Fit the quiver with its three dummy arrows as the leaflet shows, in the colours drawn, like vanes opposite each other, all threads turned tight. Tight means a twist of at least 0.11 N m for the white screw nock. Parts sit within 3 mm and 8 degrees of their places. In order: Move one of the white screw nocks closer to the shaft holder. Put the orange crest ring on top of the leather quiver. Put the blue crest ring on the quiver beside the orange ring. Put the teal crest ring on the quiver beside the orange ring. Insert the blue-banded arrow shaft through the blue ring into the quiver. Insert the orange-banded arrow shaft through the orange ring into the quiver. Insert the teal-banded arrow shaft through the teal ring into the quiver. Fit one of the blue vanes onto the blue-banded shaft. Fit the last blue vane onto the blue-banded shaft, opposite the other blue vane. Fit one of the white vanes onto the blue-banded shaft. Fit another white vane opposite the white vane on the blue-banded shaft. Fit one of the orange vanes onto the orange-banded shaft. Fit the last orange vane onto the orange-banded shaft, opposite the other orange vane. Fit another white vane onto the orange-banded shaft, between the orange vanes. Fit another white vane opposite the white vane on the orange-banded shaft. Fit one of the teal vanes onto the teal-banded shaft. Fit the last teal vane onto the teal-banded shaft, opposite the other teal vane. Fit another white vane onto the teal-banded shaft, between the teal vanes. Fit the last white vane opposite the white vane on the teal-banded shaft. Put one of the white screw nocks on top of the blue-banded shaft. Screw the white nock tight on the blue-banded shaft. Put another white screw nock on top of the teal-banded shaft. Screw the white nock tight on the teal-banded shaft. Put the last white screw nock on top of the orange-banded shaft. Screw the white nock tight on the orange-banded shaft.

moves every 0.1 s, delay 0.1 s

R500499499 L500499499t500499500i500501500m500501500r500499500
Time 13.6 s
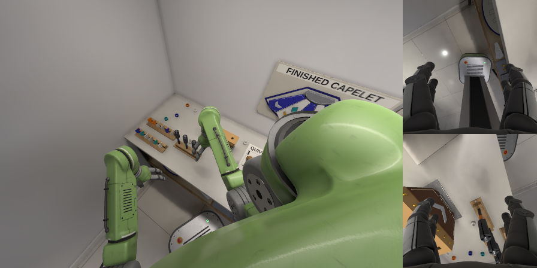C556 R508670336500600500414500448126t518426647i518574647m482574647r482426647e536628267 L439670292500600500585500552126t518574647i518426647m482426647r482574647e451623218

R497498501t500506500i500494500m500494500r500506500 L499498497500497500500t500494500i500506500m500506500r500494500
R493495504t500512500i500489500m500489500r500511500 L497497495500492500500t500488500i500512500m500512500r500488500
R485490511500501500500t500511500i500489500m500489500r500511500 L494494492500482500500t500489500i500512500m500512500r500488500
R477484518500503500500t500509499i500489499m500489499r500511499e488485524 L489491488500471500500t500491500i500511500m500511500r500489500e500501497
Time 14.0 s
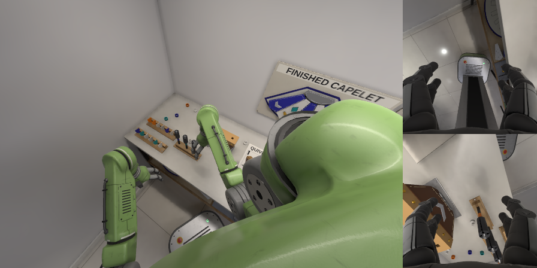C556 R506669337500600500414500448114t518435647i518565647m482565647r482435647e535628268 L438669291500600500580500560114t518565647i518435647m482435647r482565647e451623217

R469479527500504500500t500506500i500489500m500489500r500511500e492490515 L483488486500461500500t500494500i500511500m500511500r500489500e501500494
R464475534501505500500t500505500i500489500m500489500r500511500e490494518 L479486488500453500500t500495500i500511500m500511500r500489500e500498496
R467473539500506500500t500506500i500488500m500488500r500512500 L477485491500448500500t500495500i500511500m500511500r500489500
R475473542499507500500t500507500i500489500m500489500r500511500 L475484495500447500500t500493500i500511500m500511500r500489500
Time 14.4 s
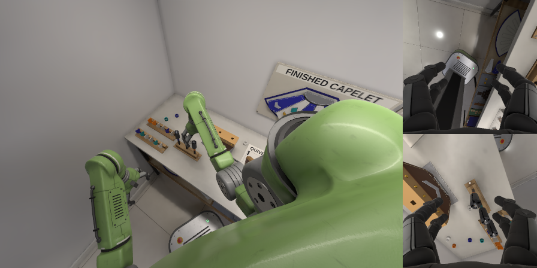C556 R492661350500600501411500454093t518443647i518552647m482552647r482448647e527623282 L430665286501600500529499596092t518557647i518448647m482448647r482552647e452624215

R491475540500508500500t500508500i500489500m500489500r500511500 L473485499499447500500t500492500i500511500m500511500r500489500
R510477536500509501500t500508500i500495500m500495500r500505500 L472485502499447500500t500491500i500512500m500512500r500488500
R528476531501509501500t500508500i500495500m500495500r500505500 L471484504500447501500t500491500i500512500m500512500r500488500
R543474525501509500500t500509500i500496500m500496500r500504500 L470483505500447501500t500491500i500512500m500512500r500488500
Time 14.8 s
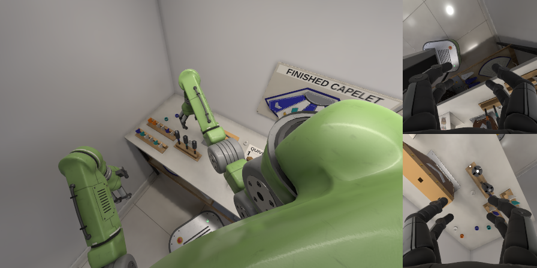C556 R491650367500600499406500466073t518453647i518542647m482542647r482458647e521612299 L418658286501600501450500587070t518547647i518461647m482461647r482539647e450623219

R551472519501509500500t500498500i500498500m500498500r500502500 L469483506500447500500t500492500i500512500m500512500r500488500
R554472516501509500500t500508499i500482497m500482497r500518497 L467484508500447500500t500490500i500513500m500513500r500487500
R554473517500509500500t500503500i500499500m500499500r500501500 L466484509500446501500t500488500i500506500m500506500r500494500
R552473519500509500500t500505500 L465484508500446501500t500488500i500506500m500506500r500494500
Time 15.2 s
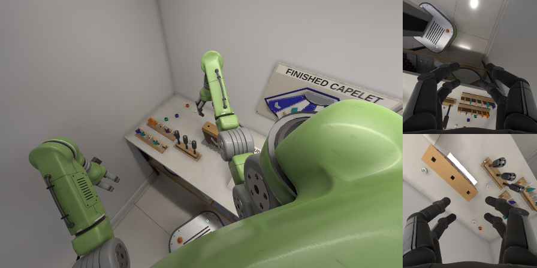C556 R516637378499600500402499481054t518461646i518531646m482531646r482469646e529600306 L401650290500600500401500513041t518534647i518476647m482476647r482524647e441616230

R543475522500509499500t500501500 L465484508500447500500t500487500i500504500m500504500r500496500
R533477525501509499500 L465483507500447500500t500496499i500509498m500509498r500491498
R520482523501507499500i500501500m500501500 L466482505500446501500t500486495i500523491m500523491r500477491
R509488516500505499500 L467481503500446501500t500498499i500501499m500501499r500499499
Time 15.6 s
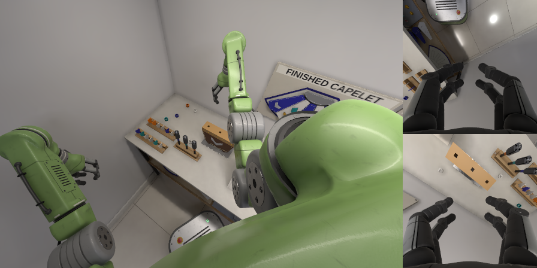C556 R530629387499600500400499492060t518462646i518538647m482538647r482462647e534593313 L388644293501600500416500445025t518523647i518482646m482482646r482518646e434610236

R503493508 L468480501501447501500t500491498i500508497m500508497r500492497
R500496502501501500500 L470479500501447501500t500503502i500488504m500488504r500512504
L472478498501446501500t500502502
L473477497500446501500i500491503m500491503r500509503
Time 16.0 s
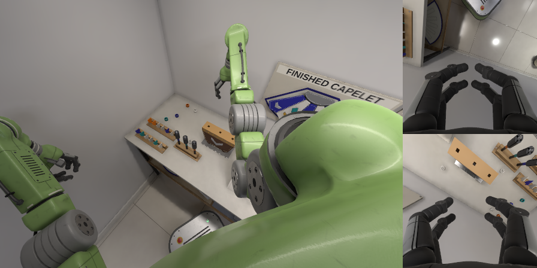C556 R532626391500600500400500496060t518462646i518538647m482538647r482462647e535589318 L373634294500600500493500400018t518518646i518484645m482484645r482516645e423600242

L477478496500451500500
L481479496501458500500
L487482496501469501500
L492486496500480501500
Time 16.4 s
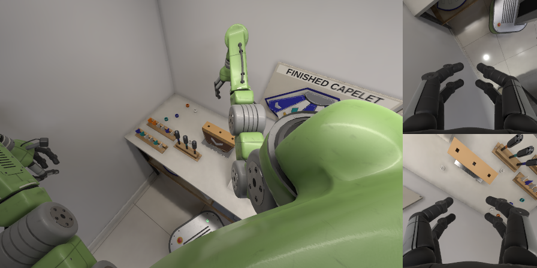C556 R532626391500600500400500496060t518462646i518538647m482538647r482462647e535589318 L364626293500600500553500415023t518520647i518481646m482481646r482519646e417591244

R501499498 L497492497500489500500
L499496498
hold
hold
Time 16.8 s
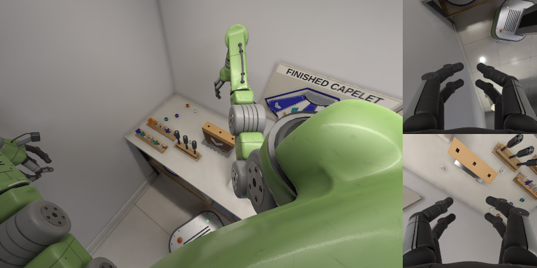C556 R532626391500600500400500496060t518462646i518538647m482538647r482462647e535589318 L363624292500600500562500421023t518520647i518481646m482481646r482519646e417589244

hold
hold
R500499498 L501499498
R500498497
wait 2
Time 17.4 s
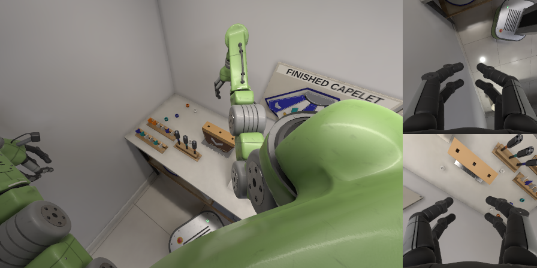C556 R531626390500600500400500496060t518462646i518538647m482538647r482462647e535589317 L363624292500600500561500421023t518520647i518481646m482481646r482519646e417589244

hold
B500500499
B502502491
B505506477
B508509462
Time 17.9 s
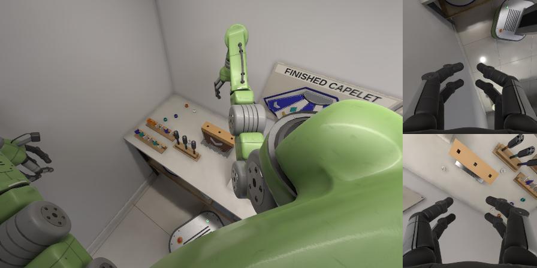C556 R531626390500600500400500496060t518462646i518538647m482538647r482462647e534589318 L363623292500600500561500421023t518520647i518481646m482481646r482519646e416589244

B511512449
B513514439
B515515432
B515515430
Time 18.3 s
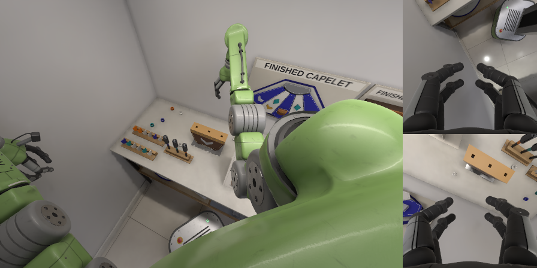C556 R531626391500600500400500496060t518462646i518538647m482538647r482462647e533589318 L363624292500600500561500421023t518520647i518481646m482481646r482519646e417589242

B515515431
B514515435
B512513442
R501499498 B510510453
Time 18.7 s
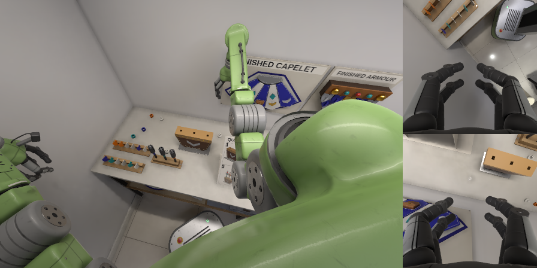C556 R532626390500600500400500496060t518462646i518538647m482538647r482462647e534589318 L363624292500600500561500421023t518520647i518481646m482481646r482519646e417589241

B507508466
B504505481
B501502491
B501503488
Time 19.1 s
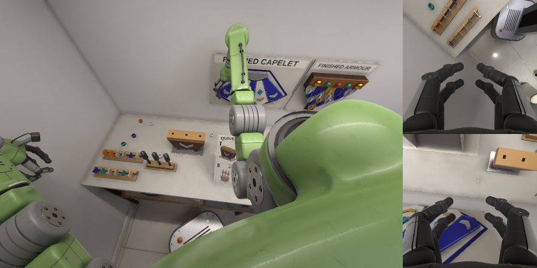C556 R532626390500600500400500496060t518462646i518538647m482538647r482462647e535589317 L363624292500600500561500421023t518520647i518481646m482481646r482519646e417589243

B502508473
B503513458
B504516446
B505519437
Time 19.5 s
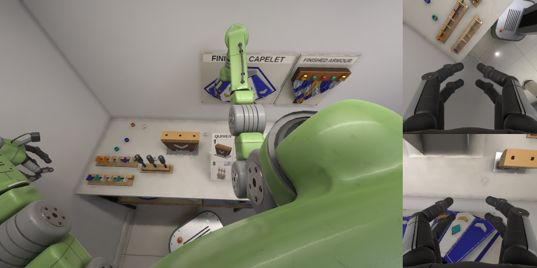C556 R531626390500600500400500496060t518462646i518538647m482538647r482462647e534589317 L363623292500600500561500421023t518520647i518481646m482481646r482519646e416589244

B506521431
B507521429
B506520431
B505519436
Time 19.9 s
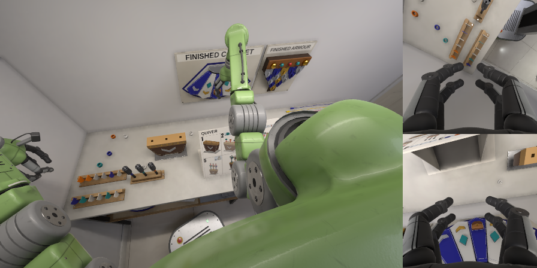C556 R532626390500600500400500496060t518462646i518538647m482538647r482462647e534589319 L363624292500600500561500421023t518520647i518481646m482481646r482519646e417589242

B505517444
B504513455
B502509469
B501505484
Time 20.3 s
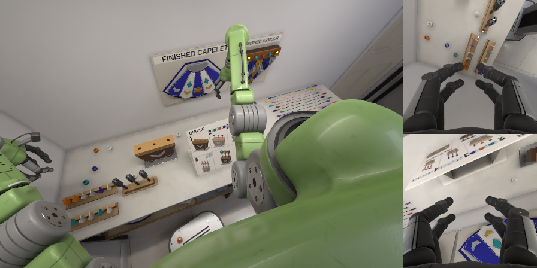C556 R532626390500600500400500496060t518462646i518538647m482538647r482462647e535589318 L363624292500600500561500421023t518520647i518481646m482481646r482519646e417589243

B500503491
B499504485
B498508471
B497513456
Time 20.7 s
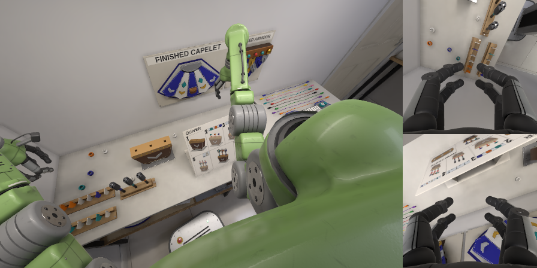C556 R532626390500600500400500496060t518462646i518538647m482538647r482462647e534589318 L363624292500600500561500421023t518520647i518481646m482481646r482519646e417589243

B496518444
B496520435
B496521430
B496522429
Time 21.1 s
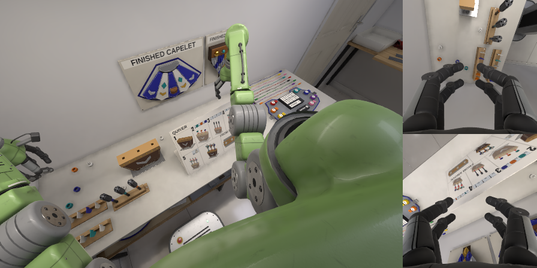C556 R532626390500600500400500496060t518462646i518538647m482538647r482462647e533589319 L363624292500600500561500421023t518520647i518481646m482481646r482519646e417589242

B496521432
B496519437
B497516446
B497512458
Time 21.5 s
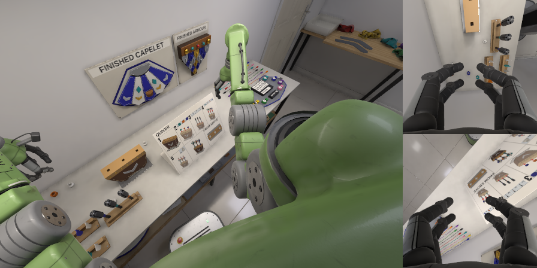C556 R532626390500600500400500496060t518462646i518538647m482538647r482462647e535589318 L363624292500600500561500421023t518520647i518481646m482481646r482519646e417589244

B498508472
B499504487
B499502491
B496504483
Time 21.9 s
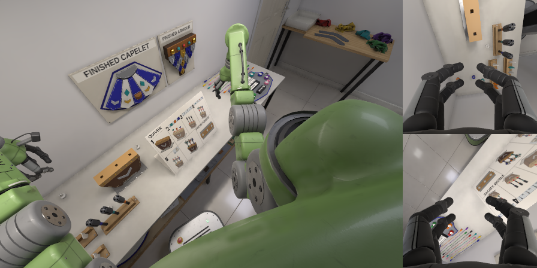C556 R532626390500600500400500496060t518462646i518538647m482538647r482462647e535589318 L363624292500600500561500421023t518520647i518481646m482481646r482519646e417589244

R501500499 B493508467
B491511453
B489514442
B487516435
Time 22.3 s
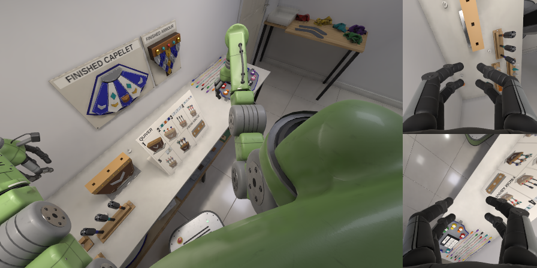C556 R532626390500600500400500496060t518462646i518538647m482538647r482462647e533589318 L363624292500600500561500421023t518520647i518481646m482481646r482519646e417589242

B487517430
B487517430
B487516433
B488514438
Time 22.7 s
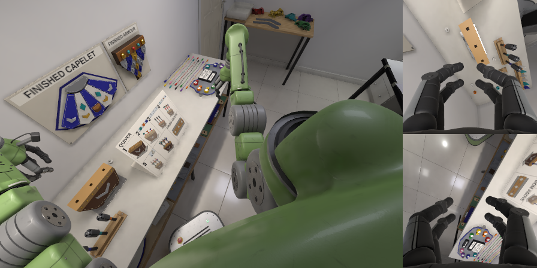C556 R531626390500600500400500496060t518462646i518538647m482538647r482462647e532589320 L363623292500600500561500421023t518520647i518481646m482481646r482519646e416589243

B491512447
B493510460
B495506474
B497502488
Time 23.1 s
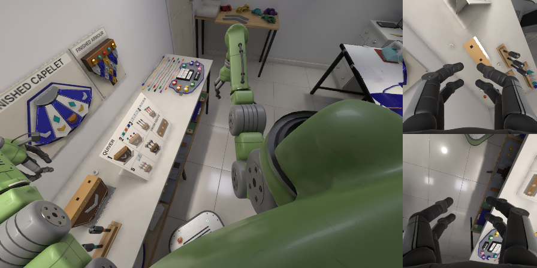C556 R531626391500600500400500496060t518462646i518538647m482538647r482462647e535589318 L363624292500600500561500421023t518520647i518481646m482481646r482519646e416589244

hold
hold
hold
hold
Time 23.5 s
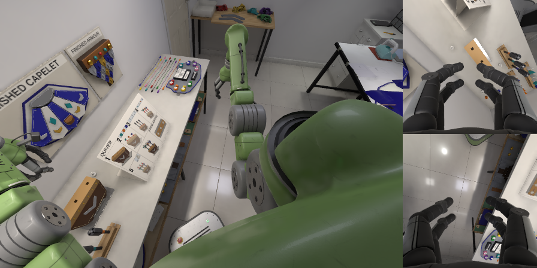C556 R531626390500600500400500496060t518462646i518538647m482538647r482462647e535589317 L363624292500600500561500421023t518520647i518481646m482481646r482519646e417589244

hold
hold
R500502498 L500502498
R500507499e499508502 L500507499e499508502
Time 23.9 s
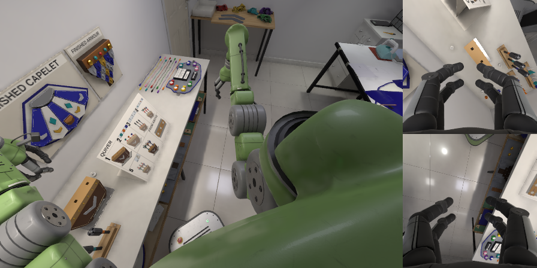C556 R532627390500600500400500496060t518462646i518538647m482538647r482462647e535590317 L363624292500600500561500421023t518520647i518481646m482481646r482519646e417589244

R500513499e499514502 L500514499e499514502
R500519499e499519501 L501519499e499520501
R500523499e499523501 L501523499e499524501
R500524499e500524501 L500524499e499525501
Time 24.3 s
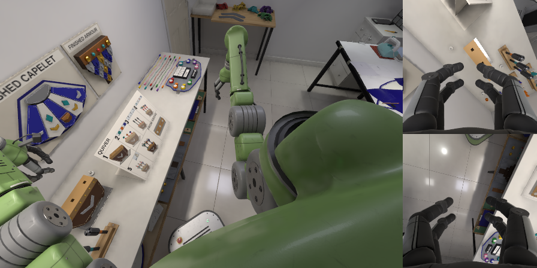C556 R531628390500600500400500496060t518462646i518538647m482538647r482462647e535590317 L363625292500600500561500421023t518520647i518481646m482481646r482519646e417590244

R501522498e500523501 L500522499e499523502
R501520498e500522501 L500520498e499521501
R500519499e499521502 L501520498e499521501
R500519499e499521502 L501520499e499521501
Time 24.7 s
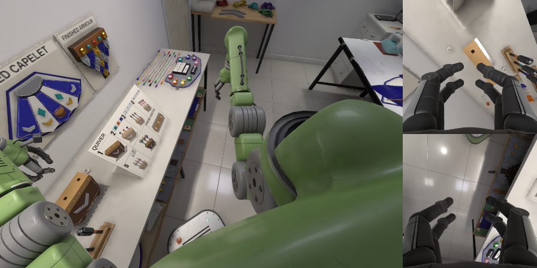C556 R532628390500600500400500496060t518462646i518538647m482538647r482462647e535589317 L363625292500600500561500421023t518520647i518481646m482481646r482519646e417589244

R500520498e499521501 L500520499e499521502
R500520499e500520501 L500520499e499521501
R500519499e500520501 L500519499e499521501
R501520498e500521501 L501520499e499521501
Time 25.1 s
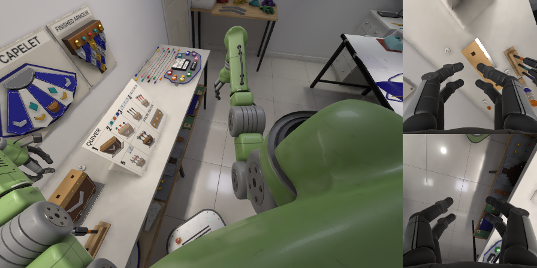C556 R531628390500600500400500496060t518462646i518538647m482538647r482462647e535591317 L363625292500600500561500421023t518520647i518481646m482481646r482519646e417590244

R501519498e500521501 L501519498e499520501
R500518499e499520502 L500519498e499520501
R500519499e499520502 L500519499e499520501
R500520499e499520501 L500520499e499520501
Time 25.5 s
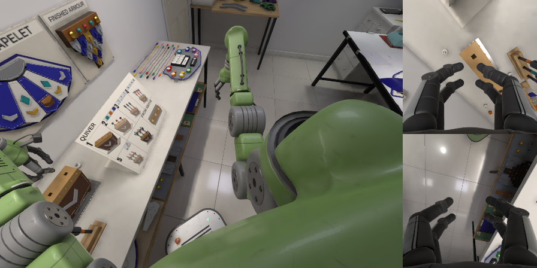C556 R531628390500600500400500496060t518462646i518538647m482538647r482462647e535590317 L363625292500600500561500421023t518520647i518481646m482481646r482519646e417589244

R500517499e500518501 L500518499e499519501
R500512498e499515502 L501513499e499515501
R500506498e499509502 L501506499e499508502
Re500502501
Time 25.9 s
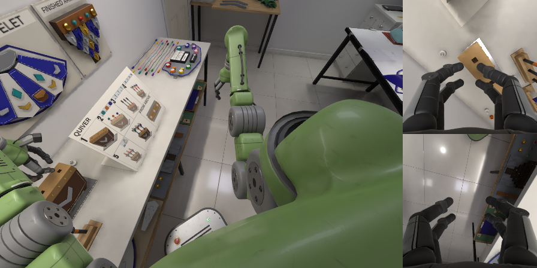C556 R531627390500600500400500496060t518462646i518538647m482538647r482462647e535590317 L363625292500600500561500421023t518520647i518481646m482481646r482519646e417590244

Re499500502 Le499501501
hold
hold
hold
L497500502
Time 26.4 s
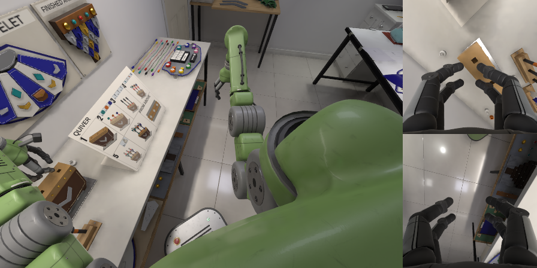C556 R531627390500600500400500496060t518462646i518538647m482538647r482462647e535591318 L363625292500600500561500421023t518520647i518481646m482481646r482519646e417590244

L492501507e491498508
L485503514e485495514
L478506520500501500500e481493519
L473513525
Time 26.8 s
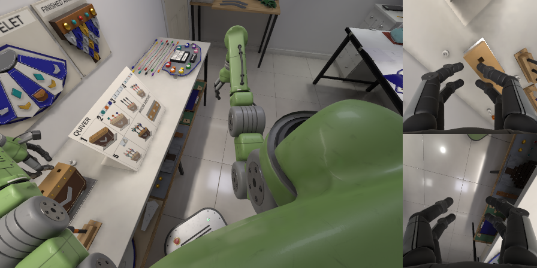C556 R531627390500600500400500496060t518462646i518538647m482538647r482462647e535591318 L359626296501600500561499421023t518520647i518480646m482480646r482520646e413589247

L472522528501501501500
L475533525
L479540519
L485538514
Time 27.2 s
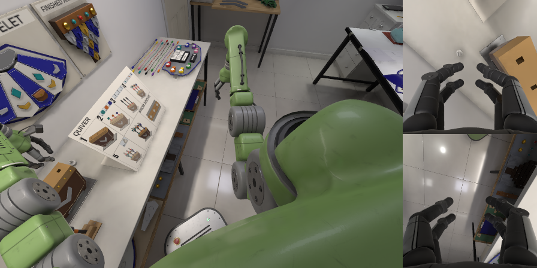C556 R531627390500600500400500496060t518462646i518538647m482538647r482462647e535591317 L347638308501600499560498420023t518520647i518480646m482480646r482520646e401592258

L490532510
L494523506
L497515502
L499507500
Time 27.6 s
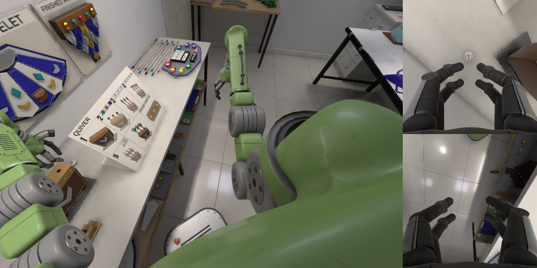C556 R532627390500600500400500496060t518462646i518538647m482538647r482462647e535591317 L342650312501600499560499420023t518520647i518480646m482480646r482520646e399596261

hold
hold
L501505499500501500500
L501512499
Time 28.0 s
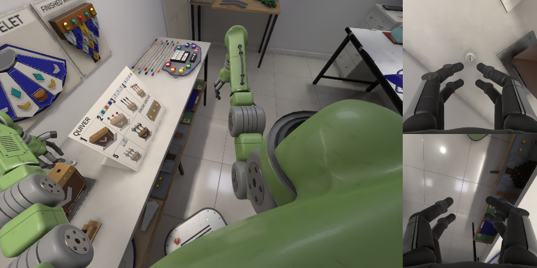C556 R532627390500600500400500496060t518462646i518538647m482538647r482462647e535591317 L342651313500600500560500420023t518520647i518480646m482480646r482520646e399596261

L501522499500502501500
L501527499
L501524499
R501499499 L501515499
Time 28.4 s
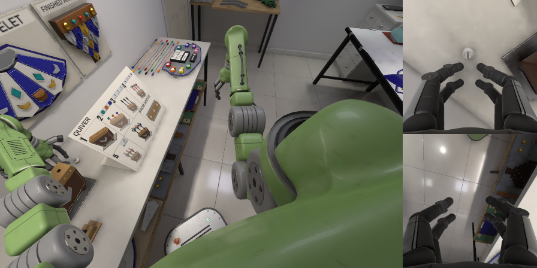C556 R531627390500600500400500496060t518462646i518538647m482538647r482462647e535591317 L342660313500600499558500419023t518520647i518480646m482480646r482520646e399600261

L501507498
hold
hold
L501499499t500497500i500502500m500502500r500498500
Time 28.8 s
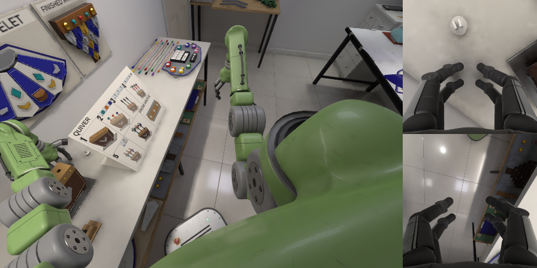C556 R532627390500600500400500496060t518462646i518538647m482538647r482462647e535591317 L342665313499600500558500419023t518520647i518480646m482480646r482520646e400602260

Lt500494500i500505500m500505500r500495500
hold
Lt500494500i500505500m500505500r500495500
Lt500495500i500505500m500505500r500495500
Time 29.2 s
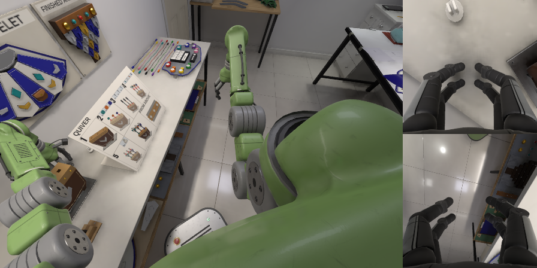C556 R532627390500600500400500496060t518462646i518538647m482538647r482462647e535591317 L342665313499600500558500419015t518515647i518484647m482484647r482516647e400602260

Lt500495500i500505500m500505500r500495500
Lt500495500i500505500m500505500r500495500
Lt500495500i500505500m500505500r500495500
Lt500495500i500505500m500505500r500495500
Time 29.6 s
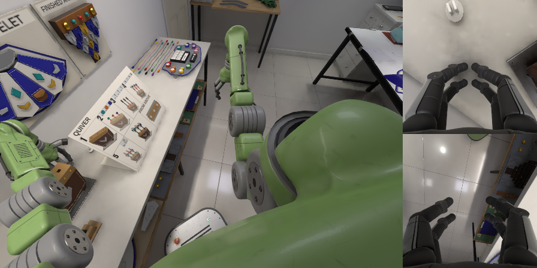C556 R532627390500600500400500496060t518462646i518538647m482538647r482462647e535591317 L342665313499600500558500419003t518509647i518489647m482489647r482511647e400602260

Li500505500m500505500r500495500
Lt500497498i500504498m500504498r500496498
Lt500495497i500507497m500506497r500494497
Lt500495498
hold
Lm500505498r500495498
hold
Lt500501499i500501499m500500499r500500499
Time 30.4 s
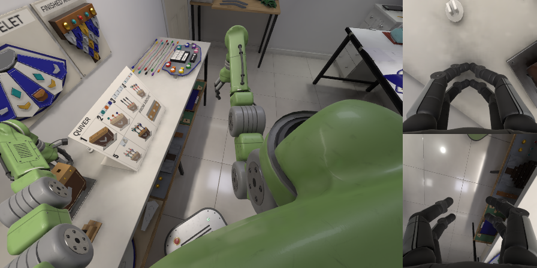C556 R532627390500600500400500496060t518462646i518538647m482538647r482462647e535591317 L342665313499600500558500419000t518505647i518493647m482494646r482506646e400602260

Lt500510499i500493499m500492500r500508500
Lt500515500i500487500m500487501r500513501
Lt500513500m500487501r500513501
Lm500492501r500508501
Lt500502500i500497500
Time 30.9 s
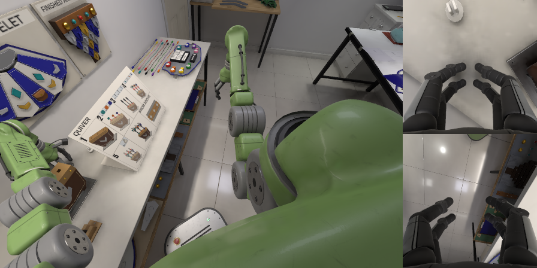C556 R532627390500600500400500496060t518462646i518538647m482538647r482462647e535591317 L342665313499600500558500419019t518518647i518483646m482483647r482517647e400602260

Lm500499500r500501500
hold
L501495499
L501490499
L501482499
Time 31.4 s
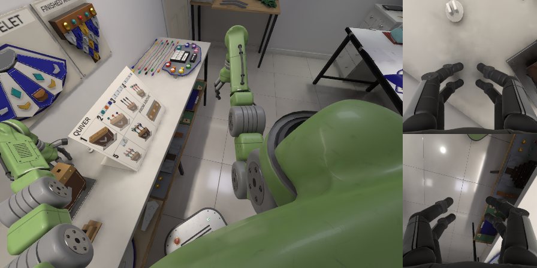C556 R532627390500600500400500496060t518462646i518538647m482538647r482462647e535591317 L342663313499600500558500419024t518520647i518480646m482480647r482520647e400601260

L501477498
L501481498
L501487498
L500493499
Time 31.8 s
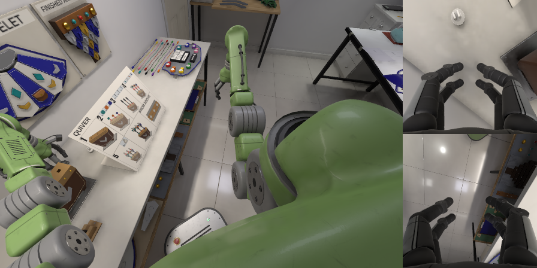C556 R532627390500600500400500496060t518462646i518538647m482538647r482462647e535591317 L342656313499600500558501419024t518520647i518480646m482480647r482520647e400599260

hold
hold
hold
R504503495500501500500 L504498498500506500500
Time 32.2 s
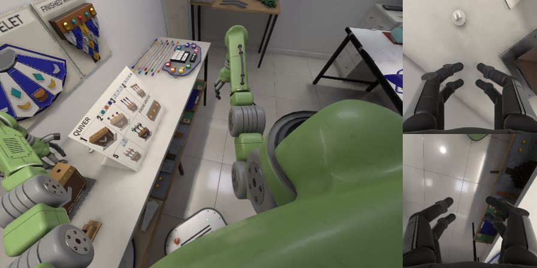C556 R532627390500600500400500496060t518462646i518538647m482538647r482462647e535591317 L342655313499600500558500419024t518520647i518480646m482480647r482520647e399598261

R509507490500502500500e503503491 L508497498500514500500e501501500
R516514482500505500500 L513494498500524500500
R524520474500507500500 L517492498500535500500
R530527467500509500500 L517491499500546500500
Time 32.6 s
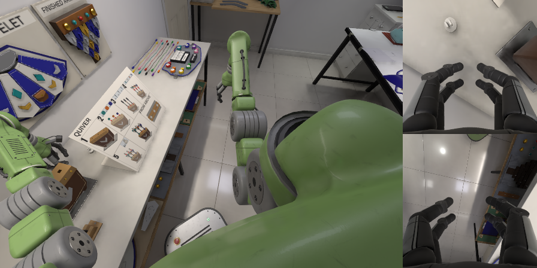C556 R535632386500600500400500500060t518462646i518538647m482538647r482462647e537594313 L345654312499600500540500408024t518520647i518480646m482480647r482520647e402600260

R534530464500510500500 L514490500500552500500
R536533462500510500500 L509490501500555499500
R535533462499510500500 L504490502499556500500
R535533462499511500500 L500490501499556500500
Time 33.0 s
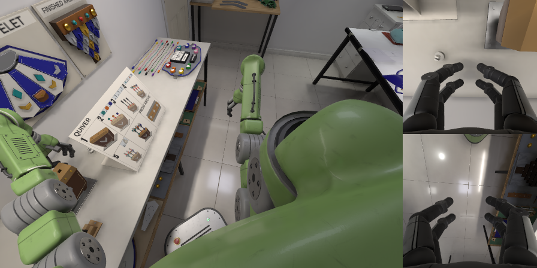C556 R549645372499600501401499514060t518462646i518538647m482538647r482462647e541605298 L350650313500600501467501406024t518520647i518480646m482480647r482520647e405599259

R534532462499511499500 L497490500499556500500
R531528466499509499500 L495489500500556500500
R526524472500507500500 L494489498500556500500
R518517480500505500500 L493491496500556500500e495490501
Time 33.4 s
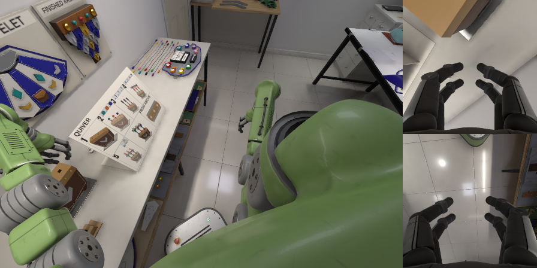C556 R566660355500600500405500530060t518462646i518538647m482538647r482462647e543616282 L349646314500600500404500473024t518520647i518480646m482480647r482520647e404590260

R511510487499503499500 L493491495500556500500e495495500
R505504494499502499500 L495494493500556500500e496498499
R501500498500501500500 L496496492500556500500e499500497
L499502489500556501500e501505494
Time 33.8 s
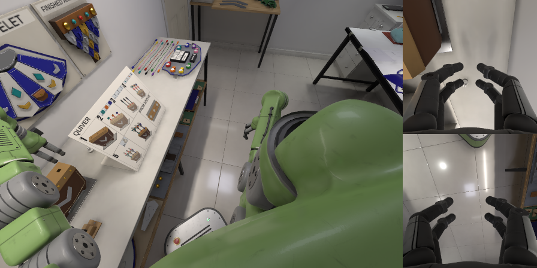C556 R570663350500600500406500535060t518462646i518538647m482538647r482462647e543617280 L347642312500600500411500545024t518520647i518480646m482480647r482520647e402588259

L502506487500555501500e504508492
L505510487500549500500e506511492
L507512488500541500500e507512492
L507512491500529500500
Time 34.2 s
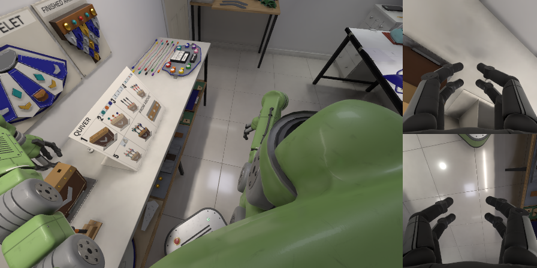C556 R570663350500600500406500535060t518462646i518538647m482538647r482462647e543618280 L347645308500600500471500596024t518520647i518480646m482480647r482520647e404592256

L505509495500518500500
L502505497499509500500
L501501499
hold
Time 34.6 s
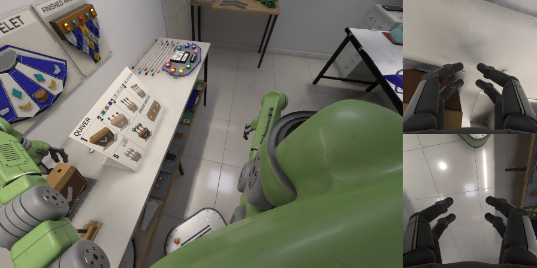C556 R570663350500600500406500535060t518462646i518538647m482538647r482462647e543618280 L349649305500600500502500600024t518520647i518480646m482480647r482520647e406595254

R501500499
hold
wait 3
R501500500
hold
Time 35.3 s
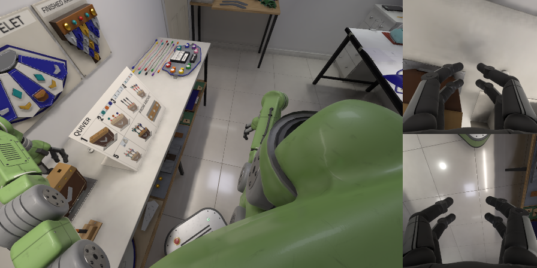C556 R570664350500600500406500535060t518462646i518538647m482538647r482462647e543618280 L349649305500600500502500600024t518520647i518480646m482480647r482520647e406595254

hold
hold
R500499499 L499498506501495499500
L499498514501489497500
L503499525501480494500
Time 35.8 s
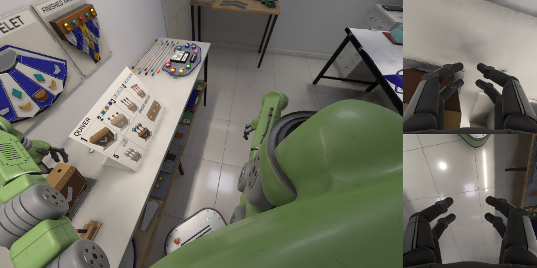C556 R570663350500600500406500535060t518462646i518538647m482538647r482462647e543618280 L348649308501600500496500600024t518520647i518480646m482480647r482520647e404593257

L510500535502470491500
L522499540504461490500
L531499539506456489500
L527499537508458490500
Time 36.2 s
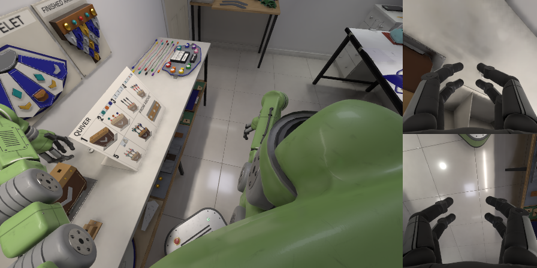C556 R570663350500600500406500535060t518462646i518538647m482538647r482462647e544618280 L354649321512599506457500590024t518520647i518480646m482480647r482520647e401591263

L515500534508464493500
L504502525506476495500
L498504516504486497500
L497503507503493499500
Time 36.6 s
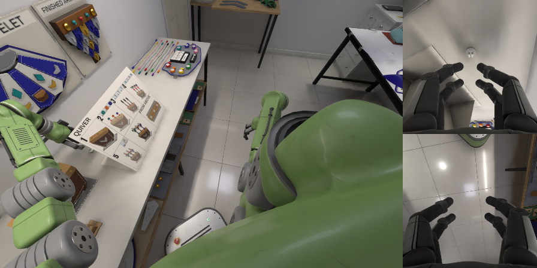C556 R570663350500600500406500535060t518462646i518538647m482538647r482462647e543618280 L360650337516596523417501555024t518520647i518480646m482480647r482520647e402597266

hold
hold
hold
hold
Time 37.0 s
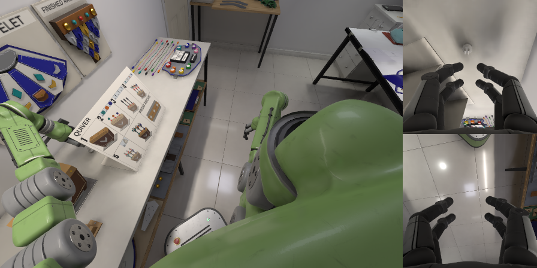C556 R570663350500600500406500535060t518462646i518538647m482538647r482462647e543618280 L360650338515595526415500552024t518520647i518480646m482480647r482520647e403598266

hold
L500500499
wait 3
L501503498
L502507497500501500500
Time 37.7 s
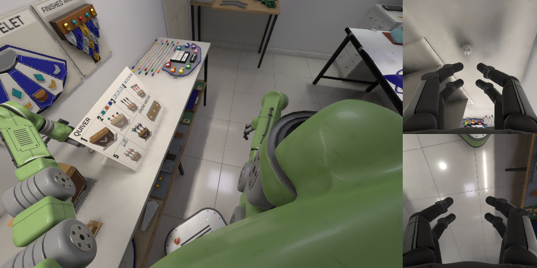C556 R570663350500600500406500535060t518462646i518538647m482538647r482462647e543618280 L360650338515595526415500552024t518520647i518480646m482480647r482520647e403598266

L503514496
L503519496500502500500
L503521496
L502520497
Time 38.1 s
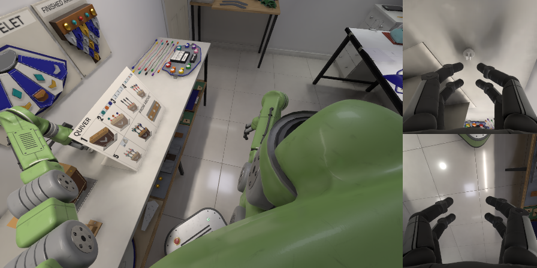C556 R570663350500600500406500535060t518462646i518538647m482538647r482462647e543618280 L361657337516595525416500554024t518520647i518480646m482480647r482520647e403600265

L502516498
L501509498
L501504498500501501500
hold
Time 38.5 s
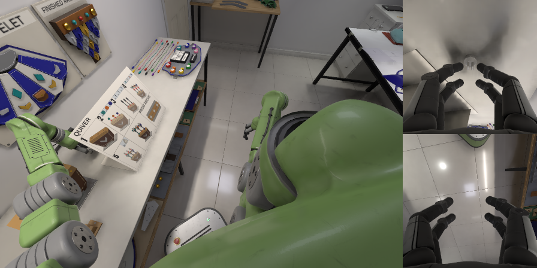C556 R570663350500600500406500535060t518462646i518538647m482538647r482462647e543618280 L361664336516596525416500554024t518520647i518480646m482480647r482520647e404603264

L500499499500500500500
L500499499t500497500i500503500m500504500r500496500
Lt500495500i500505500m500506500r500494500
L501499499t500495500
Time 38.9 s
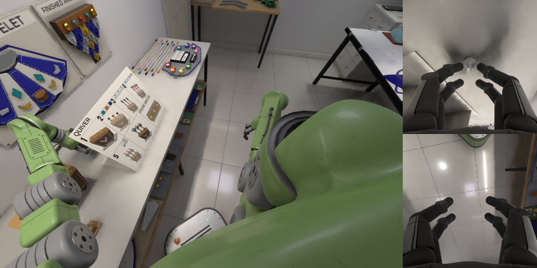C556 R570663350500600500406500535060t518462646i518538647m482538647r482462647e543618280 L361664337516596525416500554023t518520647i518480646m482481647r482519647e404603264

Lt500495500i500505500m500506500r500494500
Lt500495500i500505500m500506500r500494500
Lt500495500i500505500m500506500r500494500
Lt500499500i500501500m500506500r500494500
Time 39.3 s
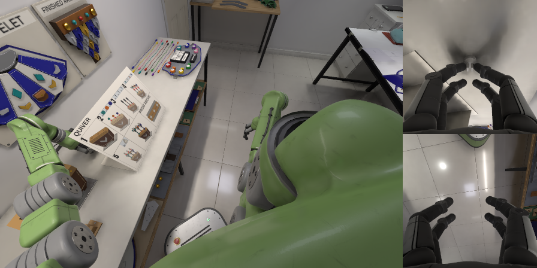C556 R570663350500600500406500535060t518462646i518538647m482538647r482462647e543618280 L361664337516596525416500554010t518513647i518486647m482489647r482511647e404603264

Lm500506500r500494500
Lt500496498i500506498m500504498r500496498
Lt500491497i500512496m500509495r500491495
hold
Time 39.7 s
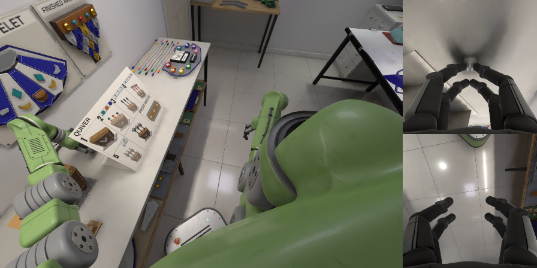C556 R570663350500600500406500535060t518462646i518538647m482538647r482462647e543618280 L361664337516596525416500554010t518513647i518486647m482493647r482507647e404603264

Lt500493498i500510497m500506497r500494497
Li500511496m500507497r500493497
Lt500493497i500512495m500508496r500492496
Lt500491496i500513494m500509495r500491495
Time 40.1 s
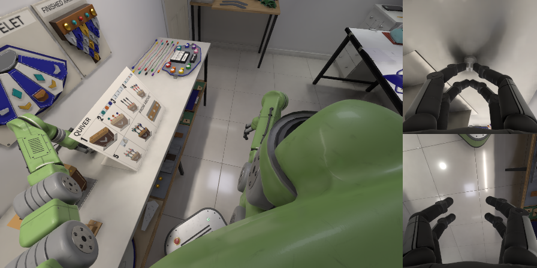C556 R570663350500600500406500535060t518462646i518538647m482538647r482462647e543618280 L361664337516596525416500554008t518511647i518487647m482494646r482506646e404603265

Li500515494m500511495r500489495
Lt500490495i500516493m500512494r500488494
L500499499t500489495i500517492m500513494r500487494
L501494499i500518492m500514493r500486493
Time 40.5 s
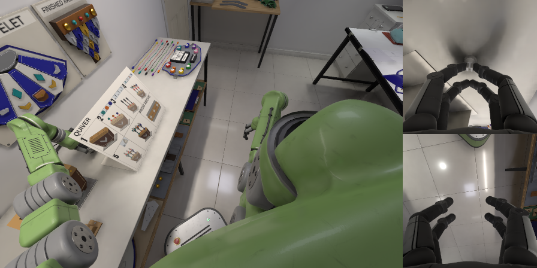C556 R570663350500600500406500535060t518462646i518538647m482538647r482462647e543618280 L361664337516596524416500554008t518511647i518487647m482494645r482506645e404603265

L501486499
L504473499500498500500
L507461499500496500500
L513451499500494500500
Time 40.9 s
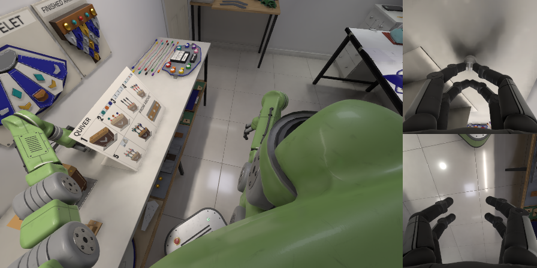C556 R570663350500600500406500535060t518462646i518538647m482538647r482462647e544618280 L362658336516596525415500553007t518511646i518487647m482494645r482505645e405602264

L517444499500492500500
L518442499500491499500
L517442499500491499500
L518441500500491499500
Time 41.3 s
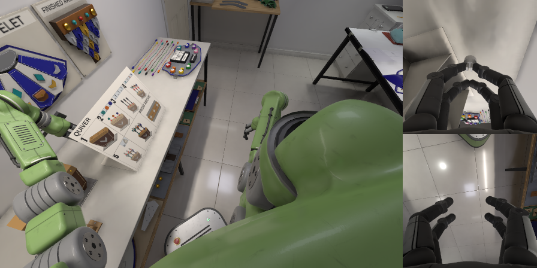C556 R570663350500600500406500535060t518462646i518538647m482538647r482462647e543618280 L368635337512596527410499543007t518511646i518487647m482494645r482505645e408599264

L519442500499491499500
L521442499499490499500
L524444499500488499500
L529450499500485499500
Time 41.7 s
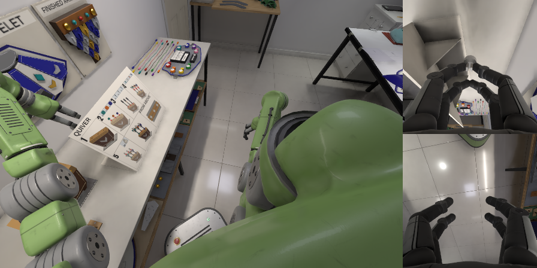C556 R570663350500600500406500535060t518462646i518538647m482538647r482462647e543618280 L376610337509596528405500530007t518511646i518487647m482494645r482505645e412587265

L534458498499483499500
L539473497499480499500
L542489496500477499500
L541508494500476499500
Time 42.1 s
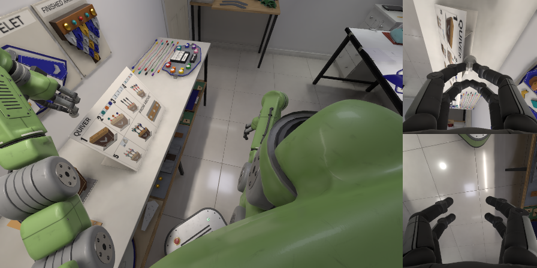C556 R570664350500600500406500535060t518462646i518538647m482538647r482462647e543618280 L390593337502595530400501504007t518511646i518487647m482494645r482506645e421578264

Re500501501 L537522492500476499500e531516483
Re500500501 L535534487499474499500e530527480
L534540481500471499500
L528543472500468499500
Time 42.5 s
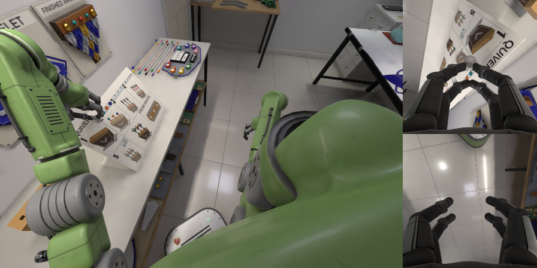C556 R570663350500600500406500535060t518462646i518538647m482538647r482462647e543617280 L409602332490595528408501461007t518511646i518487647m482494645r482506645e438591255

L520542463500467499500
L508538454500468499500
L496534448500469499500
L486530447500473499500
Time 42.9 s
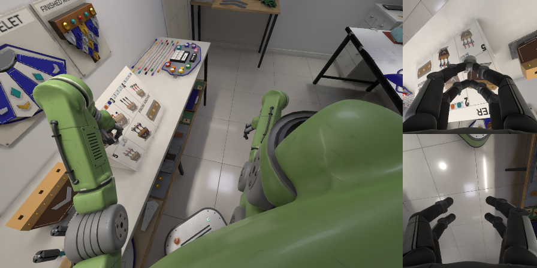C556 R570663350500600500406500535060t518462646i518538647m482538647r482462647e543617280 L415619316478595522437503423007t518511646i518487647m482494645r482505645e445607239

L480529449499477499500
L479535454499481499500
Re500499500 L479543460499485499500e505527469
L479547464499488500500i499518491
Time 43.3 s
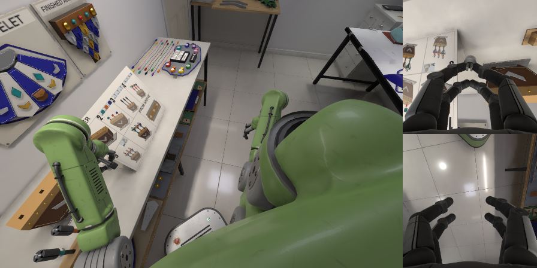C556 R570663351500600500406500535060t518462646i518538647m482538647r482462647e543617281 L408631297474595515462504408007t518511646i518487647m482494645r482505645e446615228

L479547467499490500500e509522472
L482542472500491500500
L486536477500493500500
L491526485500496500500
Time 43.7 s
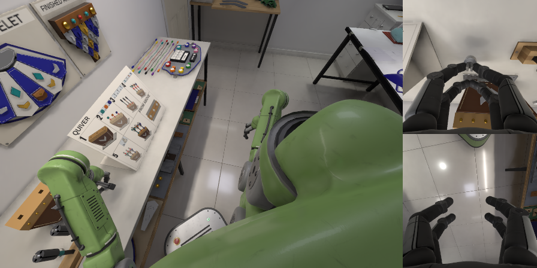C556 R570662351500600500406500535060t518462646i518538647m482538647r482462647e543616280 L399652282472595510479504402007t518511646i518488647m482494645r482505645e451627215

L496517492
L498507497500499501500
hold
L500500499
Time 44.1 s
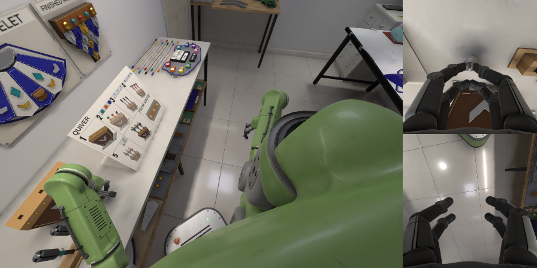C556 R570662351500600500406500535060t518462646i518538647m482538647r482462647e543616280 L397658279471595509481504402007t518511646i518488647m482494645r482505645e452629213

hold
hold
L500501499501500499500
L500503498
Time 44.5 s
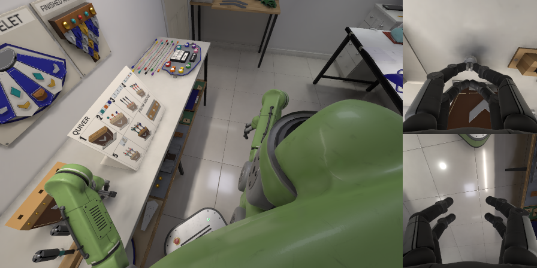C556 R570662351500600500406500535060t518462646i518538647m482538647r482462647e543616280 L397659279471595509481504402007t518511646i518488647m482494645r482505645e452630213

L500505498502500499500
L500505498
L499504498501500500500
L500504499501500500500
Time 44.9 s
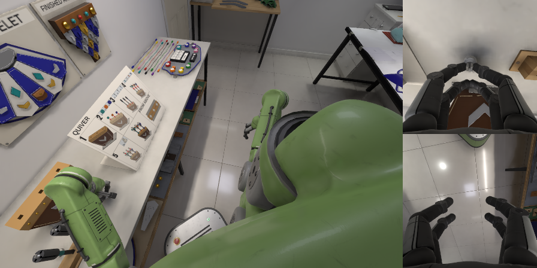C556 R570662351500600500406500535060t518462646i518538647m482538647r482462647e543616280 L397661279473596511481506402007t518511646i518488647m482494645r482505645e453631212

L500503499
L500502499
L500502499
hold
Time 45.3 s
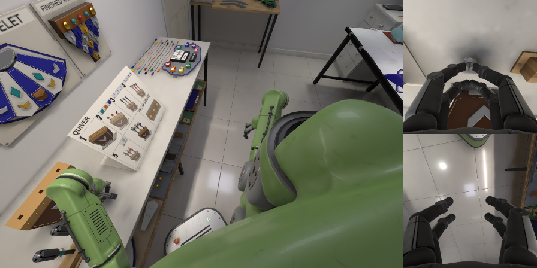C556 R570662351500600500406500535060t518462646i518538647m482538647r482462647e543616280 L397662279473595512481507402007t518511646i518488647m482494645r482505645e453631211

hold
Lt500492497i499514494m500510495r500490495
Lt500497499i500505498m500504498r500496498
Lt500501500i500499500m500499500r500501500
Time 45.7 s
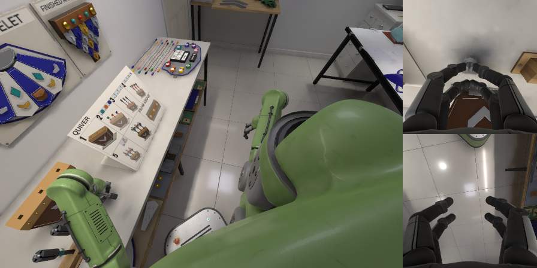C556 R570662351500600500406500535060t518462646i518538647m482538647r482462647e543616280 L397662279473595512481507402007t518511647i518488647m482494645r482506645e453632211

Lt500501500m500499500r500501500
Lt500502500i500498500m500498500r500502500
Lt500502500i500498500m500498500r500502500
Lt500506500i500494500m500493500r500507500
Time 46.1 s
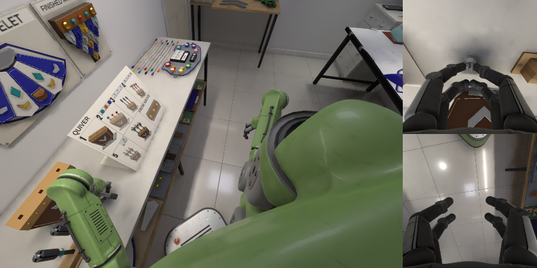C556 R570662351500600500406500535060t518462646i518538647m482538647r482462647e543616280 L397663279473595512481507402011t518513647i518486647m482492646r482508646e453632211

Lt500506500m500491501r500509501
Lt500504500i500497500m500492501r500508501
Lm500494501r500506501
L500499499i500501500
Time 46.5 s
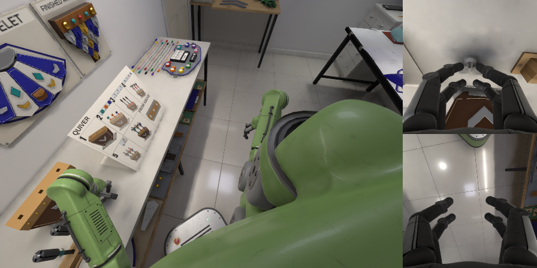C556 R570662351500600500406500535060t518462646i518538647m482538647r482462647e543616280 L397663279473595512481507402022t518519647i518481647m482484646r482516646e453632211

L500494499
L500487500
L497476503500498500500
L494465507500497499500t500502500i500498500m500497500r500503500
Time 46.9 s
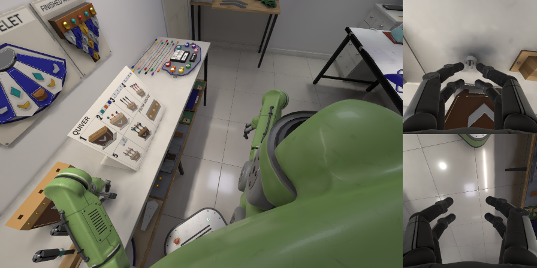C556 R570662351500600500406500535060t518462646i518538647m482538647r482462647e543616280 L397660279473595512481507402021t518519647i518481647m482482647r482518647e452631212

L488457514500494499500t500508500i500492500m500492500r500508500
L483453519499491499500t500508500i500491500m500491500r500509500
L480451521499489499500
L477454520500488498500
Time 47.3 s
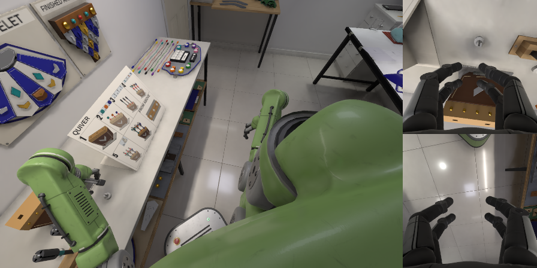C556 R570662351500600500406500535060t518462646i518538647m482538647r482462647e543616280 L391640286473596508492506400035t518526647i518475647m482475647r482525647e443617227

L470464517500484498500
L464476513500480498500
L457485502500476497500
L452491490501474496500
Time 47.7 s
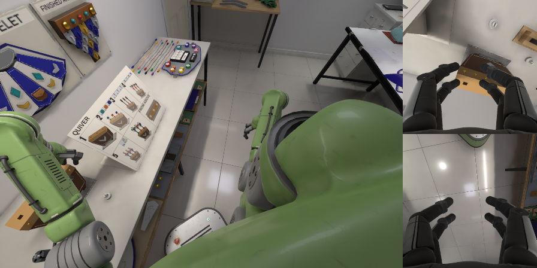C556 R570662351500600500406500535060t518462646i518538647m482538647r482462647e543616280 L377625293476597501519505402038t518527647i518472647m482472647r482528647e430602240

L452496475501473496500
L455500462501473497500
L459501454501475498500
L464501451502478498500
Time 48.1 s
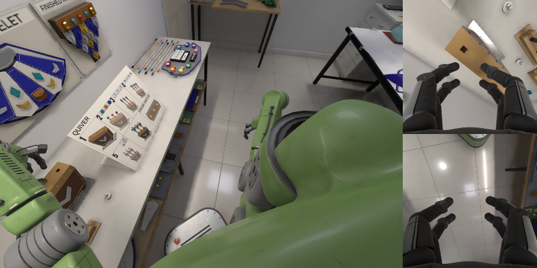C556 R570662350500600500406500535060t518462646i518538647m482538647r482462647e543616280 L357624280483598493557504418038t518527647i518472647m482472647r482528647e419596239

L467502450502479498500
L469503449501480498500
L471506448501481498500e484495482
L473510448501482499500e486497481
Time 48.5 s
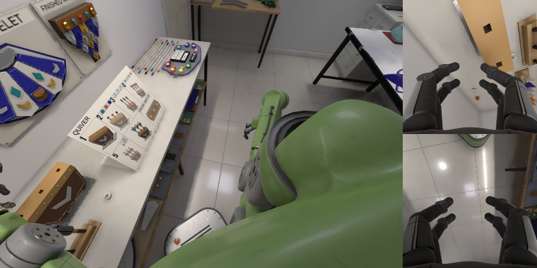C556 R570662351500600500406500535060t518462646i518538647m482538647r482462647e543616280 L344625262489599491578503437038t518527647i518472647m482472647r482528647e413595234

L474514449501483499500e486501481
L475518450502484499500e485502481
L475518450502484499500e484503481
Re500500500 L476519450502484500500e482507481
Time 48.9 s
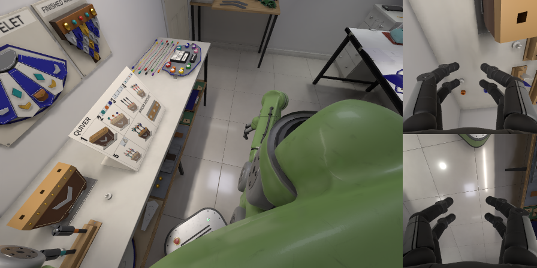C556 R570663351500600500406500535060t518462646i518538647m482538647r482462647e543617280 L331633236495600492593502462038t518527647i518472647m482472647r482528647e404596223

L476519451502483500500
L475519451502483500500
L474518452502483500500
L474519453502483500500
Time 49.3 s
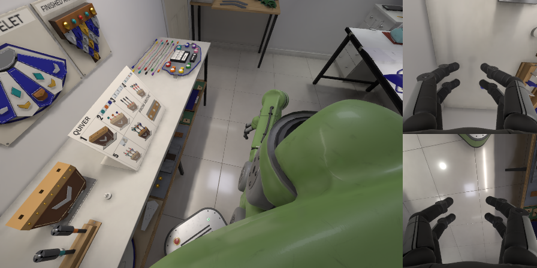C556 R570662351500600500406500535060t518462646i518538647m482538647r482462647e543616280 L321641215499600495599501488038t518527647i518472647m482472647r482528647e395598214

L472519454502482500500
L472518456502481501500
L474517463502482501500
L478515472502485501500
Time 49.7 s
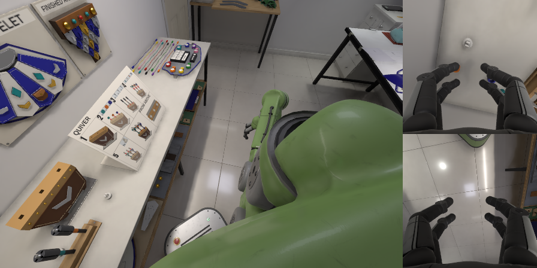C556 R570662351500600500406500535060t518462646i518538647m482538647r482462647e544616280 L310649197501600498599499513038t518527647i518472647m482472647r482528647e385597206

L484511482501490502500
L491508491500494502500
L497504497
hold
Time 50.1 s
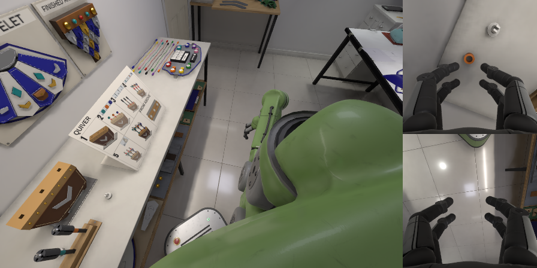C556 R570662351500600500406500535060t518462646i518538647m482538647r482462647e544616281 L303655188501600500595499530038t518527647i518472647m482472647r482528647e378594201

hold
hold
hold
hold
hold
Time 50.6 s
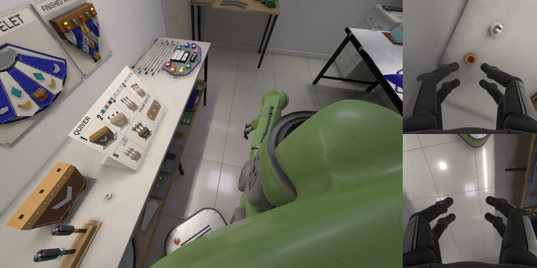C556 R570662351500600500406500535060t518462646i518538647m482538647r482462647e544616280 L302655188500600500596500529038t518527647i518472647m482472647r482528647e378594201

L502498501
hold
hold
hold
L502504500
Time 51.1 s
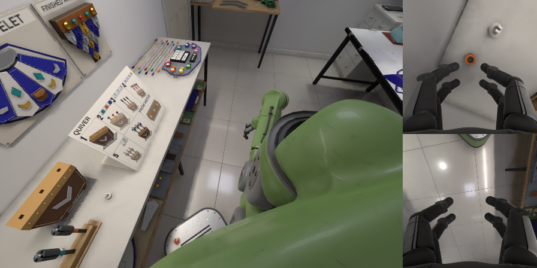C556 R570662351500600500406500535060t518462646i518538647m482538647r482462647e544616280 L302655189500600500596500529038t518527647i518472647m482472647r482528647e379594201

L502511500
L502519500
L501523500
L501520499501500501500
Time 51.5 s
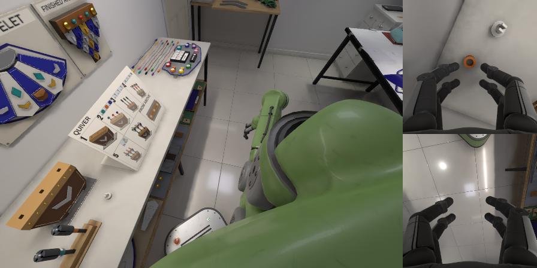C556 R570662351500600500406500535060t518462646i518538647m482538647r482462647e544616280 L303661189500600500596500529038t518527647i518472647m482472647r482528647e379596201

L501513500
L502506500
hold
hold
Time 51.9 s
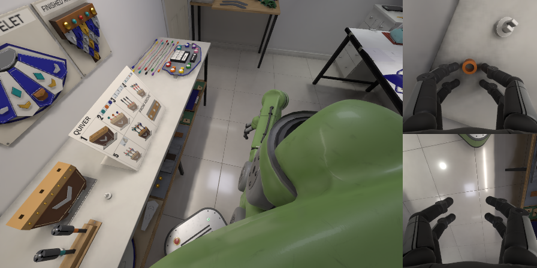C556 R570662351500600500406500535060t518462646i518538647m482538647r482462647e544616281 L303667189500600500596500529038t518527647i518472647m482472647r482528647e379599201

Lt500497500i500504500m500503500r500497500
Lt500491500i500509500m500509500r500491500
L501499499t500487500i500513500m500512500r500488500
Lt500489500i500512500m500512500r500488500
Lt500496498i500506498m500505498r500495498
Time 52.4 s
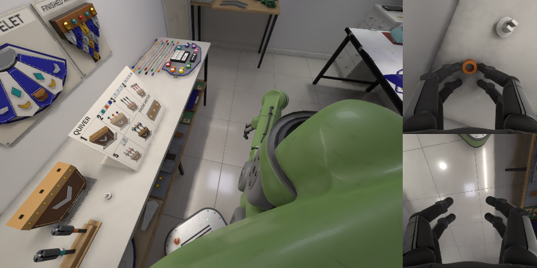C556 R570662351500600500406500535060t518462646i518538647m482538647r482462647e544616280 L303667189500600500596500529024t518520647i518479647m482479647r482521647e379599201

Lt500492496i500514494m500509496r500491496
Lt500487493i500521489m500514492r500486492
L501499500i500520491m500513494r500487494
Lt500484494i500521492m500510496r500490496
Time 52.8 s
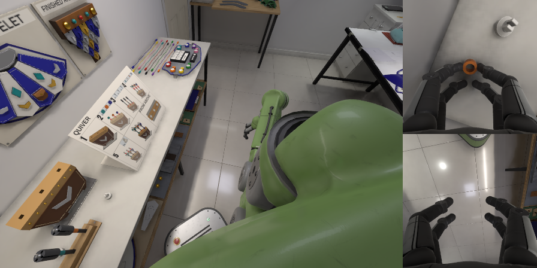C556 R570662351500600500406500535060t518462646i518538647m482538647r482462647e544616280 L303667189500600500596500529021t518519647i518481646m482491643r482509643e379599201

hold
hold
L502493500
L503486502
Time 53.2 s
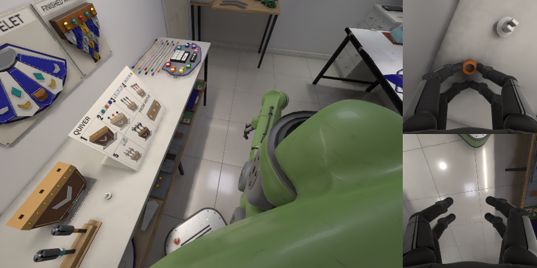C556 R570662351500600500406500535060t518462646i518538647m482538647r482462647e544616280 L303667189500600500596500529020t518517646i518481647m482494642r482506642e379599201

L507478507
L513472513500501500500
L521468523500502499500
Re500501500 L528467533500503499500e521504517
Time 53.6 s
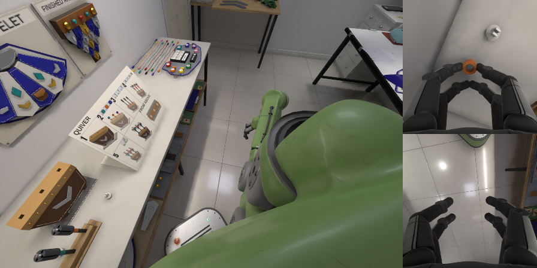C556 R570662351500600500406500535060t518462646i518538647m482538647r482462647e544616281 L306656193499600500596501529020t518517646i518481647m482494642r482506642e384601204

L532470537500503499500
L533474539500503499500
L535484541500503499500
L535491542500503499500
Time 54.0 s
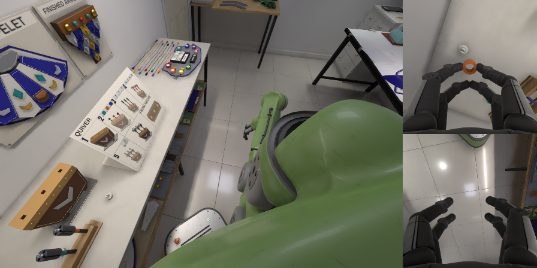C556 R570664351500600500406500535060t518462646i518538647m482538647r482462647e543618280 L318647207499600500597501525020t518517646i518481647m482494642r482506642e393605210

L533496539500503498500
L528498533
L520499523501502499500
L512499513
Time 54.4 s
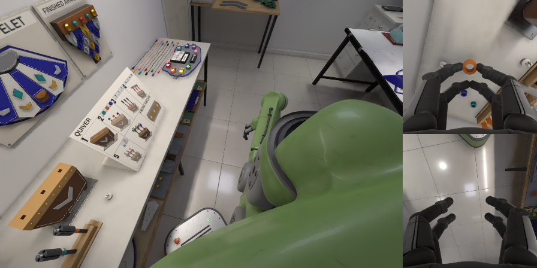C556 R570664351500600500406500535060t518462646i518538647m482538647r482462647e543618280 L331644224499600500598501521020t518517646i518481647m482494642r482506642e404607217

L506500505
L502500501500500499500
hold
hold
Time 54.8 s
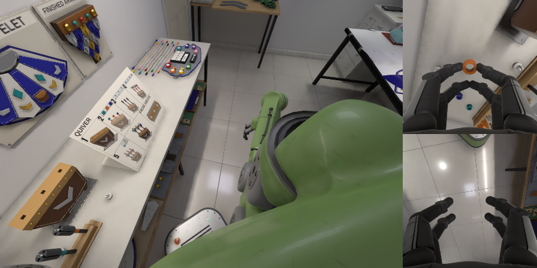C556 R570664351500600500406500535060t518462646i518538647m482538647r482462647e543618280 L334644227500600500598500520020t518517646i518481647m482494642r482506642e406608218

hold
hold
hold
L501500499
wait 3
R501498499 L501498499
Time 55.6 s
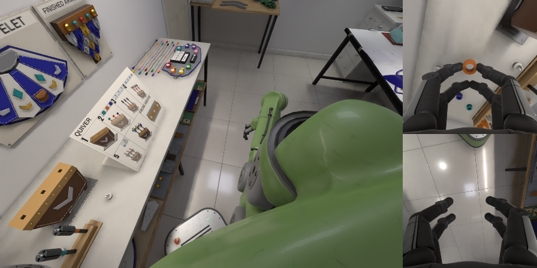C556 R570664351500600500406500535060t518462646i518538647m482538647r482462647e543618280 L334645227500600500598500520020t518517646i518481647m482494642r482506642e406608218

R501494499e500494500 L501493499e500494500
R501488499e500488500 L501487499e500488500
R501482500e500483501 L501481500e500483500
R501478500e500479501 L501477500e500479500
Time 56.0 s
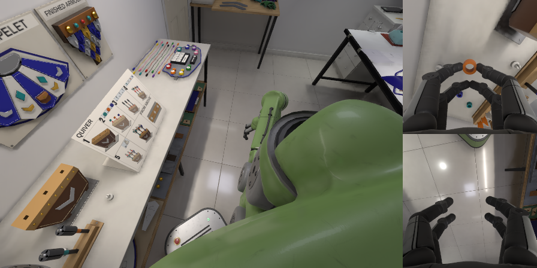C556 R570663351500600500406500535060t518462646i518538647m482538647r482462647e543617280 L334644227500600500598500520020t518517646i518481647m482494642r482506642e406607218

R501475499e500477501 L501474499e500475500
R501475499e500477500 L501475499e500476500
R501477499e500477500 L501477499e500478500
R500478500e500478500 L501478500e500479500
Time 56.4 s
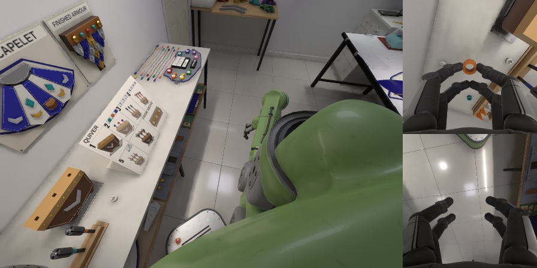C556 R570662351500600500406500535060t518462646i518538647m482538647r482462647e543617280 L334643227500600500598500520020t518517646i518481647m482494642r482506642e406607218

R500479500e500479500 L501478500e500479500
R501479499e500479500 L501478499e500479500
R501480499e500479500 L501479499e500479500
R501478499e500479500 L501478499e500479500
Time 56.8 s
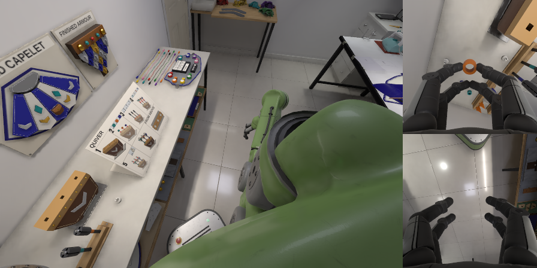C556 R570662351500600500406500535060t518462646i518538647m482538647r482462647e544618280 L334643227500600500598500520020t518517646i518481647m482494642r482506642e406608218

R501479499e500479500 L501479499e500479500
R501478500e500478500 L501477500e500478500
R501478500e500478501 L501477500e500478500
R501478499e500479500 L501478499e499479500
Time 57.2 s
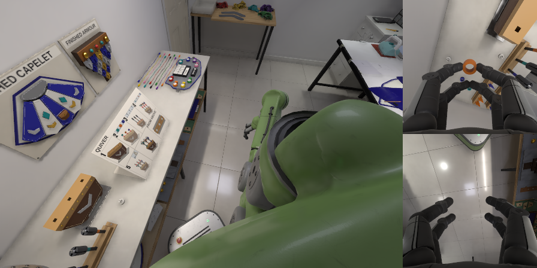C556 R570662351500600500406500535060t518462646i518538647m482538647r482462647e544618280 L334643227500600500598500520020t518517646i518481647m482494642r482506642e406608218

R501481499e500480500 L501480499e500481500
R501484499e500482500 L501484499e500483500
R501490499e499487499 L501490499e501488500
Le501495500
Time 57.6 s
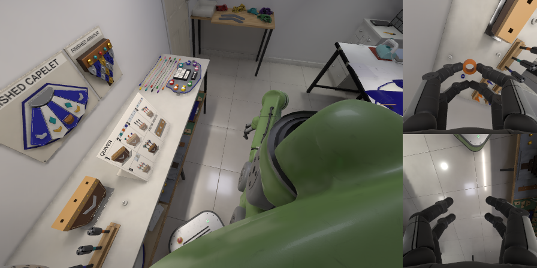C556 R570663350500600500406500535060t518462646i518538647m482538647r482462647e543617280 L334644227500600500598500520020t518517646i518481647m482494642r482506642e406607218

L501498500
hold
hold
hold
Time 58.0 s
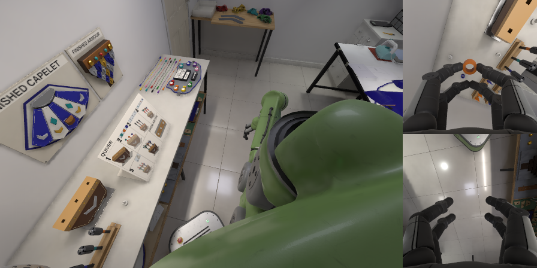C556 R570663350500600500406500535060t518462646i518538647m482538647r482462647e543617280 L334644227500600500598500520020t518517646i518481647m482494642r482506642e406607218

L503500502500501500500
L507503507500503500500
L513507515500505500500e511504505
L518510523500507500500e516503507
L523513530500509500500e519507509
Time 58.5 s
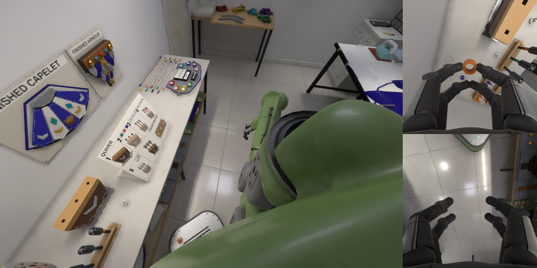C556 R570664350500600500406500535060t518462646i518538647m482538647r482462647e544617280 L337646231500600500599500516020t518517646i518481647m482494642r482506642e409608220

R501500500 L527517535500511500500e521513510
L529518538500512500500e522514510
L530518539500512500500e522513509
L529518539501512500500
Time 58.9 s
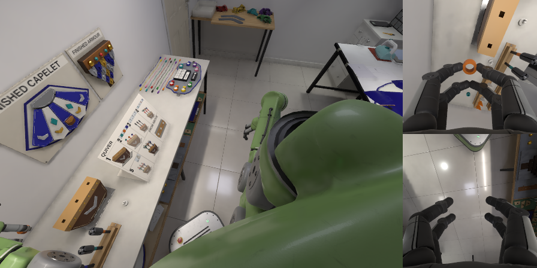C556 R570664351500600500406500535060t518462646i518538647m482538647r482462647e543617280 L347654246500600499600500500020t518517646i518481647m482494642r482506642e418613224

L528518537501511500500
L524517531501510499500
L519515524501508499500
L512512516501505500500
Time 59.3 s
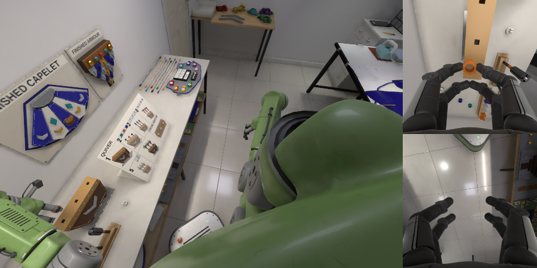C556 R570664350500600500406500535060t518462646i518538647m482538647r482462647e543617280 L359661262500600500599500483020t518517646i518481647m482494642r482506642e425618227

L507508508500503500500
L503504502
hold
hold
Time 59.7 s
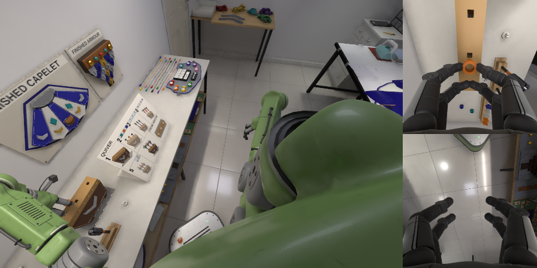C556 R570664350500600500406500535060t518462646i518538647m482538647r482462647e543617280 L363665267500600499597500477020t518517646i518481647m482494642r482506642e427621228

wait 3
L500499499
Li499522491
hold
hold
L501503501
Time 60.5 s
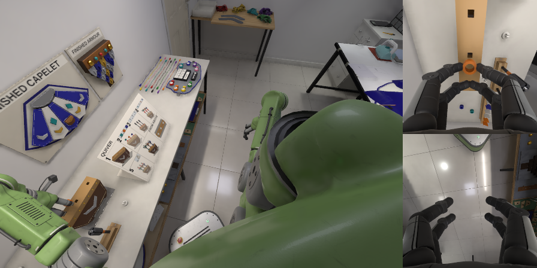C556 R570664350500600500406500535060t518462646i518538647m482538647r482462647e543617280 L363665267500600500597500478020t518517646i518481647m482494642r482506642e426621228

L501506504
L502510506
L502513506
L502513504
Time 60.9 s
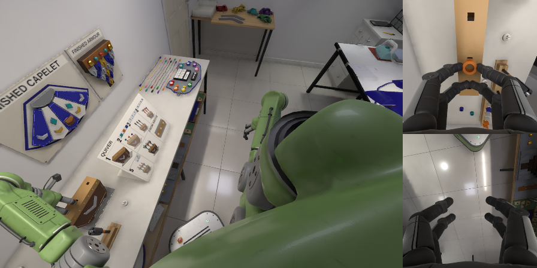C556 R570664350500600500406500535060t518462646i518538647m482538647r482462647e543617280 L363669269500600500597499478020t518517646i518481647m482494642r482506642e426622229

L501509501
L501504500
hold
hold
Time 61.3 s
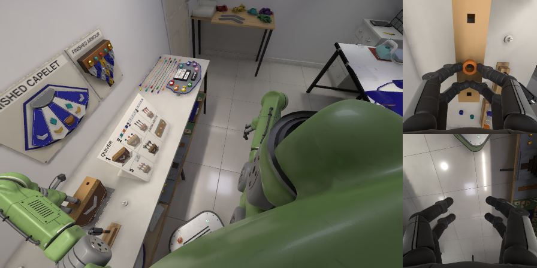C556 R570664350500600500406500535060t518462646i518538647m482538647r482462647e543617280 L363672270500600500597500478020t518517646i518481646m482494642r482506642e427624229

L500500499
Lt500489496i499517494m500505498r500495498
Lt500496499i500506499m500502500r500498500
Lt500501500i500499500m500499500r500501500
Lt500501500i500499500m500499500r500501500
Lt500502500i500498500m500498500r500502500
Lt500502500i500498500m500498500r500502500
Lt500505500i500495500m500492501r500508501
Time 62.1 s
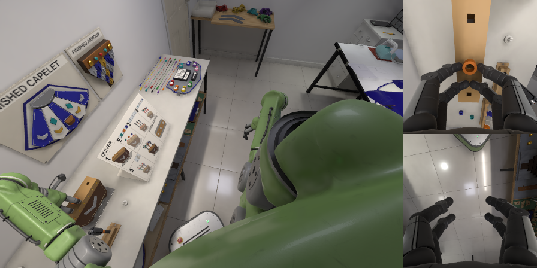C556 R570664350500600500406500535060t518462646i518538647m482538647r482462647e543617280 L363672270500600500597500478025t518520647i518479647m482492643r482508643e427624229

Lm500488503r500512503
Lm500488503r500512503
Li500499500m500491503r500509503
L500498499i500501500m500494502r500506502
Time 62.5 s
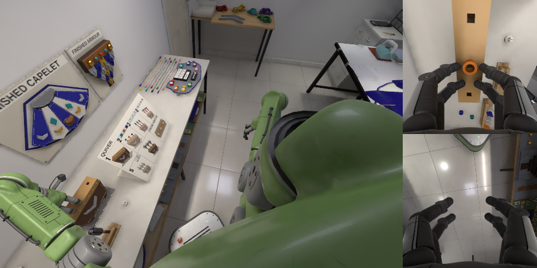C556 R570664350500600500406500535060t518462646i518538647m482538647r482462647e543617280 L363672270500600500597500478034t518524647i518474647m482482645r482518645e427624229

L500494499r500504501
L500488497
L498485491500499500500
L496485484500497500500t500502500i500498500m500497500r500503500
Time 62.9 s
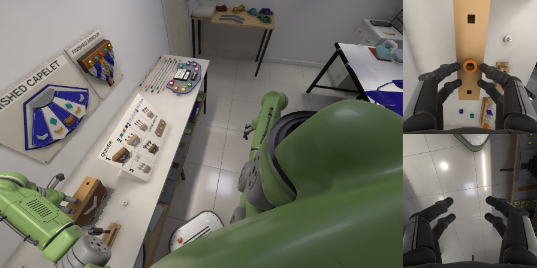C556 R570664350500600500406500535060t518462646i518538647m482538647r482462647e543617280 L363670270500600500597500478033t518525647i518475647m482477647r482524647e426623229

L492492472500495500500t500503500i500497500m500496500r500503500
L487499460500494500500r500503500
L484504451500492500500
L482506446500491500500e498500485
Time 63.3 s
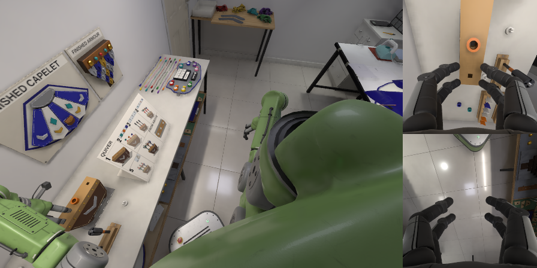C556 R570664350500600500406500535060t518462646i518538647m482538647r482462647e543617280 L358666256500600500599500486038t518527647i518473647m482473647r482527647e426623223

L482512446500491500500e497501485
L482517447499491500500
L483522449499492500500
L484524450499492501500
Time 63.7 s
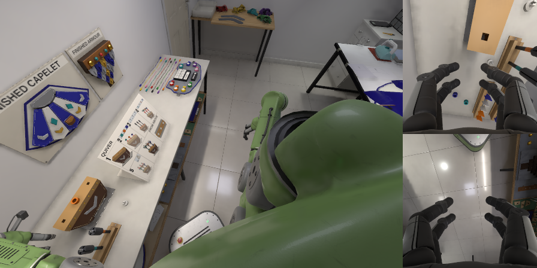C556 R570664351500600500406500535060t518462646i518538647m482538647r482462647e543617280 L352672236500600500600500498039t518528647i518472647m482473647r482527647e425624219

L484524449499491501500
L483524449500491501500
L483525450500492501500
L483525450499492501500
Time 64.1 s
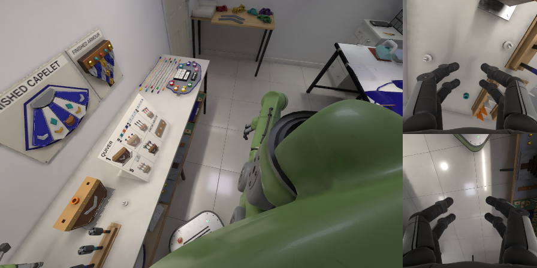C556 R570664351500600500406500535060t518462646i518538647m482538647r482462647e543617280 L344683213501600501599499511039t518528647i518472647m482473647r482527647e421627213

L483524450499492501500
L484524451499492501500
L486522457500493501500
L488518465500494501500
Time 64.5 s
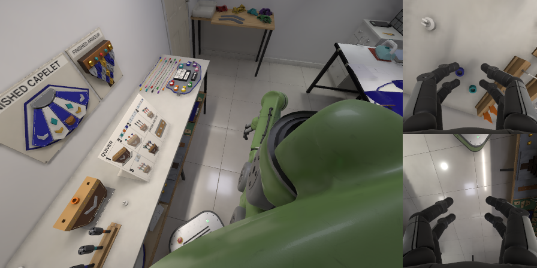C556 R570664351500600500406500535060t518462646i518538647m482538647r482462647e543617280 L337694192501600500597499523039t518528647i518472647m482473647r482527647e413628205

L492513476499496501500
L496509487499498501500
L499504495
hold
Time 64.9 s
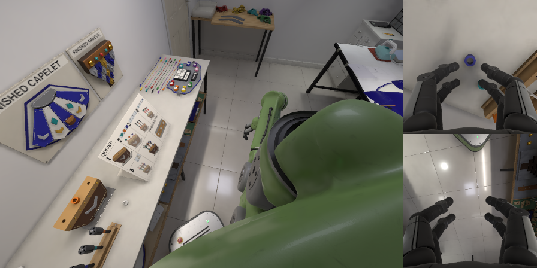C556 R570664351500600500406500535060t518462646i518538647m482538647r482462647e544617281 L333701180500600500596500529039t518528647i518472647m482473647r482527647e407626200

hold
hold
hold
hold
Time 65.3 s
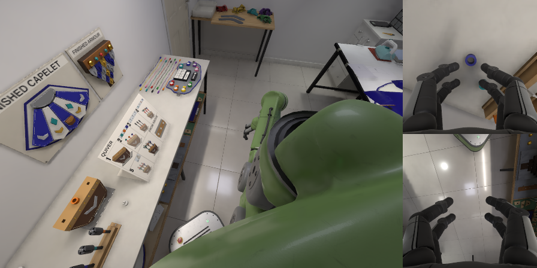C556 R570664351500600500406500535060t518462646i518538647m482538647r482462647e543617280 L333701180500600500596500529039t518528647i518472647m482473647r482527647e407626200

L501504500
L502509500
L502515500
L501518500
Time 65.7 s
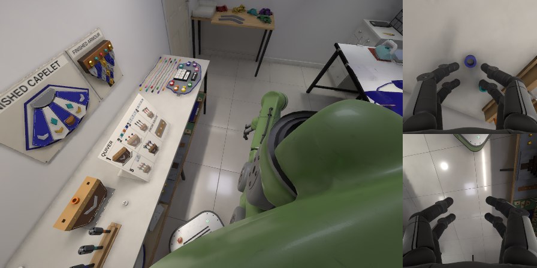C556 R570664351500600500406500535060t518462646i518538647m482538647r482462647e543617280 L333705180500600500596500529039t518528647i518472647m482473647r482527647e406627200

L501516500
L501510500
L502505500
hold
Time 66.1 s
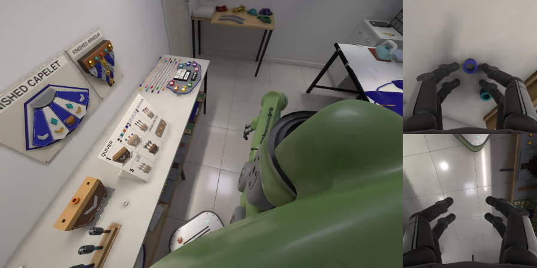C556 R570664351500600500406500535060t518462646i518538647m482538647r482462647e544617280 L334710181500600500596500529039t518528647i518472647m482473647r482527647e406627200

hold
Lt500497500i500504500m500503500r500497500
Lt500491500i500509500m500509500r500491500
Lt500487500i500513500m500513500r500488500
Lt500488500i500512500m500512500r500488500
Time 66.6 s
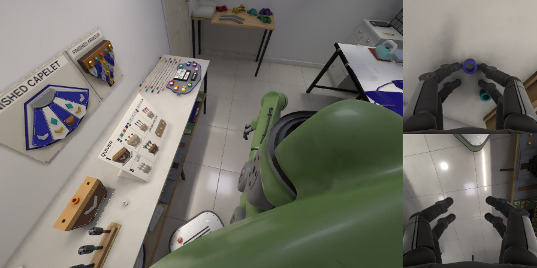C556 R570664351500600500406500535060t518462646i518538647m482538647r482462647e543617280 L334710181500600500596500529028t518522647i518477647m482477647r482523647e406628200

Lt500496498i500507498m500506498r500494498
Lt500492496i500514494m500510495r500490495
Lt500487493i500521490m500515492r500485492
hold
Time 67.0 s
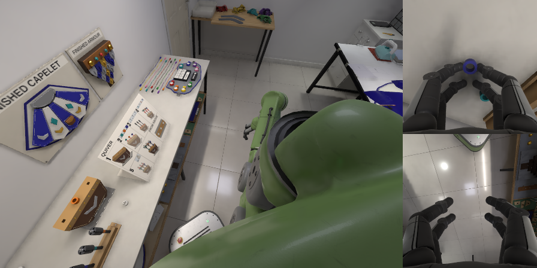C556 R570664351500600500406500535060t518462646i518538647m482538647r482462647e543617280 L334710181500600500596500529020t518518647i518482647m482489644r482511644e406628200

Lt500484494i500521491m500510496r500490496
Li500520492
Lr500493498
Lt500485494
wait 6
L502494501
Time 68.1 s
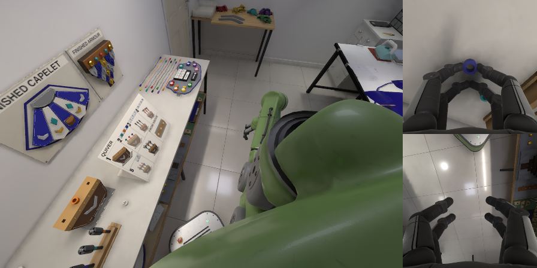C556 R570664351500600500406500535060t518462646i518538647m482538647r482462647e543617280 L334710181500600500596500529019t518517646i518482647m482494642r482506642e406628200

L502487503
L504478509500501500500
L507473518500502500500
L512471531500504500500
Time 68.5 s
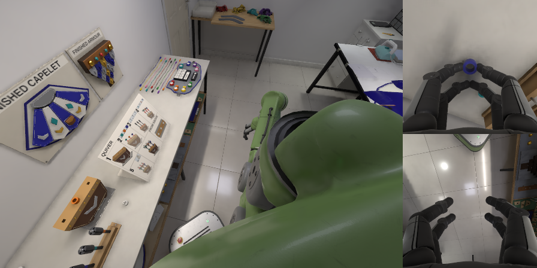C556 R570664351500600500406500535060t518462646i518538647m482538647r482462647e544617281 L334705183500600500596500529019t518517646i518482647m482494642r482506642e408628202

L515471542500506499500
L516471548500507499500
L517470549501507499500
L517470549501507499500
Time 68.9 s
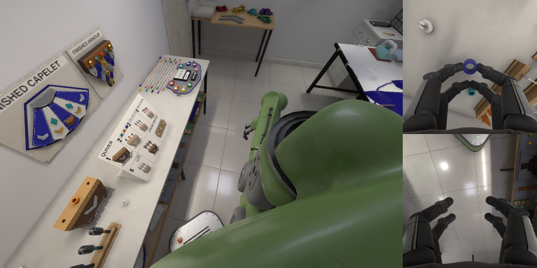C556 R570664351500600500406500535060t518462646i518538647m482538647r482462647e543617280 L339692199499600499598501521019t518517646i518482647m482494642r482506642e416629209

L516471549501507499500
L517471549500507499500
L517470549500507499500
L517470549501507499500
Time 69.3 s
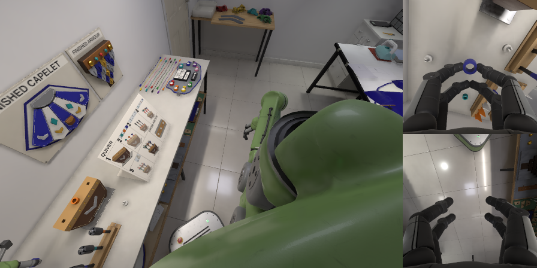C556 R570664351500600500406500535060t518462646i518538647m482538647r482462647e543617280 L347678224500600499600501509019t518517646i518482647m482494642r482506642e423627217

L517472550501508500500
L517476552501508500500
L517481553501508499500
L518487554500508499500
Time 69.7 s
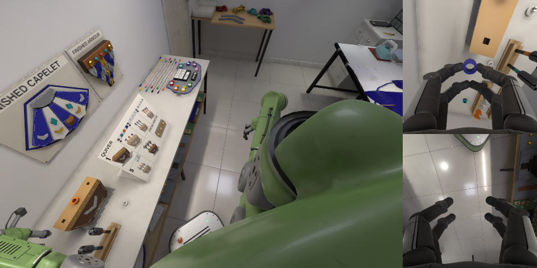C556 R570664351500600500406500535060t518462646i518538647m482538647r482462647e543617280 L353667243499600500600501499019t518517646i518482647m482494642r482506642e425624221

L518491555500508499500
L519494556501508499500
L518498554501507500500
L516503547501506500500
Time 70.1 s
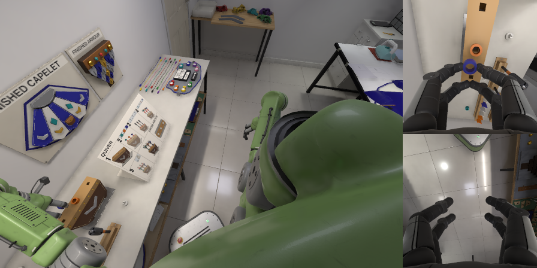C556 R570664351500600500406500535060t518462646i518538647m482538647r482462647e543617280 L362663271500600499599500486019t518517646i518482647m482494642r482506642e424622232

L514508538501506500500
L509509525501504500500
L505508514501502500500
L502505505
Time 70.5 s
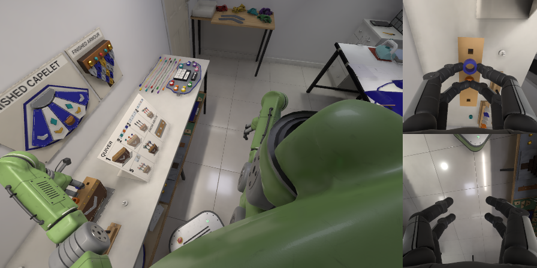C556 R570664350500600500406500535060t518462646i518538647m482538647r482462647e543617280 L366666285500600499598500479019t518517646i518482647m482494642r482506642e423623237

hold
hold
hold
hold
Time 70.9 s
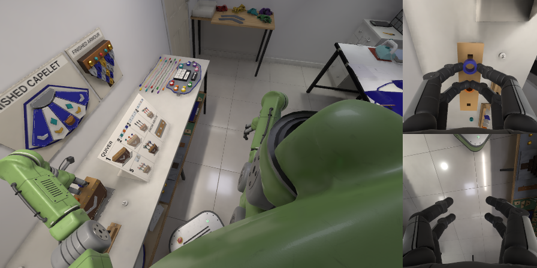C556 R570664350500600500406500535060t518462646i518538647m482538647r482462647e543617280 L367667286500600500598500478019t518517646i518482647m482494642r482506642e424624238

hold
L499499498
hold
hold
hold
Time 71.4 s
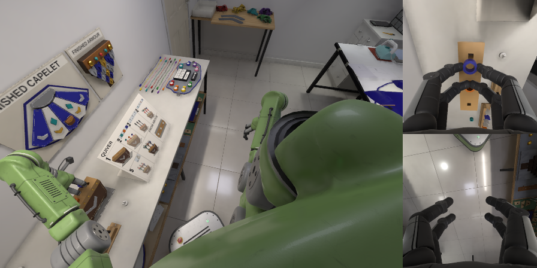C556 R570664350500600500406500535060t518462646i518538647m482538647r482462647e543617280 L367667286500600500598500478019t518517646i518482647m482494642r482506642e423624237

L501502501
L502505504
L503508506
L503510506
L502509504
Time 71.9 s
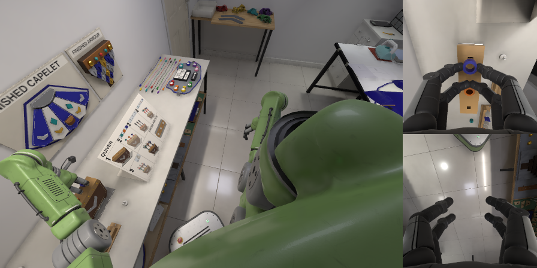C556 R570664350500600500406500535060t518462646i518538647m482538647r482462647e543617280 L367670288500600500598500478019t518517646i518482647m482494642r482506642e423625238

L501507501
hold
hold
hold
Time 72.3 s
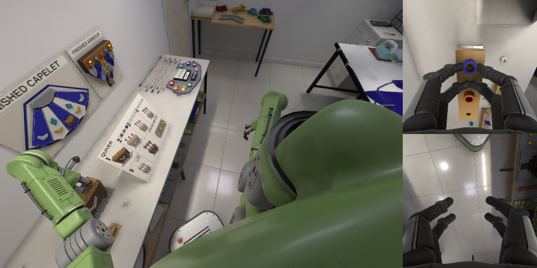C556 R570664350500600500406500535060t518462646i518538647m482538647r482462647e543617280 L368673289500600500598500478019t518517646i518482647m482494642r482506642e424626238

hold
Lt500493497i500511496m500504498r500496498
Lt500501500i500501500m500501500r500499500
Li500499500m500499500r500501500
Lt500501500i500498500m500498500r500502500
Lt500501500i500498500m500498500r500502500
Lt500502500i500498500m500497500r500503500
Lt500506500i500495500m500489502r500511502
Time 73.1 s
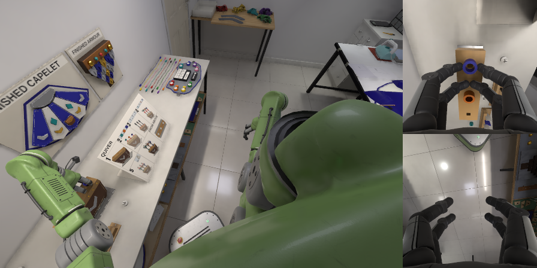C556 R570664350500600500406500535060t518462646i518538647m482538647r482462647e543617280 L368673289500600500598500478024t518520647i518480647m482492643r482508643e424626238

Lt500505500i500496500m500487503r500513503
Lt500502500m500488503r500512503
Lm500492502r500508502
L501496499
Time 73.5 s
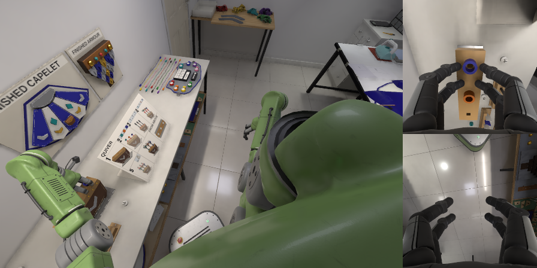C556 R570664350500600500406500535060t518462646i518538647m482538647r482462647e543617280 L368673289500600500598500478033t518525647i518476647m482480645r482520645e424626238

L500491498
L499486494500501500500
L498483487500503500500
L495485476500506500500t501503500i500497500m500496501r500504501
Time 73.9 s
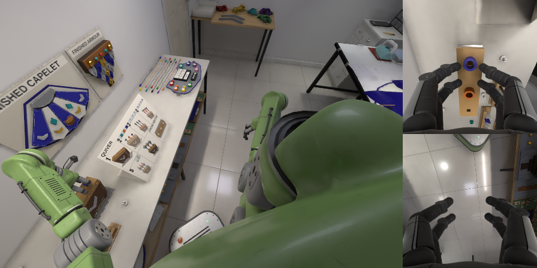C556 R570664350500600500406500535060t518462646i518538647m482538647r482462647e543617280 L367669288500600500597500477032t518524647i518475647m482477646r482524646e424625238

L492492462500509499500
L489497451500512499500r500503500
L488501445500513500500m500498500
L487503442499514500500
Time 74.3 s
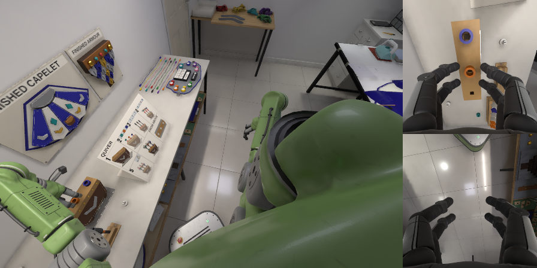C556 R570664350500600500406500535060t518462646i518538647m482538647r482462647e543617280 L364665273500600501594500465038t519527647i518473647m482473647r482527647e425624231

L487505441499514500500
L487508442499514500500
L488510443499514500500
L488514444499514500500
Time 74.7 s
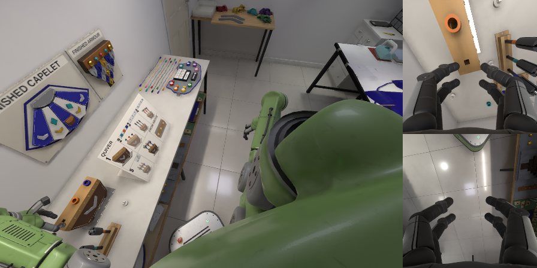C556 R570664351500600500406500535060t518462646i518538647m482538647r482462647e543617280 L358668248500600501584500446038t519527647i518473647m482472647r482527646e428624222

L488518445499514500500
L488522445499514500500
L488523446499513501500
L489523446500513501500
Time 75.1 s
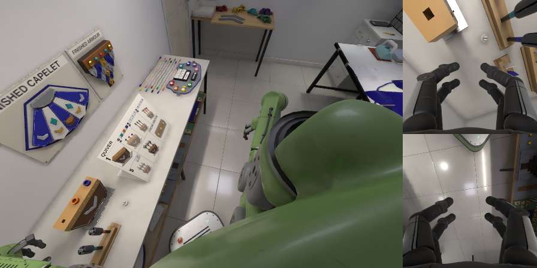C556 R570664351500600500406500535060t518462646i518538647m482538647r482462647e543617280 L353675224501600501571500429038t519527647i518473647m482472647r482527646e428626215

L489523446500513500500
L489522447499513500500
L489522447499513501500
L489522447499513501500
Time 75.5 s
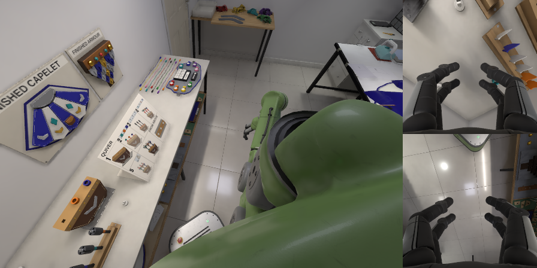C556 R570664351500600500406500535060t518462646i518538647m482538647r482462647e543617280 L348687198501600501553500415038t519527647i518473647m482472647r482527646e423628208

L488522447499513501500
L489521451499512501500
L491519457499511501500
L494516468499508501500
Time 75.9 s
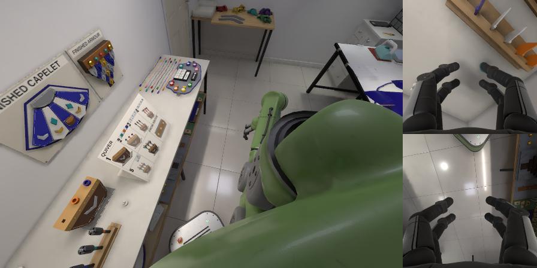C556 R570664351500600500406500535060t518462646i518538647m482538647r482462647e543617280 L344697176501600501536500407038t519527647i518473647m482472647r482527646e415627199

L496511481499505501500
L498506491
L500502497
hold
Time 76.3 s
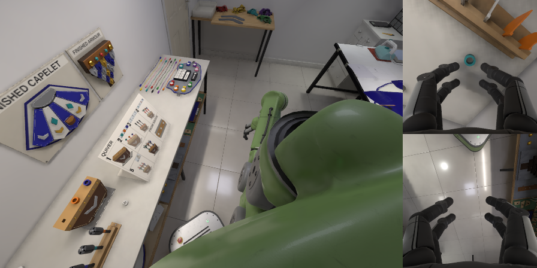C556 R570664351500600500406500535060t518462646i518538647m482538647r482462647e544617281 L342701169500600500530500405038t519527647i518473647m482472647r482527646e413626197

L501499500500500500500
hold
hold
hold
hold
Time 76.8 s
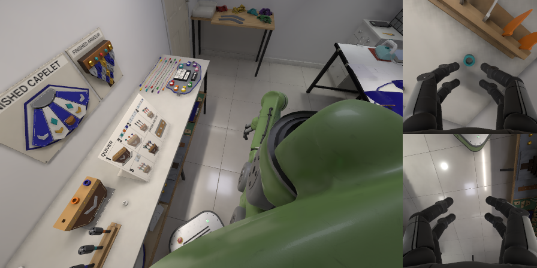C556 R570664351500600500406500535060t518462646i518538647m482538647r482462647e543617281 L342701169500600500530500405038t519527647i518473647m482472647r482527646e413626197

L501499501
hold
hold
hold
L501503500
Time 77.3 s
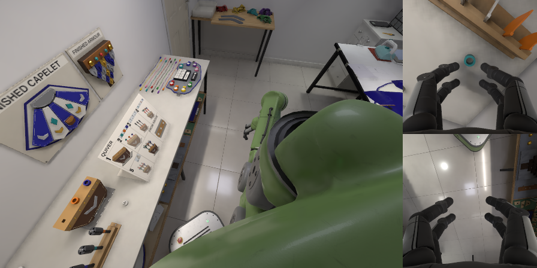C556 R570664351500600500406500535060t518462646i518538647m482538647r482462647e543617280 L342701169500600500530500405038t519527647i518473647m482472647r482527646e413626197

L501508500
L501514500500500501500
L501518500
L501516500
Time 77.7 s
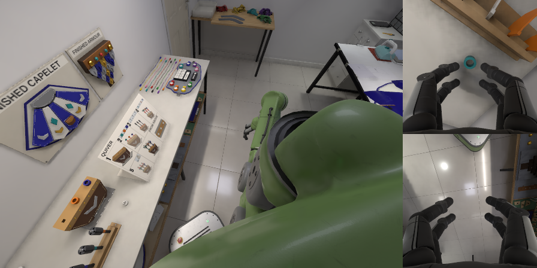C556 R570664351500600500406500535060t518462646i518538647m482538647r482462647e543617280 L342706169500600500530500404038t519527647i518473647m482472647r482527646e412627197

L501510500
L501504500
hold
hold
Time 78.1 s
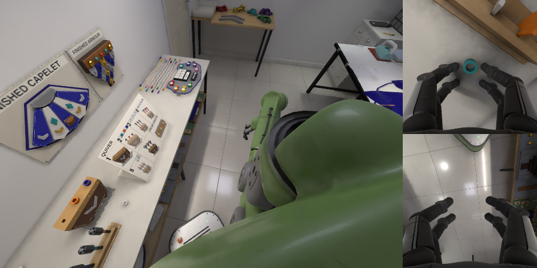C556 R570664351500600500406500535060t518462646i518538647m482538647r482462647e543617280 L342710169500600500530500405038t519527647i518473647m482472647r482527646e412628197

Lt500497500i500504500m500503500r500497500
Lt500491500i500509500m500509500r500492500
Lt500488500i500513500m500513500r500488500
Lt500489500i500512500m500513500r500488500
Lt500497499i500505498m500504498r500496499
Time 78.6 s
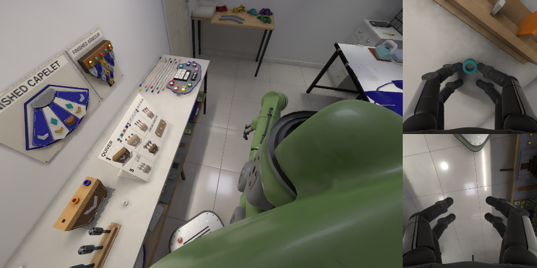C556 R570664351500600500406500535060t518462646i518538647m482538647r482462647e543617280 L342710169500600500530500405021t519518647i518480648m482483647r482517647e412628197

L501500500t500493497i500512495m500508496r500493497
Lt500488494i500519491m500513493r500488493
Lt500486494i500520492m500514494r500486494
Lt500484494i500522491m500512495r500488495
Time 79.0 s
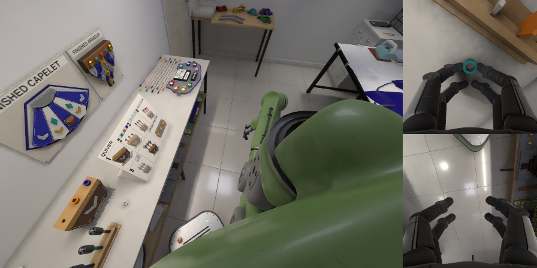C556 R570664351500600500406500535060t518462646i518538647m482538647r482462647e543617280 L342710169500600500530500405019t519518646i518482646m482494642r482507642e412628197

Lm500507497
hold
hold
L501494500
L501487502
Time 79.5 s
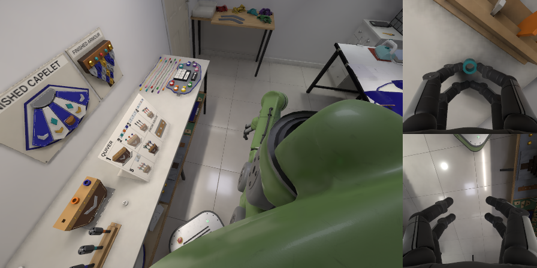C556 R570664351500600500406500535060t518462646i518538647m482538647r482462647e543617280 L342709169500600500530500405019t519517647i518482646m482494642r482506642e412628197

L502480510500501500500
L504475520500502500500
L505474534500503500500
L506475545500504500500
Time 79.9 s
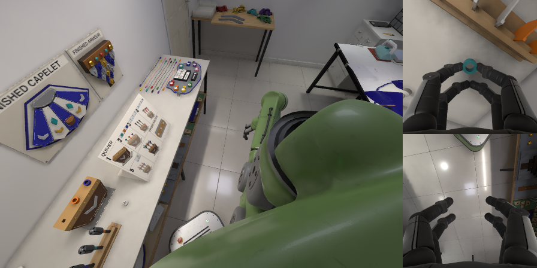C556 R570664351500600500406500535060t518462646i518538647m482538647r482462647e543617281 L343699178499600500527500404019t519517647i518482646m482494642r482506642e417628202

L507475550500505499500
L508474552501505499500
L507474553501505500500
L507474553501505500500
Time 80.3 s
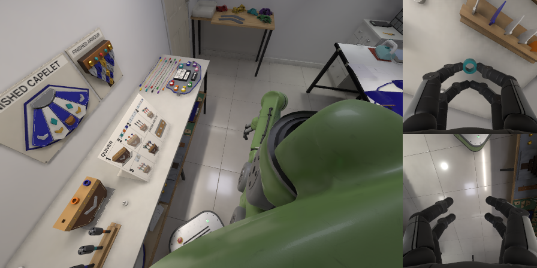C556 R570664351500600500406500535060t518462646i518538647m482538647r482462647e543617280 L346688201499600499520500402019t519517647i518482646m482494642r482506642e423628209

L507474553501504499500
L507474553501504499500
L507474553501505499500
L507474553501505499500
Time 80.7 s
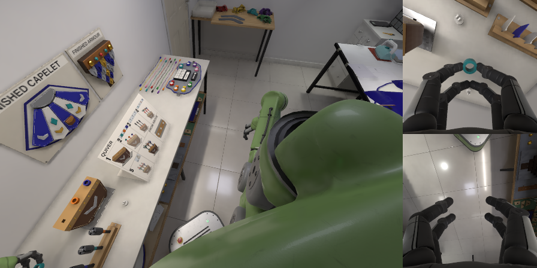C556 R570664351500600500406500535060t518462646i518538647m482538647r482462647e543617280 L348678221499600500514500401019t519517647i518482646m482494642r482506642e425626214

L508475553500505499500
Re500501500 L507476552500505500500e495486516
L507482547501504500500
L506490540501503499500
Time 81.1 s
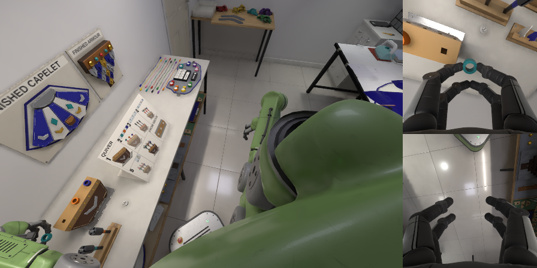C556 R570664351500600500406500535060t518462646i518538647m482538647r482462647e543618280 L351668244499600499507499400019t519517647i518482646m482494642r482506642e423622221

L504498528501503499500
L502502516501502500500
L501502506
hold
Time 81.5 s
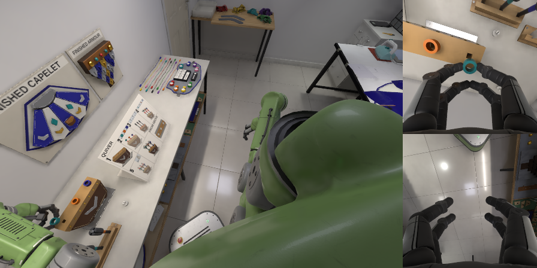C556 R570665350500600500406500535060t518462646i518538647m482538647r482462647e543618280 L352668255500600500504500400019t519517647i518482646m482494642r482506642e422621225

hold
hold
L501500499
hold
hold
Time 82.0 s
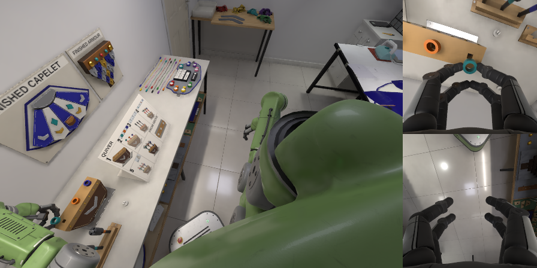C556 R570665350500600500406500535060t518462646i518538647m482538647r482462647e543618280 L352668255500600500504500400019t519517647i518482646m482494642r482506642e422621226

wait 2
L503502499
L505505499
L507508499
L507510499
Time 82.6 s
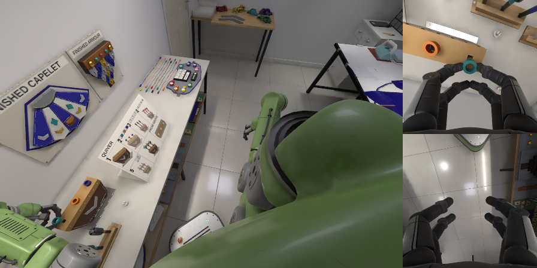C556 R570665350500600500406500535060t518462646i518538647m482538647r482462647e543618280 L353669255500600500504500400019t519517647i518482646m482494642r482506642e423622225

L505510499
L502507499
hold
hold
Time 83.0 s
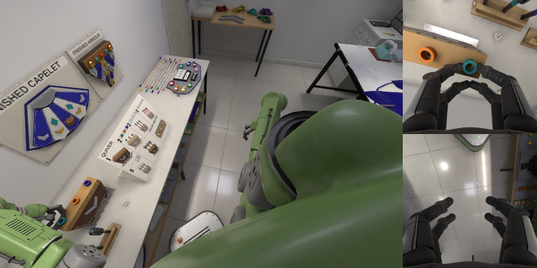C556 R570665350500600500406500535060t518462646i518538647m482538647r482462647e543618280 L355673255500600500504500400019t519517647i518482646m482494642r482506642e425624225

L501500499
hold
Lt500488496i500516495m500505498r500495498
Lt500496499i500506499m500502500r500498500
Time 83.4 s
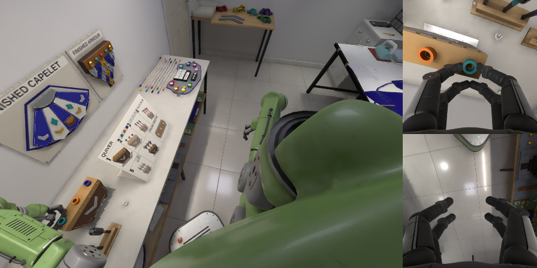C556 R570665351500600500406500535060t518462646i518538647m482538647r482462647e543618280 L355673255500600500504500400019t519517647i518482647m482494642r482506642e425624225

Lt500501500i500499500m500499500r500501500
Lt500501500m500499500r500501500
Lt500502499i500499499m500498499r500502499
Lt500502500i500498500m500498500r500502500
Lt500506500i500495500m500492501r500508501
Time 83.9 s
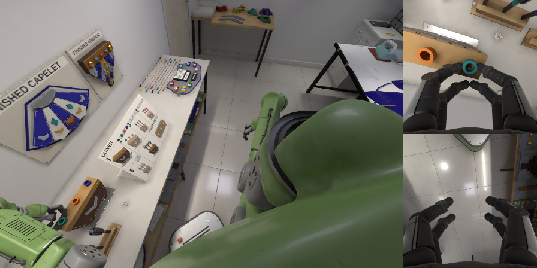C556 R570665351500600500406500535060t518462646i518538647m482538647r482462647e543618280 L355674255500600500504500400025t519520647i518479647m482492642r482508642e425624225

Li500494500m500488503r500512503
Lt500503500i500497500m500487504r500512504
Lm500490503r500509503
Li500501500r500506502
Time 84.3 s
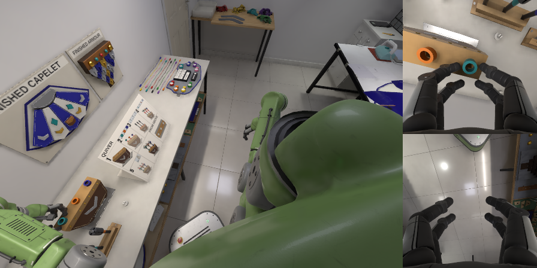C556 R570665350500600500406500535060t518462646i518538647m482538647r482462647e543618280 L355674255500600500504500400034t519525647i518475647m482480645r482520645e425624225

L500494499m500497501
L500488499
L501479499
L501473499t500502500i500498500m500497500r500503500
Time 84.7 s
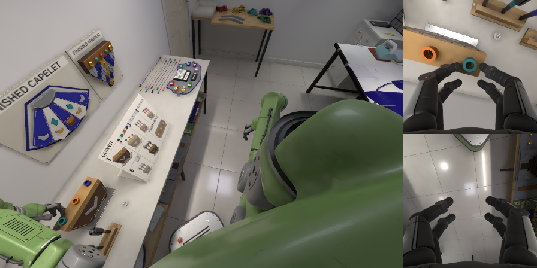C556 R570665350500600500406500535060t518462646i518538647m482538647r482462647e543618280 L355670255500600500504500400033t519524647i518475647m482476647r482524647e425623225

L500476500m500497500
L500484500t500502500m500497500r500503500
L501492499
L500497499i500499500
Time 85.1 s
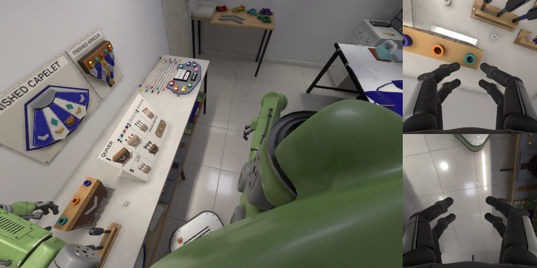C556 R570665351500600500406500535060t518462646i518538647m482538647r482462647e543618280 L355661255500600500504500400036t519526647i518474647m482474647r482526647e423619225

hold
hold
L501500499 B500499501
B499492509
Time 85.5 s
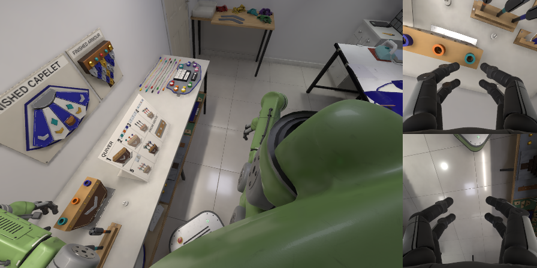C556 R570665351500600500406500535060t518462646i518538647m482538647r482462647e543618280 L355661255500600500504500400037t519527647i518473647m482473647r482527647e424618225

B498480523
B496466538
B495455548
B495449554
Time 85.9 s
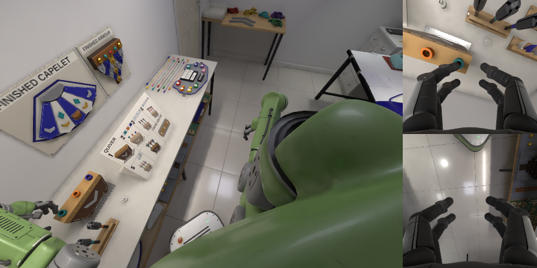C556 R572664351500600500406500535060t518462646i518538647m482538647r482462647e546618282 L357662256501600500504500400037t519527647i518473647m482473647r482527647e427618226

B495449556
B496454552
B497463542
B498475528
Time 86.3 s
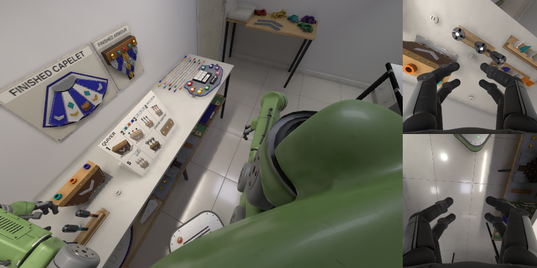C556 R568665350499600500406499535060t518462646i518538647m482538647r482462647e539618278 L354660255499600500504500400037t519527647i518473647m482473647r482527647e418618225

B499489513
hold
hold
hold
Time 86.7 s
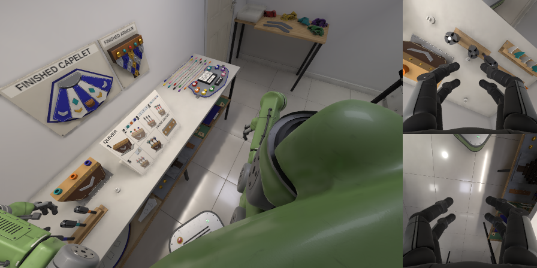C556 R569665350500600500406500535060t518462646i518538647m482538647r482462647e543618279 L355661255500600500504500400037t519527647i518473647m482473647r482527647e423618225

hold
hold
hold
hold
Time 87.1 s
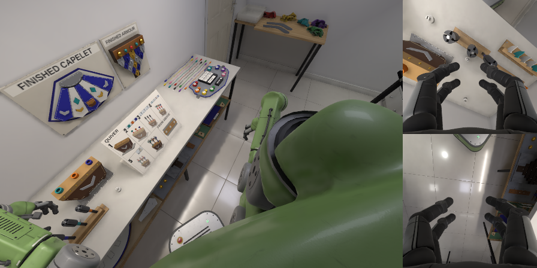C556 R570665351500600500406500535060t518462646i518538647m482538647r482462647e543618280 L355661255500600500504500400037t519527647i518473647m482473647r482527647e423618225

hold
hold
L499500495500495500500
L499500492500489500500
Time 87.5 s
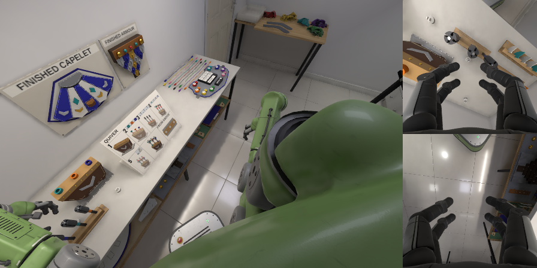C556 R570665350500600500406500535060t518462646i518538647m482538647r482462647e543618280 L355661255500600500505500400037t519527647i518473647m482473647r482527647e424618225

L500501486500481500500
L499501481500471500500
L499502475500461500500
L499503471500456500500
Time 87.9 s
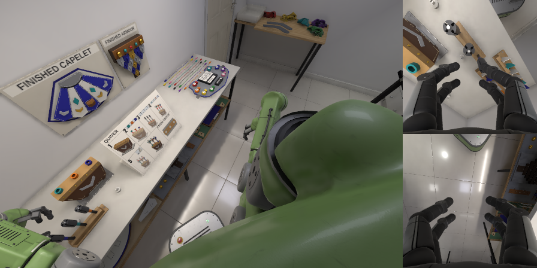C556 R570665350500600500406500535060t518462646i518538647m482538647r482462647e543618280 L354662247500600500547500412037t519527647i518473647m482473647r482527647e424621222

L500504473500459500500
L500504479500466500500e503504493
L500505486500476500500e503501495
L501505491500486500500e502502497
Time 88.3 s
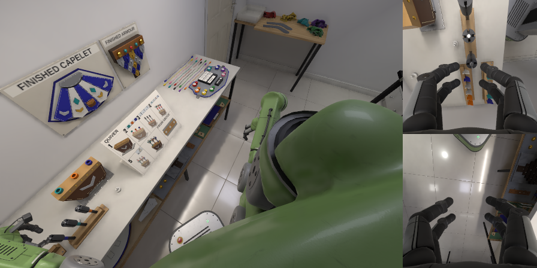C556 R570665351500600500406500535060t518462646i518538647m482538647r482462647e543618280 L354665238500600500585500447037t519527647i518473647m482473647r482527647e426624220

L501503496500494500500e502503499
Le500501500
L501499499
hold
L501500499
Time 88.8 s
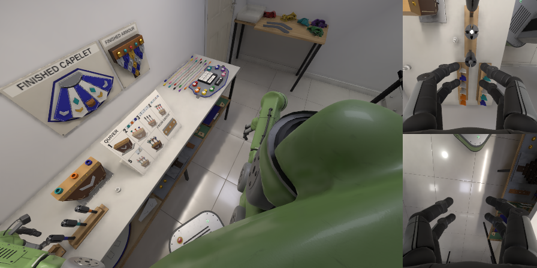C556 R570665351500600500406500535060t518462646i518538647m482538647r482462647e543618280 L354665237500600500588500452037t519527647i518473647m482473647r482527647e426624219

L501504499
L501508499
L501515499500500501500
L501520499
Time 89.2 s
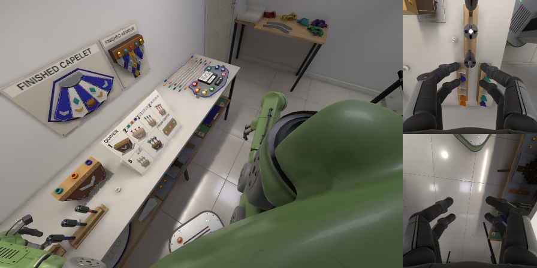C556 R570665351500600500406500535060t518462646i518538647m482538647r482462647e543618280 L355667237500600500587500451037t519527647i518473647m482473647r482527647e426626219

L501517499
L500511499
L500505499
L501502499
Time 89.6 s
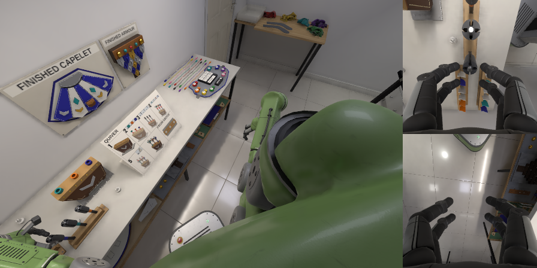C556 R570665351500600500406500535060t518462646i518538647m482538647r482462647e543618280 L355674237500600500588500452037t519527647i518473647m482473647r482527647e428630219

hold
Lt500497500i500503500m500503500r500497500
Lt500491500i500509500m500509500r500491500
Lt500488500i500513500m500512500r500488500
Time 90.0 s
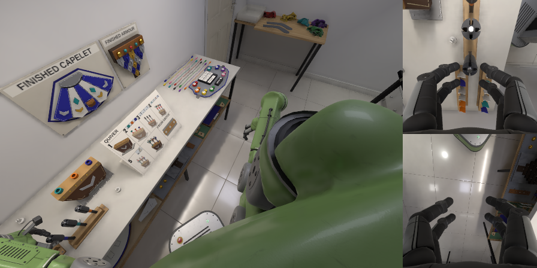C556 R570665351500600500406500535060t518462646i518538647m482538647r482462647e543618280 L355675237499600500587501452035t519525647i518474647m482474647r482526647e428630219

Lt500488500i500513500m500512500r500488500
Lt500496498i500506497m500506498r500494498
Lt500489494i500519491m500514493r500486493
Lt500481489i500530483m500523486r500477486
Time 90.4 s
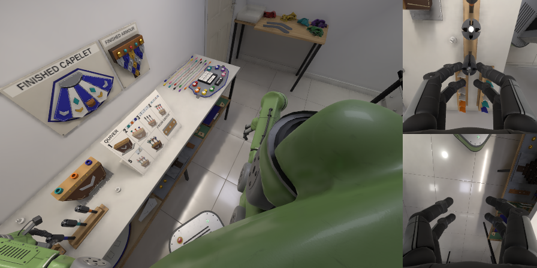C556 R570665351500600500406500535060t518462646i518538647m482538647r482462647e543618280 L355675237499600500587501452022t519518647i518480647m482486646r482514646e428630219

Lt500478489i500531484m500523487r500477487
Lt500476490i500532485m500518491r500482491
Lt499476490r500483492
hold
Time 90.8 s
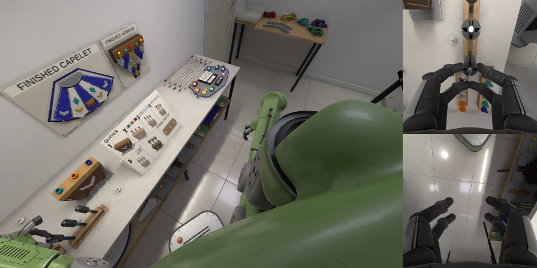C556 R570665351500600500406500535060t518462646i518538647m482538647r482462647e543618280 L355675237500600500587500452019t519517646i518482646m482495641r482505641e428630219

Li500533484r500483491
hold
L501498499
L501493499
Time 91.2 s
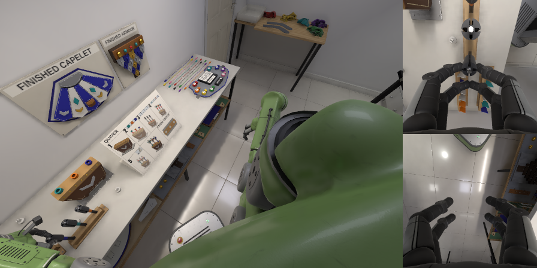C556 R570665351500600500406500535060t518462646i518538647m482538647r482462647e543618280 L355675237500600500587500452019t518517646i518481646m482495642r482505642e428630219

L500486499
L500476500
L499467504
L496468514
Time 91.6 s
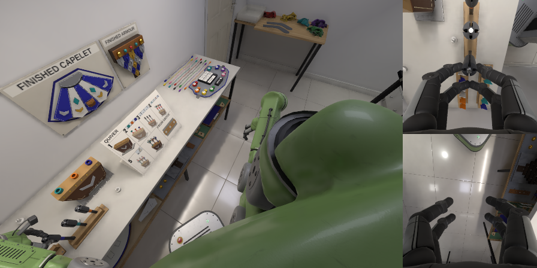C556 R570665351500600500406500535060t518462646i518538647m482538647r482462647e543618280 L355667237499600500587501452019t518517646i518481646m482495642r482505642e426625219

L494473525
L494476538
L497477548
L502476553
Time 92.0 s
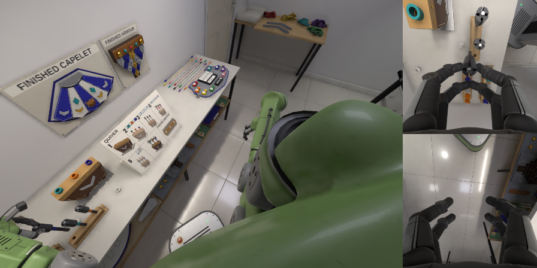C556 R570665351500600500406500535060t518462646i518538647m482538647r482462647e543618280 L352656248499600500587500452019t518517646i518481646m482495642r482505642e421620224

L508476554
L512476553
L514476552501499500500
L514475552t501478489i499533483
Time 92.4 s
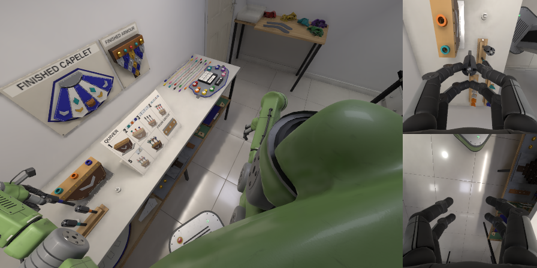C556 R570665350500600500406500535060t518462646i518538647m482538647r482462647e544618280 L355646272500600499588500452019t518517646i518481646m482495642r482505642e416612234

L513476553i499533483
L508477553i499533483
L504478553i499533483
L498481548i499533483
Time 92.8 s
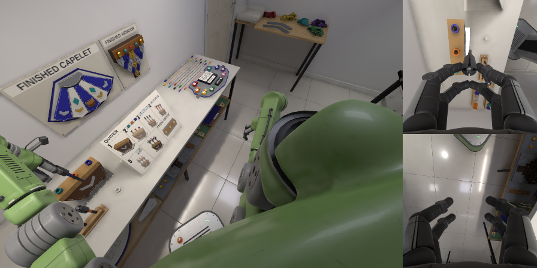C556 R570665350500600500406500535060t518462646i518538647m482538647r482462647e543618280 L359635298500600499588500452019t519517646i518481646m482495642r482505642e411599252

L494486539i499533483
L493492526i499533483
L495498514i499533483
L497502505i499533483
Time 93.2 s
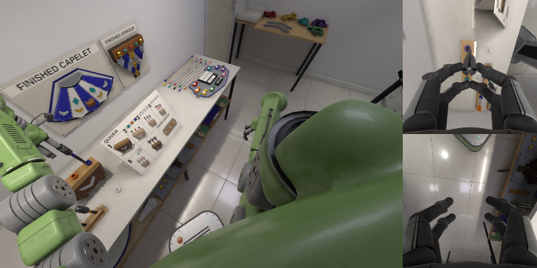C556 R570665350500600500406500535060t518462646i518538647m482538647r482462647e543618279 L358630314500600499588500452019t519517646i518481646m482495642r482505642e407595261

L499503500i499533483
L500503498i499533483
L500503498i499533483
Li499533483
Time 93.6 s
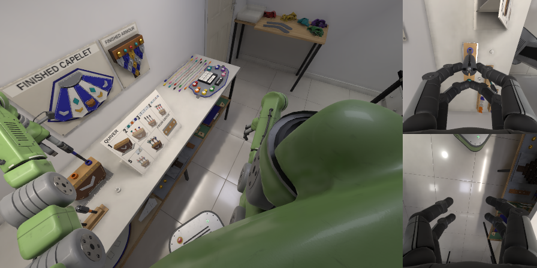C556 R570665350500600500406500535060t518462646i518538647m482538647r482462647e543618280 L357632315500600500588500452019t519517646i518481646m482495642r482505642e406596262

Li499533483
L501500498i499533483
Lt500478490i499533483
Li499533483
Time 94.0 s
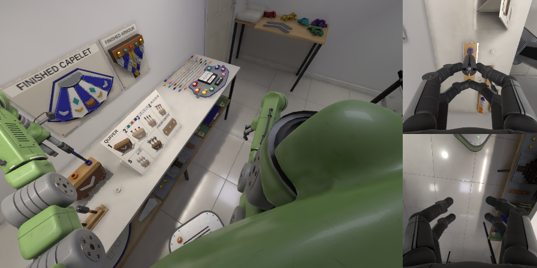C556 R570665350500600500406500535060t518462646i518538647m482538647r482462647e543618279 L357633315500600500588500452019t519517646i518481646m482495642r482505642e407597262

Li499533483
Li499533483
Li499533483
hold
L501498498
hold
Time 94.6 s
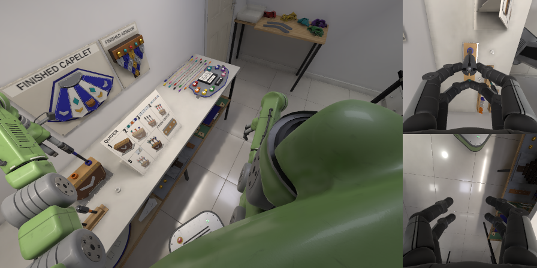C556 R570665350500600500406500535060t518462646i518538647m482538647r482462647e543618279 L357632315500600500588500452019t519517646i518481646m482495642r482505642e407597262

hold
hold
L500503498500501500500
L500507498500502500500
L501509498
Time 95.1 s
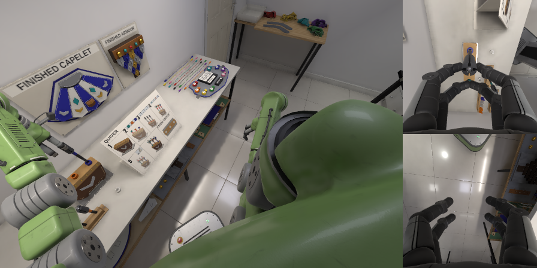C556 R570665350500600500406500535060t518462646i518538647m482538647r482462647e543618280 L357633315500600500588500452019t519517646i518481646m482495642r482505642e406597262

L501509499e502505500
L501509499e502503500
L501509499e502503500
L501510498e501504500
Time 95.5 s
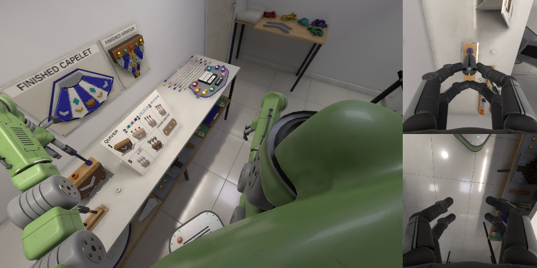C556 R570665350500600500406500535060t518462646i518538647m482538647r482462647e543618279 L357638315500600500587500451019t519517646i518481646m482495642r482505642e407600261

L500509498e501504500
L500505499e500503501
hold
hold
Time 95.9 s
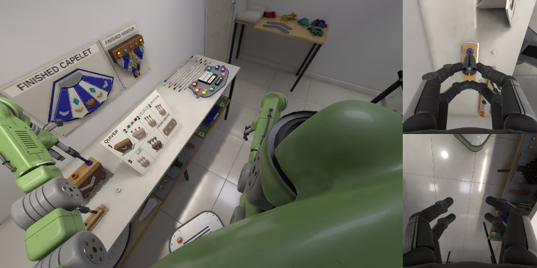C556 R570665350500600500406500535060t518462646i518538647m482538647r482462647e543618280 L357641315500600500587500451019t519517646i518481646m482495642r482505642e407601261

hold
L501503498
L501508498
L501510498
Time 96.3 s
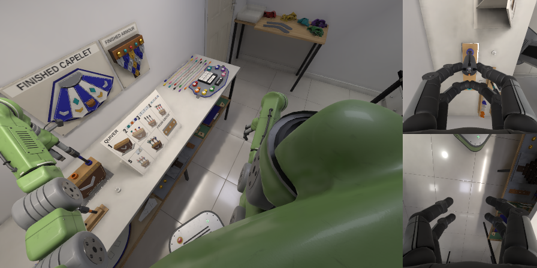C556 R570665350500600500406500535060t518462646i518538647m482538647r482462647e543618280 L357642315500600500587500451019t519517646i518481646m482495642r482505642e407602260

L500509499
L500508499
L500504499
hold
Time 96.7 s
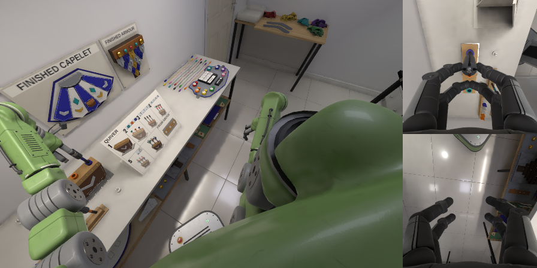C556 R570665350500600500406500535060t518462646i518538647m482538647r482462647e543618280 L357647315500600500587500451019t519517646i518481646m482495642r482505642e408605260

hold
L501500499t499483493i500526489m500513493r500487493
Lt500494498i500509497m500505498r500495498
Lt500501500i500499500m500499500r500501500
Li500499500m500499500r500501500
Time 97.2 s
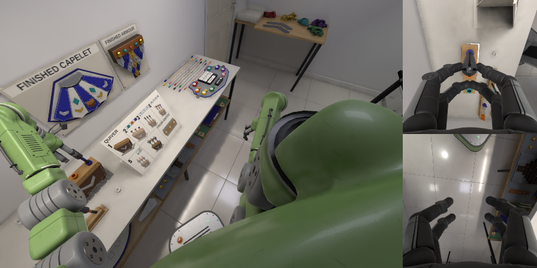C556 R570665350500600500406500535060t518462646i518538647m482538647r482462647e543618280 L357647315500600500587500451021t519517647i518480647m482494642r482506642e408605260

Lt500502500i500499500m500498500r500502500
Lt500502500i500499500m500498500r500502500
Lt500506500i500495500m500492501r500508501
Lt500506500i500494500m500487503r500512503
Lt500504500i500496500m500487503r500513503
Li500500499m500490503r500510503
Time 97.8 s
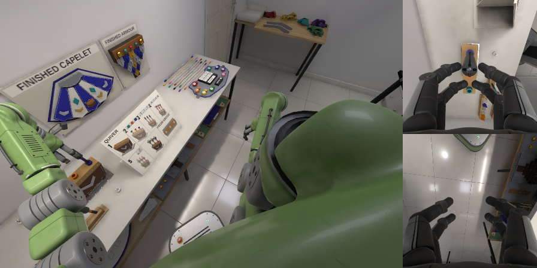C556 R570665350500600500406500535060t518462646i518538647m482538647r482462647e543618280 L357647315500600500587500451034t519525647i518474647m482484644r482516644e408605260

L501498498i500501500m500494502r500506502
L501493498i500501500m500496501r500504501
L500486498500501500500
L501477498500503500500
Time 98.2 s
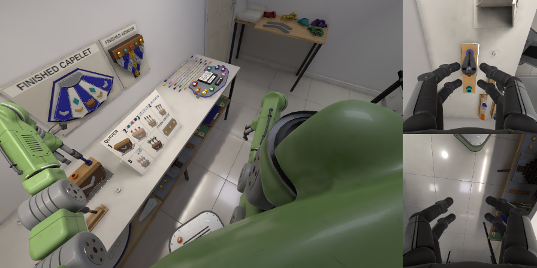C556 R570665350500600500406500535060t518462646i518538647m482538647r482462647e543618280 L357645315500600500587500451034t519525647i518474647m482476646r482524646e408603260

L503472497500506500500t499502500i500498500m500497500r500503500
L506477493500515500500
L509487488500525500500
L511496483500536500500
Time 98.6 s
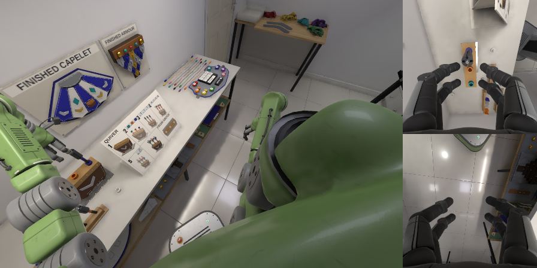C556 R570665350500600500406500535060t518462646i518538647m482538647r482462647e543618279 L358636313499600500580501441037t518526647i518473647m482474646r482526646e408598259

L512501480499546500500
L511507477499552500500
L509511476499554500500
L508516476499555500500
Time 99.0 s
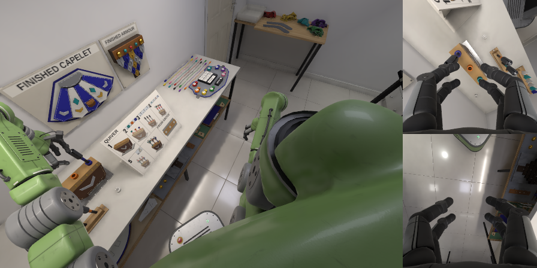C556 R570665350500600500406500535060t518462646i518538647m482538647r482462647e543618280 L363636306499600501527501404038t518527647i518473647m482473646r482527646e414598252

L507519476499555499500
L506522474499555499500
L506523473499555500500
L507523471499555500500
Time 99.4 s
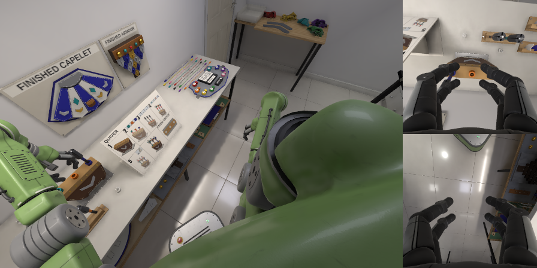C556 R570665350500600500406500535060t518462646i518538647m482538647r482462647e543618280 L366644295500600501447500415038t518527647i518473647m482473646r482527646e420601243

L508523470500555500500e515513479
L509523469500555500500
L509523468499554500500
L510520470499548500500
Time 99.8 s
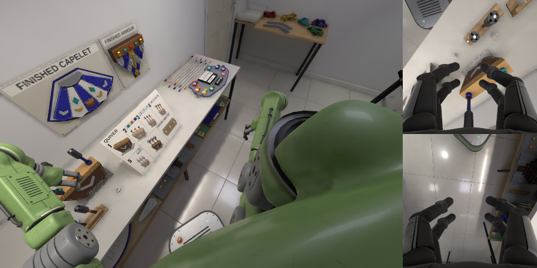C556 R570664350500600500406500535060t518462646i518538647m482538647r482462647e543618280 L369654283500600501402500483038t518527647i518473647m482473646r482527646e428606233

L509519474500541500500
L507515482500528500500
L504511489499517500500
L502505495499508500500
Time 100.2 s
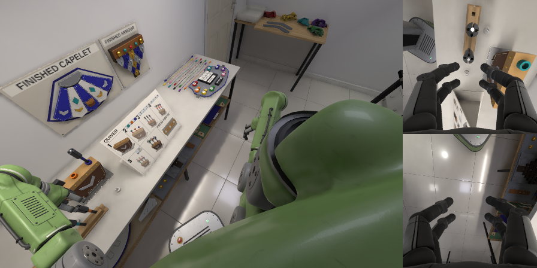C556 R570664351500600500406500535060t518462646i518538647m482538647r482462647e543618280 L373662272500600501409500542038t518527647i518473647m482473646r482527646e434607226

L501502498500502500500
hold
hold
Re500499500 L500503498e500507500
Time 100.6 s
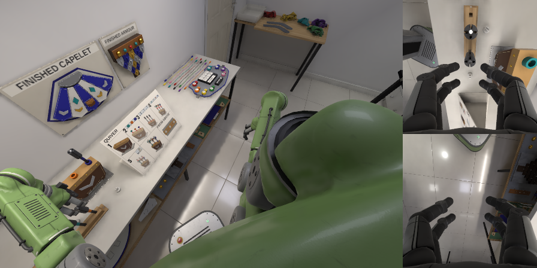C556 R570664351500600500406500535060t518462646i518538647m482538647r482462647e543618280 L374664271500600500412500548038t518527647i518473647m482473646r482527646e435608225

Re500498500 L501509498e500511500
L501516499
L500520500
L500518500
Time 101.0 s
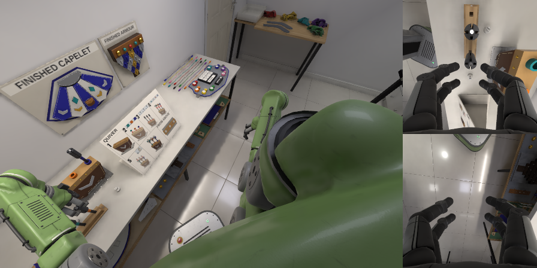C556 R570663351500600500406500535060t518462646i518538647m482538647r482462647e543616280 L374668271500600500412500548038t518527647i518473647m482473646r482527646e435612225

L500512499
L501506498
hold
hold
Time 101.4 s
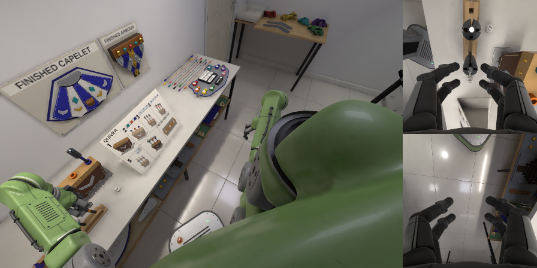C556 R570663350500600500406500535060t518462646i518538647m482538647r482462647e543616280 L374673271500600500412500548038t518527647i518473647m482473646r482527646e436613225

Lt500497500i500503500m500502500r500498500
Lt500492500i500509500m500508500r500492500
Lt500488500i500512500m500512500r500488500
Lt500488500i500512500m500512500r500488500
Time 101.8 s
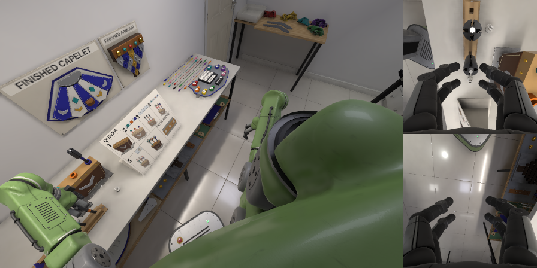C556 R570663351500600500406500535060t518462646i518538647m482538647r482462647e543616280 L374673271500600500412500548028t518522647i518477647m482477647r482523647e436613225

Lt500498499i500503499m500502499r500498499
Lt500492496i500515493m500510495r500490495
Lt500484491i500528486m500520489r500480489
Lt500478489i500532483m500526486r500474486
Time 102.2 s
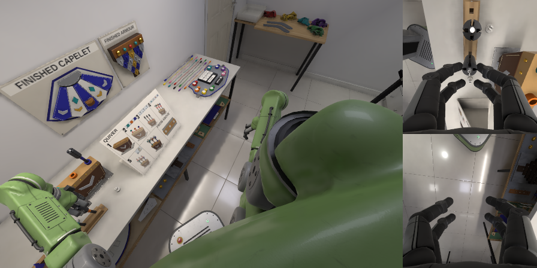C556 R570663351500600500406500535060t518462646i518538647m482538647r482462647e543616280 L374673271500600500412500548022t518519647i518481647m482485645r482515645e436613225

Li500530485m500518490r500482490
Lt501477490i500532485m500516492r500484492
hold
Li500532484
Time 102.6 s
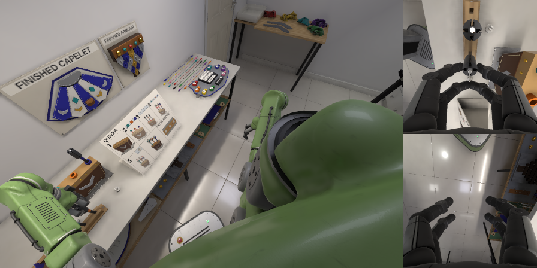C556 R570663351500600500406500535060t518462646i518538647m482538647r482462647e543616280 L374673271500600500412500548019t518518646i518482646m482495641r482505641e436613225

hold
L500499499
L500495499
L500488499
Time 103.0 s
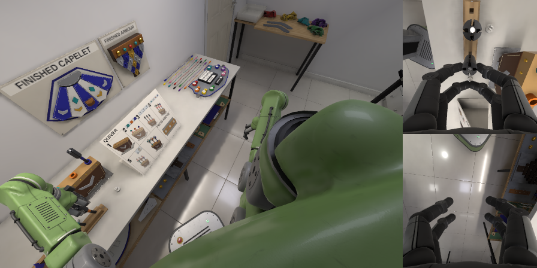C556 R570663351500600500406500535060t518462646i518538647m482538647r482462647e543616280 L374673271500600500412500548019t519517646i518481646m482495641r482505641e436613225

L500477500
L499468501
L495465508
L490464516
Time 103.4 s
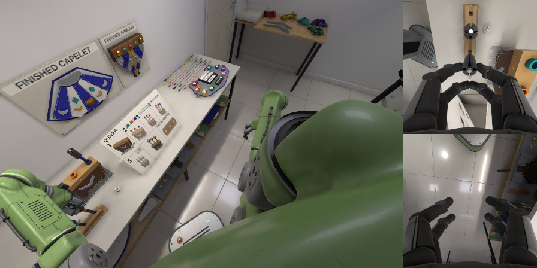C556 R570663351500600500406500535060t518462646i518538647m482538647r482462647e543616280 L373664271500600500412500548019t519517646i518481646m482495641r482505641e435609225

L485464524
L480463530
L478462533
L478463534
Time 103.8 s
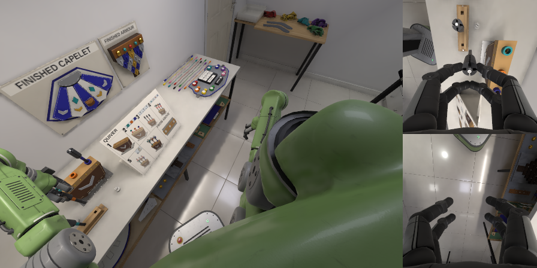C556 R570663351500600500406500535060t518462646i518538647m482538647r482462647e543616280 L367648281500600500412500548019t519517646i518481646m482495641r482505641e426601234

L479463533
L479465533
L481473531t499478490i501533483
L483481527i501533483
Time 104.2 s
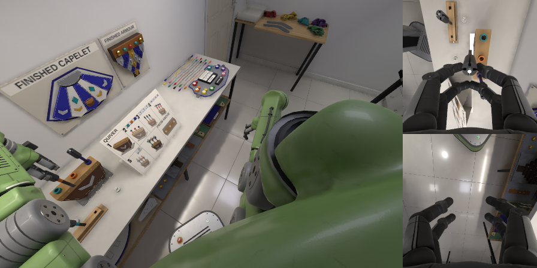C556 R570663350500600500406500535060t518462646i518538647m482538647r482462647e543616280 L358633296501600499412501548019t519517646i518481646m482495641r482505641e414588247

L487491519i501533483
L492498511i501533483
L497502504i501533483
L500503500i501533483
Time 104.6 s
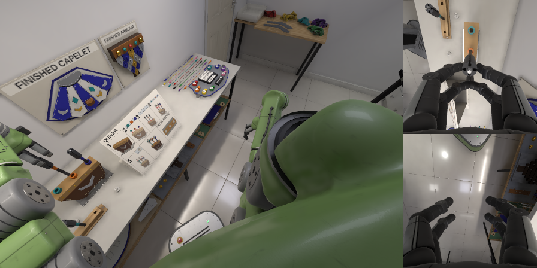C556 R570663350500600500406500535060t518462646i518538647m482538647r482462647e544616279 L352629306501600499412501548019t518517646i518481646m482495641r482505641e407583254

L501503499i501533483
L500502499i501533483
Li501533483
L500501499i501533483
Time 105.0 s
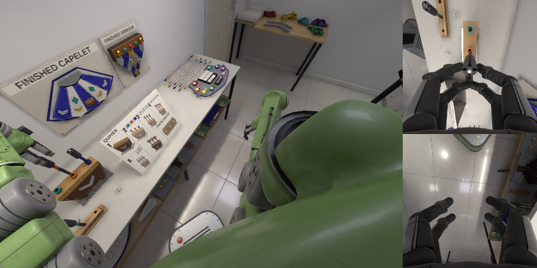C556 R570663350500600500406500535060t518462646i518538647m482538647r482462647e543616280 L351630306500600500412500548019t518517646i518481646m482495641r482505641e407584255

Li501533483
Li501533483
Li501533483
Li501533483
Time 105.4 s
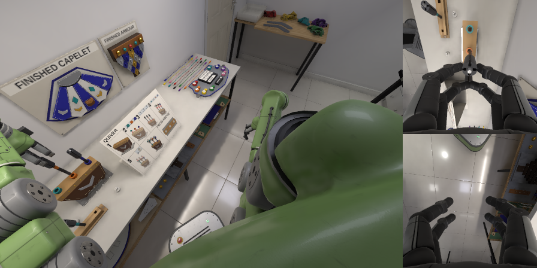C556 R570663350500600500406500535060t518462646i518538647m482538647r482462647e543616280 L351631306500600500412500548019t518517646i518481646m482495641r482505641e407584254

Li501533483
L501501499499499499500i501533483
L502502499i501533483
L501503499i501533483
L501505499i501533483
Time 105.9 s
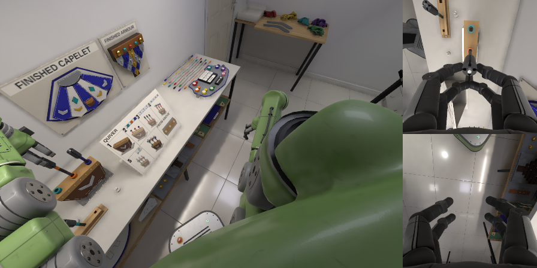C556 R570663350500600500406500535060t518462646i518538647m482538647r482462647e543616280 L352631306501600499412501547019t518517646i518481646m482495641r482505641e407584255

L501507499i501533483
L501508498i501533483
L501509498i501533483
L500510499i501533483
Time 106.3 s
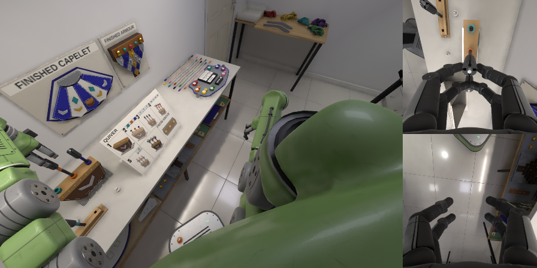C556 R570663350500600500406500535060t518462646i518538647m482538647r482462647e543616280 L352635306501600499412501547019t518517646i518481646m482495641r482505641e407587255

L500510499
L501508499
L501505499
L501501499500500500500
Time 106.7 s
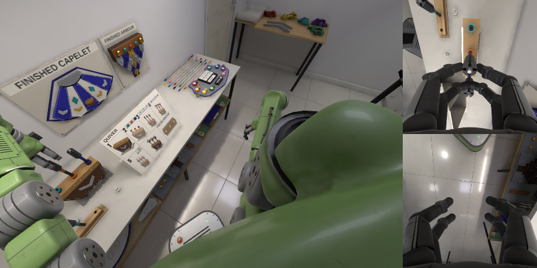C556 R570663350500600500406500535060t518462646i518538647m482538647r482462647e543616280 L352639306501600499412501547019t518517646i518481646m482495641r482505641e407590254

hold
hold
L500503499
L500508499
L501510498
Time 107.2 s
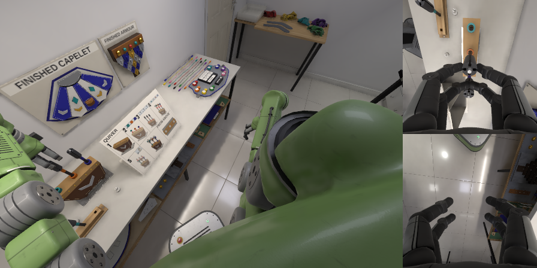C556 R570663350500600500406500535060t518462646i518538647m482538647r482462647e543616280 L352640306501600499412501547019t518517646i518481646m482495641r482505641e407591255

L501510498
L500507499
L500504499
hold
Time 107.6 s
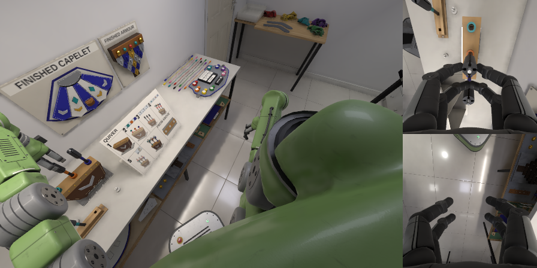C556 R570663350500600500406500535060t518462646i518538647m482538647r482462647e543616280 L352644306501600499412502547019t518517646i518481646m482495641r482505641e407593254

L501500499
L501500499
hold
Lt500483493i501526489m500512494r500488494
Lt500494498i500509497m500504498r500496498
Lt500501500i500499500m500499500r500501500
Lt500501500i500499500m500499500r500501500
Lt500502500i500499500m500499500r500501500
Lt500502500i500499500m500498500r500502500
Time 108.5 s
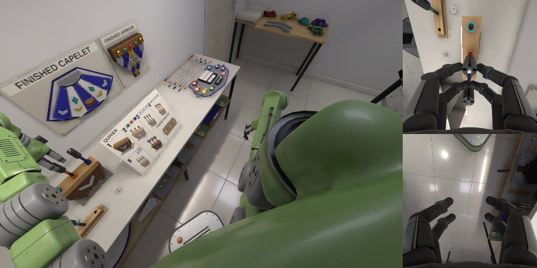C556 R570663350500600500406500535060t518462646i518538647m482538647r482462647e543616280 L352645306501600499412502547025t518520646i518479647m482493642r482508642e407593254

Lt500505500i500495500m500492501r500508501
Lt500506500i500495500m500488503r500512503
Lt500503500i500497500m500487504r500513504
Lm500490503r500510503
L501498499t501500500m500493502r500507502
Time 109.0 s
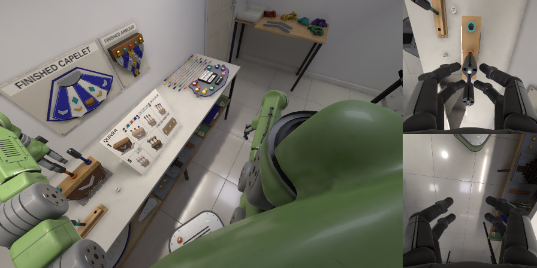C556 R570663350500600500406500535060t518462646i518538647m482538647r482462647e543616280 L352645306501600499412502547034t518525646i518475647m482481645r482519645e407593254

L501493499
L501486498
L503477496
L506472493t500502500i500498500m500497500r500503500
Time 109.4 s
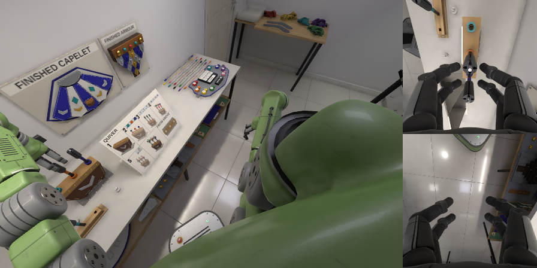C556 R570663350500600500406500535060t518462646i518538647m482538647r482462647e543616280 L352642306501600499412501547034t519525646i518475647m482476646r482524646e407591254

L514479485
L521490474
L523504461
L521516452
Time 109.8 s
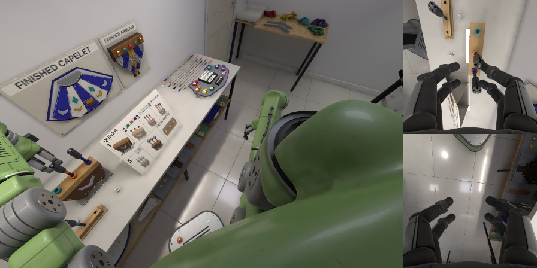C556 R570663350500600500406500535060t518462646i518538647m482538647r482462647e543616279 L357634300501600499412501547037t519527646i518473647m482473646r482527646e412589249

L515528449
L508535449500501500500
L505538451
L504538452
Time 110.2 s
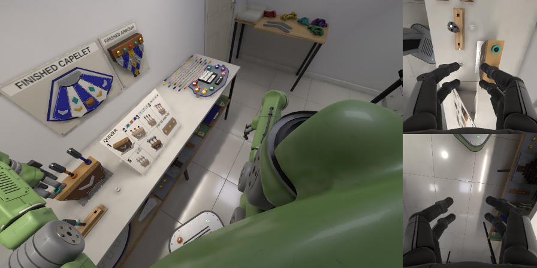C556 R570663350500600500406500535060t518462646i518538647m482538647r482462647e543616280 L363644279500600500412500548038t519527646i518473647m482473646r482527646e423599234

L505534458
L506529465
L505521476
L503514486
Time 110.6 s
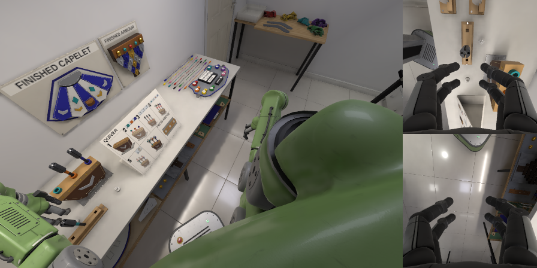C556 R570663351500600500406500535060t518462646i518538647m482538647r482462647e543616280 L366659261500600500412500548038t519527646i518473647m482473646r482527646e432608224

L501507494
hold
hold
hold
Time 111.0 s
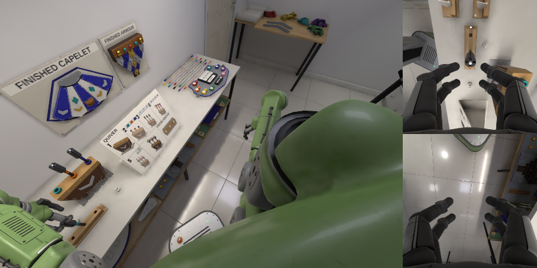C556 R570663351500600500406500535060t518462646i518538647m482538647r482462647e543616280 L366663258500600500412500548038t519527646i518473647m482473646r482527646e434610222

L501503499
L501509499
L501516499501501501500
L500521500
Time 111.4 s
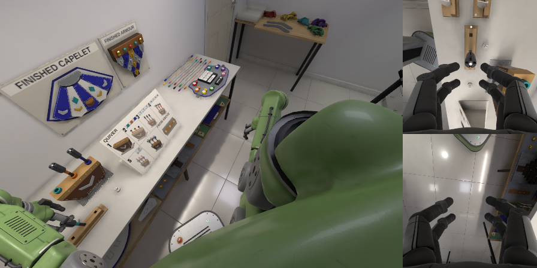C556 R570663351500600500406500535060t518462646i518538647m482538647r482462647e543616280 L366665258500600500412501548038t519527646i518473647m482473646r482527646e434611222

L500518500
Re500499500 L500512500e500512500
Re500498500 L501506499e500510500
hold
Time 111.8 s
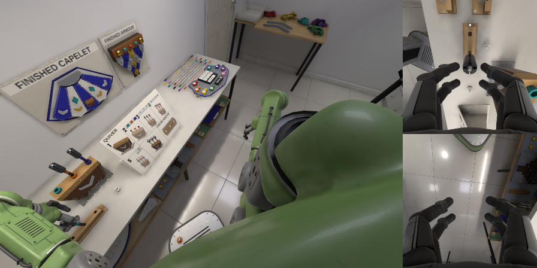C556 R570662351500600500406500535060t518462646i518538647m482538647r482462647e543615280 L366672258500600500413500549038t519527646i518473647m482473646r482527646e435616222

hold
Lt500498500i500503500m500502500r500498500
Lt500492500i500509500m500507500r500493500
Lt500489500i500512500m500511500r500489500
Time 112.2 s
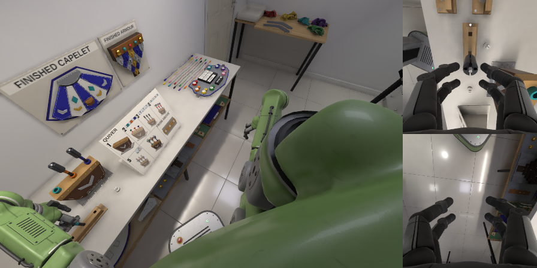C556 R570662351500600500406500535060t518462646i518538647m482538647r482462647e543615280 L366672258500600501413499549033t519524646i518475647m482475646r482525646e435616222

Lt500489500i500512500m500511500r500489500
Lt500496500i500502499m500510500r500490500
Lt500493497i500513495m500508497r500492497
Lt500485493i500525488m500517491r500483491
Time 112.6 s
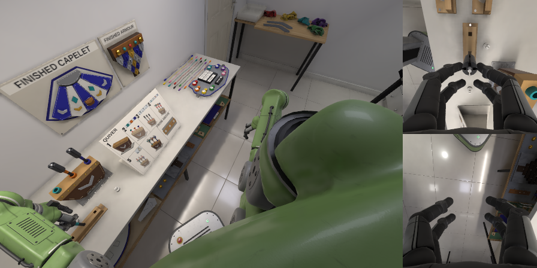C556 R570662351500600500406500535060t518462646i518538647m482538647r482462647e543615280 L366672258499600500413499549023t519519647i518480648m482486646r482514646e435616222

Lt500479489i500534482m500524485r500476485
Li500532483m500519489r500481489
Lt500476489i500534483m500517491r500483491
hold
hold
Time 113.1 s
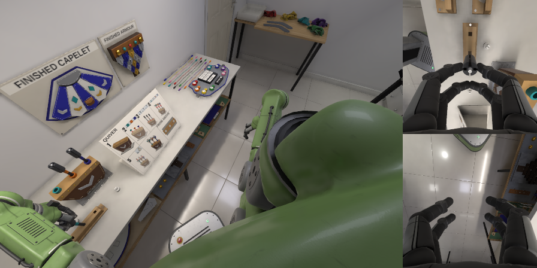C556 R570662351500600500406500535060t518462646i518538647m482538647r482462647e543615280 L366672258500600501413499549019t519517646i518482646m482495641r482505641e435616222

L500493499
L500485499
Re500499500 L499473500e496493502
L498463502e492491505
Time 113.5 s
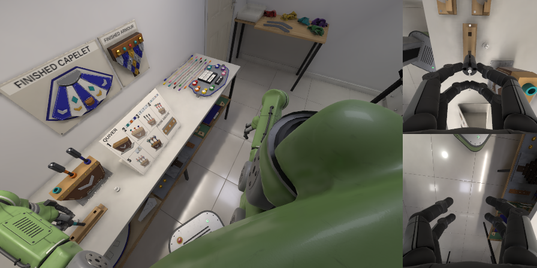C556 R570662351500600500406500535060t518462646i518538647m482538647r482462647e543615280 L366668258500600501413499549019t519517646i518482646m482495641r482505641e435615222

L491458512e482486512
L483459522e472481519
Re500504501 L477459529e467473524
L474458533
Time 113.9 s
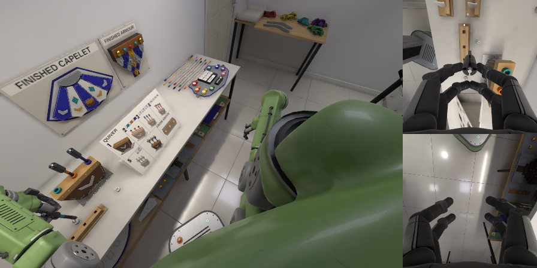C556 R570663351500600500406500535060t518462646i518538647m482538647r482462647e543615280 L361651265499600500413499549019t519517646i518482646m482495641r482505641e427610227

L473457535
L473458534
L475465532
L478474529
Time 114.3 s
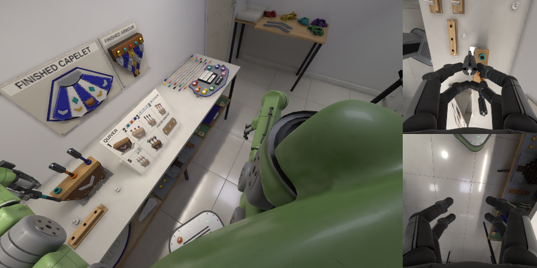C556 R570663350500600500406500535060t518462646i518538647m482538647r482462647e543616280 L348632282500600500413500549019t519517646i518482646m482495641r482505641e409592241

L484486521
L489496513
L495502506501501501500
L499503501
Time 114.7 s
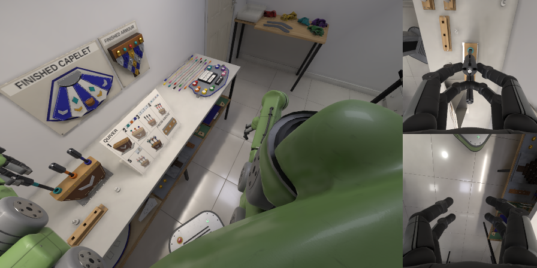C556 R570663350500600500406500535060t518462646i518538647m482538647r482462647e544616280 L343629289500600500413500549019t519517646i518482646m482495641r482505641e404588246

L501503499
L501503498
hold
hold
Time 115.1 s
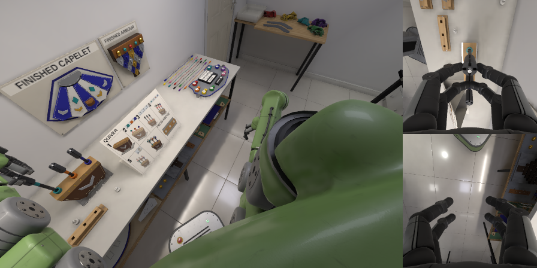C556 R570663350500600500406500535060t518462646i518538647m482538647r482462647e543616280 L342630289500600501413499550019t519517646i518482646m482495641r482505641e404589246

hold
L501504500
L501508500499499500500
L501509500
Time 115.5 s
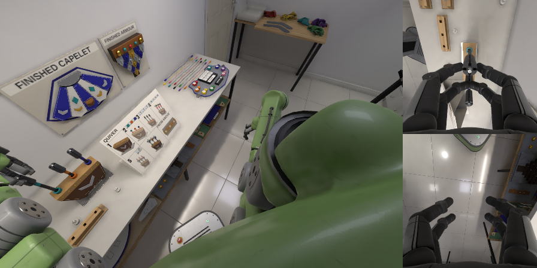C556 R570663350500600500406500535060t518462646i518538647m482538647r482462647e543616280 L342632289500600500413499549019t519517646i518482646m482495641r482505641e404590246

L501509499
L501510499
L501509499
L501509499
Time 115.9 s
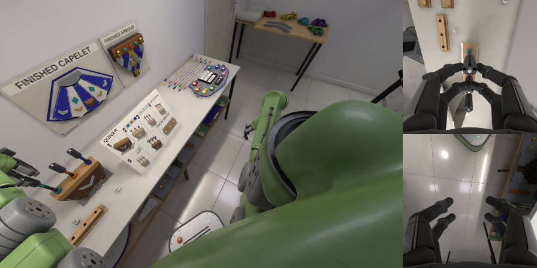C556 R570663350500600500406500535060t518462646i518538647m482538647r482462647e543616280 L342636289500600500413500549019t519517646i518482646m482495641r482505641e404593246

L501509499
hold
L501501499
hold
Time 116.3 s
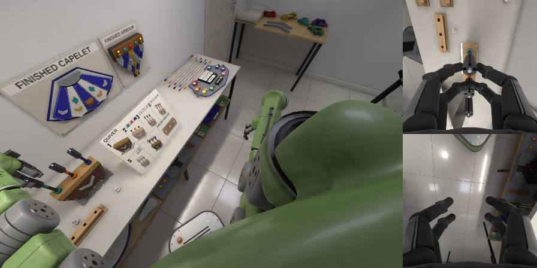C556 R570663350500600500406500535060t518462646i518538647m482538647r482462647e543616280 L342640289500600500413500549019t519517646i518482646m482495641r482505641e404595246

hold
L501503499
L501508499
L500510499
L500510499
L501508499
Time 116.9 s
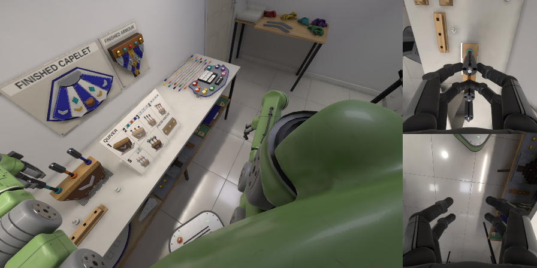C556 R570663350500600500406500535060t518462646i518538647m482538647r482462647e543616280 L342643289500600500413500549019t519517646i518482646m482495641r482505641e404597246

L501504499
hold
hold
Lt500488496i500518494m500509496r500491496
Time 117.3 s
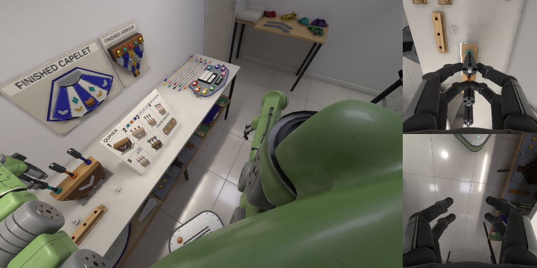C556 R570663350500600500406500535060t518462646i518538647m482538647r482462647e543616280 L342645289500600500413500549019t519517646i518482646m482495641r482505641e404599246

Lt500499500i500501500m500501500r500499500
Lt500501500i500499500m500499500r500501500
Lt500501500i500499500m500499500r500501500
Lt500502499i500499499m500498499r500502499
Lt500502500i500498500m500498500r500502500
Lt500506500i500495500m500489502r500511502
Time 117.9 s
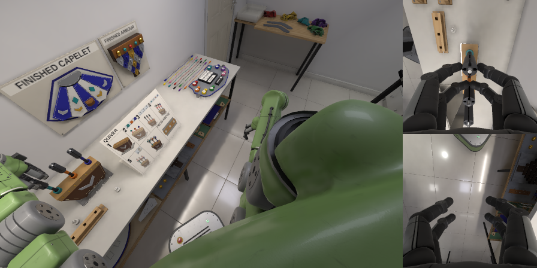C556 R570663350500600500406500535060t518462646i518538647m482538647r482462647e543616280 L342645289500600500413500549026t519521646i518479646m482492641r482508641e404599246

Lm500487504r500513504
Lt500503500i500497500m500487504r500513504
Lm500491503r500509503
L501496499
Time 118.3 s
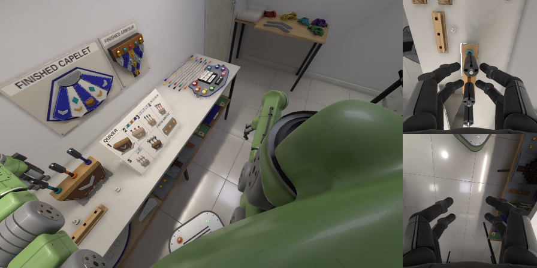C556 R570663350500600500406500535060t518462646i518538647m482538647r482462647e543616280 L342645289500600500413500549034t519525646i518475647m482479645r482521645e404599246

L501491499m500497501r500503501
L501483498500501500500
L502473496500502499500
L505473489500506499500t500495500i500505500m500505500r500495500
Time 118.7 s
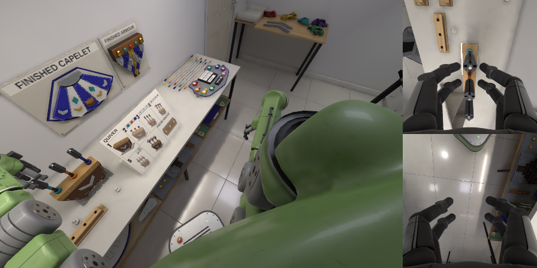C556 R570663350500600500406500535060t518462646i518538647m482538647r482462647e543616280 L343638289500600500413500550034t519525646i518475647m482476647r482524647e404595246

L509482479500512500500t500490500i500510500
L511495467500518500500t500494500i500507500m500505500r500495500
L512505456500525500500t500496500i500505500m500505500r500495500
L510518451499529500500t500498500i500503500m500505500r500495500
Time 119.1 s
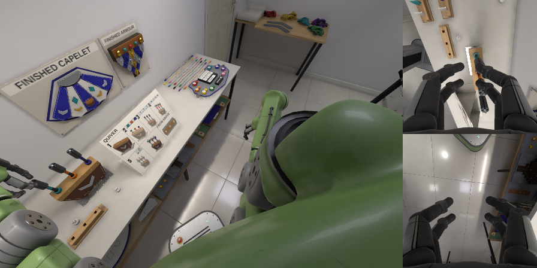C556 R570663350500600500406500535060t518462646i518538647m482538647r482462647e543616279 L346634278500600500426499567019t519517646i518482647m482481647r482520647e408593240

Re500499501 L505530451499529499500t500495498i500508497m500508497r500492497e516521475
L500539453499528499500t500499500i500502500m500502500r500498500
L497542454499527500500t500495498i500508497m500508497r500492497
L495542455500526500500t500490496i500514494m500515494r500485494
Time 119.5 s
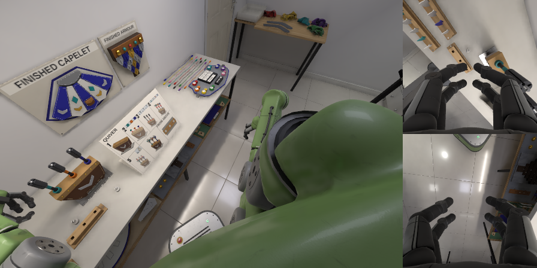C556 R570662351500600500406500535060t518462646i518538647m482538647r482462647e543615280 L347649255500600500466500594011t519514645i518487645m482487645r482513645e418602227

L494542456500526500500t499500500i500501500m500501500r500499500
L492542456500526500500t500505503i500493503m500493503r500507503
L492541455499526500500
L491541455499526501500m500495502r500505502
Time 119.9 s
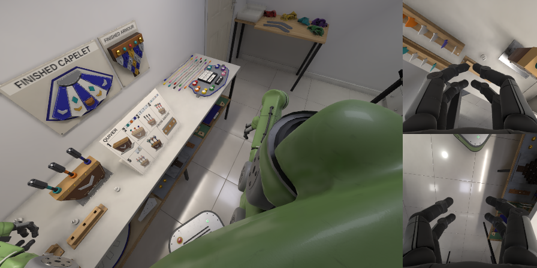C556 R570662351500600500406500535060t518462646i518538647m482538647r482462647e543615280 L344668236501600500505500600011t519514646i518487646m482487646r482513646e419609220

L491541456500526501500
L493538459500524501500
L495533465500521501500
L497526474500516500500
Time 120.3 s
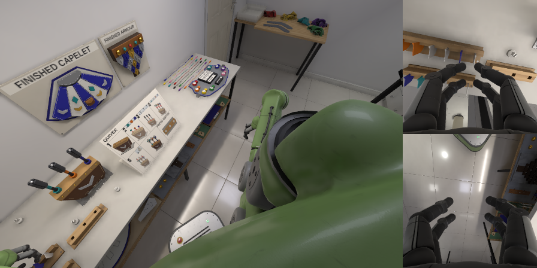C556 R570662351500600500406500535060t518462646i518538647m482538647r482462647e543615280 L341684220500600500537499593014t519515647i518485646m482485647r482515647e418613216

L498517485499509501500
L500510493499504501500
L501503497
hold
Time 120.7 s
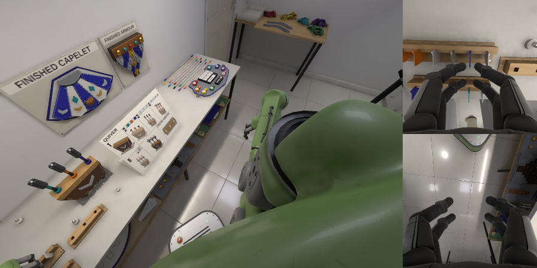C556 R570662351500600500406500535060t518462646i518538647m482538647r482462647e543615280 L340691214500600500548500588014t519515647i518485647m482485647r482515647e416615213

hold
hold
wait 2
L500499500
hold
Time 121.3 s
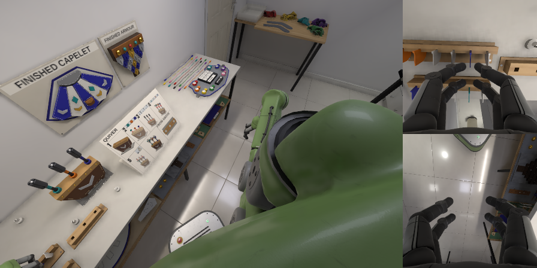C556 R570662351500600500406500535060t518462646i518538647m482538647r482462647e543615280 L340691215500600500548500588014t519515647i518485647m482485647r482515647e417615213

hold
hold
L501503500
L501508500
L500513499
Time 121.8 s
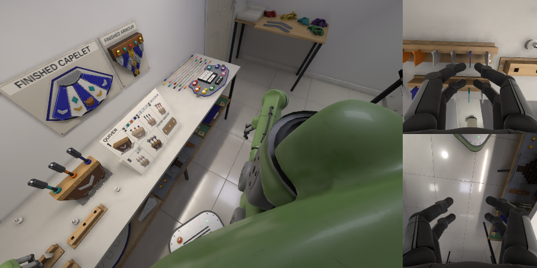C556 R570662351500600500406500535060t518462646i518538647m482538647r482462647e543615280 L340692215500600500548500588014t519515647i518485647m482485647r482515647e416616213

L500516499501501500500
L500514499
L501510500
hold
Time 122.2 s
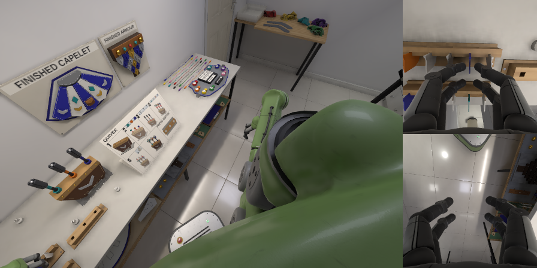C556 R570662351500600500406500535060t518462646i518538647m482538647r482462647e543615280 L340697215501600501549499587014t519515647i518485647m482485647r482515647e415618213

L501500499
hold
Lt500496500i500503500m500503500r500497500
Lt500494500i500505500m500505500r500495500
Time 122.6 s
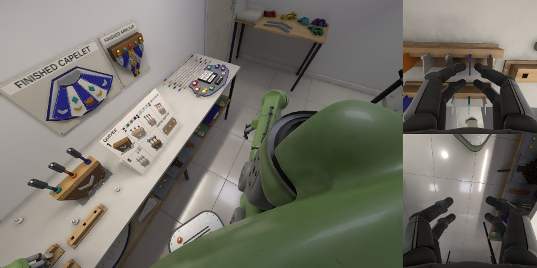C556 R570662351500600500406500535060t518462646i518538647m482538647r482462647e543615280 L340699215500600501549499587014t519515647i518485647m482485647r482515647e415618213

Lt500494500m500505500
Lt500494500i500505500m500505500r500495500
Lt500494500i500505500m500505500r500495500
Li500505500m500505500r500495500
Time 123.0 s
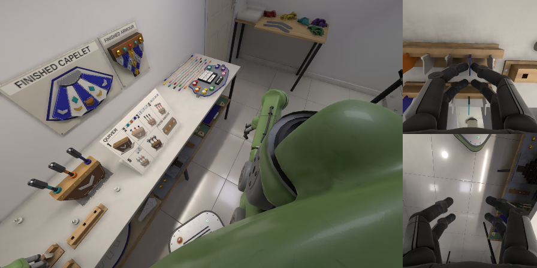C556 R570662351500600500406500535060t518462646i518538647m482538647r482462647e543615280 L340699215500600501549499587001t519508647i518490647m482491647r482509647e415618213

Lt500498499i500501499m500501499r500499499
Lt500491495i500513494m500512494r500488494
Lt500482490i500524486m500523487r500477487
Lt500478486i500531480m500529481r500471481
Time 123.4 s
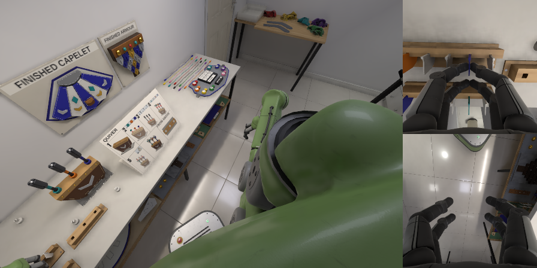C556 R570662351500600500406500535060t518462646i518538647m482538647r482462647e543615280 L340699215500600501549499587000t519505646i518492646m482495646r482506646e415618213

hold
Lm500528482r500472482
L501494500t499479488
L501486500
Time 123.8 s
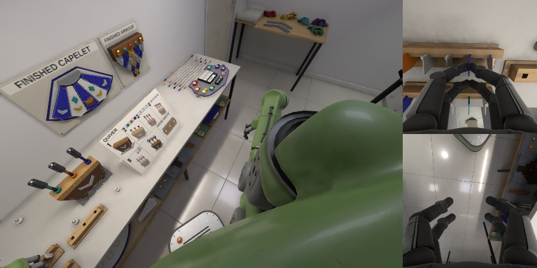C556 R570662351500600500406500535060t518462646i518538647m482538647r482462647e543615280 L340698215500600501549499587000t519504646i518493646m482495645r482505645e415618213

L501475500500498500500
L502466503500495500500
L504464514500484500500
L506465525500471499500
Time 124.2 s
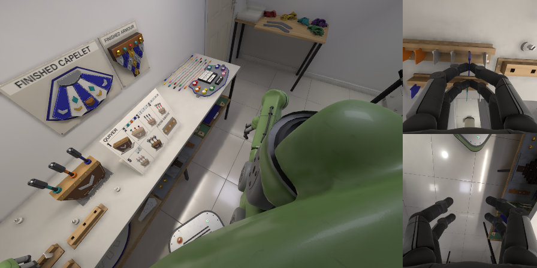C556 R570662351500600500406500535060t518462646i518538647m482538647r482462647e543616280 L340687216500600501543500590000t518504646i518493646m482495645r482505645e417615214

L507463536500459499500
L506461543500451499500
L504461546500447499500
L502460546501446499500
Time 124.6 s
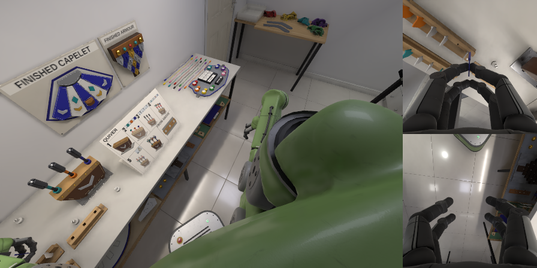C556 R570662351500600500406500535060t518462646i518538647m482538647r482462647e543616280 L343670233500600500480500598000t518504646i518493646m482495645r482505645e419612218

L500460545501446499500
L498460545501446499500
L497461543501446499500
L497461541501446499500
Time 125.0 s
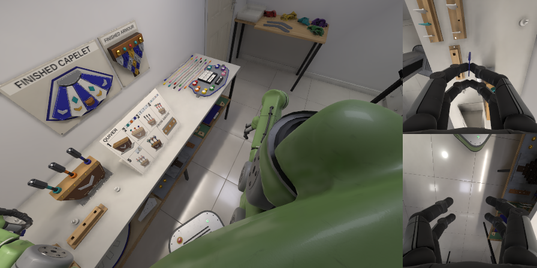C556 R570662351500600500406500535060t518462646i518538647m482538647r482462647e543616280 L342653253500600501414500552000t518504646i518493646m482495645r482505645e414608226

L497460540501446500500e484478521
L497461539501446500500e485474521
L498466536501446500500
L499471534501446500500
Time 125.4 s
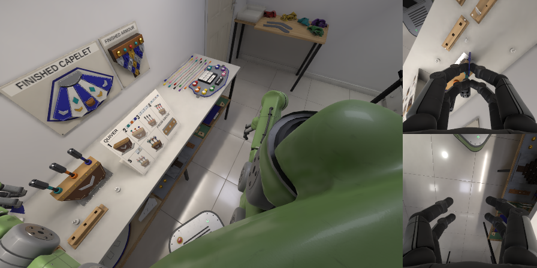C556 R570664350500600500406500535060t518462646i518538647m482538647r482462647e543616280 L340638271500600502404500473000t518504646i518493646m482495645r482505645e407600235

L500476533501446501500
L502481532501447501500
L505486530501446501500
L508489529501446501500
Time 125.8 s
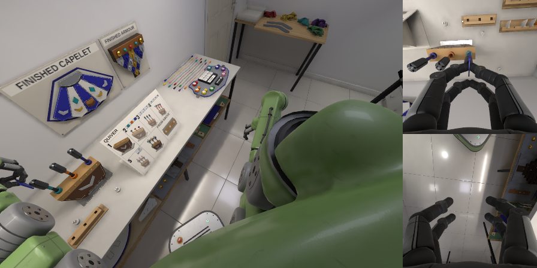C556 R570664350500600500406500535060t518462646i518538647m482538647r482462647e543616280 L341628287497600501464499407000t518504646i518493646m482495645r482505645e402595247

L511491529501446501500t501480488i499531481
L514492528501446501500
L518495527501447501500
L520498526501449501500
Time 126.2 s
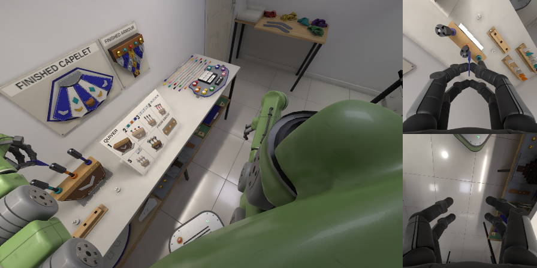C556 R570664350500600500406500535060t518462646i518538647m482538647r482462647e543616279 L346625300496600498543500410000t519504646i518493646m482495645r482505645e403591255

L519501523501456500500
L516502518501466500500
L512506511500477500500
L507507505500487500500
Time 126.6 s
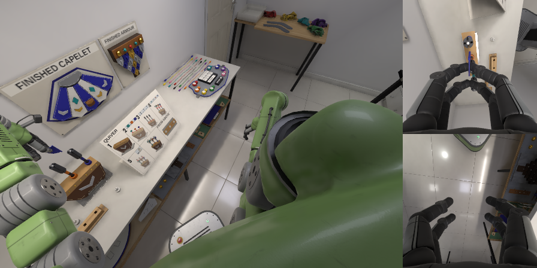C556 R570664350500600500406500535060t518462646i518538647m482538647r482462647e543616279 L353626309497600496583500444000t519504646i518493646m482495645r482505645e405591259

L503507501501495500500
L501505499
L500503498
L501502498
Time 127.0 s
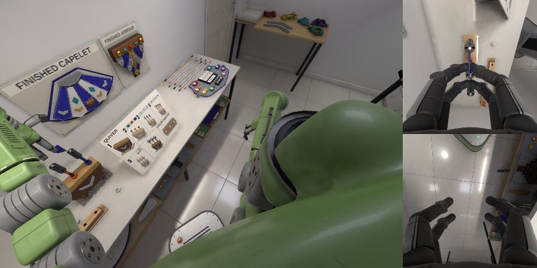C556 R570664350500600500406500535060t518462646i518538647m482538647r482462647e543616279 L354629310497600497585501447000t519504646i518493646m482495645r482505645e406594260

L501501499
hold
hold
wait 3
L501499497
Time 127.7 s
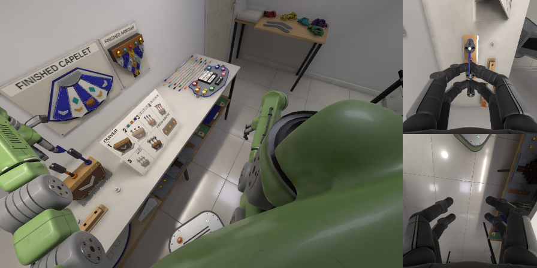C556 R570664350500600500406500535060t518462646i518538647m482538647r482462647e543616279 L354629310497600497585501447000t519504646i518493646m482495645r482505645e406594260

hold
hold
hold
L500503499500501501500
L500507499500502502500
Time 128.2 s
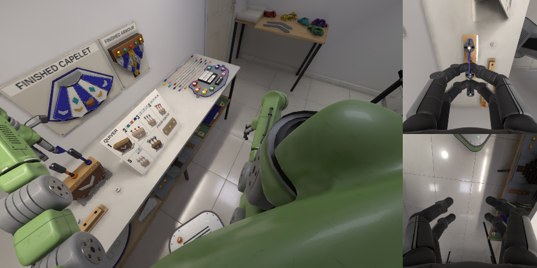C556 R570664350500600500406500535060t518462646i518538647m482538647r482462647e543616279 L354629309497600497585501447000t519504646i518493646m482495645r482505645e406594260

L501507499e502506500
L501505499e501502500
Re500501501 L501503498e501499499
L501503498e501500500
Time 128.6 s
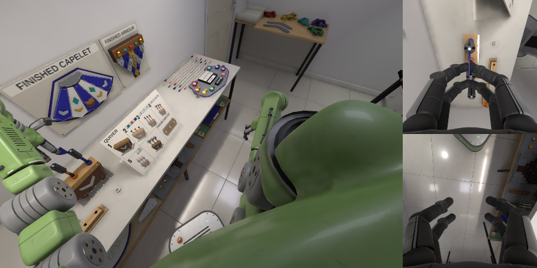C556 R570664350500600500406500535060t518462646i518538647m482538647r482462647e543617279 L354633309496600497584502446000t519504646i518493646m482495645r482505645e407597259

L501504498e500502501
L501506499e500503501
hold
hold
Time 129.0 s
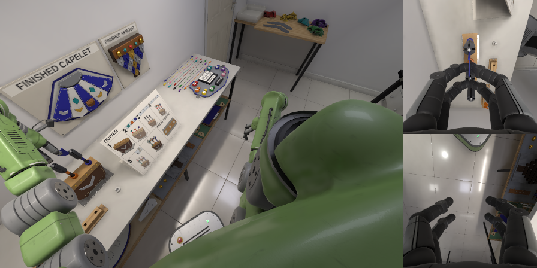C556 R570664350500600500406500535060t518462646i518538647m482538647r482462647e543617279 L354635309496600497584502446000t519504646i518493646m482495645r482505645e407598259

hold
L501504498t499484492i500526485m500523487r500477487
Re500501501 L501509498500499500500t499486493i500522488m500519489r500481489e501503499
Re500502501 L501510499497498502500t499488495i500520490m500517492r500483492e503500502
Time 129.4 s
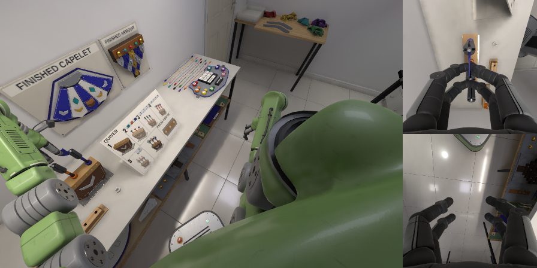C556 R570664350500600500406500535060t518462646i518538647m482538647r482462647e543617279 L354636309496600497584502446000t519504646i518493646m482495645r482505645e407599259

L502508500494497504500t500489495i500518491m500515493r500485493e505499507
Re500501501 L502507500491497506500t500490495i500516492m500513493r500487493e506498511
L502506501488498507500t500491496i500515493m500513494r500488494
L502505501487499508500i500514493m500512494
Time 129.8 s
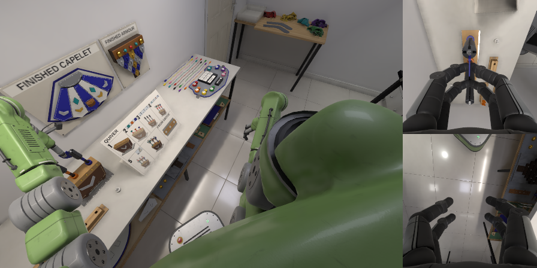C556 R570664350500600500406500535060t518462646i518538647m482538647r482462647e543618280 L354641309490598486586502449000t519505647i518493646m482495646r482506646e410598263

L503505501487499508500t500492496i500514494m500511495r500489495
L502504501487499508500i500513494
L501503501488500508500
L502502501489500507500m500510495r500490495
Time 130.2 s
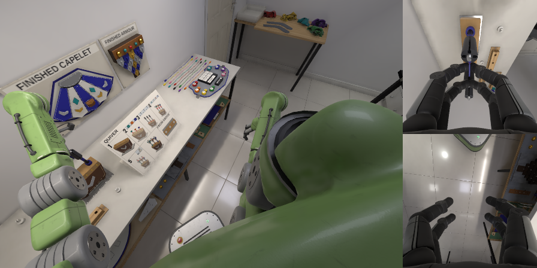C556 R570665350500600500406500535060t518462646i518538647m482538647r482462647e543618279 L354643310480593469587501450000t519505647i518492646m482495646r482506646e412596267

L502501500491500505500
L501500499496500503500
L501500499499500501500
Li500512494
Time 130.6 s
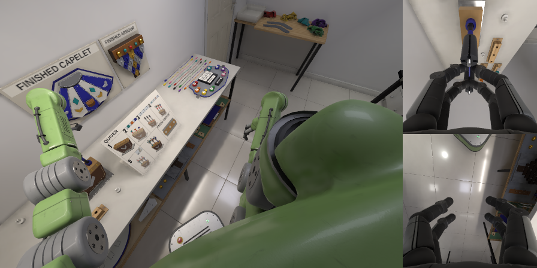C556 R570665350500600500406500535060t518462646i518538647m482538647r482462647e543618279 L355643310474586457587502450000t519505647i518492646m482494646r482506646e413594272

hold
hold
L500500498
Lt500496499i500506498m500505498r500495498
Lt500501500i500501500m500501500r500499500
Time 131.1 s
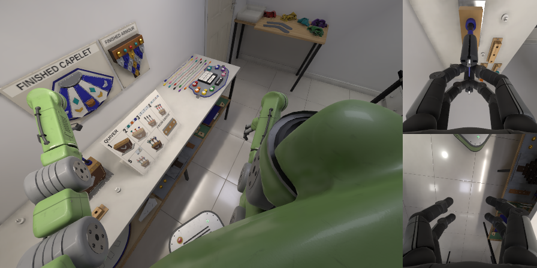C556 R570665350500600500406500535060t518462646i518538647m482538647r482462647e543618280 L355643310474586457587502450000t519505646i518492646m482494646r482506646e413594272

Li500499500m500499500r500501500
Lt500502500i500498500m500498500r500502500
Lm500498499r500502499
Lt500503500i500497500m500497500r500503500
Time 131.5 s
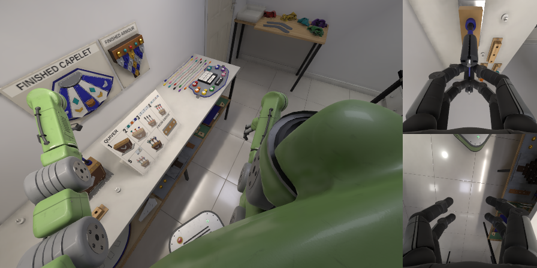C556 R570665350500600500406500535060t518462646i518538647m482538647r482462647e543618279 L355644310474586457587501450001t519508647i518490646m482492646r482508646e413594272

Lt500506500i500495500m500495500r500505500
Li500496500m500495501
Li500498500
hold
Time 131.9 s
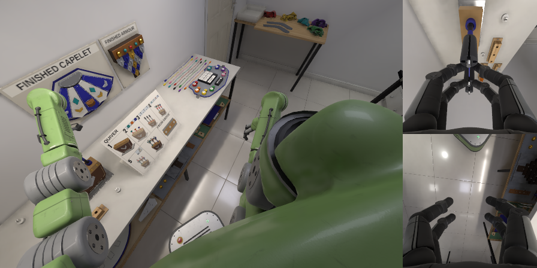C556 R570665350500600500406500535060t518462646i518538647m482538647r482462647e543618279 L355644310474586457587502450011t519513647i518486646m482488646r482512646e413594272

L500496498r500501500
L500491498m500499500r500501501
L500484497500501500500
L500476494500504500500
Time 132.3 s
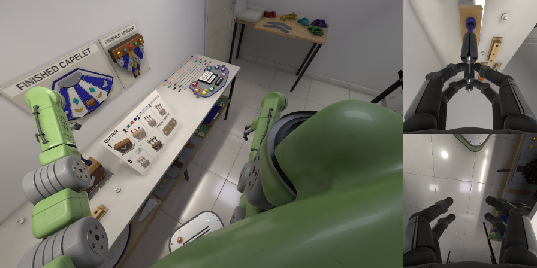C556 R570665350500600500406500535060t518462646i518538647m482538647r482462647e543618279 L355640310473586457586502449011t519514647i518486646m482487647r482514647e414592272

L499477487501510499500t500501499i500499500m500498500r500501500
L497485477502520498500t500501500
L495493467502529498500m500499500
L493497461502534497500
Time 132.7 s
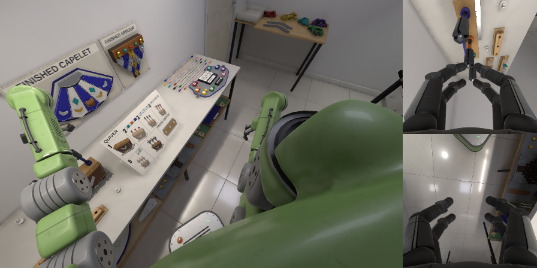C556 R570665350500600500406500535060t518462646i518538647m482538647r482462647e543618279 L354633303466588466573502431013t519515647i518485646m482485647r482514647e417594264

L493500458502538496500
L492505453501544495500
L491510449500549495500
L492515448499550494500
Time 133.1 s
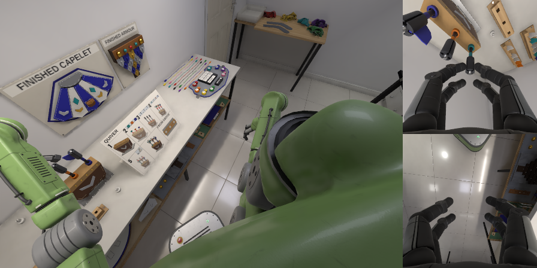C556 R570665350500600500406500535060t518462646i518538647m482538647r482462647e543618280 L350634286459591494519502402013t519515647i518485646m482485647r482515647e424608243

L494518449498550494500
L495522451497549495500
L496525452497549495500e499507476
L497526452496548496500e494504482
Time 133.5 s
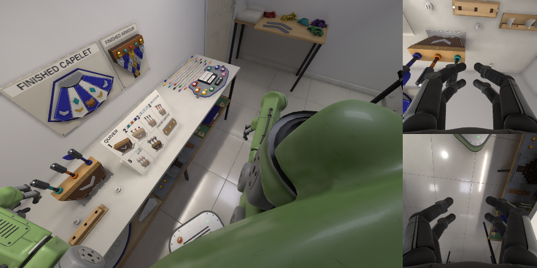C556 R570664351500600500406500535060t518462646i518538647m482538647r482462647e543618280 L348643265472594519446501416013t519515647i518485646m482485647r482515647e429614224

Re500501500 L498526453495548497500e490499486
L499526452494548498500
L500526450494548498500
L500525449494549499500e484492490
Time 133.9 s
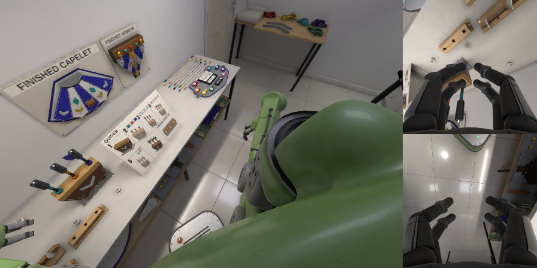C556 R570665351500600500406500535060t518462646i518538647m482538647r482462647e543618280 L347655244493596525404501472013t519515647i518485646m482485647r482515647e426614217

L501525449494549501500
L501526448494548502500
L500525447494548503500
L501525445494549504500
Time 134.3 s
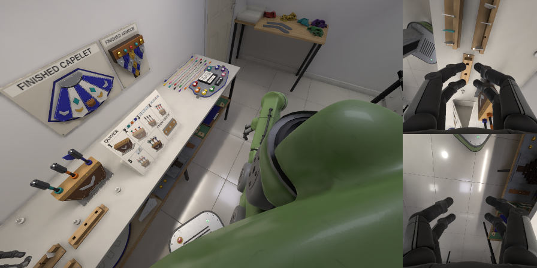C556 R570665351500600500406500535060t518462646i518538647m482538647r482462647e543618280 L348667221509598517410500543013t519515647i518485646m482485647r482515647e420611213

L501525444495549505500
L500525443496548505500
L498525442497548506500
L497526442498549506500
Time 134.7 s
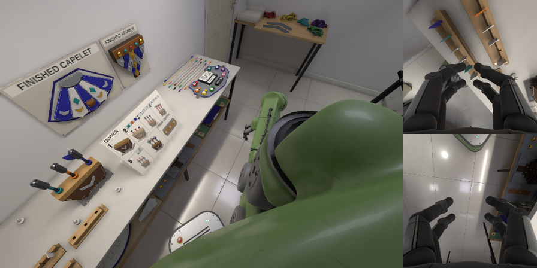C556 R570665351500600500406500535060t518462646i518538647m482538647r482462647e543618280 L348678196510599504462500592013t519515647i518485646m482485647r482515647e418610207

L495525442499548506500
L495523448499542506500
L495520457500535506500
L497515472500524504500
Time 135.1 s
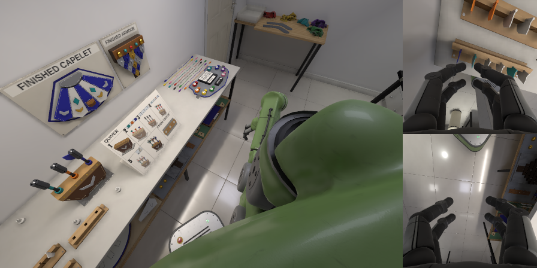C556 R570665351500600500406500535060t518462646i518538647m482538647r482462647e543618281 L346690171502600500532499595013t519515647i518485646m482485647r482515647e415612198

Re500496499 L498510484500514503500e498509494
L499505493
L500500498499502501500
hold
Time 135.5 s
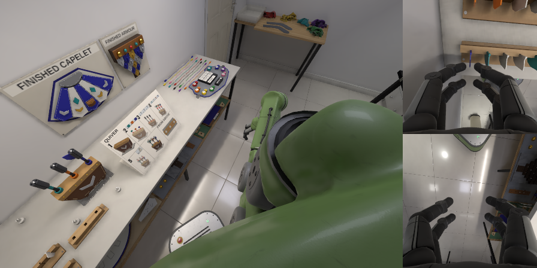C556 R570664351500600500406500535060t518462646i518538647m482538647r482462647e543617280 L345692166500600500544500590013t519515647i518485646m482485647r482515647e414614196

hold
hold
hold
L500500500
L500500501
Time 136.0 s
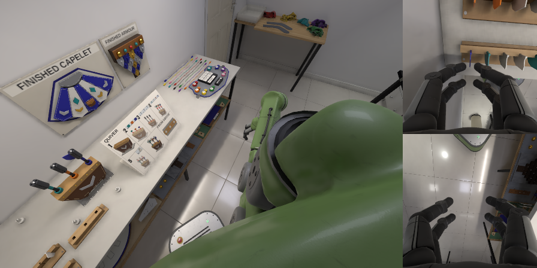C556 R570664351500600500406500535060t518462646i518538647m482538647r482462647e543617280 L345692167500600500544500590013t519515647i518485646m482485647r482515647e414614196

hold
hold
hold
L500503500500502500500
L500507499500505500500
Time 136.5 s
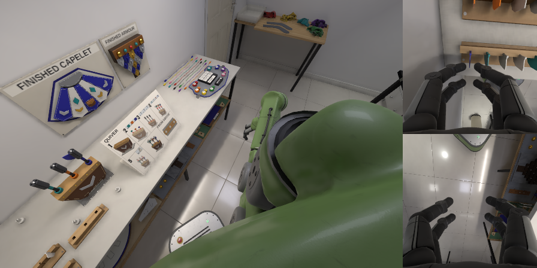C556 R570664351500600500406500535060t518462646i518538647m482538647r482462647e543617280 L345692167500600500544500590013t519515647i518485646m482485647r482515647e414614197

L500513499500507500500
L499517499500507500500
L499514499
L501509499
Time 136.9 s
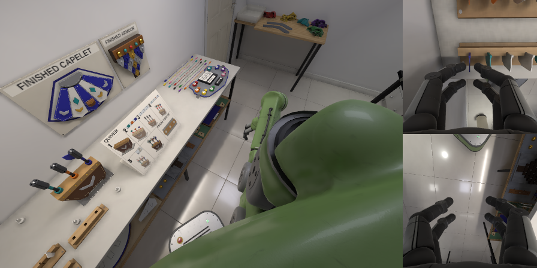C556 R570664351500600500406500535060t518462646i518538647m482538647r482462647e543617280 L344698167500600500552500585013t519515647i518485646m482485647r482515647e412613196

L501504500
L501500500
hold
Lt500496500i500502500m500503500r500497500
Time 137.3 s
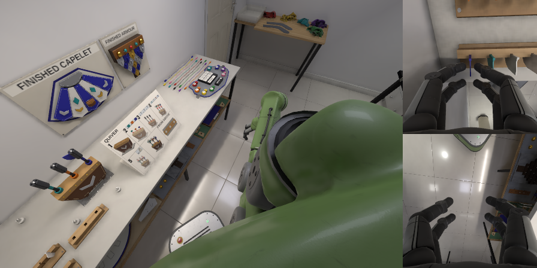C556 R570664351500600500406500535060t518462646i518538647m482538647r482462647e543617280 L344700167500600500553500585013t519515647i518485646m482485647r482515647e412613195

Lt500494500i500505500m500505500r500495500
Lt500494500r500495500
Lt500494500i500505500m500505500r500495500
Lt500494500i500505500m500505500r500495500
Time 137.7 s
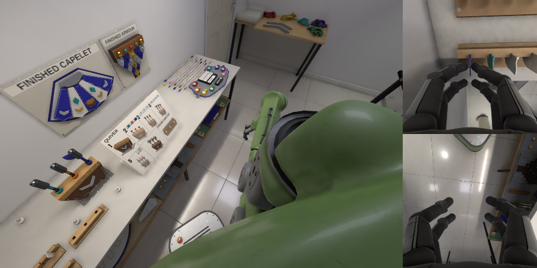C556 R570664351500600500406500535060t518462646i518538647m482538647r482462647e543617280 L344700167500600500553500585003t519509647i518489646m482489647r482510647e412613195

Li500505500m500505500r500495500
Lt500498499i500501500m500503500r500498500
Lt500491495i500512494m500511494r500489494
Lt500483490i500524486m500522487r500478487
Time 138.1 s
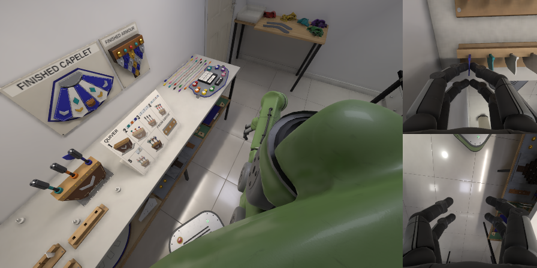C556 R570664351500600500406500535060t518462646i518538647m482538647r482462647e543617280 L344700167500600500553500585000t519506647i518491647m482494647r482506647e412613195

Lt500477486i500531480m500529480r500470480
Lm500528482
Lr500472482
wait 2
L501494500
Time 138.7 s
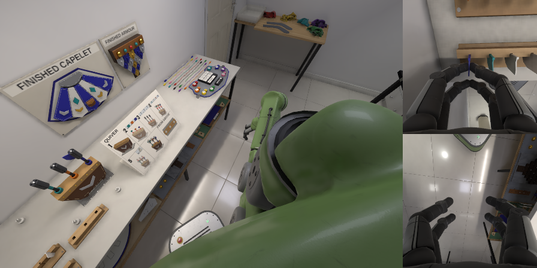C556 R570664351500600500406500535060t518462646i518538647m482538647r482462647e543617280 L344701167500600500553500585000t519504646i518492646m482495645r482505645e412613195

L501487500
L501476502500499500500
L502468505500498500500
L506467513500495500500
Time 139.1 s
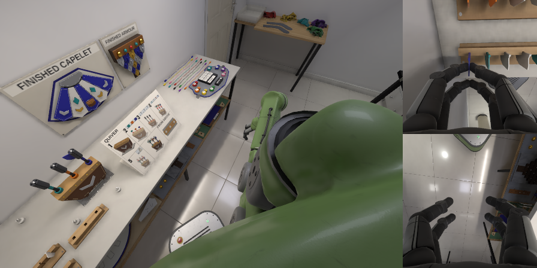C556 R570664351500600500406500535060t518462646i518538647m482538647r482462647e543617280 L345691168500600500552501586000t519504646i518492646m482495645r482505645e414608197

L511471523501492499500
L514474536501490499500e522503518
L516475547500489499500
L516476553500487499500
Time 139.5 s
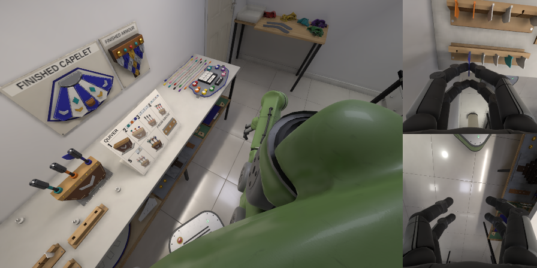C556 R570663351500600500406500535060t518462646i518538647m482538647r482462647e543617280 L350678183500600500539500592000t519504646i518492646m482495645r482505645e423607204

L515476554500485499500
L514477554501484499500
L512478554501484499500
L511478555501484499500t499479488
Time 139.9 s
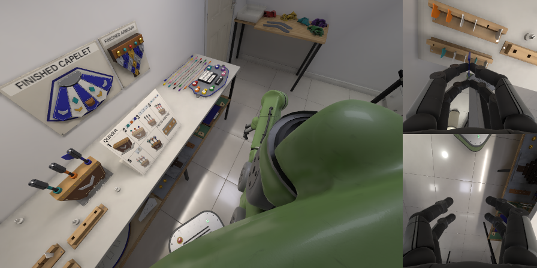C556 R570663351500600500406500535060t518462646i518538647m482538647r482462647e543616280 L354669203500600499520501598000t519504646i518492646m482495645r482505645e430607210

L509478556501485499500
L508478556501485499500
L507477556501484499500
L506477555501484499500
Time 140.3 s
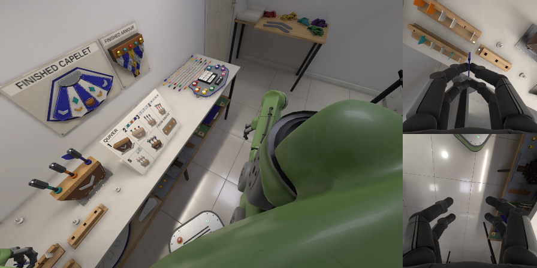C556 R570663351500600500406500535060t518462646i518538647m482538647r482462647e543616280 L358659228501600499497501600000t518504646i518492646m482495645r482505645e433609215

L505477555501485499500
L505477555501485499500
L504477555501484499500
L503477555501484499500
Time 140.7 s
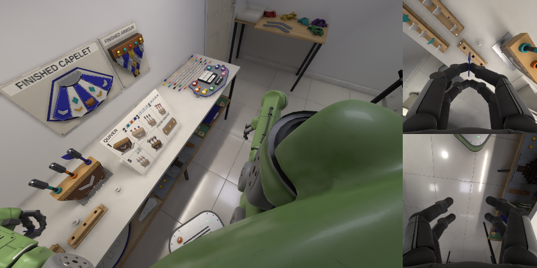C556 R570663351500600500406500535060t518462646i518538647m482538647r482462647e543616280 L360649252502600500473501596000t518504646i518492646m482495645r482505645e429606222

L503477555501485499500
L503477554501485500500
Re500499500 L503477554501485500500e482492530
L503476554501485500500e483485531
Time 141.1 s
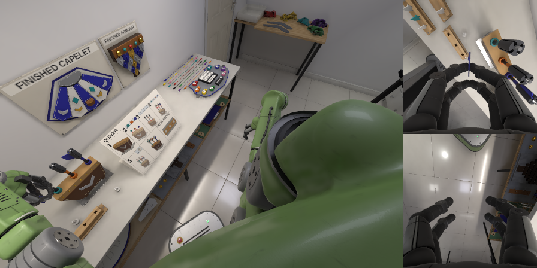C556 R570663350500600500406500535060t518462646i518538647m482538647r482462647e543616280 L361639277503600500451501587000t518504646i518492646m482495645r482505645e421600233

Re500499500 L503476554502485500500e486475531
L503476554502485500500
L503479554501485500500
Re500501501 L503483554501484500500e488480537
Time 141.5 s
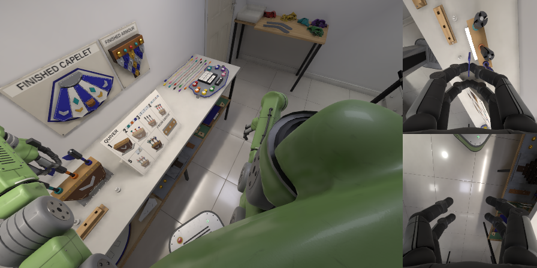C556 R570664350500600500406500535060t518462646i518538647m482538647r482462647e543617280 L362629304503600501430501572000t518504646i518492646m482495645r482505645e413591252

L503488554502484500500
L503494548502486501500
L503499538502489501500t500480488i499531480
L503504524502493500500
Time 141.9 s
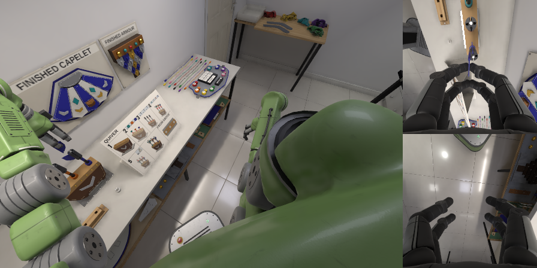C556 R570665350500600500406500535060t518462646i518538647m482538647r482462647e543618279 L364626325503600502417501555000t518504646i518492646m482495645r482505645e409585266

L501507512502496500500
L500507503
L499505498
L499504497
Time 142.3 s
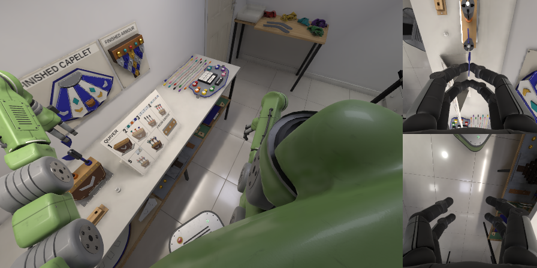C556 R570665350500600500406500535060t518462646i518538647m482538647r482462647e543618279 L364629329503600504415501552000t518504646i518492646m482495645r482505645e408586268

L500503498
L501502499
L501501499
hold
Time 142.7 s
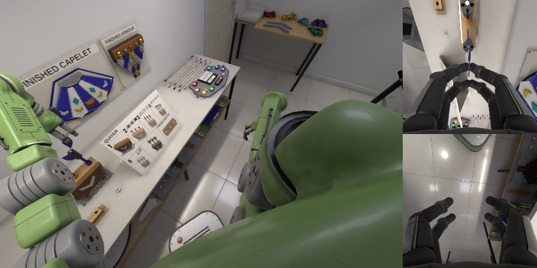C556 R570665350500600500406500535060t518462646i518538647m482538647r482462647e543618279 L364630329503600504415500553000t518504646i518492646m482495645r482505645e409588268

hold
L500499498
Li499531480
Li499531480
Li499531480
L500499498i499531480
Li499531480
Li499531480
Li499531480
L501499498i498531480
Li498531480
L501500498499500500500i498531480
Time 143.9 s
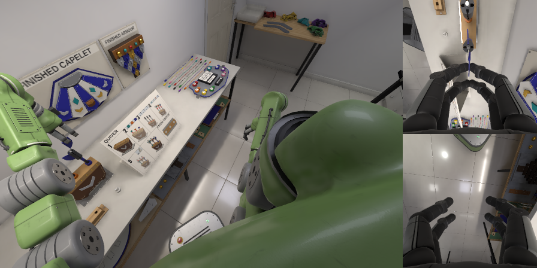C556 R570665350500600500406500535060t518462646i518538647m482538647r482462647e543618279 L364630329503600504415500553000t518504646i518492646m482495645r482505645e409588268

L502502497498501500500i498531480
L502504497498501500500i498531480
L501504497i498531480
L501504498i498531480
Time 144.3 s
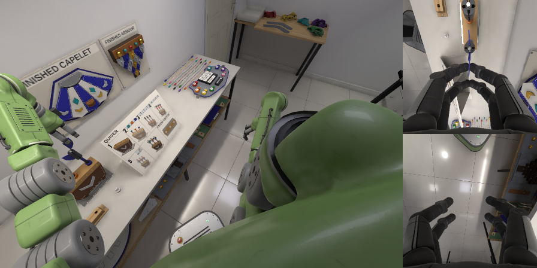C556 R570665350500600500406500535060t518462646i518538647m482538647r482462647e543618279 L364631328503600502415502553000t518504646i518492646m482495645r482505645e409588268

L500504498i498531480
L500504499i498531480
Lt501480489i498531480
L500502499i498531480
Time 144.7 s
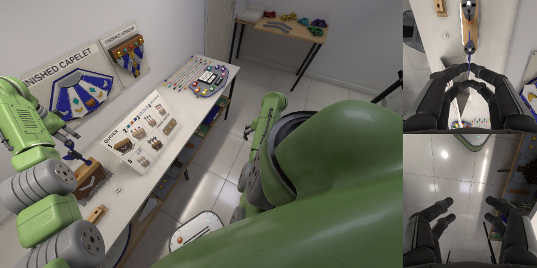C556 R570665350500600500406500535060t518462646i518538647m482538647r482462647e543618279 L364633328503600501415502553000t518504646i518492646m482495645r482505645e409589268

L500505498i498531480
L500506498i498531480
Li498531480
Li498531480
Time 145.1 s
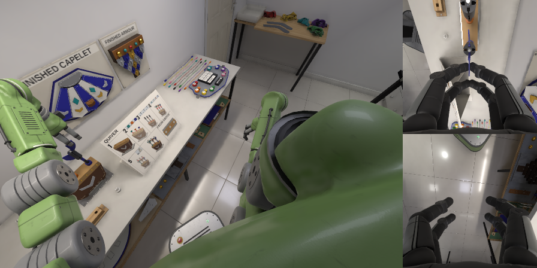C556 R570665350500600500406500535060t518462646i518538647m482538647r482462647e543618279 L364636328503600501415502553000t519504646i518493646m482495645r482505645e409591268

Li498531480
Li498531480
L501502499i498531480
L500507499500498500500t499480488i498531480
L500512499500497500500i498531480
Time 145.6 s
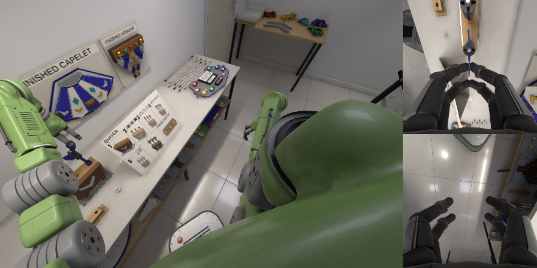C556 R570665350500600500406500535060t518462646i518538647m482538647r482462647e543618279 L364637328503600501415502553000t519504646i518493646m482495645r482505645e409592268

L500514498500497500500i498531480
L500514498500497500500i498531480
L500513498i498531480
L500510499500499500500i498531480
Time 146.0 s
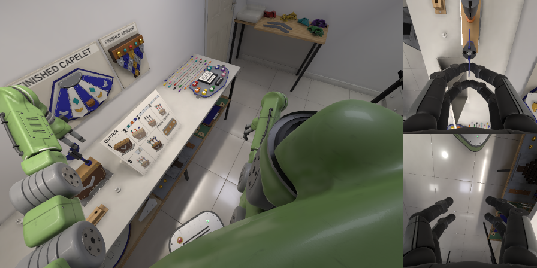C556 R570665350500600500406500535060t518462646i518538647m482538647r482462647e543618279 L364642328503600501413502549000t519504646i518493646m482495645r482505645e409595268

L500506499i498531480
L501502499i498531480
L501501498t500480489i498531480
Li498531480
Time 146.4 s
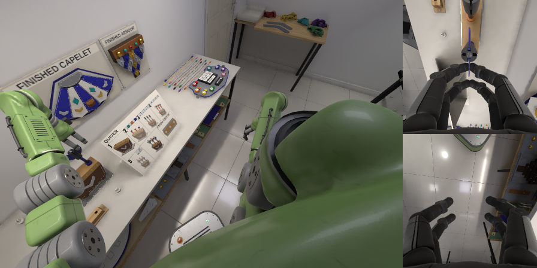C556 R570665350500600500406500535060t518462646i518538647m482538647r482462647e543618279 L364645328503600501413502548000t519504646i518493646m482495645r482505645e409596268

Li498531480
Li498531480
Lt500490495i499517492m500515493r500485493
Lt499500500i500501500m500501500r500499500
Lt500501500i500499500m500499500r500501500
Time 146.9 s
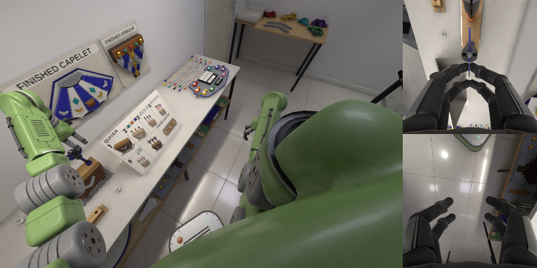C556 R570665350500600500406500535060t518462646i518538647m482538647r482462647e543618279 L364645328503600501413502548000t519505646i518492646m482495645r482505646e409597267

Lt500501500i500498500m500499500r500501500
Lt500501499i500498499m500499499r500501499
Lt500502499i500498499m500498499r500502499
Lt500508500i500494500m500495500r500505500
Lm500495501r500505501
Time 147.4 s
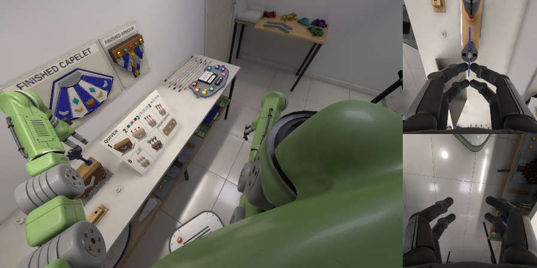C556 R570665350500600500406500535060t518462646i518538647m482538647r482462647e543618279 L364646328503600501413502548002t518508646i518489646m482492645r482508645e409597267

Lt500505501i500497501m500495501r500505501
Lt500501500i500500501m500497501
L500496499i500501500
L500491499
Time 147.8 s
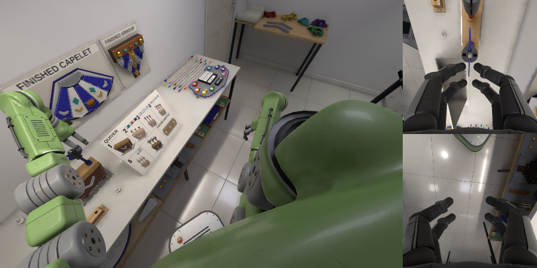C556 R570665350500600500406500535060t518462646i518538647m482538647r482462647e543618279 L364646328503600501413502548013t518514647i518485647m482487646r482513646e409597267

L501483497500501500500
L502475493500502500500
L503476485500505500500t500501500i500499500m500499500r500501500
L505483473500510500500
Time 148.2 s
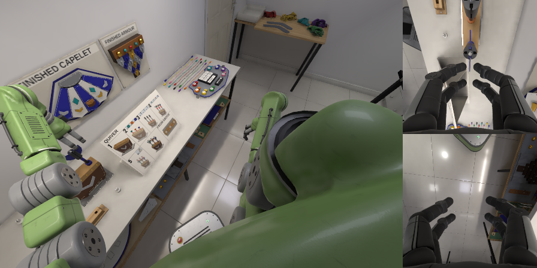C556 R570665350500600500406500535060t518462646i518538647m482538647r482462647e543618279 L364639327503600501413502550011t518514646i518486646m482486646r482514646e409593267

L505494460500515500500t500501500
L505504449499520500500m500499500
L504512443499523500500
L503517441499524500500
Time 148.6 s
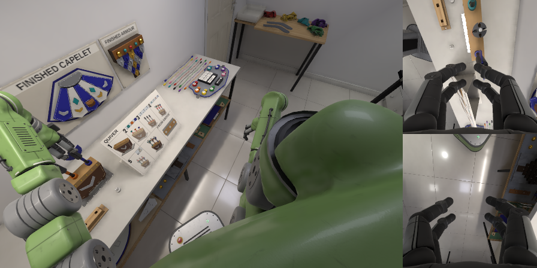C556 R570665350500600500406500535060t518462646i518538647m482538647r482462647e543618279 L366636309502600501429501570013t518515646i518485646m482485647r482515646e416597251

L500523443499524500500
L498529446499523500500
L495533448499522500500
L493533449499521500500
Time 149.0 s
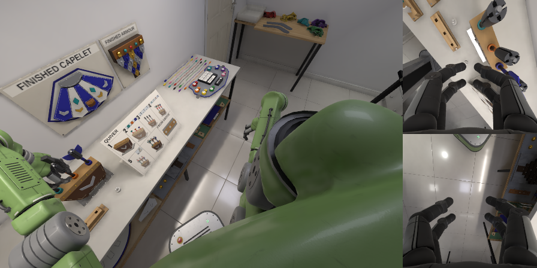C556 R570665350500600500406500535060t518462646i518538647m482538647r482462647e543618280 L366647285501600501458500591013t518515646i518485646m482485647r482515646e423605235

L492533450499521500500
L490534451499521500500e509520479
Re500497500 L488533451499521501500e507523481
L486533451500520501500e505518483
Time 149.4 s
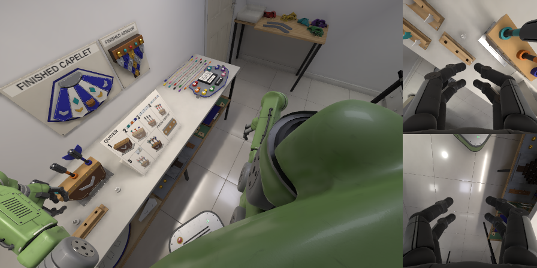C556 R570663350500600500406500535060t518462646i518538647m482538647r482462647e543616280 L362661263501600500488501599013t518515646i518485646m482485647r482515646e428612225

L484532451500520501500
L483533452500521500500
L481533454500521500500
L479533455500520501500
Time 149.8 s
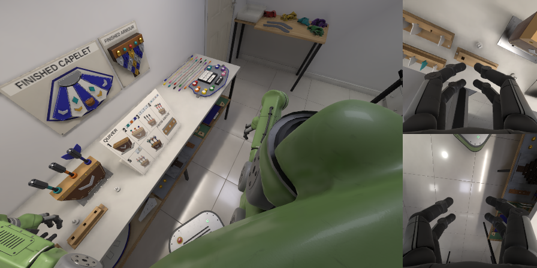C556 R570663351500600500406500535060t518462646i518538647m482538647r482462647e543615280 L356673245501600500516500599013t518515646i518485646m482485647r482515646e428615221

L479530459500518501500
L481526465500515501500
L486521474499511501500
L492514485499507502500
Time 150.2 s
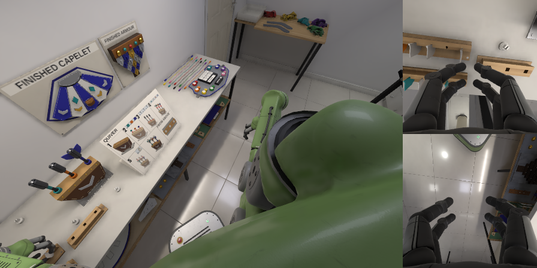C556 R570663351500600500406500535060t518462646i518538647m482538647r482462647e543615280 L346688226501600500544499590013t518515646i518485646m482485647r482515646e421619216

L496507492500504501500
L499502497
L500499500500500501500
hold
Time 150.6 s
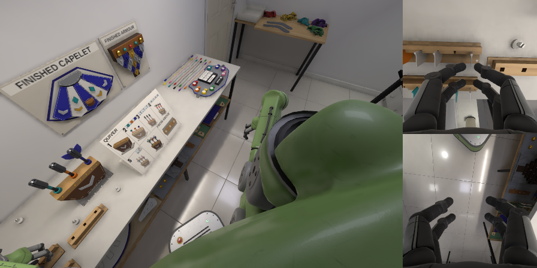C556 R570663351500600500406500535060t518462646i518538647m482538647r482462647e543615280 L344691223501600500548500588013t518515646i518485646m482485647r482515646e420619216

hold
hold
hold
L501500500
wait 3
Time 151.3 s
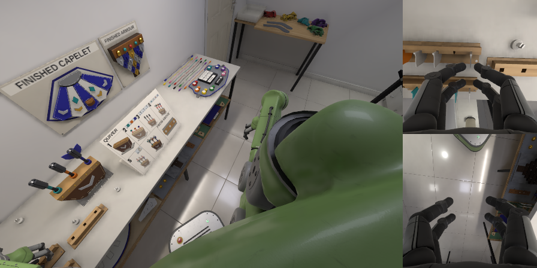C556 R570663351500600500406500535060t518462646i518538647m482538647r482462647e543615280 L344691223500600500548500588013t518515646i518485646m482485647r482515646e421619216

L501503499
L501507500
L501513500
L501516500
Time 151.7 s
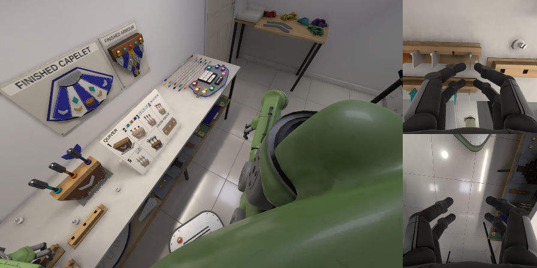C556 R570663351500600500406500535060t518462646i518538647m482538647r482462647e543615280 L344694224500600500548500588013t518515646i518485646m482485647r482515646e420620216

L501515499
L501509499
L501504499
hold
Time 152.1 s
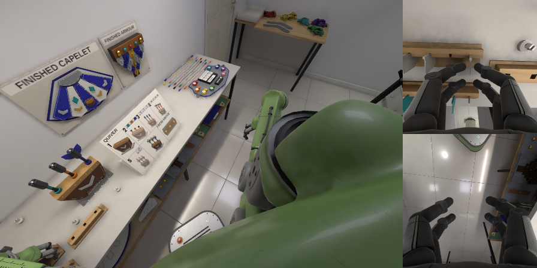C556 R570663351500600500406500535060t518462646i518538647m482538647r482462647e543615280 L345699223500600500548500588013t518515646i518485646m482485647r482515646e420622216

hold
Lt500498500i500502500m500503500r500498500
Lt500495500i500504500m500505500r500495500
Li500504500
Lt500495500i500505500m500505500r500495500
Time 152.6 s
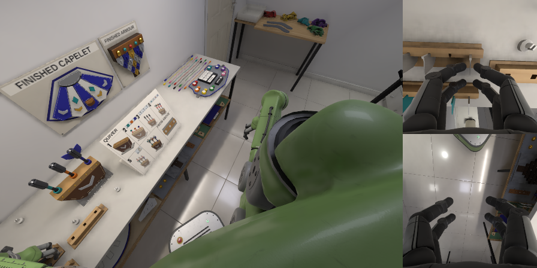C556 R570663351500600500406500535060t518462646i518538647m482538647r482462647e543615280 L345699223500600500548500588008t518512646i518487646m482488647r482512647e420622216

Lt500495500i500505500m500505500r500495500
Lt500495500i500505500m500505500r500495500
Lt500496500i500505500m500505500r500495500
Lt500497498i500506497m500506497r500495497
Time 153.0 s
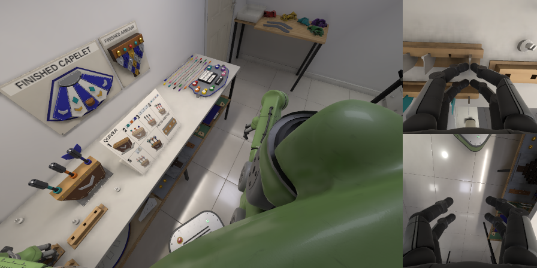C556 R570663351500600500406500535060t518462646i518538647m482538647r482462647e543615280 L345699223500600500548500588000t518507647i518491647m482493647r482507647e420622216

Lt500489494i500518491m500517491r500483491
Lt500481489i500528483m500527483r500473483
Lt500479487i500529481m500529481r500471481
L501498499t500479487i500529481m500529481r500471481
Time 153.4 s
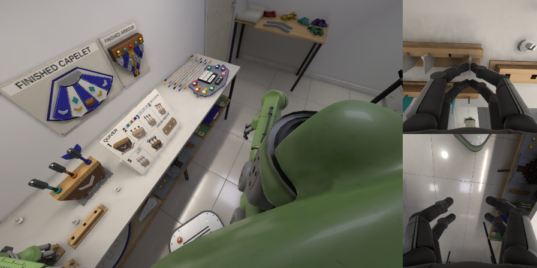C556 R570663351500600500406500535060t518462646i518538647m482538647r482462647e543615280 L345699223500600500548500588000t518506646i518493646m482495646r482505646e420622216

L501493499t500479488i500529482
L500486500
L501475501
L502466504
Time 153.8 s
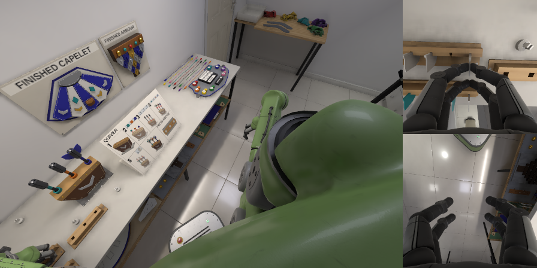C556 R570663351500600500406500535060t518462646i518538647m482538647r482462647e543615280 L345696224500600500548500588000t518505646i518493646m482495646r482505645e421621216

L506464515500501499500
L510466528
L513467538
L516466543
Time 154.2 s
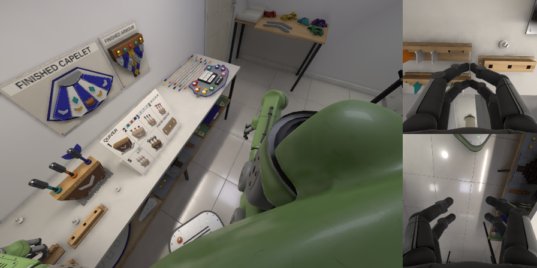C556 R570663351500600500406500535060t518462646i518538647m482538647r482462647e543615280 L348680233500600500549500587000t518505646i518494646m482495646r482505645e424616219

L519465545499501499500
L519465546
L519466546500501498500
L519466545e498487516
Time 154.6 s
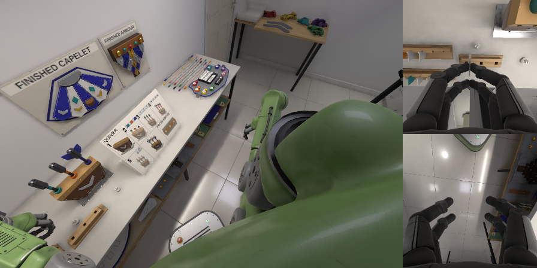C556 R570663351500600500406500535060t518462646i518538647m482538647r482462647e543615280 L355665253500600499550501587000t518505646i518494646m482495646r482505645e425610225

L519466545e497488517
L518465546e495485520
L517466546500501499500
L515466546
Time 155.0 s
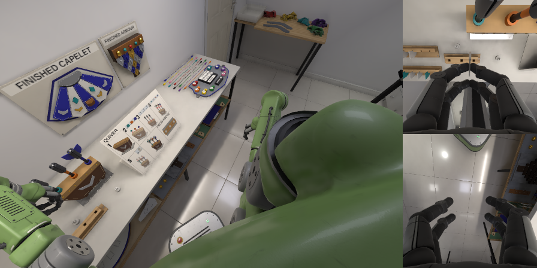C556 R570664351500600500406500535060t518462646i518538647m482538647r482462647e543616280 L363651273501600498550501586000t518505646i518494646m482495646r482505645e424604233

L513466547500501499500
L511466547
L508466547501501499500
L505468546501501499500
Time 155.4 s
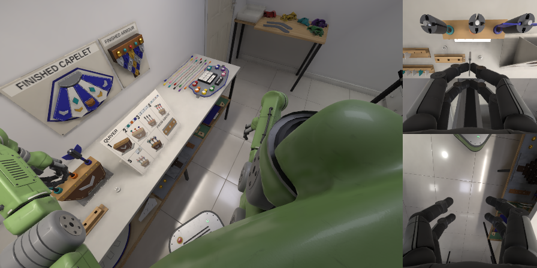C556 R570664350500600500406500535060t518462646i518538647m482538647r482462647e543616280 L368638292502600497552501586000t518505646i518494646m482495646r482505645e421596242

L502474540
L500483532
L499495521
L499503512501500500500
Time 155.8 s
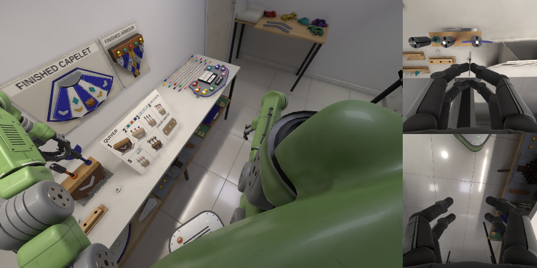C556 R570664350500600500406500535060t518462646i518538647m482538647r482462647e543616279 L369627311503600497552501585000t518505646i518494646m482495646r482505645e415585256

L499505504
L499504500
L500504498
hold
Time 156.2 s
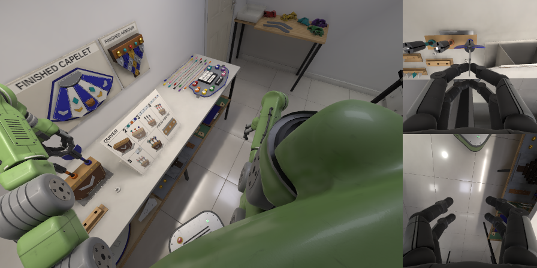C556 R570664350500600500406500535060t518462646i518538647m482538647r482462647e543616279 L369629313503600498552500585000t518505646i518494646m482495646r482505645e414586258

L500501499
L500501499
hold
hold
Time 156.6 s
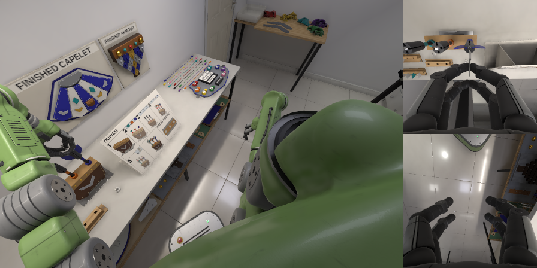C556 R570664350500600500406500535060t518462646i518538647m482538647r482462647e543616279 L368630313503600498552500585000t518505646i518494646m482495646r482505645e414587257

hold
hold
hold
L501499498
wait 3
L500503498499501501500
L500507498499502501500
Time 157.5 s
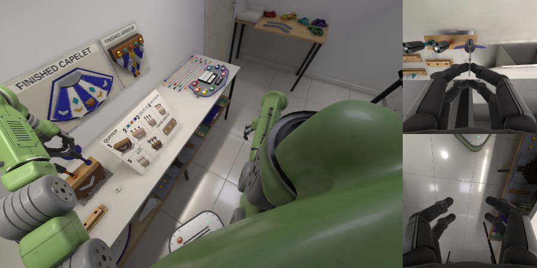C556 R570664350500600500406500535060t518462646i518538647m482538647r482462647e543616279 L369630313503600498552500585000t518505646i518494646m482495646r482505645e415588257

L501508498
L501506498500500501500
L501503499
L501502500
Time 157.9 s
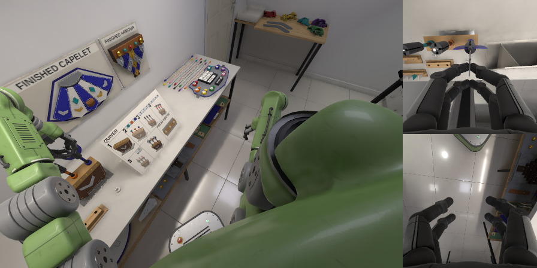C556 R570664350500600500406500535060t518462646i518538647m482538647r482462647e543616279 L369633313502600497554502584000t518505646i518494646m482495646r482505645e415590257

L500505499
L500507498
L500507498
hold
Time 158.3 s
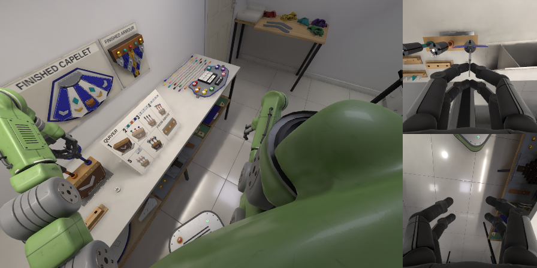C556 R570664350500600500406500535060t518462646i518538647m482538647r482462647e543616280 L368634313501600497554502584000t518505645i518494646m482495646r482505645e415591257

hold
hold
hold
hold
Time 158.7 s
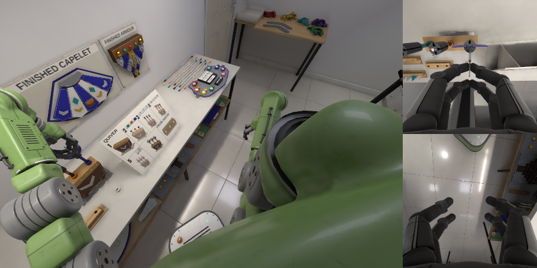C556 R569664351500600500406500535060t518462646i518538647m482538647r482462647e542616280 L368634314501600498554502584000t518505645i518494646m482495646r482505645e415591258

L499502498
L498499498
L498493498
L499487498
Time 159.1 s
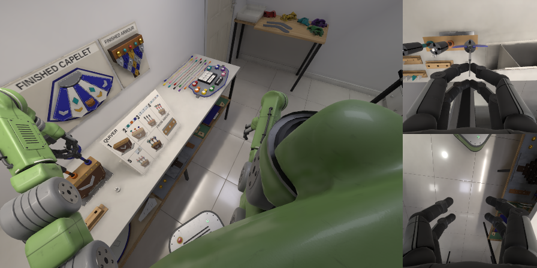C556 R570664351500600500406500535060t518462646i518538647m482538647r482462647e543616280 L368633313501600497554502584000t518505646i518494646m482495646r482505645e415590257

L500485498
L502489497
L502496498
L501502499
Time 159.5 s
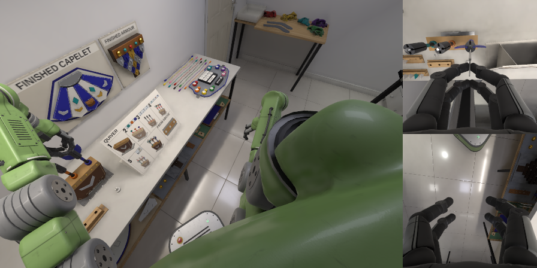C556 R570664350500600500406500535060t518462646i518538647m482538647r482462647e543616279 L369628313501600497554502584000t518505646i518494646m482495646r482505645e415586257

L500503499
L499503499
hold
L500500498
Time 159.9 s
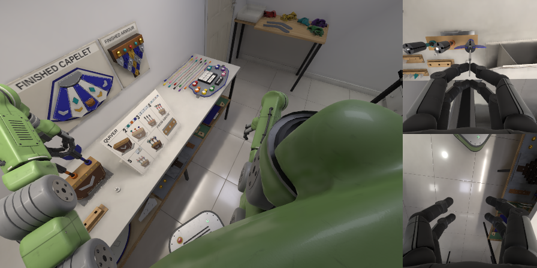C556 R570664350500600500406500535060t518462646i518538647m482538647r482462647e543616279 L369630313502600497554502584000t518505646i518494646m482495646r482505645e415587257

L501500498
hold
hold
hold
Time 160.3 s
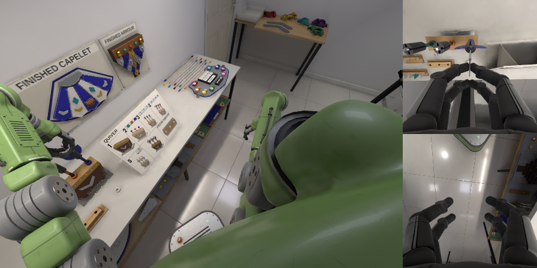C556 R570664350500600500406500535060t518462646i518538647m482538647r482462647e543616279 L369630313502600497554502584000t518505646i518494646m482495646r482505645e415588257

L500500500500499499500
L500501500500499498500
L500502499
L500503499
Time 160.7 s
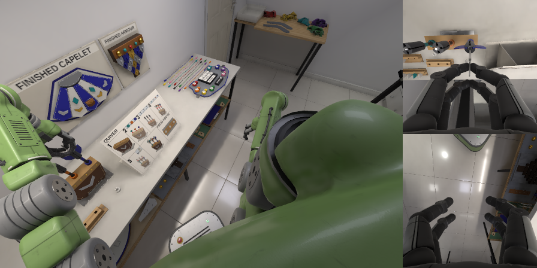C556 R570664350500600500406500535060t518462646i518538647m482538647r482462647e543616279 L369630313503600497553501585000t518505646i518494646m482495646r482505645e414587258

L501504499501500500500
L501505498
L501504499
L501503499
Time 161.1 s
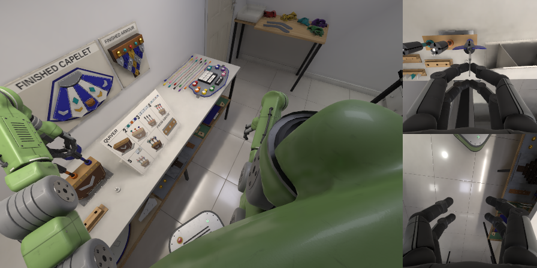C556 R570664350500600500406500535060t518462646i518538647m482538647r482462647e543616279 L369632313503600497553500585000t518505646i518494646m482495646r482505645e415589257

L500504499
L500506499
hold
hold
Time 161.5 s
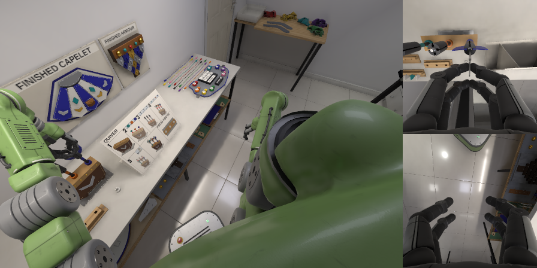C556 R570664350500600500406500535060t518462646i518538647m482538647r482462647e543616279 L369635314503600497553500585000t518505646i518494646m482495646r482505645e415591257

hold
L501505498500499500500
L501511499500498500500
L501514499500498500500
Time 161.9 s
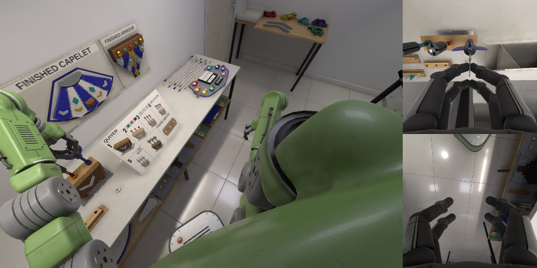C556 R570664350500600500406500535060t518462646i518538647m482538647r482462647e543616279 L369636314503600497552500585000t518505646i518494646m482495646r482505645e415591257

L500515499500497500500
L500514498
L500512498500499500500
L500508499
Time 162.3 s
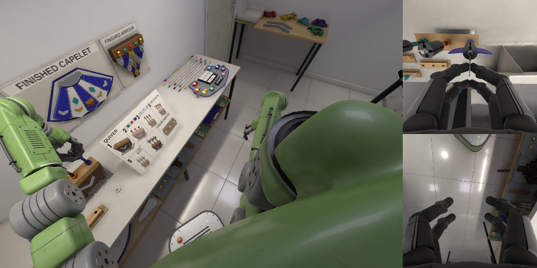C556 R570664350500600500406500535060t518462646i518538647m482538647r482462647e543616279 L369642314504600497549501587000t518505646i518494646m482495646r482505645e415596257

L500504499
L500501499
hold
hold
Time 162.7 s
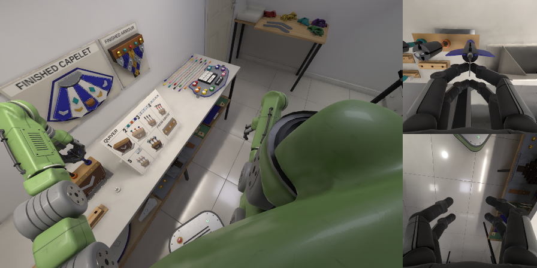C556 R570664350500600500406500535060t518462646i518538647m482538647r482462647e543616279 L369645314504600497549501587000t518505646i518494646m482495646r482505645e415598257

L501500498t500484492i500523487m500523487r500478487
Lt500495498i500508497m500508497r500492497
Lt500501500i500499500m500499500r500501500
Li500499500m500499500r500501500
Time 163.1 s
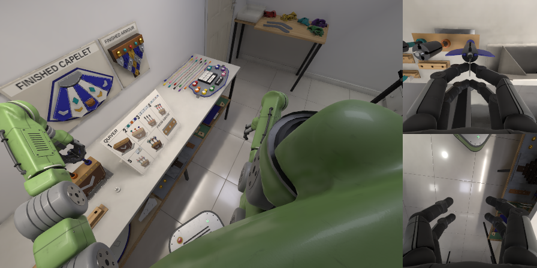C556 R570664350500600500406500535060t518462646i518538647m482538647r482462647e543616279 L369645314504600497549501587000t518507646i518492646m482493646r482507646e415598257

L500500499t500502499i500499499m500499499r500501499
Lt500502499i500498499m500498499r500502499
Lt500505500i500495500m500495500r500505500
Lt500505501i500494501m500495501r500505501
Li500496501m500495501r500505501
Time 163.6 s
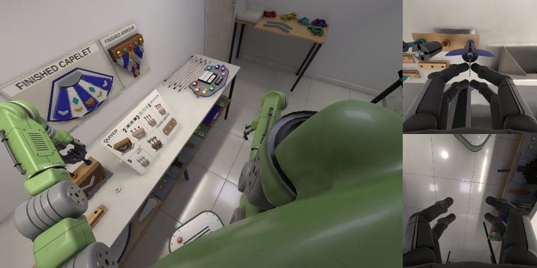C556 R570664350500600500406500535060t518462646i518538647m482538647r482462647e543616279 L369645314504600497549501587006t518511646i518489646m482490646r482510646e415598257

hold
L500498499t500501500
L500493499
L501488498
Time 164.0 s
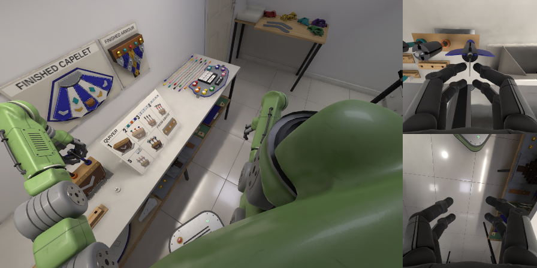C556 R570664350500600500406500535060t518462646i518538647m482538647r482462647e543616279 L369644314504600497549501587011t518513646i518486646m482487647r482513646e415597257

L502480495
L503476490t500501500i500499500m500499500r500502500
L504484481
L505496470t500501500r500501500
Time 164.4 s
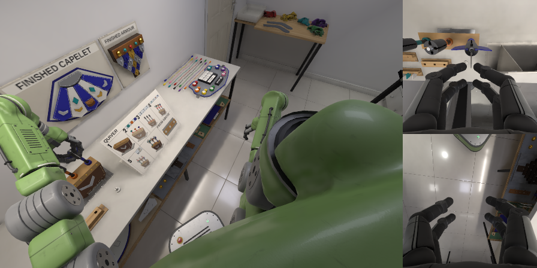C556 R570664350500600500406500535060t518462646i518538647m482538647r482462647e543616279 L369637312503600497549501587011t518514646i518486646m482486647r482514646e416593256

L504510459500500500500m500499500e514510471
L501520452e516517466
L497526449500500500500e514520467
Re500500501 L493529449e512522469
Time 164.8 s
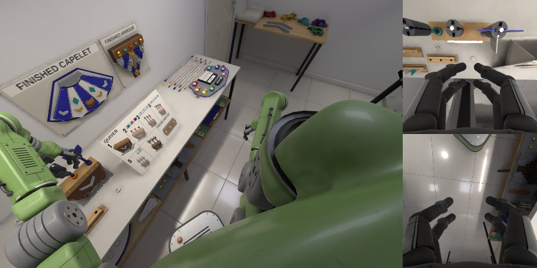C556 R570664350500600500406500535060t518462646i518538647m482538647r482462647e543616279 L371640296503600498549500587013t518515646i518485646m482485647r482515646e421598244

L490529449500500500500
L488528450
L486528450
L486528450499500501500
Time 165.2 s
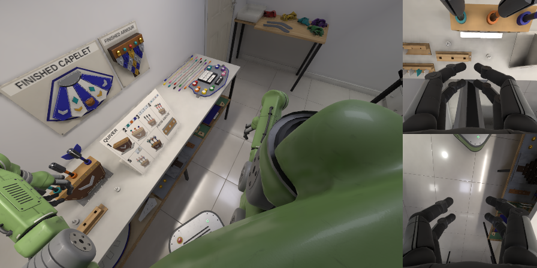C556 R570663350500600500406500535060t518462646i518538647m482538647r482462647e543615280 L366653271503600499549499587013t518515646i518485646m482485647r482515646e427607228

L487528450
L488528450500500501500
L491528450
L494528449500500501500
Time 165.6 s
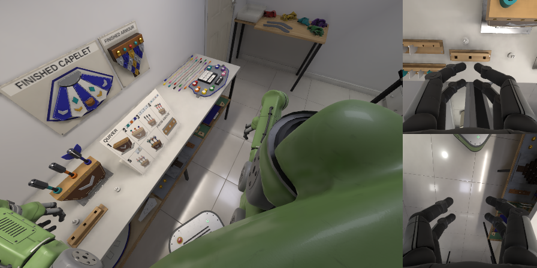C556 R570663351500600500406500535060t518462646i518538647m482538647r482462647e543615280 L360666250502600499549500587013t518515646i518485646m482485647r482515646e430614221

L498528449
L503528450
L510528451500500501500
L515527453
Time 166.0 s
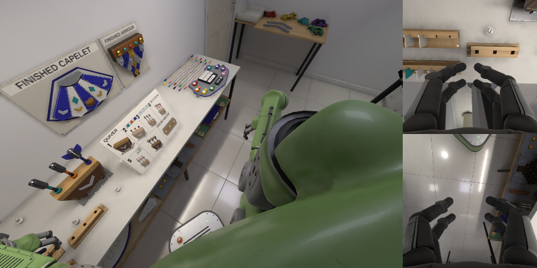C556 R570663351500600500406500535060t518462646i518538647m482538647r482462647e543615280 L360677230501600500549499587013t518515646i518485646m482485647r482515646e434618216

L518524459
L517521468
L513516480
L507511489
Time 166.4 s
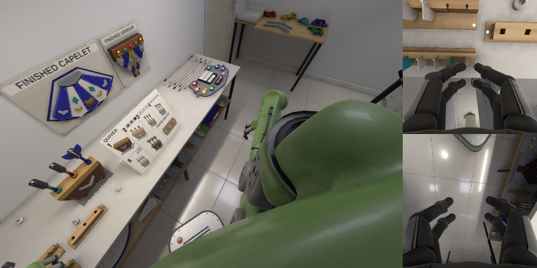C556 R570663351500600500406500535060t518462646i518538647m482538647r482462647e543615280 L366688213501600500549499587013t518515646i518485646m482485647r482515646e443621213

L503506495
L501501498
hold
hold
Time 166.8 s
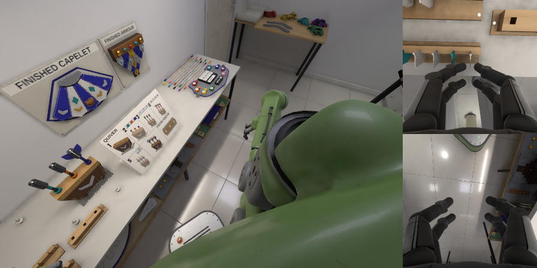C556 R570663351500600500406500535060t518462646i518538647m482538647r482462647e543615280 L369691210501600500549500587013t518515646i518485646m482485647r482515646e445622212

hold
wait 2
L499500500
hold
hold
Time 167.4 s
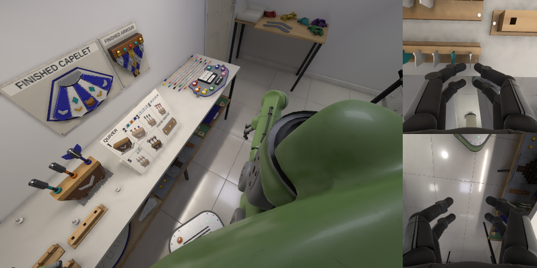C556 R570663351500600500406500535060t518462646i518538647m482538647r482462647e543615280 L368691210501600500549500587013t518515646i518485646m482485647r482515646e445622212

hold
L501503500500499501500
L502507500
L502513499
L501517499
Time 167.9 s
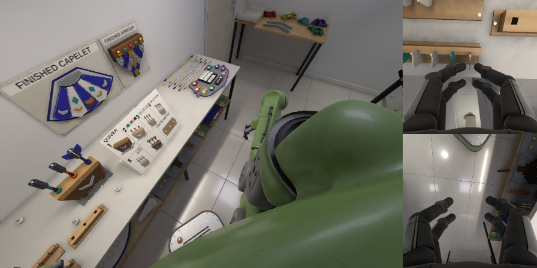C556 R570663351500600500406500535060t518462646i518538647m482538647r482462647e543615280 L368693210500600500548500588013t518515646i518485646m482485647r482515646e445623212

L500515499501500501500
L500510499
L501505499
L501501499500500500500
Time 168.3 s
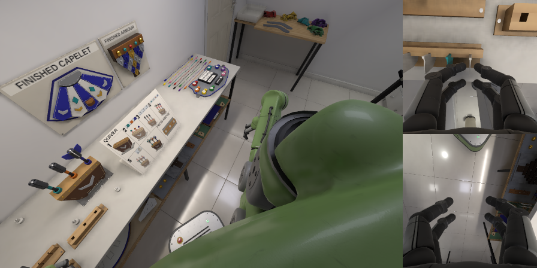C556 R570663351500600500406500535060t518462646i518538647m482538647r482462647e543615280 L369699210499600500548500588013t518515646i518485646m482485647r482515646e445625212

hold
L500499500t500498500i500502500m500503500r500498500
Lt500496500i500505500m500505500r500496500
Lt500496500m500505500r500496500
L500500499t500496500i500505500m500505500r500495500
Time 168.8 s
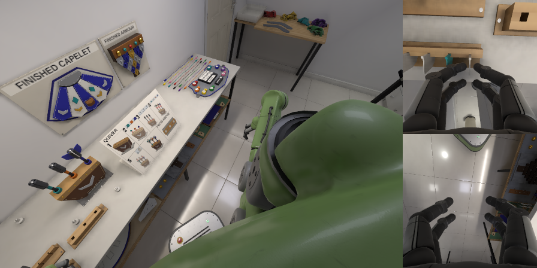C556 R570663351500600500406500535060t518462646i518538647m482538647r482462647e543615280 L369699210499600500548500588010t518513646i518487646m482487647r482514646e445625212

Lt500496500i500505500m500505500r500495500
Lt500496500i500505500m500505500r500495500
Lt500496500i500505500m500505500r500495500
Lt500497499i500505498m500505498r500495498
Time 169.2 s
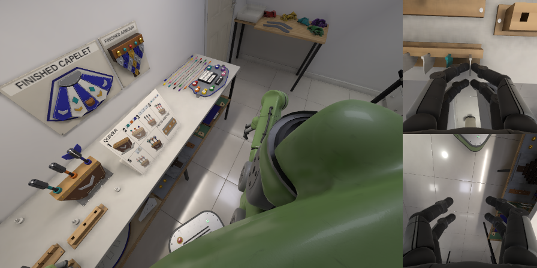C556 R570663351500600500406500535060t518462646i518538647m482538647r482462647e543615280 L369699210499600500548500588000t518508647i518492647m482493647r482508647e445625212

Lt500489494i500517491m500517491r500484491
Lt500481489i500528483m500527483r500474484
Lt500479487i500530480m500530480r500471481
Li500530480
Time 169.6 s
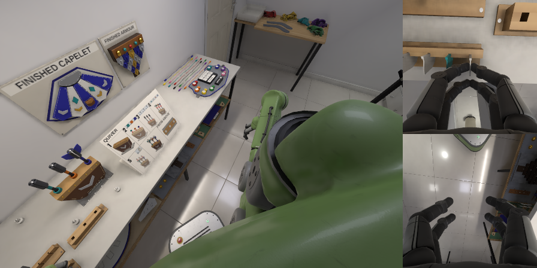C556 R570663351500600500406500535060t518462646i518538647m482538647r482462647e543615280 L369699210499600500548500588000t518506646i518494646m482495646r482505645e445625212

Lt500480489i500530481
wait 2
L500494499
L500487500
L500476501500499500500
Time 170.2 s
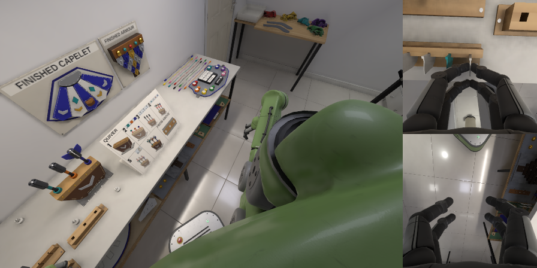C556 R570663351500600500406500535060t518462646i518538647m482538647r482462647e543615280 L369698210499600500548500588000t518506646i518494646m482495646r482505645e445625212

L499468503500497500500
L493467511500491500500
L487470521500484499500
L482471532500475499500
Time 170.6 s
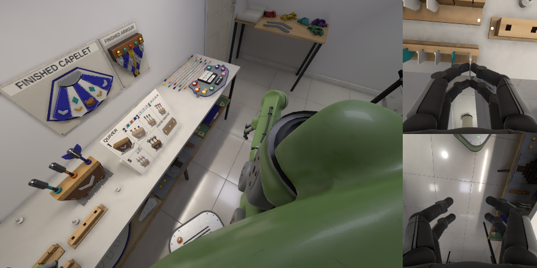C556 R570663351500600500406500535060t518462646i518538647m482538647r482462647e543615280 L367686213499600500542500591000t518506646i518494646m482495646r482505645e445622213

L478470542500468499500
L481469549501464499500
L485468551501462500500
L490467552501461500500
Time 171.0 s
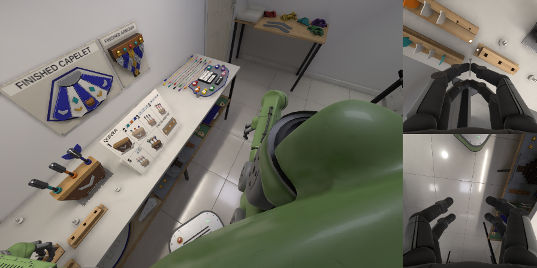C556 R570663351500600500406500535060t518462646i518538647m482538647r482462647e543615280 L358671233500600500491500600000t518506646i518494646m482495646r482505645e432618218

L494467553501462500500
L498467552501462499500
L500467551501462499500
L501468551501462500500
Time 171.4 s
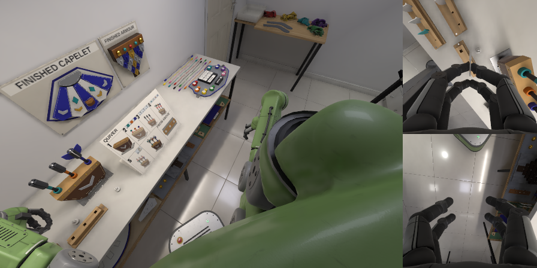C556 R570663351500600500406500535060t518462646i518538647m482538647r482462647e543615280 L355657257501600500437500578000t518506646i518494646m482495646r482505645e422613227

Re500501500 L502468551501462500500e486478524
L503468550502462500500
L504467549502462500500
L503469548501462500500
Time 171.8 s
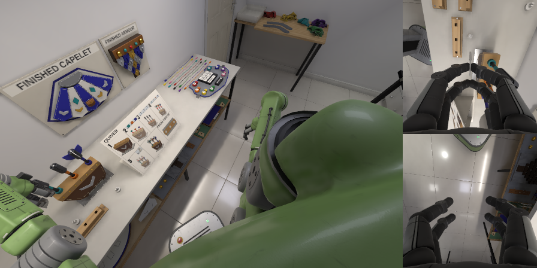C556 R570664350500600500406500535060t518462646i518538647m482538647r482462647e543616280 L356646277500600501407500538000t518506646i518494646m482495646r482505645e417607235

L502470548501461500500
L500475550502459500500
L497479550502457501500
L493480549501457501500
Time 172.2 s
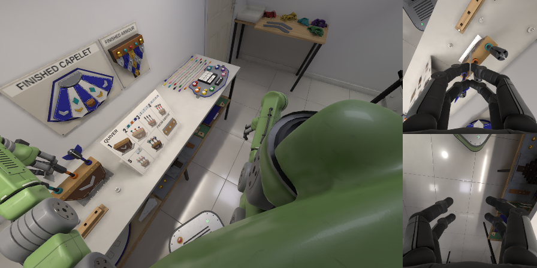C556 R570664350500600500406500535060t518462646i518538647m482538647r482462647e543616280 L356634299500600502402500479000t518506646i518494646m482495646r482505645e410600250

L490482546501459501500
L489487538502465501500
L489494528502472501500
L491502516501482501500
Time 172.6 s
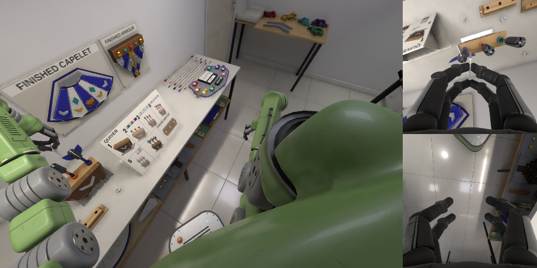C556 R570664350500600500406500535060t518462646i518538647m482538647r482462647e543616279 L353626319498600501432499427000t518506646i518494646m482495646r482505645e403593266

L495507507501491501500
L498507501
L499505498501499501500
L500504498
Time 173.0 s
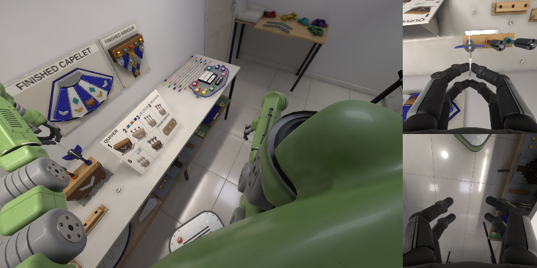C556 R570664350500600500406500535060t518462646i518538647m482538647r482462647e543616279 L350628325497600501446499416000t518506646i518494646m482495646r482505645e400592270

L501503498
hold
hold
hold
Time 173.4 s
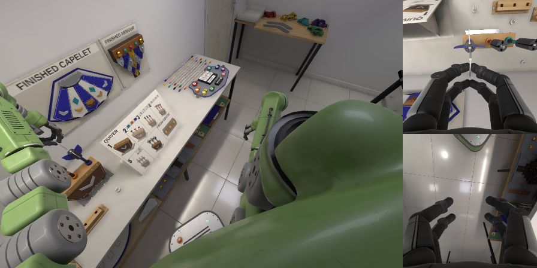C556 R570664350500600500406500535060t518462646i518538647m482538647r482462647e543616279 L350630325496600502446499416000t518506646i518494646m482495646r482505645e401594269

hold
hold
L501499497
L502499497
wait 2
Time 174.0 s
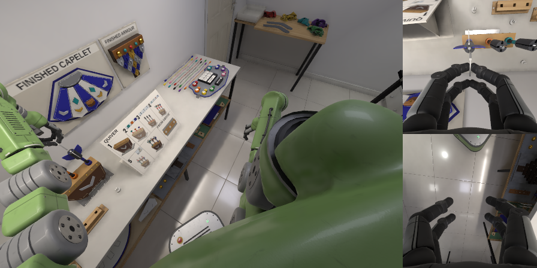C556 R570664350500600500406500535060t518462646i518538647m482538647r482462647e543616279 L350630324496600502446499416000t518506646i518494646m482495646r482505645e401594269

hold
L500503498501499499500
L500507498501498498500
L500507499
L500505499
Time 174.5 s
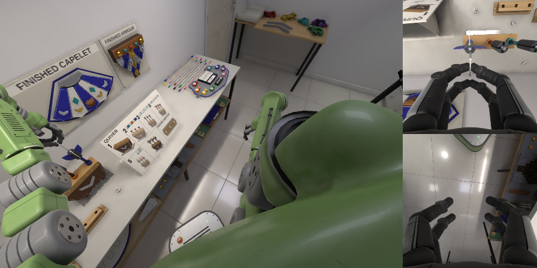C556 R570664350500600500406500535060t518462646i518538647m482538647r482462647e543616279 L350632324498600502447501415000t518506646i518494646m482495646r482505645e400595269

L501503498
L501502497
L501504497
L501506498
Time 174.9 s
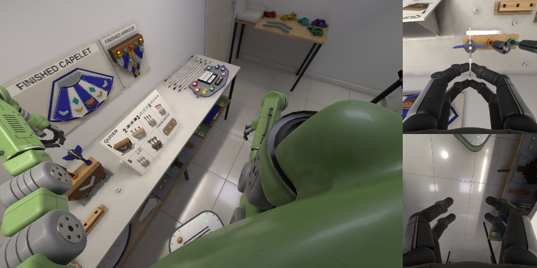C556 R570664350500600500406500535060t518462646i518538647m482538647r482462647e543616279 L350633324498600502448501415000t518506646i518494646m482495646r482505645e400596269

L501506499
hold
hold
hold
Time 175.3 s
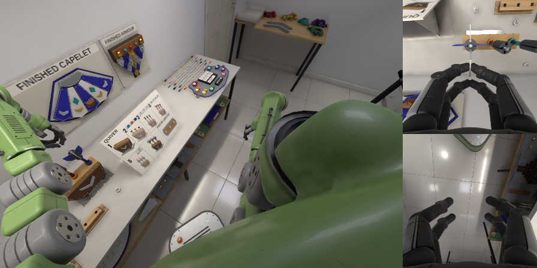C556 R570664350500600500406500535060t518462646i518538647m482538647r482462647e543616279 L349634325498600503448501415000t518506646i518494646m482495646r482505645e400596269

L502501497
L502497497
L502491498
L501486499
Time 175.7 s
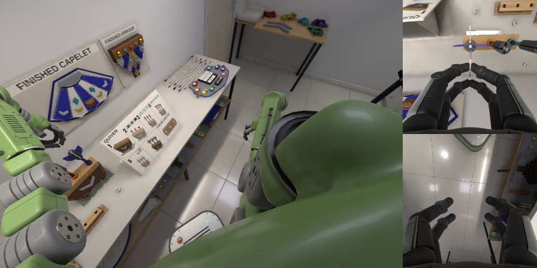C556 R570664350500600500406500535060t518462646i518538647m482538647r482462647e543616279 L349633324498600502447501415000t518506646i518494646m482495646r482505645e400595269

L501486499
L501490498
L501497498
L501501498
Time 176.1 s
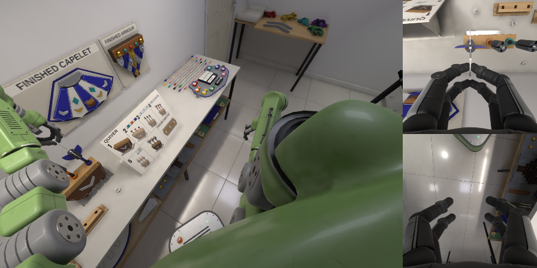C556 R570664350500600500406500535060t518462646i518538647m482538647r482462647e543616279 L350629324498600502447501415000t518506646i518494646m482495646r482505645e400593269

L501502498
L501502499
L501501499
L501500498
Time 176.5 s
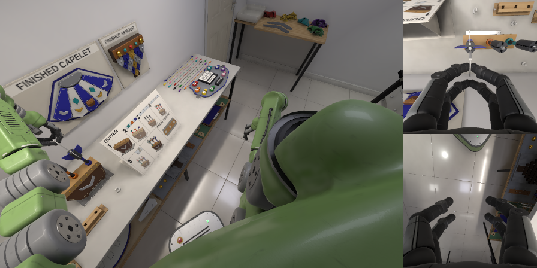C556 R570664350500600500406500535060t518462646i518538647m482538647r482462647e543616279 L350630324498600502448501415000t518506646i518494646m482495646r482505645e400594269

hold
hold
hold
L501503498
L501506498501500501500
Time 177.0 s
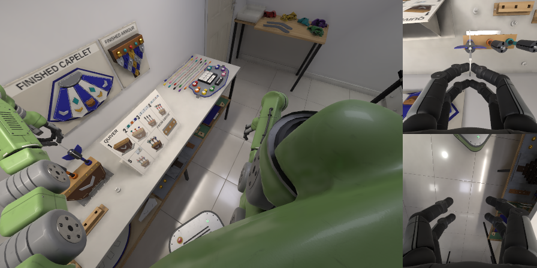C556 R570664350500600500406500535060t518462646i518538647m482538647r482462647e543616279 L350630324498600502448501415000t518506646i518494646m482495646r482505645e400594269

L501507498
L501505499
L501503498
L500501498500500500500
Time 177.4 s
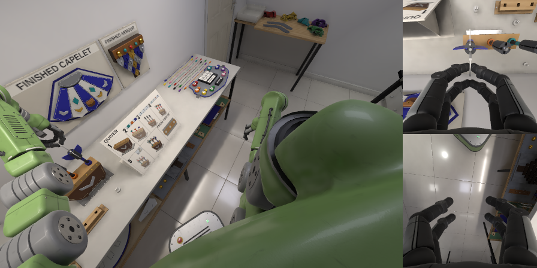C556 R570664350500600500406500535060t518462646i518538647m482538647r482462647e543616279 L350633324497600503447501415000t518506646i518494646m482495646r482505645e401597268

L500503498
L501506498
hold
hold
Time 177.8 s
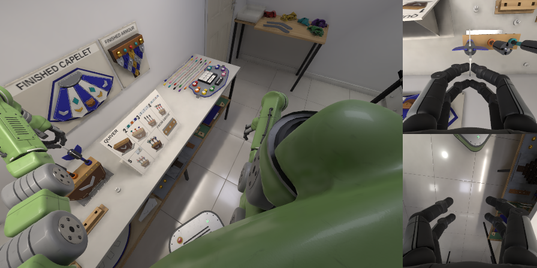C556 R570664350500600500406500535060t518462646i518538647m482538647r482462647e543616279 L350635324498600503448501415000t518506646i518494646m482495646r482505645e401598268

hold
hold
L500505498500498500500
L500510498500496500500
L501513498500496500500
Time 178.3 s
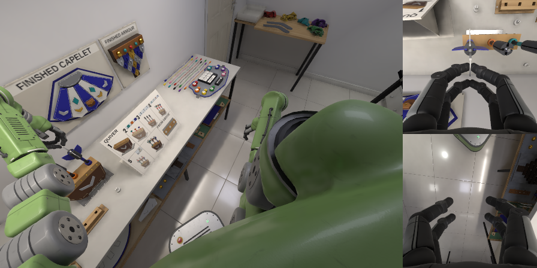C556 R570664350500600500406500535060t518462646i518538647m482538647r482462647e543616279 L349636324497600503449501414000t518506646i518494646m482495646r482505645e401598268

L501514498500497500500
L501513498500498500500
L501511498500498500500
L501508498
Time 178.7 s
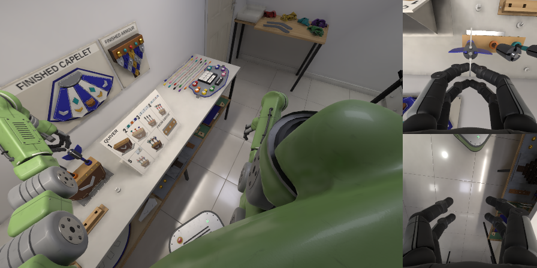C556 R570664350500600500406500535060t518462646i518538647m482538647r482462647e543616279 L350642324497600502453501412000t518506646i518494646m482495646r482505645e402601267

L500505498
hold
hold
hold
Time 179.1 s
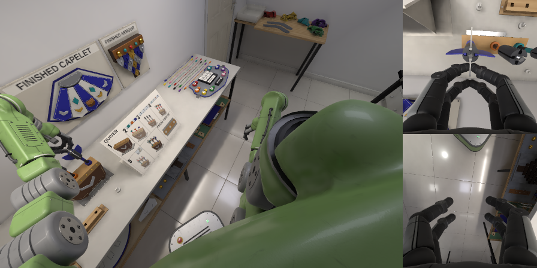C556 R570664350500600500406500535060t518462646i518538647m482538647r482462647e543616279 L349645324497600502454501411000t518506646i518494646m482495646r482505645e402602267

Lt500489495i500516492m500516492r500485492
Lt500501500i500501500m500501500r500499500
Li500499500m500499500r500501500
Lt500501500i500499500m500499500r500501500
Lt500501499i500498499m500499499r500501499
Lt500502499i500498499m500498499r500502499
Lt500506500i500494500m500494500r500504500
Lr500505501
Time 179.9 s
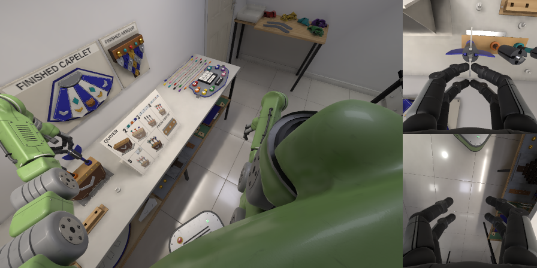C556 R570664350500600500406500535060t518462646i518538647m482538647r482462647e543616279 L349645324498600502454501411001t518509645i518491646m482493646r482508645e402602267

Lt500503501m500495501
Lr500503501
L501496499
L501490499m500499500
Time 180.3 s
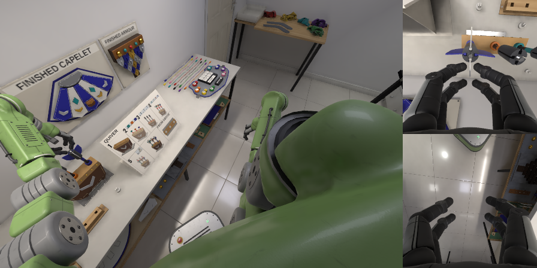C556 R570664350500600500406500535060t518462646i518538647m482538647r482462647e543616279 L349645324497600502454501411011t518514646i518486646m482487646r482513646e402602267

L501482497500502500500
L501475493500504500500
L502476485500509500500t500501500i500499500m500499500r500502500
L502483474500517500500
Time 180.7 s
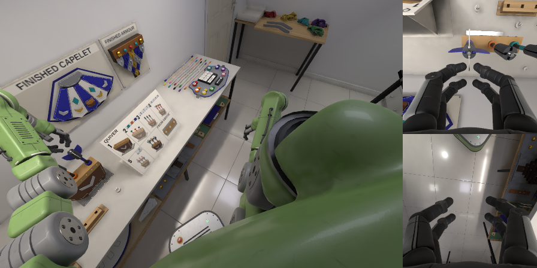C556 R570664350500600500406500535060t518462646i518538647m482538647r482462647e543616279 L350638323497600503451501413011t518514646i518486646m482486646r482513646e401600267

L502492461499525500500m500499500
L503497451499532499500t500501500
L503500445499537499500
L502501442499539500500
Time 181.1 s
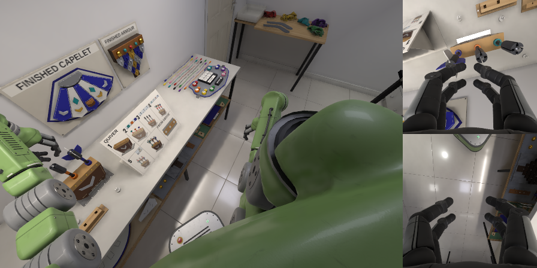C556 R570664350500600500406500535060t518462646i518538647m482538647r482462647e543616279 L351634305498600504419501441013t518515646i518485646m482485646r482515646e405602253

L500503441498540500500
L499505441498541499500
L498511442498539499500
L497521444498537500500
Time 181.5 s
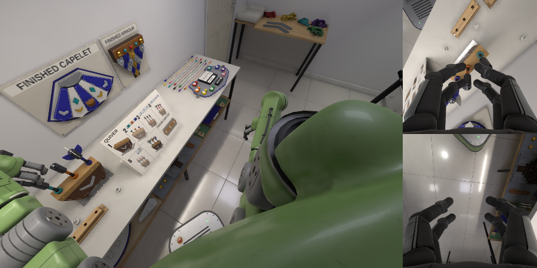C556 R570664350500600500406500535060t518462646i518538647m482538647r482462647e543616280 L351635283500600504401500490014t518515646i518485646m482485646r482515646e410601241

L495528446499536500500
L494531447499535500500
L493532447499534500500
L492532447499534500500
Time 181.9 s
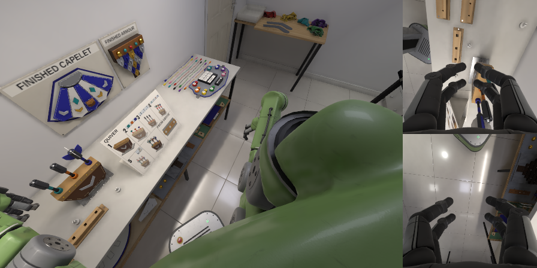C556 R570664350500600500406500535060t518462646i518538647m482538647r482462647e543616280 L349646260501600502410500543014t518515646i518485646m482485646r482515646e415606229

L491532447499534501500
L489532447499534501500
L487532448499534501500
L485532448499534501500
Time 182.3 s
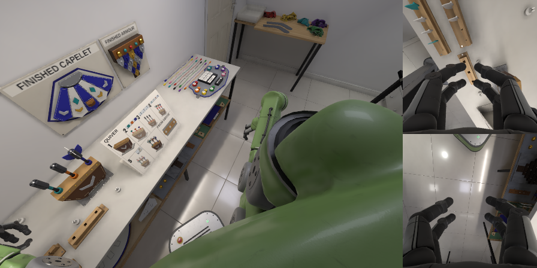C556 R570664351500600500406500535060t518462646i518538647m482538647r482462647e543616280 L344660237502600501443500582014t518515646i518485646m482485646r482515646e418611220

L484531448500534501500
L482531447500534501500
L480531448500534501500
L478531449500533502500
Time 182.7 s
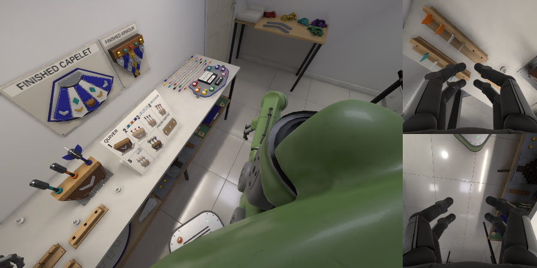C556 R570664351500600500406500535060t518462646i518538647m482538647r482462647e543616280 L337675214502600501491499600014t518515646i518485646m482485646r482515646e413613213

Re500501500 L478529452500531502500e475490482
L480526458499527502500e475491483
Re500502500 L485521469499521502500e480499486
L491515481500513501500
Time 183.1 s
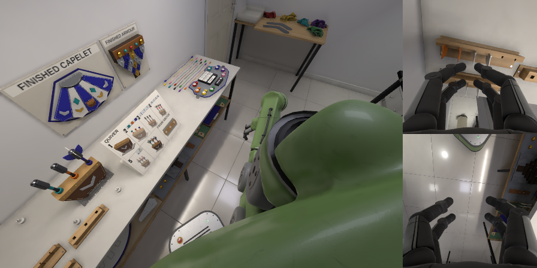C556 R570664351500600500406500535060t518462646i518538647m482538647r482462647e544617280 L328689192501600501540499592014t518515646i518485646m482485647r482515646e401610204

L495506490500506501500
L499502497499502501500
L501500500499501501500
hold
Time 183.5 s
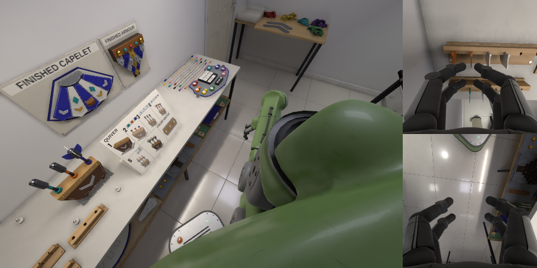C556 R570663351500600500406500535060t518462646i518538647m482538647r482462647e544616280 L325692188501600500548499588014t518515646i518485646m482485647r482515646e399610202

hold
hold
hold
L501499501
L501499501
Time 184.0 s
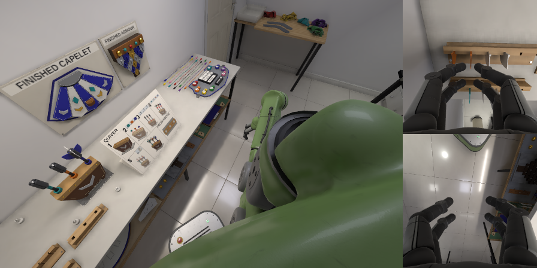C556 R570663351500600500406500535060t518462646i518538647m482538647r482462647e543616280 L325692188500600500549500587014t518515646i518485646m482485646r482515646e399610202

hold
hold
L501502500
L501507499
L502512499
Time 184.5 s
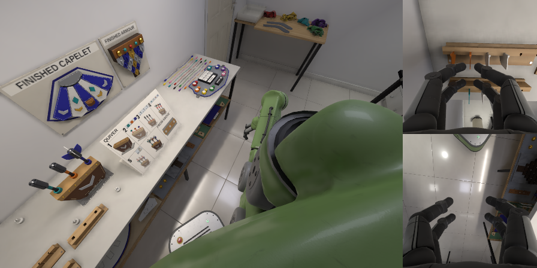C556 R570663351500600500406500535060t518462646i518538647m482538647r482462647e543616280 L325693189500600500548500587014t518515646i518485646m482485646r482515646e398610202

L502516499
L501513500
L501508500
L502504500
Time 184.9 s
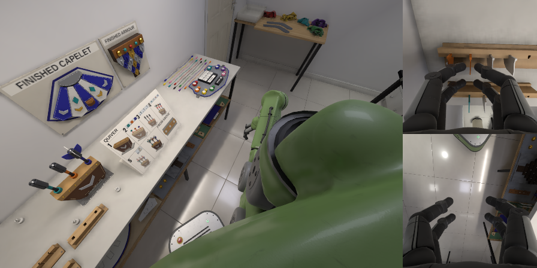C556 R570663351500600500406500535060t518462646i518538647m482538647r482462647e544616280 L325699189500600500548500587014t518515646i518485646m482485646r482515646e397612202

hold
hold
Lt500498500i500502500m500503500r500497500
L501499499t500495500i500505500m500505500r500495500
hold
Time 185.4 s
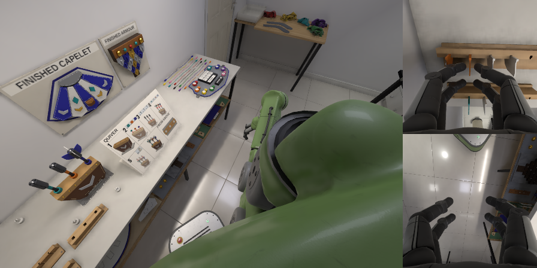C556 R570663351500600500406500535060t518462646i518538647m482538647r482462647e543616280 L326699189500600500549500587012t518514646i518486646m482486647r482514647e397612202

Lt500495500i500505500m500505500r500495500
Lt500495500i500505500m500505500r500495500
Li500505500m500505500r500495500
Lt500495500i500505500m500505500r500495500
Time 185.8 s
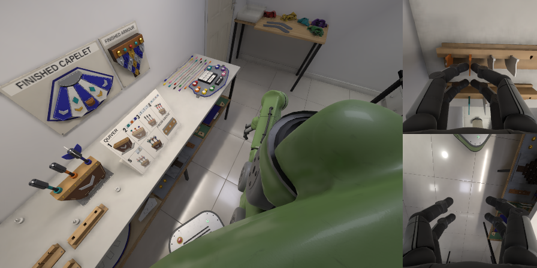C556 R570663351500600500406500535060t518462646i518538647m482538647r482462647e543616280 L326700189500600500549500587001t518508647i518491647m482492647r482508647e397612202

Lt500493497i500511495m500510495r500490495
Lt500485491i500522487m500521487r500479487
Lt500479487i500531479m500530480r500470480
Lm500528481r500472481
L501498500i500530481m500529482r500471482
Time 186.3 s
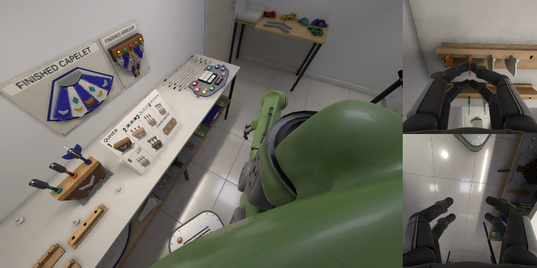C556 R570663351500600500406500535060t518462646i518538647m482538647r482462647e544616280 L326700189500600500549500587000t518506646i518494646m482495645r482505645e397612202

L501493500
L501486500
L502476500500499500500
L502467503500495500500e508495503
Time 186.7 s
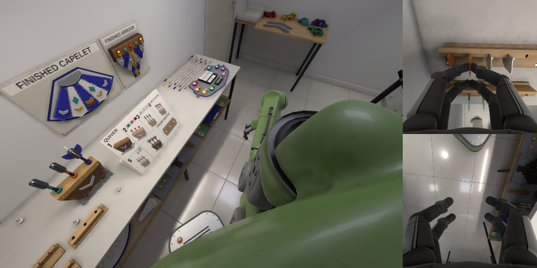C556 R570663351500600500406500535060t518462646i518538647m482538647r482462647e544616280 L326695189500600500548500588000t518506646i518494646m482495645r482505645e398612202

L505467513500485500500
L508471525500474500500
L510472537501462499500
L510472545501452499500
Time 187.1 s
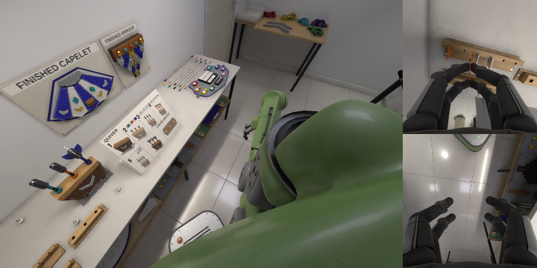C556 R570663351500600500406500535060t518462646i518538647m482538647r482462647e543616280 L328682197499600500521500598000t518506646i518494646m482495645r482505645e403611206

L510472549500447499500
L509471551501445499500
L507471550501446499500
L505471548501446499500
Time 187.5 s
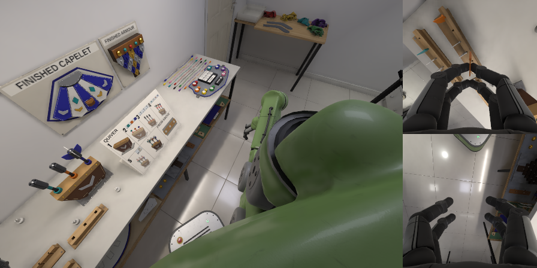C556 R570663351500600500406500535060t518462646i518538647m482538647r482462647e543616280 L331670218500600500444500583000t518506646i518494646m482495645r482505645e408611213

L504470546501445499500
L503470545501445499500
L503471544501446500500
L503471542501446500500
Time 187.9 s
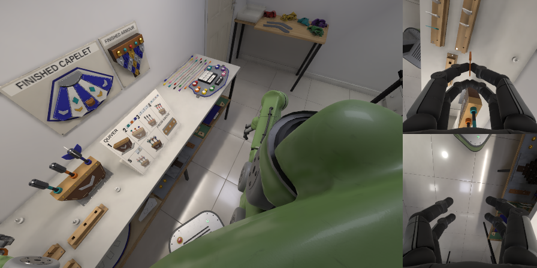C556 R570663351500600500406500535060t518462646i518538647m482538647r482462647e543616280 L332655241499600501400499505000t518506646i518494646m482495645r482505645e406609223

L503471540502446500500
L503471539502446500500
L504471537501445500500e494483519
L506471536501445500500
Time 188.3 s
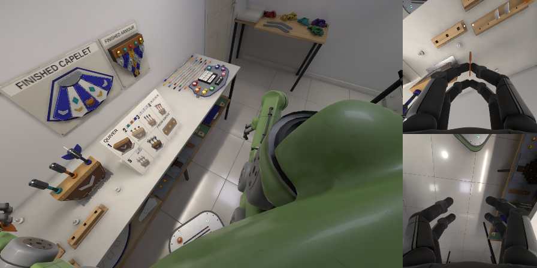C556 R570664350500600500406500535060t518462646i518538647m482538647r482462647e543616280 L333644259498600501429499430000t518506646i518494646m482495645r482505645e403606231

L508471535501446500500
L509472534501446500500
L509471534501446501500
L511474533500447501500
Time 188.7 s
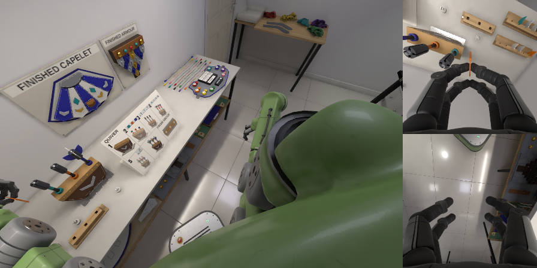C556 R570665350500600500406500535060t518462646i518538647m482538647r482462647e543617280 L337632274496600500503500400000t518506646i518494646m482495645r482505645e401600240

L513481533500447500500
L514489532501449500500
L513496527501456501500
L511499522500465501500
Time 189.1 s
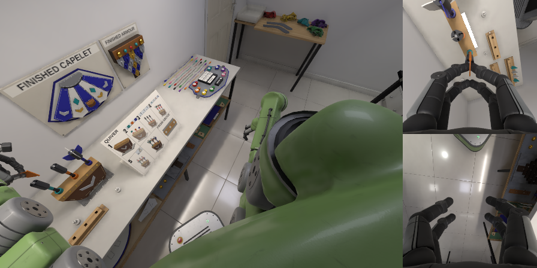C556 R570665350500600500406500535060t518462646i518538647m482538647r482462647e543617279 L341627287497600497565500424000t518506646i518494646m482495645r482505645e402593247

L507503514501477500500
L504507507501487500500
L502507502501494500500
L501505499
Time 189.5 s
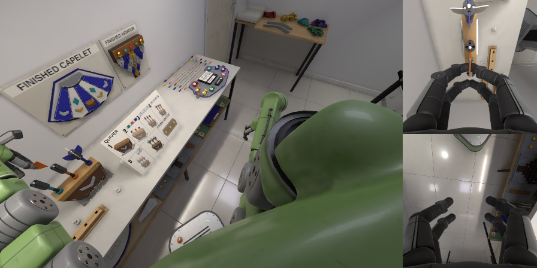C556 R570665350500600500406500535060t518462646i518538647m482538647r482462647e543617279 L344629293498600496585500447000t518506646i518494646m482495645r482505645e402594251

L501503498500500500500
L501502498
L501501499
hold
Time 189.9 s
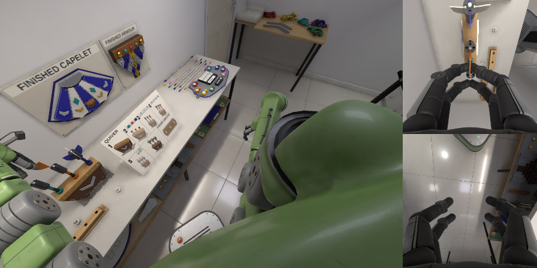C556 R570665350500600500406500535060t518462646i518538647m482538647r482462647e543617279 L344631293498600496585500448000t518506646i518494646m482495645r482505645e402595251

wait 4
L501500498
hold
L501499498
hold
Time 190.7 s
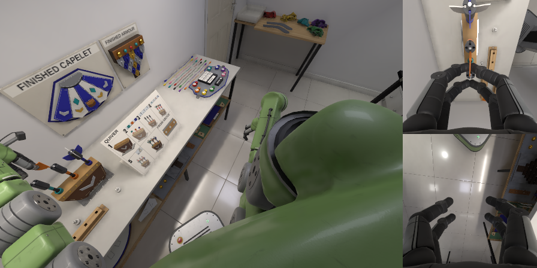C556 R570665350500600500406500535060t518462646i518538647m482538647r482462647e543617279 L344631293498600496585500447000t518506646i518494646m482495645r482505645e402596251

hold
L501503499500501501500
L501506499501502502500
L501507499e502507499
L501505500e501502499
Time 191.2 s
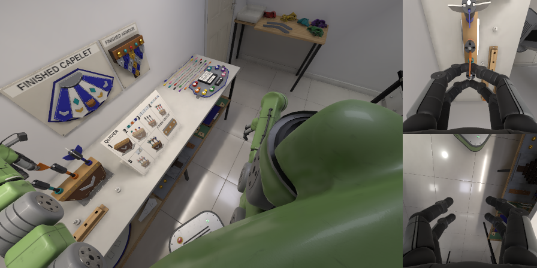C556 R570665350500600500406500535060t518462646i518538647m482538647r482462647e543617279 L344633293496600497584502446000t518506646i518494646m482495645r482505645e403598250

L501503499e501501500
L502502499e501501499
L501504499e502500499
L501506499
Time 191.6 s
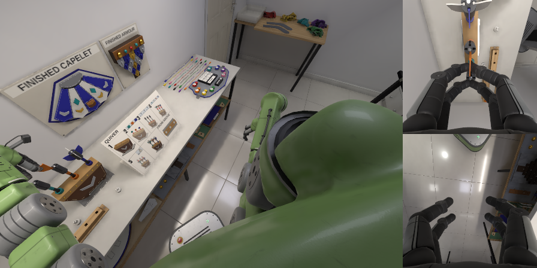C556 R570666350500600500406500535060t518462646i518538647m482538647r482462647e543617279 L344635293496600497584502446000t518506646i518494646m482495645r482505645e404599250

hold
hold
hold
L501504498t500483491i500524486m500524486r500476486
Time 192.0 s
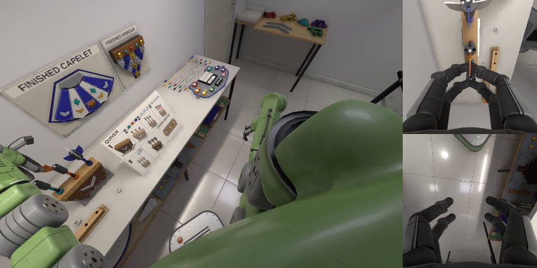C556 R570666350500600500406500535060t518462646i518538647m482538647r482462647e543617279 L344637293496600497584502446000t518506646i518494646m482495645r482505645e404600250

L501509498500499501500t500486493i500520489m500520489r500480489
L501510499497498503500t500488494i500518491m500517491r500483491e505503502
L502509500493497505500t500489494i500516492m500515492r500485492e505500506
L502507501490498506500t500490495i500514493m500514493r500486493e505500510
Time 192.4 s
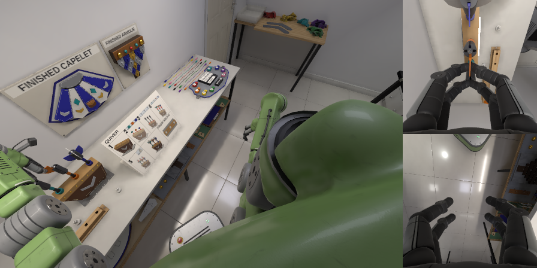C556 R570666350500600500406500535060t518462646i518538647m482538647r482462647e543617279 L344641293493600494585502448000t518506646i518494646m482495646r482505645e406602251

L502506501488498507500t500491496i500513494m500513494r500487494e506500512
L502505502488498508500m500512494r500488494e506499513
L503505502487499508500t500492497i500512495m500512495r500488495e506499514
L502504501487500508500t500492496m500511495r500489495e507497514
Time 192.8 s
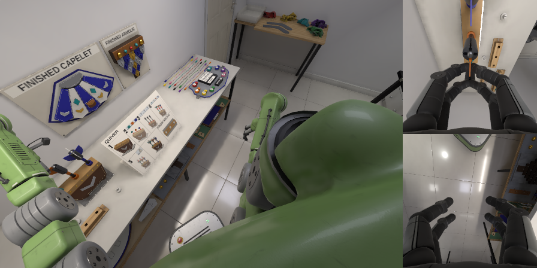C556 R570666350500600500406500535060t518462646i518538647m482538647r482462647e543617279 L344643293484596476587502450000t518506646i518493646m482495646r482506646e409601256

L502504501488500508500i500511495
L502502501489499507500
L502501500491500505500
L501500499495500503500
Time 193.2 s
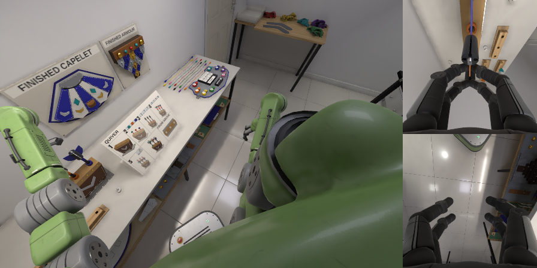C556 R570666350500600500406500535060t518462646i518538647m482538647r482462647e543617279 L345645293474588459587502450000t518506646i518493646m482495646r482506646e411600261

L501500499
Lt500493497
hold
Lt500494497i500508496m500508496r500492496
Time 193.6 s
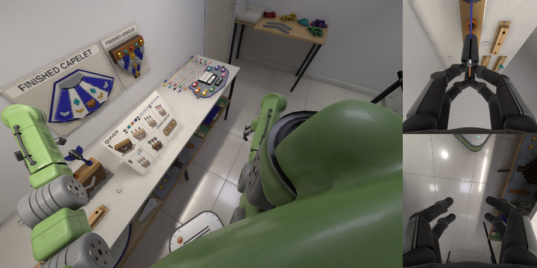C556 R570666350500600500406500535060t518462646i518538647m482538647r482462647e543617279 L345645294473586457587502450000t518506646i518493646m482495646r482506646e411600262

Lt500498499i500503499m500503499r500497499
Lt500501500i500499500m500499500r500501500
Lt500501500i500499500m500499500r500501500
Lt500502500i500498500m500498500r500502500
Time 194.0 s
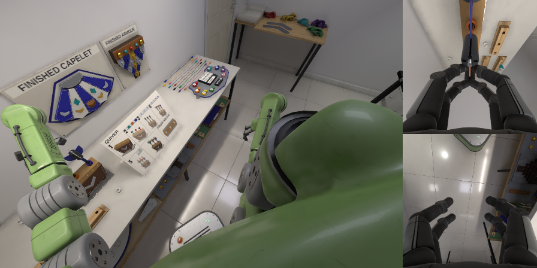C556 R570666350500600500406500535060t518462646i518538647m482538647r482462647e543617279 L345645293473586457587502450000t518508646i518492647m482493646r482508646e411600261

Lt500502500i500498500m500498500r500502500
Lt500505500i500495500m500494500r500505500
Lr500505500
hold
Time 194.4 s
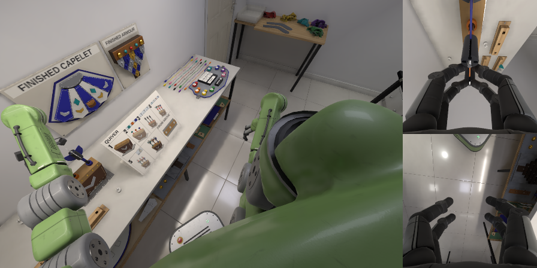C556 R570666350500600500406500535060t518462646i518538647m482538647r482462647e543617279 L345645293473586457587502450006t518511646i518489647m482490646r482510646e411600261

Lt500502500
Lm500499500
L500494499m500499500
L500487498r500501500
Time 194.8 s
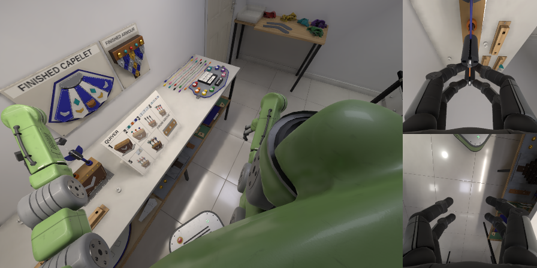C556 R570666350500600500406500535060t518462646i518538647m482538647r482462647e543617279 L345645293473586457587502450011t518514646i518486647m482487646r482513646e411600261

L498479496500503500500
L495475494501507499500t500501500i500499500m500499500r500502500
L488479487502516498500
L480488479502527498500
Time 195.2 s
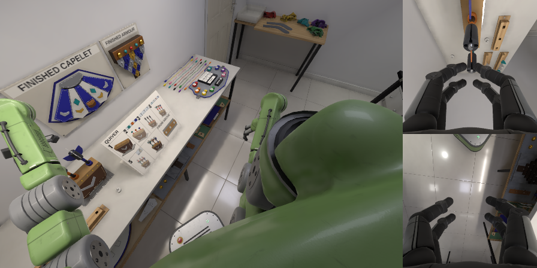C556 R570666350500600500406500535060t518462646i518538647m482538647r482462647e543617279 L343636292470587460582502443012t518514646i518486647m482486646r482514646e411597260

L474497470502539497500
L471503464502547495500
L473512460502551494500e504522455
L477519460501553494500
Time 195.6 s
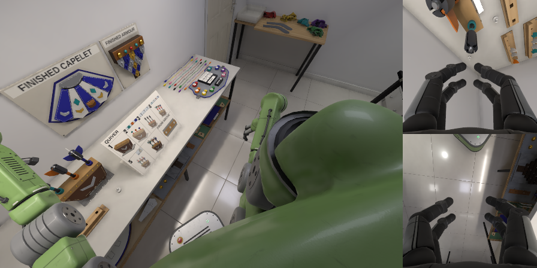C556 R570666350500600500406500535060t518462646i518538647m482538647r482462647e543617279 L331636280459590486534501406013t518515646i518485647m482485646r482515646e413606246

L483523460500554494500
L487525460499554495500
L492527460498554495500
L496527459496554495500
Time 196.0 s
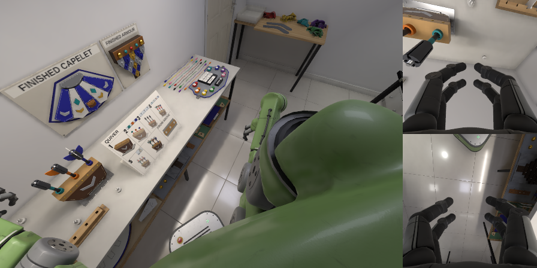C556 R570666351500600500406500535060t518462646i518538647m482538647r482462647e543617280 L324646263469594517455501411013t518515646i518485647m482485646r482515646e413612229

L500526457495554496500
L503525455494554497500
L505525454494554499500
L506526453494554500500e483484487
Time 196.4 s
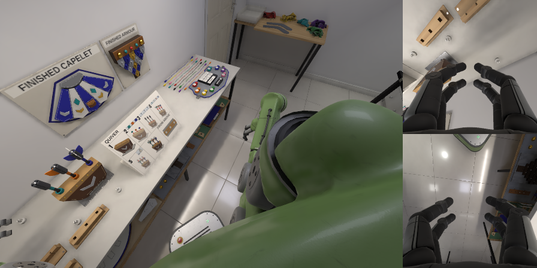C556 R570666351500600500406500535060t518462646i518538647m482538647r482462647e543617280 L325660242496597525402501481013t518515646i518485647m482485646r482515646e404607218

L507527452493554501500e485491488
L507525452493554502500e488500489
L506525450494554503500e492504489
L504525449495554504500e496507488
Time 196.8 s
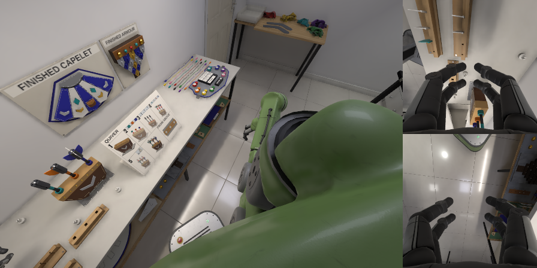C556 R570665351500600500406500535060t518462646i518538647m482538647r482462647e543617280 L328669223509598515413500550013t518515646i518485647m482485646r482515646e400604214

L501526448496554506500e499508487
Re500500500 L498526447497554507500e500508486
L494525447498554507500
L490525449498552507500
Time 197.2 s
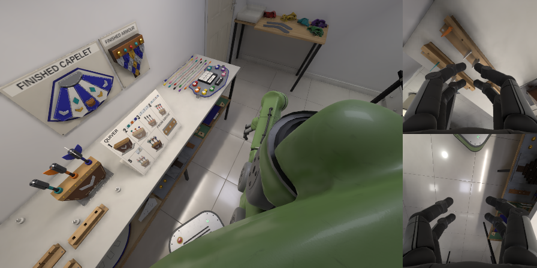C556 R570664351500600500406500535060t518462646i518538647m482538647r482462647e543616280 L328680200508600503477499597013t518515646i518485647m482485646r482515646e398606207

L486523456499546506500
L486520464500539505500
L489514476501527504500
L493510487501515503500
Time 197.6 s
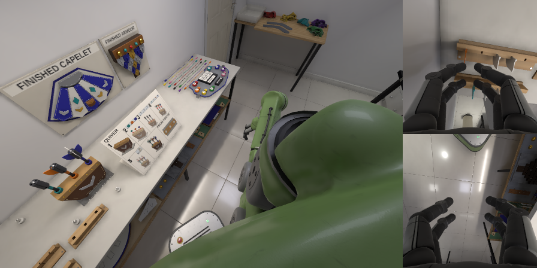C556 R570664351500600500406500535060t518462646i518538647m482538647r482462647e544616280 L322691181501600500543499590013t518515646i518485647m482485646r482515646e393606198

L497504495500506502500
L500500499
hold
hold
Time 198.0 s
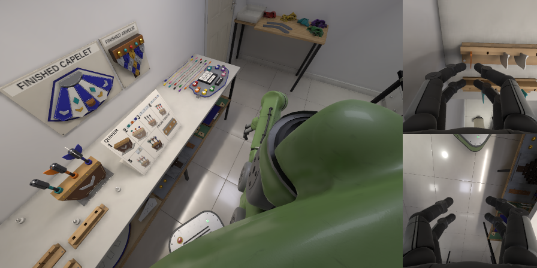C556 R570664351500600500406500535060t518462646i518538647m482538647r482462647e543616280 L321692180500600500548500588013t518515646i518485647m482485646r482515646e392606198

hold
hold
hold
L501499500
hold
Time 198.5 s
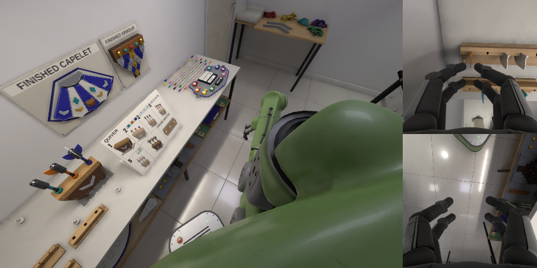C556 R570664351500600500406500535060t518462646i518538647m482538647r482462647e544616280 L320692180500600500548500588013t518515646i518485647m482485646r482515646e392606198

hold
L502502500
Re500499500 L502506501500501500500e500507500
L502512501
L502516500
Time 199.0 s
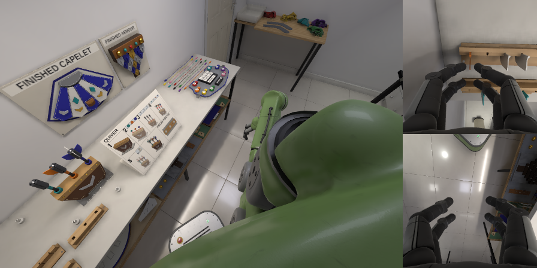C556 R570663351500600500406500535060t518462646i518538647m482538647r482462647e543615280 L321694180500600500549500587013t518515646i518485647m482485646r482515646e392607198

L501513500
L501509499
hold
hold
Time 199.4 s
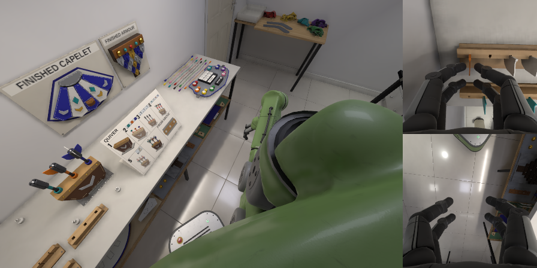C556 R570663351500600500406500535060t518462646i518538647m482538647r482462647e544615280 L321700180500600500549500587013t518515646i518485647m482485646r482515646e391609198

hold
L501499500t500498500i500503500m500502500r500498500
Lt500496500i500505500m500505500r500496500
Lt500496500i500505500
Lt500496500i500505500m500505500r500496500
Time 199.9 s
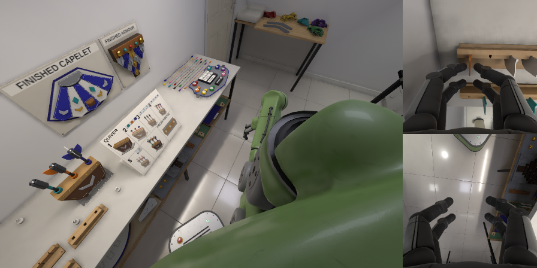C556 R570663351500600500406500535060t518462646i518538647m482538647r482462647e543615280 L321700180500600500549500587008t518512646i518488647m482488647r482513646e391609197

Lt500496500i500506500m500505500r500496500
Lt500496500i500506500m500505500r500496500
Lt500496500m500505500r500496500
Lt500501500i500501499r500496500
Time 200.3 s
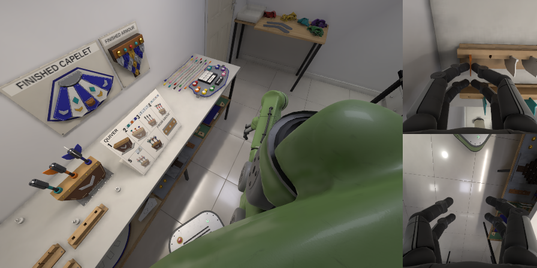C556 R570663351500600500406500535060t518462646i518538647m482538647r482462647e543615280 L321700180500600500549500587000t518509647i518493647m482493647r482509646e391609197

Lt500499500i500504499m500501500r500499500
Lt500491495i500515492m500512493r500488494
Lt500482491i500526486m500524486r500477487
Lt500477487i500533479m500531480r500470481
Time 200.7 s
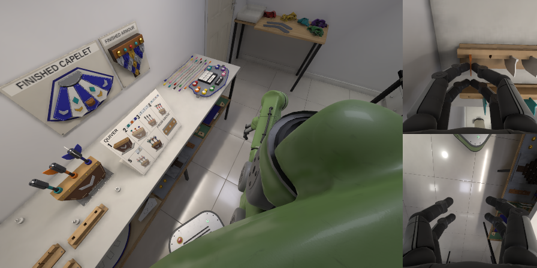C556 R570663351500600500406500535060t518462646i518538647m482538647r482462647e543615280 L321700180500600500549500587000t518508647i518494647m482495647r482507647e391609197

Lm500529481
hold
Li500531480
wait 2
L502493500
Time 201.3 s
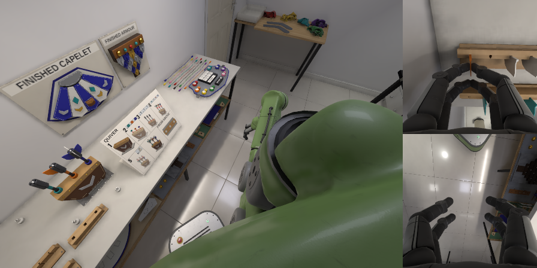C556 R570663351500600500406500535060t518462646i518538647m482538647r482462647e543615280 L321700180500600500549500587000t518507646i518495647m482497645r482506646e391609197

L502486500
L502475501
L503467504500499500500
L506467514500496500500
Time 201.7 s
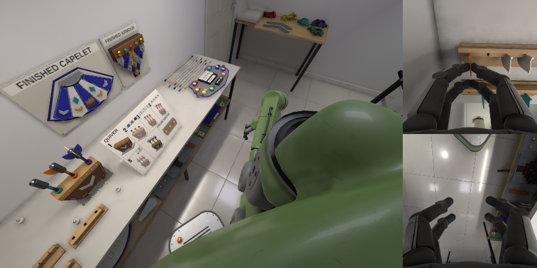C556 R570663351500600500406500535060t518462646i518538647m482538647r482462647e544615280 L321694180500600500549500587000t519507646i518495647m482497645r482506646e393608198

L510471526500492499500
L514472538500488499500
L517472546500485499500
L519472550500483499500
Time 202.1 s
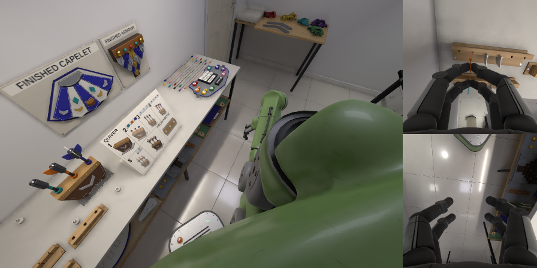C556 R570663351500600500406500535060t518462646i518538647m482538647r482462647e543615280 L325679194500600500536500593000t519507646i518495647m482497645r482506646e402607206

L520471551501483499500
L520471551501483499500
L520471550501483499500
L520472550501483498500
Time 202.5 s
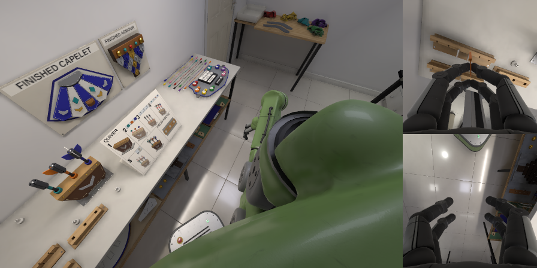C556 R570663351500600500406500535060t518462646i518538647m482538647r482462647e543615280 L333667216500600500511500599000t519507646i518495647m482497645r482506646e411606215

L520472550500483498500
L519472551500483499500
L519472551501483499500
L519472550501483499500
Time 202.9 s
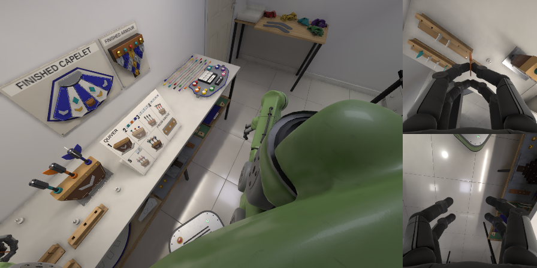C556 R570663351500600500406500535060t518462646i518538647m482538647r482462647e543615280 L340656235501600500489500599000t519507646i518495647m482497645r482506646e415604220

L518471550501483499500
L516471551501483499500
L515472551501483499500
L514472550501483499500
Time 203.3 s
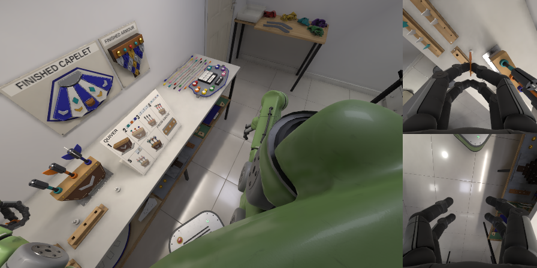C556 R570663351500600500406500535060t518462646i518538647m482538647r482462647e543615280 L348643258501600501464500593000t519507646i518495647m482497645r482506646e416600228

L513472551501484499500
L512473551501484499500
L510474552501483499500e490480528
L508480554501483500500e489482531
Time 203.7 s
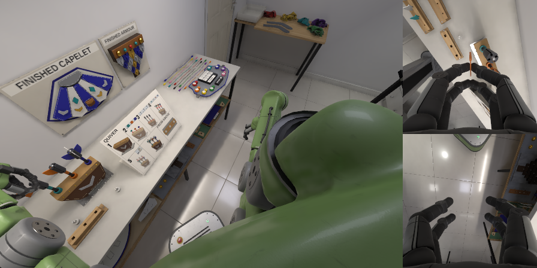C556 R570663350500600500406500535060t518462646i518538647m482538647r482462647e543615280 L353631280502600502442500581000t519507646i518495647m482497645r482506646e413593239

L506486554501483500500e491487533
L504494548502485500500e492491530
L502498539502487500500
L501504525501492500500
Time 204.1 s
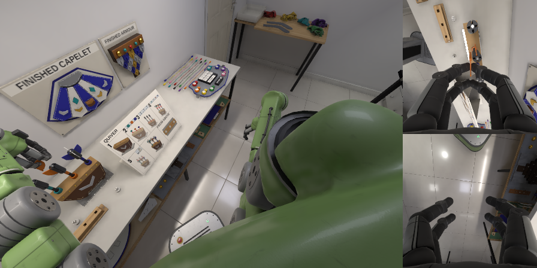C556 R570664350500600500406500535060t518462646i518538647m482538647r482462647e543615279 L356625306502600503422500562000t519507646i518495647m482497645r482506646e408585255

L500507512501496501500
L500507503
L500505499
L500503498501500500500
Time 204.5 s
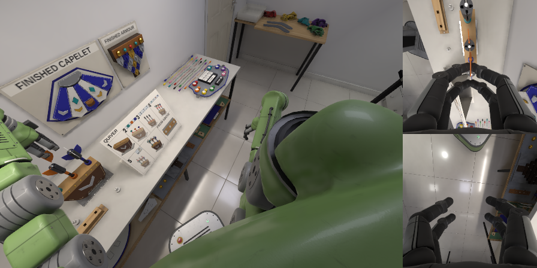C556 R570664350500600500406500535060t518462646i518538647m482538647r482462647e543615279 L356628311502600503418500557000t519507646i518495647m482497645r482506646e407587257

L500503498
hold
hold
hold
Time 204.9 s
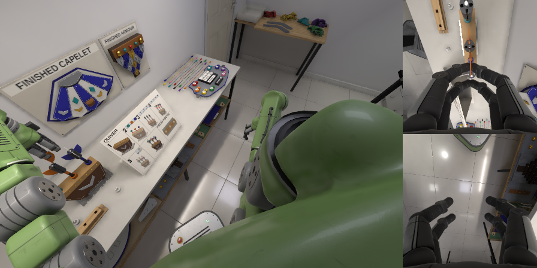C556 R570664350500600500406500535060t518462646i518538647m482538647r482462647e543615279 L356629311502600504418499557000t519507646i518495647m482497645r482506646e407589257

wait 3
L500500498
hold
hold
L501499498
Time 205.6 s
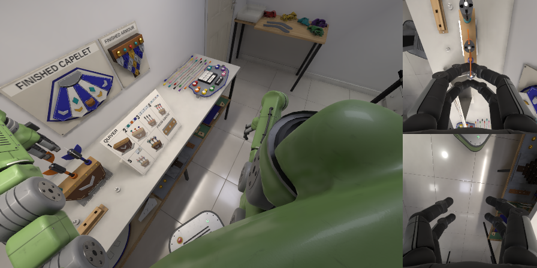C556 R570664350500600500406500535060t518462646i518538647m482538647r482462647e543615279 L356629311502600504418499557000t519507646i518495647m482497645r482506646e407589257

hold
hold
L501501498500499500500
L501502497499499500500
L500503497
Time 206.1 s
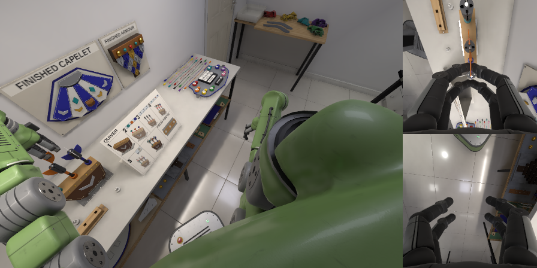C556 R570664350500600500406500535060t518462646i518538647m482538647r482462647e543615279 L356630311502600504418499557000t519507646i518495647m482497645r482506646e407589256

L500504499
L501505499
L501504499
L500503499
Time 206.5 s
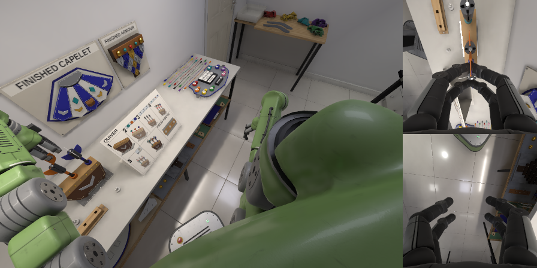C556 R570664350500600500406500535060t518462646i518538647m482538647r482462647e543615279 L356631311502600503418500557000t519507646i518495647m482497645r482506646e408590256

L500502499
L500504499
L500506498
hold
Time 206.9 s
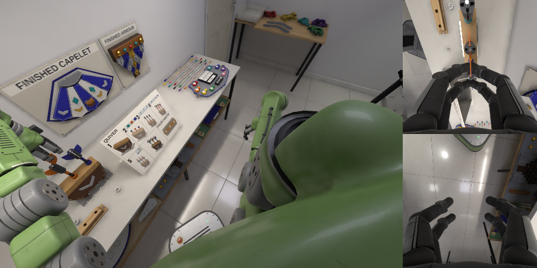C556 R570664350500600500406500535060t518462646i518538647m482538647r482462647e543615279 L355634311502600503418500557000t519507646i518495647m482497645r482506646e407592256

L501500499
hold
hold
L500505499500498501500t500480489i500528483m500526484r500474484
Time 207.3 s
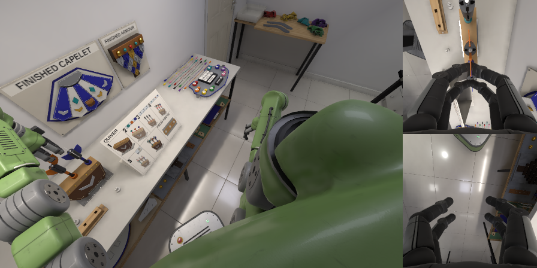C556 R570664350500600500406500535060t518462646i518538647m482538647r482462647e543615279 L356634311502600503418500557000t519507646i518495647m482497645r482506646e408592256

L500510499501497501500t500483491i500524487m500521487r500478488
L500510498504498498500t500486493i500520489m500518490r500481490
L499508498507498495500t500487494i500518491m500516492r500484492
L498507497510498494500t500489495i500516492m500514493r500485493
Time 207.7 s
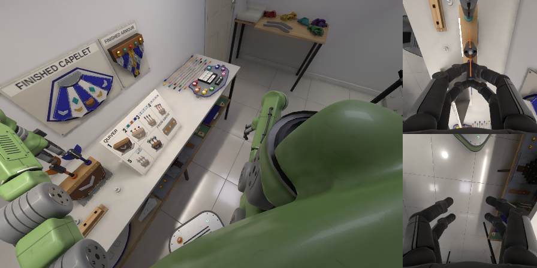C556 R570664350500600500406500535060t518462646i518538647m482538647r482462647e543615279 L355638311504600509416499553000t519507646i518495647m482496646r482507646e407597254

L499507496512498493500i500515493m500513493r500487494
L499506496513499492500t500490495i500514493r500488494
L499505496514499492500i501513494m500512494
L499504496514499492500t500491496r500489495
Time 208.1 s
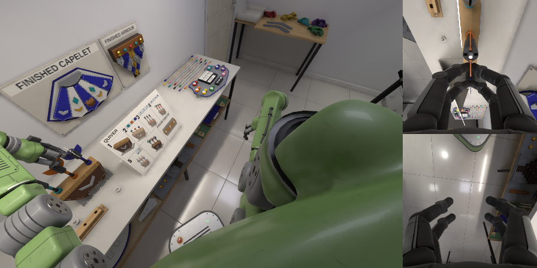C556 R570664350500600500406500535060t518462646i518538647m482538647r482462647e543615279 L355641310514596525414499552000t519507646i518495647m482496646r482507646e405602250

L499503497513500492500m500511495
L499503497511501493500
L499502497509500495500i501512494r500489495
L501500498505500497500
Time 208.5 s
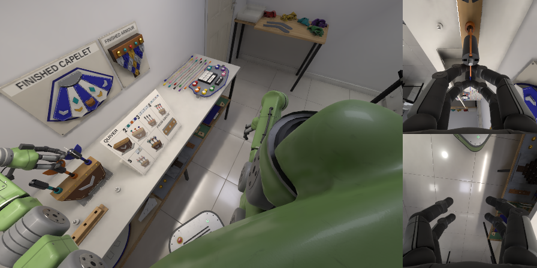C556 R570664350500600500406500535060t518462646i518538647m482538647r482462647e543615280 L354642310524588541414499551000t519507646i518494647m482496646r482507646e403607244

Lm500510495
Li501512495r500490495
hold
Lt500494497i500509496m500508496r500492496
L500500499t500498499i500503499m500503499r500497499
Lt500501500i500499500m500499500r500501500
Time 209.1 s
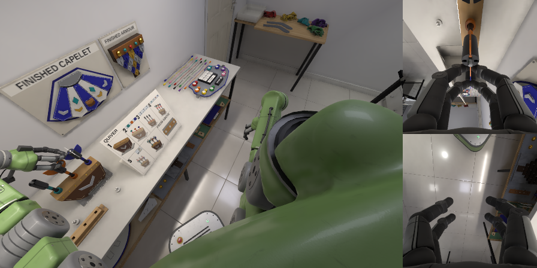C556 R570664350500600500406500535060t518462646i518538647m482538647r482462647e543615279 L354642310525586544414499551000t519507646i518494647m482496646r482507646e402608243

Lt500501500m500499500r500501500
Lt500502500i500498500m500498500r500502500
Lt500502500i500498500m500498500r500502500
Lt500505500i500493499m500493500r500505500
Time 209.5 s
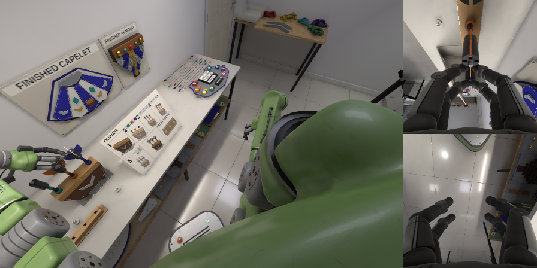C556 R570664350500600500406500535060t518462646i518538647m482538647r482462647e543615279 L354643310525586544414499551001t519509647i518492647m482494646r482509646e402608243

Lm500493500r500504500
hold
Li500498500
hold
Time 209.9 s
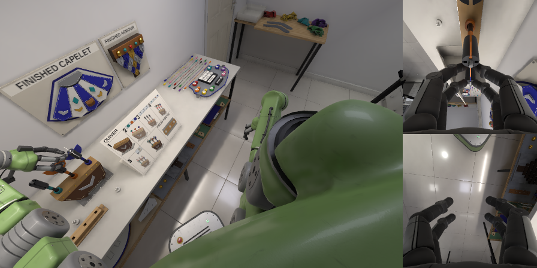C556 R570664350500600500406500535060t518462646i518538647m482538647r482462647e543615279 L354643310525586544414499551011t519514647i518486646m482488646r482513646e402608243

L501494499
L501487499
L501479496500501500500
L502474491499503500500t500501500i500499500m500499500r500501500
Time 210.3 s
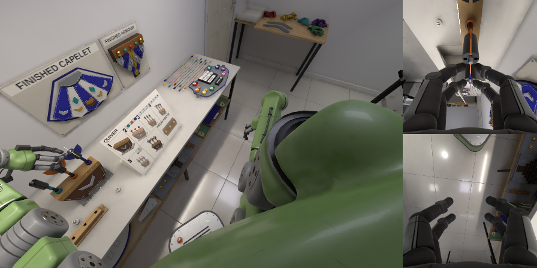C556 R570664350500600500406500535060t518462646i518538647m482538647r482462647e543615279 L354640310525586544414499551012t519514647i518486647m482487646r482514646e402607243

L503480481498508501500
L504489469496513502500
L503498456495518504500m500499500
L501504448494522505500
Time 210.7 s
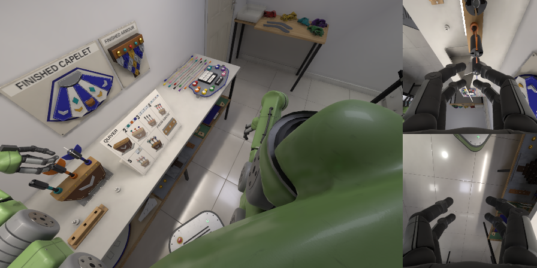C556 R570664350500600500406500535060t518462646i518538647m482538647r482462647e543615279 L355632302528588538421499561014t519515647i518485647m482486646r482514646e402600241

L498509443494524506500
L495513443494525506500
L493522446495524506500
Re500499501 L491530450495522506500e504506487
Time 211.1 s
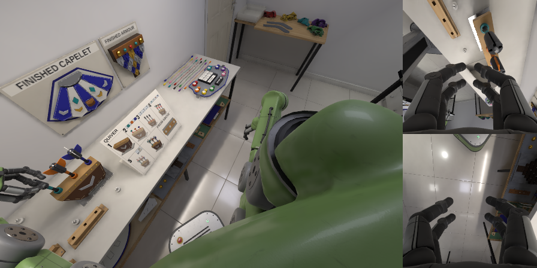C556 R570664350500600500406500535060t518462646i518538647m482538647r482462647e543615280 L355636278530593521446498584014t519515647i518485647m482485646r482514646e405591234

L490534452496521507500
L489536453497520507500
L488536453498520507500
L488535453498520507500
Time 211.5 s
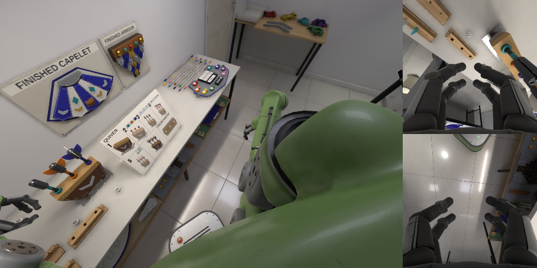C556 R570663350500600500406500535060t518462646i518538647m482538647r482462647e543615280 L350650257525597508475499597014t519515647i518485647m482485646r482514646e408595227

L487535453498520507500
L487536454499520508500
L487536454500520508500
L487536454501519508500
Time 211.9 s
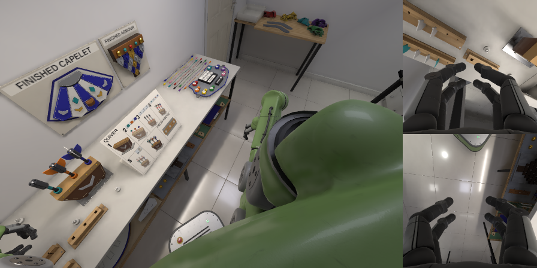C556 R570663351500600500406500535060t518462646i518538647m482538647r482462647e543615280 L343668234515599499509499600014t519515647i518485647m482485646r482514646e410605220

L487536453501519507500
L487535454501519507500
L489531460502517507500
L492526467502514506500
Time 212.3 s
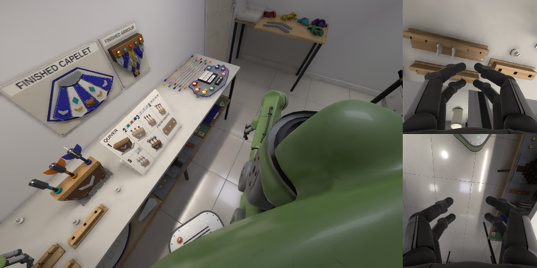C556 R570663351500600500406500535060t518462646i518538647m482538647r482462647e543615280 L338682216506600498534499594014t519515647i518485647m482485646r482514646e411610214

L495519478501509504500
L497512488500504503500
L500505495500502502500
hold
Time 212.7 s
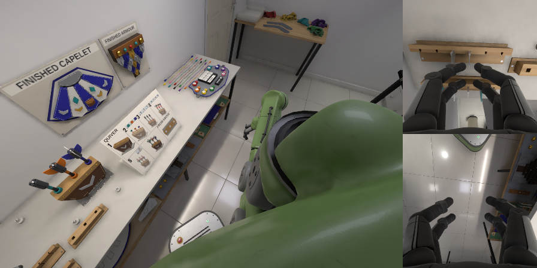C556 R570663351500600500406500535060t518462646i518538647m482538647r482462647e543615280 L335691206500600500548500588014t519515647i518485647m482485646r482514646e411614211

hold
hold
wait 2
L500500500
hold
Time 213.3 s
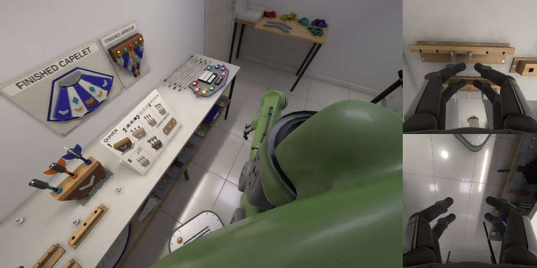C556 R570663351500600500406500535060t518462646i518538647m482538647r482462647e543615280 L335691206500600500548500588014t519515647i518485647m482485646r482514646e411614210

hold
hold
L501502499
L501507499
L502513500
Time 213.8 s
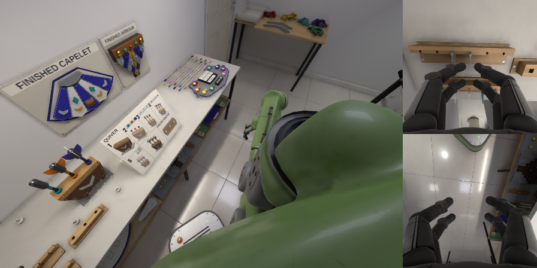C556 R570663351500600500406500535060t518462646i518538647m482538647r482462647e543615280 L335692206500600500548500588014t519515647i518485647m482485646r482514646e410615210

L502517500
L501514499
L500508499
L501504500
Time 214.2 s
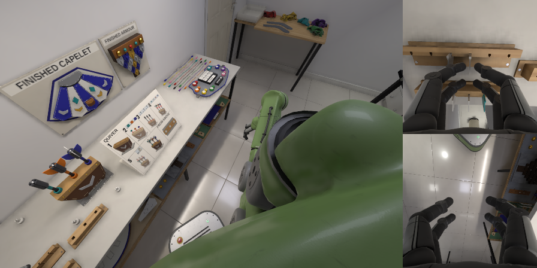C556 R570663351500600500406500535060t518462646i518538647m482538647r482462647e543615280 L335699206500600500548500588014t519515647i518485647m482485646r482514646e410617210

hold
hold
L501499499t500497500i500503500m500502500r500498500
L501499499t500495500i500505500m500504500r500496500
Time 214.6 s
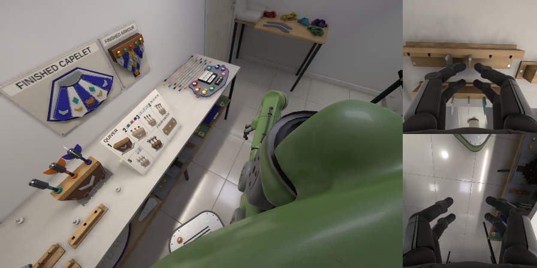C556 R570663351500600500406500535060t518462646i518538647m482538647r482462647e543615280 L335700206500600500548500588013t519515647i518485647m482485646r482514646e410617210

Lt500495500m500504500
Lt500495500i500505500m500505500r500496500
Lt500495500i500505500m500505500r500496500
Lt500495500i500505500m500505500r500496500
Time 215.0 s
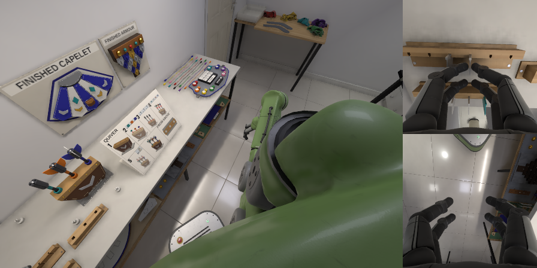C556 R570663351500600500406500535060t518462646i518538647m482538647r482462647e543615280 L335700206500600500548500588001t519508647i518491647m482490647r482510646e410617210

Lt500496500i500505500m500505500r500496500
Lt500499499i500502499m500502500r500498500
Lt500491495i500514493m500511494r500489494
Lt500483491i500525486m500522487r500478488
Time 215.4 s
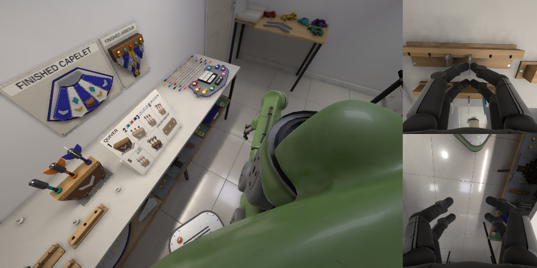C556 R570663351500600500406500535060t518462646i518538647m482538647r482462647e543615280 L335699206500600500548500588000t519507647i518492647m482493647r482507647e410617210

Lt500477487i500532480m500529481r500471481
L501498499t500478487i500531480
L501493499
L501486500
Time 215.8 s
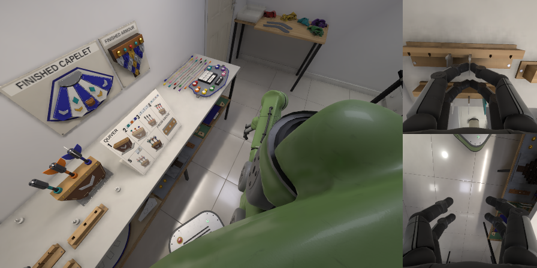C556 R570663351500600500406500535060t518462646i518538647m482538647r482462647e543615280 L335699206500600500548500588000t519505646i518493646m482495645r482505645e410617210

L501474501t500479488
L502465505
L506464516500500499500
L510466527
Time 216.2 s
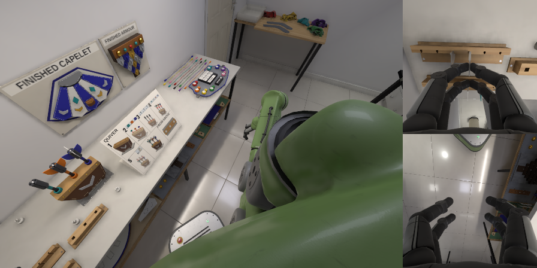C556 R570663351500600500406500535060t518462646i518538647m482538647r482462647e543615280 L336687208499600500548501588000t519505646i518493646m482495645r482505645e412614211

L514466537500501499500
L517466544
L519465547500501499500
L519465546500501498500e509490514
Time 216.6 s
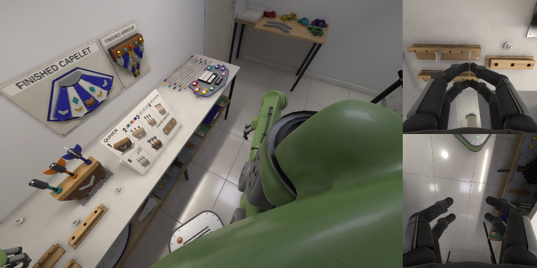C556 R570663351500600500406500535060t518462646i518538647m482538647r482462647e543615280 L342673225500600499549501587000t519505646i518493646m482495645r482505645e418610216

Re500499500 L519465546e506495514
Re500498500 L519466546e504497514
L519466546500501499500e502494515
L519466546e499488517
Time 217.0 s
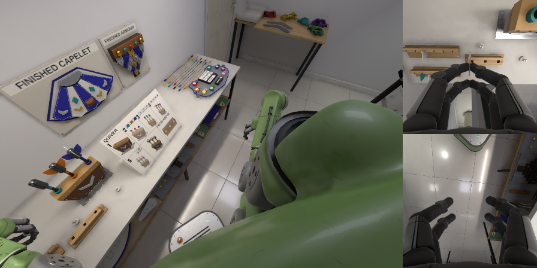C556 R570663351500600500406500535060t518462646i518538647m482538647r482462647e543614280 L351656248501600499551501586000t519505646i518493646m482495645r482505645e422606223

Re500504501 L517465547500501498500e496487519
L515465547
L513466548500501499500
L511465548500501499500
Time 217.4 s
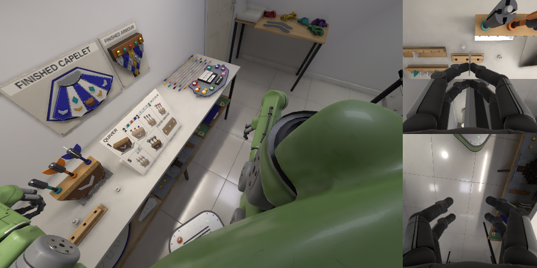C556 R570663351500600500406500535060t518462646i518538647m482538647r482462647e543615280 L357640269502600498552501586000t519505646i518493646m482495645r482505645e419598232

L508466548
L505467546501501499500
L503475541
L501484533
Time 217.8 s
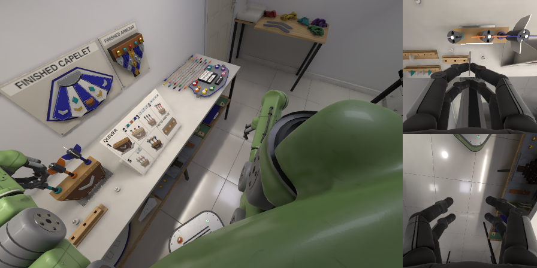C556 R570663350500600500406500535060t518462646i518538647m482538647r482462647e543615280 L359628287503600498553500585000t519505646i518493646m482495645r482505645e415589241

L500495522500501500500
L499503512
L499506504501500500500
L500505499
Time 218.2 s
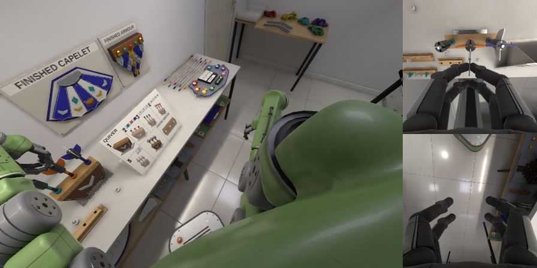C556 R570663350500600500406500535060t518462646i518538647m482538647r482462647e543615279 L359627296504600497553500585000t519505646i518493646m482495645r482505645e412586248

L501503498
L501502498
L500501499
L500501499
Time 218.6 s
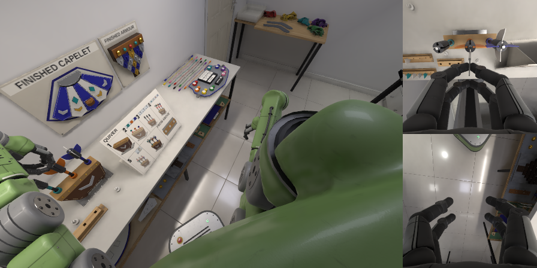C556 R570663350500600500406500535060t518462646i518538647m482538647r482462647e543615280 L359628296504600498553500585000t519505646i518493646m482495645r482505645e412587248

hold
hold
hold
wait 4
L501501499499500501500
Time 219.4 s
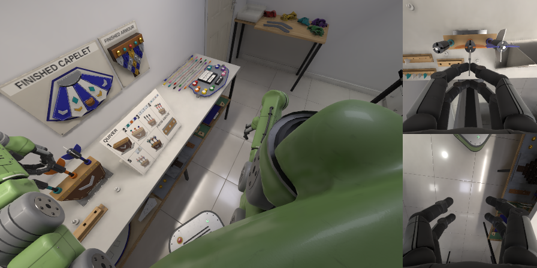C556 R570663350500600500406500535060t518462646i518538647m482538647r482462647e543615279 L359628296504600498553500585000t519505646i518493646m482495645r482505645e412588248

L502503500499500503500
L502504500e504503500
L501504499e502500500
L501505499e500501501
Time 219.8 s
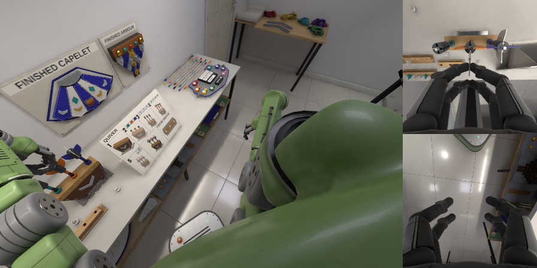C556 R570663350500600500406500535060t518462646i518538647m482538647r482462647e543615279 L359630296501600497553502585000t519505646i518493646m482495645r482505645e413589248

L501506499
hold
L500502499
L501504499
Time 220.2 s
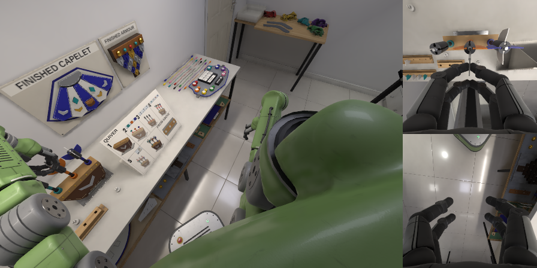C556 R570664350500600500406500535060t518462646i518538647m482538647r482462647e543615279 L359632297501600497553502585000t519505646i518493646m482495645r482505645e413590248

L501506499
L501504499
hold
hold
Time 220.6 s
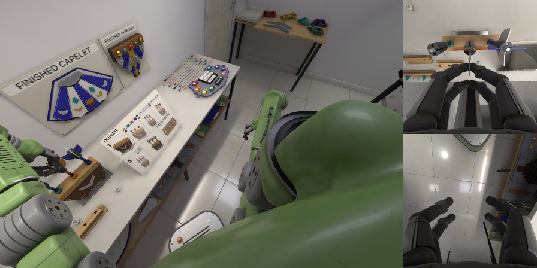C556 R570664350500600500406500535060t518462646i518538647m482538647r482462647e543615279 L359635297501600497553502585000t519505646i518493646m482495645r482505645e414592248

hold
L500504499
L500510499499499500500
L501514499499497500500
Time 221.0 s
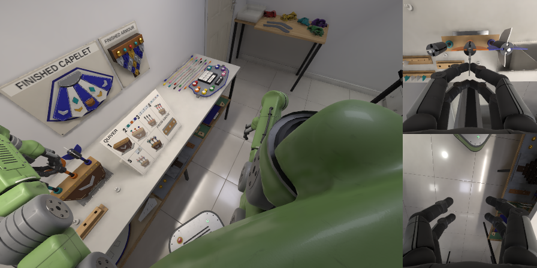C556 R570664350500600500406500535060t518462646i518538647m482538647r482462647e543615279 L359636297501600497553502585000t519505646i518493646m482495645r482505645e414592248

L501514500500497500500
L500513499500498500500
L500511499500498500500
L500509499
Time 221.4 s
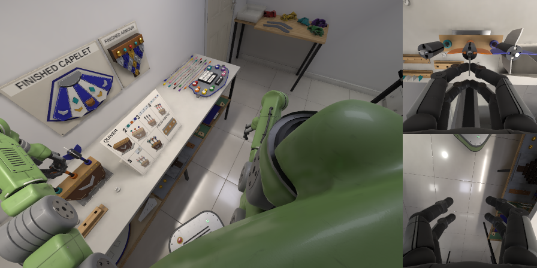C556 R570664350500600500406500535060t518462646i518538647m482538647r482462647e543615279 L359642297502600496550503587000t519505646i518493646m482495645r482505645e414596248

L501506498
hold
hold
hold
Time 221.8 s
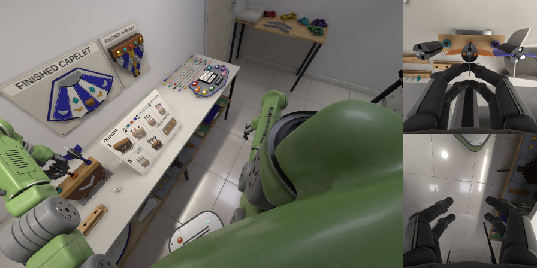C556 R570664350500600500406500535060t518462646i518538647m482538647r482462647e543615279 L359644297502600496549503587000t519505646i518493646m482495645r482505645e414598248

hold
Lt500484492i500525486m500522488r500479488
Lt500495497i500509496m500508496r500492496
Lt500501500i500499500m500499500r500501500
Lt500501500m500499500r500501500
Lt500501500i500498500m500498500r500501500
Lt500502500i500498500m500498500r500502500
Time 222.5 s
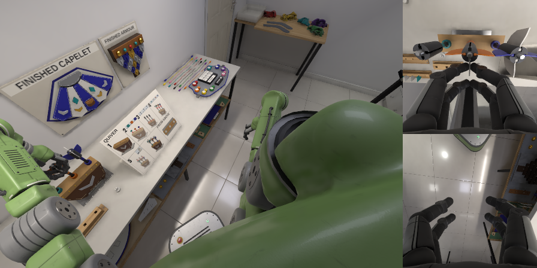C556 R570664350500600500406500535060t518462646i518538647m482538647r482462647e543615279 L359644297502600496549503587001t519507646i518491647m482493646r482508646e414598248

Lt500506500i500495500m500495500r500505500
Lt500506500
Lm500495501r500504501
Lr500503501
L500498499
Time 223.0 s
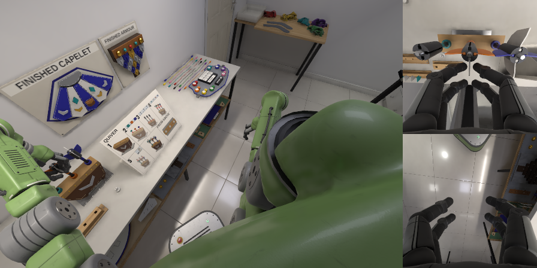C556 R570664350500600500406500535060t518462646i518538647m482538647r482462647e543615279 L359644297502600496549503587010t519513646i518487647m482488646r482512646e414598248

L500494499
L500488498
L500480496
L499477491t500501500i500499500m500498500r500502500
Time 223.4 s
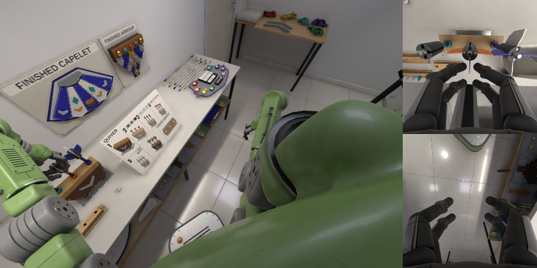C556 R570664350500600500406500535060t518462646i518538647m482538647r482462647e543615279 L359641297502600496549503587011t519514646i518486647m482487647r482513646e414595248

L496483482501500500500
L493494472t500501500r500501500
L489507462
L487518455
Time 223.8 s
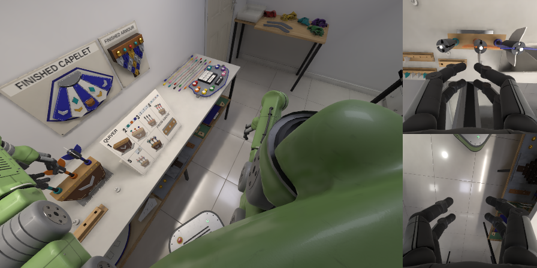C556 R570664350500600500406500535060t518462646i518538647m482538647r482462647e543615279 L357636288501600497549502587013t519515646i518485647m482485647r482515646e414594241

L486525452500500500500
L486527451
L486529452
L486529452500500501500
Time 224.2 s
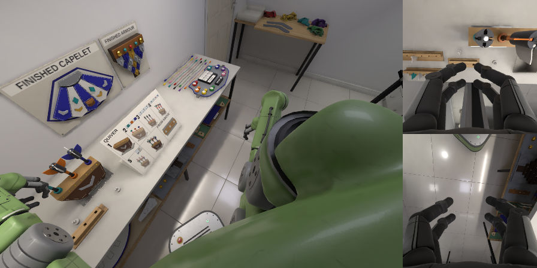C556 R570663350500600500406500535060t518462646i518538647m482538647r482462647e543615280 L351645270501600498549501587013t519515646i518485647m482485647r482515646e416600234

L487529453
L487528453
L487529452501500500500
L486528452
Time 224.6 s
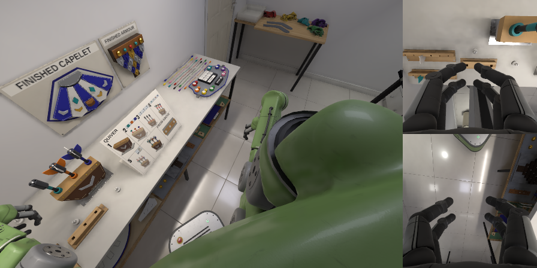C556 R570664350500600500406500535060t518462646i518538647m482538647r482462647e543615280 L345658249501600498549501587013t519515646i518485647m482485647r482515646e416607225

L487528452
L487528452500499501500
L486528452
L486528453
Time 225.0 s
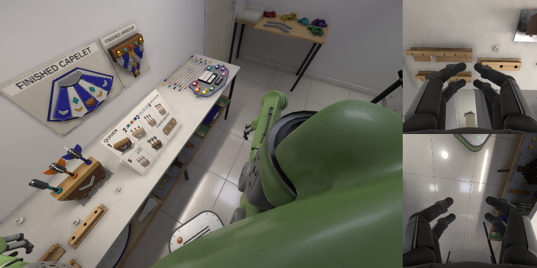C556 R570663351500600500406500535060t518462646i518538647m482538647r482462647e543615280 L339671228501600499549500587013t519515646i518485647m482485647r482515646e415613218

L487528453500500501500
L488528454
L489525460
L491521467500500501500
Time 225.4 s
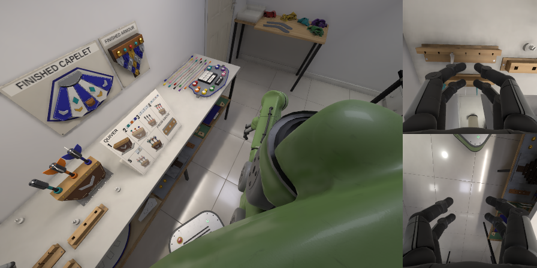C556 R570663351500600500406500535060t518462646i518538647m482538647r482462647e543615280 L333685205501600500548499588013t519515646i518485647m482485647r482515646e408616209

L494515478
L497509488
L500504495
hold
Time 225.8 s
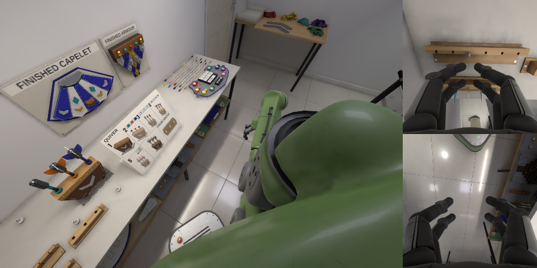C556 R570663351500600500406500535060t518462646i518538647m482538647r482462647e544615280 L330692198501600500548499588013t519515646i518485647m482485647r482515646e406617207

hold
hold
hold
hold
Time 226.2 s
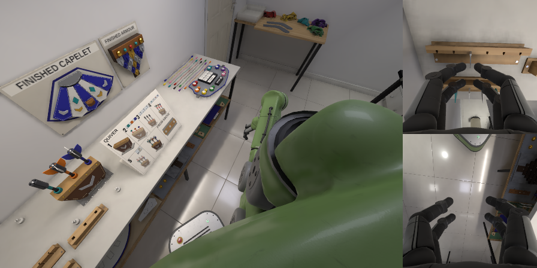C556 R570663351500600500406500535060t518462646i518538647m482538647r482462647e543615280 L330692197500600500548500588013t519515646i518485647m482485647r482515646e406617207

L500499500
hold
L501499500
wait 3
L501503500
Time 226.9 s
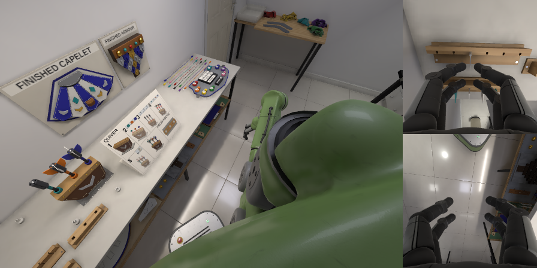C556 R570663351500600500406500535060t518462646i518538647m482538647r482462647e543615280 L330692197500600500548500588013t519515646i518485647m482485647r482515646e405617207

L502507500
L502512499
L501516499500500501500
L502514499
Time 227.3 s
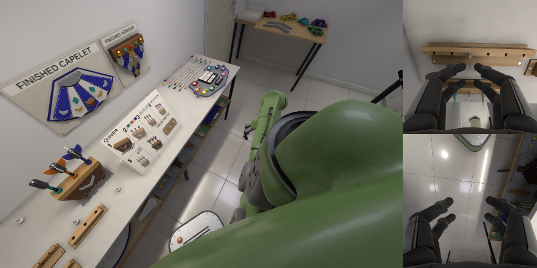C556 R570663351500600500406500535060t518462646i518538647m482538647r482462647e543615280 L330697197500600500548500588013t519515646i518485647m482485647r482515646e405619207

L501508500
L501503499
hold
hold
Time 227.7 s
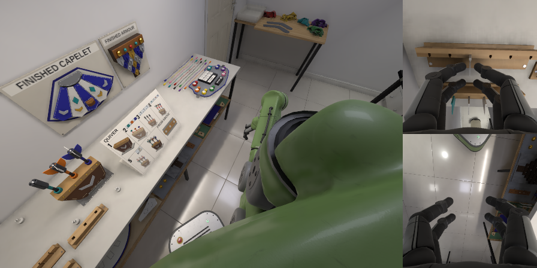C556 R570663351500600500406500535060t518462646i518538647m482538647r482462647e543615280 L330700197500600500548500588013t519515646i518485647m482485647r482515646e405620207

Lt500498500i500503500m500503500r500498500
Lt500495500i500506500m500505500r500495500
Lm500505500
Lt500495500i500506500m500505500r500495500
Lt500495500i500506500m500505500r500495500
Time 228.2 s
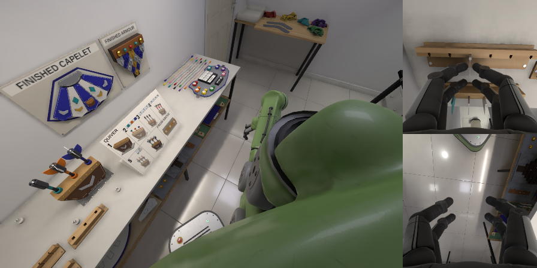C556 R570663351500600500406500535060t518462646i518538647m482538647r482462647e543615280 L330700197500600500548500588005t519511646i518489647m482489647r482512647e405620207

Lt500495500i500505500m500505500r500495500
Lt499500500i500501499m500505500r500495500
Lt500493496i500513494m500511495r500490495
Lt500485491i500524486m500522487r500479488
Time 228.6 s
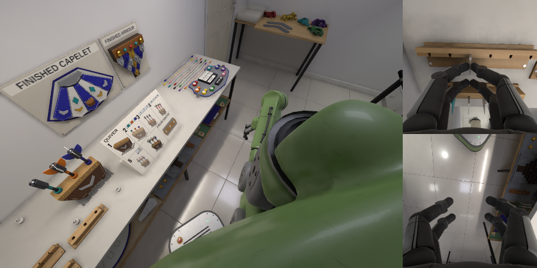C556 R570663351500600500406500535060t518462646i518538647m482538647r482462647e543615280 L330700197500600500548500588000t518508647i518492647m482493647r482507647e405620207

Lt500478487i500532479m500530479r500471480
Li500531480m500528481
L501498500m500528481
L501493500r500472482
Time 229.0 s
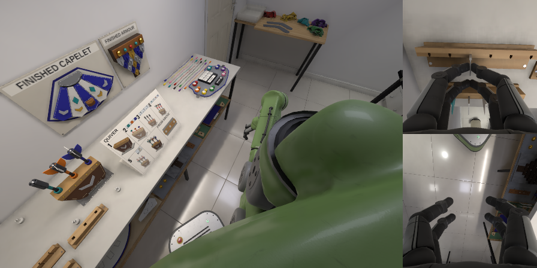C556 R570663351500600500406500535060t518462646i518538647m482538647r482462647e543615280 L331700197500600500548500588000t518506646i518494646m482495645r482505645e405620207

L501486500
L501474501500499500500
L502465505501496500500
L505463517500487500500
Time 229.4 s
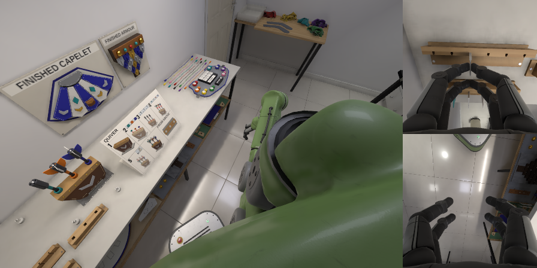C556 R570663351500600500406500535060t518462646i518538647m482538647r482462647e543615280 L331694198500600500548500588000t518506646i518494646m482495645r482505645e407618207

L509466531500477499500
L511466543500468499500
L512465551500462499500
L513464554501459499500
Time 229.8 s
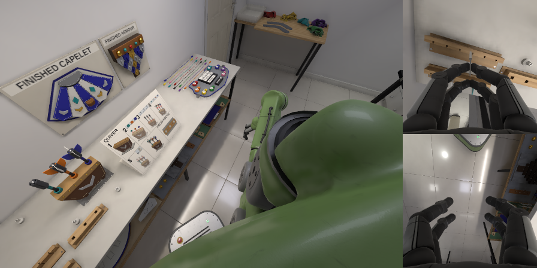C556 R570663351500600500406500535060t518462646i518538647m482538647r482462647e543615280 L334676213499600500510500599000t518506646i518495646m482495645r482505645e412615214

L513464554501459499500
L513464553501459498500
L512463553501459498500
L510463553501459499500
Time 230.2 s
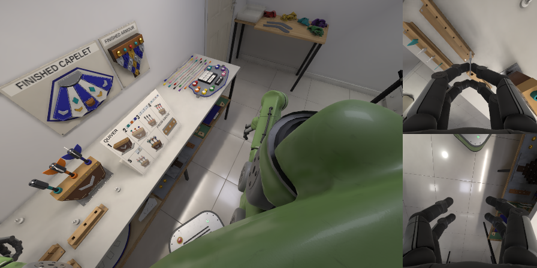C556 R570664351500600500406500535060t518462646i518538647m482538647r482462647e543615280 L338663233500600500458500591000t518506646i518495646m482495645r482505645e413613220

L510464552501459499500
L509464551501460499500
L507464551501460499500
L506464550501459500500
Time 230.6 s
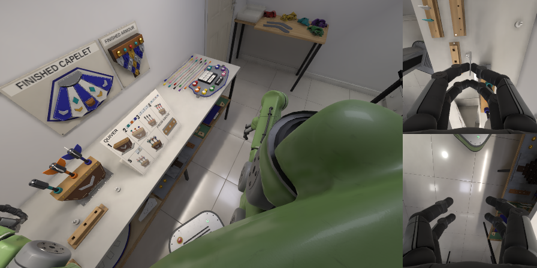C556 R570663351500600500406500535060t518462646i518538647m482538647r482462647e543615280 L343645259501600501410500543000t518506646i518495646m482495645r482505645e409606232

L505465549502458500500
L503469550502457500500
L500473552501456500500
L498478552501454500500
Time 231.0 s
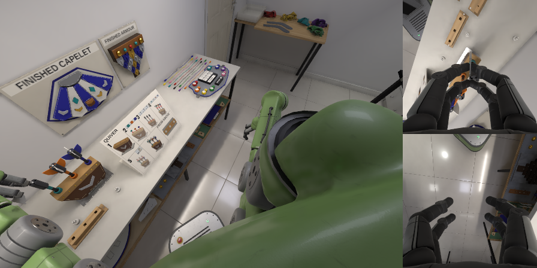C556 R570663350500600500406500535060t518462646i518538647m482538647r482462647e543615280 L344631282499600503402500480000t518506646i518495646m482495645r482505645e404596244

L496483551502454500500
L495491545502460501500
L495497535501468501500
L496504521501479501500
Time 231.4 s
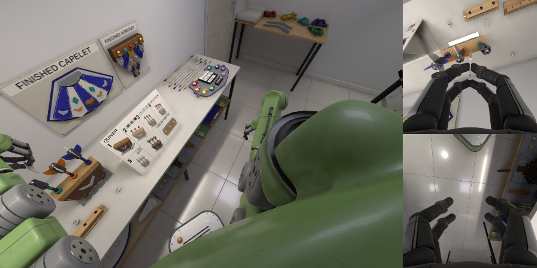C556 R570664350500600500406500535060t518462646i518538647m482538647r482462647e543615279 L342625301498600502429500429000t518506646i518495646m482495645r482505645e399593255

L498507509501489501500
L500507502
L500505499
L501504498
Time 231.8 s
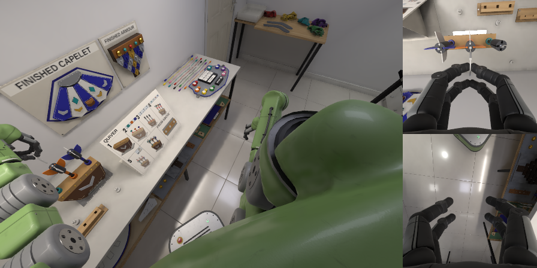C556 R570663350500600500406500535060t518462646i518538647m482538647r482462647e543615279 L341627308497600502446500416000t518506646i518495646m482495645r482505645e397594260

L501502498
L501501499
L500501499
Le505484495
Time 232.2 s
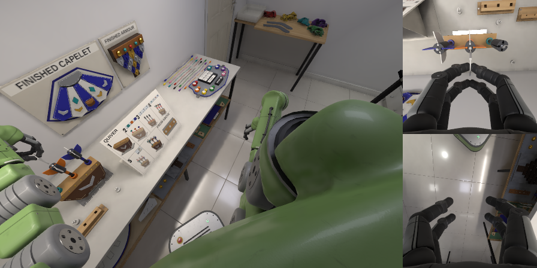C556 R570663350500600500406500535060t518462646i518538647m482538647r482462647e543615279 L341629308497600502445500416000t518506646i518495646m482495645r482505645e397596260

L501499498
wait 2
Li499531480
Li499531480
Li499530480e506482495
L501499498i499530481m500528482
Li499530481
Li499530481e506483495
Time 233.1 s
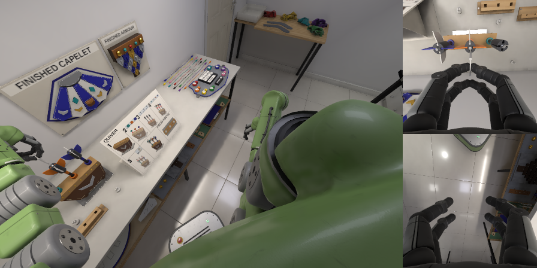C556 R570664350500600500406500535060t518462646i518538647m482538647r482462647e543615279 L340629308496600502445500416000t518506646i518495646m482495645r482505645e397596260

Lt501479488i499530480e506483495
Li498530480e506483495
Li498530480
Li498530481
L501501499501499500500i498530481
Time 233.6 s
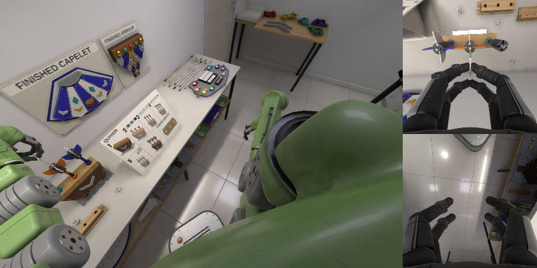C556 R570663350500600500406500535060t518462646i518538647m482538647r482462647e543615279 L340629308497600502445500416000t519506646i518495646m482495646r482505645e397596260

L501505498502499499500i499530481
L501507498i499530480
L500506499i499530480
L501504499i499530481
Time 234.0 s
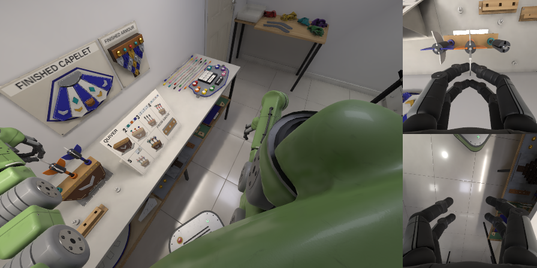C556 R570663350500600500406500535060t518462646i518538647m482538647r482462647e543615279 L340631308497600504446502416000t519506646i518495646m482495646r482505645e397598259

L501502498i499530481
L501502498i499530481
L501505498i499530480
L501505498i499530480
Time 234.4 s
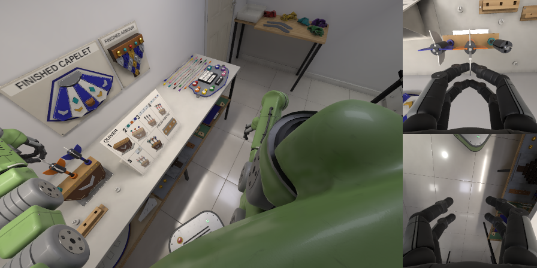C556 R570663350500600500406500535060t518462646i518538647m482538647r482462647e543615279 L340633308497600504446502416000t519506646i518495646m482495646r482505645e397599259

Lt500479488i499530481
hold
L501499499
hold
L501502499
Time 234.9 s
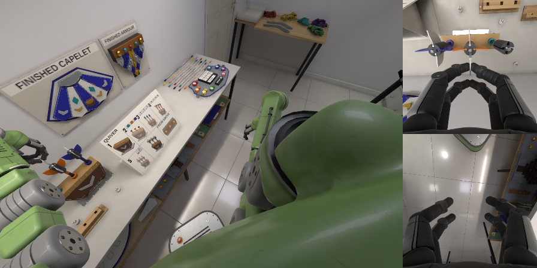C556 R570663350500600500406500535060t518462646i518538647m482538647r482462647e543615279 L340635308497600504446502416000t519506646i518495646m482495646r482505645e397600259

L500507499500499500500
L500511499500498499500
L500514499500497499500
L500514499500497500500
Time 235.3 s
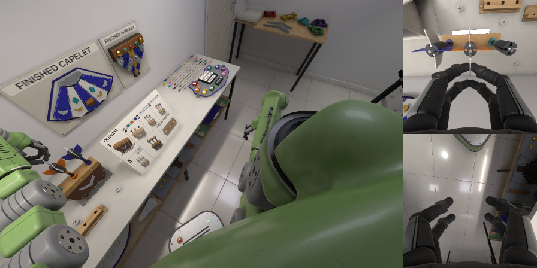C556 R570664350500600500406500535060t518462646i518538647m482538647r482462647e543615279 L340638308498600503448502415000t519506646i518495646m482495646r482505645e397603259

L501512498
L502509498
L501506498500499500500
L501503499
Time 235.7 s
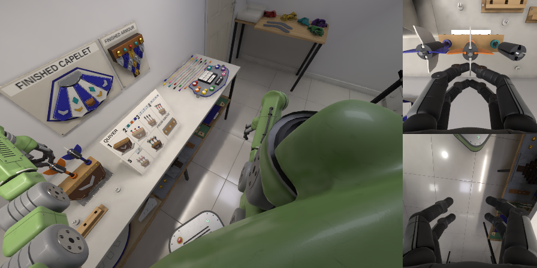C556 R570663350500600500406500535060t518462646i518538647m482538647r482462647e543615279 L340643308498600503449502414000t519506646i518495646m482495646r482505645e398605258

Le502495498
hold
hold
hold
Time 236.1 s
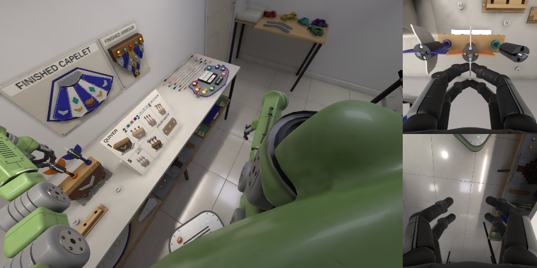C556 R570663350500600500406500535060t518462646i518538647m482538647r482462647e543615279 L340644308498600503450502413000t519506646i518495646m482495646r482505645e398605258

Lt500489495i500516492m500515492r500485492
Lt500501500i500501500m500501500r500499500
Li500499500m500499500r500501500
Lt500501500i500499500m500499500r500501500
Lt500501499i500498499m500499499r500501499
Lt500502499i500498499m500498499r500502499
Lt500506500i500494500m500494500r500505500
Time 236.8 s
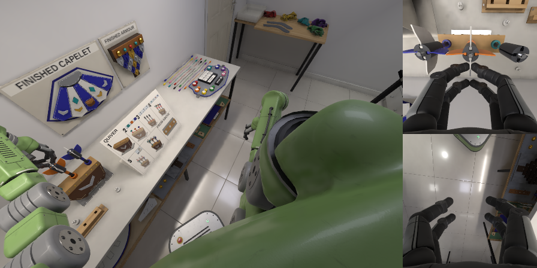C556 R570664350500600500406500535060t518462646i518538647m482538647r482462647e543615279 L340644308498600503450502413001t519509646i518492646m482493646r482508646e398605258

Lr500505501
Lt500503501m500495501r500505501
hold
L501496499
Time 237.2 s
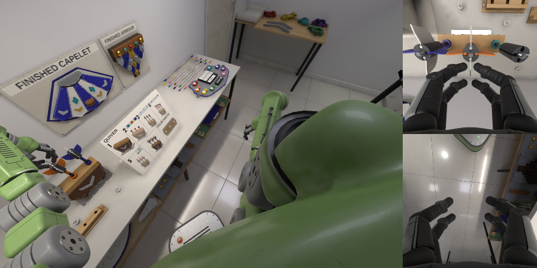C556 R570663350500600500406500535060t518462646i518538647m482538647r482462647e543615279 L340645308498600503450502413011t519514646i518487647m482488646r482512646e398605258

L501490499
L502483497501502500500
L503475495501504500500
L507475488500510500500t500501500i500499500m500498500r500501500
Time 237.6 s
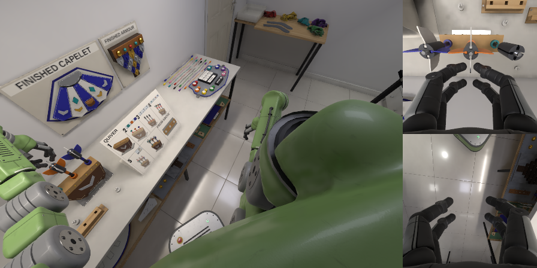C556 R570664350500600500406500535060t518462646i518538647m482538647r482462647e543615279 L340640307498600504449502414011t519514646i518486647m482487646r482514646e398602258

L513483479499520500500
L519493468499531500500m500499500
L523499457499541500500
L524505450499547500500
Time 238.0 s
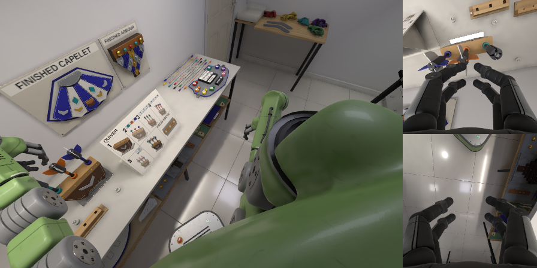C556 R570664350500600500406500535060t518462646i518538647m482538647r482462647e543615279 L346633297498600504422501438013t519515646i518485647m482485646r482515646e405602248

L522510446498550499500
L519518446498549499500
L515527449498545500500
L512533450498543500500
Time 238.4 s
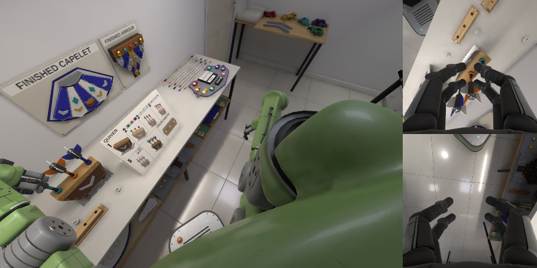C556 R570663350500600500406500535060t518462646i518538647m482538647r482462647e543615280 L355639275501600503400500506013t519515646i518485647m482485646r482515646e418605233

L511536450499542500500e525512472
L510536450499541500500e525515475
L508536449499540500500e523518478
Re500501500 L507536448499540500500e521518481
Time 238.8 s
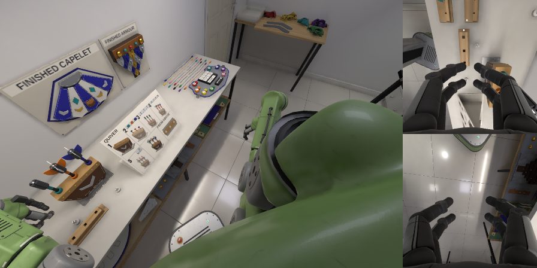C556 R570664350500600500406500535060t518462646i518538647m482538647r482462647e543615280 L360655253501600502423500564013t519515646i518485647m482485646r482515646e429612222

L506535449499540501500
L505535448499540501500
L504535447499541501500
L504535447500541501500
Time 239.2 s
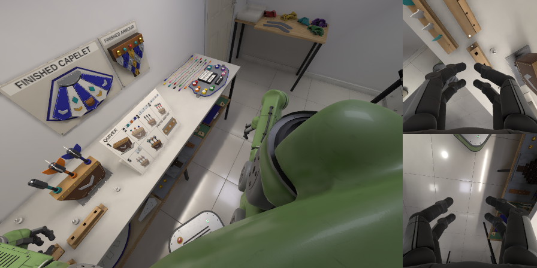C556 R570663351500600500406500535060t518462646i518538647m482538647r482462647e543614280 L362668233501600501466500594013t519515646i518485647m482485646r482515646e436615216

L504536447500540501500
L504533451499537501500
L503529459499532501500
L502523470500524501500
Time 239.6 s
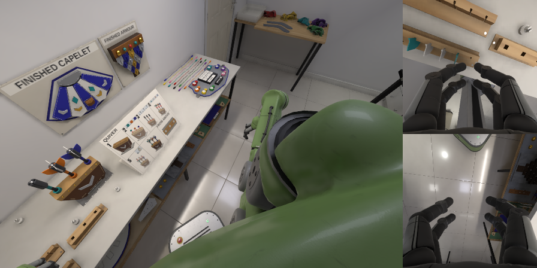C556 R570663351500600500406500535060t518462646i518538647m482538647r482462647e543614280 L363683211500600501524499597013t519515646i518485647m482485646r482515646e440618212

L501516481500515500500
L501509491499507500500
L500503497
hold
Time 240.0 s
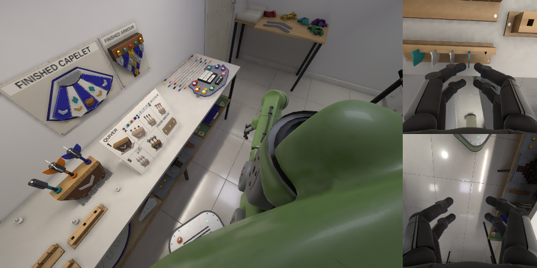C556 R570663351500600500406500535060t518462646i518538647m482538647r482462647e543615280 L364691202500600501548499588013t519515646i518485647m482485646r482515646e440620211

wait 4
L500500500
hold
hold
hold
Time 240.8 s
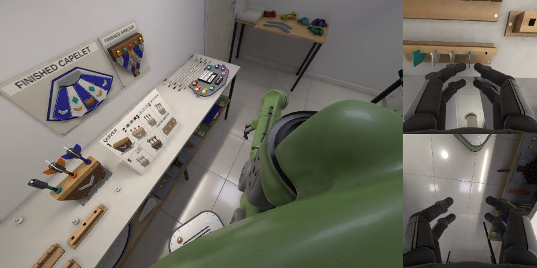C556 R570663351500600500406500535060t518462646i518538647m482538647r482462647e543615280 L364691202500600500548500588013t519515646i518485647m482485646r482515646e440620211

L500503499
L500507499500501500500
L500513498
L500516498
L500514499
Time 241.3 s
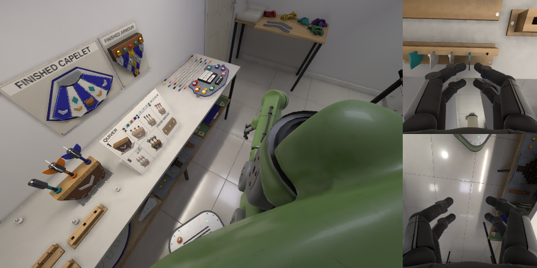C556 R570663351500600500406500535060t518462646i518538647m482538647r482462647e543615280 L364696202500600500549500587013t519515646i518485647m482485646r482515646e439622211

L500509499
hold
L500501499
Lt500498500i500503500m500502500r500498500
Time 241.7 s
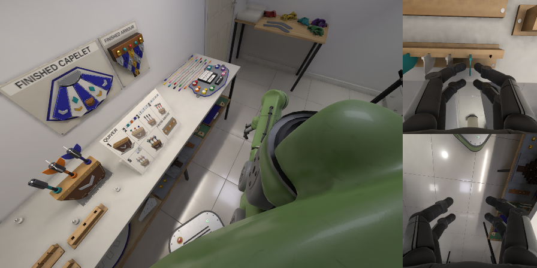C556 R570663351500600500406500535060t518462646i518538647m482538647r482462647e543615280 L364699201500600500549500587013t519515646i518485647m482485646r482515646e439623211

Lt500496500i500505500m500505500r500496500
Lt500496500i500505500r500496500
Lt500496500i500505500m500505500r500496500
Lt500496500i500505500m500505500r500496500
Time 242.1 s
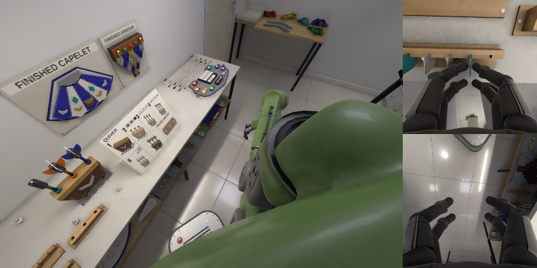C556 R570663351500600500406500535060t518462646i518538647m482538647r482462647e543615280 L364699201500600500549500587004t519510646i518490647m482490646r482511646e439623211

Lt500496500i500505500m500505500r500496500
Lt500496500i500505500m500505500r500495500
Lt500501500i500501499r500495500
Lt500493496i500512494m500511495r500490495
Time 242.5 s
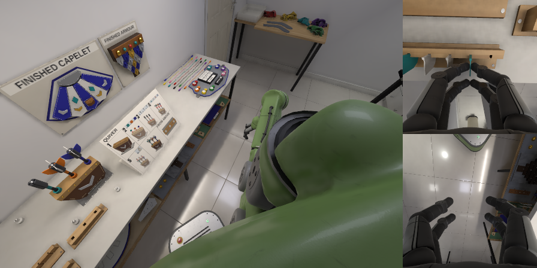C556 R570663351500600500406500535060t518462646i518538647m482538647r482462647e543615280 L363699201500600500549500587000t519508647i518493648m482494647r482507647e439623211

Lt500484491i500524486m500522487r500479487
Lt500477487i500531480m500530479r500471480
hold
Lt499479488m500528481r500472482
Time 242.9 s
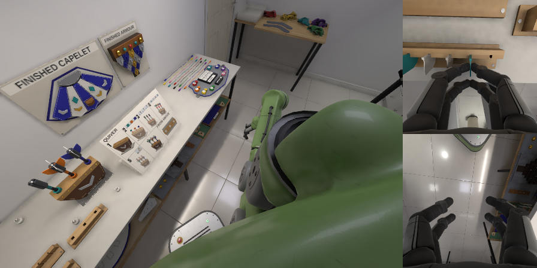C556 R570663351500600500406500535060t518462646i518538647m482538647r482462647e543615280 L364699201500600500549500587000t519506646i518495646m482496645r482505645e439623211

hold
hold
L501494500
L501486500
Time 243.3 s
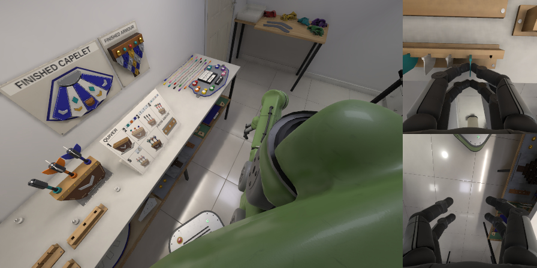C556 R570663351500600500406500535060t518462646i518538647m482538647r482462647e543615280 L364699201500600500549500587000t518506646i518495646m482496645r482505645e439623211

L500476500500499500500
L498468502500496500500
L492468507500486500500
L485472514500474500500
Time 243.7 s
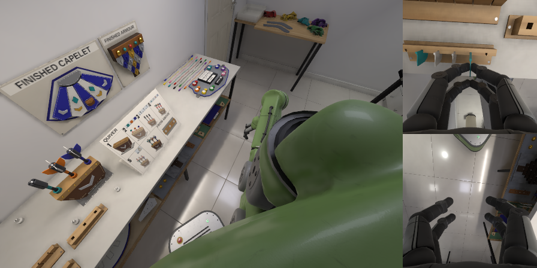C556 R570663351500600500406500535060t518462646i518538647m482538647r482462647e543615280 L363688202500600500544500590000t518506646i518495646m482496645r482505645e439620211

L477474522500462499500
L473475528501453499500
L473475532501448499500
L476474534501446499500
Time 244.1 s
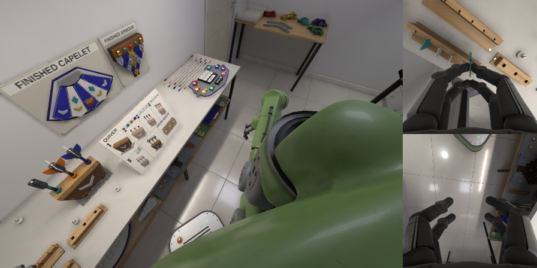C556 R570663351500600500406500535060t518462646i518538647m482538647r482462647e543615280 L353676213501600500484500599000t518506646i518495646m482496645r482505645e431618212

L479473535500446500500
L482474535500446500500
L484474534501446500500
L485474533501446500500
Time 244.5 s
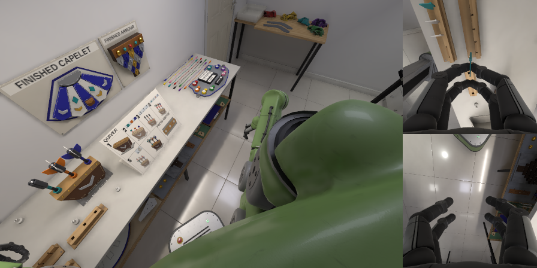C556 R570663351500600500406500535060t518462646i518538647m482538647r482462647e543615280 L343665229501600501417501556000t518506646i518495646m482496645r482505645e419615217

L487474533501446500500
L489474532501446500500
L491474530501446501500
L493473529501446501500e487487514
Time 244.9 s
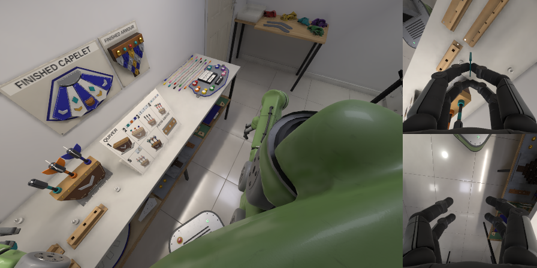C556 R570663351500600500406500535060t518462646i518538647m482538647r482462647e543615280 L337654243500600502403500477000t518506646i518495646m482496645r482505645e410613223

Re500499500 L495473528502446500500e490480514
L497473527502446500500
L499474526501446500500
L499474526500446501500
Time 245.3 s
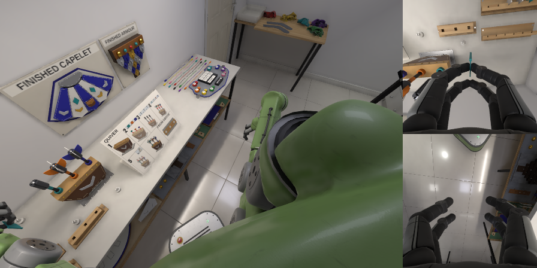C556 R570664350500600500406500535060t518462646i518538647m482538647r482462647e543616280 L335644256498600502450501413000t518506646i518495646m482496645r482505645e405608229

L499474525500446501500
L501474524501446500500t501480488i499530481
L502474524501447500500i499530481
L502475523500449501500i499530481
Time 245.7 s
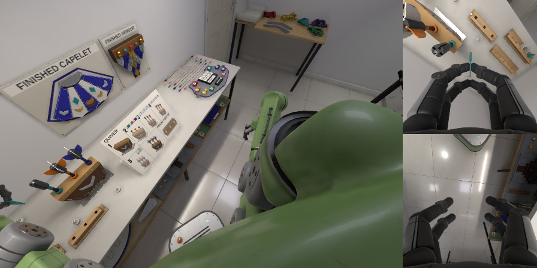C556 R570664350500600500406500535060t518462646i518538647m482538647r482462647e543616279 L335631268497600499539501408000t519506645i518495646m482496645r482505645e401599238

L501482519500456501500i499530481
L501491515501465500500i499530481
L501500509501477500500i499530481
L500506504500487500500t499480489i499530481
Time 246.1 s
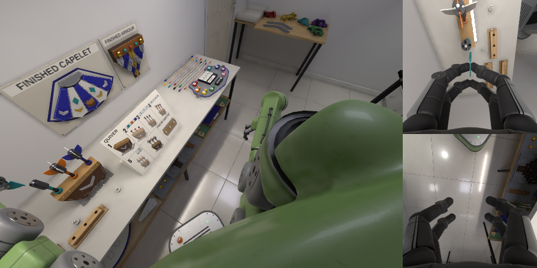C556 R570664350500600500406500535060t518462646i518538647m482538647r482462647e543616279 L335627275497600497580501440000t519506645i518495646m482496645r482505645e399593242

L500507501500494500500
L501504500
L501502499
L502503499
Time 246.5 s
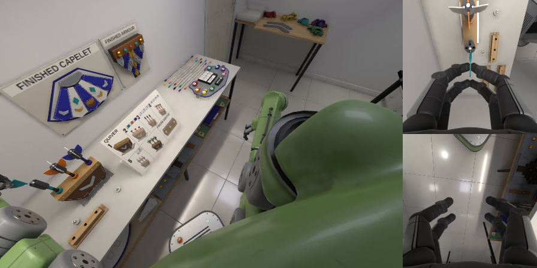C556 R570664350500600500406500535060t518462646i518538647m482538647r482462647e543616279 L335629276497600497584500445000t519506646i518495646m482496645r482505645e399595243

hold
L501500499i499530481
Li499530481
Li499530481
Li499530481
Li499530481
Li499530481
Li499530481
Li498530481
L502499499i498530481
Li498530481
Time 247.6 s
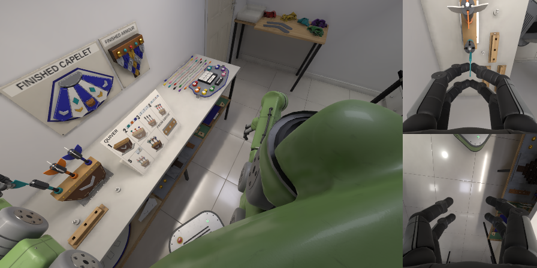C556 R570664350500600500406500535060t518462646i518538647m482538647r482462647e543616279 L335630276497600497583501445000t519506646i518495646m482496645r482505645e399596243

Li498530481
Li498530481
Lt500480488i498530481
L500500499i498530481
L500501499501499501500i498530481
L500503499i498530481
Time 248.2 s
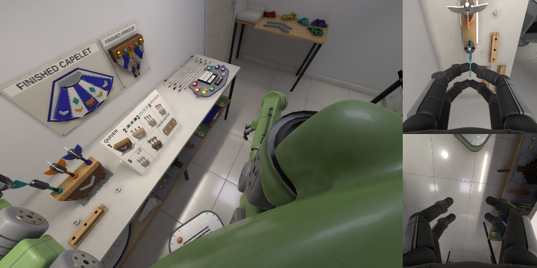C556 R570664350500600500406500535060t518462646i518538647m482538647r482462647e543616279 L335630276497600498584501445000t519506645i518495646m482496645r482505645e399597242

L501504499i498530481e501503499
L501504499i498530481e501500499
L501504499i498530481e501501500
Re500501501 L501504499i498530481e502501500
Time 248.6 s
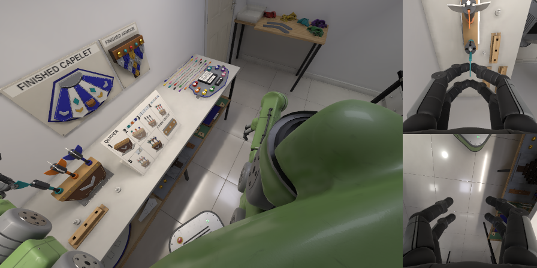C556 R570665350500600500406500535060t518462646i518538647m482538647r482462647e543616279 L334633276497600498584502445000t519506645i518495646m482496645r482505645e399598242

L501502499i498530481e502500499
Re500501501 L502503499i498530481e502500499
L501505499i498530481e501503499
L501505499i498530481e500504500
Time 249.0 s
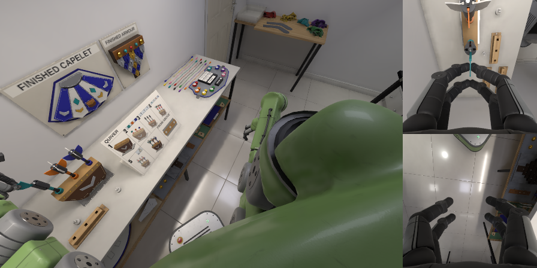C556 R570665350500600500406500535060t518462646i518538647m482538647r482462647e543617279 L335635276497600498584502446000t519506645i518495646m482496645r482505645e400598242

Li498530481e500502500
Li498530481
Li498530481
Li498530481
L501502499i498530481
L502507499500499501500i498530481
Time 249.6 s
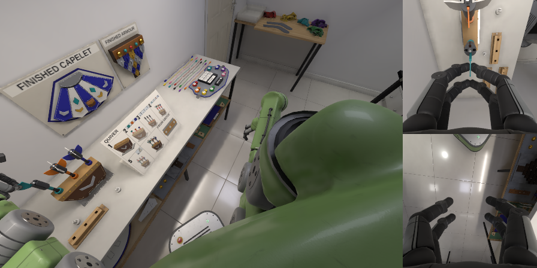C556 R570665350500600500406500535060t518462646i518538647m482538647r482462647e543617279 L335636276497600498584502446000t519506645i518495646m482496645r482505645e400599242

L502512499501497501500i498530481
L502514499501497500500i498530481
L501514499500497500500i498530481
L501512499i498530481
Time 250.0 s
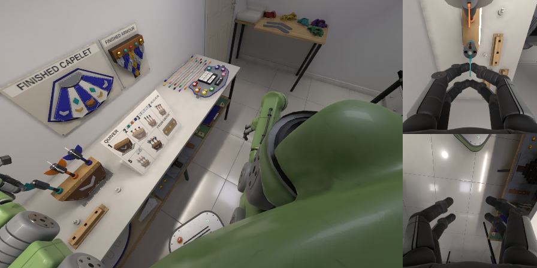C556 R570665350500600500406500535060t518462646i518538647m482538647r482462647e543617279 L335641276496600498585502448000t519506645i518495646m482496645r482505645e401603241

L501510499500499500500i498530481
L501506499i498530481
L501503499i498530481
Li498530481
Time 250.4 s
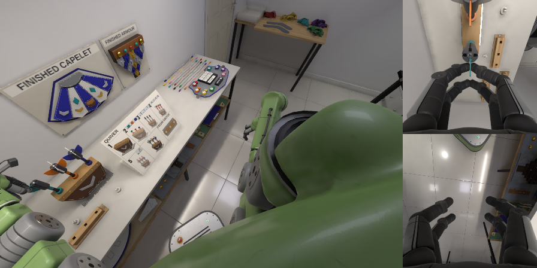C556 R570665350500600500406500535060t518462646i518538647m482538647r482462647e543617279 L335645276496600498587502450000t519506645i518495646m482496645r482505645e401607241

Li498530481
Li498530481
Li498530481
Lt500489495i499516492m500515492r500485492
Lt500499500i500501500m500501500r500499500
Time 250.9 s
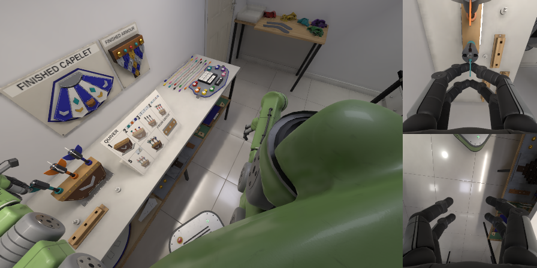C556 R570665350500600500406500535060t518462646i518538647m482538647r482462647e543617280 L335646276496600498587502450000t519506645i518495646m482496645r482505645e401607241

Lt500501500i500499500m500499500r500501500
Lt500502500i500499500m500499500r500501500
Lt500502499i500499499m500499499r500501499
Lt500502499i500498499m500498499r500502499
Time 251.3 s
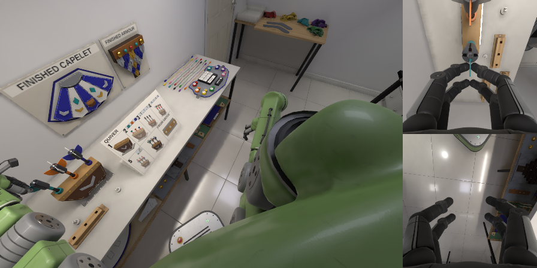C556 R570665350500600500406500535060t518462646i518538647m482538647r482462647e543617280 L335646276496600498587502450001t519509646i518492647m482493646r482508646e401607241

Lt500505500i500493500m500494500r500504500
Li500494500r500505501
Lt500503501m500495501
Lr500503501
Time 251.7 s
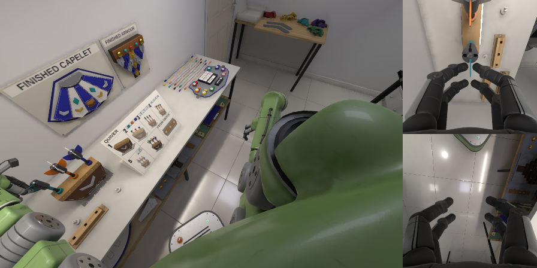C556 R570665350500600500406500535060t518462646i518538647m482538647r482462647e543617279 L335646276496600498587502450009t519513646i518488646m482489646r482511645e401607241

L501496499
L501491499
L500484498500502500500
L500476496500504500500
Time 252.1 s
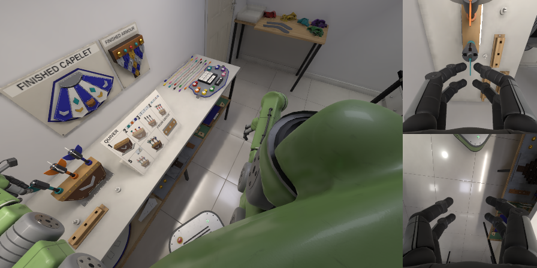C556 R570665350500600500406500535060t518462646i518538647m482538647r482462647e543617279 L335644276496600498587502450012t519514646i518486646m482487646r482513646e401606241

L500477492500510500500t500501500i500499500m500498500r500502500
L500486485500520500500
L500497478500531500500
L499507472500541499500
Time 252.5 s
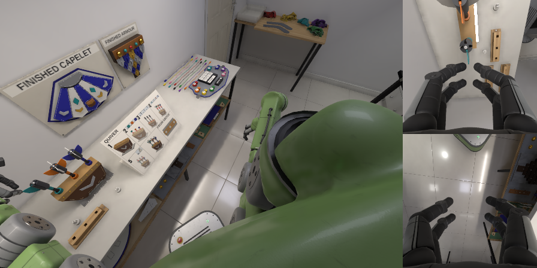C556 R570665350500600500406500535060t518462646i518538647m482538647r482462647e543617279 L335636272496600499577503436013t519514646i518485646m482486646r482515646e401600239

L499515467499548499500
L501521466499552499500
L503523467499553500500
L505524467499553500500
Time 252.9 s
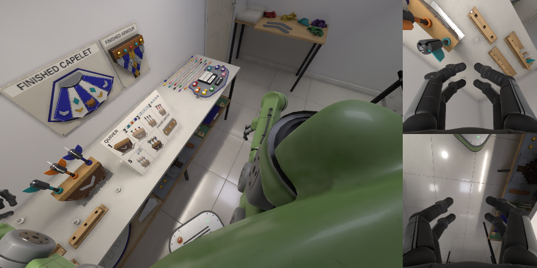C556 R570665350500600500406500535060t518462646i518538647m482538647r482462647e543617280 L334642260497600501517502402013t519515646i518485646m482485646r482515646e405602231

L506523467499553499500
L507523466499553499500
L509524465499554500500
L510524464499554500500
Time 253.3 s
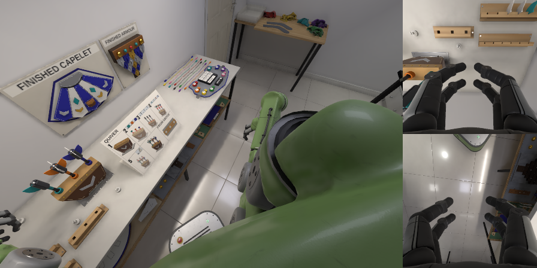C556 R570665350500600500406500535060t518462646i518538647m482538647r482462647e543617280 L337652245499600503441501419013t519515646i518485646m482485646r482515646e410605224

L511523462499553500500
L512523461499553500500
L512524460499553500500
L512524458499553500500e513511487
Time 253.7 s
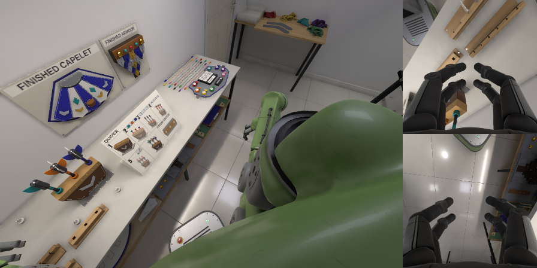C556 R570665351500600500406500535060t518462646i518538647m482538647r482462647e543617280 L341663229501600502401501487013t519515646i518485646m482485646r482515646e417607217

L511523456499554501500e513513487
L511524455499554501500
L509523454499554501500
L509524453500554500500
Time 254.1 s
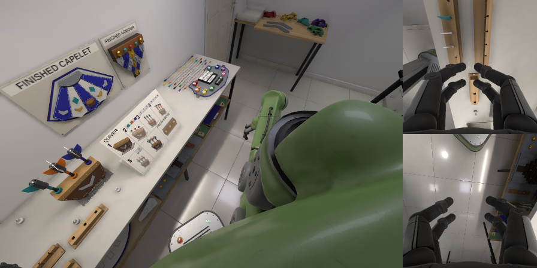C556 R570663351500600500406500535060t518462646i518538647m482538647r482462647e543616280 L346674208501600501429500570013t519515646i518485646m482485646r482515646e423611210

L508523451500553500500
L506523451499553501500
L504522455499549501500
L502520461500542501500
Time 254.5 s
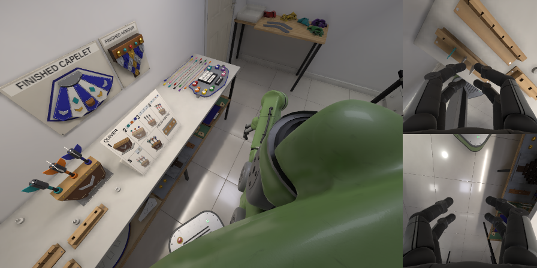C556 R570664351500600500406500535060t518462646i518538647m482538647r482462647e543616280 L349683189501600500492500600013t519515646i518485646m482485646r482515646e423611206

L501516471500532501500
L501512482499521501500
L501507491499511500500
L501503496
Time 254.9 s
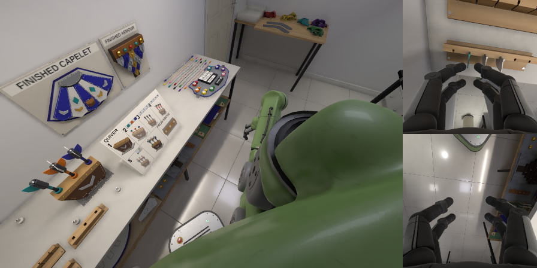C556 R570663351500600500406500535060t518462646i518538647m482538647r482462647e543616280 L350691177500600501540500592013t519515646i518485646m482485646r482515646e421612202

hold
hold
hold
hold
L500499500
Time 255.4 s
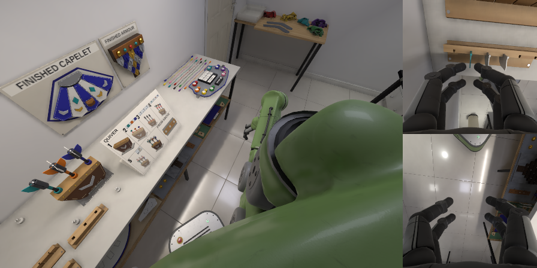C556 R570664351500600500406500535060t518462646i518538647m482538647r482462647e543616280 L350692175500600500543500590013t519515646i518485646m482485646r482515646e420612201

L500499501
hold
hold
hold
L501503499500502501500
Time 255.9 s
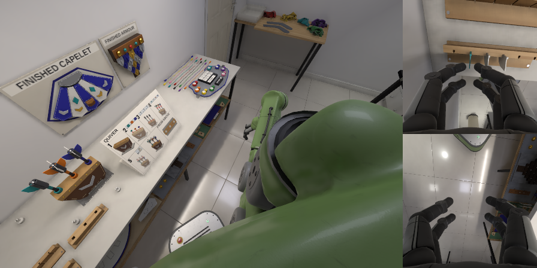C556 R570664351500600500406500535060t518462646i518538647m482538647r482462647e543616280 L349692176500600500543500590013t519515646i518485646m482485646r482515646e420612201

L501508499500503501500
L501513499500504500500
L500516499500504500500
L500514499
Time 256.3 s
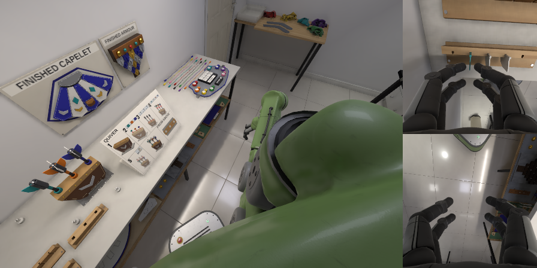C556 R570664351500600500406500535060t518462646i518538647m482538647r482462647e543616280 L349695175500600500547500588013t519515646i518485646m482485646r482515646e420613201

L500510499
hold
hold
hold
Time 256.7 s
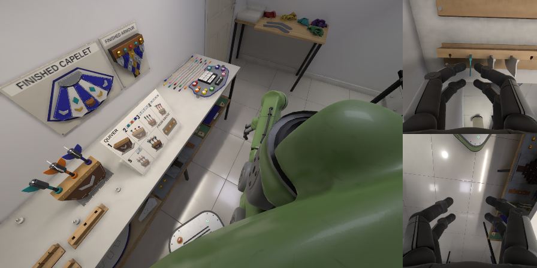C556 R570663351500600500406500535060t518462646i518538647m482538647r482462647e543616280 L349700175500600500548500588013t519515646i518485646m482485646r482515646e419615201

Lt500498500i500502500m500502500r500498500
Lt500495500i500504500m500504500r500495500
Lm500504500
Lt500495500i500504500m500504500r500495500
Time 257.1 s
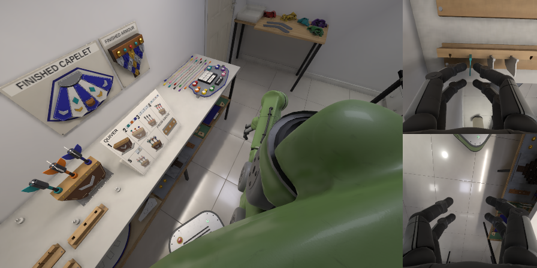C556 R570664351500600500406500535060t518462646i518538647m482538647r482462647e543616280 L349700175499600500548500588008t519512646i518487646m482487646r482513646e419615201

Lt500495500i500504500m500505500r500495500
Li500504500r500495500
Lt500496500i500504500m500505500r500495500
Lt500499500i500501500m500502500r500498500
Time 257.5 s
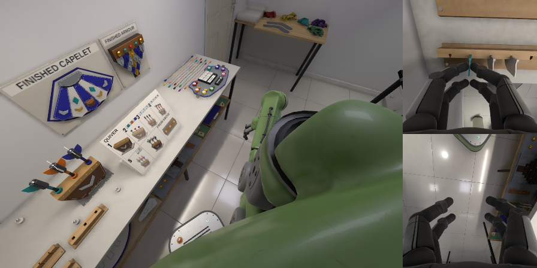C556 R570664351500600500406500535060t518462646i518538647m482538647r482462647e543616280 L349700175499600500548500588000t519507647i518491647m482492647r482507647e419615201

Lt500492496i500512495m500511495r500489495
Lt500484491i500523487m500522487r500478487
Lt500478487i500530481m500530481r500470480
Lr500472481
Li500529482r500472482
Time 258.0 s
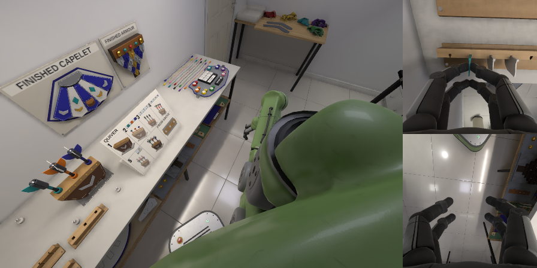C556 R570664351500600500406500535060t518462646i518538647m482538647r482462647e543616280 L349700175500600500548500588000t519505646i518493646m482494645r482505645e419615201

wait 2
L501494499
L501487499
L501477501
L501468504500499500500
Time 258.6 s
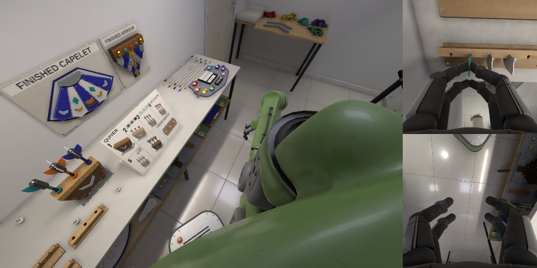C556 R570664351500600500406500535060t518462646i518538647m482538647r482462647e543616280 L349697175499600500548500588000t519505646i518493646m482495645r482504645e420614201

L501467514500495500500
L501471525500491499500
Re500499500 L501472538500486499500e508497513
L501472547500482499500
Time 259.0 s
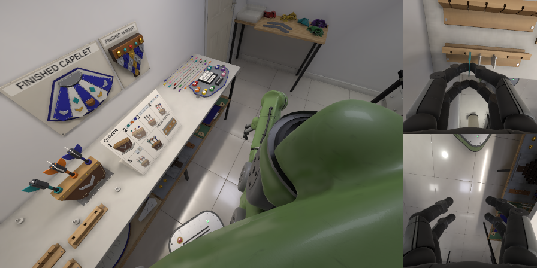C556 R570663351500600500406500535060t518462646i518538647m482538647r482462647e543616280 L349682184499600499539501592000t519505646i518493646m482495645r482504645e424610206

L501472551501481499500
L500471552501481499500
L500471552500480499500
L500471553500480499500
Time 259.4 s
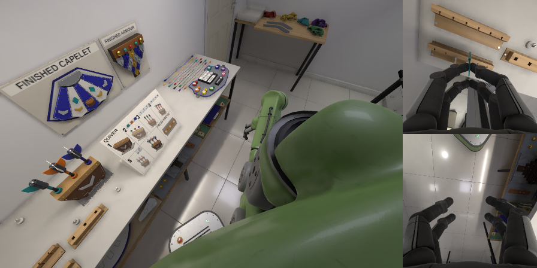C556 R570663351500600500406500535060t518462646i518538647m482538647r482462647e543616280 L349670206500600499511501599000t519505646i518493646m482495645r482504645e426607212

L499471553501481500500
L499471552501481500500
L499471551501480499500
L499471551501480499500
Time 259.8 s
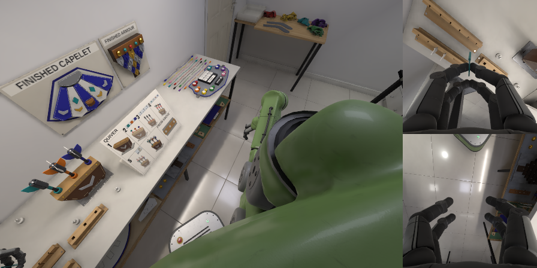C556 R570663351500600500406500535060t518462646i518538647m482538647r482462647e543616280 L349657229501600499481501598000t519505646i518493646m482495645r482504645e423604218

L499471551501481499500
L499470552501481499500
L499471551501481499500
L498471551501481500500
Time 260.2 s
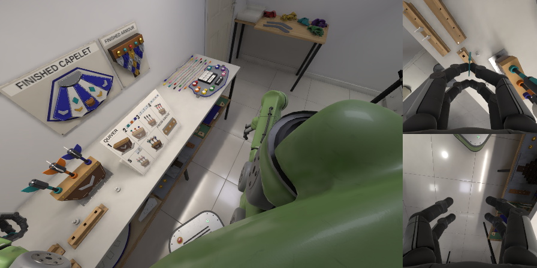C556 R570663351500600500406500535060t518462646i518538647m482538647r482462647e543616280 L348644253502600500453501588000t519505646i518493646m482495645r482504645e416598227

L498471551501481500500
L498470551501480500500
L498471550501481500500
L498474548502482500500e484479527
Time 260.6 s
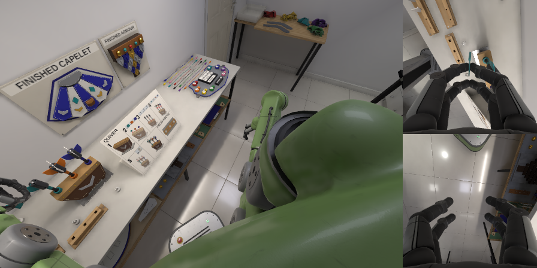C556 R570663350500600500406500535060t518462646i518538647m482538647r482462647e543616280 L347632275503600500429502571000t519505646i518493646m482495645r482504645e408590239

L498482542502483500500
L499492533501486500500
L500501521501491500500
L500506511501496501500
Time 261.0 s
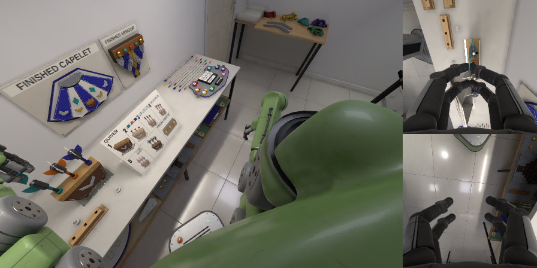C556 R570664350500600500406500535060t518462646i518538647m482538647r482462647e543616279 L346627293503600502415502553000t519505646i518493646m482495645r482504645e403587248

L500507504501498501500
L500505500
L500503498
L501502498
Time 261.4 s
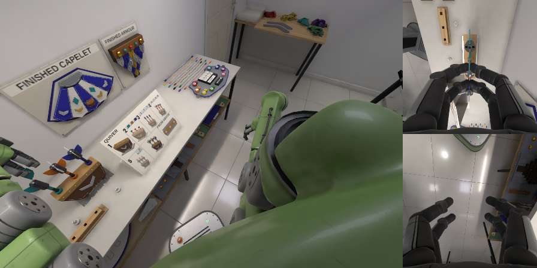C556 R570664350500600500406500535060t518462646i518538647m482538647r482462647e543616279 L345629295502600503413501550000t519505646i518493646m482495645r482504645e403589249

L501501499
hold
L500500499
hold
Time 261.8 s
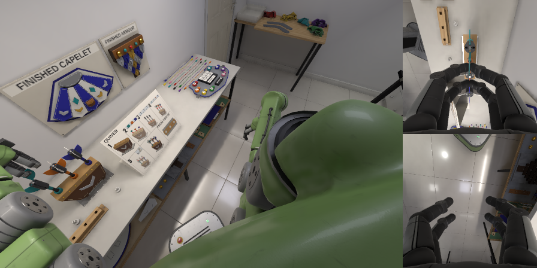C556 R570664350500600500406500535060t518462646i518538647m482538647r482462647e543616279 L345630295502600503414501550000t519505646i518493646m482495645r482504645e403590249

hold
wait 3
L502499498
hold
hold
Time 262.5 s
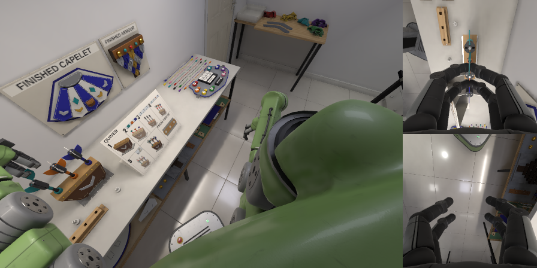C556 R570664350500600500406500535060t518462646i518538647m482538647r482462647e543616279 L346630295502600503414501550000t519505646i518493646m482495645r482504645e404590249

hold
L500503499499501499500
L500507500498502498500
L500507500
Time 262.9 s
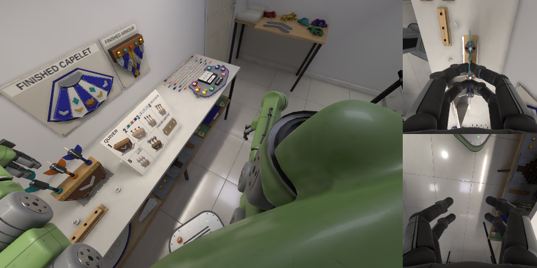C556 R570664350500600500406500535060t518462646i518538647m482538647r482462647e543616279 L345631295503600502414502551000t519505646i518493646m482495645r482504645e403590249

L501506499
L501503499
L500502499
L500504499
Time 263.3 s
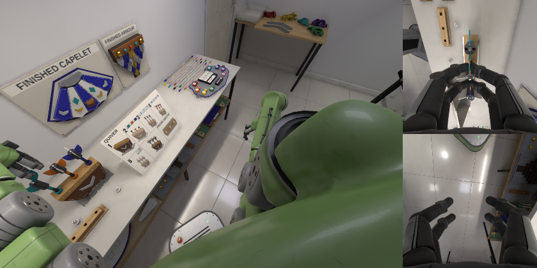C556 R570664350500600500406500535060t518462646i518538647m482538647r482462647e543616279 L345634295504600501414503552000t519505646i518493646m482495645r482504645e403591249

L501506499
L501504499
hold
hold
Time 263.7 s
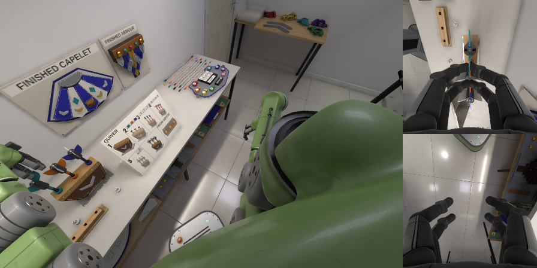C556 R570664350500600500406500535060t518462646i518538647m482538647r482462647e543616279 L345636295504600501414503552000t519505646i518493646m482495645r482504645e403592249

L501504499499499501500t500482490i500527484m500526484r500474484
L501508499500498500500t500485492i500523487m500521488r500479488
L500509499504497498500t500488494i500520490m500518490r500482490
L499508498507497496500t500489495i500517491m500516492r500484492
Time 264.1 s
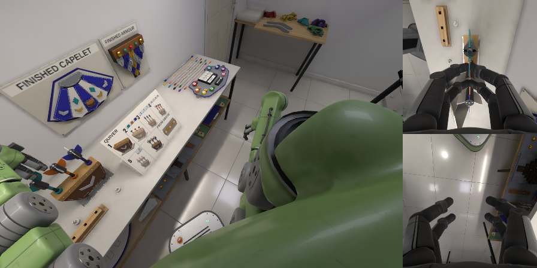C556 R570664350500600500406500535060t518462646i518538647m482538647r482462647e543616279 L345638295504600501413503550000t519505646i518493646m482494645r482505645e403594249

L499507497510497494500t500490495i500516492m500514493r500486493
L499506496513498493500t500491496i500514493m500513494r500487494
L499506495514498493500t500492496i500513494m500512494r500488494e495511485
L499505496514498493500
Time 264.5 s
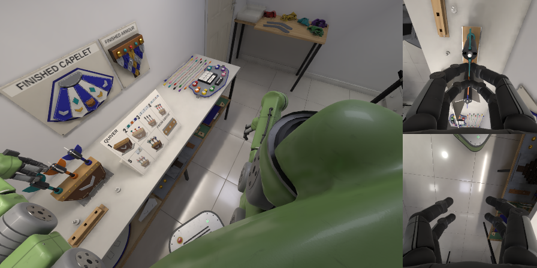C556 R570664350500600500406500535060t518462646i518538647m482538647r482462647e543616279 L345641295513598518412503547000t519505646i518493646m482494646r482505646e401599245

L500504497514499492500m500511495r500489495
L500503497514500493500i500512495
L499502497512500494500t499492497
L500502497509499495500m500510495
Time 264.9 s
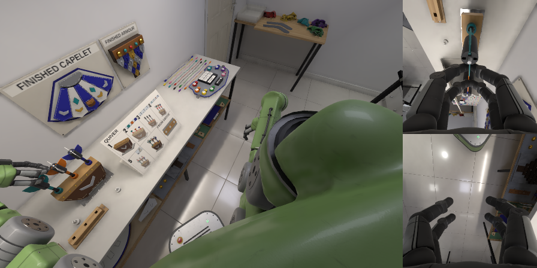C556 R570664350500600500406500535060t518462646i518538647m482538647r482462647e543616280 L344643294523590537412503547000t519506646i518492646m482494646r482505646e398603239

L500500498505499497500t500493497r500490495
L501501498502500499500
L501500499
hold
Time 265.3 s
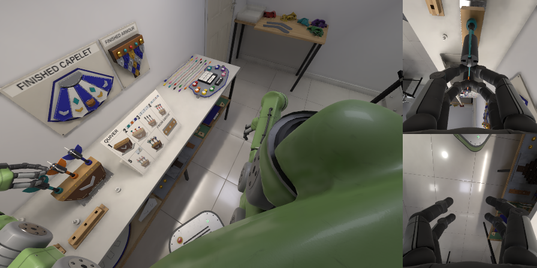C556 R570664350500600500406500535060t518462646i518538647m482538647r482462647e543616280 L344643294526586543411503546000t519506646i518492646m482494646r482505646e397605237

Lt500495497i500509496m500508496r500492496
Lt500498499i500503499m500503499r500497499
Lt500501500i500499500m500499500r500501500
Lt500501500m500499500r500501500
Lt500502500i500498500m500498500r500502500
Lt500502500i500498500m500498500r500502500
Lt500506500i500494500m500495500r500506500
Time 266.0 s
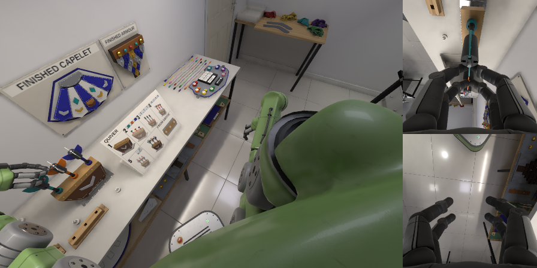C556 R570664350500600500406500535060t518462646i518538647m482538647r482462647e543616280 L344643294526587543411503546001t519508647i518491646m482492646r482507646e397605237

Li500495500
Li500497500r500505500
Lm500498500
L501498499t500501500
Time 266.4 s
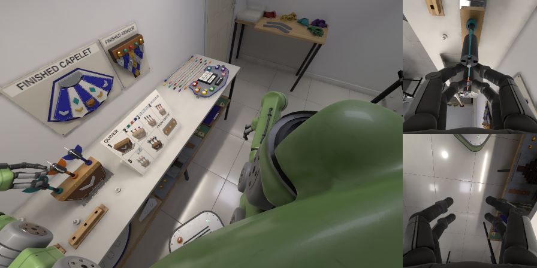C556 R570664350500600500406500535060t518462646i518538647m482538647r482462647e543616279 L344644294526587543411503546011t519513647i518486646m482488646r482512646e397605236

L501493499
L501487498
L502479495500502500500
L503474490499505501500t500501500i500499500m500498500r500501500
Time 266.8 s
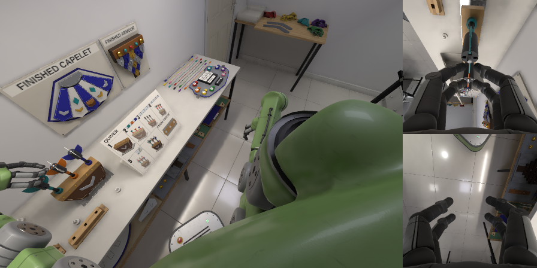C556 R570664350500600500406500535060t518462646i518538647m482538647r482462647e543616279 L344640293526587543412503547012t519514647i518486646m482487646r482514646e397602236

L504479478497510502500
L507491466496516503500
L509505455495521504500
L510517448494525505500
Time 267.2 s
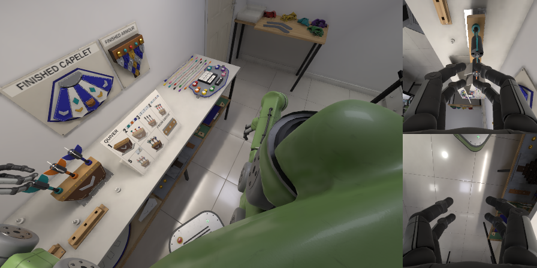C556 R570664350500600500406500535060t518462646i518538647m482538647r482462647e543616279 L346633282529589534421502562014t519515647i518485646m482485646r482515646e399593232

L510527446494526506500
L509533447494525507500e516506486
L509535448495524507500e518516486
L509535448496524507500e520518485
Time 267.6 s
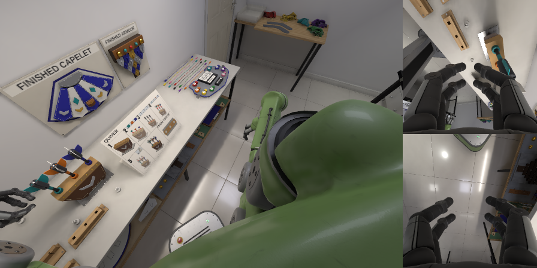C556 R570664350500600500406500535060t518462646i518538647m482538647r482462647e543616280 L350643262530594518445501584014t519515647i518485646m482485646r482515646e404593228

L510536448497524507500
L510536448497524507500
L509536447498524508500
L508535448499524508500
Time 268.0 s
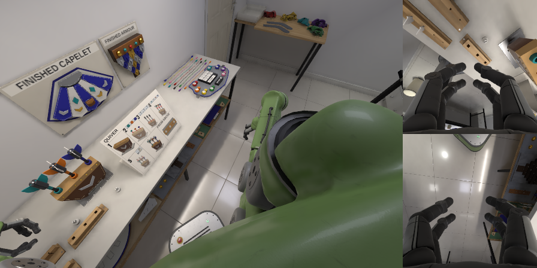C556 R570664350500600500406500535060t518462646i518538647m482538647r482462647e543616280 L354661236522597503482501598014t519515647i518485646m482485646r482515646e417602219

L508535447499524508500
L508535447500523508500
L508536447501523508500
L507535448502523507500
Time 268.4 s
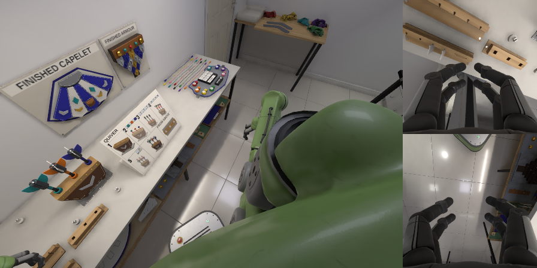C556 R570664351500600500406500535060t518462646i518538647m482538647r482462647e543616280 L356674216512599498514500599014t519515647i518485646m482485646r482515646e426608214

L506532454502521506500
L504527462502517506500
L502520474501511504500
L502513486500506502500
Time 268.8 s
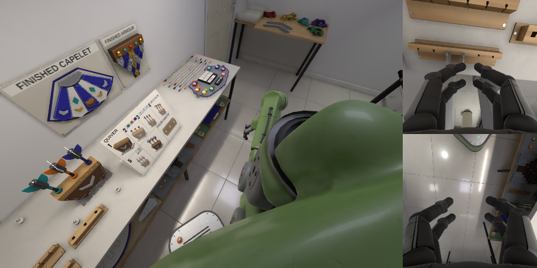C556 R570664351500600500406500535060t518462646i518538647m482538647r482462647e543616280 L359689195501600500545499589014t519515647i518485646m482485646r482515646e432615209

L501506494
L501502498
hold
hold
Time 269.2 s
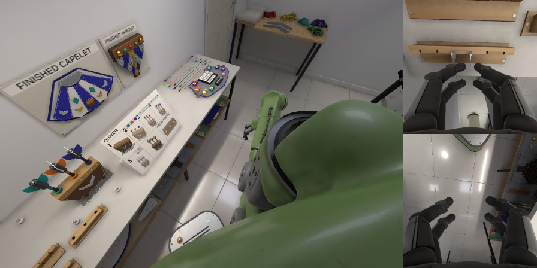C556 R570664351500600500406500535060t518462646i518538647m482538647r482462647e543616280 L359692193500600500548500587014t519515647i518485646m482485646r482515646e433615208

hold
hold
L500500500
hold
L500500500
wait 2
L501503499
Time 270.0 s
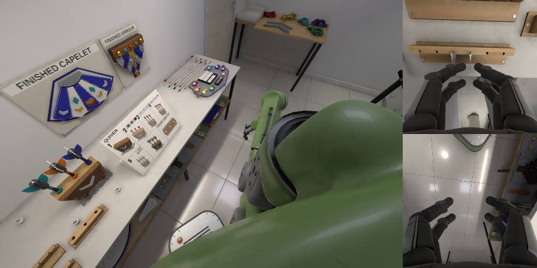C556 R570664351500600500406500535060t518462646i518538647m482538647r482462647e543616280 L359692193500600500548500588014t519515647i518485646m482485646r482515646e433615208

L501507499
L501512500501501501500
L500516500
L500514499
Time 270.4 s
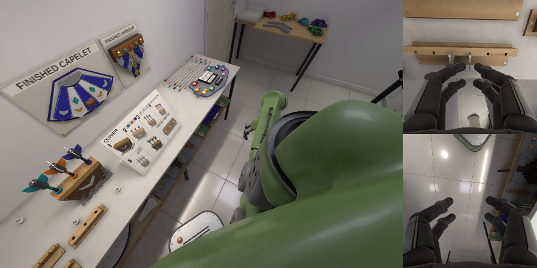C556 R570664351500600500406500535060t518462646i518538647m482538647r482462647e543616280 L359696193500600500549500587014t519515647i518485646m482485646r482515646e433617208

L501510499
hold
hold
hold
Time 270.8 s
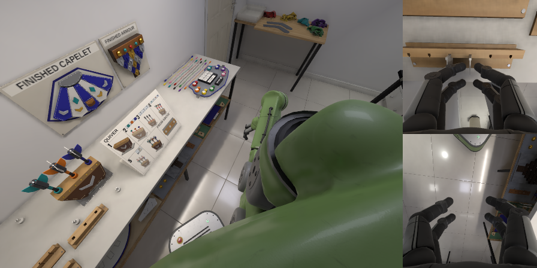C556 R570664351500600500406500535060t518462646i518538647m482538647r482462647e543616280 L359700193500600500549500587014t519515647i518485646m482485646r482515646e432618208

Lt500497500i500502500m500501500r500498500
Lt500495500i500504500m500504500r500496500
Lt500495500i500504500
Lt500495500i500505500r500496500
Lt500495500i500505500m500504500r500496500
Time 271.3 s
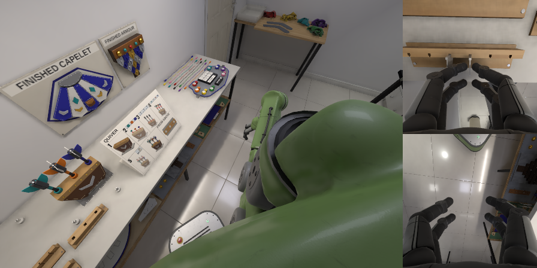C556 R570664351500600500406500535060t518462646i518538647m482538647r482462647e543616280 L359700193500600500549500587004t519510647i518489646m482488646r482511646e432618208

Lt500495500i500505500r500496500
Lt500496500i500505500m500504500r500496500
Lt500500499i500500499m500504501r500496501
Lt500500499i500500499m500504500r500496500
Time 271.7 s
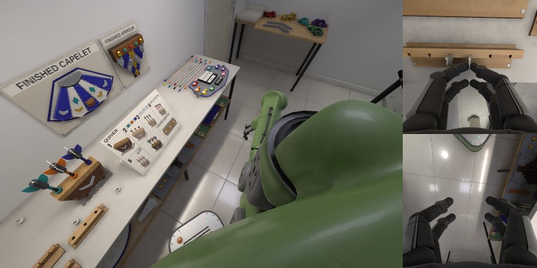C556 R570664351500600500406500535060t518462646i518538647m482538647r482462647e543616280 L359700193500600500549500587000t519506647i518491647m482492646r482507646e432618208

Lt500498499i500503499m500501500r500499500
Lt500489496i500515494m500512494r500488493
Lt500482491i500526487m500523487r500477486
Lt500477487i500533480m500530481r500470480
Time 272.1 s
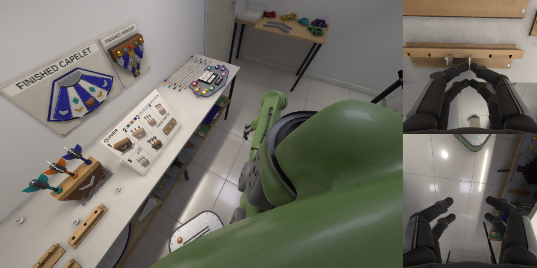C556 R570664351500600500406500535060t518462646i518538647m482538647r482462647e543616280 L359700193500600500549500587000t519505646i518493646m482494646r482504646e432618208

Li500532480
hold
Lm500528482
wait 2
L500494499
L500487500
L500476501
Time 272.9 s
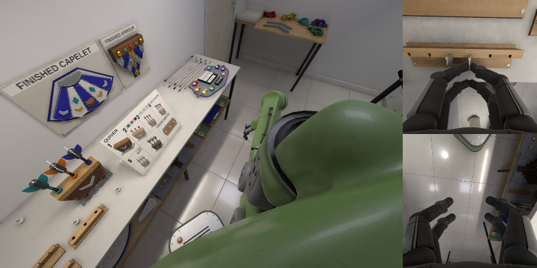C556 R570664351500600500406500535060t518462646i518538647m482538647r482462647e543616280 L359698193499600500549500587000t519505646i518493646m482494646r482504645e433617208

L501467504e505493502
L500465514e505497504
Re500500500 L498467525e502501506
L497467536500501499500
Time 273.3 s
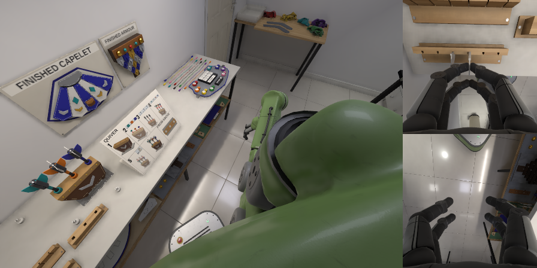C556 R570663351500600500406500535060t518462646i518538647m482538647r482462647e543616280 L359686196499600500549500587000t519505646i518493646m482494646r482504645e435615210

L496465543
L496466546500500498500
L495466547
L495465547500501499500
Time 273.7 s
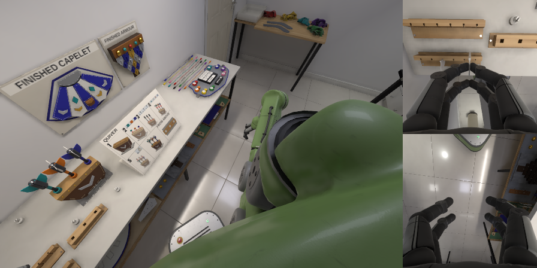C556 R570663351500600500406500535060t518462646i518538647m482538647r482462647e543615280 L357670214500600500550500587000t519505646i518493646m482494646r482504645e434611213

L496465546
L496466546
L495465546
L496465546500501499500
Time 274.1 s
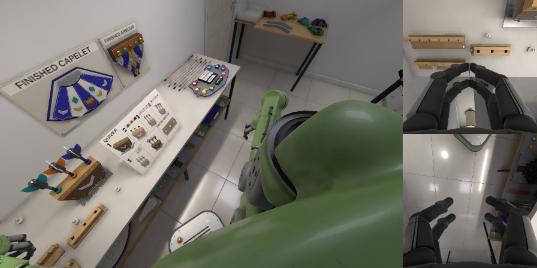C556 R570663351500600500406500535060t518462646i518538647m482538647r482462647e543615280 L354653237501600499550501586000t519505646i518493646m482494646r482504645e426604220

L496465546
Re500499500 L496465546e479483522
L496466545
L496466544501501499500
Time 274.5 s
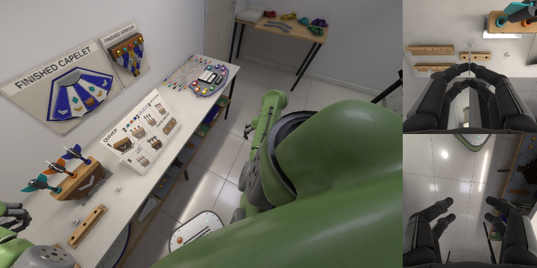C556 R570663351500600500406500535060t518462646i518538647m482538647r482462647e543615280 L353640255502600498551501586000t519505646i518493646m482494646r482504645e420599227

L496467542500501499500
L497474536
L498483529
L499494519
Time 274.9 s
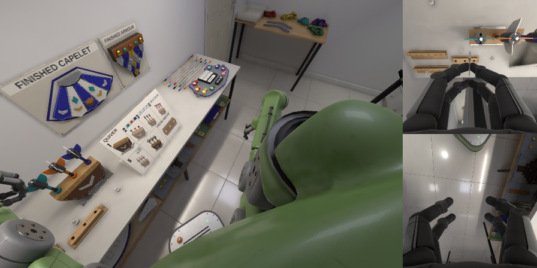C556 R570663350500600500406500535060t518462646i518538647m482538647r482462647e543615280 L351627274503600497552501585000t519505646i518493646m482494646r482504645e412587237

L499503511
L500505504
L501504500
L501504498e501499499
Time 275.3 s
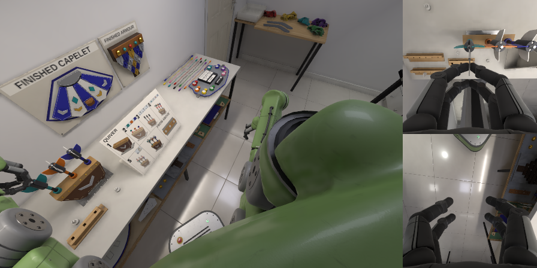C556 R570663350500600500406500535060t518462646i518538647m482538647r482462647e543615279 L350627280503600498552500585000t519505646i518493646m482494646r482504645e410587240

L500502499e500497499
L500501499e500499500
hold
L501500499
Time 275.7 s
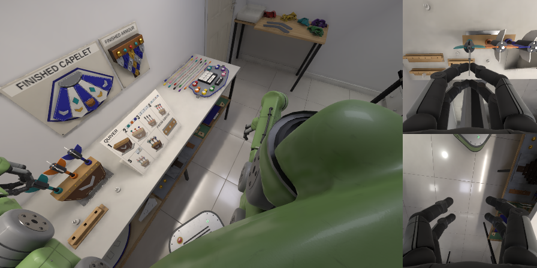C556 R570664350500600500406500535060t518462646i518538647m482538647r482462647e543615279 L350629280503600498552500585000t519505646i518493646m482494646r482504645e410588240

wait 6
L501499498
hold
hold
hold
L500501500499500500500
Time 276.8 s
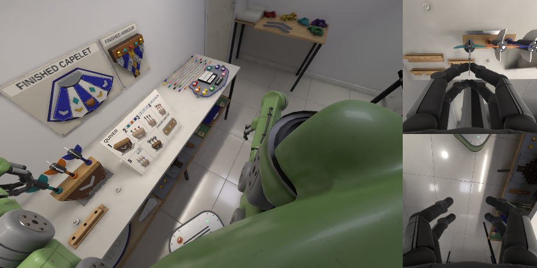C556 R570664350500600500406500535060t518462646i518538647m482538647r482462647e543615279 L350629280503600498552500585000t519505646i518493646m482494646r482504645e410588240

L499502500
L500503500499501500500
L500503499
L501504499
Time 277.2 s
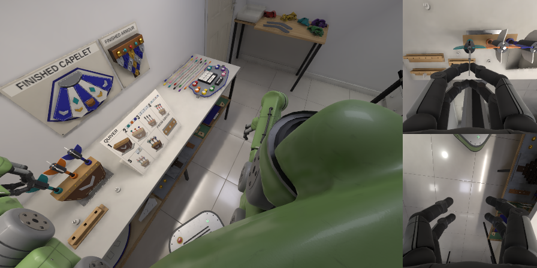C556 R570664350500600500406500535060t518462646i518538647m482538647r482462647e543615279 L350631280503600496553502585000t519505646i518493646m482494646r482504645e410588241

L501505499
L501504499
L501502499
L501504499
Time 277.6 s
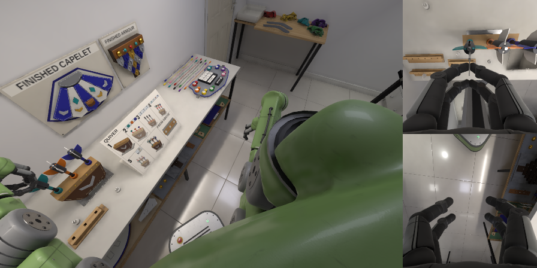C556 R570664350500600500406500535060t518462646i518538647m482538647r482462647e543615279 L350633280503600497553502585000t519505646i518493646m482494646r482504645e410590241

L501506499
hold
L500500499
hold
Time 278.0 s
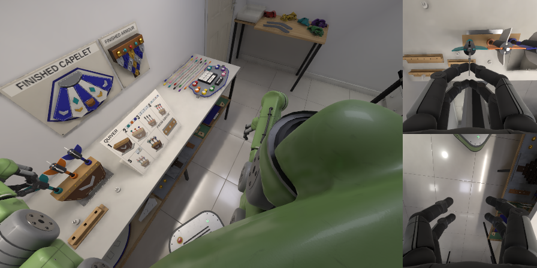C556 R570664350500600500406500535060t518462646i518538647m482538647r482462647e543615279 L350635280503600496553502585000t519505646i518493646m482494646r482504645e410591241

hold
L501504500500498500500
L502510500500497501500
L501514500500497501500e502508499
L501514499500497500500e501506499
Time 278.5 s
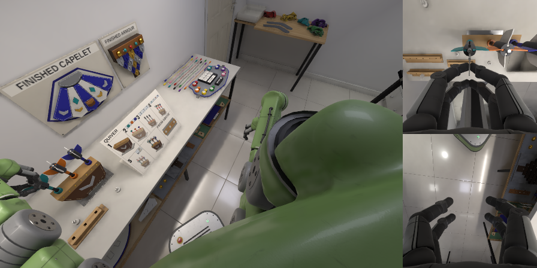C556 R570664350500600500406500535060t518462646i518538647m482538647r482462647e543615279 L350637280502600496551502586000t519505646i518493646m482494646r482504645e411593241

L501513499e501507499
L501512499500498500500
L501509499
L500505499
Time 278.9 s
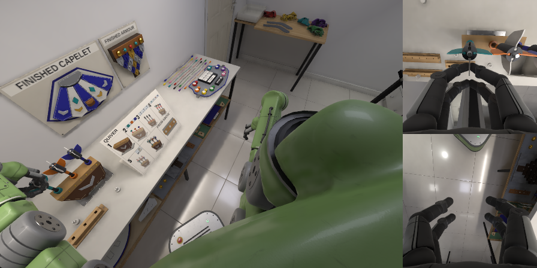C556 R570663350500600500406500535060t518462646i518538647m482538647r482462647e543615279 L350643281503600496547502588000t519505646i518493646m482494646r482504645e411596240

L500502499
hold
hold
hold
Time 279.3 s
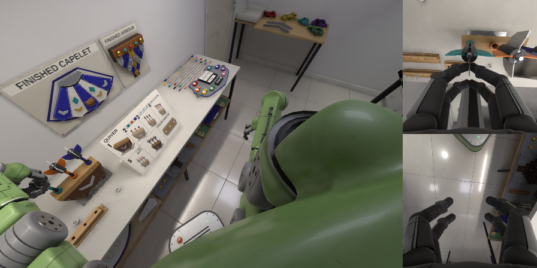C556 R570664350500600500406500535060t518462646i518538647m482538647r482462647e543615279 L350644280503600496547502588000t519505646i518493646m482494646r482504645e411597240

Lt500489494i500517492m500515492r500485492
Lt500499500i500501500m500501500r500499500
Lt500501500i500499500m500499500r500501500
Lt500501500i500499500m500499500r500501500
Lt500502499i500499499m500499499r500501499
Lt500502499i500498499m500498499r500502499
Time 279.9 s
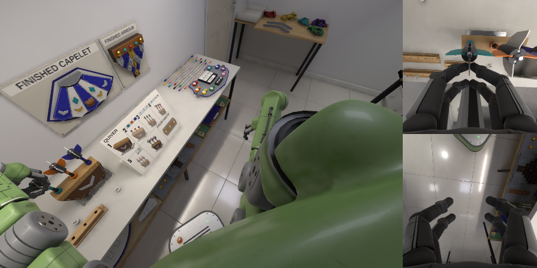C556 R570664350500600500406500535060t518462646i518538647m482538647r482462647e543615279 L350644281503600496547502588000t519507647i518491647m482492646r482506646e411597240

Lt500507500i500494500m500495500r500506500
Lr500506501
Li500497500m500496501r500505501
Lr500503501
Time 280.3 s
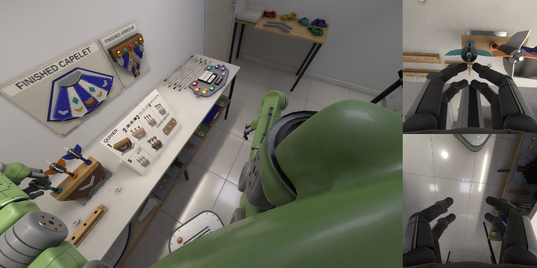C556 R570664350500600500406500535060t518462646i518538647m482538647r482462647e543615279 L350644281503600496547502588010t519513647i518487647m482488646r482511646e411597240

L501496499
L501490499
L501483496m500499500
L501477492
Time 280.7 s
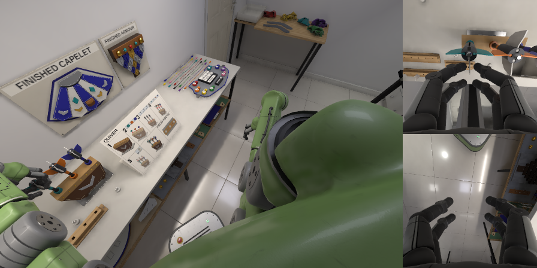C556 R570664350500600500406500535060t518462646i518538647m482538647r482462647e543615279 L350642281503600496547502588012t519514647i518486646m482487646r482513647e411596240

L501481484t500501500i500499500m500498500r500502500
L502491473501500500500
L502506462r500501500
L502519454500499500500
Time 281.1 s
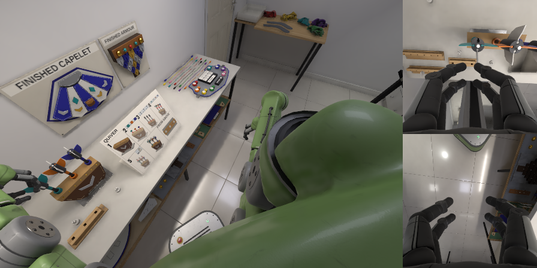C556 R570664350500600500406500535060t518462646i518538647m482538647r482462647e543615279 L350636272502600498547501588013t519515647i518485646m482485646r482515647e414593234

L502528450
L502531450500499500500
L503531450
L503532449500500501500
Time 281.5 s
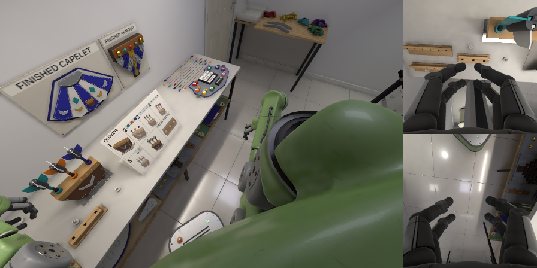C556 R570664351500600500406500535060t518462646i518538647m482538647r482462647e543615280 L351646253502600498546501589014t519515647i518485646m482485646r482515647e420600226

L503532449500500501500
L503531450500499500500
L502531450
L502531449
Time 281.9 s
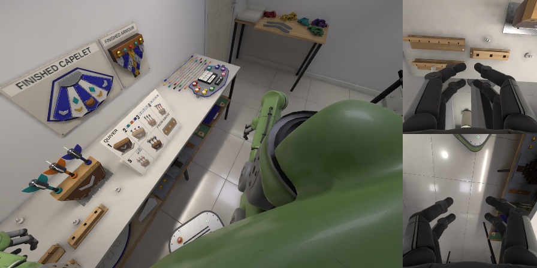C556 R570664351500600500406500535060t518462646i518538647m482538647r482462647e543615280 L352662229502600499545500589014t519515647i518485646m482485646r482515647e427609216

L503532449500499501500
L503531449
L503531450
L502531450500500501500
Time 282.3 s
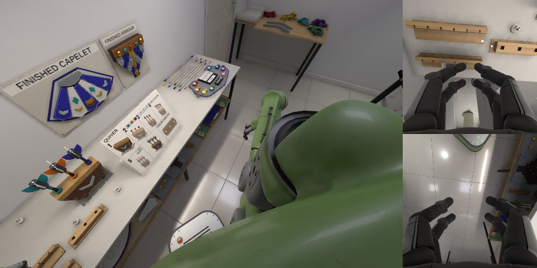C556 R570664351500600500406500535060t518462646i518538647m482538647r482462647e543615280 L353676206501600500544500590014t519515647i518485646m482485646r482515647e429615211

L502529454500499501500
L502526460
L502521470
L501514481
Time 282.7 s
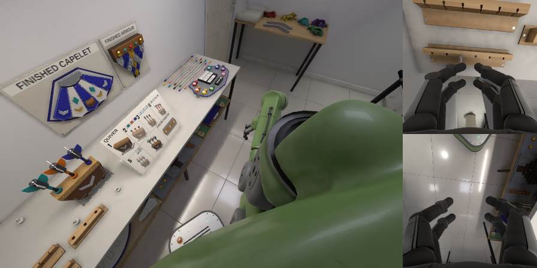C556 R570664351500600500406500535060t518462646i518538647m482538647r482462647e543615280 L354687189500600500544499590014t519515647i518485646m482485646r482515647e428618207

L501508491
hold
hold
hold
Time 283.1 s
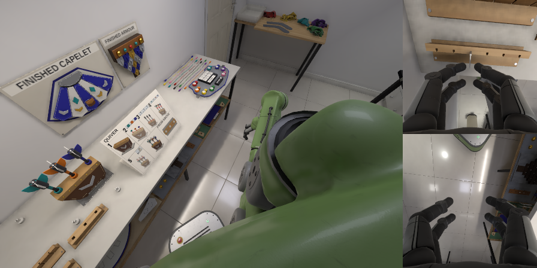C556 R570664351500600500406500535060t518462646i518538647m482538647r482462647e543615280 L354692184500600500544500590014t519515647i518485646m482485646r482515647e428620206

hold
L500500499
hold
L500503499501501500500
L500507499501503500500
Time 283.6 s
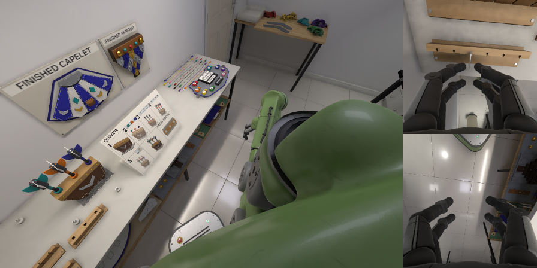C556 R570664351500600500406500535060t518462646i518538647m482538647r482462647e543615280 L354692184500600500544500590014t519515647i518485646m482485646r482515647e428620206

L500513498500503500500
L501516499500503500500
L501514499
L500509499500501501500
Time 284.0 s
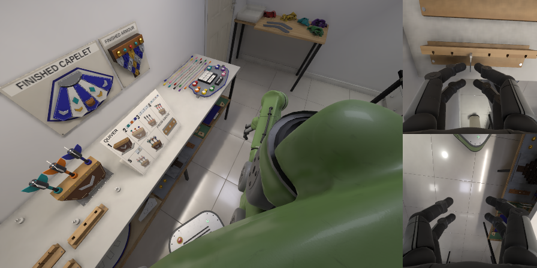C556 R570664351500600500406500535060t518462646i518538647m482538647r482462647e543615280 L354697184501600500548499588014t519515647i518485646m482485646r482515647e427621205

L501505500
Le502512500
Le501511500
Re500499500 L500499499t500497500i500502500m500502500r500497500e501506500
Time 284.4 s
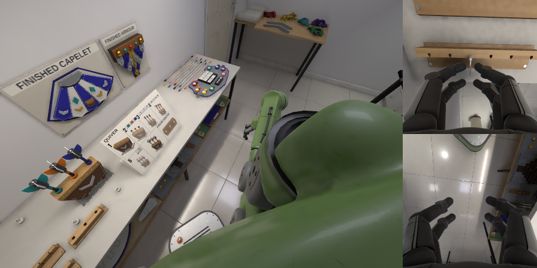C556 R570664351500600500406500535060t518462646i518538647m482538647r482462647e543615280 L354700184500600500548500588014t519515647i518485646m482485646r482515647e427624205

Lt500495500i500504500m500505500r500495500
Lt500495500i500504500r500495500
Lt500495500i500504500m500505500r500494500
Lt500495500i500504500m500505500r500494500
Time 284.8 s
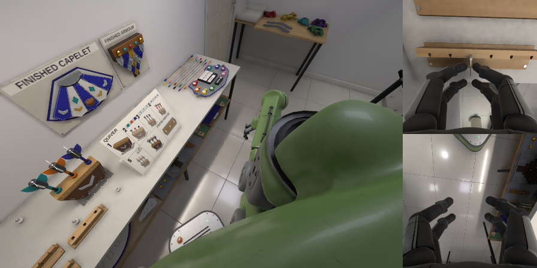C556 R570663351500600500406500535060t518462646i518538647m482538647r482462647e543614280 L354699184500600500548500588006t519510647i518488646m482489647r482511647e427624205

Lt500495500i500504500m500505500r500494500
Lt500496500i500505500m500505500
Lt500499499i500501499m500501499r500498499
Lt500491495i500512494m500512494r500487493
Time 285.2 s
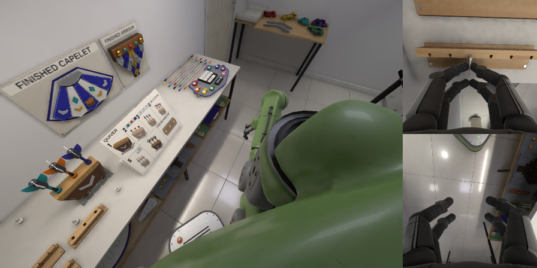C556 R570663351500600500406500535060t518462646i518538647m482538647r482462647e543614280 L354699184500600500548500588000t519507647i518491647m482492647r482506648e427624205

Lt500483490i500523486m500523486r500475485
Lt500478487i500530481m500531480r500469479
L500498500i500529482m500530481r500470480
L501493499
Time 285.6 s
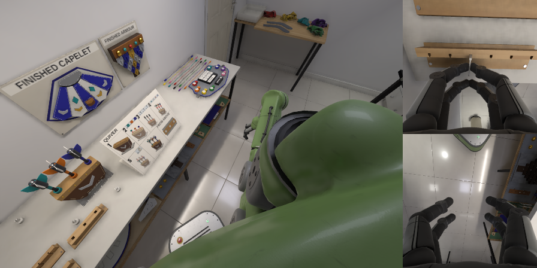C556 R570663351500600500406500535060t518462646i518538647m482538647r482462647e543614280 L354699184500600500548500588000t519505646i518493645m482494645r482504646e427624205

L501486499m500529482
L500476501500499500500
L500467505500496500500
L500466515500487499500
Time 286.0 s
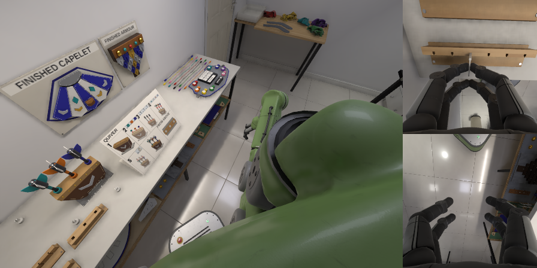C556 R570663351500600500406500535060t518462646i518538647m482538647r482462647e543614280 L354691184499600500547500588000t519505646i518493645m482494645r482504646e428621206

L498470527500478499500
L496471541500468499500
L494468551501460499500
L493468555501457499500
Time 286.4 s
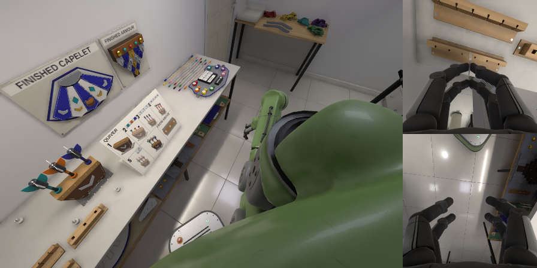C556 R570663351500600500406500535060t518462646i518538647m482538647r482462647e543614280 L353679196500600500518500598000t519505646i518493645m482494645r482504646e428619209

L492468555500456499500
L491468555501455499500
L490467554501456500500
L489467553501456500500
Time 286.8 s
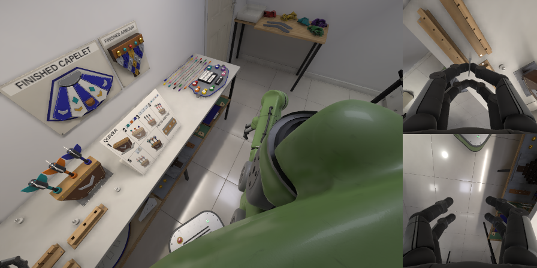C556 R570663351500600500406500535060t518462646i518538647m482538647r482462647e543614280 L348663223501600500446500584000t519505646i518493645m482494645r482504646e422616216

L488467553502456499500
L487467552502456499500e475481521
Re500503501 L487468550501456500500e477474522
L487468549501455500500e479472523
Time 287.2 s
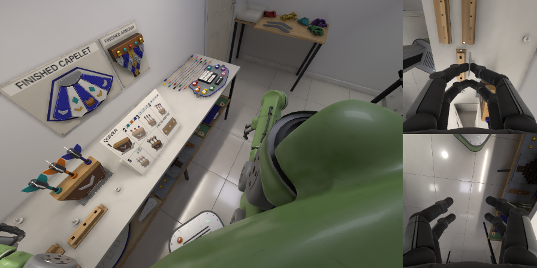C556 R570663351500600500406500535060t518462646i518538647m482538647r482462647e543614280 L343651244501600502409500540000t519505646i518493645m482494645r482504646e414611223

L487467548501455500500
L487466547501456501500
L488468546502456501500
L488469545502456501500
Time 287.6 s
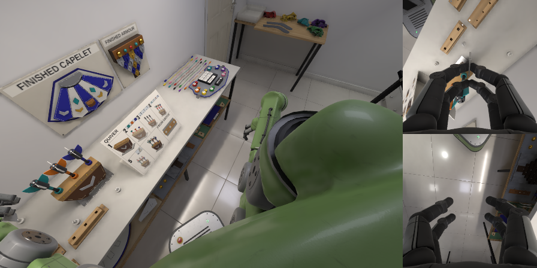C556 R570665350500600500406500535060t518462646i518538647m482538647r482462647e543616280 L336637268499600502406500466000t519505646i518493645m482494645r482504646e401599237

L488471543501457501500
L491480537501462501500
L493491529501469501500
L496501517501480501500
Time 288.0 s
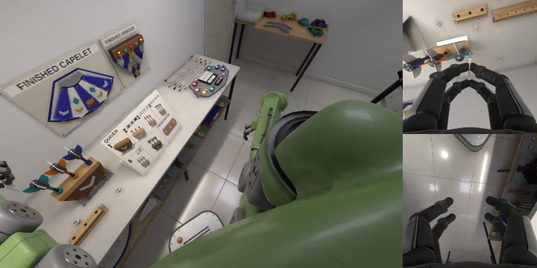C556 R570664350500600500406500535060t518462646i518538647m482538647r482462647e543616279 L332627284498600502437500422000t519505646i518493645m482494645r482504646e395594247

L499506508501489501500
L500506502
L501504499
L501503498
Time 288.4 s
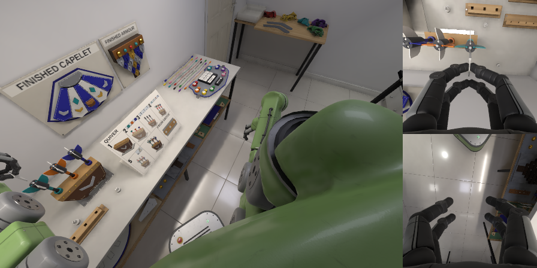C556 R570664350500600500406500535060t518462646i518538647m482538647r482462647e543616279 L330629290497600502454500411000t519505646i518493645m482494645r482504646e393596250

L501503499
hold
L501500499
hold
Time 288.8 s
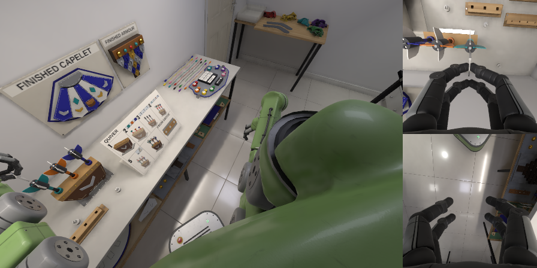C556 R570664350500600500406500535060t518462646i518538647m482538647r482462647e543616279 L330630290497600502454500411000t519505646i518493645m482494645r482504646e393597250

hold
hold
L501503499500500498500
L501506499500501497500
L501507499500501498500
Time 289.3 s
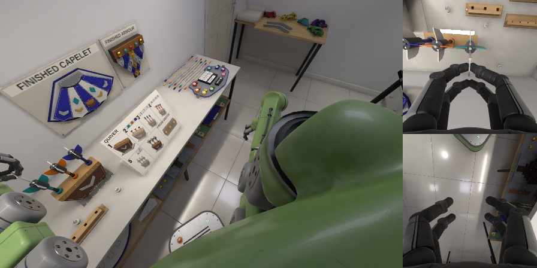C556 R570664350500600500406500535060t518462646i518538647m482538647r482462647e543616279 L330632290499600502454501411000t519505646i518493645m482494645r482504646e392597250

Re500501501 L501505499e500499500
L501503499e500499499
Re500502501 L501501498e501498499
L501503498e500501499
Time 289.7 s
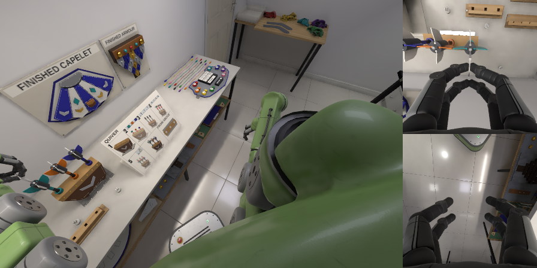C556 R570665350500600500406500535060t518462646i518538647m482538647r482462647e544617279 L330635290500600502453502412000t519505646i518493645m482494645r482504646e393597250

L501505499e500502500
L501505499e500502500
Le499500500
hold
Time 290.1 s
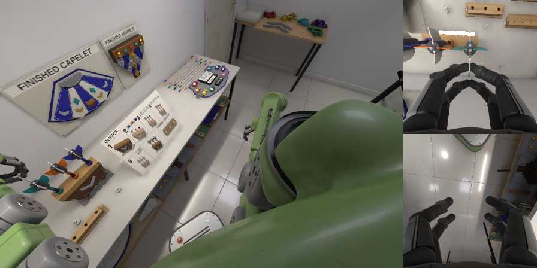C556 R570665350500600500406500535060t518462646i518538647m482538647r482462647e543618279 L330636290500600502453502412000t519505646i518493645m482494645r482504646e393598250

hold
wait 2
L502504499500499500500
L501510498500498500500
L501514498500497500500
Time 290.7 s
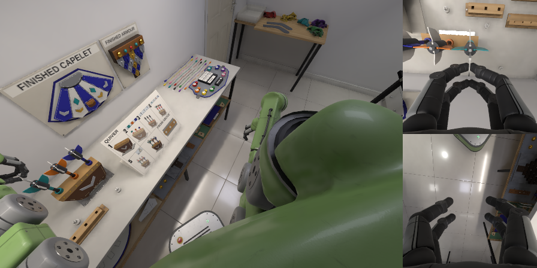C556 R570665350500600500406500535060t518462646i518538647m482538647r482462647e543618280 L330637290500600502454502411000t519505646i518493645m482494645r482504646e393598250

L501514499500497500500
L501513499501498500500
L501511499501498500500
L501508499
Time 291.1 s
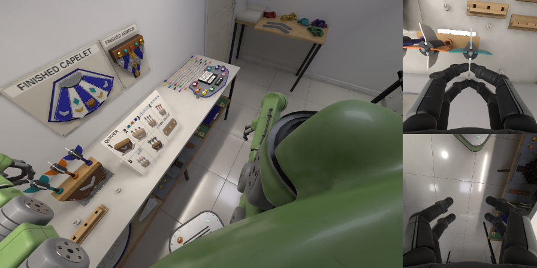C556 R570665350500600500406500535060t518462646i518538647m482538647r482462647e543617279 L330644290500600502458502409000t519505646i518493645m482494645r482504646e394603249

L501504499
L501502499
L501500499
hold
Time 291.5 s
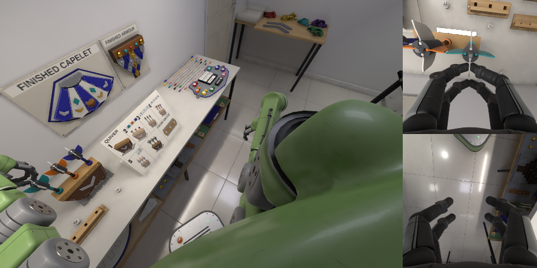C556 R570665350500600500406500535060t518462646i518538647m482538647r482462647e543618279 L330646290500600502458502409000t519505646i518493645m482494645r482504646e394604249

hold
hold
Lt500490495i500516493m500516492r500484492
Lt500499500i500501500m500501500r500499500
Lt500501500i500499500m500499500r500501500
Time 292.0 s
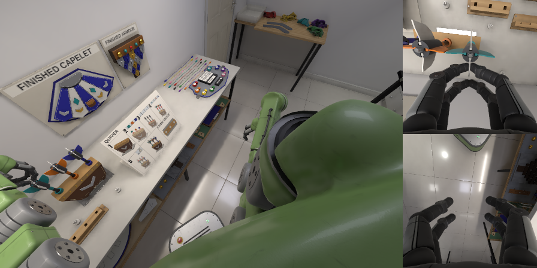C556 R570665350500600500406500535060t518462646i518538647m482538647r482462647e543618280 L330646290500600503458502409000t519505646i518493646m482494646r482504646e394604249

Lt500501500i500499500m500499500r500501500
Lt500502499i500499499m500499499r500501499
Lt500502499i500498499m500498499r500502499
Lt500506500i500494500m500496500r500507500
Lt500506501i500494501m500495501
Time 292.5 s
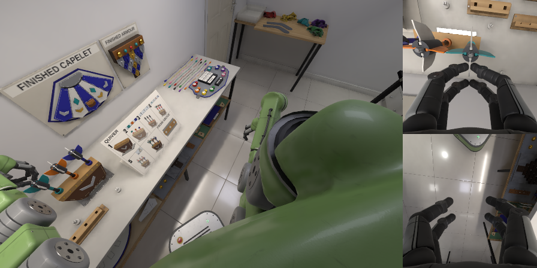C556 R570665350500600500406500535060t518462646i518538647m482538647r482462647e543618279 L330646290500600502458502409002t519508645i518490645m482491645r482507646e394604249

Li500497501
hold
L501496499
L501490499r500501500
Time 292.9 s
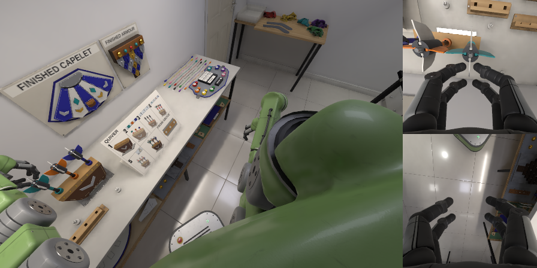C556 R570665350500600500406500535060t518462646i518538647m482538647r482462647e543618280 L330646290500600502458502409012t519514647i518486646m482487646r482513646e394604249

L503482498
L507475496
L516476493t500506500i500495500m500494500r500506500
L527483489499501500500i500494500m500493500r500506500
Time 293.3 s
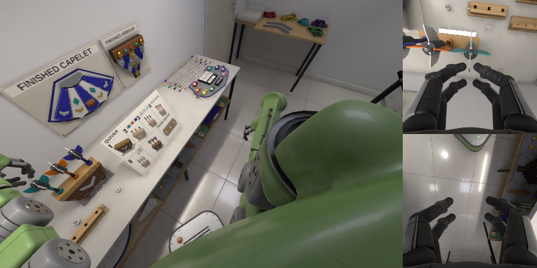C556 R570665350500600500406500535060t518462646i518538647m482538647r482462647e544618279 L332638289500600503458502409012t519514647i518486646m482487646r482514646e396601248

L540492488
L552499489m500497500
L556506494499501499500
L554513501
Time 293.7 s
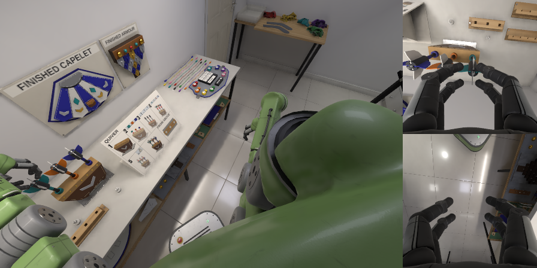C556 R570665350500600500406500535060t518462646i518538647m482538647r482462647e544618279 L347635285499600503458502409023t519520647i518480646m482480647r482519647e407602243

L545524507498501499500
L533537509
L523547510
L519553510
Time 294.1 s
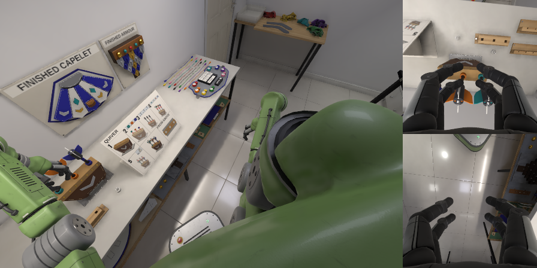C556 R570665351500600500406500535060t518462646i518538647m482538647r482462647e543618280 L367648288499600501456500410023t519520647i518480646m482480647r482520647e422616240

L519555509
L519554510
L518554510
L516555510500501500500
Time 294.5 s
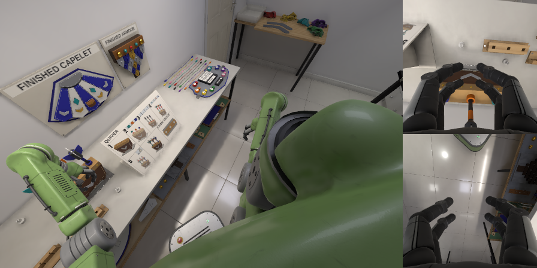C556 R570665350500600500406500535060t518462646i518538647m482538647r482462647e543618280 L376672293500600500456500410024t519520647i518480646m482480647r482520647e428631239

L513552510
L510545509
L507534506
L505522502
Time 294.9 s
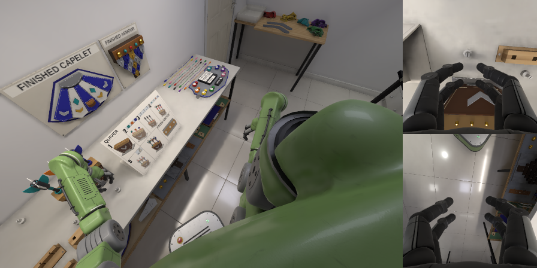C556 R570665350500600500406500535060t518462646i518538647m482538647r482462647e543618280 L380691297500600499456499410024t519520647i518480646m482480647r482520647e430636239

L503511500
L501504499501500500500
hold
hold
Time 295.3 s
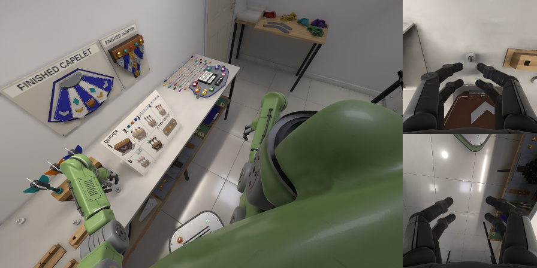C556 R570665350500600500406500535060t518462646i518538647m482538647r482462647e543618280 L382698298500600500456500410024t519520647i518480646m482480647r482520647e431637238

hold
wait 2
L499499499
hold
hold
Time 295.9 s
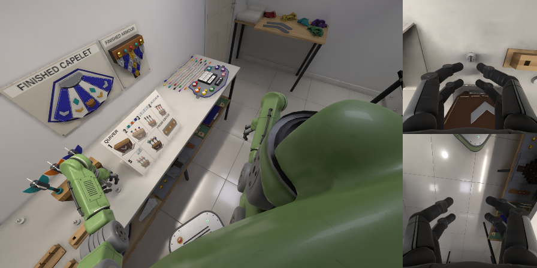C556 R570665350500600500406500535060t518462646i518538647m482538647r482462647e543618280 L381698298500600500456500410024t519520647i518480646m482480647r482520647e431637238

hold
L500504499500502500500
L501510499500503500500
L502516498501504500500
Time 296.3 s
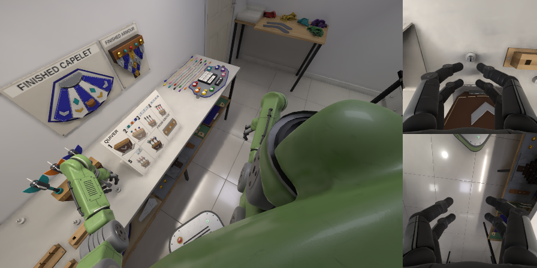C556 R570665350500600500406500535060t518462646i518538647m482538647r482462647e543618280 L381699298500600500454500411024t519520647i518480646m482480647r482520647e431637239

L502521498501504500500
L501518498500503500500
L501512499
hold
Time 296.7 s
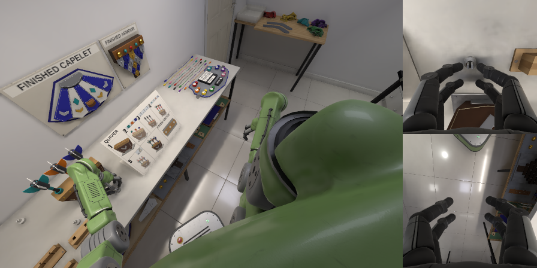C556 R570665350500600500406500535060t518462646i518538647m482538647r482462647e543618280 L382707298500600500450500414024t519520647i518480646m482480647r482520647e431638238

L500501499
hold
Lt500497500i500502500m500503500r500497500
Lt500495500i500504500m500505500r500495500
Lt500495500
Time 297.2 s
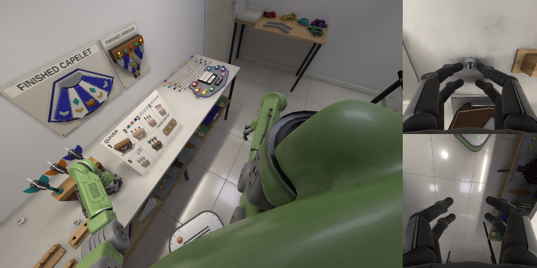C556 R570665350500600500406500535060t518462646i518538647m482538647r482462647e543618280 L382708298500600500450500414021t519518647i518481646m482481647r482519647e431638238

Lt500495500i500504500m500505500r500495500
Lt500495500i500504500m500505500r500495500
Lt500495500i500504500m500505500r500495500
Lt500495500i500504500m500505500r500495500
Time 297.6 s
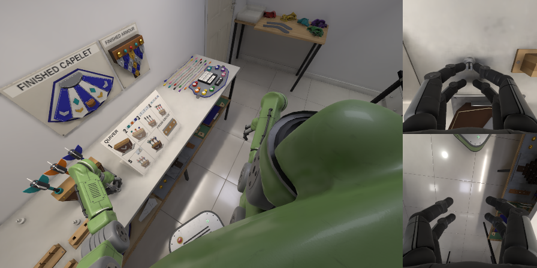C556 R570665350500600500406500535060t518462646i518538647m482538647r482462647e543618280 L382708298500600500450500414010t519511647i518485646m482488647r482512647e431638238

Lt500500499i500499500m500505500r500495500
Lt500501500m500505500r500495500
Lm500505500r500495500
Lt500496499i500505498m500503498r500497498
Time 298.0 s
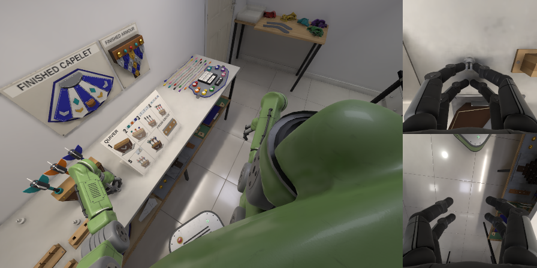C556 R570665350500600500406500535060t518462646i518538647m482538647r482462647e543618280 L382708298500600500450500414011t519512647i518484647m482493647r482507647e431638238

Lt500491497i500512496m500509495r500491495
Lt500487495i500518493m500515492r500485492
Lr500485492
Li500517493m500514493
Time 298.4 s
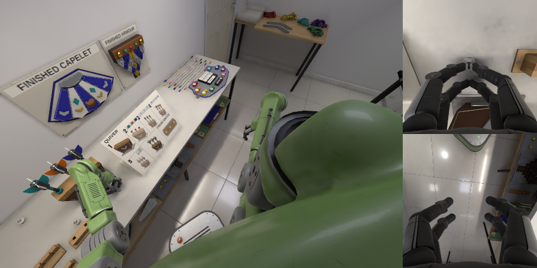C556 R570665350500600500406500535060t518462646i518538647m482538647r482462647e543618280 L382708298500600500450500414007t519509647i518486646m482494645r482505646e431638238

Lt500489495r500486493
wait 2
L500493499
L499485499
L497473498500498501500
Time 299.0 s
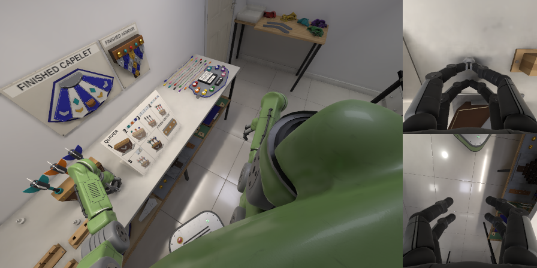C556 R570665350500600500406500535060t518462646i518538647m482538647r482462647e543618280 L382706298500600500450500414006t519509647i518486646m482494645r482505645e431638238

L496461497500495500500
L493450497500492500500
L489443497500490500500
L489441497500489499500
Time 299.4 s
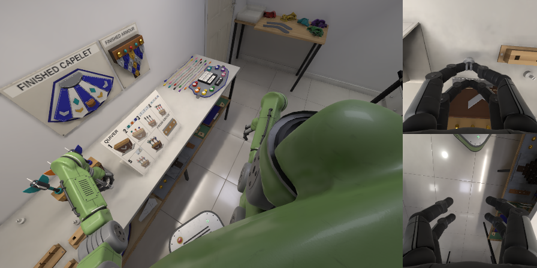C556 R570665350500600500406500535060t518462646i518538647m482538647r482462647e543618280 L379685297499600501459500409006t519509647i518486646m482494645r482505645e429635239

L489439499499488499500
L490440500499488499500e486467512
L490440502500487500500e488457511
L487441504500481500500e487450512
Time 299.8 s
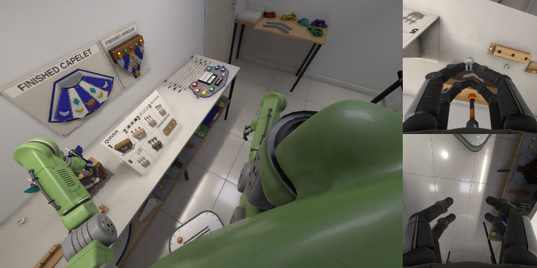C556 R570666350500600500406500535060t518462646i518538647m482538647r482462647e543618279 L374660297499600501477501403006t519509647i518486646m482494645r482505645e424622243

L485444508499473499500e484447515
L482448516500464500500e481448520
L480454523500457500500e480452523
L480466524500454500500e480460522
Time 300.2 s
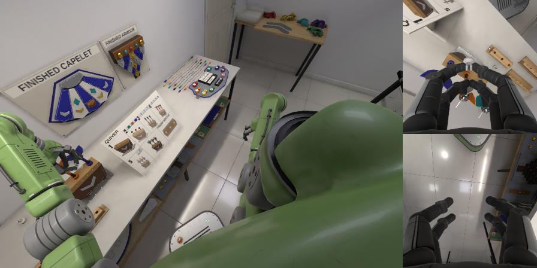C556 R570666350500600500406500535060t518462646i518538647m482538647r482462647e543618280 L367639303500600500520500402006t519509647i518486646m482494645r482505645e418605248

L480479520500454500500e482469519
L479490512501458500500e483484514
L478498504501465501500e484495507
Re500500501 L483505498501476501500e489504504
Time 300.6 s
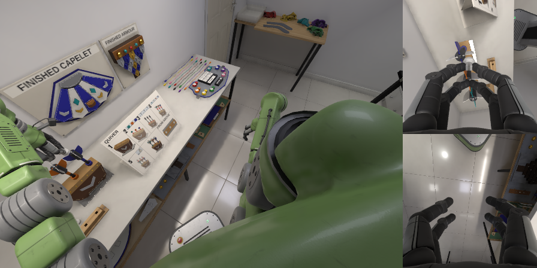C556 R570665350500600500406500535060t518462646i518538647m482538647r482462647e543617279 L358630310500600500576500435006t519509647i518486646m482494645r482505645e410590256

Re500498501 L491507496501487500500e494509501
L496506497501494500500e497507499
Le499502500
L501500499500500501500
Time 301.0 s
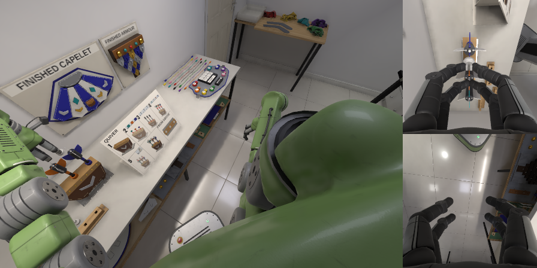C556 R570664350500600500406500535060t518462646i518538647m482538647r482462647e543616279 L354632310500600501587500450006t519509647i518486646m482494645r482505645e407591257

hold
hold
hold
hold
L502500501500502500500
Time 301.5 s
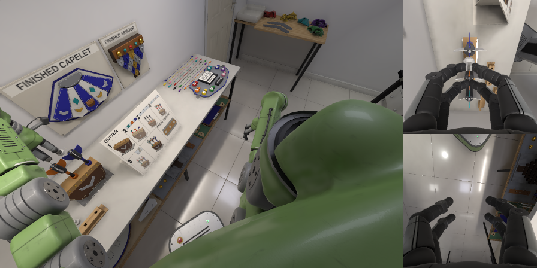C556 R570664350500600500406500535060t518462646i518538647m482538647r482462647e543616279 L354632310499600500587501450006t519509647i518486646m482494645r482505645e407591257

L503501504500503500500
L505503507500505500500
L506503509500507500500
L505503508500507500500
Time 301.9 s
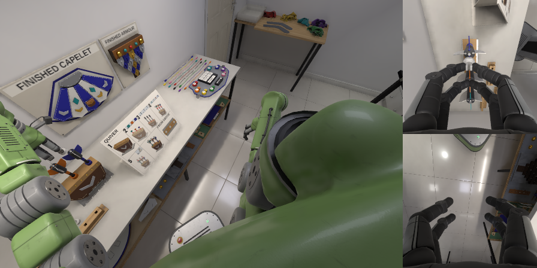C556 R570664350500600500406500535060t518462646i518538647m482538647r482462647e543616279 L355633312500600500584500446006t519509647i518486646m482494645r482505645e408592258

L503502505500505500500
L502503501
L501504499
L501504498
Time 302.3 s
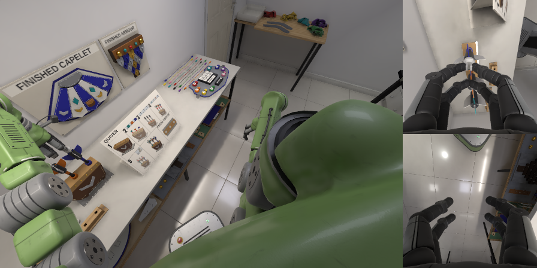C556 R570664350500600500406500535060t518462646i518538647m482538647r482462647e543616279 L357635315500600500580500440006t519509647i518486646m482494645r482505645e408592260

L500504498
L500503499
L501502499
hold
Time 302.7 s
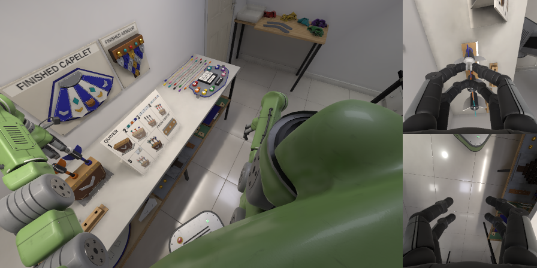C556 R570664350500600500406500535060t518462646i518538647m482538647r482462647e543616279 L357637315500600500580500440006t519509647i518486646m482494645r482505645e408593260

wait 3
Lt500491496i500513495m500511495r500489495
Lt500497499i500504499m500504499r500496499
Lt500501500i500499500m500499500r500501500
Lt500501500i500499500m500499500r500501500
Lt500502500i500498500m500498500r500502500
Lt500502500i500498500m500498500r500502500
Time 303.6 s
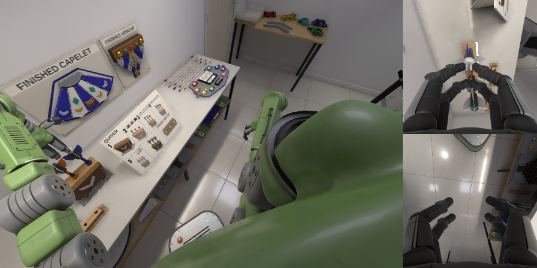C556 R570664350500600500406500535060t518462646i518538647m482538647r482462647e543616279 L357637315500600500580500440011t519511647i518484646m482492646r482507646e408594260

Lt500506500i500495500m500493500r500507500
Lt500505500m500493500r500507500
Li500498500m500494500r500507500
Li500501500m500496501
L500499499i500503500
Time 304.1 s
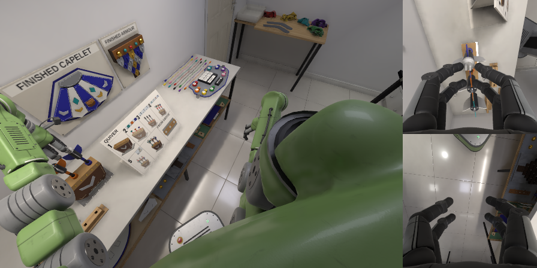C556 R570664350500600500406500535060t518462646i518538647m482538647r482462647e543616279 L357637315500600500580500440020t519517647i518480646m482485646r482515646e408594260

L499498499500499500500i500503500
L498497499500498500500t500496500m500503500r500498501
Lt500494500i500505500m500505500r500496501
Lm500506500
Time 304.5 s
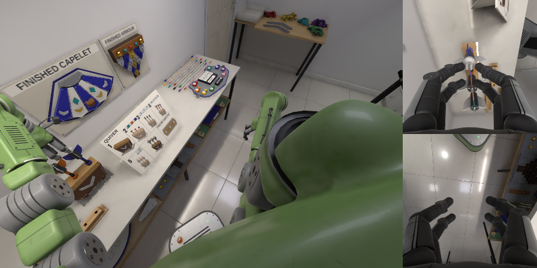C556 R570664350500600500406500535060t518462646i518538647m482538647r482462647e543616279 L356637315500600500581500441017t519516647i518483646m482484647r482516646e408593260

Lt500494500i500505500m500505500r500494500
Lt500499500i500501500m500506500r500494500
Lm500506500r500494500
Li500500499r500494499
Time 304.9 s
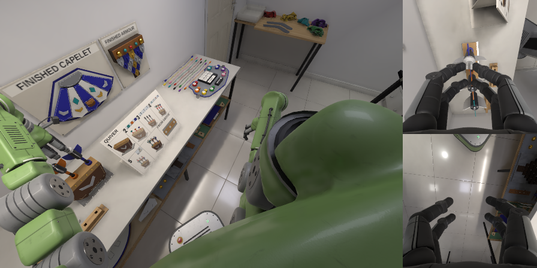C556 R570664350500600500406500535060t518462646i518538647m482538647r482462647e543616279 L356636315500600500581500441009t519511647i518485647m482491647r482510647e408593260

Lt500487495i500516494m500514493r500486493
Lt500477488i500530484m500527482r500473482
Lt500470482i500540474m500536472r500464472
hold
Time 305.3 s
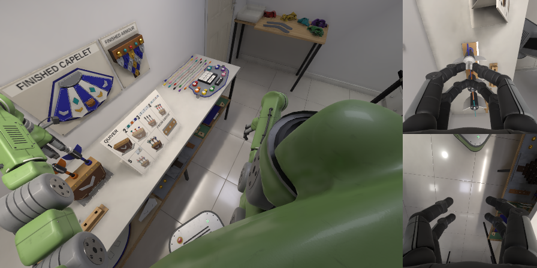C556 R570664350500600500406500535060t518462646i518538647m482538647r482462647e543616279 L356636315500600500581500441006t519509646i518487646m482495646r482505645e408593260

L500499500500506500500i500540474r500465475
L499499501500515500500
L498499502500527500500t500473483
L497499504500538499500
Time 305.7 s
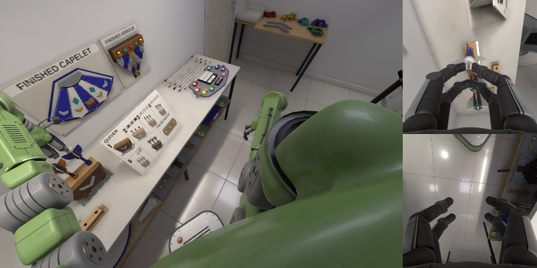C556 R570664350500600500406500535060t518462646i518538647m482538647r482462647e543616279 L356636315500600500574500433005t519508646i518487646m482496645r482505645e407592260

L497499505500546500500
L498499506501550500500
L500499507501551500500
L501499507500551500500
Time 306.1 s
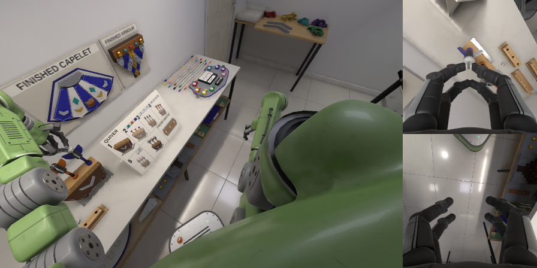C556 R570664350500600500406500535060t518462646i518538647m482538647r482462647e543616279 L354637318500600500508500400005t519508646i518487646m482496645r482505645e406587262

Re500499501 L503499506500551500500e499495506
L504499506500551500500e500498505
L505499505500551500500e502499504
L507499504500552500500e503499503
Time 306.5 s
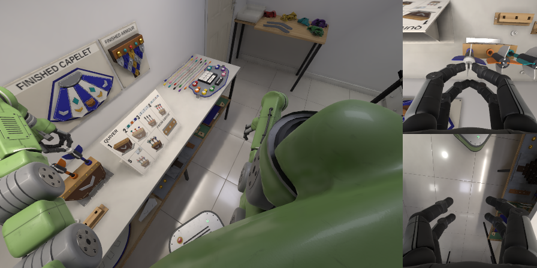C556 R570664350500600500406500535060t518462646i518538647m482538647r482462647e543616279 L355636321500600500444500417005t519508646i518487646m482496645r482505645e406585264

L508499502501551500500e503501502
L508499501501551500500e504500501
Re500503502 L509499500500551500500e504503501
L509499498500551500500e505502500
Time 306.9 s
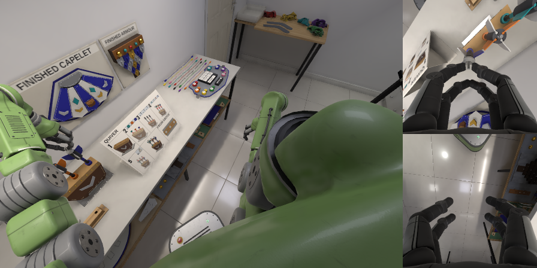C556 R570665350500600500406500535060t518462646i518538647m482538647r482462647e543617279 L359637323500600500400500490005t519508646i518487646m482496645r482505645e408586265

L508499496500552500500e505502498
L508499495500552500500e505502497
L507499494500551500500e505503496
L506499493500551500500e504503496
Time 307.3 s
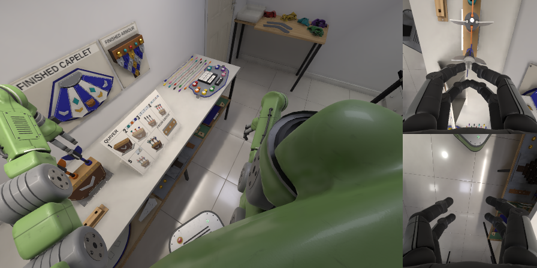C556 R570665350500600500406500535060t518462646i518538647m482538647r482462647e543617279 L362637322500600500417500555005t519508646i518487646m482496645r482505645e410587263

L504499492500551500500e504503495
L503499491500551500500e503503495
L502499490500551500500e502502495
L500499490500551500500e501501495
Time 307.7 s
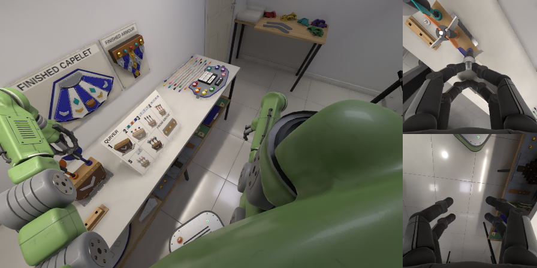C556 R570665350500600500406500535060t518462646i518538647m482538647r482462647e543617279 L363637320500600500479500598005t519508646i518487646m482496645r482505645e412589261

L498499491500552500500e500501496
L497499491500551500500e499498496
Re500504502 L496499492500548500500e498499497
L496499494500544500500e498499498
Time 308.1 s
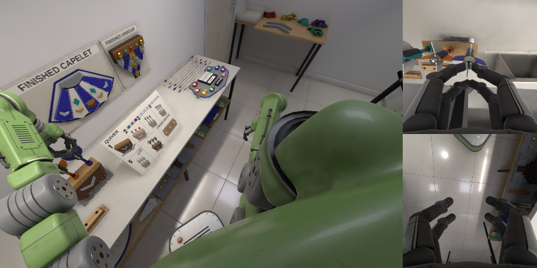C556 R570666350500600500406500535060t518462646i518538647m482538647r482462647e543617279 L363638316500600500553500585005t519508646i518487646m482496645r482505645e412590258

L497499496500532500500
L497499497500520500500t500479488i500532482m500527482r500473482
L499499498500510500500t500493497i500512496m500510495r500490495
Lt500501500i500499500m500499500r500501500
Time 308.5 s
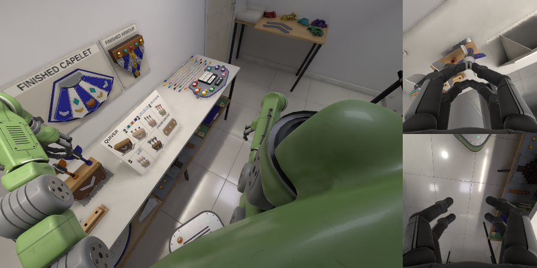C556 R570665350500600500406500535060t518462646i518538647m482538647r482462647e543618279 L361637315500600500587500549005t519508646i518487646m482496645r482505645e412588258

Lt500501500
Lt500501500i500498500m500499500r500501500
Lt500501499i500498499m500499499r500501499
Lt500505500i500495500m500493500r500507500
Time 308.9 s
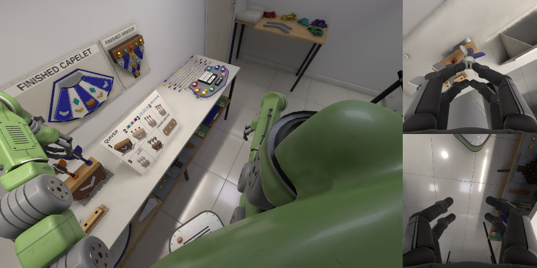C556 R570665350500600500406500535060t518462646i518538647m482538647r482462647e543618279 L361637315500600500589500546010t519511647i518484647m482493646r482507646e412588258

Lt500507500i500493500m500490501r500509501
Li500495500m500490501r500509501
Li500499500r500506501
L500500498500499500500i500502500
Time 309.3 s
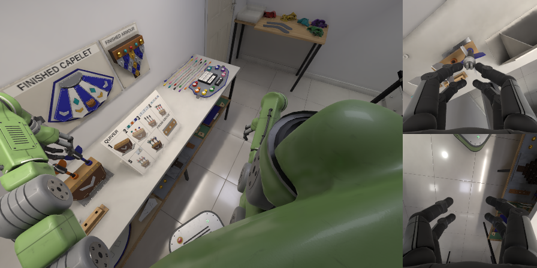C556 R570665350500600500406500535060t518462646i518538647m482538647r482462647e543618279 L361637315500600500589500546022t519517647i518479647m482485646r482515646e412588258

L501500499500494500500i500503500
L502499500500486500500
L504499501500474500500r500501500
L505500503500462500500
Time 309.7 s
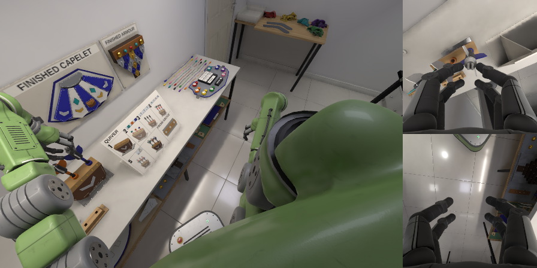C556 R570665350500600500406500535060t518462646i518538647m482538647r482462647e543618279 L361637315500600500583500555021t519518647i518481646m482482646r482518646e412589258

L505500504500455500500
L504499506500452500500
L503499507500450500500
L502499507500449500500
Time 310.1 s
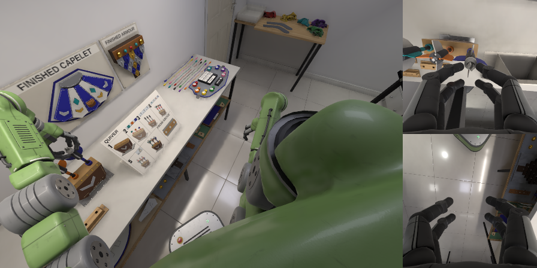C556 R570665350500600500406500535060t518462646i518538647m482538647r482462647e543618279 L363637317501600500533500594020t519518647i518481646m482482646r482518646e412592260

L500499506500449501500
L498500506500450500500
L497499505501450500500
L496499504500450500500
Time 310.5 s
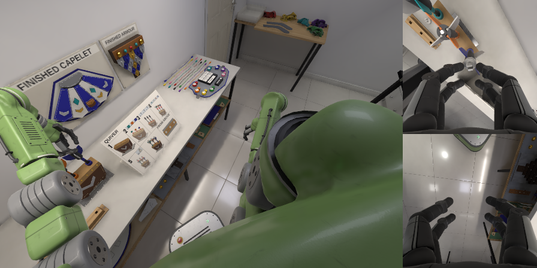C556 R570665350500600500406500535060t518462646i518538647m482538647r482462647e543617279 L363637321501600500450500586020t519518647i518481646m482482646r482519646e410596264

L495499504500450500500
L493499503500449500500
L493500501500449500500
L493499499500450500500
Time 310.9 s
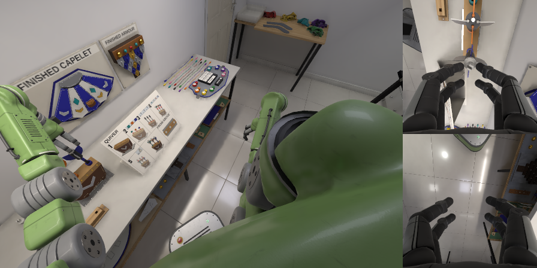C556 R570665350500600500406500535060t518462646i518538647m482538647r482462647e543617279 L361637323501600500407500536020t519518647i518481646m482482646r482519646e408597266

L492499498500450500500
L493499497500450500500
L494499495500450501500
L494499494500450501500
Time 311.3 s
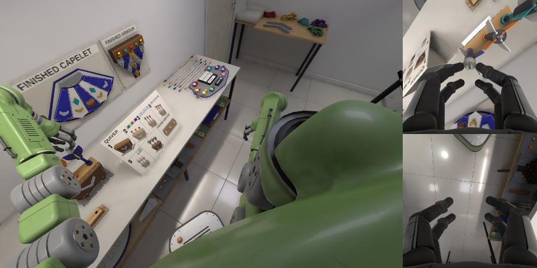C556 R570665350500600500406500535060t518462646i518538647m482538647r482462647e543617279 L357637323500600500412500453020t519518647i518481646m482482646r482519646e405599267

L495499493500450500500e497498497
L496499492501450500500e498495495
L498500490500449500500e500497494
L500500490500450500500e501498495
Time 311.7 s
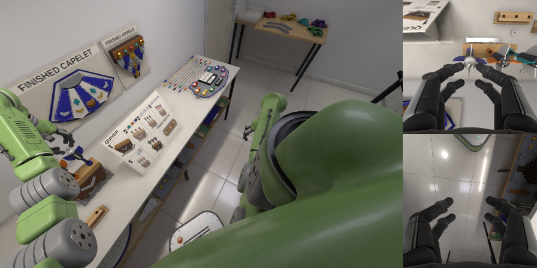C556 R570666350500600500406500535060t518462646i518538647m482538647r482462647e543618279 L355638320500600500469500405020t519518647i518481646m482482646r482519646e404600265

L501499491500453500500e502497495
L501499492500457500500e502498495
L502499494500468500500e501498497
L502499496500480500500e501498498
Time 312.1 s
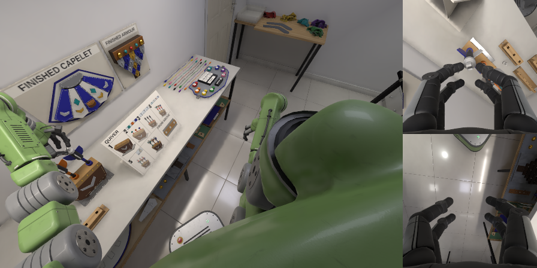C556 R570666350500600500406500535060t518462646i518538647m482538647r482462647e543618279 L354638317500600500529500404020t519518647i518481646m482482646r482519646e405599263

L501499497500491500500
hold
hold
hold
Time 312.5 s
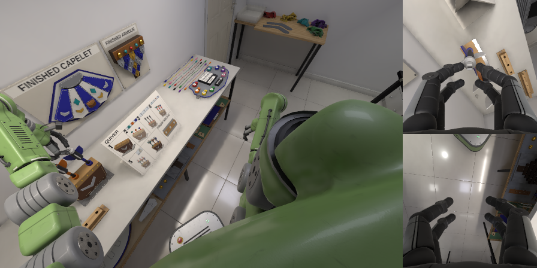C556 R570666350500600500406500535060t518462646i518538647m482538647r482462647e543618279 L355638316500600500546500411020t519518647i518481646m482482646r482519646e405599263

hold
L501499499
hold
hold
L501499498
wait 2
L501499499501496500500t500498500i500502500m500502500r500497500
L502499499500492500500t500496498i500505498m500506498r500494498
L501499498500494500500t499487495i500518493m500518493r500482493
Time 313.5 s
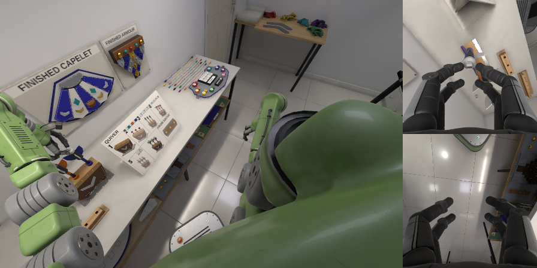C556 R570666350500600500406500535060t518462646i518538647m482538647r482462647e543618279 L355638316500600500550500413019t519517647i518482646m482483646r482517646e405599263

Lt500496500i500503500m500503500r500497500
Lt500499502i500500502m500500502r500500502
L501499499t500505502i500494503m500498504r500502504
hold
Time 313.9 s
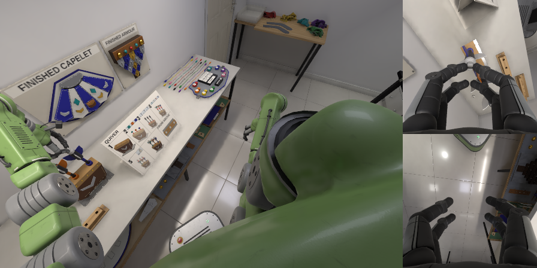C556 R570666350500600500406500535060t518462646i518538647m482538647r482462647e543618279 L355638316500600500553500415009t519512646i518487645m482490645r482510645e405599262

Lm500504500r500496500
Li500498500m500505500r500495500
Lm500505500r500495500
Lt500489496i500516494m500514493r500486493
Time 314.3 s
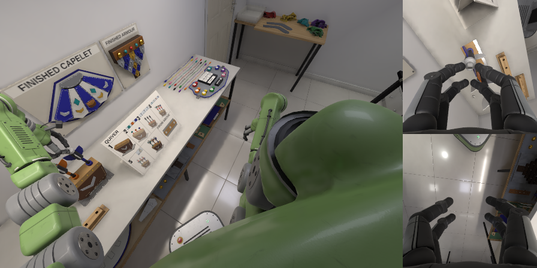C556 R570666350500600500406500535060t518462646i518538647m482538647r482462647e543618279 L355638316500600500553500415017t518516647i518483647m482493647r482508647e405599262

Lt500498500i500503500m500503500r500497500
Lt500496501i500504501m500502500r500498500
Lt500495498i500507497m500511495r500489495
Lt500482491i500525487m500528483r500472483
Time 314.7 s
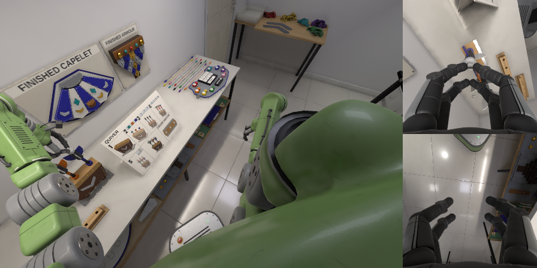C556 R570666350500600500406500535060t518462646i518538647m482538647r482462647e543618279 L355638316500600500553500415008t518512647i518488647m482493648r482507648e405599262

Lt500474484i500537476m500539471r500460471
Li500536476m500539471r500461471
L500499499500501500500i500535477
L500499499500507500500
L500499500500514500500
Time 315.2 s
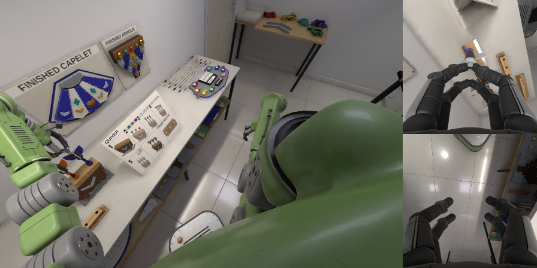C556 R570666350500600500406500535060t518462646i518538647m482538647r482462647e543618279 L355638317500600500549500413003t518510645i518491645m482495646r482504646e405599263

L500499503500527500500e499490502
L499499505500539500500
L500499506500546500500
L501499507500549500500
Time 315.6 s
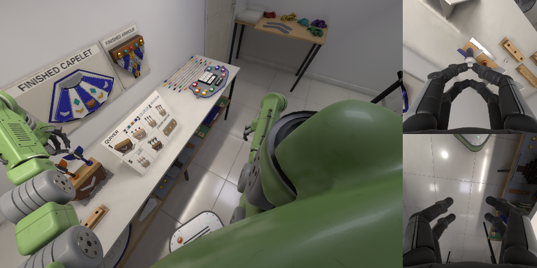C556 R570666350500600500406500535060t518462646i518538647m482538647r482462647e543618279 L355638319500600500507500400003t519510645i518491645m482495646r482504646e405596263

L503499506500551500500
L505499506501551500500
L506499505501551500500
L507499504500551500500
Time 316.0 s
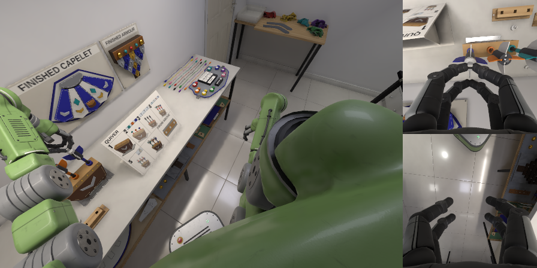C556 R570666350500600500406500535060t518462646i518538647m482538647r482462647e543618279 L356638322500600500436500424003t519510645i518491645m482495646r482504646e406592265

L507499502500551500500e504488501
L508499501500551500500e505488500
L509499500500551500500e505496500
L509499499500551500500e505500499
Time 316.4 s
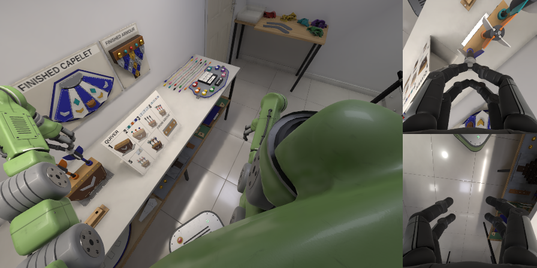C556 R570666350500600500406500535060t518462646i518538647m482538647r482462647e543618279 L359638323500600500400500500003t519510645i518491645m482495646r482504646e408587265

L508499496500551500500e505504499
L508499495500551500500e505501496
L507499494500551500500e505502497
L506499493500551500500e504502495
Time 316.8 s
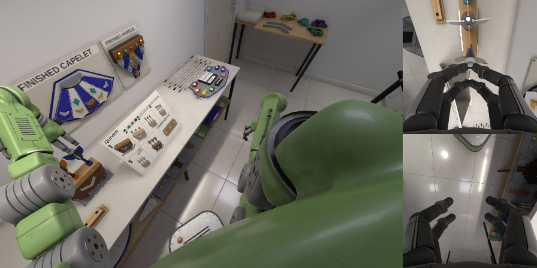C556 R570666350500600500406500535060t518462646i518538647m482538647r482462647e543618279 L362638322500600500422500563003t519510645i518491645m482495646r482504646e410588264

L505499492500551500500e504502495
L503499491500552500500e503503495
L501499490500552500500e502501495
L500499491500551500500e501502495
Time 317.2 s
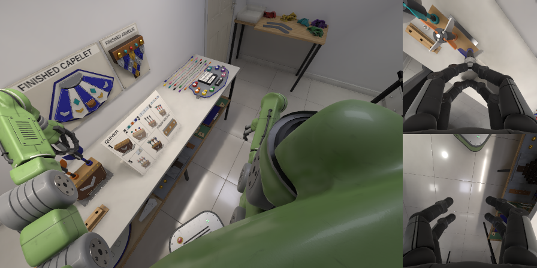C556 R570666350500600500406500535060t518462646i518538647m482538647r482462647e543618279 L364638319500600500489500599003t519510645i518491645m482495646r482504646e412590261

L499499491500551500500e500500496
L497499491500551500500e499501496
L496499492500548500500e498499497
L496499494500544500500e497500499
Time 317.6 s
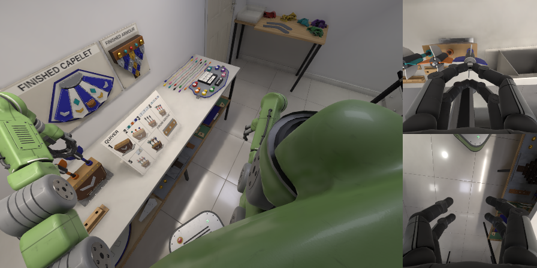C556 R570666350500600500406500535060t518462646i518538647m482538647r482462647e543618279 L363638316500600500561500579003t519510645i518491645m482495646r482504646e413590259

L497499496500533500500e497499500
L498499497500520500500t500481490i500528484m500531480r500470480e498496500
L499499498500509500500t500493497i500510496m500512495r500489495
L500499498500503500500t500501500i500499500m500499500r500501500
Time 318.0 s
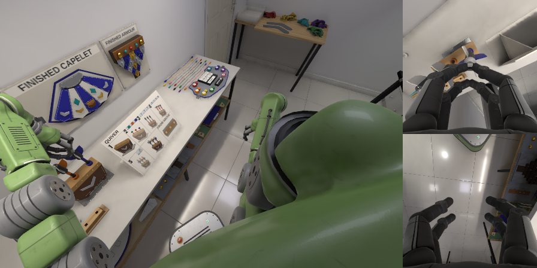C556 R570666350500600500406500535060t518462646i518538647m482538647r482462647e543618279 L361638315500600500588500547003t519510645i518490645m482495646r482505646e412590258

Lt500501500i500499500m500499500r500501500
Lt500502500i500499500m500498500r500501500
Li500499499m500498499r500501499
Lt500506500i500495500m500494500r500506500
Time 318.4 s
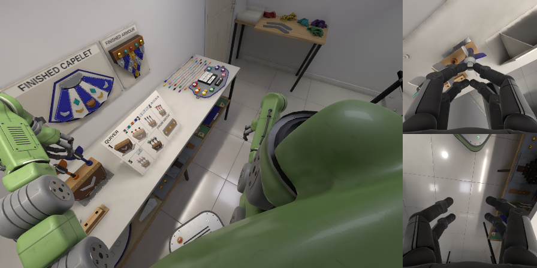C556 R570666350500600500406500535060t518462646i518538647m482538647r482462647e543618279 L361638315500600500589500546008t519513646i518488646m482492647r482507647e412589258

L501499499t500508501i500492501m500490500r500511500
Lt500506501i500494501
Lt500502501i500497501
L501500499500499500500t500499500m500497500
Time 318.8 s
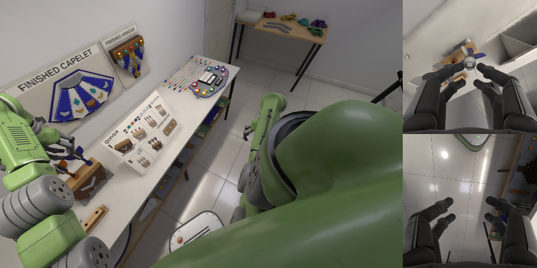C556 R570666350500600500406500535060t518462646i518538647m482538647r482462647e543618279 L361638315500600500589500546022t519520646i518482646m482484647r482516647e412589258

L501500499500494500500
L502499500500486500500
L504499501500473500500
L505499503501462500500
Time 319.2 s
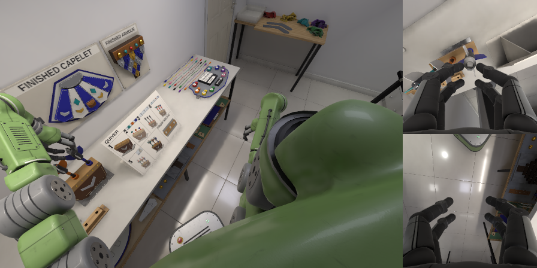C556 R570666350500600500406500535060t518462646i518538647m482538647r482462647e543618279 L362638315500600500580500560021t519519646i518481647m482482647r482518647e412590258

L505499504500455500500
L504499505500451500500
L503499507500450500500
L501500507500450500500
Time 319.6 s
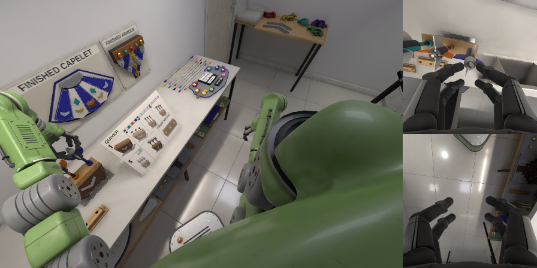C556 R570666350500600500406500535060t518462646i518538647m482538647r482462647e543618279 L364638318500600500524500597021t519518646i518481647m482482647r482518647e412593260

L499500507500449500500
L498499506500449500500
L497499505500450500500
L496499505500450500500
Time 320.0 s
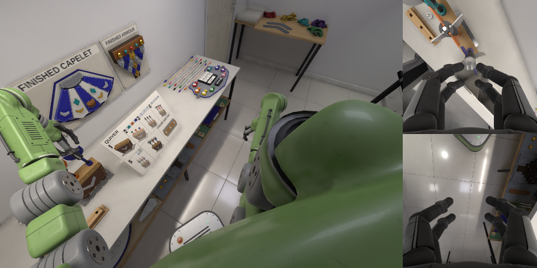C556 R570666350500600500406500535060t518462646i518538647m482538647r482462647e543618279 L363638321501600500449500586021t519518646i518481647m482482647r482518647e410596263

L495499504500450500500
L494499502500450501500
L493499500500449501500
L493499500501449500500
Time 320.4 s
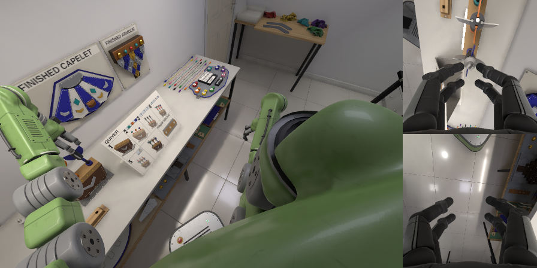C556 R570666350500600500406500535060t518462646i518538647m482538647r482462647e543618279 L360638323500600500404500528021t519518646i518481647m482482647r482518647e408598266

L492499498501450500500
L493500496500450500500
L494499495500450500500
L494499494500450500500
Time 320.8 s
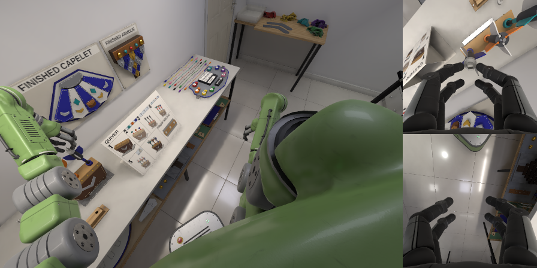C556 R570666350500600500406500535060t518462646i518538647m482538647r482462647e543618279 L357638323500600500417500445021t519518646i518481647m482482647r482518647e405600267

L495499493500450500500e497500498
L496499492500449500500e498497496
L498499491500449500500e500497495
L499499491500451500500e501498494
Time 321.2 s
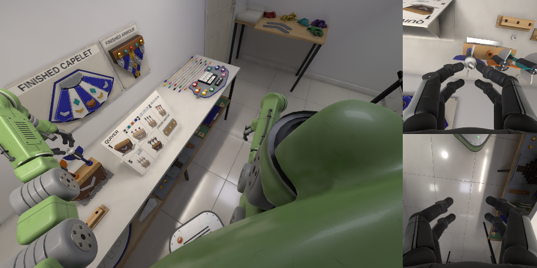C556 R570666350500600500406500535060t518462646i518538647m482538647r482462647e543618279 L355638320500600500469500405021t519518646i518481647m482482647r482518647e404600266

L501499491500453500500e502497494
L502499492500457500500e503496494
L502500494500468500500e502497496
L501500496500480500500e501500499
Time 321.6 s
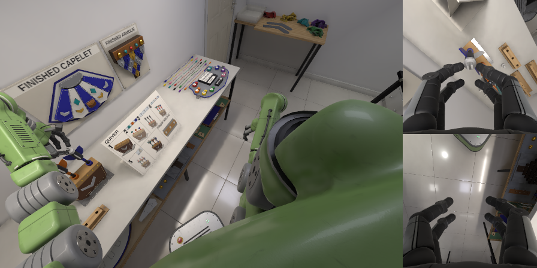C556 R570666350500600500406500535060t518462646i518538647m482538647r482462647e543618279 L355638317500600500535500406021t519518646i518481647m482482647r482518647e405599263

L501499497500491500500
hold
hold
hold
Li500501499m500502499r500498499
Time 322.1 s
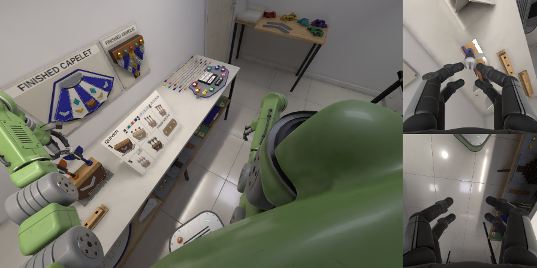C556 R570666350500600500406500535060t518462646i518538647m482538647r482462647e543618279 L355638317500600500546500411021t519518646i518481647m482482647r482518647e405599263

L500499499500501500500t500494498i500509497m500510497r500490497
Lt500499500i500502500m500503500r500498500
Lt500497501i500503501m500503501r500497501
L501500498t500498501i500501501m500502501r500498501
Lt500496501i500503501m500504501
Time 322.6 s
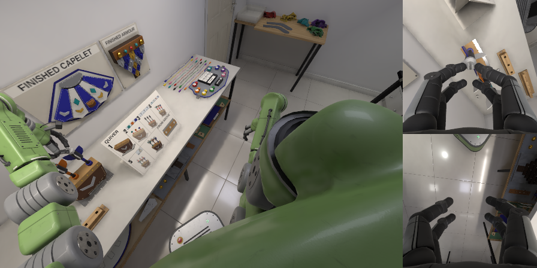C556 R570666350500600500406500535060t518462646i518538647m482538647r482462647e543618279 L355638317500600500545500411015t519516646i518485646m482486646r482514646e405598263

Lt500495500i500504500m500505500r500495500
Lt500495500i500504500m500505500r500496500
Lt500500499i500500499m500506500r500496501
Lr500495500
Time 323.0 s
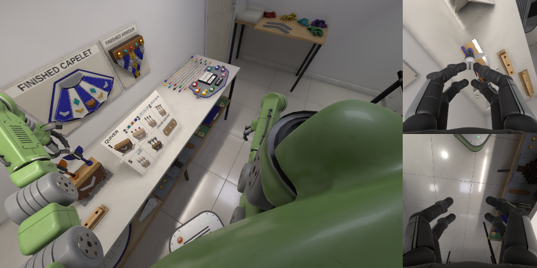C556 R570666350500600500406500535060t518462646i518538647m482538647r482462647e543618279 L355638317500600500545500411009t519512647i518487647m482491647r482509647e405599263

Lt500493497i500510496m500508496r500492496
Lt500481492i500525489m500522487r500478487
Lt500472485i500537478m500534475r500466476
L500499499500501500500t500471483i500539474m500536473r500464474
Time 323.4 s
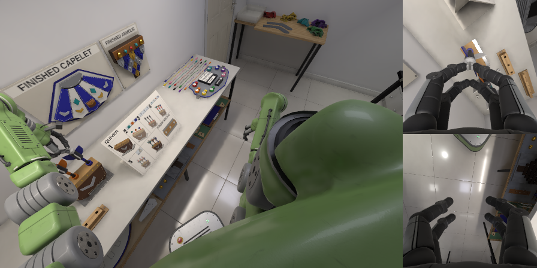C556 R570666350500600500406500535060t518462646i518538647m482538647r482462647e543618279 L355638317500600500545500411006t519510646i518488646m482495646r482506646e405599263

L500499499500506500500
L500499500500514500500
L500499503501526500500
L500499505501538500500
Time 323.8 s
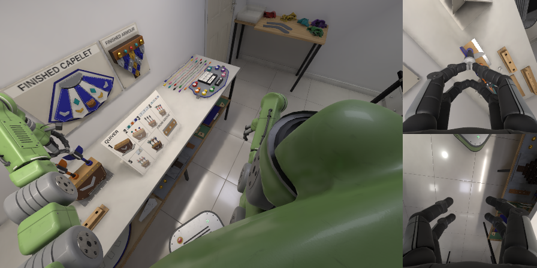C556 R570666350500600500406500535060t518462646i518538647m482538647r482462647e543618279 L355638317500600500536500407005t519509646i518488646m482496645r482505645e405598263

L500499506500545500500
L501499507500549501500
L503499506500550501500
L505499505500550500500
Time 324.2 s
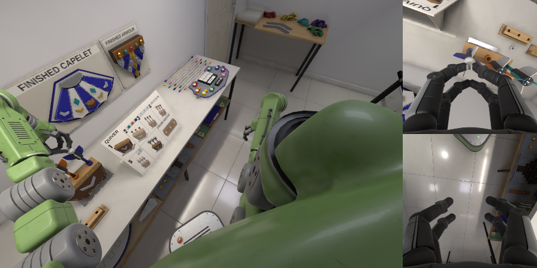C556 R570666350500600500406500535060t518462646i518538647m482538647r482462647e543618279 L355638320500600500472500404005t519509646i518488646m482496645r482505645e405594265

L506499505500550500500e503487502
L507499504500550500500
L508499502500551500500
L509499501500550500500
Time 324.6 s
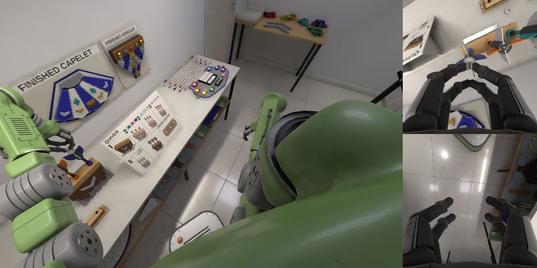C556 R570666350500600500406500535060t518462646i518538647m482538647r482462647e543618279 L357639323500600500414500450005t519509646i518488646m482496645r482505645e407590265

L509498499500550500500
L508499498500550500500
L508499496500550500500e504499497
L508499495500550500500e504505498
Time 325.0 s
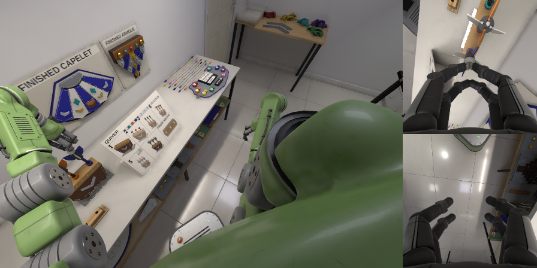C556 R570666350500600500406500535060t518462646i518538647m482538647r482462647e543618279 L360639323500600500403500524005t519509646i518488646m482496645r482505645e409588264

L507499494500550500500
L506499492500551500500e503502495
L504499491500551500500e503502495
L503499491500550500500e502502496
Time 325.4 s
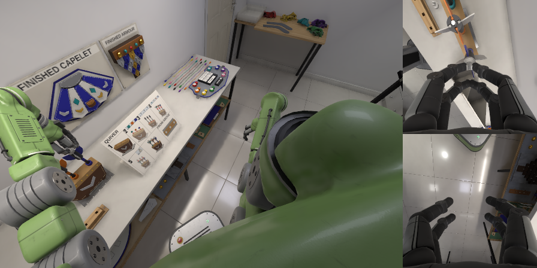C556 R570665350500600500406500535060t518462646i518538647m482538647r482462647e543618279 L363638321500600500446500584005t519509646i518488646m482496645r482505645e412589262

L501499491500550500500e501502496
L500499491500551500500e500500496
L498499491500551500500e499501496
L497499491500550500500e499499497
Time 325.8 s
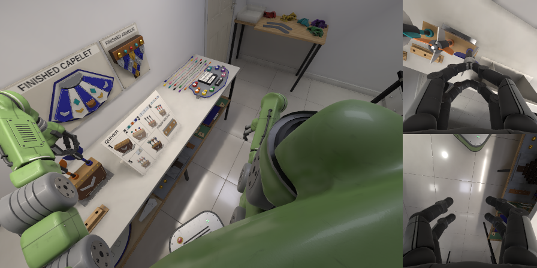C556 R570666350500600500406500535060t518462646i518538647m482538647r482462647e543618279 L364639318500600500520500598005t519509646i518488646m482496645r482505645e413590259

L496499492500547500500e498500498
L496499494500542500500
L497499496500531500500
L498499497500520500500t499479489i501531482m500528482r500473482
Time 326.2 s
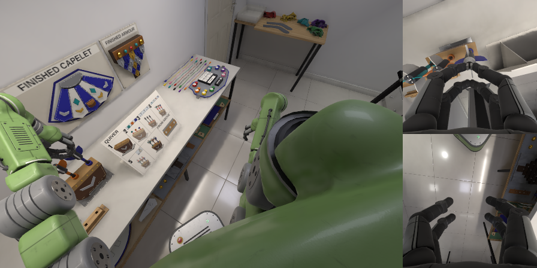C556 R570666350500600500406500535060t518462646i518538647m482538647r482462647e543618279 L362638315500600500582500557005t519509646i518488646m482496645r482505645e412589258

L499499497500510500500t500493497i500512495m500510495r500490495
L500499498t500501500i500499500m500499500r500501500
Lt500501500i500499500m500499500
Lt500501500i500498500m500499500r500501500
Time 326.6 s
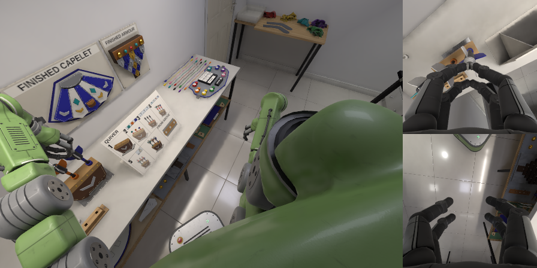C556 R570666350500600500406500535060t518462646i518538647m482538647r482462647e543618279 L361638315500600500589500546009t519511647i518487647m482494646r482507646e412588258

Lt500502500i500498500m500499500r500501500
Lt500505500i500495500m500493500r500507500
Lt500507500i500494500m500490500r500509500
Lt500505500i500496500m500490501r500509501
Li500499500
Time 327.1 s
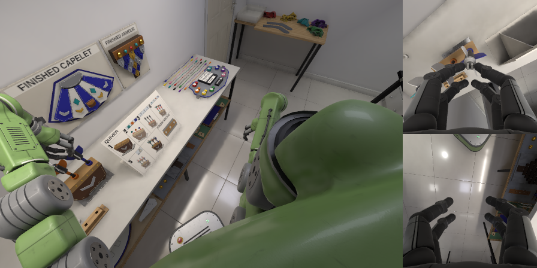C556 R570666350500600500406500535060t518462646i518538647m482538647r482462647e543618279 L361638315501600500589499546018t519516647i518482647m482489646r482512646e412588258

L501499499500499500500i500501500
L501499499500494500500
L502499500500486500500m500499500r500501500
L504500501500474500500
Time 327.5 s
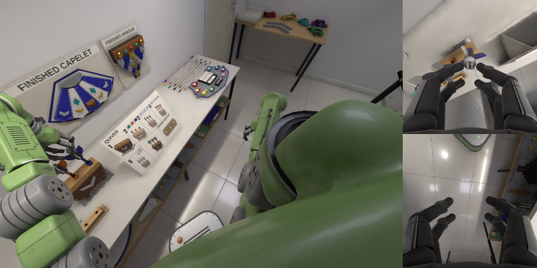C556 R570666350500600500406500535060t518462646i518538647m482538647r482462647e543618279 L361638315501600500587499550021t519519647i518481647m482482647r482518647e412588258

L505500503500462500500
L505499505500455500500
L504499506500451500500
L503499506500450500500
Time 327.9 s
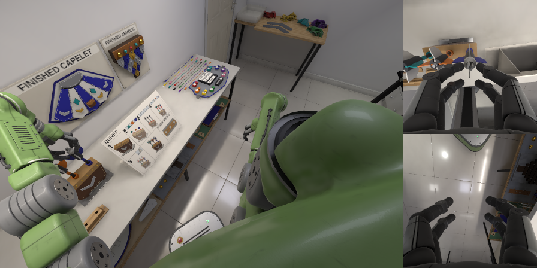C556 R570666350500600500406500535060t518462646i518538647m482538647r482462647e543618279 L363638317501600500542500591021t519519647i518481647m482482647r482518647e412592260

L501500506500450500500
L500500506500450500500
L499499506500449500500
L497499506500449500500
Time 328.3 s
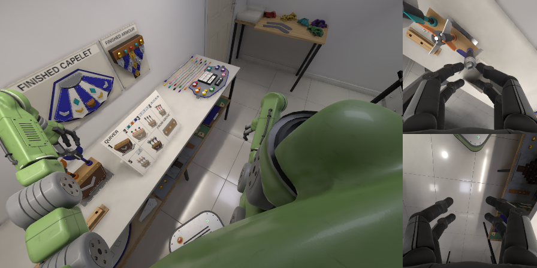C556 R570666350500600500406500535060t518462646i518538647m482538647r482462647e543618279 L364638320501600500477500597021t519519647i518481647m482482647r482518647e411595262

L495499505500450500500
L494499504500450500500
L493499502500450501500
L493500501500450500500
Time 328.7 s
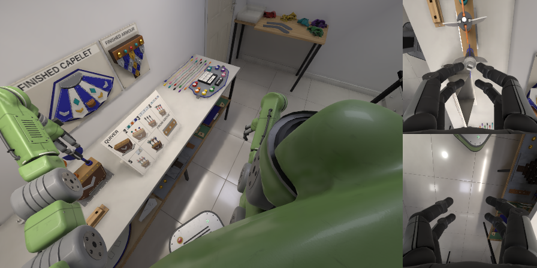C556 R570666350500600500406500535060t518462646i518538647m482538647r482462647e543618279 L361638323500600500411501545021t519519647i518481647m482482647r482518647e408597266

L493499499500449500500
L493499498500449500500
L493499497500450500500
L493499495500450501500
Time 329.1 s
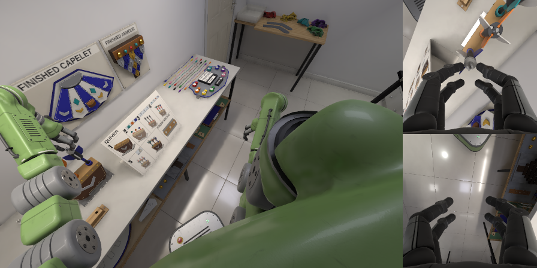C556 R570666350500600500406500535060t518462646i518538647m482538647r482462647e543618279 L358638323501600500402501480021t519519647i518481647m482482647r482518647e406598267

L494499494500450501500
L496499493501450500500
L497499492501449500500e498500496
L497499490500449500500e500496495
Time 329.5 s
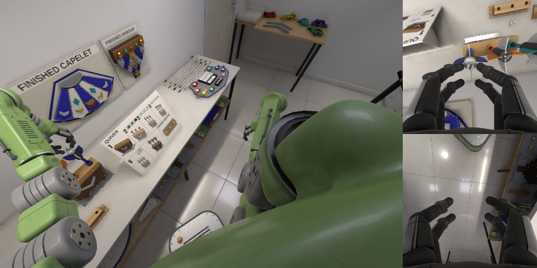C556 R570666350500600500406500535060t518462646i518538647m482538647r482462647e543618279 L355638322500600500443500418021t519519647i518481647m482482647r482518647e404601267

L499499490500450500500e501495495
L501499491500453500500e502496495
L502499492500458500500e502498495
L502499494500469500500e501498497
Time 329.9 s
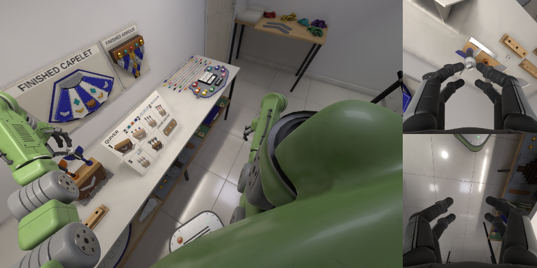C556 R570666350500600500406500535060t518462646i518538647m482538647r482462647e543618279 L355639318500600500514500401021t519519647i518481647m482482647r482518647e405600264

L502500496500480500500e501498498
L501500498500490500500
hold
hold
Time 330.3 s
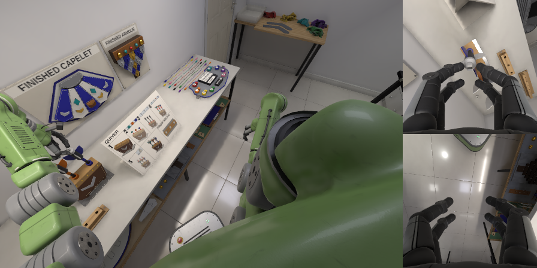C556 R570666350500600500406500535060t518462646i518538647m482538647r482462647e543618279 L355639317500600500547500412021t519519647i518481647m482482647r482518647e405599263

hold
L501498498500497500500t499498499i500502499m500503499r500497499
L501498497500494500500t499492497i500511496m500512496r500489496
L501499497501495500500t500495500i500505500m500505500r500495500
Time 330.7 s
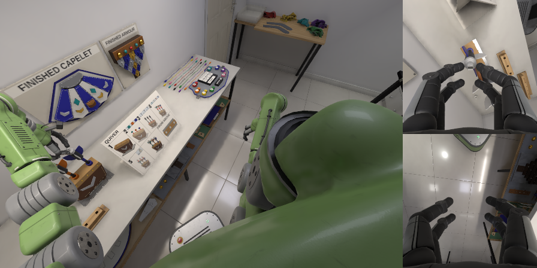C556 R570666350500600500406500535060t518462646i518538647m482538647r482462647e543618279 L355638317500600500550500413019t519518646i518482646m482483646r482517646e405599263

Lm500503501
Lt500499502i500500502m500501502r500499502
Lt500497501i500503501m500504501r500497501
Lt500496500i500504500m500505500r500495500
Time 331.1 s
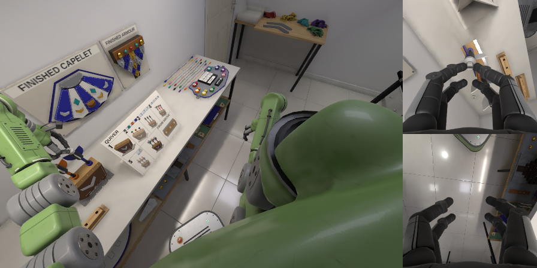C556 R570666350500600500406500535060t518462646i518538647m482538647r482462647e543618279 L355639316500600501552500415010t519513647i518487646m482488647r482512647e405600262

Lt500495500i500505500m500506500r500495500
Lt500500499i500500499m500505500r500495500
Lt500494498i500508497m500507497r500494497
Lt500484492i500523488m500521488r500479488
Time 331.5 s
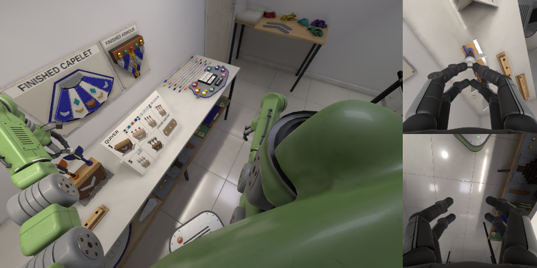C556 R570666350500600500406500535060t518462646i518538647m482538647r482462647e543618279 L355639316500600500552500415007t519511647i518488647m482494647r482507647e405600262

Lt500474485i500536478m500533476r500467477
Lt500472483i500539473m500536473r500464474
L501499499500501500500
L500499500500507500500
L500499501500516500500
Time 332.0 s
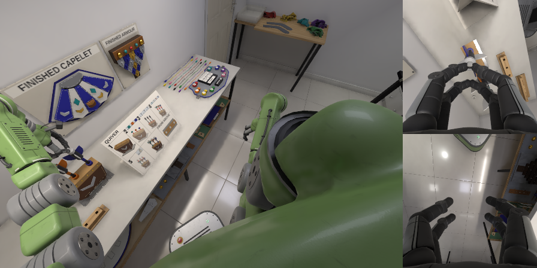C556 R570666350500600500406500535060t518462646i518538647m482538647r482462647e543618279 L355639316500600500552500414003t519509646i518490646m482496645r482505645e406600262

L499499503500530500500
L499499505500542500500
L500499507500549500500
L502499507500552500500
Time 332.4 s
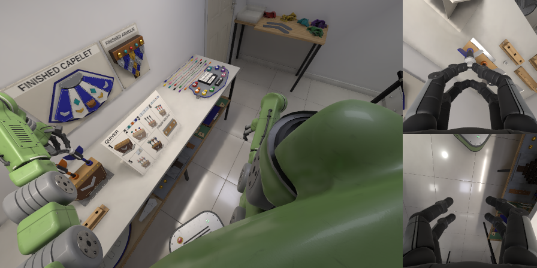C556 R570666350500600500406500535060t518462646i518538647m482538647r482462647e543618279 L354639319500600500502500400003t519509646i518490646m482496645r482505645e405596264

L504499507500554500500
L505499506500554501500e503486504
L506499505500554501500
L508499503500554500500
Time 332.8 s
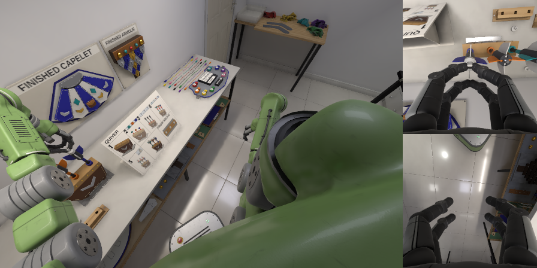C556 R570666350500600500406500535060t518462646i518538647m482538647r482462647e543618279 L356639322500600500429500430003t519509646i518490646m482496645r482505645e406591265

L508499502500554500500
L508499501500554500500
L509499498500553500500
L509499497500554500500
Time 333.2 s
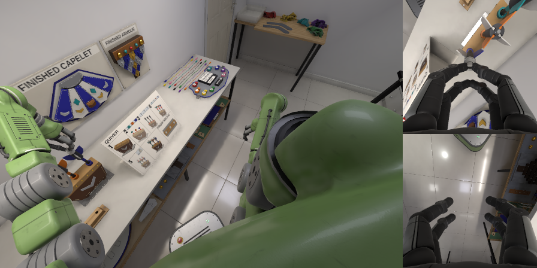C556 R570666350500600500406500535060t518462646i518538647m482538647r482462647e543618279 L359639323500600500400500504003t519509646i518490646m482496645r482505645e409588264

L508499495500554500500e505502497
L508499493500554500500e505506496
L506499492500554500500e505506495
L505499492500554500500e504502495
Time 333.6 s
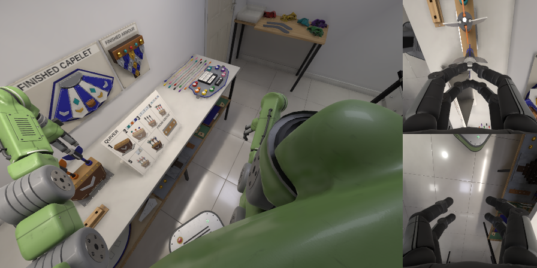C556 R570665350500600500406500535060t518462646i518538647m482538647r482462647e543618279 L362638322500600500427500569003t519509646i518490646m482496645r482505645e411588263

L503499491500554500500e503501495
L502499490500554500500e502503494
L500499490500554500500e501500495
L498499491500553500500e500501496
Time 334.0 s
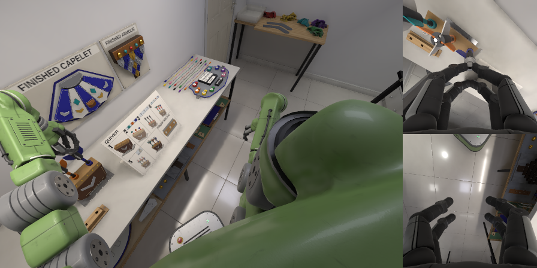C556 R570666350500600500406500535060t518462646i518538647m482538647r482462647e543618279 L364639318500600500510500599003t519509646i518490646m482496645r482505645e413590259

L498499492500545500500
L498499494500536500500
L497499495500527500500e498500500
L498499496500520500500e497502500
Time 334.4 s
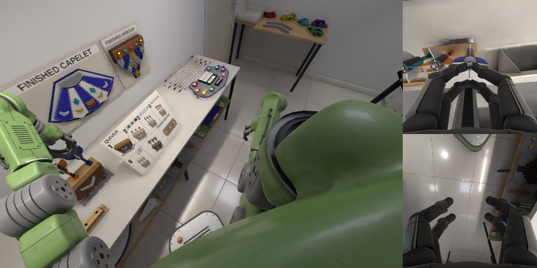C556 R570665350500600500406500535060t518462646i518538647m482538647r482462647e543618279 L363638316500600500563500577003t520509646i518490646m482496645r482505645e413589258

L498499497500515500500e498499501
L498499498500512500500
L499499498500508500500
L500499498500505500500
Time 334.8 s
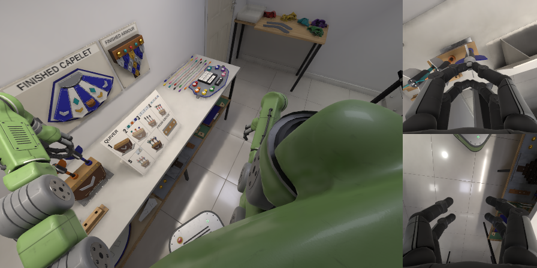C556 R570665350500600500406500535060t518462646i518538647m482538647r482462647e543617279 L362638315500600500581500558003t520509646i518490646m482496645r482505645e412589258

Lt498473483i501538474
Li501538474
L500499499i501538474
Li502538474
L500499499501499500500i502538474
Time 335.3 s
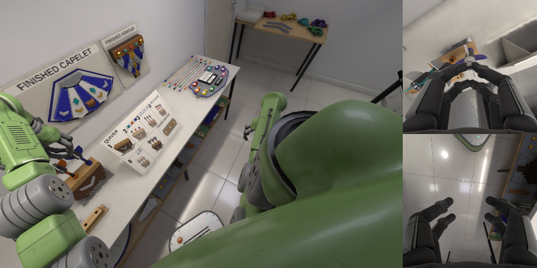C556 R570665350500600500406500535060t518462646i518538647m482538647r482462647e543617279 L362638315500600500583500556003t520509646i518490646m482496645r482505645e412588258

L501499500501489500500i502538474
L503499501500479500500i502538474
L503499501500476500500i502538474
L503499501500478500500i502538474
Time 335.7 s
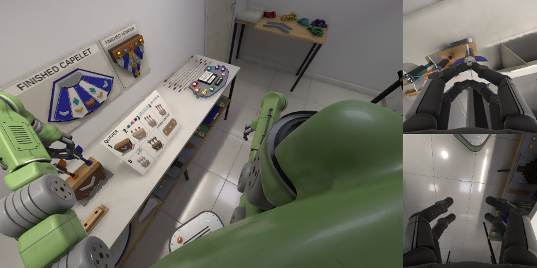C556 R570665350500600500406500535060t518462646i518538647m482538647r482462647e543617279 L362638316500600500569500573003t520509646i518490646m482496645r482505645e412590258

L502499501500483500500i502538475
L502499500500488500500t499473484i502538475
L502499500500491500500i502538474
L501499500500493500500i502538474
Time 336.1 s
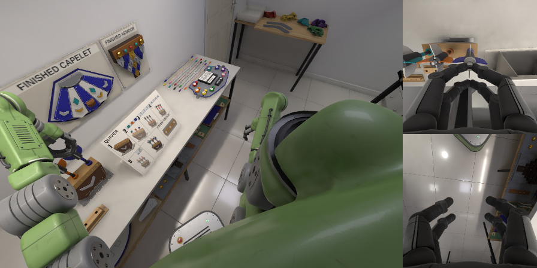C556 R570665350500600500406500535060t518462646i518538647m482538647r482462647e543617279 L363638316500600500550500587002t518509646i518490646m482496645r482505645e412591259

L501499500500496500500i502538474
L501500499500498500500t500479489i502530483m500528482r500472483
Lt500493497i501511495m500510495r500490495
Lt500501500i500499500m500499500r500501500
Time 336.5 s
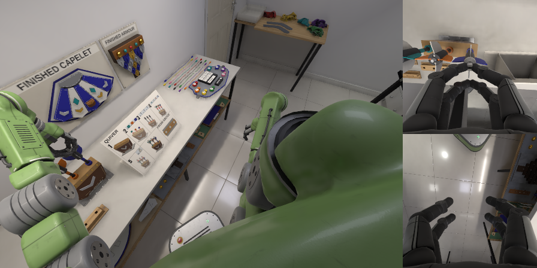C556 R570665350500600500406500535060t518462646i518538647m482538647r482462647e543617279 L363638317500600500544500590003t518509646i518490646m482496645r482506645e412591259

Lt500501500m500499500
Lt500501500i500499500m500499500r500501500
Lt500502500i500499500m500499500r500502500
Lt500506500i500495500m500494500r500507500
Lt501509499i500492499m500490500r500509500
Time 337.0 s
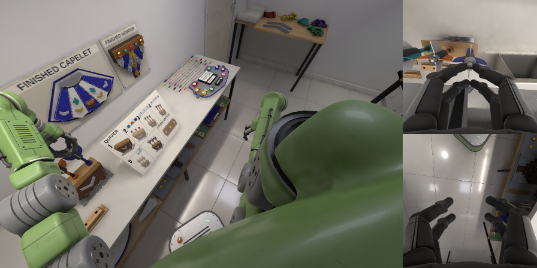C556 R570665350500600500406500535060t518462646i518538647m482538647r482462647e543617279 L363638317500600500544500590009t518512647i518487647m482493646r482509646e412591259

Lt501506500i500494500m500490501r500508501
Lt500502500i500498500
L500498499r500503501
L500492499m500498500
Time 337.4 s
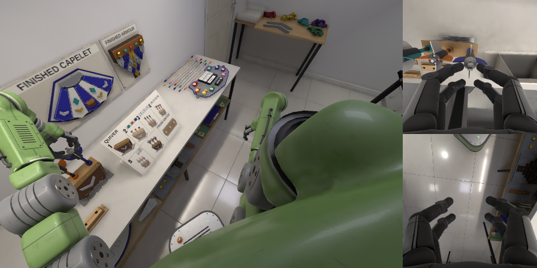C556 R570665350500600500406500535060t518462646i518538647m482538647r482462647e543617279 L363638317500600500544500590022t519519646i518481646m482484647r482517646e412591259

L501486498500501500500
L500480497500508500500
L499477496501516500500t500501500i500498500m500498500r500502500
L498480495500525500500
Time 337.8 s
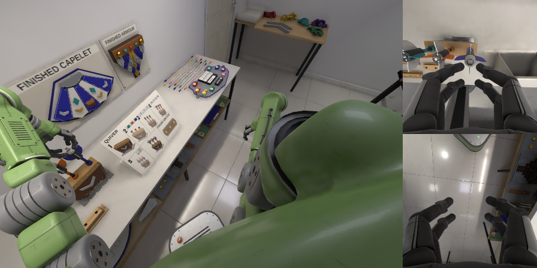C556 R570665350500600500406500535060t518462646i518538647m482538647r482462647e543617279 L363633317500600500549500587021t518519646i518482646m482482647r482518647e412588259

L497485495500531500500e497488500
L497490496500526500500e497494501
L498494497500517500500
L499497498500509500500
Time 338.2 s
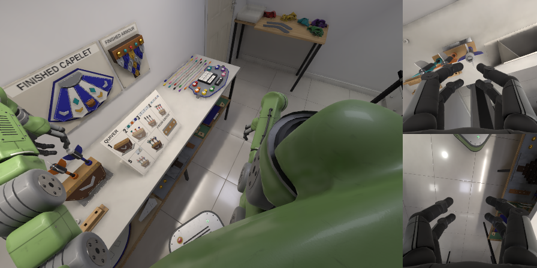C556 R570665350500600500406500535060t518462646i518538647m482538647r482462647e543617279 L362626315500600500579500562023t518520646i518480646m482480647r482520647e411582259

L500499498
hold
hold
hold
B499506500
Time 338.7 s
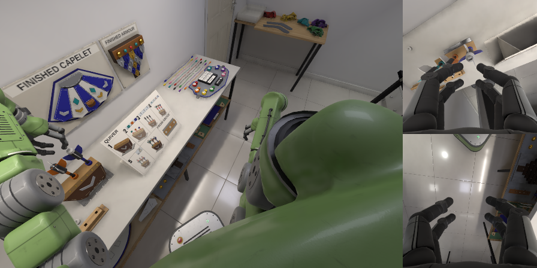C556 R570665350500600500406500535060t518462646i518538647m482538647r482462647e543617279 L362625315500600500583500555023t518520646i518480646m482480647r482520647e411581259

B499516500
B498527500
B497537500
B496546500
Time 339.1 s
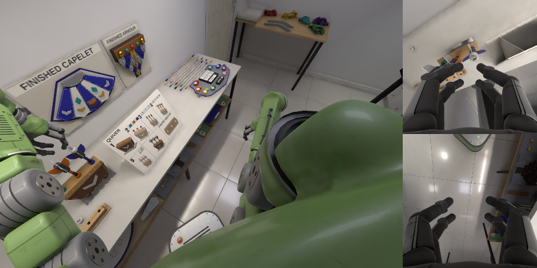C556 R569666349499600500406499535060t518462646i518538647m482538647r482462647e540617277 L361625314500600500583500555023t518520646i518480646m482480647r482520647e408581257

B495553500
B495557500
B495559499
B495558499
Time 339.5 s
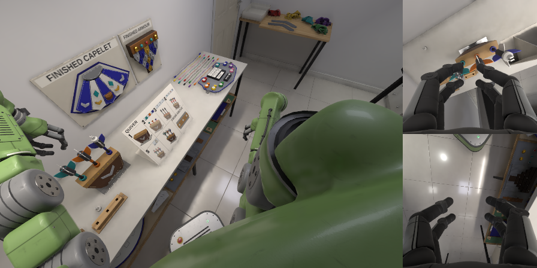C556 R570665350500600500406500535060t518462646i518538647m482538647r482462647e543617279 L361625315500600500583500556023t518520646i518480646m482480647r482520647e411581259

B495555500
B496550500
B496544500
B497536500
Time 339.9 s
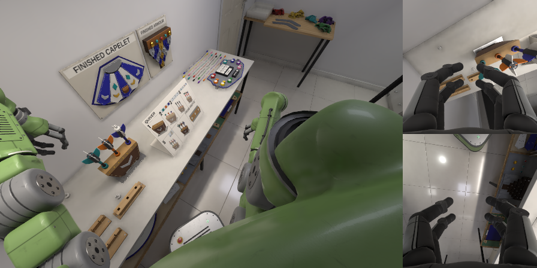C556 R570665350500600500406500535060t518462646i518538647m482538647r482462647e544617280 L362625315500600500583499556023t518520646i518480646m482480647r482520647e412581259

B498526500
B499515500
hold
hold
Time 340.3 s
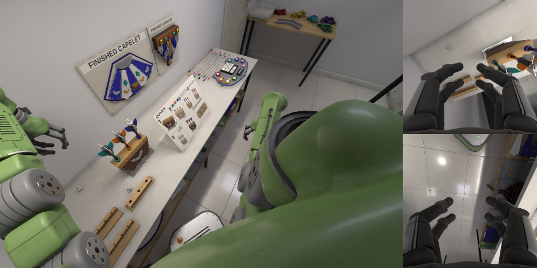C556 R571664351500600500406500535060t518462646i518538647m482538647r482462647e546618281 L363626316501600500583499556023t518520646i518480646m482480647r482520647e413581260

hold
hold
hold
hold
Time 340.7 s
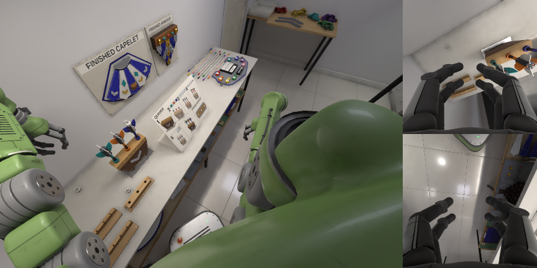C556 R569665350500600500406500535060t518462646i518538647m482538647r482462647e542617278 L361625315500600500583500556023t518520646i518480646m482480647r482520647e410581258

R498499497 L498501497
R500504499e500504501 L500504499e499504501
R501510500e500510501 L502509500e499510501
R502516500e500516501 L502514500e499516501
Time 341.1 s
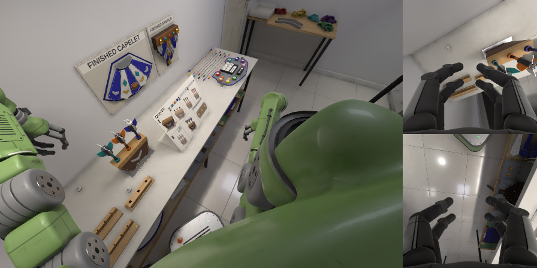C556 R570665350500600500406500535060t518462646i518538647m482538647r482462647e544619280 L362626315500600500583499556023t518520646i518480646m482480647r482520647e412583259

R501520500e500520501 L502519499e499520501
R500524499e500523500 L500524499e500523500
R500525498e500524500 L500525498e500524501
R500523498e500523500 L500524498e499524501
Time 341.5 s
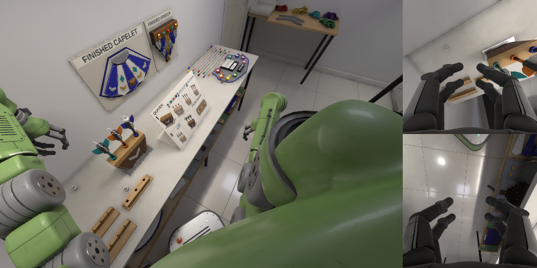C556 R570666350500600500406500535060t518462646i518538647m482538647r482462647e543618279 L361626315500600500583500556023t518520646i518480646m482480647r482520647e411582258

R500522499e500523501 L500522498e499523501
R500522499e500522501 L500521499e499522501
R500521499e500521501 L501520499e499521501
R500520499e500521501 L501520499e500521501
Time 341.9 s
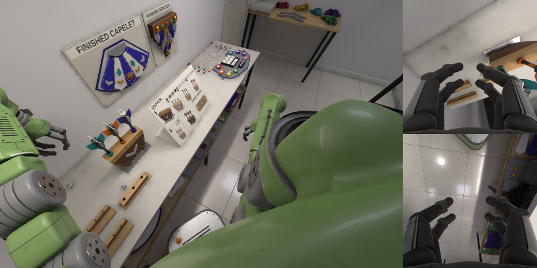C556 R570667350500600500406500535060t518462646i518538647m482538647r482462647e543618279 L362627315500600500583500556023t518520646i518480646m482480647r482520647e411583259

R500520499e500521501 L500520499e499521501
R500520499e500521501 L500520499e499520501
R500519499e500520501 L500519498e499520501
R501518499e500520501 L501519498e499520501
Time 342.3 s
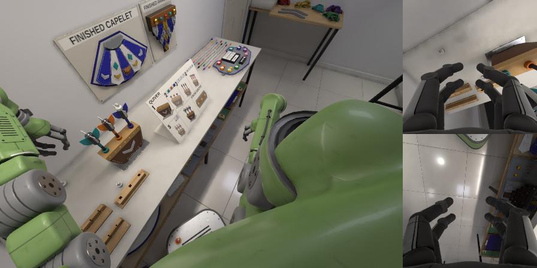C556 R570667350500600500406500535060t518462646i518538647m482538647r482462647e543618279 L362627315500600500583500556023t518520646i518480646m482480647r482520647e411583259

R501519499e500520501 L501519499e499520501
R500519499e500520501 L500518499e499519501
R500520499e500520501 L500519499e499520501
R500519499e500520501 L500519499e499520501
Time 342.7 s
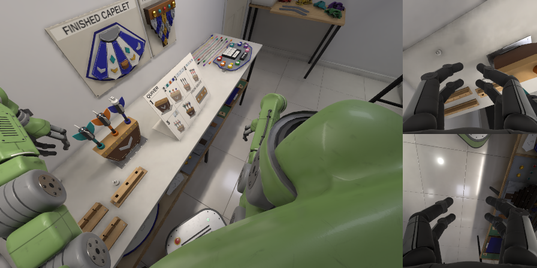C556 R570667350500600500406500535060t518462646i518538647m482538647r482462647e543618279 L362627315500600500583500556023t518520646i518480646m482480647r482520647e411583259

R500516499e500519501 L501517499e499518501
R500511499e501515502 L501511499e499513501
R501505499e501508502 Le499507501
Re500502501 L500501498
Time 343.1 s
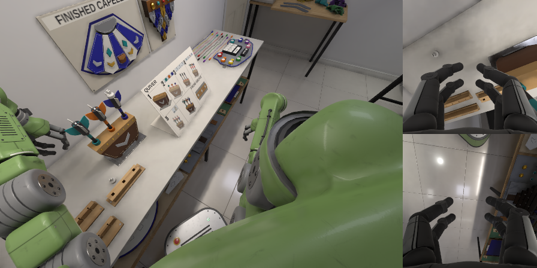C556 R570666350500600500406500535060t518462646i518538647m482538647r482462647e543618279 L362626315500600500583500556023t518520646i518480646m482480647r482520647e411582259

L500500498
hold
hold
L502501496500495500500
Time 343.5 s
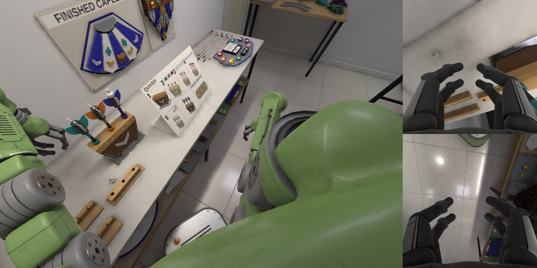C556 R570665350500600500406500535060t518462646i518538647m482538647r482462647e543618280 L362626315500600500583500556023t518520646i518480646m482480647r482520647e411582259

L504503491500488500500
L507506483500477500500
L510509477500467500500
L510511474500457500500
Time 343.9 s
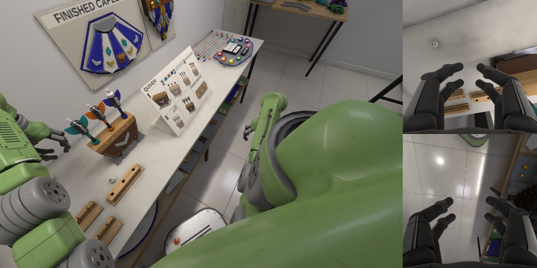C556 R570666350500600500406500535060t518462646i518538647m482538647r482462647e543618279 L364628310500600500566500575023t518520646i518480646m482480647r482520647e413585256

L508512474500450500500e510518483
L503513477500447499500e508511484
L499513480500446499500e504509487
L494513484499446500500e500508492
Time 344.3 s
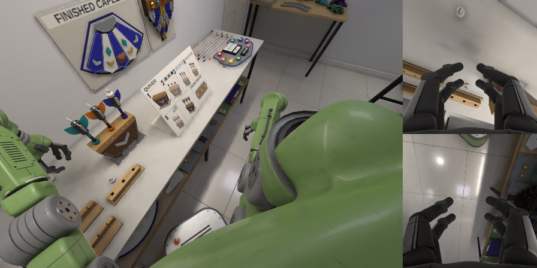C556 R570665350500600500406500535060t518462646i518538647m482538647r482462647e543618280 L366634299500600501486499599023t518520646i518480646m482480647r482520647e418594247

L490513487499446500500e496506495
Re500499500 L485512490500446500500e492508499
L481512492500446500500
L476511495500446500500
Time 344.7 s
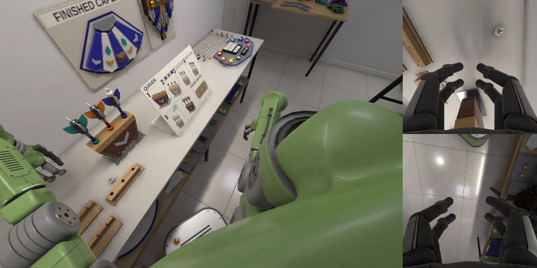C556 R570664350500600500406500535060t518462646i518538647m482538647r482462647e543617280 L361638295500600500425500566023t518520646i518480646m482480647r482520647e417596245

L473512498500446500500
L469513500500447500500
L467512501501447501500
L464512503501446501500
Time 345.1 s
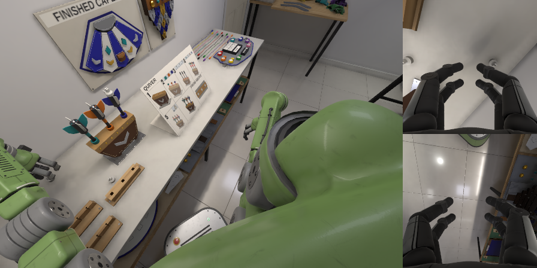C556 R570664350500600500406500535060t518462646i518538647m482538647r482462647e543617280 L346644295501600500402500480023t518520646i518480646m482480647r482520647e405603249

L463512505500447501500
L465511506500453501500
L470510507501461501500
L479509505501473501500
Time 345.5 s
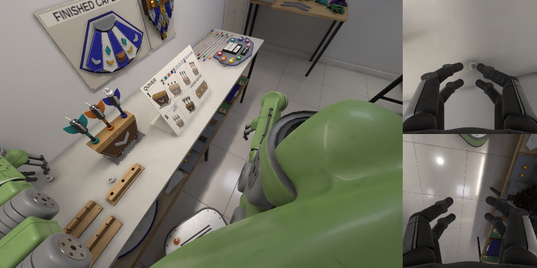C556 R570664350500600500406500535060t518462646i518538647m482538647r482462647e543617280 L333649297501600499434500425023t518520646i518480646m482480647r482520647e395601253

L488507503501485501500
L496504501501493501500
L500500500
hold
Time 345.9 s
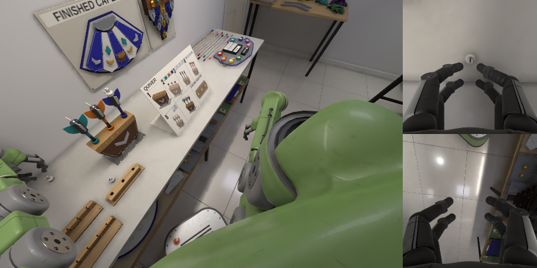C556 R570664350500600500406500535060t518462646i518538647m482538647r482462647e543617280 L328652298501600500451500413023t518520646i518480646m482480647r482520647e391598255

hold
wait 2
L501500500
hold
hold
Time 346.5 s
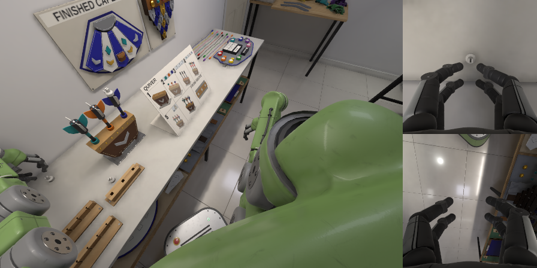C556 R570664350500600500406500535060t518462646i518538647m482538647r482462647e543617280 L328652298500600500451500413023t518520646i518480646m482480647r482520647e391598255

hold
L501503499500501501500
L501508498500502501500
L502515498500503500500
L501519499500503500500
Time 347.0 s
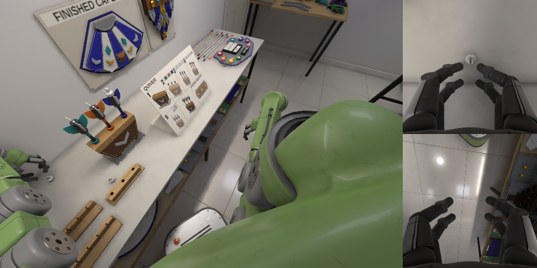C556 R570664350500600500406500535060t518462646i518538647m482538647r482462647e543617280 L328654298500600500450500414023t518520646i518480646m482480647r482520647e391600255

L501517499500502501500
L501511499
L501505499
hold
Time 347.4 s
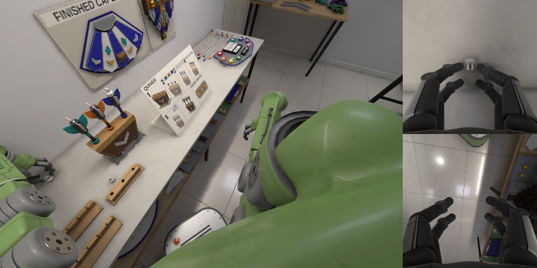C556 R570664350500600500406500535060t518462646i518538647m482538647r482462647e543617280 L328661298499600500447499415023t518520646i518480646m482480647r482520647e392602254

hold
Lt500498500i500502500m500503500r500497500
Lt500496500i500504500m500505500r500495500
Lt500496500m500505500r500495500
Lt500496500i500504500m500505500r500495500
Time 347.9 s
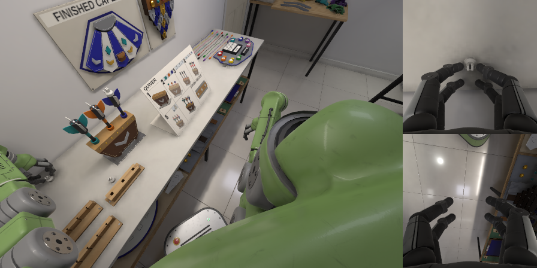C556 R570664350500600500406500535060t518462646i518538647m482538647r482462647e543617280 L328662298499600500447499415019t518517646i518482646m482483647r482517647e392602254

Lt500496500i500504500m500505500r500494500
Lt500496500i500504500m500505500r500495500
Lt500496500i500504500m500506500r500494500
Lt500496500i500504500m500506500r500494500
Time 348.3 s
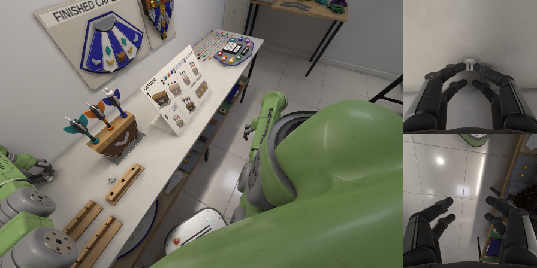C556 R570664350500600500406500535060t518462646i518538647m482538647r482462647e543617280 L328662298499600500447499415011t518513646i518486646m482488647r482512647e392602254

Lt500501500i500499500m500506500r500494500
Lt500498499i500504498m500503498r500497498
Lt500493497i500510496m500508495r500492495
Lt500489495i500516493m500514492r500486492
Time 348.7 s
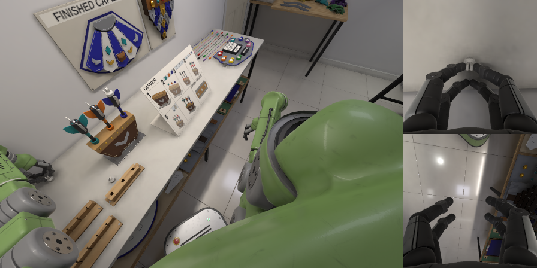C556 R570664350500600500406500535060t518462646i518538647m482538647r482462647e543617280 L328661298499600500447499415009t518512647i518487646m482493647r482507647e392602254

Lt500488495i500517493m500515492r500485492
Lm500514493r500486493
hold
hold
L502494498
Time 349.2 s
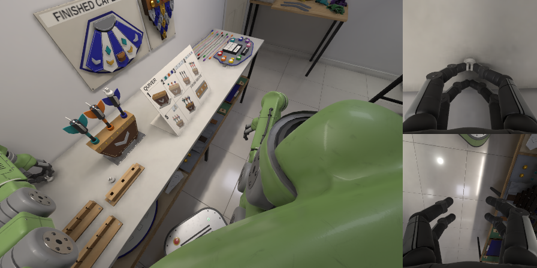C556 R570664350500600500406500535060t518462646i518538647m482538647r482462647e543617280 L328662298499600500447499415006t518511646i518488646m482494645r482505645e392602254

L502488497500499500500
L504482491500494500500
L508479482500488500500
L514479470500477500500
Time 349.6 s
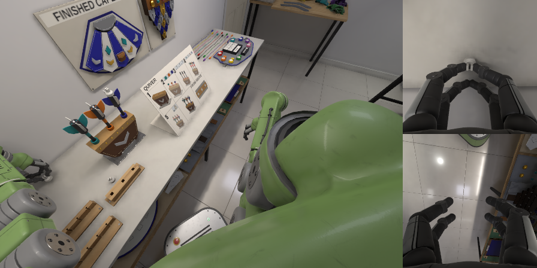C556 R570664350500600500406500535060t518462646i518538647m482538647r482462647e543617279 L329657297499600500450499413006t518510646i518488646m482494645r482505645e393603253

L520480462500465499500
L526481466500456499500
L530481475499451499500
L533481488499449499500
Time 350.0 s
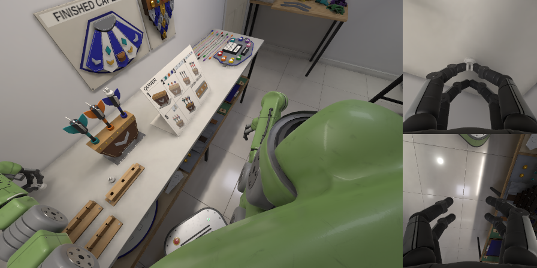C556 R570664350500600500406500535060t518462646i518538647m482538647r482462647e543617280 L337648283499600500496500400006t518510646i518488646m482494645r482505645e400611245

L535481500499448499500
L536480511499448499500
L536480519500449499500
L532482521500456499500
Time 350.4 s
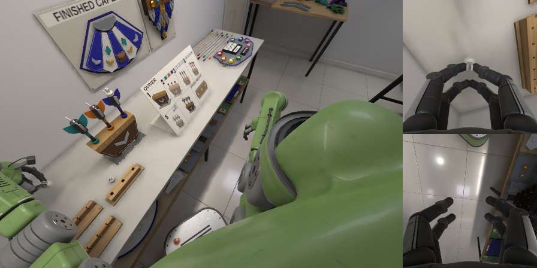C556 R570664350500600500406500535060t518462646i518538647m482538647r482462647e543617280 L351640283499600499567500426006t518510646i518488646m482494645r482505645e410606242

L526485519500464499500
L518490514500475499500
L511494509500485499500e504490502
L505497503501492499500e501494501
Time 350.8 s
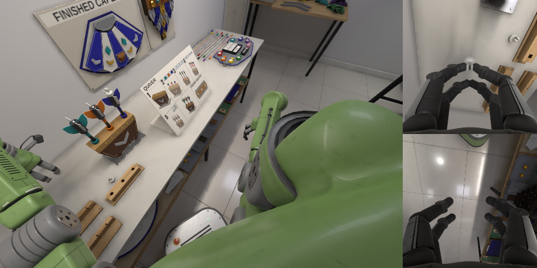C556 R570665350500600500406500535060t518462646i518538647m482538647r482462647e543617280 L363634291500600499597499474006t518510646i518488646m482494645r482505645e417597244

L502499500e500498500
hold
L500499499500501500500
hold
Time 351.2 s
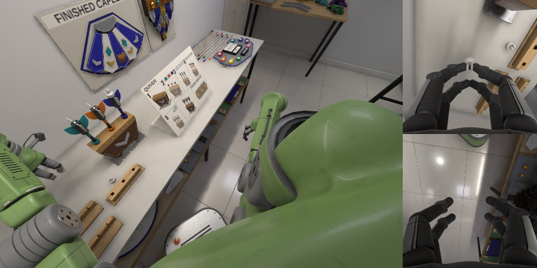C556 R570666350500600500406500535060t518462646i518538647m482538647r482462647e543618280 L364634292501600500598499479006t518510646i518488646m482494645r482505645e417598244

hold
R500496499 L501495499
R500490499e500492501 L501489499e500490500
R500483499e500485501 L500483499e500483501
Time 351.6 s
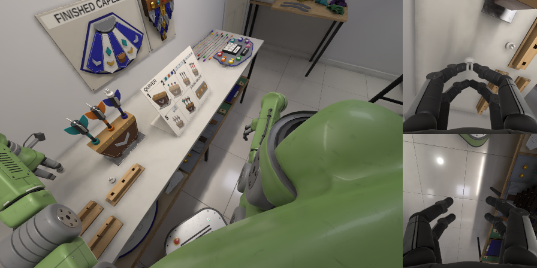C556 R570665350500600500406500535060t518462646i518538647m482538647r482462647e543617279 L364634292501600499598499478006t518510646i518488646m482494645r482505645e417597244

R500477499e500479501 L500478499e499479501
R500473499e500476501 L500473499e499475501
R501474499e500476501 L500474499e500475501
R501477499e500477501 L501476498e500477500
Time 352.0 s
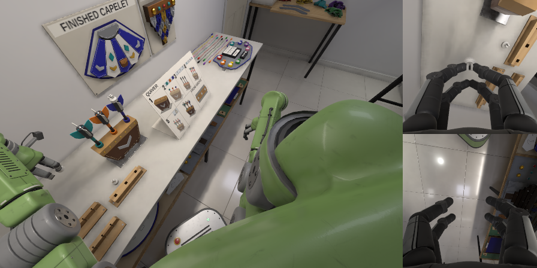C556 R570663350500600500406500535060t518462646i518538647m482538647r482462647e543617280 L364632292501600500598499478006t518510646i518488646m482494645r482505645e417596244

R500478500e500478501 L501478499e500479500
R500478499e500478501 L500478499e500478501
R500479499e500479500 L500478499e500479501
R500480499e500480500 L500479499e500480501
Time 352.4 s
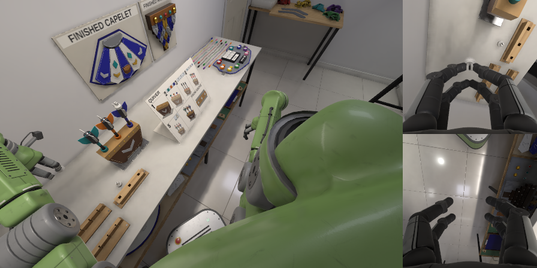C556 R570663350500600500406500535060t518462646i518538647m482538647r482462647e543616280 L364632292501600499598499478006t518510646i518488646m482494645r482505645e417595244

R500480499e500480501 L500480499e500481501
R500480499e500480501 L501480499e500481501
R501480499e500481501 L501480499e500481500
R501481499e500481501 L500481499e500481500
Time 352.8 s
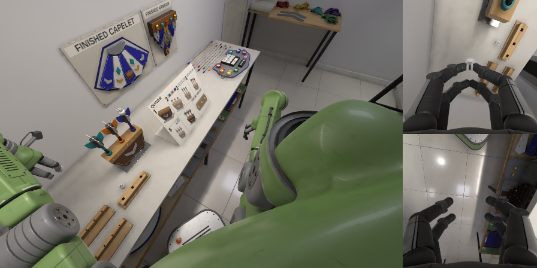C556 R570663350500600500406500535060t518462646i518538647m482538647r482462647e543616280 L364632292501600499598499478006t518510646i518488646m482494645r482505645e417596244

R500484499e500483500 L500484498e500484500
R500490499e499487499 L501490498e500490500
Re500495500 L501496499
Re500499500 Le500499501
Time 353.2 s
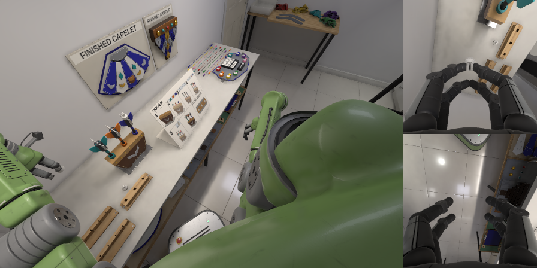C556 R570664350500600500406500535060t518462646i518538647m482538647r482462647e543617280 L364633292501600499598499478006t518510646i518488646m482494645r482505645e417596244

hold
hold
hold
L504497502500501500500
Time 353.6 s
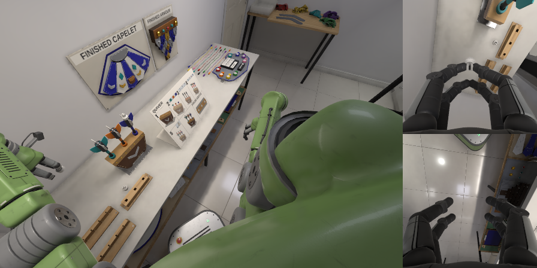C556 R570664350500600500406500535060t518462646i518538647m482538647r482462647e543617279 L364633292501600499598499478006t518510646i518488646m482494645r482505645e417596244

L509493507500503500500
L518488514500505500500
Re500501501 L526484521500508500500e511484508
Re500502501 L533479528500510500500e513479512
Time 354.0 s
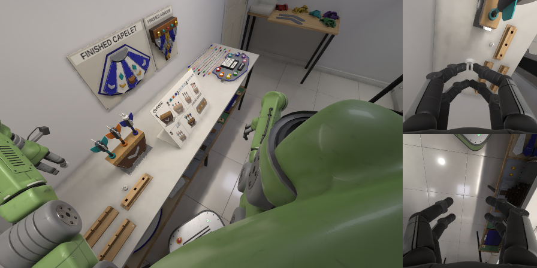C556 R570664350500600500406500535060t518462646i518538647m482538647r482462647e543617280 L369630297501600499596499473006t518510646i518488646m482494645r482505645e419594245

L537476531500511500500
L534480529500511500500
L529487525500509500500
L520496516501506500500
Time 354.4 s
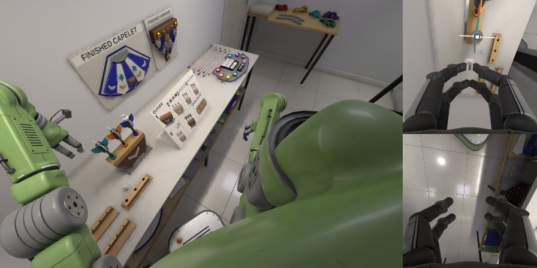C556 R570666350500600500406500535060t518462646i518538647m482538647r482462647e543619279 L384622310500600499590499457006t518510646i518488646m482494645r482505645e424587251

L511503508501504499500
L504504502
hold
hold
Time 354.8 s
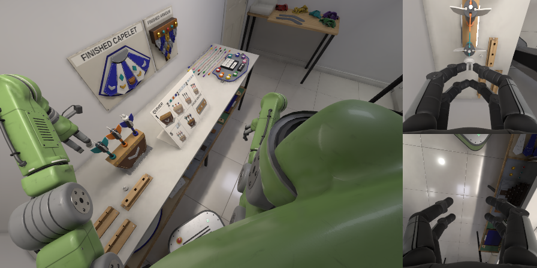C556 R570666350500600500406500535060t518462646i518538647m482538647r482462647e543619279 L388623314501600499588499453006t518510646i518488646m482494645r482505645e426587253

hold
hold
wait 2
L499499498
hold
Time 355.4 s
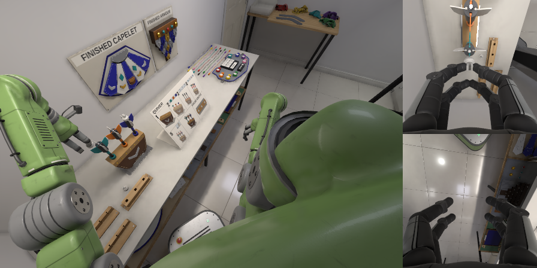C556 R570666350500600500406500535060t518462646i518538647m482538647r482462647e543618280 L388623314501600499588499453006t518510646i518488646m482494645r482505645e426587253

hold
hold
L501500501500502501500
L503502504500504501500
L505503507500507501500
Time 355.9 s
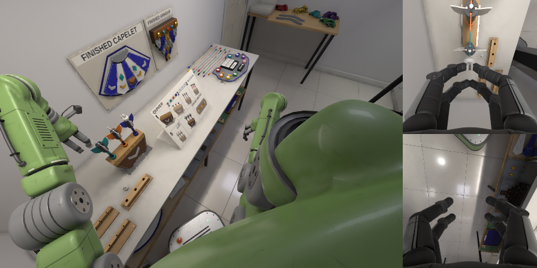C556 R570666350500600500406500535060t518462646i518538647m482538647r482462647e543618280 L388623315500600499587499451006t518510646i518488646m482494645r482505645e426588254

L505503510501508501500
L504503509501507501500
L503502505501505500500
L502503501
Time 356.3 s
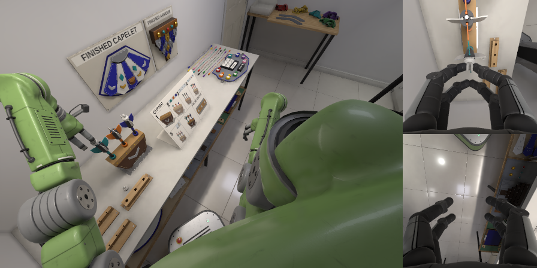C556 R570666350500600500406500535060t518462646i518538647m482538647r482462647e543618279 L390625319499600499582500442006t518510646i518488646m482494645r482505645e427589256

L501504499500501500500
L500505498
L500504498
L500503499
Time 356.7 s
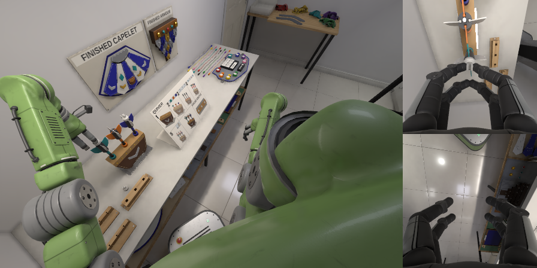C556 R570666350500600500406500535060t518462646i518538647m482538647r482462647e543618280 L390627319499600499581500441006t518510646i518488646m482494645r482505645e427591257

L500502499
hold
hold
Lt500494498i500508497m500507497r500493497
Lt500499500i500501500m500501500r500499500
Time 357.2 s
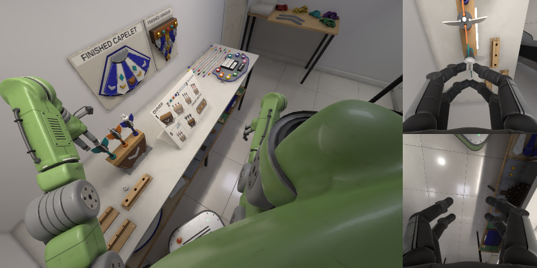C556 R570666350500600500406500535060t518462646i518538647m482538647r482462647e543618280 L390628319499600500581500441008t518511646i518487646m482494646r482506646e427592257

Lt500501500i500499500m500499500r500501500
Lt500502500i500498500m500498500r500502500
Lt500502499m500498499r500502499
Lt500503500i500498500m500497500r500503500
Lt500503500i500497500m500497500r500503500
Lm500494501r500506501
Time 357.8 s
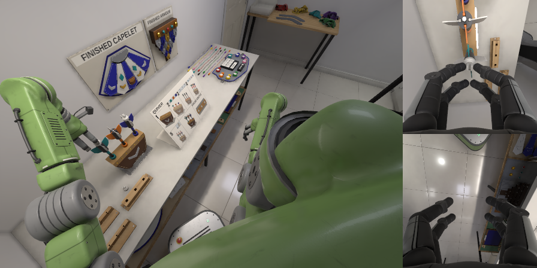C556 R570666350500600500406500535060t518462646i518538647m482538647r482462647e543618280 L390628319499600500581500441013t518514646i518485646m482491645r482509645e427592256

Li500499500m500494501r500506501
Lr500505501
L499499499i500501500
L498498499500499500500t500501500m500498500r500502500
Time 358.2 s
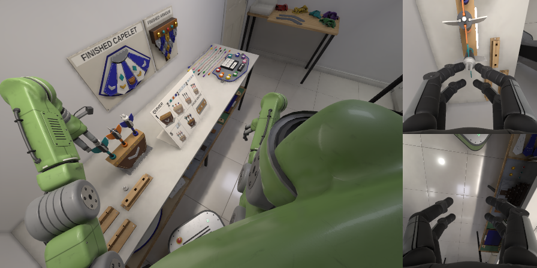C556 R570666350500600500406500535060t518462646i518538647m482538647r482462647e543618280 L390628319499600500581500441016t518516646i518483646m482485646r482515646e427592257

Lt500496500i500504500m500504500r500495500
L500498498501499499500i500504500r500495500
Lt500496500i500504500
L500499498500500500500t500495500i500505500m500505500r500495500
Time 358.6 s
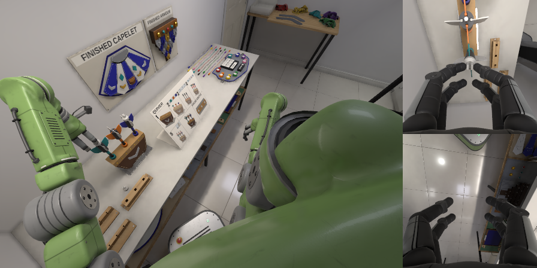C556 R570666350500600500406500535060t518462646i518538647m482538647r482462647e543618279 L390627319500600500582500442011t518513646i518486647m482488646r482512647e427591257

Lt501500500i500501500m500505500r500495500
Li500499500r500495500
L500500499i500500499m500505500r500495500
Lt500493498i500510497m500507497r500493497
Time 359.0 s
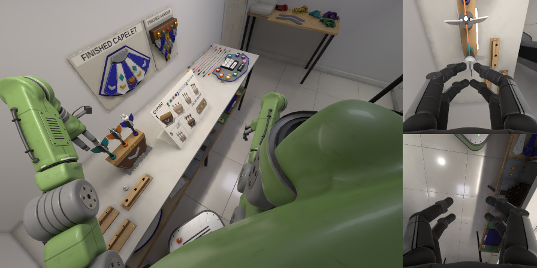C556 R570666350500600500406500535060t518462646i518538647m482538647r482462647e543618280 L390627319500600500582500442011t519513647i518486647m482492647r482507647e426591257

Lt500482492i500525488m500522488r500478487
Lt500473485i500537477m500534476r500466475
L500499499500503500500t500472483i500539474m500536473r500464473
L499499500500509500500i500539474
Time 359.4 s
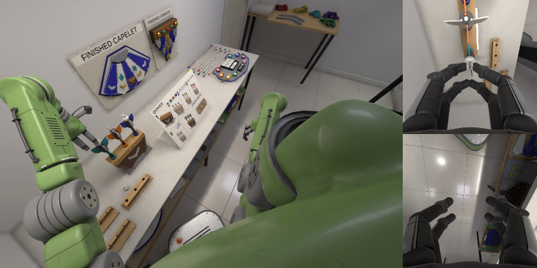C556 R570666350500600500406500535060t518462646i518538647m482538647r482462647e543618279 L390628319500600500581500442005t519510646i518488646m482495645r482504645e426591257

L498499501500521500500
L496499502500534500500m500535475
L496499504500543500500
L497499506500548500500
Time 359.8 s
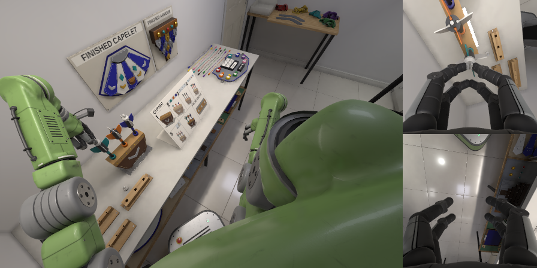C556 R570666350500600500406500535060t518462646i518538647m482538647r482462647e543618279 L389628321500600499553500415005t519510646i518488646m482495645r482504645e426590257

L498499507500550500500
L500499507500551500500e498495507
L502499506500552500500e499499507
L503499506500551500500e499500507
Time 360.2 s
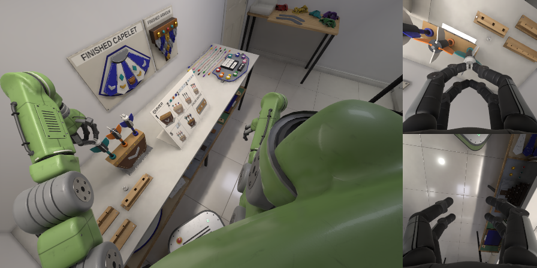C556 R570665350500600500406500535060t518462646i518538647m482538647r482462647e543618279 L388627324499600500480499402005t519510646i518488646m482495645r482504645e425586259

L504499505500551500500e500499506
L506499504500551500500e501500505
L507499503500551500500e502500504
L507499502500552500500e502500503
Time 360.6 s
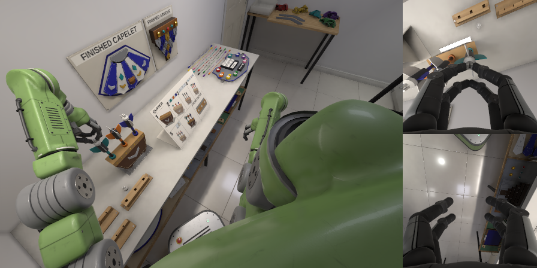C556 R570665350500600500406500535060t518462646i518538647m482538647r482462647e543618279 L390627327499600500417499444005t519510646i518488646m482495645r482504645e426585261

L508499500500552500500e503500501
L508499499500551500500e504501501
L508499497499551500500e504501500
L507499495499551500500e504501499
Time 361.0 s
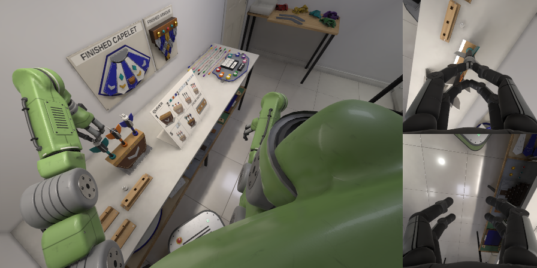C556 R570665350500600500406500535060t518462646i518538647m482538647r482462647e543618279 L393627328500600500402500519005t519510646i518488646m482495645r482504645e427586261

L507499494500551500500e504501497
L506499493500552500500e504500496
L505499492500552500500e503500496
L503499491500551500500e503502496
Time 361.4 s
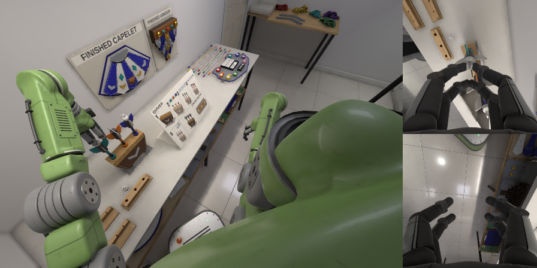C556 R570666350500600500406500535060t518462646i518538647m482538647r482462647e543618279 L396627326500600500444500583005t519510646i518488646m482495645r482504645e429587259

L502499490500551500500e502503496
L501499490500551500500e501503496
L499499491500552500500e500502496
L497499491500552500500e500501496
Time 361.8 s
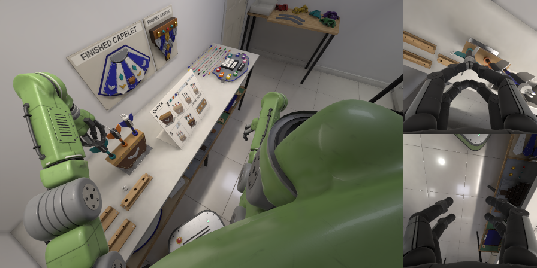C556 R570665350500600500406500535060t518462646i518538647m482538647r482462647e543618280 L397627322500600500518500598005t519510646i518488646m482495645r482504645e430588257

L496499492499550500500e499500497
L495499493500547500500e498500499
L495499494500538500500e498500499
L497499496500526500500e499499500
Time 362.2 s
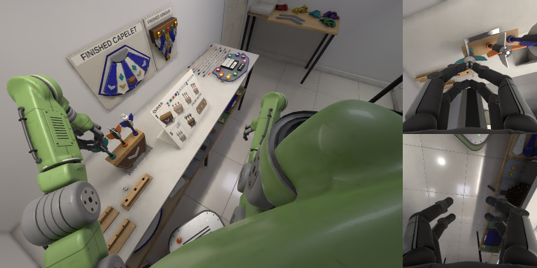C556 R570665350500600500406500535060t518462646i518538647m482538647r482462647e543618280 L395627319500600500582500558005t519510646i518488646m482495645r482504645e430588254

L498499497500515500500t500486493i500522489m500519489r500481489e500498500
Lt500501500i500501500m500501500r500499500
Li500499500m500499500r500501500
L500500499500500500500t500501500i500498500m500499500r500501500
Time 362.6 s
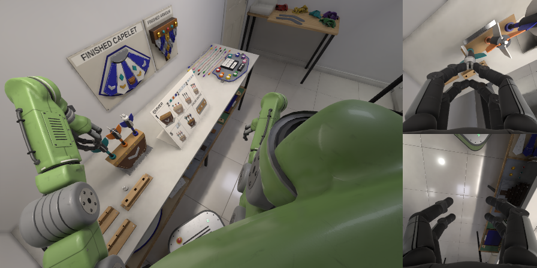C556 R570666350500600500406500535060t518462646i518538647m482538647r482462647e543618280 L394627319500600500589500546008t519512646i518488646m482493646r482505646e430588254

L500500499t500501499m500499499r500501499
Lt500502499i500498499m500498499r500502499
Lt500507500i500494500m500491500r500510500
Lm500491501r500510501
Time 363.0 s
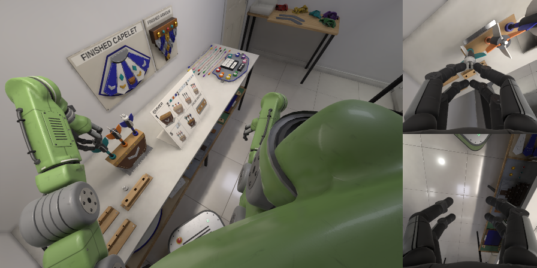C556 R570666350500600500406500535060t518462646i518538647m482538647r482462647e543618280 L394627319500600500589500546012t519514646i518485646m482491645r482508645e430588254

Lt499504501i500497500m500492501r500509501
hold
L501499499500497500500i500501500
L502499499500491500500
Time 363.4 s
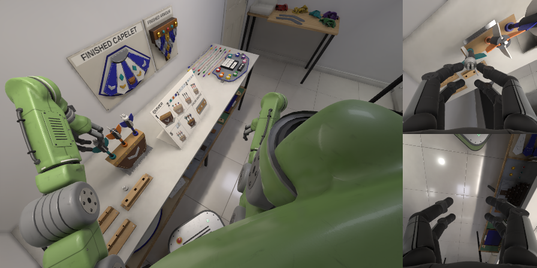C556 R570666350500600500406500535060t518462646i518538647m482538647r482462647e543618280 L395627319500600500588500547021t518519647i518481646m482483646r482517646e430588254

L503500500501480500500r500501500
L503500502500467500500
L504500504500458500500m500499500
Re500501501 L504499505500453501500e500502506
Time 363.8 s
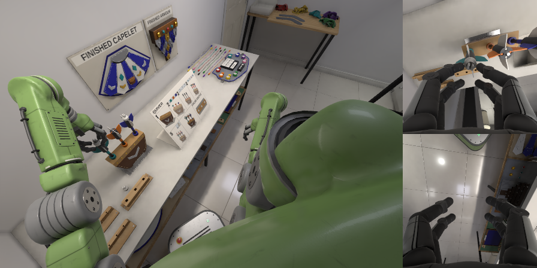C556 R570666350500600500406500535060t518462646i518538647m482538647r482462647e543618280 L396627320500600500565500576021t518519647i518482646m482482646r482518646e430590255

L503499505501450500500e501498506
L502499506501450500500e499496505
L500500506500450500500e498497507
Re500501501 L499499506500449500500e498496507
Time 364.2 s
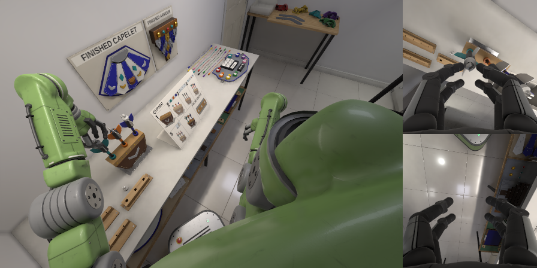C556 R570666350500600500406500535060t518462646i518538647m482538647r482462647e543619280 L397628324500600500486500599021t518519647i518482646m482481646r482518646e429590258

L497499506501449500500e497499508
Re500497500 L496499506501450500500e496500507
L495500504500450500500e496500508
L494499503500449500500e496500507
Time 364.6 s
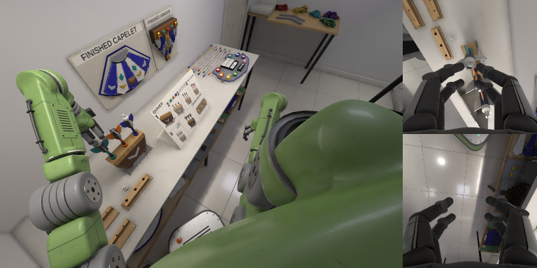C556 R570666350500600500406500535060t518462646i518538647m482538647r482462647e543619279 L396628327500600500428500569021t518519647i518482646m482481646r482518646e428589260

L493500501501449501500e496500505
L492499500501450501500e495500504
L492499499501450500500e495500504
L492499497501450500500e495499503
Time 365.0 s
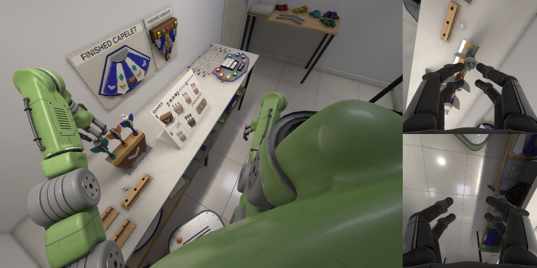C556 R570665350500600500406500535060t518462646i518538647m482538647r482462647e543618279 L392627328499600500400499499021t518519647i518482646m482481646r482518646e427589262

L492499496500450500500e496499500
L493499495500449500500e496500500
L494500493501449500500e497501499
L495500492501450500500e498501497
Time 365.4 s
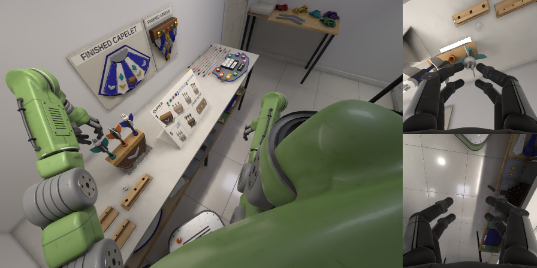C556 R570665350500600500406500535060t518462646i518538647m482538647r482462647e543618279 L389627326500600500435500424021t518519647i518482646m482481646r482518646e425588262

L496499491500450500500e499500497
L498499490500450500500e500500496
L499499491500451500500e501501496
Re500501501 L501500492500454500500e501500495
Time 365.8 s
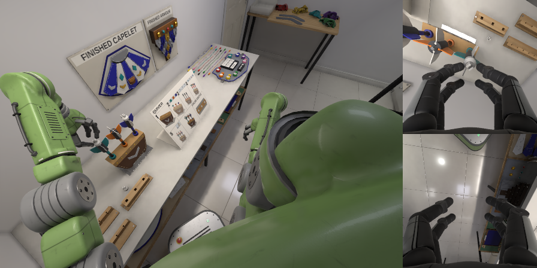C556 R570666350500600500406500535060t518462646i518538647m482538647r482462647e543618280 L388627323500600500505500400021t518519647i518482646m482481646r482518646e425589260

L501500493501463500500e502499496
L501499495501475500500e501499497
L501499496500486500500
L500500498500494500500
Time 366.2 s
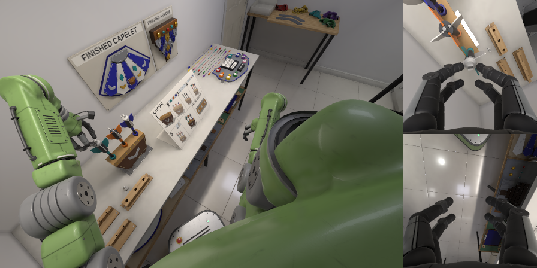C556 R570666350500600500406500535060t518462646i518538647m482538647r482462647e543619280 L388628321500600500545500411021t518519647i518482646m482481646r482518646e426590258

L500500499
hold
hold
L501499498500497500500t500499500i500501500m500501500r500499500
L501499497500495500500t500493498i500509497m500509497r500491497
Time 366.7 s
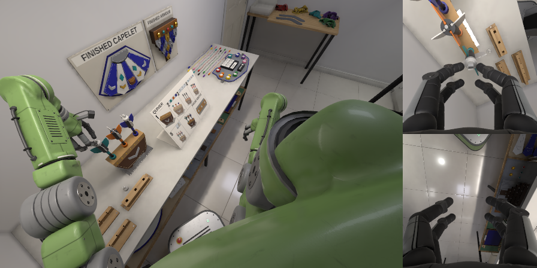C556 R570666350500600500406500535060t518462646i518538647m482538647r482462647e543619279 L388628321500600500546500411021t518519647i518482646m482481646r482518646e426590258

L501499497500496500500t500498500i500502500m500501500r500499500
Lt500496501i500504501m500503501r500497501
Lt500497501m500501502r500499502
Lt500496500i500503501m500503501r500497501
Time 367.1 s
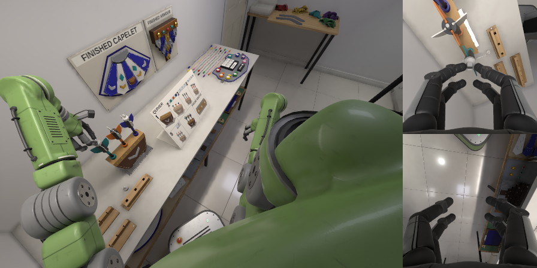C556 R570666350500600500406500535060t518462646i518538647m482538647r482462647e543619280 L389628321500600500551500414013t518515646i518486646m482485646r482515646e426590258

Lt500494500i500505500m500505500r500495500
Lt500495500i500506500m500506500r500494500
Lt501500500i500501500r500494500
Lt500501499i500501499m500505500r500494500
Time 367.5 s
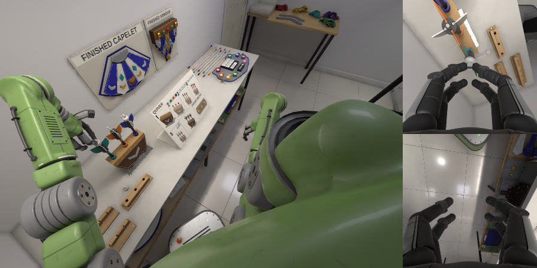C556 R570666350500600500406500535060t518462646i518538647m482538647r482462647e543619280 L389628321500600500551500414006t518510648i518488648m482490647r482510647e426590257

Lt500494498i500508497m500505498r500495498
Lt500482493i500523489m500519490r500481490
Lt500473486i500536479m500531479r500469479
L500499499500501500500t500470481i500541471m500536473r500464473
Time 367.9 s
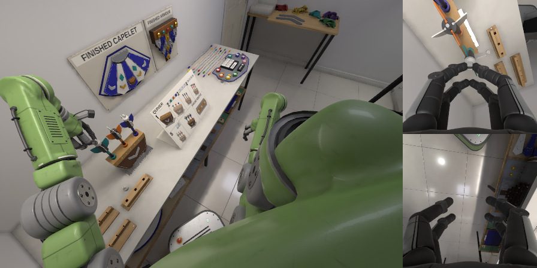C556 R570666350500600500406500535060t518462646i518538647m482538647r482462647e543619280 L389628321500600500551500414005t518510647i518489647m482494646r482505646e426590258

L500499500500507500500t500472482m500535474r500465474
L499499501500514500500t500472482i500542471m500535475
L499499502500527500500
L499499504500539500500
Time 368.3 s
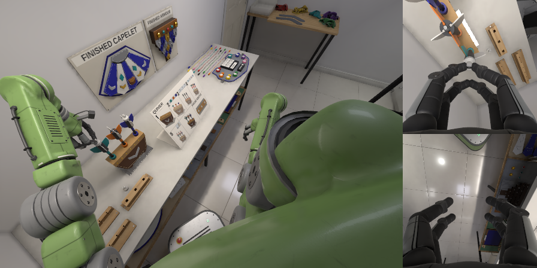C556 R570666350500600500406500535060t518462646i518538647m482538647r482462647e543619279 L388628321500600500537500407003t519508646i518489647m482495645r482504645e426589258

L500499506500546500500
L501500506499549500500e498495508
L502499506499551500500e499498508
L504500506500551500500e500499507
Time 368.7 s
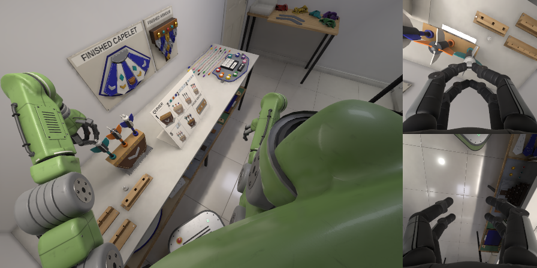C556 R570666350500600500406500535060t518462646i518538647m482538647r482462647e543619280 L388628324499600500477500403003t519508646i518489647m482495645r482504645e425586260

L505500505500551500500e501499506
L506499503499551500500e501500506
L507499502499551500500e502500504
L507499501500551500500e504499502
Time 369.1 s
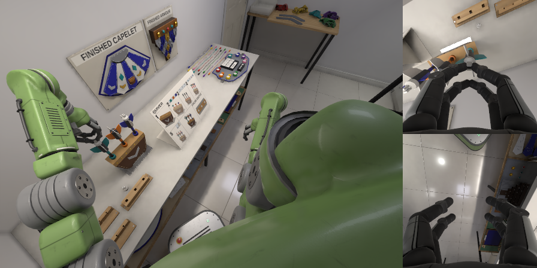C556 R570665350500600500406500535060t518462646i518538647m482538647r482462647e543618280 L391627327500600500411500455003t519508646i518489647m482495645r482504645e426586262

L508500499500551500500e504500500
L508500498500551501500e504501500
L507499496500551501500e505501499
L507499495500551500500e504500496
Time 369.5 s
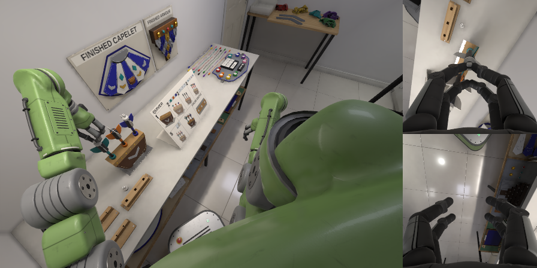C556 R570666350500600500406500535060t518462646i518538647m482538647r482462647e543619279 L394627328500600500402500521003t519508646i518489647m482495645r482504645e427586261

L506500494500551500500e504502497
L505500493500551500500e504504496
L504499491500551500500e503503496
L503499491500551501500e503503495
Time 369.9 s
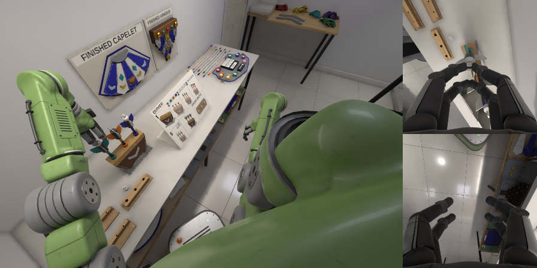C556 R570666350500600500406500535060t518462646i518538647m482538647r482462647e543619280 L397628325500600500453500588003t519508646i518489647m482495645r482504645e429587259

L501500491500551500500e502503495
L499499491500551500500e501503495
L498499491500551500500e500503496
L497499491500551500500e500503496
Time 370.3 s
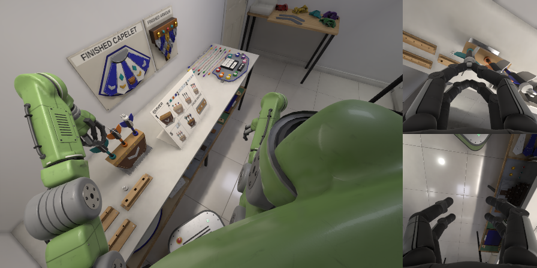C556 R570665350500600500406500535060t518462646i518538647m482538647r482462647e543619280 L397627322500600500518501598003t519508646i518489647m482495645r482504645e430588257

L495499492500548500500e499501496
L495499493500543500500e498500498
L496499495500532500500t499472483i501542472e499499499
L498499497500520500500t499478488i501533481m500527483r500473483e499498500
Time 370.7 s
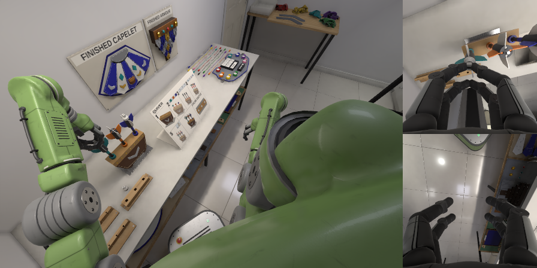C556 R570665350500600500406500535060t518462646i518538647m482538647r482462647e543618280 L395627319499600499582501557003t519508646i518489647m482495645r482504645e430588254

L499499498501510500500t500492496i500512495m500510495r500490495
Lt501501500i500499500m500499500r500501500
Lt501501500i500499500
Lt500502500i500498500m500499500r500501500
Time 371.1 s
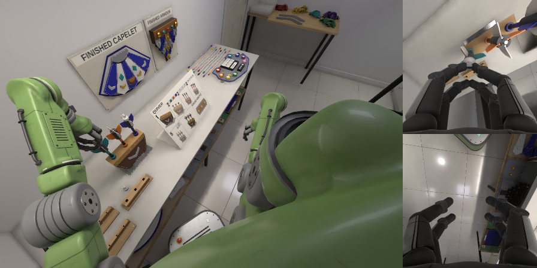C556 R570666350500600500406500535060t518462646i518538647m482538647r482462647e543619280 L395628319499600500589501546005t519509647i518488647m482494645r482506646e430589254

Lm500499500r500501500
Lt500505499i500495499m500495500r500506500
Lt500508499i500493499m500491500r500510500
Lt500506500i500495500m500491501r500510501
Li500498500m500493501
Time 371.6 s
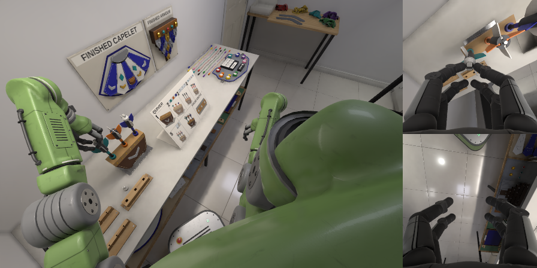C556 R570666350500600500406500535060t518462646i518538647m482538647r482462647e543619280 L395628319499600500589501546015t519515646i518483647m482489645r482511646e430589254

L500500498500499500500
L501500499500494500500
L502500500500486500500r500501500
L503499501500474500500
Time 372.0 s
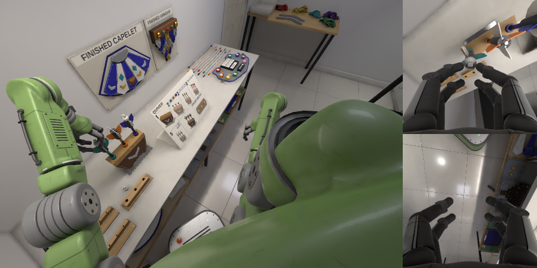C556 R570666350500600500406500535060t518462646i518538647m482538647r482462647e543619280 L395628319499600500587501550021t519518647i518481647m482482646r482518647e430589254

L504499503500462500500
L505499505500455500500e500504507
L504500505501452500500e500501506
L502500506501450500500e499498506
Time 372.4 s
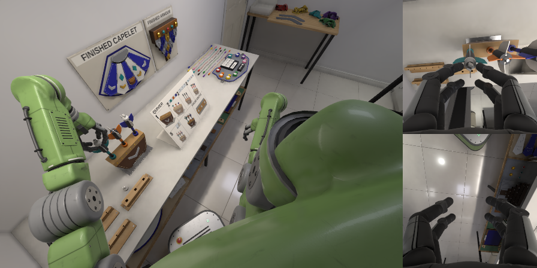C556 R570666350500600500406500535060t518462646i518538647m482538647r482462647e543619280 L397628321499600499542501591021t519518647i518481647m482482646r482518647e430591257

Re500501501 L501499506501449500500e499495506
L499499506501449500500e498496507
L498500506500450500500e497499508
Re500496500 L497500505500450500500e496498507
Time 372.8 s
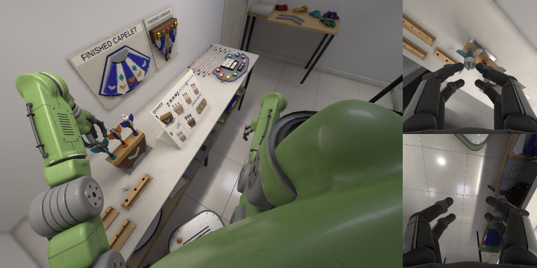C556 R570666350500600500406500535060t518462646i518538647m482538647r482462647e543619280 L397628325500600500467500594021t519518647i518481647m482482646r482518647e429589259

L495499505501449500500e496499507
L494499504501449500500e495501507
L493500502500450500500e495501507
L492498501501450500500e495499505
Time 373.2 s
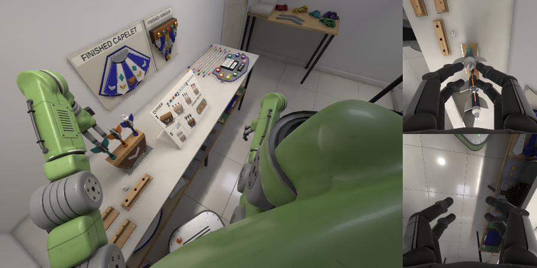C556 R570666350500600500406500535060t518462646i518538647m482538647r482462647e543618279 L395628327500600500411500546021t519518647i518481647m482482646r482518647e427589262

L492499499501449500500e496499503
L492500498500449500500e496499502
L492500496500450500500e496500501
L493499495500450501500e497501500
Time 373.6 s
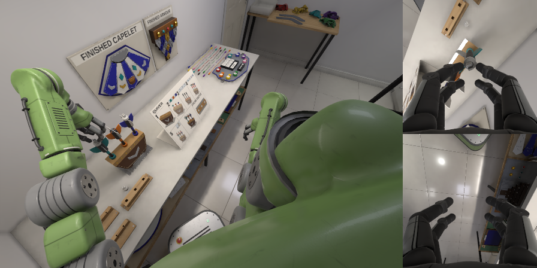C556 R570665350500600500406500535060t518462646i518538647m482538647r482462647e543618279 L391627327500600500404500471021t519518647i518481647m482482646r482518647e425588262

L494499494501449501500e497501499
L495499493501449500500e498500498
L495499492501450500500e498500498
L497500491500450500500e499500497
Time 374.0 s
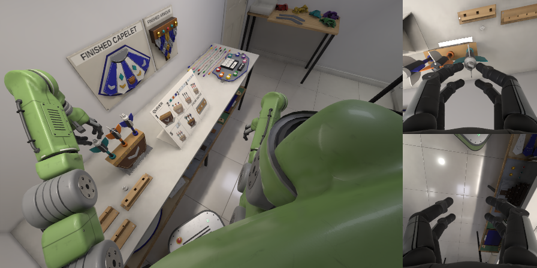C556 R570665350500600500406500535060t518462646i518538647m482538647r482462647e543618279 L389627325500600500451500413021t519518647i518481647m482482646r482518647e425589261

L498500490500450500500e500501496
L500499491500453500500e501501495
Re500501501 L501499492501457500500e502499495
L501499494501468500500e502499497
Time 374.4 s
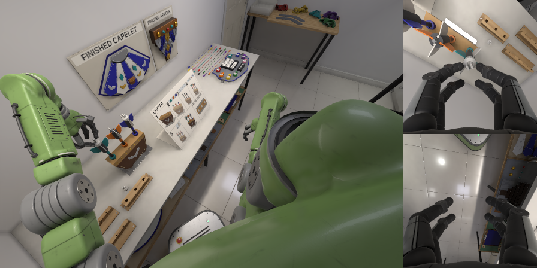C556 R570666350500600500406500535060t518462646i518538647m482538647r482462647e543618280 L388628322500600500514500401021t519518647i518481647m482482646r482518647e425590259

L502500496500481500500e501501499
L501499497500491500500e500500501
hold
hold
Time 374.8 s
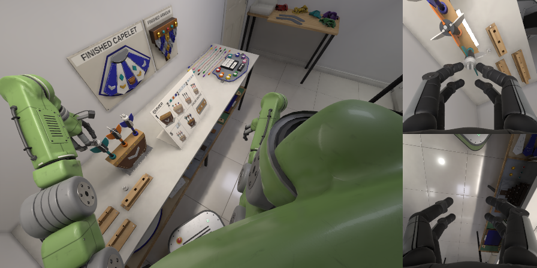C556 R570666350500600500406500535060t518462646i518538647m482538647r482462647e543619280 L388628321499600500546500411021t519518647i518481647m482482646r482518647e426589258

L500500499
hold
L500499498500499500500t500498500i500503500m500502500r500498500
L500499498500495500500t500496499i500507498m500505499r500494498
L501500497500492500500t500498500i500503500m500502500r500498500
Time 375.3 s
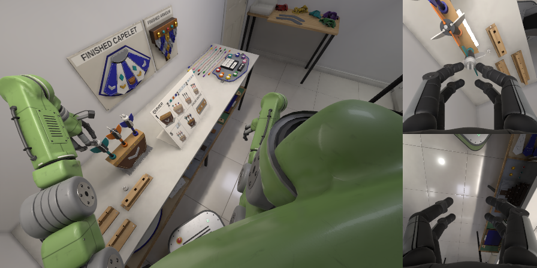C556 R570666350500600500406500535060t518462646i518538647m482538647r482462647e543619280 L388628321500600500549500413017t519516646i518483647m482484646r482517646e426590258

Lt500495500i500505500m500504500r500496500
L500500498500498500500m500504501r500497501
Lt500496500i500505500r500496500
Lt499500500i500501500m500505500r500495500
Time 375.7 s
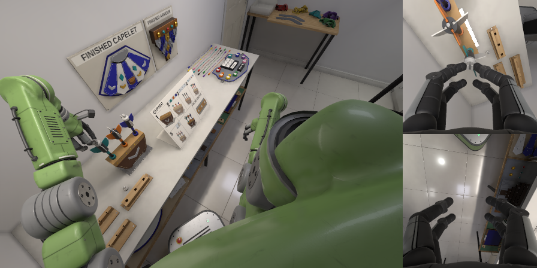C556 R570666350500600500406500535060t518462646i518538647m482538647r482462647e543619280 L389628321500600500553500415010t519513647i518486647m482487647r482513647e426590258

L500499499m500506500r500495500
Lm500506500
Lm500505500r500495500
Lt501495498i500508497m500507497r500494497
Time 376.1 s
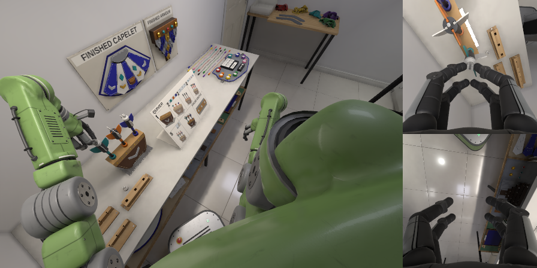C556 R570666350500600500406500535060t518462646i518538647m482538647r482462647e543619280 L389628321500600500553500415010t518513647i518487647m482493647r482508647e426590258

Lt501484493i500523489m500521488r500479489
Lt500475486i500536478m500533476r500467477
Lt500472484i500538475m500536473r500464474
L500499498500501500500
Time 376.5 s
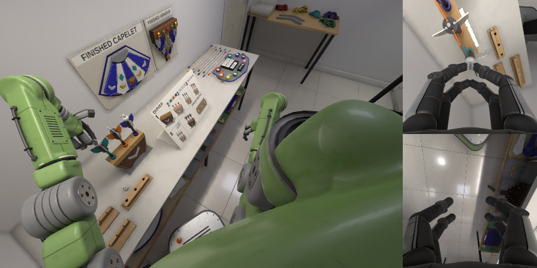C556 R570666350500600500406500535060t518462646i518538647m482538647r482462647e543619280 L389628321500600500553500415005t518511646i518489646m482496645r482505645e426590258

L499499499500507500500i500538475
L499500501500514500500
L499500503500527500500
L499499505500539500500
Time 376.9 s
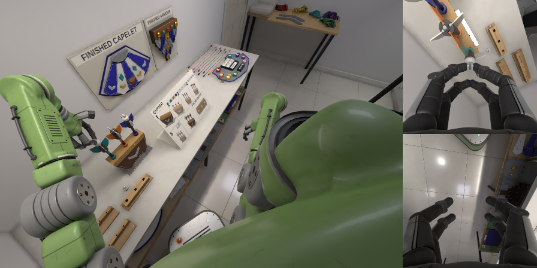C556 R570666350500600500406500535060t518462646i518538647m482538647r482462647e543619280 L388628322500600500532500405005t519511646i518489646m482496645r482505645e425589258

L499499506500546500500
L500499506500549500500e498496507
L502499506500551500500e499499507
L504499506500552500500e500499507
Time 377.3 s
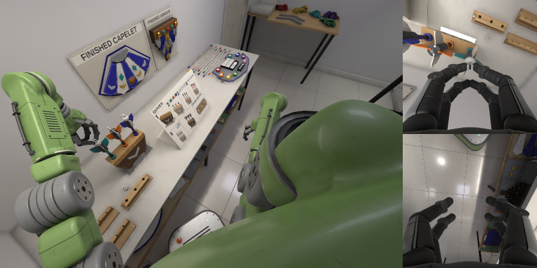C556 R570665350500600500406500535060t518462646i518538647m482538647r482462647e543618280 L388627325499600500461499408005t519511646i518489646m482496645r482505645e425586260

L505499505500551500500e501499506
L506499503500551500500e501499504
L507499502500551500500e502499503
L508499501500551500500e503500503
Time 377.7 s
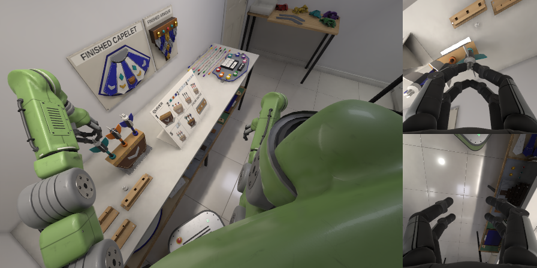C556 R570665350500600500406500535060t518462646i518538647m482538647r482462647e543619279 L391628327500600500408500462005t519511646i518489646m482496645r482505645e426586261

L508499500500552500500e503501502
L508499498500552500500e503501501
L508499496500551500500e504500499
L507499495500551500500e504499498
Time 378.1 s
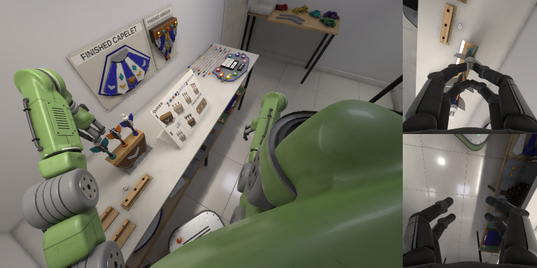C556 R570665350500600500406500535060t518462646i518538647m482538647r482462647e543619279 L394628327500600500407500538005t519511646i518489646m482496645r482505645e428587261

L506499494499551500500i501538474e504500497
L505499492499551500500i501538475e504501496
L504499492500551500500i501538475e503503495
L503499491500552500500i501538475e503503495
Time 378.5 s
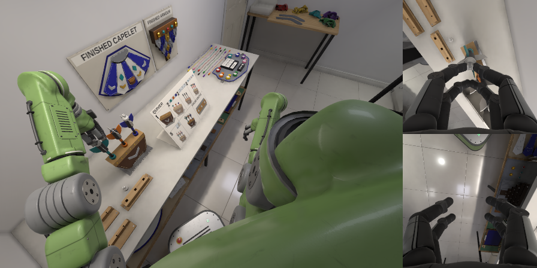C556 R570666350500600500406500535060t518462646i518538647m482538647r482462647e543619279 L397628325500600500460500592005t519511646i518489646m482496645r482505645e430588258

L501499490500552500500i502538475e502503495
L500499490500551500500i502538475e501503496
L498499491500551500500i502538475e500502497
L496499492500551500500i502538474e499501496
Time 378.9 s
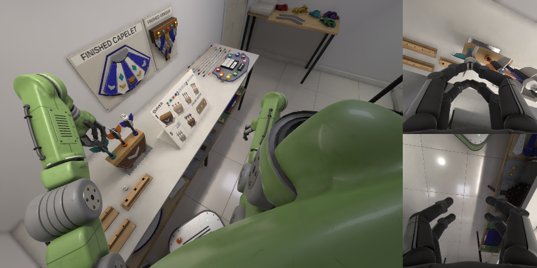C556 R570665350500600500406500535060t518462646i518538647m482538647r482462647e543618280 L397627322500600500527500596005t519511646i518489646m482496645r482505645e430588256

L496499492500548500500i502538475e499500498
L495499493499544500500i502538475e498500499
L496499495500533500500i502538475e498499500
L497500497500520500500t499479489i502530483m500528482r500472483e499498500
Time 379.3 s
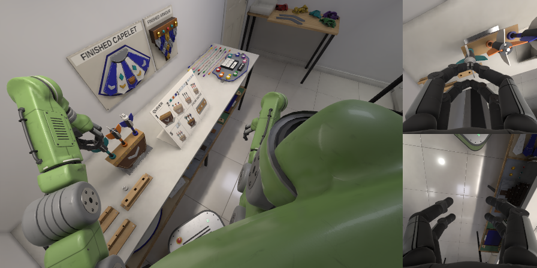C556 R570665350500600500406500535060t518462646i518538647m482538647r482462647e543618280 L395627319500600500582500557005t519511646i518489646m482496645r482505645e430589255

L499500498500509500500t500493497i501511495m500510495r500490495
L500499498500503500500t500501500i500499500m500499500r500501500
Lt500501500i500499500m500499500r500501500
Lt500502500i500499500m500499500r500501500
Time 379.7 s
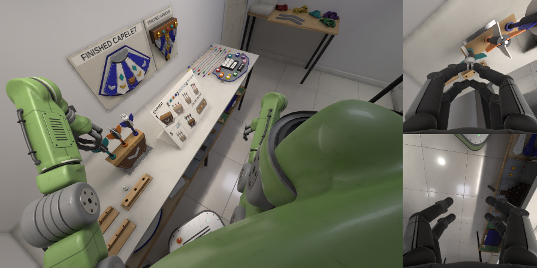C556 R570666350500600500406500535060t518462646i518538647m482538647r482462647e543619280 L395628319500600500589500546009t519513646i518487647m482494646r482507646e430588254

Lt500502500i500499500m500499500r500501500
Lt500505500i500495500m500493500r500507500
Lt500506500i500494500m500490500r500509500
Lt500504500i500496500m500490500r500509500
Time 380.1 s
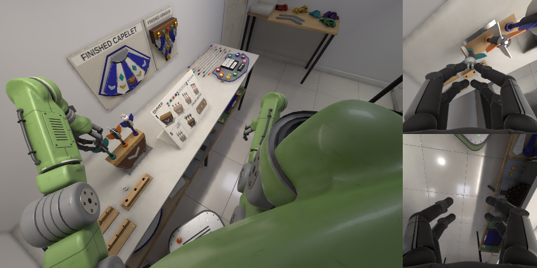C556 R570666350500600500406500535060t518462646i518538647m482538647r482462647e543619280 L395628319500600500589500546018t519517646i518484647m482489646r482512646e430588254

Lt500501500r500506501
L500500499500499500500
L501500499500494500500m500498501
L502499500500486500500
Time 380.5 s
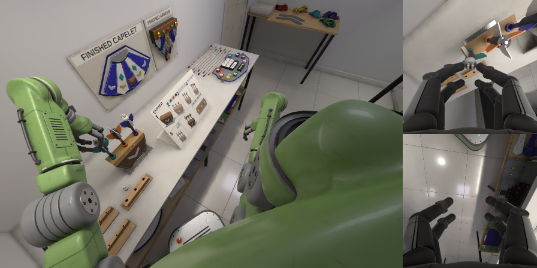C556 R570666350500600500406500535060t518462646i518538647m482538647r482462647e543619280 L395628319500600500588500548021t519519646i518482647m482482646r482518646e430588254

L504500501500474500500
L504500503501462500500
L504499504501455500500e500506506
L504499505500451500500e500499506
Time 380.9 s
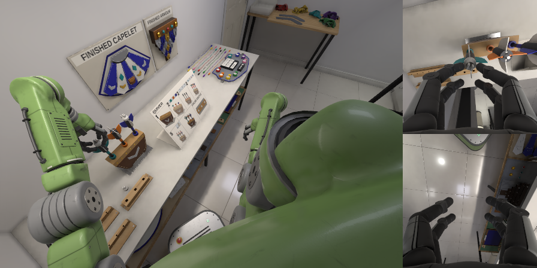C556 R570666350500600500406500535060t518462646i518538647m482538647r482462647e543619280 L396628321500600500558500581020t519519646i518482647m482481647r482518647e430591255

Re500500501 L503500506500450500500e500495506
L501499506500450500500e499497507
L499499506501449500500e498498508
L498499506501449501500e498498508
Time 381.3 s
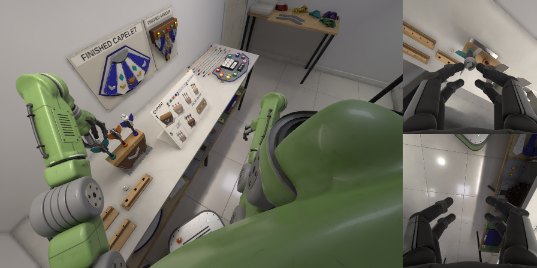C556 R570666350500600500406500535060t518462646i518538647m482538647r482462647e543619280 L397628324500600500477500597020t519519646i518482647m482481647r482518647e429590258

L497500506500450500500e497498508
Re500496500 L495500505501450500500e496498507
L493499504501449500500e495500507
L493499502501449500500e495501507
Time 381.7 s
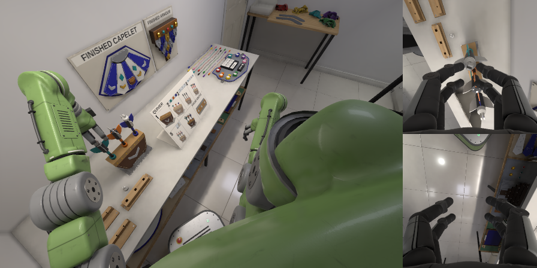C556 R570666350500600500406500535060t518462646i518538647m482538647r482462647e543619279 L395629327500600500421500562020t519519646i518482647m482481647r482518647e428590261

L493499501500450500500e496500505
L492499499500450500500e496499504
L492499498501449500500e496500503
L492500496501450500500e496501502
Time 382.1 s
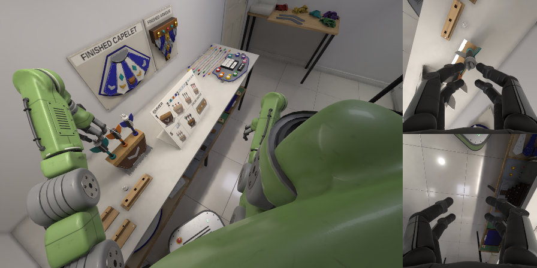C556 R570665350500600500406500535060t518462646i518538647m482538647r482462647e543618279 L392628328500600500402500480020t519519646i518482647m482481647r482518647e426589262

L493499495500450500500e497500501
L493499494500449500500e497500500
L494499493500449501500e498501498
L496499492500450500500e499500497
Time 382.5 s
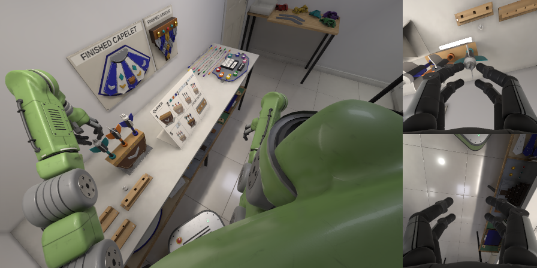C556 R570665350500600500406500535060t518462646i518538647m482538647r482462647e543618279 L389627326499600500443499418020t519519646i518482647m482481647r482518647e425589262

L498499491501450500500e500500496
L499500490501450500500e501501495
Re500501501 L500499491500453500500e501499494
L501499492500458500500e501501497
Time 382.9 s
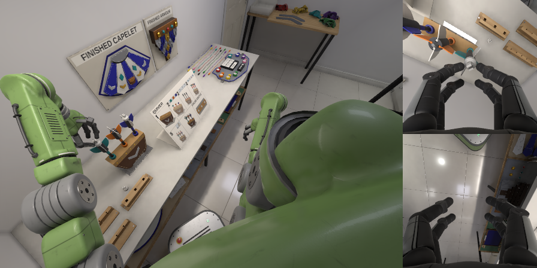C556 R570666350500600500406500535060t518462646i518538647m482538647r482462647e543619280 L388628322500600500514500401020t519519646i518482647m482481647r482518647e425590259

L501500494500468500500e501502498
L501500496500480500500e501499499
L500499498500491500500e500497499
L500500498
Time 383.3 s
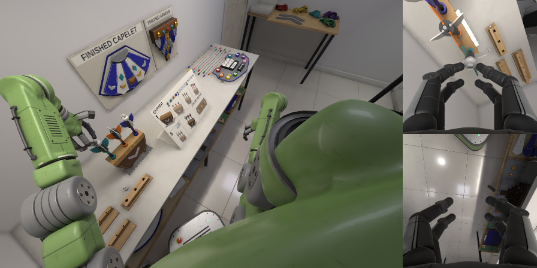C556 R570666350500600500406500535060t518462646i518538647m482538647r482462647e543619280 L388628321500600500546500411020t519519646i518482647m482481647r482518647e426590258

hold
hold
L500499498500498500500t500498500i500502500m500503500r500498500
L501499498500496500500t500497499i500506498m500507498r500494498
Lt500488495i500519492m500519492r500481492
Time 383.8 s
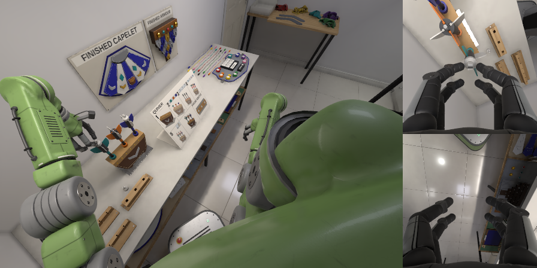C556 R570666350500600500406500535060t518462646i518538647m482538647r482462647e543619280 L388628321500600500547500412020t519518646i518482647m482482647r482518647e426590258

Lt500497500i500504500m500504500r500496500
Lt500499502i500501502m500501502r500500502
Lt500505502i500494503m500498504r500503504
Lm500502501r500499502
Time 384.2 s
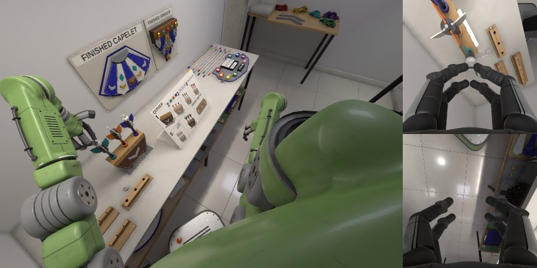C556 R570666350500600500406500535060t518462646i518538647m482538647r482462647e543619280 L389628321500600499549500413009t519514646i518489646m482490645r482510645e426590258

Lm500505500r500496500
Lm500505500r500495500
Lt500498500i500504499m500503499r500497499
Lt500486495i500520492m500517491r500482491
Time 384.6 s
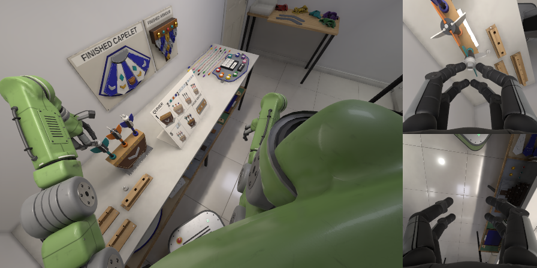C556 R570666350500600500406500535060t518462646i518538647m482538647r482462647e543619280 L389628321500600499549500413017t519518647i518485647m482493647r482508647e426590258

Lt500498500i500503500m500503500r500497500
Lt500499500i500499501
Lt500491497i500512495m500515493r500485493
Lt500480490i500528484m500530480r500470481
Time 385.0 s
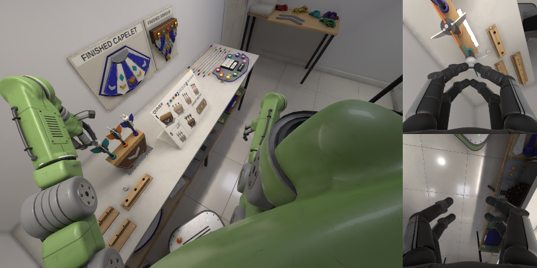C556 R570666350500600500406500535060t518462646i518538647m482538647r482462647e543619280 L389628321500600499549500413005t519512646i518491646m482495647r482506647e426590258

L500500499501501500500t500474485i500536475m500538470r500462471
L499499499501507500500m500537472
L499499500500515500500t500475486i500535476m500537472r500462472
L499499503500529500500
L499499505500542500500
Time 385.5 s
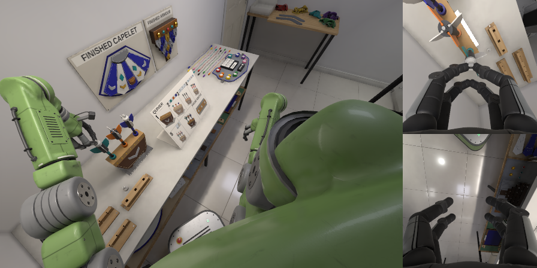C556 R570666350500600500406500535060t518462646i518538647m482538647r482462647e543619280 L388628321500600500539500408003t519511645i518492645m482496646r482505646e426590258

L500499507500549500500
L501499507500552500500e499496508
L503499506500553500500e500501508
L505499505500554500500e501501507
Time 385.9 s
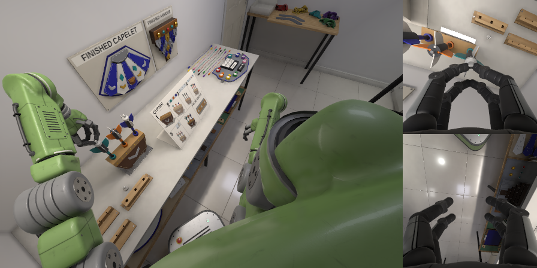C556 R570665350500600500406500535060t518462646i518538647m482538647r482462647e543619280 L388628325500600500460500408003t519511645i518492645m482496646r482505646e425586260

L506499504500554500500e502500505
L506499503500553500500e502499504
L507499502500554500500e503500503
L508499500500554500500e504501501
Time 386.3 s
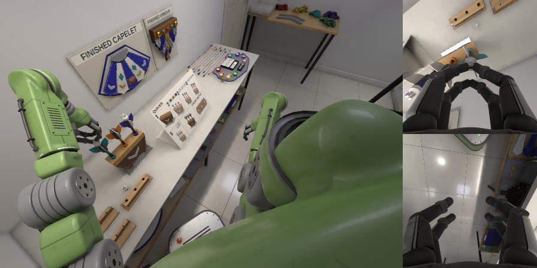C556 R570665350500600500406500535060t518462646i518538647m482538647r482462647e543618279 L391628327500600500406500466003t519511645i518492645m482496646r482505646e426586262

L509499498500554500500e505500499
L508499497500553500500e505500498
L507499495500553500500e504501498
L507499494500554500500e504502497
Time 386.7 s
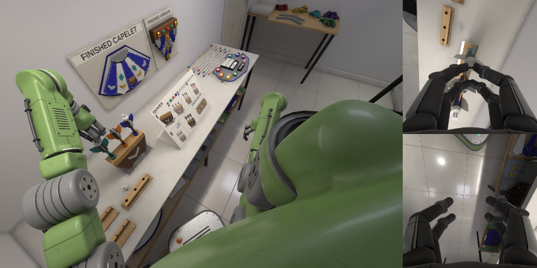C556 R570665350500600500406500535060t518462646i518538647m482538647r482462647e543619279 L394628327500600500406500535003t519511645i518492645m482496646r482505646e428586261

L506499492500554500500e504501496
L505499491499554500500e503502495
L503499491499554500500e502503496
L501499490500554500500e501503495
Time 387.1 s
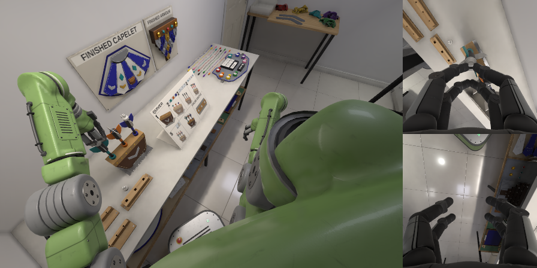C556 R570665350500600500406500535060t518462646i518538647m482538647r482462647e543619280 L397628324499600500471500596003t519511645i518492645m482496646r482505646e430588258

L499499490500553500500e501502495
L498499490500552500500e500501496
L497499492499545500500e499500497
L497499494500536500500e498500499
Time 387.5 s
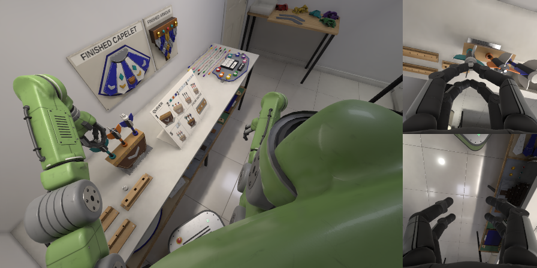C556 R570665350500600500406500535060t518462646i518538647m482538647r482462647e543618280 L397628321500600500540500592003t519511645i518492645m482496646r482505646e430588255

L497499496500527500500e499500499
L498499496500520500500
L499499497500515500500
L499499498500511500500e499501500
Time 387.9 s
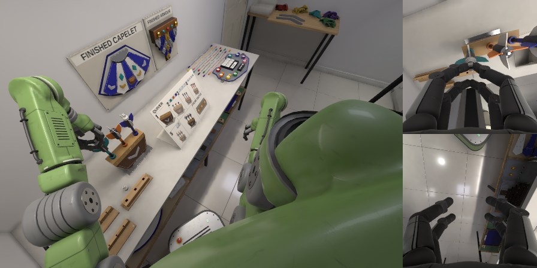C556 R570665350500600500406500535060t518462646i518538647m482538647r482462647e543618280 L396628320500600500575500567003t520511645i518492645m482496646r482505646e430588254

Re500498500 L499499498500508500500
L499499499500506500500
L500499499
Li501535476
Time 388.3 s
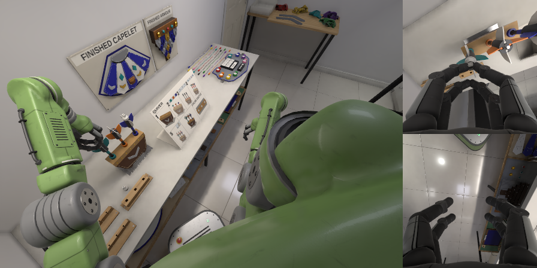C556 R570665350500600500406500535060t518462646i518538647m482538647r482462647e543618280 L395628319500600500583500556003t520511645i518492645m482496646r482505646e430588254

Li501535476
Li502535476
L500499499500499500500i502535476
L502499500500489500500t498475485i502535476
L503499501500478500500i502535476
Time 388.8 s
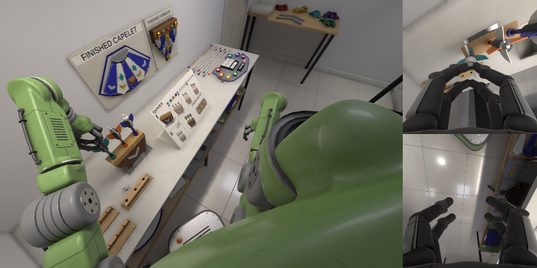C556 R570665350500600500406500535060t518462646i518538647m482538647r482462647e543618280 L395628319500600500582500557003t520511645i518492645m482496646r482505646e430588254

L503500502500476500500t498475486i502535476
L503499502501478500500i502535476
L502499501501483500500i502535476
L501499500500488500500i502535476
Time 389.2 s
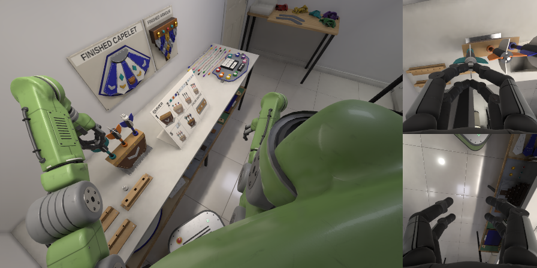C556 R570665350500600500406500535060t518462646i518538647m482538647r482462647e543618280 L396628321500600500559500581003t519511645i518492645m482496646r482505646e430590255

L501499499500491500500i502535476
L501500499500494500500i502535476
L500500499500496500500i502535476
L500499499500497500500t500481490i502528484m500530481r500470481
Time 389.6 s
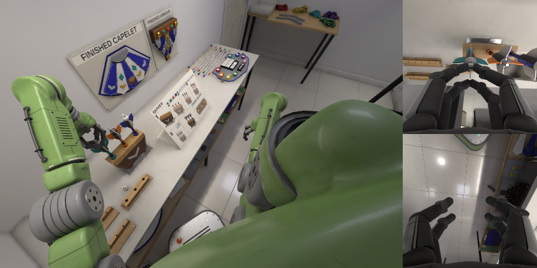C556 R570665350500600500406500535060t518462646i518538647m482538647r482462647e543618280 L397628321500600500546500589003t518511645i518492645m482496646r482505646e430591256

Lt500493497i501510496m500511495r500489495
Lt500501500i500499500m500499500r500501500
Lt500501500
Lt500501500i500499500m500499500r500501500
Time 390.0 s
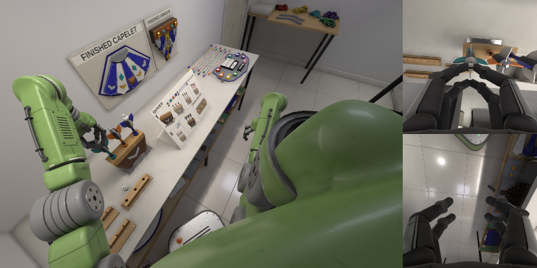C556 R570665350500600500406500535060t518462646i518538647m482538647r482462647e543618280 L397628321500600500544500590005t518512645i518491646m482495647r482506647e430591256

Lt500502499i500499499m500499499r500501499
Lt500506500i500494500m500494500r500506500
Lt500508501i500492501m500489500r500510500
Lt500506501
Lt500501501m500493500
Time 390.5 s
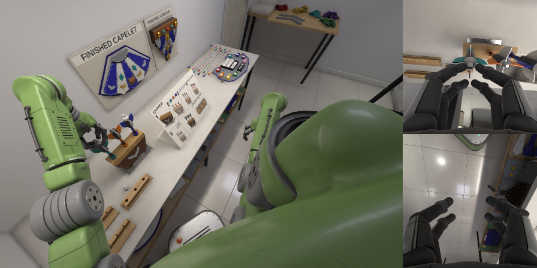C556 R570665350500600500406500535060t518462646i518538647m482538647r482462647e543618280 L397628321500600500544500590017t518518645i518485646m482489646r482512646e430591256

L500498498t500498500r500503500
L500494498t500498501
L499488498500499500500m500499500
L495483496500495500500
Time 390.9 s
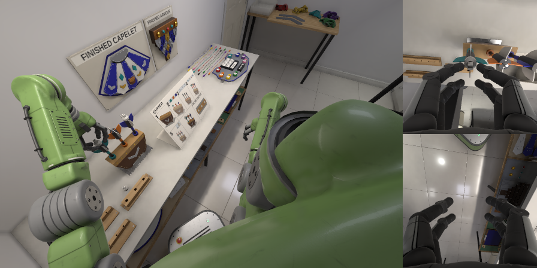C556 R570665350500600500406500535060t518462646i518538647m482538647r482462647e543618280 L397627321500600500544500590021t518519646i518482647m482482646r482518647e430590256

L490481493500489500500t500501500i500498500m500498500r500502500
L483487488501478500500
L476495483501466500500
L472503480500457500500
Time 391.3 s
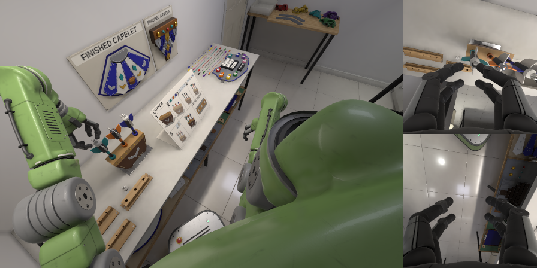C556 R570666350500600500406500535060t518462646i518538647m482538647r482462647e543618279 L391620318500600500520500598023t518520647i518480647m482481646r482520647e427586254

L474511480500453500500
L480522481500449500500
L486531481500447500500e497525489
Re500500501 L494536482500446501500e503526487
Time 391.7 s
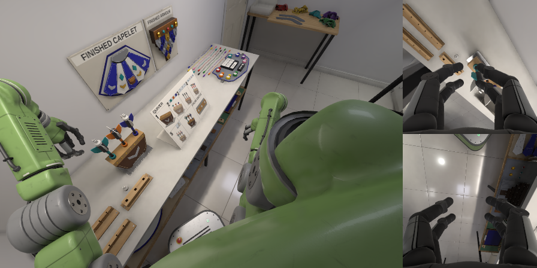C556 R570665350500600500406500535060t518462646i518538647m482538647r482462647e543618280 L381627310500600500448500586024t518520647i518480647m482480646r482520647e424594250

L502536484500445501500
L511536485500445500500e512526485
Re500498500 L519538486500446500500e517523482
L527539488500447500500
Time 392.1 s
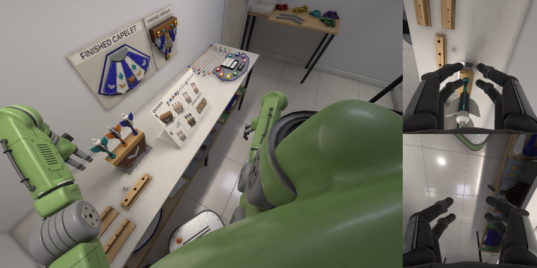C556 R570664350500600500406500535060t518462646i518538647m482538647r482462647e543617280 L382641304500600500405500530024t518520647i518480647m482480646r482520647e427602245

L532539489500451500500
L529537491500461500500
L522538494500473500500
Re500499500 L512544497501486500500e509524490
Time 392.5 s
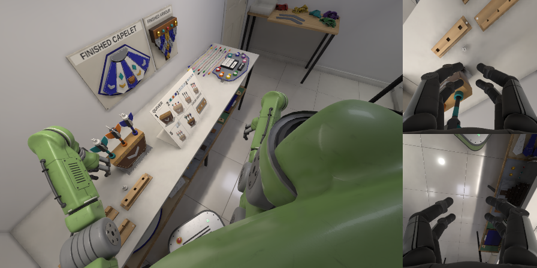C556 R570664350500600500406500535060t518462646i518538647m482538647r482462647e543617280 L394657299499600500408499461024t518520647i518480647m482480646r482520647e435617238

L504550498501495499500
L501548498
L500541499
L500529499
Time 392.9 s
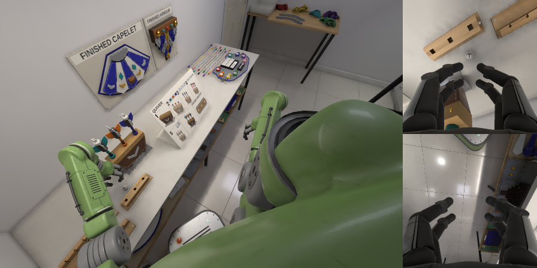C556 R570664350500600500406500535060t518462646i518538647m482538647r482462647e543616280 L398678299500600500414500449024t518520647i518480647m482480646r482520647e438627234

L500516499
L500507499
hold
hold
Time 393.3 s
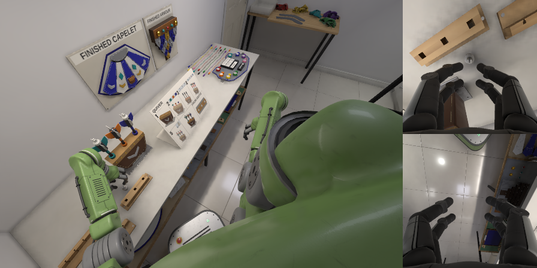C556 R570664350500600500406500535060t518462646i518538647m482538647r482462647e543616280 L398687299500600500414500449024t518520647i518480647m482480646r482520647e439631234

hold
L500504499
L500509499500499500500
L500515500
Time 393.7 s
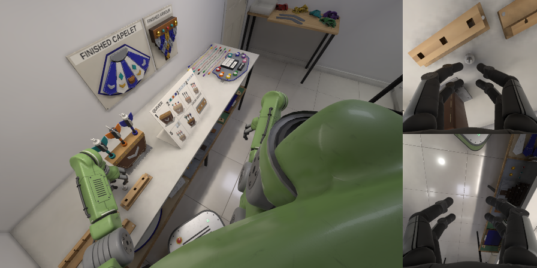C556 R570664350500600500406500535060t518462646i518538647m482538647r482462647e543616280 L398689299500600500414500449024t518520647i518480647m482480646r482520647e439631234

L500520500
L501518499
L500512499
L500505499
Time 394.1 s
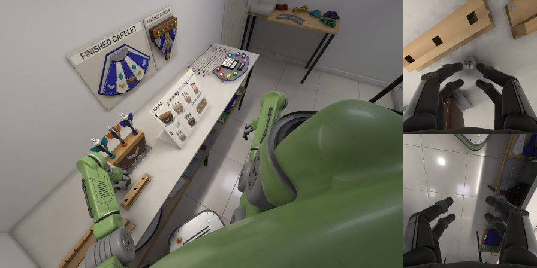C556 R570664350500600500406500535060t518462646i518538647m482538647r482462647e543616280 L398696299500600500414500449024t518520647i518480647m482480646r482520647e439633234

hold
hold
Lt500497500i500503500m500502500r500497500
Lt500495500i500505500m500505500r500495500
Lt500495500r500495500
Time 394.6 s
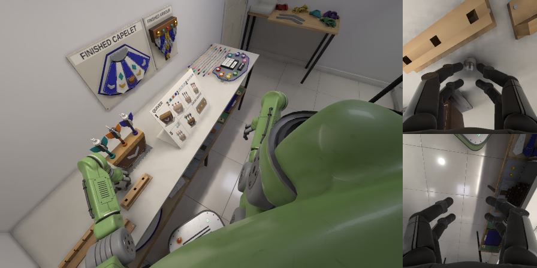C556 R570664350500600500406500535060t518462646i518538647m482538647r482462647e543616280 L398697299500600500414500449019t518517647i518482647m482482646r482518647e439633234

Lt500495500i500505500m500505500r500495500
Lt500495500i500505500m500505500r500495500
Lt500495500i500505500m500505500r500495500
Lt500495500i500505500m500505500r500495500
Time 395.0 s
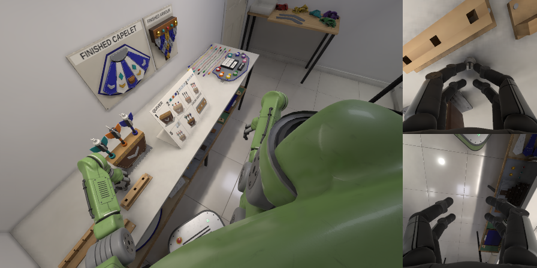C556 R570664350500600500406500535060t518462646i518538647m482538647r482462647e543616280 L398697299500600500414500449009t518512647i518486647m482488647r482512647e439633234

Lt500500499i500500499m500505500r500495500
Li500500499m500505500r500495500
Lm500505500r500495500
Lt500497499i500504499m500502499r500497499
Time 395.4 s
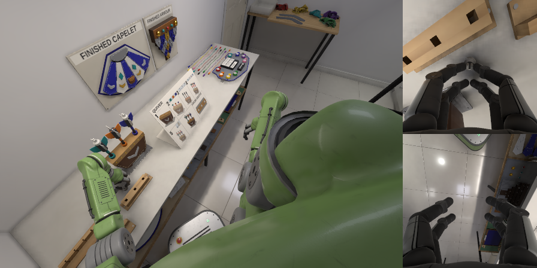C556 R570664350500600500406500535060t518462646i518538647m482538647r482462647e543616280 L398697299500600500414500449010t518513646i518486647m482493647r482507647e439633234

Lt500492498i500511497m500508496r500492496
Lt500488495i500516493m500513492r500486492
Lt500488495i500518492m500515492r500485492
hold
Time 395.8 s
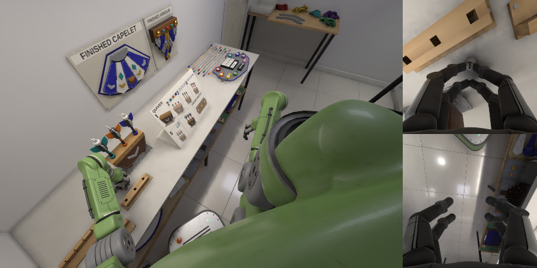C556 R570664350500600500406500535060t518462646i518538647m482538647r482462647e543616280 L398697299500600500414500449006t518510646i518488646m482494645r482505646e439633234

hold
L500494499
L500487499
L500476499
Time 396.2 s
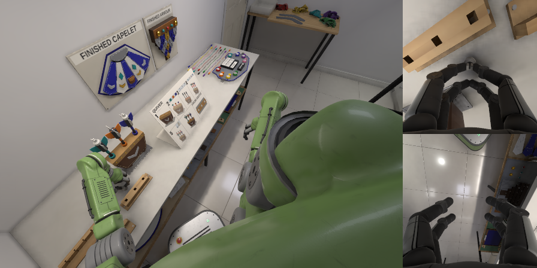C556 R570664350500600500406500535060t518462646i518538647m482538647r482462647e543616280 L398695299500600500414500449006t518510646i518488646m482494645r482505646e439633233

L500465499
L500454499
L500448499
L501447500
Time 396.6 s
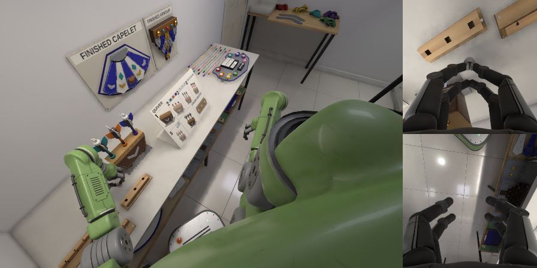C556 R570664350500600500406500535060t518462646i518538647m482538647r482462647e543616280 L398678299500600501414500449006t518510646i518488646m482494645r482505646e439629234

L503450501499498500500
L509460504499492500500
L517468509500484500500e502480508
Re500502500 L525471514500474500500
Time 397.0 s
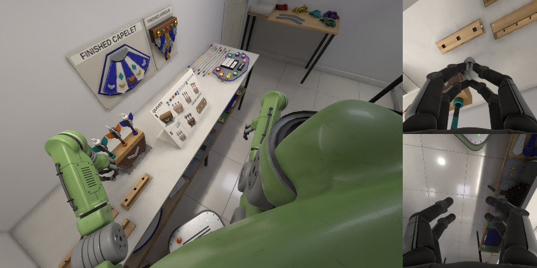C556 R570664350500600500406500535060t518462646i518538647m482538647r482462647e543616280 L401659301499600500419499441006t518510646i518488646m482494645r482505646e438621236

L530471519500464499500
L529470523500456499500
L524466525500452500500
L514467525500449500500
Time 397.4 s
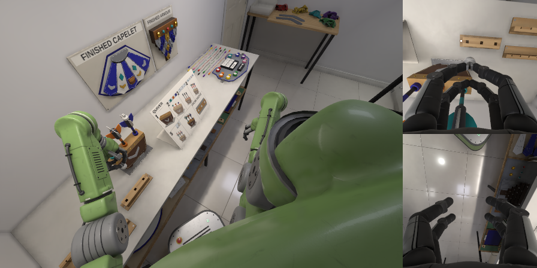C556 R570665350500600500406500535060t518462646i518538647m482538647r482462647e543618280 L414645311499600499473499404006t518510646i518488646m482494645r482505646e440610244

L504467525501448499500
L493465524501450499500
L484463522501453500500
L476464520501457500500
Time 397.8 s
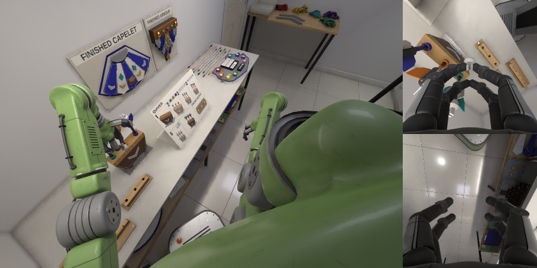C556 R570665350500600500406500535060t518462646i518538647m482538647r482462647e543618280 L413632321500600499539499408006t518510646i518488646m482494645r482505646e438599253

L472469517501462500500
L472480515501468501500
L474492512501473501500e485491517
L481501507501482500500e489499511
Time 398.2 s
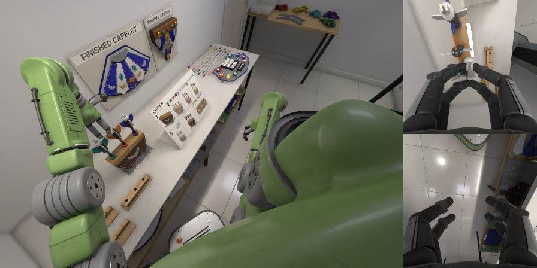C556 R570665350500600500406500535060t518462646i518538647m482538647r482462647e543618279 L402621329500600499581499441006t518510646i518488646m482494645r482505646e431586262

L489506503501491500500e494504505
L496505500501497501500
hold
hold
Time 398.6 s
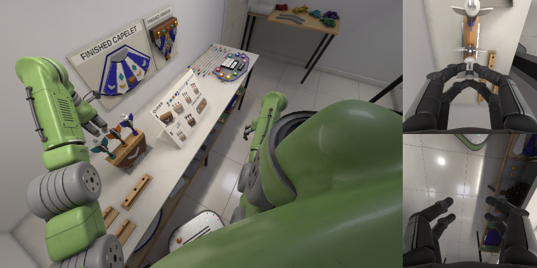C556 R570665350500600500406500535060t518462646i518538647m482538647r482462647e543618279 L397622331500600500588500453006t518510646i518488646m482494645r482505646e428586265

L500500498
hold
hold
hold
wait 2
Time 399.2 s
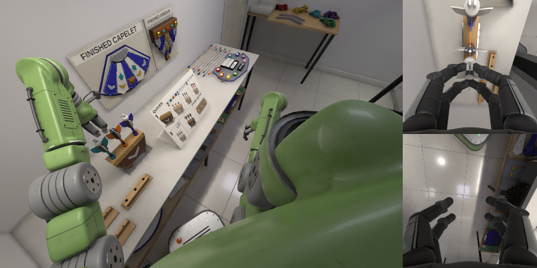C556 R570665350500600500406500535060t518462646i518538647m482538647r482462647e543618279 L397622331499600500588500452006t518510646i518488646m482494645r482505646e428586265

L501500500500501500500
L502502503500503500500
L503503507501506500500
L505503509501508501500
L504502508501506501500
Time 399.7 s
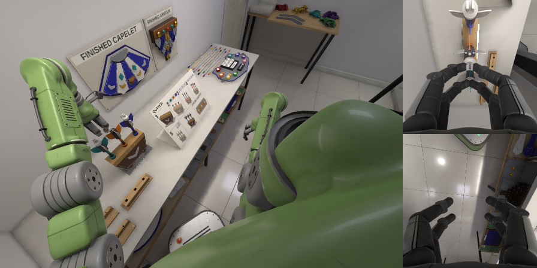C556 R570665350500600500406500535060t518462646i518538647m482538647r482462647e543618279 L398623333499600500585501448006t518510646i518488646m482494645r482505646e428587267

L503502505501504501500
L502503501
L500504498
L499504498
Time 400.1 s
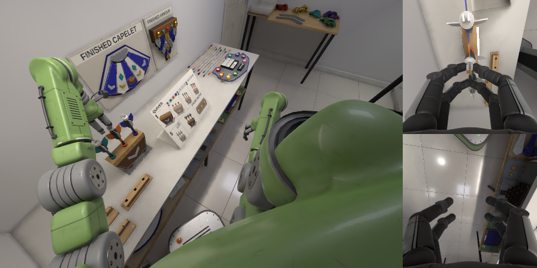C556 R570665350500600500406500535060t518462646i518538647m482538647r482462647e543618279 L400625336498600501582502442006t518510646i518488646m482494645r482505646e429588268

L500504498
L500503498
L500502499
hold
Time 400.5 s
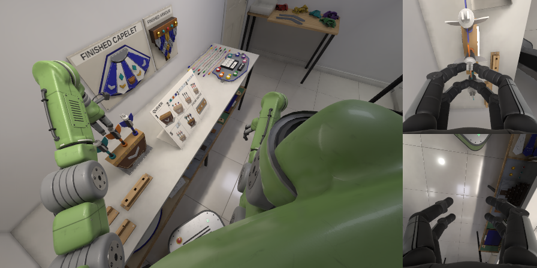C556 R570665350500600500406500535060t518462646i518538647m482538647r482462647e543618279 L399627336498600501582502442006t518510646i518488646m482494645r482505646e429590268

L500500498
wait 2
Lt500491497i500513495m500511495r500489495
Lt500497499i500505499m500504499r500496499
Lt500501500i500499500m500499500r500501500
Lt500501500i500499500m500499500r500501500
Lt500502499i500498499m500498499r500502499
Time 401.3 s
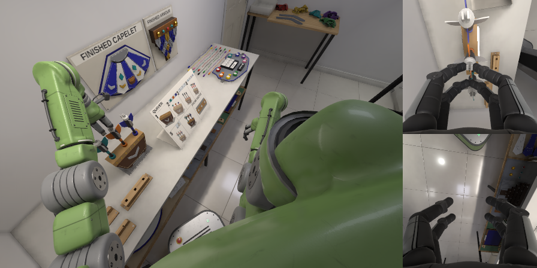C556 R570665350500600500406500535060t518462646i518538647m482538647r482462647e543618279 L399627336498600501582502442009t518512647i518486647m482493646r482507646e429590268

Lt500502500i500498500m500498500r500502500
Lt500505500i500496500m500494500r500506500
Lm500493500r500508500
Lt500502500i500499500m500494501r500507501
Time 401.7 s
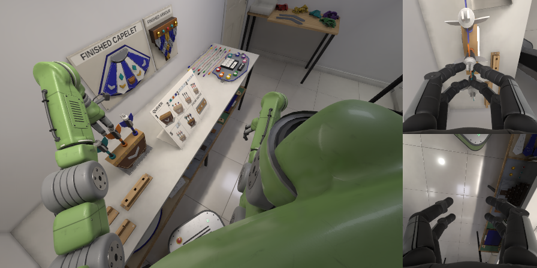C556 R570665350500600500406500535060t518462646i518538647m482538647r482462647e543618279 L399627336498600501582502442016t518515646i518483647m482489646r482510646e429590268

Lm500496501
hold
L499498499499501499500r500501500
L498498500499501498500t500498500i500503500m500502500r500497500
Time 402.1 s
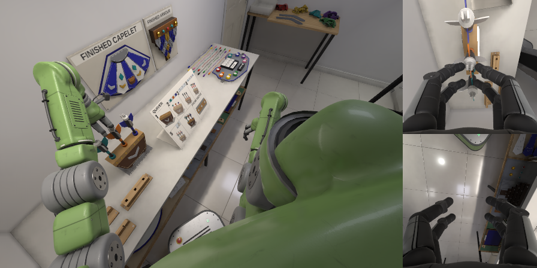C556 R570665350500600500406500535060t518462646i518538647m482538647r482462647e543618279 L399627336499600500581501442017t518516646i518483647m482484646r482516647e429589268

Lt500495500i500505500m500505500r500495500
Li500505500r500495500
Lt500495500i500505500m500505500r500494500
Lt501500500i500501500m500505500r500494500
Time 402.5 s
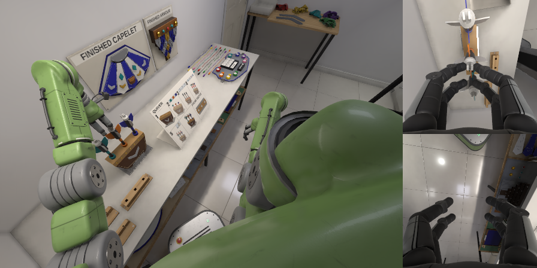C556 R570665350500600500406500535060t518462646i518538647m482538647r482462647e543618279 L399627336500600500581500442009t518512647i518487647m482489647r482511647e428589269

L500499498m500505500r500494500
L500499498t500501500i500500499m500505500r500495500
Lt500494498i500509497m500506497r500493497
Lt500483492i500524488m500521488r500478487
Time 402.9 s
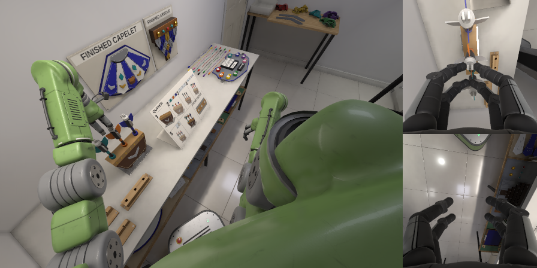C556 R570665350500600500406500535060t518462646i518538647m482538647r482462647e543618279 L399627336500600500581500442009t519513647i518487647m482493647r482506647e428589269

Lt500474486i500536478m500533477r500466476
L500499498500501500500t500472483i500539474m500536473r500464472
L499499499500507500500m500535474
L498499500500515500500m500535475
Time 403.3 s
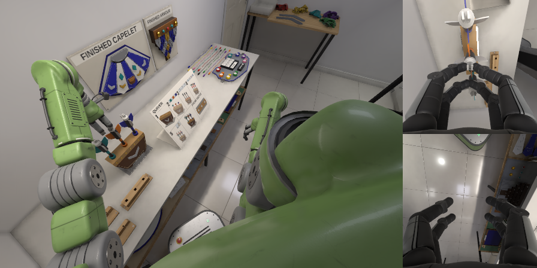C556 R570665350500600500406500535060t518462646i518538647m482538647r482462647e543618279 L399627337500600500579500438005t519510646i518489646m482495645r482504645e428588269

L497499502500528500500t500473484r500465474
L496499504500541500500
L496499505500549500500
L497499506500552499500
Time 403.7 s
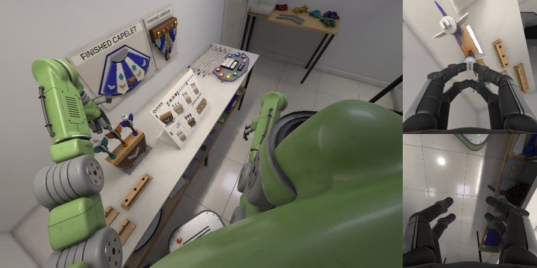C556 R570665350500600500406500535060t518462646i518538647m482538647r482462647e543618279 L398627338500600500542500409005t519510646i518489646m482495645r482504645e428586270

L499499506500552499500e497491506
L501499506500553500500e499495507
L503499506500553500500e500497506
L504499506500553500500e501498506
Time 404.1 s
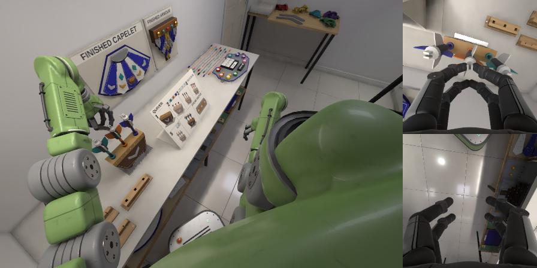C556 R570665350500600500406500535060t518462646i518538647m482538647r482462647e543618279 L398627342500600500464500407005t519510646i518489646m482495645r482504645e427582272

L505499505500553500500e501498505
L506499503500553500500e502499504
L507499502500553500500e503500502
L508499500500553500500e504501501
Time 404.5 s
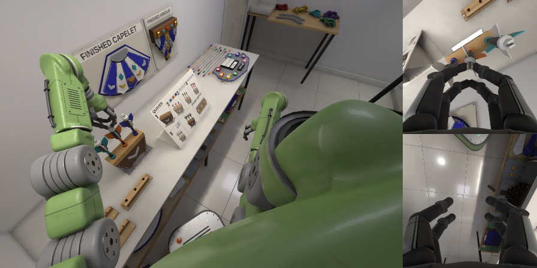C556 R570665350500600500406500535060t518462646i518538647m482538647r482462647e543617279 L400627344500600500408500461005t519510646i518489646m482495645r482504645e427581274

L508499498500553500500e504500499
L508499497500554501500e504501498
L507499496500554501500e504503498
L506499494500553500500e503503497
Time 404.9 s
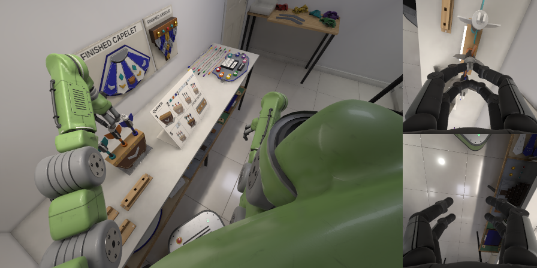C556 R570665350500600500406500535060t518462646i518538647m482538647r482462647e543618279 L404627344500600500408500540005t519510646i518489646m482495645r482504645e429582274

L505499492500553500500e503502495
L504499491500553500500e503502495
L503499491500553500500e502503495
L502499490500553500500e502503495
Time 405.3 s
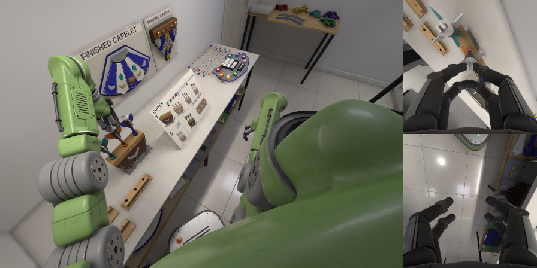C556 R570665350500600500406500535060t518462646i518538647m482538647r482462647e543618279 L406627341500600500474500597005t519510646i518489646m482495645r482504645e431584271

L500499490500553500500e501502494
L498499490500554500500e500502495
L496499491500554500500e499501495
L495499492500553500500e498502496
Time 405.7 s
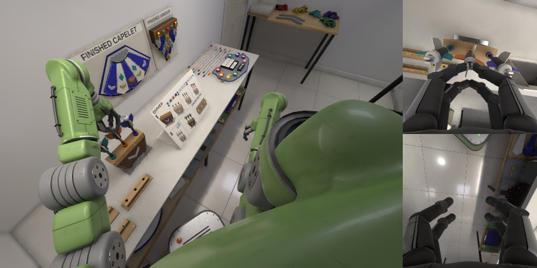C556 R570666350500600500406500535060t518462646i518538647m482538647r482462647e543618279 L406628338500600499543500590005t519510646i518489646m482495645r482504645e432585269

Re500501501 L494499493500550500500e498499496
L494499494500546500500e498498498
L495499496500534500500e498500499
L497499497501521500500t499479489i501531482m500528483r500472482e498500500
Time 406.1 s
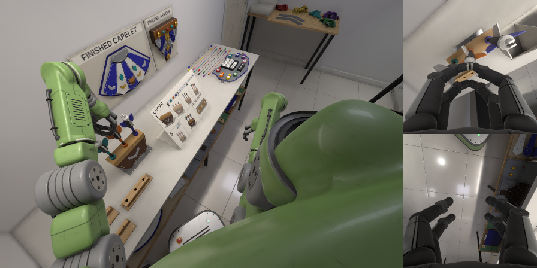C556 R570666350500600500406500535060t518462646i518538647m482538647r482462647e543618279 L403628336500600499593501536005t519510646i518489646m482495645r482504645e431585267

L498499498501511500500t500493497i500511495m500510495r500490495
Lt500501500i500499500m500499500r500501500
Lt500501500i500499500r500501500
Lt500501500i500498500m500499500r500501500
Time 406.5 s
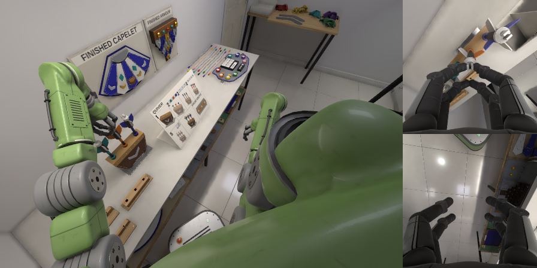C556 R570666350500600500406500535060t518462646i518538647m482538647r482462647e543618279 L403628336500600500597500526009t519513646i518487646m482493646r482506646e431585266

Lt500502500i500498500m500499500r500501500
Lt500506500i500495500m500493500r500506500
Lt500507500i500494500m500491500r500510500
Lt500504500i500496500m500491501r500510500
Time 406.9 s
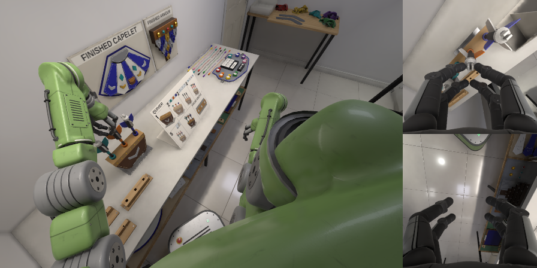C556 R570666350500600500406500535060t518462646i518538647m482538647r482462647e543618279 L403628336500600500596500526016t519516646i518484646m482489646r482509646e431585266

Li500499500
L500500498500499500500t500499500
L501500498500494499500
L502499499500486499500m500499500r500501500
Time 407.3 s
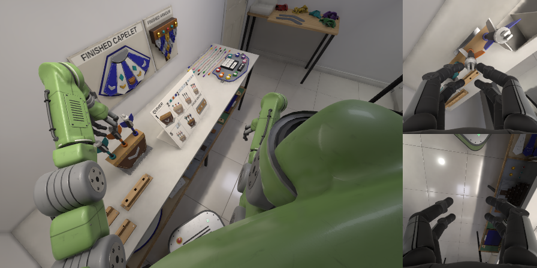C556 R570666350500600500406500535060t518462646i518538647m482538647r482462647e543618279 L403628336500600500595500530021t519519646i518482646m482482647r482518646e431585266

L504499501500473500500
L505499502500462500500
L505499503500455500500
L505499504500452500500e501504507
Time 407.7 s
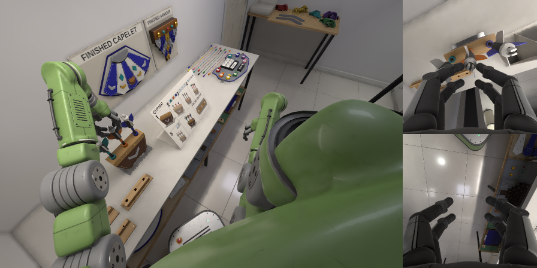C556 R570666350500600500406500535060t518462646i518538647m482538647r482462647e543618279 L405628337500600500567500574020t519518646i518482646m482482647r482518646e431588268

L504500505500450500500e501500507
L503500506500449500500e501498507
L501499506500450501500e500498508
L499499506500450501500e499498507
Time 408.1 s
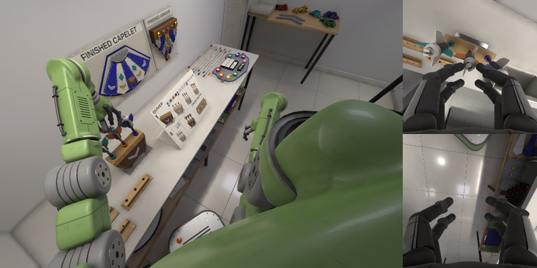C556 R570665350500600500406500535060t518462646i518538647m482538647r482462647e543618279 L406627340500600499497501600020t519518646i518482646m482482647r482518646e431587271

L497499506501450500500e497498507
L496499505501449500500e497497507
L495499504500449500500e496496505
L494499504500450500500e496498506
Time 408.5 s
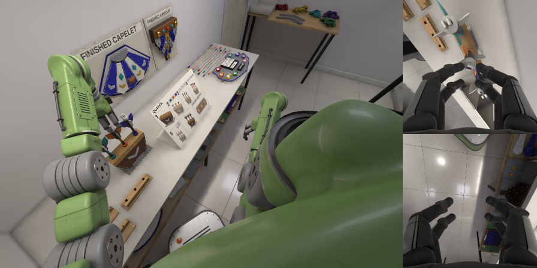C556 R570665350500600500406500535060t518462646i518538647m482538647r482462647e543618279 L405627343500600500429500570020t519518646i518482646m482482647r482518646e430585274

L493500502501450500500e495500505
L493499501501449500500
L492498500500449500500e495501503
L492500498500450500500e495498501
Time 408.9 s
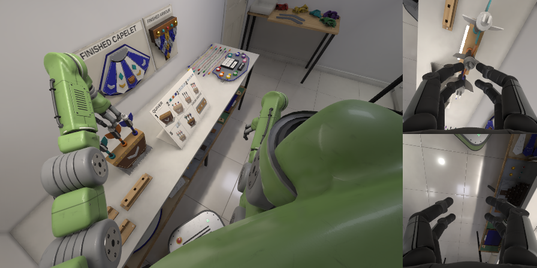C556 R570664350500600500406500535060t518462646i518538647m482538647r482462647e543618279 L402626345500600500401500511020t519518646i518482646m482482647r482518646e429585275

L492500496500450500500e496501501
L493499495501450500500e496502499
L493499494501450500500e497500497
L494499492500449500500e497499496
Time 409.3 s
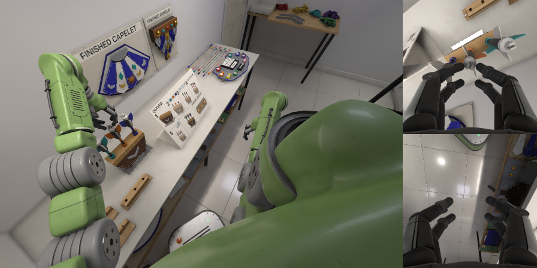C556 R570664350500600500406500535060t518462646i518538647m482538647r482462647e543618279 L399626344500600500421500439020t519518646i518482646m482482647r482518646e427585275

L496500491500449500500e498501496
L497499491500450500500e499501496
L498499491500453500500e499501497
Re500501501 L499500492500458500500e500499495
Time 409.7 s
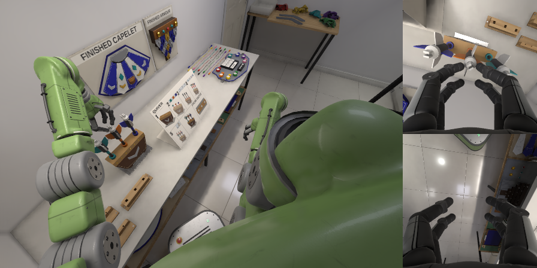C556 R570665350500600500406500535060t518462646i518538647m482538647r482462647e543618279 L397627340500600500493500400020t519518646i518482646m482482647r482518646e427587272

L500499494500469500500e500500498
L500499495500480500500e500502500
L500499497500490500500e500501500
hold
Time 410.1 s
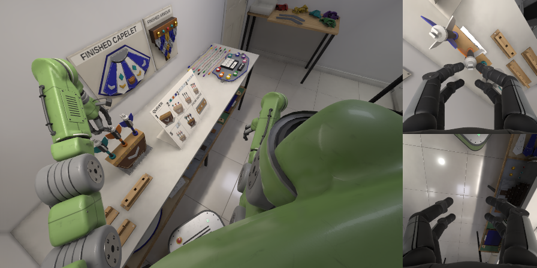C556 R570665350500600500406500535060t518462646i518538647m482538647r482462647e543618279 L397627339500600500527500404020t519518646i518482646m482482647r482518646e427587271

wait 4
L500499498
hold
L500499498
hold
hold
L501499497500496500500t500498500i500502500m500502500r500498500
L501499497500492500500t500496499i500506498m500506498r500495499
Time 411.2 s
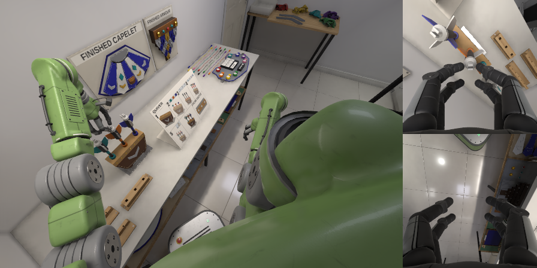C556 R570665350500600500406500535060t518462646i518538647m482538647r482462647e543618279 L397627339500600500527500404020t519518646i518482646m482482647r482518646e427587271

L500500497500494500500t500487495i500518493m500519493r500482493
L500500498t500497500i500503500m500504500r500497500
Lt500499502i500500502m500501502r500499502
Lt500504502i500494503m500498504r500503504
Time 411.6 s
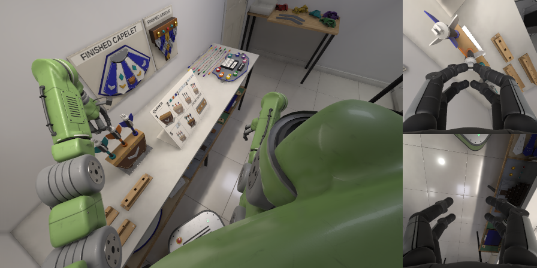C556 R570665350500600500406500535060t518462646i518538647m482538647r482462647e543618279 L398627339500600499534499406008t519513645i518489645m482492644r482509644e427587271

Li500496501m500502502r500499502
Lm500504500r500496500
Lm500506500r500495500
Lr500494500
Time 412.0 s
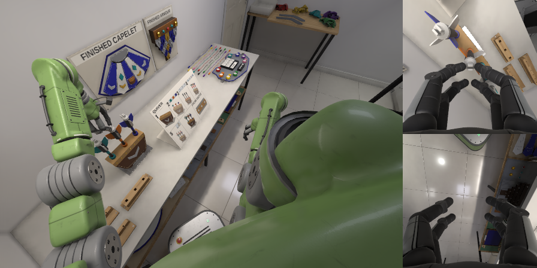C556 R570665350500600500406500535060t518462646i518538647m482538647r482462647e543618279 L398627339500600499534499406015t519516647i518484647m482492647r482510647e427587271

Lt500492497i500512496m500511495r500489495
Lt500480491i500527487m500525484r500475485
Lt500496500i500503500m500502499r500497499
Lt500497499i500505499m500510496r500490496
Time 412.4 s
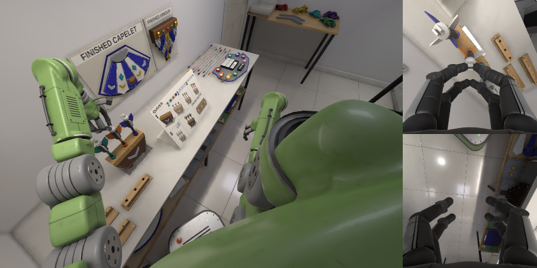C556 R570665350500600500406500535060t518462646i518538647m482538647r482462647e543618279 L398627339500600499534499406005t519511645i518490645m482495646r482506646e427587271

Lt500487493i500520490m500524486r500476486
Lt500476486i500534478m500537473r500463474
Lt500476486i500535477m500539471r500462472
Lt500476486r500462472
Re500501501 L499499499501506500500e500495500
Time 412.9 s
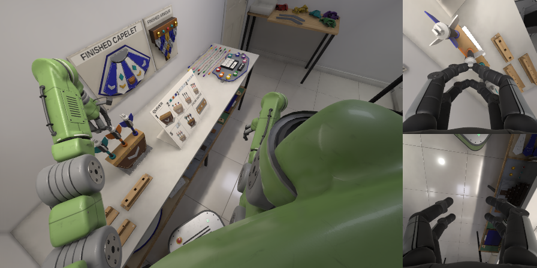C556 R570665350500600500406500535060t518462646i518538647m482538647r482462647e543618279 L398627339500600499534499406003t519510645i518491645m482496646r482505646e427587271

L499499500501514500500
L500499502500527500500
L500499505500539500500
L501499506500546500500
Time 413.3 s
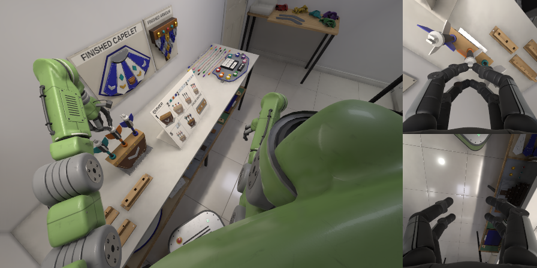C556 R570666350500600500406500535060t518462646i518538647m482538647r482462647e543619280 L398627340500600500504500400003t519510645i518491645m482496646r482505646e427585271

L502499506500550500500e500495506
L504499505500551500500e500499506
Re500496500 L505499505500551500500e501501506
Re500496500 L506499504500551500500e502499504
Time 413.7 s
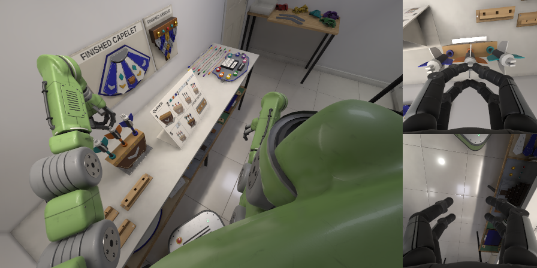C556 R570665350500600500406500535060t518462646i518538647m482538647r482462647e543618279 L399627343500600499428500431003t519510645i518491645m482496646r482505646e427583274

L507499502500551500500e503499503
L507499500500551500500e503502502
L508499499500552500500e503500500
Re500500501 L508499498500552500500e504499499
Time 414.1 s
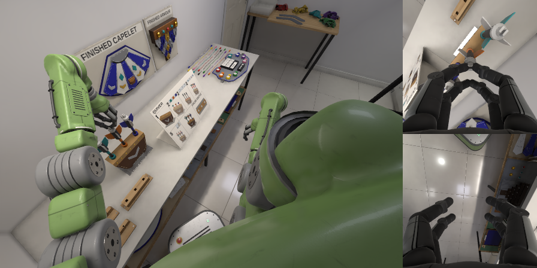C556 R570666350500600500406500535060t518462646i518538647m482538647r482462647e543618279 L402627345500600500400500492003t519510645i518491645m482496646r482505646e428583274

L508499496500551500500e503502499
L507499494500551500500e503504498
Re500501501 L506499493500551499500e503500496
L504499493500551499500e502500496
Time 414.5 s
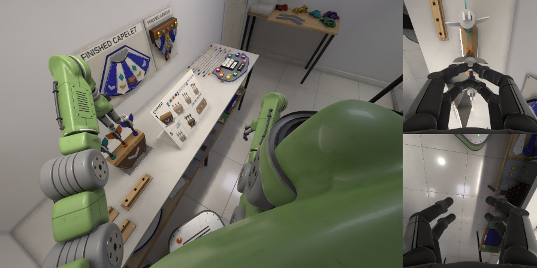C556 R570666350500600500406500535060t518462646i518538647m482538647r482462647e543619279 L405628343500600500423500564003t519510645i518491645m482496646r482505646e430584273

L504499492500551500500e502502496
Re500501501 L503499491500552500500e502501494
L501499490500552500500e501501494
L499500490500551500500e500502494
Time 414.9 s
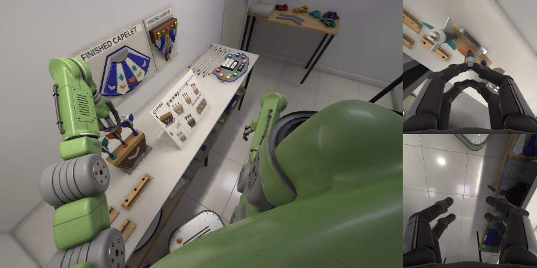C556 R570666350500600500406500535060t518462646i518538647m482538647r482462647e543619279 L407628341500600500491500600003t519510645i518491645m482496646r482505646e432585270

Re500501501 L498499490500551500500e500501495
L496499491500551500500e499500495
L495499492500551500500e498500497
L494499493500549500500e498500498
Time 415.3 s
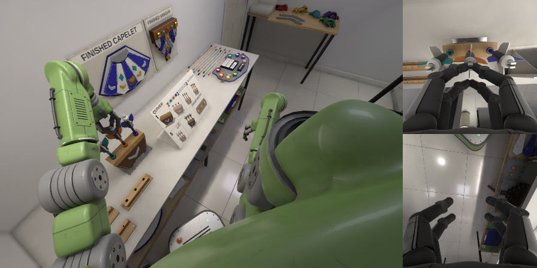C556 R570666350500600500406500535060t518462646i518538647m482538647r482462647e543620280 L405628337500600500570500572003t519510645i518491645m482496646r482505646e432586267

L494499494500544500500
L496499496500532500500
L497499497500520500500t499482490i501527484m500530480r500470480
L498499498500510500500t500494497i500510496m500511495r500489495
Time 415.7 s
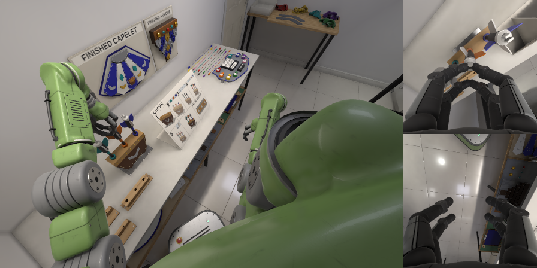C556 R570666350500600500406500535060t518462646i518538647m482538647r482462647e543620280 L404628336500600500595500532003t519510645i518491645m482496646r482505646e431584266

Lt500501500i500499500m500499500r500501500
Lt500501500i500499500m500499500r500501500
Lt500501500i500498500m500499500r500501500
Lt500502500i500499500m500499500r500501500
Lt500506500i500495500m500494500r500506500
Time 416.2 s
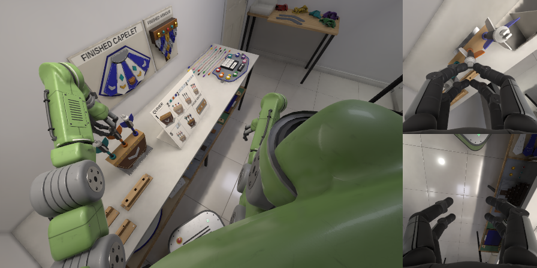C556 R570666350500600500406500535060t518462646i518538647m482538647r482462647e543620280 L403628336500600500596500526009t519513645i518488645m482493647r482508647e431584266

Lt500507501i500493501m500489500r500510500
Li500494501
Lt500501501i500497501
L500500498500499500500r500503500
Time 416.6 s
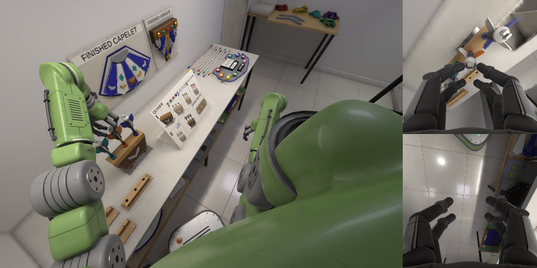C556 R570666350500600500406500535060t518462646i518538647m482538647r482462647e543620280 L403628336500600500596500527021t519519646i518482646m482484647r482516647e431584266

L501500499500494500500
L502499499500486500500
L504499500500474500500
L505500502500462500500
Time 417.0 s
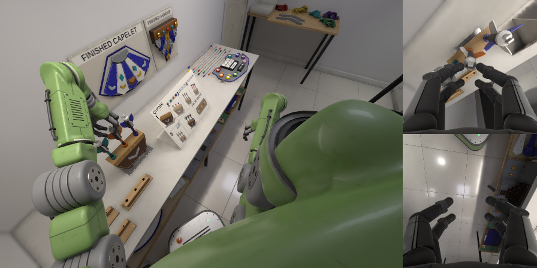C556 R570666350500600500406500535060t518462646i518538647m482538647r482462647e543620280 L404628336500600500588500547020t519518646i518482646m482482647r482518647e431585266

L506500503500455500500
L505499504501451500500
L504499505501450500500
L503499506500450500500
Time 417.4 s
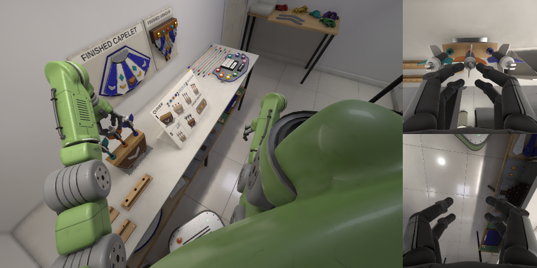C556 R570666350500600500406500535060t518462646i518538647m482538647r482462647e543620280 L406628338500600500543500590020t519518646i518482646m482482647r482518647e431588268

L501499506500450500500
L499499506500450500500
L497500506500450500500
L496500506500449500500
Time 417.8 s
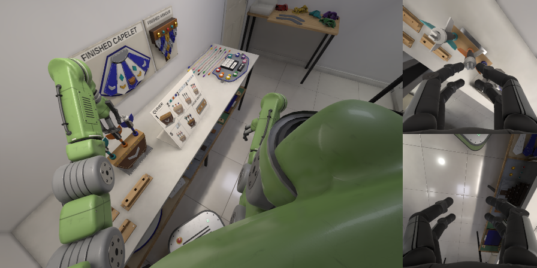C556 R570666350500600500406500535060t518462646i518538647m482538647r482462647e543620280 L406628341500600500469500595020t519518646i518482646m482482647r482518647e431591272

L495499504500450500500
L494499503501450500500
L493499502501450500500
L493499501500450500500
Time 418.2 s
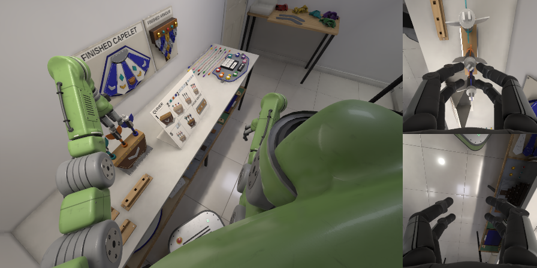C556 R570666350500600500406500535060t518462646i518538647m482538647r482462647e543620279 L404628344500600500412500547020t519518646i518482646m482482647r482518647e429593276

L492499499500449500500
L492499498500449500500
L492499497500450500500
L493499495500450500500
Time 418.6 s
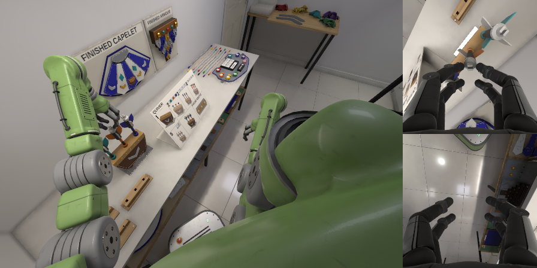C556 R570666350500600500406500535060t518462646i518538647m482538647r482462647e543620279 L400628344500600500407500464020t519518646i518482646m482482647r482518647e427593277

L493499493500450500500
L494499492500450500500
L496499492500450501500
L497500491500450500500
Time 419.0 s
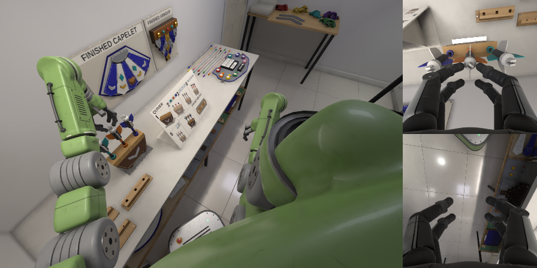C556 R570666350500600500406500535060t518462646i518538647m482538647r482462647e543620279 L398628342500600499458499409020t519518646i518482646m482482647r482518647e426593276

L498499491501452500500
L499499491500457500500
L500499493500469500500
L500499495500481500500
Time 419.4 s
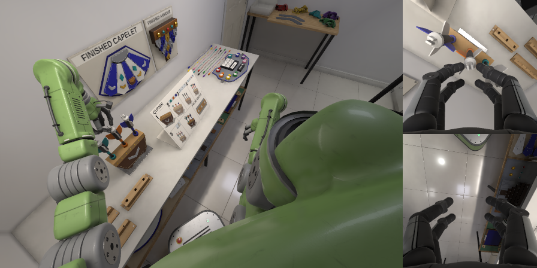C556 R570666350500600500406500535060t518462646i518538647m482538647r482462647e543620280 L397628339500600500518500402020t519518646i518482646m482482647r482518647e426593273

L500500497500491500500
L500499498500497500500
hold
hold
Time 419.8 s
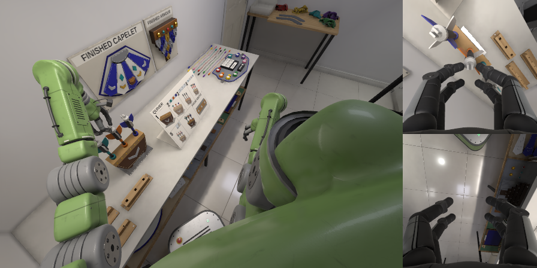C556 R570666350500600500406500535060t518462646i518538647m482538647r482462647e543620280 L398628339500600500527500404020t519518646i518482646m482482647r482518647e426593273

L500500498500497500500t500498500i500502500m500502500r500498500
L500500497500493500500t500496499i500507498m500508498r500493498
Lt500498500i500502500m500503500r500498500
Lt500496500i500504500m500505500r500495500
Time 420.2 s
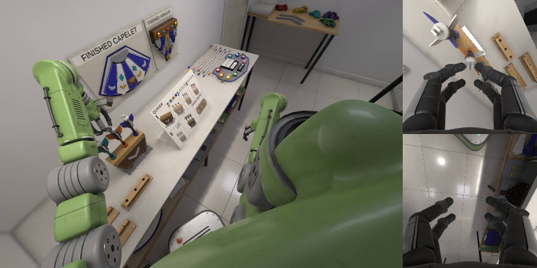C556 R570666350500600500406500535060t518462646i518538647m482538647r482462647e543620280 L398628339500600500533500405014t519516646i518485646m482486646r482515646e426593272

Li500503501m500504501
Lt500496500m500505500r500496500
Lt500496500i500504500m500505500r500495500
Lt500501500i500499500m500506500r500495500
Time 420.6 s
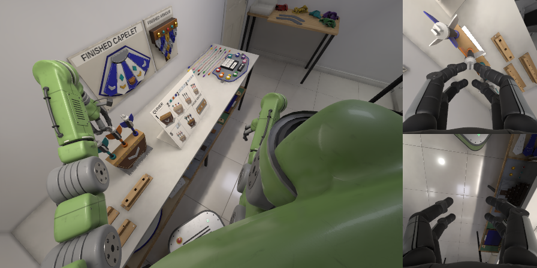C556 R570666350500600500406500535060t518462646i518538647m482538647r482462647e543620280 L398628339500600500533500405010t519513647i518487647m482490647r482511646e426593272

Lm500505500r500495500
Lr500495500
Lt500490497i500514495m500512494r500489495
Lt500479490i500529485m500526483r500475484
Lt500471484i500539474m500537471r500464473
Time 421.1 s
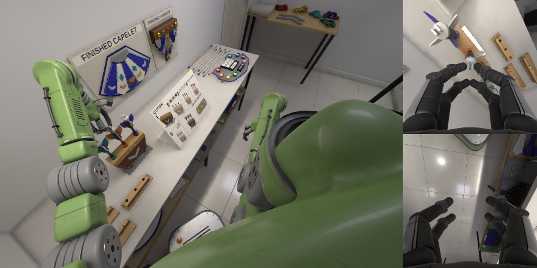C556 R570666350500600500406500535060t518462646i518538647m482538647r482462647e543620280 L398628339500600500533500405009t519513646i518488646m482494647r482507647e426593272

Li500538474
L500499499500506500500m500536473
Re500501501 L500499501500514500500e500492500
L500499503500527500500
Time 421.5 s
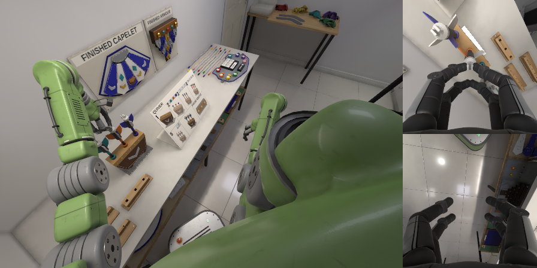C556 R570666350500600500406500535060t518462646i518538647m482538647r482462647e543620280 L398628339500600499526499404005t519510646i518489646m482496645r482505645e426592272

L500499505501539500500
L501499506501546500500
L502499506500549500500
L504499505500551500500
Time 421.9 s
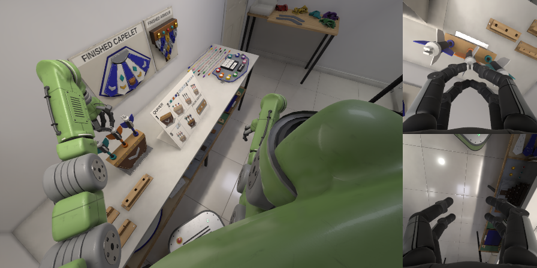C556 R570667350500600500406500535060t518462646i518538647m482538647r482462647e543621280 L398629341500600500476500403005t519510646i518489646m482496645r482505645e427590273

L505499504500551500500
L506499503500551500500
L507499502500551500500
L507499501500551500500
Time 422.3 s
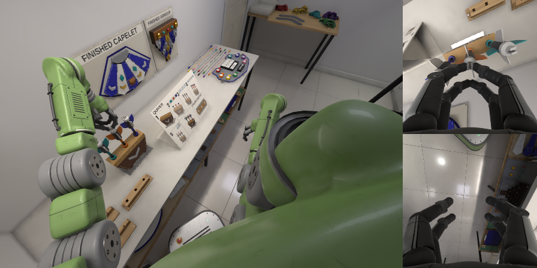C556 R570667350500600500406500535060t518462646i518538647m482538647r482462647e543621279 L400629344500600500410500456005t519510646i518489646m482496645r482505645e428584274

L508499499500551500500e503499501
L508499498500551500500e503504500
L508499496500551500500e503503499
L507499495500551500500e503501498
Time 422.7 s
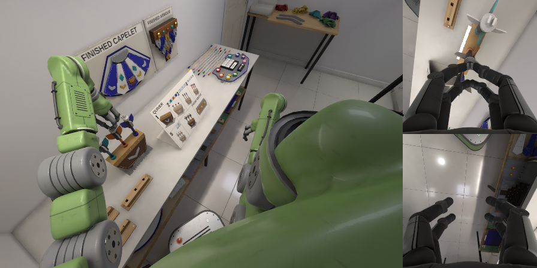C556 R570666350500600500406500535060t518462646i518538647m482538647r482462647e543620280 L404628344500600500405500531005t519510646i518489646m482496645r482505645e430584273

L506499493500551500500e503501497
L505499492500551500500e502502496
Re500501501 L504499491500551500500e502501494
L502499490500551500500e501501495
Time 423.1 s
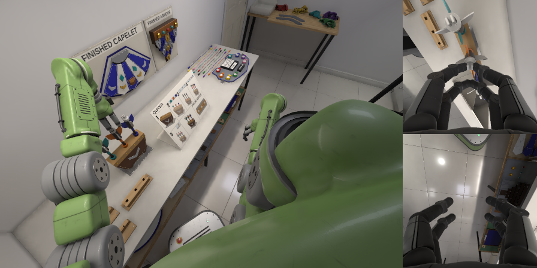C556 R570667350500600500406500535060t518462646i518538647m482538647r482462647e543621280 L406629343500600500445500584005t519510646i518489646m482496645r482505645e431585272

Re500501501 L501499490500551500500e501500495
L499499491500551500500e500501496
L498499491499551500500e499502497
L496499491499551500500e498501497
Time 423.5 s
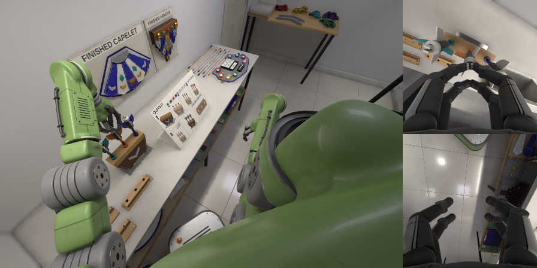C556 R570667350500600500406500535060t518462646i518538647m482538647r482462647e543621280 L407629339500600500519500598005t519510646i518489646m482496645r482505645e432586268

Re500501501 L495499492500551500500e498499496
L494499493500549500500e497500497
Re500502501 L494499494500544500500e497498498
L495499496500532500500
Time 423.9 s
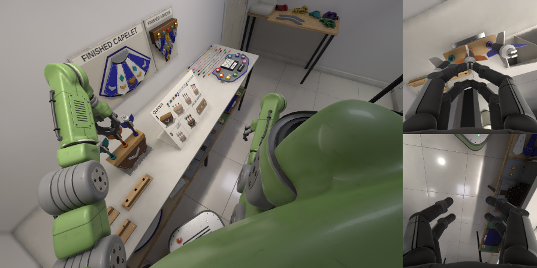C556 R570666350500600500406500535060t518462646i518538647m482538647r482462647e543622280 L404629336500600500586500551005t519510646i518489646m482496645r482505645e431586266

L497499497500520500500t499479489i501530483m500528482r500472483
L499499498500510500500t500493497i500511496m500511495r500490495
L500499498t500501500i500499500m500499500r500501500
Lt500501500r500501500
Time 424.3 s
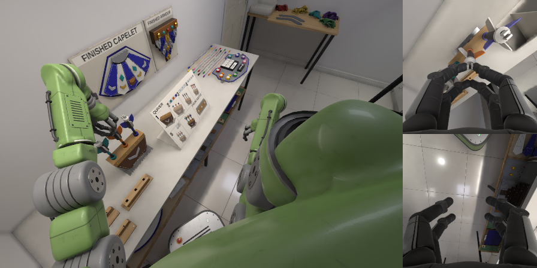C556 R570667350500600500406500535060t518462646i518538647m482538647r482462647e543622280 L403629336500600500596500526006t519511646i518489646m482496646r482506645e431585266

Lt500502500i500499500m500499500r500501500
Li500499499m500499499r500501499
Lt500505500i500495500m500493500r500507500
Lt500506500i500493500m500489500r500509500
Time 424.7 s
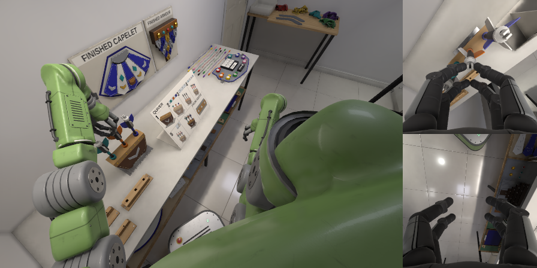C556 R570667350500600500406500535060t518462646i518538647m482538647r482462647e543622280 L403629336500600500596500526011t519514646i518487646m482493646r482508646e431585266

Li500495500
Lt499501500i500498500m500493501r500505501
L500499498500499500500r500503501
L500499499500494500500
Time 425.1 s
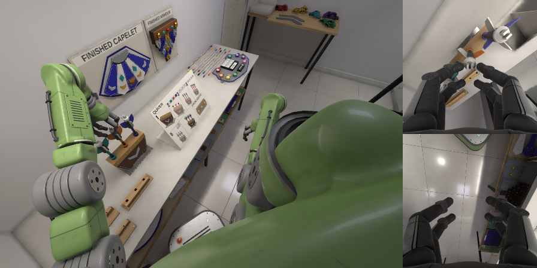C556 R570667350500600500406500535060t518462646i518538647m482538647r482462647e543622280 L403629336500600500596500526022t519519646i518481646m482483646r482517646e431585266

L502499499500486500500
L504500500500473500500
L505500502501462500500
L505499503501455500500
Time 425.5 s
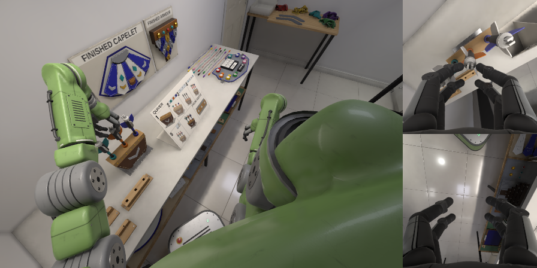C556 R570667350500600500406500535060t518462646i518538647m482538647r482462647e543622280 L404629336500600499588500548021t518518646i518481646m482482647r482518647e431586266

L505499504500451500500
L504500505500450500500e500503508
L503500506500450500500e500499507
L501499506500450500500e499498507
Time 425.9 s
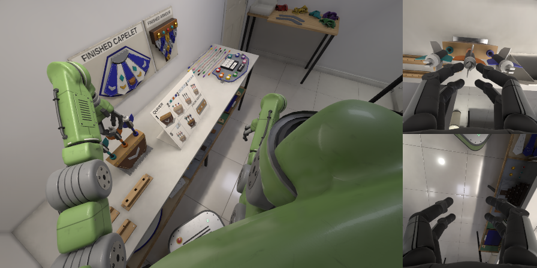C556 R570667350500600500406500535060t518462646i518538647m482538647r482462647e543622280 L406629339500600500526500597021t518518646i518481646m482482647r482518647e432589270

Re500494499 L499498506501450500500e498497508
L498499506501450500500e497499508
L496500505501449500500e497500509
L495500504500449500500e496500508
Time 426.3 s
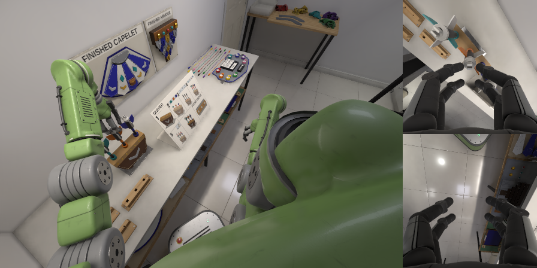C556 R570667350500600500406500535060t518462646i518538647m482538647r482462647e543621280 L406630342500600500452500588021t518518646i518481646m482482647r482518647e431589273

L494498504500450500500e496498507
L493499503500450500500e495498504
L492499501501450500500e495500503
Re500497500 L492499499501449500500e495501503
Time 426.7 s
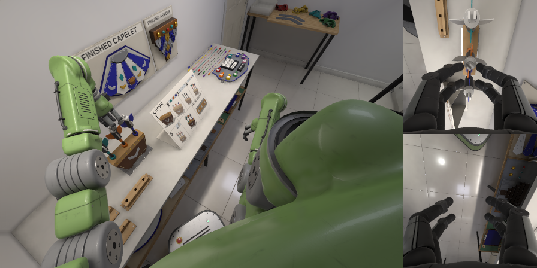C556 R570666350500600500406500535060t518462646i518538647m482538647r482462647e543620280 L404628344500600499408500539021t518518646i518481646m482482647r482518647e429587275

L492499498500449500500e495501502
L492499496500450500500e495500501
L492500495500450500500e496501499
L493499494500449500500e497501498
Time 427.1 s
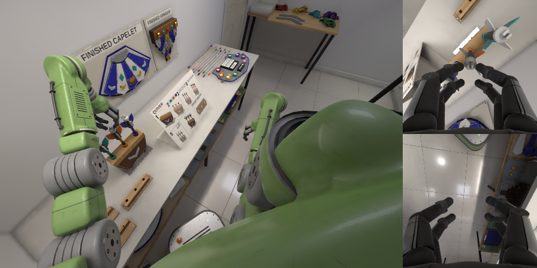C556 R570666350500600500406500535060t518462646i518538647m482538647r482462647e543620280 L400628344500600500411500455021t518518646i518481646m482482647r482518647e427587275

L494500493500450500500e498501498
L495500492500450500500e499501497
L497499491500450500500e499501495
Re500500501 L499499491500452500500e501499494
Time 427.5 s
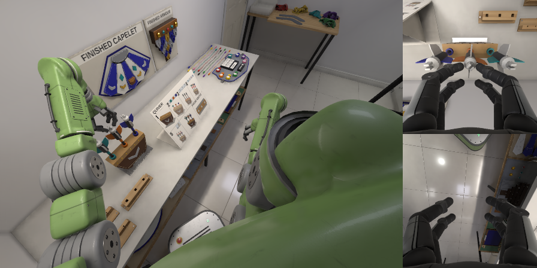C556 R570666350500600500406500535060t518462646i518538647m482538647r482462647e543620279 L398629342500600500458500409021t518518646i518481646m482482647r482518647e426588274

L500500491500457500500
L500499493500469500500
L500499495500481500500
L500499497500491500500
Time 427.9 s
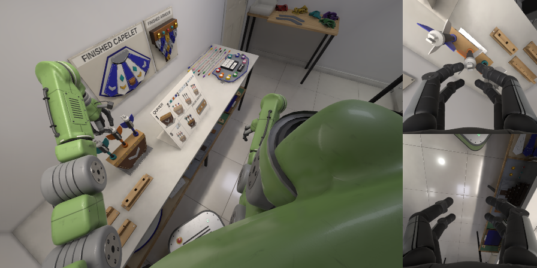C556 R570667350500600500406500535060t518462646i518538647m482538647r482462647e543621280 L398629339500600500518500402021t518518646i518481646m482482647r482518647e427590272

hold
hold
L500500498500497500500t500498500i500502500m500502500r500498500
L500499497500493500500t500497499i500505499m500506498r500494498
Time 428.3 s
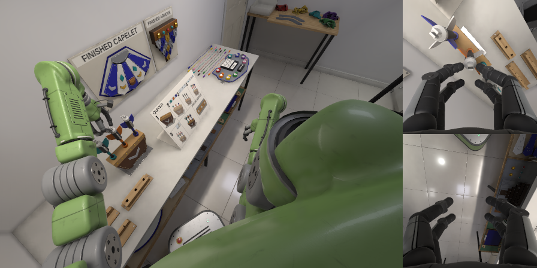C556 R570667350500600500406500535060t518462646i518538647m482538647r482462647e543621280 L398629339500600500526500404021t518518646i518481646m482482647r482518647e427590271

Lt500488496i500517494m500519493r500481493
Lt500497500i500503500m500504500r500496500
Lt500498502i500501502m500501502r500499502
Lt500505502i500495502m500498503r500502503
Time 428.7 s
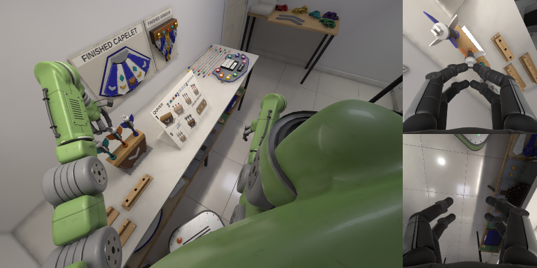C556 R570667350500600500406500535060t518462646i518538647m482538647r482462647e543621280 L398629339500600500532500405006t518512645i518489644m482493643r482507643e427591271

Lm500502501r500498501
Li500497500m500504500r500496500
Lm500505500r500495500
Lt500497499i500503499m500503499r500498499
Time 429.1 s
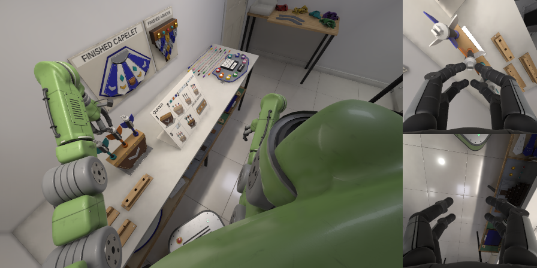C556 R570667350500600500406500535060t518462646i518538647m482538647r482462647e543621280 L398629339500600500532500405016t518517647i518485646m482492646r482508646e427591271

Lt500485494i500519492m500517491r500483491
Lt500498500i500502500m500503500r500497500
hold
Lt500493497i500511496m500514493r500486493
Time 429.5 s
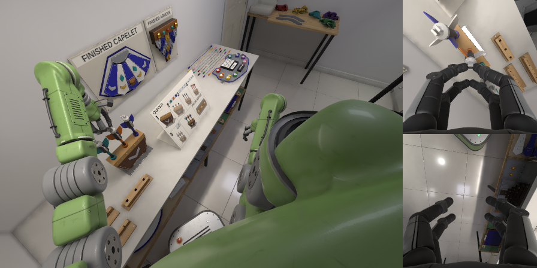C556 R570667350500600500406500535060t518462646i518538647m482538647r482462647e543621280 L398629339500600500532500405009t518513646i518488646m482493647r482507647e427591271

Lt500479490i500528485m500530481r500470481
Lt500473484i500537475m500539470r500461470
L500499499501506500500t500474485i500535477m500538472r500463472
L499499501501515500500
L499499503500528500500
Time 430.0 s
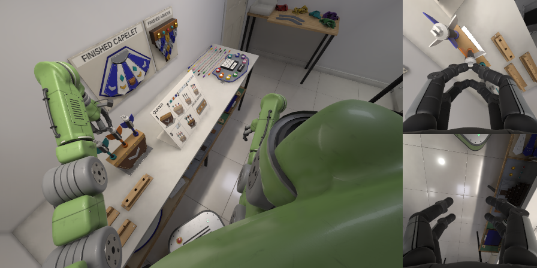C556 R570667350500600500406500535060t518462646i518538647m482538647r482462647e543621279 L398629339500600500529500404003t518510645i518491645m482495646r482505646e427591271

L500499505500539500500
L501499506500546500500
L502499506500550500500
L504499505500552500500
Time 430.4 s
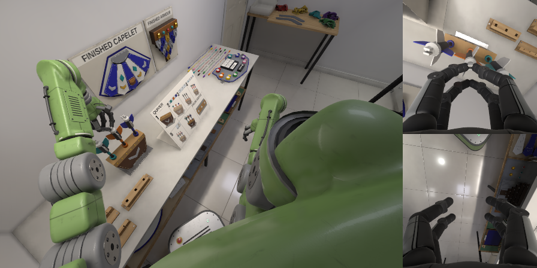C556 R570667350500600500406500535060t518462646i518538647m482538647r482462647e543621280 L398629342500600500466500406003t518510645i518491645m482496646r482505646e427586273

L506499504500552500500
L506499503501551500500
L507499502501551500500e503500503
L507499501500552500500e503504503
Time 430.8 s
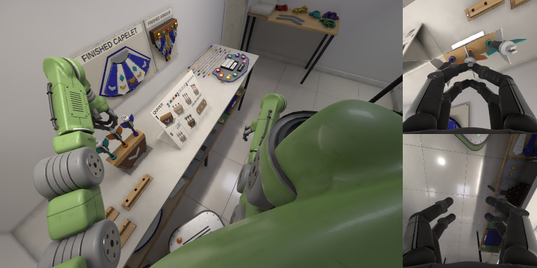C556 R570667350500600500406500535060t518462646i518538647m482538647r482462647e543621279 L400629344500600500414500449003t518510645i518491645m482496646r482505646e428583274

L508499499500552500500e503501502
L508499498500551500500e504500499
L508499496500552500500e504502498
L507499494500552500500e504502498
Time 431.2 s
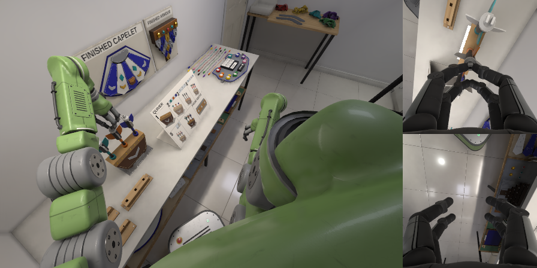C556 R570666350500600500406500535060t518462646i518538647m482538647r482462647e543620279 L404629344500600500406500534003t518510645i518491645m482496646r482505646e430584273

L506499493500552500500e503502497
L505499492500552500500e503503496
L503499491500552500500e502502495
Re500500501 L502499490500552500500e502500494
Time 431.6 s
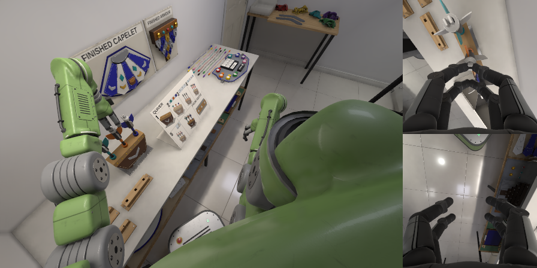C556 R570666350500600500406500535060t518462646i518538647m482538647r482462647e543620280 L406629342500600500449500586003t518510645i518491645m482496646r482505646e431585272

L501499490500552500500e501502495
Re500502501 L499499490500551500500e500500495
L497499491500550500500e500500496
L497499492500543500500e499501498
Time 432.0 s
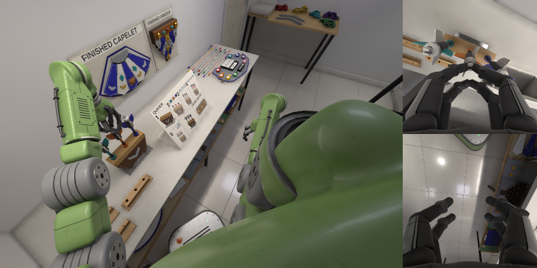C556 R570667350500600500406500535060t518462646i518538647m482538647r482462647e543621280 L406629338500600500534500594003t518510645i518491645m482496646r482505646e432586268

L497499494500534500500e499501499
L497499496500526500500
L498500496500519500500
L498500497500514500500
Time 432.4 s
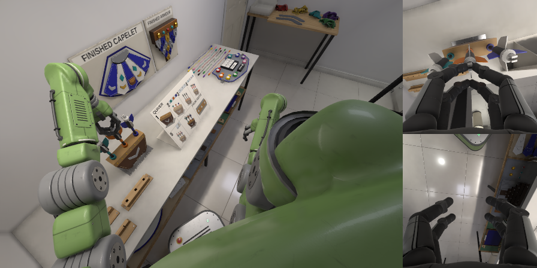C556 R570666350500600500406500535060t518462646i518538647m482538647r482462647e543621280 L405629337500600500573500568003t519510645i518490645m482496646r482505646e432586266

L499499498500511500500e499502500
Re500498500 L499499498500508500500
L499499498500505500500
hold
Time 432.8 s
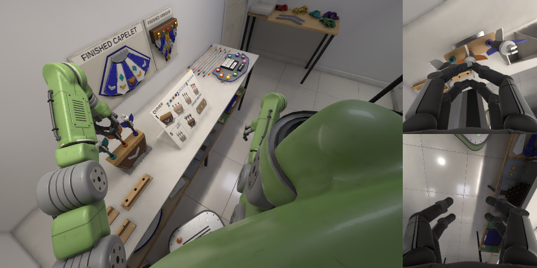C556 R570666350500600500406500535060t518462646i518538647m482538647r482462647e543621280 L405629336500600500582500558003t520510645i518490645m482496646r482505646e431586266

hold
hold
L501500500500490500500
L502500501500479500500
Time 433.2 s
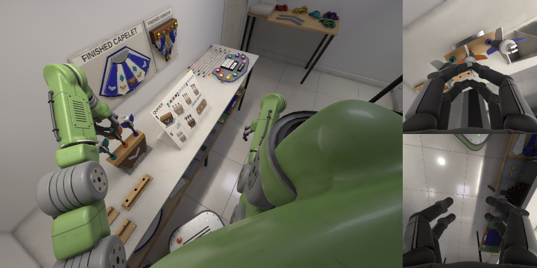C556 R570667350500600500406500535060t518462646i518538647m482538647r482462647e543621280 L405629336500600500579500562003t520510645i518490645m482496646r482505646e431586267

L503499502500476500500t498476486i501536476
L502499502500479500500i501535476
L501499501500484500500t499476486i501535476
L501499500500488500500i501535476
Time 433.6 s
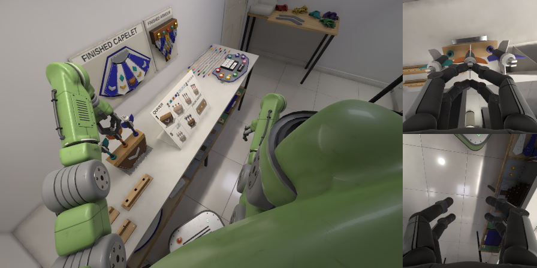C556 R570667350500600500406500535060t518462646i518538647m482538647r482462647e543621280 L406629338500600500558500582003t518510645i518491645m482496646r482505646e431587268

L501499499501491500500i501535476
L500499499501494500500i501535476
L500500498500496500500i501535477
L500499498500497500500t500481490i501528484m500530481r500471481
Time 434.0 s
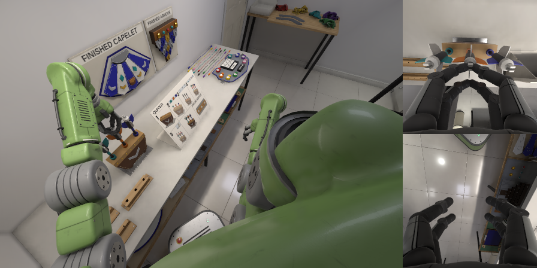C556 R570667350500600500406500535060t518462646i518538647m482538647r482462647e543621280 L406629338500600500547500588003t518510645i518491645m482496646r482505646e432589268

Lt500493497i500510496m500511495r500489495
Lt500501500i500499500m500499500r500501500
Lt500501500m500499500r500501500
Lt500502500i500499500m500499500r500501500
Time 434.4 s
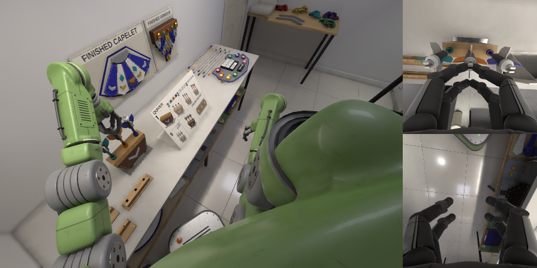C556 R570667350500600500406500535060t518462646i518538647m482538647r482462647e543621280 L406629338500600500545500589006t518512645i518489645m482494647r482507646e432589268

Li500499499m500499499r500501499
Lt500506500i500494500m500494500r500506500
Lt500508501i500492501m500489500r500510500
Lt501506500i500494501
Lt501502501i500498501r500507500
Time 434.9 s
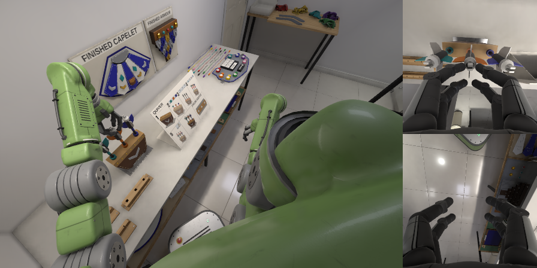C556 R570667350500600500406500535060t518462646i518538647m482538647r482462647e543621280 L406629338500600500545500589021t518520646i518482646m482485646r482515646e432589268

L500499499t501499500
L500495499
L500489500t500499500
L503480504500497500500i500499500
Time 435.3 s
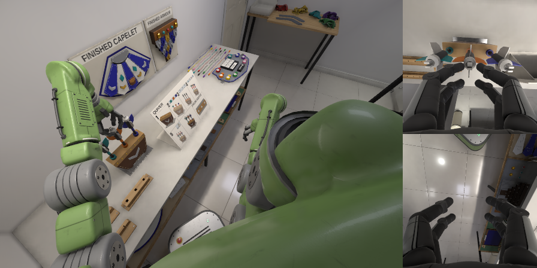C556 R570667350500600500406500535060t518462646i518538647m482538647r482462647e543621280 L406627338500600500545500589020t519519646i518482646m482482647r482518646e432587269

L507472510500494500500t500503500i500496500m500496500r500504500
L512466520500491500500t500509500i500490500m500490500r500509500
L517463529500488500500t500514500i500486500m500485500r500514500
L518462532500486500500t500517500i500483500m500483500r500517500
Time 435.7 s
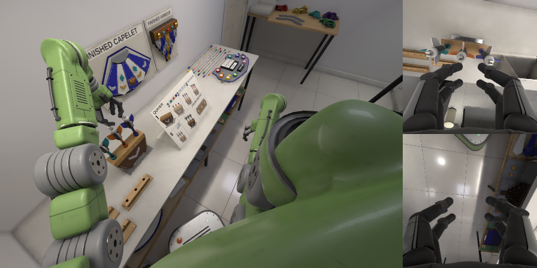C556 R570667350500600500406500535060t518462646i518538647m482538647r482462647e543621280 L410615346500600500536500593031t519524646i518476646m482476647r482524646e432579274

L518463531501486500500t500516500i500483500m500483500r500517500
L515466526501488500500
L511471518501491500500
L506479510501494500500
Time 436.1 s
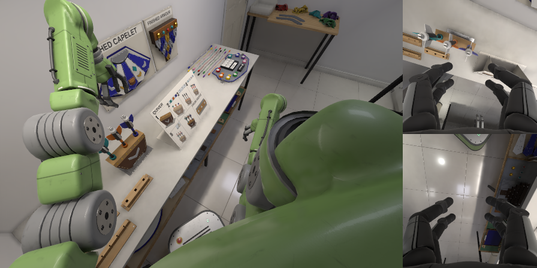C556 R570667350500600500406500535060t518462646i518538647m482538647r482462647e543621279 L417599359500600499516501599068t519542646i518458646m482458647r482542646e434560288

L503487504
L501493500501499500500
hold
hold
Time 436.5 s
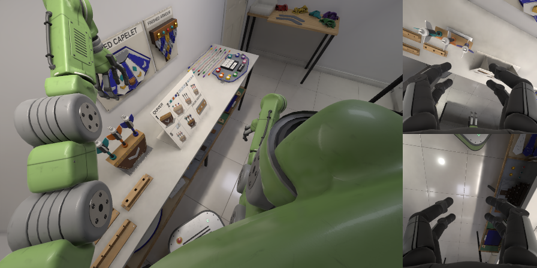C556 R570667350500600500406500535060t518462646i518538647m482538647r482462647e543621279 L418595361500600500513500599069t519543646i518458646m482457647r482543646e435557290

hold
hold
hold
L499500497
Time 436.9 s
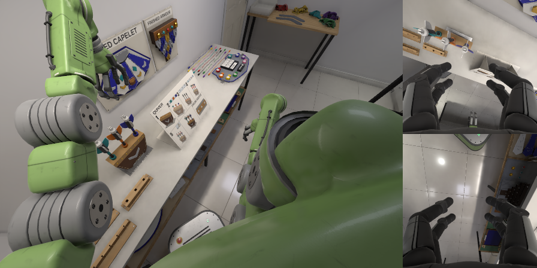C556 R570667350500600500406500535060t518462646i518538647m482538647r482462647e543621279 L419595361500600500513500599069t519543646i518457646m482457647r482543646e435557289

hold
hold
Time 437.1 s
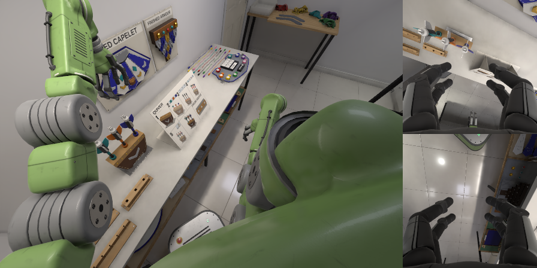C556 R570667350500600500406500535060t518462646i518538647m482538647r482462647e543621279 L418596361500600500513500599069t519543646i518457646m482457647r482543646e435557289

hold
hold
hold
hold
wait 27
done
